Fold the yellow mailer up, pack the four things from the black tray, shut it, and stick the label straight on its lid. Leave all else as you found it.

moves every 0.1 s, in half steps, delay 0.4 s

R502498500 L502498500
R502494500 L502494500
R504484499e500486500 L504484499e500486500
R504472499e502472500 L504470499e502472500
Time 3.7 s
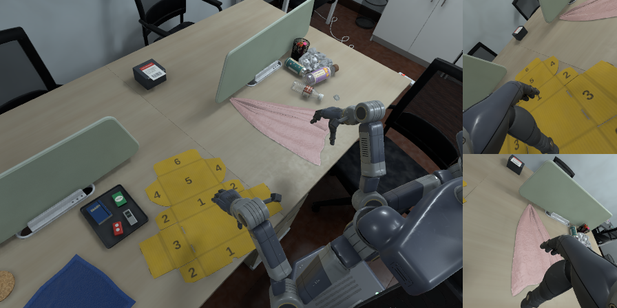C553 R603717446500600500454500589096t515488623i521606624m504606625r487607622l472604602e630719371 L518739370500600500546500411096t515512623i521394624m504394625r487393622l472396602e558743302

R504460499e500462500 L502458500e500462500
R503452497e499456502 L502450500e494456501
R502450500e499454502 L502450500e496456501
R502454500e498456500 L502454500e500456500
R502456500e500456500 L504456499e500458500
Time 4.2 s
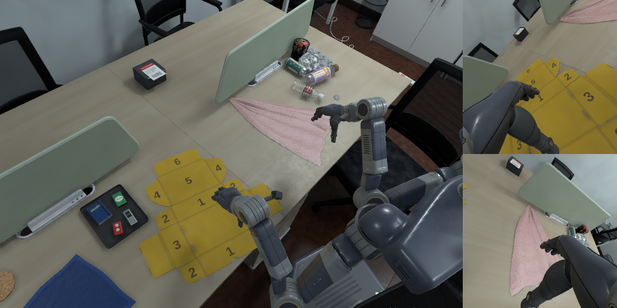C553 R604712446500600500454500589096t515488623i521606624m504606625r487607622l472604602e630713371 L518733370500600500546500411096t515512623i521394624m504394625r487393622l472396602e558737302

R504458499e500458500 L503456497e500460500
R504460499e500462500 L501458498e500460500
R504460499e500460500 L502458500e500460500
R502458500e500460500 L502458500e500460500
R501458498e500460500 L504458499e500460500
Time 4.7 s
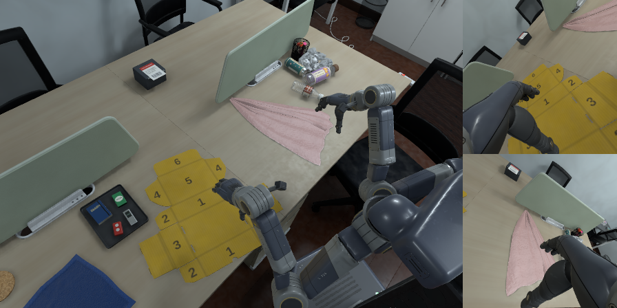C553 R603698446500600500454500589096t515488623i521606624m504606625r487607622l472604602e629701371 L518720370500600500546500411096t515512623i521394624m504394625r487393622l472396602e557724302

R503462497e500462500 L504462499e502462500
R504464499e501464498 L504464499e504464499
R502472500e503468497 L502472500e508468500
R502484500 L502484500e506482501
hold
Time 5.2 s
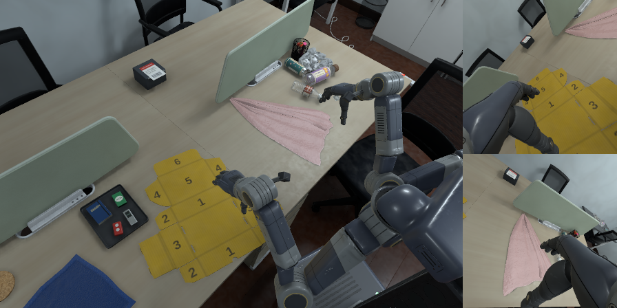C553 R603687446500600500454500589096t515488623i521606624m504606625r487607622l472604602e629690371 L518709370500600500546500411096t515512623i521394624m504394625r487393622l472396602e557713302

hold
hold
R504498499
hold
R504498499
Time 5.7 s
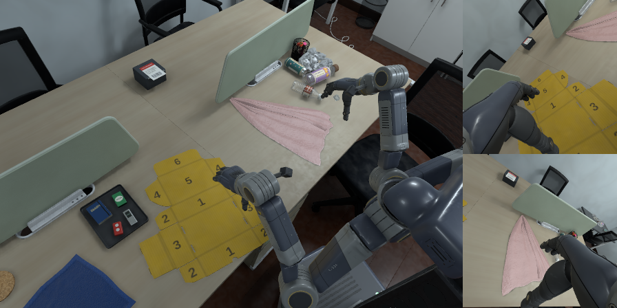C553 R603684446500600500454500589096t515488623i521606624m504606625r487607622l472604602e630685371 L518706370500600500546500411096t515512623i521394624m504394625r487393622l472396602e558709302

R505492503502502501500
R506486509505504505500e501504512
R508478517506506509500e501506520
R511470522509508510500e500506527
R515462527513510511500e502510533
R515454529515512513500e503512538
R516448531516512517500e505512546
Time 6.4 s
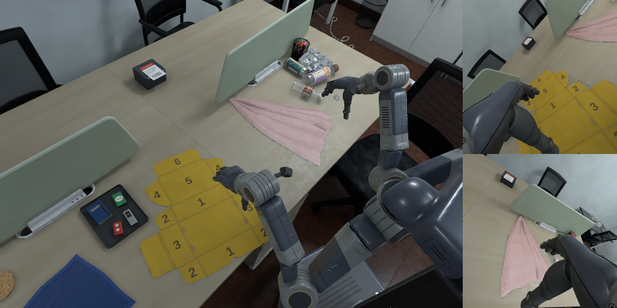C553 R604682448498600502456497590096t515488623i521606624m504606625r487607622l472604602e630686373 L518706370500600500546500411096t515512623i521394624m504394625r487393622l472396602e558709302

R520442532519512518500e508516551
R522438532523512517500e512516557
R523436529525512517500e515516562
R525434525527510518500e520516565
R524436523527508518500e527520572
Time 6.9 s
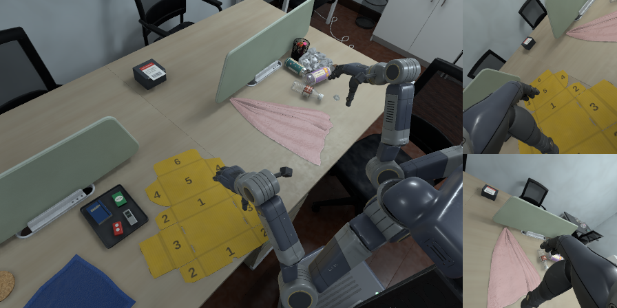C553 R607670457486598517467479592096t515488623i521606624m504606625r487607622l472604602e631689385 L518706370500600500546500411096t515512623i521394624m504394625r487393622l472396602e558709302

R525440519528508516500e537520576
R524446515530506513500e543520578
R523454509529504511500e552522578
R519466504527500508500e560520578
R515480501526498504500e569520574
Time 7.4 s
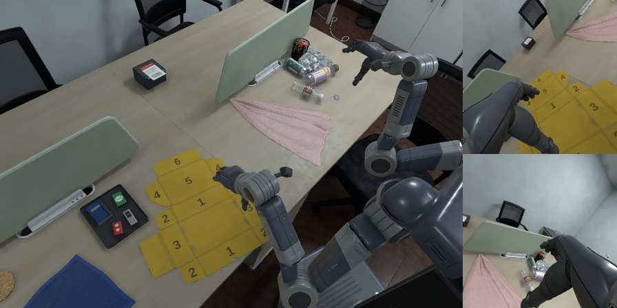C553 R612651465474587542482453586096t515488623i521606624m504606625r487607622l472604602e638694404 L518706370500600500546500411096t515512623i521394624m504394625r487393622l472396602e558709302

R515494501523496501500e578520568
R515508503518494498500e583518562
R515524503515494494500e589518555
R515538501510494491500e591518546
R514550499505492488500e591514536
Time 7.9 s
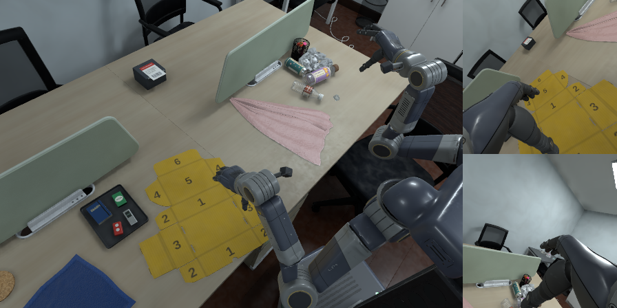C553 R616642468469570564487430570096t515488623i521606624m504606625r487607622l472604602e655700425 L518706370500600500546500411096t515512623i521394624m504394625r487393622l472396602e558709302

R516562496499490488500e593514527
R517574494495490487500e593514519
R521582493491492488500e591512511
R522588491485492489500e587512504
R525588486481492488500e584512498
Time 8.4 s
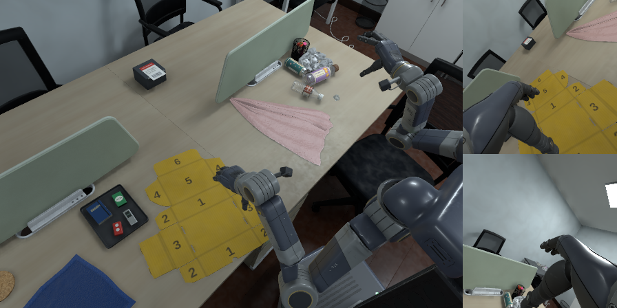C553 R619652469470566569477425562096t515488623i521606624m504606625r487607622l472604602e681704437 L518706370500600500546500411096t515512623i521394624m504394625r487393622l472396602e558709302

R528588481479492489500e578510490
R531586476477494491500e572508485
R533582474478496493500e566508482
R530576470476496493500e557508482
R529570468476496493500e551506480
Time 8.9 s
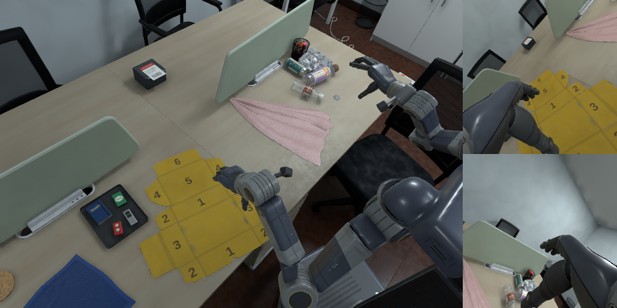C553 R625676465473577558464436568096t515488623i521606624m504606625r487607622l472604602e705708437 L518706370500600500546500411096t515512623i521394624m504394625r487393622l472396602e558709302

R527562469478498495500e544504479
R526552469479498497500e537504481
R522544470481498498500e530502480
R518536473483500498500e525502484
R515528478485500497500e518502488
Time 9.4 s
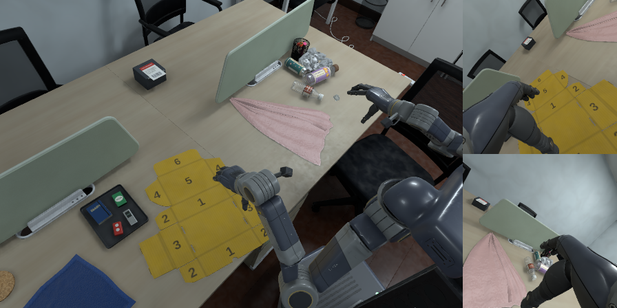C553 R633699457476589539457455578096t515488623i521606624m504606625r487607622l472604602e721710431 L518706370500600500546500411096t515512623i521394624m504394625r487393622l472396602e558709302

R512520483489500498500e512502491
R510512489494500499500e509502496
R504506493e504500499
hold
hold
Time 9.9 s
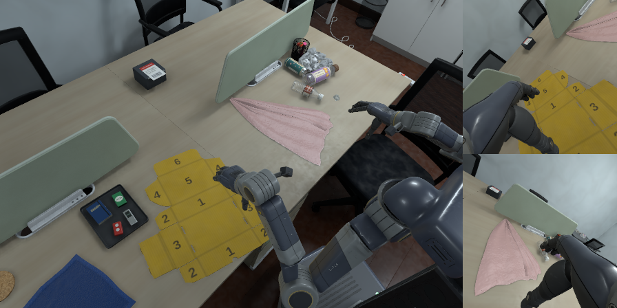C553 R638710449478595523456469584096t515488623i521606624m504606625r487607622l472604602e728711426 L518706370500600500546500411096t515512623i521394624m504394625r487393622l472396602e558709302

hold
hold
hold
R504498499
R506498499
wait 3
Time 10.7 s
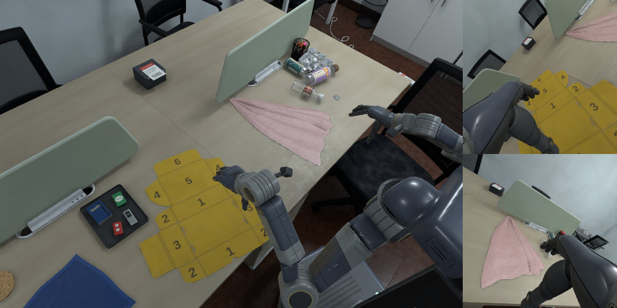C553 R638711448478595522456470585096t515488623i521606624m504606625r487607622l472604602e728711426 L518706370500600500546500411096t515512623i521394624m504394625r487393622l472396602e558709302

B500501500
B499506500
B499514501
B498522501
B497529502
B497536502
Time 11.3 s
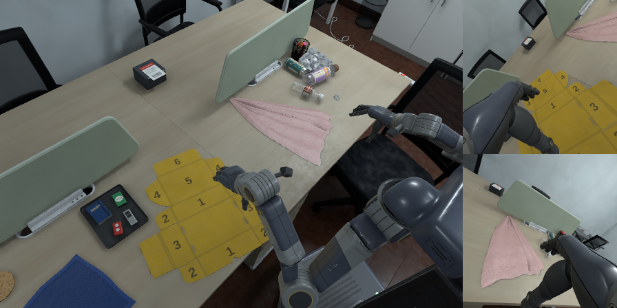C553 R639711448478595522456470585096t515488623i521606624m504606625r487607622l472604602e728711425 L518705370500600500546500411096t515512623i521394624m504394625r487393622l472396602e557709301

B496543503
B495548503
B495553503
B495557503
B494560503
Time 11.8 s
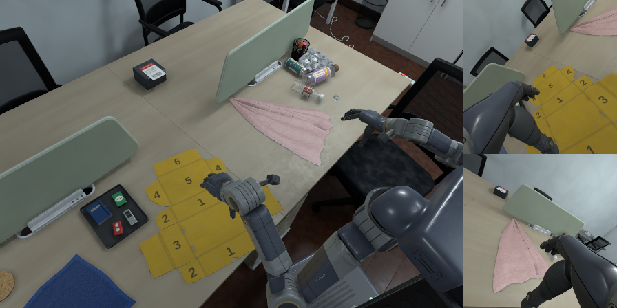C553 R625711439477595521455470584096t515488623i521606624m504606625r487607622l472604602e712711416 L505705361500600500547500412096t515512623i521394624m504394625r487393622l472396602e543709291

B494563504
B494564504
B494565504
B494564503
B495562503
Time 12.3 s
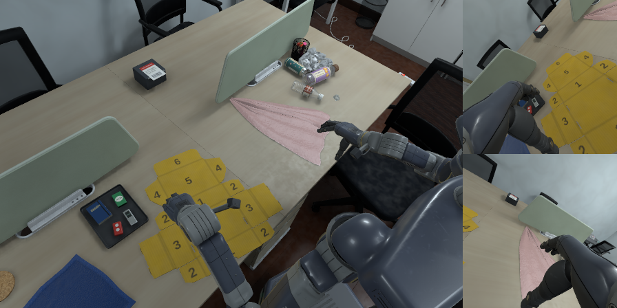C553 R597711422477595521454470584096t515488623i521606624m504606625r487607622l472604602e684711399 L478705342500600500548500412096t515512623i521394624m504394625r487393622l472396602e516709272

B495560504
B495557504
B495552503
B495546502
B496541502
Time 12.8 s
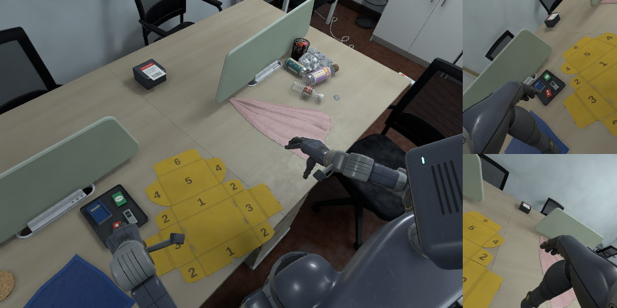C553 R565711401477595521453470583096t515488623i521606624m504606625r487607622l472604602e653711380 L447706319500600500549500413096t515512623i521394624m504394625r487393622l472396602e487709250

B497535502
B497528502
B498520501
B499512501
hold
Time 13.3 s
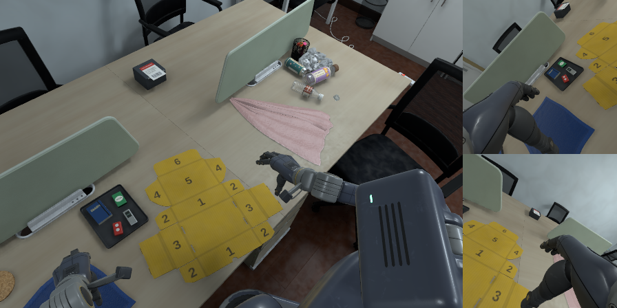C553 R542711385477595521452470583096t515488623i521606624m504606625r487607622l472604602e632711366 L425706302500600500550500413096t515512623i521394624m504394625r487393622l472396602e467709235

hold
hold
hold
hold
E498500
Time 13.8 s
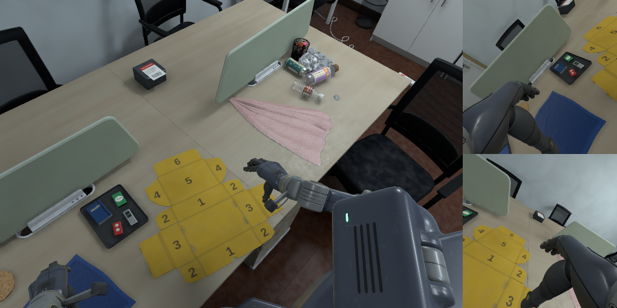C553 R535711381477595521452470582096t515488623i521606624m504606625r487607622l472604602e627711363 L419706297500600500550500414096t515512623i521394624m504394625r487393622l472396602e462709231

E482503
E454508
E420513
E391518
E374520
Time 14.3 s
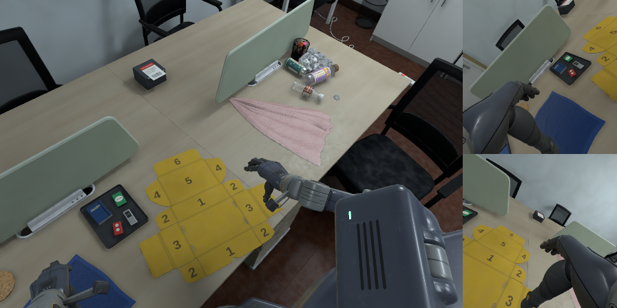C553 R536711381477595521452470582096t515488623i521606624m504606625r487607622l472604602e626711363 L419706297500600500550500414096t515512623i521394624m504394625r487393622l472396602e462709231

E374521
E390518
L503498500 E420513
hold
hold
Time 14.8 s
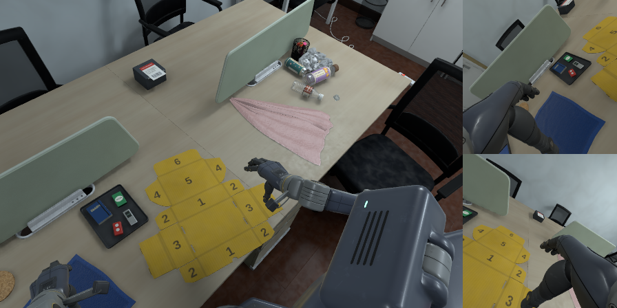C553 R536711381477595521452470582096t515488623i521606624m504606625r487607622l472604602e626711363 L419706297500600500550500414096t515512623i521394624m504394625r487393622l472396602e462709231

hold
hold
hold
hold
hold
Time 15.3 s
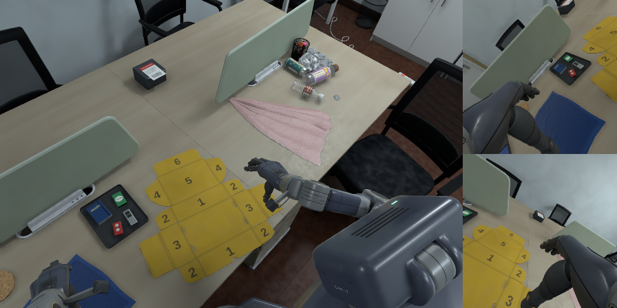C553 R536711381477595521452470582096t515488623i521606624m504606625r487607622l472604602e626711363 L419706298500600500550500414096t515512623i521394624m504394625r487393622l472396602e462709231

hold
Li499500500m500513500r500505501
Li497500500m500539491r500528499l501515506
Li495500500m501556468r501560477l505546502
Li495500500m502544454r502557452l507562477
Lm502520462r505530449l506545454
Ll504516459
Lm500501494r500500490l501500482
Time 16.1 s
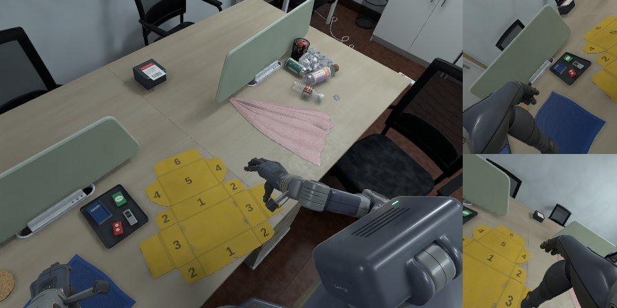C553 R536711381477595521452470582096t515488623i521606624m504606625r487607622l472604602e626711363 L419705298500600500550500414082t515512623i518395624m504436613r485429618l473417609e462709231

Ll500498495
Lr500500499l500499497
Ll501500498
Ri499500500m500496500 Ll501500499
Ri497500500m500476497r500484501l500495502
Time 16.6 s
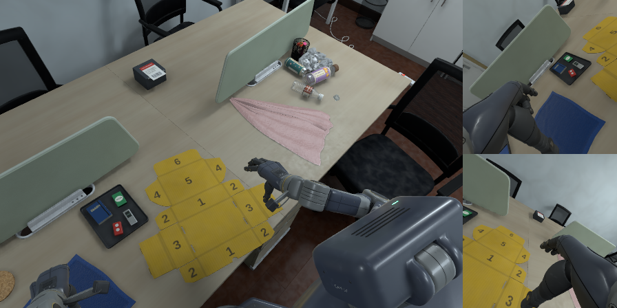C553 R536711381477595521452470582096t515488623i521606624m504606625r487607622l472604602e626711363 L419706298500600500550500414072t515512623i515395624m506457575r490460567l478461560e462709231

Ri496500500m501450480r500456492l502471507
Ri496500500m502446456r502439465l506443491
Ri497500500m502468458r503455448l507443463
Rm501489476l504470455
Rm500498493l500494469
Rm500499495l500500491
Rr500500496l501500496
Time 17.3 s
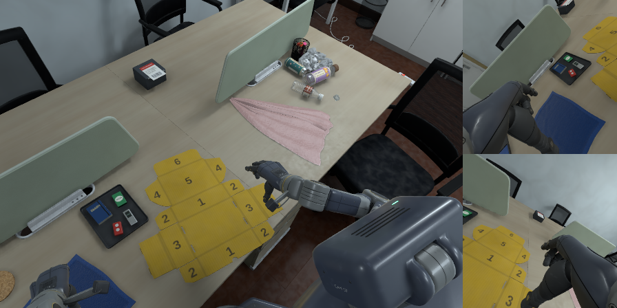C553 R536711381477595521452470582073t515488623i516605624m505548592r489548599l476555602e626711363 L419706298500600500550500414072t515512623i515395624m506457575r490460566l479461560e462709231

hold
Rr500500498
Rr500500499
hold
hold
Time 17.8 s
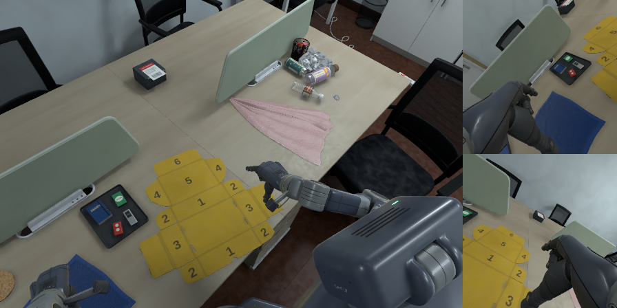C553 R536711381477595521452470582071t515488623i515604624m506543575r490540568l479538561e626711363 L419706298500600500550500414072t515512623i515395624m506457575r490460566l479461560e462709231

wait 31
R501502498500498500500t500501500i500499500 L507500500500502500500t500499500i500502501
R493512496499488497500t500509501i500491501 L524512507503512499500t500491502i500515502
R485524494499478495500t500513501i500488501 L541524517504524500500t500487501i500517499
R480534491500472493500t500514499i500492499 L553532521507532500500t500486499i500513496
R478538490500468493500t500512493 L559538525507536500500t500489494i500511485
R476540489500466493500t500513486i499493488 L561540526507536500500t500489488i501510484
R474540489500464493500t500510485i500489482e514480512 L562538524508536498500t500489484i500503492
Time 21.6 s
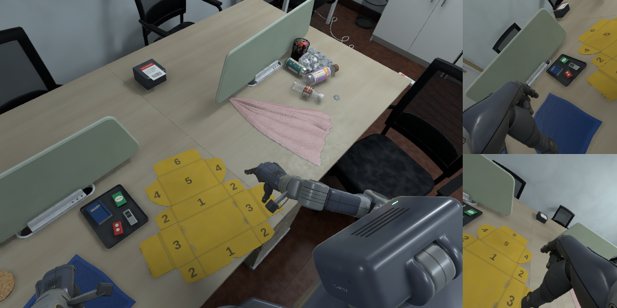C553 R534714380477596518444472578057t515496624i515594627m506543575r490540566l479539560e628711362 L423708300500600502542501409056t515504625i515409625m506457575r490460566l479461560e465712232

R474540489500464493500t500504492i501491485e508474518 L560538523508536498500t500495491i501502496
R474538489500466493500t500503496i501497493 L559538525507536500500t500498497i500500499
R475538488498466492500i500499501m500500499l500500499 L559538525507536500500t500496501i501505498m500500498r500500499l500500499e534520513
R475540488498466492500t500508497i500494500m500500497r500501498l500500498 L561538526506536497500t500498497i500500499m501500500
R472540488500466493500t500501500i500498499m500500499r500501499l500501500 L559538525506536497500t500495498i501505498m500500499r500500499l500500499
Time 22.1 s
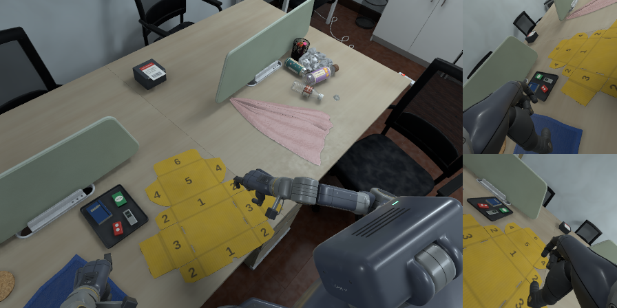C553 R526725377481598511420478555031t516515609i516578609m506543575r490540566l479539560e632707364 L440719307503600509508508401032t516485609i516421609m506457575r490460566l479461560e477722236

R472540488500466493500t500498499i500501498m500500501l500500501 L559538525507536500500t500501498i500499500m500500501r500500501l500500501
R474538489500466493500t500497500r500500501l500500501 L559538525507536500500t500501499r500500501l500500501
R475540488500466493500 L559540525508536498500
R475544488500466493500 L559540525508536498500
R474552489500466493500e458478529 L560538523507536500500i500499500e518508513
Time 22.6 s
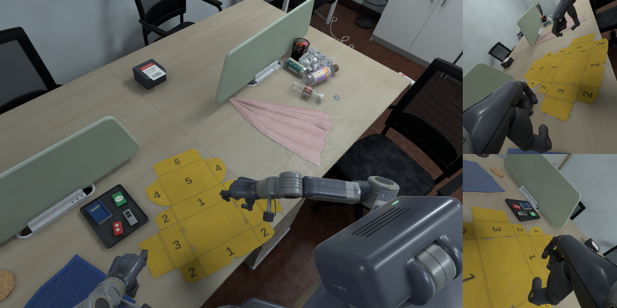C553 R519737374487599504404486526026t516518607i516575608m506543573r490541565l479539559e628700372 L457730315508599513474515405026t516482607i517425607m506457574r490460566l479461559e487728241

R475570490500470493500e457492519 L560538523507538500500
R482582492499478495500e461512503 L558542524508536498500
R492578493499488497500e477524491 L550562522505530499500
R499564497e489526487 L539578516504524500500
R502536497 L523576509503514499500
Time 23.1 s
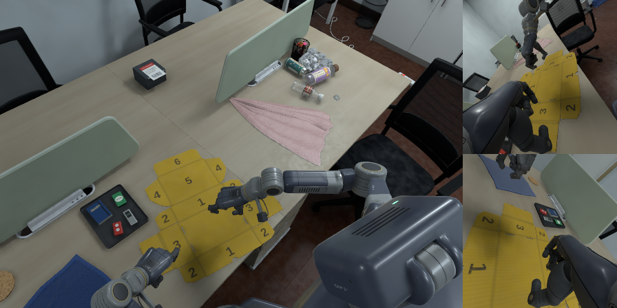C553 R512752371494600500400494494028t516517607i516577607m506543574r490540566l479539560e618695379 L473742323514598516442522421029t516483607i516423608m506457575r490460566l479461560e494731246

R501510498 L509566501
L502538497
L501510498
hold
hold
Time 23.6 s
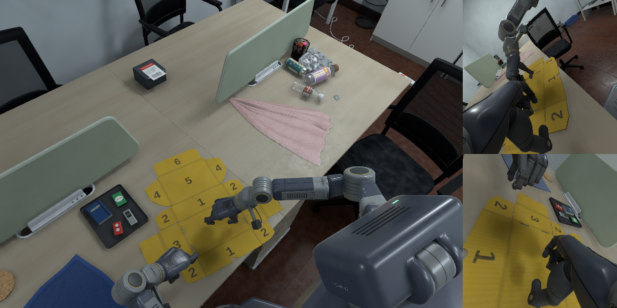C553 R510766370495600499401495489028t516517607i516577607m506543574r490540566l479539560e614700377 L482761327519597517429525434029t516483607i516422608m506457575r490460566l479461560e503733250

hold
hold
L502498497
hold
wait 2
R502518501
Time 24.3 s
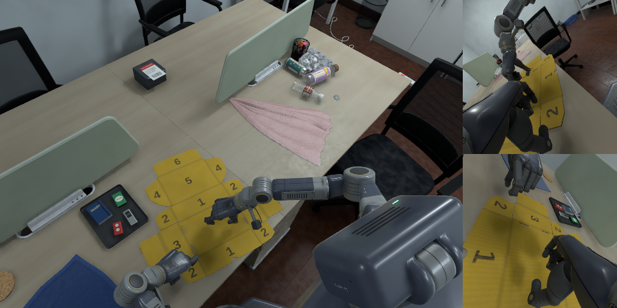C553 R510766370495600499401495489028t516517607i516577607m506543574r490540566l479539560e614700377 L482762327518597517429525434029t516483607i516422608m506457575r490460566l479461560e504734251

R502538501
R503540499501500498500
R506532501502500497500
R509528501500500496500
R512536500501500494500
R509536501t500497501
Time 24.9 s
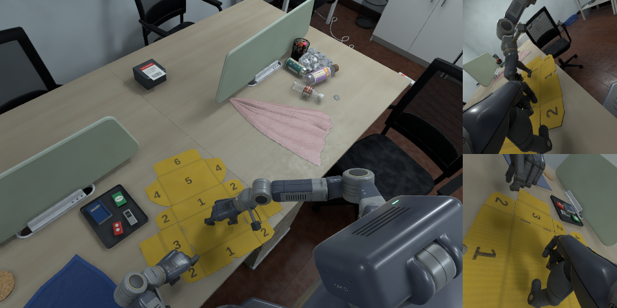C553 R511771371495600499401495489028t516517607i516577607m506543574r490540566l479539560e613702375 L482762327518597517429525434029t516483607i516422608m506457575r490460566l479461560e504734251

R508536502i500500501
Rt501495502
hold
Rt501494502i500500502 L498502503
L499520506
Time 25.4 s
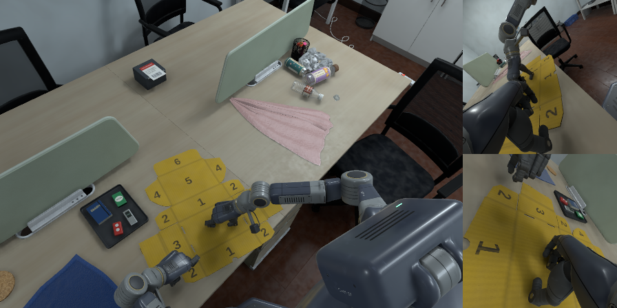C553 R511773371499600501401499489026t515519606i516577606m506543574r490540566l479539560e612702376 L482762326518597517429525434029t516483607i516422608m506457575r490460566l479461560e504733251

Rt501494502 L500538512
Rt501494502 L500540512
Rt501493502i499501502 L502532508e518504517
L508516509e529506526
Rt501493502i499502502 L514504512e527504525
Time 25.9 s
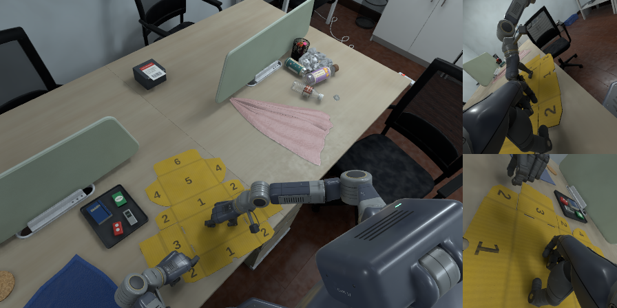C553 R511773371499600501401499489026t516518606i516577607m506543574r490540566l479539560e612702376 L482767327518597517429525434029t516483607i516422608m506457575r490460566l479461560e504734251

Rt501492502 L515500511
L515500511
Rt501492502i499503502 L513500510
R511538502
Rt502492502i499504502 Lt501499500
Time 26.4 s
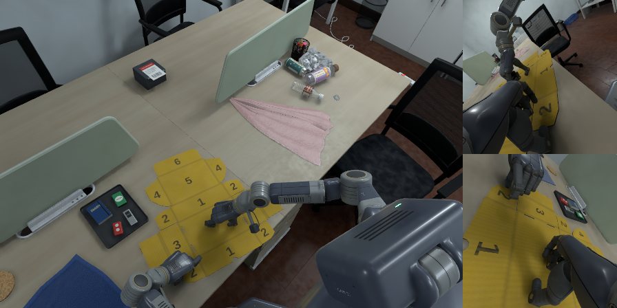C553 R511772371499600501401499489027t516518606i516576607m506543574r490540566l479539560e612702376 L484771329518597517429525434030t515484607i516422608m506457575r490460566l479461560e510734257

Rt502491502
Rt502490502i499504502
Lt501500500
Le492500491
Rt502489501i499504501 Le477498473
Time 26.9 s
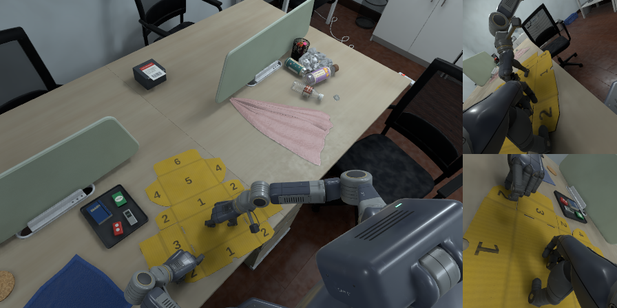C553 R511772371499600501401499489027t516518607i516576608m506543574r490540566l479539560e612702376 L486770330518597517429525434029t516483607i516422608m506457575r490460566l479461560e512734259

Le459496455
Ri499504501 L499504502e448492447
Rt501493501i500502501 Le440486447
Rt501500500i500497500m500500499r500500499l500500499 Le438482451
Rt500504499i501494498m500500497r500500497l501500497 Lt501501500e436478454
Rt500506499i501492498 Le434472458
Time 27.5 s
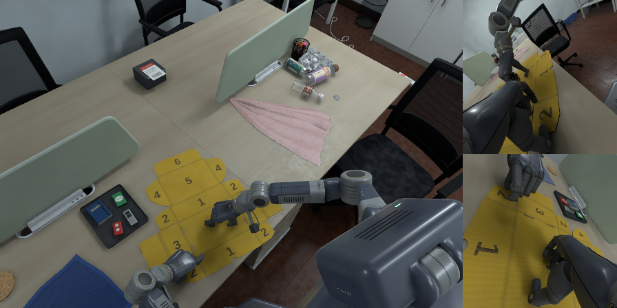C553 R511772371499600501401499489028t516518607i516578608m506543574r490540566l479539560e612702376 L486770330518597517429524434029t516483607i516422608m506457575r490460566l479461560e504734250

Rt500503500i501495500m500500497r500500497l501501497 Le446474469
Rt500500501i500500501m500500497r500500497
Rt500498502i499502502m500500497r500500497l500500498 Lt500501500
Ri499503502m500500497l500500498
Rt500497502r499501499
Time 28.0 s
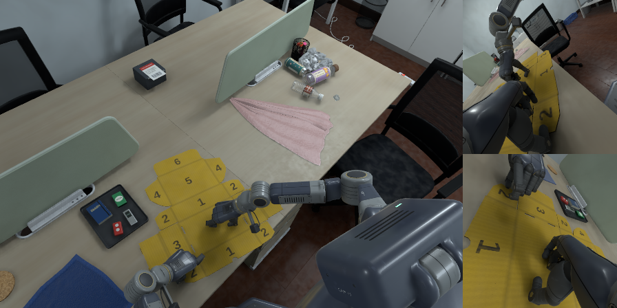C553 R512773371499600501401500490021t516521605i517572606m506544571r490540563l479539557e612702376 L486770330518597517429524434029t516483607i516422608m506457575r490460566l479461560e487727239

Ri499504502m500500501r499501501l500500501
Rt500496502m500500502 L501500503e496498495
Rm500500503r500500502l500500502 L503496502t501502500e489494491
Rr500500502l500500502 L504490500t501501500e485490489
Rm500500502r500500502 L504484500t499500500e484490488
Rm500500502 L505482503t499499500e486492492
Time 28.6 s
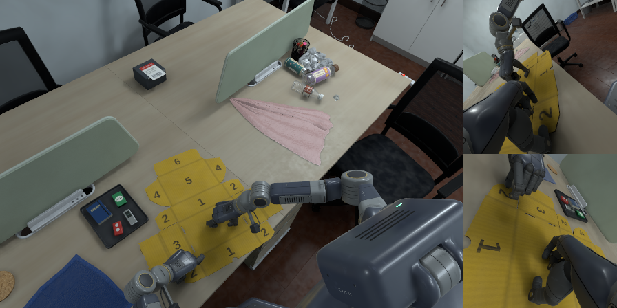C553 R512773371499600501401500489022t516521605i517572606m506544568r490541561l479540555e612702376 L486770330518597517429525434029t516483607i516422608m506457575r490460566l479461560e486727238

Rr500500501l501500501 L507480504
L508476507
Rm500500501r500500501 L509474508
L516474512
Rl500500501 L523474516
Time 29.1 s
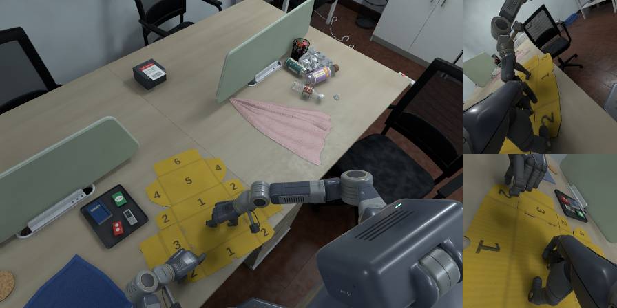C553 R512773371499600501401500489023t516521605i517573606m506543572r490541563l478540557e612702376 L488766330518597517429525434029t516484607i516422608m506457575r490460566l479461560e483725235

L532482521
L541496528496500502500
L548506532493500508500
L548510532488500514500
L548514530488500514500
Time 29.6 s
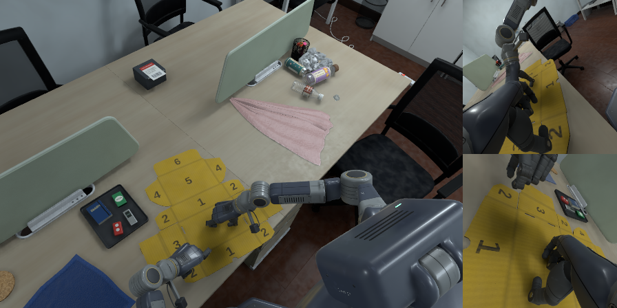C553 R512773371500600501401500489023t516520605i517573606m506543573r490541564l479540558e612702376 L493759333518597517429525434029t516483607i516422608m506457575r490460566l479461560e482725237

L546522529492500509500
L538530526494500506500
L529536521
L522532515
L513520510
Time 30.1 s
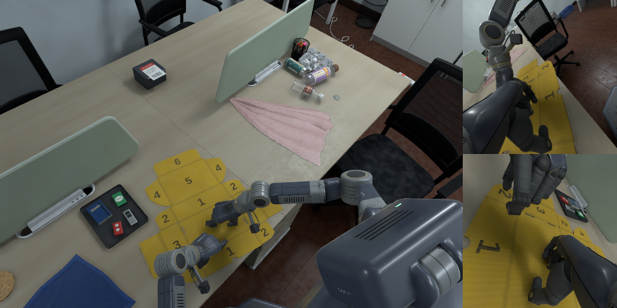C553 R512773371499600501401500489023t516520605i517573606m506543573r490541565l479540559e612702376 L506761340509599508427513433029t516483607i516422608m506457575r490460566l479461560e482728247

L503510506
L500506504
hold
hold
hold
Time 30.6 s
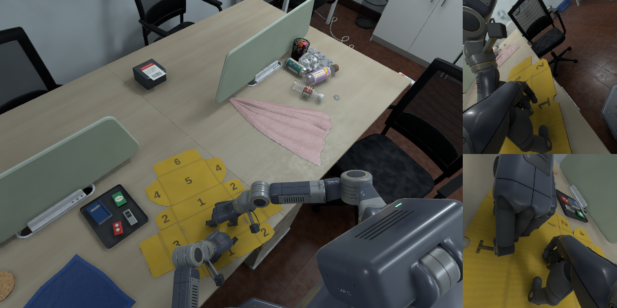C553 R512773371499600501401500489023t516520605i517573606m506543573r490541565l479540559e612702376 L513768344507600506427510432029t516483607i516422608m506457575r490460566l479461560e485730250

hold
L497494501
L497478501
L496464502
L494454503
L481442505e500502516
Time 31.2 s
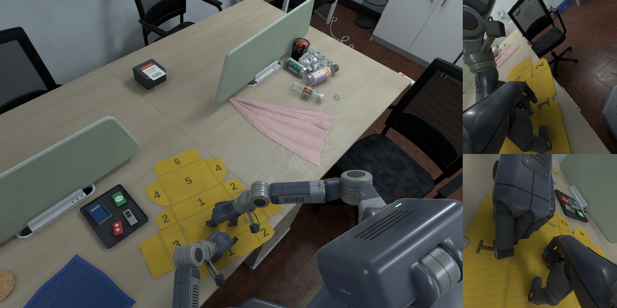C553 R512773371499600501401500489023t516520605i517573606m506543573r490541565l479540559e612702376 L513768344507600507427510432029t516483607i516422608m506457575r490460566l479461560e485730250

L463428504
L445432512501500498500
L429446526502500497500
L420466539503500495500
L414484550503500495500
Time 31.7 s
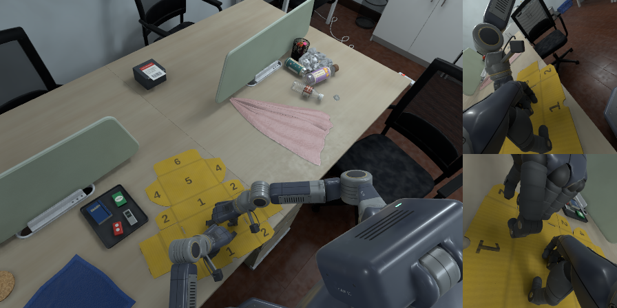C553 R512773371499600501401500489023t516521605i517573606m506543573r490541565l479540559e612702376 L508753345507599507427510432029t516483607i516422608m506457575r490460566l479461560e482729254

L411496555506500494500
L408500555506500494500
L409500554506498494500
L411500555506498494500e458462541
L411502555505500496500
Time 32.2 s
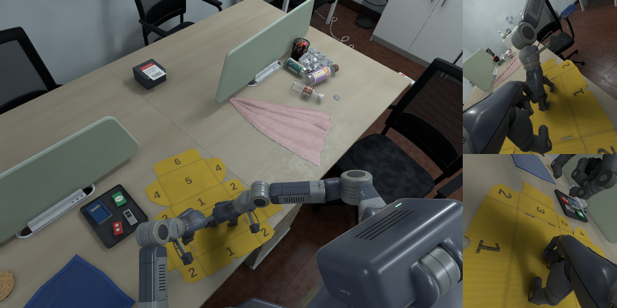C553 R512773371499600501401500489023t516520605i517573606m506543573r490541565l479540559e612702376 L486744355512599510427515433029t516483607i516422608m506457575r490460566l479461560e465721263

L409506554505500496500
L426528545505500496500
L450564531504498498500
L472582516
L490580506
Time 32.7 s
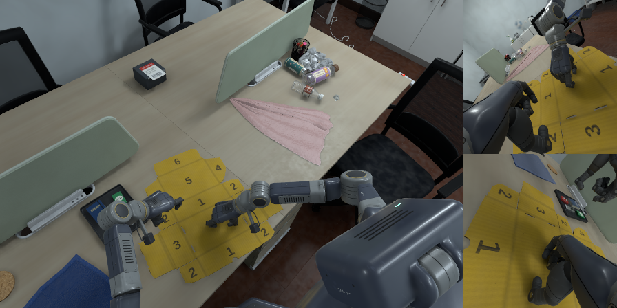C553 R512773371500600501401500489023t516520605i517573606m506543573r490541565l479540559e612702376 L461744370517597515429523434029t516483607i516422608m506457575r490460566l479461560e455710276

L497556501
L500526500
hold
L500502500500500500500
hold
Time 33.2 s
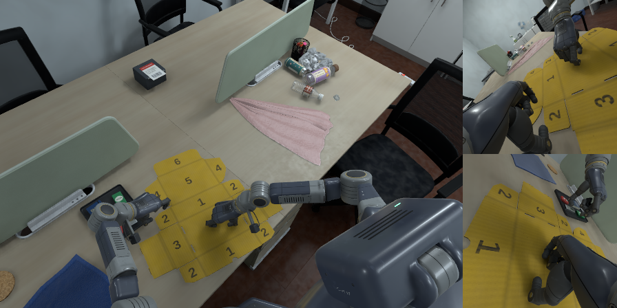C553 R512773371500600501401500489023t516520605i517573606m506543573r490541565l479540559e612702376 L454761374519597517429525434029t516483607i516422608m506457575r490460566l479461560e457710284

hold
hold
L499502502
L498504503
L499504506
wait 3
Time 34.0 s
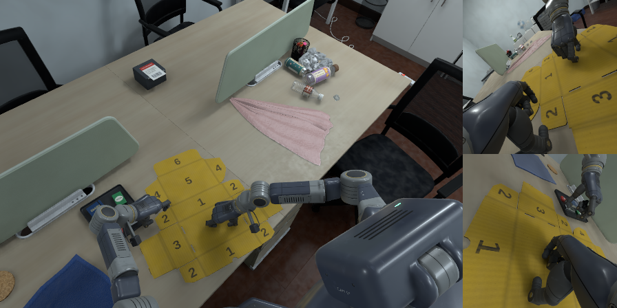C553 R512773371500600501401500489023t516520605i517573606m506543573r490541565l479540559e612702376 L454762374518597517429525434029t516483607i516422608m506457575r490460566l479461560e458710284

L511494476e498512464
L529486450e505528431
L539480432
L544476424
L546476420
L545476422e544534428
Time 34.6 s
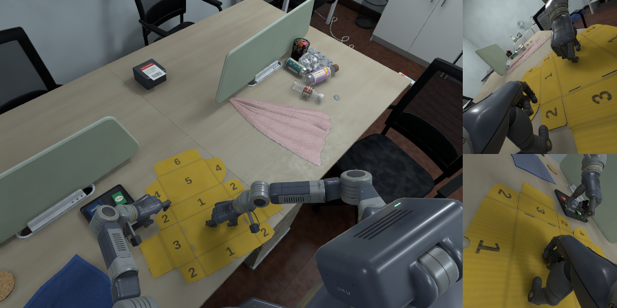C553 R512773371500600501401500489023t516520605i517573606m506543573r490541565l479540559e612702376 L456761371518597517429525434029t516483607i516422608m506457575r490460566l479461560e458713277

L545476422e551532435
L548478421e563532442
L548478421
L545484422
L536516433
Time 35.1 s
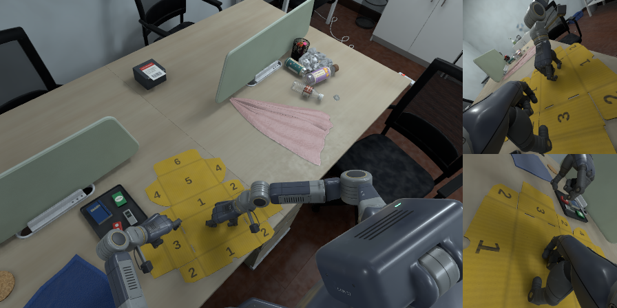C553 R512773371500600501401500489023t516520605i517573606m506543573r490541565l479540559e612702376 L468754349518597518430525434029t516483607i516422608m506457575r490460566l479461560e470724256

L528546451
L516560477
L506560494e533506507
L500538500e507502500
hold
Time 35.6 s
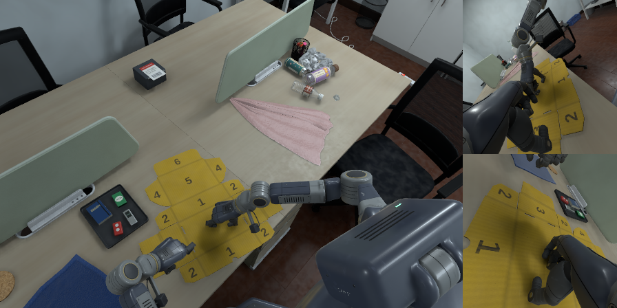C553 R512773371499600501401500489023t516520605i517573606m506543573r490541565l479540559e612702376 L480753329518597518430525433029t516483607i516422608m506457575r490460566l479461560e497732249

L499504502
hold
hold
Le482494483
Le463486465
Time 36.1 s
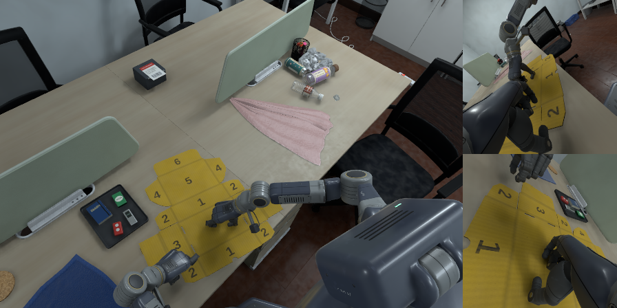C553 R512773371499600501401500489023t516520605i517573606m506543573r490541565l479540559e612702376 L482762327518597517429525434029t516483607i516422608m506457575r490460566l479461560e501733250

Le454482460
Le451480460
Le449476461
Le453474466
hold
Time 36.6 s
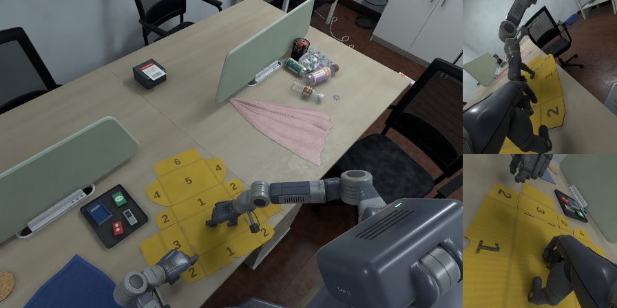C553 R512773371499600501401500489023t516520605i517573606m506543573r490541565l479540559e612702376 L482762327518597517429525434029t516483607i516422608m506457575r490460566l479461560e495731244

hold
L499504502
L500522504
L501540505
L503542506
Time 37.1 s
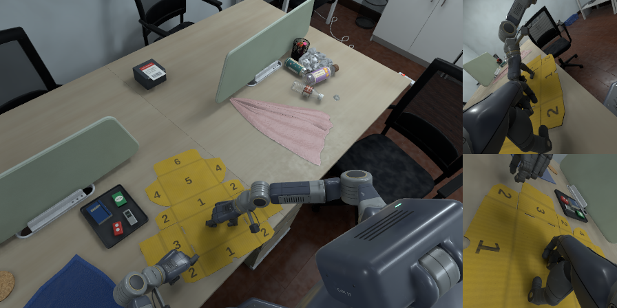C553 R512773371499600501401500489023t516520605i517573606m506543573r490541565l479540559e612702376 L482762327518597517429525434029t516483607i516422608m506457575r490460566l479461560e486726237

L503532506
L508518507
L513506510
L515502511
L515502511
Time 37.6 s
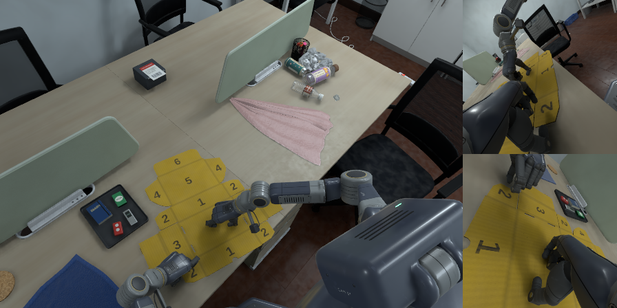C553 R512773371499600501401500489023t516520605i517573606m506543573r490541565l479540559e612702376 L482770328518597517429525434029t516483607i516422608m506457575r490460566l479461560e488727238

L513502510t501500500
hold
Lt502498499
Lt502497499
L509502508e497500498
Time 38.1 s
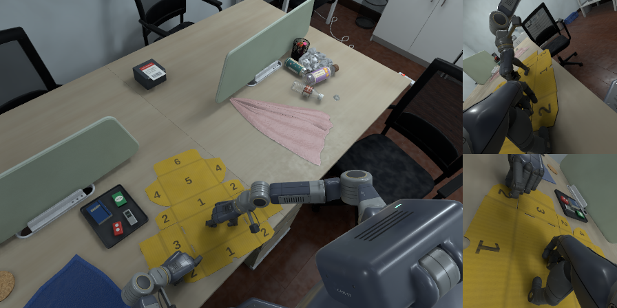C553 R512773371500600502401500489023t516520606i517573606m506543573r490541565l479540559e612702376 L485771329517597517429524434031t515485607i516422608m506457575r490460566l479461560e489728239

L511496509t502496499e491496495
L514490508e488494493
L518484508t502495498e486492492
L520478509e486492492
L519474511t502494497
L523474513
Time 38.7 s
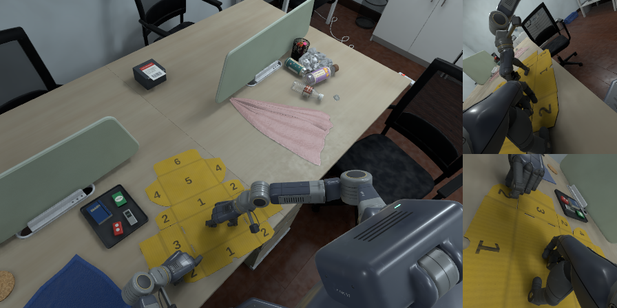C553 R512773371500600501401500489023t516520606i517573606m506543573r490541565l479540559e612702376 L485770329517597517429524434032t515486608i516422608m506457575r490460566l479461560e486727238

L528472516t502494497
L530472520t501495497
L542482527
L554492534
L567508541494502503500t501499499
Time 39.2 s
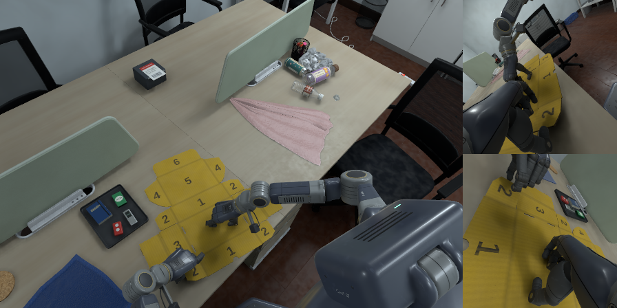C553 R512773371500600502401500489024t515520606i517573606m506543573r490541565l479540559e612702376 L487764330517597517429524434030t516484607i516422608m506457575r490460566l479461560e484725236

L569526544487502511500
L559542541486500513500t502507503
L551538536491500508500t502509503
L541530526495500504500t501506502
L532534521t500505501
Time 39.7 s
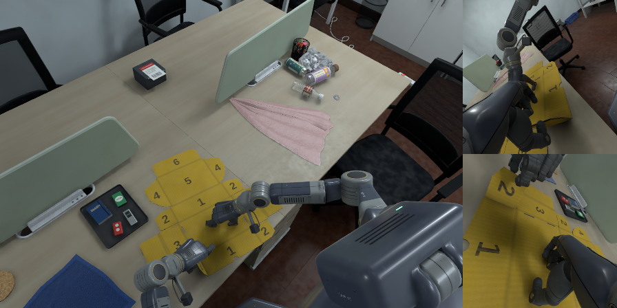C553 R512773371499600502401499490024t515520606i517574606m506543573r490541565l479540559e612702376 L498756336514598514428520433018t515472602i516422608m506457575r490460566l479461560e483727243

L522532517500500500500
L515524513t499502500
L507514508
Lt499501500
Lt499500499
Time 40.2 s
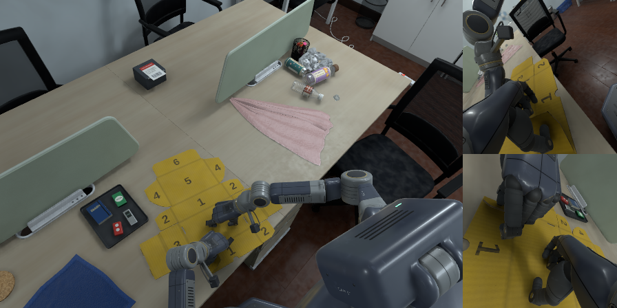C553 R512773371499600501401499489024t515520606i517574606m506543573r490541565l479540559e612702376 L510767343508599507427510432030t518485607i516422608m506457575r490460566l479461560e486730250

L496502502
L496504502t499499499
L499502502
L499492502
L497480501t500500499
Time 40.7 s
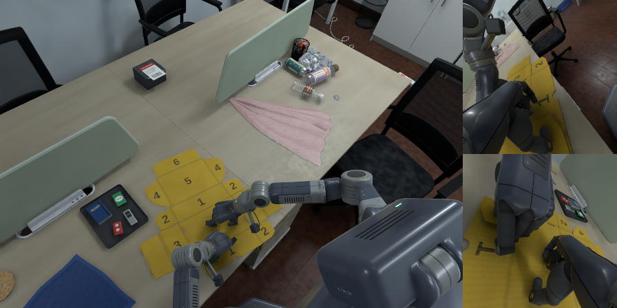C553 R512773371499600501401499489024t515520606i517574606m506543573r490541565l479540559e612702376 L512769344507599507427510432031t516485607i516422608m506457575r490460566l479461560e487730250

L496466502
L494452503e503502511
L477438503e499502518
L459430507e469492521
L443434515t501500500e437480526
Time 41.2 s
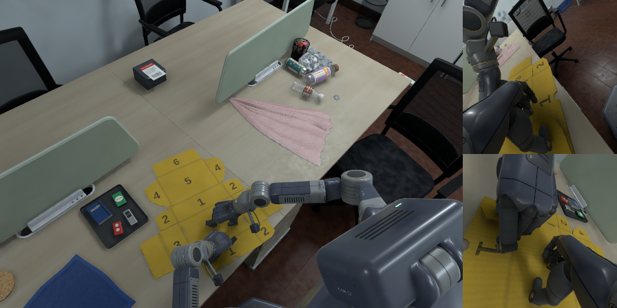C553 R512773371499600501401499489024t515520606i517574606m506543573r490541565l479540559e612702376 L511766344507599507427510432029t516484607i516422608m506457575r490460566l479461560e486730251

L429442526502500497500e423470529
L419466541503500495500
L410488552504500493500
L407498557506500494500
L409498558506498494500
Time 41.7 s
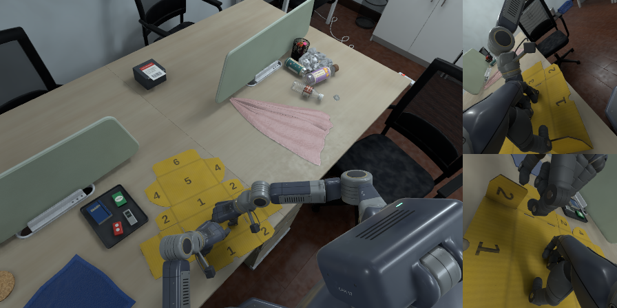C553 R512773371499600501401499489024t515520606i517574606m506543573r490541565l479540559e612702376 L501748346508599507427511432029t516483607i516422608m506457575r490460566l479461560e475726257

L409498558506498494500
L407500557506500494500
L410504556506500494500e464456551
L414512552506500497500e470456552
L433544540504498498500
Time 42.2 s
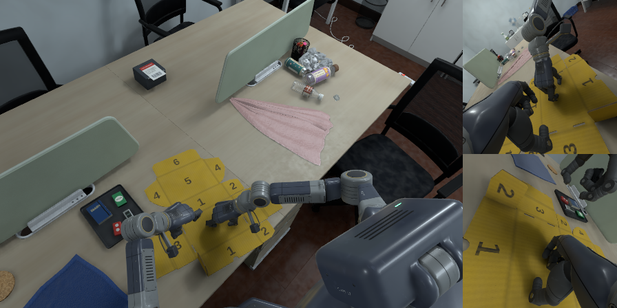C553 R512773371499600501401500489024t515520606i517574606m506543573r490541565l479540559e612702376 L477744361514598512428518433029t517483607i516422608m506457575r490460566l479461560e460716269

L457576526502498497500
L480584511
L494572503
L500542500
L500514500
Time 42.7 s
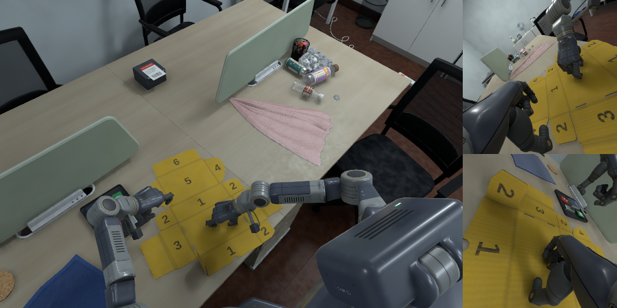C553 R512773371499600501401500489024t515520606i517574606m506543573r490541565l479540559e612702376 L456750374519597516429525434029t517483607i516422608m506457575r490460566l479461560e455708283

hold
hold
L500522500
L500542500502498501500
L502542501
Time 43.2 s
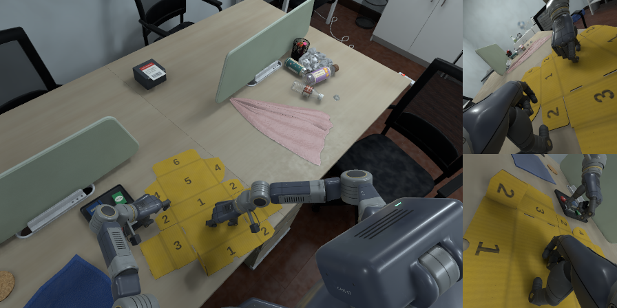C553 R512773371499600501401500489024t515520606i517574606m506543573r490541565l479540559e612702376 L454762375519597517429525434029t517483607i516422608m506457575r490460566l479461560e458709285

L505532503500498500500
L509516508
L513506510
L515502511
L513502510
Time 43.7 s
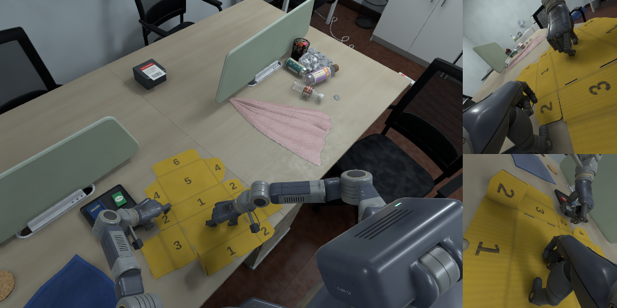C553 R512773371499600501401500489024t515520606i517574606m506543573r490541565l479540559e612702376 L455770375518597518430525433029t517483607i516422608m506457575r490460566l479461560e460711286

L512502507t499499500
R505534499497500501500
hold
hold
L502498504
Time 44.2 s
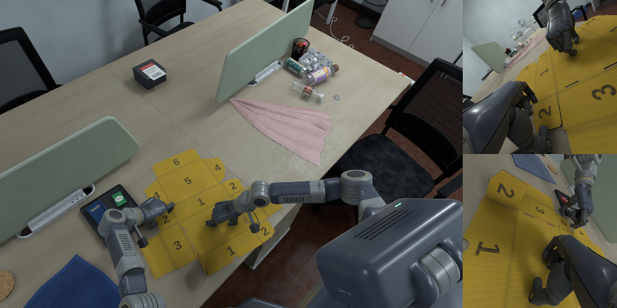C553 R512773371499600501401500489024t515520606i517574606m506543573r490541565l479540559e612702376 L458770377518597518430525433029t516484607i516422608m506457575r490460566l479461560e461712287

L507494504e494498494
L507488504
L505484503
L505480503
L507478504
L509476508
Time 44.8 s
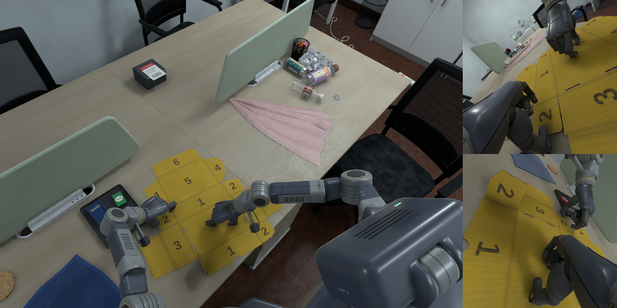C553 R512773371500600501401500489024t515520606i517574606m506543573r490541565l479540559e612702376 L459769377518597518430525433029t516483607i516422608m506457575r490460566l479461560e460712286

L513474510
L518474513
L527478518
L537490524496500502500
L546502529494500506500
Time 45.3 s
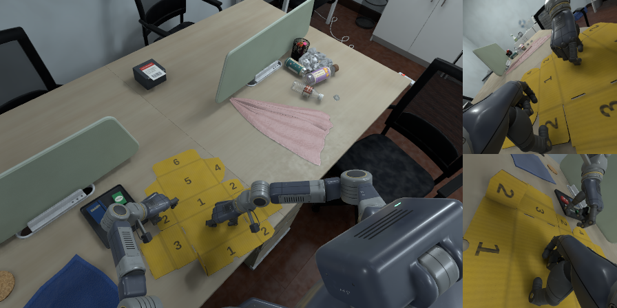C553 R512773371500600501401500489024t515520606i517574606m506543573r490541565l479540559e612702376 L462763378518597518430525433029t516483607i516422608m506457575r490460566l479461560e460711285

L549508531492500509500
L549512531488500514500e503486532
L546518529489500512500e503484534
L541524526493500508500
L534532522
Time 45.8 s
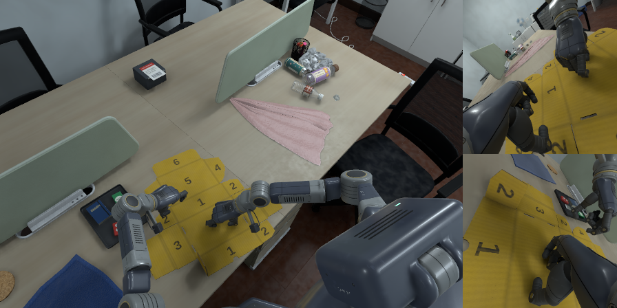C553 R512773371500600501401500489024t515520606i517574606m506543573r490541565l479540559e612702376 L471759384515598515429521432029t516483607i516422608m506457575r490460566l479461560e461711289

L527534518
L516528512500500500500
L509516508
L503508502
L500504500
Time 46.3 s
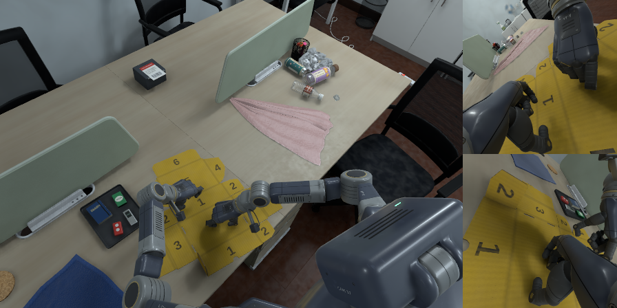C553 R512773371500600501401500489024t515520606i517574606m506543573r490541565l479540559e612702376 L482766391507599507428510431029t516483607i516422608m506457575r490460566l479461560e465709297

hold
L499502502
hold
L500500500
L500488500
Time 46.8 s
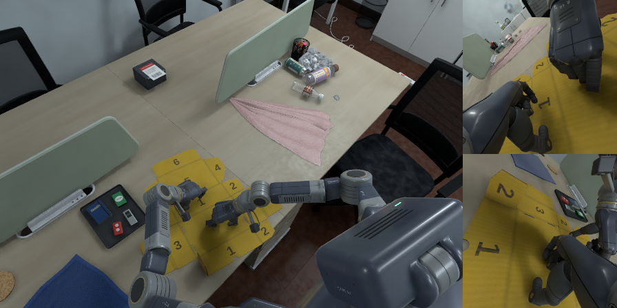C553 R512773371500600501401500489024t515520606i517574606m506543573r490541565l479540559e612702376 L484769392507599507428510431029t516483607i516422608m506457575r490460566l479461560e466710298

L498476499
L497462498
L497452494
L490440481
L483430469e468490468
L482432467e469488470
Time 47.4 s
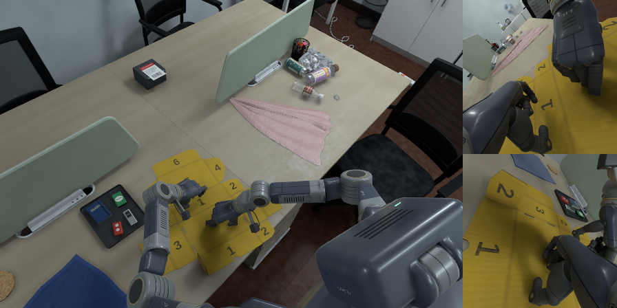C553 R512773371500600501401500489024t515520606i517574606m506543573r490541565l479540559e612702376 L484764392507599508428510431029t516483607i516422608m506457575r490460566l479461560e464709297

L486446471e477490475
L490470485
hold
hold
hold
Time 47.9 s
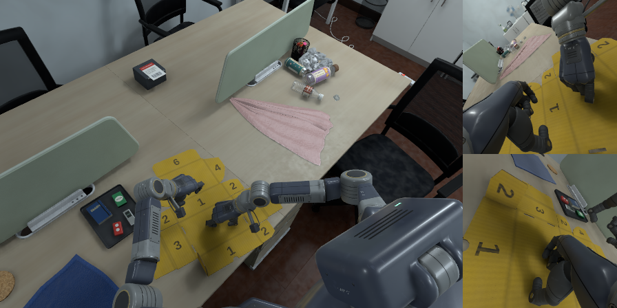C553 R512773371500600501401500489024t515520606i517574606m506543573r490541565l479540559e612702376 L481746385507599508428510431029t516483607i516422608m506457575r490460566l479461560e457707289

L468504488503500495500
L433506475507500492500
L412510468509500489500
L405514464510500487500
L414536469508500491500
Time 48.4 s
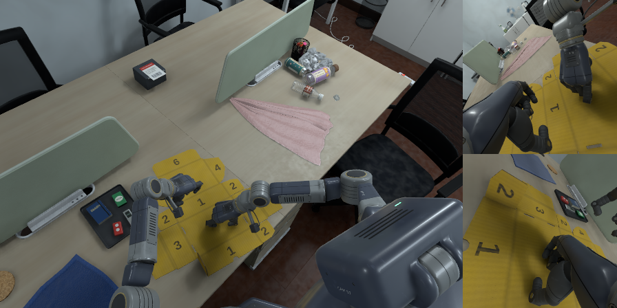C553 R512773371500600501401500489024t515520606i517574606m506543573r490541565l479540559e612702376 L478745383508599508428512431029t516483607i516422608m506457575r490460566l479461560e457707288

L435560476507500492500
L466570487e506506501
L488568497e508506507
L499542502e506504506
L501514503
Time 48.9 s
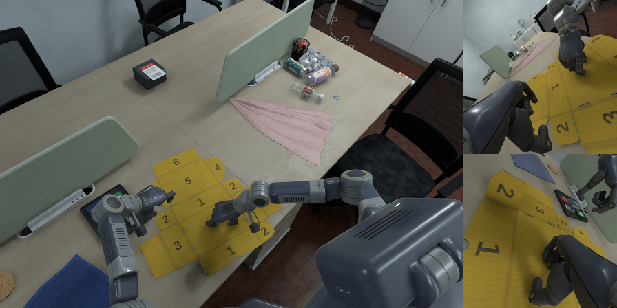C553 R512773371500600501401500489024t515520606i517574606m506543573r490541565l479540559e612702376 L456753374518597517430525433029t516483607i516422608m506457575r490460566l479461560e456709282

hold
hold
L501520503
L502540504
L504542505
L504530505
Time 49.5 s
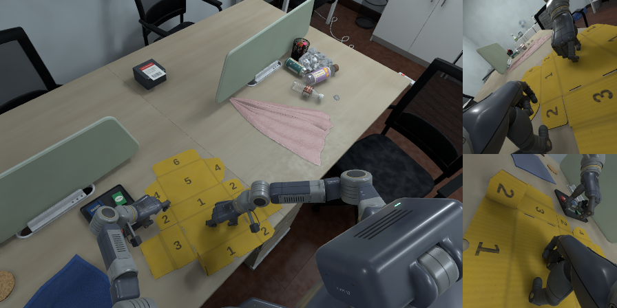C553 R512773371500600501401500489024t515520606i517574606m506543573r490541565l479540559e612702376 L454762374518597517430525433029t516483607i516422608m506457575r490460566l479461560e457710283

L508516507
L513506510
L515502511
L515500511
hold
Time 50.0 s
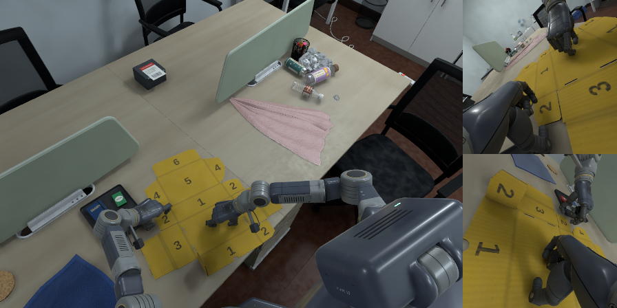C553 R512773371500600501401500489024t515520606i517574606m506543573r490541565l479540559e612702376 L455770375518597517430525433029t516483607i516422608m506457575r490460566l479461560e459711286

L503504502
Lt501501500
hold
L502502501
L503498502
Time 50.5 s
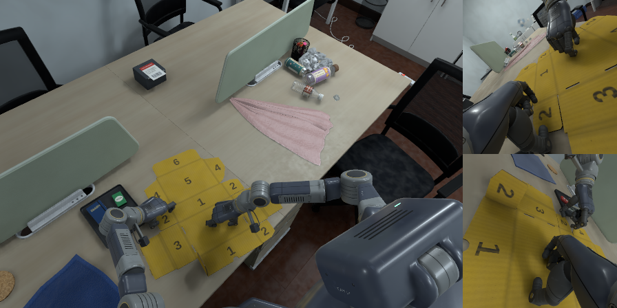C553 R512773371500600501401500489024t515520606i517574606m506543573r490541565l479540559e612702376 L458770377518597517430525433029t515483607i516422608m506457575r490460566l479461560e460711287

L507494504
L509488505
L507484504
L507478504
L507476504
L509474508
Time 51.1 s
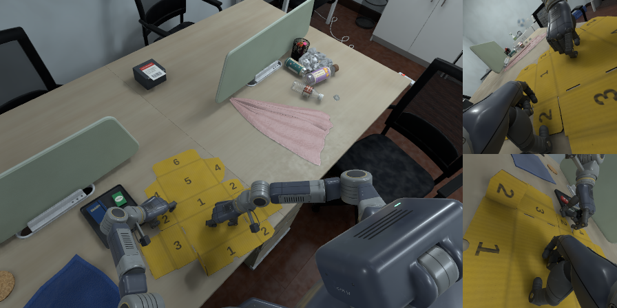C553 R512773371500600501401500489024t515520606i517574606m506543573r490541565l479540559e612702376 L460769377518597517430525433030t516484607i516422608m506457575r490460566l479461560e460712286

L515472511
L525474517e496494500
L535480523
L544492528494500506500
L551506532490500510500
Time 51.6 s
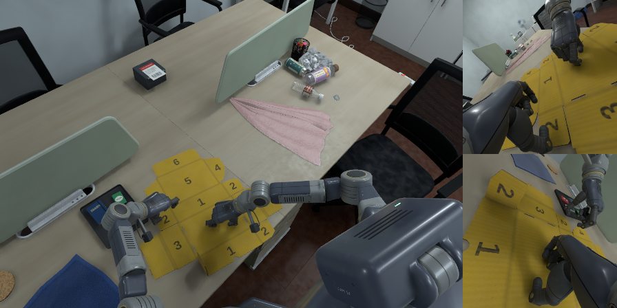C553 R512773371500600501401500489024t515520606i517574606m506543573r490541565l479540559e612702376 L462762379518597517430525433030t516484607i516422608m506457575r490460566l479461560e460712285

L552512534489500512500
L548518532490500513500
L542526527492500509500
L536536521
L527534518
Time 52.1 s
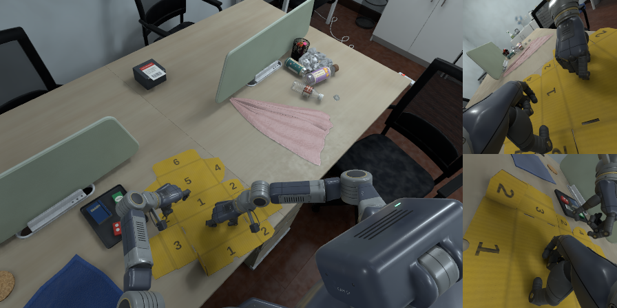C553 R512773371500600501401500489024t515520606i517574606m506543573r490541565l479540559e612702376 L474760386513598512429518432030t516484607i516422608m506457575r490460566l479461560e461710291

L518528513
L509518508
hold
hold
L498502499
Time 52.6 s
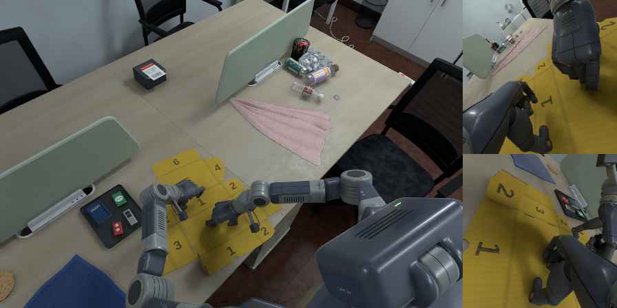C553 R512773371500600501401500489024t515520606i517574606m506543573r490541565l479540559e612702376 L483767392508599507428510431030t516484607i516422608m506457575r490460566l479461560e466710298

hold
hold
L499492502
L499482502e488492497
L498466499e483488493
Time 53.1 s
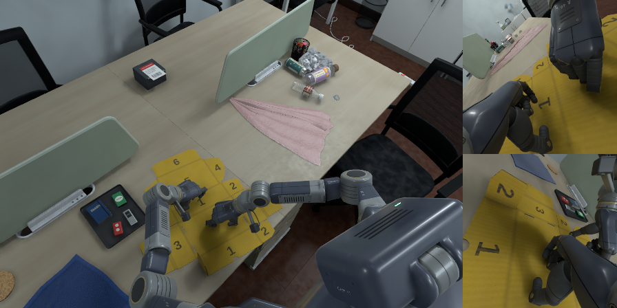C553 R512773371500600501401500489024t515520606i517574606m506543573r490541565l479540559e612702376 L484769392508599507428511431030t516484607i516422608m506457575r490460566l479461560e466710298

L497452494e481490489
L489438482
L485428470
L482430467
L486442469
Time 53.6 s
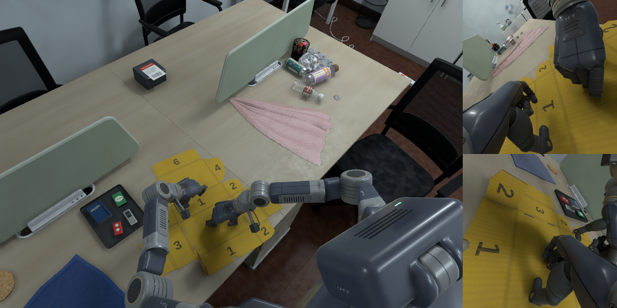C553 R512773371500600501401500489024t515520606i517574606m506543573r490541565l479540559e612702376 L484762392508599507428511431030t516484607i516422608m506457575r490460566l479461560e463708296

L489466482
L496490495
hold
hold
L467504490502500497500
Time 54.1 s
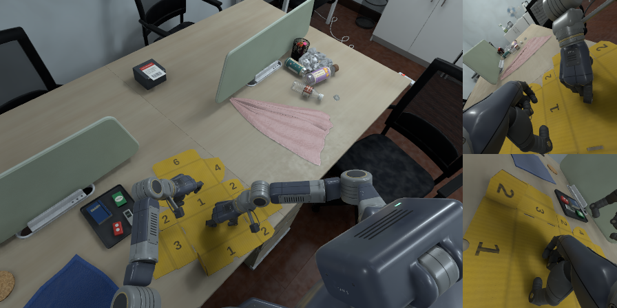C553 R512773371500600501401500489024t515520606i517574606m506543573r490541565l479540559e612702376 L480745384507599508428511431030t516484607i516422608m506457575r490460566l479461560e457707289

L433508475507500492500e488504468
L411510467510500490500
L405514464510500490500
L417536468509500489500
L435560476507500492500
L463570488
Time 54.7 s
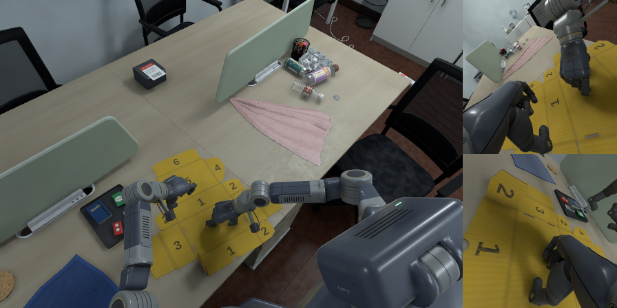C553 R512773371500600501401500489024t515520606i517574606m506543573r490541565l479540559e612702376 L471746380511599511429516432030t516484607i516422608m506457575r490460566l479461560e455708284

L489566498500500500500
L499542502
hold
L499502502500500500500
hold
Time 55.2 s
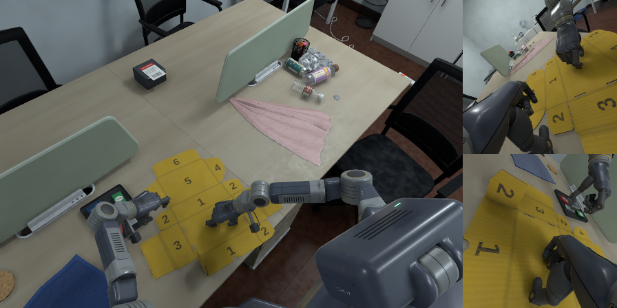C553 R512773371500600501401500489024t515520606i517574606m506543573r490541565l479540559e612702376 L454759374518597517430525433030t516484607i516422608m506457575r490460566l479461560e457710283

hold
L501520503
L502540504e503498511
L502540504
L501530505
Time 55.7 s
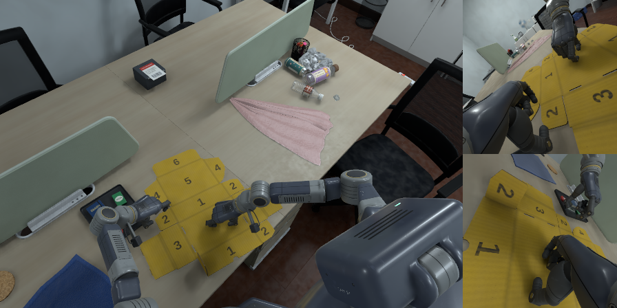C553 R512773371500600501401500489024t515520606i517574606m506543573r490541565l479540559e612702376 L454762374518597517430525433030t516484607i516422608m506457575r490460566l479461560e458710283

L509518508
L515506511
L515500511
L514500508
L512504507t500499500
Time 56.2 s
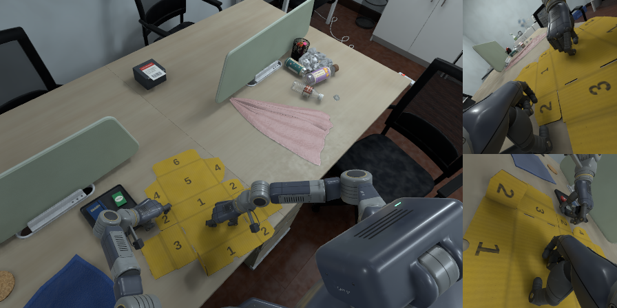C553 R512773371500600501401500489024t515520606i517574606m506543573r490541565l479540559e612702376 L455770375518597517430525433030t516484607i516422608m506457575r490460566l479461560e459710286

hold
L502504501
Lt499499500
hold
L505500503
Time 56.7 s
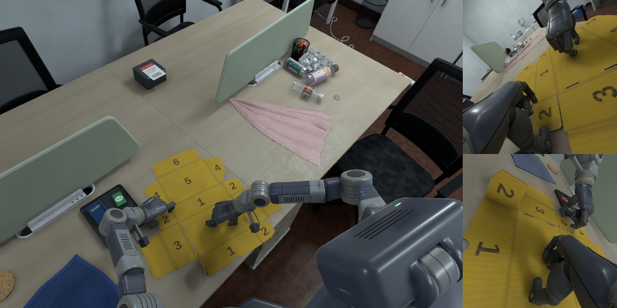C553 R512773371500600501401500489024t515520606i517574606m506543573r490541565l479540559e612702376 L458770377518597517430525433030t516484607i516422608m506457575r490460566l479461560e460711287

L509494505
L509490505
L507488504
L507484504
L507480504
L508476507
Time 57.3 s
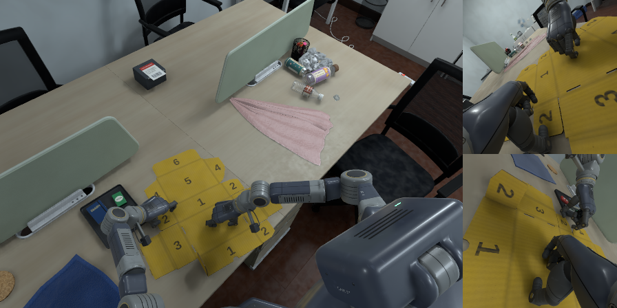C553 R512773371500600501401500489024t515520606i517574606m506543573r490541565l479540559e612702376 L460769378518597517430525433029t516483607i516422608m506457575r490460566l479461560e460711286

L511474509
L516472512
L523472516
L534484522499500502500
L544500528495500504500
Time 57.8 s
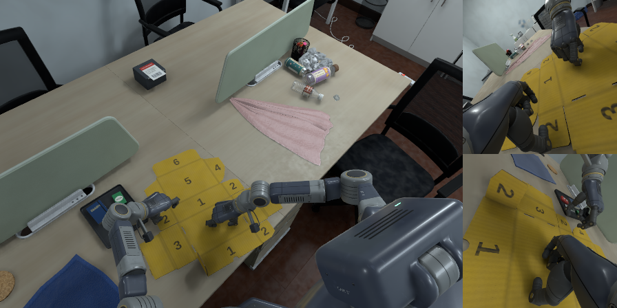C553 R512773371500600501401500489024t515520606i517574606m506543573r490541565l479540559e612702376 L462763379518597518430525433029t516483607i516422608m506457575r490460566l479461560e460711285

L549508531490500510500e501490526
L549510531488500514500e500484532
L546516529489500512500
L542524527493500508500
L534534522495500504500
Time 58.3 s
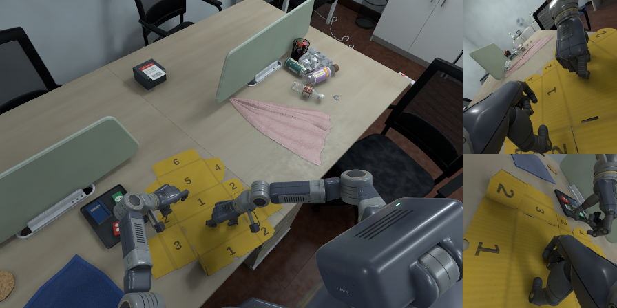C553 R512773371500600501401500489024t515520606i517574606m506543573r490541565l479540559e612702376 L472760385514598513429519432029t516483607i516422608m506457575r490460566l479461560e460710289

L527536518499500502500
L518526513
L509516508
L502510504
hold
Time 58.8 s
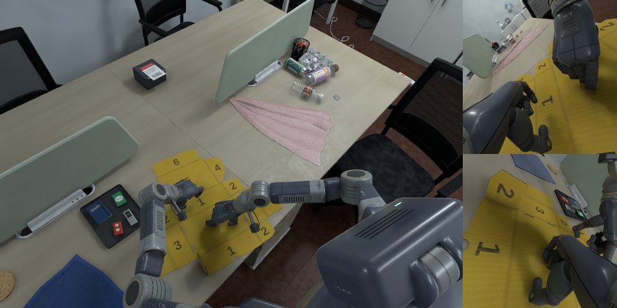C553 R512773371500600501401500489024t515520606i517574606m506543573r490541565l479540559e612702376 L483767391507600507428510431029t515483607i516422608m506457575r490460566l479461560e464709297

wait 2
L498502499
hold
L500490500
L499474502
L498462499
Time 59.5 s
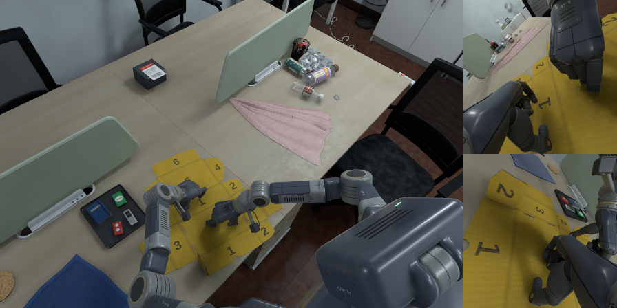C553 R512773371500600501401500489024t515520606i517574606m506543573r490541565l479540559e612702376 L484769392507599507428510431029t516483607i516422608m506457575r490460566l479461560e466709298

L497452494
L489438480e472490477
L483430469e465488468
L482434467t501501500e471490470
L486446471e479492476
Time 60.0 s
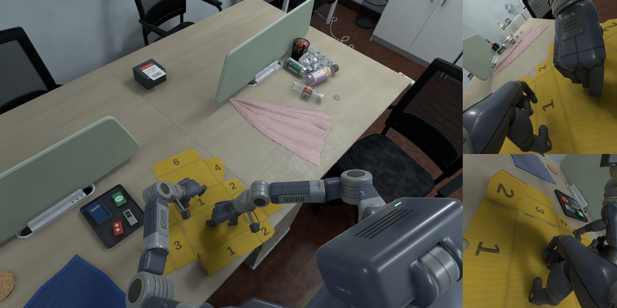C553 R512773371500600501401500489024t515520606i517574606m506543573r490541565l479540559e612702376 L484762392507599507428510431029t516483607i516422608m506457575r490460566l479461560e463708296

L493470484
L498492496
hold
hold
L467504490503500495500
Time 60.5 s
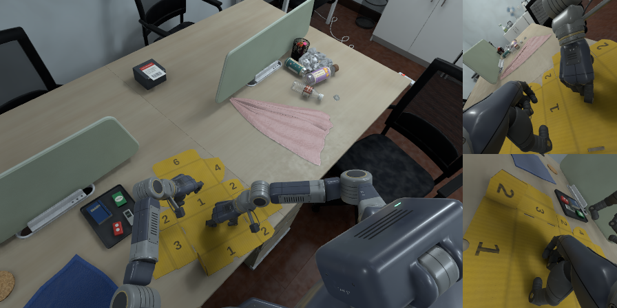C553 R512773371500600501401500489024t515520606i517574606m506543573r490541565l479540559e612702376 L481745384507599508428510431029t516484607i516422608m506457575r490460566l479461560e456706289

L432506477507500492500
L411508467509500489500
L405514464510500487500
L415538467510500490500e494504478
L433560475507500492500
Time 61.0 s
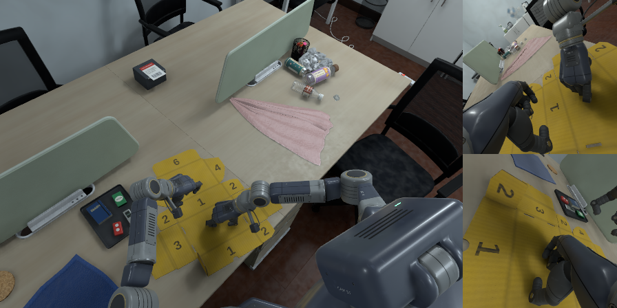C553 R512773371500600501401500489024t515520606i517574606m506543573r490541565l479540559e612702376 L476745382509599509429513431030t516484607i516422608m506457575r490460566l479461560e456707286

L463570488
L489566498
L499542502
hold
hold
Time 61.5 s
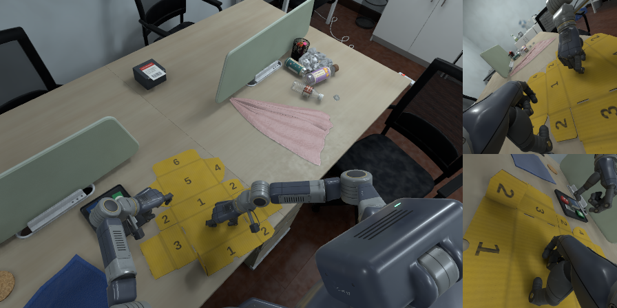C553 R512773371500600501401500489024t515520606i517574606m506543573r490541565l479540559e612702376 L454755374518597517431525432030t516484607i516422608m506457575r490460566l479461560e456709282

hold
L501522503
L504544505
L504544505
L504534505
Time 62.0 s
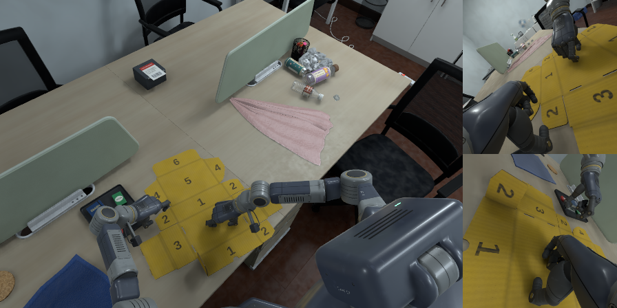C553 R512773371500600501401500489024t515520606i517574606m506543573r490541565l479540559e612702376 L454762374518597517430525433030t516484607i516422608m506457575r490460566l479461560e457710283

L508518507
L513506510
L517504510
L517504510
L514504508t500498499
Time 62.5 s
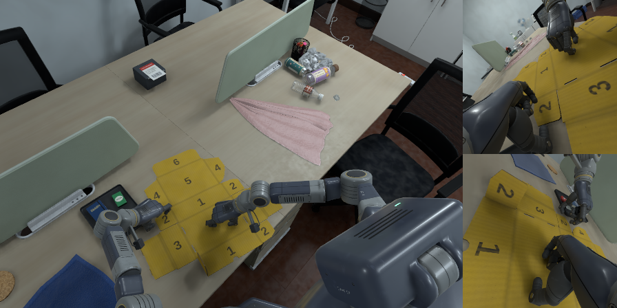C553 R512773371500600501401500489024t515520606i517574606m506543573r490541565l479540559e612702376 L455771375518597517430525433030t516484607i516422608m506457575r490460566l479461560e460711286

Lt500497499
hold
Lt500496499
hold
L512498507t500495499
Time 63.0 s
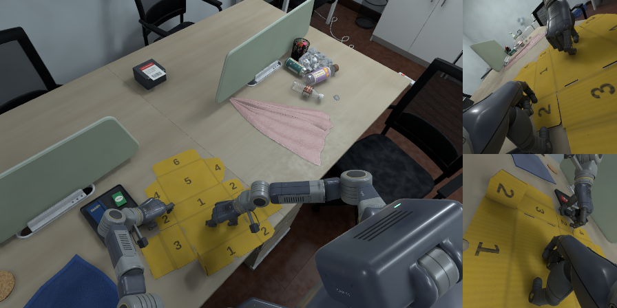C553 R512773371500600501401500489024t515520606i517574606m506543573r490541565l479540559e612702376 L457771376517597517430524432032t516486607i516422608m506457575r490460566l479461560e460711287

L513492505
L513484505t501494498
L515478506t502494497e493498492
L517476510501500498500
L523474513t503494497
L527474513
L532476516
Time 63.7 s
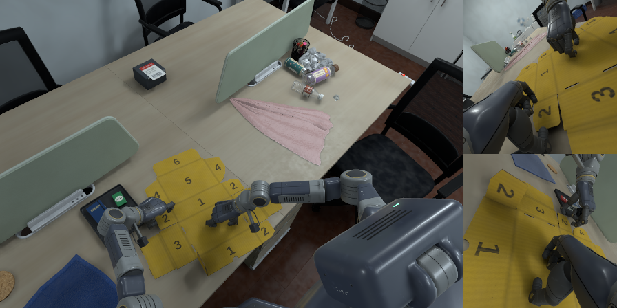C553 R512773371500600501401500490024t515520606i517574606m506543573r490541565l479540559e612702376 L457768376517597517430524432031t514485608i516422608m506457575r490460566l479461560e459711285

L543482522
L553492528t503498499
L563510534494500506500t502500500
L567528536487502511500t502503501
L562542536485502510500t502506503e511492537
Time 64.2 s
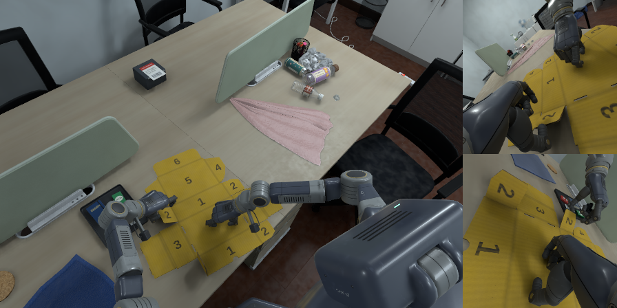C553 R512773372500600501401500490024t515520606i517574606m506543573r490541565l479540559e612702376 L461759379517597518430525432026t516480605i516422608m506457575r490460566l479461560e458710285

L554550531487500511500t502510504
L543530529494498506500t500506502
L536532521
L528532516500500500500t499503501
L520528514
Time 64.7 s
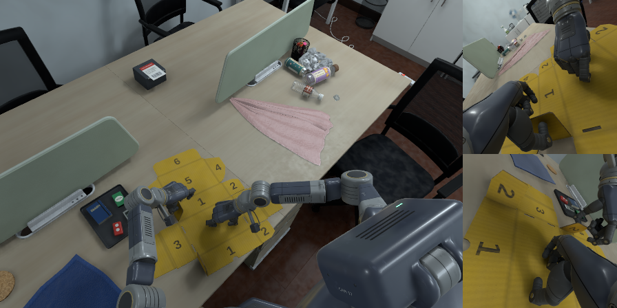C553 R512773371499600501401500490024t515520606i517575606m506543573r490541565l479540559e613702376 L477762388508599508428511431027t518481606i516422608m506457575r490460566l479461560e461708293

L509516508t499501500
L502508501t499500499
Lt499499499
hold
L499502502t499499499
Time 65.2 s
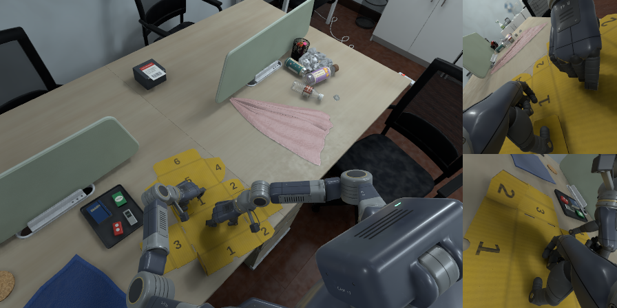C553 R512773371499600501401500489024t515520606i517574606m506543573r490541565l479540559e612702376 L483769392507599507428510431032t517486607i516422608m506457575r490460566l479461560e465709298

hold
L499492502
L500480500
L498466499
L494454494
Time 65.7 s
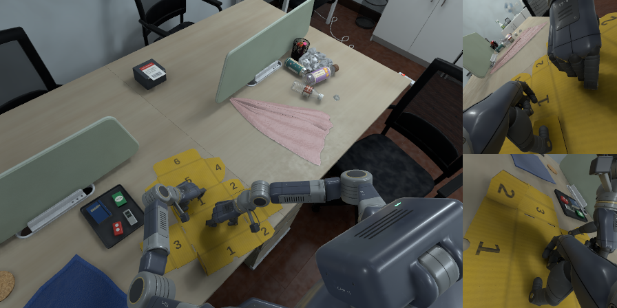C553 R512773371500600501401500489024t515520606i517574606m506543573r490541565l479540559e612702376 L483770392507599507429510431029t516484607i516422608m506457575r490460566l479461560e465709298

L489438482t501500500e472488477
L486428469e466488467
L483430465e471490467
L483442469
L489466482
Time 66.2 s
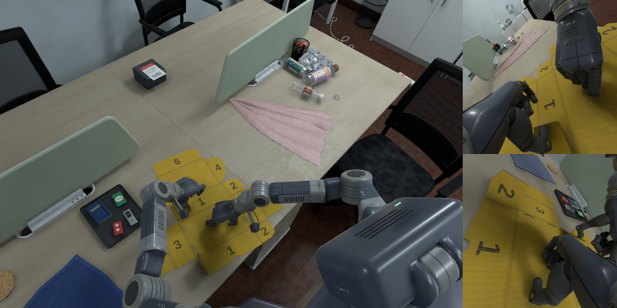C553 R512773371500600501401500489024t515520606i517574606m506543573r490541565l479540559e612702376 L483758390507599507429510431029t516484607i516422608m506457575r490460566l479461560e461708294

hold
hold
hold
hold
R502520497
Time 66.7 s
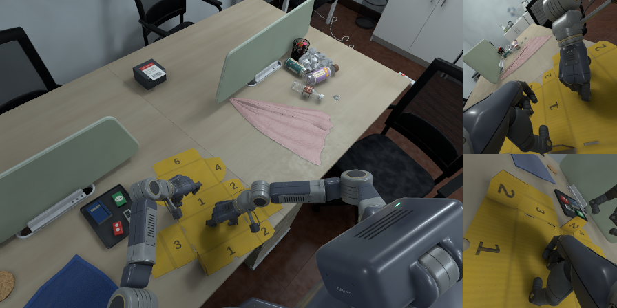C553 R512773371500600501401500489024t515520606i517574606m506543573r490541565l479540559e612702376 L480745383507599507429510431029t516484607i516422608m506457575r490460566l479461560e456706288

R499504497500500500500e501498503 L501500498
R503486499e506490506 L511490476499492502500
R510468503500498504500e516484505 L526482448496484502500
R526446515499496506500t500498500i500502500m500500502r500500501l500499501 L539480428495478504500
R546432529498494508500t500499500 L547490423495476504500
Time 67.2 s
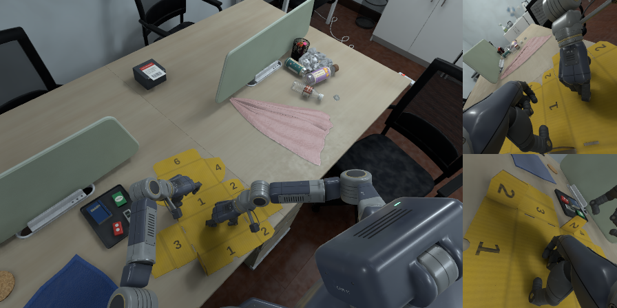C553 R512773372500600501401501489025t515519606i517574606m506543573r490541565l479540559e612701377 L479746384508599507429510431029t516484607i516422608m506457575r490460566l479461560e456706288

R556426539498492511500m500500501r500499501 L553524448496484502500
R561426542498490511500 L556560475497492501500e533536475
R569434537496490511500 L553578492e534532485
R577450523496488511500 L548580497
R584488491496488511500 L540576498
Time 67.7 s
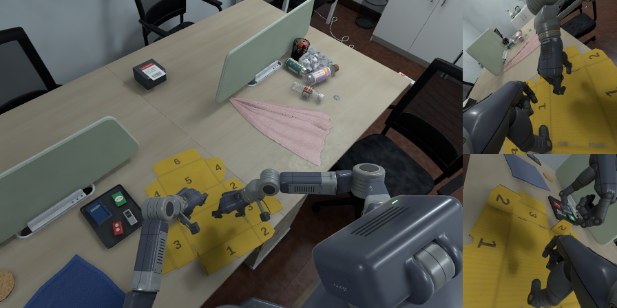C553 R520758378494600500401494485029t516517607i516578607m506543575r490540566l478539560e624694377 L490745368503600505442506419029t516484607i516422608m506457575r490460566l479461560e460715272

R586526462496488511500e571534421 L530568496
R583544448496488511500e563536411 L515556497
R577550447496488511500e549532411 L505546499
R553554459498492508500 L499538495499500502500
R532556477498496503500 L495530493498500503500
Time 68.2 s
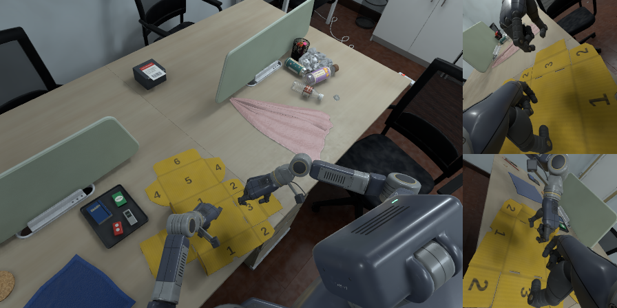C553 R541750380483598496405482475029t516517607i516578607m506543574r490540566l478539560e645696363 L502766367503600504443505418029t516484607i516422608m506457575r490460566l479461560e469723269

R513536489500496500500 L491534492495500504500
L491540492495500504500t500502501
R499504502 L491542492
Lt500504502
Lt500505502
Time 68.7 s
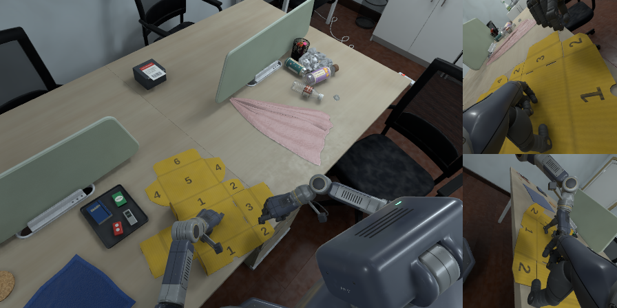C553 R554762370476597492408475469029t516517607i516578607m506543574r490540566l478539560e652703346 L502772366501600503443503418027t516481606i516422607m506457575r490460566l479461560e471723269

Lt500506502i500502502
hold
Lt499507502i499502502
R494500503
R491502504 Lt500507502
Lt500508502
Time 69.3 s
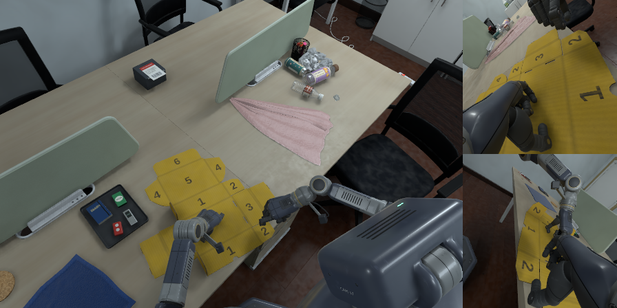C553 R555763370476597493408475469029t516517607i516578607m506543574r490540566l478539560e652703346 L502773366499600502443501418027t516481606i516422607m506457575r490460566l479461560e471724270

hold
Lt500509502i499501502
R496500502
R496502502 Lt500510502
R495520501 L491542492497502498500
R495538501 Lt501511502
R495540501
R494534499 L489544491t501511502
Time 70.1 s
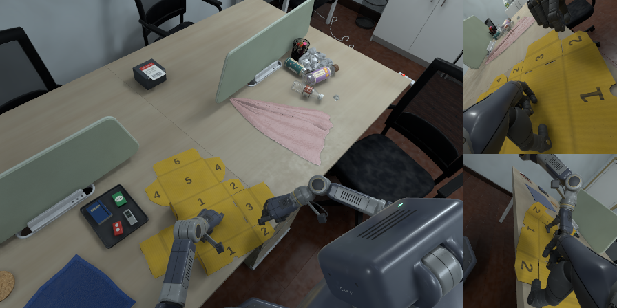C553 R554763371476597493408475469029t516517607i516578607m506543574r490540566l478539560e652704347 L502772366500600503443502418027t516481606i516423608m506457575r490460566l479461560e471724270

R489520496e494506503 Lt501512501
R482506494e496502507
R479504492e495504504
R480504491e494504503 Lt501513501
R480504491 Lt501513501
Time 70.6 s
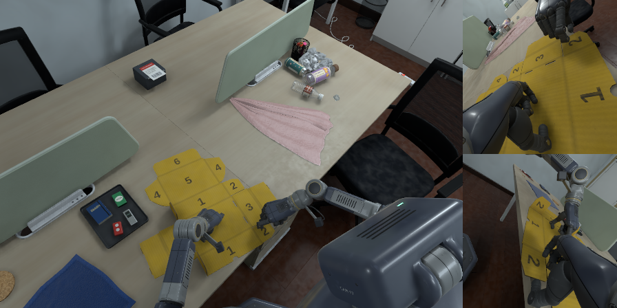C553 R553771370476597492408475469029t516517607i516578607m506543574r490540566l478539560e649707346 L502772366500600502443501418027t516482607i516423608m506457575r490460566l479461560e471723270

Lt501513501i499499501
Li499498500
Rt501503499 Lt501513500
Rt501504498
R484500491 Lt502514500
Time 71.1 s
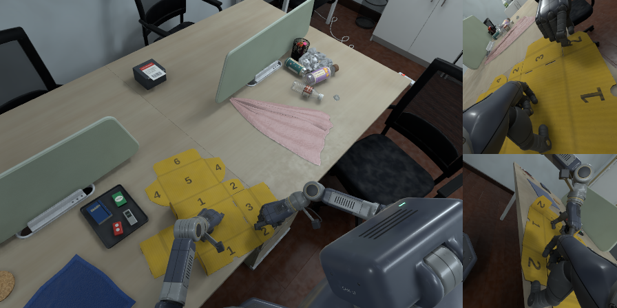C553 R552771370478597493408477469031t516514608i516578607m506543574r490540566l478539560e649707347 L502772366499600502443501418027t516482607i516424608m506457575r490460566l479461560e470723270

R484494491t501505498 Lt502515500
R485484494
R485478494t499504498
R483476493 Li500499500
R480474491t499504498 Lt503511499
R476472489t499504498
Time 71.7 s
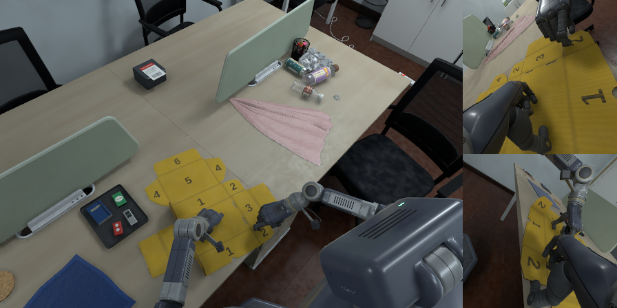C553 R551770369477597493408476469030t517515607i516578607m506543574r490540566l478539560e649707347 L502772366499600501443500418030t515484608i516423608m506457575r490460566l479461560e470723270

R471470486 Lt502502500i500501500m500500499l500500499
R464472482e497492517 Lt502494499i501505499m500500497r500500497l500500498
R456480477e490496522 Lt502491498i501508498l501500497
R444496470499500497500t499503499e476502530 Lm500500497r500500497
R435516465501500491500 Lt501497501i500502501m500500497r500500497l501499497
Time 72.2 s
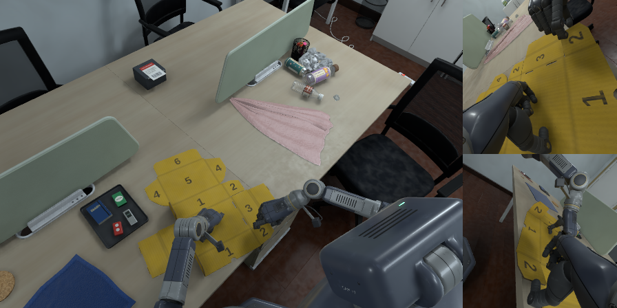C553 R549763368477597493408476469029t516517607i516578607m506543574r490540566l478539560e650704349 L502772366498600501443500418032t515486608i516422608m506457575r490460566l479461560e470723271

R430534464501498487500 Lt501500501i499498501m500500497r500500497
R438548471503498483500t501494503 Lt501502502i499497502m500500497r500500497l500500498
R448546479502500489500t501491503 Li499497502m500500497r500499498l500500498
R457530478500500496500t501495502 Lt500503502i499496502m500500499l500500499
R467530481501500498500t501496501 Lt500503502m500500501r500499501l500500501
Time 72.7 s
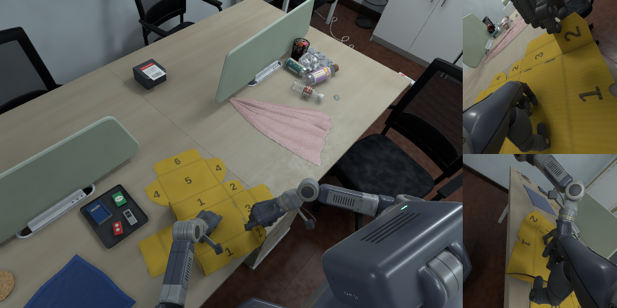C553 R538756360482598495407481469018t514527602i516578607m506543574r490540566l478539560e642702361 L501773365498600501443500418022t515479605i517428605m506456570r490460562l479460556e470723270

R474532489 Lm500500503r500500502l500500502
R482524494 Lt500503502i499496502m500500503r500500503l500500502
R491512499 Lm500500503l501501502
R496506502t500501500 Lt500503501r500500502
Lm500500502l500500501
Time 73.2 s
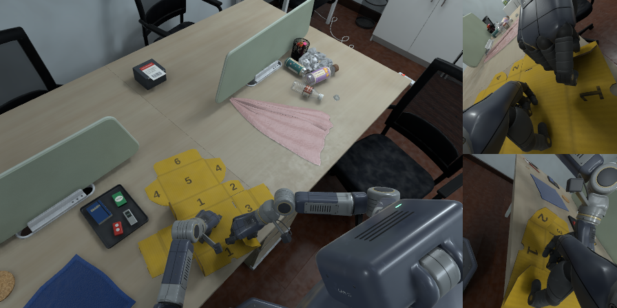C553 R526767354491600497406490468030t516515607i516578607m506543574r490540566l478539560e630708365 L501773365499600501443500418023t516479605i517427605m506456568r490459560l478460555e470723270

Lr500500501l500500501
hold
R498500503t500501499 Li499496502r500500501
R498494503 Ll500500501
R498480503
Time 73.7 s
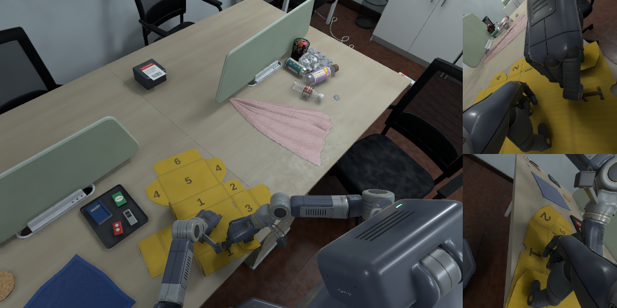C553 R525770353490600497406490468030t516516607i516578607m506543574r490540566l478539560e629709364 L501773365499600501443500418023t516480605i517427606m506457572r490459564l479461557e470723270

R500464504 Lm500500501
R503450511e509476517
R509442521
R518432533502500501500
R530428540504498500500
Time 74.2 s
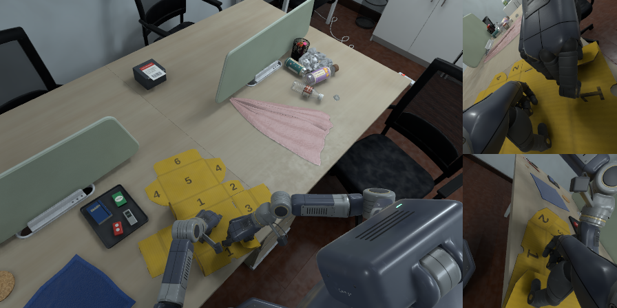C553 R525765353490599498406490468029t516517607i516578607m506543574r490540566l478539560e630707365 L501773365499600501443500418023t516480605i517427606m506457573r490459565l478461559e470723270

R550458529516494500500
R565494512529490503500
R562512501529490503500
R550516497525492501500
R528512500514494499500
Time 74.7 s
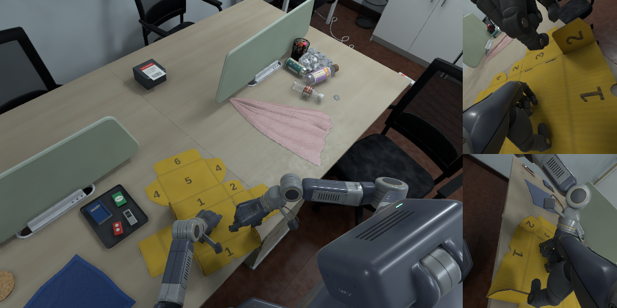C553 R533748360490599504406492466028t516517607i516578607m506543574r490540566l478539560e638698368 L501773365499600501443500418024t516480605i517427606m506457573r490459565l478461559e470723270

R508504502
hold
R498502503500500500500
hold
R496504502t500503500i500497500
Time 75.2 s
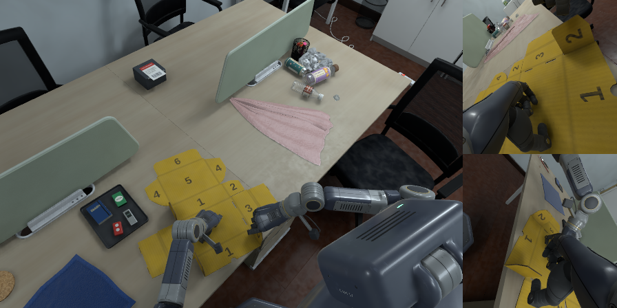C553 R544750360487597521409497459028t516517607i516578607m506543574r490540566l478539560e649694360 L501773365499600501443500418024t516480605i517427606m506457573r490459565l478461559e470723270

R493512500498502499500t501510500i501489500
R492522498t500505499i500496499m500500499
R490526497500502500500t500499500i500499500m501500500
R492526498500502500500t500499500i500496500m501500500
R496524500t500501500i500496501m500500501
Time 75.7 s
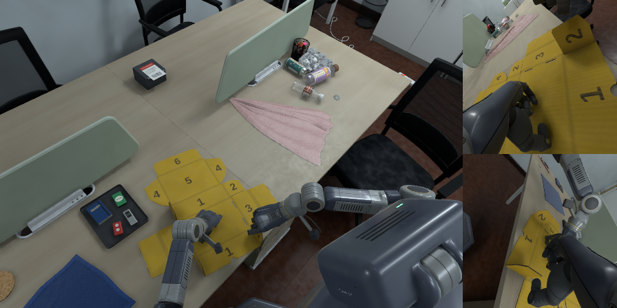C553 R544751360487597522409497459023t516521607i516573607m506543574r490540566l478539560e649695360 L501773365499600501443500418024t516480605i517427606m506457573r490459565l478461559e470723270

R497524501t501504500i501496500m499500500
R498524503t501504500
R498524503t500503499i500496499
R498524503t500509497i501490496m500500497r500501498l501501498
R498522503t499500500i500499500m501500500r500501500l501500500
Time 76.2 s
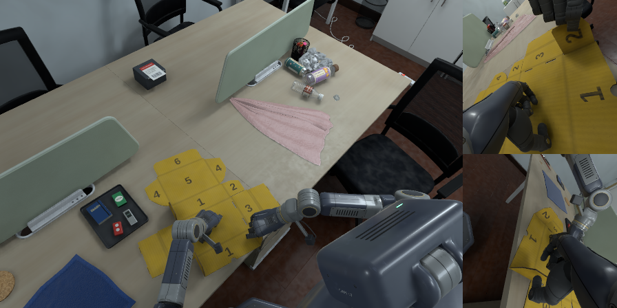C553 R542757359488597522408497460017t517523606i517568608m506543574r490540566l478539560e648699358 L501773365499600501443500418024t516480605i517427606m506457573r490459565l478461559e470723270

R498514503t500499501i499503501m500500501r500500501
Ri499505502l500500501
hold
hold
hold
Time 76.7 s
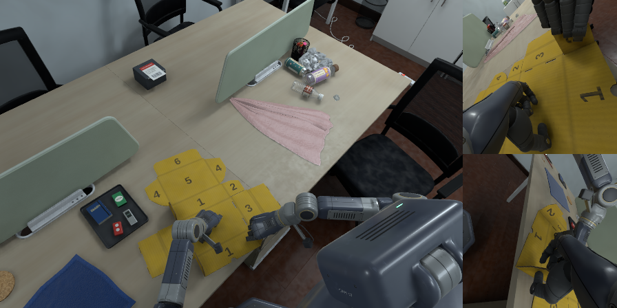C553 R542762359488597522408497460010t517528606i518564607m506543574r490540566l479539559e647700357 L501773365499600501443500418024t516480605i517427606m506457573r490459565l478461559e470723270

hold
R500504504
hold
R500502504
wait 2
Rt500503500i500497500
Rt501505500i501495500
R500502504
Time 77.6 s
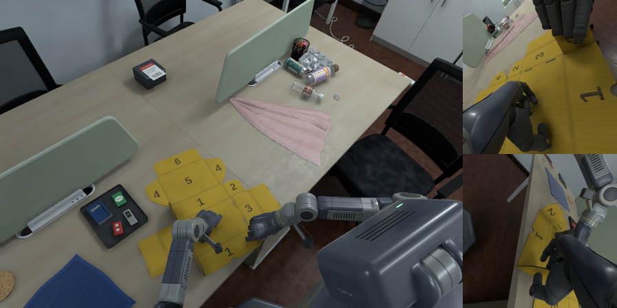C553 R543762359488597522408497460012t517527606i517566608m506543574r490540566l479539560e647700357 L501773365499600501443500418024t516480605i517427606m506457573r490459565l478461559e470723270

Rt500503500i500495500
Ri500495500
Rt500497500i501495500
Ri501495500
Ri500495500
Ri500495500
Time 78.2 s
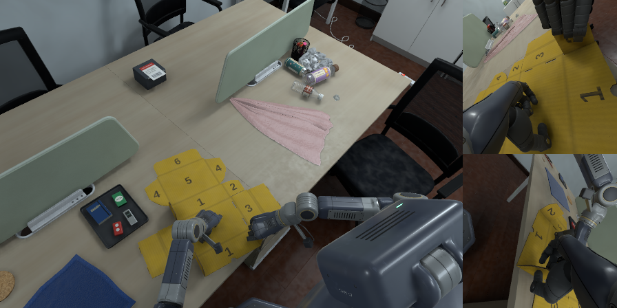C553 R543762359488597522408497460004t517532606i518560608m506543574r490540566l479539560e647700357 L501773365499600501443500418024t516480605i517427606m506457573r490459565l478461559e470723270

Rt500502499i500498499
Rt501509497i502494496m500500498r500500498l500500498
Rt500505500i500498500m500501500r500501500l501500500
Rt500501501i500500501r500500501
Rt500506497i500496497m500500499r500500499l500500499
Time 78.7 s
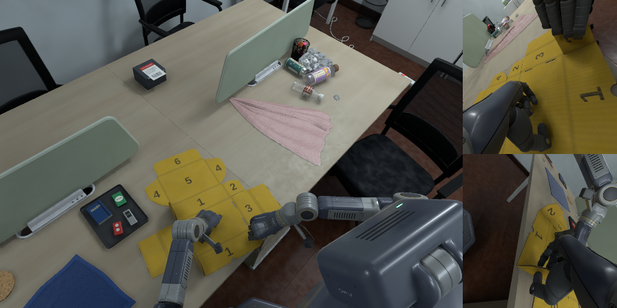C553 R543762359488597522408497460003t518530606i519553608m506543574r490540566l479539560e647700357 L501773365499600501443500418024t516480605i517427606m506457573r490459565l478461559e470723270

Rt501514492i502488491m500500497r500500497l500500497
Rt502517490i503486489
R496502502m500500497r500500497l501501497
R495502501t502519489i503484488m500500497r500500497
Rl501501498
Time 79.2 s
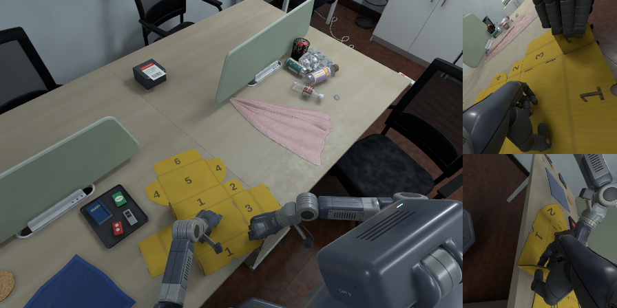C553 R543762359488597522408497460000t518535605i520550606m506545573r490540564l479539558e647700357 L501773365499600501443500418024t516480605i517427606m506457573r490459565l478461559e470723270

R495502501m500500497r500500497l500500498
Rl500500498
hold
R496504502m500500497r500501498l500501498
hold
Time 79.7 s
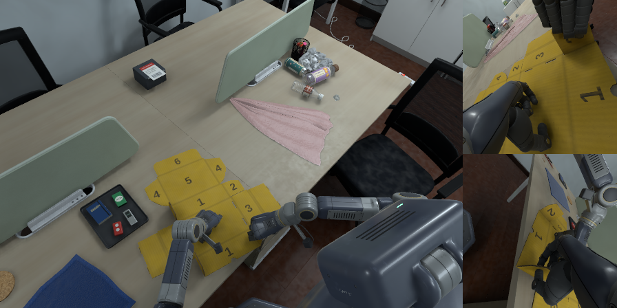C553 R542762359488597522408497460000t518535606i520549606m506546571r490540560l479540554e647700357 L501773365499600501443500418024t516480605i517427606m506457573r490459565l478461559e470723270

R496504502
Rm500500497r499501499l500501499
hold
R495502504500502500500
R490494513507502504500r500501499
R484484528515502511500
R477480540518502513500
R473484547519500511500
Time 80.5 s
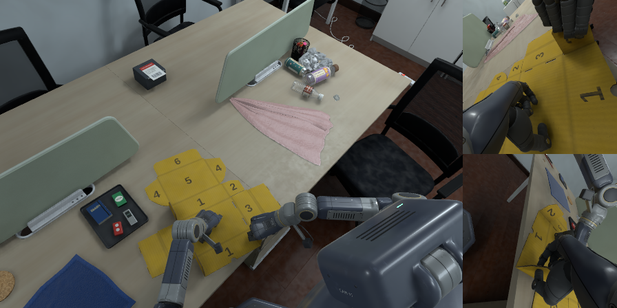C553 R542762359488597522408497460000t518535606i520549607m506549567r490542557l478542551e647701357 L501773365499600501443500418024t516480605i517427606m506457573r490459565l478461559e470723270

R470492552514500508500i504484487m500498499r500501500
R468500555
R469514554498502499500
R472526553490502494500t504519488m500499498
R475536548484502491500
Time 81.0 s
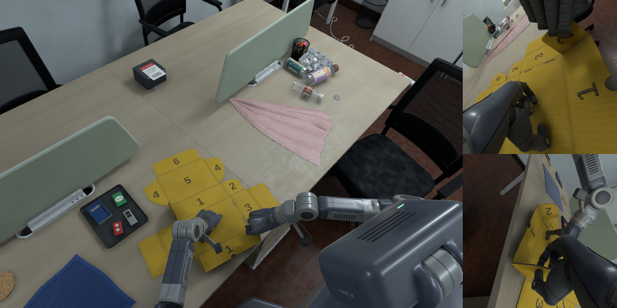C553 R538757366480592534409495459000t518535606i520549607m506548566r490543556l478542551e646701357 L501773365499600501443500418024t515480605i517426606m506457573r490459565l478461559e470723270

R477540540484500491500
R485534526488500493500
R492524514
hold
R499512502
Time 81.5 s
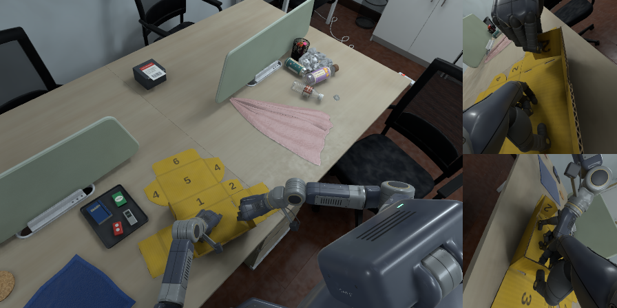C553 R531761378483595528408496460000t515536605i519550608m506546563r490543556l478542551e635698369 L501773365499600501443500418024t515480605i517426606m506457573r490459565l478461559e470723270

hold
R499512502499500497500
hold
Rt506518489i504483485m500499500
R501508498502502501500
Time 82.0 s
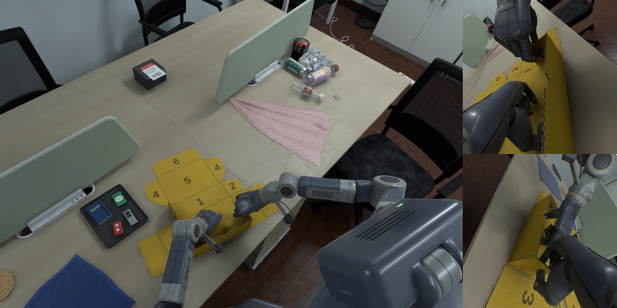C553 R529763380485596524408496460000t515536606i519549608m506546563r490543556l478542551e634699370 L501773365499600501443500418024t515480605i517426606m506457573r490459565l478461559e470723270

R504502493505502503500
R509490480510500503500
R514480471511500504500
R517482466512500507500
R516488468512500507500
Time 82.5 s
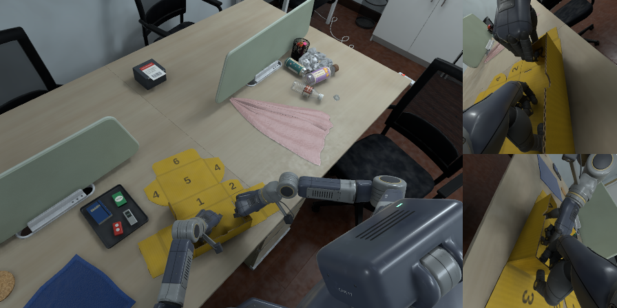C553 R530763380485595526408496461000t515536606i520549607m506545563r490543556l478542551e635699369 L501773365499600501443500418024t515480605i517426606m506457573r490459565l478461559e470723270

R509494480
R501498494502502501500t506519488
hold
hold
R499500502500500500500t505516491i503486489
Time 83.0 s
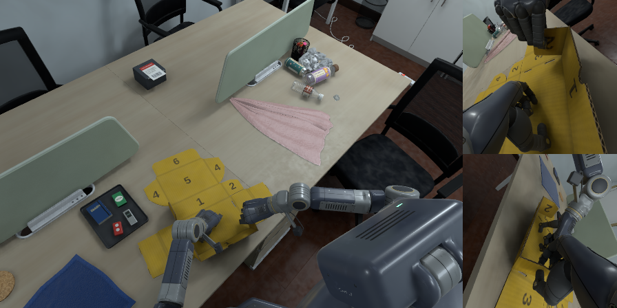C553 R534758373479591535409495460000t516535606i520549607m506545563r490543556l478542551e643700362 L501773365499600501443500418024t515480605i517426606m506457573r490459565l478461559e470723270

R502500501t502506497i501494496
R503500499503500499500t500499500i500501500
R503500499t500498500i500502500
R503502499502500501500t499497500i499503501
R503500499t499495501i499504501
R502492501t500490500i498514500m500499505r500500503l500499501
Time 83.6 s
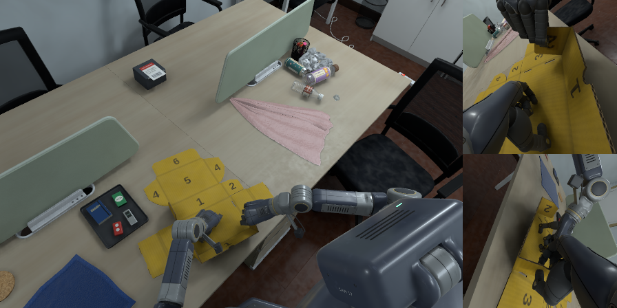C553 R535757372479591536409495460000t517535606i520549607m506545563r490543556l478542551e644700360 L501773365499600501443500418024t515480605i517426606m506457573r490459565l478461559e470723270

R501480503t500485501i498520500m500499504r500498506l501498505
R499462506t499486503i498518500m500499507r500499503l500498504
R495450513496500500500t499493500i498513500m500500506r500498505l501498504
R490462541488502500500t500499498m500500506r500499504l500499504
R485478574479502500500t500501498r500498503
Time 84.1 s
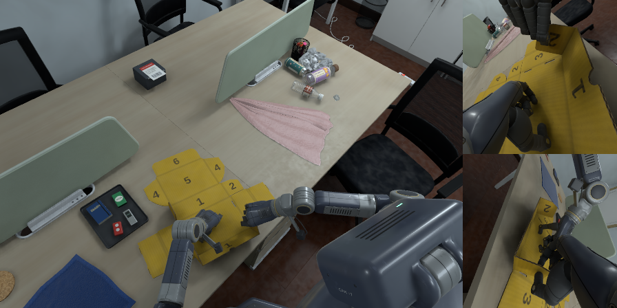C553 R536756372478590538409495460011t516526607i518560608m506544566r490543558l478541551e646700359 L501773365499600501443500418024t515480605i517426606m506457573r490459565l478461559e470723270

R479490596474502501500t501500499r500500502l500500503
R477494604471502502500r500500502
R477496604468502503500
R477498604468500503500
R478504603471500502500e423504537
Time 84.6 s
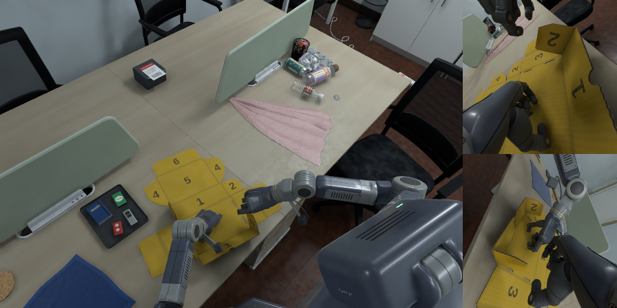C553 R534746383479594528408491461029t515517607i516577608m506544574r490540564l478539558e641690370 L501773365499600501443500418024t515480605i517426606m506457573r490459565l478461559e470723270

R478512598474502501500e416496537
R484540576478504501500e423510522
R491574548487502499500e430524506
R498584524496502500500e449528496
R500574507e470524492
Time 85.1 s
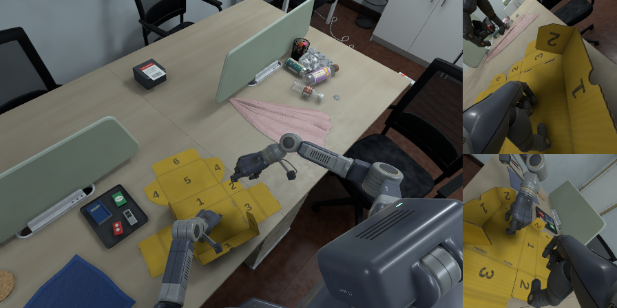C553 R527745410477597500408478466029t516516607i516577608m506544574r490540566l478539560e621692380 L501773365499600501443500418024t515480605i517426606m506457573r490459565l478461559e470723270

R501544503e485516494
R501516503e497506498
hold
hold
hold
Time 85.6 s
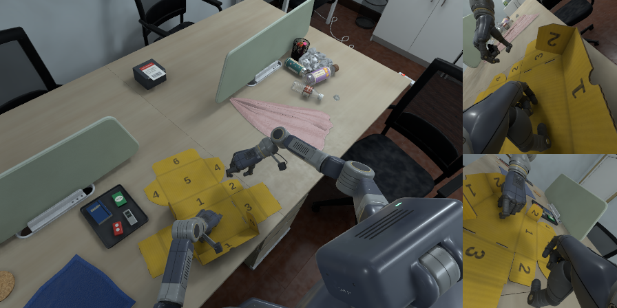C553 R526762418476597492408475469029t516516607i516577608m506544574r490540566l478539560e608698379 L501773365499600501443500418024t515480605i517426606m506457573r490459565l478461559e470723270

hold
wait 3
R497524498
R495542497
R494542499500502500500
R493532500
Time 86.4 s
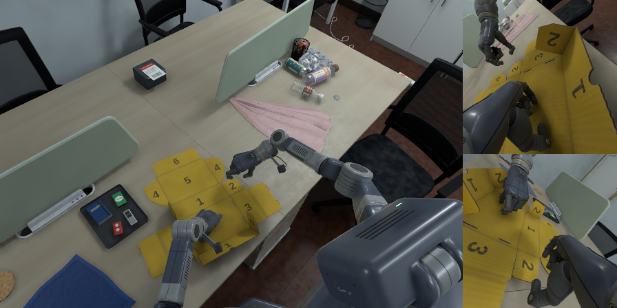C553 R526763418476597493408475469029t516516607i516577608m506544574r490540566l478539560e609698379 L501773365499600501443500418024t515480605i517426606m506457573r490459565l478461559e470723270

R489520496
R483506493
R483504493
R483504493
R483504493t500501500
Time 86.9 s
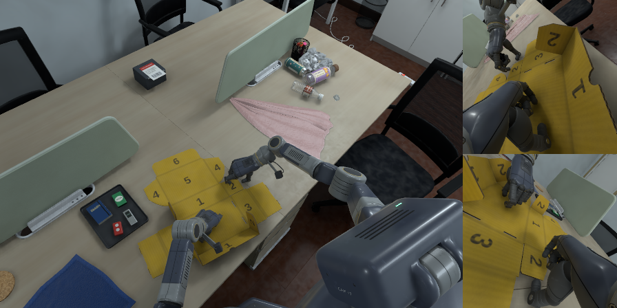C553 R524771417476597493408475470029t516517607i516577608m506544574r490540566l478539560e604701377 L501773365499600501443500418024t515480605i517426606m506457573r490459565l478461559e470723270

hold
Rt500503499
hold
Rt500504499
R485498494
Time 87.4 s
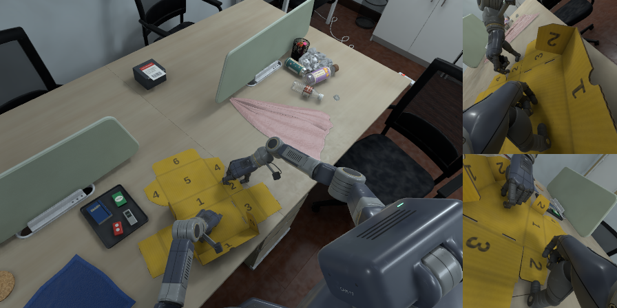C553 R523771416477597494408476470031t516514607i516577608m506544574r490540566l478539560e604701377 L501773366499600501443500418024t515480605i517426606m506457573r490459565l478461559e470723270

R483492493t500505499
R483484493t500505498
R482478492t501506497
R479476488e508488509
R476476486t501506497e507488508
R472474484t501506497
R468474479t502506497
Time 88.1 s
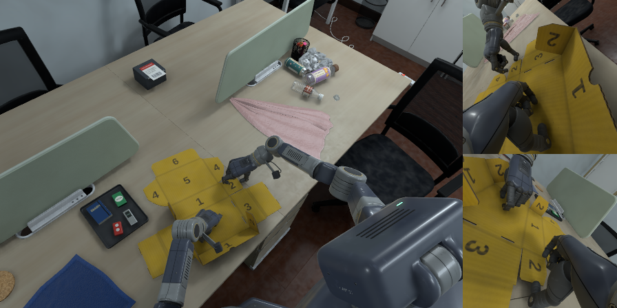C553 R522768416477597494408476470031t515514608i516577608m506544574r490540566l478539560e605701378 L501773366499600501443500418024t515480605i517426606m506457573r490459565l478461559e470723270

R456482472
R444494465498498499500
R435512460501498491500t501500500
R432530461503500483500t501497501
R438544467504500481500t500493503e448490507
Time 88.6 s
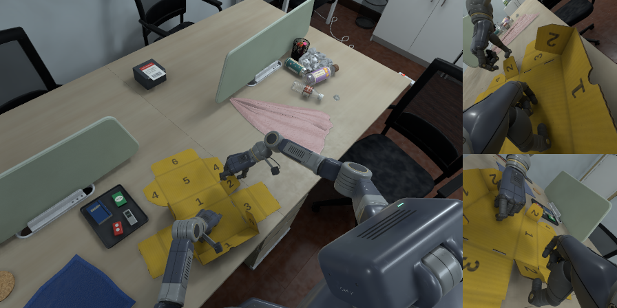C553 R518759414476597494408476471025t516520605i516577608m506544574r490540566l478539560e608697380 L501773366498600501443500418024t515480605i517426606m506457573r490459565l478461559e470723270

R444540472504500486500t500491503e446490506
R454528476502500492500t500494502
R465534480
R473534487t499497501
R480528491
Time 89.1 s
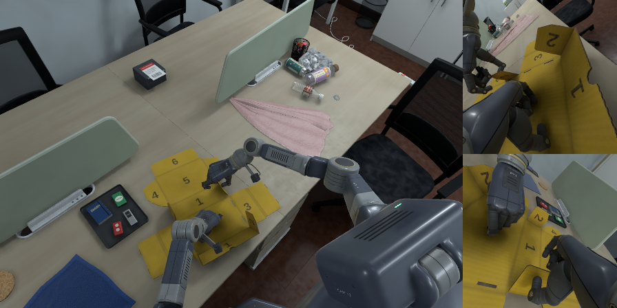C553 R502762404489599497406489469027t517519606i516577608m506544574r490540566l478539560e596693382 L501773365499600501443500418024t515480605i517425606m506457573r490459565l478461559e470724270

R489518496
Rt500501499
hold
Rt500502499
R501504503
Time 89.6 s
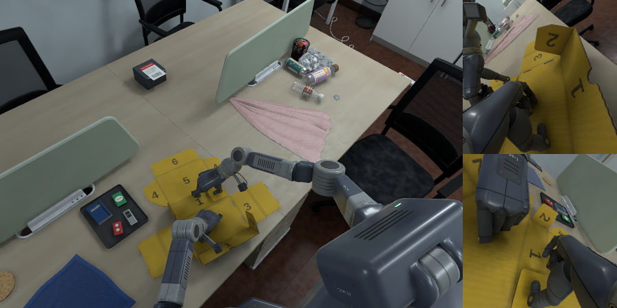C553 R495770400490600497405490469032t516514608i516577608m506544574r490540566l478539560e588697380 L501773365499600501443500418024t515480605i517425606m506457573r490459565l478461559e470723270

hold
R499494502
R499482502
R501466503
R505454503e522472517
R520438502e540464523
R533428498e557460521
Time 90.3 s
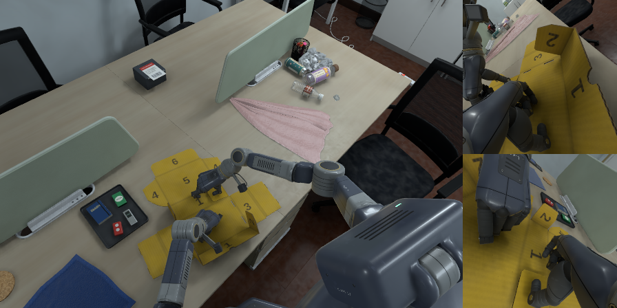C553 R496768400490599497405490469029t516516607i516577608m506544574r490540566l478539560e589696380 L501773365499600501443500418024t515480605i517425606m506457573r490459565l478461559e470723270

R538432499
R533444498
R519468499
hold
hold
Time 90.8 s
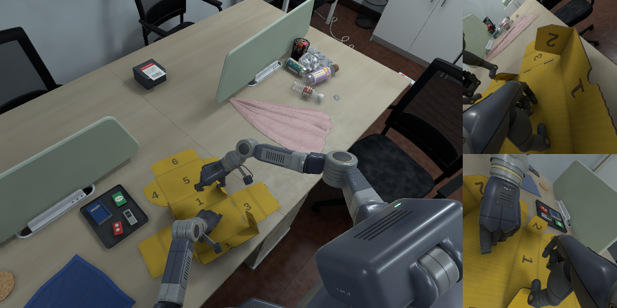C553 R501752400490599498405490469029t516516607i516577608m506544574r490540566l478539560e601687385 L501773365499600501443500418024t515480605i517425606m506457573r490459565l478461559e470723270

hold
hold
hold
R528510504499498502500
R558520508498496503500
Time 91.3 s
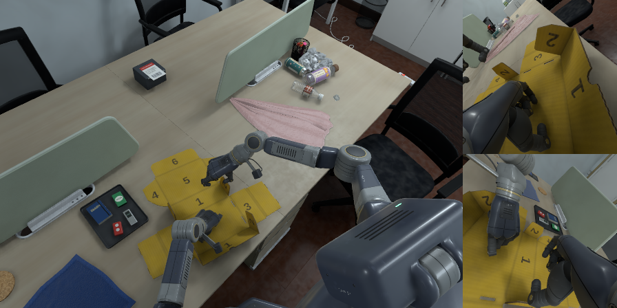C553 R505746400490599498405490469029t516516607i516577608m506544574r490540566l478539560e604685386 L501773365499600501443500418024t515480605i517425606m506457573r490459565l478461559e470723270

R579526511497496505500e568524479
R589528510498494508500e573526473
R592530509498494508500e572528468
R592530509496494507500e562528464
R592530509495494504500e556524463
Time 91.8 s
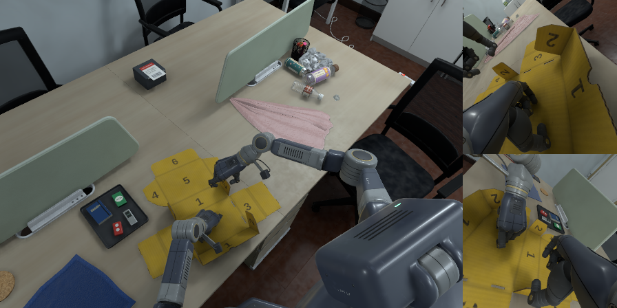C553 R516749401488599496406487467029t516516607i516577608m506544574r490540566l478539560e614689383 L501773365499600501443500418024t515480605i517425606m506457573r490459565l478461559e470723270

R592530509497494505500e550522462
R592530509496494507500e544520463
R589532510497494505500e534516469
R565542507498496503500e517518478
R536550505497496501500
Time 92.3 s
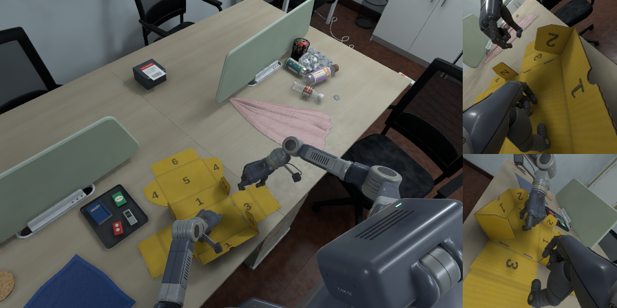C553 R542757403481598493410480463029t516516607i516577608m506544574r490540566l478539560e631696373 L501773365499600501443500418024t515480605i517425606m506457573r490459565l478461559e470723270

R514552504498498499500
R501544503
R491526499
R484510495
R482504492
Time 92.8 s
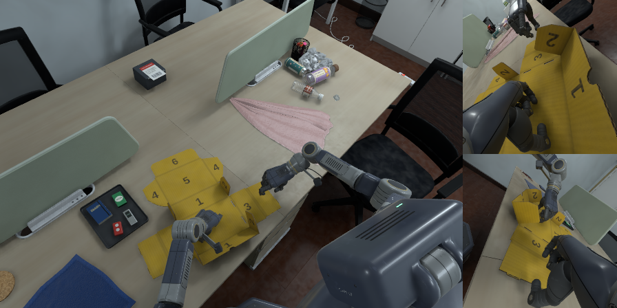C553 R557768404477597490412475460029t516516607i516577608m506544574r490540566l478539560e635702367 L501773365499600501443500418024t515480605i517425606m506457573r490459565l478461559e470724270

R480504491
R483504493
hold
Rt500503499
hold
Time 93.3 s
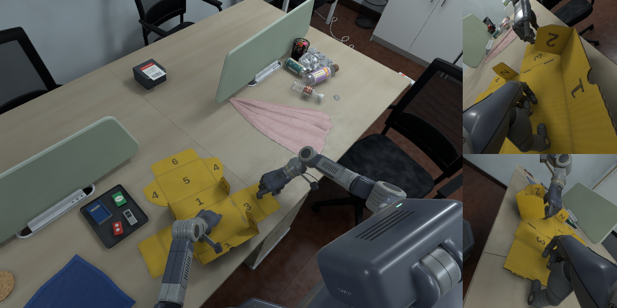C553 R555771403478597491412476460031t516515607i516577608m506544574r490540566l478539560e633703367 L501773366499600501443500418024t515480605i517425606m506457573r490459565l478461559e470724270

Rt501504499
R487500495
R484492491e501496503
R483486490t500505498e505492503
R481482489t500506497
R477476487
R474474485t500507496
R471474483
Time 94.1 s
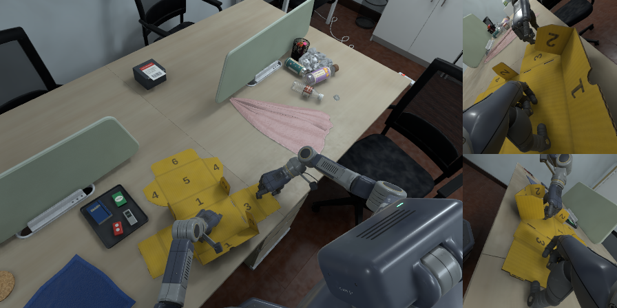C553 R554770402478597491412477460032t516514608i516577608m506544574r490540566l478539560e634702367 L501773366499600501443500418024t515480605i517426606m506457573r490459565l478461559e470723270

R467472481t500508496
R465476477
R463482476
R460494477t500504498e493500505
R460506477e488504505
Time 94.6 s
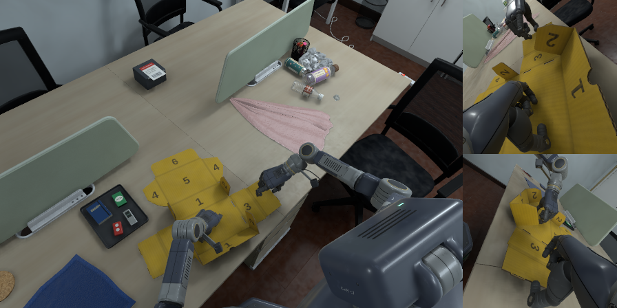C553 R553762402479597492411477460030t516515607i516577608m506544574r490540566l478539560e637699368 L501773366498600501443500418024t514480605i517426606m506457573r490459565l478461559e470723270

R463520481t500498501e485512503
R468532484t500495502e484516500
R478534490
Rt500489504
R494516503t500490503
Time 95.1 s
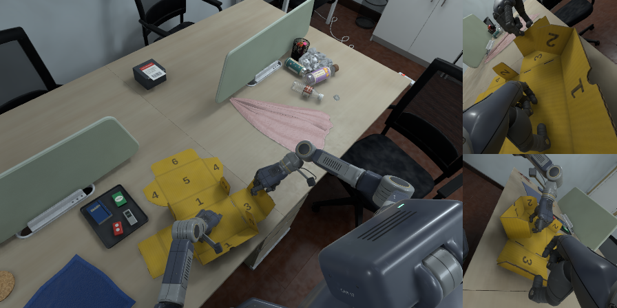C553 R546756397478597491412476460021t516525603i516577608m506544574r490540566l478539560e636698369 L501773365499600502443501418024t514480605i517425606m506457573r490459565l478461559e470723270

Rt500493502
hold
hold
hold
Rt500501499
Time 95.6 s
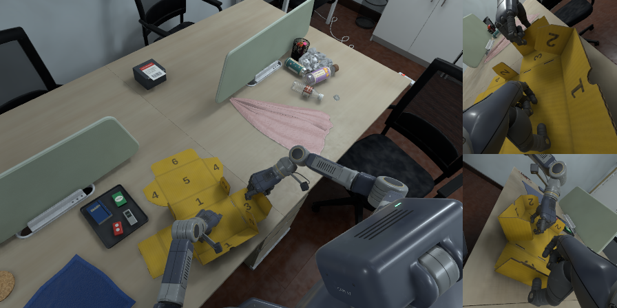C553 R542760395478597491412476460029t516516607i516577608m506544574r490540566l478539560e634700369 L501773365499600501443500418024t515480605i517425606m506457573r490459565l478461559e470724270

Rt500501500i500496500
R501502503t500502500i501495500
R503502506i501495500
R505502507i501495500
R504504505i500495500
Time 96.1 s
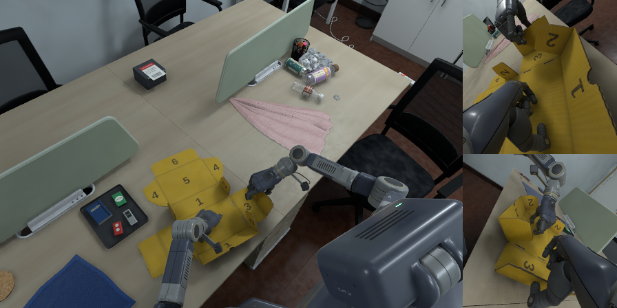C553 R543760395478597490412476460032t516514608i516577608m506544574r490540566l478539560e634700369 L501773365499600501443500418024t515480605i517425606m506457573r490459565l478461559e470723270

R504504505i500495500
R504504505i500495500
R504504505i501494500
R502504504i501494499
R502502504i501494499
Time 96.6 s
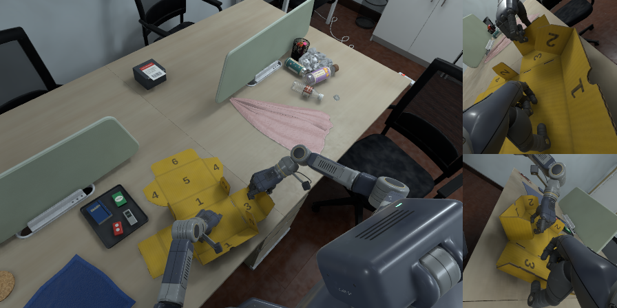C553 R544760396478597490412476460026t516515608i517569608m506544574r490540566l478539560e635700368 L501773365499600501443500418024t514480605i517425606m506457573r490459565l478461559e470723270

R502502504t500499501i500495500
R501502505i500495500
R501504505i501495500
Ri501495500
R501502503i501495500
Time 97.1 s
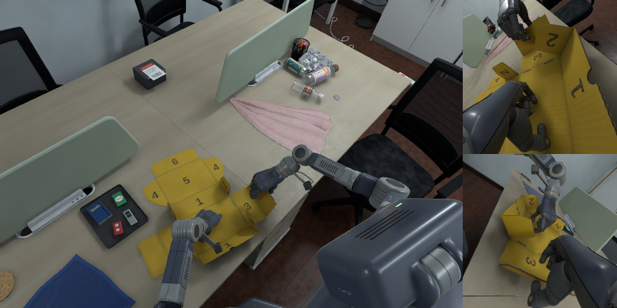C553 R546760396478597490412476460022t516515608i518560608m506544574r490540566l478539560e635700368 L501773365499600501443500418024t514480605i517425606m506457573r490459565l478461559e470723270

R501502503t500502500i500499499
R501502503t501510498i501494496m500500498r500500498l501501498
R501502503t501517496i502488492m500500497r500500497l501500497
R501502503t502521493i503485489m500500497r500500497l501500497
Rt502515495i502490493m500500497r500500497l501500497
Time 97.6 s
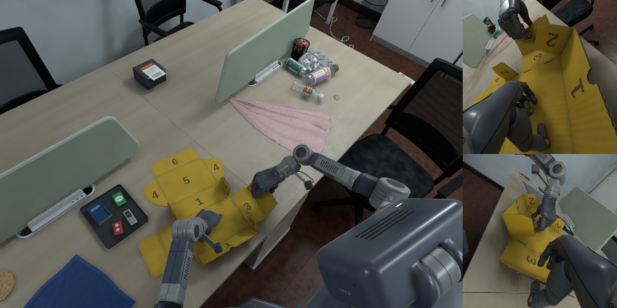C553 R546761397478597490412476460019t515514609i519553608m506544574r490540566l478539560e635700368 L501773365499600501443500418024t514480605i517425606m506457573r490459565l478461559e470723270

Rt503517492i503488494m500500497r500500497
Rt503517491i503487493m500500497r500500497l500500498
Ri503486490m500500497r500500497l500500498
Rt503516488i504485488m500500497l500500498
R497504505m500500497r500501497l500501498
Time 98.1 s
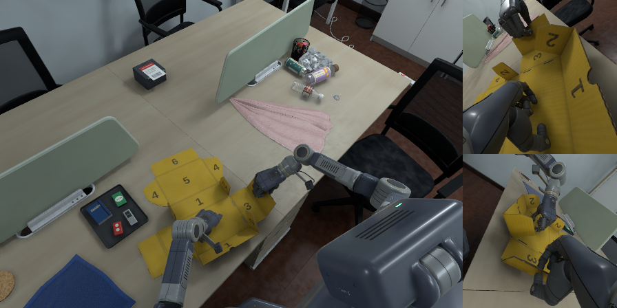C553 R547761397478597490412476460000t517530607i521545602m506544570r490540562l479539556e636700368 L501773365499600501443500418024t514480605i517425606m506457573r490459565l478461559e470723270

hold
Rm500501498l500501499
R496494502i504485487m500501498r499501499l500501499
R495476501
R491462499499500497500
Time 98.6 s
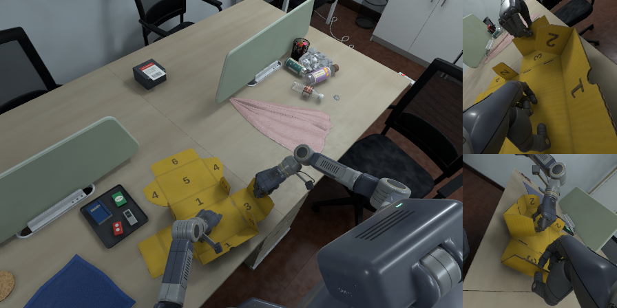C553 R547761397477597490412475460000t516532609i520546605m506544565r490541558l479540552e635700368 L501773366499600501443501418024t514480605i517425606m506457573r490459565l478461559e470723270

R482460494500500496500r500502499l500501499e506472517
R475460490503500495500
R470464487504500493500
R465468484502500492500
R462470482502500492500
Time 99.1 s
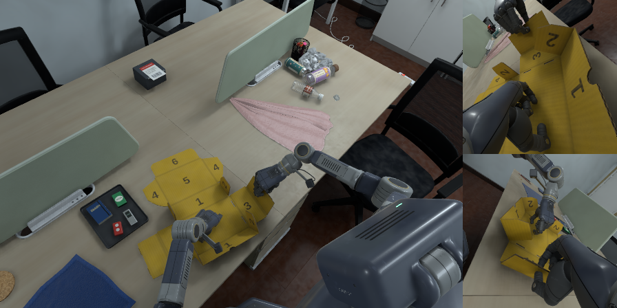C553 R546755396478597490412476460000t516532609i520546605m506545563r490542557l478541551e637697369 L501773366499600501443500418024t514480605i517425606m506457573r490459565l478461559e470724270

R460474481502502492500t502514488i504484485
R460480481503502490500e478470526
R467486485e480474523
R481494493501500498500e490490510
hold
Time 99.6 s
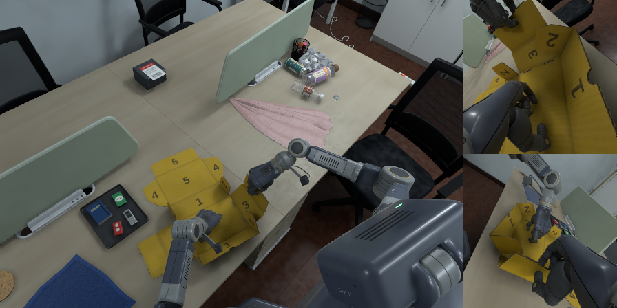C553 R538745391485599494410484459000t516532609i520546606m506545563r490543556l478542551e634690375 L501773366499600501443500418024t514480605i517425606m506457573r490459565l478461559e470724270

hold
R500506507t502513492i503486488
R504508509t501505498i501494496
R506508510t500499500i500501500
R506508510t500498500i500502501
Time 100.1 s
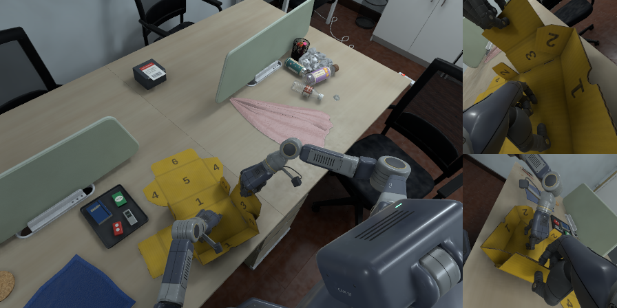C553 R533743388489599496410489459000t516532609i520546606m506545563r490543556l478542551e632686378 L501773366499600501443500418024t514480605i517425606m506457573r490459565l478461559e470724270

R506502510t500496500i499503501
R505490507t500496499i499504501
R500470504t500491498i498516501m500499505r500500503l500499501
R492454507501498498500t500484498i498522500m500499504r500498506l501498505e496470514
R467468525508496498500t498482503i497522500m500498505r500496505l500498504e471468527
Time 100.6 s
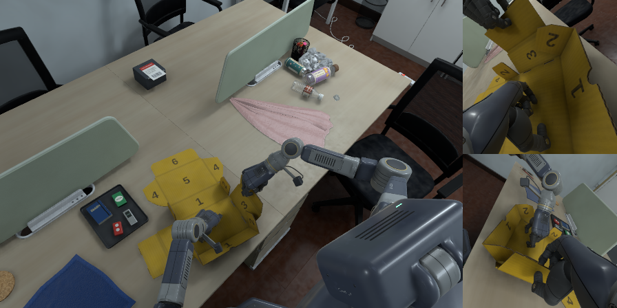C553 R535744390489599496410488459001t516530609i520548607m506545563r490543556l478542551e633687377 L501773366499600501443500418024t515480605i517425606m506457573r490459565l478461559e470724270

R441494542513492498500t499491503i498514500m500500506r500498505l501499505e442482533
R425512554517492498500t500501499m500500506r500501503l501499504e421494533
R418518559519492499500t501506497m500501505r500501503l501499504e414494529
R418528559521492500500t501505497r500500502l500500502e408498523
R425536554519492499500m500500501l500500501
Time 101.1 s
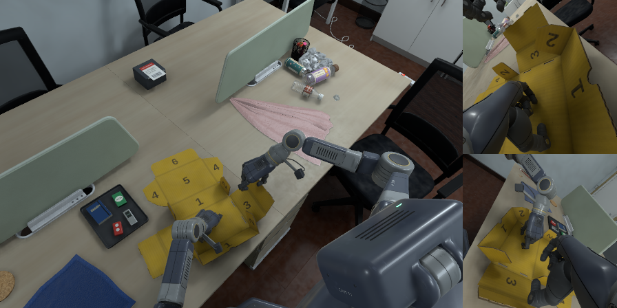C553 R531736394490599500410490457032t515511610i517573608m506543568r490540561l478540555e627682382 L501773366499600502443501418024t514480605i517425606m506457573r490459565l478461559e470724270

R450550538513494498500r500499501
R476558521507498500500
R492540509
hold
hold
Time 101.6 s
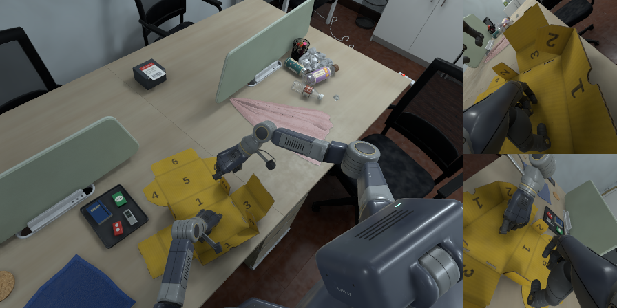C553 R510743409490598515414499449029t516516607i516577608m506544574r490541565l479539559e603683387 L501773366499600501443500418024t515480605i517425606m506457573r490459565l478461559e470724270

hold
R499518502
R501536503
R499542502e491516495
R499542502e490514494
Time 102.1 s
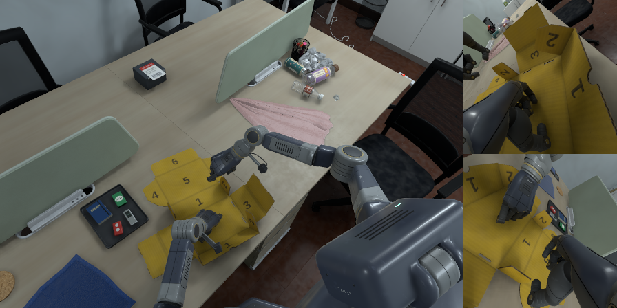C553 R508749410490598517414500448029t516516607i516577608m506544574r490540566l479539559e602685386 L501773366499600501443500418024t515480605i517425606m506457573r490459565l478461559e470724270

R499540502e491516492
R500536504
R501522503
hold
R499502502
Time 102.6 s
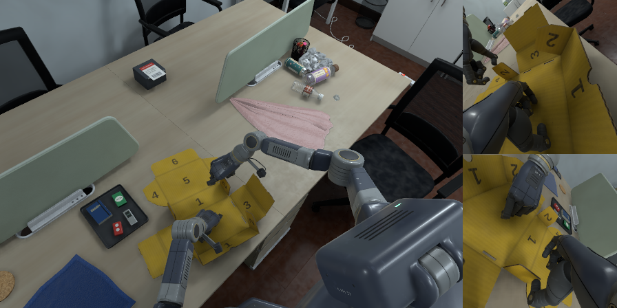C553 R509758411490598517414500448029t516516607i516577608m506544574r490540566l479539559e599690384 L501773366499600501443500418024t515480605i517425606m506457573r490459565l478461559e470723270

hold
Rt500504500i500496500
R501502503t500505500i500495500
Rt501505500i501495500
R502502504i501495500
R502502504t500502499i500495500
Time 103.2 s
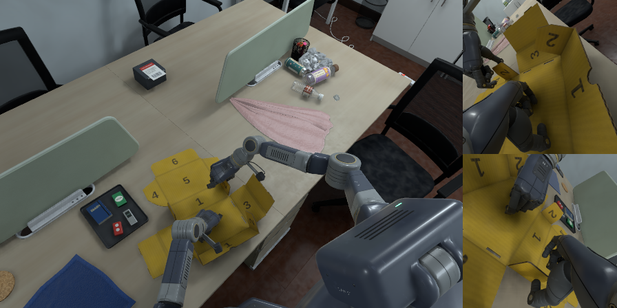C553 R509762411490598517414500448027t516517607i516576608m506544574r490540566l479539559e599691383 L501773366499600501443500418024t515480605i517425606m506457573r490459565l478461559e470723270

R502502504i501495500
R502502504t500503500i500495500
R502502504t501503500i501495500
R502502504t501504500i501495500
Rt501504500i501495500
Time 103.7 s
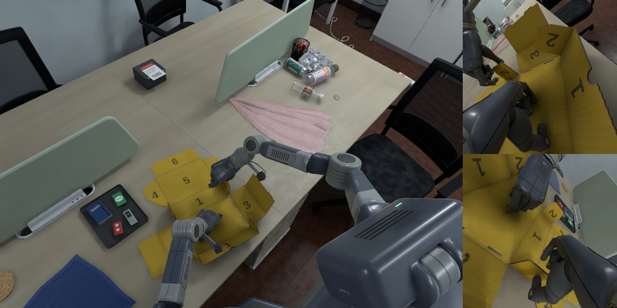C553 R509762411490598517414500448018t517523606i517567608m506544574r490540566l479539559e599691383 L501773366499600501443500418024t515480605i517425606m506457573r490459565l478461559e470723270

R501502503t500504500i500495500
Rt500504500i500495500
R501502503t500504500i500495500
Rt500504500i501495500
Rt500504500i501495500
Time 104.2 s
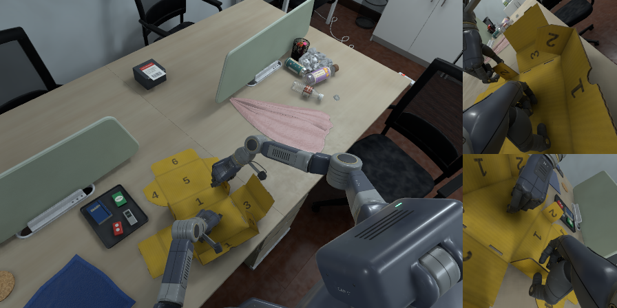C553 R510762412490598517414500448008t518528607i518560608m506543574r490540566l479539559e600691383 L501773366499600501443500418024t515480605i517425606m506457573r490459565l478461559e470723270

Rt500500499i500499499
Rt501504497i501496497m500500499r500500499l500500499
Rt501511494i502491493m500500497r500500497l500501498
Rt502517491i503486490l501500497
R499502502t502517490i503488492m500500497r500500497l501501497
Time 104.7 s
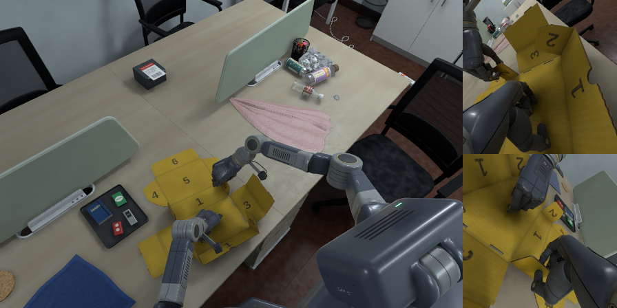C553 R510762412490598517414500448000t517533607i519553608m506544574r490540566l479539559e600691383 L501773366499600501443500418024t515480605i517425606m506457573r490459565l478461559e470723270

Rt502520489i503485491m500500497r500500497
Ri503485490m500500497r500500497l500500498
Rt502520488m500500497r500500497l500500498
R500502500m500500497l500501498
R505496487505500503500t502520487m500500497r500501497l500501498
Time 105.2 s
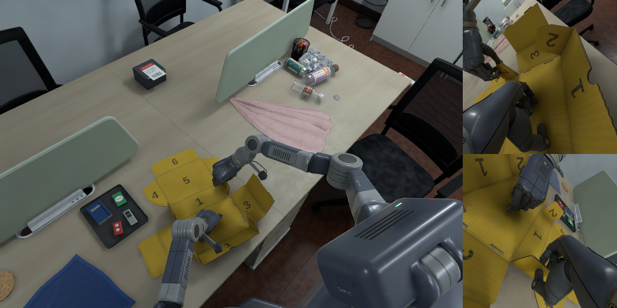C553 R511762412490598517414500448000t518535606i520549606m506545572r490540562l479540555e600691383 L501773366499600501443500418024t515480605i517425606m506457573r490459565l478461559e470723270

R513488473510498506500
R519486463511498509500m500500497l500501498
R521490456513500510500i503485488m500500497r500501499e565498491
R524498451516500509500e563496490
R526506450516500509500
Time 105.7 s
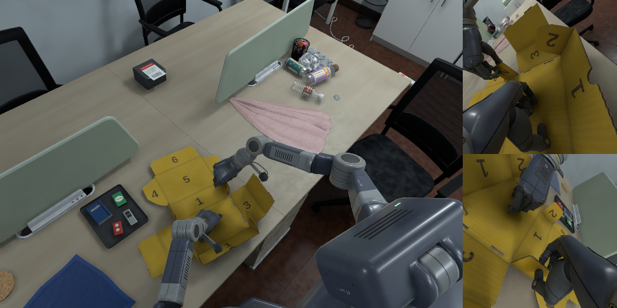C553 R512760409488597522415501448000t517535607i520549607m506546567r490541558l479541552e606691383 L501773366499600501443500418024t515480605i517425606m506457573r490459565l478461559e470723270

R524514451510498506500t505519487i504484487m500499499r499501499
R522522455503498502500
R520530461495498497500
R519536467488498493500
R515538474484500491500e498508496
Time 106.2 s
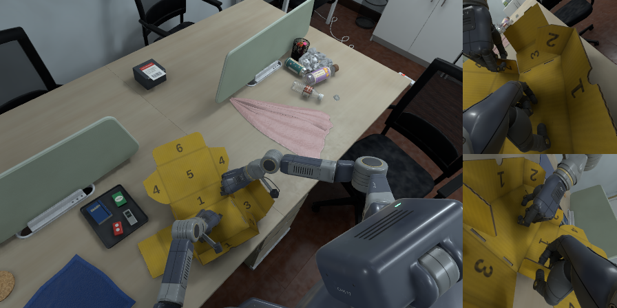C553 R518758399479591535414500448000t516536606i520550608m506546563r490542556l478542551e621692380 L501773366499600501443500418024t514480605i517425606m506457573r490459565l478461559e470724270

R512538479484500491500
R507528488
R503520495493500496500
R500516500495500497500
hold
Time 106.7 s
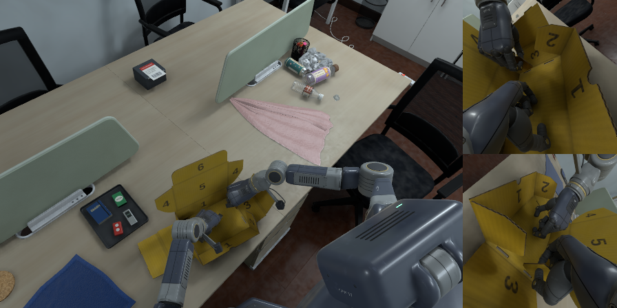C553 R522764390483595528414500448000t517535606i519549608m507546560r490542556l478542551e624694378 L501773366499600502443501418024t514480605i517425606m506457573r490459565l478461559e470723270

Ri504484485r500501500 L502536497t502503502
L502524497499500497500t504506508i499495509r500500501
L501508498501500498500t499512516i498487517m500500501
L499494497t501519518i498483518l500500501
L496484495t500521513i499477513e490494497
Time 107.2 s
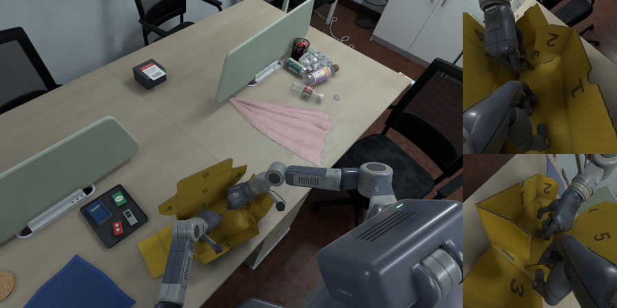C553 R523765390484595527414500448000t516535607i519549608m507546560r490542556l478542551e624694378 L501773366499600501443501418024t514480605i517425606m506457573r490459565l478461559e470723270

L493470492497500501500t497524505i500479505
L491442488t499519500i501494501
Ri504485487 L489414487t501505499i500501500
L491408483502502501500t502498500
L486416471504506505500e472480488
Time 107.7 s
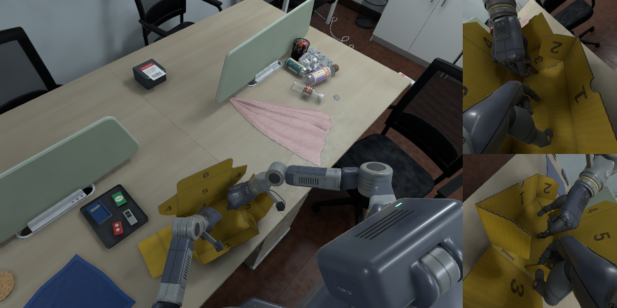C553 R523765390484595527414500448000t516535607i520549608m507546560r490543556l478542551e624694378 L501766365499600501443500418053t514498625i515405625m506457574r490459565l478461560e468723270

L482434455508512509500e479486469
L479470444514520515500e499500442
L478502439518524517500e519512419
L477518436518524517500e530512409
L476524438519524520500e531504407
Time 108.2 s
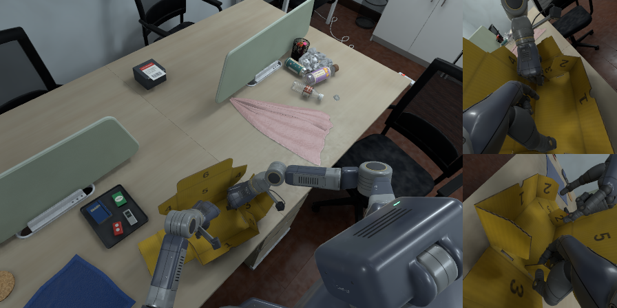C553 R522765390484595527414500448000t516535607i519549608m507546560r490543556l478542551e624694378 L497744358495600506439502421055t515501624i515406625m506457574r490459566l478461560e462718266

L478526439519526520500
L477524440518526517500
L478522446516522516500e497456413
L482520455513516514500e481446429
L490512473508510507500e484462460
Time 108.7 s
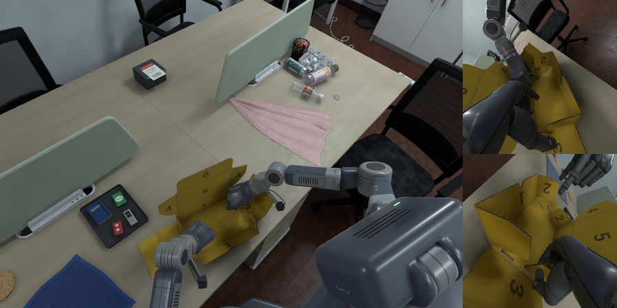C553 R522765390484595527414500448000t516535607i519549608m507546560r490543556l478542551e624694378 L490747341481594527422502438055t515501624i515406625m506457574r490459566l478461560e470719241

hold
hold
hold
L500518504e488494505
L498534508499498502500e479488509
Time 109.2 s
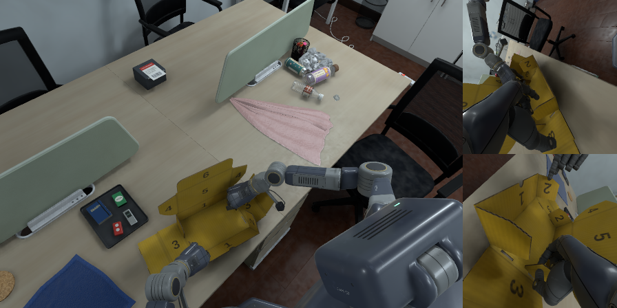C553 R522765390484595527414500448000t516535607i519549608m507546560r490543556l478542551e624694378 L487750332477589540414501449055t515501624i515406625m506457574r490459566l478461560e468710225

L495534513e483494513
L492526518498500499500e491504520
L487512523490500494500
L486502524481500489500
L482506527476500486500e478514561
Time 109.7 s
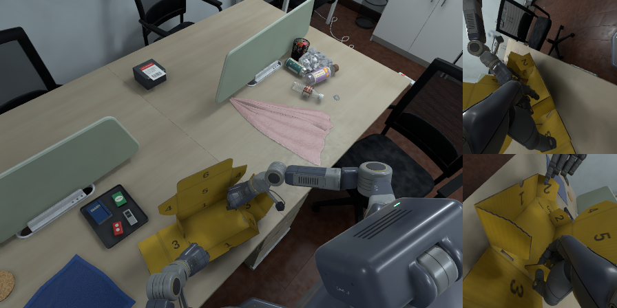C553 R522765390484595527414500448000t516535607i519549608m507546560r490543556l478542551e624694378 L486756334476589539415500448055t515501624i515406625m506457574r490459566l478461560e465709227

L480508527472500484500e476510569
L482512527471500483500m500500501
L483514525468500484500
L485516522468500484500
L486518520470500485500
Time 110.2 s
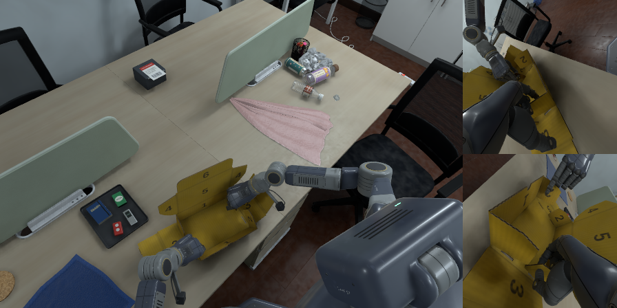C553 R522765390484595527414500448000t516535607i519549608m507546560r490543556l478542551e624694378 L482757340487596524414501448055t515501624i515406625m506457574r490459566l478461560e459711241

L487520518470500485500
L490520517470500485500m500499502
L493522512475500488500
L494524506480500491500
hold
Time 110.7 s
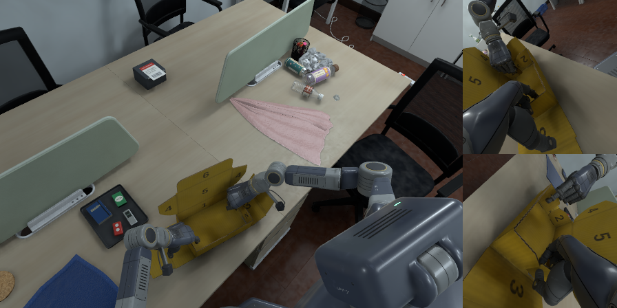C553 R522765390484595527414500448000t516535607i519549608m507546560r490543556l478542551e624694378 L479760345504600496415501448055t515501624i515406625m506457574r490459566l478461560e451707261

L500518496493502500500m500500502
hold
L502516492
R502514501t503515491i503488490m500500502
Rt501505497i501496497m500500501
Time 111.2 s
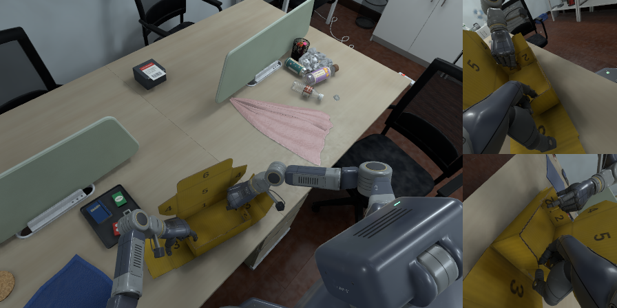C553 R522765390484595527414500448000t517535607i519549608m507546560r490543556l478542551e624694378 L478762348512598483415502447055t515501624i515406625m506456574r490459566l478461560e450705270

Rt500499500i500501500 Lm499500503
Rt500498500i500502501
Rt500497500i499504501m500500501
Rt500496500i499504501
R503510502t500489500i498515500m500499505r500498503l500499504
Rt499481500i497521499m499498512r500497504l500499503 Lm500500502
Rt496479504i497521499m499497514r500498506l501498506
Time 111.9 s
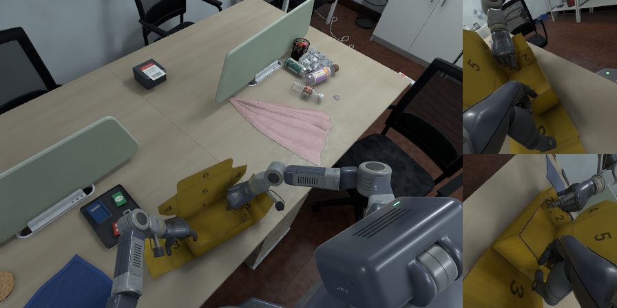C553 R522765390484595526415500448001t516533607i519551608m507546559r490543556l478542551e623694378 L478762348513598483415502447055t515501624i515406625m506457574r490459566l478461560e450706270

Rt499486503i499512499m499501509r500500505l501499504 Lr500501501
Rt500499500m500500504r500500504l500500503
Rt502507497l500500502
Rr500500502 Lm501499502r499500500
Rr500500502
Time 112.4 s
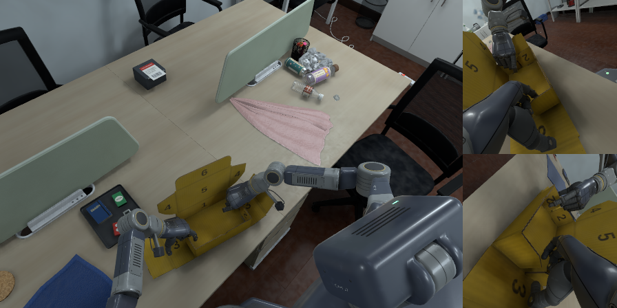C553 R523766390485595525415500448036t514509610i516576608m506543573r490540562l479539557e623694378 L478762348512598483415502447055t515501624i515406625m506457574r490460566l478461560e450706270

R500496500l501500501
R500488500
R501480498
R501468498 Lr500499500
R500456500 Lm499499502
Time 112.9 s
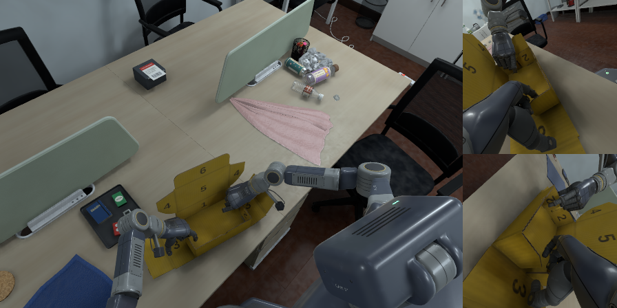C553 R523766390484595525415500448029t516516607i516577607m506543574r490540566l478539559e623694378 L478761348512598484415502447055t515501624i515406625m507457574r490460566l478461560e450706270

R503454499e507472511
R511456504497500501500e512474507 Lr501500500
R533458515491498504500e531490490
R554462522484498507500e547506474
R571466529481498510500e551512467
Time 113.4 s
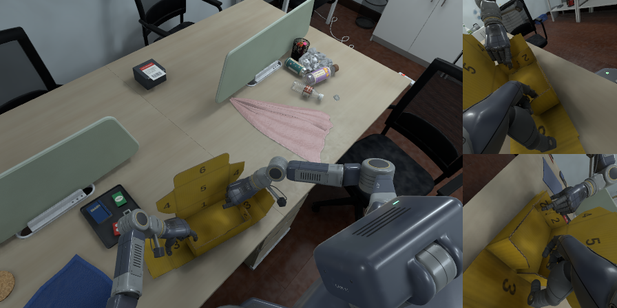C553 R523757390484595525415500448029t516516607i516577607m506543574r490540566l479539560e625689380 L478761348512598484415502448055t515501624i515406625m506456574r489460566l478461560e450706269

R580466534480496511500e549512466
R583464536478496510500e540508470 Lm499500501r500499501
R581466535478496510500e529502478
R569472528482496508500 Lm500501501
R553478521485498505500
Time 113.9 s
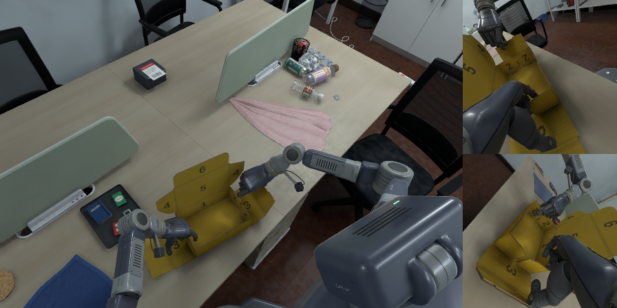C553 R538746396477597511416486447029t516516607i516577607m506543574r490540566l479539560e638689373 L478761348512598484415502448056t515501624i515406625m506456575r490460566l478461560e450706269

R528486512492500502500
R508496502
hold
hold
R498500499
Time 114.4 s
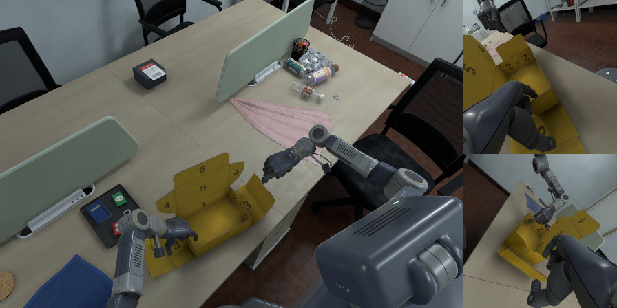C553 R555739403469595496419472449029t516516607i516577607m506543574r490540566l479539560e644690368 L478761348512598484415502448055t515501624i515406625m506457574r490459566l478461560e450706269

hold
R499498497 Lm500499502
R498498496 Lr501500501
hold
R499500497
Lm499500501
hold
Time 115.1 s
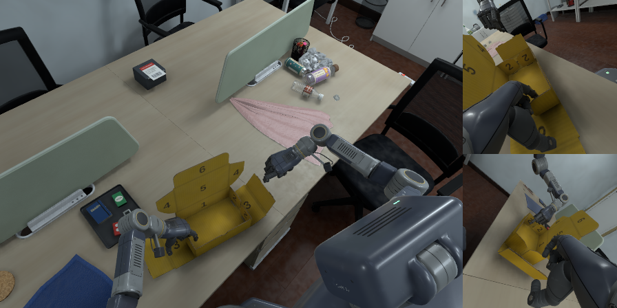C553 R555739403470595496419472449029t516516607i516577607m506543574r490540566l479539560e644690369 L478761348512598484415502448055t515501624i515406625m506457574r490460566l478461560e450706269

Rt500500501i499501502
Rt501496508i498507510 Lr499500500
Rt501487515i498517516
Rt498478514i500522513
Rt499478507
Ri501508500
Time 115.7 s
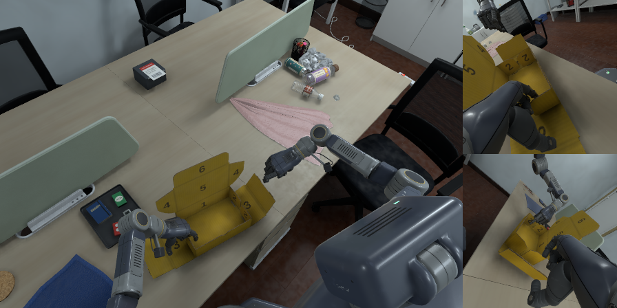C553 R555739402470595496419472449032t516515610i515580612m506543574r490540566l479539560e644690368 L478761348512598484415502448055t515501624i515406625m506457574r490460566l478461560e450706269

Rt500494499i501504499
Lm501500501r501500500
hold
hold
R509508505495498501500t500512502i500492502 Lm500499502
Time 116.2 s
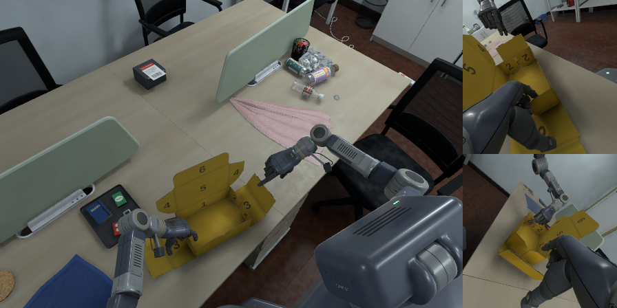C553 R555739403470595496419472449070t516489623i515604624m506543574r490540566l479539560e644690368 L478761348512598484415502447055t515501624i515406625m506457574r490460566l478461560e450706270

R517516510490498506500t500516502i500488502
R521518512490500506500t499514501i499488501
R521518512490498506500t499509500i499489500
R519522511488498505500t500508499i500490499 Lr500499500
R519524511488498505500t500509500i500489500e483506509
R518526508490498506500t500510500i500488500e483504509 Lm499500502
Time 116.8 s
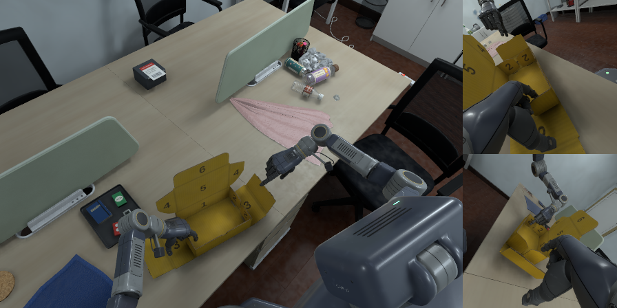C553 R557741404467594491420468449053t516501625i516595626m506543574r490540566l479539560e642692368 L478761348512598484415502448055t515501624i515406625m507456574r490460566l478461560e450706270

R517526507491498504500t500510500i500488500 Lr499500500
R510526506491498504500t500509500i500488500
R507524504494500503500t500509500i500495500
R499522497497500501500t500505500i500495500 Lm500500502
R491520492t500505500 Ll501500500
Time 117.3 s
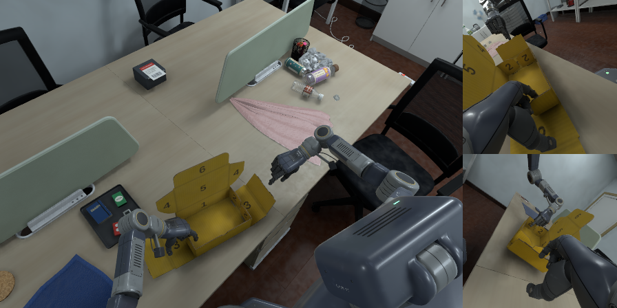C553 R563747407463591481423458452030t515515625i515577626m506543574r490540566l479539560e638694370 L478761348512598484415502448055t515501624i515406625m506456574r490459566l478461560e450705269

R486520492t500504499i500494499 Lr501500501
R488518493t501514496i502485496m500500498r500500498l500500498
R494510494t500501500i500499500m500500501r500499500l500499500
Ri499505501
Rr500500501l500500501
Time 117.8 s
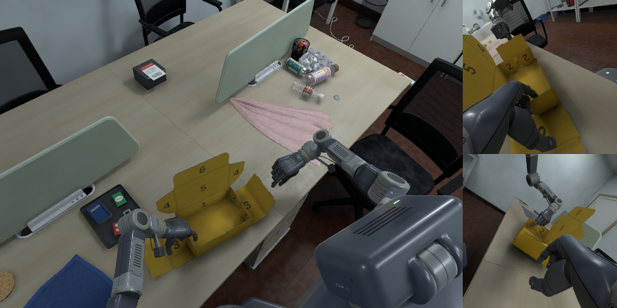C553 R563754407461589476424455453015t515526625i515567626m506543574r490540566l479539560e633698371 L478761348512598484415502447055t515501624i515406625m506457574r489460566l479461560e450705270

hold
hold
hold
R481500489
R463502476
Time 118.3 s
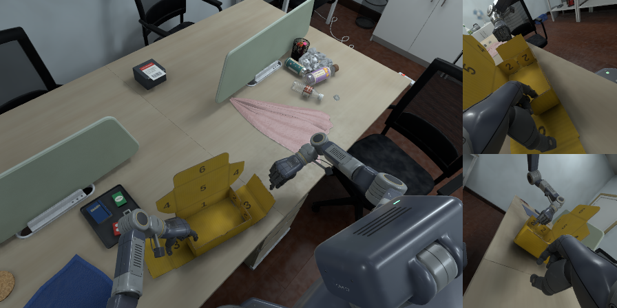C553 R562756406461589477424455453012t515528625i515566625m506543575r490540566l478539560e633698370 L478761348512598484415502448055t515501624i515406625m506457574r490460566l479461560e450705269

R456500472e497506498
R458498473e497504501 Lm500500501
R458498473e496506500
R458496473e494508499
R461486475e496504500 Lr500499501
R463480476e497500501
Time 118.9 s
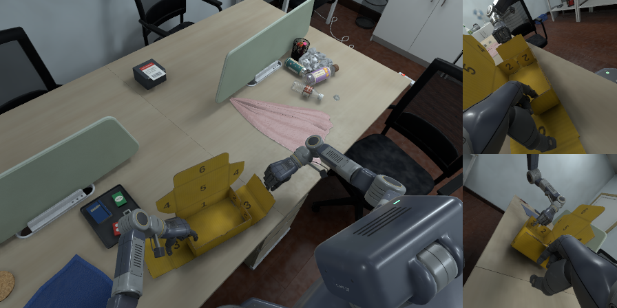C553 R554756401462589477424455453012t515528625i515566625m506543575r490540566l478539560e633700370 L478761348512598484415502448055t515501624i515406625m506457574r490460566l479461560e450706269

R463480476e496500502
R461484475i500502501e494500503
R459488474e491502504
R458494473e488504505
R457502471i499504501e484508504
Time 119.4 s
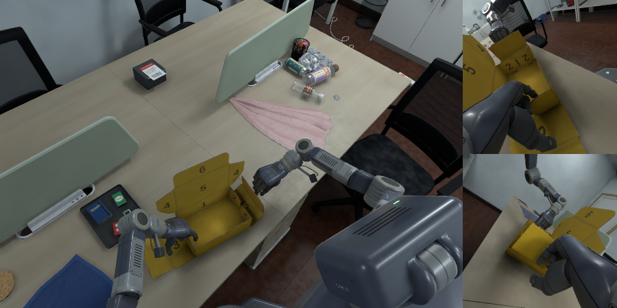C553 R543753395461589477424455453011t515528625i515564625m506543575r490540566l478539560e632701369 L478761348512598484415502448055t515501624i515406625m506457574r490460566l479461560e450706269

R460508473e482510503
R466510476e485508503
R472514477
R480514482505500491500 Lr501500500
R486516488510500483500
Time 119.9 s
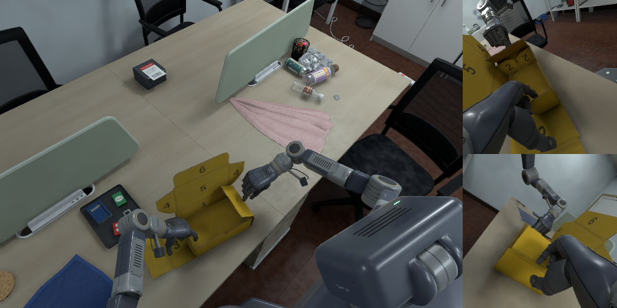C553 R533750388461589477424455454011t515527625i515564625m506543575r490540566l478539560e629701370 L478761348512598484415502448055t515501624i515406625m506457574r490460566l479461560e450706270

R491518492512500479500
R494522494513500477500
R494522494515500474500e485462530 Lr499500500
R493520496519500472500t501502499i500499499
R493516496518500473500t501503499
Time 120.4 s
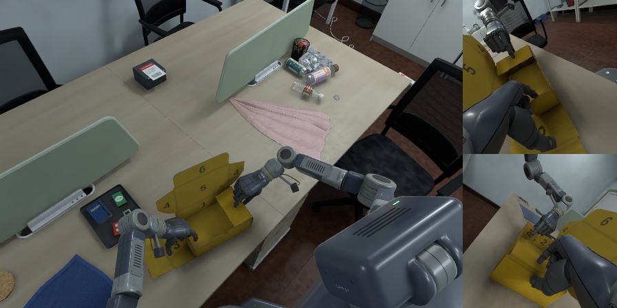C553 R527753384469593481421463452014t515526625i515568626m506543575r490540566l478539560e627699373 L478761348512598484415502448055t515501624i515406625m506457574r491460566l479461560e450706269

R495514497514500476500
R497510498508500486500i500499500 Lr500500501
Rt501512497i502490498m500500498r500500498l501500499
Rt501522494i503481495m500500497r500500497l501500497
Rt502528490i504476491m500500497r500500497 Lr501499500
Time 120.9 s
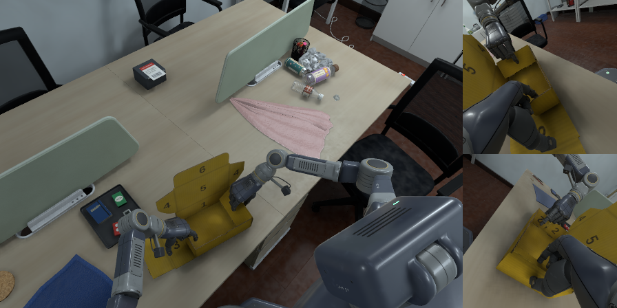C553 R526757384492600495415490448015t515525624i515568625m506543575r490540566l478539560e621689381 L478761348512598484415502448055t515501624i515406625m506457574r490460566l479461560e450706270

R499502497t502525491i503482493m500500497r500500497l501500497
Rt502522493i502488496m500500497r500500497
R498500496t503532487i503478490m500500497r500500497l500500498 Lm500499502
R498498496t504534485i504476488m500500497r500500497l500500498
R500500496t504535485i503473487m500500497l500500498 Lr500500501
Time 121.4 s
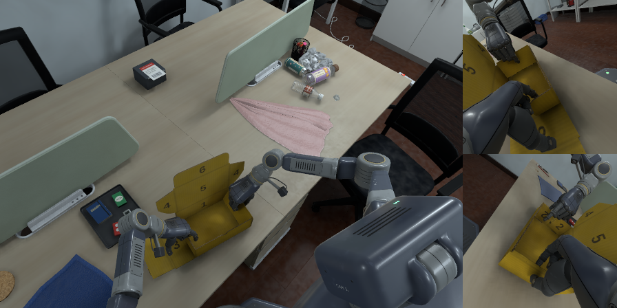C553 R527758384496600498415495448006t515530623i517559623m507543571r490540563l479539557e621688382 L478761348512598484415502448055t515501624i515406625m506457574r490460566l479461560e450706270

R502500497m500500497r500501497l500501498
R501500498m500500497
R502502501i505473486l500501499
Rm500501498r500501499l500501499 Lm499500502
hold
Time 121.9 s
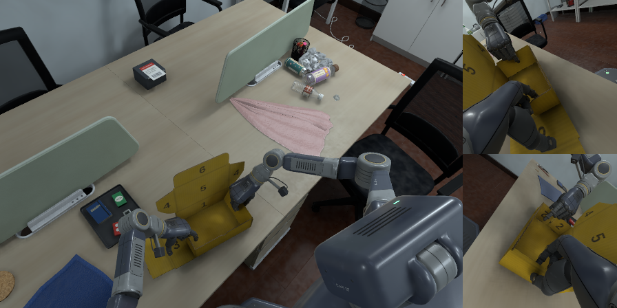C553 R527758384496600498415495448004t516532623i516559624m507543567r490540559l479539553e621688382 L478761348512598484415502448055t515501624i515406625m506456574r490460566l479461560e450706269

R500504500
Ri505472486m500501499r499501499l500501499
hold
R500504500
R500506500
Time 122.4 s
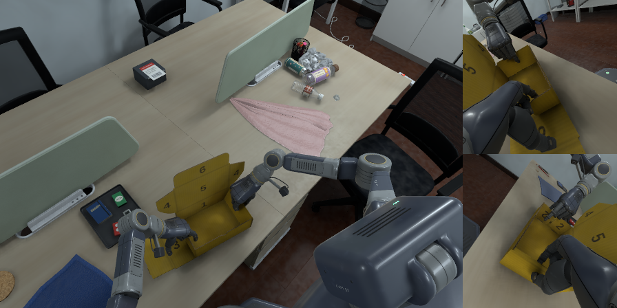C553 R528758384496600497415495448004t516533623i516560624m507544563r490541557l478541552e621688381 L478761348512598484415502448055t515501624i515406625m506456574r490460566l479461560e450706269

Lm500501501
Lr499500500
hold
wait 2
R503518502501500498500t505529487i505474488r500501500 Lm500499502r500499500
R507530504502500497500t504525490i504478491
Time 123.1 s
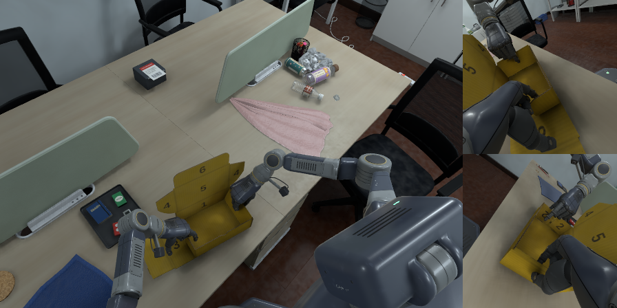C553 R528758384496600497415495448004t515533623i516560624m507545562r490542556l478542551e621689381 L478761348512598484415502447055t515501624i515406625m506457574r489460566l479461560e450706270

R509538505503500495500t502521492i503481492e491506499 Lr501499500
R509546505503500495500t502517494i503483493 Lm500499502r501500500
R510548506503500495500t502515495i503486495
R512552507501500494500t501515495i502488496
R514552508t501515495i501490497
Rt501515495i501492497
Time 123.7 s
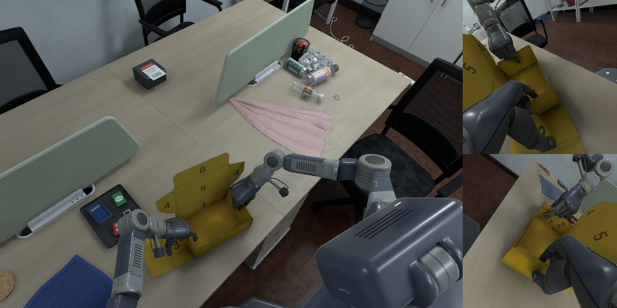C553 R528760385497600498414496448002t516535622i516558623m507546561r490543556l478542551e621688382 L478761348512598484415502447055t515501624i515406625m506457574r490459566l479461560e450705270

R517550510i501493498
Rt501515496
Ri501494498
R517548510t501519494i502490496m500500505
R516540509t503530487i504481490 Lr499500500
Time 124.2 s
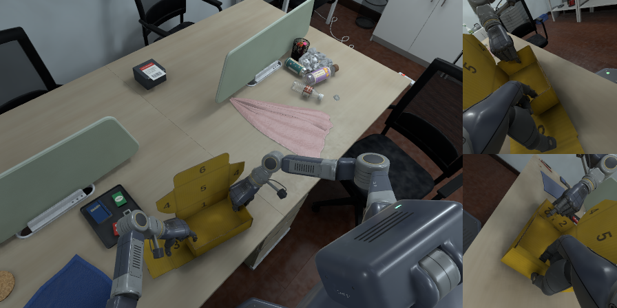C553 R527761384498600501415499448003t516532623i517555622m507545558r490543556l478542551e619688382 L477761347513598484415502447055t515501624i515406625m506456574r490460566l479461560e450705270

R514532508496500500500t503533486i504478489
R511524504494500503500t504533485i505477488
R510516503 Lm500500502
R506508501494500503500
R504502500494500503500
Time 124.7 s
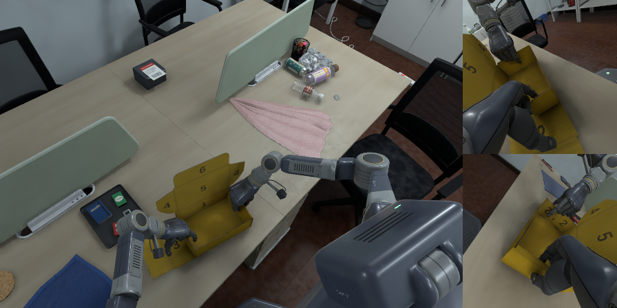C553 R527761384499600501415500448002t516533623i517554622m507545558r490543556l478542551e619688382 L478761347513598484415502447055t515501624i515406625m506456574r490460566l479461560e450705270

R504500500 Lr501500500
hold
R503502499
hold
R502504501t503530487i504478489
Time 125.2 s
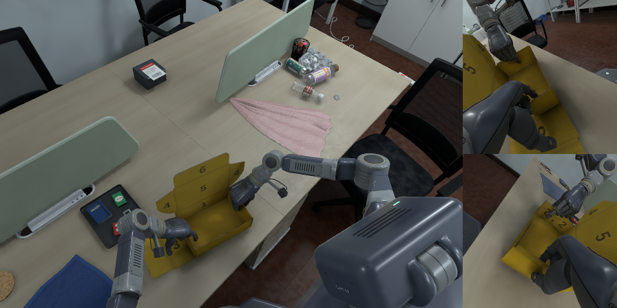C553 R528760384497600498415497448001t516534623i517554623m507546560r490543556l478542551e621689381 L478761348513598484415502448055t515501624i515406625m506457574r490460566l479461560e450706270

R505512503500500500500t503525489i504482491m500499502e497500501
R507522504501500498500t503523491i503485493 Lm499500503
R510530506500500496500t502520492i502487494
R512538507t501519493i502489495 Lr499501500
R514544508500500496500t501518494i501490496 Lm500500502
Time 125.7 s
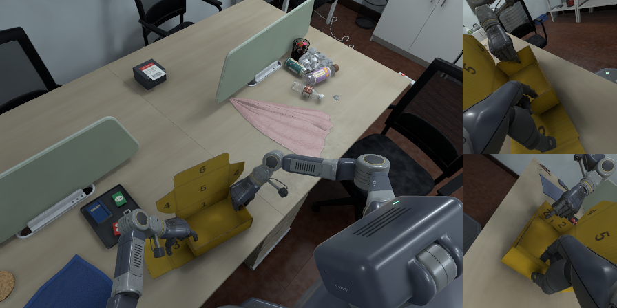C553 R528760384496600499415496448002t516533624i517554623m507546560r490543556l478542551e621689381 L478761348512598484415502448055t515501624i515406625m506457574r490460566l479461560e450705270

R517548510t501518494i501492496
R517548510t501517495i501492497
Lr500499500
Ri501493498 Lm500500501
Rt501517495
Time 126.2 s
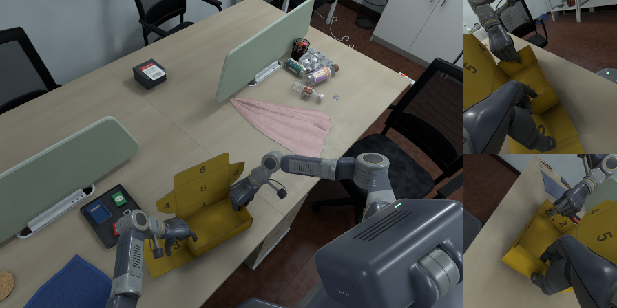C553 R527761384499600501415499447002t516532624i517554622m507545558r490543556l478542551e619688382 L477761347513598484415502447055t515501624i515406625m506457575r490460566l479461560e450705270

Rt501520493i502490496
R517540507496502500500t503531487i504480490m499500505 Lm500499502
R515530506495502501500t503533485i504478488
R511522504494500503500t504535484i505477487
R509516505494500503500
R505508503493500505500t504534484
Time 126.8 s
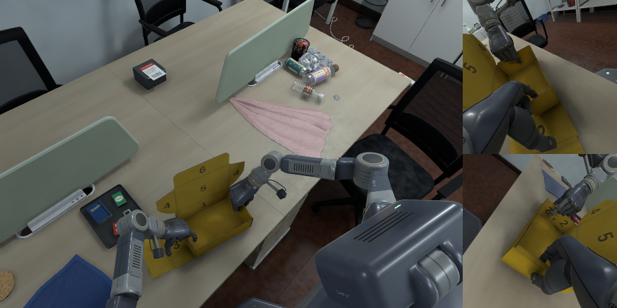C553 R527761384499600502415500448002t516532624i517553622m507545558r490543556l478542551e619688382 L478761347513598484415502447055t515501624i515406625m506457574r490460566l479461560e450705270

R503502502
R504500500
R503502499496502502500e503500499
R502502501 Lm499499502
Lr501500500
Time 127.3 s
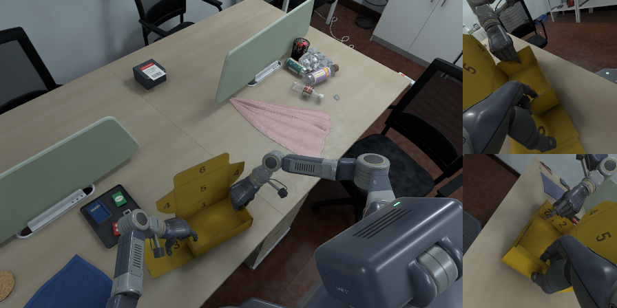C553 R528760384497600499415497447001t516534624i517554623m506546560r490543556l478542551e621689381 L478761348513598484415502448055t515501624i515406625m506457574r490460566l479461560e450706270

R502504501t504531486i505478488m500499502
R505512503498500499500t503527489i504482491 Lm500500502
R507522504499500497500t503524491i503484493
R510530506t502522492i502487494
R512538507499500497500t502521493i502488495
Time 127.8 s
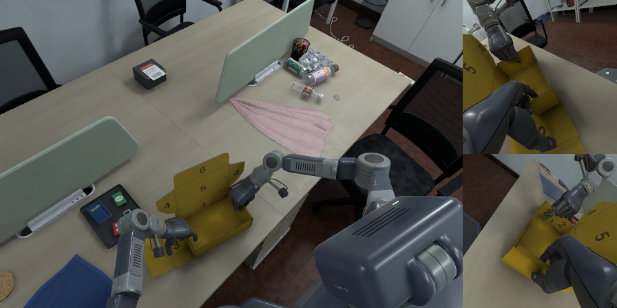C553 R528760384496600499415496448001t515534624i517554623m506546561r490543556l478542551e621688382 L478761348512598484415502447055t515501624i515406625m506456574r490460566l479461559e450706270

R514544508500500496500t502520493i502490495 Lr499500500
R516548509t502519493i502491496
R517550510498502496500t501519494
Rt501518494i501492497
hold
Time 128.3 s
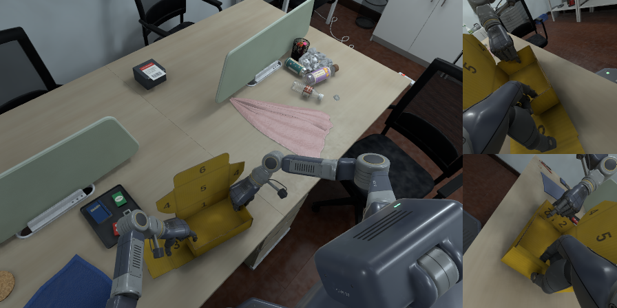C553 R527761384498600501415499447002t516532624i517553623m506546559r490543556l478542551e620688382 L477761347512598484415502447055t515501624i515406625m506456574r490460566l479461560e450705270

Ri501493497 Lm500501502
R517546510t501513496i501495498m500500502
R512536507496500500500t500505499i500498499
R507524504497500501500t500499500i500501500m500500501
R503514502t500498500i500502500m500500501 Lm500499502
R500506500499500502500t500498499i500503500e500498500
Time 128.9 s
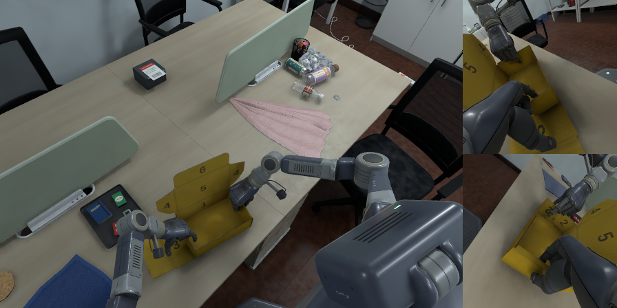C553 R527761384499600502415501448002t516532624i517553622m506545558r490543556l478542551e619687382 L478761347513598484415502447055t515501624i515406625m506457574r490460566l479461560e450705270

R498500499t500497499i500504500
R499498497t500488500i499516502m500499507r500498504l501498504
R499496497t499488500i498523502m500498512r500499504l500499503
Ri498523501m500499512r500498507l501498505 Lr501500500
R500500500i499511501m499500514l500500503
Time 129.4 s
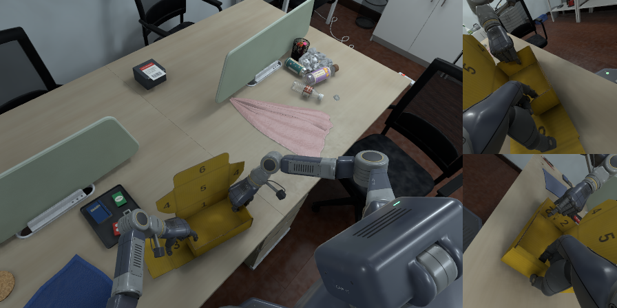C553 R527761384500600503415501448008t516528624i517557623m507545558r490543556l478542551e619686383 L478761348512598484415502448055t515501624i515406625m506457574r490460566l479461559e450706270

R500498500t500499501i500500501m499501512r500499505l500500503
R500490500i500495501m499502510r500500502l500500502 Lm500499501
R502480501m500501504r500500502
R500462500i500496500m500499498l501500501
R501450498i500496499m501498496l501500501 Ll500500501
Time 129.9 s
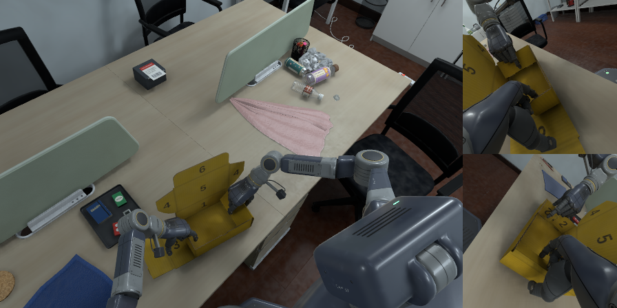C553 R527760384499600502415500448032t515516624i515582625m506544576r490540564l478540557e619686383 L478761348512598484415502448055t515501624i515406625m506457574r490460566l479461559e450706269

R501446498i500498500e506464510
R500452500m500499498l500499501e504468509 Lr499500500
R498472499i500501500m500501497
hold
Lm500500502
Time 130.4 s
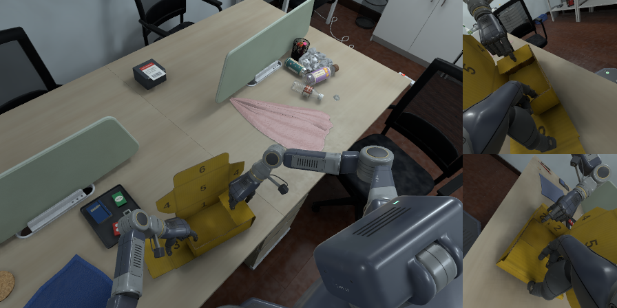C553 R527749384499600502415500448029t515516625i515576625m506543577r490540566l479540559e621680384 L478761348512598484415502448055t515501624i515406625m506456574r490460566l479461560e450706269

hold
R501500498499500502500 Lm500501502
R507500504495500509500
R514502508489500519500 Lr501500500
R520504509483500525500 Lm499500501
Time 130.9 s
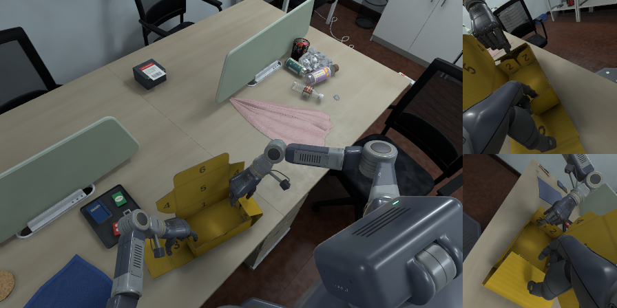C553 R527745384499600502415500448029t515516625i515577625m506544574r490540566l478539559e621678385 L478761348512598484415502448055t515501624i515406625m507456574r490460566l479461560e450706269

R520504509482500527500
R519504511481500528500 Lr500500499l499500500
R519504511481500528500e516550465
R521506512481500528500e508542470
R521506512481500528500 Ll501500500
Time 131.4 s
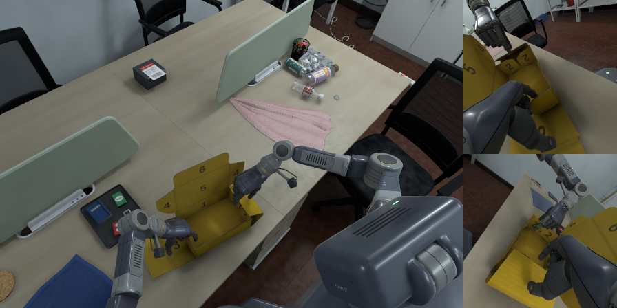C553 R530746386481598491417479449029t515516625i515577625m506544574r490540566l478539559e629689378 L478761348512598484415502447055t515501624i515406625m506457575r490460566l479461560e450706269

R520506509481500528500 Lm500499500
R518506508481498528500
R517508510481498528500 Lr500500501l500499500
R516512509483500525500
R511518504487500518500 Lr500499501
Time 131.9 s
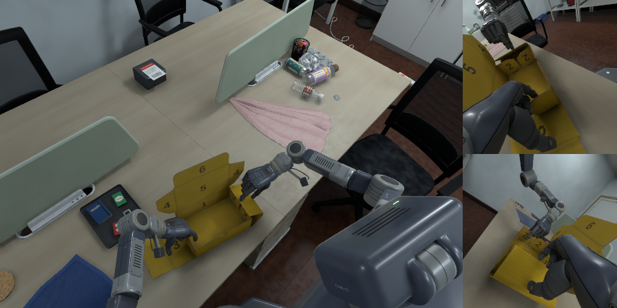C553 R534746388455585474427448456029t515516625i515577625m506544574r490540566l478539559e632703368 L478761348512598484415502447055t515501624i515406625m506457574r490460565l479461559e450706269

R504526500494500510500e478510501 Lm500500502
R498530499498500503500e481504505 Ll500500501
R497528498e484504504
R498518496
R499506497500500500500
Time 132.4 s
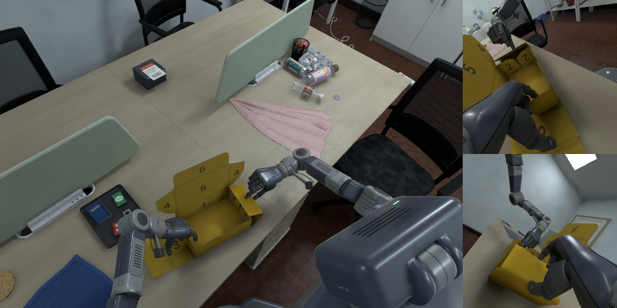C553 R537750390439570463440429464029t515516625i515577625m506544574r490540566l478539559e626709365 L478761348512598484415502447055t515501624i515406625m506456574r490460566l479461559e450706269

Lr501500501
hold
R498498499t500505500i500496500
R493496496502500497500t500511500i500489500 Lm500501501
R490492494505500491500t500510499i501491499m500500499r500500499l501500499
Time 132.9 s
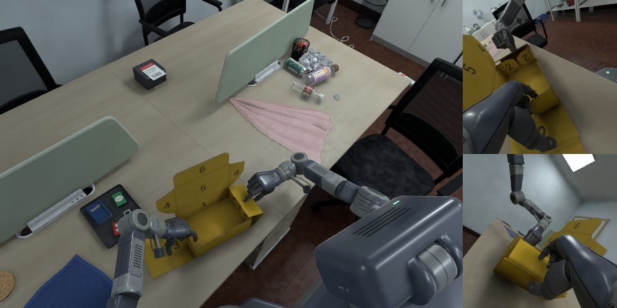C553 R537754390438569463441428464029t515516625i515578625m506544574r490540566l478539559e624710365 L478761348512598484415502448055t515501624i515406625m506456574r490460566l479461560e450706269

R487490490508500486500t502520495i503481495m500500497r500500497l501501498
R485490489510500483500t503526491i504475491m500500497l501500497 Lm499500502r500500501
R483492490509500484500t502518494i502484495m500500497r500500497l500500497 Ll501500500
R483494490507500488500t500511497m500500497r500500497 Lm499499502
R485496489507500492500t500506499i500496500m500500497r500500497l500501498
R485498489506500494500t499500501i499501502r500501498 Lr499500500
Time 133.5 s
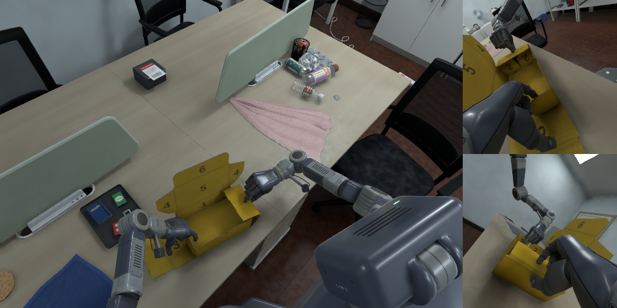C553 R534753388446577467434436460002t516535622i517559622m506544571r490540564l479539557e627708366 L478761348512598484415502448055t515501624i515406625m506457574r490460566l479461560e450706269

R483498490504500493500t499498501i499503502e500488512
R481498489505500491500t499500500i499499500r500501500
R481498489508500486500t500502500i500497499
R482500487511500481500r500501499 Ll500500501
R485504489512500479500t500503500i500499500m500500499l500500499 Lm500499501r501499500
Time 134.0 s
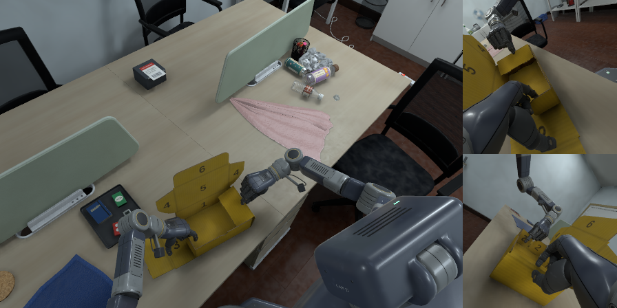C553 R530752386453583471429445457001t516535623i516560624m507544568r490540560l479540554e628706368 L478761348512598484415502447055t515501624i515406625m506457575r490460566l479461560e450706269

R487510490512500479500t499502500i499502501
R489520491512500479500t499502500i499504501 Lm501500501
R489526491512500479500t500501500m500500501r500500501l500500501e486474524 Lr500500499
R489524491515498474500m500500502r500500502l501500502
R491522492517498471500i500500501m500500503r500499503l501499503
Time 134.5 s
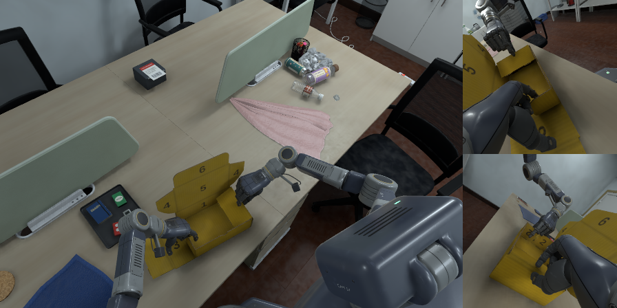C553 R528752385468593481421462452004t516532624i516558624m507544567r490541560l478540554e628699373 L478761348512598484415502447055t515501624i515406625m506456574r490460567l479461560e450706269

R492518493517500475500t500503499m500500503
R494512494514500480500i500499500r500499502 Lm499500502
R496508495507500488500m500500502l500500501 Ll499500500
Rl500500501
Rt500504500m500500502r500500501l500500501
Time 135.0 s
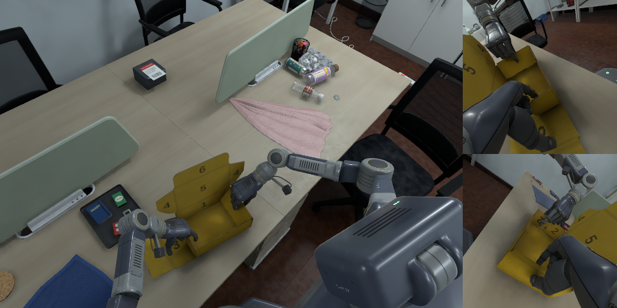C553 R527757384491599494415489448011t515528625i515564626m507544570r490541562l479539556e622690381 L478761348512598484415502448055t515501624i515406625m507457574r490460566l479461560e450706269

Lr501500500
Rt501508499i500498500l500500501 Ll501499500
R501502498t502519495i502487496m499500499r500500499l500500499
Rt503522493i503484495m500500497r500501498l500501498
R501500498t503522493i503485495m500500497r500500497
R501500498t502522492m500500497r500500497l500501498 Lr500500501
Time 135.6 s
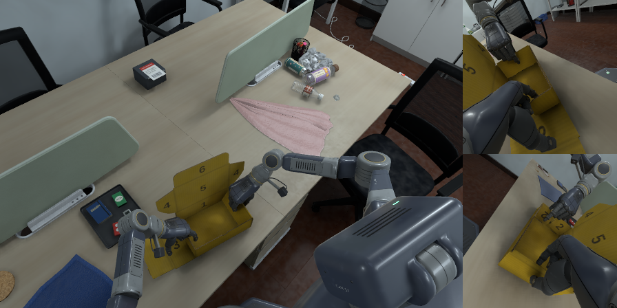C553 R527758384496600498415495448011t515527625i515563625m507544573r490540564l479539558e621687382 L478761348512598484415502447055t515501624i515406625m506457574r490460566l478461560e450706269

R501500498i501489495m500500497r499501498l500500498 Lm500499501
R501502498t502521492i501487494r499501498
R501502498i502486494l501500499
Rt503522492i503485494m500500499l501501499
Rt503522491i503483493r500501499
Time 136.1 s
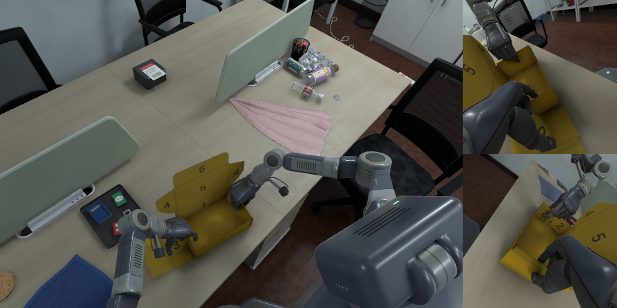C553 R528758385496600498415496448001t515534623i517556624m506544568r490541561l478540555e621687382 L478761348512598484415502448055t515501624i515406625m506457574r490460566l479461559e450706269

R499502497 Ll500501500
R499504497t504524490i504481491m500501498r500501499l500500499 Lm499500501
hold
Rt504525489i504480490r500500499l500500499 Lm499501501
Rt504526489i504479490r500500499 Lr500500501
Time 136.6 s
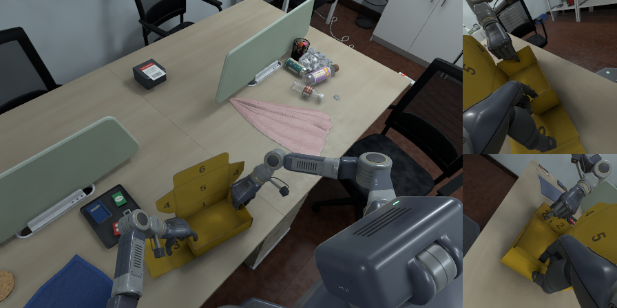C553 R528758385496600498415495448000t515535623i516556624m507544567r490542559l479541554e622688382 L478761348512598484415502448056t515501624i515406625m506456574r490460566l479461560e450706269

Rt504527488i504478489m500500499r500500499
hold
R498504496t504527487i504477488m500500499r500501499l500500499 Lm500500502r500499501l500499500
R501514498501500498500t504523490i503480491m500500499l500501499e492500502
R503526499502500497500t503520492i502483493r500501499e490502501
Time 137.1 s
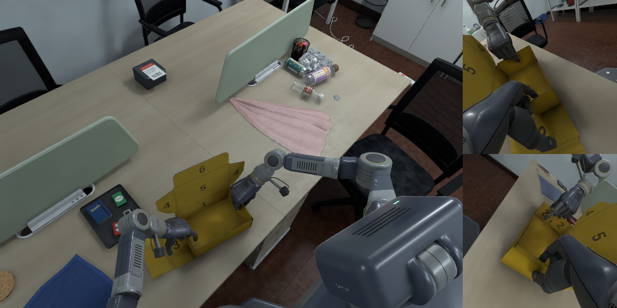C553 R528759385496600498414495448000t515536623i517556623m507545565r490542558l478541552e622688382 L478761348512598484415502447055t515501624i515406625m506457574r490460566l479462559e450706269

R504534500t503517494i503485494m500500499r500500499 Ll500500501
R506542501501498494500t502515494i503486494 Lm500499501
R510548503t501515495i502489495
R513552505501500494500t501515495i501490496
R515552506500500496500t501515495i501492497
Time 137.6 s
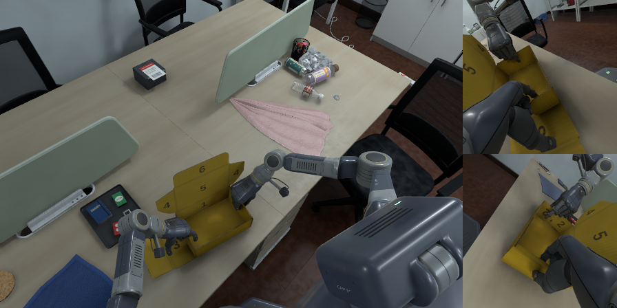C553 R528760385496600499414496449000t516537623i516555623m507545562r490543557l478542551e621687382 L478761348512598484415502447055t515501624i515406625m506457574r490460566l479461560e450705270

Ri501493498 Ll500500499
Rt501516495
hold
Rt501516495i501494498 Lr500500499
hold
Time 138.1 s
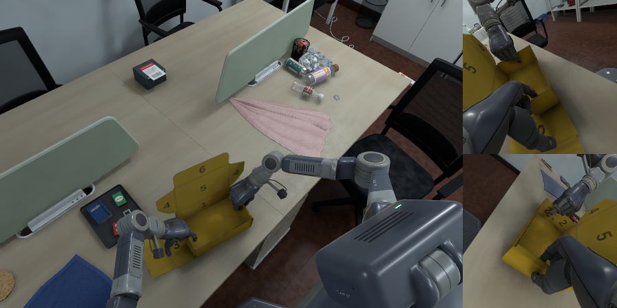C553 R528761385498600501415499448000t516533623i517552622m507545559r490543556l478542551e620687382 L477761347512598484415502447055t515501624i515406625m506456574r490460567l479461560e450705270

R518550508
Rt501515495
hold
R520552509
hold
Lm499500502
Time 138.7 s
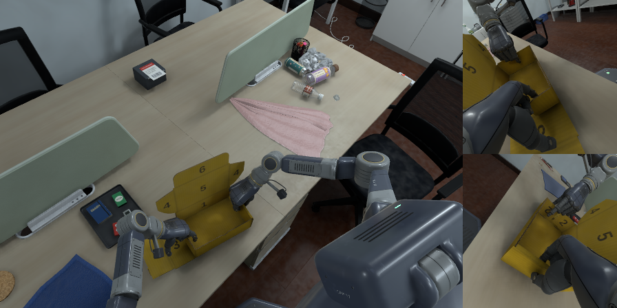C553 R527761385499600502415500448001t516533623i517552622m507545558r490543556l478542551e619687383 L478761347513598484415502447055t515501624i515406625m506456574r490460566l478461559e450705270

hold
Rt501512497i501496499m500500502
Rt500504499i500499499 Lr500500501
Rt500499500i500501500m500500501 Lm500500502
Rt500500499i500502500
Rm500500502
Rt500503499
Ri499502501m500500504r500500501l500500501
R520540509t500505500m500500505
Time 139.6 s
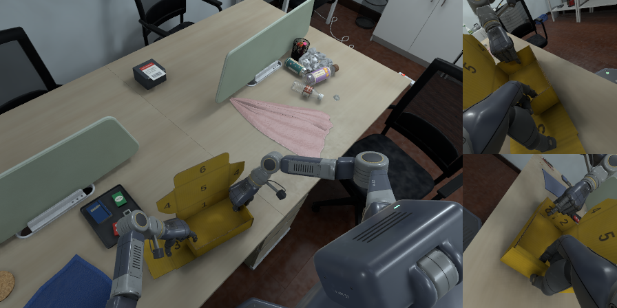C553 R527762385499600502415500448005t516528624i517553622m507544555r490543556l478542551e619687383 L478761347512598484415502447055t515501624i515406625m506457574r490460566l478461559e450705270

Rt500506499m500500506r500499502
Rt500507499m500501507 Lm500500501
Rt500508499m500501508
Rt500509499m500501509
Rm500501509
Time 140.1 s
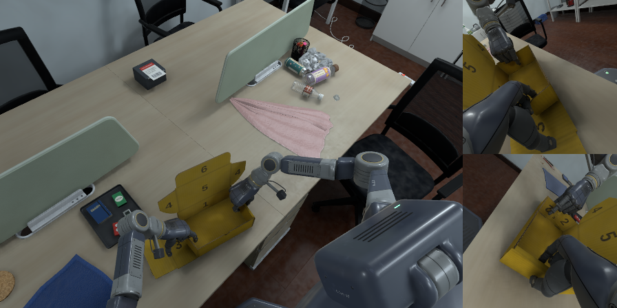C553 R528762385499600502415501448008t515527624i516555623m507544553r490543556l478542552e619687383 L478761347512598484415502448055t515501624i515406625m506457575r490460566l478461559e450705270

Rt501509498m499501510r500499502
R517544507t501510497m499501511
R517548507 Lm501500500
R515550506t501511497m500502512
R515552506m500502513
Rt501512497 Lm500499501
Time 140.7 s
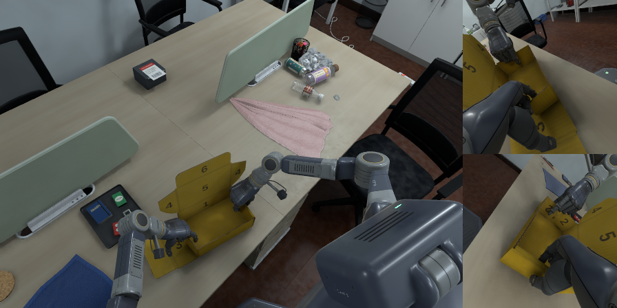C553 R528762385499600503415500448006t516528625i516555623m507543554r490543557l478542552e619687382 L478761347512598484415502448055t515501624i515406625m506457575r490460566l478461559e450705270

R515554506493500496500t500513496m499503514
Rm499503515
Rt500514496 Lm499499502
Rt499507499i499503502m499504523r500498510l501497507
Rt499503500i499502502m499501521r500498509
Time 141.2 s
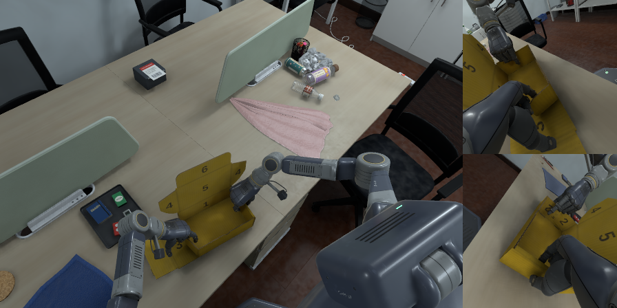C553 R528762385499600503415501448006t516528624i516555623m507543555r490542557l478542552e619687382 L478762347512598484415502448055t515501624i515406625m507457574r490460566l478461559e450705270

R516554505t500502500i500500502m499501518 Lr501499500
Ri500496500 Lm500500502
Ri501494500m500501516
Ri501494500
Rt500507499i501497499
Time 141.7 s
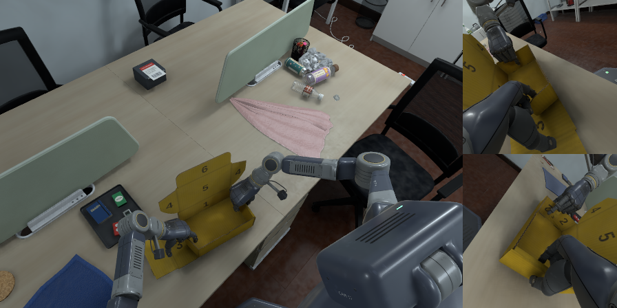C553 R528762385498600504414501448009t515526625i516558626m506543558r490540559l478539559e620687382 L478762347512598484415502448055t515501624i515406625m506456574r490460566l478461559e450705270

Rt501518495i502487494m500501514r500500505l501500499
Rt502531489i504478487m500501511r500501502l501501497 Lr499500501
Rt504539483i506473481m499501509r500501500 Lm499500501
Ri506475483m499501507r500501499l501501497
Ri505477484m500501507r499501499
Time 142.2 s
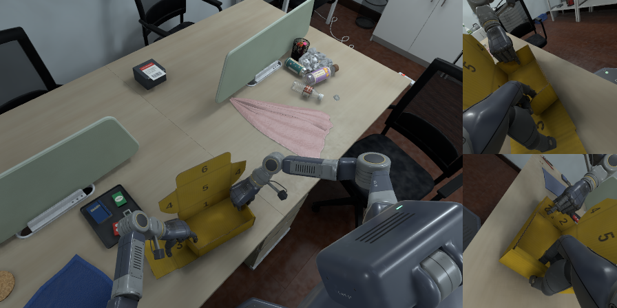C553 R528762385498600504414500448003t516527625i517548625m507543558r490540559l478539559e620687382 L478762347512598484415502448055t515501624i515406625m506456574r491459565l478461559e450706270

Rm500501506r499501499l500500498 Lm500500501r500500501
Rr500501499l500500498
Ri505478485l500500498
hold
Rl500501498
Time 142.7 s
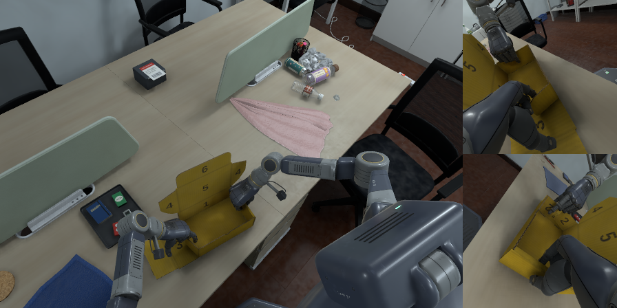C553 R528762385500600504415502448002t516527625i518545622m507544557r490543557l479540555e619687383 L478762347512598484415502448055t515501624i515406625m506457574r490460566l478461559e450706270

hold
hold
Lm501500501
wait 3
R518550506495500497500
R517550507499500495500
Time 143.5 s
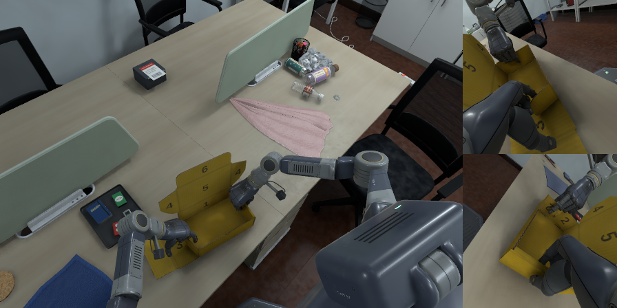C553 R528762385501600504415503448002t516527625i518545622m507544557r490543556l478541552e618686383 L478762347512598484415502448055t515501624i515406625m506457574r490460566l478461559e450706270

R515550506500500493500
R515548506501500491500e488508500 Lm499499502
R515546506501500491500e487506502
R515546506502500489500 Ll501500501
R514544508503498490500 Lr501500501
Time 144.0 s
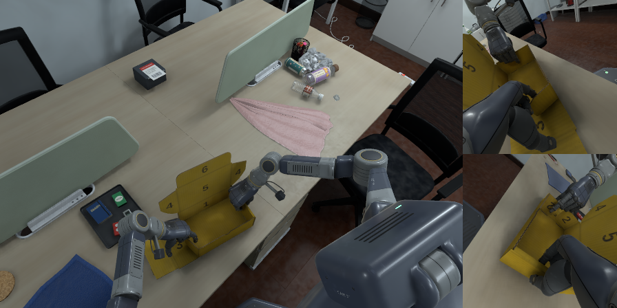C553 R528763385504600507415507448001t516528624i518546622m507544556r490543556l478541552e617684384 L478762347512598484415502448055t515501624i515406625m507457574r490460566l478461559e450706270

R516542509503498490500
R516538509503500490500 Lm500500501
R518536508504500489500 Lr500499501
R518536508504500489500
R519536511504498489500
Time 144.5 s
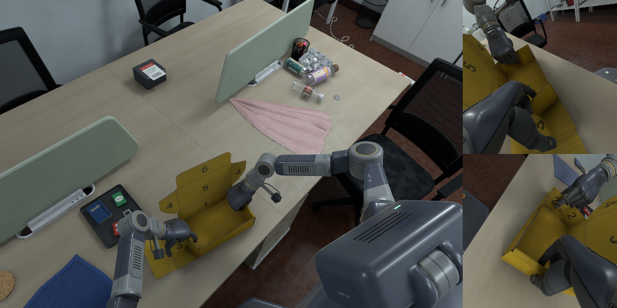C553 R528764385513598512416517449001t516529624i518546622m507545563r490543556l478541552e612680387 L478762347512598484415502448055t515501624i515406625m506456575r490460566l479461560e450706269

R519534511503498490500
hold
hold
R512524507499500497500t502528490i504481490 L502512504m499500500
R505514503t500510498i501493497 L502508504
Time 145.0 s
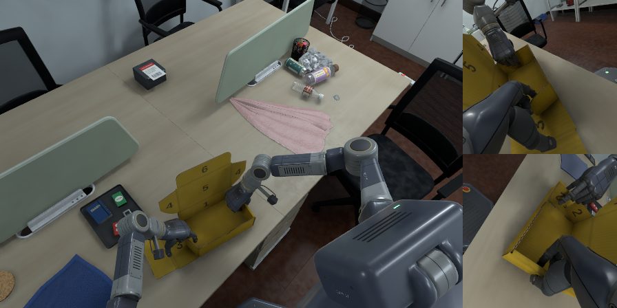C553 R528764385520597517417526450001t516529624i518546622m507545563r490543556l478541552e608677388 L478762347512598484415502448055t515501624i515406625m506456575r490460566l479461560e450706269

R500508500501500498500t500499500i500501500 L501504505r500499502
R497504498t500499500i500502500e492492502 L501502505
R499500497500500500500t500498499i499504500 L501498503l499500500
L500496500
R501496498499500502500 Lm501500500
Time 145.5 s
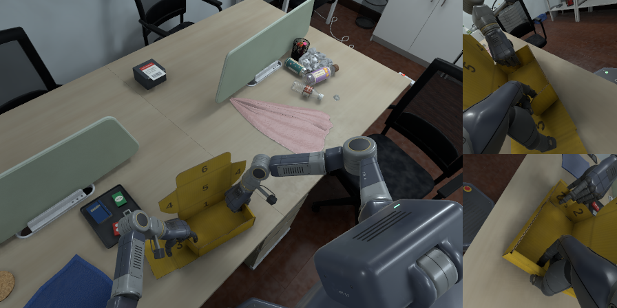C553 R528764385521596517417526450003t515528624i518547622m507545563r490543556l478541552e608677388 L478762347511598484415501448055t515501624i515406625m505457574r490460566l479461560e450706270

R503494499497498505500 L502500497r500500499
R505494499493498508500t500503500i499509503m500499511r500497510l501498508 Ll501500500
R505492499492500509500t500509499i499503501m500499510r500497509l501498507 Lr500501499
R504488500489500515500t500514498i501493498m500500504r500499503l501500503
R504484500486500517500t501516497i503485494m500500497r500500497l501500497
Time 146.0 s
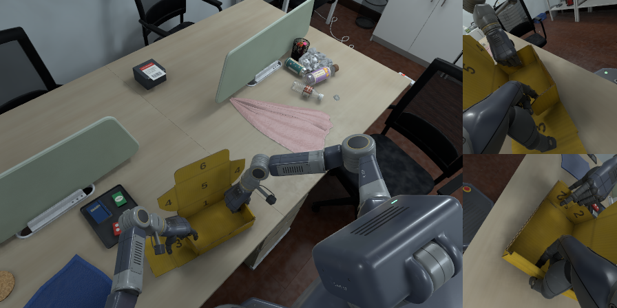C553 R527764385519597516417525450009t515524624i517551622m507545563r490543556l478541552e609677388 L478761348511598482415500448055t515501624i515406625m506457574r490459568l478461560e450705271

R505484499486500517500t501510497i502488495r500500497l501500497
R504484500486500517500t500510498i500497499m500500497r500500497l500500498
R504484500487500515500t500510498i499503502m500500497r500500497l500500498
R504486500488502514500t500509498i499505502m500500497r500500497l500500498e516516488 Lm500499501
Rt500509498i499504501m500500498r500500497l500501499
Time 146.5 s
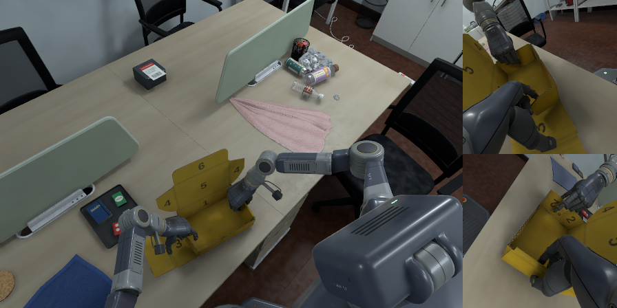C553 R528760385507600506416509447005t515526624i518550622m507544569r490541563l479539556e617683385 L478760348511598481415500448055t515501624i515406625m506457574r490460567l479461560e450705271

R501498498t500509499i499503501m500500499r500500499
R499500497499500502500t500508499i499502501m500499501r500499501l500500501
Ri500502501m500499502r500499502l500500502
Rm500499502r500499503l500500503
Rt500507499i500501500m500499502 Lm500501500
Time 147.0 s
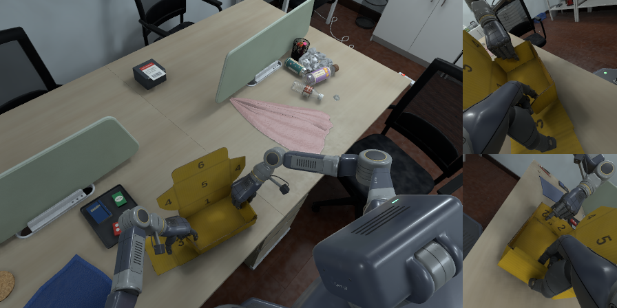C553 R529757385497600497415496447013t515521625i516554624m507545567r490542559l479540553e621686382 L478761348511598481415500448056t515501624i515406625m506456575r490460567l479461560e450705271

Rm500499502r500499502l501499502
Rm500500502r500500502
hold
Rt501509498i501495498m500500502l500500501 L501502498
R499500495502504501500t502519495i503483493m499500500r499500500l500501500 L501506498
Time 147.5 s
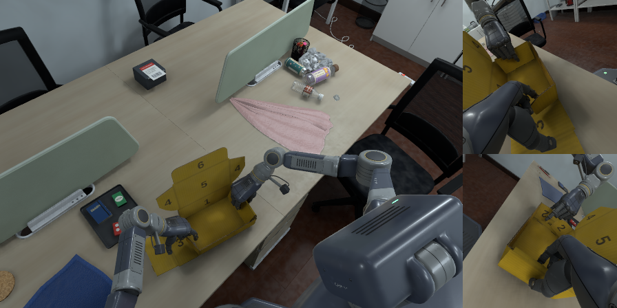C553 R529757385497600496415495447014t515522625i516558625m507544570r490541562l478540556e621686382 L478760348511598481415500448055t515501624i515406625m506456574r490460567l479461560e450705271

R498500492t503531490i505472487m500500497r500500498l500501498 L501508498
Rt504539485i506470483r500500497 L501510498
R501500498499502502500t504539484i505475485m500500497l501500498 L502512497m500499501
R503502499t504540484i505476485m500500497r500500497l500501498 L502512497m500499502
R504502500l500501498 Lr500499500
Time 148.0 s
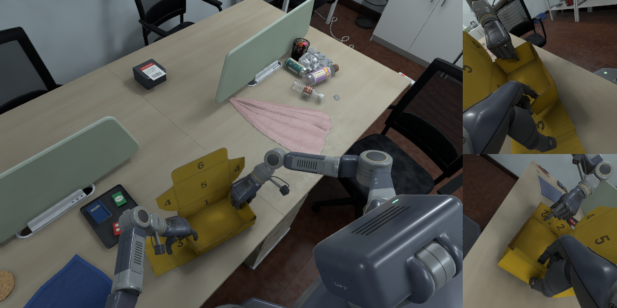C553 R528758384496600498414496448008t515524625i517551623m506544571r490541563l479540557e622686382 L478761348511598482415500448055t515501624i515406625m506457574r490460566l479461560e450705271

Rm500500497r500501497l500500498 L502512497
R502500501m500500497l500501498
R502500501
R502502501t504537484m500500497r499501498l500501498 Lm499499503
hold
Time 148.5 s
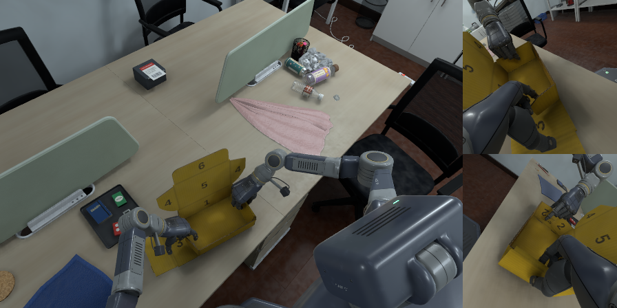C553 R529758384496600498414496449006t515527624i517549622m506546570r490542558l478541553e622686382 L478761348512598483415501448055t515501624i515406625m506457573r490460566l479461560e450705270

R501500498
Lm500499504
hold
hold
Lr499500501
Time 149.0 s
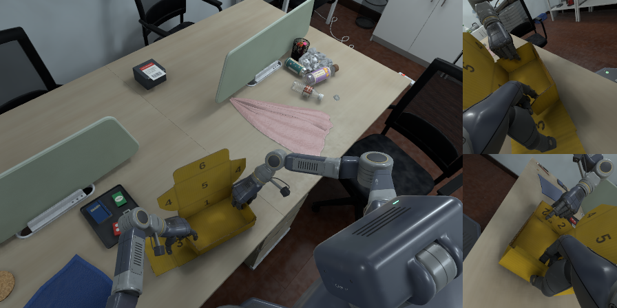C553 R529759385496600498414496449006t515528624i517550622m506548569r489543556l478542551e622687382 L478761349512598483415501448055t515501624i515406625m506457573r490460566l479461560e450705271

hold
hold
hold
R505510499t505533486i505478487m500500498 Ll500500499
R511522502500500500500t504529489i504482490 Lr501500500
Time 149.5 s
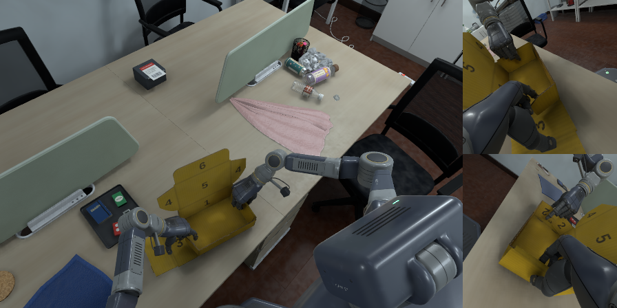C553 R529759385496600498414496449006t515528624i517550622m506548569r489543556l478542551e622687382 L478761349512598483415501448055t515501624i515406625m506457574r490460566l479461560e450705271

R511526504501500498500t503525491i503485492
R511526504502500497500t503522493i503486493 Lm501499503
R513534505502500497500t502521493i502488494 Ll500500501
R515538506502500497500t502519494i502489495
R515540506i502490496
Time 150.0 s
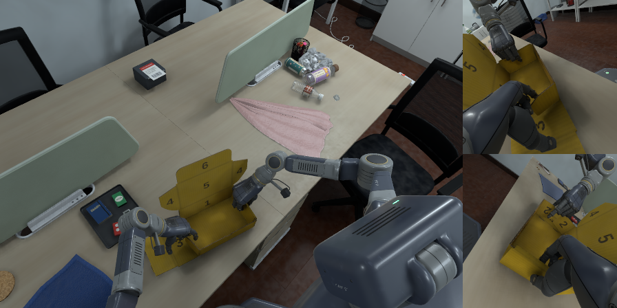C553 R530761385497600498414496449006t515529624i517551623m506549567r489543556l478542551e623688381 L478761349512598483415501448055t515501624i515406625m506457574r490460566l479461559e450705271

Rt502518495e496508500
Rt502517495i502490496m500498500
hold
R515534506t502521494i502487495m500498500
R515524506496502500500t503531488i504477488r500500502 L503516499m499499503
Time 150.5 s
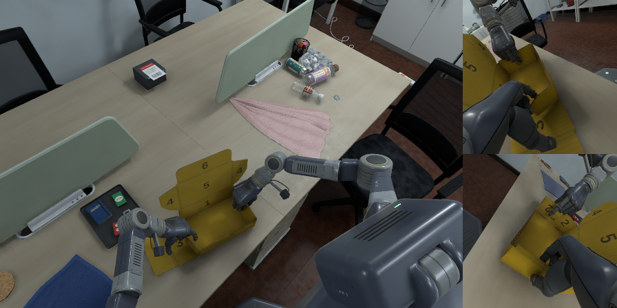C553 R530762385498600500414499449006t515529623i517552623m506549566r489543554l478542550e622687382 L478761348512598483415501448055t515501624i515406625m507456574r490460566l478461560e450705271

R514514504495502501500t504534486i505475486 L503520499
R512504503t504535485i505474485
R512494500495502504500
R507484500494502506500 Lm499500503
R501478498496502507500 Ll501500500
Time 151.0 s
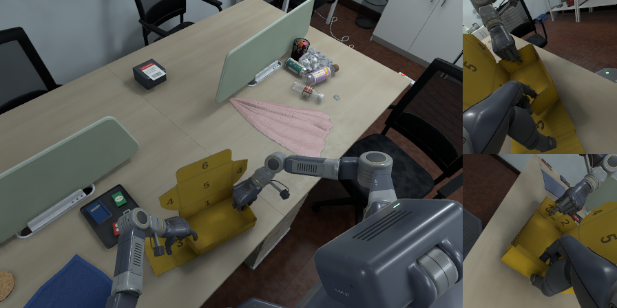C553 R530762385498600500414499449005t515530623i517550623m506549567r489544555l478542551e622686382 L478761348512598483415502448055t515501624i515406625m507456574r490460566l479461560e450705271

R499484497497502505500
Lm500500502
Ri505477485m500499499 Lr499499500l500499500
R501496498
Ll500499501
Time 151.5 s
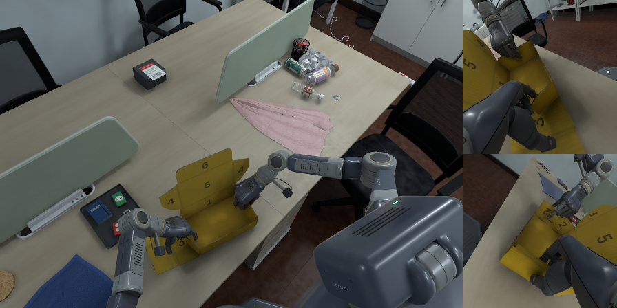C553 R531759385496600499414496450005t515529624i517549623m506550568r489543556l478542551e625686381 L478762349512598484415501447055t515501624i515406625m506457575r490460566l479461559e450706270

hold
R500500500t504534486i505479488 Lm500499501
R502508501496502502500t503529488i503483490 Ll499500501
R504518500497502501500t503526490i503486492 Lr500501500
R506524501t502524492i502487494
R506522501498500499500t502522493i502488494 Lm501500502l500500501
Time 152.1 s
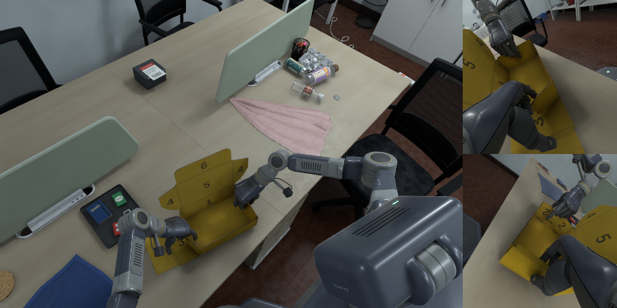C553 R531759385496600498414496450006t515529624i517549623m506550569r489543556l478542551e625686381 L478762349511598484415501447055t515501624i515406625m506457575r490459566l479461559e450706270

R507522500499500497500t502520493i500488494 Lr501500500
R509528501499500497500t502520494i497489495m500498499
R510534503499500497500t501519494i500490495
R511540504t502518495 Ll501499500
R511540504i502491496m500498499 Lm499499502
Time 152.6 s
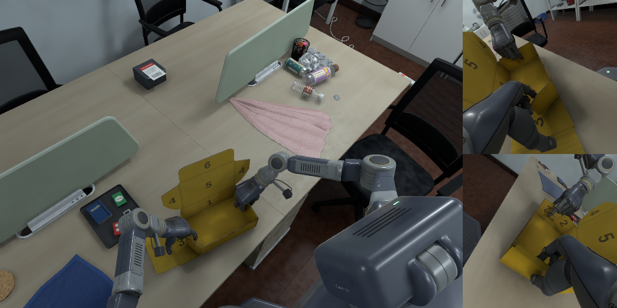C553 R532762385497600499413497451005t515530624i519550623m506550568r489544555l478542551e624688380 L478762348511598484415501447055t515501624i515406625m507457574r490460566l478461560e450706271

Rt501518495
Ri501492497 Lm499499503
Rm500498499
Lr499500500l500501500
L511512504
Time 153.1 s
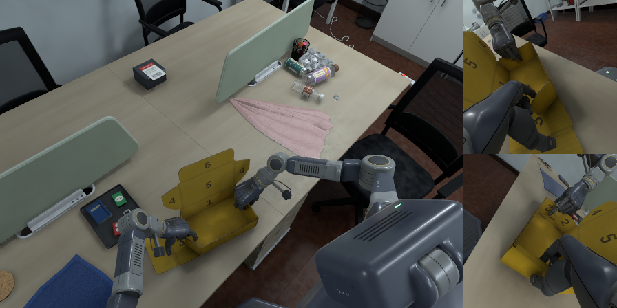C553 R532762385498600501413498450005t516528624i518549622m506549566r489543553l478542550e624688381 L477762348512598483415501447055t515501624i515406625m507457573r491460566l479460560e450706271

L517510507m500499504e498496511
L518510508
L520510509m499498504
hold
Lm499498504r501499500
Ll501499501
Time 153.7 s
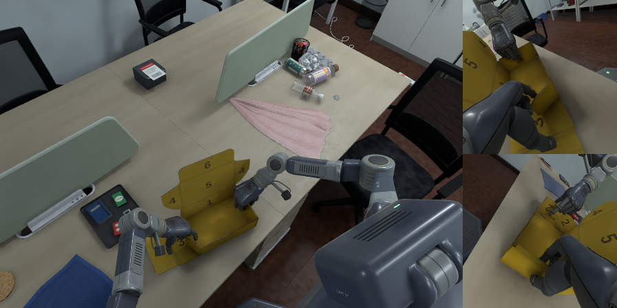C553 R531762385498600501413499450005t516528624i517549623m506548566r489543553l478542550e624688381 L479762349512598483415501447055t515501624i515406625m506457573r489460566l479462559e450705272

hold
Lm500499505
Ri501496498
Rt501514497i501500500r500500502 Ll500499502
Lm501499504
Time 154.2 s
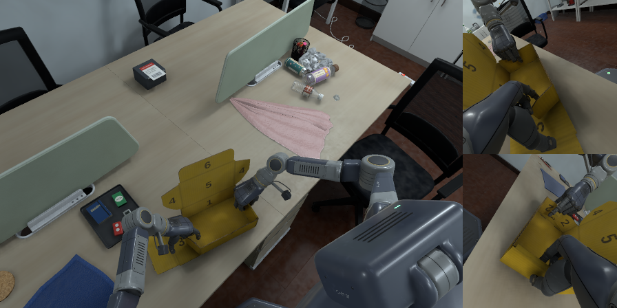C553 R532762385498600501413499450005t516528624i517549623m506548566r489543553l478542550e623688381 L480762349512598484415501448055t515501624i515406625m505456574r490460566l480461559e450705272

Rm500499500
Ri500498499 L504514505l499499501
hold
Ri500499499r500500501 L504514505
Ll500499502
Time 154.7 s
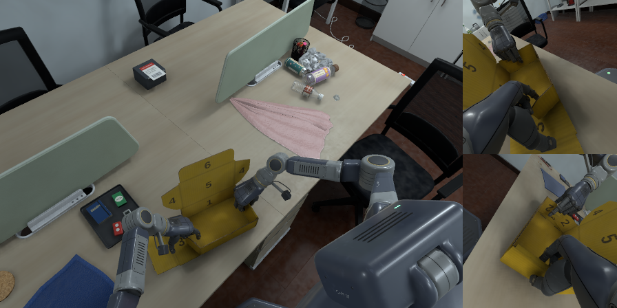C553 R531762385498600501413499450007t516528624i518551623m506548566r490543553l478542550e623688381 L480761350512598484415501448055t515501624i515406625m507457574r490459566l480461560e450705272

R514536504494502499500 Lr501501500
Lm499499503
hold
Ri501499500r500500501
hold
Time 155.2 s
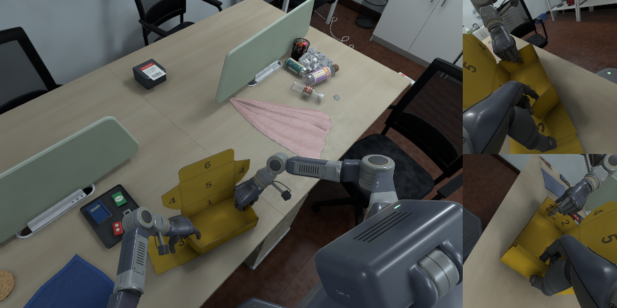C553 R531763385498600502413499450007t516528625i518552623m506548566r490543552l478542550e623688381 L480761350512598484415502448055t515501624i515406625m507457575r490459566l479461560e450705272

Lr500500499
Rt500510498i499501500m500498502r500499503l501499502 Lm499499502
Rt500517496i499493497m500495507r500498513l501497508
R514534504t502530489i502481490m500496504r500498510l501498506 Lm500499502
R512534503t504539483i505473484m501498500r500500507l501500501
Ri505478487m500499498r500501504
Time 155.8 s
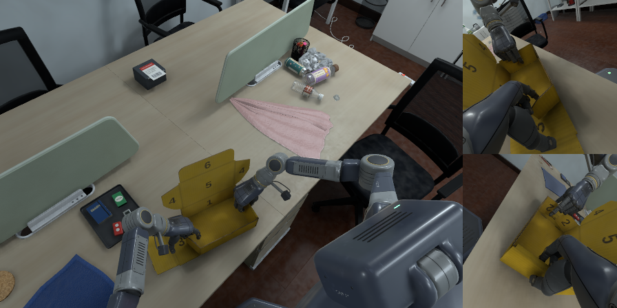C553 R531763385499600502413500450008t516527625i519553624m506548566r490543552l478542550e623688381 L480761350512598484415502448055t515501624i515406625m506457575r490460566l479461560e450705272

R511534502m500500497l501501498
R511532502r500500503l500501498e495510497
R509532501r500500503e495512497
Rm500499498l500501498e497520494
hold
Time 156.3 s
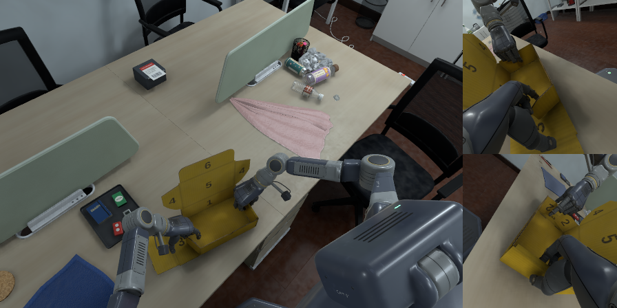C553 R531763385498600503413500450003t516528625i518546621m506547569r490543553l478540555e623688381 L480761350512598484415502448055t515501624i515406625m506456574r490460566l479461560e450705272

Ll499499502
R509530501
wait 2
R509534501t503534486i504484490m500499498r500500503l500500499 L501516505
R509540501t502531488i503487492 L499516509
R511544502t502529490i502489494 L499518509
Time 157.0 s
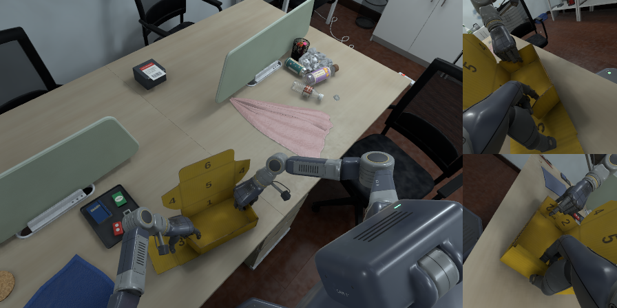C553 R531763385499600502413500450003t516528625i518546621m506547567r490543553l478542552e623686382 L481761350512598484415502448055t515501624i515406625m506456574r490460566l478461560e450705272

R512550503t502528490i502491495 L499518509m500500502
R512552503t501527491i501492496 Ll500499501
Rt501526491m500499498
Rt501525492i501493497 Lm500500502
Ri501494497 Lr501500500
hold
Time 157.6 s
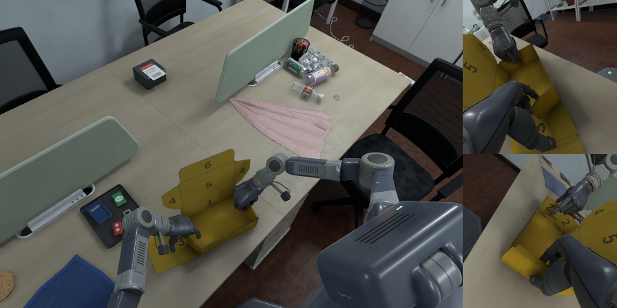C553 R531763385499600503413500450004t516527625i518546621m506547566r490543552l477541551e622687382 L480761350511598485415502448055t515501624i515406625m506456575r490460566l479461560e450705273

hold
Rt501524493i501495498r500501504 L499496509
Rm500499498 L500476507
L500458507m500500499
L501450505e484476504
R510544499 L507452504500496500500m500500498l500501499e486478496
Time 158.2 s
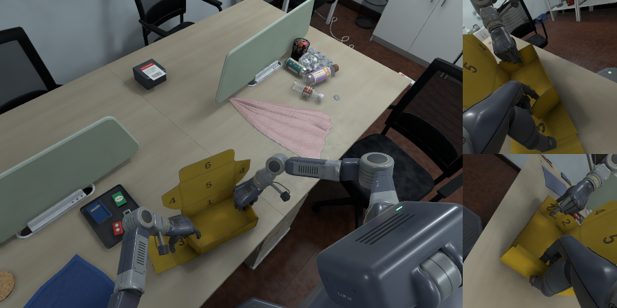C553 R531763385499600503413500450004t516527624i518545621m506546566r490542552l477541551e622687382 L480761350511598485415502448055t515501624i515406625m506457575r490460566l479461560e450705273

L515458502503492502500m500500499
L531468502510484506500r499500501
L547476502516476509500
L556478500520474509500
L558482499522474510500
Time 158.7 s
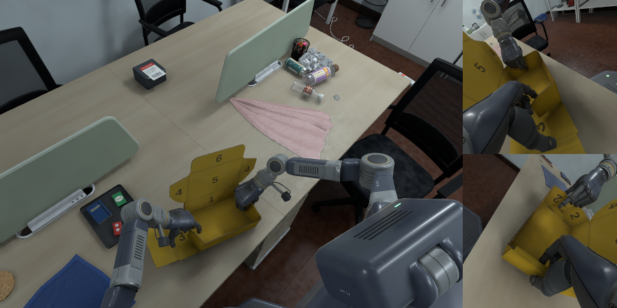C553 R532765386499600502413500451003t516528624i518546621m506546564r490543552l477541551e623688381 L482749351511598484416500446055t515501624i515406625m506456574r491460566l479461560e447701272

L559484502522472510500
L556484502520472509500
L549486503518476508500
L540488502515480506500e520524493
L524494502510488503500e511514497
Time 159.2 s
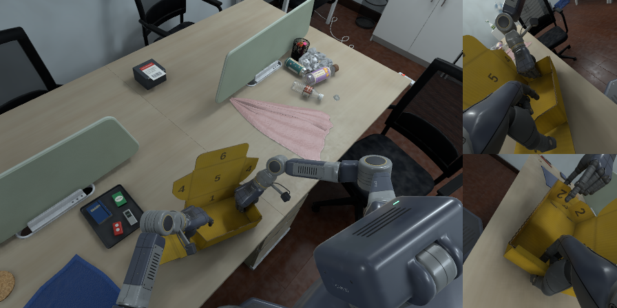C553 R532767386499600500413498451002t515529624i518547622m506546564r490544555l477541551e623689380 L495743352503600502430504429055t515501624i515406625m506456574r490460567l478461560e451706262

hold
Lt503496501
L501502498t503495501
Lt504494501
Lt503496501
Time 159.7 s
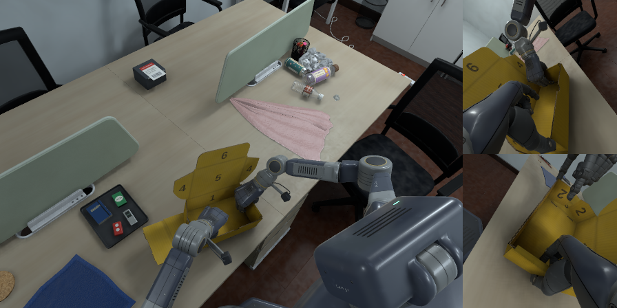C553 R532767386498600499413498451002t515529624i518548622m506546564r490544556l477541551e623690380 L505739354496599516443510418059t513504623i515406625m506456574r490460567l478461560e455711260

Lt515490502i501491498m500500505r500500501
Lt545465497i504476492m498489532r500502514l500500504
Lt559437480i508465483m497446550r497476546l497492529
Lt545413461i510463475m498403527r493425547l487457544
Rm501500499 Lt503402452m500406491r493397510l478425523
Lt482416459l483432497
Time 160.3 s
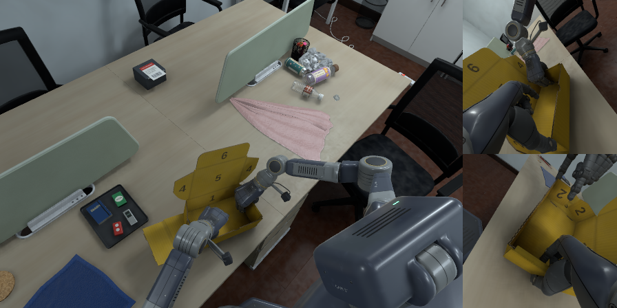C553 R533767386498600499413498451003t515528624i518547621m506546564r490544556l477541551e623690380 L504739354496599515443510418062t528502625i517395623m506456586r490461571l478461561e454711260

Lt472443477m501489492r500476488l495466486
Rl500499499 Lt474473500i497509510m500508507r500499499l500487490
Ri502489495 Lt488509512i491539526m500548521r501522513l502502501
Lt483526516i491570528m500589500r504571509l507538514
Lt471537509i496578514m502586465r507592474l515573496
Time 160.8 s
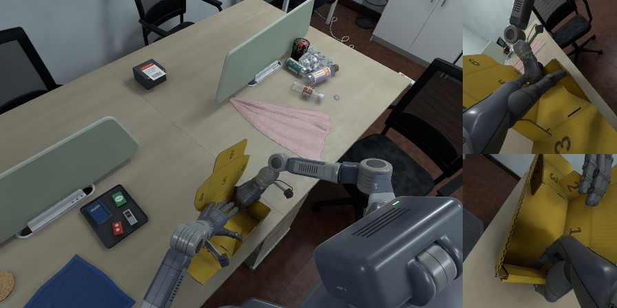C553 R532767385495600496415493448002t511531622i517550623m507546563r490545556l478542552e623692379 L505739354497599516441511420034t571403573i526358598m504350605r483360602l458385592e454710260

Lt464543494i499550501m503551453r506567450l515567467
Lt477529492i500523497r503524457l504536458
Li499505499
Lt495502498i500503499m500501494r500500494l503500492
Lt497502498m500500496l502500497
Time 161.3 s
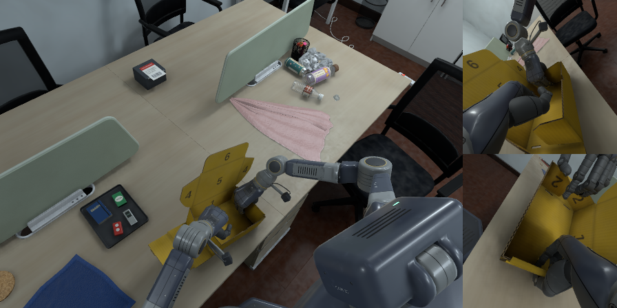C553 R532767385497600499414497449002t511531623i518551623m507546563r490545557l478542551e623690380 L505740354496599515443511419000t536439587i517442627m506453588r489458585l472454586e455711260

L502500501t497503499i501504499
L517502507505494503500i500503499
L539504516512484507500t499501500
L560506523517478507500i500501500
L570506527520474509500
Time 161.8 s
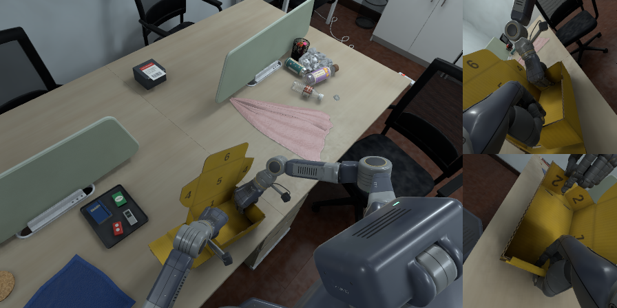C553 R532767385497600500414497449002t511531623i518551623m507546563r490545557l478542551e623690380 L505740354496599515443511418000t522455580i517450625m506457575r490460566l478462560e455711260

L572504528522472510500
L572504528524472511500
L566504526521474512500
L558504524517478510500
L549506523516480509500
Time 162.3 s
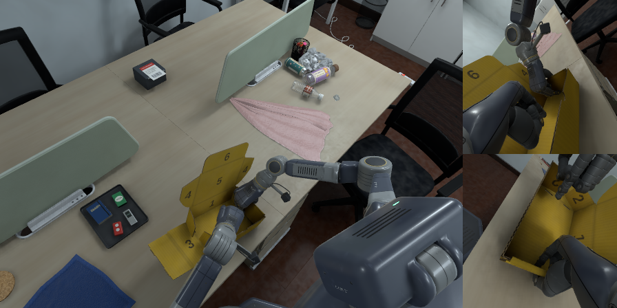C553 R532767385497600500414497449002t511531623i518551623m507546563r490545557l478542551e623690380 L520741360485595528460520411000t521456580i517452625m506457575r490460566l478462559e472725265

L541510526510486506500
L535514527507494504500
L529512530
L523510527
L516506516
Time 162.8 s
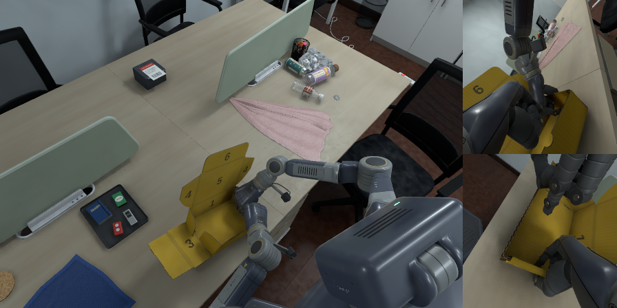C553 R532767385497600500414497449001t511532623i518551623m507546563r490545557l478542551e623690380 L535743368471588537477531408000t521456580i517452625m506457575r490460566l478462559e493732271

hold
hold
hold
hold
hold
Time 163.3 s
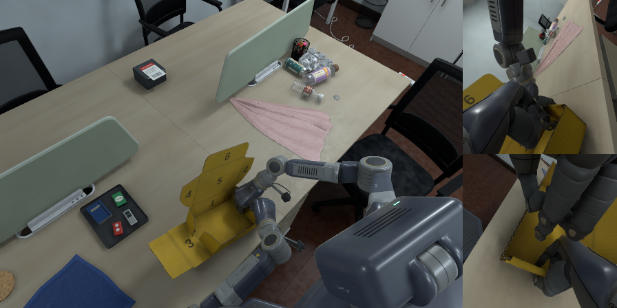C553 R532767385497600500414497450002t511532623i518551623m507546563r490545557l478542551e623690380 L540745373469587538477532408000t521456580i517452625m506457575r490460566l478462559e491730281

hold
L501498498
hold
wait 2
R504512500500502496500t503510498i500494497r500499500 L498494492
R501506498501500498500t500499500i500499500r500500501 L497490485
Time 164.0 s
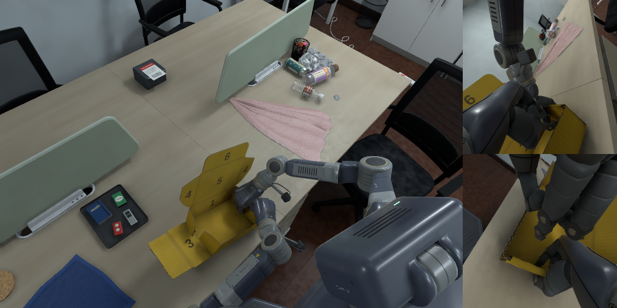C553 R532767385497600500414497450002t511532623i518551623m507546563r490545557l478542551e623690380 L540745373470587538477532408000t521456580i517452625m506457575r490460566l478462559e491730281

R499502497i500501500r500500501 L498488483
R499500497497502501500r500500499 L500486484
R499500497r500500499 L500490488
R501498498
R501496498 L499500497
R500496500501500498500t501503499
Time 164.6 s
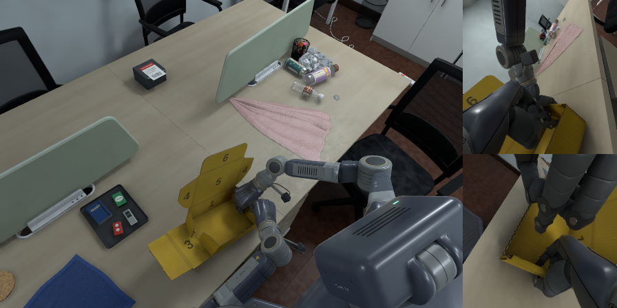C553 R532767385497600500414498449005t511529623i518552623m507546563r490545557l478542551e623690380 L540742370470587538477532408000t521456580i517452625m506457575r490460566l478462559e492731278

R498492499t501504499
R499488497501502498500t501506499i501499500
R499484497502502497500t503503501i498505502m499498511r500495509l501497509
R499482497503502495500t503506500i499500500m499498510r500495508l501497508
R499480497503502495500t503511498i500494498m500499504r499498503l501499503
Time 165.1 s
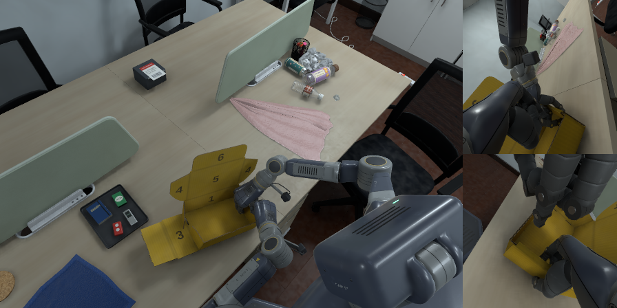C553 R532766385498600500414498449008t512526623i518553623m507546563r490545557l478542551e623689381 L540742370469587538477532408000t521456580i517452625m506457575r490460566l478462559e492731278

R498480499503500495500t500510498i500494498m500500497r499500497l500500498
R498480499501500494500t499506498i500499499r500500497
R498482499503502495500t498502499i499502500m500500497r500500497l500500498
R499488497t498501500i499503501m500499498r500501498
R501496498500500500500t499501500i500503501m500499500r500501500
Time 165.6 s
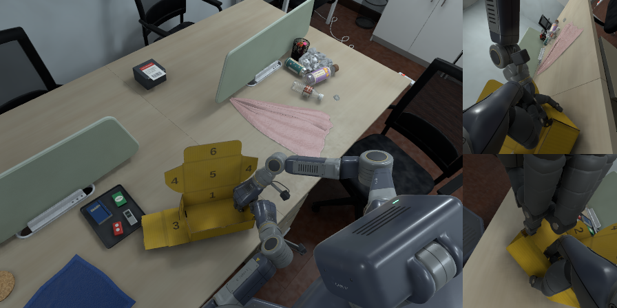C553 R532762385502600502413503451005t516528624i517553624m506545571r490541563l479540557e622684383 L540742370469587538477532408000t521456580i517452625m506457575r490460566l478462559e492731278

Rm500499501l500500501
Rt499502499m500499502r500500502
Ri499501500m500499502r500500502l501500502
Rt499501499m500499502r500499502
R499498497t499503499i500498499
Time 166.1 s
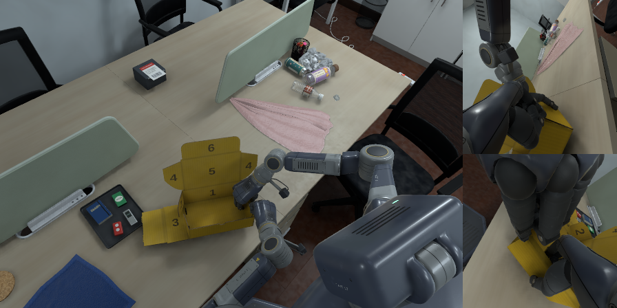C553 R532759385505600503413506451009t515526625i516556625m506545568r490541560l478540555e621682384 L540742370469587538477532408000t521456580i517452625m506457575r490460566l478462559e492731278

Rt499508499i501493498m500499500l500500499 L499498495
Rt500513497i502489496m500500497r500501498l500500498
Rt500518495i503485494r500500497
Rt500515496i502490496m500500497r500500497l500501498 L501500498
Rt500510498i501494498m500500497r500500497l501501498
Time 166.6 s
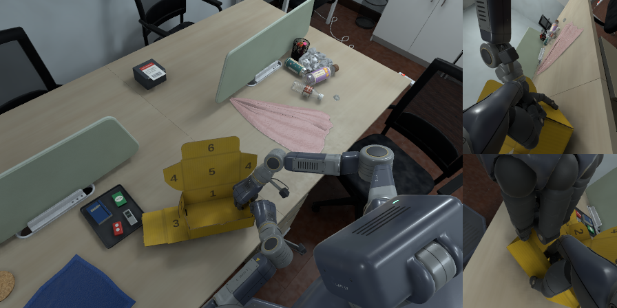C553 R532759385505600503413506451010t515526624i516558625m506544570r490540563l479540557e621682384 L540742370469587538477532408000t521456580i517452625m506457575r490460566l478462559e492731277

Rt500507498i500496499m500500497l500501498
Rt499503499i500499500m500500497r500501497l500501498 L499492497
Rt499501500i500501501r500501498 L499478497
Rt499501500i500502501m500499500r500501500l500500501 L498468496
Rt499501500i499502501m500499502r500500502 L497466494498502499500e490492522
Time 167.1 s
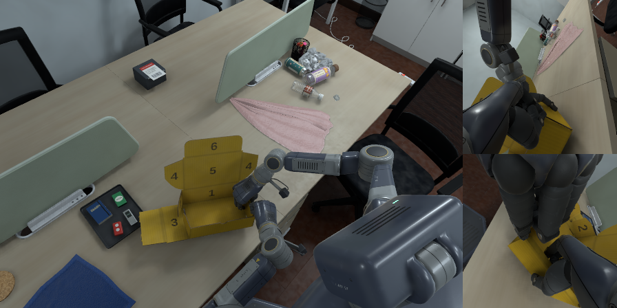C553 R532759385505600503413506451002t514531624i517552623m506545566r490541559l479541554e621682384 L540742369469587538477532408000t521456580i517452624m506457575r490460566l478462559e492731277

Ri499502500m500499503r500499503l501499503 L490470485495506497500e487494506
Rt500502499m500499503r500499503 L480476475491512495500e488502481
Ri500501500m500499503r500499503l500499503 L472480465485520494500
Ri500501500m500500503r500500503l500499502 L465480457482524492500
Rt500501500l500499502 L461480452480526491500
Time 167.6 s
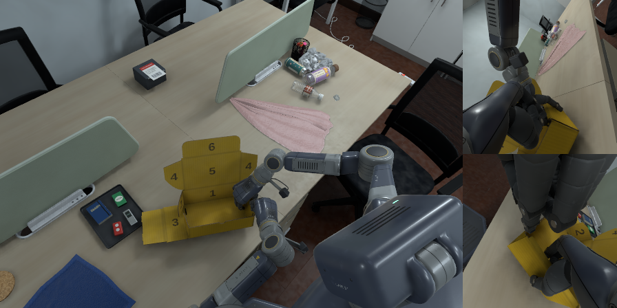C553 R532759385505600503413506451008t514527625i516555625m506544567r490542559l478541553e621682384 L539735368471588538476531408000t521456580i517452624m506457575r490460566l478462559e490730281

Rm500500502 L460480454480526491500
Rt499503500i500495499 L458484457480526491500
Rt499505499i501494498m500500499r499500499l500501499 L453486461480528491500
Rm500500497r499500498l500501498 L447490465480528491500e450482494
Ri500497499 L439494470480528491500e445476496
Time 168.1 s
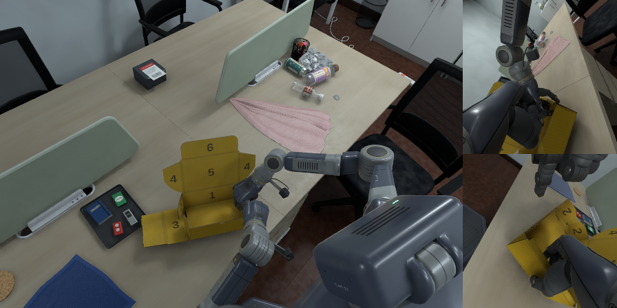C553 R532759385505600503413506451010t515527624i516559625m506544571r491541563l479539557e621682384 L531730358484595528459520411000t521456580i517452624m506457575r490460566l478462559e487731271

Rt499503499i500499500 L434496474479526492500
L432496477480526491500
Rt500502500i500499500m500500501r500500501 L433498480478528490500
Rl501500501 L433498480478528490500
Rt500502500i500499500m500500502 L434498478480526491500
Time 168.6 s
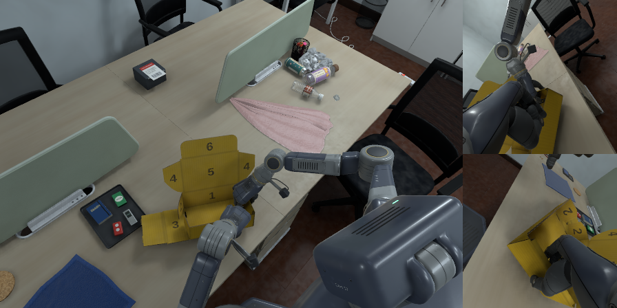C553 R532759385505600503413506451007t514528624i516556624m506544569r490541562l478540556e621682384 L516727348498599513438509422000t521456580i517452624m506457575r490460566l478462559e475726268

Ri500499500r500500501l501499501 L434498478480526491500
Rt500501500i500499500r500500501l500499501 L439496481482526492500e454460512
Rm500500501r500500502 L449496484483522493500e451456509
Ri500499500m500500502l500500501 L463498488489514496500e463464504
L485500494
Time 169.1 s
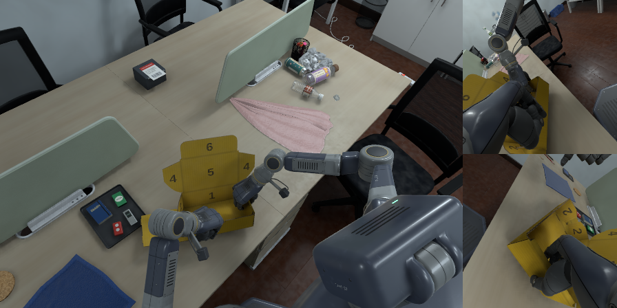C553 R532759385505600503413506451008t514528624i516557625m506544571r490541562l479540557e621682384 L498727341508599493420502440000t521456580i517452624m506457575r490460566l478462559e463718270

R501498498
Ri500499499
hold
hold
hold
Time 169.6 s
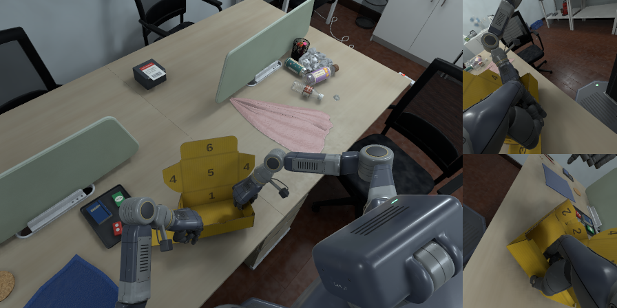C553 R531759385505600503413506451009t514527625i516558626m506544572r490541564l478539558e621682384 L488726338511598481413501451000t521456580i517452624m506457575r490460566l478462559e456712270

Rl501500501
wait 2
Lt500500502i499497501
Lt499502518i498483504
Lt497519538i497463504
Lt496542539i499457500
Lt496551522i500461495l501499500
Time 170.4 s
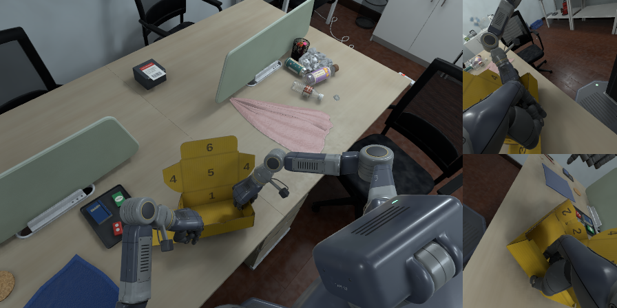C553 R531759385505600503413506451009t514527625i516558625m506544573r490541565l479539559e621682384 L488726338511598481413500451000t521456580i517452625m506457575r490460566l478462559e456712270

hold
hold
Lt499507499
hold
hold
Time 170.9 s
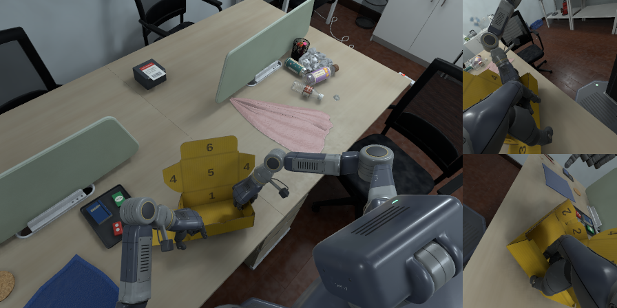C553 R531759385505600503413506451009t514527625i516558625m506544573r490541565l479539559e621682384 L488726338511598481413500451056t516501625i515404627m506457575r490460566l478461559e456712270

hold
R501498498500494500500
R498498499500488500500
R498500499500484500500
R499500497500484500500
R501502498500484500500
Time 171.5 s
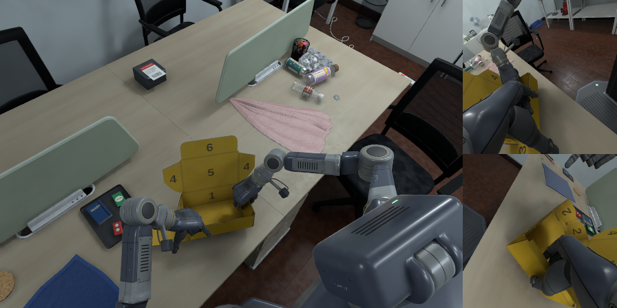C553 R532759385505600503414506450009t514527625i516558625m506544573r490541565l479539559e621682384 L488726338511598481413500451069t515512623i515399625m506457575r490460566l479461559e456712270

R499504497500484500500e484500504
R499508497500488500500
R501512498500490500500
R503514499500492500500
R501512498500494500500
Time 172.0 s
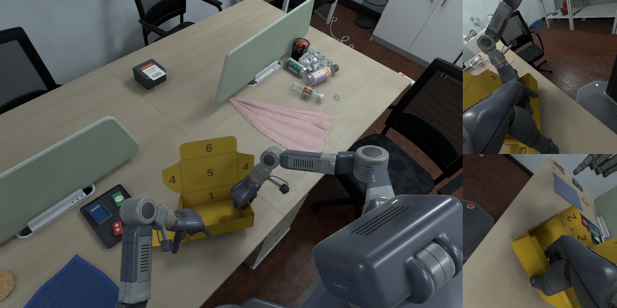C553 R531760385505600503422506437009t515527625i516559625m506544573r490541565l479539559e618683385 L488726338511598481413500451069t515512623i515399625m506457575r490460566l479461559e456712270

R501508498
hold
hold
hold
R501498498
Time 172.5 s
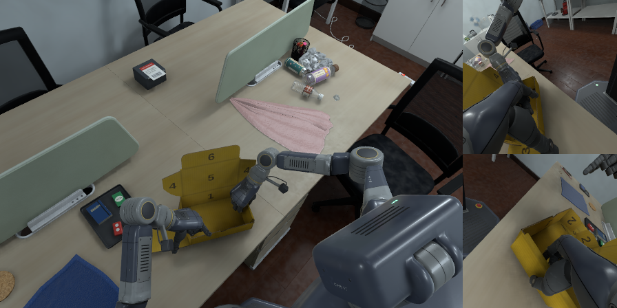C553 R531763385504600504427506432009t515527625i516559625m506544573r490541565l479539559e615685384 L488726338511598481413500451069t515512623i515399625m506457575r490460566l479461559e456712270

hold
R503498499
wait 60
Lt500490501i500504500
Li500504500
Lt500492501
Lt500496500
Lt500498500i500496498
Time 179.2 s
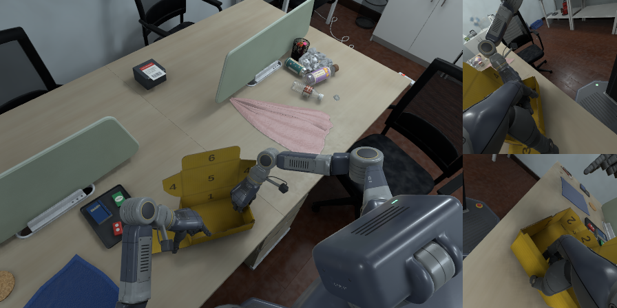C553 R531763385504600504427506432009t515527625i516559625m506544573r490541565l479539559e616685384 L488726338511598481413500451069t515512623i515400625m506457575r490460566l479461559e456712270

hold
Lt500492501i500499500m500500499
Lt500501500i500492498
Lt500502500i500495498
hold
Li500499499
hold
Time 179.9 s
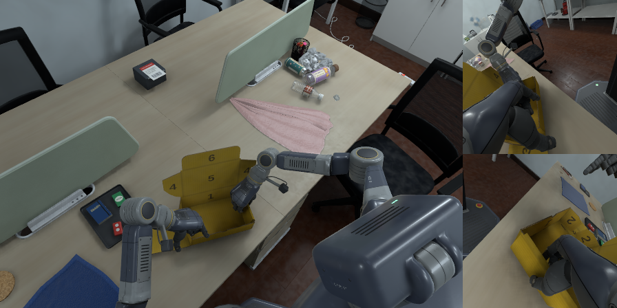C553 R531763385504600504427506432009t515527625i516559625m506544573r490541565l479539559e616685384 L488726338511598481413500451050t515497625i515407627m506457574r490460566l479461559e456712270

Li500496498
Lt501496500
Lt501481500i500510501m500500498r500499498l500500499
Lt502467498i501526501m500500497r500500497l500500497
Lt500507500i500489498m500500501r500500501l500500501
Li499480497r500500502
L497508505500502500500i499480496
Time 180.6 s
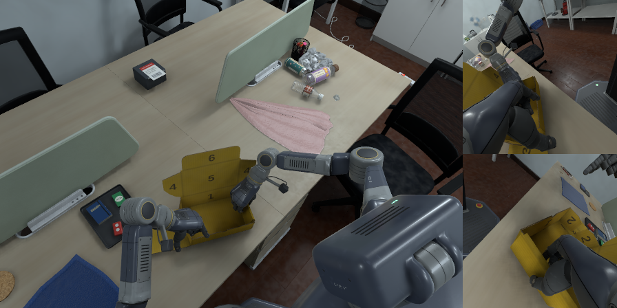C553 R531763385504600504427506432009t515527625i516559625m506544573r490541565l479539559e616685384 L488726338511598481413500451051t515498625i515407627m506457574r490460566l479461559e456712270

L485530522503508502500i500496498
L473552535509514505500i500501499
L464566546511516504500t500488501i500510502m500500499r500500499l500500499
L459572550511518504500t501475499i501523501m500500497r500500497l501500497
L459574550511518504500t499500500i500502500m500499500r500500499l501500500
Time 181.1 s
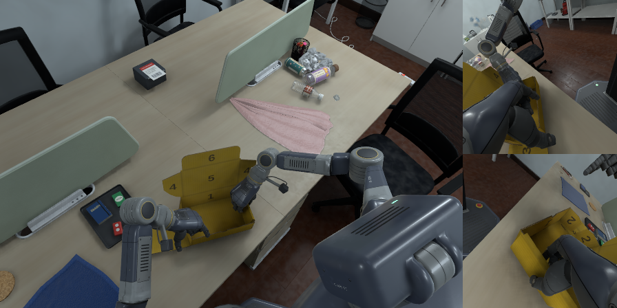C553 R531763385504600504427506432009t515527625i516559625m506544573r490541565l479539559e616685384 L487728339510598482412500452054t515500625i515404626m506457574r490460566l478461560e456712272

L467570541511514504500t500512499i500490498m500500501r500500501l500500501e499490530
L483562522507508504500t499516499m500500502e503498515
L495552509t500507499e507504508
L500542504
L497532505498500499500
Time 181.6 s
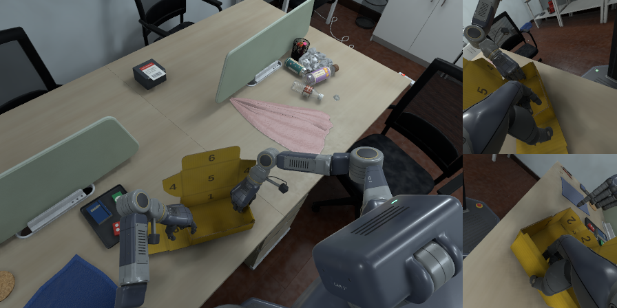C553 R531763385504600504427506432009t515527625i516559625m506544573r490541565l479539559e616685384 L476747353505599489406501467039t515490625i515415627m506456573r490460565l479461559e456710279

L497524510490500497500
L494520515486500496500
R500498500500498500500 L495520516483500497500
L497516510487500499500
L499512502493500500500
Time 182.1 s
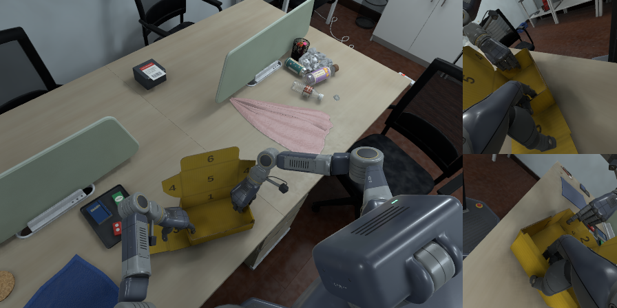C553 R531763385504600504427506432009t515527625i516559625m506544573r490541565l479539559e616685384 L474759357504599490405501469055t515501624i515406625m506456574r490460566l478461560e457710284

hold
R499498497 L501508494
Lm500500501l501500500
Rt500501500i500499500
Rt500501500i500499500
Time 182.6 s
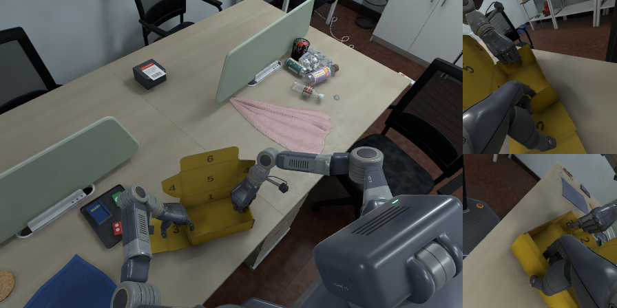C553 R531763385504600504427506432009t515527625i516559625m506544573r490541565l479539559e615685384 L473762360508598481405501469055t515501624i515406625m506457574r490460566l478461560e458706291

R499498497t500499500i500501500
R499496497t500498500i500503500
Rt500496500i500504500
Rt500494500i500509500
R501498498t500488499i500518499m500500501r500500501
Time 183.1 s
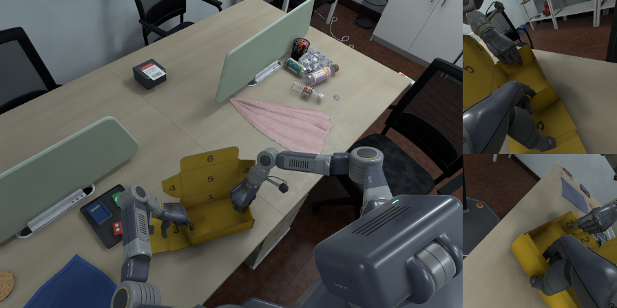C553 R531763385504600504427506432011t515526625i516560626m506544573r490541565l479539559e615685384 L473762360508598481405501469055t515501624i515406625m506457574r490460566l479461559e458706291

R501496498t500493499i500518498
Rt500497499i499514498l500500501
R500498500t500501500i499504500 Lm500499501
R500496500i500497501m500499501
R501492498i500494501
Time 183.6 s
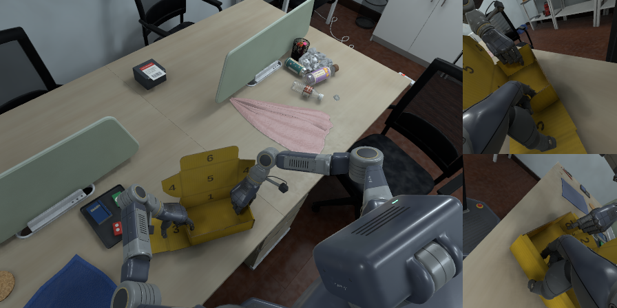C553 R531762385504600504427506432031t515515624i515578625m506544574r490541565l479539559e615685384 L473762360508598481405501469055t515501624i515406625m506457574r490460566l479461559e458706291

R501488498
R500482500i500496500
R501478498
R501474498500502500500i500497500e504482505 Lm499501500
R501472498499508502500i500499500e510482503
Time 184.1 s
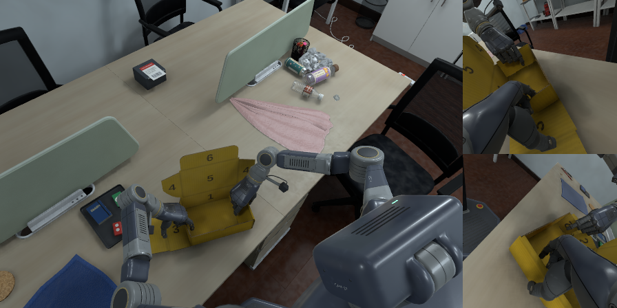C553 R531760385504600504427506432030t515516624i515579625m506543575r490541566l479539560e616684385 L473762360508598481405501469055t515501624i515406625m506456575r490460566l479461559e458706291

R501474498498518503500
R501474498497524505500i500501500
R503474499496528507500
R503474499496530507500
R504474498496530507500e533490491 Lm501500500
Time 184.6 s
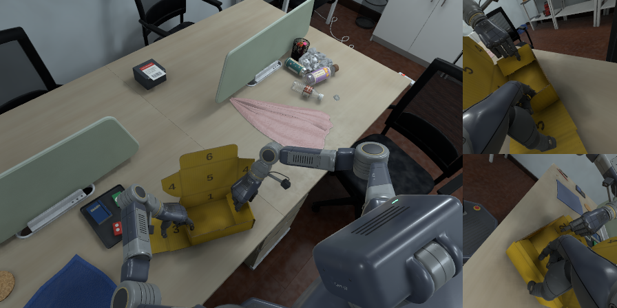C553 R531754385503600503422504437029t515516624i515577625m506543575r490541566l479539560e619680385 L473762360508598481405501469055t515501624i515406625m506457575r490460566l479461559e458706291

R504476498496528507500e530486492
R503480499497524505500
R503484499498518503500 Lm500499500
R501492498499510502500
hold
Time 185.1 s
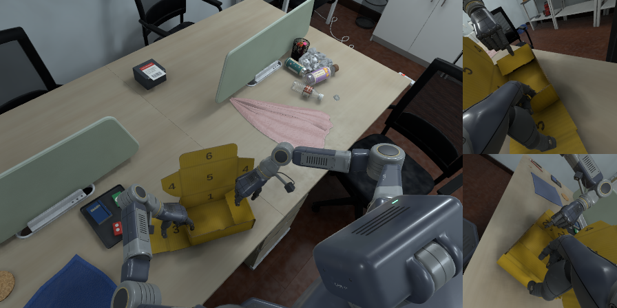C553 R532747385497600499408497461029t515516624i515577625m506543575r490541566l479539560e629678382 L473762360508598481405501469055t515501624i515406625m506457574r490460566l479461559e458706291

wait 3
R498500499
Lm500500501
hold
Lm500501501
hold
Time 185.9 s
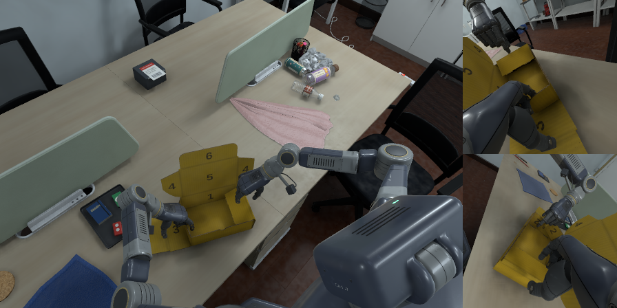C553 R532745385495600498405495469029t515516624i515577625m506543575r490541566l479539560e631677381 L473762360508598481405501469055t515501624i515406625m506456574r490460566l479461559e458706291

Rt500502500i500498500
R499502497498500508500t500511500i500489500 L498506496
R502504497494500518500t501507499i501494499m500500499l500500499 L496504500
R505508496493500524500t500501500i500499500l501500500 L496502502
R505508496492500526500t500503500i500496500 L495500504m500499499
R502506497492500526500t500502501i500497501
R502506497494500522500t500504500i500496500m500500501
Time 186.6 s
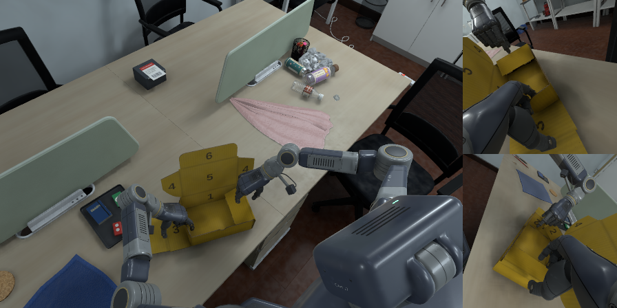C553 R531745385491600497405490469020t515522624i515571625m506543575r490541566l479539560e634681379 L473762360508598480405501469054t515501624i515406625m506457575r490460566l479461559e458706292

R500506496497500512500t500509498i501491498m500501500l500500499e504524481
Rt502521494i503478493m500500497r500500497l500500498
Rt503526491i504474490l500500497
Rt500492502i499509502m500500501r500499501l500500501 Lm500500501
Ri498515505r500500502
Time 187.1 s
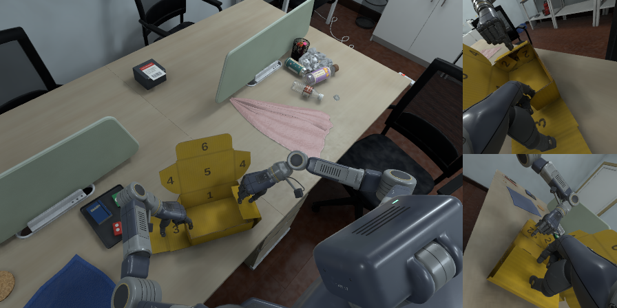C553 R531746384469595490410468471013t515527624i515567625m506543574r490541566l479539560e639695369 L472762361507598480405500469055t515501624i515406625m506456574r490460566l479461559e458705293

Rt499486504i498513504r500500502
Rt499487503r500500501 L501500498
Rt499487503
Rt499486503i500502500
Rt498486503i499502500
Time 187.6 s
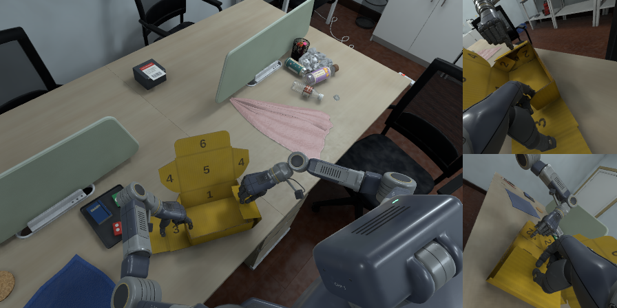C553 R531747384469594490410467471003t516536622i516564625m507544574r490540565l479539559e639694369 L472762361507598480405500469055t515501624i515406625m506456574r490460566l479461559e458705293

Rt498485502
Rt498486502
Rt498486502i500499500 Lm500501500
hold
hold
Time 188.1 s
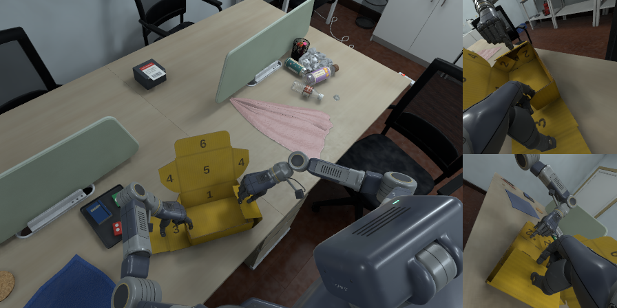C553 R531746384469594490410467471009t516531624i515567625m507544574r490540566l479539560e639694369 L472762361507598480405500469055t515501624i515406625m506456575r490460566l479461559e458705293

hold
R501510498t498482500i500507500
R501506498500498500500t498477499i500511500 Lm499499500
R501504498t498478499i500510500
R500500500499500502500
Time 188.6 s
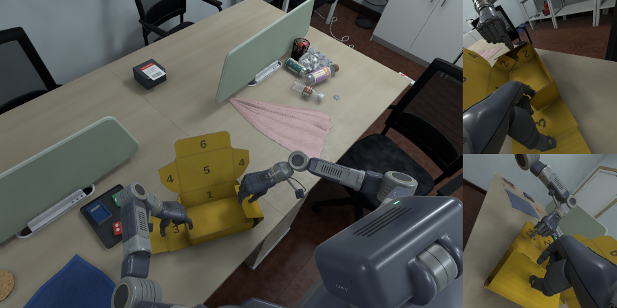C553 R531746384469595490410467471014t516526625i515566625m507544574r490540566l479539560e639694369 L472762361507598480405500469054t515501624i515406625m506457575r490460566l479461559e458705293

R506496501498500508500t499495499
R515498502496500514500t500503500
R527500506492500521500t501511501 Lm501500500
R533500510490500529500t501513501
R533504510491500532500t501510500
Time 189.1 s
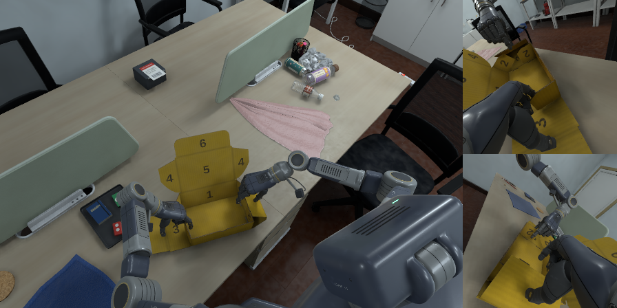C553 R531746384469594489410467470043t513502624i515577625m506544574r490540566l479539560e640695368 L472762362507598480405500469055t515501624i515406625m505456574r490460566l479461559e458705293

R532508509492500530500t501505500e497540461
R520516505492500521500
R509526501495500513500
R499530497
R495528497
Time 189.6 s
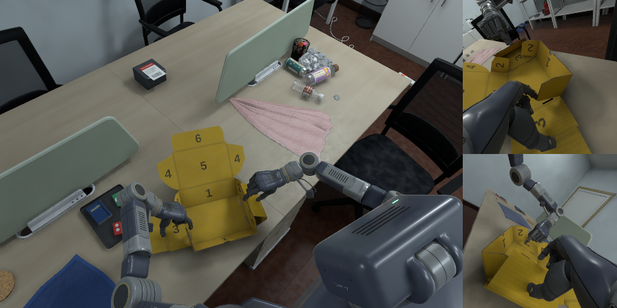C553 R538746387447583483421444474030t514515624i515577625m506544574r490540566l479539560e642708355 L472762361507598480405500469055t515501624i515406625m506456574r490460566l479461559e458705293

R497516498
hold
hold
R496498495t499503500i500496500
R490496494501500498500t499511500i500489500
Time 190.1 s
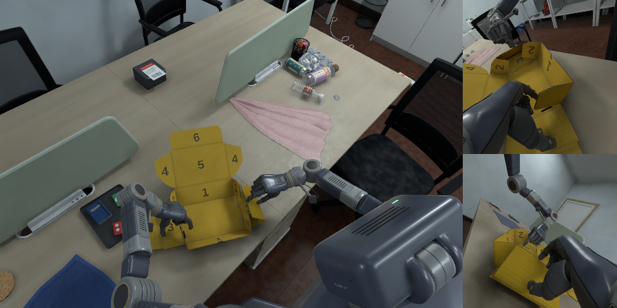C553 R540752387440577480427436476029t515516624i515577625m506544574r490540566l479539560e639712352 L472762361507598480405500469055t515501624i515406625m506456574r490460566l479461559e458705293

R488496493502500492500t500513498i501487498m500500499r500500499l500500499
R488496493504500489500t502525493i503475493m500500497r500500497l500500497
R489496496505500491500t504531488i505469487m500500497l501500497
R490498494504498493500t503523491i504478490m500500497r500500497l501501497
R490498494501500494500t501509496i501492496m500500497r500500497l501501498e499488518
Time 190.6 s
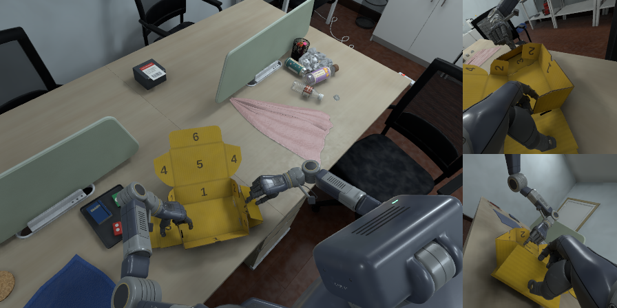C553 R538752387441578481426438476020t515523624i515571626m507544574r490540566l479539560e639712353 L472762361507598480405500469055t515501624i515406625m506456574r490460566l479461559e458705293

R490498494501500494500t500502499i499497499m500500497l501501498
R488498493502500492500t500505499i499494499m500500497r500500497l500500498
R485498494503500490500t500501501i500499501m500500497l500500498
R485498494504500489500t499486505i498514505m500500506r500500505l500499505
R486500492506500485500
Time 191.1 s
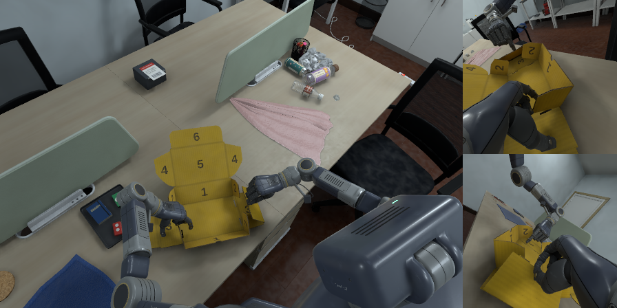C553 R535752386448583483421445474000t516542619i518552620m507544569r490540561l479540555e639709357 L472762361507598479405500469055t515501624i515406625m506456574r490460566l479461559e458705293

R490504494506500482500t499486503
R495502497504500489500t499491501m499500502r500500502
Rt500494501r500500501
Rm500500501
R501504498501500494500
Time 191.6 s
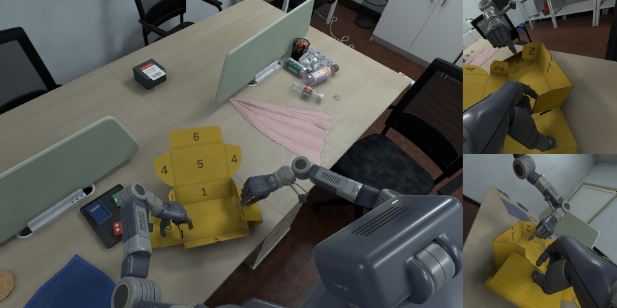C553 R532752384458590486415456472008t515531624i515565625m507544573r490540565l479539559e638703363 L472762361507598480405500469055t515501624i515406625m506456574r490460566l479461559e458705293

R499516497507500481500
R497524498509500473500t500501500
R497522498510502475500
R497514498508502482500t500501500
Rt500501500
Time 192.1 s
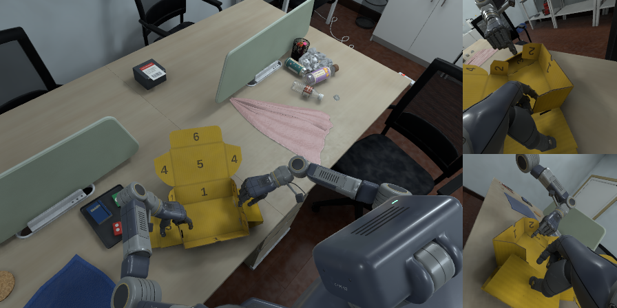C553 R532753384465593488412463471016t515524625i515566626m506544574r490540566l479539559e637700367 L472762361507598480405500469055t515501624i515406625m506456574r490460566l479461559e458705293

hold
Rt499502500
hold
Rt499502500
hold
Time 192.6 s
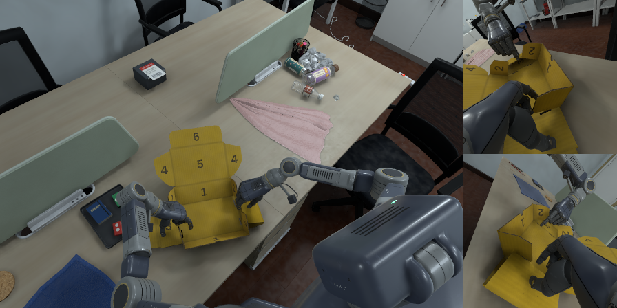C553 R531758385481598494407480470014t515526625i515566626m506544574r490540566l479539559e635694372 L472762361507598480405500469055t515501624i515406625m506456574r490460566l479461559e458705293

R500500496
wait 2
R499486497e497486510 L501482498t500497500i500503500
R499472497 L501466498t501493497i500510491
R499466497 L499460497t500489491i500513486
R501466498500500500500t501500500 L499460497t501487483i501511484
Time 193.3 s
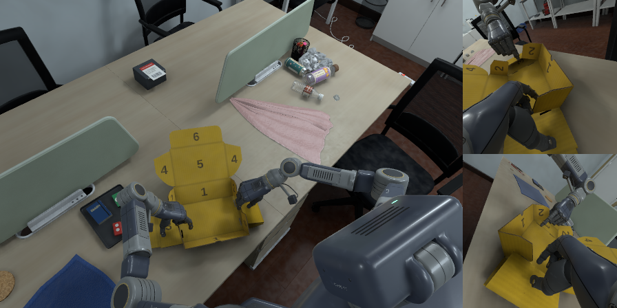C553 R532758384481598494407480470013t514527625i515567626m506544574r490540566l479539559e635694372 L472762361507598480405500469055t515501624i515406625m506456574r490460566l479461559e458705293

R501468498 L501460498t500492487i500503492
R501468498 L501462498t500497492i501502496
R503468499 L500462496t499499500i500502500
R505468499 L500460493t500493499i501508497m500500497r500500498l500500498
R516466500e512478503 L495456485t500497499i500502499m500500499r500500499l499500500
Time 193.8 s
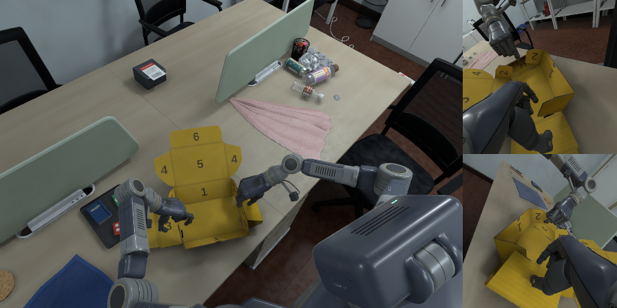C553 R531750384481598494407480469012t515528625i515567626m506544574r490540566l479539559e636689374 L472753361507598480405500469032t516486612i516422609m506456574r490460566l479461559e456703292

R530466504 L490454478t500501498i500498500m500500501r500500501l500500501
R549458507 L488452472e482486483
R564450509 L488456472r500500501
R562456508 L493474480
R550466506
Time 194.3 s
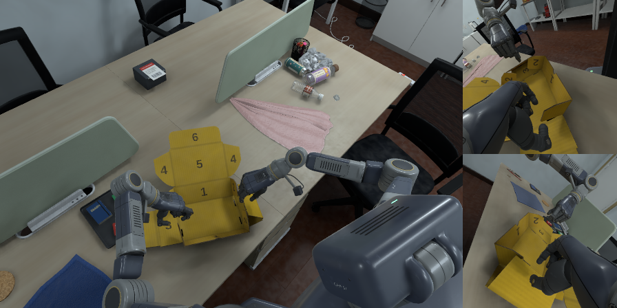C553 R534742385481598494407480469012t515528625i515567626m506544574r490540566l479539559e640684374 L471742359507598480405500469025t516481607i517426607m506456573r490460565l478461559e453702290

R528482504
R509494501e501490503 L500500500
hold
hold
hold
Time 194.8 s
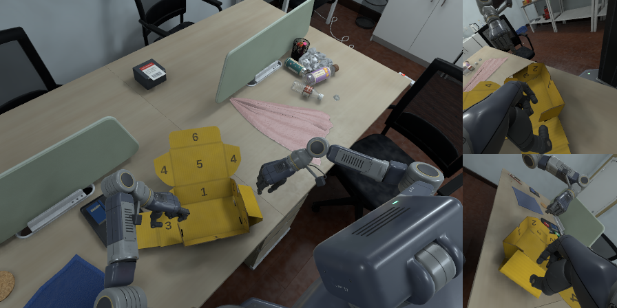C553 R549731387480598494407480470012t515528625i515567626m506544574r490540566l479539559e651680367 L469734355507598480405500469029t516483607i516423608m506456575r490460566l479461560e451700287

R499498497
hold
L499498497
hold
hold
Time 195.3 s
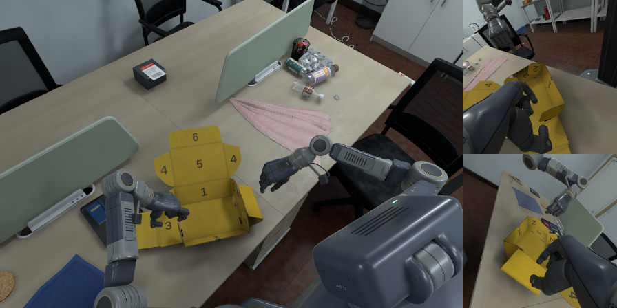C553 R549730387481598494407480469012t515528625i515567626m506544574r490540566l479539559e651678367 L469734355507598480405500469029t516483607i516423608m506456575r490460566l479461560e451700287

hold
hold
L505506499510498503500t500496500i500504500
L511512497521498508500t501495500i501505500
L514514496527498509500i501505500
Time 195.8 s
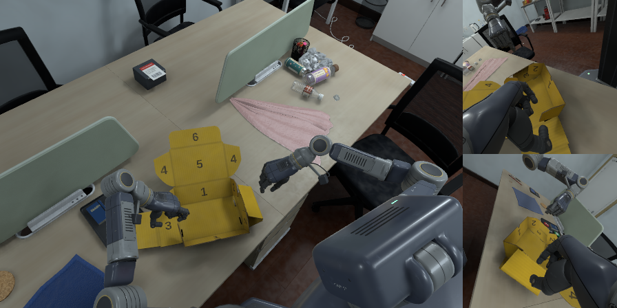C553 R549730387481598494407480469012t515528625i515567626m506544574r490540566l479539559e651678367 L469734355507598480405500469029t516483607i516423608m506456575r490460566l479461560e451700287

L515516497530496508500t501497500i501505500
L518518497532496509500i500505500
L518518497532496509500t500498500i500503500
L517518498532496509500t500497500
L517520498531496511500t500500499e534538453
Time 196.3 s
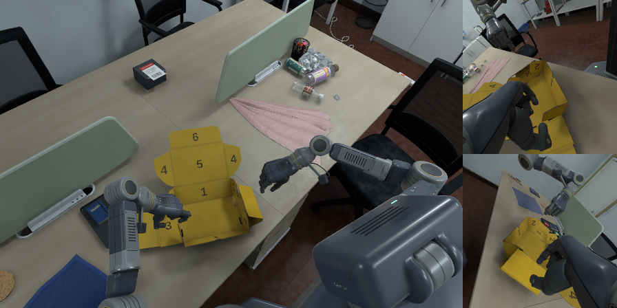C553 R549730387481598494407480469012t515528625i515567626m506544574r490540566l479539559e651678367 L471737355501600496405500467022t517479607i517429608m506456575r490460566l479461560e453707279

L515526497526498508500t500497499i501505499m500500498r500500499l500500499
L511530497519498507500t500498500i500501500m500501500r499500500
L505534499511498504500t500497499i500503499m500500499r500500499
L503538499t500499500i499498500m500500501r500500501
L501538498l500500501
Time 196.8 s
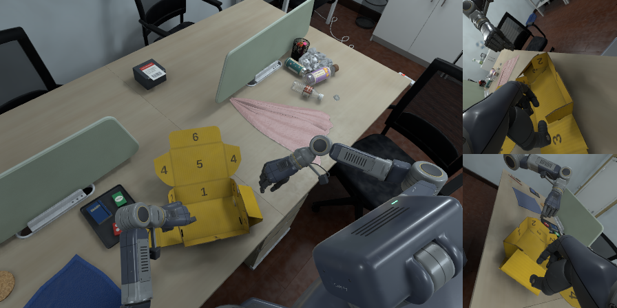C553 R549730387481598494407480469012t515528625i515567626m506544574r490540566l479539559e651678368 L475743356492596525407501464017t517476606i517432608m506456574r490460566l479461560e463719265

L499534497
L499520497
Lr500500499
L501498498
hold
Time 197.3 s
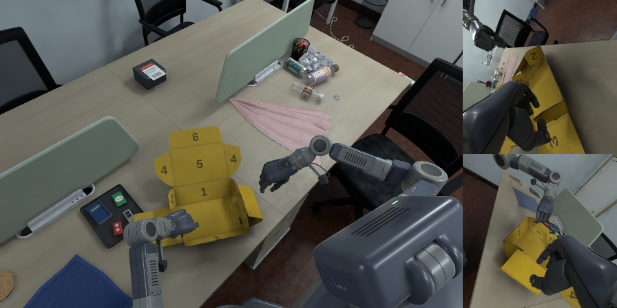C553 R549730387481598494407480469012t515528625i515567626m506544574r490540566l479539559e651678368 L476753357489594531407502463013t517473606i517433607m506457574r490460567l478461560e469724262

hold
L499498497t501496500i501504500
hold
Lt501496500i501504500
Li500504500
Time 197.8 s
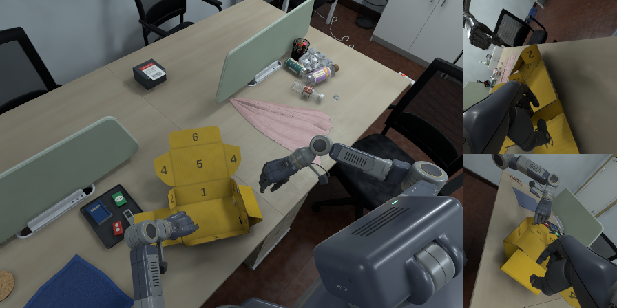C553 R549730387481598494407480469012t515528625i515567626m506544574r490540566l479539559e651678368 L476754357489594531407502463014t517473606i517433607m506456574r490460566l478461560e469724262

L503498499t500498500i500504500
L504498500t500498500i500504500
L504498500t500497500i501504500
L504498500t500497500i501504500
L504500500t500502500i500504500
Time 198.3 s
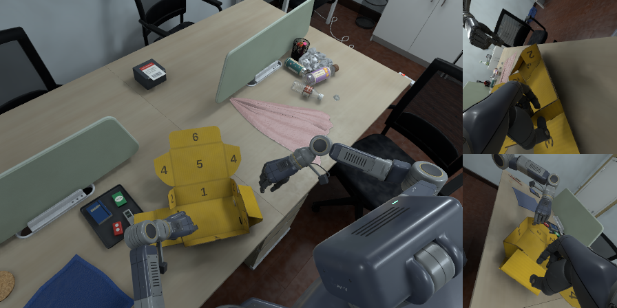C553 R549730387481598494407480469012t515528625i515567626m506544574r490540566l479539559e651678368 L476754357489594531407502463006t518468606i518439607m506456574r490460566l478461560e469724262

L504500500i500504501
Li500504500
Lt500499499i500501499
Lt500494498i500503497m500500498r500500499l501500498
Lt500495500i500502500m499500500r500500501l501500500
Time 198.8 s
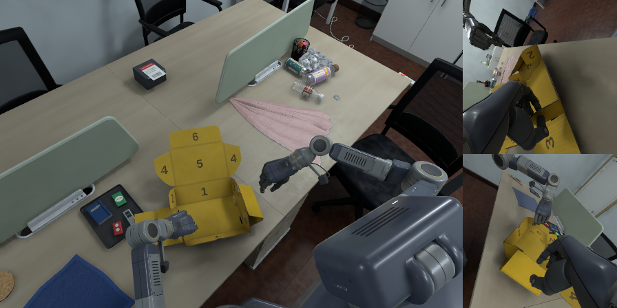C553 R549730387481598494407480469012t515528625i515567626m506544574r490540566l479539559e651678368 L477754357489594531407502463002t518467606i519445608m506456574r490460566l478461560e470724262

Lt500500501i500500501m499500500r500500501
Lt500498499i500502499m500500499r500500499l500500499
L507500495500498500500t500494496i501506496m501500497r500500497l500500497
L517500491500494500500t501491495i502509495
L522500490500490500500m500500497r500500497l501500497
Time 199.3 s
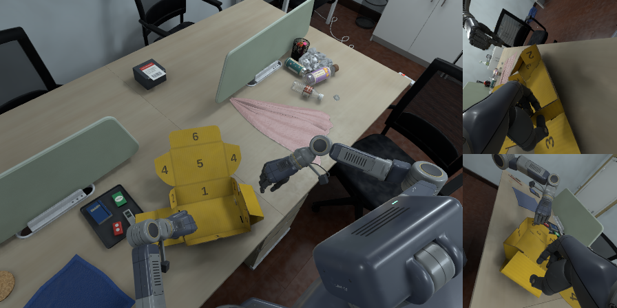C553 R549730387481598494407480469012t515528625i515567626m506544574r490540566l479539559e651678368 L477754357489594531407502463000t518465606i519448607m506457574r490460566l479461559e470724262

L522500490500490500500t501491496m500500497r500500497
L522500490500490500500m500500497r500500497l501499498
L522500490500490500500m500500497r500500497l500500498
L522502490500492500500m500500497l500500498
L522502490500492500500m500500497r500499497l500500498
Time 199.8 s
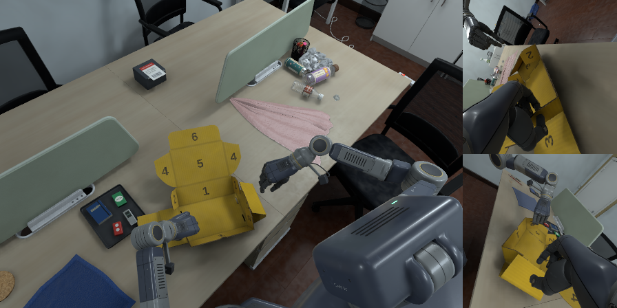C553 R549730387481598494407480469012t515528625i515567626m506544574r490540566l479539559e651678368 L481754356488594531409502458000t518464606i519450607m507456570r490460562l479461556e474726260

L521500491500490500500
L524500491500490500500m500500497l500499498
L522502490500490500500
L522500490500490500500m500499498r499499499l500499499e536508490
L514500492
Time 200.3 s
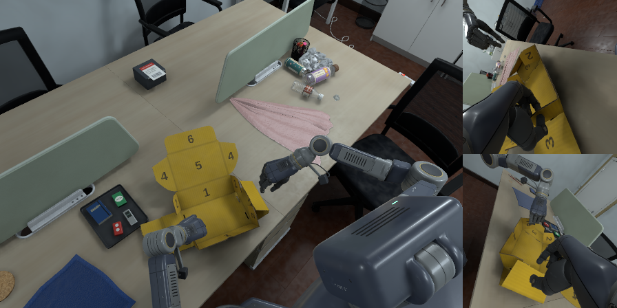C553 R549730387481598494407480469012t515528625i515567626m506544574r490540566l479539559e651678368 L487755354485594529413502451000t518464606i519450607m507456565r490460558l479460553e483730257

L505500496500498500500
Lr500498499l500499500
hold
hold
hold
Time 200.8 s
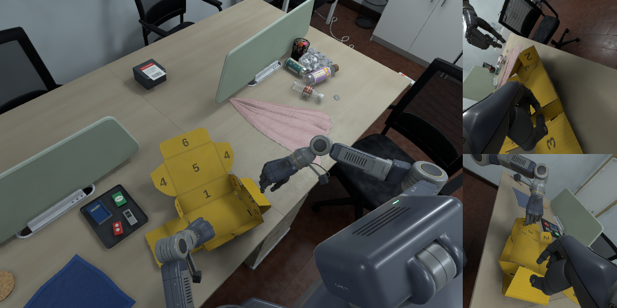C553 R549730387481598494407480469012t515528625i515567626m506544574r490540566l479539559e651678368 L492755352483594528417502444000t518464606i519450607m507455562r490459557l478459551e491732255

hold
hold
hold
Rt500499500
Rt500494501i499508501
Rt500481502i499521502
Rt500469500i500532499
Rt500468497i501529496
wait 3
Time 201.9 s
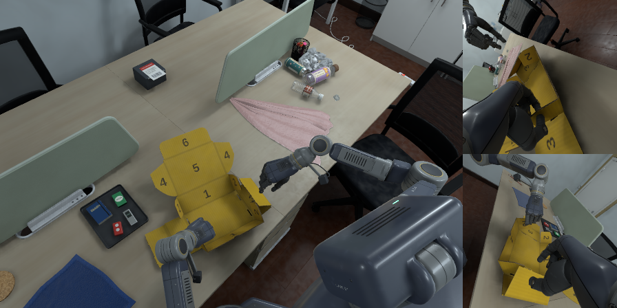C553 R549730387481598494407480469033t515515627i514582628m506544575r490540566l479539559e651678368 L492755352483594528417502444000t518464606i519450607m507455562r490457556l478458551e491732256

hold
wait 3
R499498497e498508499
Re497526494
Re493542489
Re489548487
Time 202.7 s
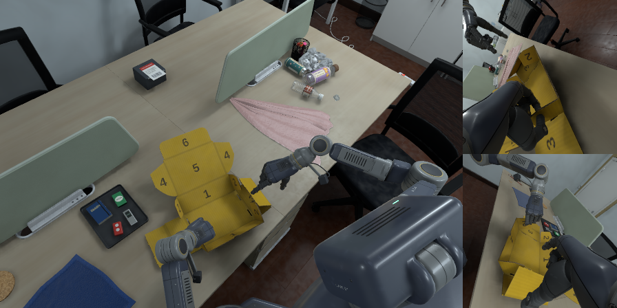C553 R549730387481598494407480469071t515488623i515605623m506544575r490540566l479539559e651678368 L492755352483594528417502444000t518464606i519450607m507455562r490457556l478458551e491732256

Re490538490
L499500497
hold
hold
hold
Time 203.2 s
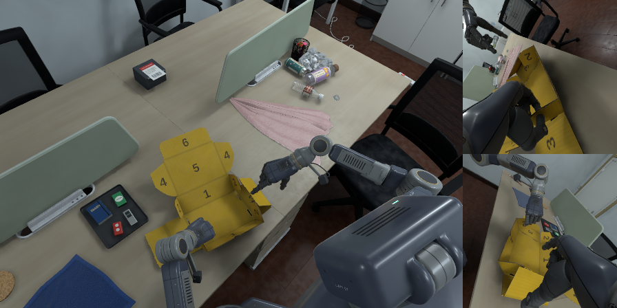C553 R549730387481598494407480469071t515488623i515605623m506544575r490540566l479539559e649688365 L492755352483594528417502444000t518464606i519450607m507455562r490457556l478458551e491732256

R495500497t500502501i500498501
R473504491500506496500t500513501i500484501
R446512485501512491500t500515500i499482497
R425516482503516488500t500512501i499486494
R414520478504518486500i501488483e438474559
R412528477504520489500i501491487e428474558
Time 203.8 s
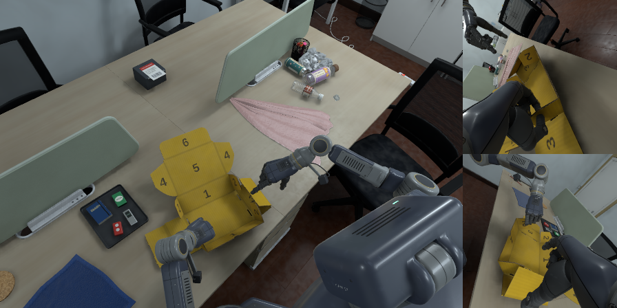C553 R548731387481598494407480470069t515489623i515604624m506544575r490540566l479539559e648688366 L492755352483594528417502444000t518464606i519450607m507455562r490457556l478458551e491732256

R418538478503518490500t500499497i500497492
R438556483504512493500t500504493i500499498
R457576487502506497500t500509486
R470586487t501511486i500500499e463542497
R478586490t501510498i501494498m500500499r500500499l500500499e468542491
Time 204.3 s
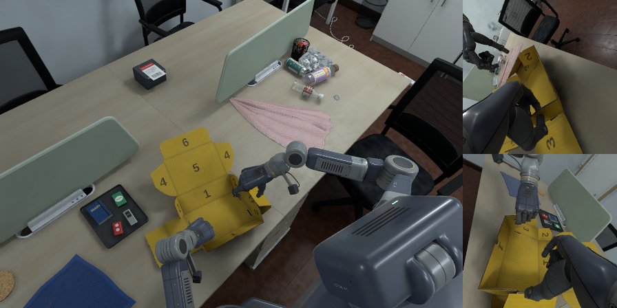C553 R526737382492600498401492485042t515504625i516578609m506544575r490540566l479539559e630683380 L492755352483594528417502444000t518464606i519450607m507455562r490457556l478458551e491732256

R482574492t500497503i500499500m499500500r499500500l500500501e474538489
R486556492t500500496r500500501
R494530494t500506495i501496499m500500498r500500499l500500499
R499508497t499499496i500502500m501500500r501500500l501500500
Rt499500500i500499500r500500499
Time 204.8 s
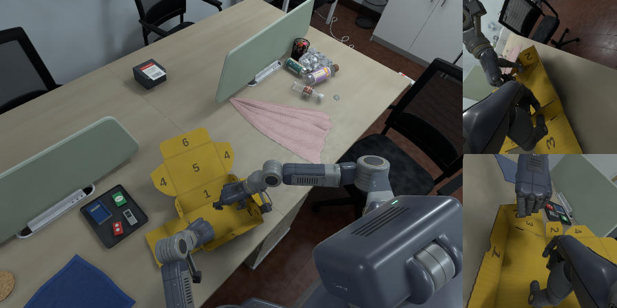C553 R516759379495600499401495489027t516517614i516575607m506544574r490540565l479539559e619693380 L492755352483594528417502444000t518464606i519450607m507455562r490457556l478458551e491732255

Rt500498497i499504501m500500501r500500501l500500501
hold
hold
R500498500
hold
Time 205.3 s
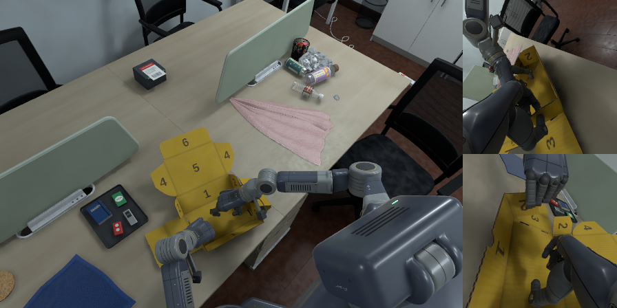C553 R515765378495600499401495489028t516517608i516576607m506544574r490540566l479539560e618696379 L492755352483594528417502444000t518464606i519450607m507455562r490457556l478458551e491732255

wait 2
R501516498 Lt501496498i501504498
R501532498 Lt500501500i500501500
R501536498 L499500497t500502500i500499500
R503532499501500498500 Lt500503500i500497500
R505526499 L501502498t500504500i499496500
R509524501502500497500 Lt499507500i498489500m500501503r500501502l500501501
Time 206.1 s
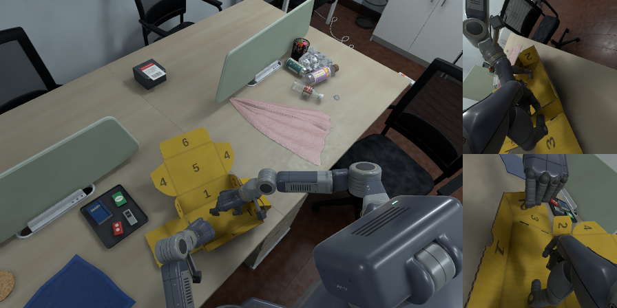C553 R515767379495600499401495489029t516516607i516577608m506544574r490540566l478539560e617698378 L492755352483594528417502444000t518464606i520450607m507455562r490457556l478458551e491732255

R512532500501500494500e493504500 Lt498513501i497481500m500501507r500503503l501502505
R511538502501500494500e491506499 Lt498516503i498479500m500502507r500501505l500501503
R511538502t501497501 L497502501t499510500i498486500m499500506r500501503l501502503
R511538502t501496502 Lt500503499m499500505r500500502l501502503
Lt500500499r500500502
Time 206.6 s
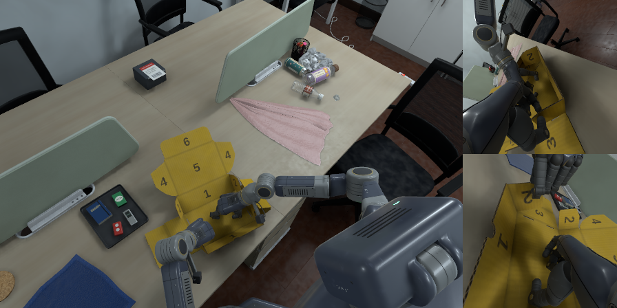C553 R515772379497600500401497490027t515519606i516577608m506544574r490540566l478539560e616699378 L492755351483594529417502444009t517472606i518441607m507456564r490458557l478459552e491732255

Rt501495502 L501502503m500500502r500500502
Ri500499502 Lr500500502l500500502
Rt502494502 L498496503r500500502
L498482503r500500502
Rt501494502 L501466503r500500502l500499501
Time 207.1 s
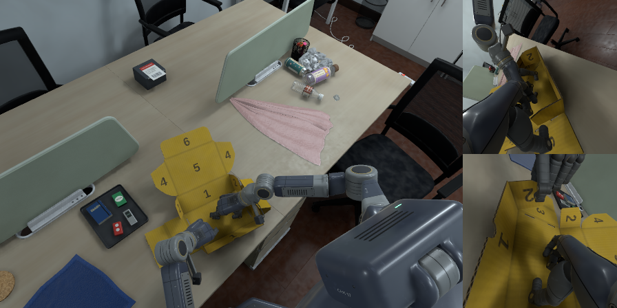C553 R516773379499600501401499490027t515519606i516578606m506544574r490540566l478539560e615698378 L492756351483594529417502444029t516483607i516423607m506457573r490459562l479462557e492732255

Rt501493502 L501456503
L501450503
L500450504
Rt501492502i499500502 L501456503
L499474502
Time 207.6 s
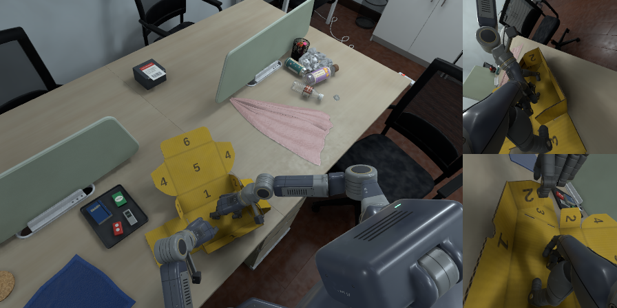C553 R515773379498600501401499490027t516518606i516577607m506544574r490540566l478539560e615698378 L492750351483594529417502444029t516484607i516423607m506457574r490459565l478461559e486731257

Rt502492502
Rt502492502
Rt502491502 L500502504
L497504510501500498500
L480510527508502498500
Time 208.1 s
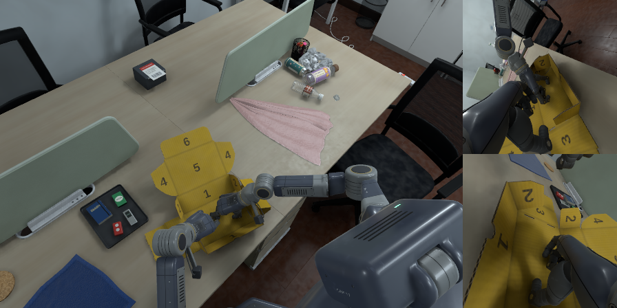C553 R515772379498600501401499490027t515518606i516577607m506544574r490540566l478539560e615698378 L492740351483594529417502444029t516484607i516423607m506457574r490459566l478461560e479729259

Rt502490502i499501501 L461516547518502497500
Ri499502501 L450522563524504495500
L444526574526504494500
L441526574526504494500
Rt502489501 L447526569525504493500e474486522
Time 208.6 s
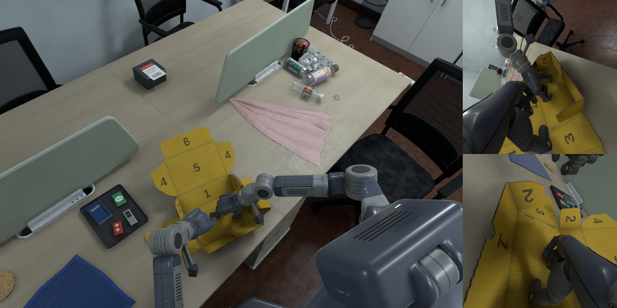C553 R515772379498600502401499490027t516518607i516576608m506544574r490540566l478539560e615698378 L487742356485592535417507445029t516484607i516423607m506457574r490459566l478461560e479728260

L462530554516502496500e479488520
L480534539507500500500
Rt502488501i499503501 L501530531
L510524527
L515520527
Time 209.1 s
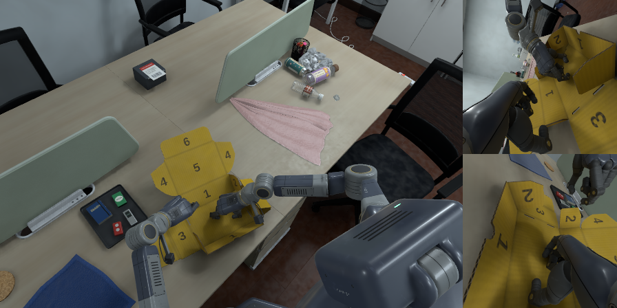C553 R515772379499600502401499490027t516518607i516577608m506544574r490540566l478539560e615698378 L473748375491583555416523451029t516484607i516423607m506457574r490459566l478461560e472725265

L517518526
L523514527497498501500
Rt501492500 L530510531494496503500
Rt500501500i500497500m500500499r500500499l500500499 L537510535488496505500
Rt500505499i501494499m500500497r500500497l501500497 L540512539485496503500
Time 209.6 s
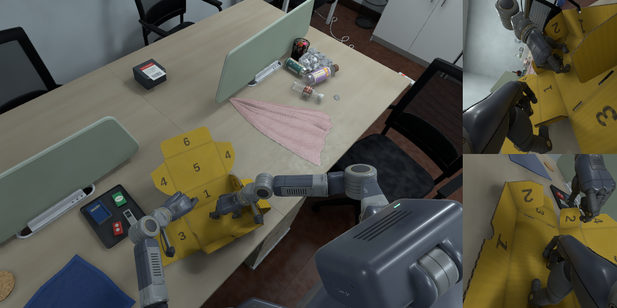C553 R515772379499600502401499490028t516517607i516578608m506544574r490540566l478539560e615698378 L475755382491583555416523452029t516484607i516423607m506457574r490459566l478461560e472724270

Rt500506499i501492498 L536518542486496501500
Rt500503500i501495500m500500497r500500497l501501497 L530524540487496499500
Rt500500501i500500501m500500497r500500497l501500497 L522528538489498496500
Rt500498502i500502502m500500497r500500497l500500498 L515530534493500496500
Ri499503502m500500497l500500498 L509514517497500498500
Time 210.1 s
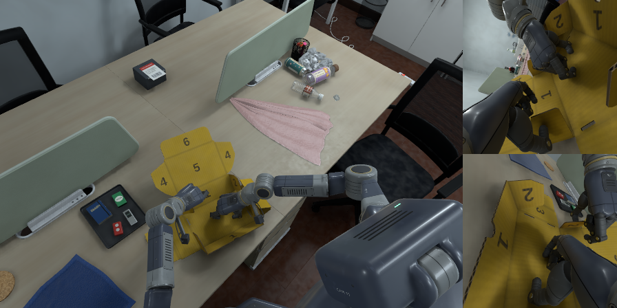C553 R516773379499600501400499490023t516521605i517573606m506544572r490540564l479539558e615698378 L485759391487588545417516446029t516484607i516423607m506457574r490459566l478461560e469721281

Rt499497502i499503502r499501499l500501499 L505492496
Rt499496502i499504502m500500501r499501500l500501500 L503476479498500499500e489502480
Rm500500502r500501502l500500502 L499466469e486502471
Rm500500503 L492454465e487504467
Rr500500502l500499502 L486446460
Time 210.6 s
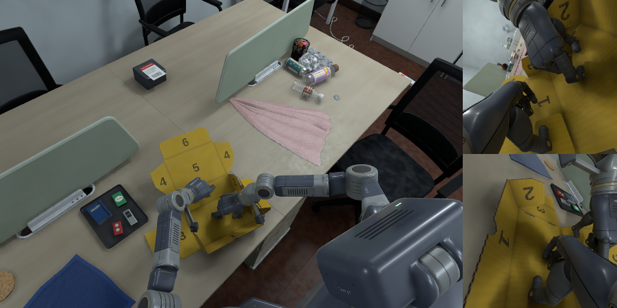C553 R516773379499600501400499490021t517522605i517572606m506544567r490540560l479540554e615698378 L489762397489591540418514445029t516484607i516423607m506457574r490459566l478461560e470718288

Rm500500502r500500502 L479444453
Rt499496502i499504502m500500502l500500502 L471444446
L462448439
Rr500500501 L453454434
Rm500500501 L455462442
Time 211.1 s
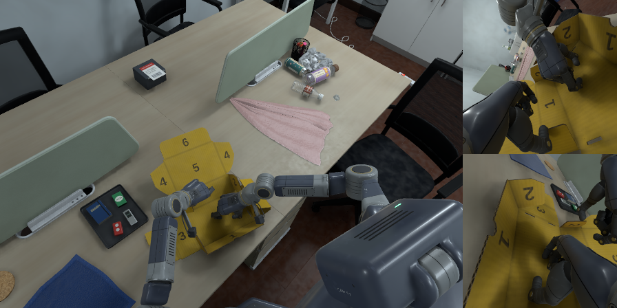C553 R516773379499600501400500490022t517521605i517573606m506544571r490541563l478539557e615698378 L486749385489591539418514444029t516484607i516423607m506457574r490459566l478461560e466719279

L464472454e491496467
L479486476
L493496496
hold
hold
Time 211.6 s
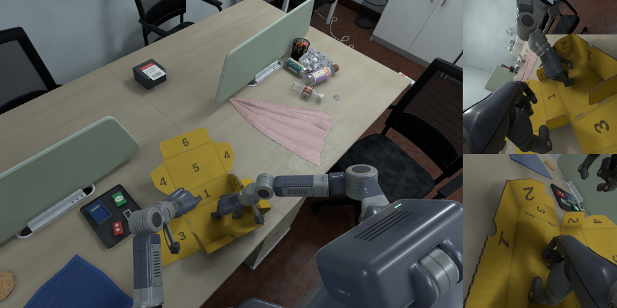C553 R516773379500600501400500490022t516521605i517573606m506544573r490541564l478540558e615698378 L476736369489591539418514444029t516484607i516423607m506457574r490459566l478461560e465720267

hold
Rr500500501
L498504503
L498504508
hold
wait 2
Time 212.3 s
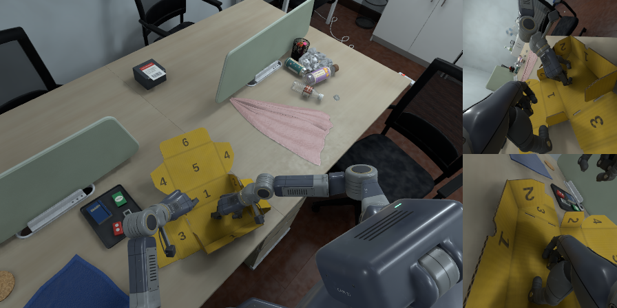C553 R516773379500600501400500490022t516521605i517573606m506544573r490541565l478540558e615698378 L475736368489591539418514445029t516484607i516423607m506457574r490459566l478461560e464720266

R504522498t500502501i500499502
R503508499500500500500t501508499i501493499m500500499r500500498l501500499
R501492498t501515497i502486497m500500497r500500497l501500498 L499502502
R501474498500498504500t502519495i503483494 L503500499498498499500
R504450500501492510500t502516495i503486495m500500497r500500497l500500498 L518500497493492496500
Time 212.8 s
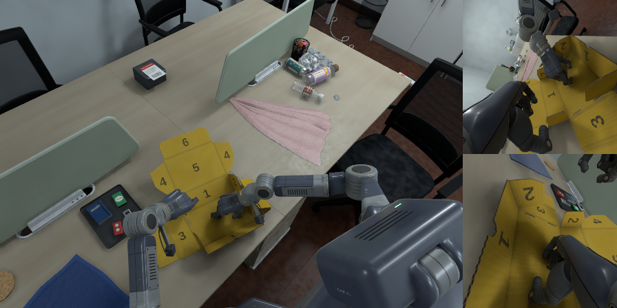C553 R516773379500600502400500490022t516521605i517573606m506544573r490541565l478540558e615698378 L475736368489591539418514444029t516484607i516423607m506457574r490459566l478461560e464720267

R510436503502484513500t502511497i502491498m500500497r500500497l500500498e528476504 L533504498486486492500
R509424508502476517500t499487505i497510507m500500505r500500504l500499504e531478502 L542510503479482488500
R511420513501474519500t499487505i498511506r500500503l500500502e531490495 L544512507476480486500
R513436514500476516500i497510504r500500502l500500502e526500492 L538512506479482488500
R508470507i499503501r500500502l500500502
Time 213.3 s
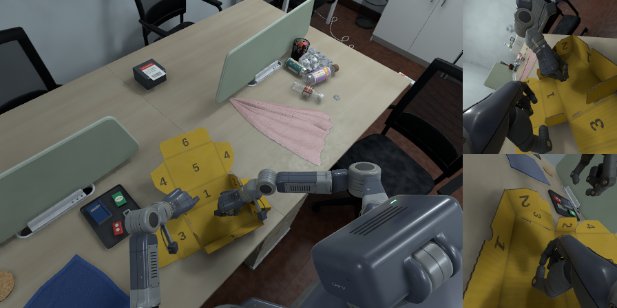C553 R517764380495600502401495484000t519542601i520554601m506544568r490540561l479540555e620695379 L478737369491594533422513439029t516484607i516423607m506457574r490459566l478461560e464720268

R502494501l500500502
R499500497500500500500
hold
hold
R503494502501498503500 L507504500498498499500
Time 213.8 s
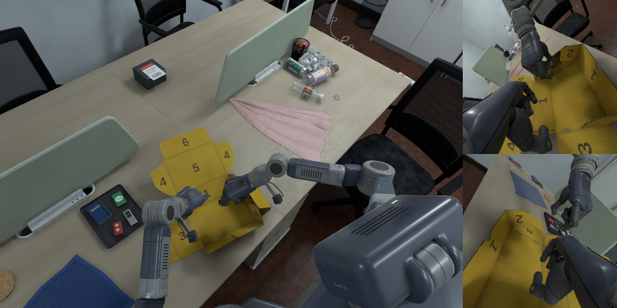C553 R518750383483599501406484469011t518529606i517565608m506544574r490540566l478539560e625693378 L485739370495598518431510429029t516484607i516423607m506457574r490459566l478461560e464719273

R514468515500484512500 L540526502484486491500
R523446527500472521500 L572554507472476481500
R519460520500478516500 L568576509480482486500
R508486507 L548588509493492496500
L532588505
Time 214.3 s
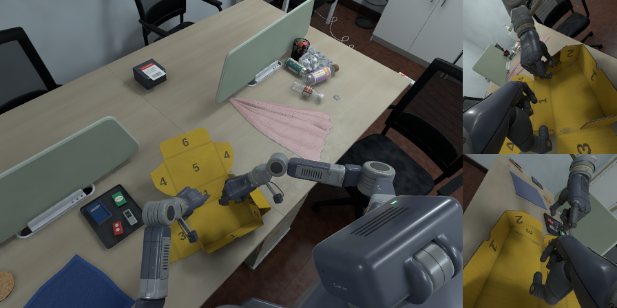C553 R519747384479598500409481464011t518529606i517565608m506544574r490540566l478539560e627694377 L489742370498599513434509425029t516484607i516423607m506457574r490459566l478461560e465720274

L524582502e523514492
L513566501
L504550500
L500540496499500502500
L497532494498500503500
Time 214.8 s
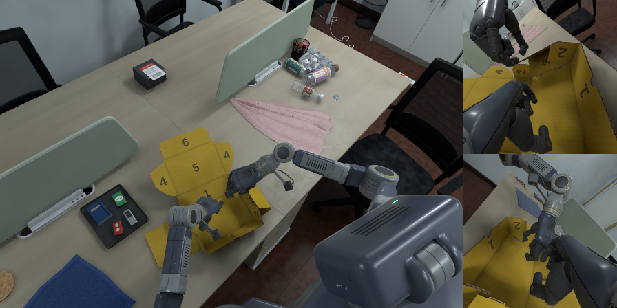C553 R521742387473596497414474455011t518529606i517565608m506544574r490540566l478539560e628696375 L502765372503600503441505419029t516484607i516423607m506457574r490459566l478461560e474725275

L494532490497500505500
L493540492495500504500
L493542492
Lt501504502i500500501
Lt501505502
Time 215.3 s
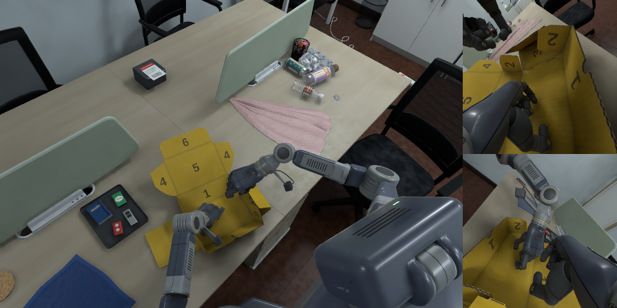C553 R521742386473596498414474455011t518529606i517565608m506544574r490540566l478539560e628696375 L502772372501600503442503419026t516481606i516423607m506457574r490459566l478461560e476726275

Li500501502
Lt501506502
Lt500507503
R496502502 Li499500503
R494504503
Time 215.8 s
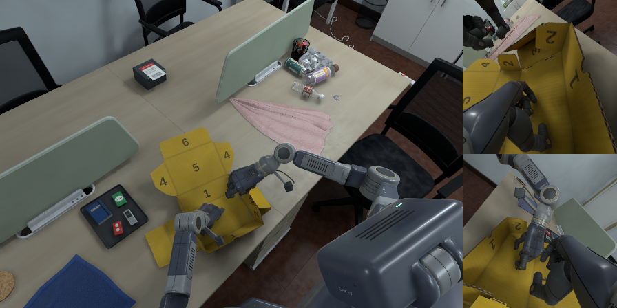C553 R522742386473596498414474455011t518529606i517565608m506544574r490540566l478539560e627696375 L502773372499600502442501419026t516481606i516423606m506457574r490459566l478461560e476726275

Lt501508502
R495502504 Lt501508502
Lt501509502
hold
R497508501 Lt501510502
R497528501
R498548503e495516493 Li499498502
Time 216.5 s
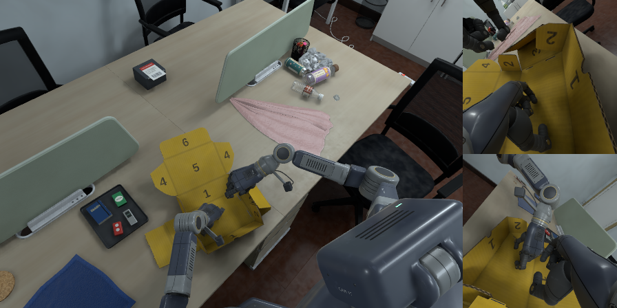C553 R521742387473596498414474455011t518529606i517565608m506544574r490540566l478539560e627696376 L502772372499600502442502419026t516481606i516423607m506457574r490459566l478461560e476726275

R498554503 Lt501511502
R502550504
R512538511 Lt502512502
R522526517
R530516520 Lt502513501
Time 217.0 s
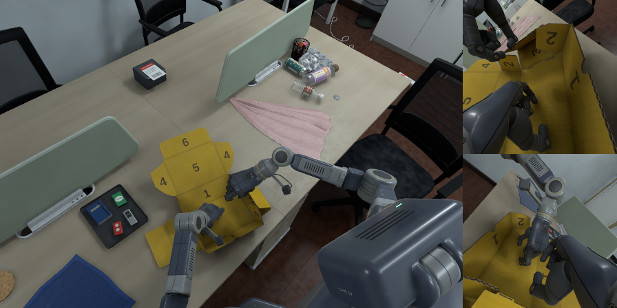C553 R521751387472596497414474455011t518529606i517565608m506544574r490540566l478539560e626700374 L502772372499600502442501419026t516481607i516423608m506457574r490459566l478461560e476726275

R534512522t500499500 Li499497501
R534512524e517496494 Lt502513501
R533510523 Lt502514501
R534510522
R534510522 Lt502515500i499497501
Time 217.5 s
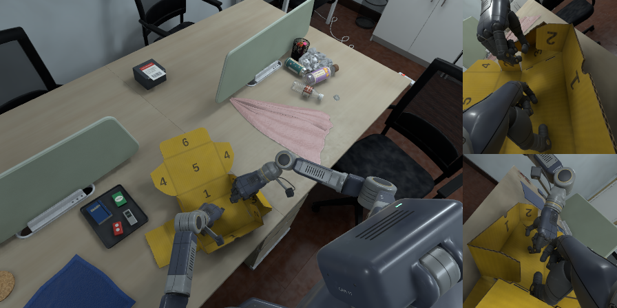C553 R529758391472596498414474455011t518529606i517565608m506544574r490540566l478539560e628703370 L502772372499600502442501419027t516482607i516424608m506457574r490459566l478461560e476726275

R534510522
R532512521 Lt502514500
R531514522 Lt500502500i500502500
R529518521e505496499 Lt501497499i501505499m500500497r500500497l501500497
R530522520t499500501 Lt500494498i501508498
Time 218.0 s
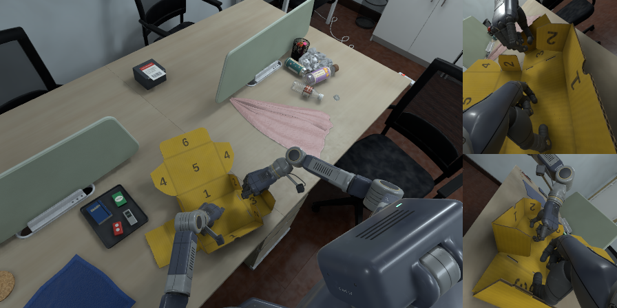C553 R539760397472596498414474455011t518528606i517565608m506544574r490540566l478539560e632703368 L502772372499600502442501419028t516482607i516422608m506457574r490459566l478461560e475726276

R528526519 Lm500500497r500500497
R524528518497500498500 L497540494t500499501i500502501m500500497r500500497l501500498
R519528515495500497500 Lt500502502i500498502m500500497l501500498
R510520510495500497500t500499500 Lt500503502m500500497r500500497l500500498
R502504504 Lt499504502i499496502m500499498r500499498l500499499
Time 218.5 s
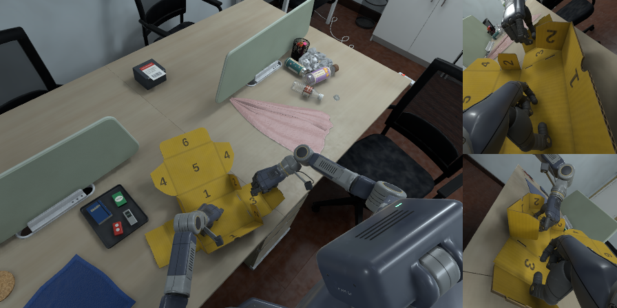C553 R548765403472596498414474455011t517529607i517565608m506544574r490540566l478539560e633704366 L502773371499600502442501419021t516478604i517428605m506457571r490459563l479461557e476726275

R497482501503500499500 Lt499504502m500499500r500499500
R490466497506500501500 Lm500500502r500500502l500500501
R485460494503500502500e518486501 Lt499505502m500501503l500500502
R481456493e515482506 Li499496502r500500502
R479454492e511482509 Lm500500502r500500502l500500502
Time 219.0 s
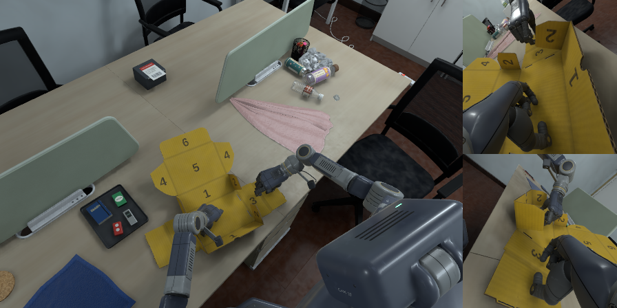C553 R551767404474596496414475456011t517528607i517565608m506544574r490540566l478539560e633704367 L502773371499600501442500419021t517478605i517428605m506456567r490459560l479460554e476726275

R479452492e509482508 Li499496502m500500502
R479444492e509478508 Lr500500502
R479436492e510474510 Li499496502m500500502l500500501
R482438492e507474511
R485450494e506480510
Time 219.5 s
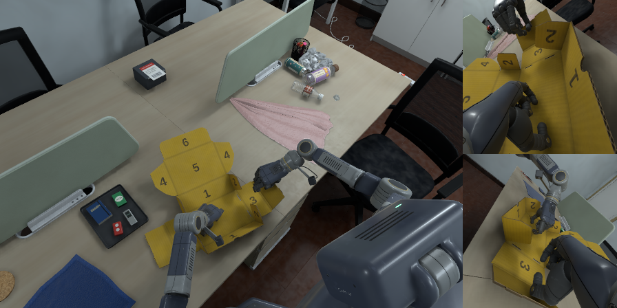C553 R547754402473596497414475455011t517528607i517565608m506544574r490540566l478539560e637699368 L502773371499600501442500419022t516479605i517427605m506457571r491459563l479460557e476726275

R489474498e501490505
Re500498500
hold
R496504502500500500500
R490504506503500499500t500494499i499506500
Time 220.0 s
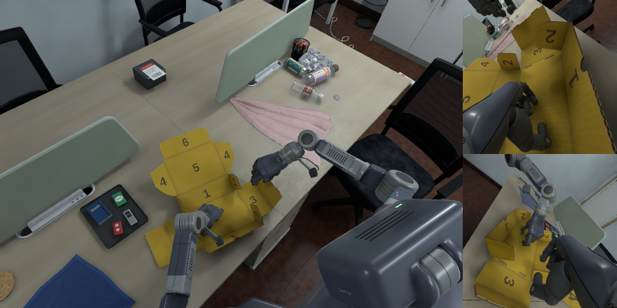C553 R543740399473596497414475455011t517528607i517565608m506544574r490540566l478539560e638693371 L502773371499600501442500418022t516479605i517427605m506457573r491459564l478460558e476726275

R469506514509500496500t499489501i499512500 Lr500501501
R448510523518498492500
R435512529524498491500t499494500i499506500e452478539
R428516532525500489500e447474541
R432520530524500491500e443482534
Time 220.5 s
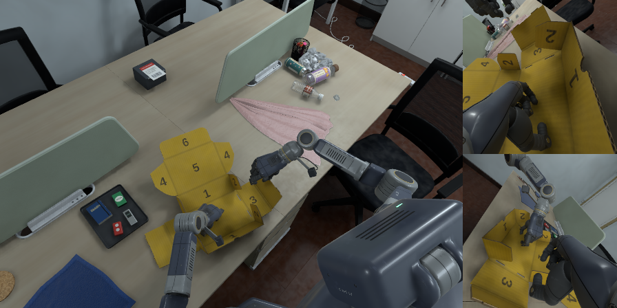C553 R540740401474597501414477455020t517522607i517572608m506544574r490540566l478539560e636693372 L502773371498600501442500418022t516479605i517427605m506457573r491459564l478460558e476726275

R444524525521498491500e449490524
R458530520516498493500e459496515
R470536513511500497500e468506507
R483542509505500499500e483516497
R494544503e490520494
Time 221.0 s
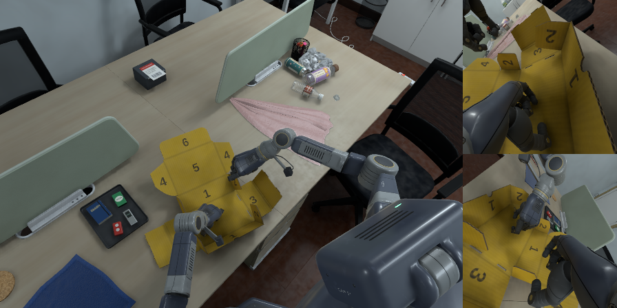C553 R523745409483596521413496450029t516516607i516578608m506544574r490540566l478539560e621688382 L502773371499600501442500419022t516479605i517427605m506457573r491460565l478460558e476726275

R497542501
R499534502
R499520502
hold
hold
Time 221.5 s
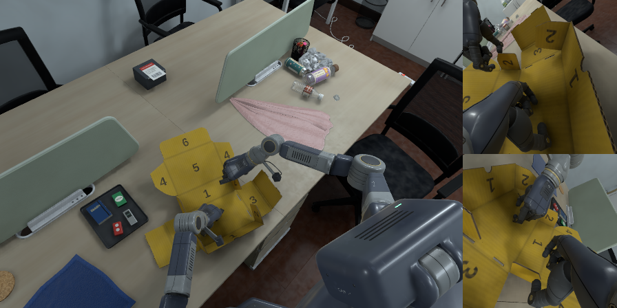C553 R519755411484595526414500450029t516516607i516578608m506544574r490540566l478539560e616692382 L502773371499600501442500419022t516479605i517427605m506457573r491460565l478460558e476726275

Rt500501500i500498500
R501502503t501505500i501495500
hold
R501502503t501505500i501495500
R500502504i500495500
R501502505i500495500
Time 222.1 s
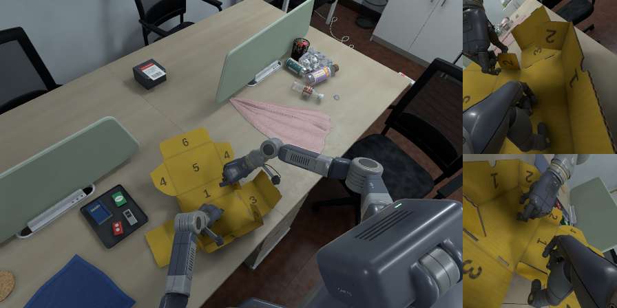C553 R520757411484595526414500450028t516517607i516576608m506544574r490540566l478539560e616693381 L502773371499600501442500419022t516479605i517427605m506457573r491460565l478460558e476726275

Ri500495500
R501502503t500503500i500495500
R501502503t501504500i501495500
R501502503t501504500i501495500
R501502503t501504500i501495500
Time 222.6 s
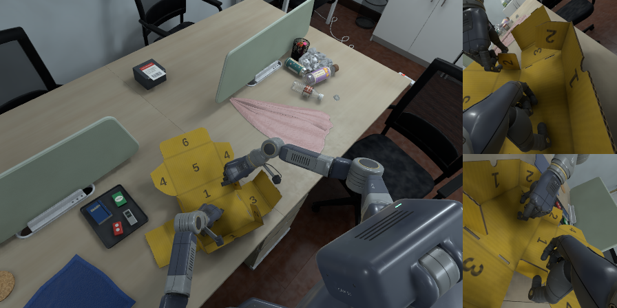C553 R521757411484595526414500450018t517523607i517568608m506544574r490540566l478539560e616693381 L502773371499600501442500419022t516479605i517427605m506457573r491460565l478460558e476726275

Rt500503500i500495500
Rt500504500i500495500
Rt500504500i501495500
Rt500504500i501495500
R498502503t500504499i501495499
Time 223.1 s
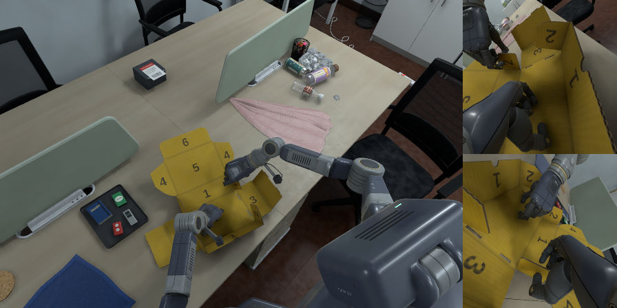C553 R521757412484595526414500450008t518528607i518560608m506544574r490540566l478539560e617693381 L502773371499600501442500419022t516479605i517427605m506457573r491460565l478460558e476726275

Rt500504499i500496499
Rt500501499i500498499
Rt501506496i501494496m500500498r500500498l501500498
Rt502513492i503489492m500500497r500500497l501500497
Rt502518489i503486490m500500497
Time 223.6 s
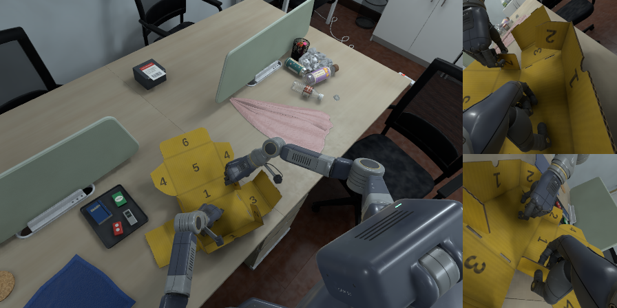C553 R521757412484595526414500450000t518534607i519553608m506544574r490540566l478539560e617693381 L502773371499600501442500419022t516479605i517427605m506457573r491460565l478460558e476726275

Rm500500497r500500497l500500497
R501502498502500501500t502520488i504484489m500500497r500500497
R506504485509500505500m500500497l500500498
R512506468514500508500m500500497r500500497l501501498
R517514459514500508500i504484488m500500497l501501498e548510477
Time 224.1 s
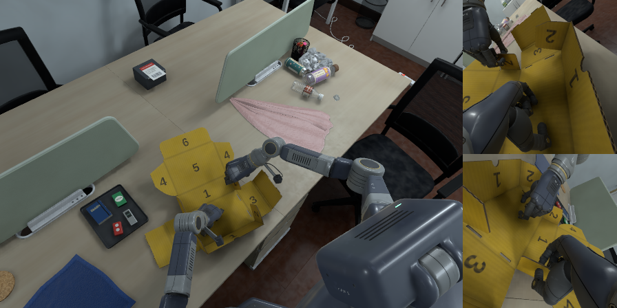C553 R521757412484595526414500450000t518536606i520550606m506545572r491540563l479539557e617693381 L502773371499600501442500419022t516479605i517427605m506457573r491460565l478460558e476726275

R520520458509500505500m500500497r499501497l500501498
R520528461497500498500
R517534466488500493500i504483487m500500497l500501498
R513538473484500491500
R510538478484500491500t503519488i504483486m500500497r500501499l500501499
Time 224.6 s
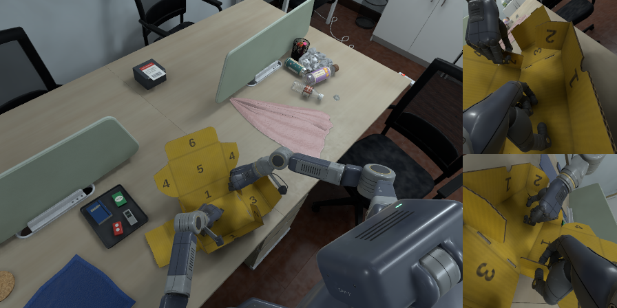C553 R525758404479591536414500450000t518536606i519550607m506545567r490540558l479541553e627695376 L502773371499600501442500419022t516479605i517427605m506457573r491460565l478460558e476726275

R505528487491500492500
hold
Rr500501499
hold
L496536495l501501501
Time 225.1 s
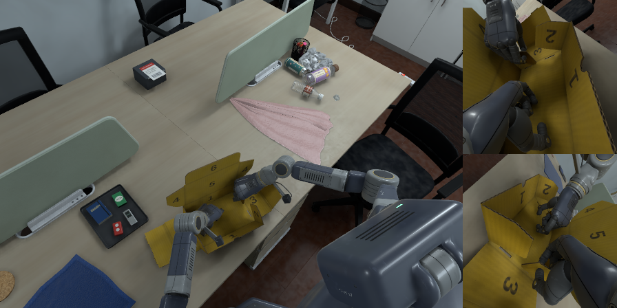C553 R529764398483595528413499451000t517536606i519550608m507546562r490542557l478542551e628697374 L502773371499600502442501419023t516479605i517427605m506457573r491460565l478460558e476726275

L498524496499502497500t503507508i499493509m500500501
L499510497500500500500t498513516i498486517
R502522492497498498500 L499496497t499520518i498483518m500500501r499500501l500500501
L500488496t497521513i498476514
L499474495t497524506i499476506
L500450493t498519501i501485501
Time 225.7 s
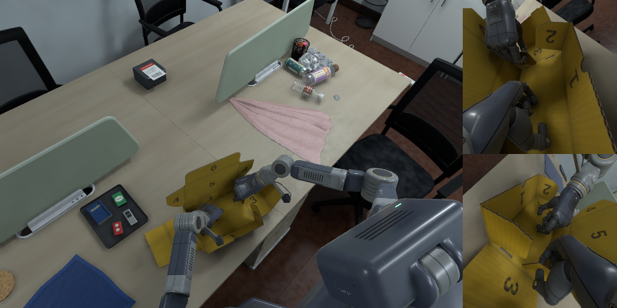C553 R529764398484595527413500450000t516536606i519550607m507546562r490542556l478542551e628697375 L502771372498600502442501419022t516479611i517429612m506457573r491460565l479461559e476726275

L502422492t501505500i500497500e477486508
L504410489t502498500i500504500e472480512
L500412479503506502500e475482507
L495424469508512507500
L485460454510518510500t500499500
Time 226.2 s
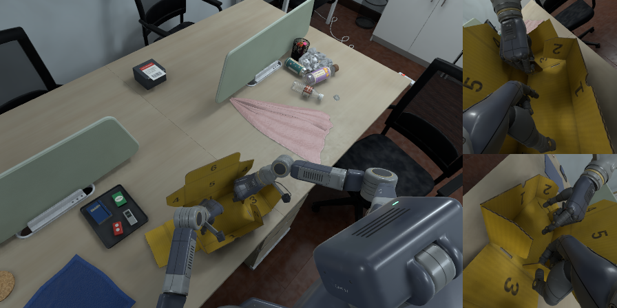C553 R529764398484595527413500450000t517536606i520550607m507546561r490542556l478542551e628697374 L503758370499600502442500418061t513505624i515401626m506457574r490460566l479461560e473724276

L475494444513524514500
L470514439517526514500
L469522438517526514500
L470524439516528516500e547522426
L471524442514528515500
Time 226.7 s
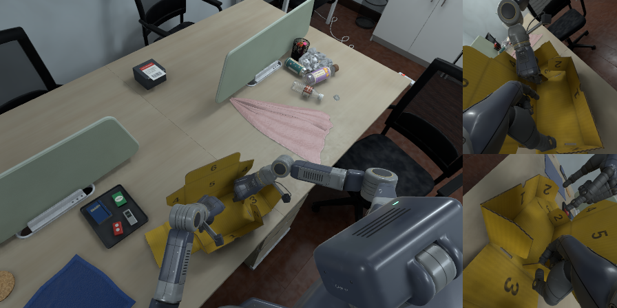C553 R529764398484595527413500450000t517536606i520550607m507546561r490542556l478542551e628697374 L499743360491599511432502427055t515501624i515405626m506457574r490460566l479461560e470724270

L474522448513522514500
L480518458510518510500
L488510477506512506500
L496504491
hold
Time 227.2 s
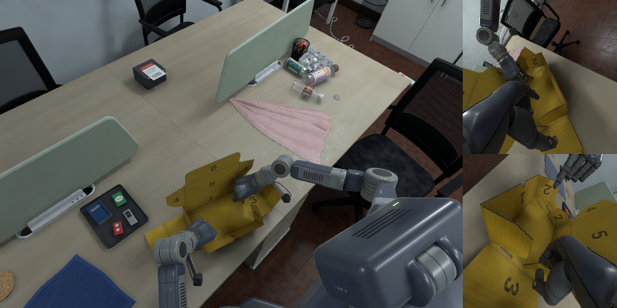C553 R529764398484595527413500450000t517536606i520550607m507546561r490542556l478542551e628697374 L491749345482594530416501446055t515501624i515405626m506457574r490460566l479461560e485730250

hold
hold
hold
L499500497
L500500496
hold
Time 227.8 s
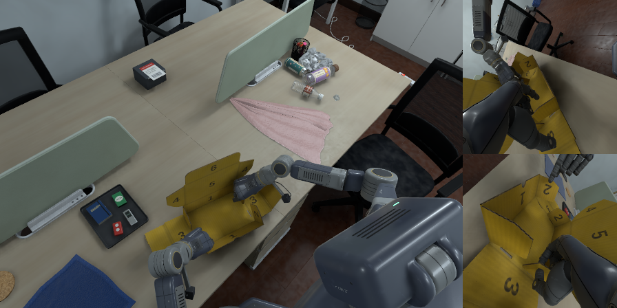C553 R529764398484595527413500450000t517536606i520550607m507546561r490542556l478542551e628697374 L490750342482593533413500451055t515501624i515405626m506457574r490460566l479461560e487730246

hold
hold
L501518503
L499536506499498502500
L494534510
L491526516497500498500
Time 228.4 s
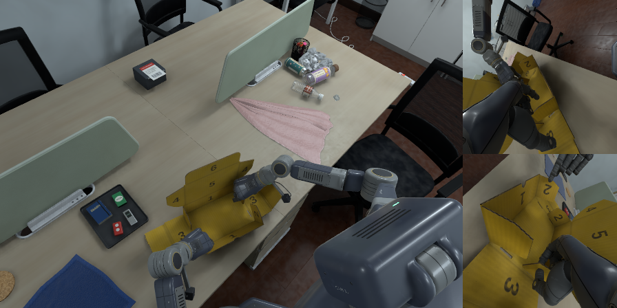C553 R529764398484595527413500450000t517536606i520550607m507546561r490542556l478542551e628697374 L490750342482593533413500451055t515501624i515405626m506457574r490460566l479461560e488730246

L489518519488500493500e463494532
L487510523479500488500
L482510527473500487500
L483512529470500485500m500499502
L484516528468500484500
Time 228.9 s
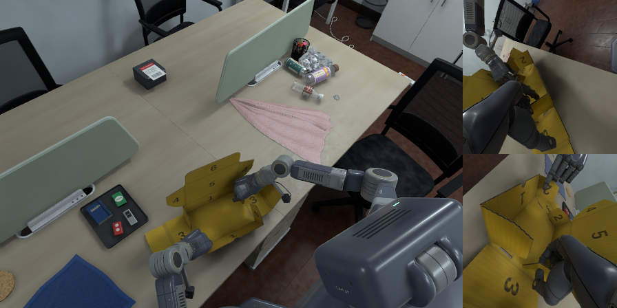C553 R529764398484595527413500450000t517536606i520550607m507546561r490542556l478542551e628697374 L488757344483594530413500450055t515501624i515405626m506457573r490460566l479461560e485730249

L486518524468500484500
L488520521468500484500
L490522517470500485500m500500502
L493522512473500487500
L497524505478500490500
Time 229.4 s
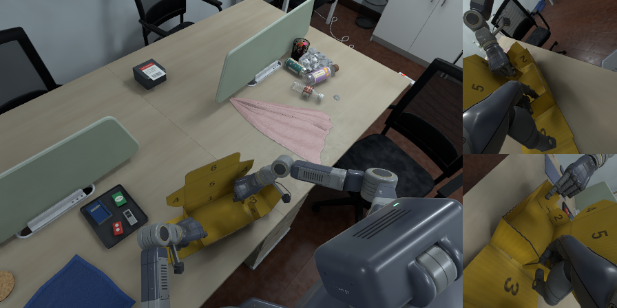C553 R529764398484595527413500450000t517536606i520550607m507546561r490542556l478542551e628697374 L485758351497600505413501450055t515501624i515405626m506456574r490460566l479461560e466721266

L500522500486500496500
L501518494
hold
hold
R503518495t503515492i503488491r500501500
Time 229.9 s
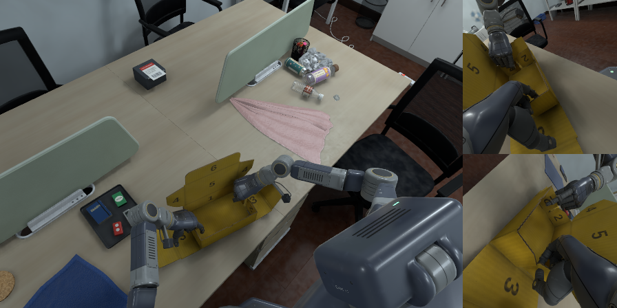C553 R529764398484595527413500450000t517536606i520550607m507546561r490542556l478542551e628697374 L483761355512598484414502449055t515501624i515405626m506456574r490460566l479461560e461715278

Rt501505497i501495497m500500501r500501500
R503516495t500499500i500501500r500499500
R503512495t500498500i500502501r500499500 Lm499500502
R503498495t500496501i499504501m500500501
R504478498t500495501i499504500e505484507
R501458498t500489501i498515500m500498504r500500503l501498502e507474511
R504448498t499482502i498518500m500496506r500499504l500499503e511474509
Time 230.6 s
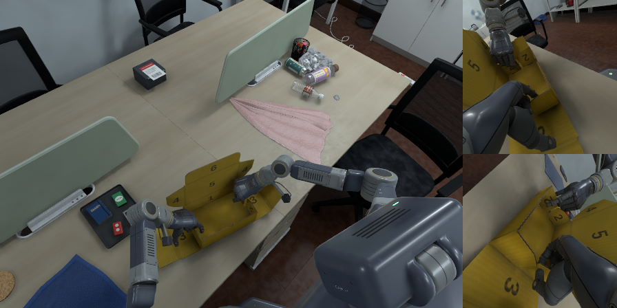C553 R529764397485595526413500450000t516535606i520550607m507546560r490542556l478542551e628697375 L483761355512598483414502449055t515501624i515405626m506456574r490460566l479461560e461716278

R518450506496500502500t499487502i498520500m500500507r500499507l500498505e519482499 Lr501499500
R536454514490498506500t500494500m500500506e529490489 Lm500500501
R562458524483498509500t499500499i499506500m500500506r500499504e539500476
R585460533477498512500t500501499m500499505r500500502l500500502e543506469
R595460536474496513500r500500502e537504473
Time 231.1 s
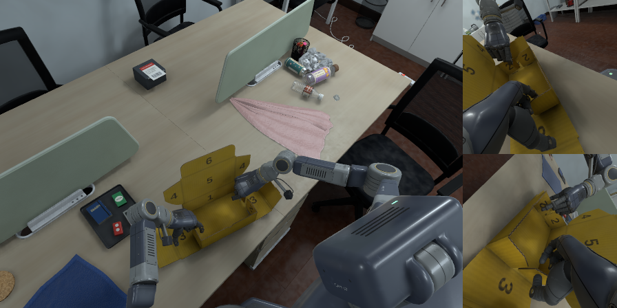C553 R530755397485595525414499450022t516518608i517568608m507543566r490541560l478541554e631692376 L483761356512598483414502449055t515501624i515405626m506457574r490460566l479461560e461716278

R592462537475496511500t501500499l500500502e527500481 Lm500500501
R579468532478496510500e514496492
R562474524483498509500l501500501e508492498
R534484513491498504500 Lr499500500
hold
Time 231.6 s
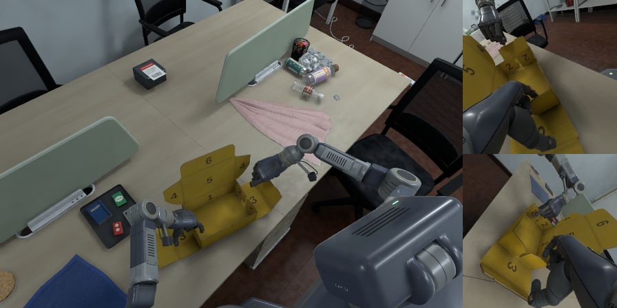C553 R550743405474596507416481449029t516516607i516577608m507543574r490540565l478540558e642692369 L483761356511598483414501449055t515501624i515405626m506457574r490460566l479461560e461716278

R500500500
hold
R499500497
hold
hold
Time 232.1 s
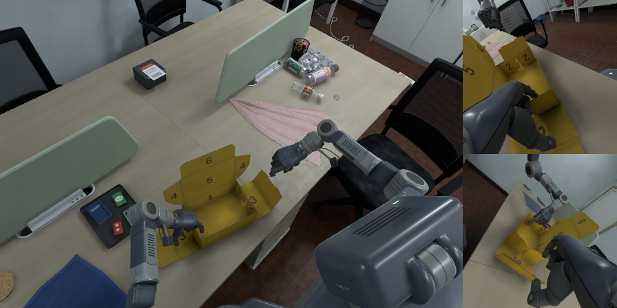C553 R561739409469595496418471450029t516516607i516577608m507543574r490540566l479540559e644690368 L483761356512598483414501449055t515501624i515405626m506457574r490460566l479461560e461716278

Lr501500500
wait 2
Rt500499503i499502504
Rt502493511i498510513 Lr500500501
Rt501484516i499520516
Rt497476512i501520510
Rt500480505i502515502
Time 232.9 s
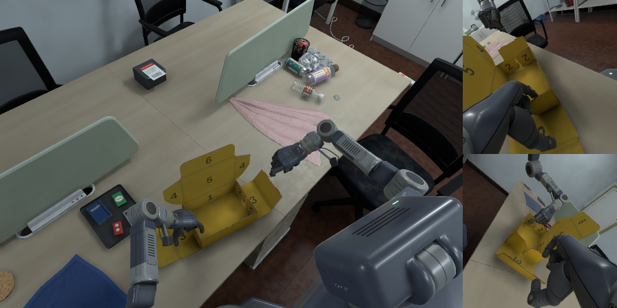C553 R561739409470595496418472450029t516516607i516578609m507543574r490540566l479540559e644690368 L483761355511598483414501449055t515501624i515405626m506457574r490460566l479461560e461716278

Rt500488500
Rt499496499i500503499
hold
hold
hold
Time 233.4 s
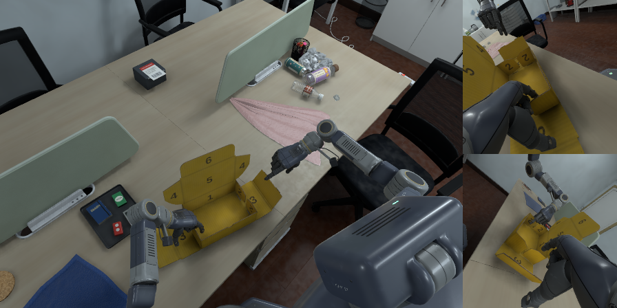C553 R561739409470595496418472450070t517489623i516605624m507543574r490540566l479540559e644691368 L483761355511598483414501449055t515501624i515405626m506457574r490460566l479461560e461716278

Lr500499500
Lm499499502
hold
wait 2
Lm500500501
hold
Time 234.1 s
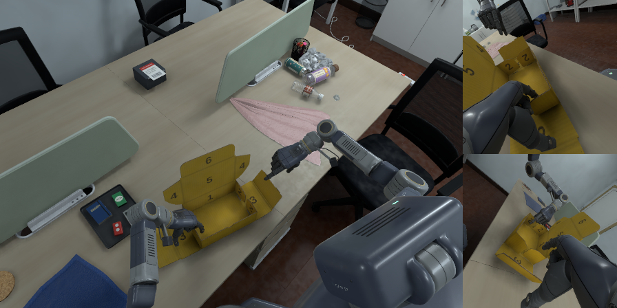C553 R561739409470595496418472450071t515488623i515605623m507543574r490540566l479540559e644690368 L483761356511598484414501449055t515501624i515405626m506456574r490460566l479461560e461716278

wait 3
Lm500501501
hold
hold
Lm500500501
Lr500501500
hold
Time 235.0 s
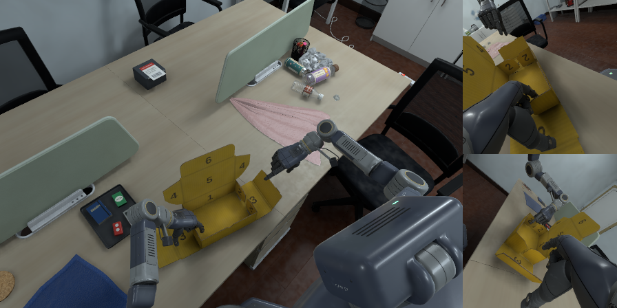C553 R561739409470595496418472450071t515488623i515605623m507543574r490540566l479540559e644691368 L483761356511598484414501449055t515501624i515405626m506457574r490460566l479461560e461716278

hold
hold
Lr500499500
hold
Lm499499501
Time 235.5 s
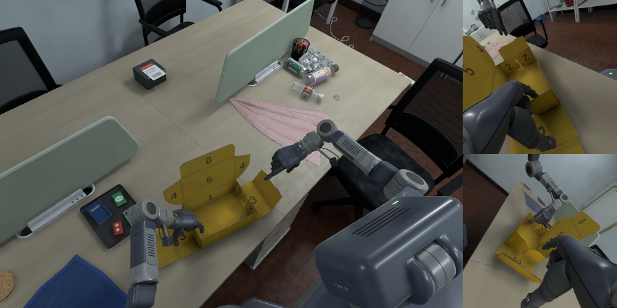C553 R561739409470595496418472450071t515488623i515605623m507543574r490540566l479540559e644690368 L483761355512598483414501449055t515501624i515405626m506457574r490460566l479461560e461716278

hold
hold
hold
Lm500500501
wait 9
Lm500501502
Lr500499501
hold
hold
hold
hold
Lm499499501r500501500
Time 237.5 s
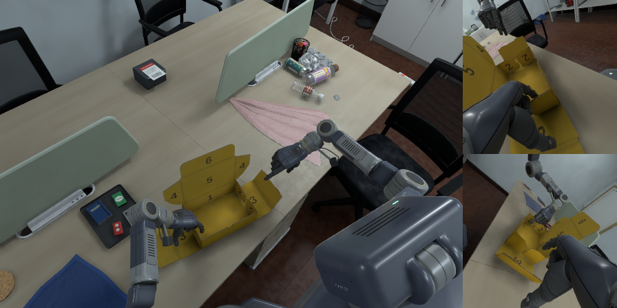C553 R561739409470595496418472450071t515488623i515605623m507543574r490540566l479540559e644690368 L483761355511598483414501449055t515501624i515405626m506457574r490460566l479461560e461716278

hold
hold
hold
Lm500500501
Lr500499500
hold
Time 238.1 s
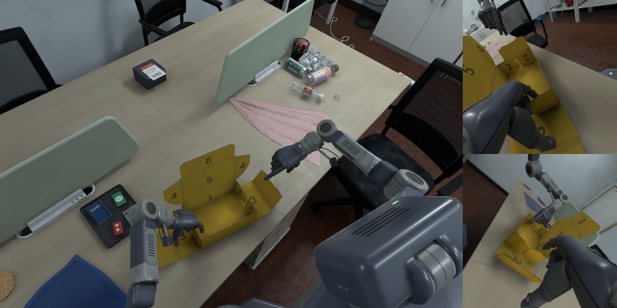C553 R561739409470595496418472450071t515488623i515605623m507543574r490540566l479540559e644691368 L483761356511598483414501449055t515501624i515405626m506457574r490460566l479461560e461716278

hold
Lr501500500
hold
hold
hold
hold
Lr500499500
hold
L501516491495502501500
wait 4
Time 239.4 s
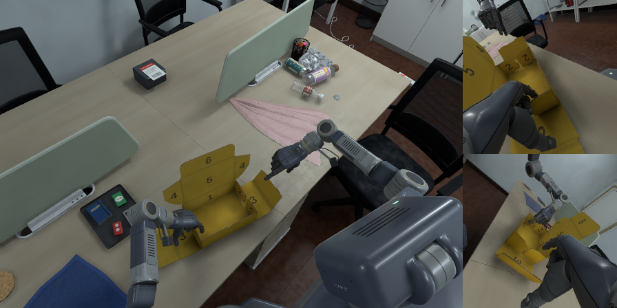C553 R561739409470595496418472450071t515488623i515605623m507543574r490540566l479540559e644691368 L483761355512598483414502449055t515501624i515405626m506457574r490459566l479461560e461716278

hold
hold
Lr500500501
Lm500500501
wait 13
Lr499500500
hold
hold
hold
hold
Lr501500500
hold
Rt500502501i500498501
R505504503497500501500t500514501i500484502
R515514506494500503500t500516501i500482502 Lm499499502
R520520509491500504500t500513500i500486500
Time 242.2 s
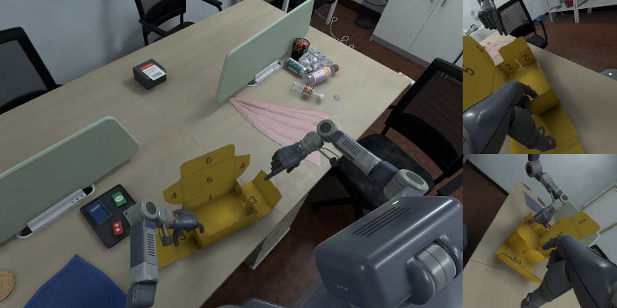C553 R561739409470595496418472450071t515488623i515605623m507543574r490540566l479540559e644690368 L483761355512598483414502449055t515501624i515405626m506457574r490460566l479461560e461715278

R524522511490498506500t500511500i500488500
R527524513490498506500t500513500i500488500 Lm500500501
R530528515488498505500t500512500i500488500
R529528514487498506500t500510500i500488500
R522530510490498506500t500509500i500493500
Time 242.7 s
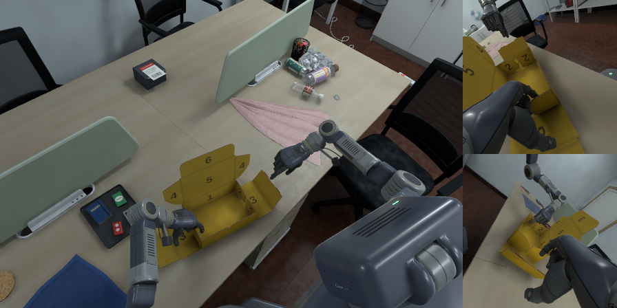C553 R565743411466594490419466452043t515506624i515584625m507543574r490540566l479540559e641693369 L483761356512598483414502449055t515501624i515405626m506456575r490460566l479461560e461716278

R513530505491498504500t500509500i500495500
R505528503494500503500t500502499i500495499
R498526499497500501500t501513497i502482496m500500498r500500498l500500499
R494524494498500499500t500503499i500497499m499500500r499500500l500500501 Lm500501501
R491522492t501515496i501489496m500500499r500500499l500500499e487504506 Lr500499500
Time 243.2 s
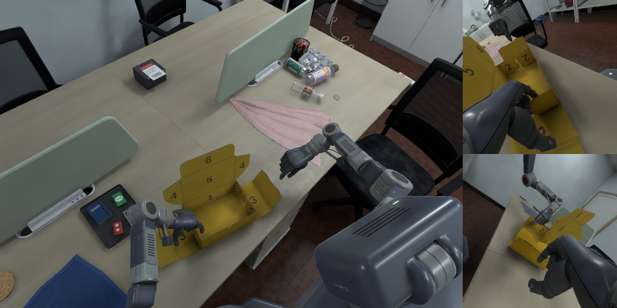C553 R572751414461590479422456455018t515523625i515569625m507543574r490540566l479540559e634696372 L483761356512598483414502449055t515501624i515405626m506456574r490460566l479461560e461716278

R488520493500500500500t499497502i498509502m500500501r500500501l500500501e488502505
R491514495m500500501
hold
Ri500503501 Lr501500500
R499498497
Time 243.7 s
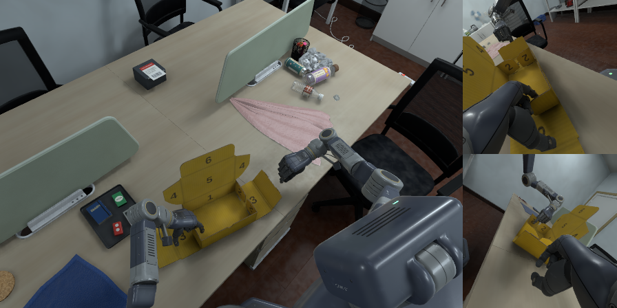C553 R570758414461589477423455456001t516535622i516557623m506543573r490540565l479540559e630698373 L483761355512598483414502449055t515501624i515405626m506457574r490460566l479461560e461716278

Lm499499501
R489500491
R469500482
R458500476 Lm500500501r500500501
R458502473
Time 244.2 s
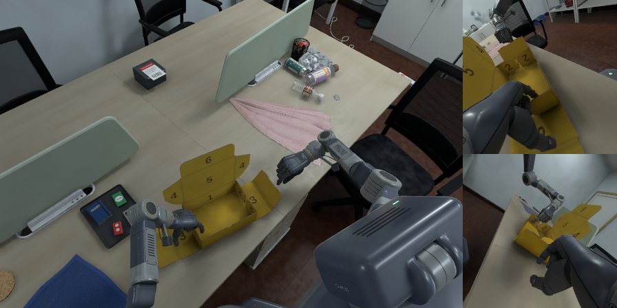C553 R570759413461589477423455456012t514527625i515566626m506544574r490540566l479539560e629698373 L483761355512598483414502450055t515501624i515405626m506457574r490460566l479461560e461716278

R459500474
R458498476e500506496 Lr500499501
R462490478e503500499
R467476481
R470470480
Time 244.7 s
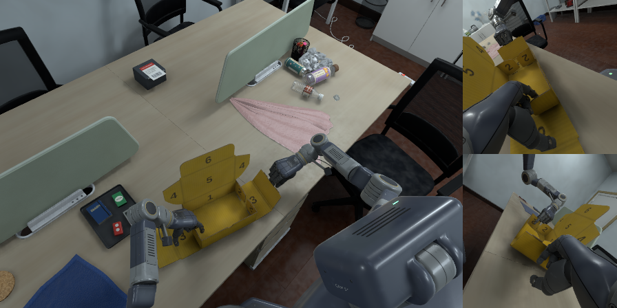C553 R560759407461589477423455456012t514527625i515566626m506544574r490540566l479539560e630701370 L483761355512598484414502450055t515501624i515405626m506456574r490460566l479461560e461716278

R466472478
R462476478
R462482478
R461488475i499502500e495500504
R459492474e493500505
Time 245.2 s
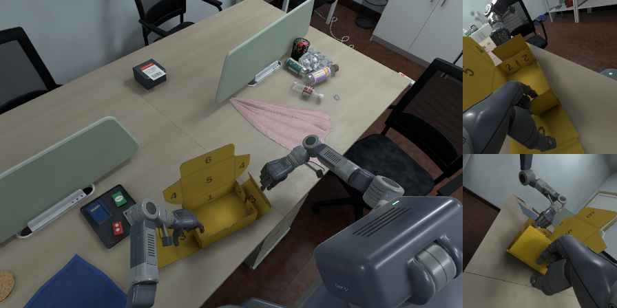C553 R551754402461589478423455456012t514527625i516565625m506544574r490540566l479539560e632701369 L483761355512598483414502450055t515501624i515405626m506457574r490460566l479461560e461716278

R458498476e489504503
R460504477i499502500e485508503
R466506476i499502500e488508500
R472506477t501500499 Lr499500500
R478508483503500495500t501501499
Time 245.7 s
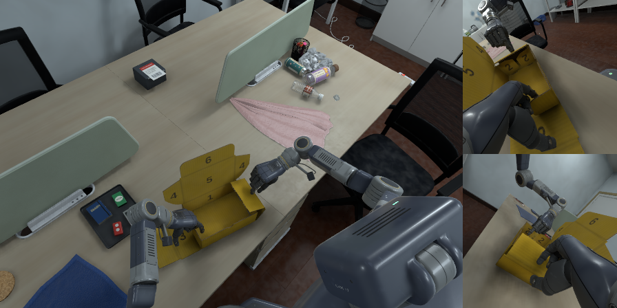C553 R540751396461589477423455456012t514527625i515566625m506544574r490540566l479539560e631702370 L483761355512598484414502450055t515501624i515405626m506457574r490459566l479461560e461716278

R486510488508500486500 L500516493
R492514493514500480500t501502500i501498500 L500514493
R494518494513500477500t501507499i501493499m500500498r500500499l500500499 L499514495
R496520495514500476500m500500497r500500497l500500498 L498512496r501500500
R494520494516500472500t500506499i501494499m500500497l500500498e487462530
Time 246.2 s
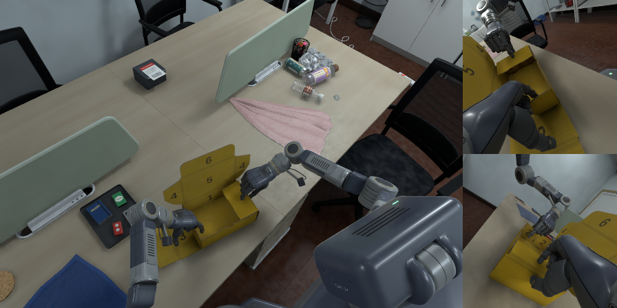C553 R533753391465592480420460455014t515526624i515568625m506544574r490540566l479539560e629702370 L483761356512598483414502450055t515501624i515405626m506457574r489460566l479461560e461715278

R494516494516500472500t500506499i501495499m500500497r500500497l501500498 L497512498
R493514496514500476500t501507499i501495499m500500497l501501498
R495510497509500484500t501509498i501495499m500500497r500500497l501501498 Lr501500500
R497506498t501506499i500499500m500500497l500500498
Rt500504499i499501500m500500497r500501497l500500498
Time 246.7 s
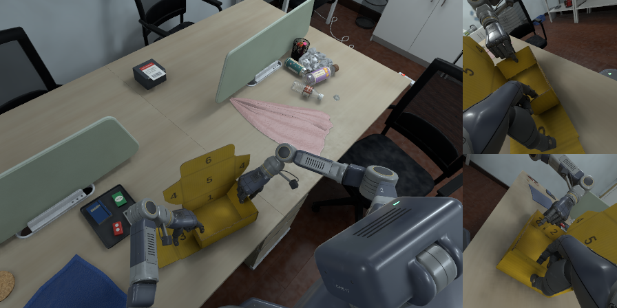C553 R533757391488599494414487451009t515529624i516562625m506544571r490540563l479540557e626693377 L483761356512598483413501450055t515501624i515405626m506457574r490460566l479461560e461715279

Rt501502500i499503501m500500499r500501499
Rt500501500i499503501m500500501
Rt501501500m500500503r500500502l500500501
Ri500501500m500500503l500499502 Lm501500501r500499500
Rm500500503r500500503l500499502
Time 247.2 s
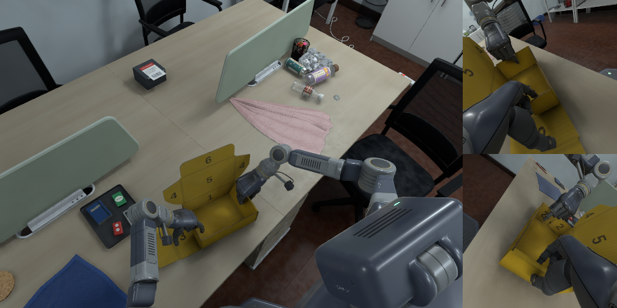C553 R533758391495600498413495450009t515529624i515562625m506544566r490541559l479540554e625691379 L483761356511598483413501450055t515501624i515405626m506457574r490460566l479461560e461715279

Rt500502500l501500502
Rm500500502 Lr500499501
R500504500t500502500r500500501l500500501
R502506501501500498500r500499501 L497508498489500498500
R502506501m500500501l500499501 L498506496487500495500m499500500
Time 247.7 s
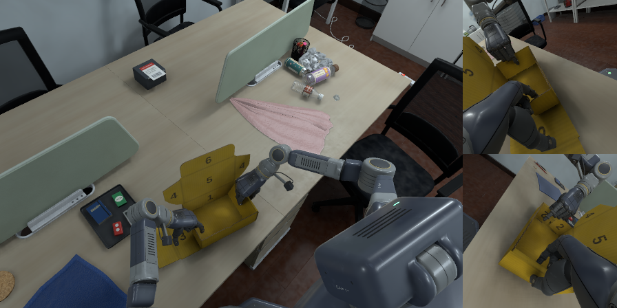C553 R532758391495600498413495450012t515528625i515566625m507543570r490541563l479540557e624691379 L483761356511598483413501450055t515501624i515405626m507457575r490460565l479461560e461715279

Rt500501499r500500501 L499504497487498495500r501500501
L499502497487498495500
Rm500500501 L500502496487500495500m500499500
L500502496489500496500
Rt500505500i500498500
Rt500507499i500496499m500500499r499500499l500501499 L498504496
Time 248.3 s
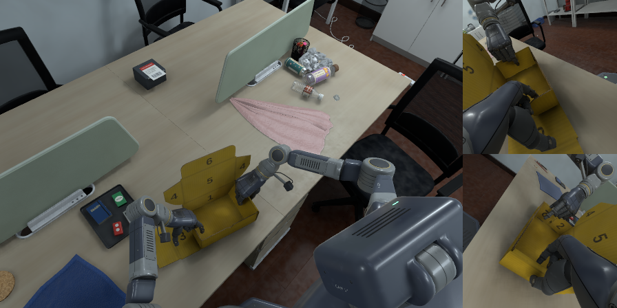C553 R533759391496600498413496450013t515527625i515566625m507543572r491540564l479539558e624691379 L483761355515596477413502450055t515501624i515405626m506457574r490460566l479461560e460714282

Rt500506499m500500498r499500498l500501498 Lm500500501
Rt500504499i500498499r500500497
Rt500503499i500499500r500500499 Lr499500500
Rt500507498i500496499 Lm500501500
R501498498t501518495i502485496 L499506497r499500499
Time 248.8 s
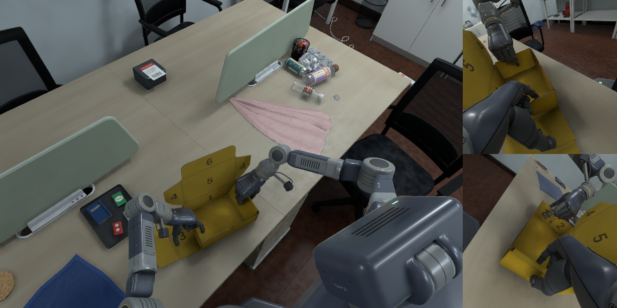C553 R533759391496600498413496450012t515527625i515565625m507544571r490541564l478539557e624691379 L483760355518594473413502451055t515501624i515405626m506456574r491460567l479461560e460713284

R501494498499500502500t503530489i505473489m500500498r500501498l501500498 L500506496
R503494499t504536484i506470485m500500497r500500497l501501498 L500508496
R504496500t504535484i504480490m500500497r500500497l501501498
R505498503t504535483i503484492m500500497r500501497l500501498 Lr501500500
R503500502t504533484i503482492m500500497l500500498 Lm500499501
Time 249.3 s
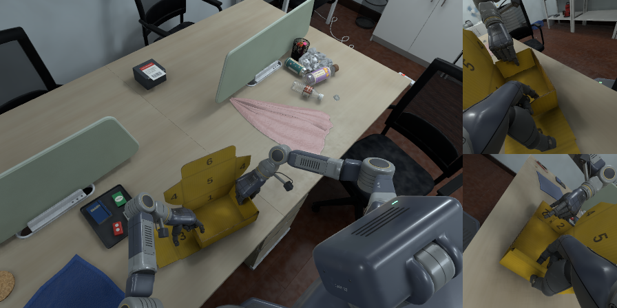C553 R533759391496600498413496450007t515530624i516560624m507544570r490541562l478540556e625691379 L483760355518594472413502450055t515501624i515405626m506457574r490460566l479461560e460713284

Ri504480490r500501498l500500498
R501500498t504530485m500500498r500501498l500501498 L499508495
R501500498
R500502500
hold
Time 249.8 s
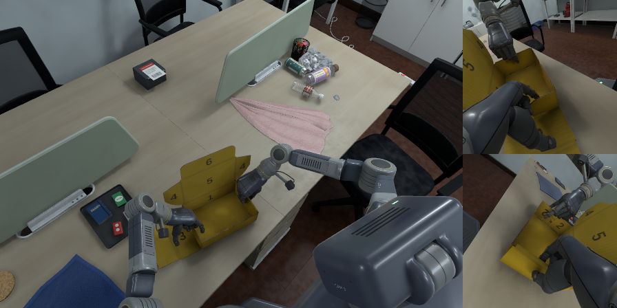C553 R534759392495600498413495450000t516537623i518555623m507545564r490542558l479541552e625691379 L483760355518595473413502450055t515501624i515405626m506457574r490460566l479461560e460713284

hold
hold
hold
hold
Ll501499500
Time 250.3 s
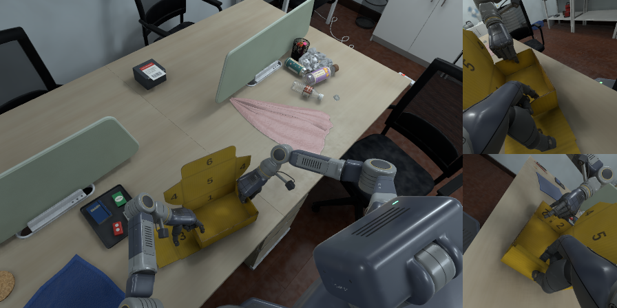C553 R534759392495600498413495450000t515537623i517554623m507545563r490543556l478542551e625691379 L483760355518595473413502450055t515501624i515405626m506456574r490460566l479461559e460713284

hold
R502500497
R502498497 Lm500501500
R502498497
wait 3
R503502499495500509500 Lm499499501
R506506501490500517500
R506508501490500517500e507526483
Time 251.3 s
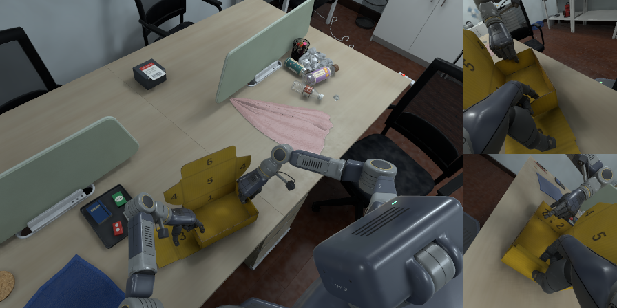C553 R534759391495600498413495450000t515537623i517555623m507545563r490543556l478542551e626691378 L483760355518595473413502450055t515501624i515405626m506457574r490460566l479460559e460713284

R506514501494500510500
R508522502 Lm500500501
R510530503501498498500 Ll500501500
R511538504501500494500t504528486i505475487
R513544505501500494500 Lm501500501
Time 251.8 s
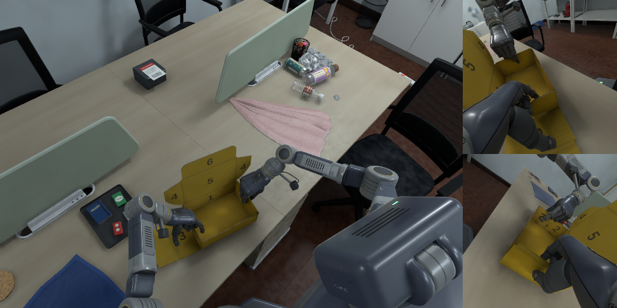C553 R534759392484598491415481451000t515538622i516555623m507546563r490543556l478542551e628696375 L483760355518595473413502450055t515501624i515405626m505456574r490460566l479460559e460713284

R515550506501500494500
R517556507501500494500
hold
Lr499499500
R515554506
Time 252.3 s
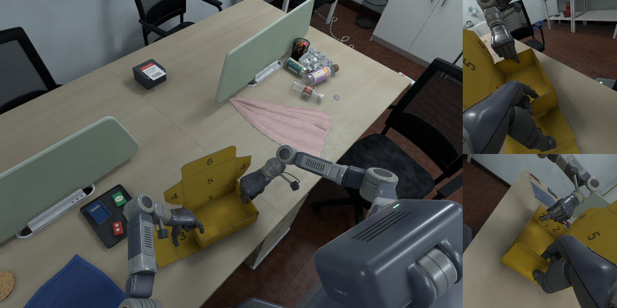C553 R535760392484598492415482451000t515539622i516556623m507547563r490543556l478542551e627697375 L483760355518595473413502450055t515501624i515405626m506456574r490460566l479461560e460713284

hold
Lm499500500
Rt503521490i504477488m500498500
R511550504t501509497i501490496m500499500
R510546503t500499500i499500500m500500501 Lr500501500
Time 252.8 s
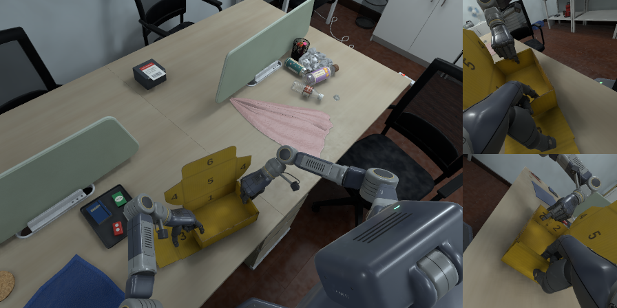C553 R535760392484599493415483451000t515540621i516557624m507547563r490543556l478542551e628697375 L483760355518595473413502450055t515501624i515405626m507456574r490459566l479461560e460713284

R508542502498500496500t500498500i500502500
R508538502t500498500i500503500 Lm500500501r501500500
R506534501498500496500t500498500i500504500
R506530501t500487501i499512501m500498504r500500503l500499503
R504526500498500496500t500479502i499514501m500497509r500499504
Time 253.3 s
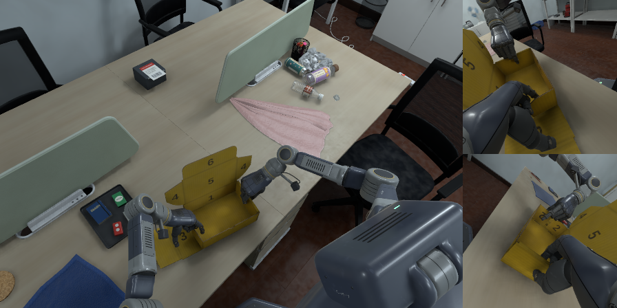C553 R535760392484598493415483450001t515537622i516559624m507548562r490543556l478542551e628697374 L483760355518595473413502450055t515501624i515405626m506457574r489460566l479461560e460713284

R503522499497500498500t500482502i499512501m499497512r500497504l501498506
R503518499t500492502m499498515r500498505l500499503
R501516498m499500512r500499505l500500503 Lm501500500
R498514496498500496500m500501512r500501503l500500502e493498505
R494512494497500498500m500502513r500500502e493498505
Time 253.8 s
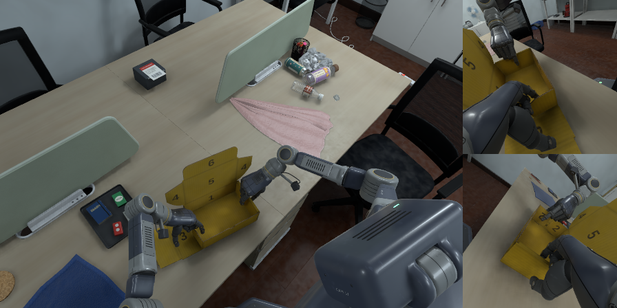C553 R535760392483598492415481451026t515518623i515574625m507544564r490541560l478540555e628698374 L483760355518595473413502451055t515501624i515405626m506457574r490460566l479461559e460713284

R492508493m499503513r500500502
R492506493m499504513l500500501 Lm500499500
R492498493
R495490493498498499500m500504510
R497474494m500503506l501499501 Lm499500501
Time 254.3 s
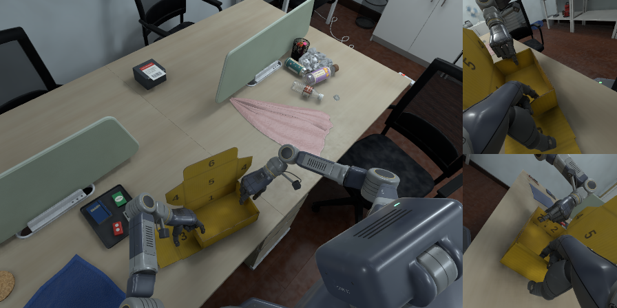C553 R535759392482598491415480452027t515516625i515576625m506541573r490540565l478540558e628697374 L484760355518595473413502451055t515501624i515405626m507457574r490460566l479461559e460713284

R498454496m500504503
R498446499m500499493e510470510
R500450500m500498491e507470511 Lr500500501
R501468498
hold
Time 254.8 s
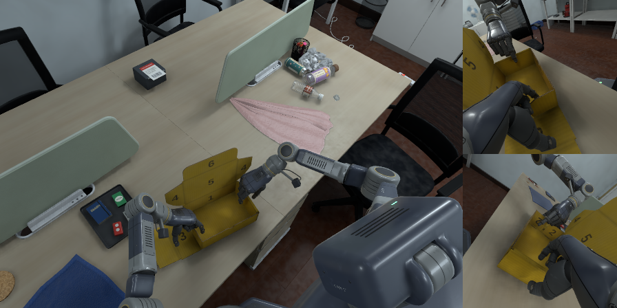C553 R534752391483598490415480451030t515517625i515577625m506546584r490540566l479539560e629695375 L483760355518595473413502451055t515501624i515405626m506456574r490460566l479461559e460713284

Rm500499499
hold
hold
Lm500501500
Lr500499500
hold
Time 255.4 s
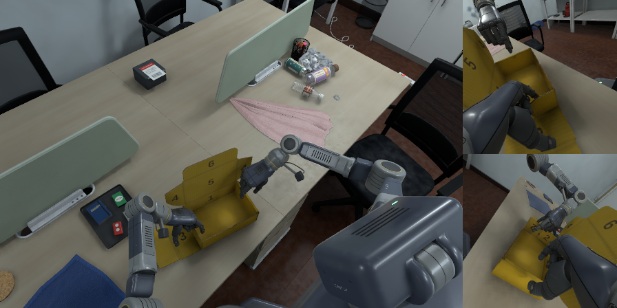C553 R534745391483598490415480451028t515517625i515577625m506543575r490540566l479539560e631691377 L483760355518595473413502451055t515501624i515405626m506456574r490460566l479461559e460713284

hold
hold
hold
Lm501499501
hold
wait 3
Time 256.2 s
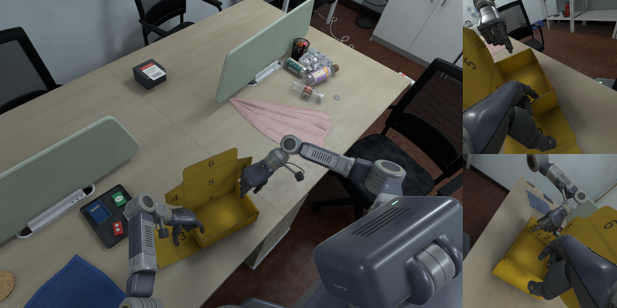C553 R535745391483598490415480451028t515517625i515577625m506543575r490540566l479539560e631691377 L483760355518595473413502451055t515501624i515405626m506457574r490459566l479461560e460713284

hold
Lr500501500
Lm499500500
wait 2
R478496485503510495500t500510500i500492501 Lr500499500
R455494470506522490500t500504499i500498500 Ll500499500
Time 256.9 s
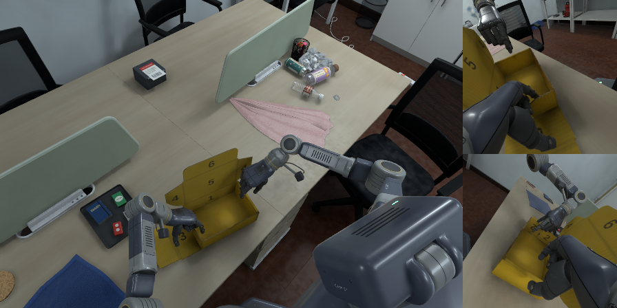C553 R535745391483598490415480451028t515517625i515577625m506543575r490540566l479539560e631691377 L483760355518595473413502451055t515501624i515405626m507456575r490460566l479461560e460713284

R442492460506526485500t501516496i501486497m500500498r500500498l500500498e475464527
R439496458506528485500t500505500i500494500m500501500r499500500l500501500e462456534
R448518463506524490500t500501501i500497501l500500501e459470527
R461544471504518493500t500499501i500500501m500500501r500500501l500500501e460494516
R481566485502510497500t501510498i501488497m500500499r500500499l500500499e471522502 Lr501500500
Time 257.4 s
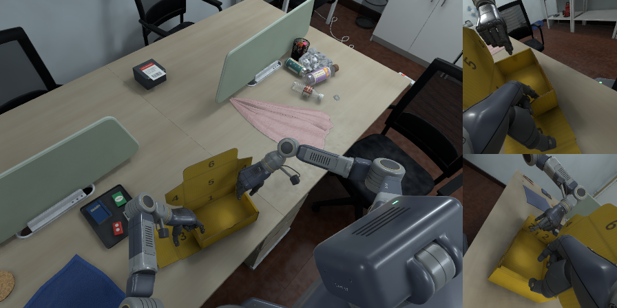C553 R528745387487599494409486460020t515523624i515572625m506543574r490540566l479539560e628686380 L483760355518594473413502450055t515501624i515405626m506456574r490460566l479461559e460713284

R496576495500504500500t500501500i499498500m500499500r501500500l501500500e483540490 Ll500500501
R500570500t501508498i501492498m500500499r500500499l500500499
R501560498500500500500t499495501i499505501m500500501r500500501l500500501
R503546499
R504534500501500498500 Ll501500500
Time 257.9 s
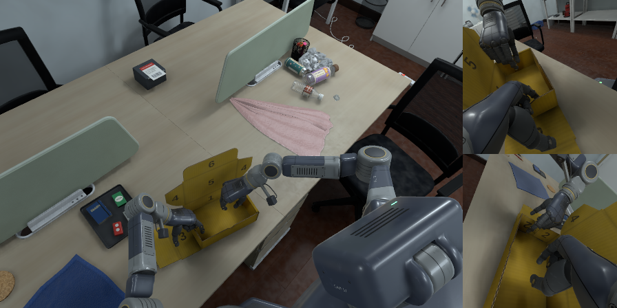C553 R518756380495600499403495475004t516532623i516560624m506544573r490540566l479539559e619687383 L483760355518594473413502451055t515501624i515405626m506456574r490460566l479461559e460713284

R508528502502500497500
R511534502501500494500r500500499
R509534501
hold
Rt500502500i501494499m500500499r500500499l500500499 Lr499500500
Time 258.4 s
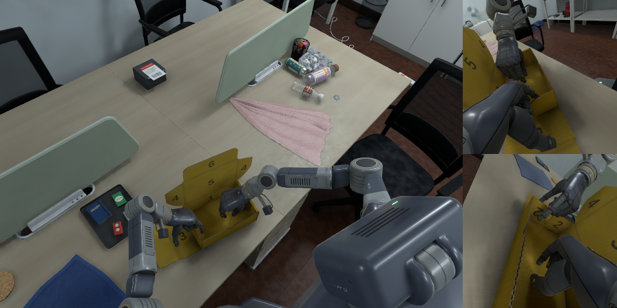C553 R518768381496600499403495475009t515530623i515564625m506544574r490540567l478539560e617693381 L483760355518595473413502450055t515501624i515405626m506456574r490460566l479461560e460713284

Rt500509498i502488497m500500497r500500497l501500497 Lm500501500
Rt501515496i503481494 L499502497t500496500i500504500
Ri503482494m500500497r500500497l501501497 L499486497t501492496i500510491m500500501
Rt500510498i501493498m500500497r500500497 L501464498t501489489i500511488m500499500
Rt497489504i497516505m500500502r500500502l500500502 L497452501t501488483i501511483e484484500
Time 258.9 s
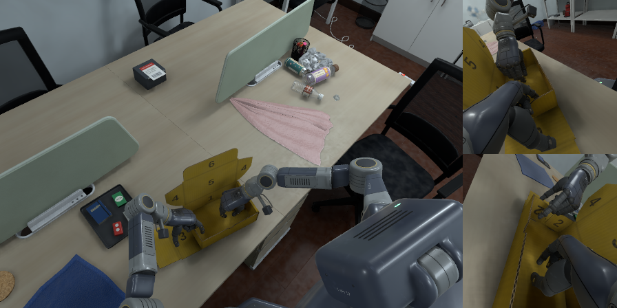C553 R519768381497600499403497476007t516532623i515564625m506544573r490540565l479539559e617693381 L483760355518594473413502450055t515501624i515405626m506457574r490460566l479461560e460713284

Rt497487505r500500502l500499503 L492452498t500494489i500503492
Rt496485505i498515504r500500502 L481458493504498498500t499496493i500503495
Rt496485504i498513503m500500502r500500502 L469466489508496498500t499495499i500504500m500500499r500500499l500500499
Rt496486504i498512502l500500501 L477480491t499499500i500502500m500501500r501500500l500500499
R506534497t496486504i499511502 Lt501494499i501506498m500500498r500500498l500500498
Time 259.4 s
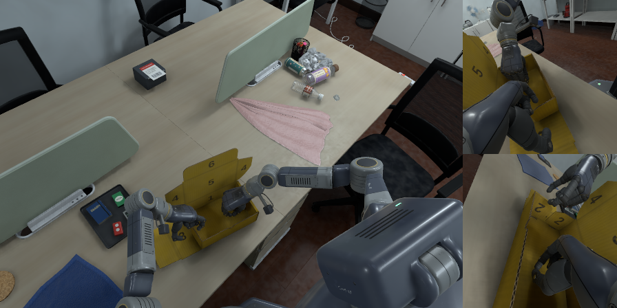C553 R520768381498600499403498476000t517535622i516556623m506544573r490540564l479539558e617692381 L483751354517594472413501450032t516485609i516421609m506456574r490460566l479461560e458710284

Rt496486503i499509502 Lt501501499i500499499m500500501r500500501l500500501
Rt496485503 L501502503r500500501l500500501
R501502503500500500500t496485502i499502500 Lr500500501
Ri499502500
Rt497489501i500498500
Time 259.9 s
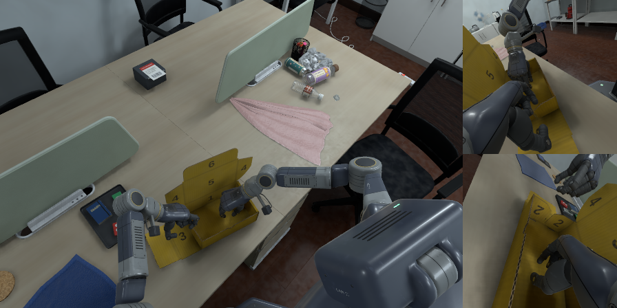C553 R518768381498600499403498476010t516531624i515569626m506544575r490540566l479539560e616692381 L479746353519595476414504449024t516480607i516426607m506456573r490460565l479461559e456710281

Rt498497500i501495499
Rt498499499
R508512498t499500499i500497499 L473492487509496501500
R513530498t500501500 L397476462528490500500
R515540495502498501500t500501500i500499500 L356470445538486499500
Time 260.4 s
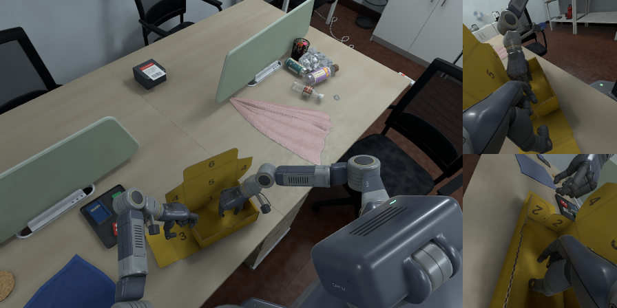C553 R518767381498600499403498476020t514521626i515569626m506544575r490540566l479539560e616692382 L479747353519595475414504449029t516483607i516423608m506456574r490460566l479461560e456710281

R513542494t500501500 L386478453531488499500e488498440
Rt502500501 L435490476516494500500
Rt504500501 L472498496504498500500
Rt505501501
Rt505502501
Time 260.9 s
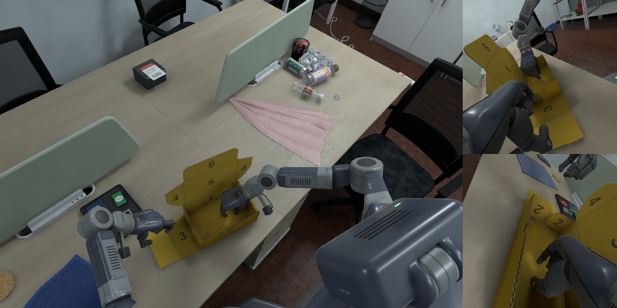C553 R519768381498600501403499476014t511526624i515566625m506544574r490540566l479539560e617692381 L455741344520598500419516444029t516483607i516423608m506456574r490460566l479461560e454711267

hold
Rt506503502
L500500504500500500500
Rt507504501i499499500 L499500506
R507542492496498502500t506503501 L499502506
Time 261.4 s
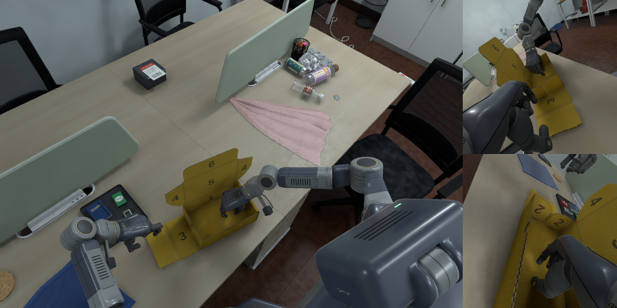C553 R519768381498600501403499476014t512526624i516566625m506544574r490540566l479539560e617692381 L452741343520598502419517443029t516483607i516423608m506456574r490460566l479461560e454710266

R507542492t506503501 L500502504
hold
Rt506503501
hold
Rt506503500 L503524506504498500500
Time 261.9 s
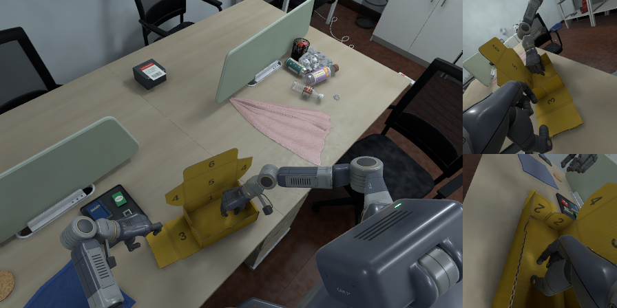C553 R520768382499600502403499476011t514528625i515565625m506544574r490540566l479539560e617692381 L452741344520598502419518443029t516483607i516423608m506456574r490460566l479461560e453710266

Rt507503500 L507554511509496501500
L511576513512494500500
L514588515514494499500
L511586513512496500500
L507574508507496500500e520516498
L502560504
Rt507503500 L499548502502500501500
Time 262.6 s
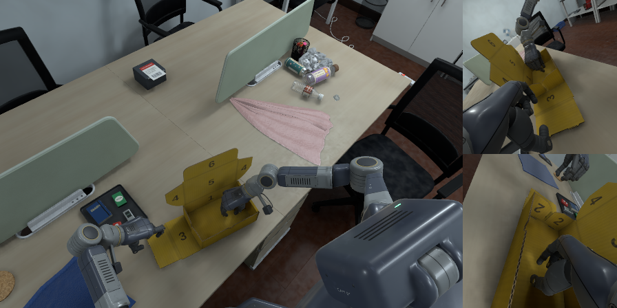C553 R520768382499600502403499476011t514528625i515565625m506544574r490540566l479539560e617692381 L454753346520598510421522442029t516483607i516423608m506456574r490460566l479461560e461717265

L506530506
L513512510
Ri500501500 L516504512t499500500
L516504512
L513502510t499500500
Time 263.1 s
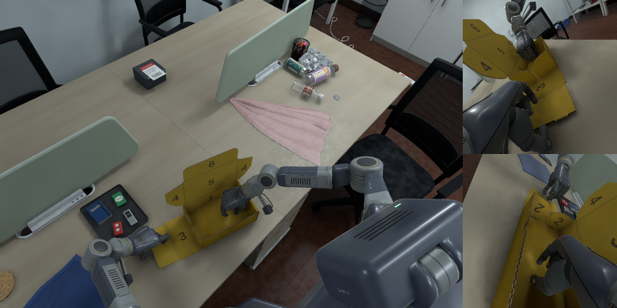C553 R520768382499600502403499476011t515528624i515565625m506544574r490540566l479539560e617692381 L456771347520597516422525442029t516483607i516423608m506456574r490460566l479461560e464720265

hold
Rt508504501i500501501 Lt500498499
hold
Lt500497499
L510500506t500496499
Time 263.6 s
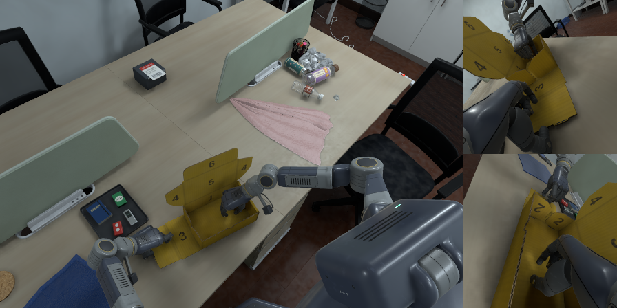C553 R520768382499600502403499476012t514527624i515565625m506544574r490540566l479539560e617692381 L458771349519597516422524442031t516486608i516423608m506456574r490460566l479461560e465721265

L513494505
Rt508505500 L515486506t500496498
L517482507t501495498
Ri499502500 L520480509
L522476510t501494498
Rt508506499 L525474512t501494497
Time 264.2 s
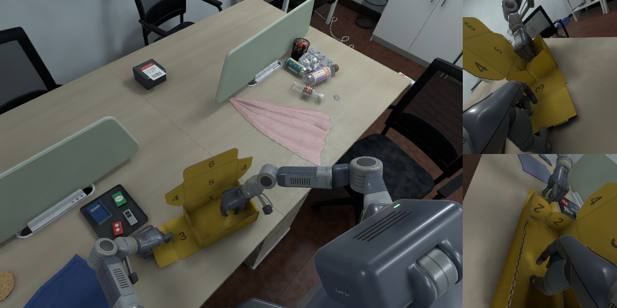C553 R520768382499600502403500476012t515527625i515564626m506544574r490540566l479539560e617692381 L458769349519597516423524442031t515486608i516423608m506456574r490460566l479461560e466721265

L528474516
L531476518t502495498
L534478517
Rt508507499 L534488517
Ri500501500 L533498519t501499500e502502504
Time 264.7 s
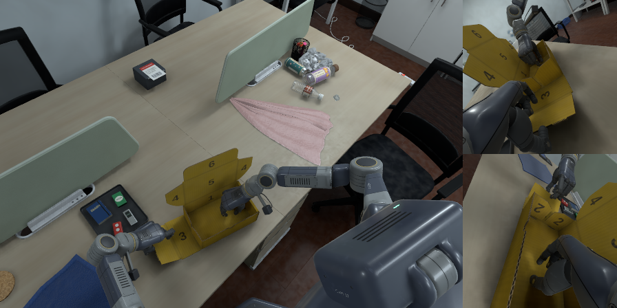C553 R520768382499600502403499476012t515527625i515565625m506544575r490540566l479539560e617692381 L460762350518597516422524442028t515483606i516423608m506456574r490460566l479461560e465721265

L530506520t501501500e502502504
L525510517t500502500
Ri500499500 L517510510t500502500
Lt500502501
Rt508506500i500498500 Lt500502500
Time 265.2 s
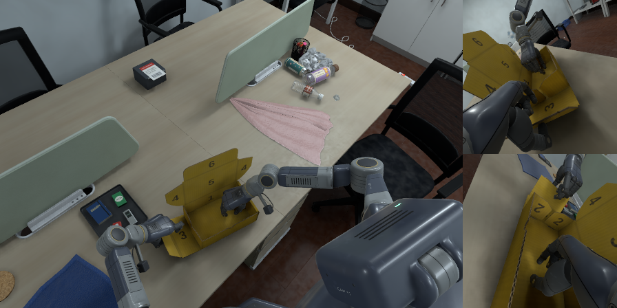C553 R520768382498600501403498475012t515529624i515567625m506544575r490540566l479539560e618692381 L468758355519597515422525442025t517480605i516423608m506456574r490460566l479461560e466721266

hold
Lt499500500i500503500
L496502500i501505500
Rt508506500i500498499 L491504499498500499500i501505500
L489504498i501505500
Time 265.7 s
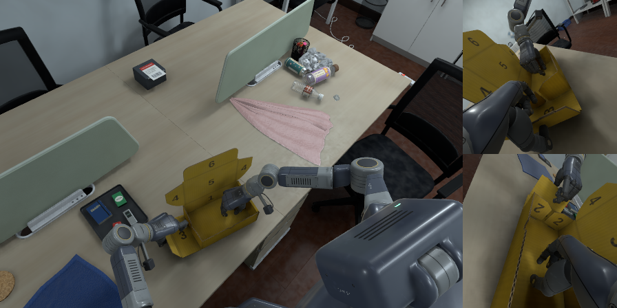C553 R520768382498600501403498476012t515528624i515567626m506544575r490540566l479539560e618692381 L470759355519597516422525442028t517483607i516423608m506456574r490460566l479461560e467722266

Ri500498500 L492502498i500505500
L494502499i500505500
Ri500500501 L494502499i501505500
Ri500501500 L494502499i501505500
L494502499i501505500
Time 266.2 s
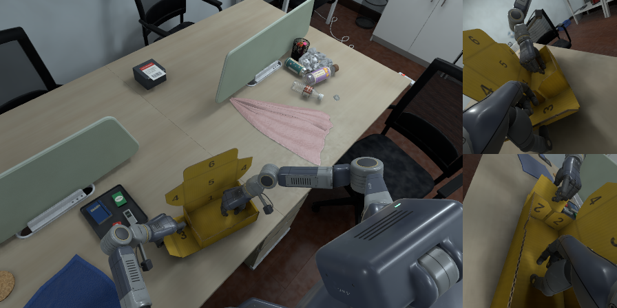C553 R520768382499600501403499476010t515529624i515565625m506544575r490540566l479539560e617692381 L469760355520597515423525442025t516483607i517431608m506456574r490460566l479461560e466722266

L494502499i500505500
Rt507505501 L494502499i500505500
L497502498i500505500
Ri499501501 L497502498i501505500
Ri500501500 Li501505500
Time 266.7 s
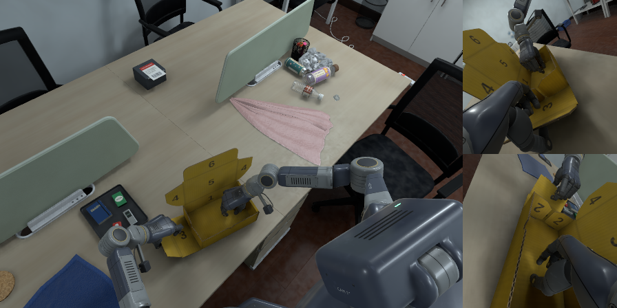C553 R520768382499600501403499476010t516529624i515565625m506544575r490540566l479539560e617692381 L468760354520597515423525442021t516483607i518438608m506456574r490460566l479461560e466722266

L497502501i500505500
Rt506504500 L496502500t500499500i500501499
Lt501493498i501505496m500500498r500500498l500500499
L497502501t501485496i502511492m500500497r500500497l500500497
Rt506504499 Lt502480494i503515489m500500497r500500497l501500497
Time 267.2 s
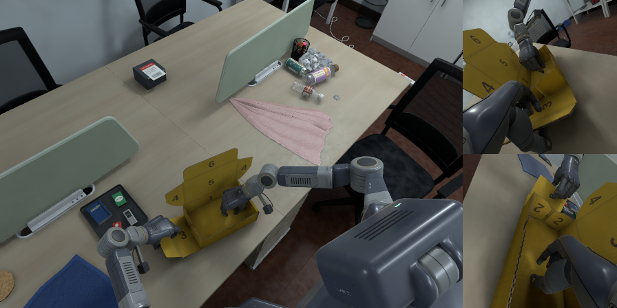C553 R520768382499600501403499476010t515529625i515565625m506544575r490540566l479539560e617692381 L467760353520597515423525442017t516483607i519446608m506457574r490460566l479461560e466722265

Li502510493m500500497r500500497l501499497
Rt506503499 Lt503483494i503513494m500500497r500500497
Lt503483493i503514493m500500497r500500497l500500498
Lt502484491i503515490m500500497r500500497l500500498
Ri499500501 Lt502483488i504515487m500500497l500500498
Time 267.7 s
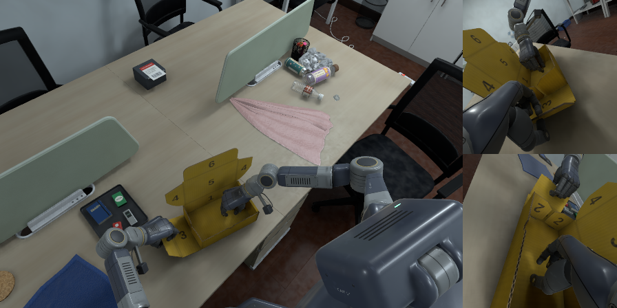C553 R520768382499600502403499476011t515529624i515566625m506544575r490540566l479539560e617692381 L466760353520597515423525442000t517470605i521455602m506456571r490460563l479460556e466721265

Lm500500497r500499497l500499498
L502490504
Rt507505501 L504472505499500502500m500499498r500499498l500499498
L509460508498498503500
Rt507505501i500502500 L516458512495498504500
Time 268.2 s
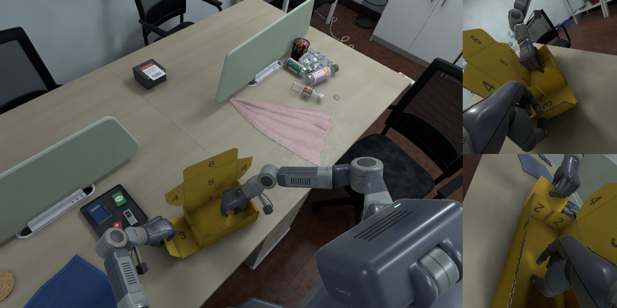C553 R520768382498600501403498475011t515527624i515564625m506544575r490540566l479539560e617692381 L466760353520597515422525442000t517468609i520454606m506456566r490459558l479460553e466721265

L523462516495500504500m500500498r499499499l500499499
L527466518494500506500
L530468520494500506500
L534472522496500507500i504517485e486488517
L534476522496498507500
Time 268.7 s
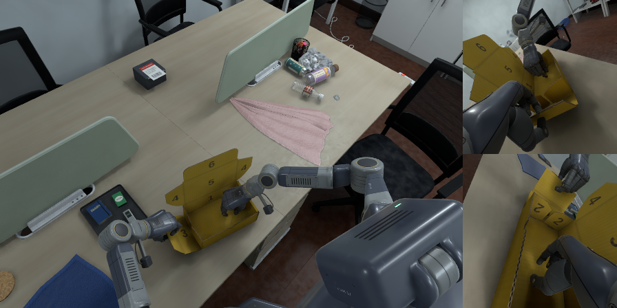C553 R520768382498600501403499476010t515529624i515566625m506544575r490540566l479539560e617692381 L471750355517598513422521442000t517468609i520454606m506455564r490458556l478458551e465720267

L534478522494498506500
Ri499500500 L523484516495500504500
Rt506503500 L508486507
hold
L497492501501498498500
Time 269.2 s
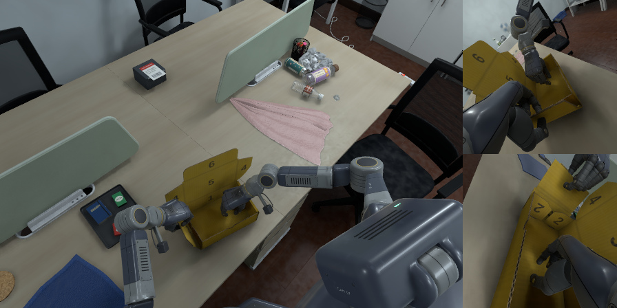C553 R520768382499600501403499476011t515529624i515566625m506544575r490540566l479539560e617692381 L480744360510599508421512441000t517468609i520454606m506454562r490457556l478458551e462717272

hold
L497498501t501483487i503514486
L494500499t500492494i501507494m500500501
L490500497t500501500i500500501m500500501
Rt505502501 L489502496t500502500i499498501
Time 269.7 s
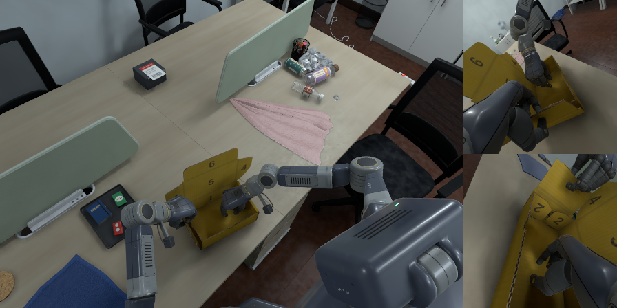C553 R520768382499600501403499476011t516529624i515565625m506544575r490540566l479539560e617692381 L481743361509599508421512440000t517468610i520455606m506454562r490457556l478458551e462717272

L489504496t500503499i499497501
L489504496t500504499i499496500
L490498497t500507498i498486501m500500502r500502502l500501501
L494478499t500513497i498480501m500502507r500502506l501503503
L496458500t496519501i497479500m500501504r500500505l501502506
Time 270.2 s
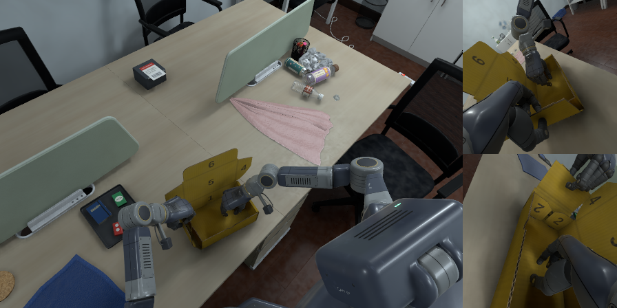C553 R520768382498600501403499476011t515529624i515565625m506544575r490540566l479539560e617692381 L479743360509599508421512440002t517471610i520453607m506454562r490457556l478458551e461717272

Rt505501501 L478462490498504503500t496517502i498483500m500501508r500500503l501501503
L450482474496508507500t498507501r500500502l500500502e473476491
L428500461493510508500t501496499m500500505r500500502l500500502
L418512455492512509500t502490497r500500502
L422516460493512508500r500500502
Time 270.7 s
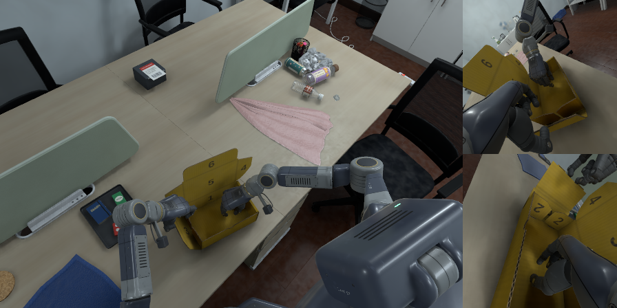C553 R520768382499600501403499476010t515529624i515566625m506544575r490540566l479539560e617692381 L476736358508599507420511441035t514492610i516427608m506456569r490459561l478460555e459715272

Ri500500501 L434514467493510508500r500500502l500500502
L461508480
Rt504501500 L485504494r500500501l501500501
Ri500501500 Lr500501501l501500501
hold
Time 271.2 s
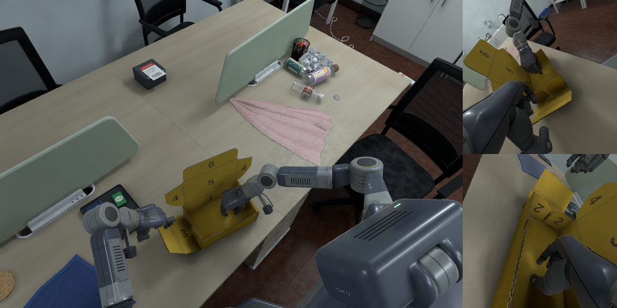C553 R520768382499600501403499476011t515529625i515565626m506544575r490540566l479539560e617692381 L456738347501600501414501449030t516484607i516423608m506456574r490459564l478460558e453709268

hold
Ri500502500 Lt501500502i500498503
Lt502505509i499491511
Rt504502501 Lt503515515i498481515
Lt499523513i500477511
Lt498520506i501487504
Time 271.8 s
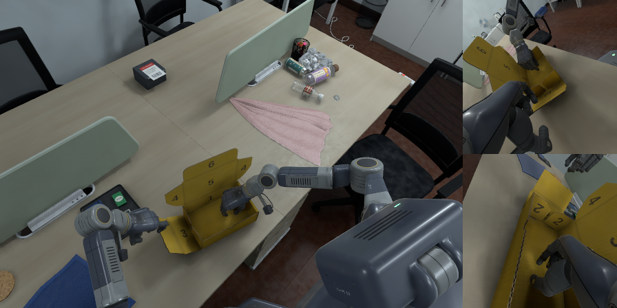C553 R520768382498600501403498476011t515528624i515564626m506544575r490540566l479539560e618692381 L454738346500600501414500450030t516484607i516423608m506456574r490460566l479461560e452709267

Lt499512501i501493500
Lt499504500
Lt499502500
Rt504501502
Lt500499500i500502500
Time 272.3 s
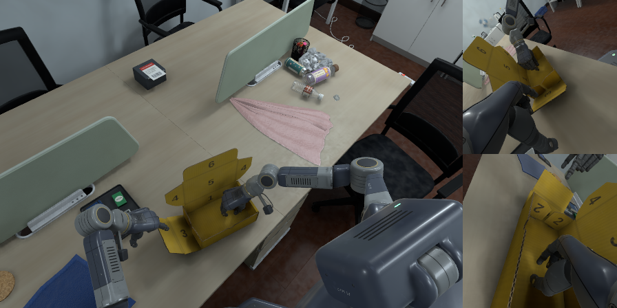C553 R520768382498600501403498476011t515528624i515565625m506544575r490540566l479539560e617692381 L454738346500600501414500450067t516508624i515398625m506456574r490460566l479461560e452709267

Ri500501500 L494504499502500497500t500491501i500510501
L489508496506500490500t500484501i500512501
Ri500499500 L485512494509500484500t500486500i500509499
L483512493511500481500t500488500i500509499
Rt505500500 L482514492512500479500t499487500i499511500
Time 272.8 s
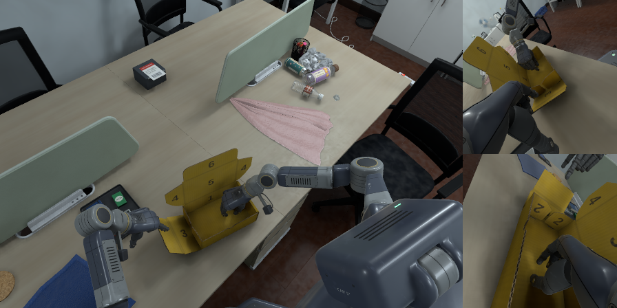C553 R520768382499600501403499476011t515529625i515566626m506544575r490540566l479539560e617692381 L453738345501600501414502450065t516508624i515401626m506456574r490460566l479461560e452709267

L480514491512500479500t500486500i500513500
L481514489509500480500t500488500i500512500e500500496
L483514490509500480500t500491500i500512500e498498496
L485520494511500481500t500492500i500505500
Ri500501500 L489524496511500481500t500498500i500505500
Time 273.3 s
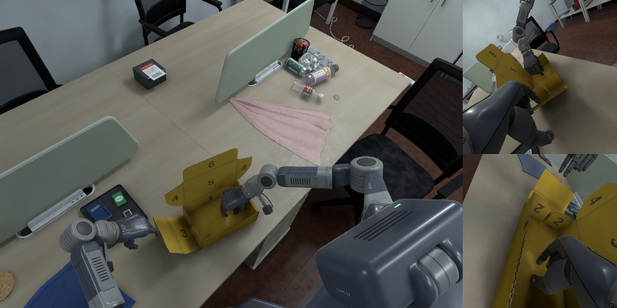C553 R520768382499600501403499476011t515528625i515565626m506544575r490540566l479539560e617692381 L450741343519597512416522451032t515485624i515420625m506456574r490460566l479461560e455712265

L496528500509500484500t500497500i500504500
L501530503506500490500t500496499i500506499
L508530507502502492500t500499500i500501500
Ri499501500 L513530510t500495499i501506499
L511522509500500500500t500501500i500499500
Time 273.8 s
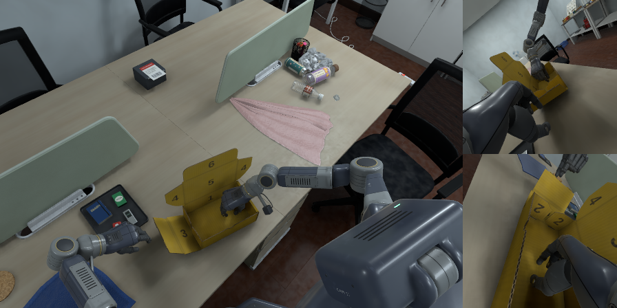C553 R520768382499600501403499476011t515528624i515565625m506544575r490540566l479539560e617692381 L447746341536591522422542454016t515475624i515432626m507456574r490460566l479461560e455712266

Lt500500501
Rt506501501
L499502502
hold
Lt500500499
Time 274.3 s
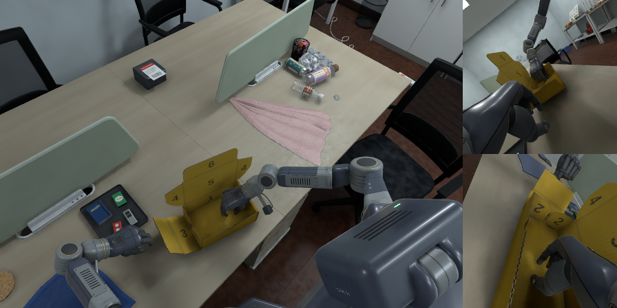C553 R520768382499600501403499476011t515528624i515565625m506544575r490540566l479539560e617692381 L449752342539589523423545455012t515473624i515435625m507456574r490460566l479461560e457714267

L504502505
L520502514
L535504523
L541506526
L541510526
L539512525
L539510525e512510500
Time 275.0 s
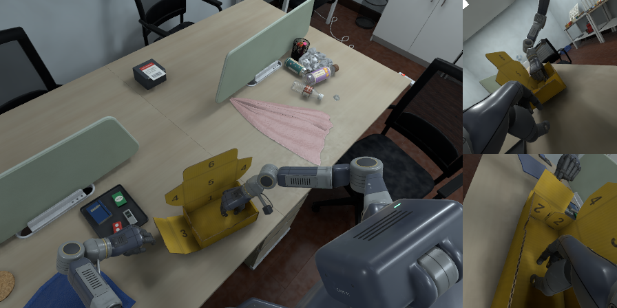C553 R520768382499600501403499476011t515528624i515565625m506544575r490540566l479539560e617692381 L452753344539589523423545455013t515473624i515434625m507456574r490460566l479461560e459716268

Rt507501501 L537504524e510508499
L535496523e511508502
L535488523
L535482523
L535484523
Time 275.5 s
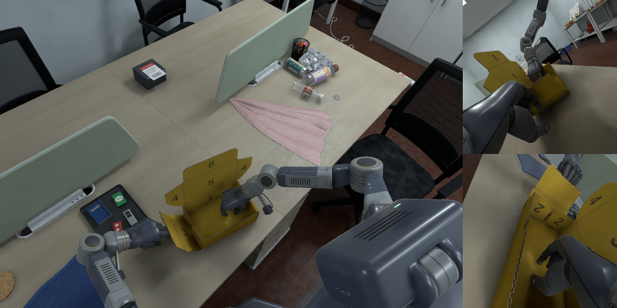C553 R520768382499600501403499476011t515528624i515565625m506544575r490540566l479539560e617692381 L464755351539589523423545455013t515473624i515434625m507456574r490460566l479461560e463719268

L537488524
Ri500500501 L539492525
L540498523i499498501
L538504522
Ri500501500 L535508520
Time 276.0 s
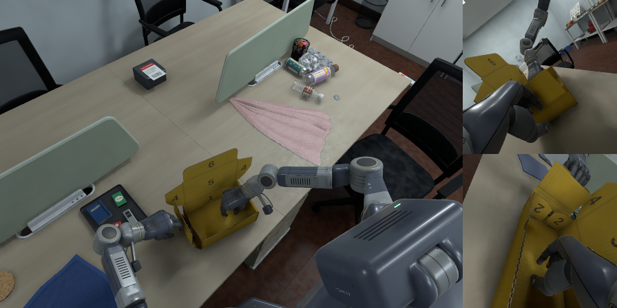C553 R520768382499600501403499476011t515528624i515565625m506544575r490540566l479539560e617692381 L474751357539589523423545455013t515473624i515435625m507456574r490460566l479461560e466721270

L534512517i499494502
Ri500502500 L533518515495500504500i498488503
L529524510490502513500i497483504e499498502
L519526507489502519500i497481504
L508524507488500521500i499490501
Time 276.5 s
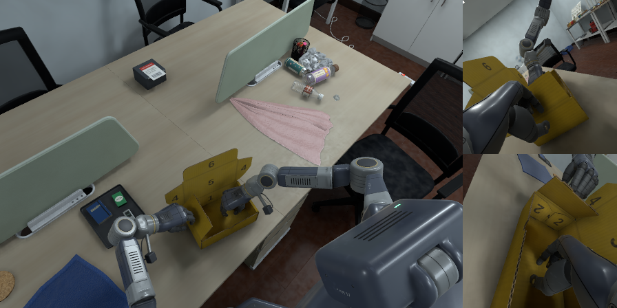C553 R520768382498600502403499476011t515528625i515564626m506544575r490540566l479539560e617692381 L483749362539589524423546455008t515473624i516444623m507456574r490460566l479461560e468722272

L504524505487500523500
L504522505484500528500i500499500
L504520505483500529500t500496500i501507499
L502518504485500526500t501493499i502513498m500500499r500500498l500500499
L501514503488500521500t501492499m500500498l500500498
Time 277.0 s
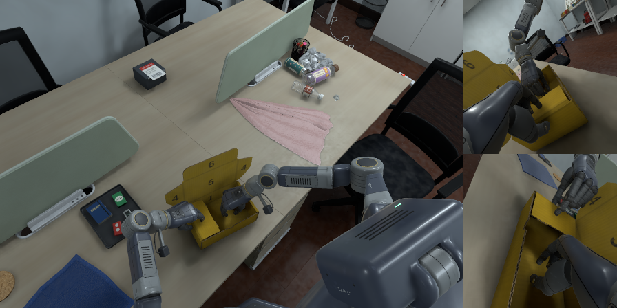C553 R520768382498600501403499476011t515529624i515566626m506544575r490540566l479539560e617692381 L487754364526595515418530452018t515474624i514426626m507456574r490460566l479461560e467721274

Ri499501500 Lm500500497r500500498l500500498
L499506502498500503500t501491498i501508498r500499498l500500498
Lt501490497i501508498m500500497r500499498l500500498
Lt501489497i501509498m500500497r500500497l501499498
Lt501488497i501509498m500500497r500500497l501499498
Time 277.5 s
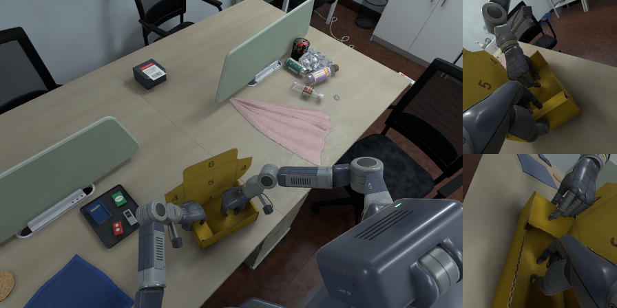C553 R520768382498600501403499476011t515529624i515566626m506544575r490540566l479539560e617692381 L488757364504600503414505450014t515473624i515432626m507456572r490460564l479460558e464718278

Lt501487497i501509498m500500497l500499498
Ri500501500 Lt501486496i501510497m500500499r500499498
L497504501t501485495i501510497r500499499
L496504500t502484495i502511497
Rt506500501 L494504499t502483495i502511497
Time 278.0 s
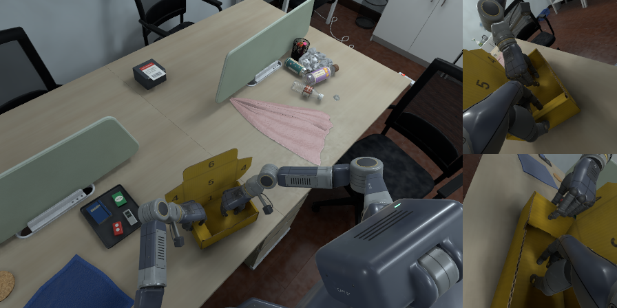C553 R520768382499600501403499476011t515529624i515565625m506544575r490540566l479539560e617692381 L488757364504600503414505450011t515471624i515434625m507456568r490459560l479460555e464718278

L494504499t502483495i502514496
L495504497t502483495i502515496
Lt502483494i502516495
Lt502482494i502516495
Ri499500500 L499504502t503481493i503518494m500500499
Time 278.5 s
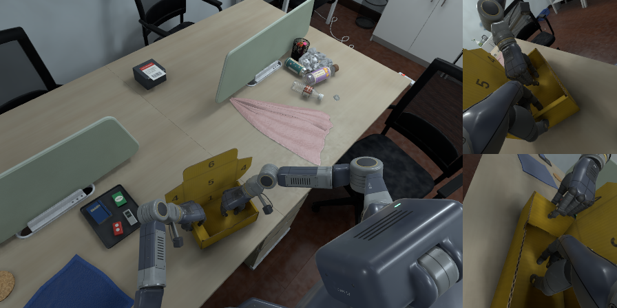C553 R520768382499600501403499476011t515529624i515566625m506544575r490540566l479539560e617692381 L487758364503600503414504450006t516467623i516436625m507456567r490458559l478459554e464718277

Lt503479492i503519493l501500499
Lt503478491i504521492r500499499
L499506502
Lt503476490i504523491m500500499
L500506500
Lt504474489i504525490r500500499l500500499
Rt506499501
Lt504472487i505526488m500499499
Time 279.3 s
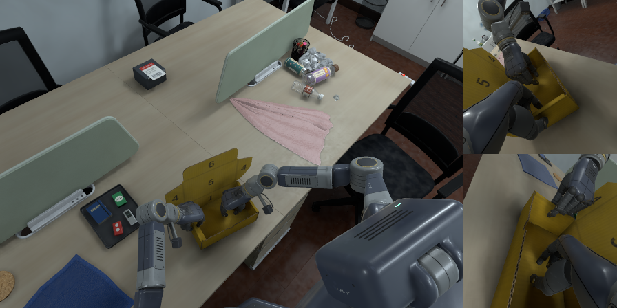C553 R520768382499600501403499476011t515529624i515566625m506544575r490540566l479539560e617692381 L486758363504600503414505450003t515465623i515439625m507456565r490458558l479459553e464718277

Ri500500499
Ri500500499 Lt505470486i506528487r500499499l500499499
Ri500500501
Ri500500501 L499504502497500501500t505468484i506529485m500500499r499499499
L499504502496500502500
L499502502498500503500
L500500500498500503500
Rt506500501i500501500 L500500500498500503500
L499498502498500503500
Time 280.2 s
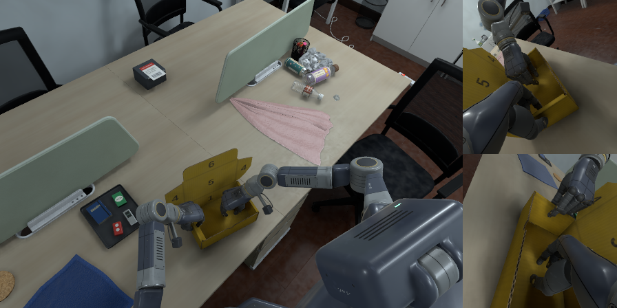C553 R520768382498600501403499476011t515528624i515565625m506544575r490540566l479539560e617692381 L486758363503600502414504450003t516464623i516439625m507455563r490457557l478458551e464718277

L499498502498500503500
hold
hold
Lt505468484i505528487r500500499
L500498500
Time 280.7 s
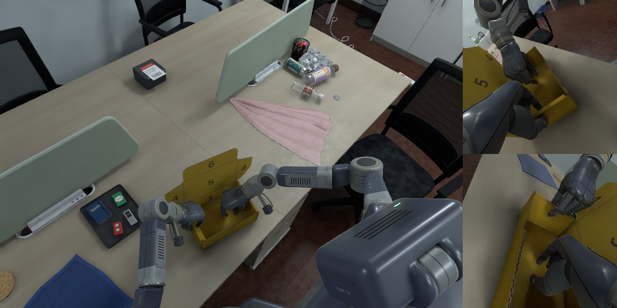C553 R520768382499600501403499476011t515528624i515565625m506544575r490540566l479539560e617692381 L486757363500600501414500450002t516465623i516440624m507455563r489457557l478458551e464717278

L500496500
L501496498
Ri499501500
Rt505500501
hold
Lt505471486i504527487
L498506499t504474488i503524490
L497516498t504477490i503521492e499500495
L496526495499500497500t504479491i502519492e500502493
L494534494t503480492i500519493
L492542493t501483493i502520492
L491548495t501484494i503520493
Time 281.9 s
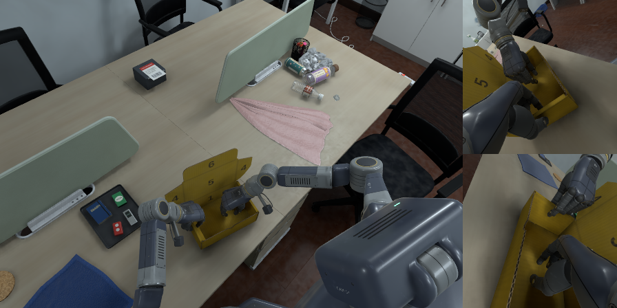C553 R520768382499600501403499476011t515528624i515565625m506544575r490540566l479539560e617692381 L486758363500600501414501449002t517464623i518439625m507455563r490457556l478458551e463717277

Rt506499502 L489552496i503519493
Ri500499500 L487552495495500504500t501485495
Rt507498502
Rt507497502 L487544495i503521494
Li503520494
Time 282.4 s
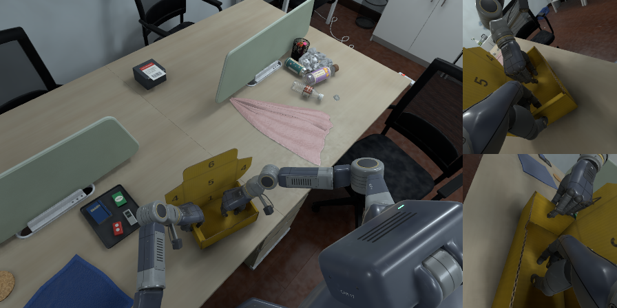C553 R520768382498600502403498476010t514529624i515566625m506544575r490540566l479539560e617692381 L486760363503600503414504450003t516464622i516436625m507455563r490457556l478458551e464718277

Rt507496501
Rt507495501 L487542495t502481493i504524492
Rt508495501 L489536496t503472487i506533486
Rt508495502 L489530496495500501500t504470486i507534485
Rt508495502 L490524497
Ri500501500 L492518498496500500500
Rt508495502 L494512499
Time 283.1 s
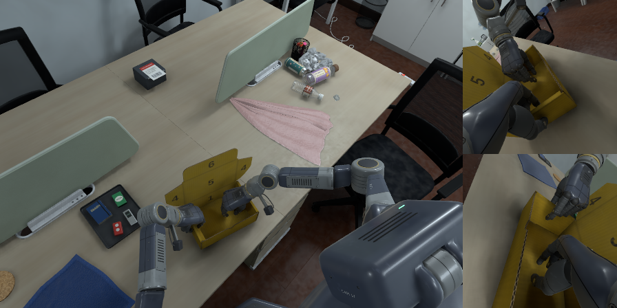C553 R520768382498600502403498476010t514530624i515565625m506544575r490540566l479539560e617692381 L486760363502600503414503450004t515464623i515436624m507455562r490457556l478458551e464718276

L496506500497500501500
L497500501500498500500
L499496502
Ri500501501 L497496501500500500500
Lt504469484
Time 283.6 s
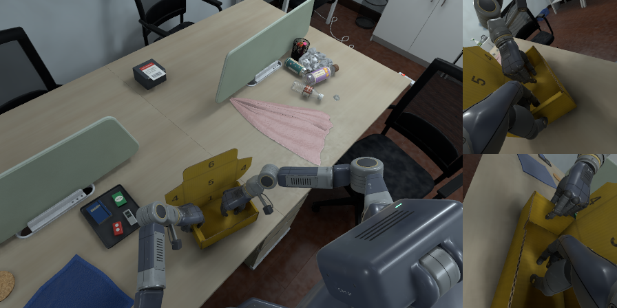C553 R520768382498600501403499476011t515528624i515565625m506544575r490540566l479539560e617692381 L486760363504600503413504450004t515464623i515436625m507455563r490457556l478458551e464718277

hold
hold
R507528492t506497502i499502500e505514491
R507514495499500502500
R505500496501500503500
R504488493501498505500t504496501
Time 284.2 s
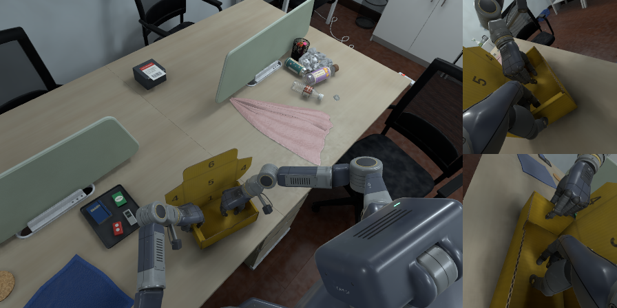C553 R519768382498600501403499476012t516527624i515564626m506544575r490540566l479539560e617692381 L486760363504600503414505450004t515465623i515437625m507455563r490457556l478458551e464719276

R502484492507492511500i500499500
R496486491512486519500t496501499
R495494493517482523500t494503499
R495498493518482522500t495503499
R495498493518482522500
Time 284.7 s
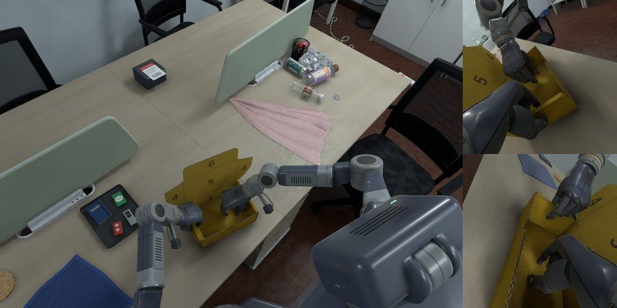C553 R520766382496600503404497474014t521525626i515566626m506544575r490540566l479539560e620691381 L486759363504600503414505450004t515465623i515437625m507455563r490457556l478458551e464719276

R493498492518480522500e517534471
R493498492518480522500e515536467
R495500493518482522500e514540464
R497502494514484520500e509538464
R497500494512486516500
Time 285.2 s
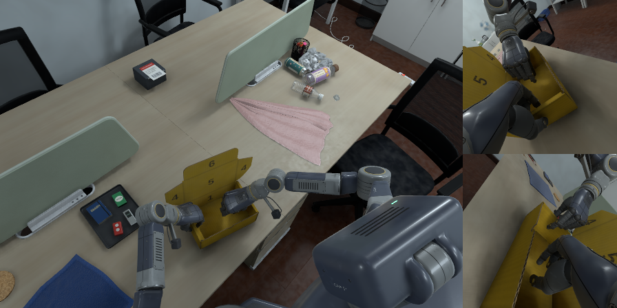C553 R517764381475595515412484456011t515528625i515565626m506544575r490540566l479539560e626700373 L486759363504600503414505450004t515465623i515437625m507455563r490457556l478458551e464719276

R498500496507492508500
hold
R501500498
hold
Ri500501500
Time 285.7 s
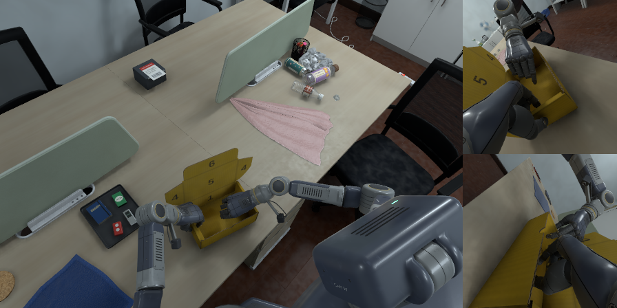C553 R515764379455587522423475441011t515528625i515565626m506544575r490540566l479539560e629708365 L486759363504600503414505450004t515465623i515437625m507455563r490457556l478458551e464719276

Rt515507499i500513501m500500502r500500502
Rt539523491i500537497m498511532r499500516l500499506
Rt548541477i504559485m495555551r496526548l496508530
Rt533553462i510559474m495598527r493577546l487542543
Rt502555457i508535479m500594491r493597514l479576521
Rt492535470i507514489m503553476r497571486l486572494
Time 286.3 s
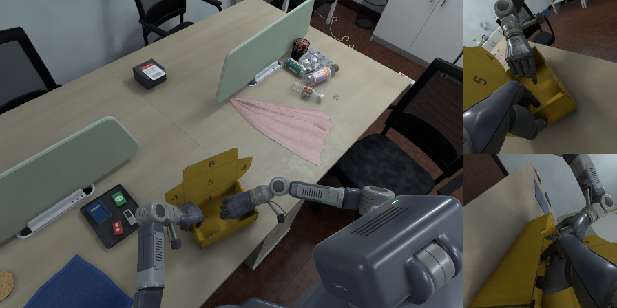C553 R515764379455587522423476441011t525532625i515574627m506543577r490539568l479539560e629708365 L486759363504600503414505450004t515465623i515437625m507455563r490457556l478458551e464719276

Rt491515487i504505495m503511492l495535487
Rt495501502i503499501m501495504r500509492l500510491 Lt508467484
Rt495493511i503490509m499451519r501477513l500497502 L503500499
Rt489486516i502479516m500405497r504423512l507457514
Rt481481515i502476516m501409455r507401472l516423494
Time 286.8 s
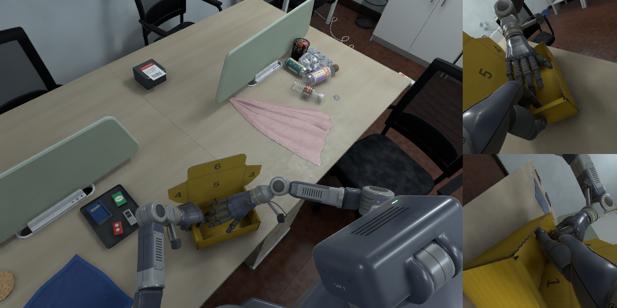C553 R515764380456587522423476441027t561601574i525640602m505647608r483637606l460616592e629708365 L486759363504600503414505450004t512466623i515438624m507455563r490457556l478458551e464719276

Rt477485510m501449443r506432443l516431461 Lt508467484i506530486
Rt486491503i500490505r503478448l517469452
Rt493497499m500499489
Rt500497501m500500493l499500491
R499500497t500498501i500499500m500501495l500501497
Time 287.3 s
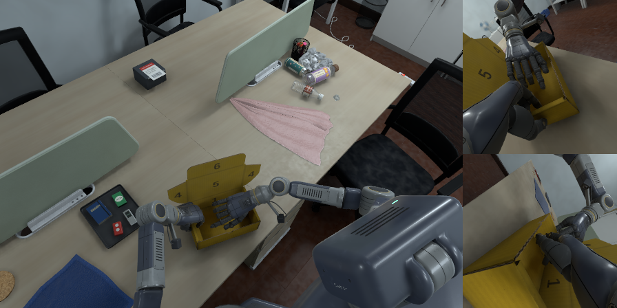C553 R515764379455587522423476441000t543586593i529617618m505543589r489544596l467550595e629708365 L486759363504600503414505450004t513466623i515438624m507455563r490457556l478458551e464719276

R494508494
R487516490t500499500 Lt509467484
R485520489t500499500
R484520488
R484516488
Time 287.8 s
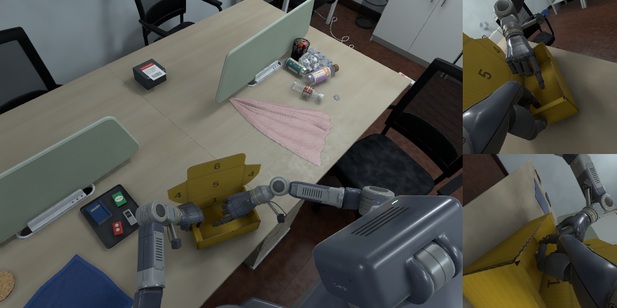C553 R515764379455587522423476441000t533579594i529610621m505540564r490538559l478537555e628708365 L486759363504600503414505450004t513466623i515438625m507455563r490457556l478458551e464719276

R484512488
R483508490
R484506488
hold
hold
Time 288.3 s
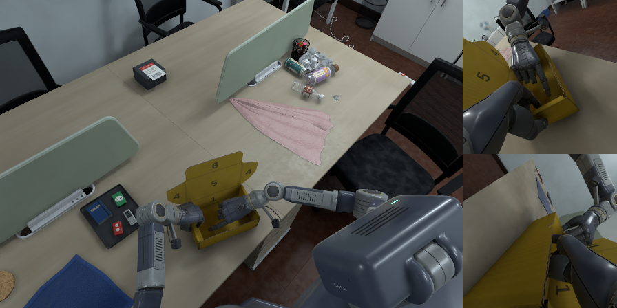C553 R510769376455587522423476441000t533578595i529610621m505541564r490538559l478538554e624712364 L486759363504600503414505450004t514466623i515438625m507455563r490457556l478458551e464719276

R501498498
hold
R499498497
R491498495
R483498493e486494513 Lt509466483
R483498493 L503498499
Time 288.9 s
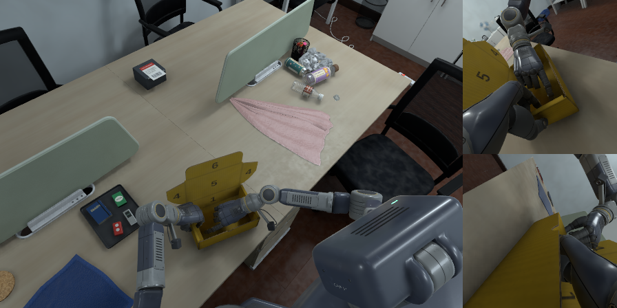C553 R508771375455587522423476441000t533578595i529610621m505541564r490538559l478538554e622712365 L486759363504600503414505450004t514466623i515438625m507455563r490457556l478458551e464719276

R488498493 L504496500
R489498496 L507496500
R487500495 L509496501i506527487
R487500495 L509496501
R487500495 Lt507466482i504523489
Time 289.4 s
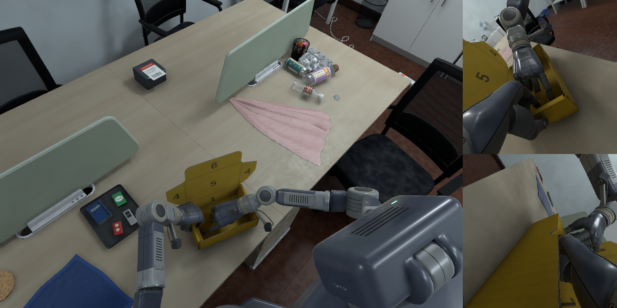C553 R504770374455587522423476441000t533578595i529609622m505541564r490538559l478538554e619711367 L486759363504600503414505450003t515466623i516440624m507455563r490457556l478458551e464719276

R488498493i499502499 L504496500
R488500493
R491500495i500507498
L508496498499500497500
Ri500510497
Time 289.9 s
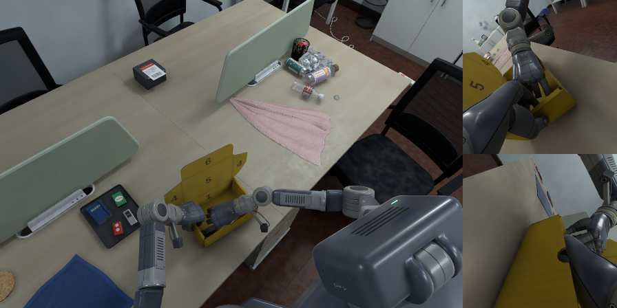C553 R501770373455587522423475441000t533578595i529605623m505541564r490538559l478538554e616711368 L486759364503600503414504450000t519463623i518445623m507455562r490457556l478458551e464719276

Ri500509497
R499500497501502498500i500510497
R510498503495504493500
R522494510489508487500i500511496
R529490517487510483500i499509496e508464530
R535490520485512482500i499508496e508460530
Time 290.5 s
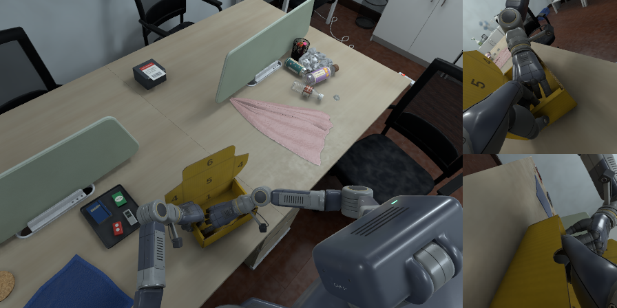C553 R500770373455587522423476441000t533578595i529604623m505541564r490538559l478538554e615711368 L486759364503600503414504450000t519464623i518446623m507455562r490457556l478458551e464718276

R538490522484512479500i500498501 Lt502469484i503522488
R538490522483512477500i501495502
R540490523482514476500i501494502
R539492525480514475500i500497501
R535492523482512478500
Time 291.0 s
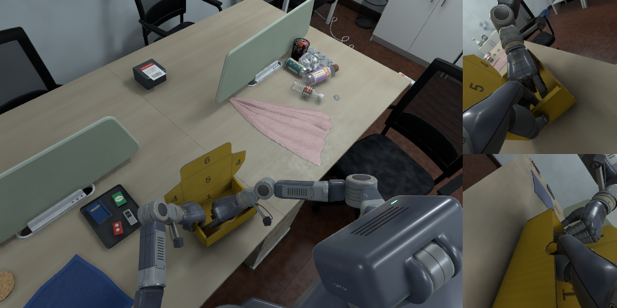C553 R509768377471595513415481451000t533578595i528616619m505541564r490538559l478538554e618702375 L487759364504600503414505450000t520462622i517444624m507455562r490457556l478458551e464718277

R528492516487510483500e495474516 Lt501471484
R516496509493506489500
hold
hold
R501498498
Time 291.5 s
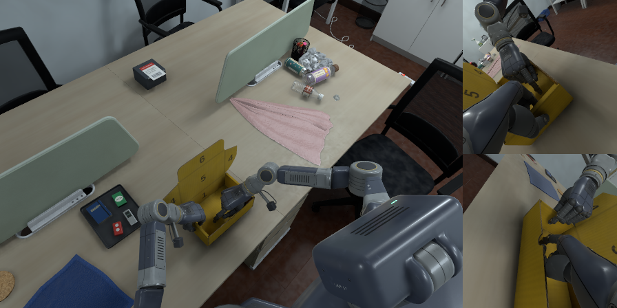C553 R519766383493600499407493464000t533578595i529610621m505541564r490538559l478538554e618694380 L487759364504600503414505450000t520461622i516444624m507455562r490457556l478458551e464718277

R502500501 Lt500471485
R502508508
R501518514500502500500
R502522513
R503522506501500498500
R508524502502500497500
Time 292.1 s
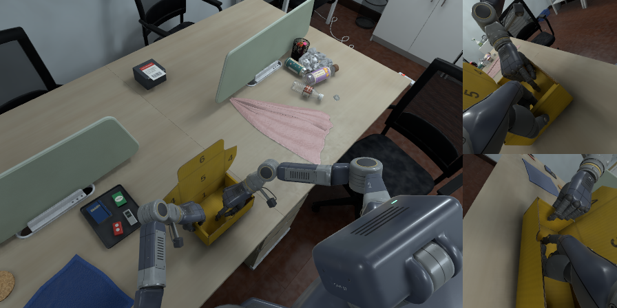C553 R520767384495600498407495464000t533578595i529610621m505541564r490538559l478538554e617693380 L487759364504600503414505450000t520461622i516444624m507455562r490457556l478458551e464719277

R510526503504500493500i499497502 Lt500471484i505524488
R508524502i499496502
Ri498494503 L502492501
R504518498
Ri497489505
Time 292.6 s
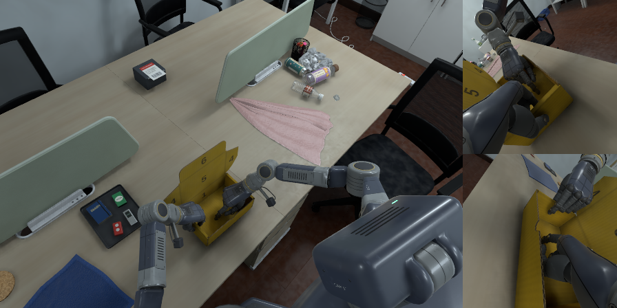C553 R521771387494600498406494465000t533578595i530616619m505541564r490538559l478538554e617696379 L487760364504600503414505450000t519462623i516444624m507455562r490457556l478458551e465719276

Ri497488505 L503490499501498498500
Ri496487506 L503492499503490495500
Ri496485506 L501492498508480491500t499471484
Ri496487505 L500494496510474487500
Ri496484505 L500496496511474485500
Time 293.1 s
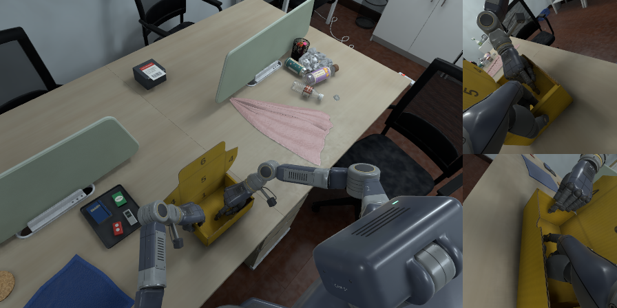C553 R521772387494600498407493465000t533578595i531618618m505541564r490538559l478538554e617697378 L487760364504600503414505449000t519462623i516444624m507455562r490457556l478458551e465719276

L500500496509480489500
L499506495504486493500
L497514494499494497500
Ri497484506 L495522493497498501500
Ri497483506 L493530492496500502500
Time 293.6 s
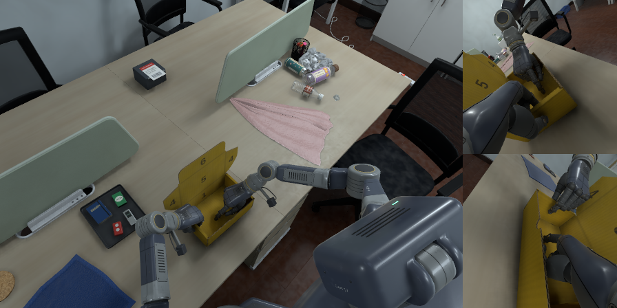C553 R521772387493600497407493465000t533578595i529616619m505541564r490538559l478538554e617697378 L487760363512599512426517434000t516463623i516445624m507454563r490457556l478458551e473725268

Ri497482506 L492536491t503471486i505525486
Ri497481507 L490544490495500501500
Ri497480507 L489550487
Ri498478507 L487550486493500500500e501504494
Ri498476507
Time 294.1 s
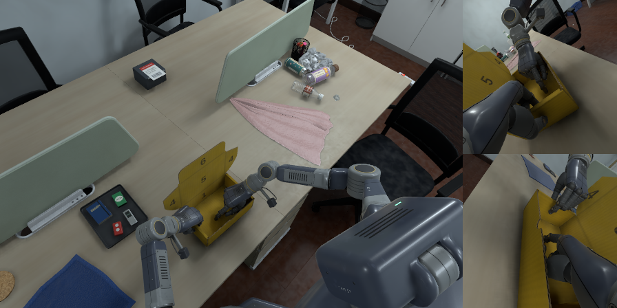C553 R521772386493600497407493465000t533578595i529616618m505541564r490538559l478538554e616697378 L487760363511598514429518432000t516463622i516444624m507452563r490457556l478458551e474726267

hold
Ri498475507
R505518503506500490500i498474507
L488548489e490494490
Ri497473507 Le467482485
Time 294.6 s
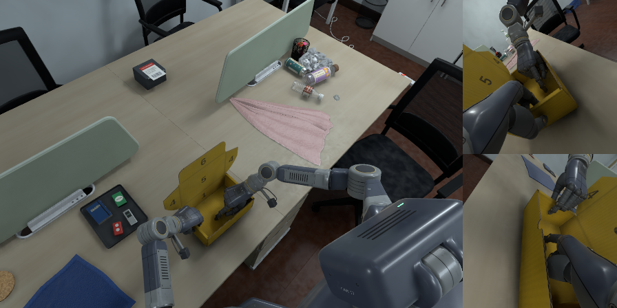C553 R521772386493600497406493465000t533578595i529615619m505541564r490538559l478538554e616698378 L487760363509599514429516432000t516462622i517444624m507452563r490457556l478458551e473726267

Ri497472507 Le458474485
Ri497472507 Le457470487
R506522506i497471507 Le458466489
Ri498471507 Le457464494
Ri497470507 Le460462498
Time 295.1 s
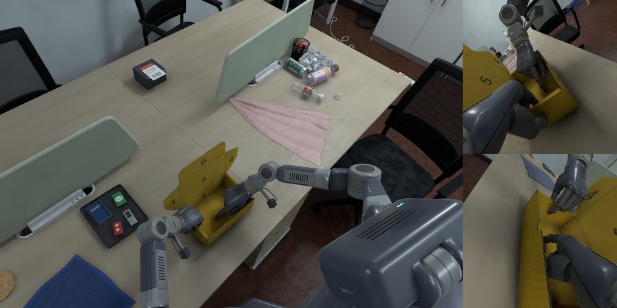C553 R521771386493600498406493466000t533578595i528613620m505541564r490538559l478538554e616697378 L487760363510599514429516432000t516462622i517444624m507452563r490457556l478458551e465721265

Le462460501
Ri497471506 Le476472502
L487548486
hold
hold
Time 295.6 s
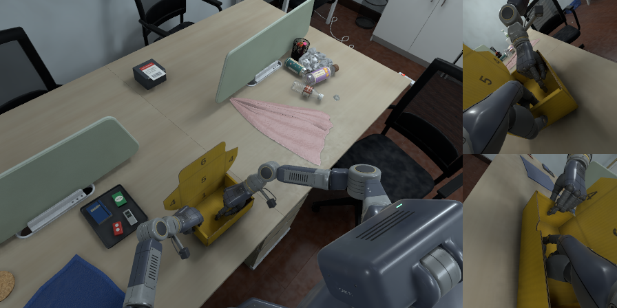C553 R520771386493600498406492466000t533578595i529612621m505541564r490538559l478538554e616698378 L487760363510599513429516432000t516462622i517444624m507452563r490457556l478458551e451708265

L488544489t502481492i503518491m500501500
Ri497471505 L488540489495500497500t500495499i500504499m500500501
L490538490t500501500i500499500
Ri497470505 L492534491497500498500t500502500i500498500
Ri497470505 L493530492497500498500t500503500i500498500
Ri497470505 L494526494t500507500i500495500m500501501r500500501l500500501
L494522494497500498500t499517501i499484500m500502503r500502503l501502503
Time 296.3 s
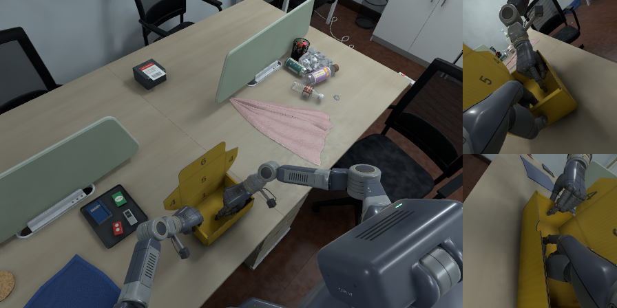C553 R520771386492600497406492466000t533578595i529611621m505541564r490538559l478538554e616698378 L487760363511599513429517432001t516463623i516442624m507451564r490457556l478458551e450706266

L496518495t499517502i499485501m500504506r500503504l500501503
Ri496470505 L498514496498500499500i499489501m499506510r500502507l501502505
L499510497m499505511l500501503
L500508500i500498500r500500504l500500503
L502506501498500499500m500501508r500500502l500500502e498496503
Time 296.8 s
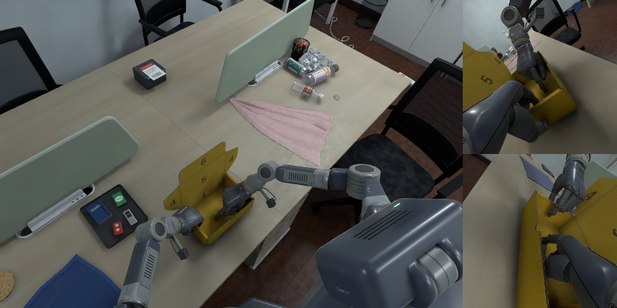C553 R520771386492600497406492466000t533578595i529610621m505541564r490538559l478538554e617698378 L487760363512598514430519431019t516475623i516430625m507452564r490458558l478459553e450707265

L503504502m500500509r500500502
L502500501498502499500l501500501
Ri496473504 L502488501m500498507l501500501
L502474501m500498503
Ri495475504 L502458501500500500500m500498497
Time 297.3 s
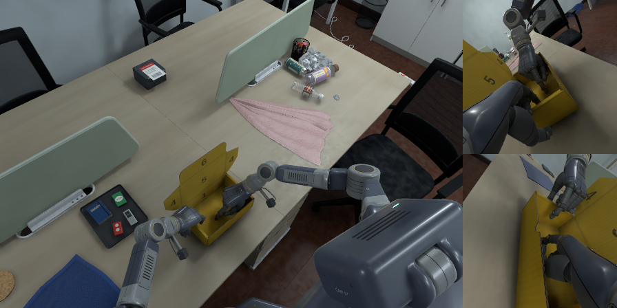C553 R520771386492600497406492466000t533578595i529608622m505541564r490538559l478538554e617697378 L487759363514598515430520431028t515483624i515423625m506459574r490460565l478460558e450706264

L500450500500498500500m500499495
Ri495476504 L505452499500492500500m500499496e483476493
L514462496502484501500m500500498e486480488
Ri495477504 L522476494502476501500m500500498
Ri495478504 L527486493503468499500
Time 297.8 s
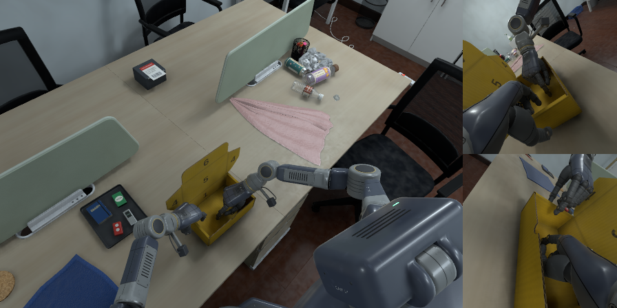C553 R520771386492600497406491466000t533578595i530606622m505541564r490538559l478538554e617698378 L488751363514598514430520432029t515483624i515423625m506457578r490460566l479461559e447703265

L532490493504464498500
Ri495479504 L535490492504462498500
L535490492503462499500
Ri496480504 L532490493503464499500
L531490495503464499500
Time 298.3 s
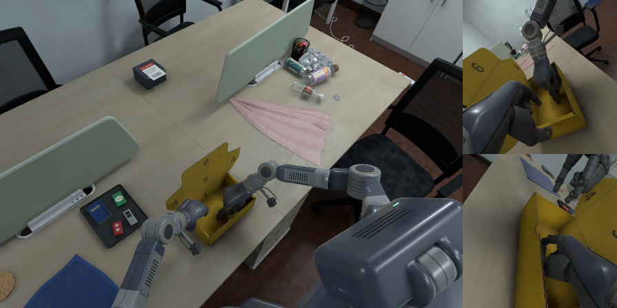C553 R520771386492600497407491465000t533578595i529607622m505541564r490538559l478538554e617698378 L493743362510598519446522418029t515483624i515423625m506456574r490460566l479461559e446701259

Ri496481504 L531490495503462499500
L529490494503462499500
Ri496482504 L529490494503462502500
Ri496482504 L532490493503462502500
Ri496483504 L532490493503464499500
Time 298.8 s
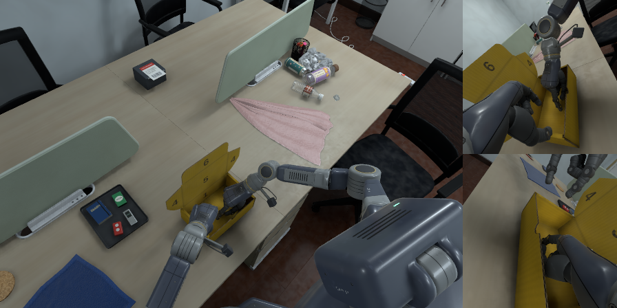C553 R520771386492600497407491465000t533578595i529607622m505541564r490538559l478538554e617698378 L502740360504597525478525406029t515483624i515423625m506456574r490460566l479461559e461717255

L529490494503464499500
Ri496483504 L528490495503464502500
Ri496484504 L525490496503468502500
L521492496502474501500
L511496497500484500500
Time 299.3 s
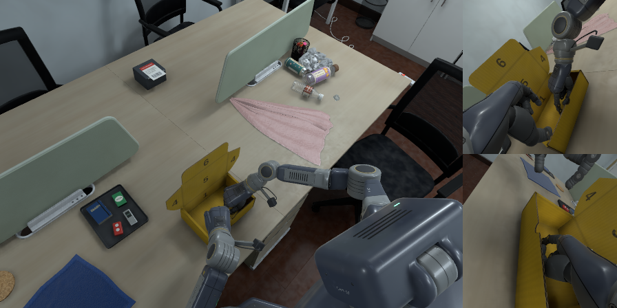C553 R521771386492600497407492465000t533578595i529608622m505541564r490538559l478538554e617698378 L510737358496596528513528405029t515483624i515423625m506456574r490460566l479461559e484731257

Ri496484504
Ri496484504 L497502501
hold
R506524501506500490500
R506518501504500493500i496485504
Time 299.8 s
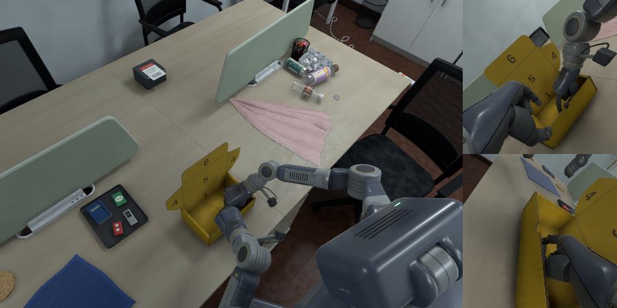C553 R521771386492600497407492465000t533578595i529609622m505541564r490538559l478538554e617698378 L516734357489596527535529411029t515483624i515423625m506456574r490460566l479461559e503735258

R505506499502500497500
R505490499504500498500e505484507
R504472500504500498500e508472514
R503448499i500495501e511462518
R502428497i503510497e512456519
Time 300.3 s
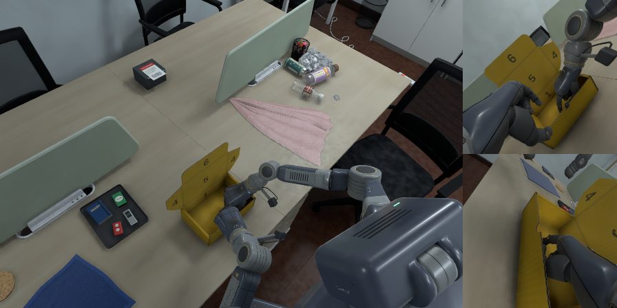C553 R521771386491599496407490465000t533578595i527608622m505541564r490538559l478538554e618699377 L515735357489596527535529411029t515483624i515423625m506456574r490460566l479461559e502735258

R502420497i503514496e512452519
R502418501e512454516
R511422518i501506498e515460511
R522432534e518468506
R529450542e515478502
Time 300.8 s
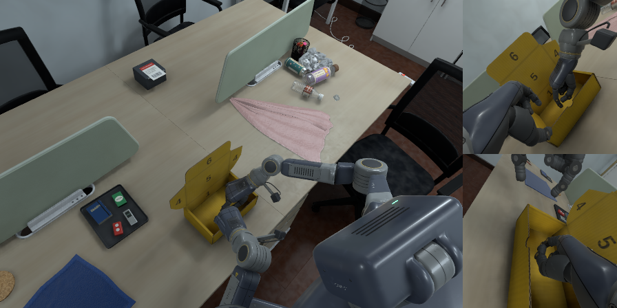C553 R522758386491600497407491465000t533578595i527601624m505541564r490538559l478538554e622689381 L515735357489596527535529411029t515483624i515423625m506456574r490460566l479461559e502735258

R530470545e513488498
R519486527
R505496507
hold
hold
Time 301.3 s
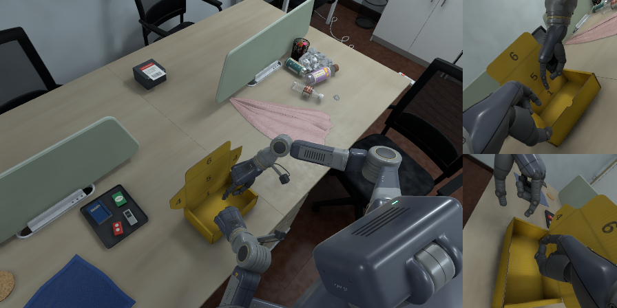C553 R527740395491600497407491465000t533578595i528610621m505541564r490538559l478538554e626681382 L516735357489596527535529411029t515483624i515423625m506456574r490460566l479461559e502734259

hold
hold
R499500497
R499502495
hold
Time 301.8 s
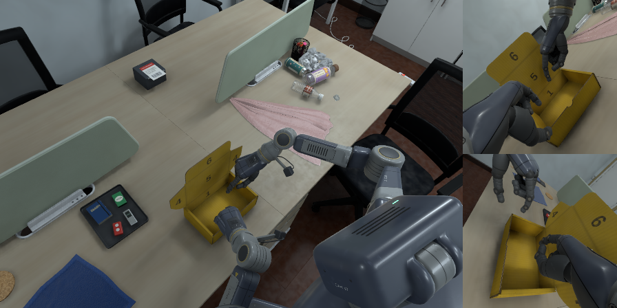C553 R528739397491600497407491465000t533578595i528610621m505541564r490538559l478538554e627680382 L516735357489596527535529411029t515483624i515423625m506456574r490460566l479461559e501734259

hold
R501498498
hold
R500498500
R504492505500502500500
R513484514501504503500e510518490
R523474525501506505500e518534480
R536466537501510505500e521540475
R553462549501514505500e525546468
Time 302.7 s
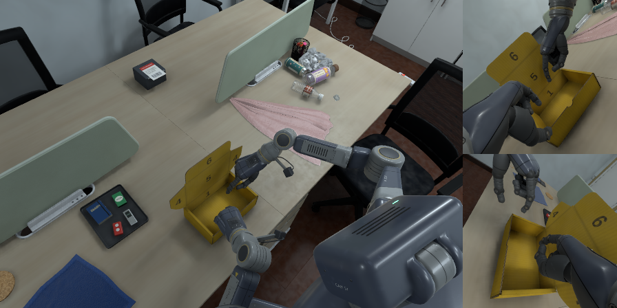C553 R528739397491600497407491465000t533578595i528610621m505541564r490538559l478538554e627680382 L515735357489596527535529411029t515483624i515423625m506456574r490460566l479461559e501734259

R570462554501518505500e525552461
R587464557502522504500e525552457
R602468554502526501500e522550455
R609476547498528499500e514548455
R611482536496528500500e511542458
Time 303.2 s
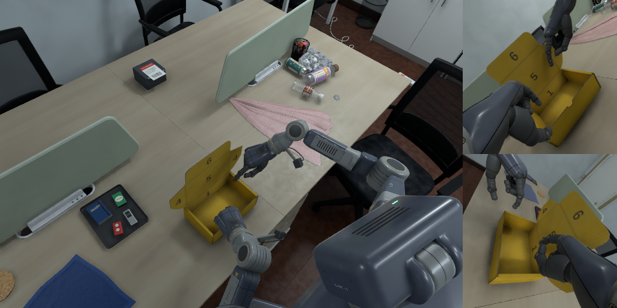C553 R538731408486599499404486474000t533578595i528610621m505541564r490538559l478538554e634692374 L515735357489596527535529411029t515483624i515423625m506456574r490460566l479461559e502735259

R602490524496526500500e508536463
R584496514497522498500e504528470
R560498504497516498500e500518479
R532498500e499508490
R510498499498502499500
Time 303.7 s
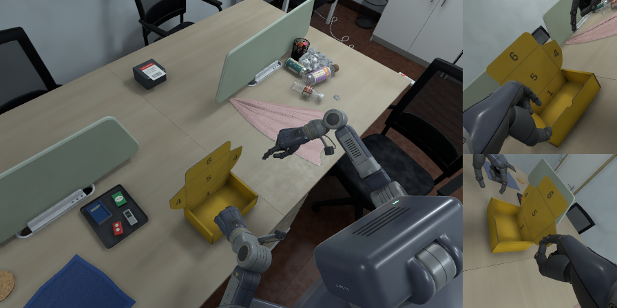C553 R568724421484599502401484499000t533578595i528610621m505541564r490538559l478538554e638705361 L516735357489596527535529411029t515483624i515423625m506456574r490460566l479461559e502735258

hold
hold
R499498497
hold
hold
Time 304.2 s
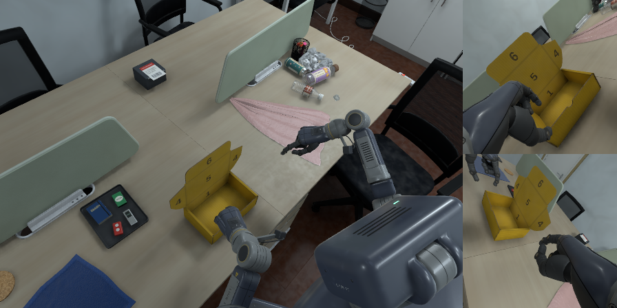C553 R579724423485599501402485510000t533578595i528610621m505541564r490538559l478538554e638708358 L516735357489596527535529411029t515483624i515423625m506456574r490460566l479461559e501734259

hold
R499496497
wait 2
L494498494e488500500
L473494487500504500500e446494501
L447488479497508498500e411484495
L426484471494512499500e400472482
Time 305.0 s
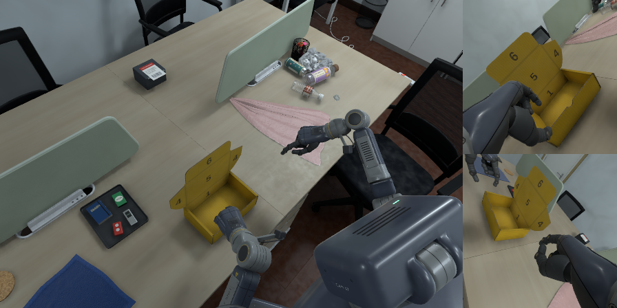C553 R579724423485599501402485510000t533578595i528610621m505541564r490538559l478538554e638708359 L516735357489596527535529411029t515483624i515423625m506456574r490460566l479461559e501734259

L416480465492514498500e407464465
L414480462492514498500e422460451
L415480463494514499500
L414480464492514498500
L414480464492514498500
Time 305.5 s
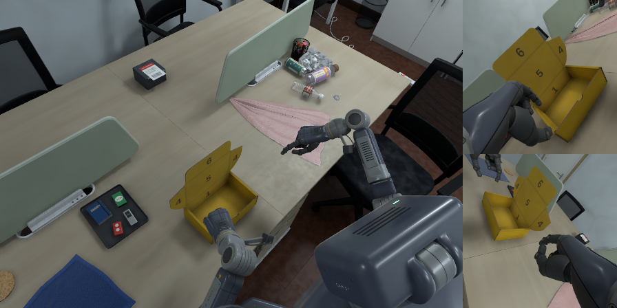C553 R579724423485599501402485510000t533578595i528610621m505541564r490538559l478538554e638708359 L503732352491596525529526408029t515483625i515423625m506456574r490460566l479461559e479728254

L414482464492514498500
L418482466492514498500
L431482472495512497500
L448486477497508498500
L471492486498504499500
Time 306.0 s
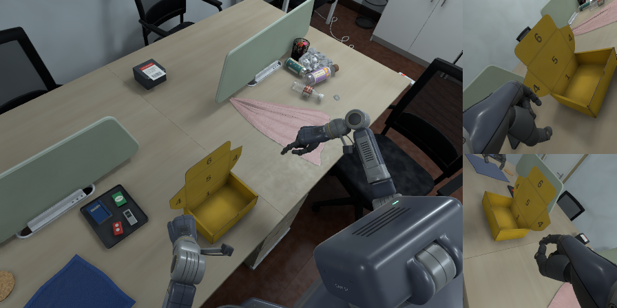C553 R579724423485599501402485510000t533578595i528610621m505541564r490538559l478538554e638708359 L479727342496598519516519403029t515483624i515423625m506456574r490460566l479461559e464715238

hold
hold
hold
hold
hold
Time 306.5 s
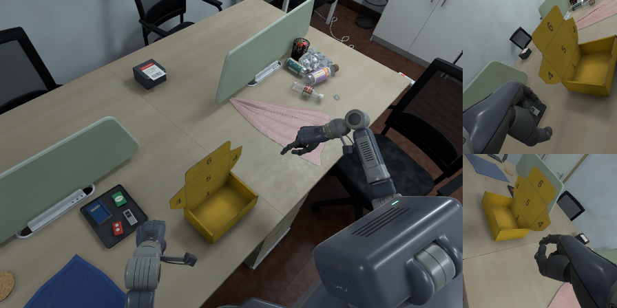C553 R579724423485599501402485510000t533578595i528610621m505541564r490538559l478538554e638708359 L464723336498599515509515402029t515483624i515423625m506456574r490460566l479461559e460708232

L503502495
hold
hold
hold
B503501500
B512504500
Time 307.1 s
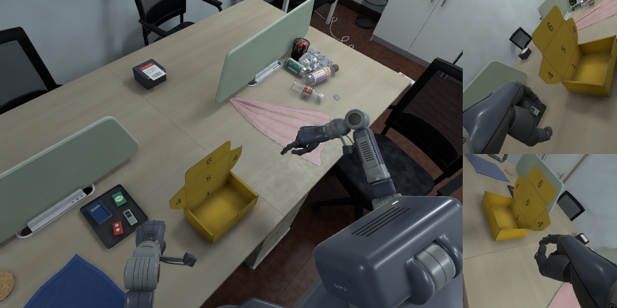C553 R579724423485599501402485510000t533578595i528610621m505541564r490538559l478538554e638708359 L465724336499599515509515402029t515483625i515423625m506456574r490460566l479461559e461708231

B526508500
B538512500
B544514500
B544514500
B538512500
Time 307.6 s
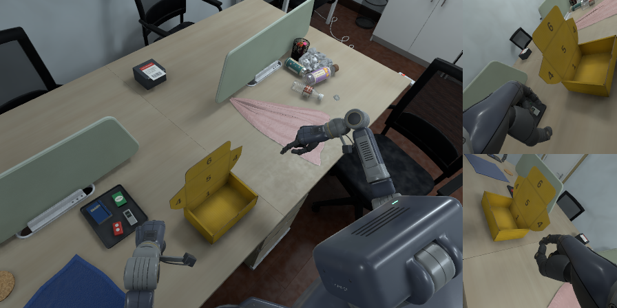C553 R577723424485599501402485510000t533578595i528610621m505541564r490538559l478538554e634708363 L463723338498599516509516402029t515483625i515423625m506456574r490460566l479461559e456708235

B528508500
B514504500
L508494493
hold
hold
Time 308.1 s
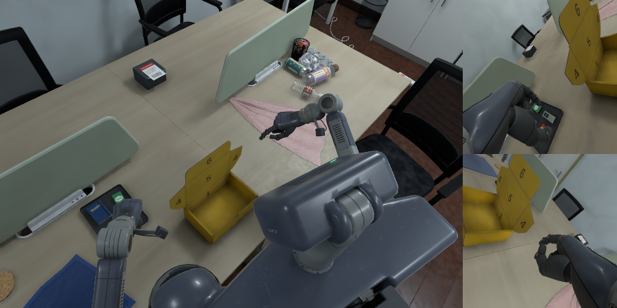C553 R558724442486599500401486510000t533578595i528610621m505541564r490538559l478538554e618708378 L443724355499599515509515402029t515483624i515423625m506456574r490460566l479461559e439708251

hold
hold
hold
hold
hold
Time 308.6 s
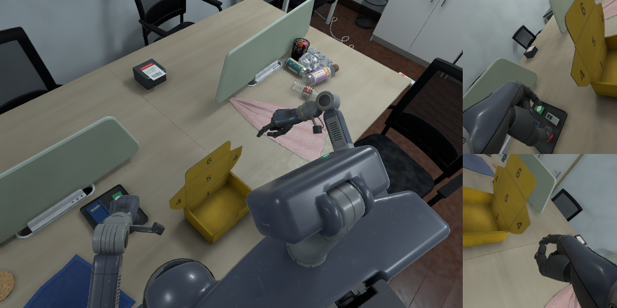C553 R558723442485599501402485510000t533578595i528610621m505541564r490538559l478538554e617708378 L444723355498599516509516402029t515483625i515423625m506456574r490460566l479461559e439708251

hold
hold
R500504500 L500504500
R500516500e499518502 L500518500e499518502
R499532497e499534502 L499534497e499536502
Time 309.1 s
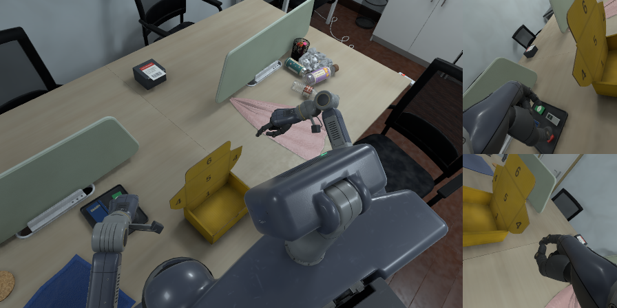C553 R557724442485599501402485510000t533578595i528610621m505541564r490538559l478538554e617708378 L443723356498599515509515402029t515483624i515423625m506456574r490460566l479461559e439708251

R500544496e500544500 L499544497e503544499
R501548498e499544497 L501548498e505544499
R501546498e498542499 L501544498e503542499
R501540498e499540502 L499538497e500540500
R501536498e499538502 L499536497e497538501
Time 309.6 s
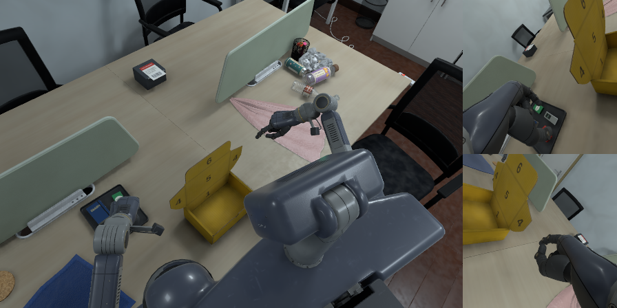C553 R557729443485599501402485510000t533578595i528610621m505541564r490538559l478538554e617714378 L443729356499599515509515402029t515483624i515423625m506456574r490460566l479461559e439715251

R499534497e501538503 L501536498e497538501
R499526497e501534505 L501528498e491534504
Re501520505 L501512498e491520504
R501500498
hold
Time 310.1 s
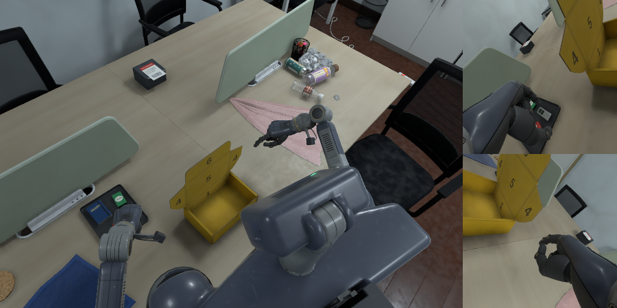C553 R557742443485599501402485510000t533578595i528610621m505541564r490538559l478538554e617726378 L443741356499599515509515402029t515483624i515423625m506456574r490460566l479461559e440726251

hold
hold
L479502509497512501500t500503500i500497500
L457502523495524501500t500512500i500489500
L433500535495536501500i500489500
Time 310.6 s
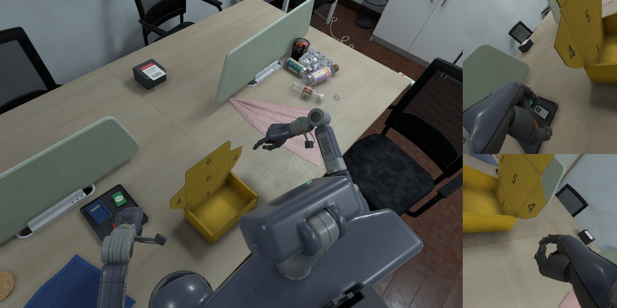C553 R557744442485599501402485510000t533578595i528610621m505541564r490538559l478538554e617728378 L443744356498599515509515402029t515483625i515423625m506456574r490460566l479461559e439728251

L418500545494546503500
L411498550494550503500
L411498550492550502500
L415498548492548502500
L421498545493546505500
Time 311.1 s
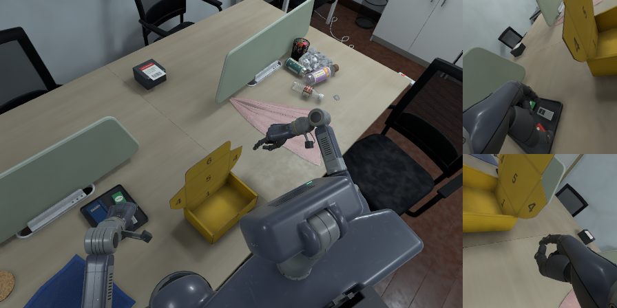C553 R557744443485599501402485510000t533578595i528610621m505541564r490538559l478538554e617728378 L432744362500599511487511401045t515494625i515412625m506456574r490460566l479461559e427719260

L429512540495540504500
L436532535495536504500
L448546526496528502500
L472556512498514503500e507494552
L490550501499504502500
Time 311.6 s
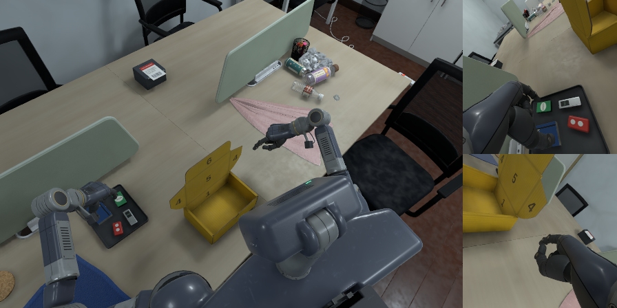C553 R557744443485599501402485510000t533578595i528610621m505541564r490538559l478538554e617728378 L408744376501600503444503417047t515496624i515411625m506456574r490460566l479461559e417706287

L496526495
L500506496
hold
L501500498
L501506498t500499500i500501500
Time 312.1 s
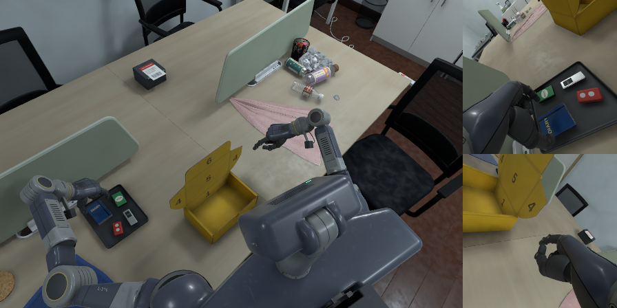C553 R557744443485599501402485510000t533578595i528610621m505541564r490538559l478538554e617728378 L399757381501600500430500428047t515496624i515411625m506456574r490460566l479461559e419705300

L502522497
L502536497
L504536498
L504530498
L501524498
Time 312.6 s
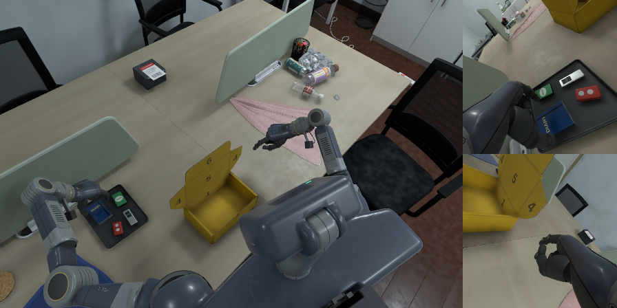C553 R557744443485599501402485510000t533578595i528610621m505541564r490538559l478538554e617728378 L400758380500600500431500428046t515495624i515412625m506456574r490460566l479461559e419706300

L499516497
L502508497
hold
hold
Lt500496500i500505500
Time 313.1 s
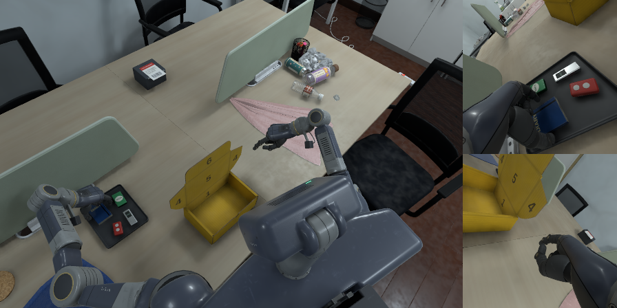C553 R557744443485599501402485510000t533578595i528610621m505541564r490538559l478538554e617728378 L400767380501600500431500428046t515495624i515412625m506456574r490460566l479461559e421709301

hold
Lt500496500i500505500
Lt500496500i500505500
Li500505500
Lt500496500i500505500
Lt500496500i500505500
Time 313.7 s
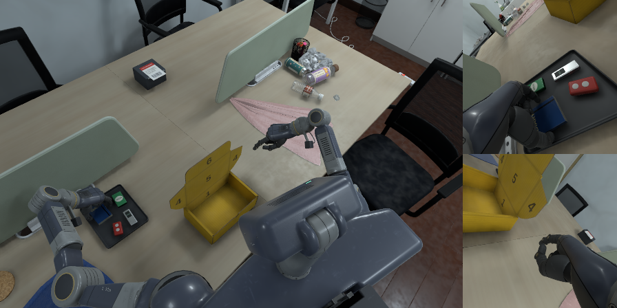C553 R557744442485599501402485510000t533578595i528610621m505541564r490538559l478538554e617728378 L400768380500600500431500428041t515491624i515416625m506456574r490460566l479461559e421710301

Lt500501500i500501500
Lt500495500i500506500m500500499r500500499
Lt500489499i501512499m500500497r500500497l500500497
Lt501485498i502514498
Lm500500497r500500497l501500497
Lt501485498i502516497m500500497r500500497l501499498
Li501516498m500500497r500500497l501499498
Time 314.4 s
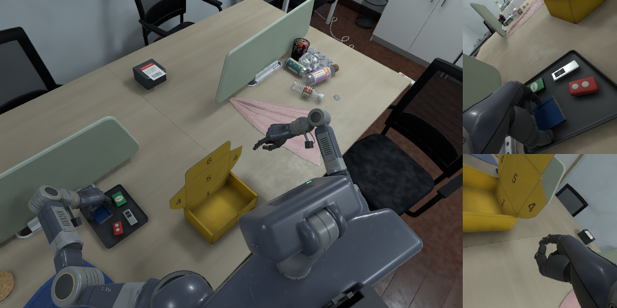C553 R557744443485599501402485510000t533578595i528610621m505541564r490538559l478538554e617728378 L400767380501600500431500428035t515488625i515421625m506456573r490460565l479461558e421710301

Lm500500497r500500497l500500498
L501490498m500500497r500499497l500500498
L500466500
L501434498m500500497r500499497l500499498e486470492
L506406494e481460485
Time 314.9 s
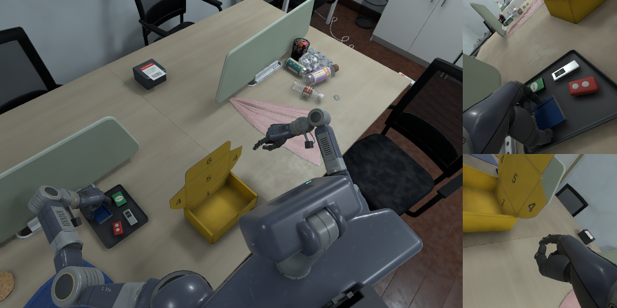C553 R557744442485599501402485510000t533578595i528610621m505541564r490538559l478538554e617728378 L400768380501600500431500428033t515487624i515421625m506456568r490460560l479460554e421710301

L522402485e484472472
L553432468m500499498r500499499l500499499e488494445
L579460451500502500500
L596482438
L608494433r499498499e515538418
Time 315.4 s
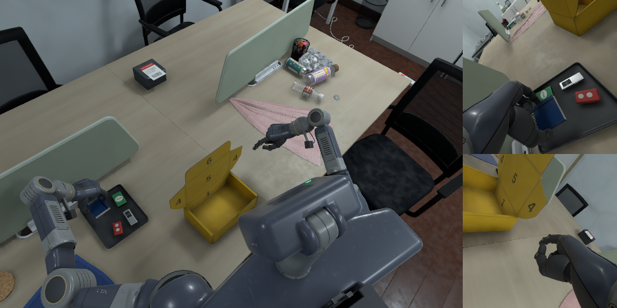C553 R557744443485599501402485510000t533578595i528610621m505541564r490538559l478538554e617728378 L402749379500600500431500428033t515487624i515421625m506456564r490459557l478459552e417703296

L614500430e520536421
L616500431e525534429
L616500431e528532435
L616500431e529530441
L616500431e533528447
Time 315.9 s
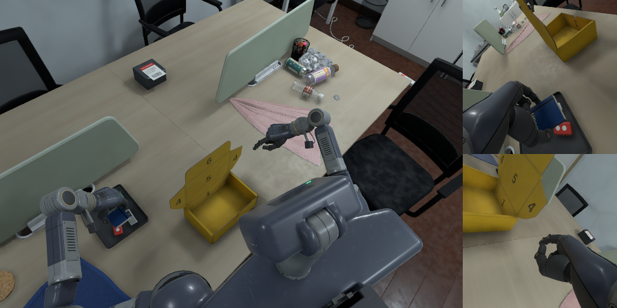C553 R557744442485599501402485510000t533578595i528610621m505541564r490538559l478538554e617728378 L429744363499600500430500429034t515487624i515421625m506455562r490457556l478458551e419711273

L618500436e531524458
L623498458e518520489
L627498488e497516533
L617500528
L604500567
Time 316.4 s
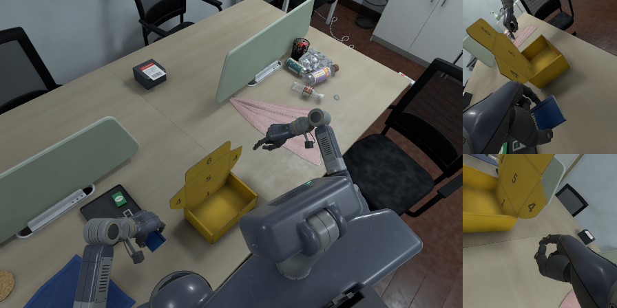C553 R557744442485599501402485510000t533578595i528610621m505541564r490538559l478538554e617728378 L461744344499600500430500428034t515487624i515421625m506455562r489457556l478458551e428719257

L588500595
L575500606501502498500
L566508602e517488635
L555522592
L532550557
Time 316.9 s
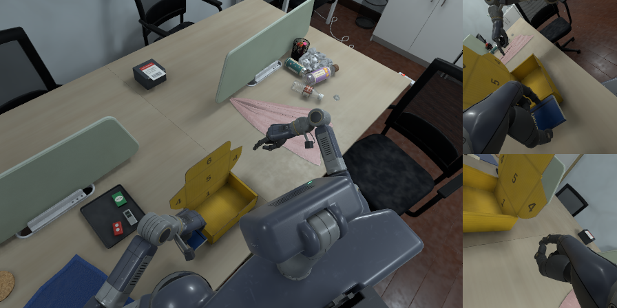C553 R557744443485599501402485510000t533578595i528610621m505541564r490538559l478538554e617728378 L491744356500600499430499429034t515487624i515421625m506455562r489457556l478458551e425721285

L510574522
L498578503
L497568498e511526474
L497552498
L498534499
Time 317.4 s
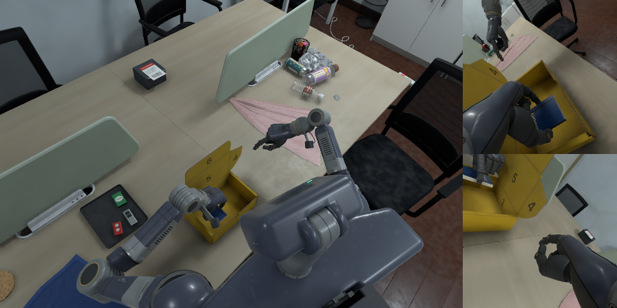C553 R558744443485599501402485510000t533578595i528610621m505541564r490538559l478538554e617728378 L504755375500600499429500430034t515487624i515421625m506455562r489457556l478458551e431724306

L498518499
hold
hold
hold
hold
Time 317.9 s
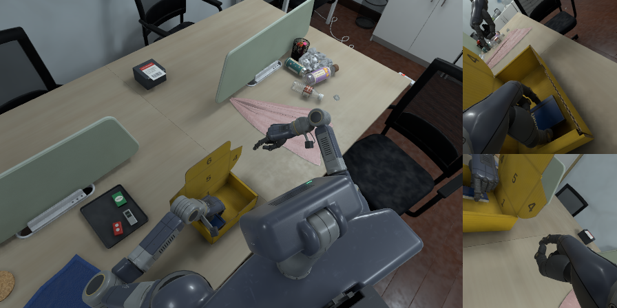C553 R558744443485599501402485510000t533578595i528610621m505541564r490538559l478538554e617728378 L504768376501600500429500429034t515487624i515421625m506455562r489457556l478458551e433729301

hold
L497498498
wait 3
Lt500492499i501509499
Lt500499500i500501500
Lt500501500i500499500
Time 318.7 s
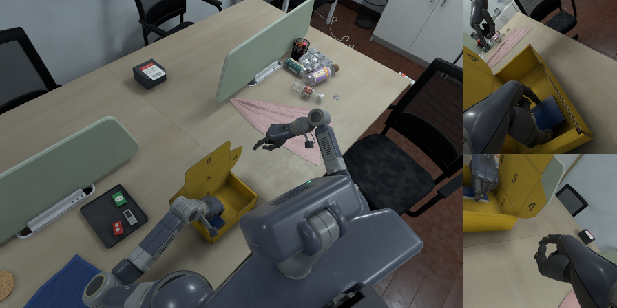C553 R557744443485599501402485510000t533578595i528610621m505541564r490538559l478538554e617728378 L503768376500600500429500429035t515488624i515421625m506455562r489457556l478458551e433729301

Lt500502500i500497500
Lt500503500i500497500
Lt500506500i500493500m500501502r500501502l500501501
Lt500506500i500492500m500501507r500502504l500502504
Li500495500m500502507r501503505l501502506
Lm500501507r500501506l501501504
Lm500500505r500500504
L501492498r500499503l500500502
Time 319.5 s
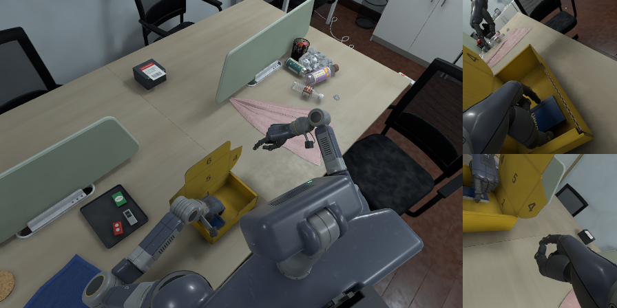C553 R557744443485599501402485510000t533578595i528610621m505541564r490538559l478538554e617728378 L503768376500600500429500429045t515494624i515413626m506456565r490458558l478459552e433729301

L501474498m500499502r500500502
L499454497r500500502
L499438497m500500501l501500501
L497424494500496500500r500501501
L492418486500488500500e482466520
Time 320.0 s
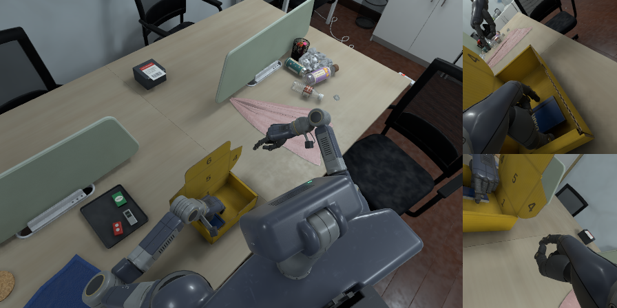C553 R557744443485599501402485510000t533578595i528610621m505541564r490538559l478538554e617728378 L503765376500600500429500429047t515496624i515411626m506457573r490459564l478460558e433728302

L485430470500476500500l500501501
L475460456500462500500
L467486444500452500500
L464496438500448500500
L464498438499446502500
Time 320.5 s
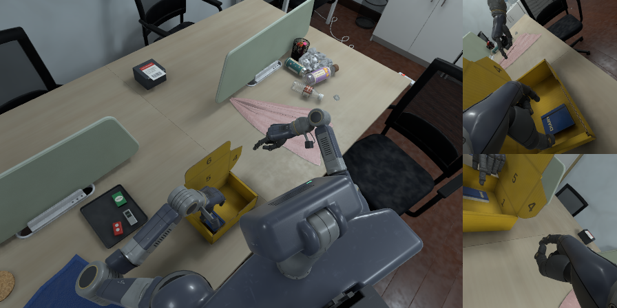C553 R558744443485599501402485510000t533578595i528610621m505541564r490538559l478538554e617728378 L501746372500600500437500423047t515496624i515411626m506457574r490460566l479461559e428721305

L463500440499444502500
L461502440500444500500e510518450
L458502441498446499500e509512452
L455500446497446501500
L464500466499460502500
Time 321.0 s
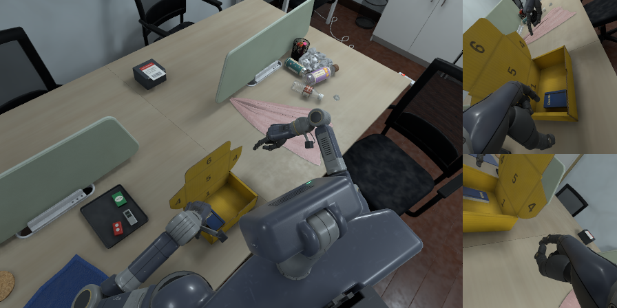C553 R557744442485599501402485510000t533578595i528610621m505541564r490538559l478538554e617728378 L492744356500600501482501402047t515496624i515411626m506457574r490460566l478461559e430728289

L483502486499484502500
hold
hold
hold
L473500510500494500500t500499500
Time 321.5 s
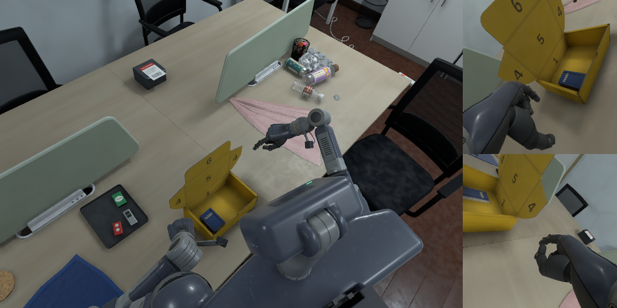C553 R557744442485599501402485510000t533578595i528610621m505541564r490538559l478538554e617728378 L482743346501600501521501402047t515496624i515411626m506457574r490460566l478461559e432731280

L444500525500486500500
L420500539500482500500
L406500552500482500500
L401498560500482500500e484480500
L402498566500482500500e481478517
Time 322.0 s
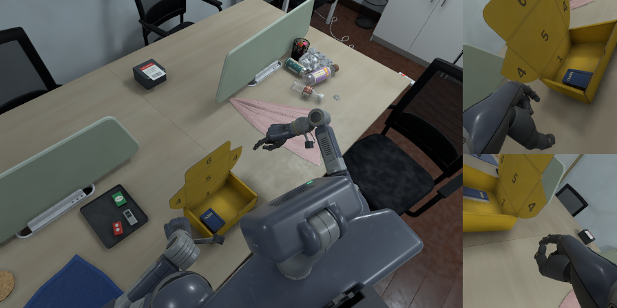C553 R558744443485599501402485510000t533578595i528610621m505541564r490538559l478538554e617728378 L476744349500600500526500403047t515496624i515411626m506457574r490460566l478461559e431730277

L404498570502484501500e482480527
L406498571502484501500e483478534
L405498572502484501500e483476541
L407500573501484503500e484474544
L407500573501484503500e485472549
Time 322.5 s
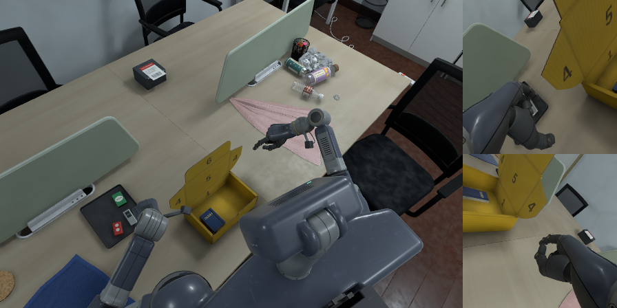C553 R557744443485599501402485510000t533578595i528610621m505541564r490538559l478538554e617728378 L449744366501600499542499409047t515495624i515411626m506457574r490460566l478461559e427725278

L411504571502486501500e490474550
L420524562502488501500e498488543
L434546550501488503500e506500534
L463558527e512514516
L491558508e513522501
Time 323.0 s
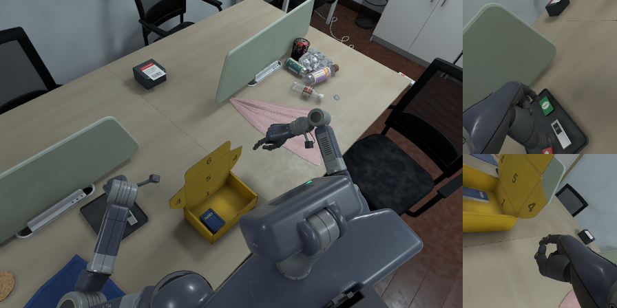C553 R557744443485599501402485510000t533578595i528610621m505541564r490538559l478538554e617728378 L423744386501600499555499416047t515495624i515411626m506457574r490460566l478461559e423717291

L501536498502500501500
hold
L501500498
hold
L501502498
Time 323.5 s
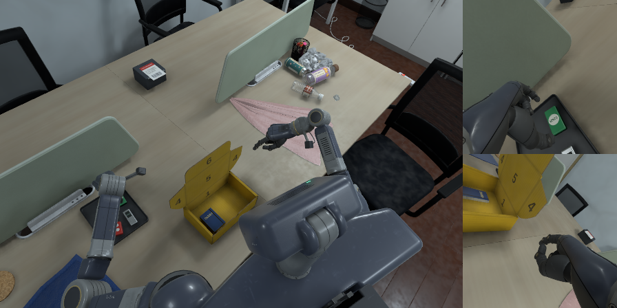C553 R557744443485599501402485510000t533578595i528610621m505541564r490538559l478538554e617728378 L413757393500600499559499419047t515495624i515411626m506457574r490460566l478461559e425720295

L502518497
L505534496500498500500
L505536496
L504532498
L502526497
L501520498
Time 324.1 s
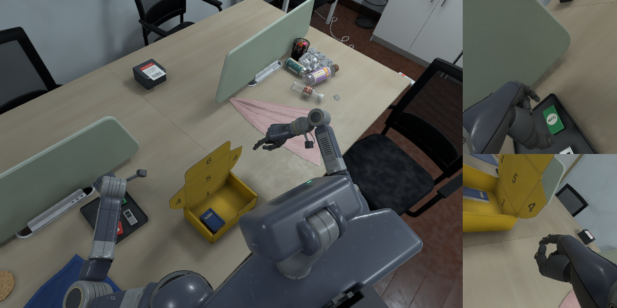C553 R557744443485599501402485510000t533578595i528610621m505541564r490538559l478538554e617728378 L414760393500600499559500420047t515495624i515411626m506457574r490460566l478461559e426722294

L499510497
hold
hold
Lt500495500i500503500
Li500504500
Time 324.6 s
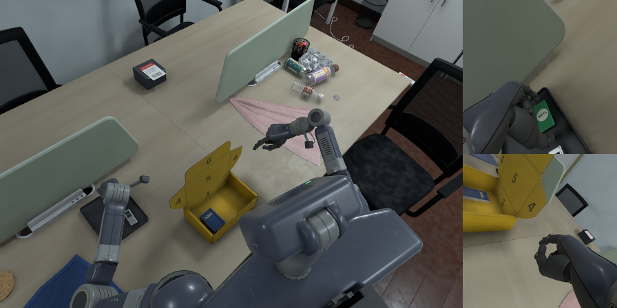C553 R557744443485599501402485510000t533578595i528610621m505541564r490538559l478538554e617728378 L414767393500600499560499420047t515495624i515411626m506457574r490460566l478461559e428725294

Lt500495500i500504500
Lt500496500i500504500
Lt500496500i500505500
Lt500496500i500505500
Lt500501500i501500500
Lt501496500i501505500m500500499
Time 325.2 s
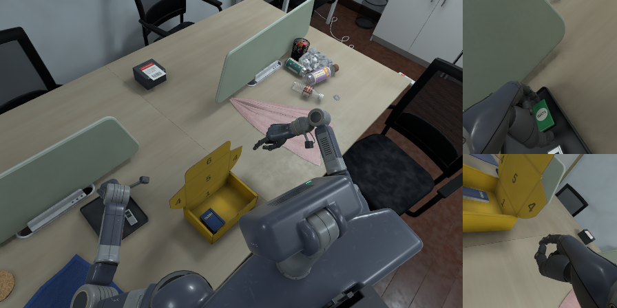C553 R557744443485599501402485510000t533578595i528610621m505541564r490538559l478538554e617728378 L414767393500600499560500420038t515489624i515416625m506457574r490460566l478461559e428725293

Lt501489499i501511499m500500497r500500497l501499498
Lt501485499i501514499
Lm500500497r500500497l501499497
Lt500485498i501515498m500500497r500500497
Lm500500497r500500497l500500498
Li501516498m500500497r500500497l500500498
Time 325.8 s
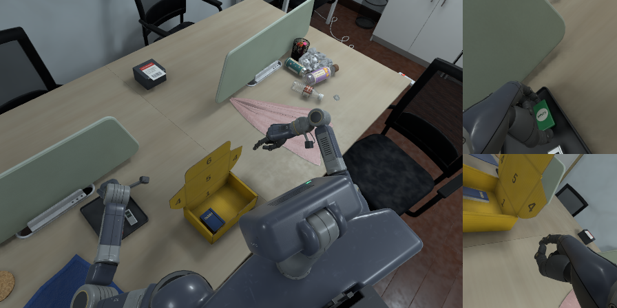C553 R557744443485599501402485510000t533578595i528610621m505541564r490538559l478538554e617728378 L414767393500600499560500420035t515487624i515419625m506456572r490460564l479460558e428725293

Lt501485498i501515498m500500497r500500497l500500498
L499496497
L499476497m500500497r500499498l500499498e491486504
L501448498e483474506
L504418498e480466511
L509400492m500499498r500499499l500499498e478462510
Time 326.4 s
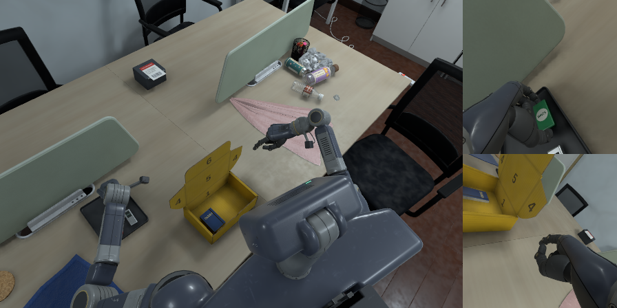C553 R557744443485599501402485510000t533578595i528610621m505541564r490538559l478538554e617728378 L414767393500600499560500420034t515487624i515419625m506456567r490460559l479460554e428725293

L541418466500498500500e485478494
L574448439500496500500e496502475
L592474424500496500500r499499499e507520467
L598492418498496499500e515530467
L599500416498496499500e519532472
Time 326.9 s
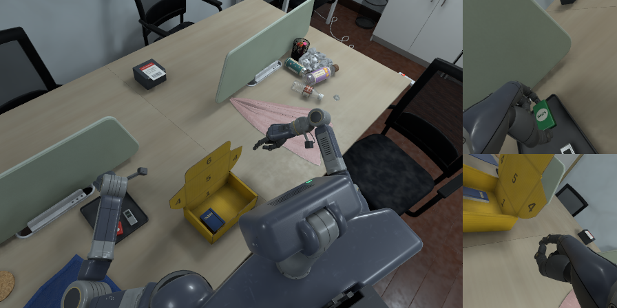C553 R557744443485599501402485510000t533578595i528610621m505541564r490538559l478538554e617728378 L416749392500600500560500420035t515487624i515419625m506456563r490459557l478459551e423718294

L602502416498496499500e519530479
L603502417498496499500e519528490
L605502422498496499500e520526509
L608500440498496499500e522522542
L611500460498496499500e509498584
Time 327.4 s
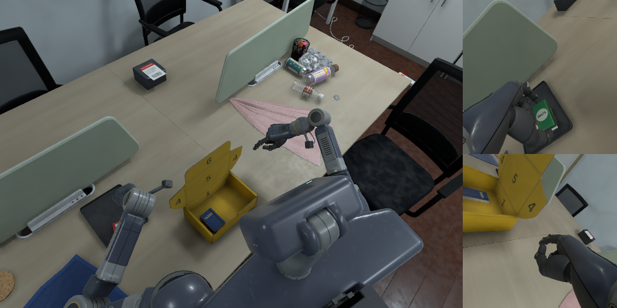C553 R557744442485599501402485510000t533578595i528610621m505541564r490538559l478538554e617728378 L442744371499600500563501423035t515487624i515419625m506455563r490458556l478458551e427725285

L601502489498496499500e477434623
L585502517e474392645
L577502531498498499500e504396641
L582500550498496499500e538418635
L587500573e562420626
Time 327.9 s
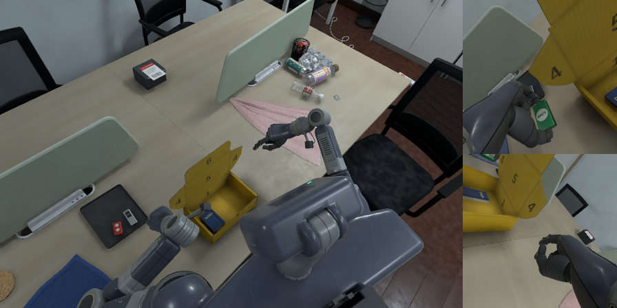C553 R557744442485599501402485510000t533578595i528610621m505541564r490538559l478538554e617728378 L471744355500600500566500425035t515487624i515419625m506455563r490458556l478458551e429723301

L590500589501498498500e572412611
L587500594501498498500e580404594
L587498594501498498500e590420577
L585498593501498498500e593458558
L576510585501498498500e587496541
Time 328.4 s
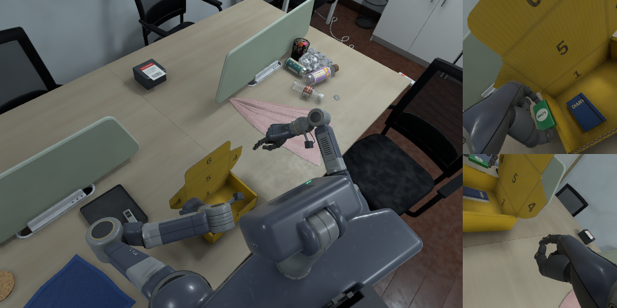C553 R557744443485599501402485510000t533578595i528610621m505541564r490538559l478538554e617728378 L494744370499600499568500427035t515487624i515419625m506455563r490458556l478458551e440697338

L564528574503498499500e578512529
L542552547
L515572518
L499578502
L495570497e507536495
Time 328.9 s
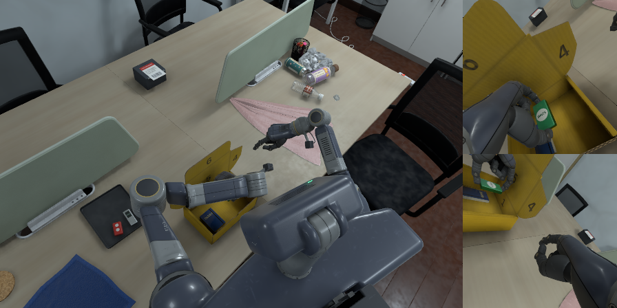C553 R558744443485599501402485510000t533578595i528610621m505541564r490538559l478538554e617728378 L517746395500600499570499429035t515487624i515419625m506455563r490458556l478458551e465687354

L498554496e506522497
L497536498500500500500
L499520497
L499506497
hold
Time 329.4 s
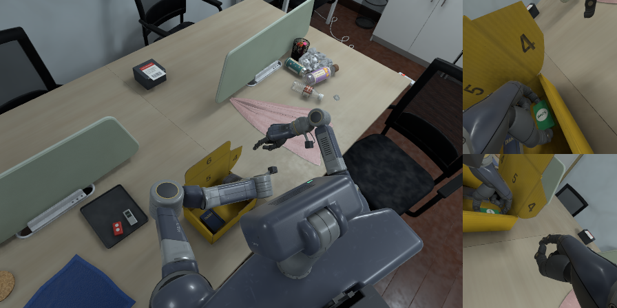C553 R557744443485599501402485510000t533578595i528610621m505541564r490538559l478538554e617728378 L521764400500600500571500429035t515487624i515419625m506455563r490458556l478458551e469696353

hold
hold
Lt501490499i501510499
Lt500498500i500502500
Lt500501500i500499500
Lt500502500i500498500
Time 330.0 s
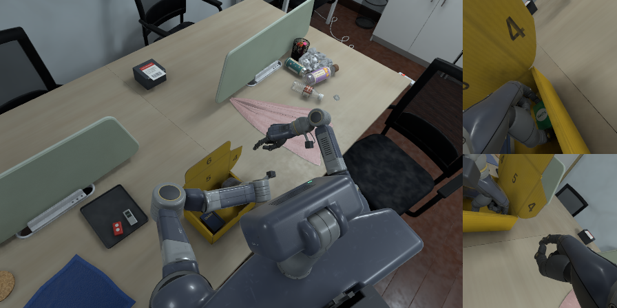C553 R558744443485599501402485510000t533578595i528610621m505541564r490538559l478538554e617728378 L521768400500600500571500429035t515487624i515419625m506455563r490458556l478458551e470698353

Lt500503500i500497500
Lt500505500i500495500m500500501r500500501l500500501
Lt500508500i500492500m500501505r500500503l500502504
Li501492500m500502507r500501503l500501503
Lt500503500i501493500m500501507r500502507l501502505
Lm500500506r500501505l501500503
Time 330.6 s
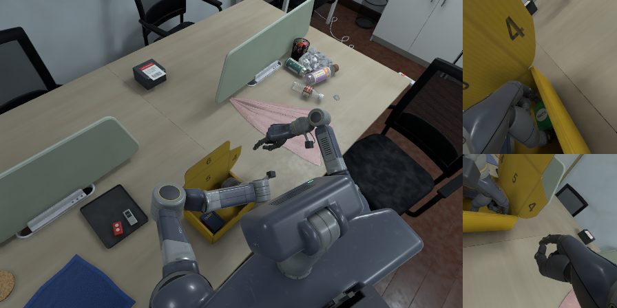C553 R558744443485599501402485510000t533578595i528610621m505541564r490538559l478538554e617728378 L521768400500600500571500429040t515491624i515416625m506455563r490458556l478458551e470698353

Lt500499500r500500504l500499503
Lt500498500i500501500m500499503r500500503l501501503e499520495
Lt500490500i500510501m500499500r500500501l501501502e494532490
L498494499t501482500i501519501m500500497r500500497l501500498e496526491
L499480497t501481499i501522499r500500497e498500499
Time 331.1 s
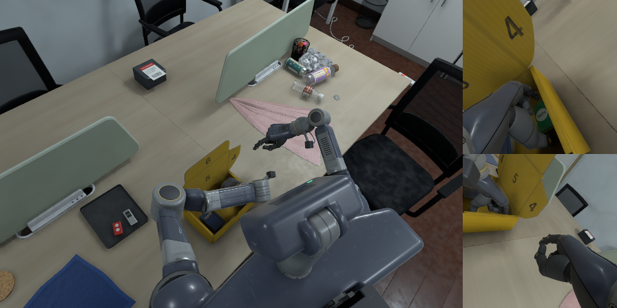C553 R558744443485599501402485510000t533578595i528610621m505541564r490538559l478538554e617728378 L521768400500600499571500429050t515497624i515407625m506457573r490459564l478460557e470698353

L499462497t500509500i500494499m500500502r500500502l500500502e499480506
L501440498t499512500i499491499m500500503r500500502l500500502e495466509
L499424495500502500500t499512499i499490499r500500502l500500502
L488416484500508500500t500504500i500497500r500500501l500501501
L473420466500516500500t500499500i500501500
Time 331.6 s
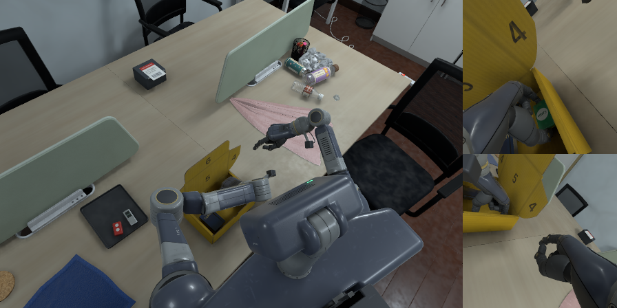C553 R557744443485599501402485510000t533578595i528610621m505541564r490538559l478538554e617728378 L521764400500600500571500429036t515488625i516417626m506457572r490460564l479460557e468700352

L450450434500532500500e411472470
L428482408500548500500e379484442
L419496396500554500500e366490416
L421500392498554499500
L425500397498552499500
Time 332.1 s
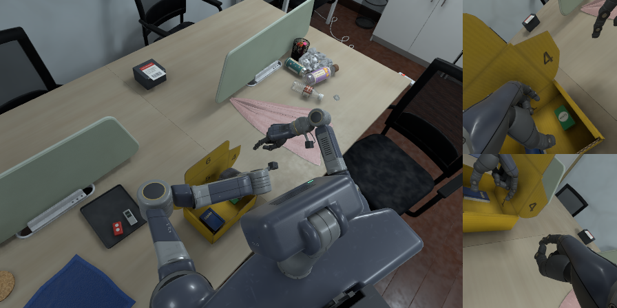C553 R558744443485599501402485510000t533578595i528610621m505541564r490538559l478538554e617728378 L515744392500600500560500420048t515496625i515410625m506456574r490460566l478461560e456691350

L425498406498550499500
L424498419497550501500
L422500434500550500500e435450304
L421500452498546499500
L423500469498542499500
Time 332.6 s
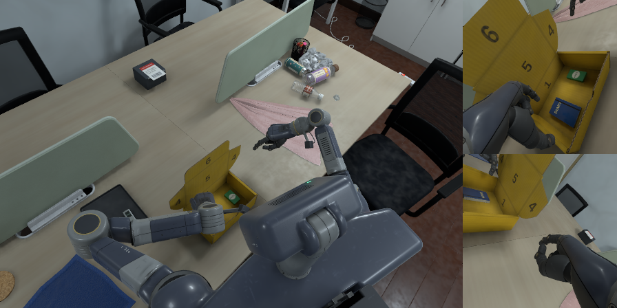C553 R557744443485599501402485510000t533578595i528610621m505541564r490538559l478538554e617728378 L494744365500600500513500401048t515496625i515410625m506456574r490460566l478461560e421688317

L425500482500540500500
L428498493500536500500e518428432
L433496505500532500500e512478456
L438498508501530498500e502534460
L435500509501534498500e497582461
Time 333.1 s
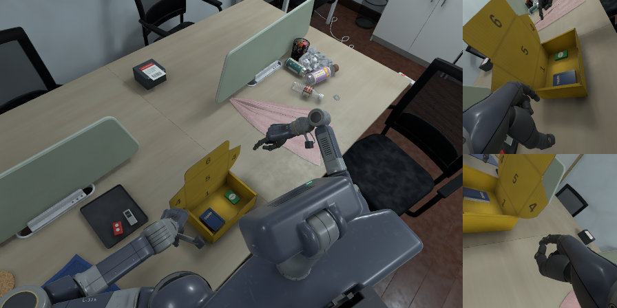C553 R557744442485599501402485510000t533578595i528610621m505541564r490538559l478538554e617728378 L473744352500600499470499405048t515496625i515410625m506456574r490460566l478461560e414669273

L417500517500544500500e495608481
L398500524500552500500
L389500528500556500500
L385502531499556502500
L391518529499554502500e492518586
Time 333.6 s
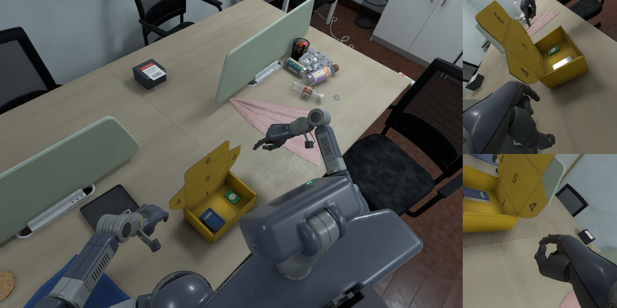C553 R557744442485599501402485510000t533578595i528610621m505541564r490538559l478538554e617728378 L452744355500600499441499419048t515496625i515410625m506456574r490460566l478461560e415681262

L405538524502548501500e496516590
L439554513502530501500e501520565
L472560505499512502500
L491538499
hold
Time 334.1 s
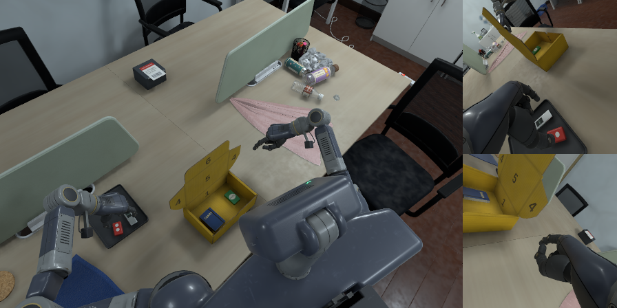C553 R557744443485599501402485510000t533578595i528610621m505541564r490538559l478538554e617728378 L422748363501600500409501458048t515496625i515410625m506456574r490460566l478461560e413691282

L499500497501500503500
hold
Lt500497500i500505500
Lt500489500i500513500
Lt500489500
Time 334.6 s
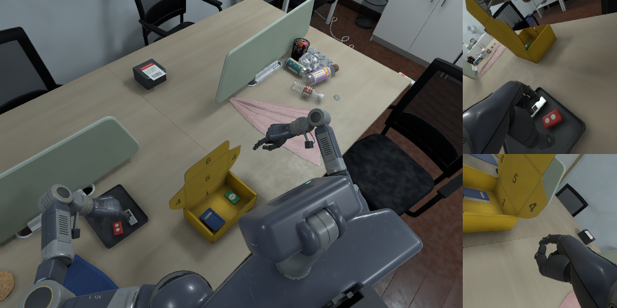C553 R557744442485599501402485510000t533578595i528610621m505541564r490538559l478538554e617728378 L419757364500600500407500463048t515496625i515410625m506456574r490460566l478461560e414694286

Lt500491500i500505500
Lt500498500i500502500
Lt500498500
Lt501495499i501509499m500500499r500500499l501499499
Lt500499500i500501500m500500501r501500500l501500500
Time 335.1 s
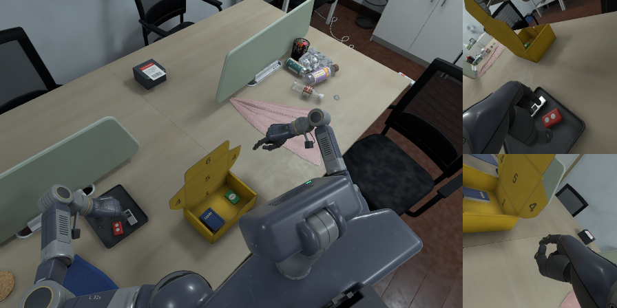C553 R557744442485599501402485510000t533578595i528610621m505541564r490538559l478538554e617728378 L418757364500600500407500463031t515485625i515422625m506456574r490460566l478461560e414694286

Li500498500m500500501r501500500
Lr500500501
L501502498r499500500
L501518498
L501534498
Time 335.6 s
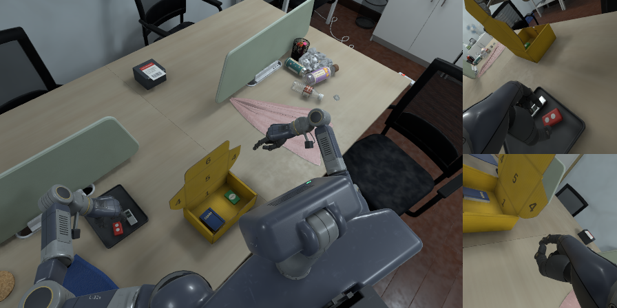C553 R557744443485599501402485510000t533578595i528610621m505541564r490538559l478538554e617728378 L418757364500600500407500463027t515483624i515425625m506456574r491460566l479461560e414694286

L503536499
L504532498
L502526497
L501520498
L500510500
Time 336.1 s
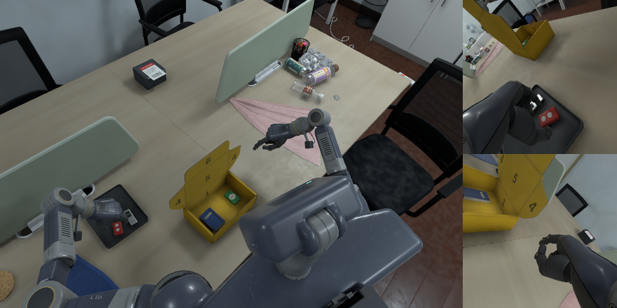C553 R557744443485599501402485510000t533578595i528610621m505541564r490538559l478538554e617728378 L419763364500600500407500463029t515483625i515423625m506456575r490460566l479461560e415698287

hold
hold
hold
hold
hold
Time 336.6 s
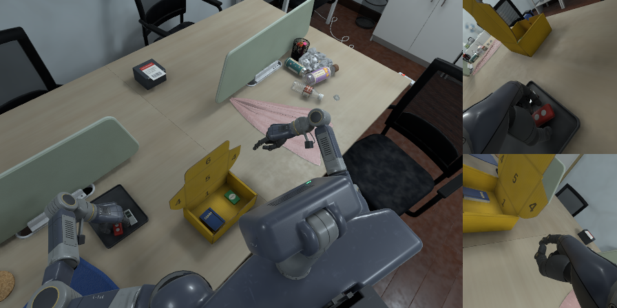C553 R557744443485599501402485510000t533578595i528610621m505541564r490538559l478538554e617728378 L419767364500600500407500463029t515483625i515423625m506456575r490460566l479461560e415700287

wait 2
Lt500494500i500504500
hold
Lt500494500i500504500
Lt500495500i499504500
Lt500495500i499504500
Lt500495500i500504500
Lt500495500i500505500
Lt500498500i500502500
Lt501495498i501505499m500500499r500500499
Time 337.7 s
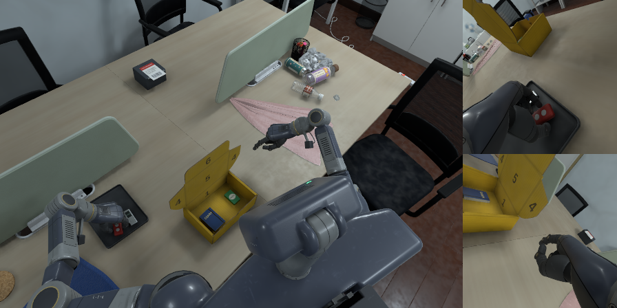C553 R557744443485599501402485510000t533578595i528610621m505541564r490538559l478538554e617728378 L419767364500600500407500463017t515475625i515429625m506456575r490460566l479461560e415700287

Lt501489497i502510498m500500497r500500497l500500498
Lt501485495i502514496l501500497
Lt501486496m500500497r500500497
Li501514496m500500497r500500497l501499497
Lm500500497r500500497
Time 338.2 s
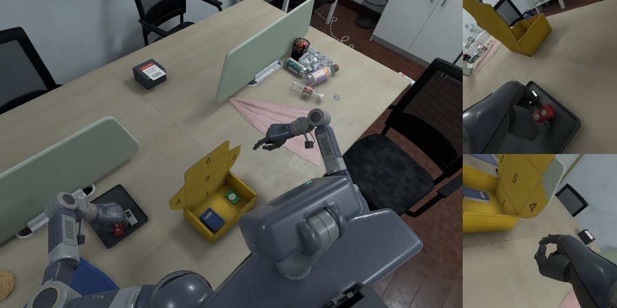C553 R557744443485599501402485510000t533578595i528610621m505541564r490538559l478538554e617728378 L419767364500600500407500463013t515472624i516431625m506456573r490460565l479461559e415700287

Lm500500497r500500497l500500498
Lm500500497r500499497l500500498
hold
L501486498m500500497r500499498l500499498e496486502
L501462498
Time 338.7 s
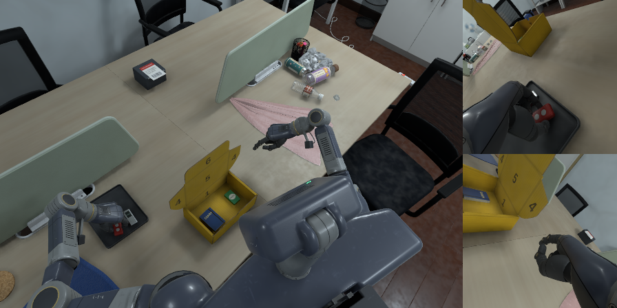C553 R557744443485599501402485510000t533578595i528610621m505541564r490538559l478538554e617728378 L419767364500600500407500463012t515471624i515432625m506456568r490460560l479461555e415700287

L504432498m500499497r500499498
L506408497500498500500e491458492
L525410493500486500500l500499499e492454470
L558432483500468500500r499499499e496466440
L584460475500454500500e502480420
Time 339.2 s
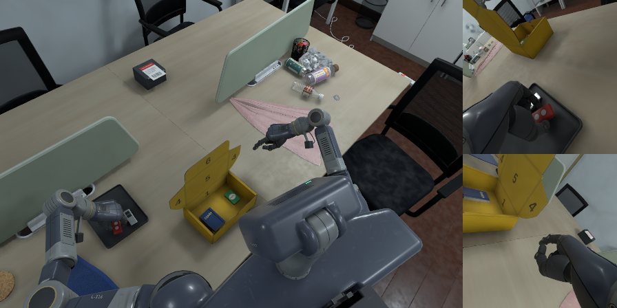C553 R557744443485599501402485510000t533578595i528610621m505541564r490538559l478538554e617728378 L419759364500600500407500463013t515471624i515432625m506456564r490459557l479460552e414696286

L595482472500448500500e507484423
L599494472500446500500e509476432
L601500473501446498500e509464448
L593500475501450498500e506450469
L580498477501458498500e505428496
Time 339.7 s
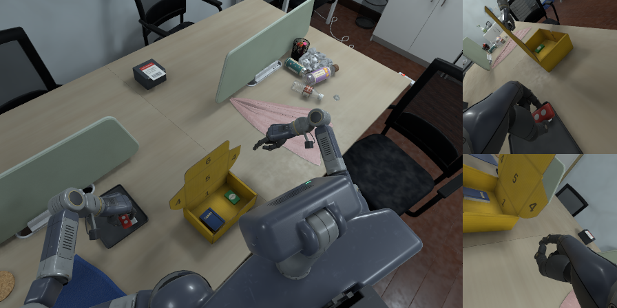C553 R557744442485599501402485510000t533578595i528610621m505541564r490538559l478538554e617728378 L435744360499600499423499436013t515471624i515432625m506455563r490458556l478459551e414687269

L572498479501462498500e504434514
L571500485501464498500e497482521
L568500491501464498500e492520534
L565498496501462498500e487544550
L571500504500456500500
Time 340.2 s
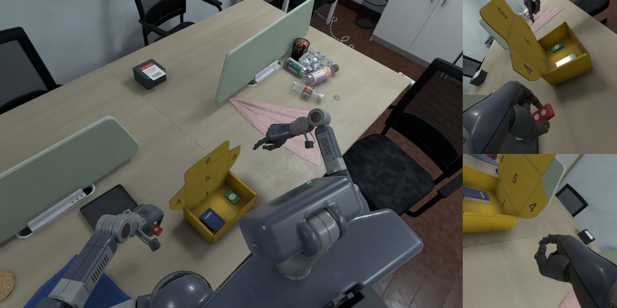C553 R557744442485599501402485510000t533578595i528610621m505541564r490538559l478538554e617728378 L459744353499600499458499409013t515471624i515432625m506455563r490458556l478459551e416671263

L580500518500450500500
L580498534502446501500e517578690
L576498544502448501500e551554705
L575498557500448500500
L574498572500446500500
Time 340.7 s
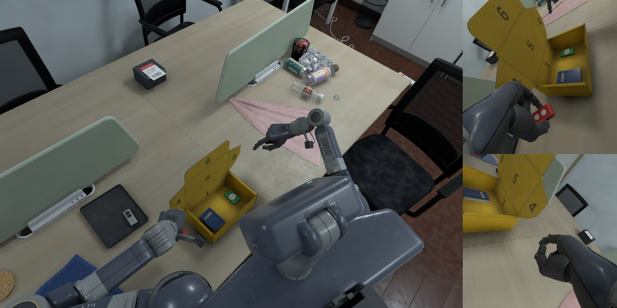C553 R557744442485599501402485510000t533578595i528610621m505541564r490538559l478538554e617728378 L479744354500600499496499400013t515471624i515432625m506455563r490458556l478459551e413686284

L574500584501446503500e619524647
L574502589501446503500e622484625
L568510583500452500500e612468594
L558522572501460498500e594488561
L537544549503472499500
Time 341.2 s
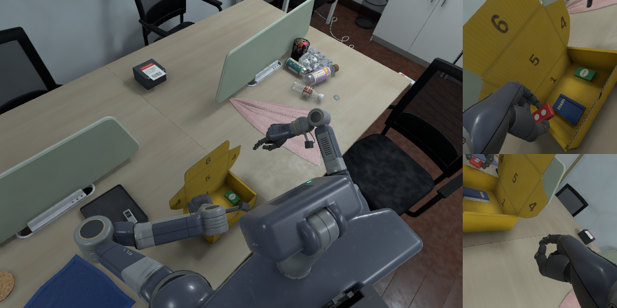C553 R557744443485599501402485510000t533578595i528610621m505541564r490538559l478538554e617728378 L500744372500600499546500411013t515471624i515432625m506455563r490458556l478459551e436698334

L514568520502488501500
L502576501
L498568496501500498500e504530493
L499554497e503520495
L499538497e505516496
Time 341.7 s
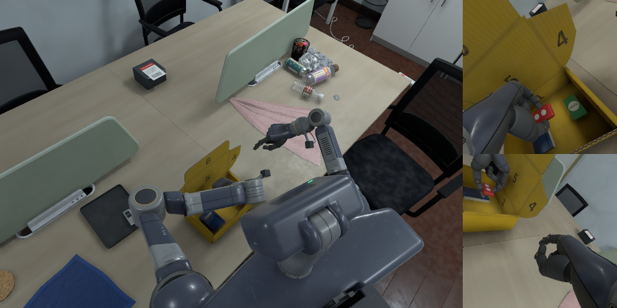C553 R558744443485599501402485510000t533578595i528610621m505541564r490538559l478538554e617728378 L513754389499600499572500430013t515471624i515432625m506455563r490458556l478459551e458698349

L500522496
hold
hold
hold
hold
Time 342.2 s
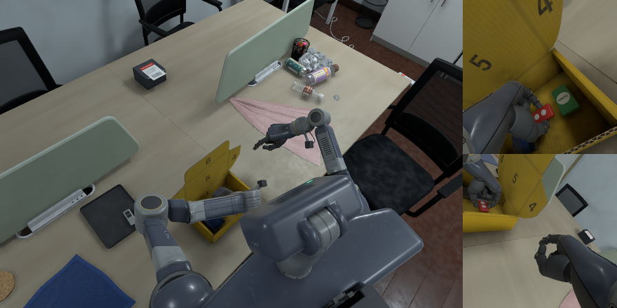C553 R558744443485599501402485510000t533578595i528610621m505541564r490538559l478538554e617728378 L513768389500600499572500430013t515471624i515432625m506455563r490458556l478459551e459704347

Lt500493499i501507499
Lt500500499i500501500
Lt500501500i500498500
L498500499t500502500i500497500
Lt500503500i500496500
Lt500510500i500492500m500501503r500501502l500501501
Lt500518500i500481500m500500506r501503503l500501504
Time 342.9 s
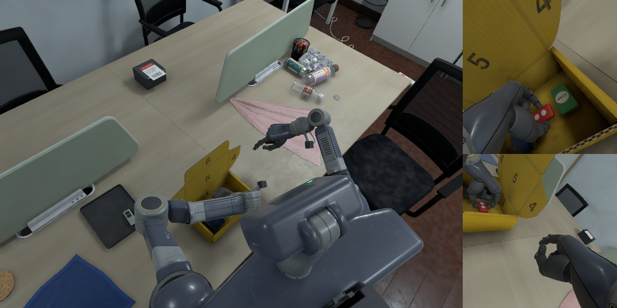C553 R558744443485599501402485510000t533578595i528610621m505541564r490538559l478538554e617728378 L513768389500600499572500430016t515473624i514431625m506455563r490458556l478459551e459704347

Lt500523500i501471499m500500506r500501506l500501503
Li502473498m500500506r500500504l501501505
Li501491499m500501505r500500503l501501504
Li500506501r500500502l501501504
Li499509501m500500502r500500502
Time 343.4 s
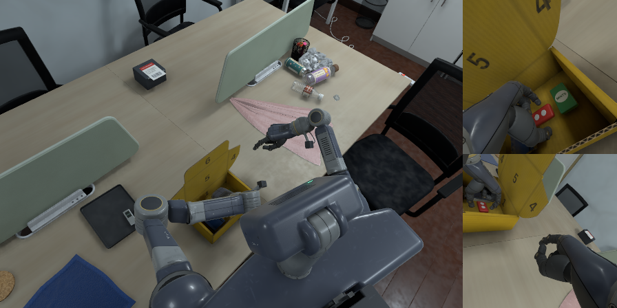C553 R558744443485599501402485510000t533578595i528610621m505541564r490538559l478538554e617728378 L512768389500600499572500430044t515491625i515409626m506456568r490460560l478460554e458704347

L501488498r500500502
L501472498r500500502
L499452497r500500502
L499432497e495468509
L493420492e489460507
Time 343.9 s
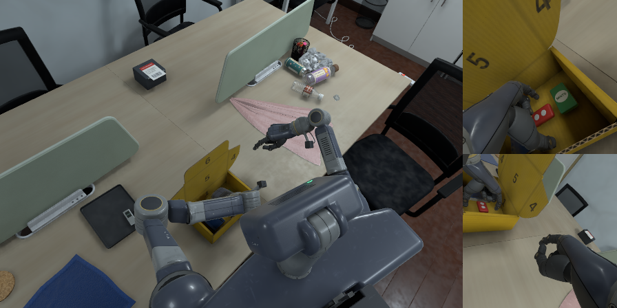C553 R558744443485599501402485510000t533578595i528610621m505541564r490538559l478538554e617728378 L513767389500600499572500430054t515500624i515406625m506456574r490460564l479461559e458704347

L481414480e477444503
L459430455500502500500e452418491
L433464424500504500500e429408471
L414492404500504500500e413428450
L408500399500504500500e412440433
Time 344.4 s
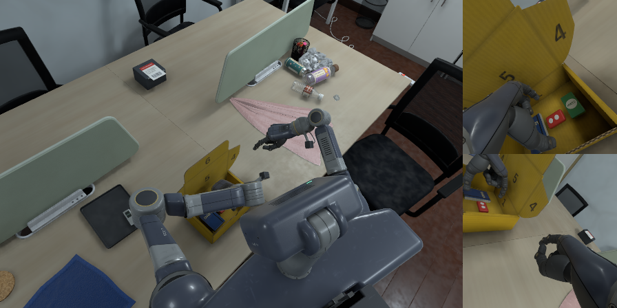C553 R558744443485599501402485510000t533578595i528610621m505541564r490538559l478538554e617728378 L511748387500600500572500430054t515500624i515406625m506456574r490460566l479461559e455694349

L404500403497506501500e413452415
L398500413497506501500e407464389
L389500436498506499500e407464357
L379500465e420458334
L375500500500504500500e445472335
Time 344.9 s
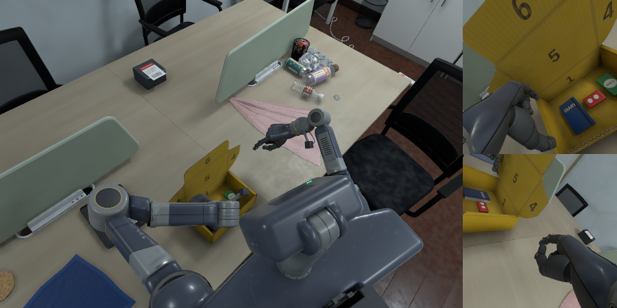C553 R557744443485599501402485510000t533578595i528610621m505541564r490538559l478538554e617728378 L488744363500600500569500427054t515500624i515406625m506456574r490460566l479461559e432675333

L377500533500504500500
L381498558500504500500
L386498570501504503500e493506452
L393508570e493534480
L403528564500502500500e495544501
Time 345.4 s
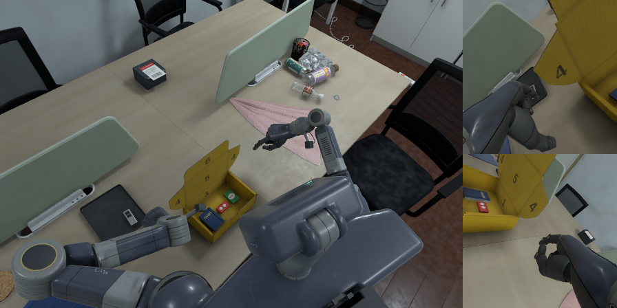C553 R557744442485599501402485510000t533578595i528610621m505541564r490538559l478538554e617728378 L456744358500600499565499424054t515500624i515406625m506456574r490460566l479461559e414667292

L426548548e496542514
L463560525502502501500e496544511
L489552507e499536513
L502526501
hold
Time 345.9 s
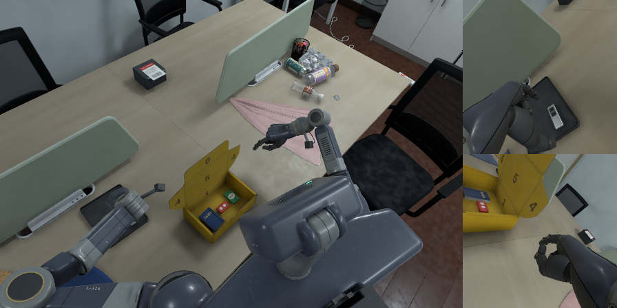C553 R557744443485599501402485510000t533578595i528610621m505541564r490538559l478538554e617728378 L428750375500600499563499422054t515500624i515406625m506456574r490460566l479461559e413673286

hold
hold
L504518498t500496501i500505501
L506534494t500490501i500510501m500500499r500500498l500499499
L506538494t500496500i500504500m500500501r500500499l500499500
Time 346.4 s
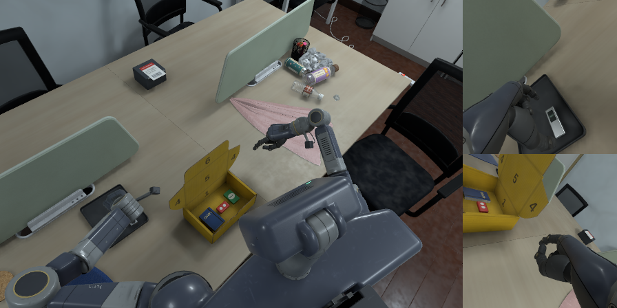C553 R557744442485599501402485510000t533578595i528610621m505541564r490538559l478538554e617729378 L426757376499600499562500422054t515500624i515406625m506456574r490460566l479461559e413678288

L504532498t501492500i501508500m500500498r500500498l500500499
L502526497t500504499i500495499m500500501r500500501l500500501
L502520497e501510505
L499512497t500506500
Lt500503500i500498500
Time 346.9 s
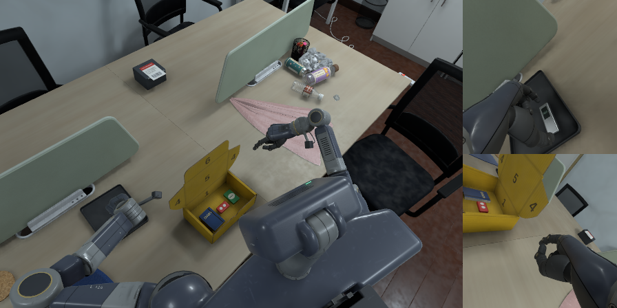C553 R557744443485599501402485510000t533578595i528610621m505541564r490538559l478538554e617729379 L427764376500600499562500422043t515493625i515414626m506456574r490460565l479461559e413684288

L501500498
hold
Lt500496500i500506500
Lt500495500
Lt500495500i500506500
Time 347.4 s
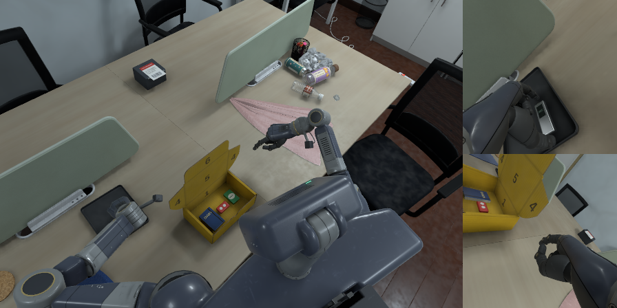C553 R557744443485599501402485510000t533578595i528610621m505541564r490538559l478538554e617728378 L427768376500600499562500422051t515498624i515409625m506456574r490460566l478461560e413686289

Lt500495500i500506500
Lt500499500i500501500
Lt500495500i500506500m500500499l501500499
Lt501489500i501511500m500500497r500500497l501500498
Lt500485499i501515499l501500497
Lm500500497r500500497
Lt500484499i501515499m500500497r500500497l500500498
Lt501484499m500500497r500500497l500500498
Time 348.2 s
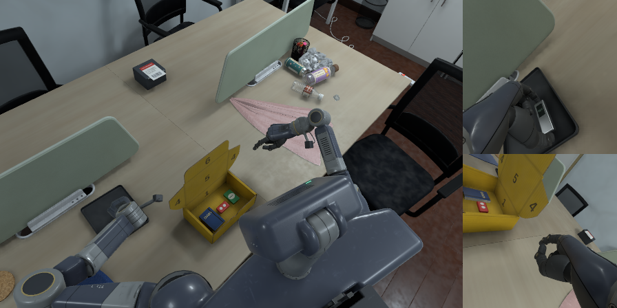C553 R557744443485599501402485510000t533578595i528610621m505541564r490538559l478538554e617728378 L427767376500600499562500422042t515493624i515416625m506456573r490460565l479461559e413686289

Lm500500497r500500497l500500498
Lm500500497r500500497l500499498
L501494498
L501472498m500500497r500499498l500499498
L501444498
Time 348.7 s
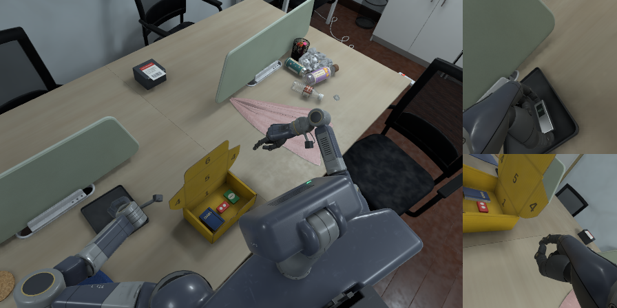C553 R557744443485599501402485510000t533578595i528610621m505541564r490538559l478538554e617728378 L427767376500600499562500422041t515492624i515416625m506456568r490460560l479460555e413686289

Re499500502 L505414496e499440490
L515398490500504500500m500499498r500499499l500499498e502426485
L549420466500514500500e503442471
L585454441500522500500e505464468
L606480427501528498500r499499499e504482470
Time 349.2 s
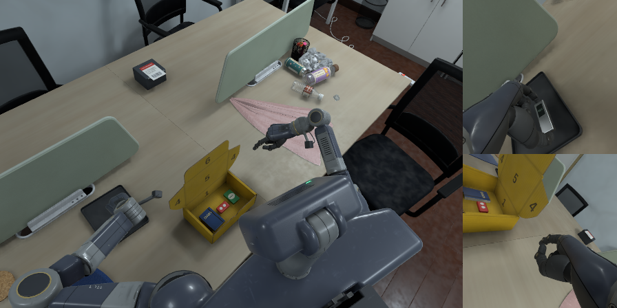C553 R557744443485599501402485510000t533578595i528610621m505541564r490538559l478538554e617728378 L428756375499600500562500422041t515492624i515416625m506456564r490459558l478459552e413678287

L612494426499530497500e502498480
L615500432498534499500e500508500
L622502445498538499500e497508529
L625500471498544499500e499510566
L626500498500552500500e505518595
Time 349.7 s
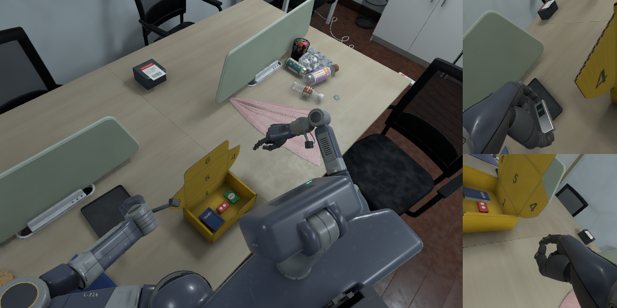C553 R557744442485599501402485510000t533578595i528610621m505541564r490538559l478538554e617728378 L450743361500600500545500411041t515492624i515416625m506455563r490458556l478458551e413668279

L620502528500554500500e515512615
L613500549499556497500e532502617
L604498567499556497500e539492608
L601500577501556498500e548492601
L599500580501556498500e554492594
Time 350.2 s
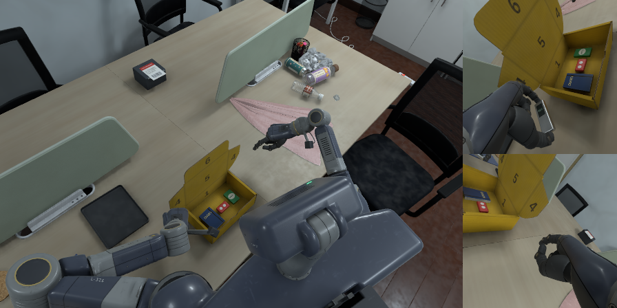C553 R557744443485599501402485510000t533578595i528610621m505541564r490538559l478538554e617728378 L484744356499600500501500400041t515492624i515416625m506455563r490458556l478458551e415672300

L597498579501556498500e563490587
L589508574501552498500e562500577
L576524565501544498500e559518566
L544550539501526498500e540538544
L513574514504510498500e514552520
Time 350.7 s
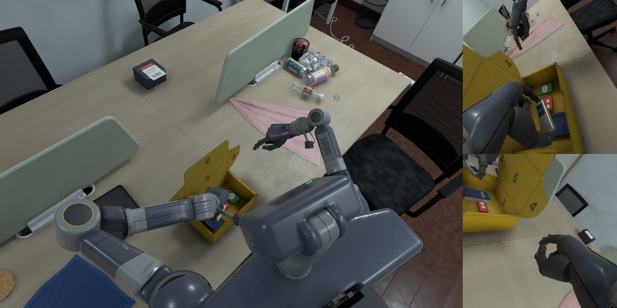C553 R557744443485599501402485510000t533578595i528610621m505541564r490538559l478538554e617728378 L513744377499600499449498414041t515492624i515416625m506455563r490458556l478458551e429669329

L496578502
L497568498501500498500
L498552499
L498534499
L498516499
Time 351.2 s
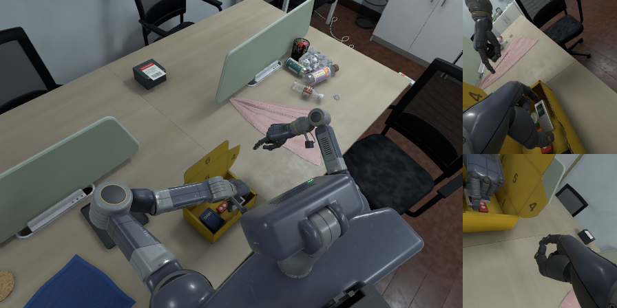C553 R557744443485599501402485510000t533578595i528610621m505541564r490538559l478538554e617727378 L524759387500600500431500428041t515492624i515416625m506455563r490458556l478458551e439679339

hold
hold
hold
hold
hold
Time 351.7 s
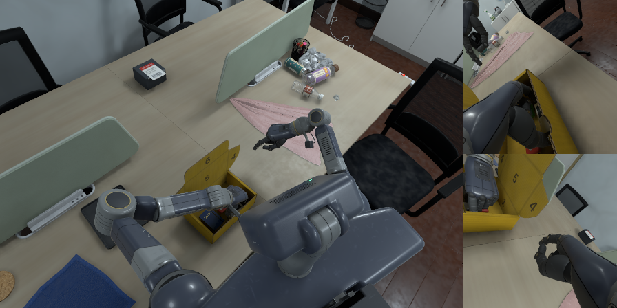C553 R558744443485599501402485510000t533578595i528610621m505541564r490538559l478538554e617728378 L524768387500600500431500428041t515492624i515416625m506455563r490458556l478458551e439686340

hold
Lt500492500i500508500
Lt501500500i500501500
Lt500502500i500499500
Lt500503500i500497500
Lt499503500i500496500
Lt500506500i501492500m500501503r500501502l500501501
Lt500504500i501492500m500501506r501503503l501503503
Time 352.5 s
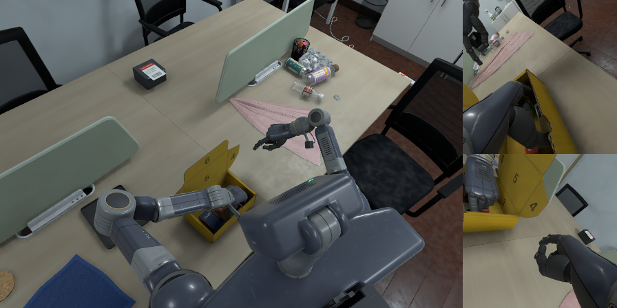C553 R558744443485599501402485510000t533578595i528610621m505541564r490538559l478538554e617728378 L524768387500600500431500428045t515495624i515414625m506455563r490458556l478458551e439686339

Lt500502500m500500506r500501506l500501504
Li500499500m500500506r500500504l500501503
Li499501500m500500505r500500503l501501505
L499490497m500500504r500500502
L499476497i500501500r500500502l501500504
L499464497r500500502l500500502
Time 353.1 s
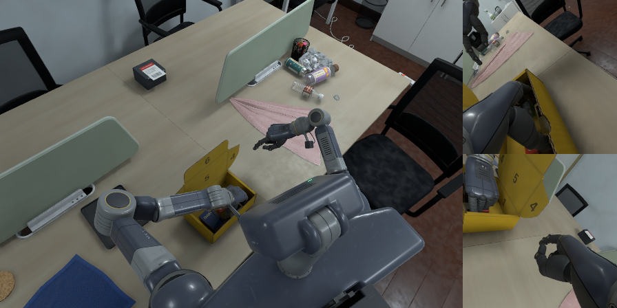C553 R558744443485599501402485510000t533578595i528610621m505541564r490538559l478538554e617728378 L524768387500600499431500428053t515499624i515406625m506456570r490459561l478460555e439686339

L499458497m500500501r500500502
Re500500500 L500446496r500500502e498460499
L501428498e499450497
L501428498e499450495
L499438497
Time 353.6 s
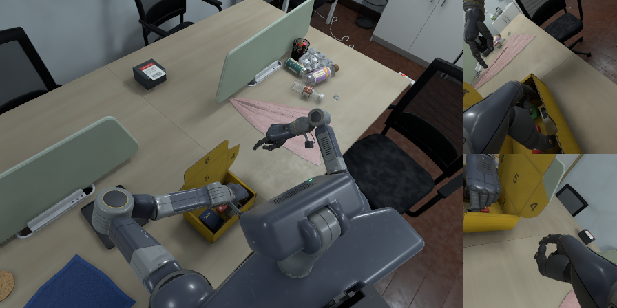C553 R558744443485599501402485510000t533578595i528610621m505541564r490538559l478538554e617728378 L524761387500600500431500428053t515499624i515407625m506456574r490460565l479461559e438682339

L499458497
L499482497
hold
hold
hold
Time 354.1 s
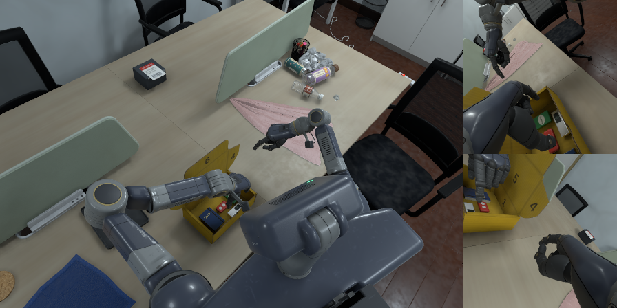C553 R558744443485599501402485510000t533578595i528610621m505541564r490538559l478538554e617728378 L524744387500600500431500428053t515499624i515407625m506456574r490460566l479461560e437670337

hold
hold
L499500497
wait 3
Le494528499
Le487558495
Re500498500 Le488570493
Le493570492
Le499574490
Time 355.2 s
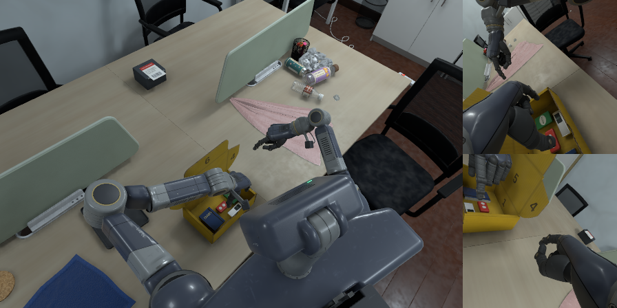C553 R558744443485599501402485510000t533578595i528610621m505541564r490538559l478538554e617728378 L524744387500600499431500428053t515499624i515407625m506456574r490460566l479461560e436673337

Le503570490
L499500497e504546493
hold
hold
hold
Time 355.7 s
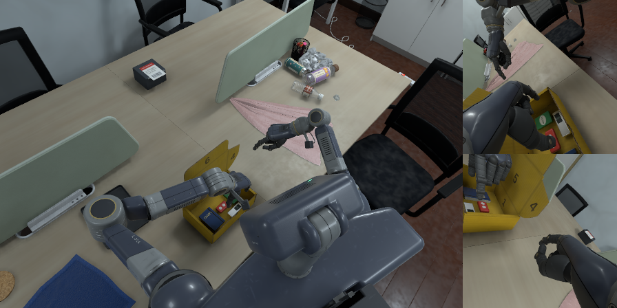C553 R558744443485599501402485510000t533578595i528610621m505541564r490538559l478538554e617727378 L524744387500600499431500428053t515499624i515407625m506456574r490460566l479461560e435692334

L479492476502494501500
L456484456503488499500
L441478443504484498500e446492437
L434474434503484499500
L432474431501482498500
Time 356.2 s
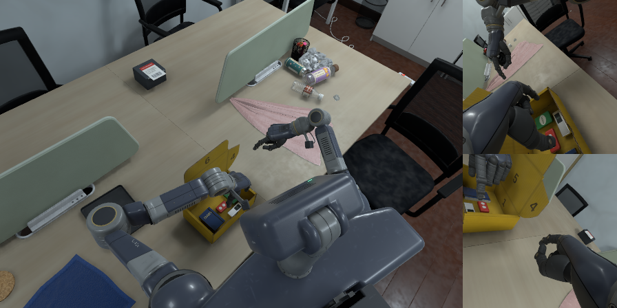C553 R558744443485599501402485510000t533578595i528610621m505541564r490538559l478538554e617727378 L523744386500600500431500427053t515499624i515407625m506456574r490460566l479461560e433694332

L433474432501482498500
L433476432503482499500e458490397
L433476432503482499500e464486387
L433474432501482498500e474490377
L431474432501482498500e487488363
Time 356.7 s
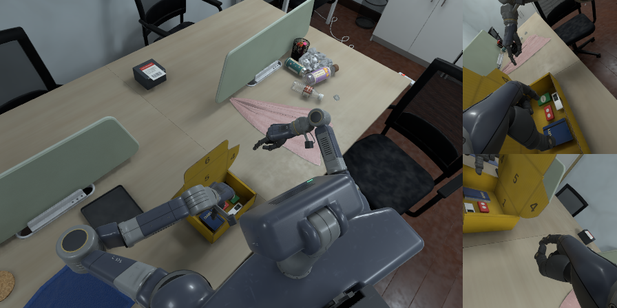C553 R557744443485599501402485510000t533578595i528610621m505541564r490538559l478538554e617728378 L506738370501600503444503417053t515499624i515407625m506456574r490460566l479461560e419693310

L431476432503482499500e502486349
L433476432503482499500
L433474432503482499500
L444478445501486498500
L470490471500492500500
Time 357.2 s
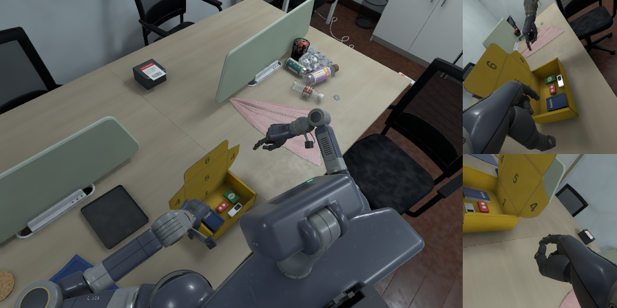C553 R557744443485599501402485510000t533578595i528610621m505541564r490538559l478538554e617728378 L487731351502600506460506409053t515499624i515407625m506456574r490460566l479461560e414690272

hold
L499500502
hold
hold
B496494505
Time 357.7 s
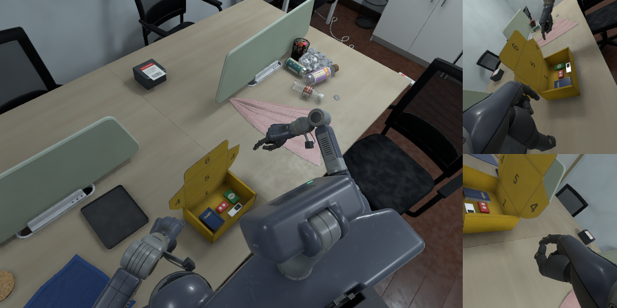C553 R557744442485599501402485510000t533578595i528610621m505541564r490538559l478538554e617727378 L475726338502600509471509405053t515499624i515407625m506456574r490460566l479461560e424690244

B490484513
L505498499500500500500 B483474521
B477464528
B473456535
B470451539
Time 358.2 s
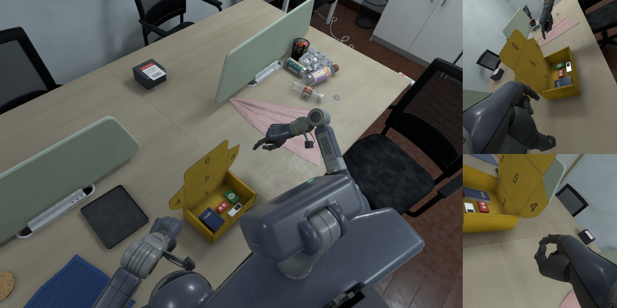C553 R557744443486599501401486508000t533578595i528610621m505541564r490538559l478538554e619727379 L475726338502600508472508404053t515499624i515407625m506456574r490460566l479461560e428689242

B469449541
B469448542
B470450541
B472454537
L500500497 B476461531
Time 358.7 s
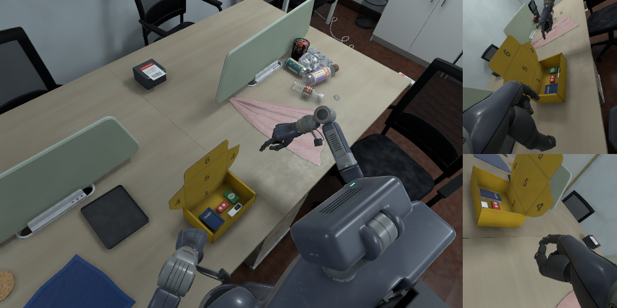C553 R566744443485599499401485496000t533578595i528610621m505541564r490538559l478538554e635727389 L498726329501600508484508402053t515499624i515407625m506456574r490460566l479461560e464689227

B481470524
B487480517
B494491508
hold
hold
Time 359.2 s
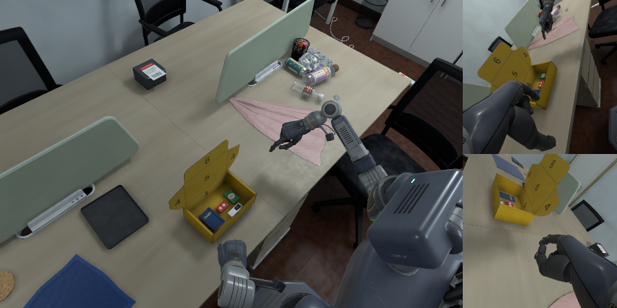C553 R574744446485599496403485482000t533578595i528610621m505541564r490538559l478538554e649727401 L523726323499600508499508400053t515499624i515407625m506456574r490460566l479461560e501689218

hold
hold
hold
hold
hold
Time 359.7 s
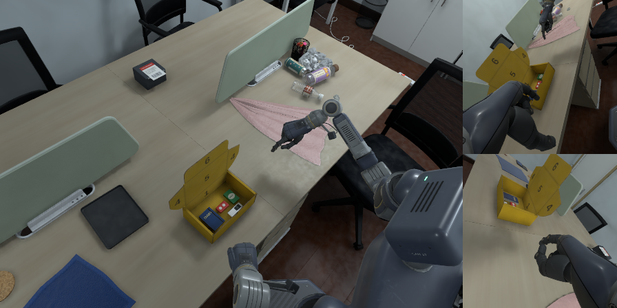C553 R574744446486599496403485480000t533578595i528610621m505541564r490538559l478538554e650727402 L525726322500600508501508400053t515499624i515407625m506456574r490460566l479461560e505689217

hold
hold
Lt500502500i501497500m499500506r500501502
Lt500506500i503493500m499495525r499501518l501502508
Lt500510499i505490499m498471544r498486543l500496531
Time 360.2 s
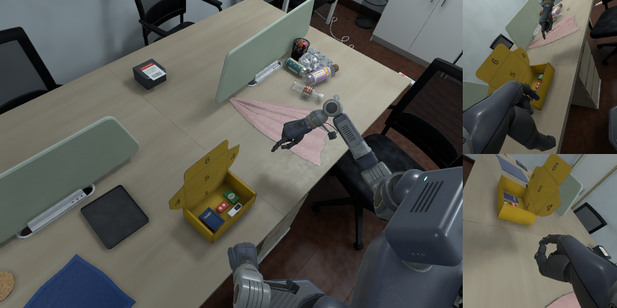C553 R574744446486599496403485480000t533578595i528610621m505541564r490538559l478538554e650727402 L526726322500600508501508400053t515499624i515407625m506456574r490460566l479461560e505689217

Lt500510499i505491499m497449541r495448551l496469547
Lm499447522r496435533l490440533
Lm502466505r500458511l493445511
Lm501485500r502482499l499470496
Lr501492498l501487495
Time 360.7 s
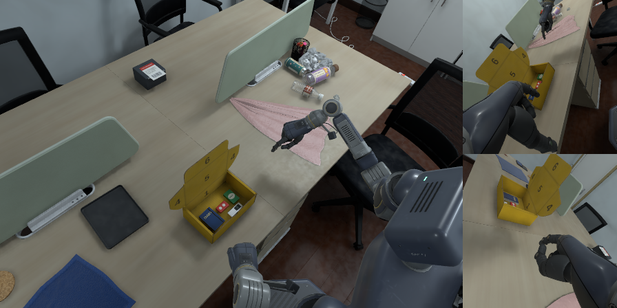C553 R574744446486599496403485480000t533578595i528610621m505541564r490538559l478538554e650727402 L526726322500600508501508400082t515509624i520397625m502429620r488443613l478456595e505689217

hold
Lr500496499l500496498
Rt500497504m500499502 Ll500498499
Rt498479520i498499502m500496515r500498506l500499502
Rt492452531i495497503m499516546r499500531l502495518
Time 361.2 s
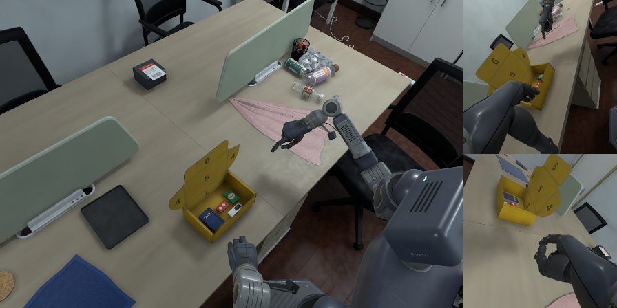C553 R574744446486599496403485480000t533578595i528610621m505541564r490538559l478538554e650727402 L526726322500600508501508400096t515512623i521394624m504394626r487395622l472397603e505689217

Rt487427524i494496502m499545556r497534559l499511545
Rt487439510i495496501m499565540r497564553l493548550
Rt489458498m499549514r498560526l492569526
Rt494479495i499500500m500525500r500533503l496550502
Rt497490497m500509499r500515498l500519495
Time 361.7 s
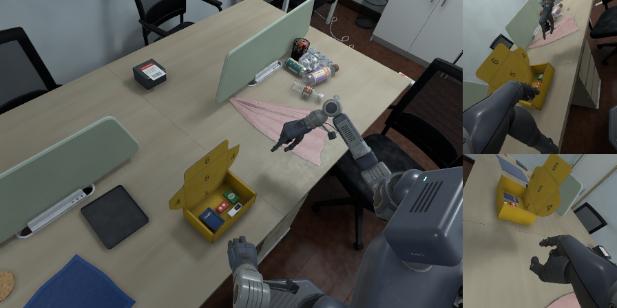C553 R574744446486599496403485480035t526531626i524607624m505555612r489540596l479533578e650727402 L526726322500600508501508400096t515512623i521394624m504394626r487393621l472396602e505689217

Rr500509499l500508496
hold
hold
hold
hold
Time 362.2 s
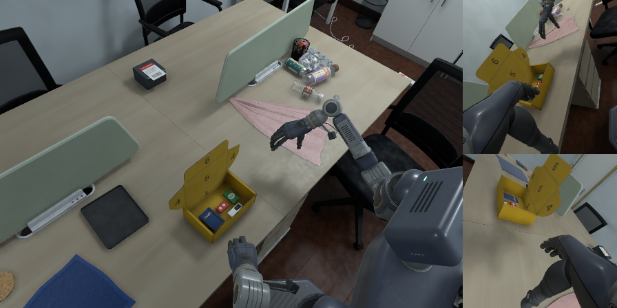C553 R574744446486599496403485480096t515488623i521606624m504606625r487605622l472601604e650727402 L526726322500600508501508400096t515512623i521394624m504394626r487393621l472396602e505689217

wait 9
R489498485493510501500t500510502i500489502m500494500r500494500l501496502 L478500509503494492500t500490501i500509501m500505499r500506500l500504502
R477496472487520501500t500517502i500483502m500488500r500488500l501491504 L455500522506488483500t500484501i500515501m500511499r500513500l500509505
R470496465483524499500i500486501m500488500 L441500527508484476500t500486501i500513501m500511500r500512500l500507504
R465496462482526501500t500510500i500490500m500488500r500490499l500495502 L435502530508480473500t500488500i500511500m500513500r500512500l500506503
R463494460480528502500t500508500i500490500m500488500r500489499l500492503 L432502533508480473500t500488500i500511500m500512500r500512500l501510503e490522515
R466494460479528501500t500510500i500491500m500488500r500489500l500487503 L432500533509480475500t500495500i500509500m500512500r500512500l501511502
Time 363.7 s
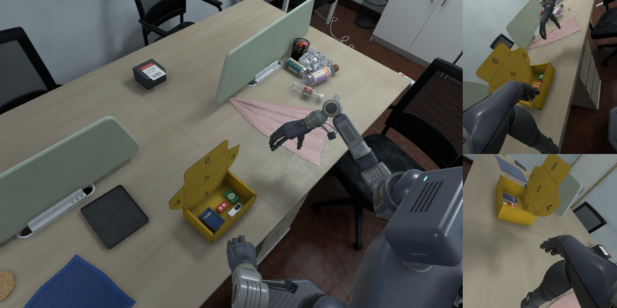C553 R573744444485599493402484486092t515494624i521599625m504602625r488602622l472601604e650729400 L523726323504599510504510401091t515506624i521401625m504398625r487397621l472398604e505692217

R468496459479528501500t500503500i500500499m500499500l500491502 L434500531509480475500t500496500i500504500m500505500r500505500
R466496460480528502500t501515498i500494499m500497499r500494500l500494500e492518480 L434502531509480475500t500498500i500502500m500505500r500504500l500505500
R465496459480528502500t500501500i500498500m500496500e492516483 L435502533509480475500t501493500i500504500m500501500
R466496460479528501500t500501499i500497500m500498500 L435502533508480473500t500499500i500501500m500502500
R466496460479528501500t499496500i500501500m500498500 L434502531508480473500t500492499i500505499m500503500e482518533
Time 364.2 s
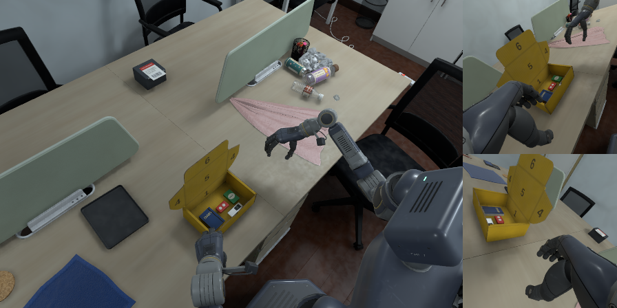C553 R563743433481596479402484514055t515512625i521581626m504583625r488584622l472585609e647735395 L505726333526594520525514404055t515488625i521419626m504417625r487418621l473415609e503700222

R466498460480528502500t500498500 L434502531509480475500t500502500i500499500m500501500e483514532
R468498459480528502500 L435502533509480475500e483516535
R468496459479528501500 L435502533509480475500e483516538
R468496459479528501500 L437502532509480475500e483516538
R466498460480528502500 L437502532508480473500e484516539
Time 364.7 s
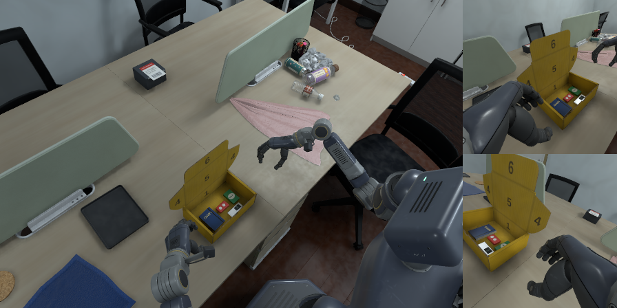C553 R552742421473590467410489543049t515515624i521579625m504580625r488580621l472582609e644740389 L487727343544583534546512412044t515482624i521424625m504421625r488420621l473418609e499705230

R463504460482528501500 L438502533508480473500e484512542
R462512462482526501500 L439504532508482476500e484508542
R467526470487516501500 L447502528508484479500e486508538
R474538483494506500500 L458502522506486483500e490508531
R483536494 L477500513503490492500e494502517
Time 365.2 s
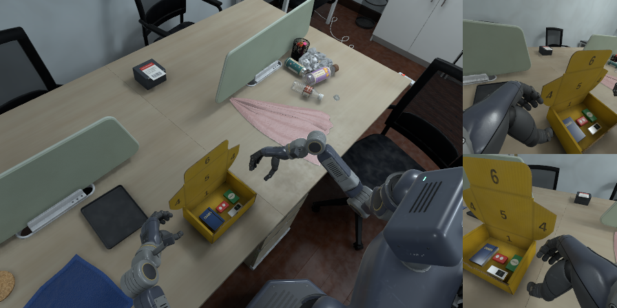C553 R542741410462583459426499567050t515514624i521579625m504580625r488580621l472582609e638745384 L468727353556566550564504423050t515486625i521421626m504421625r488420621l473418609e494709241

R493526498
R501522499 L501496499500500500500
R503522497
R500518497t498500500
Rt496500500
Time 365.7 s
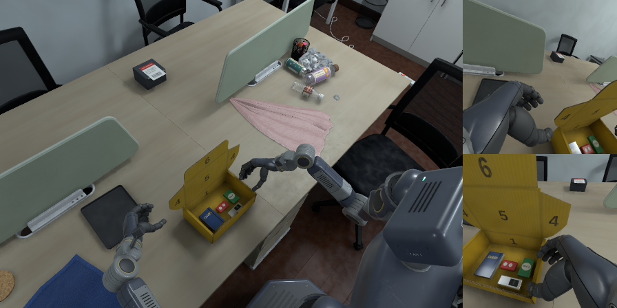C553 R534749404458579456433505574050t515514624i521579625m504579625r488580621l472582609e635748379 L457728359558554560573498432050t515486625i521421626m504421625r488420621l473418609e492711247

Rt495500500 L501502501
Rt494500500
Ri498500501
Rt493501500
Rt492501500 L501498501
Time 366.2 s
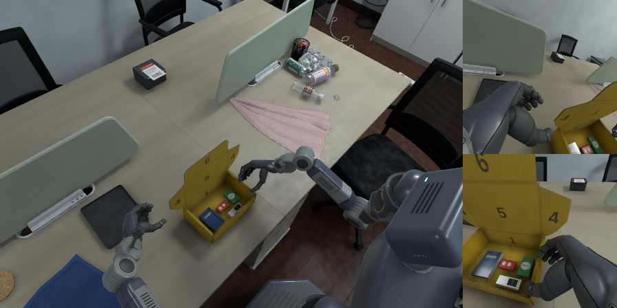C553 R534751405457579457433504574050t519514624i522579625m504579625r488580621l472582609e635748377 L457727359559554560573498431050t515486625i521421626m504421625r488420621l473418609e491710248

R502516496500500497500i498501500
Rt492501499 L500498503
Rt491501499i498501500
hold
Rt491501500
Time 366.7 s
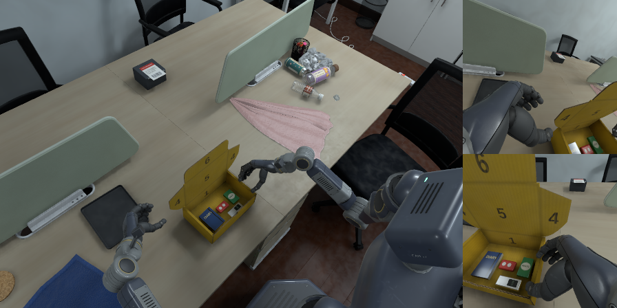C553 R534750405456579457433504574050t518514625i521579626m504579625r488580621l472582609e635749377 L457727359559554560573498431050t515486625i521421626m504421625r488420621l473418609e491711248

Rt490501500 L510498507t500492500i500509500m500508500r500508500l500509500
L525500521501498501500t500488500i500512500m500512500r500512500l500512500
L536500533t500495499i500503499m500501499r500506500l500506500
Rt490501499 L537500537t501484496i500508498m500504499r500505500l500504500
Rt489501499 L535500535t500499500i500501500m500501500e494494511
L534500534t501489498i500508499m500505500e491490511
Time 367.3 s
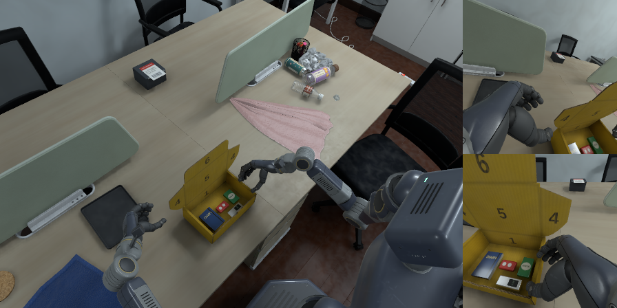C553 R534750404456579457433504574050t517514624i521579625m504579625r488580621l472582609e635749377 L458727360558554560573498432041t515482625i521426626m504425625r487425622l473423609e491711248

L526498528t499504502i500500501m500501501
Rt488501499 L512498513t500495499i500503499m500502499
Lt499505501i500497500m500501500
Ri500501500
Rt488501499 L501500501i500498501
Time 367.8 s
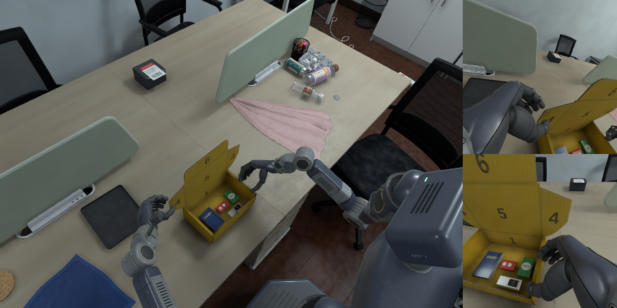C553 R534750404456579457433504575050t517514624i521579625m504579625r488580621l472582609e635749377 L468727370558554561573498432021t516469623i521435625m504431625r488432622l473430609e490710251

Rt487501499
hold
Ri499500500 L501502501
Rt486500499
L503500503
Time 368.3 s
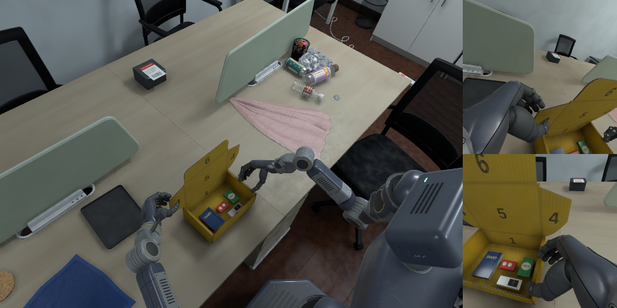C553 R534750404456579457434504575050t516515624i521580625m504579625r488580621l472582609e635749377 L468727371558554561573498432026t515473624i521433625m504432625r488432622l473430609e490710251

hold
Rt486500499
Lt500497500i500504500m500503500r500504500l500504500
Rt485500498i500499500 Lt500496500i500505500m500504500r500505500l500505500
Li500505500m500504500r500505500l500505500
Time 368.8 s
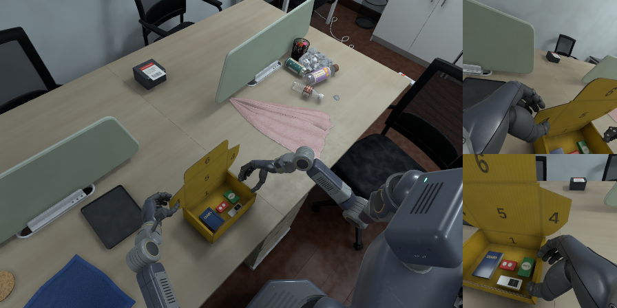C553 R534750404457579456433505575050t516515625i521580625m504579625r488580621l472582609e635748377 L469727371558554561573498432026t515473624i521433625m504432625r488432622l473430609e490710251

R501518499 Lt500497500i500505500m500504500r500505500l500505500
Rm500500501 Lt500497500i500505500m500504500r500505500l500505500
Lt500497500i500506500m500504500r500505500l500505500
Rt484500499 Lt500497500i500506500m500504500r500505500l500505500
Lt500497500i500506499m500504500r500505500l500505500
Lt500496500i500506499m500504500r500505500l500505500
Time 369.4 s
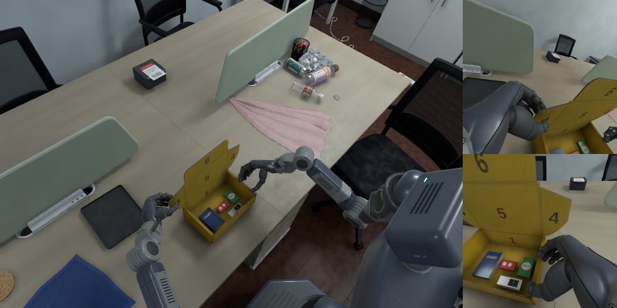C553 R534750404457579456434505575050t516514624i521579625m504579625r488580621l472582609e635748377 L469727371558554561573498432015t515469624i521440626m504438625r487439622l472437609e490710251

Lt500496500i500504500m500505500r500504500l500505500
R501518499 Lt500496500i500499500m500505500
Rt483500498 Lt500501500i500499499m500505500
Rm500501500 Lt500494498i499506498m500500499r500502499l501504500
L501500501t501487495i499509496m500500498r500502499
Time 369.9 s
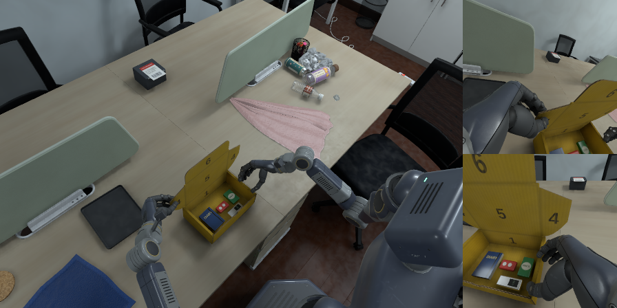C553 R534750404457579456434505575050t516514625i521579625m504579626r488580621l472582609e635748378 L469727371558554561573498432003t515464624i521448625m504444625r487447622l472445609e490710251

Lt502482493i499510496m500501498r501503499
Lt502483494m500502499
Li499510496
Rt483501497
Rm500501500
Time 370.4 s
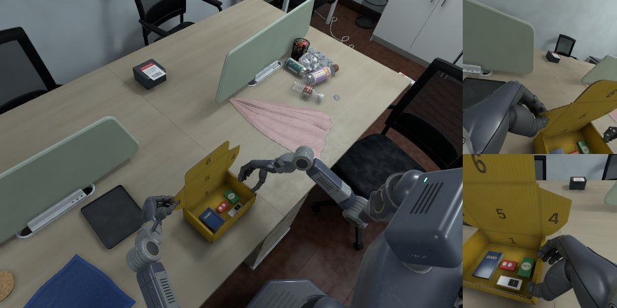C553 R534750404457579456434505575050t516514625i521579625m504579625r488580621l472582609e635748378 L469727371558554561573498432000t515463624i521449625m504447624r487449622l473450609e490710251

Lt501485495
Rt483501498 L499500501
hold
Ri499501500m501501500
hold
Rt483501499
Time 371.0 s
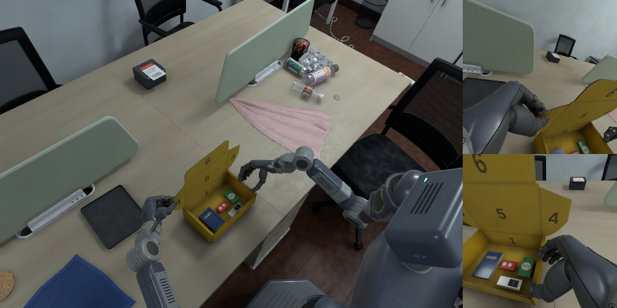C553 R534750404457579456434505575050t515514624i521579625m504579625r488580621l472582609e635748378 L468727371558554561573499432000t515462624i521449626m504447624r488448622l473451609e490710251

Ri499500501
hold
Rt484500498
Ri500501500
hold
Rm501500501
L500498500
hold
Rt485500498i500501499
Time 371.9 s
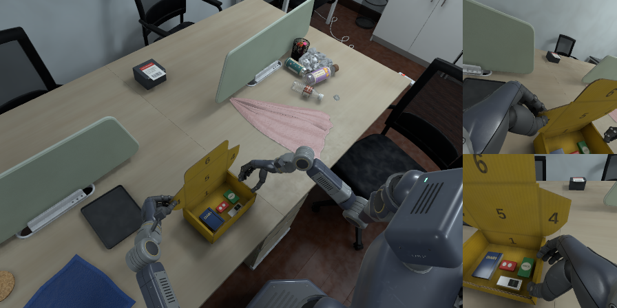C553 R534750404456579456434505575050t515514624i521579626m504580625r488580621l472582609e635748378 L468727371558554561573498432000t515462624i521449626m504447624r488448622l473451609e490710251

hold
Ri499502500 L506500497500494500500
Rt485501499 L512500492500482500500
Rm500501500 L517500489499474501500
L520500489497470500500e501468463
Rm500499500 L523500490499470499500e508488471
Ri500501500m500499500 L524500491500470500500e516520482
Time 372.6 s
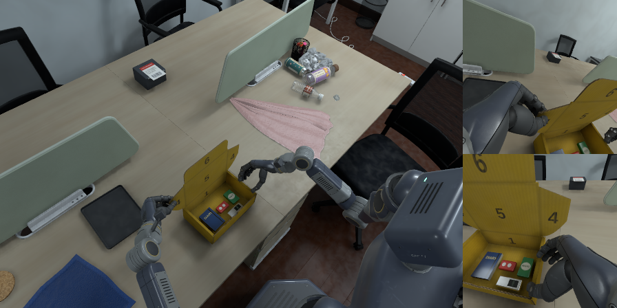C553 R534750404457579456434505575050t516514624i521579625m504579625r488580621l472582609e635748378 L469727371555554563576498435000t515462624i521449626m504447624r488448622l473451609e490709248

Rt486500499 L527500494500468500500m500503498r500505498e526552495
Ri500501500 L530500497500466500500e536578510
L531500498500462500500e546592529
L535502500499458499500e545590546
L541502506499456499500e539578560
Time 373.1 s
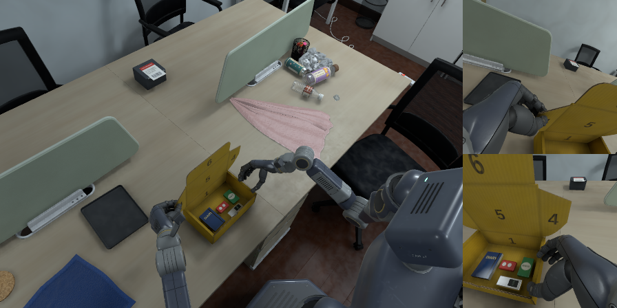C553 R534750404457579456434505575050t515514625i521579625m504580626r488580621l472582609e635748378 L473727367535555576591499459000t515462624i521449626m504447624r488447622l473451609e494710241

L543502512500458500500e530562573
Rt487500499 L548502516499458499500e521546584
L549504520499462499500e511530591
Rt487500498 L543504526499470499500e502516588
Ri500499500 L534506525499478499500e500506571
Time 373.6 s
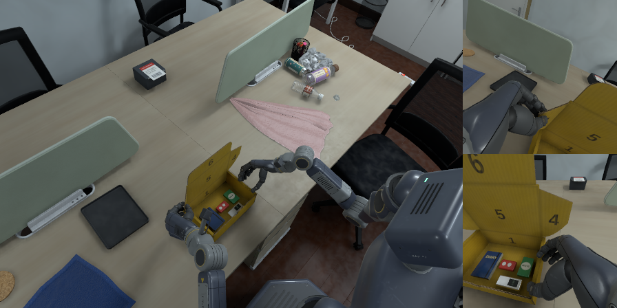C553 R534750405457579456434505575050t516514625i521580625m504580625r488580621l472582609e635748378 L480727367503555583600500496000t515462624i521448626m504448624r487449622l473451609e505732254

L521508516m500501500e501502540
Rt488501499
Rm501500500
L508508506
L506508503t499491497i499508497m500501500
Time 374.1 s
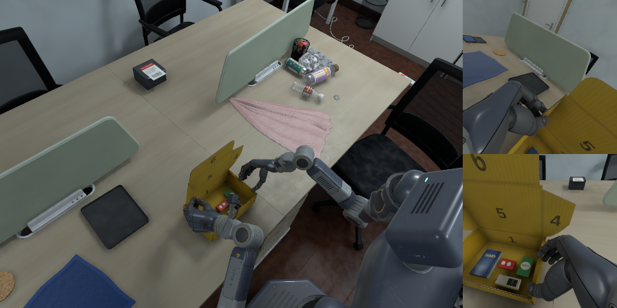C553 R534750405457579457434505575051t516513624i521579625m503579625r488580621l472582609e635748378 L489726371478554581597500526000t517462624i522446626m504448623r488452620l473451609e506736272

L497508494496510498500t500498500i500501500m500501500
Rm502500501 L492508486496514498500t500501500i500499500m500499500r500499500l500499500
L488506481497514497500t500502500i500498500m500497500r500497500l500497500
Rt488502499 L488504478499512499500t500504499i500494500m500496499r500495500l500496500
L490500474500510500500t500506500i500493499m500493500r500492500l500493500e507498452
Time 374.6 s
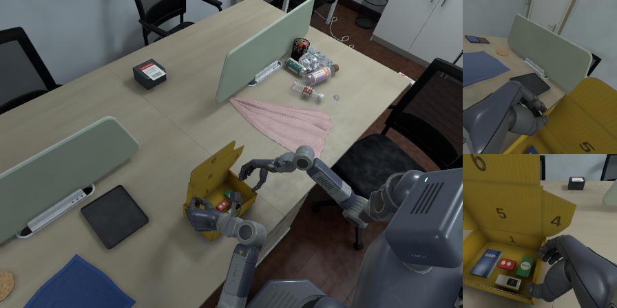C553 R534750405457579457434505575051t516513624i521579625m503579625r488580621l472582609e635748378 L488726371479554581597500525000t516462624i522445627m504448624r488452620l473451609e506736270

Ri499500500 L491500467500510500500t499514500i500486499m500485501r500483501l500480500e511496447
L493502457499510499500t499520500i499481498m500480500r500480501l499476500e519498438
L493502452499510499500t499515500m501480500r500479501l500481500e521496434
L489502453497510500500m500489501r500486500l500488499e518488434
L475504464496508501500i500498500m500497501e505480446
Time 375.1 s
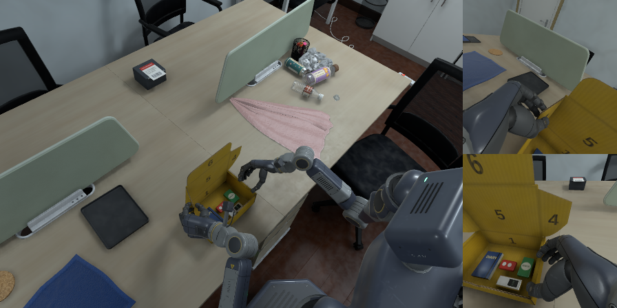C553 R534750405457579456434505575050t516514624i522579625m505579625r488580621l472582609e635748378 L486727365488555583599499514014t516468624i522437626m504440624r488445620l473444609e509736257

L448510482492506500500l500497500
Rm500499500 L431514496487502498500
Ri498499500 L431510502489500500500i500501500
L448508502492500500500
L476504500
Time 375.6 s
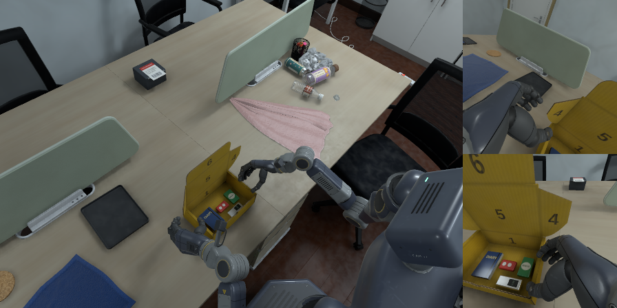C553 R534750405457579457434505575050t517514624i522580625m505580625r488580621l472582609e635748378 L481728353496557582600499506051t515485624i521420625m504420625r488420621l472419609e511732242

hold
hold
hold
L485502519503500503500e491496511
Rt488502499 L473504539505500506500e485498525
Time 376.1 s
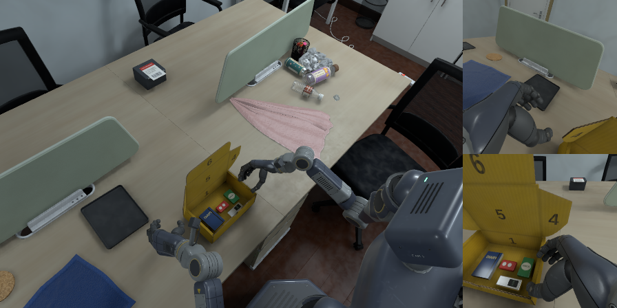C553 R534750405457579457434505575050t516514624i521579625m504579625r488580621l472582609e635748378 L468730353497563578600499505050t515486624i521421625m504420625r488420621l472418609e506727243

L483502546504500504500
L504500545503502503500
L521500538
Rt488503499i499499500 L532500525500504500500
Rm499500500 L539500516500510500500e496498504
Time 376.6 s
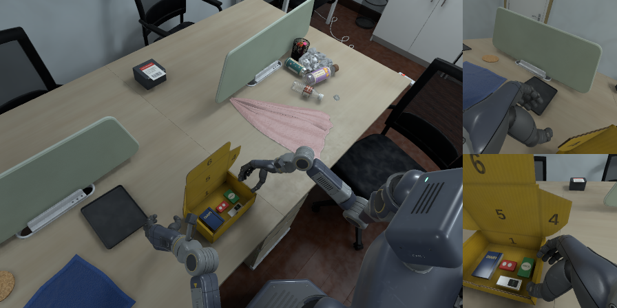C553 R534750405457579457434505575050t516514624i521579625m504579625r488580621l472582609e635748377 L464731360496561579600501505050t515486624i521421625m504420625r488420621l472418609e503727248

Rm499500500 L542500510500516500500
Rm501500500 L535500511499526501500
Rm501500500 L528500518499534501500t500502500
L523500525500540500500e470452482
L523500528500542500500e461438487
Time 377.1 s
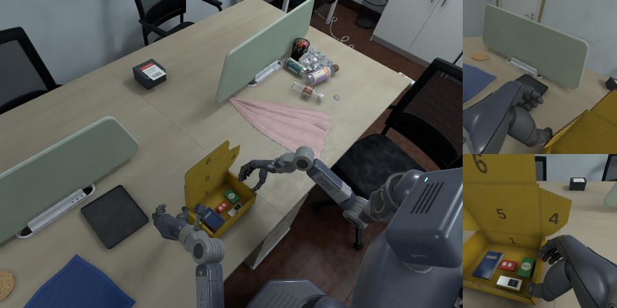C553 R534750404457579456433505575050t516514624i521580625m503579625r488580621l472582609e635748378 L473731367501561580600502497049t515484624i521421625m504420625r488420621l472418609e501728251

L522500529499542501500t501504500e458428496
L521500532499542501500t501505500e454418507
L519500532500540500500t502504500
L514498530500536500500t502503500e465430527
Ri499498500 L510496526500530500500e483476529
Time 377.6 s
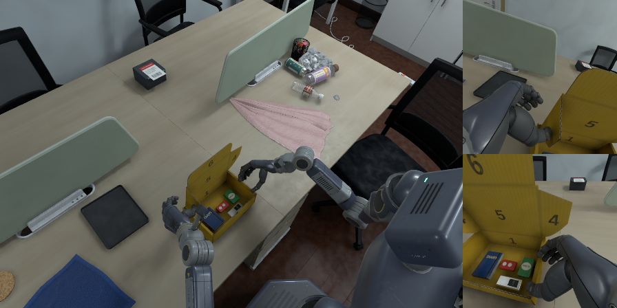C553 R534750404457579456434505575050t516514624i521580625m504579625r488580621l472582609e635748377 L480731373530562573592503460048t514484624i521421625m504420625r488420621l472418609e493714248

L510498523500524500500t502501501
L509498513500514500500
L504500504500506500500t503500501
Lt503499500
hold
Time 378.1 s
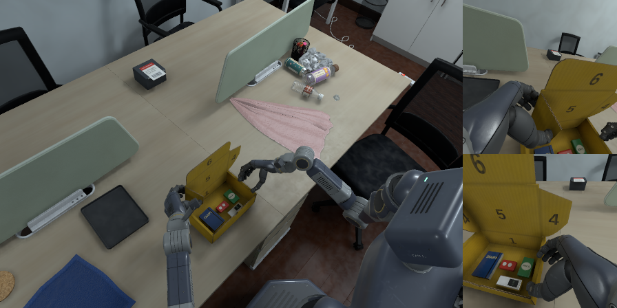C553 R534750404457579456433505575050t516514624i521580625m504579625r488580621l472582609e635748377 L484731380551562560574503433052t514488624i521421625m504420625r488420621l472418609e485701254

Lt501501500i500503500m500504500r500503500l500503500
L499498501t500501500i500511500m500512500r500512500l500511500
L496496501i500512500m500512500l500511500
Rt488503499 L496496501i500512500m500512500r500512500l500511500
Lt501493499i500501499m500501499r500504500l500504500
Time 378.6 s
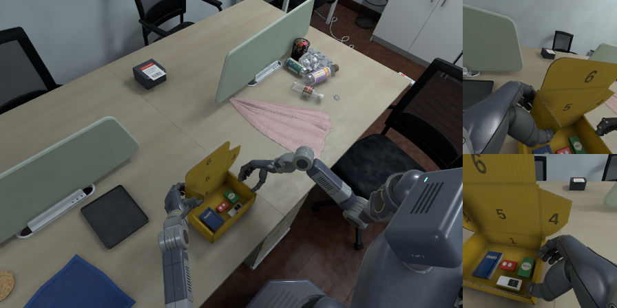C553 R534750404457579456434505575050t516514624i521580625m504579625r488580621l472582609e635748377 L484731380552562558573503431051t515487625i521422625m504421625r488421621l472419609e486702255

L501498499t502478497i500506498m500502498r500502499
L504500496t503465493i500512496m500505497r500504499
L504500496t503468491i499516494m500509496r501507498
L506498497t503475492i499516495m501511497l500501500
Ri499498499 L506498503t502482493i499518494m501512497r500505499l500508500
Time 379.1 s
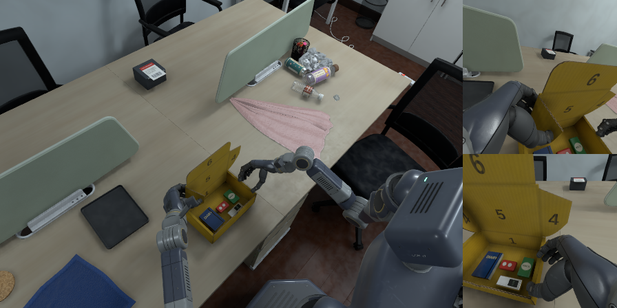C553 R534750404457579456433505574050t516514624i521580625m504579625r488580621l472582609e635748377 L483730380553562558573503431036t515483624i521432625m504432625r487432622l472432610e486702255

L504498507t501489496i500515496m500510498r500501500l501509500
L507500513t500494498i500512497m500508499l501509500
Ri500499500 L509502516t500489496i500513496m500508498r500500501
L511502517t501484494i499513495m501508497
Rt489503500i500500501 L511502517t501482492i499513494r500502500
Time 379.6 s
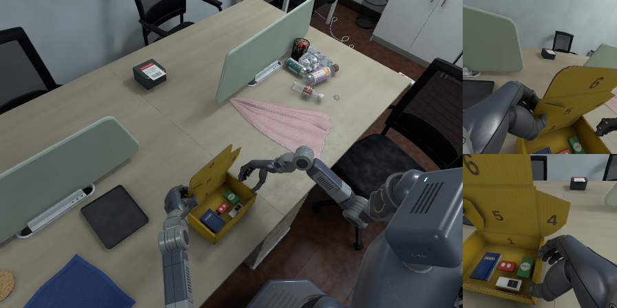C553 R534750404457579456433505574049t516514624i521578625m504579625r488580621l472582609e635748378 L484730380552562559573503432001t516460620i520444622m504443622r488440620l472439610e486701255

Ri500501501 L512504516t502479491i499516493m500511496r500503499l500502500
L511504515l500504500e495492513
Rt489503499i500502501 L508504512t502479491i499517493m500512496
Ri500502500 L507506510t502479491i498515493
Ri500503500 Lt502481493i497513495m502510496
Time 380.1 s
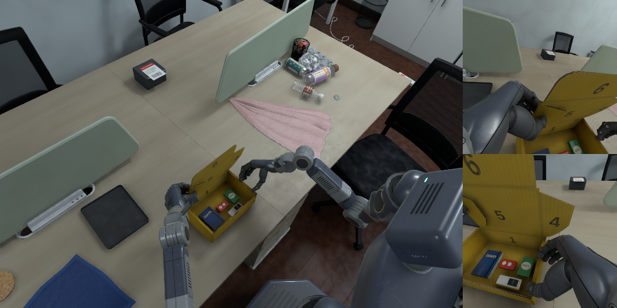C553 R534750405457579457434505575049t516514625i521577625m503579625r488580621l472582609e635748378 L484730383552562559573504432001t515462621i520447623m504445623r488441620l473444610e485701258

Lt501485495i494507497m501505498r500500501
Rt489503498i500503500 Lt501490497i494505497m501504498r500499501
Rt489502498i500504500 Lt502494499i497504498m500503499
Rm502501501 Lt503497500i499503499m501505498
Ri500504500 Li500505498
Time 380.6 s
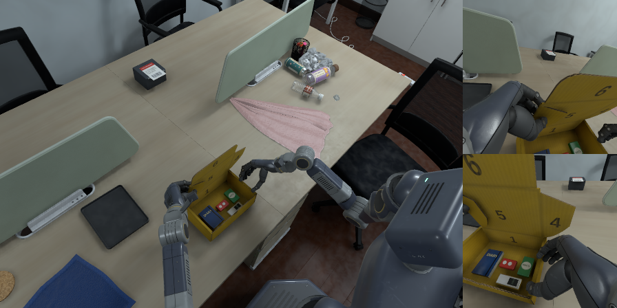C553 R535750405457579457434505575049t517514625i521578625m503579625r488580621l472582609e635748378 L484729384552562559573503432001t514463622i523449624m504446625r488442620l473447610e484700259

Rm502501502 Lt503497499i500504499
Rt488503499 Lt501498499i500501499m500501499
Lt499499499i500498500m499498500l500499500
Lt500501500i500497501m499497501r500498500l500498500
Ri499503500 Lt500502500i500496500m500496500r500496500l500496500
Rt487503499 Lt501503500i500496500m500496500r500495500l500495500
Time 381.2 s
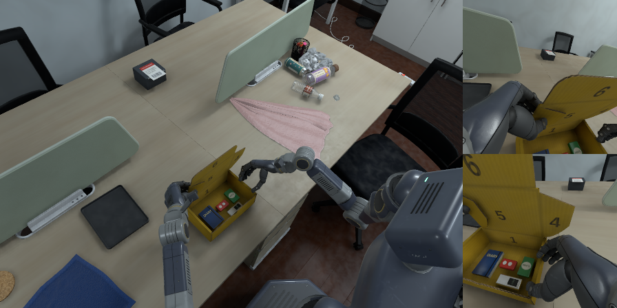C553 R534750405456579457434504575050t517514624i522579625m504579625r488580621l472582609e635748377 L484730385552562559573503432003t513465623i521449624m505447624r488442621l473447610e484700259

Lt502512501i500486500m500490499r500490500l500484500
Lt504523501i500480500m500477499r500487501l499477500
Ri498502501 Lt504523501i500476500m501477499r500488501l500480500
Lt504518500i500488501m500487501r500490500l501488499
Rt486503499 Lt502510499i500497501m500499501
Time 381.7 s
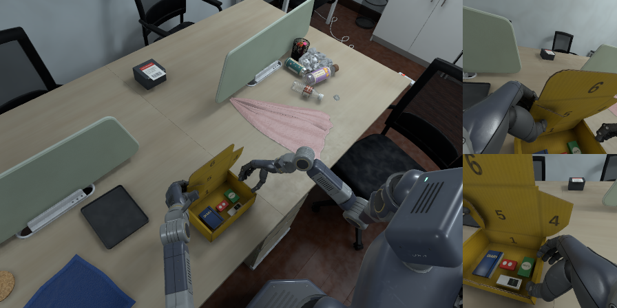C553 R534750405456579457434505575050t517514624i522580625m504580625r488580621l472582609e635748377 L485730385552562558573503431014t512470623i521441624m504440625r488437621l473442610e484700259

Li500503501
Rm502500500 Lt501500500m500503500
Rt486502499i498502500 Lt501497501
Lt500495501
Lt499494501
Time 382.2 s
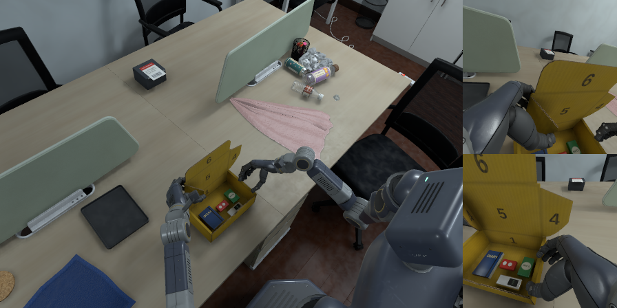C553 R534750405456579457434504575050t517514625i521580626m504580626r488580621l472582609e635748377 L485730385552562558573503431064t516497623i521419625m504419625r488421621l473418609e484700259

Lt499493500
Rt486502498i498502499 Lt499493500
Lt499494500
Lt499495500
Ri498501500
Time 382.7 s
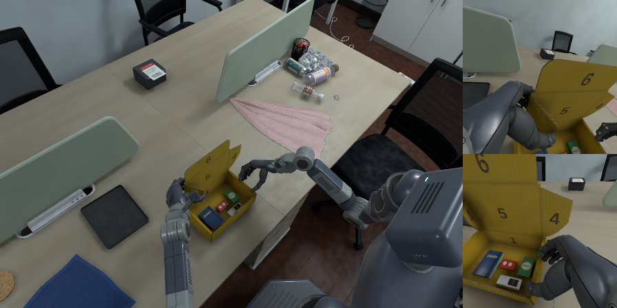C553 R534750405456579457434504575050t517514625i521580626m504580626r488580621l472582609e635748377 L485730385552562558573503431058t516494624i521421626m504420625r488420621l473418609e484700259

L501500499t499497500
Rt485502499 L503500497
Ri498501501 L503500494
L500502492
Rm503499500 L499502490t500500501
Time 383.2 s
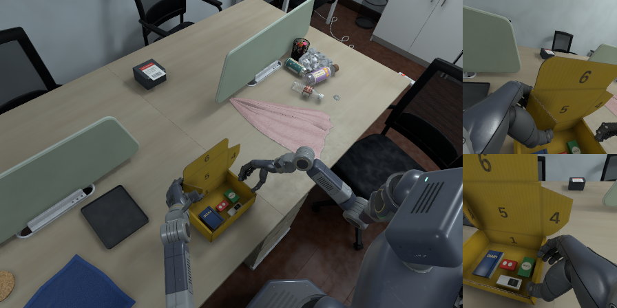C553 R534750405456579457434504575051t517514624i521580625m504580625r488580621l472582609e635748377 L485730385552562558573503431052t515487624i521421626m504420625r488420621l473418609e484700259

Ri498501500 L496500490
L495500488t501501500
L493500487t501501500
Rt485502498 L491500484
L489500483
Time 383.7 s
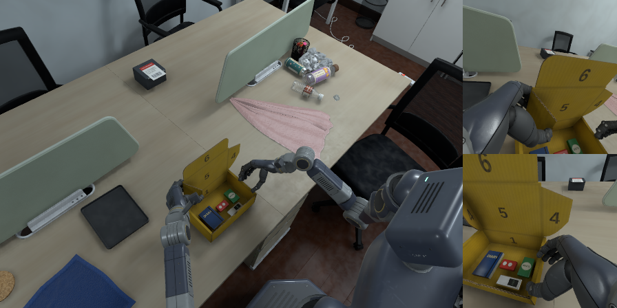C553 R534750405456579457434504575050t517514625i521580626m504580625r488580621l472582609e635748377 L485730383552562558573503431051t514486625i521421626m504420625r488420621l473418609e485701257

Ri498500500m502499500 L486500485
L481500488
L475500485t500500499
L471500480e505504487
Rt485503498 L469500472t500498500
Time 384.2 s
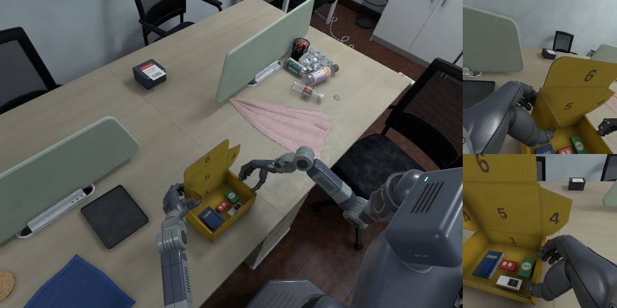C553 R534750405456579457434504575051t517514624i521580625m504580625r488580621l472582609e635748377 L482730379552562558573503431052t515488625i521421626m504420625r488420621l473418609e486703253

L466500466
L469500466t500499500
L471500469
L482500481
L495500494
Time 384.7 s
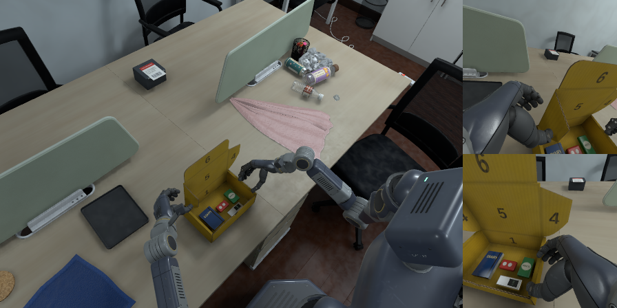C553 R534750405456579457434504575051t516514624i521580625m504580625r488580621l472582609e635748377 L475730373552562558573503431051t515486624i521421626m504421625r488420621l473418609e489705249

Rt485503499
hold
R500516497t491505500i499497500m501496500r500497500l500495500 L504500499
R506506497t496512500i500488500m500488500r500488500l500488500 L524508491493498504500e498478483
R513492499501498499500t498512500l500494500 L550520481484494506500e496456469
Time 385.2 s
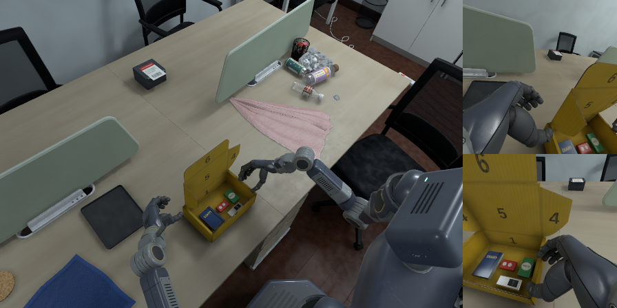C553 R534750405456579457434504575051t516514624i521580625m504580625r488580621l472582609e635748377 L469730367552562558573503431050t515486624i521421626m504421625r488420621l473418609e490707247

R531476510t499507499i500497500m500498500r500496500l500498500 L569526472481494509500e494440467
R547464524t501521494i500490497m500495498r500498500l500497500 L582528468477494510500e494440473
R539458543495498507500t503532488i499483495m500491497 L582534471477494510500e495460488
R520456563490496512500t500497501i500499500m500498500 L572542480481494509500e497492503
R497458579485494516500t499494503i500503502m500500501 L545546499488496505500e498522518
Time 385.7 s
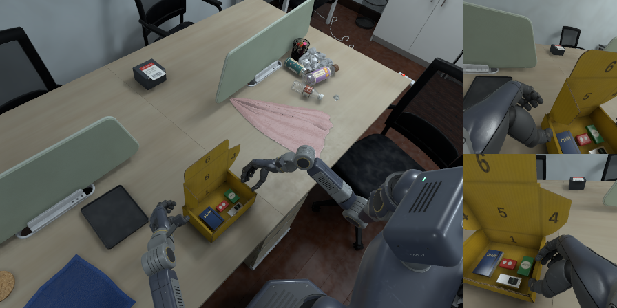C553 R537748406457579457434505575031t515524625i521570626m504570625r488569621l472574609e636748378 L478735363548570554575500434050t515486624i521421626m504421625r488420621l473418609e490699241

R481460586485494519500t498482506i501508503m500503502 L521546516494498503500e496534525
R477460587484496521500t499492502 L506538516e498528521
R477460584482496522500 L503528506
R480464570485496519500 L503522500
R485472555490498515500 L501518499
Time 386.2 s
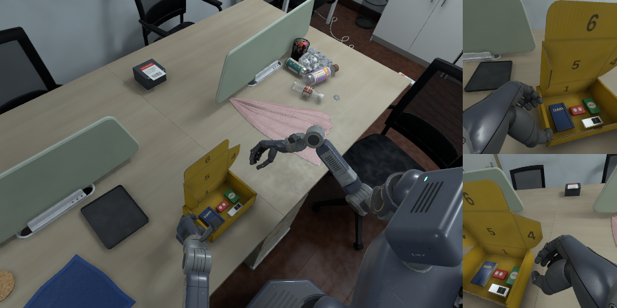C553 R540736424451569447430504571019t515532623i521565625m504567625r488568621l472570609e638741391 L494747360540580545578495437050t515486624i521421626m504421625r488420621l473418609e489698242

R492486532495500510500 L500518497
L501518499t497499500
hold
R500500500 Lt496499500i499499499
R499500499 Lt495498500
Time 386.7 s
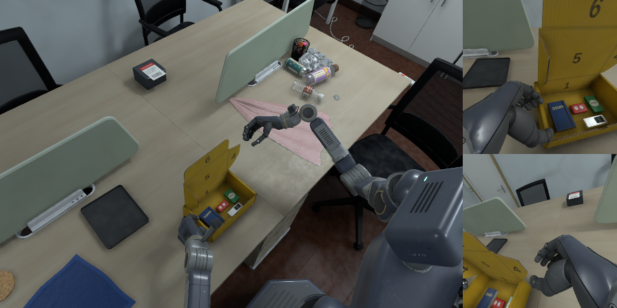C553 R535727441443554438427502569026t515527624i521567626m504568625r488568621l472570609e632732403 L494750361540579545578496437051t518487624i522421626m504421625r488420621l473418609e490702243

R491500487 Li498499500
R478498474500502500500 Lt494498500
R469498466 Lt493498500
R465500462e493504495 Li498498501
R465500462 Lt493498500
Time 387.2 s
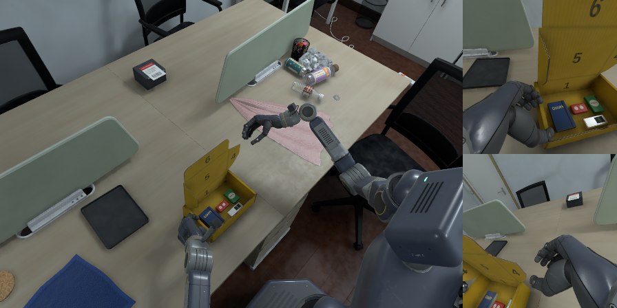C553 R534727440443554438428502569026t515527624i521567626m504568625r488568621l472570609e631733402 L494751362540579546578497437051t518487624i522421624m504421625r488420621l473418609e490702243

R469498466 Lt492498500
R480500481
R493500493 Lt492498499
Lt491498499
Li498497501
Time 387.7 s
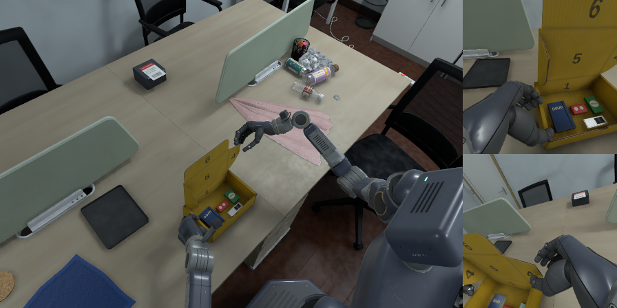C553 R525727430442554439428502570026t515527624i521567626m504568625r488568621l472570609e629734400 L494750362540579546578497438050t517486625i521421625m504421625r488420621l473418609e490703243

Lt491498499
Lm500500501
R499502501 Lt491498499
R500502503 Lt490497498
hold
Li498500500
hold
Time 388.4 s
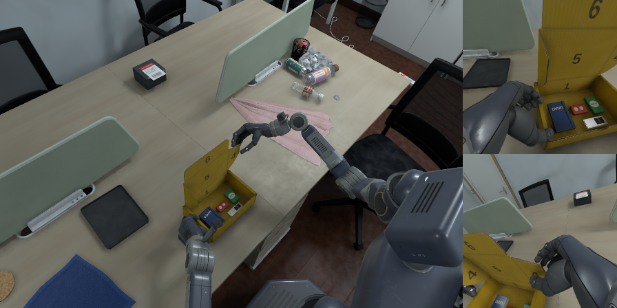C553 R524727429442554439428502570026t515527624i521567626m504568625r488568621l472570609e629735400 L494750362540579546578497438051t516486625i521419626m503421625r488420621l473418609e490703243

Li498501500
Rt500506500i500494500m500495500r500495500l500495500 Lt490496499m501500501
hold
Rt500505500i500493500m500494500r500495500l500495500 Lt489496499i498502500m502499501
Rt500505500i500493500m500494500r500495500l500495500
Rt500504500i500493500m500494500r500495500l500495500 Li498502499
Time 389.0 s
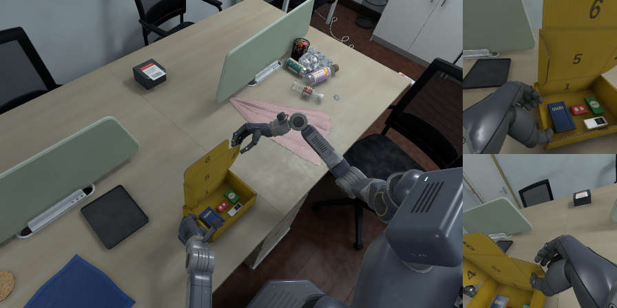C553 R524727430442554439428502570025t515527624i521567626m504567626r488568621l472570609e629734400 L494750362539579547579498438052t516487624i521419626m503421625r488420621l473418609e490703243

Rt500504500i500493500m500494500r500495500l501495500 Li498503499
Rt500505500i500494500m500494500r500495500l501495500 Lt488495498
Rt500505500m500494500r500495500l500495500
R500500500t500503500r500495500l500495500 Li498503500
Rt501506498i499494498m500499499r500492500l500492500 Lt488495499i498504500
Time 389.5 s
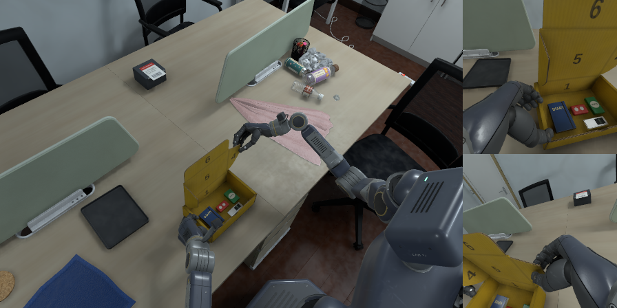C553 R524727430442554439428502570006t515535624i521556626m504558626r488559622l472561609e629734400 L494750362539579546579497438052t516487624i521419625m504421625r488420621l473418609e490703243

Rt502513495i499491497m500498498
R497500500t502519492i499489496m500497497 Lt488494499
Ri499491496r501497499 Li497505500
Rt502519493i498489496m500496499 Lt488494498
Lm502499500
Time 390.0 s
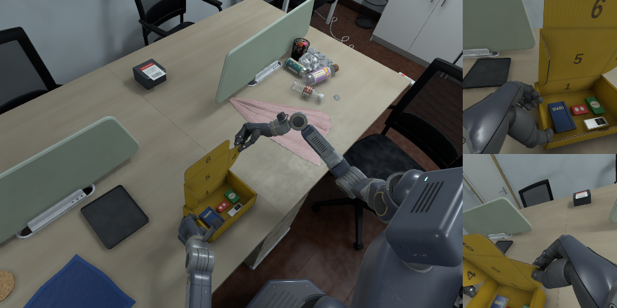C553 R524727430442554439428502570000t515537625i521551626m504552626r487550622l472551609e629734400 L494750362539579546579497438052t516486624i521419625m504421625r488420621l473418609e490703243

Ri499490496m500497499
R499500499 Li497506499
Li497506500
hold
Li497507500
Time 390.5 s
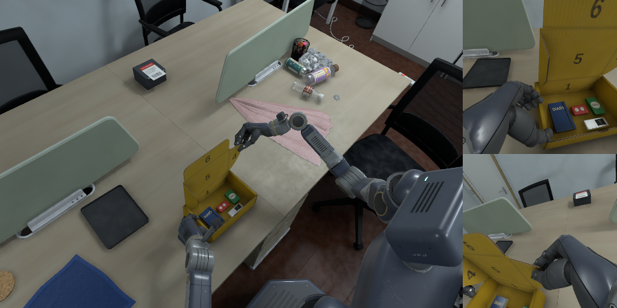C553 R524727430442554439428501570000t515538624i521550626m504551625r488549622l472549609e628734400 L494750362540579546579497438051t515486624i521419625m504420625r488420621l473418609e490703243

hold
R502500496500506500500
R506500489499516499500 Lm502500501
R511500482499526499500 Li498507499
R512500475501534499500
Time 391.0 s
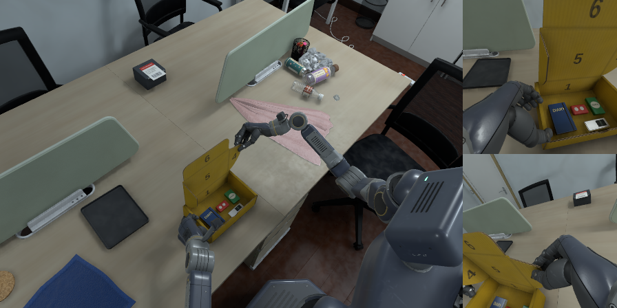C553 R524727430442554439428501570000t515538624i522551626m504551625r488549622l472549609e628734400 L494750362539579546579497438051t515486624i521419626m504420625r488420621l473418609e490703243

R512502472501540499500
R511502468500542500500 Li498507499
R508500465500542500500t501518493r500496498
R504502463500542500500
R500502459499542499500 Li498506500
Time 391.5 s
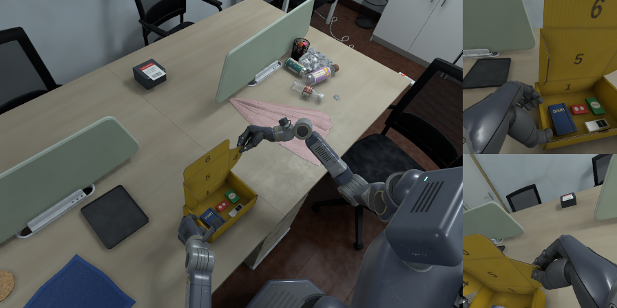C553 R526727427430555454446501584000t515538624i522551626m504552625r488549622l472549609e632742390 L494750362539579546579497438051t515486624i521420625m504421625r488420621l473418609e490703243

R496502455499542499500
R489504453500540500500 Lm501499501
R484506450500540500500
R478504450499536499500e469498507 Lt489494499
R472504455499530499500e464490525 Li498505500
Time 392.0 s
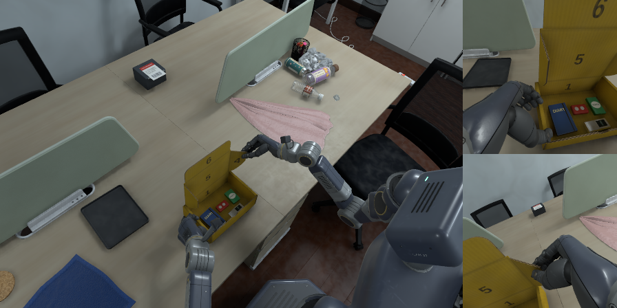C553 R529727420418556486484501599000t515538624i522551626m504552625r487548622l472549609e629750374 L494750362539580546579497439050t515486624i521421625m504421625r488420621l473418609e490703243

R474504466500520500500i497486495m501499500e468490521 Lt490494499
Lm501500501
Rt498518493
R490508493
Lt491494498
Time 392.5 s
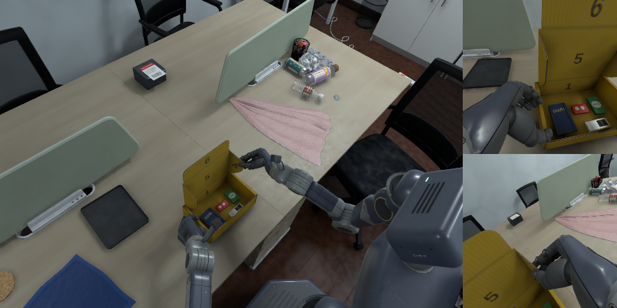C553 R525726410418555516519501598000t517538624i522554627m504551625r488546620l472549609e621750374 L493750362539579546579497439050t515486625i521421625m504420625r488420621l473418609e490703243

R495508494497494497500t499510496i500491497m500498499
R501508501497490497500t500501500i500499500m500499500
R510508507499486499500t500499500i500501500m500501500r500502500l500502500 Li499504499
R515506513499484499500t500498500i499502500m500503500r500503500l500503500
R521502514500486500500t500497500i499504500m500505500r500505500l500504500 Lt492494499i499504500
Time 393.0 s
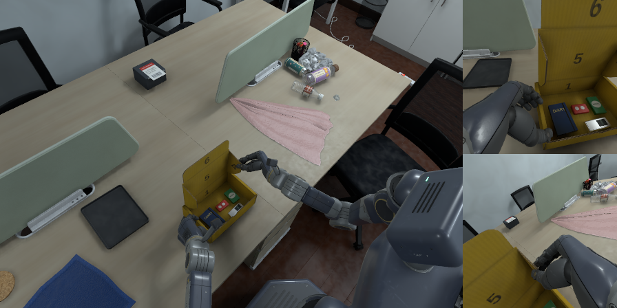C553 R525726410418555518521500598001t516538624i520555627m504552626r488546620l472549609e620750374 L493750362539580546579497439050t515486624i520421626m504421626r488420621l473418609e490703243

R526500511500490500500t500494499i500511499m500508500r500511501l500510500
R534500510500490500500t499486500i500515498m500515500r500519501l500519500 Li498503500m501500500
R544500509500488500500t499480500i501525495m500519500r500526501l500524500
R548500510500490500500t499485500i501519498l500518500
R546500515499490499500i501509500m500510499r500511500l501511500 Lt493495499
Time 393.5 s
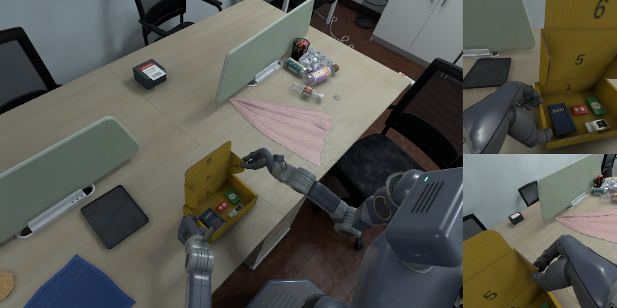C553 R530727413417555508510501600010t516533625i519559628m504557626r488552621l472554609e626752368 L494750362539579546579497438050t515485624i521422625m504420626r488420621l473418609e490703243

R534504531499492496500t500498500m500505500r500505500l500506500 Lt493496499
R515510554500496492500i500498501l500503500
R502514569500500489500e507486575 Lt494496499m501501499
R499512569499500487500e506482577 Lt494497499
R498508551500500492500e502486552 Lm501502499
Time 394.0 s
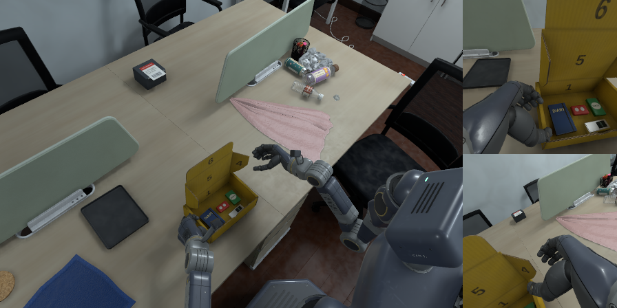C553 R541727417417556499500501600050t515514625i521581625m504578625r487579622l473581609e630754358 L494750362540579546578497438049t514484624i521421625m504420626r488420621l473418609e490703243

R499504523 Li497502500
Lm500501500
Lt495497499
Li498502501
R494500500500504500500 Lm501502501
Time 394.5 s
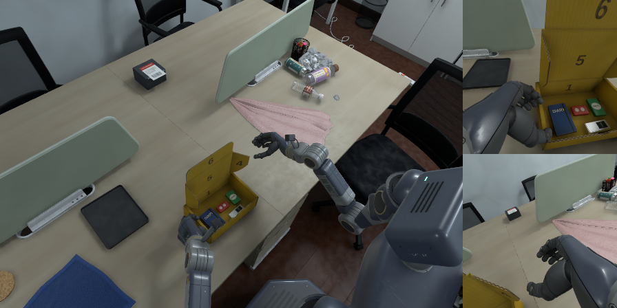C553 R541731432422563499499501600050t515514625i521580625m504579626r487580622l472582609e631750373 L494750362540579546578497438049t514485624i521422625m505420625r488420621l473418609e490703243

R483502502503510503500 Lt496498500i498501501
R470502500504512504500 Li498501500
R459502491 Lm500502500
R463500480500498500500
R477500464500492500500 Lt497499500i497500500
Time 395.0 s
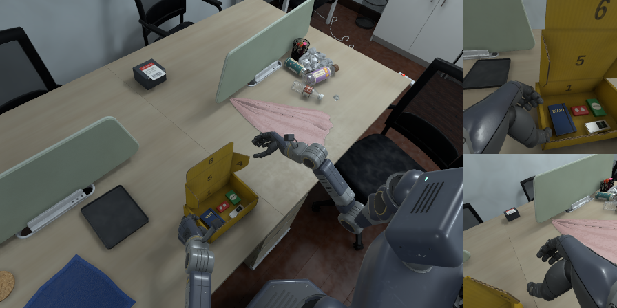C553 R540731432422562503503500600050t515514625i521580625m504579626r487580622l472582609e630750373 L494750362539579546578498438049t514485624i521422626m504420625r488420621l473418609e490703243

R486500456500486500500
R485500460500474500500 Lt497499500
R481500471501464499500 Li498499500
R477500475501460499500
R473500476500456500500t501498499e511484539 Lt498500500
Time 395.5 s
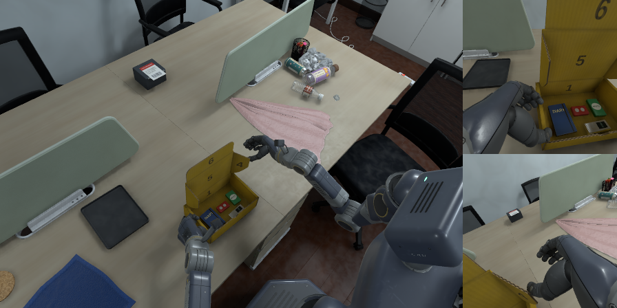C553 R531731425421562501500499600050t515515625i521580625m504579626r487580622l472582609e628750374 L494750362539579546578498438048t514485624i521422626m504421626r488420621l473418609e490703243

R468500480500454500500
R465500480500456500500t501495500 Lt498501500i497498500
R465498480499456501500
R468498483500460500500t502496501 Lt499501500
R472498488500468500500t502497500
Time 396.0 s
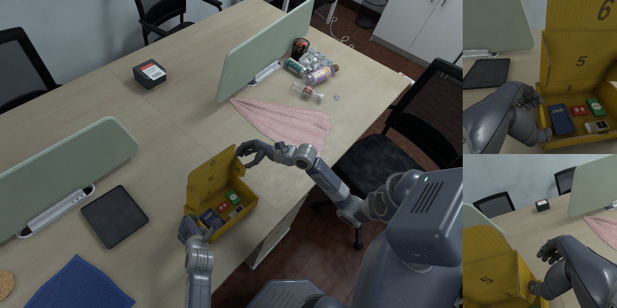C553 R525731417428563471462499592047t514517624i521580625m504579626r487580622l472582609e630747381 L494750362540579546578498437048t514485624i521422625m504421625r488420621l473418609e490703243

R481500491499478501500
R492500494499490501500t503499500 Lt499501500i497497500
R497500497500498500500t503500501 Lt499502500
Rt503501501
hold
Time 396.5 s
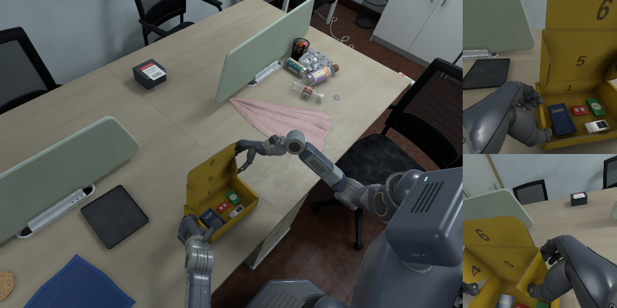C553 R517731412441562448433499574052t514512624i521580625m504579626r487580622l472582609e627740393 L494750362540579546578498437049t514485624i521422625m504421625r488420621l473418609e490702243

Rt502502500 Lt500502499i497497500m501501499
hold
R501498501t501500500i500493500m500492500r500492500l500493500 Lt500502500
R500496506t500499500i500488500m500488500r500488500l500489500
R500496508i500488500m500487500r500488500l500489500 Li497496501
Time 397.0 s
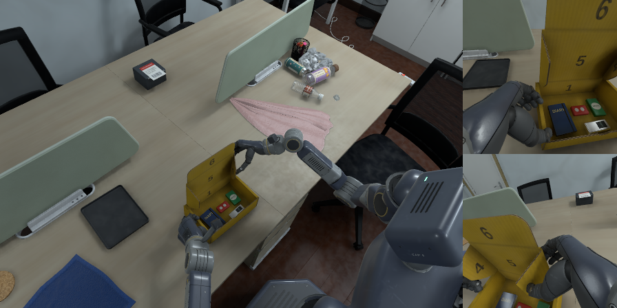C553 R517731412442562448432499574052t515513625i521580625m504579626r487580622l472582609e627740393 L494750362540579546578498437049t514485624i521422625m504421625r488420621l473418609e490702243

Ri500488500m500487500r500488500l500489500 Lm500501501
R501500499i500489500m500494499r500489500l500488500
R502500496t501513499i500496499m500498498r500496500l500495500
R503500494t503529495i500493496m500496497r500498499
R505500493t504540489i500487493m500493496r500500499
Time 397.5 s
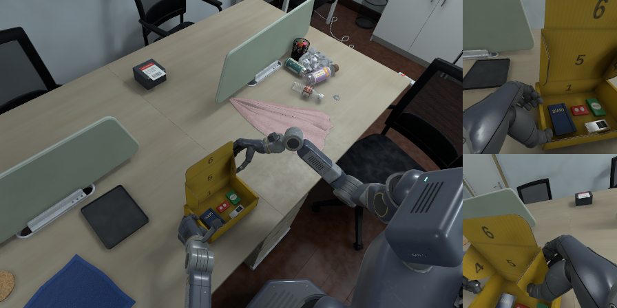C553 R517730413442562448432499574040t514511624i521566626m504565626r487566622l472568609e627740394 L494750362539579546578498437051t515486624i521421625m504421625r488420621l473418609e490703243

Rt503528491i499486493m500492496r501494498
R497500497t503522492i499482494m500487496r501492497l501496500 Lt500500501i497495500
R490498498t500508498i499486496m500489498r500497499l501493500
R487498495t500506499i500488497m500491498r500501501l500493500 Lt500499500
R483502491t500510497i500489496r500500501
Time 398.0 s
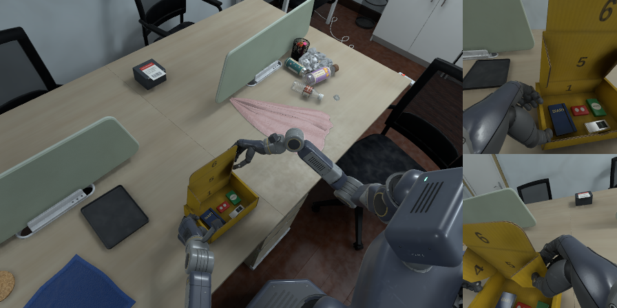C553 R518730412442562448432499574005t516538619i521557622m504559623r487560621l472563610e628740393 L494750362539579546578498437051t515487624i521421625m504421625r488420621l473418609e490703243

R482504489t501515494i500488495m501493497r500498500
R482506489t501517493m501493497r500497499e494494508
R483508491t501521492i499485494m501489497r500497499l500498500
R485508492i499484494m501488496l500495500 Lm501500500
R486508491t501522491i498484493m501487495
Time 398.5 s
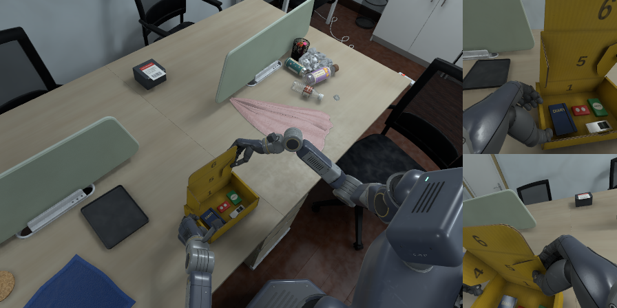C553 R516729413441562448433498574001t515536621i520552622m504553622r488557621l472555610e626739395 L494750362539580546578498437050t515486624i521421625m504421625r488420621l473418609e490703243

R488508490t501519493i497489495m500490495 Lm502500500
Rt500514496i499492497m500493498
Rt500510497i500494498m501494498r500500501 Li498495501
Rt500507499i500496499m501495498r500501501
Rt499503500i500498499m500496498
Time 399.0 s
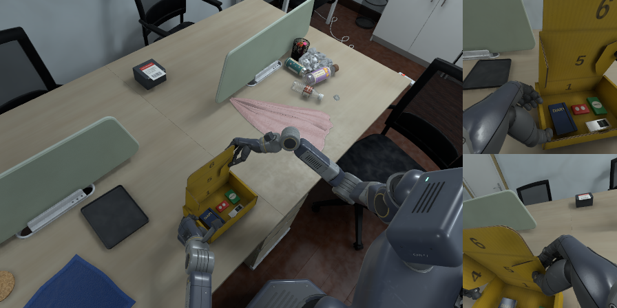C553 R514729413441562449433498574000t515535622i520550623m504551624r488554620l472551610e625738396 L493750361539580546578498438050t515486624i521421625m503421625r488420621l473418609e490703243

Rt499501500i500499500
Rt501500500i500501500m500497499
Rt502499500 Lt499499500
Rt501500500m500499499
Rt500501500i500499500m500499500
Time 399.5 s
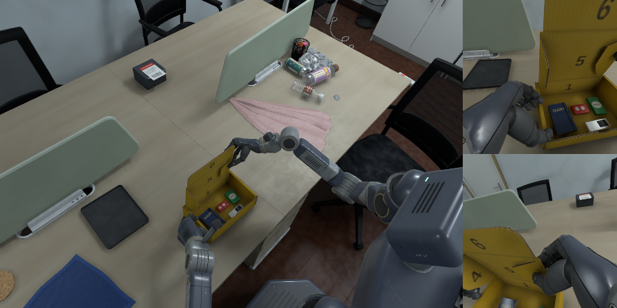C553 R513730413441562448433498574003t512533623i520550624m504551624r488555621l472550610e625738396 L493750361539580546578498438050t515486624i521421625m504421625r488420621l473418609e490703243

Rt500501500i500501500m500501500r500501500l500502500
Rt500499500i500502500m500502500r500503500l500503500
Rt501498500i500504500m500503499r500505500l500504500
Rt501494500i500511500m500508499r500509500l499509500
Rt503485500i500522500m500520500r500515500l500522500 Li497495500
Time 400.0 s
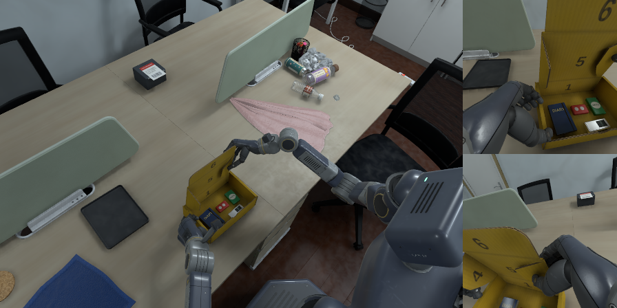C553 R513730412442562448433499574007t511530623i521551624m503552625r488555621l472551609e625738396 L494750361539579546578498438050t515485624i521421626m504420625r488420621l473418609e490703243

Rt504478500i500524501m500526500r500518501l500525500
Rt505480499i500515500m501519500r500514501
Rt504486499i500505500m501506500l501509499
Rt504493499 Lt499500499
Rt501498500i500500501m500498501
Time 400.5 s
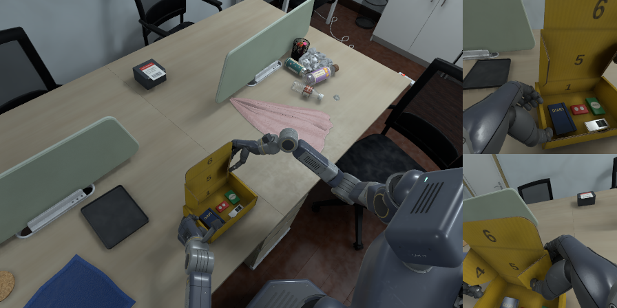C553 R513730412442562448432499574045t513514624i521574625m503574625r488572621l471573610e625738396 L494750361539579546578498438050t515485624i521421625m504420625r488420621l473418609e490703243

Rt503502501 Lt498501500m500501501
Rt501504501 Li496495500
Rt499506501
Rt498506501 Lm501501500
Rt497506501
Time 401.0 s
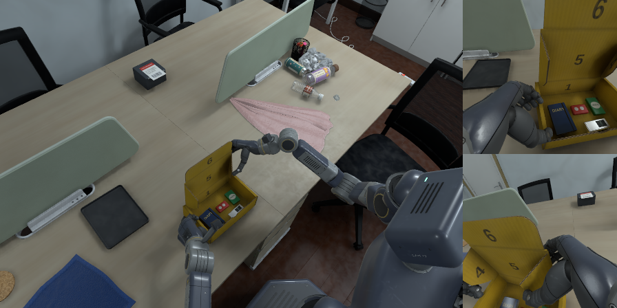C553 R513730412442562448432499574063t518501623i521579626m504580625r488580622l472582609e625738396 L494750361539579546578498438050t515485624i521421625m504420625r488420621l473418609e490703243

Rt498506500
Rt498505500
hold
Rt499503500 Li497495501
hold
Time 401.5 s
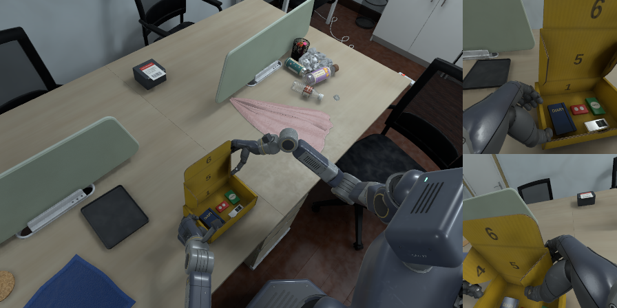C553 R513730412442562448432499574056t516508625i521579626m504580625r488580622l472582609e625738396 L494750361539579546578498437050t515486624i521421625m504420625r488420621l473418609e490703243

hold
R504500499
R506500497
R507502499
R508502500 Li497494500
R510500502t500500499 Lm502501500
R513500505
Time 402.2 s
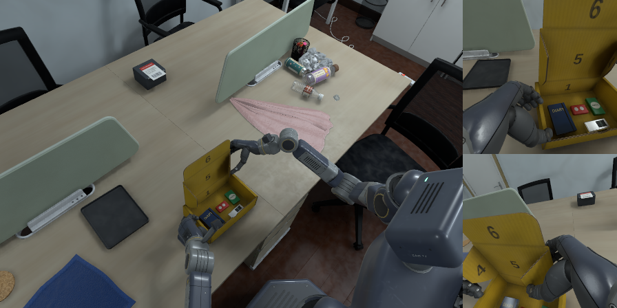C553 R513730412442562448433499574053t514511624i521579626m504580625r488580622l472582609e625739396 L494750361539579547578498438050t515486624i521421626m504421625r488420621l473418609e490703243

R514500506t501499500
R515500508 Li497494500
R517500509t501499501
R518500513
R515500519 Lm501502500
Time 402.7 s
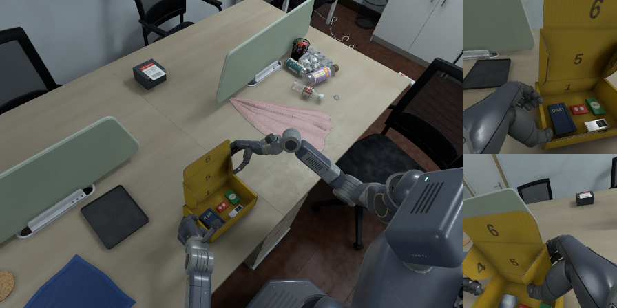C553 R516730412442562448433499574053t514511624i521579626m504580625r488580622l472582609e627739394 L494750361539579546578498438050t515486624i521421626m504420625r488420621l473418609e490703243

R515500525t500503500i500499500m500499500
R519500526t500511499i500495499m500497499
R526500531t500502500i500499500m500499500 Li497494500
R533500532t499500500i500502500m500501500
R536500533t500498500e520494504
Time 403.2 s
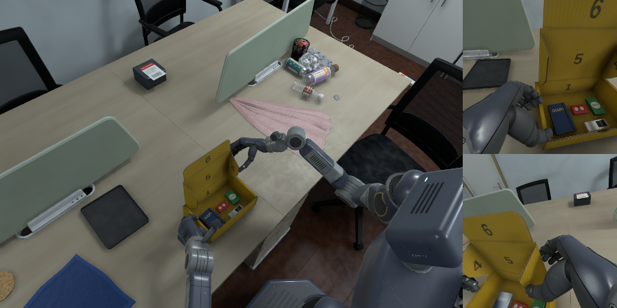C553 R520730416442562448433499574054t515510625i521579626m504580625r488580622l472582609e629739394 L494750361539579546578498438050t515486624i521421626m504420625r488420621l473418609e490703243

R536500533e520494504
R529500525e513496502
R514500512
hold
hold
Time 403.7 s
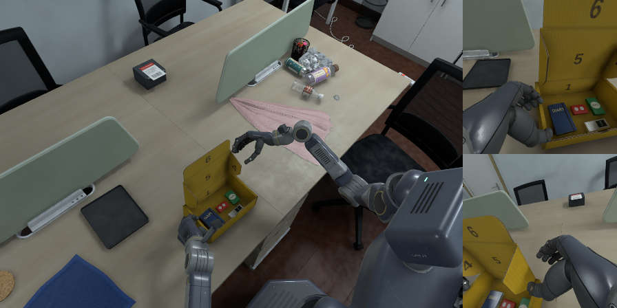C553 R528730425442562448433499574049t515515624i521579625m504579625r488580622l472582609e633738395 L494750361539580546578498438050t515486624i521421625m504421625r488420621l473418609e490703243

R482474487507500490500t500508500i500492500m500493500r500492500l500492500
R464446476516500482500t500502500i500497500m500497500r500494500l500494500 Li496494500
R455432469521500478500t501511499i500495500m500498500r500495500l500494500
R448424464522500477500t500502500i500496500m500497500r500496499l500497500
R445420461524500475500t500503500i500495500m500495500r500494500l500494500e432400574
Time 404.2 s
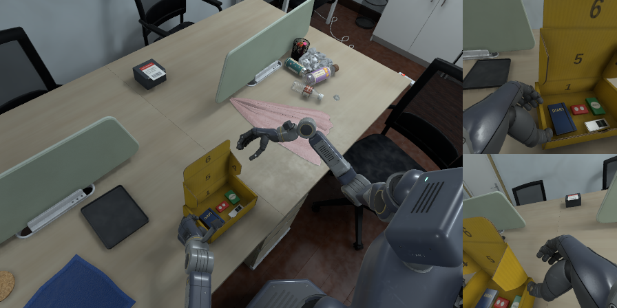C553 R531730427442563448433499574049t515515624i521579625m504579625r488579622l472582609e633737397 L494750361539580546578498438050t515486624i521421625m504421625r488420621l473418609e490703243

R446420463524500473500t499502500i500495500m500495500
R448420464524500473500t500503500m500495500r500498500
R446420463525500474500t500506499i500496499m500498499
R445422461524500475500t502519495i500489497m500495498
R448430464522500477500t500503500i500498500m500499500
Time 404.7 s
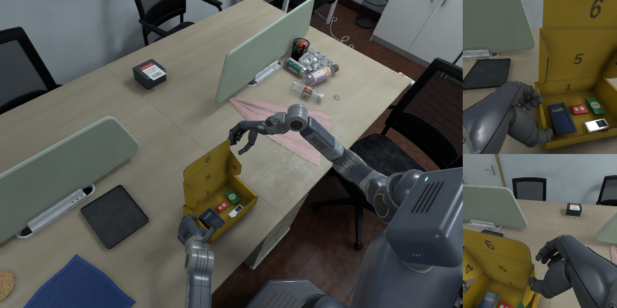C553 R517710418459584464432499573033t515523624i521570625m504572625r488569622l472571609e616713416 L494750361539580546578498438050t515486624i521421625m504421625r488420621l473418609e490703243

R461474473518498481500t501509498i500495499m500496500e443432485
R479522484510498488500t499491502i500506501m500501501
R492544494504500496500t499492502
R500546500
R501542501 Li496493500
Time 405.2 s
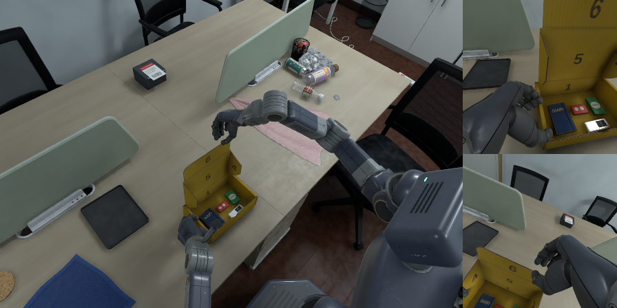C553 R503690408481597484432499573015t516534622i521562624m504567624r488568622l472570609e593685416 L494750361539579546578498437050t515486624i521421625m504421625r488420621l473418609e490703243

R501536501
R501522501
Lt498500501
hold
hold
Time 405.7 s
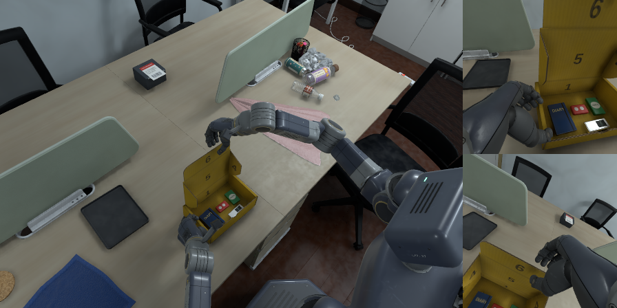C553 R502702407485598487431499573025t515527624i521567625m504567625r488568622l472570609e593691416 L494750361539579546578498437050t515486624i521421625m504421625r488420621l473418609e490703243

Rt500506500i500497500m500496500r500495500l500495500
Lt498501499
Rt500506500i500497500m500496500r500495500l500495500
Rt500505500i500497501m500496501r500495500l500495500 Li496494500
Rt500504500i500497501m500496501r500495500l500495500
Rt500504500i500495500m500495500r500495500l501495500
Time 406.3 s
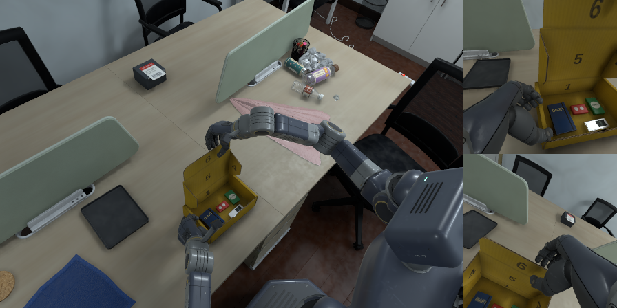C553 R502704407485598487431499573021t515529625i521566625m504565625r488565622l472567609e593692416 L494750361539579546578498437050t515485625i521421625m504420625r488420621l473418609e490703243

Rt500505500i500494500m500494500r500495500l501495500
Rt500505500i501494500m500494500r500495500l500495500
Rt500505500i500494500m500494500r500495500l500495500
Rt500501499i500493499m500497499r500496500
Rt500506498i500497499r500499499l500496500
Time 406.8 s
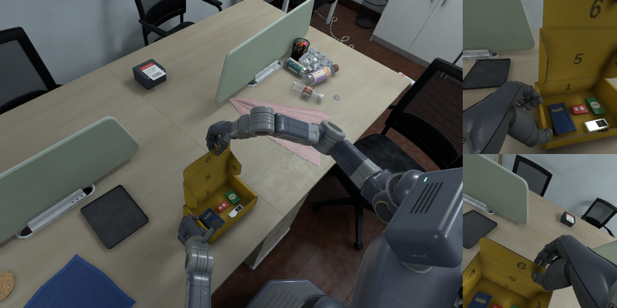C553 R502703407485598487431499573007t515537625i521560626m504558626r488558622l472559609e593692416 L494750361539579546578498437050t515486624i521421625m504420625r488420621l473418609e490703243

Rt501514495i500496498m500497498r500498499
Rt502520493i499494497m500496498r500498499
Rl501498499
Rt502519493 Li496494501
Rr501497499
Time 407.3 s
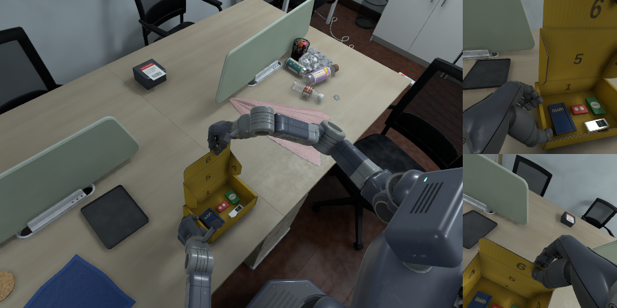C553 R502703407485598487431499573000t515538625i521553625m504553626r487553622l472553609e593692416 L494750361539579546578498437050t515486624i521421625m504420625r488420621l473418609e490703243

hold
Rt502518493i500493497
hold
R500500503
Li496493500
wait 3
Li496493499
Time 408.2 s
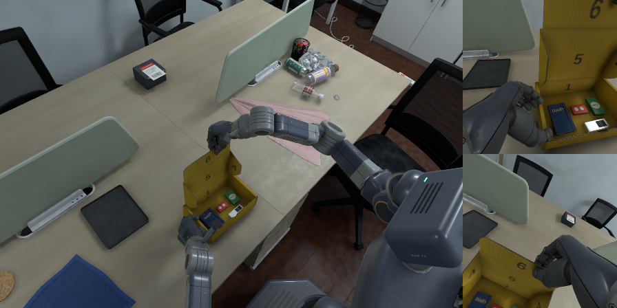C553 R502704407485598487431499572000t515540625i521553625m504553626r488553622l472553609e593692416 L494750361539579547578498438050t515486624i521421626m504420626r488420621l473418609e490703243

hold
R501498501
R503498503 Lm501503500
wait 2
R506500497510502507500
R510502493519502518500
R513504491525502524500i500494498l502498499
R515506489529502528500e538526509 Li496494501
R516508488531500528500
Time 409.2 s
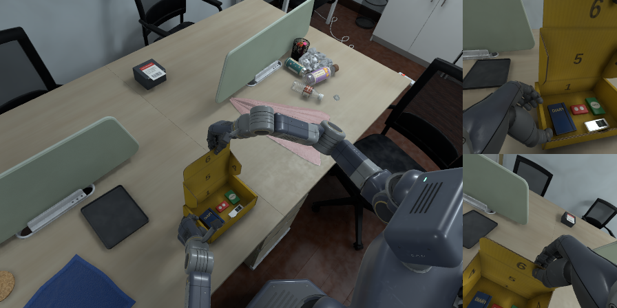C553 R502704407483598490431495572000t515540625i521553625m504553626r488553622l472553609e594692416 L494751361539579546578498437051t515486624i521421625m504421625r488420621l473418609e490703243

R518512487531500528500
R518514487530502529500
R518520487531502531500 Li497494500
R516528488533502530500e534546490
R513538491530504527500e533546489
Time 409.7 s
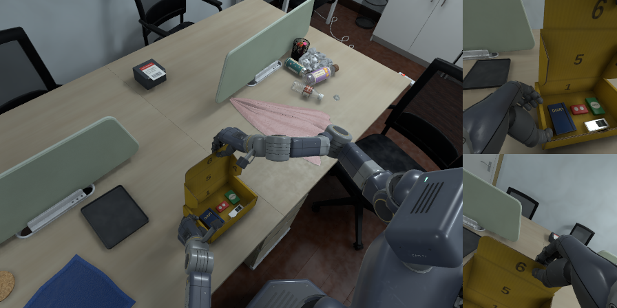C553 R505704404458589516437458565000t516541624i522554626m504553626r488553622l473555610e604701418 L494750361539579546578498437051t515486624i521420626m504420625r488420621l473418609e490703243

R497554506525504524500t500515494i499491496r500496498e530552483
R481568523519502521500t501515494i499490496m501494497r500496498l500496499e528550480
R472576534514502515500e521542481 Li497495500
R470572536510502510500e509532483 Li497495500m502504500
R470568536507500507500t501517493i499493497r501496499
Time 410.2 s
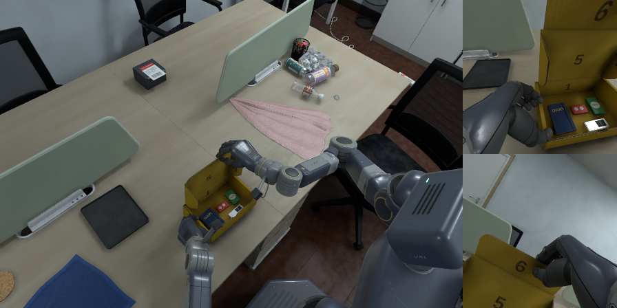C553 R507707402435565540454425548000t516543624i522556626m504555626r487555623l473556610e614712416 L494750361539579546578498437051t515485624i521420626m504420625r488420621l473418609e490703243

R470570533505500506500
R472576531504500504500 Lt498500500
R475576529503500506500e488520484 Li496495500
R478572526503500506500e485514487 Lt498499500m501504500
R484564521501500504500i499489496r501492497
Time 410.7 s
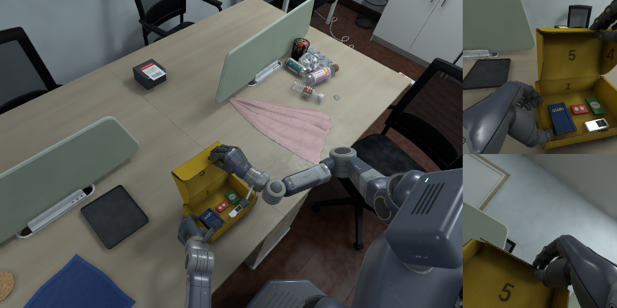C553 R499722411429551548464414537002t516541624i522556625m505559627r487558623l473553609e616721411 L494750361539579546578498438051t515486624i521420625m504420625r488420621l473418609e490703243

R491542505
R497522497496498498500
Lm501502500
R500510492496498498500
Lt500498499
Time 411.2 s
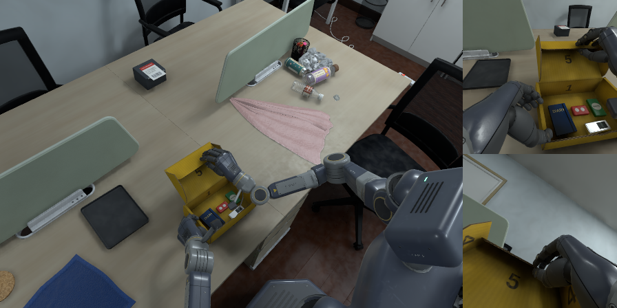C553 R493735418426543552470410531001t515542624i522557626m504559627r487558623l473553609e612724408 L493750361539579546578498437050t514487624i521421625m504422625r488420621l473418609e490703243

R503506489
R511484479494498497500 Lt500498500
R522462468492498494500 Li496494500m501501499
R528450460492498494500e519490512 Lm501501500
R531448457492498494500m500490496r500494498
R536452453 Li496494501
R542458451 Lt500501500
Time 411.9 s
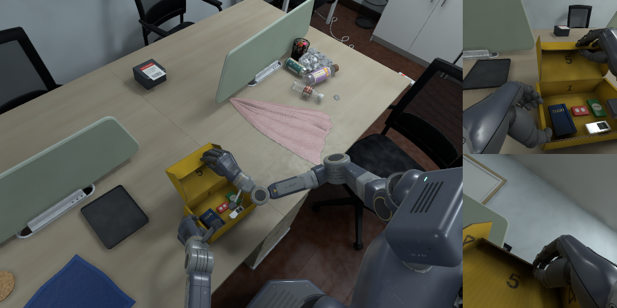C553 R495732416426544551469411532001t515542624i522556626m504559627r487558623l473553609e615724409 L493750361539580546578498437049t515485624i521421625m504422625r488420621l473418609e490703243

R544470448e516504499
R546480447e513506496
R546488449e512510492 Lt500501500
R540494455e509512492
R525500474
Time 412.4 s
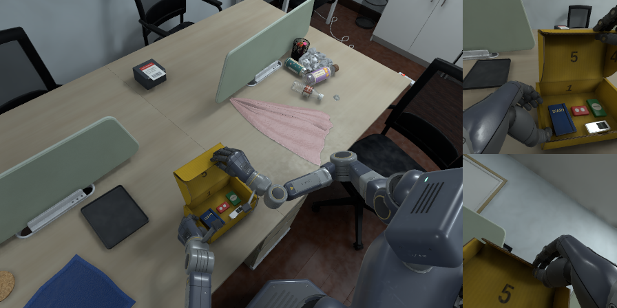C553 R505717404427548549466412535000t515542624i522556625m504557627r487557623l473553609e620723410 L494750361539579546578498437049t515484624i521421626m504421625r488420621l473418609e490703243

R507502493
hold
R501502501497500500500
Lm501501499
Rt501513495i499493498m500495498r501497499
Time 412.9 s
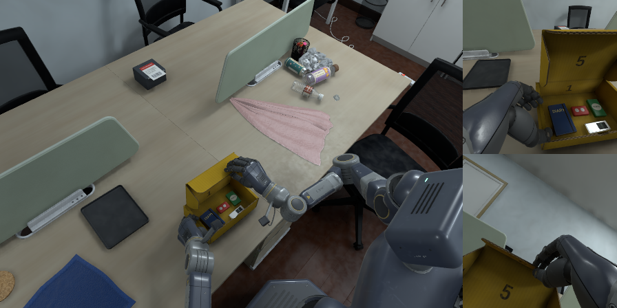C553 R515715394427548549466413535000t515541624i522555625m504557627r487556623l473553609e622725409 L494750361539579547578498437049t515485624i521421626m504421625r488420621l473418609e490703243

R503498497t500504498i500498499m500498499r500499500 Li497494499
R507494493t500499500i500501500m500501500r500501500l500501500
R516490485497500497500t500498500i500502500m500502500r500502500l500502500
R522486477496500496500t500498500i500504500m500503500r500504500l500504500 Lm500500501
R527484473494500497500t500497500i500504500m500504500r500505500l500505500 Li497494501
R527486473494500497500t500488500i500511500m500510499r500511499l499513500e493502495 Li497494501
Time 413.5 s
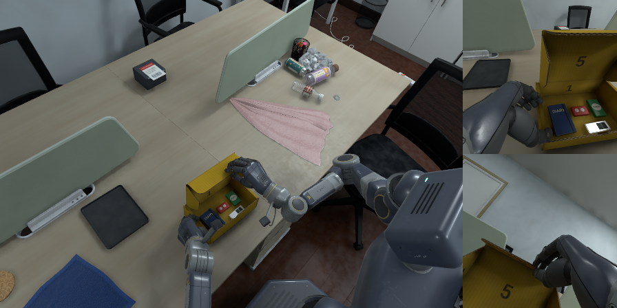C553 R515714393427549549466413536001t515540624i522556625m504557627r487557623l473553609e622725409 L494750361539579546578498437050t515485624i521421625m504421624r488420621l473418609e490703243

R516492485t500480500i500518500m501512498r501514499l500519500 Lm501500501
R504498496t500480500i499517500m500516499r501517499l500519500
Rr500510499l500513500
Rt500494500r500505499l500507500 Lm501500501
hold
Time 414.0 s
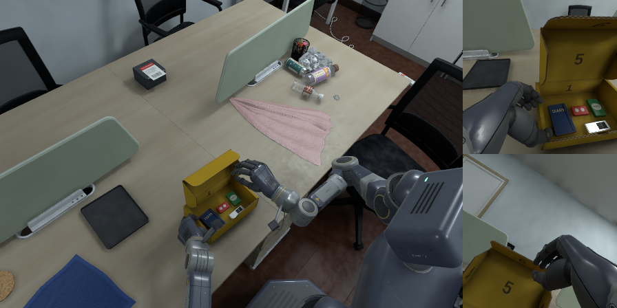C553 R521711387429553547463416539019t515531624i522565626m504566626r487566623l472564609e621726408 L494750361539579546578498437050t515485624i521420625m504421625r488420621l473418609e490703243

Rr500501500
R495492507496500496500t500499500i500501500m500501500r500502500l500501500
R488480517486500488500t500499500
R482472522479500484500r500501500 Li498494501
R478466526474500481500
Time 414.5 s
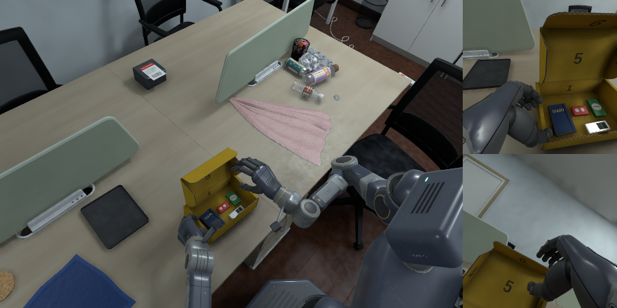C553 R521711387429553547463416539049t515515624i521579626m504579626r487579621l473582610e621726408 L494750361539579546578498437050t515486624i521421625m504421625r488420621l473418609e490703243

R476464530473500479500
R475464532473500479500e451454521
R466464540473498479500e454446521 Li497494500
R456466552474498481500e458446517 Lm500499501
R448474559478500485500e467456511
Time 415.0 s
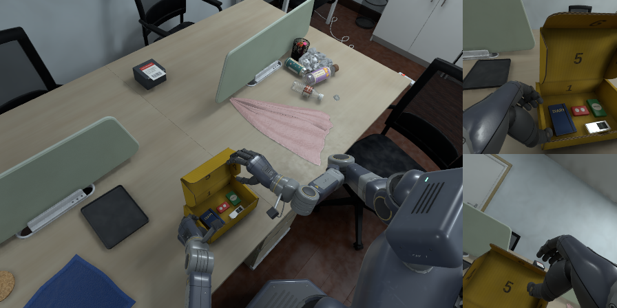C553 R517705392438570536452430553051t515514624i521580626m504580626r487581621l473582610e611721409 L494750361539579546578498437050t515485624i521421626m504421625r488420621l473418609e490703243

R447486560485500490500e476468506
R461506547492500494500
R484528523
R498540504500500500500
R506542497 Lm500499500
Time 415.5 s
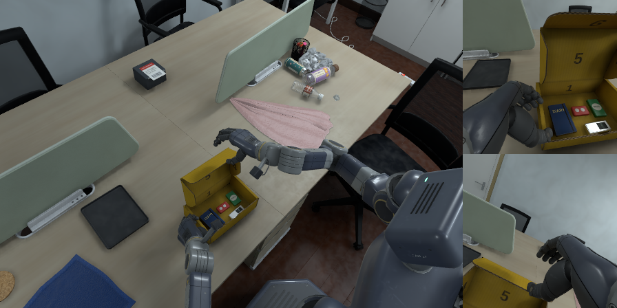C553 R505697404452586517441454566051t515514624i521580626m504580626r487581621l473582610e600708414 L494750361539579546578498437050t515486624i521421626m504421626r488420621l473418609e490703243

R506532497
hold
hold
hold
R510512490494500497500 Lm501499500
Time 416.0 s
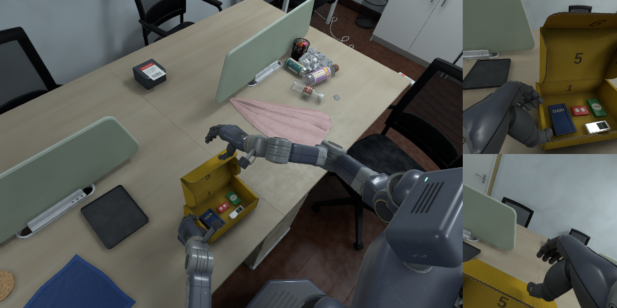C553 R502705408454587515440456567051t515514624i521580626m504580626r487581621l473582610e603714412 L494750361539579546578498437050t515485624i521421626m504421626r488420621l473418609e490703243

R519524480490500493500
R524528475490500493500t500499500e507508499
R524530475493500493500
R524530475495500494500t500498500
R525530474495500494500t500498500
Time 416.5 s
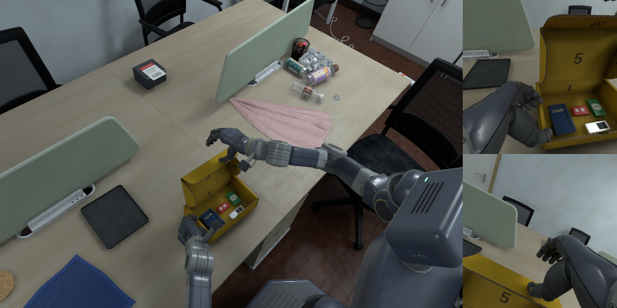C553 R504707406455588513439459568051t515514624i521580626m504580626r487581621l473582610e603715411 L494750361539579546578498437050t515485624i521421626m504421626r488420621l473418609e490703243

R525530474495500494500
R524530475496500496500t500498500 Li497495500
R524530475494500497500 Lm501500500
R524528475494500497500
R524528475496500496500e513514493
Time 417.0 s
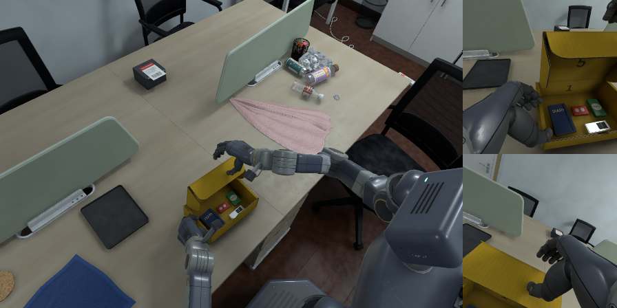C553 R511715399461592507437467570051t515514624i521580626m504580626r487581621l473582610e606720409 L494750361539579546578498437050t515485624i521420625m504420625r488420621l473418609e490703243

R521530475496500496500e513512493
R519534480496500496500t499499501
R516540482496500496500
R513542488
R512544489t499501500
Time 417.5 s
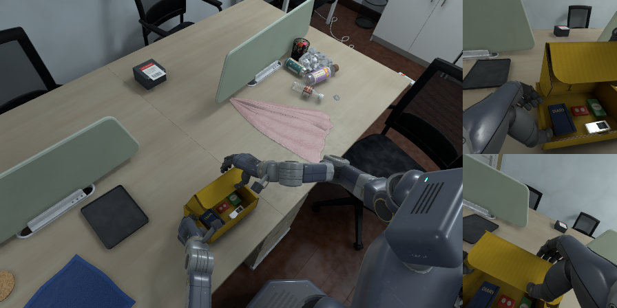C553 R517723391464593503436473572052t516513624i521580626m504580626r487581621l473582610e610725407 L494750361539579546578498437050t515486624i521420625m504420625r488420621l473418609e490703243

R510546490504500504500t500505499i500497499m500498499r500494500l500494500
R509546492512500510500t500508499i500496500r500499500e543532476 Li497496500
R510544493518500516500e553532472
R512544492522500521500t500508499i500497500m500497500r500499500l500498500e562534464
R512542489522500521500r500499500
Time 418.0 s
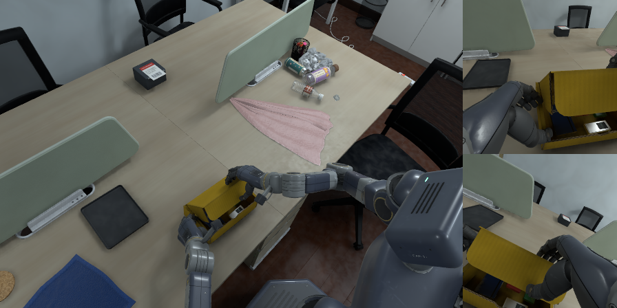C553 R521734387465594502436475572056t515510625i521580625m504581626r487581621l473582610e616732401 L494750361539579546578498437050t515485624i521420625m504420625r488420621l473418609e490703243

R510536488518500516500
R506522492510500507500t500505500
Li497496501
R500506500t500501500i500498500r500499500 Lt501500501
Rt501500500i500499500m500497500
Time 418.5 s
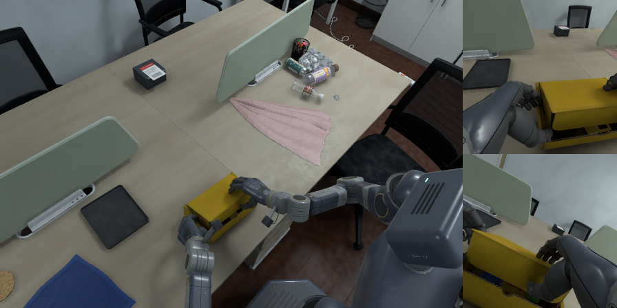C553 R524744384450585519442451565049t515515624i521577625m504580625r487580621l473576610e631740393 L494751361539579546578498437051t515486624i521420625m504420625r488420621l473418609e490703243

Rt500499500
Ri500501500m500498500r500499500
R501502499i499500500m500499500r500499500 L501512499494506497500
R504502496i500499500m500501500r500501500 L497502500494512497500
R507500493t500499500i500501500m500502500r500502500l500502500 L489488488494512497500t501500499m500501499
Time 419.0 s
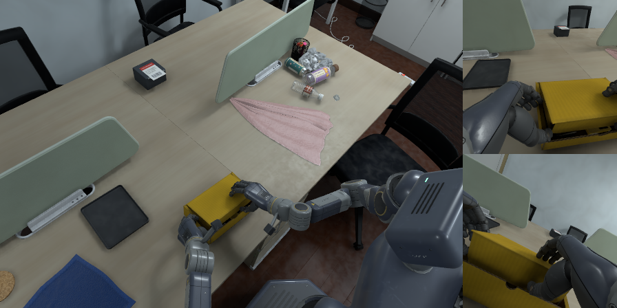C553 R524746384448583521443448564049t515515624i521577625m504581625r487580621l473576610e632740393 L494750361539579546578498437051t514486625i521421626m504420625r488420621l473418609e490703243

R507498490t500498500i500503500m500503500r500503500l500504500 L481474468497508497500i498497500e495438480
R509496489499500499500t500496500i500504500m500503500r500503500l500505500 L479464457i501500500e505444468
R510496488t500488500i500510500m500509500r500509500l500513499 L482466457t499500500i502503500m500500501e511458465
R509500492t500482500i500515500m500513500r500514500l499515497 L488478473
R509502495t500489500i500510500r500510500l499511497 L496492490i501503499
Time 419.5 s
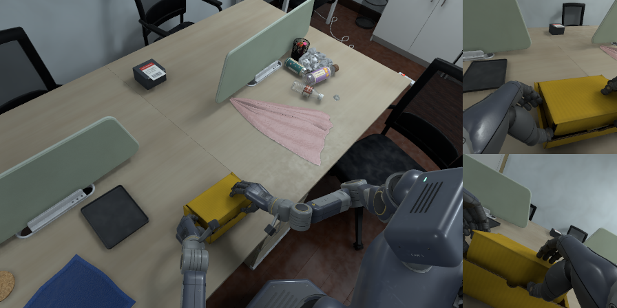C553 R525746383449583521443449564052t515514624i521580625m504583625r487583621l473577610e632741392 L492749359543580542573496432052t516486625i518417626m504421625r488420621l473418609e488692241

R507502496499500499500t500496500
R507502496t500501500m501502500
R507504493499500499500i500499500r500499500l500501500
R509506492r500498500
R509508492496500498500i500498500m500499499
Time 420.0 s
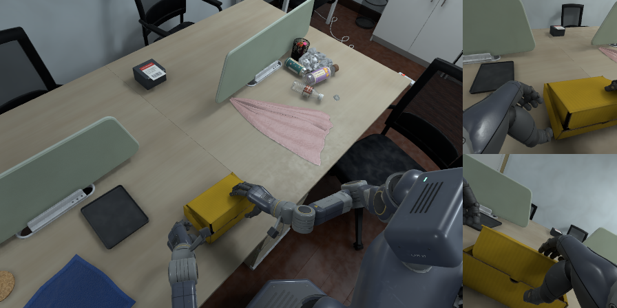C553 R527746380449584520442450564083t515498624i521595626m504598625r487597622l472594607e633741392 L488743352544580541573495431050t515486624i521421625m504421626r488420621l473418609e490686235

R509508492494500497500i500498500m500498499r500497500
R509512492496500496500i500498500m500498500
R510516490495500494500i500498500m500498501
R510522490492500494500
R510524490492500494500r500497501
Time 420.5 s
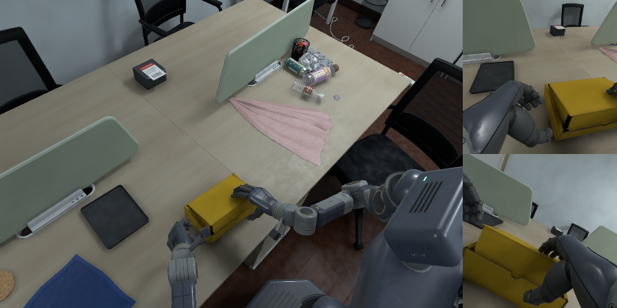C553 R528747378450585518442452565083t515499624i521595625m504599625r487598621l472596607e634741391 L488743352544580541573495431050t515486624i521421625m504421626r488420621l473418609e490687235

R507524493492500494500i500501500m499497500
R504524496492500494500i500501500
R503522497495500494500
R503518497496500496500
R503520497496500496500m500496500
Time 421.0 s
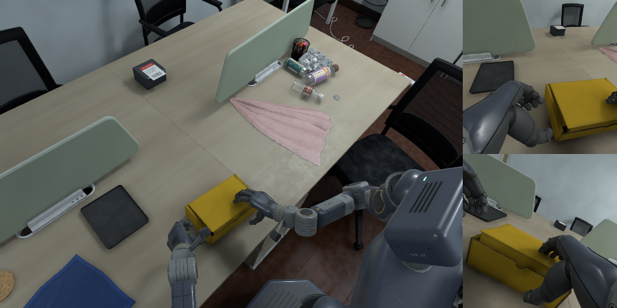C553 R531753376455588513439459568081t515499624i521593625m504598625r487596621l472596607e635741390 L488743352544580541573495431050t515486624i521421625m504421626r488420621l473418609e490687235

Rr500496501
R500518503m500493501r500494501
R499518501493500495500m499492501
R500520500m499491502r499493501
hold
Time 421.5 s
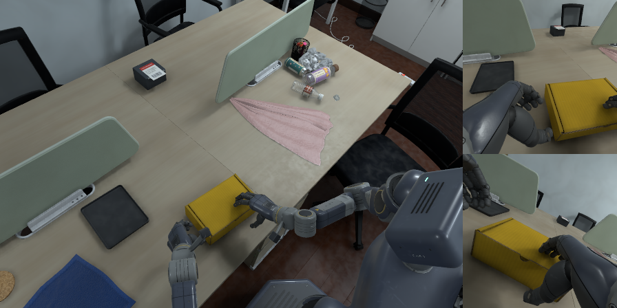C553 R531755375457590511438462569083t515499624i521594625m504601624r488599621l472596607e635742390 L488743352544580541573495431050t515486624i521421625m504421626r488420621l473418609e490687236

R500522500m499490502r499492502
Rm499489502
R501524501m499488502r499491502
hold
R499526501m499487502r499490501
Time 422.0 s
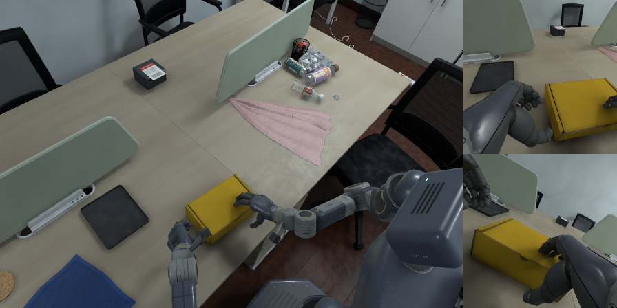C553 R531755375456589512439461569083t515499624i521594625m504600624r488599621l472596607e635742390 L488743352544580541573495431050t515486624i521421625m504421626r488420621l473418609e490687236

R499528501m499486502
hold
R500530500m499486502r499490501
hold
Rm498485501r498489501
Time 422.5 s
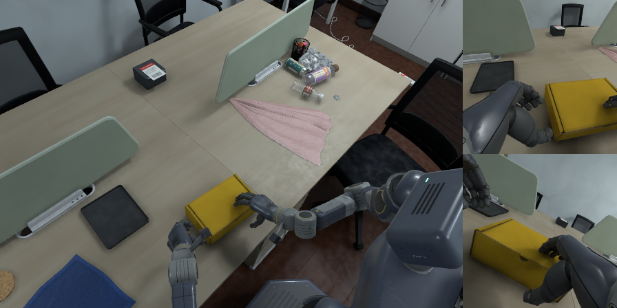C553 R531755375456589513439460568082t515499624i521594625m504599625r488598621l472596607e636741390 L488743352544580541573496431050t515486624i521421625m504421626r488420621l473418609e490687236

Rm498484501
hold
Rm499483502
Rr499489501
Rr499488501
Rm499482501 L500500503
hold
Rm499482501
Rm499481501
hold
R501528499
R501520499m499480501r499488502
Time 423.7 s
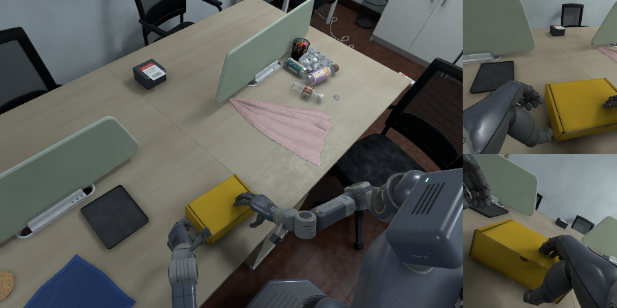C553 R531755376455588514439459568082t515499624i521594625m504598625r488597621l472596607e636741390 L488743352544580541573495431050t515486624i521421625m504421626r488420621l473418609e490687236

R501514499
R503510497
R503506497
R504504496r499492500
R504502496
R504500496m500488499r500496500
R507496499m500491499r500500499
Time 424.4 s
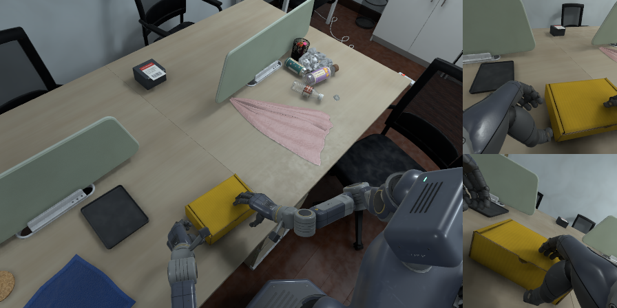C553 R531754376457590512438461568080t515499624i521594625m504594626r487592623l472596607e635742390 L488743352544580541573495431050t515486624i521421625m504421626r488420621l473418609e490687236

R517490506m500494499r500502500
R530480518m500498499r501506499e523482522
R550464530m500507500r501506500e544468533
R566454539m500510500e565456535
R573450544m500509500r500502500
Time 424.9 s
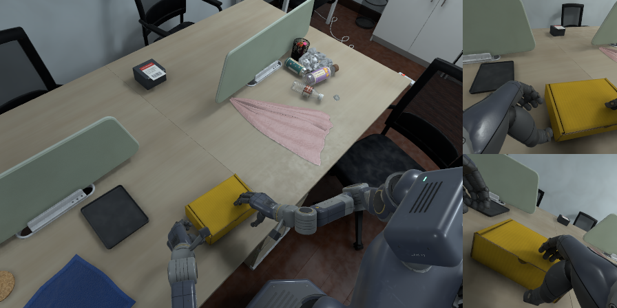C553 R532753376459591509437464569074t515499624i521594625m504583626r487588622l472596607e635742390 L488743352544580541573495431050t515486624i521421625m504421626r488420621l473418609e490687236

R571452541
R561460533
R544472524
R522486512
R506496503
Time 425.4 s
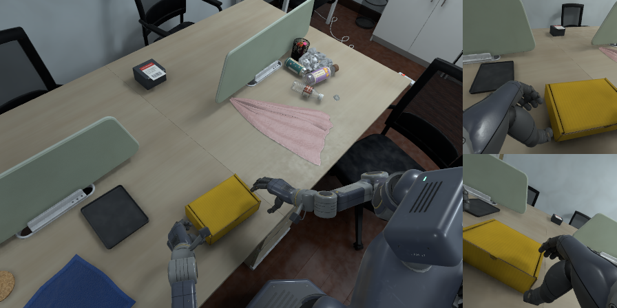C553 R549741386459591509438465570079t515499624i521594625m503593625r487594622l472596607e654729398 L488743352544580541573495431050t515486624i521421625m504421626r488420621l473418609e490687235

hold
hold
hold
hold
hold
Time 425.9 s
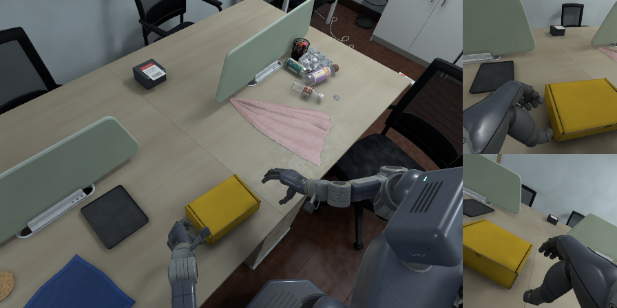C553 R555737390459591509437465570079t515499624i521594625m503594625r487595622l472596607e662724398 L488743352544580541573495431050t515486624i521421625m504421626r488420621l473418609e490687236

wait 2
R502500517503506500500e501496504
R502500555510516502500e504492504
R505500602518526502500e510490502
R516494646525538504500e514488501
R537484681532548505500e517484501
R560470703538552503500e520484501
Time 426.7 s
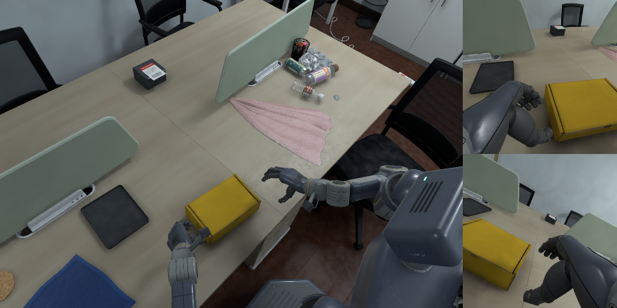C553 R555737396459590514442462572079t515499624i521594625m503594625r487595622l472596607e662723399 L488743352544580541573495431050t515486624i521421625m504421626r488420621l473418609e490687236

R587454714542556502500e520482501
R612440707544556503500e520480498
R629430686544552500500e520482498
R634426657540548499500e517484498
R630430622534542498500e513486499
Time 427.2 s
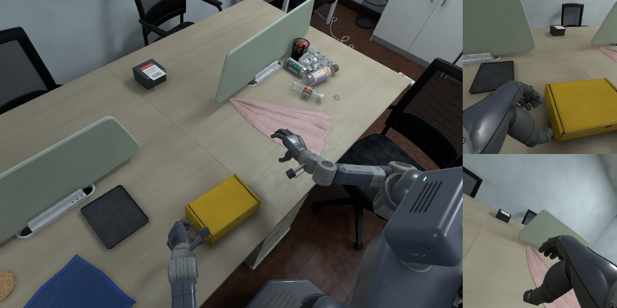C553 R568730448473578557477438575079t515499624i521594625m503594625r487595622l472596607e667718399 L488743352544580541573495431050t515486624i521421625m504421626r488420621l473418609e490687236

R608440588527532497500
R579456555519522496500
R543476526511512498500
R515490508
hold
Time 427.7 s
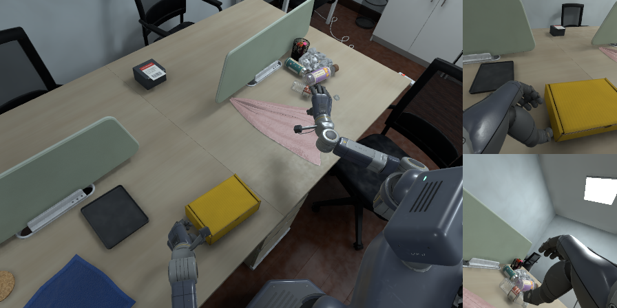C553 R602711489504554584503416554079t515499624i521594625m503594625r487595622l472596607e672714398 L488743352544580541573495431050t515486624i521421625m504421626r488420621l473418609e490687235

R500500497500502500500
hold
L503492500501500504500t500495500i500505500m500505500r500505500l500505500
L508472506505502514500t500493499i500503500m500502499
L514450509510504523500t500499500i500500501m500501500r500501500l500501500
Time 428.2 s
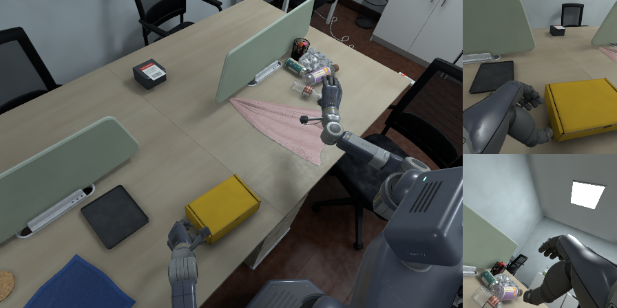C553 R608708493509550586505413550079t515499624i521594625m503594625r487595622l472596607e672714398 L488743352544580541573495431050t515486624i521421625m504421626r488420621l473418609e490687236

L519436512510506529500t500495500i500503500m500503500r500501500l500501500
L522432512511506533500t501483497i500510499m500506499
L522432515513508532500t500499500i500502500m500501500
L521430514513508532500t500506501m500499500e500506503
L521430514513506534500e496500504
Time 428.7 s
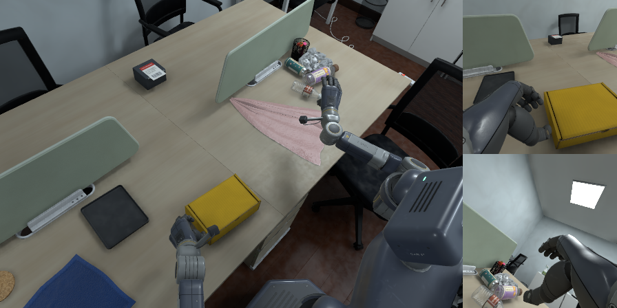C553 R608708493509550586505413550079t515499624i521594625m503594625r487595622l472596607e672714398 L490734354532583545570511430042t515481624i521424626m504424625r488424621l473421609e490685234

L521434514513506532500e494502508
L519444512512506527500
L514456509509504522500
L506478503
hold
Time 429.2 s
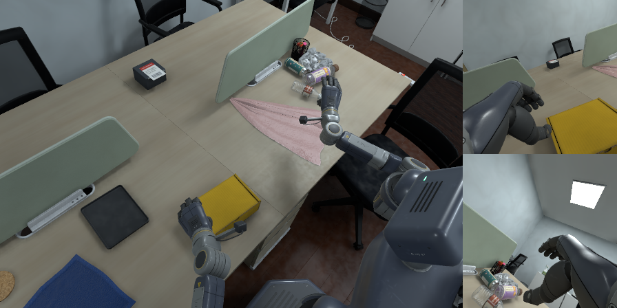C553 R608709493509550586505413550079t515499624i521594625m503594625r487595622l472596607e672714398 L495715359508584553557540428040t515480625i521426626m504426625r488425621l473423609e490686235

hold
hold
hold
L503498494
hold
L502500496
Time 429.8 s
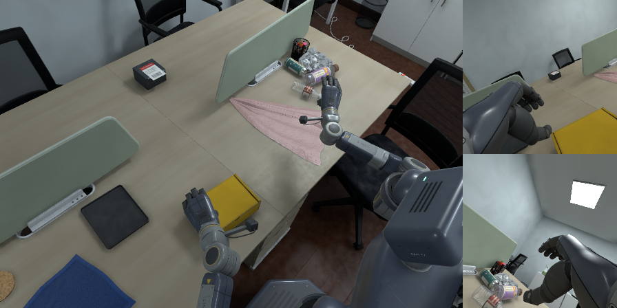C553 R608708493509550586505413550079t515499624i521594625m503594625r487595622l472596607e672714398 L496709360501582557552548429040t515481625i521426626m504426625r488425621l473423609e489687236

L500500497
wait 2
B503504502
B511512507
B521522512
B529531517
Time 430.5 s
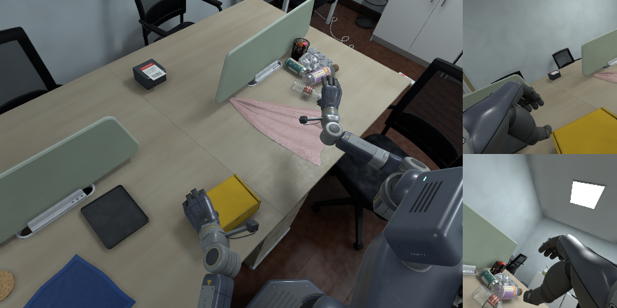C553 R608708493509550586505413550079t515499624i521594625m503594625r487595622l472596607e672714398 L496709360502582557552548429040t515481625i521426626m504426625r488425621l473423609e490687236

B535538521
L495502497500502500500 B538543524
B539544525
B537542524
B534538521
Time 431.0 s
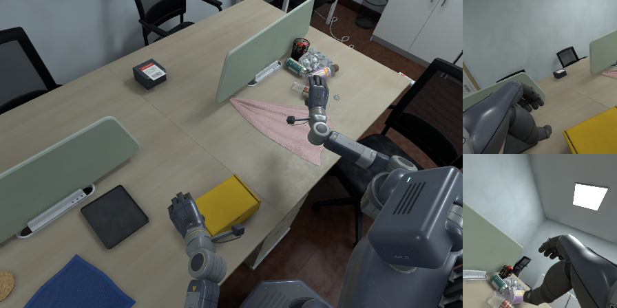C553 R585709492505550586503413550079t515499624i521594625m503594625r487595622l472596607e648714400 L479709354499583556555548431040t515481625i521426626m504426625r488425621l473423609e475687228

B528531517
B520522513
L508496501 B511512508
B506503503
B509498504
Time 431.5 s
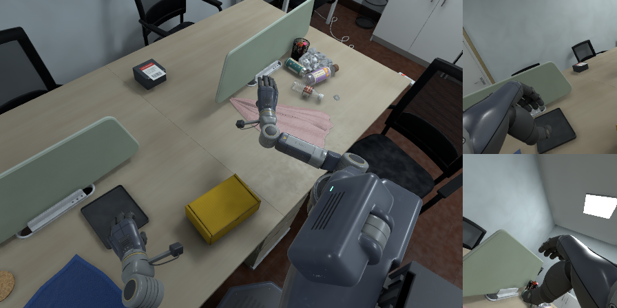C553 R536708485498550587498413550079t515499624i521594625m503594625r487595622l472596607e610714400 L443709338494583556560548436040t515481625i521426626m504426625r488425621l473423609e452687213

B520496510
B532494516
B542493521
B549492524
B552491526
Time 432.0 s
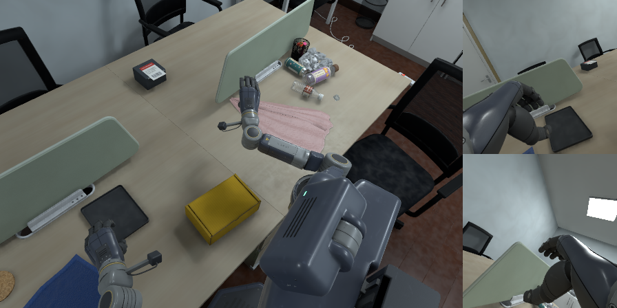C553 R525708485495550587498413550079t515499624i521594625m503594625r487595622l472596607e600714403 L436708335492582556562548438040t515481625i521426626m504426625r488425621l473423609e447687213

B553491527
B552492527
B549492525
B543493522
B535494517
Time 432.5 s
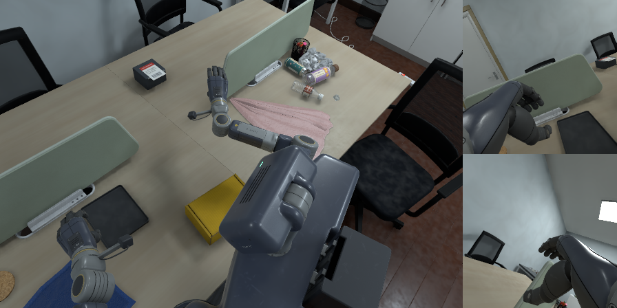C553 R487709499488550586492413550079t515499624i521594625m503594625r487595622l472596607e568714425 L412709343488583555567548443040t515481625i521426626m504426625r488425621l473423609e434687222

B524495512
R507494495 B513497507
hold
hold
hold
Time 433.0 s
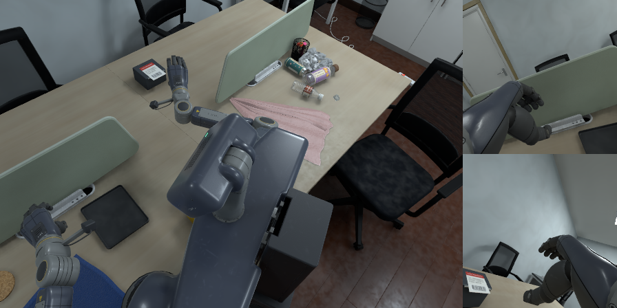C553 R451709510481550584488414549079t515499624i521594625m503594625r487595622l472596607e542714441 L389709347483583554572547449040t515481625i521426626m504426625r488425621l473423609e424687227

hold
hold
hold
hold
hold
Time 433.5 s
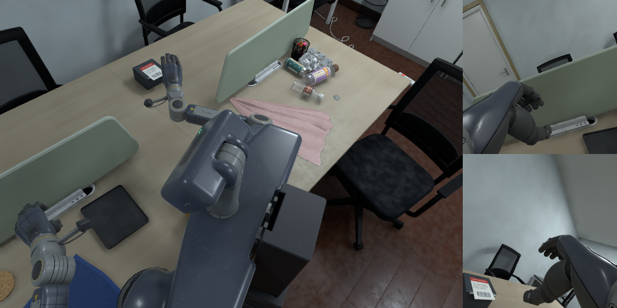C553 R449708509480550584488413548079t515499624i521594625m503594625r487595622l472596607e541714442 L389709346483582554572548450040t515481625i521426626m504426625r488425621l473423609e423687228

R501502497 L501502497
R499516498e498516501 L499516498e498516501
R500532500e498532501 L500532500e498532501
R502542499e499542498 L502544499e498546501
R502544499e499544498 L502546499e500548500
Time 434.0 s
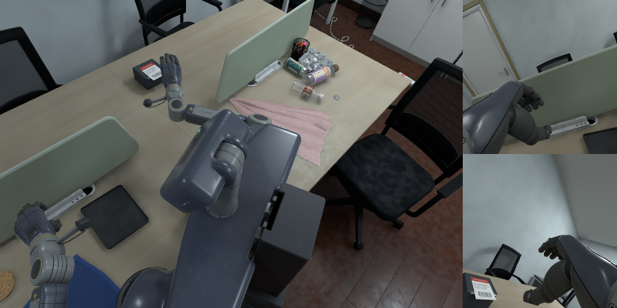C553 R449708510480550584488413549079t515499624i521594625m503594625r487595622l472596607e540714442 L388709347483583554572548450040t515481625i521426626m504426625r488425621l473423609e423687228

R504542498e500542500 L503542497e500544500
R501536497e499540503 L503536497e498538501
R501524497e498532505 L502524499e496524502
hold
hold
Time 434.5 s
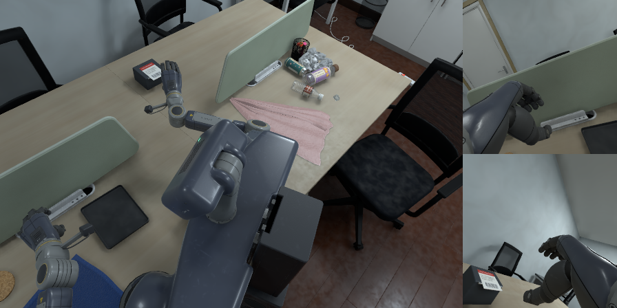C553 R449719510480550584488413549079t515499624i521594625m503594625r487595622l472596607e540725441 L388720347483583554572548450040t515481625i521426626m504426625r488425621l473423609e424699228

hold
hold
hold
E496498
E477489
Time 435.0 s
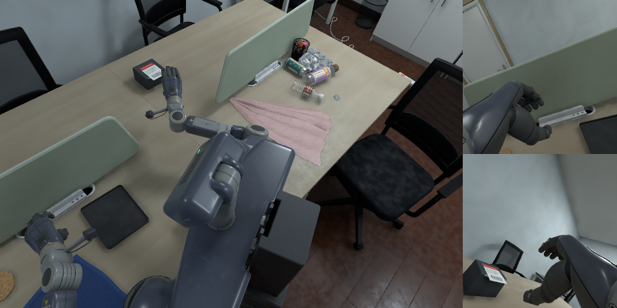C553 R449723510480550584488413548079t515499624i521594625m503594625r487595622l472596607e540729442 L388724347483583554572548450040t515481625i521426626m504426625r488425621l473423609e423702228

E447474
E413457
E386443
E372436
E373436
E390445
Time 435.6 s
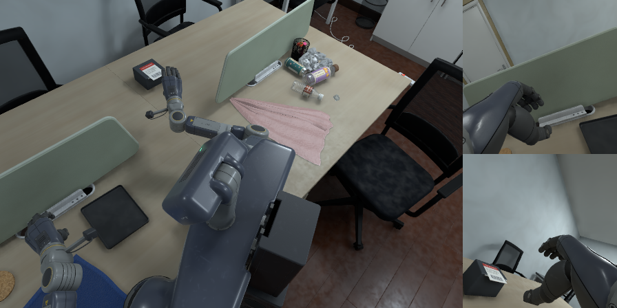C553 R449724510480550584488413549079t515499624i521594625m503594625r487595622l472596607e540729442 L388724347483583554572548450040t515481625i521426626m504426625r488425621l473423609e423702228

E420460
hold
hold
hold
hold
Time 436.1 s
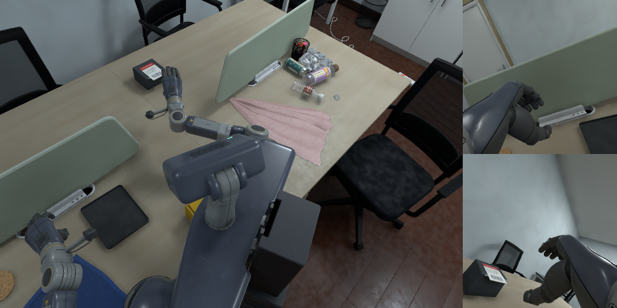C553 R449724510480550584488413549079t515499624i521594625m503594625r487595622l472596607e540729442 L388724347483583554572548450040t515481625i521426626m504426625r488425621l473423609e423702228

hold
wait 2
R491498518t500506500i500493500m501493500r500494500l501494502
R480498542t500511500i500487500m501488500r500489500l501489502
R471498560t500511500i500488500m500488500r500489500l500490502
R466498569t500511500i500488500m500488500r500489500l500487500e454478524
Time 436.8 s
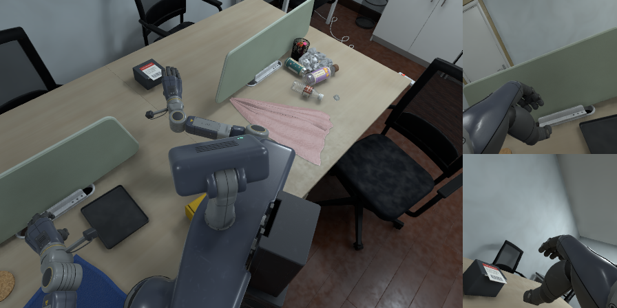C553 R449724510480550584488413549079t515499624i521594625m503594625r487595622l472596607e540729442 L388724347483583554572548450040t515481625i521426626m504426625r488425621l473423609e423702228

R465498573t500510500i500488500m500488500r500488500l500488500e449474525
R466498569t500510500i500490500m500490500r500488500l500490500e448478523
R472498556t500509500i500495500m500495500r500494500e454484516
R480496542t500503500i500498500r500497500e464486511
R490496522t501514497i500491498m500495499
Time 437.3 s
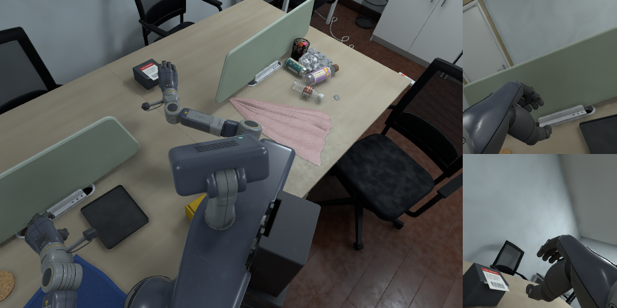C553 R441724525480550584488414549049t515513625i521577625m504577625r487580622l473579609e530724447 L388724347483583554572548450040t515481625i521426626m504426625r488425621l473423609e423702228

Rt500503500i500498500m500499500
Rt501513497i500494499m500496499
Rt499495501i500504501m500502500
hold
hold
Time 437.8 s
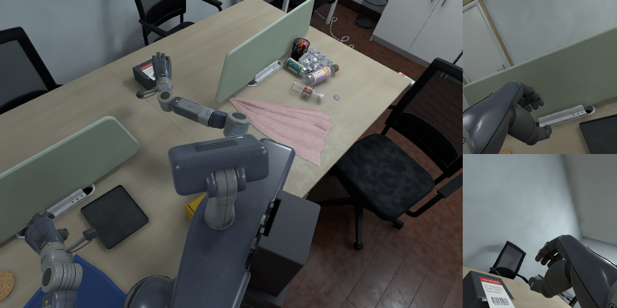C553 R435724537480550584488413549023t516528623i521565624m504568625r487570622l473572609e522721450 L388724347483583554572548450040t515481625i521426626m504426625r488425621l473423609e423702228

hold
hold
hold
R501528498
R500560500
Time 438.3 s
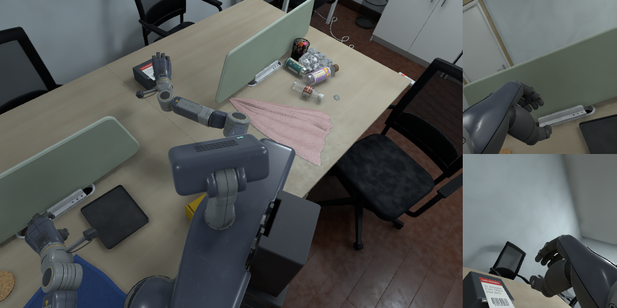C553 R435724537480550584488413549030t515524624i521569625m504570625r487570622l473572609e522721450 L388724347483583554572548450040t515481625i521426626m504426625r488425621l473423609e423702228

R499576502e484530489
R499580504e480526490
R498578508e474524491
R496570513e466518495
R493550525
R492528535
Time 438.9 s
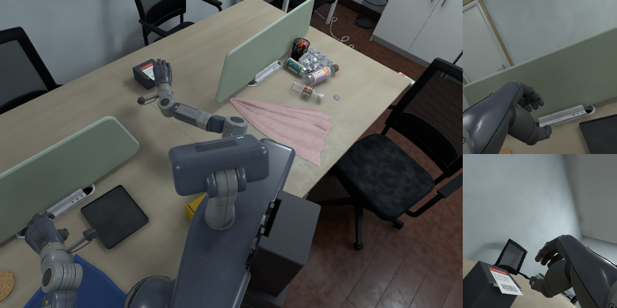C553 R435737537480550584488413549030t515524624i521569625m504570625r487570622l473572609e519727448 L388724347483583554572548450040t515481625i521426626m504426625r488425621l473423609e423702228

R494508536
R495500532
R493498531
R494496528
R498496514
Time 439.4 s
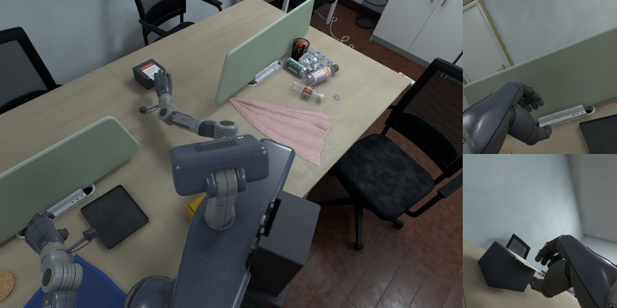C553 R433752544480550584488413548030t515524624i521569625m504570625r487570622l473572609e509729447 L388724347483583554572548450040t515481625i521426626m504426625r488425621l473423609e423702228

hold
R502496499
hold
Rt500505500i500496500m500496500r500495500l500496500
R501498498i500495500r500494500l500495500
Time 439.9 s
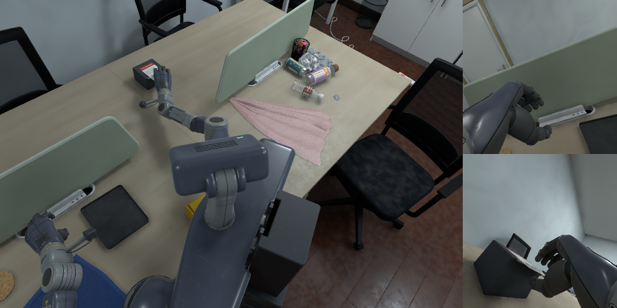C553 R431752551480550584488413549030t515524624i521569625m504570625r487570622l473572609e503726448 L388724347483583554572548450040t515481625i521426626m504426625r488425621l473423609e423702228

Rt500505500i500495500m500496500r500494500l500495500
Rt500504500i500495500m500496500r500494500l500495500
Rt500504500i500495500m500496500r500494500l500495500
Rt500504500i500495500m500495500r500494500l500495500
Rt500504500i500495500m500495500r500494499l500495500
Rt500504500i500494500m500495500r500494499l500495500
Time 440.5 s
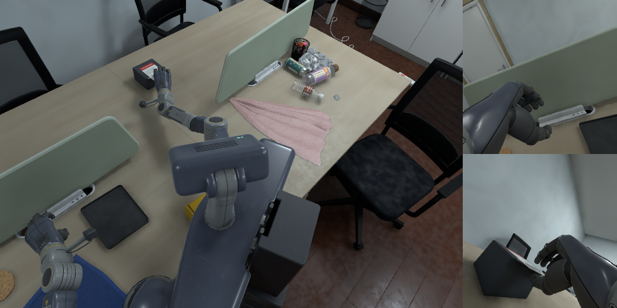C553 R431752551480550584488413549018t515530624i521563625m504565625r487563622l473566609e503726448 L388724347483583554572548450040t515481625i521426626m504426625r488425621l473423609e423702228

Rt500504500i500494500m500495500r500494500l500495500
Rt500505500i500494500m500495500l500494500
Rt500505500m500495500l500495500
Rt500501500i500498499m500495500
Rt501504498i500495498m500500499r500496500l500495500
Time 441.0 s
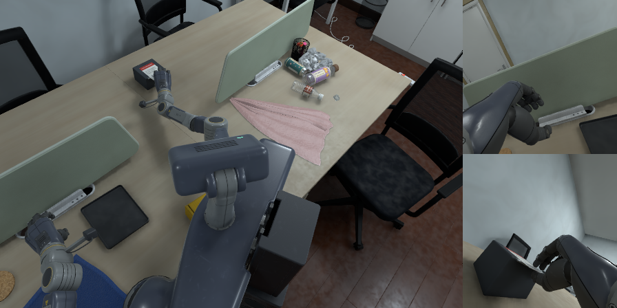C553 R431752551480550584488413549004t515536624i521554626m504557625r487553622l473558609e503726448 L388724347483583554572548450040t515481625i521426626m504426625r488425621l473423609e423702228

Rt501510497i500494498m500500499
Rt501515495m500500499
Ri499495498m500499499
R501500498500502500500t501512495
Rt501511496i499493497
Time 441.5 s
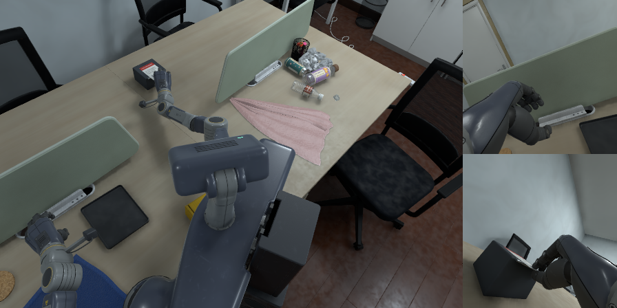C553 R431752551480550584488413548000t515537625i521550626m504553625r487548622l472550610e503726448 L388724347483583554572548450040t515481625i521426626m504426625r488425621l473423609e423702228

Rt501510496
Ri500494498
hold
hold
hold
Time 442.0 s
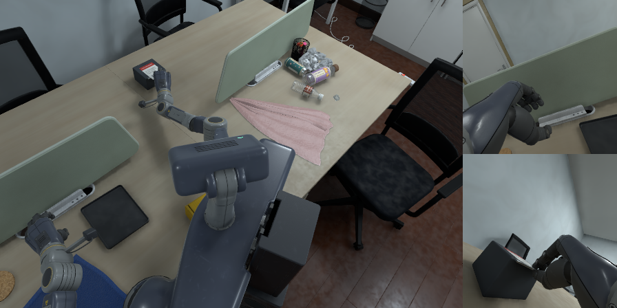C553 R431751551481549585489413548000t515539624i521551626m504553624r487547622l472549609e502726447 L388724347483583554572548450040t515481625i521426626m504426625r488425621l473423609e423702228

hold
hold
hold
R501492498
R501480498
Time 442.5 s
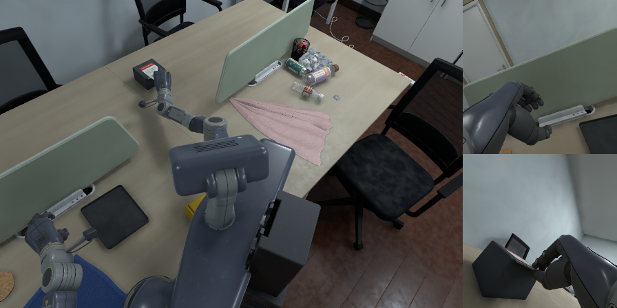C553 R432751551481549585489413548000t515539624i522551626m504553624r487547622l472549609e502726447 L388724347483583554572548450040t515481625i521426626m504426625r488425621l473423609e423702228

R501474496
R504470495
R505466495
R505462495t502509497i499495498m500497499
R504460493
R506458493
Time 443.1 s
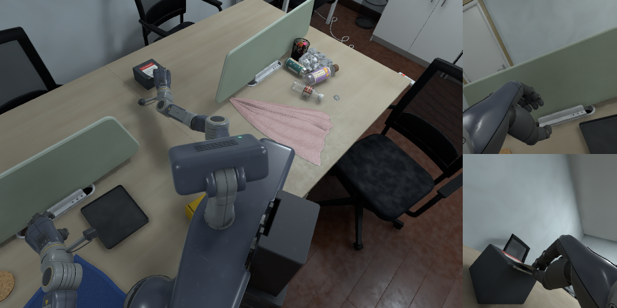C553 R431747551481550584489413549000t515540623i522550625m504554625r487547622l472549609e505725448 L388724347483583554572548450040t515481625i521426626m504426625r488425621l473423609e423702228

R508456492e521484508
R511454489
R513450485
R515444483
R517446484
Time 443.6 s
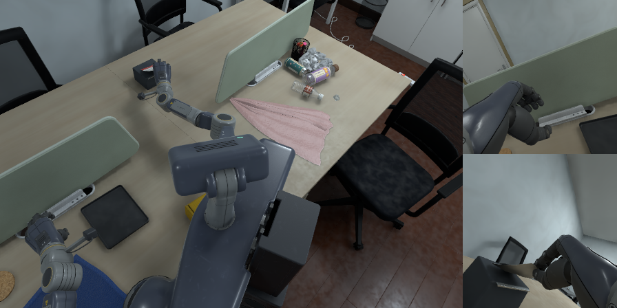C553 R433736550481550585489413549000t515540624i521549625m504554625r487547622l472549609e511722450 L388724347483583554572548450040t515481625i521426626m504426625r488425621l473423609e423702228

R514454485e524482505
R507472491
R503490497
hold
Rt503510497i499496498m500496498
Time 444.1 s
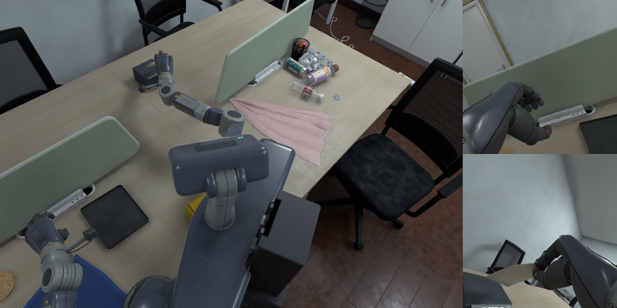C553 R437723546481550585489413549000t515540624i521549625m504554625r487547622l472549609e519719451 L388724347483583554572548450040t515481625i521426626m504426625r488425621l473423609e423702228

R504496493
R511494470
R518492443
R525488426
R527486420e550514485
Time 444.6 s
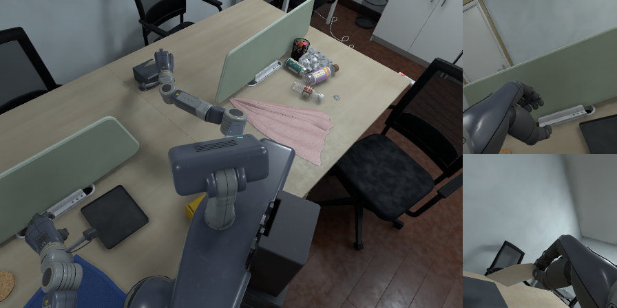C553 R437722546481550585489413549000t515540624i521549625m504553624r487547622l472549609e520718451 L388724347483583554572548450040t515481625i521426626m504426625r488425621l473423609e423702228

R525488418e546512484
R526490416e540514482
R526490416e538516482
R527488418e535516481
R527488418e530514481
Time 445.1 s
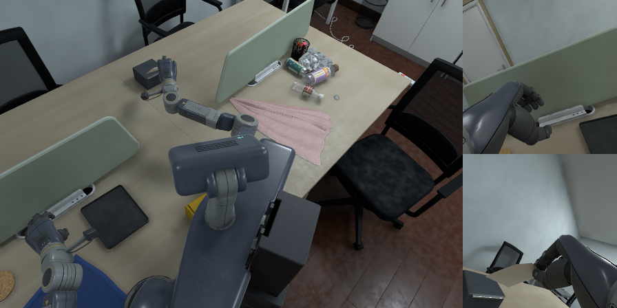C553 R443719526481550585489413548000t515539624i521549625m504553624r487547622l472549609e532723447 L388724347483583554572548450040t515481625i521426626m504426625r488425621l473423609e423702228

R525488418e528512483
R523490425e521512485
R519492439500500500500e516510488
R512494464
hold
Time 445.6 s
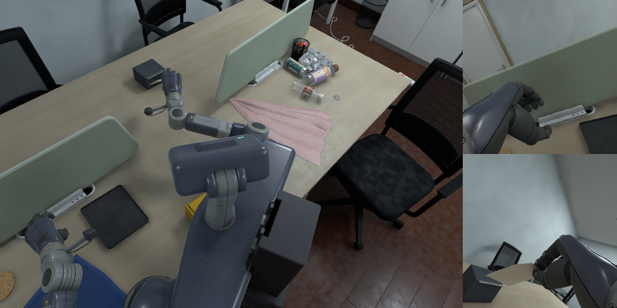C553 R450717503480550585489413548000t515539624i521549625m504553624r487547622l472549609e542727442 L388724347483583554572548450040t515481625i521426626m504426625r488425621l473423609e423702228

hold
hold
B499500499
B494501494
B484502485
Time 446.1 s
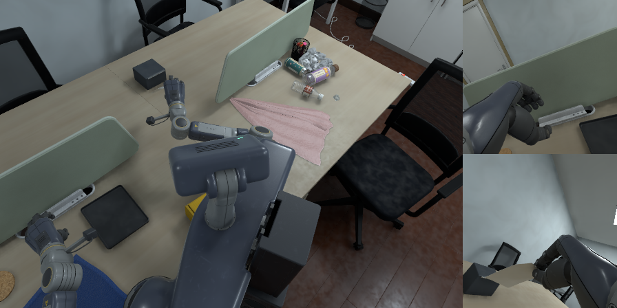C553 R453716495481550585489413548000t515539624i521549625m504553624r487547622l472549609e544728440 L388724347483583554572548450040t515481625i521426626m504426625r488425621l473423609e423702228

B472504475
B462506465
B453508457
B446509451
B441510446
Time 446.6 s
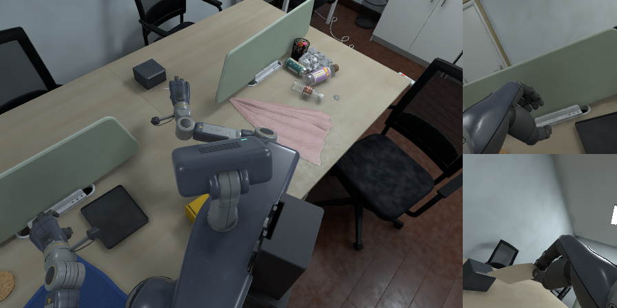C553 R465716495485550585491413549000t515539624i521549625m504553624r487547622l472549609e555728435 L394724349486583554570547447040t515481625i521426626m504426625r488425621l473423609e425702228

B439511443
B438512442
B439511443
B442510446
B448509451
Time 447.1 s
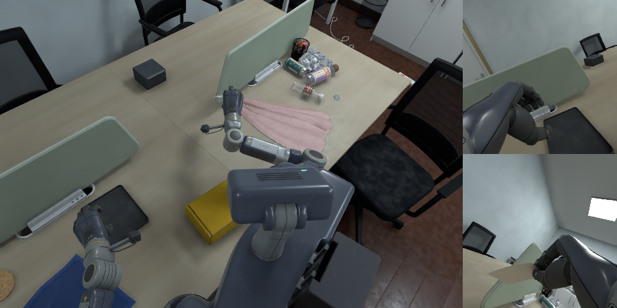C553 R526716482501550587501413550000t515539624i521549625m504553624r487547622l472549609e601728407 L427724353496583556558548434040t515481625i521426626m504426625r488425621l473423609e433702229

Ri500497499m501496498 B456508458
B465506467
B474504476
B485502486
hold
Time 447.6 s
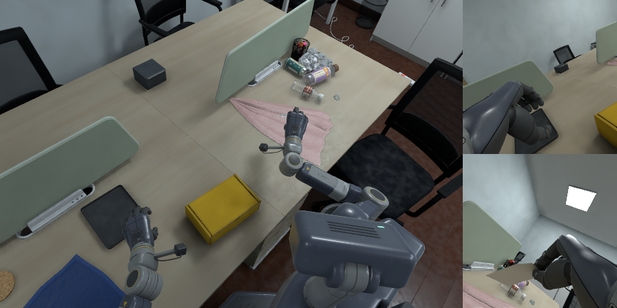C553 R582715457518550585511413549000t515540624i521549625m504553624r487547622l472549609e640728369 L460724351507583556544548424040t515481625i521426626m504426625r488425621l473423609e441702228

hold
B500500500
E513508
E540526
E574548
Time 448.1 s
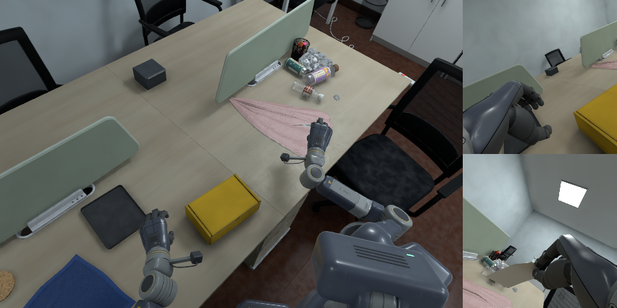C553 R594716450522550584513413548000t515540624i521550625m504553624r487547622l472549609e649728359 L467724350510583556540548422040t515481625i521426626m504426625r488425621l473423609e443702228

E603566
E619576
E618576
E601565
E569544
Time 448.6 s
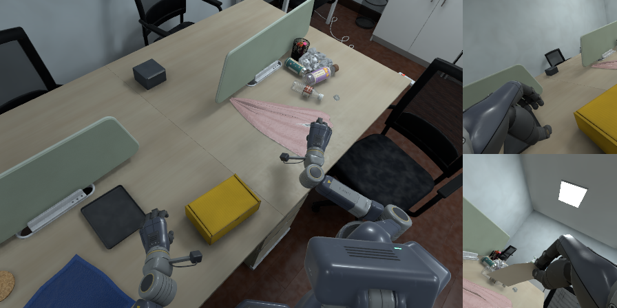C553 R594716450522550584513413548000t515540624i521550625m504553624r487547622l472549609e649728359 L468724349510583556540548422040t515481625i521426626m504426625r488425621l473423609e443702228

hold
hold
hold
hold
hold
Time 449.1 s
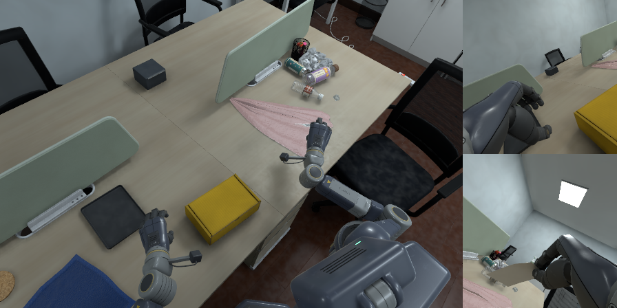C553 R594716450522550584513413548000t515540624i521550626m504553624r487547622l472549609e649728359 L468724350510583556540548422040t515481625i521426626m504426625r488425621l473423609e443702228

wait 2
L500498500
L495498504500500504500e497502508
L488496511496500510500e494508517
L483494520494500513500e491512530
L476494527492502516500e491514541
L474494533489504521500e488514549
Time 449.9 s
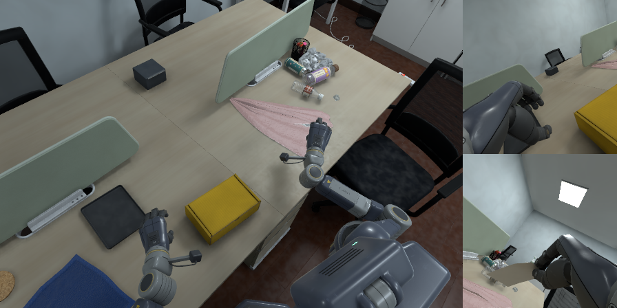C553 R594715450522550584513413548000t515540624i521550626m504553624r487547622l472549609e649728359 L467724350509583555540548422040t515481625i521426626m504426625r488425621l473423609e442702228

L476492539486506522500e489518562
L478492543483508523500e493526571
L482496543479512522500e496526578
L492502542475518522500e500524583
L505506541472524518500e507526587
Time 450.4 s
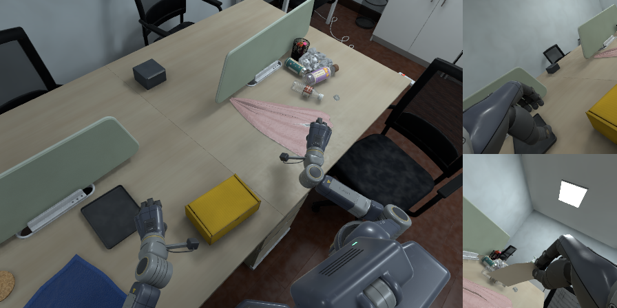C553 R594716450522550584513413548000t515540624i521550626m504553624r487547622l472549609e649729359 L460723358496588547529546416040t515481625i521426626m504426625r488425621l473423609e440706241

L517510537472532515500e516532591
L529516532471540512500e524534590
L542520527470544510500e527526585
L551522520472550506500e532524581
L558522513476554501500e538526576
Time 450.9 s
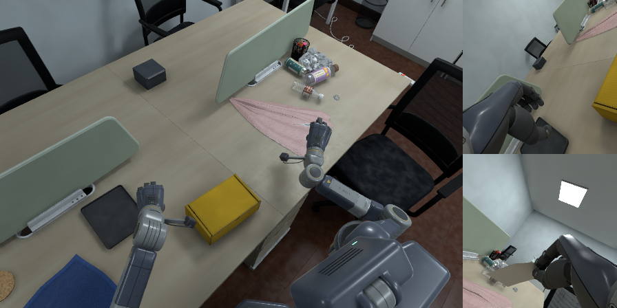C553 R594716450523550584513413548000t515540624i521550626m504553624r487547622l472549609e649728359 L459724370487596526503526404040t515481625i521426626m504426625r488425621l473423609e441713264

L563522509481556497500e538524567
L562520503484554495500e539522558
L558518498487550494500e537518549
L552514497491544492500e534514540
L543510496495536492500e527512531
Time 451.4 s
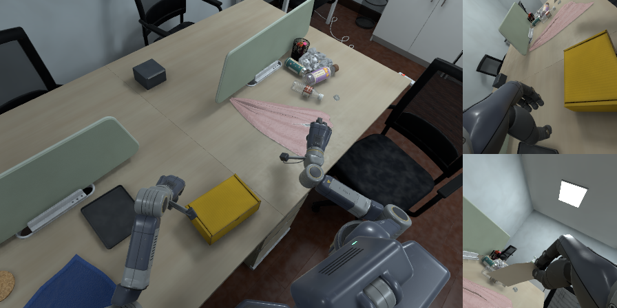C553 R594716450523550584513413548000t515540624i521550626m504553624r487547622l472549609e649728359 L474731375491599507456502410040t515481625i521426626m504426625r488425621l473423609e450720286

L532508494497528493500e521508523
Rt503509497m500495497 L519504496498518496500e512502515
Le505500508
hold
L499498497
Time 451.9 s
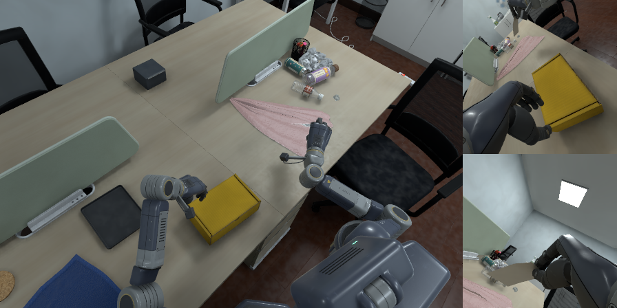C553 R595716450522550584513413548000t515540624i521550626m504553624r487547622l472549609e649728359 L487735375499600500425500434040t515481625i521426626m504426625r488425621l473423609e458724296

hold
hold
R485498483501496498500
R460500463500492496500
R440502446500490493500e483504515
R426500434498488492500e477502526
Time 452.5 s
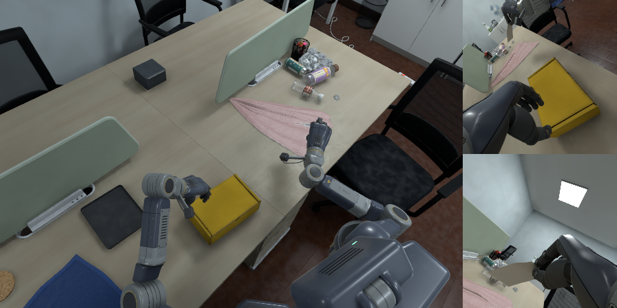C553 R594716450522550584513413548000t515540624i521550626m504552624r487547622l472549609e649729359 L488735375500600500423500437040t515481625i521426626m504426625r488425621l473423609e459725297

R421500429498488492500e468508532
R421502429499488490500e460510537
R420504431497486489500e454510540
R420502431496486491500e445512543
R421500429498486492500e435514544
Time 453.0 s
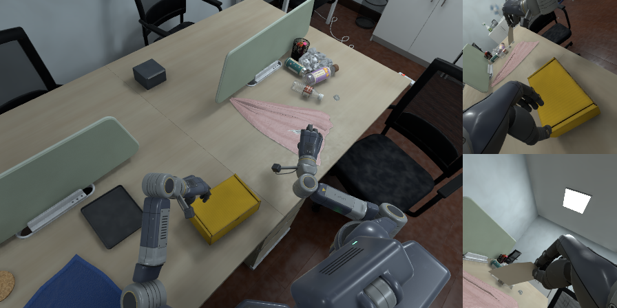C553 R580716437518549585504413549000t515540624i521550626m504552624r487547622l472549609e644730363 L488735374500600500423500437040t515481625i521426626m504426625r488425621l473423609e459724297

R420502428498486492500e423520539
R419502430498486492500e411546517
R420502431499486490500e404570492
R421502429499486490500e401576473
R421502429500486493500e401568462
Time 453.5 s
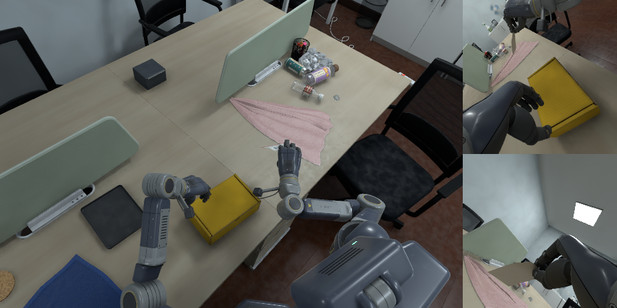C553 R557717418511549586489414550000t515540624i521550626m504552624r487547622l472549609e628734374 L488735375500600500423500437040t515481625i521426626m504426625r488425621l473423609e459724297

R420502431500486493500e404558454
R420502431499486490500i499495498m500497498e407548449
R420502431499486490500e411536449
R420504431498486492500e418522458
R436518443500488493500e448520458
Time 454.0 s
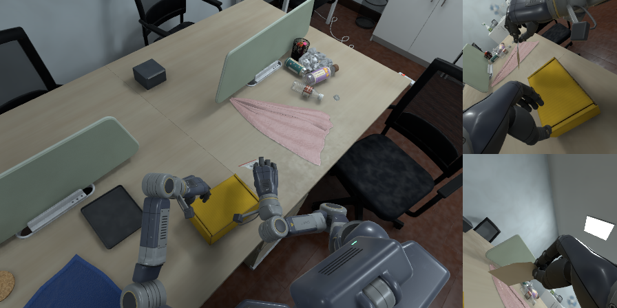C553 R535718399504550586476417549000t515540624i521550626m504552624r487547622l472549609e600753367 L488735374500600500423500437040t515481625i521426626m504426625r488425621l473423609e459724297

R462538462500492496500e492526452
R484554480e526526455
R495560492
R501554494
R509544489
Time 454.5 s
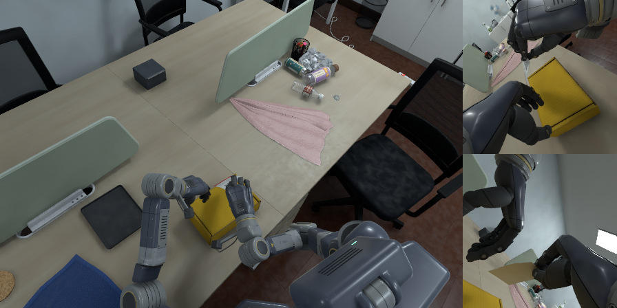C553 R515722382499551586463420547000t515540624i520550625m504552623r487547622l472549609e584761353 L488735374500600500423500437040t515481625i521426626m504426625r488425621l473423609e459725297

R514536485
R515528483
R512526484
R511526486e521502489
R509524489e516498505
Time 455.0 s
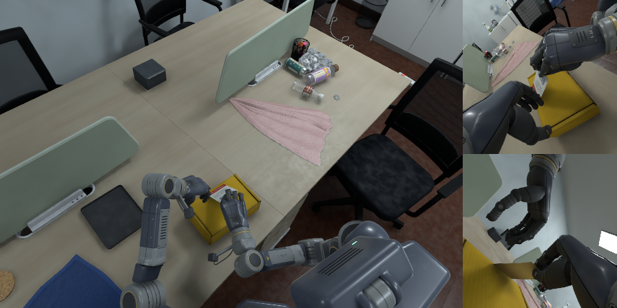C553 R515736379498551586462420547000t515540624i520550625m504552623r487547622l472549609e595766342 L488735374500600500423500437040t515481625i521426626m504426625r488425621l473423609e459724297

R508522491e514496511
R507516493t502510497m501497499e510498506
R505506496e504500500
Re501502498
R501500498
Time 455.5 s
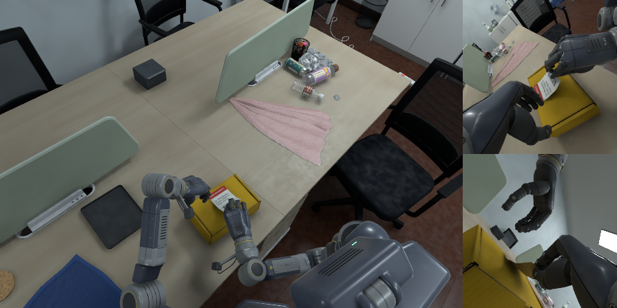C553 R517743376497551586463420546000t515540624i520550625m504552623r487547622l472549609e600767339 L488735374500600500423500437040t515481625i521426626m504426625r488425621l473423609e459724297

hold
Re497494519
Re489486547
Re483478565
Re478474569
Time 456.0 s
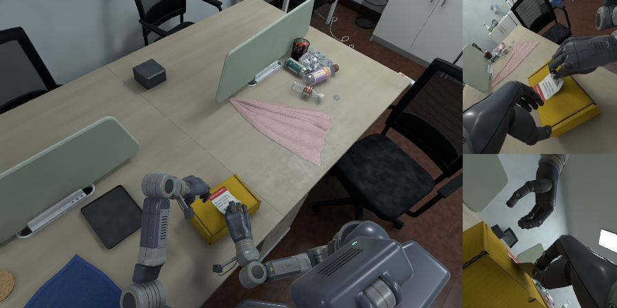C553 R518745375498551586462420547000t515540624i520550625m505552624r487547622l472549609e600767339 L488735374500600500423500437040t515481625i521426626m504426625r488425621l473423609e459724297

Re475470567
Re472466563
Re469462561
Re471462553
hold
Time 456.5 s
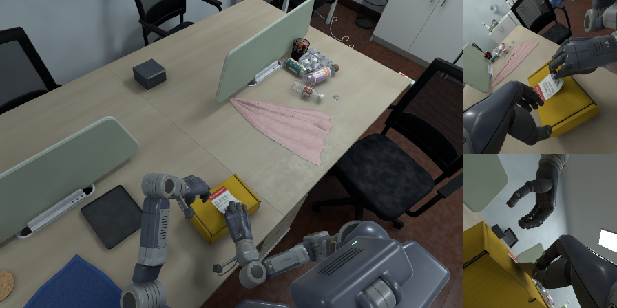C553 R518745375497551586462420546000t515540624i520550625m505552624r487547622l472549609e595760356 L488735374500600500423500437040t515481625i521426626m504426625r488425621l473423609e459725297

hold
hold
hold
hold
R498498496500504500500
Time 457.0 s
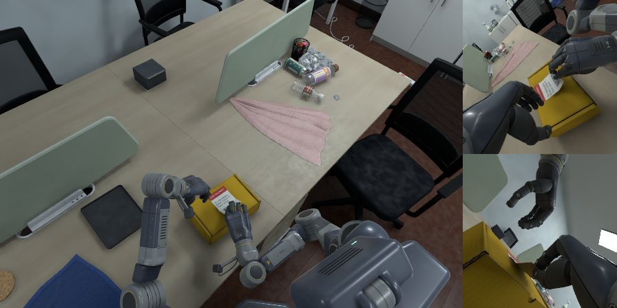C553 R518745375497551586463420547000t515540624i520550625m505552624r487547622l472549609e590754366 L488735374500600500423500437040t515481625i521426626m504426625r488425621l473423609e459724297

R496498495500506500500e486512484
R498500496500504500500e492512486
Re499504494
hold
hold
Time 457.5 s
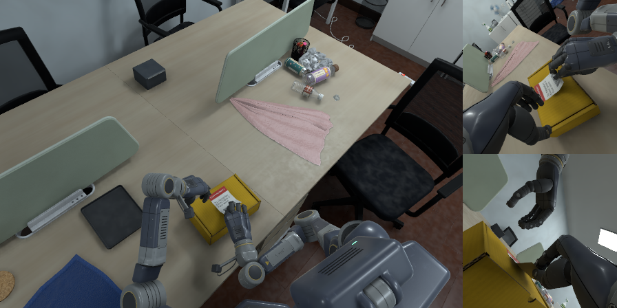C553 R518745375500551586464420548000t515540624i520550625m505552624r487547622l472549609e588755364 L488735374500600500423500437040t515481625i521426626m504426625r488425621l473423609e459724297

hold
hold
R501504498e505506492 L522506518
R502508497e510512485 L543512537
R504510498e512512481 L555514548
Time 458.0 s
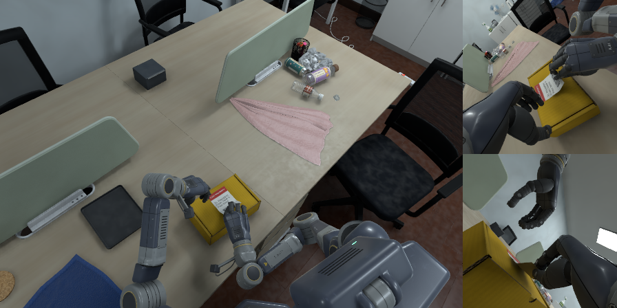C553 R518745375500551586464420548000t515540624i520550625m505552624r487547622l472549609e588755364 L488735374500600500423500437040t515481625i521426626m504426625r488425621l473423609e459724297

R504508498e511510483 L559516553
R502506497e506506490 L560518552
L555522548
L535534531
L516546512
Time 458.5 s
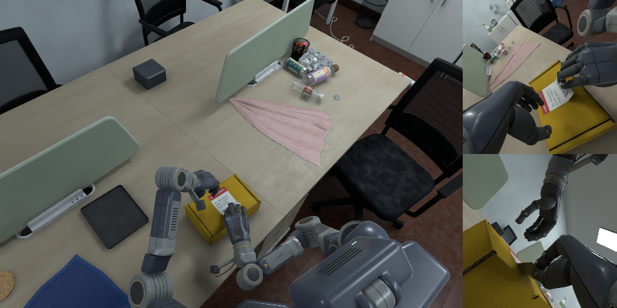C553 R518747375500551586464420548000t515540624i520550625m505552624r487547622l472549609e591758360 L499738385500600499423500437040t515481625i521426626m504426625r488425621l473423609e465722305

L504542500503500499500
L501528498
L499512497
hold
L506492490
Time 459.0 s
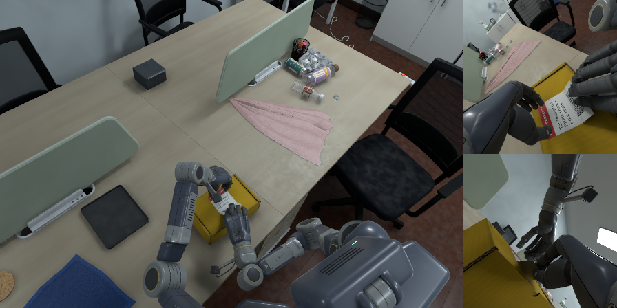C553 R518747374500551586464420548000t515540624i520550625m505552624r487547622l472549609e591758360 L507748393500600500422500437040t515481625i521426626m504426625r488425621l473423609e471725309

L513484480
L522486469
L528498463
Rt502510496i500496498m500499499 L519510474
L506518490
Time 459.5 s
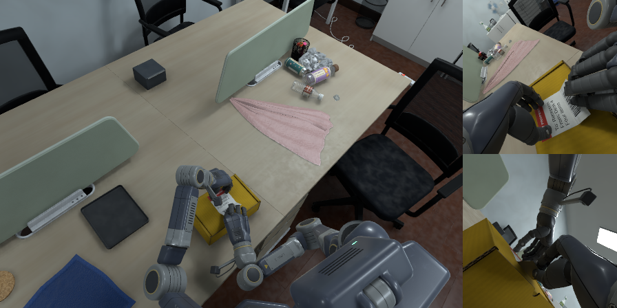C553 R518747374500551586464420548000t515540624i520550625m505552624r487547622l472549609e591758360 L509748391500600500422500437040t515481625i521426626m504426625r488425621l473423609e471726308

L501522498
L500522500
hold
Lt499498500
hold
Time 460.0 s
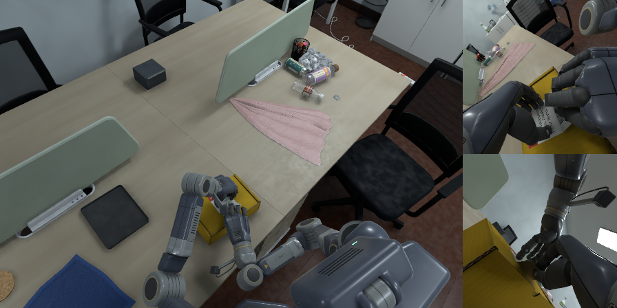C553 R518747374500551586464420548000t515539624i521550625m505552624r487547622l472549609e591758360 L513750386500600501423501437041t515482625i521426626m504426625r488425621l473423609e471730305

Li501499500
Rt501508498i500498500 Lm499499501
R501496498t500503499i500499500m500499500e501504491
R501494498t500499500i500501500m500501500r500501500l500501500e504508486 Lt499497500i500499500
R501494498t500497500i500501500m500502500r500503500l500503500e503510483
R502494497t500497500i500505501m500504500r500504500l500504500e504510482 Li500498500
R503494495t500497499i500507501m500505500r500505500l500505500e506510480 Lt499496500
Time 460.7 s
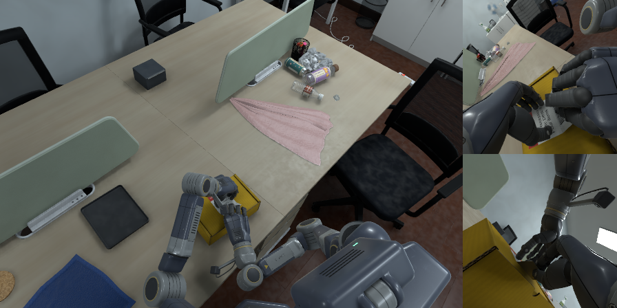C553 R518747374500551586464420548000t515540624i521551626m505553624r487547622l472549609e592759359 L513750386500600501423500437041t515482624i521426625m504426625r488425621l473423609e471730305

R504494490t499489499i500519501m500513501r500515500l499515500e506510480
R505494489t499486499i500518501m500512501r500519500l500518500e504510479 Lm500498501
R507494485t498488499i500514499e504510479
R507492481t497492499i500506499m500504501l501507500e503512476 Lt498495500
R507492481t496494499e502512475 Li499500501m500498502
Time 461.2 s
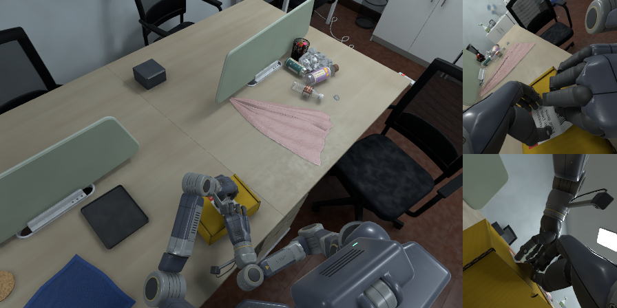C553 R518747374500551586464420548008t516532625i520552626m505558624r487553622l473554609e594761355 L513750386500600501422500437042t515482624i521425625m504426625r488425621l473423609e471730305

R507494481t495496499e503510476 Lt495495500
R506496483t498503500e504510474 L497524501i499501500
R508498484t501506501e506508475 L497524501t495496499m500497501
R512500481t501506501e506508475
R515500476t501504501e509510470
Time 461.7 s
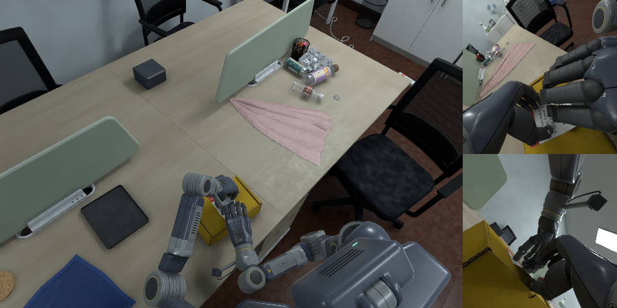C553 R520745371500551586464420548036t515518623i521569626m504569625r487570622l473572610e595764349 L513750386500600501423500437041t517481625i521425626m504426625r488425621l473423609e471731305

R517496473e511510467 Li501500500
R523492479e513504482
R531490491e515496507
R548480514e525484544 Lt496498500
R565470536e542472564
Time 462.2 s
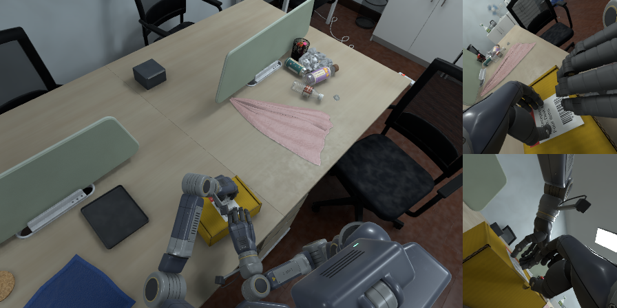C553 R522744365500551586464420548030t515524624i521569626m504569625r487570622l473572610e598767341 L513750386500600501423501437039t515480624i520425625m504426625r488425621l473423609e471731305

R575466550e559458572 Li500501500
R579464552e572452562 Lt496499500
R569468544e570452546
R554474534e563460528 Lm500496502
R529486521501502498500e537478509
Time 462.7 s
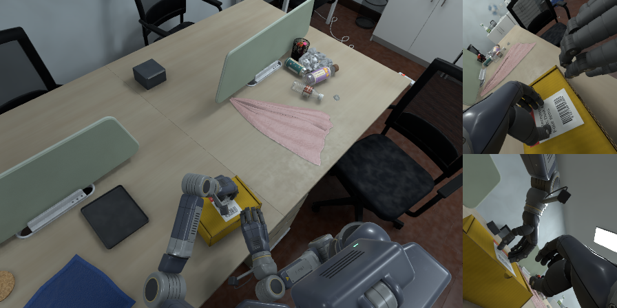C553 R535739368500551586464420548030t515524625i521569626m504569625r487570622l473572610e608760354 L513750386500600501423501437039t515480624i521426625m504426625r488425621l473423609e471731305

R509496508
hold
hold
hold
Lt496499501m499495502
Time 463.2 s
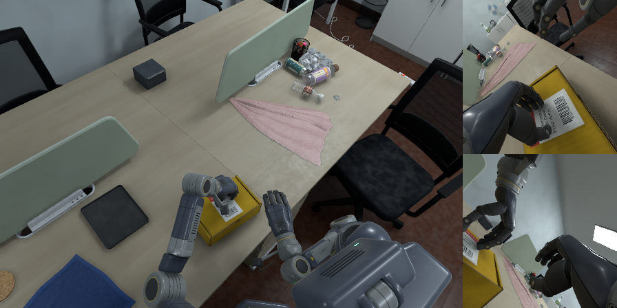C553 R550732377501551586464420548030t515525625i521569626m504569625r487570622l473572610e621751361 L513750386500600501423501437039t515480624i521426625m504426625r488425621l473423609e471731305

Li500499500
R498502503
Lt496500500
hold
Lt496501500m500495502
hold
L497514501
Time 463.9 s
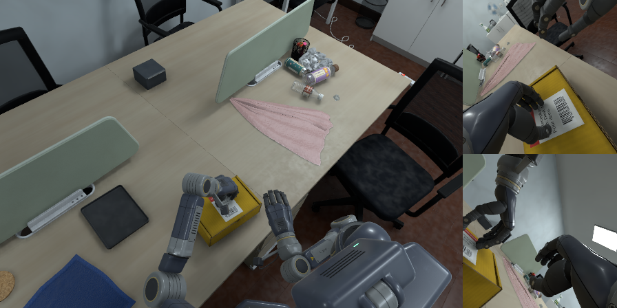C553 R549732377501551586464420548030t515525625i521569626m504569625r487570622l473572610e621752361 L513750386500600501423500437039t515479625i521425625m504426625r488425621l473423609e471730305

L497496501
L505486489t496501499m500494501e492494497
L521484471t501501499
L526496467t503500500m500503499
L516512479t503500500m500505499
L505514492t502500500
L501504498
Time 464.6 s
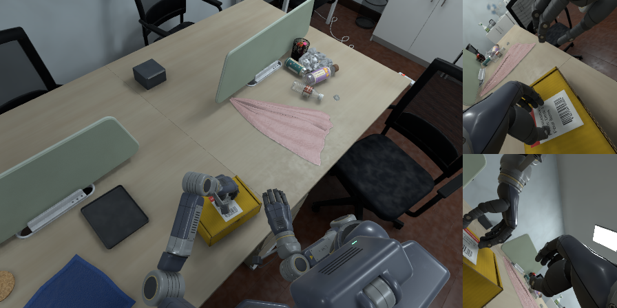C553 R549733378501551586464420548030t515525625i521569626m504569625r487570622l473572610e621752361 L515748383500600500423500437043t511480624i521425625m504421627r488425621l473423609e470730304

L505492492
L516484479
L519490474
L514506478
L509516486
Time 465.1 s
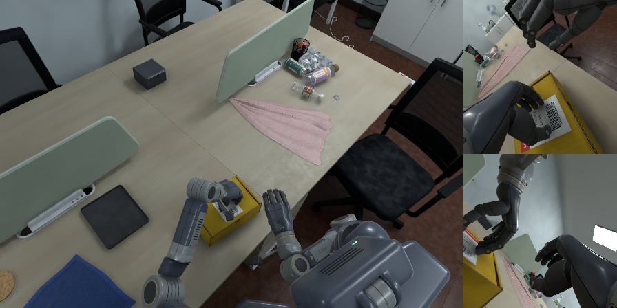C553 R549733378501551586464420548030t515525625i521569626m504569625r487570622l473572610e621751361 L517749380500600500422500437040t515481624i521425625m504425626r488425621l473423609e470733302

L504518493
L502518497
L499518497
L499518497
hold
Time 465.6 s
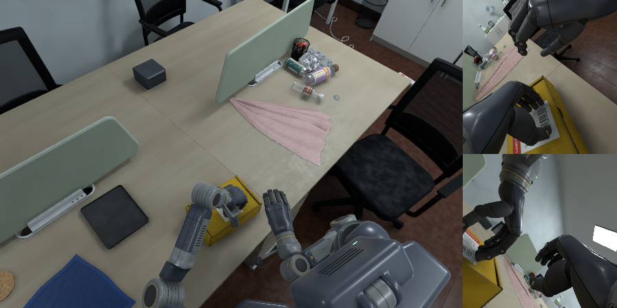C553 R549733378501551586464420548030t515525625i521569626m504569625r487570622l473572610e621751361 L521750376500600501423501437041t515481624i521425625m504426625r488425621l473423609e470735300

Lt501499501i500501500
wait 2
L499510497
L499504497
L499494497t502499500
L499482497m501499501
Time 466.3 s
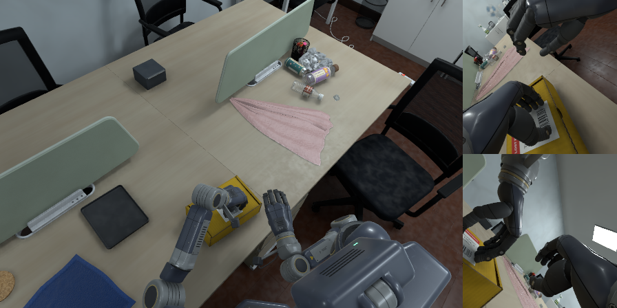C553 R549733377501551586464420548030t515525625i521569626m504569625r487570622l473572610e621751361 L521750376500600501423500437040t514481624i521426625m504426625r488425621l473423609e470735301

L499464497t500500499m501500500
L499450497t499501500
L494448494t499501500m499500500e487468513
L484454488m499500500
L461464468
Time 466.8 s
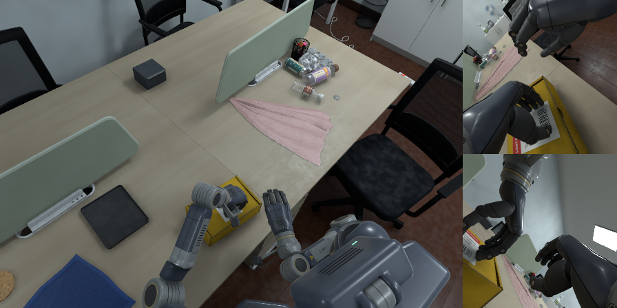C553 R549733378501551586464420548030t515525625i521569626m504569625r487570622l473572610e621752361 L520748376500600500423500437039t516480625i521426625m504425626r488425621l473423609e470733302

L439474450
L425480439
L420482436
L420482436
L422482437e466502448
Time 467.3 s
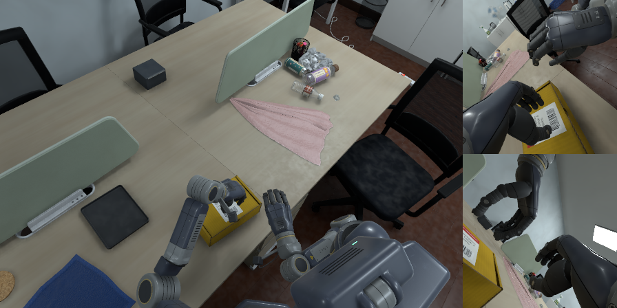C553 R549733378501551586464420548030t515525625i521569626m504569625r487570622l473572610e621752361 L514736371500600501423500437040t515481624i521426625m504425626r488425621l473423609e464729300

L432484443e465494450
L446488454e466484453
L471494475e478486472
Le493492493
hold
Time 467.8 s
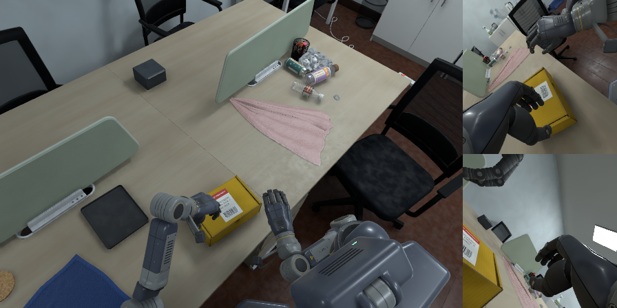C553 R549733377501551586464420548030t515525625i521569626m504569625r487570622l473572610e621752361 L492731354500600501423501437040t515481624i521426625m504425626r488425621l473423609e455731285

hold
L501498498
hold
hold
L501498498
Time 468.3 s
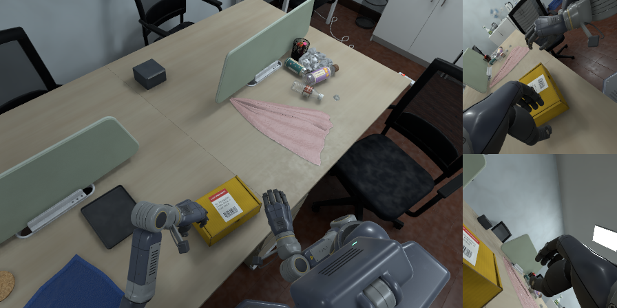C553 R549733377501551586464420548030t515525625i521569626m504569625r487570622l473572610e621751361 L487730350500600500422500437040t515481624i521426625m504425626r488425621l473423609e452730281

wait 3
R518490516t500492500i500507500m500508500r500507500l500508500 L489488472t500508500i500491500m500492500r500492500l500495500e480486471
R537482535t500485500i500515500m500515500r500512500l500513500 L478478444t500510500i500490500m500490500r500490500l500491500e466474445
R548476547r500512500 L475476435i500492500e463468434
R551476551r500508500l500506499 L480480442l500496500e468466435
R535482534l500503499 L488488466e482478461
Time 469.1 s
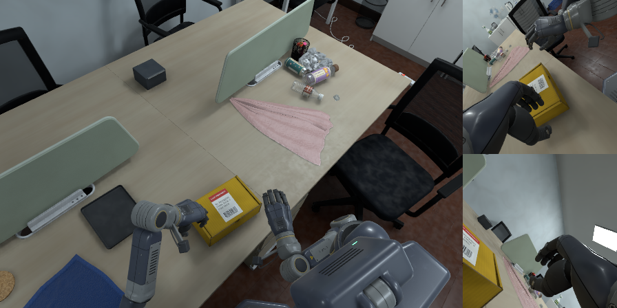C553 R550732378501551586464420548030t515524625i521570626m504570625r487571622l473572610e623749362 L487729349500600500422500437041t515481624i521426625m504425626r488425621l473422609e450728278

R514492511
hold
L500498500
hold
L502498497
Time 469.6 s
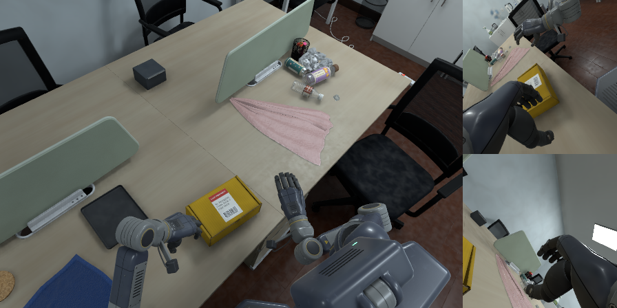C553 R561727389501551586464420548059t515510625i521584626m504584625r487585622l473586609e641733365 L482724336500600501423500437060t515491624i521416625m504416626r488415621l473413609e444722266

hold
R501500498 L501500498
hold
L501502498
hold
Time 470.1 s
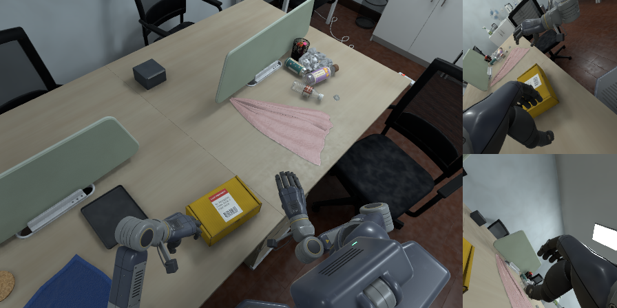C553 R560727389501551586464420548059t515510625i521584626m504584625r487585622l473587609e641733365 L482724336500600500422500437060t515491624i521416625m504416626r488415621l473413609e444722266

hold
hold
hold
hold
hold
hold
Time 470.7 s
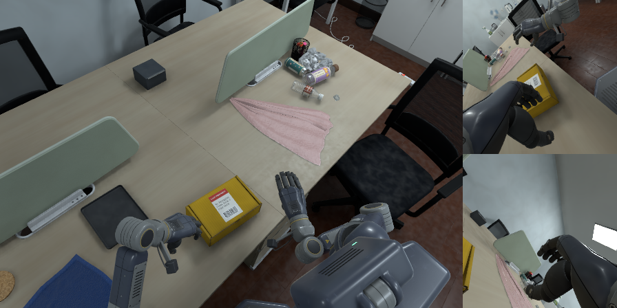C553 R560727389501551586464420548059t515510625i521584626m504584625r487585622l473587609e641733365 L482725336500600500422500437060t515491624i521416625m504416626r488415621l473413609e444722266

hold
hold
hold
hold
hold
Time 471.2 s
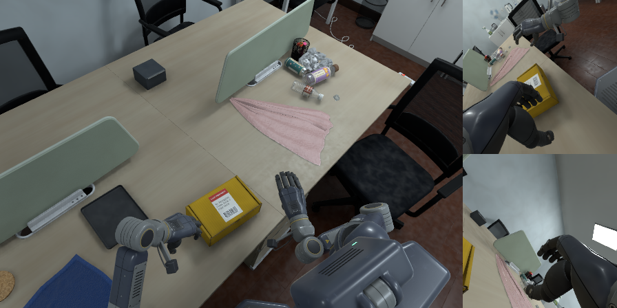C553 R560727389501551586464420548059t515510625i521584626m504584625r487585622l473587609e641733365 L482725336500600500422500437060t515491624i521416625m504416626r488415621l473413609e444722266

done
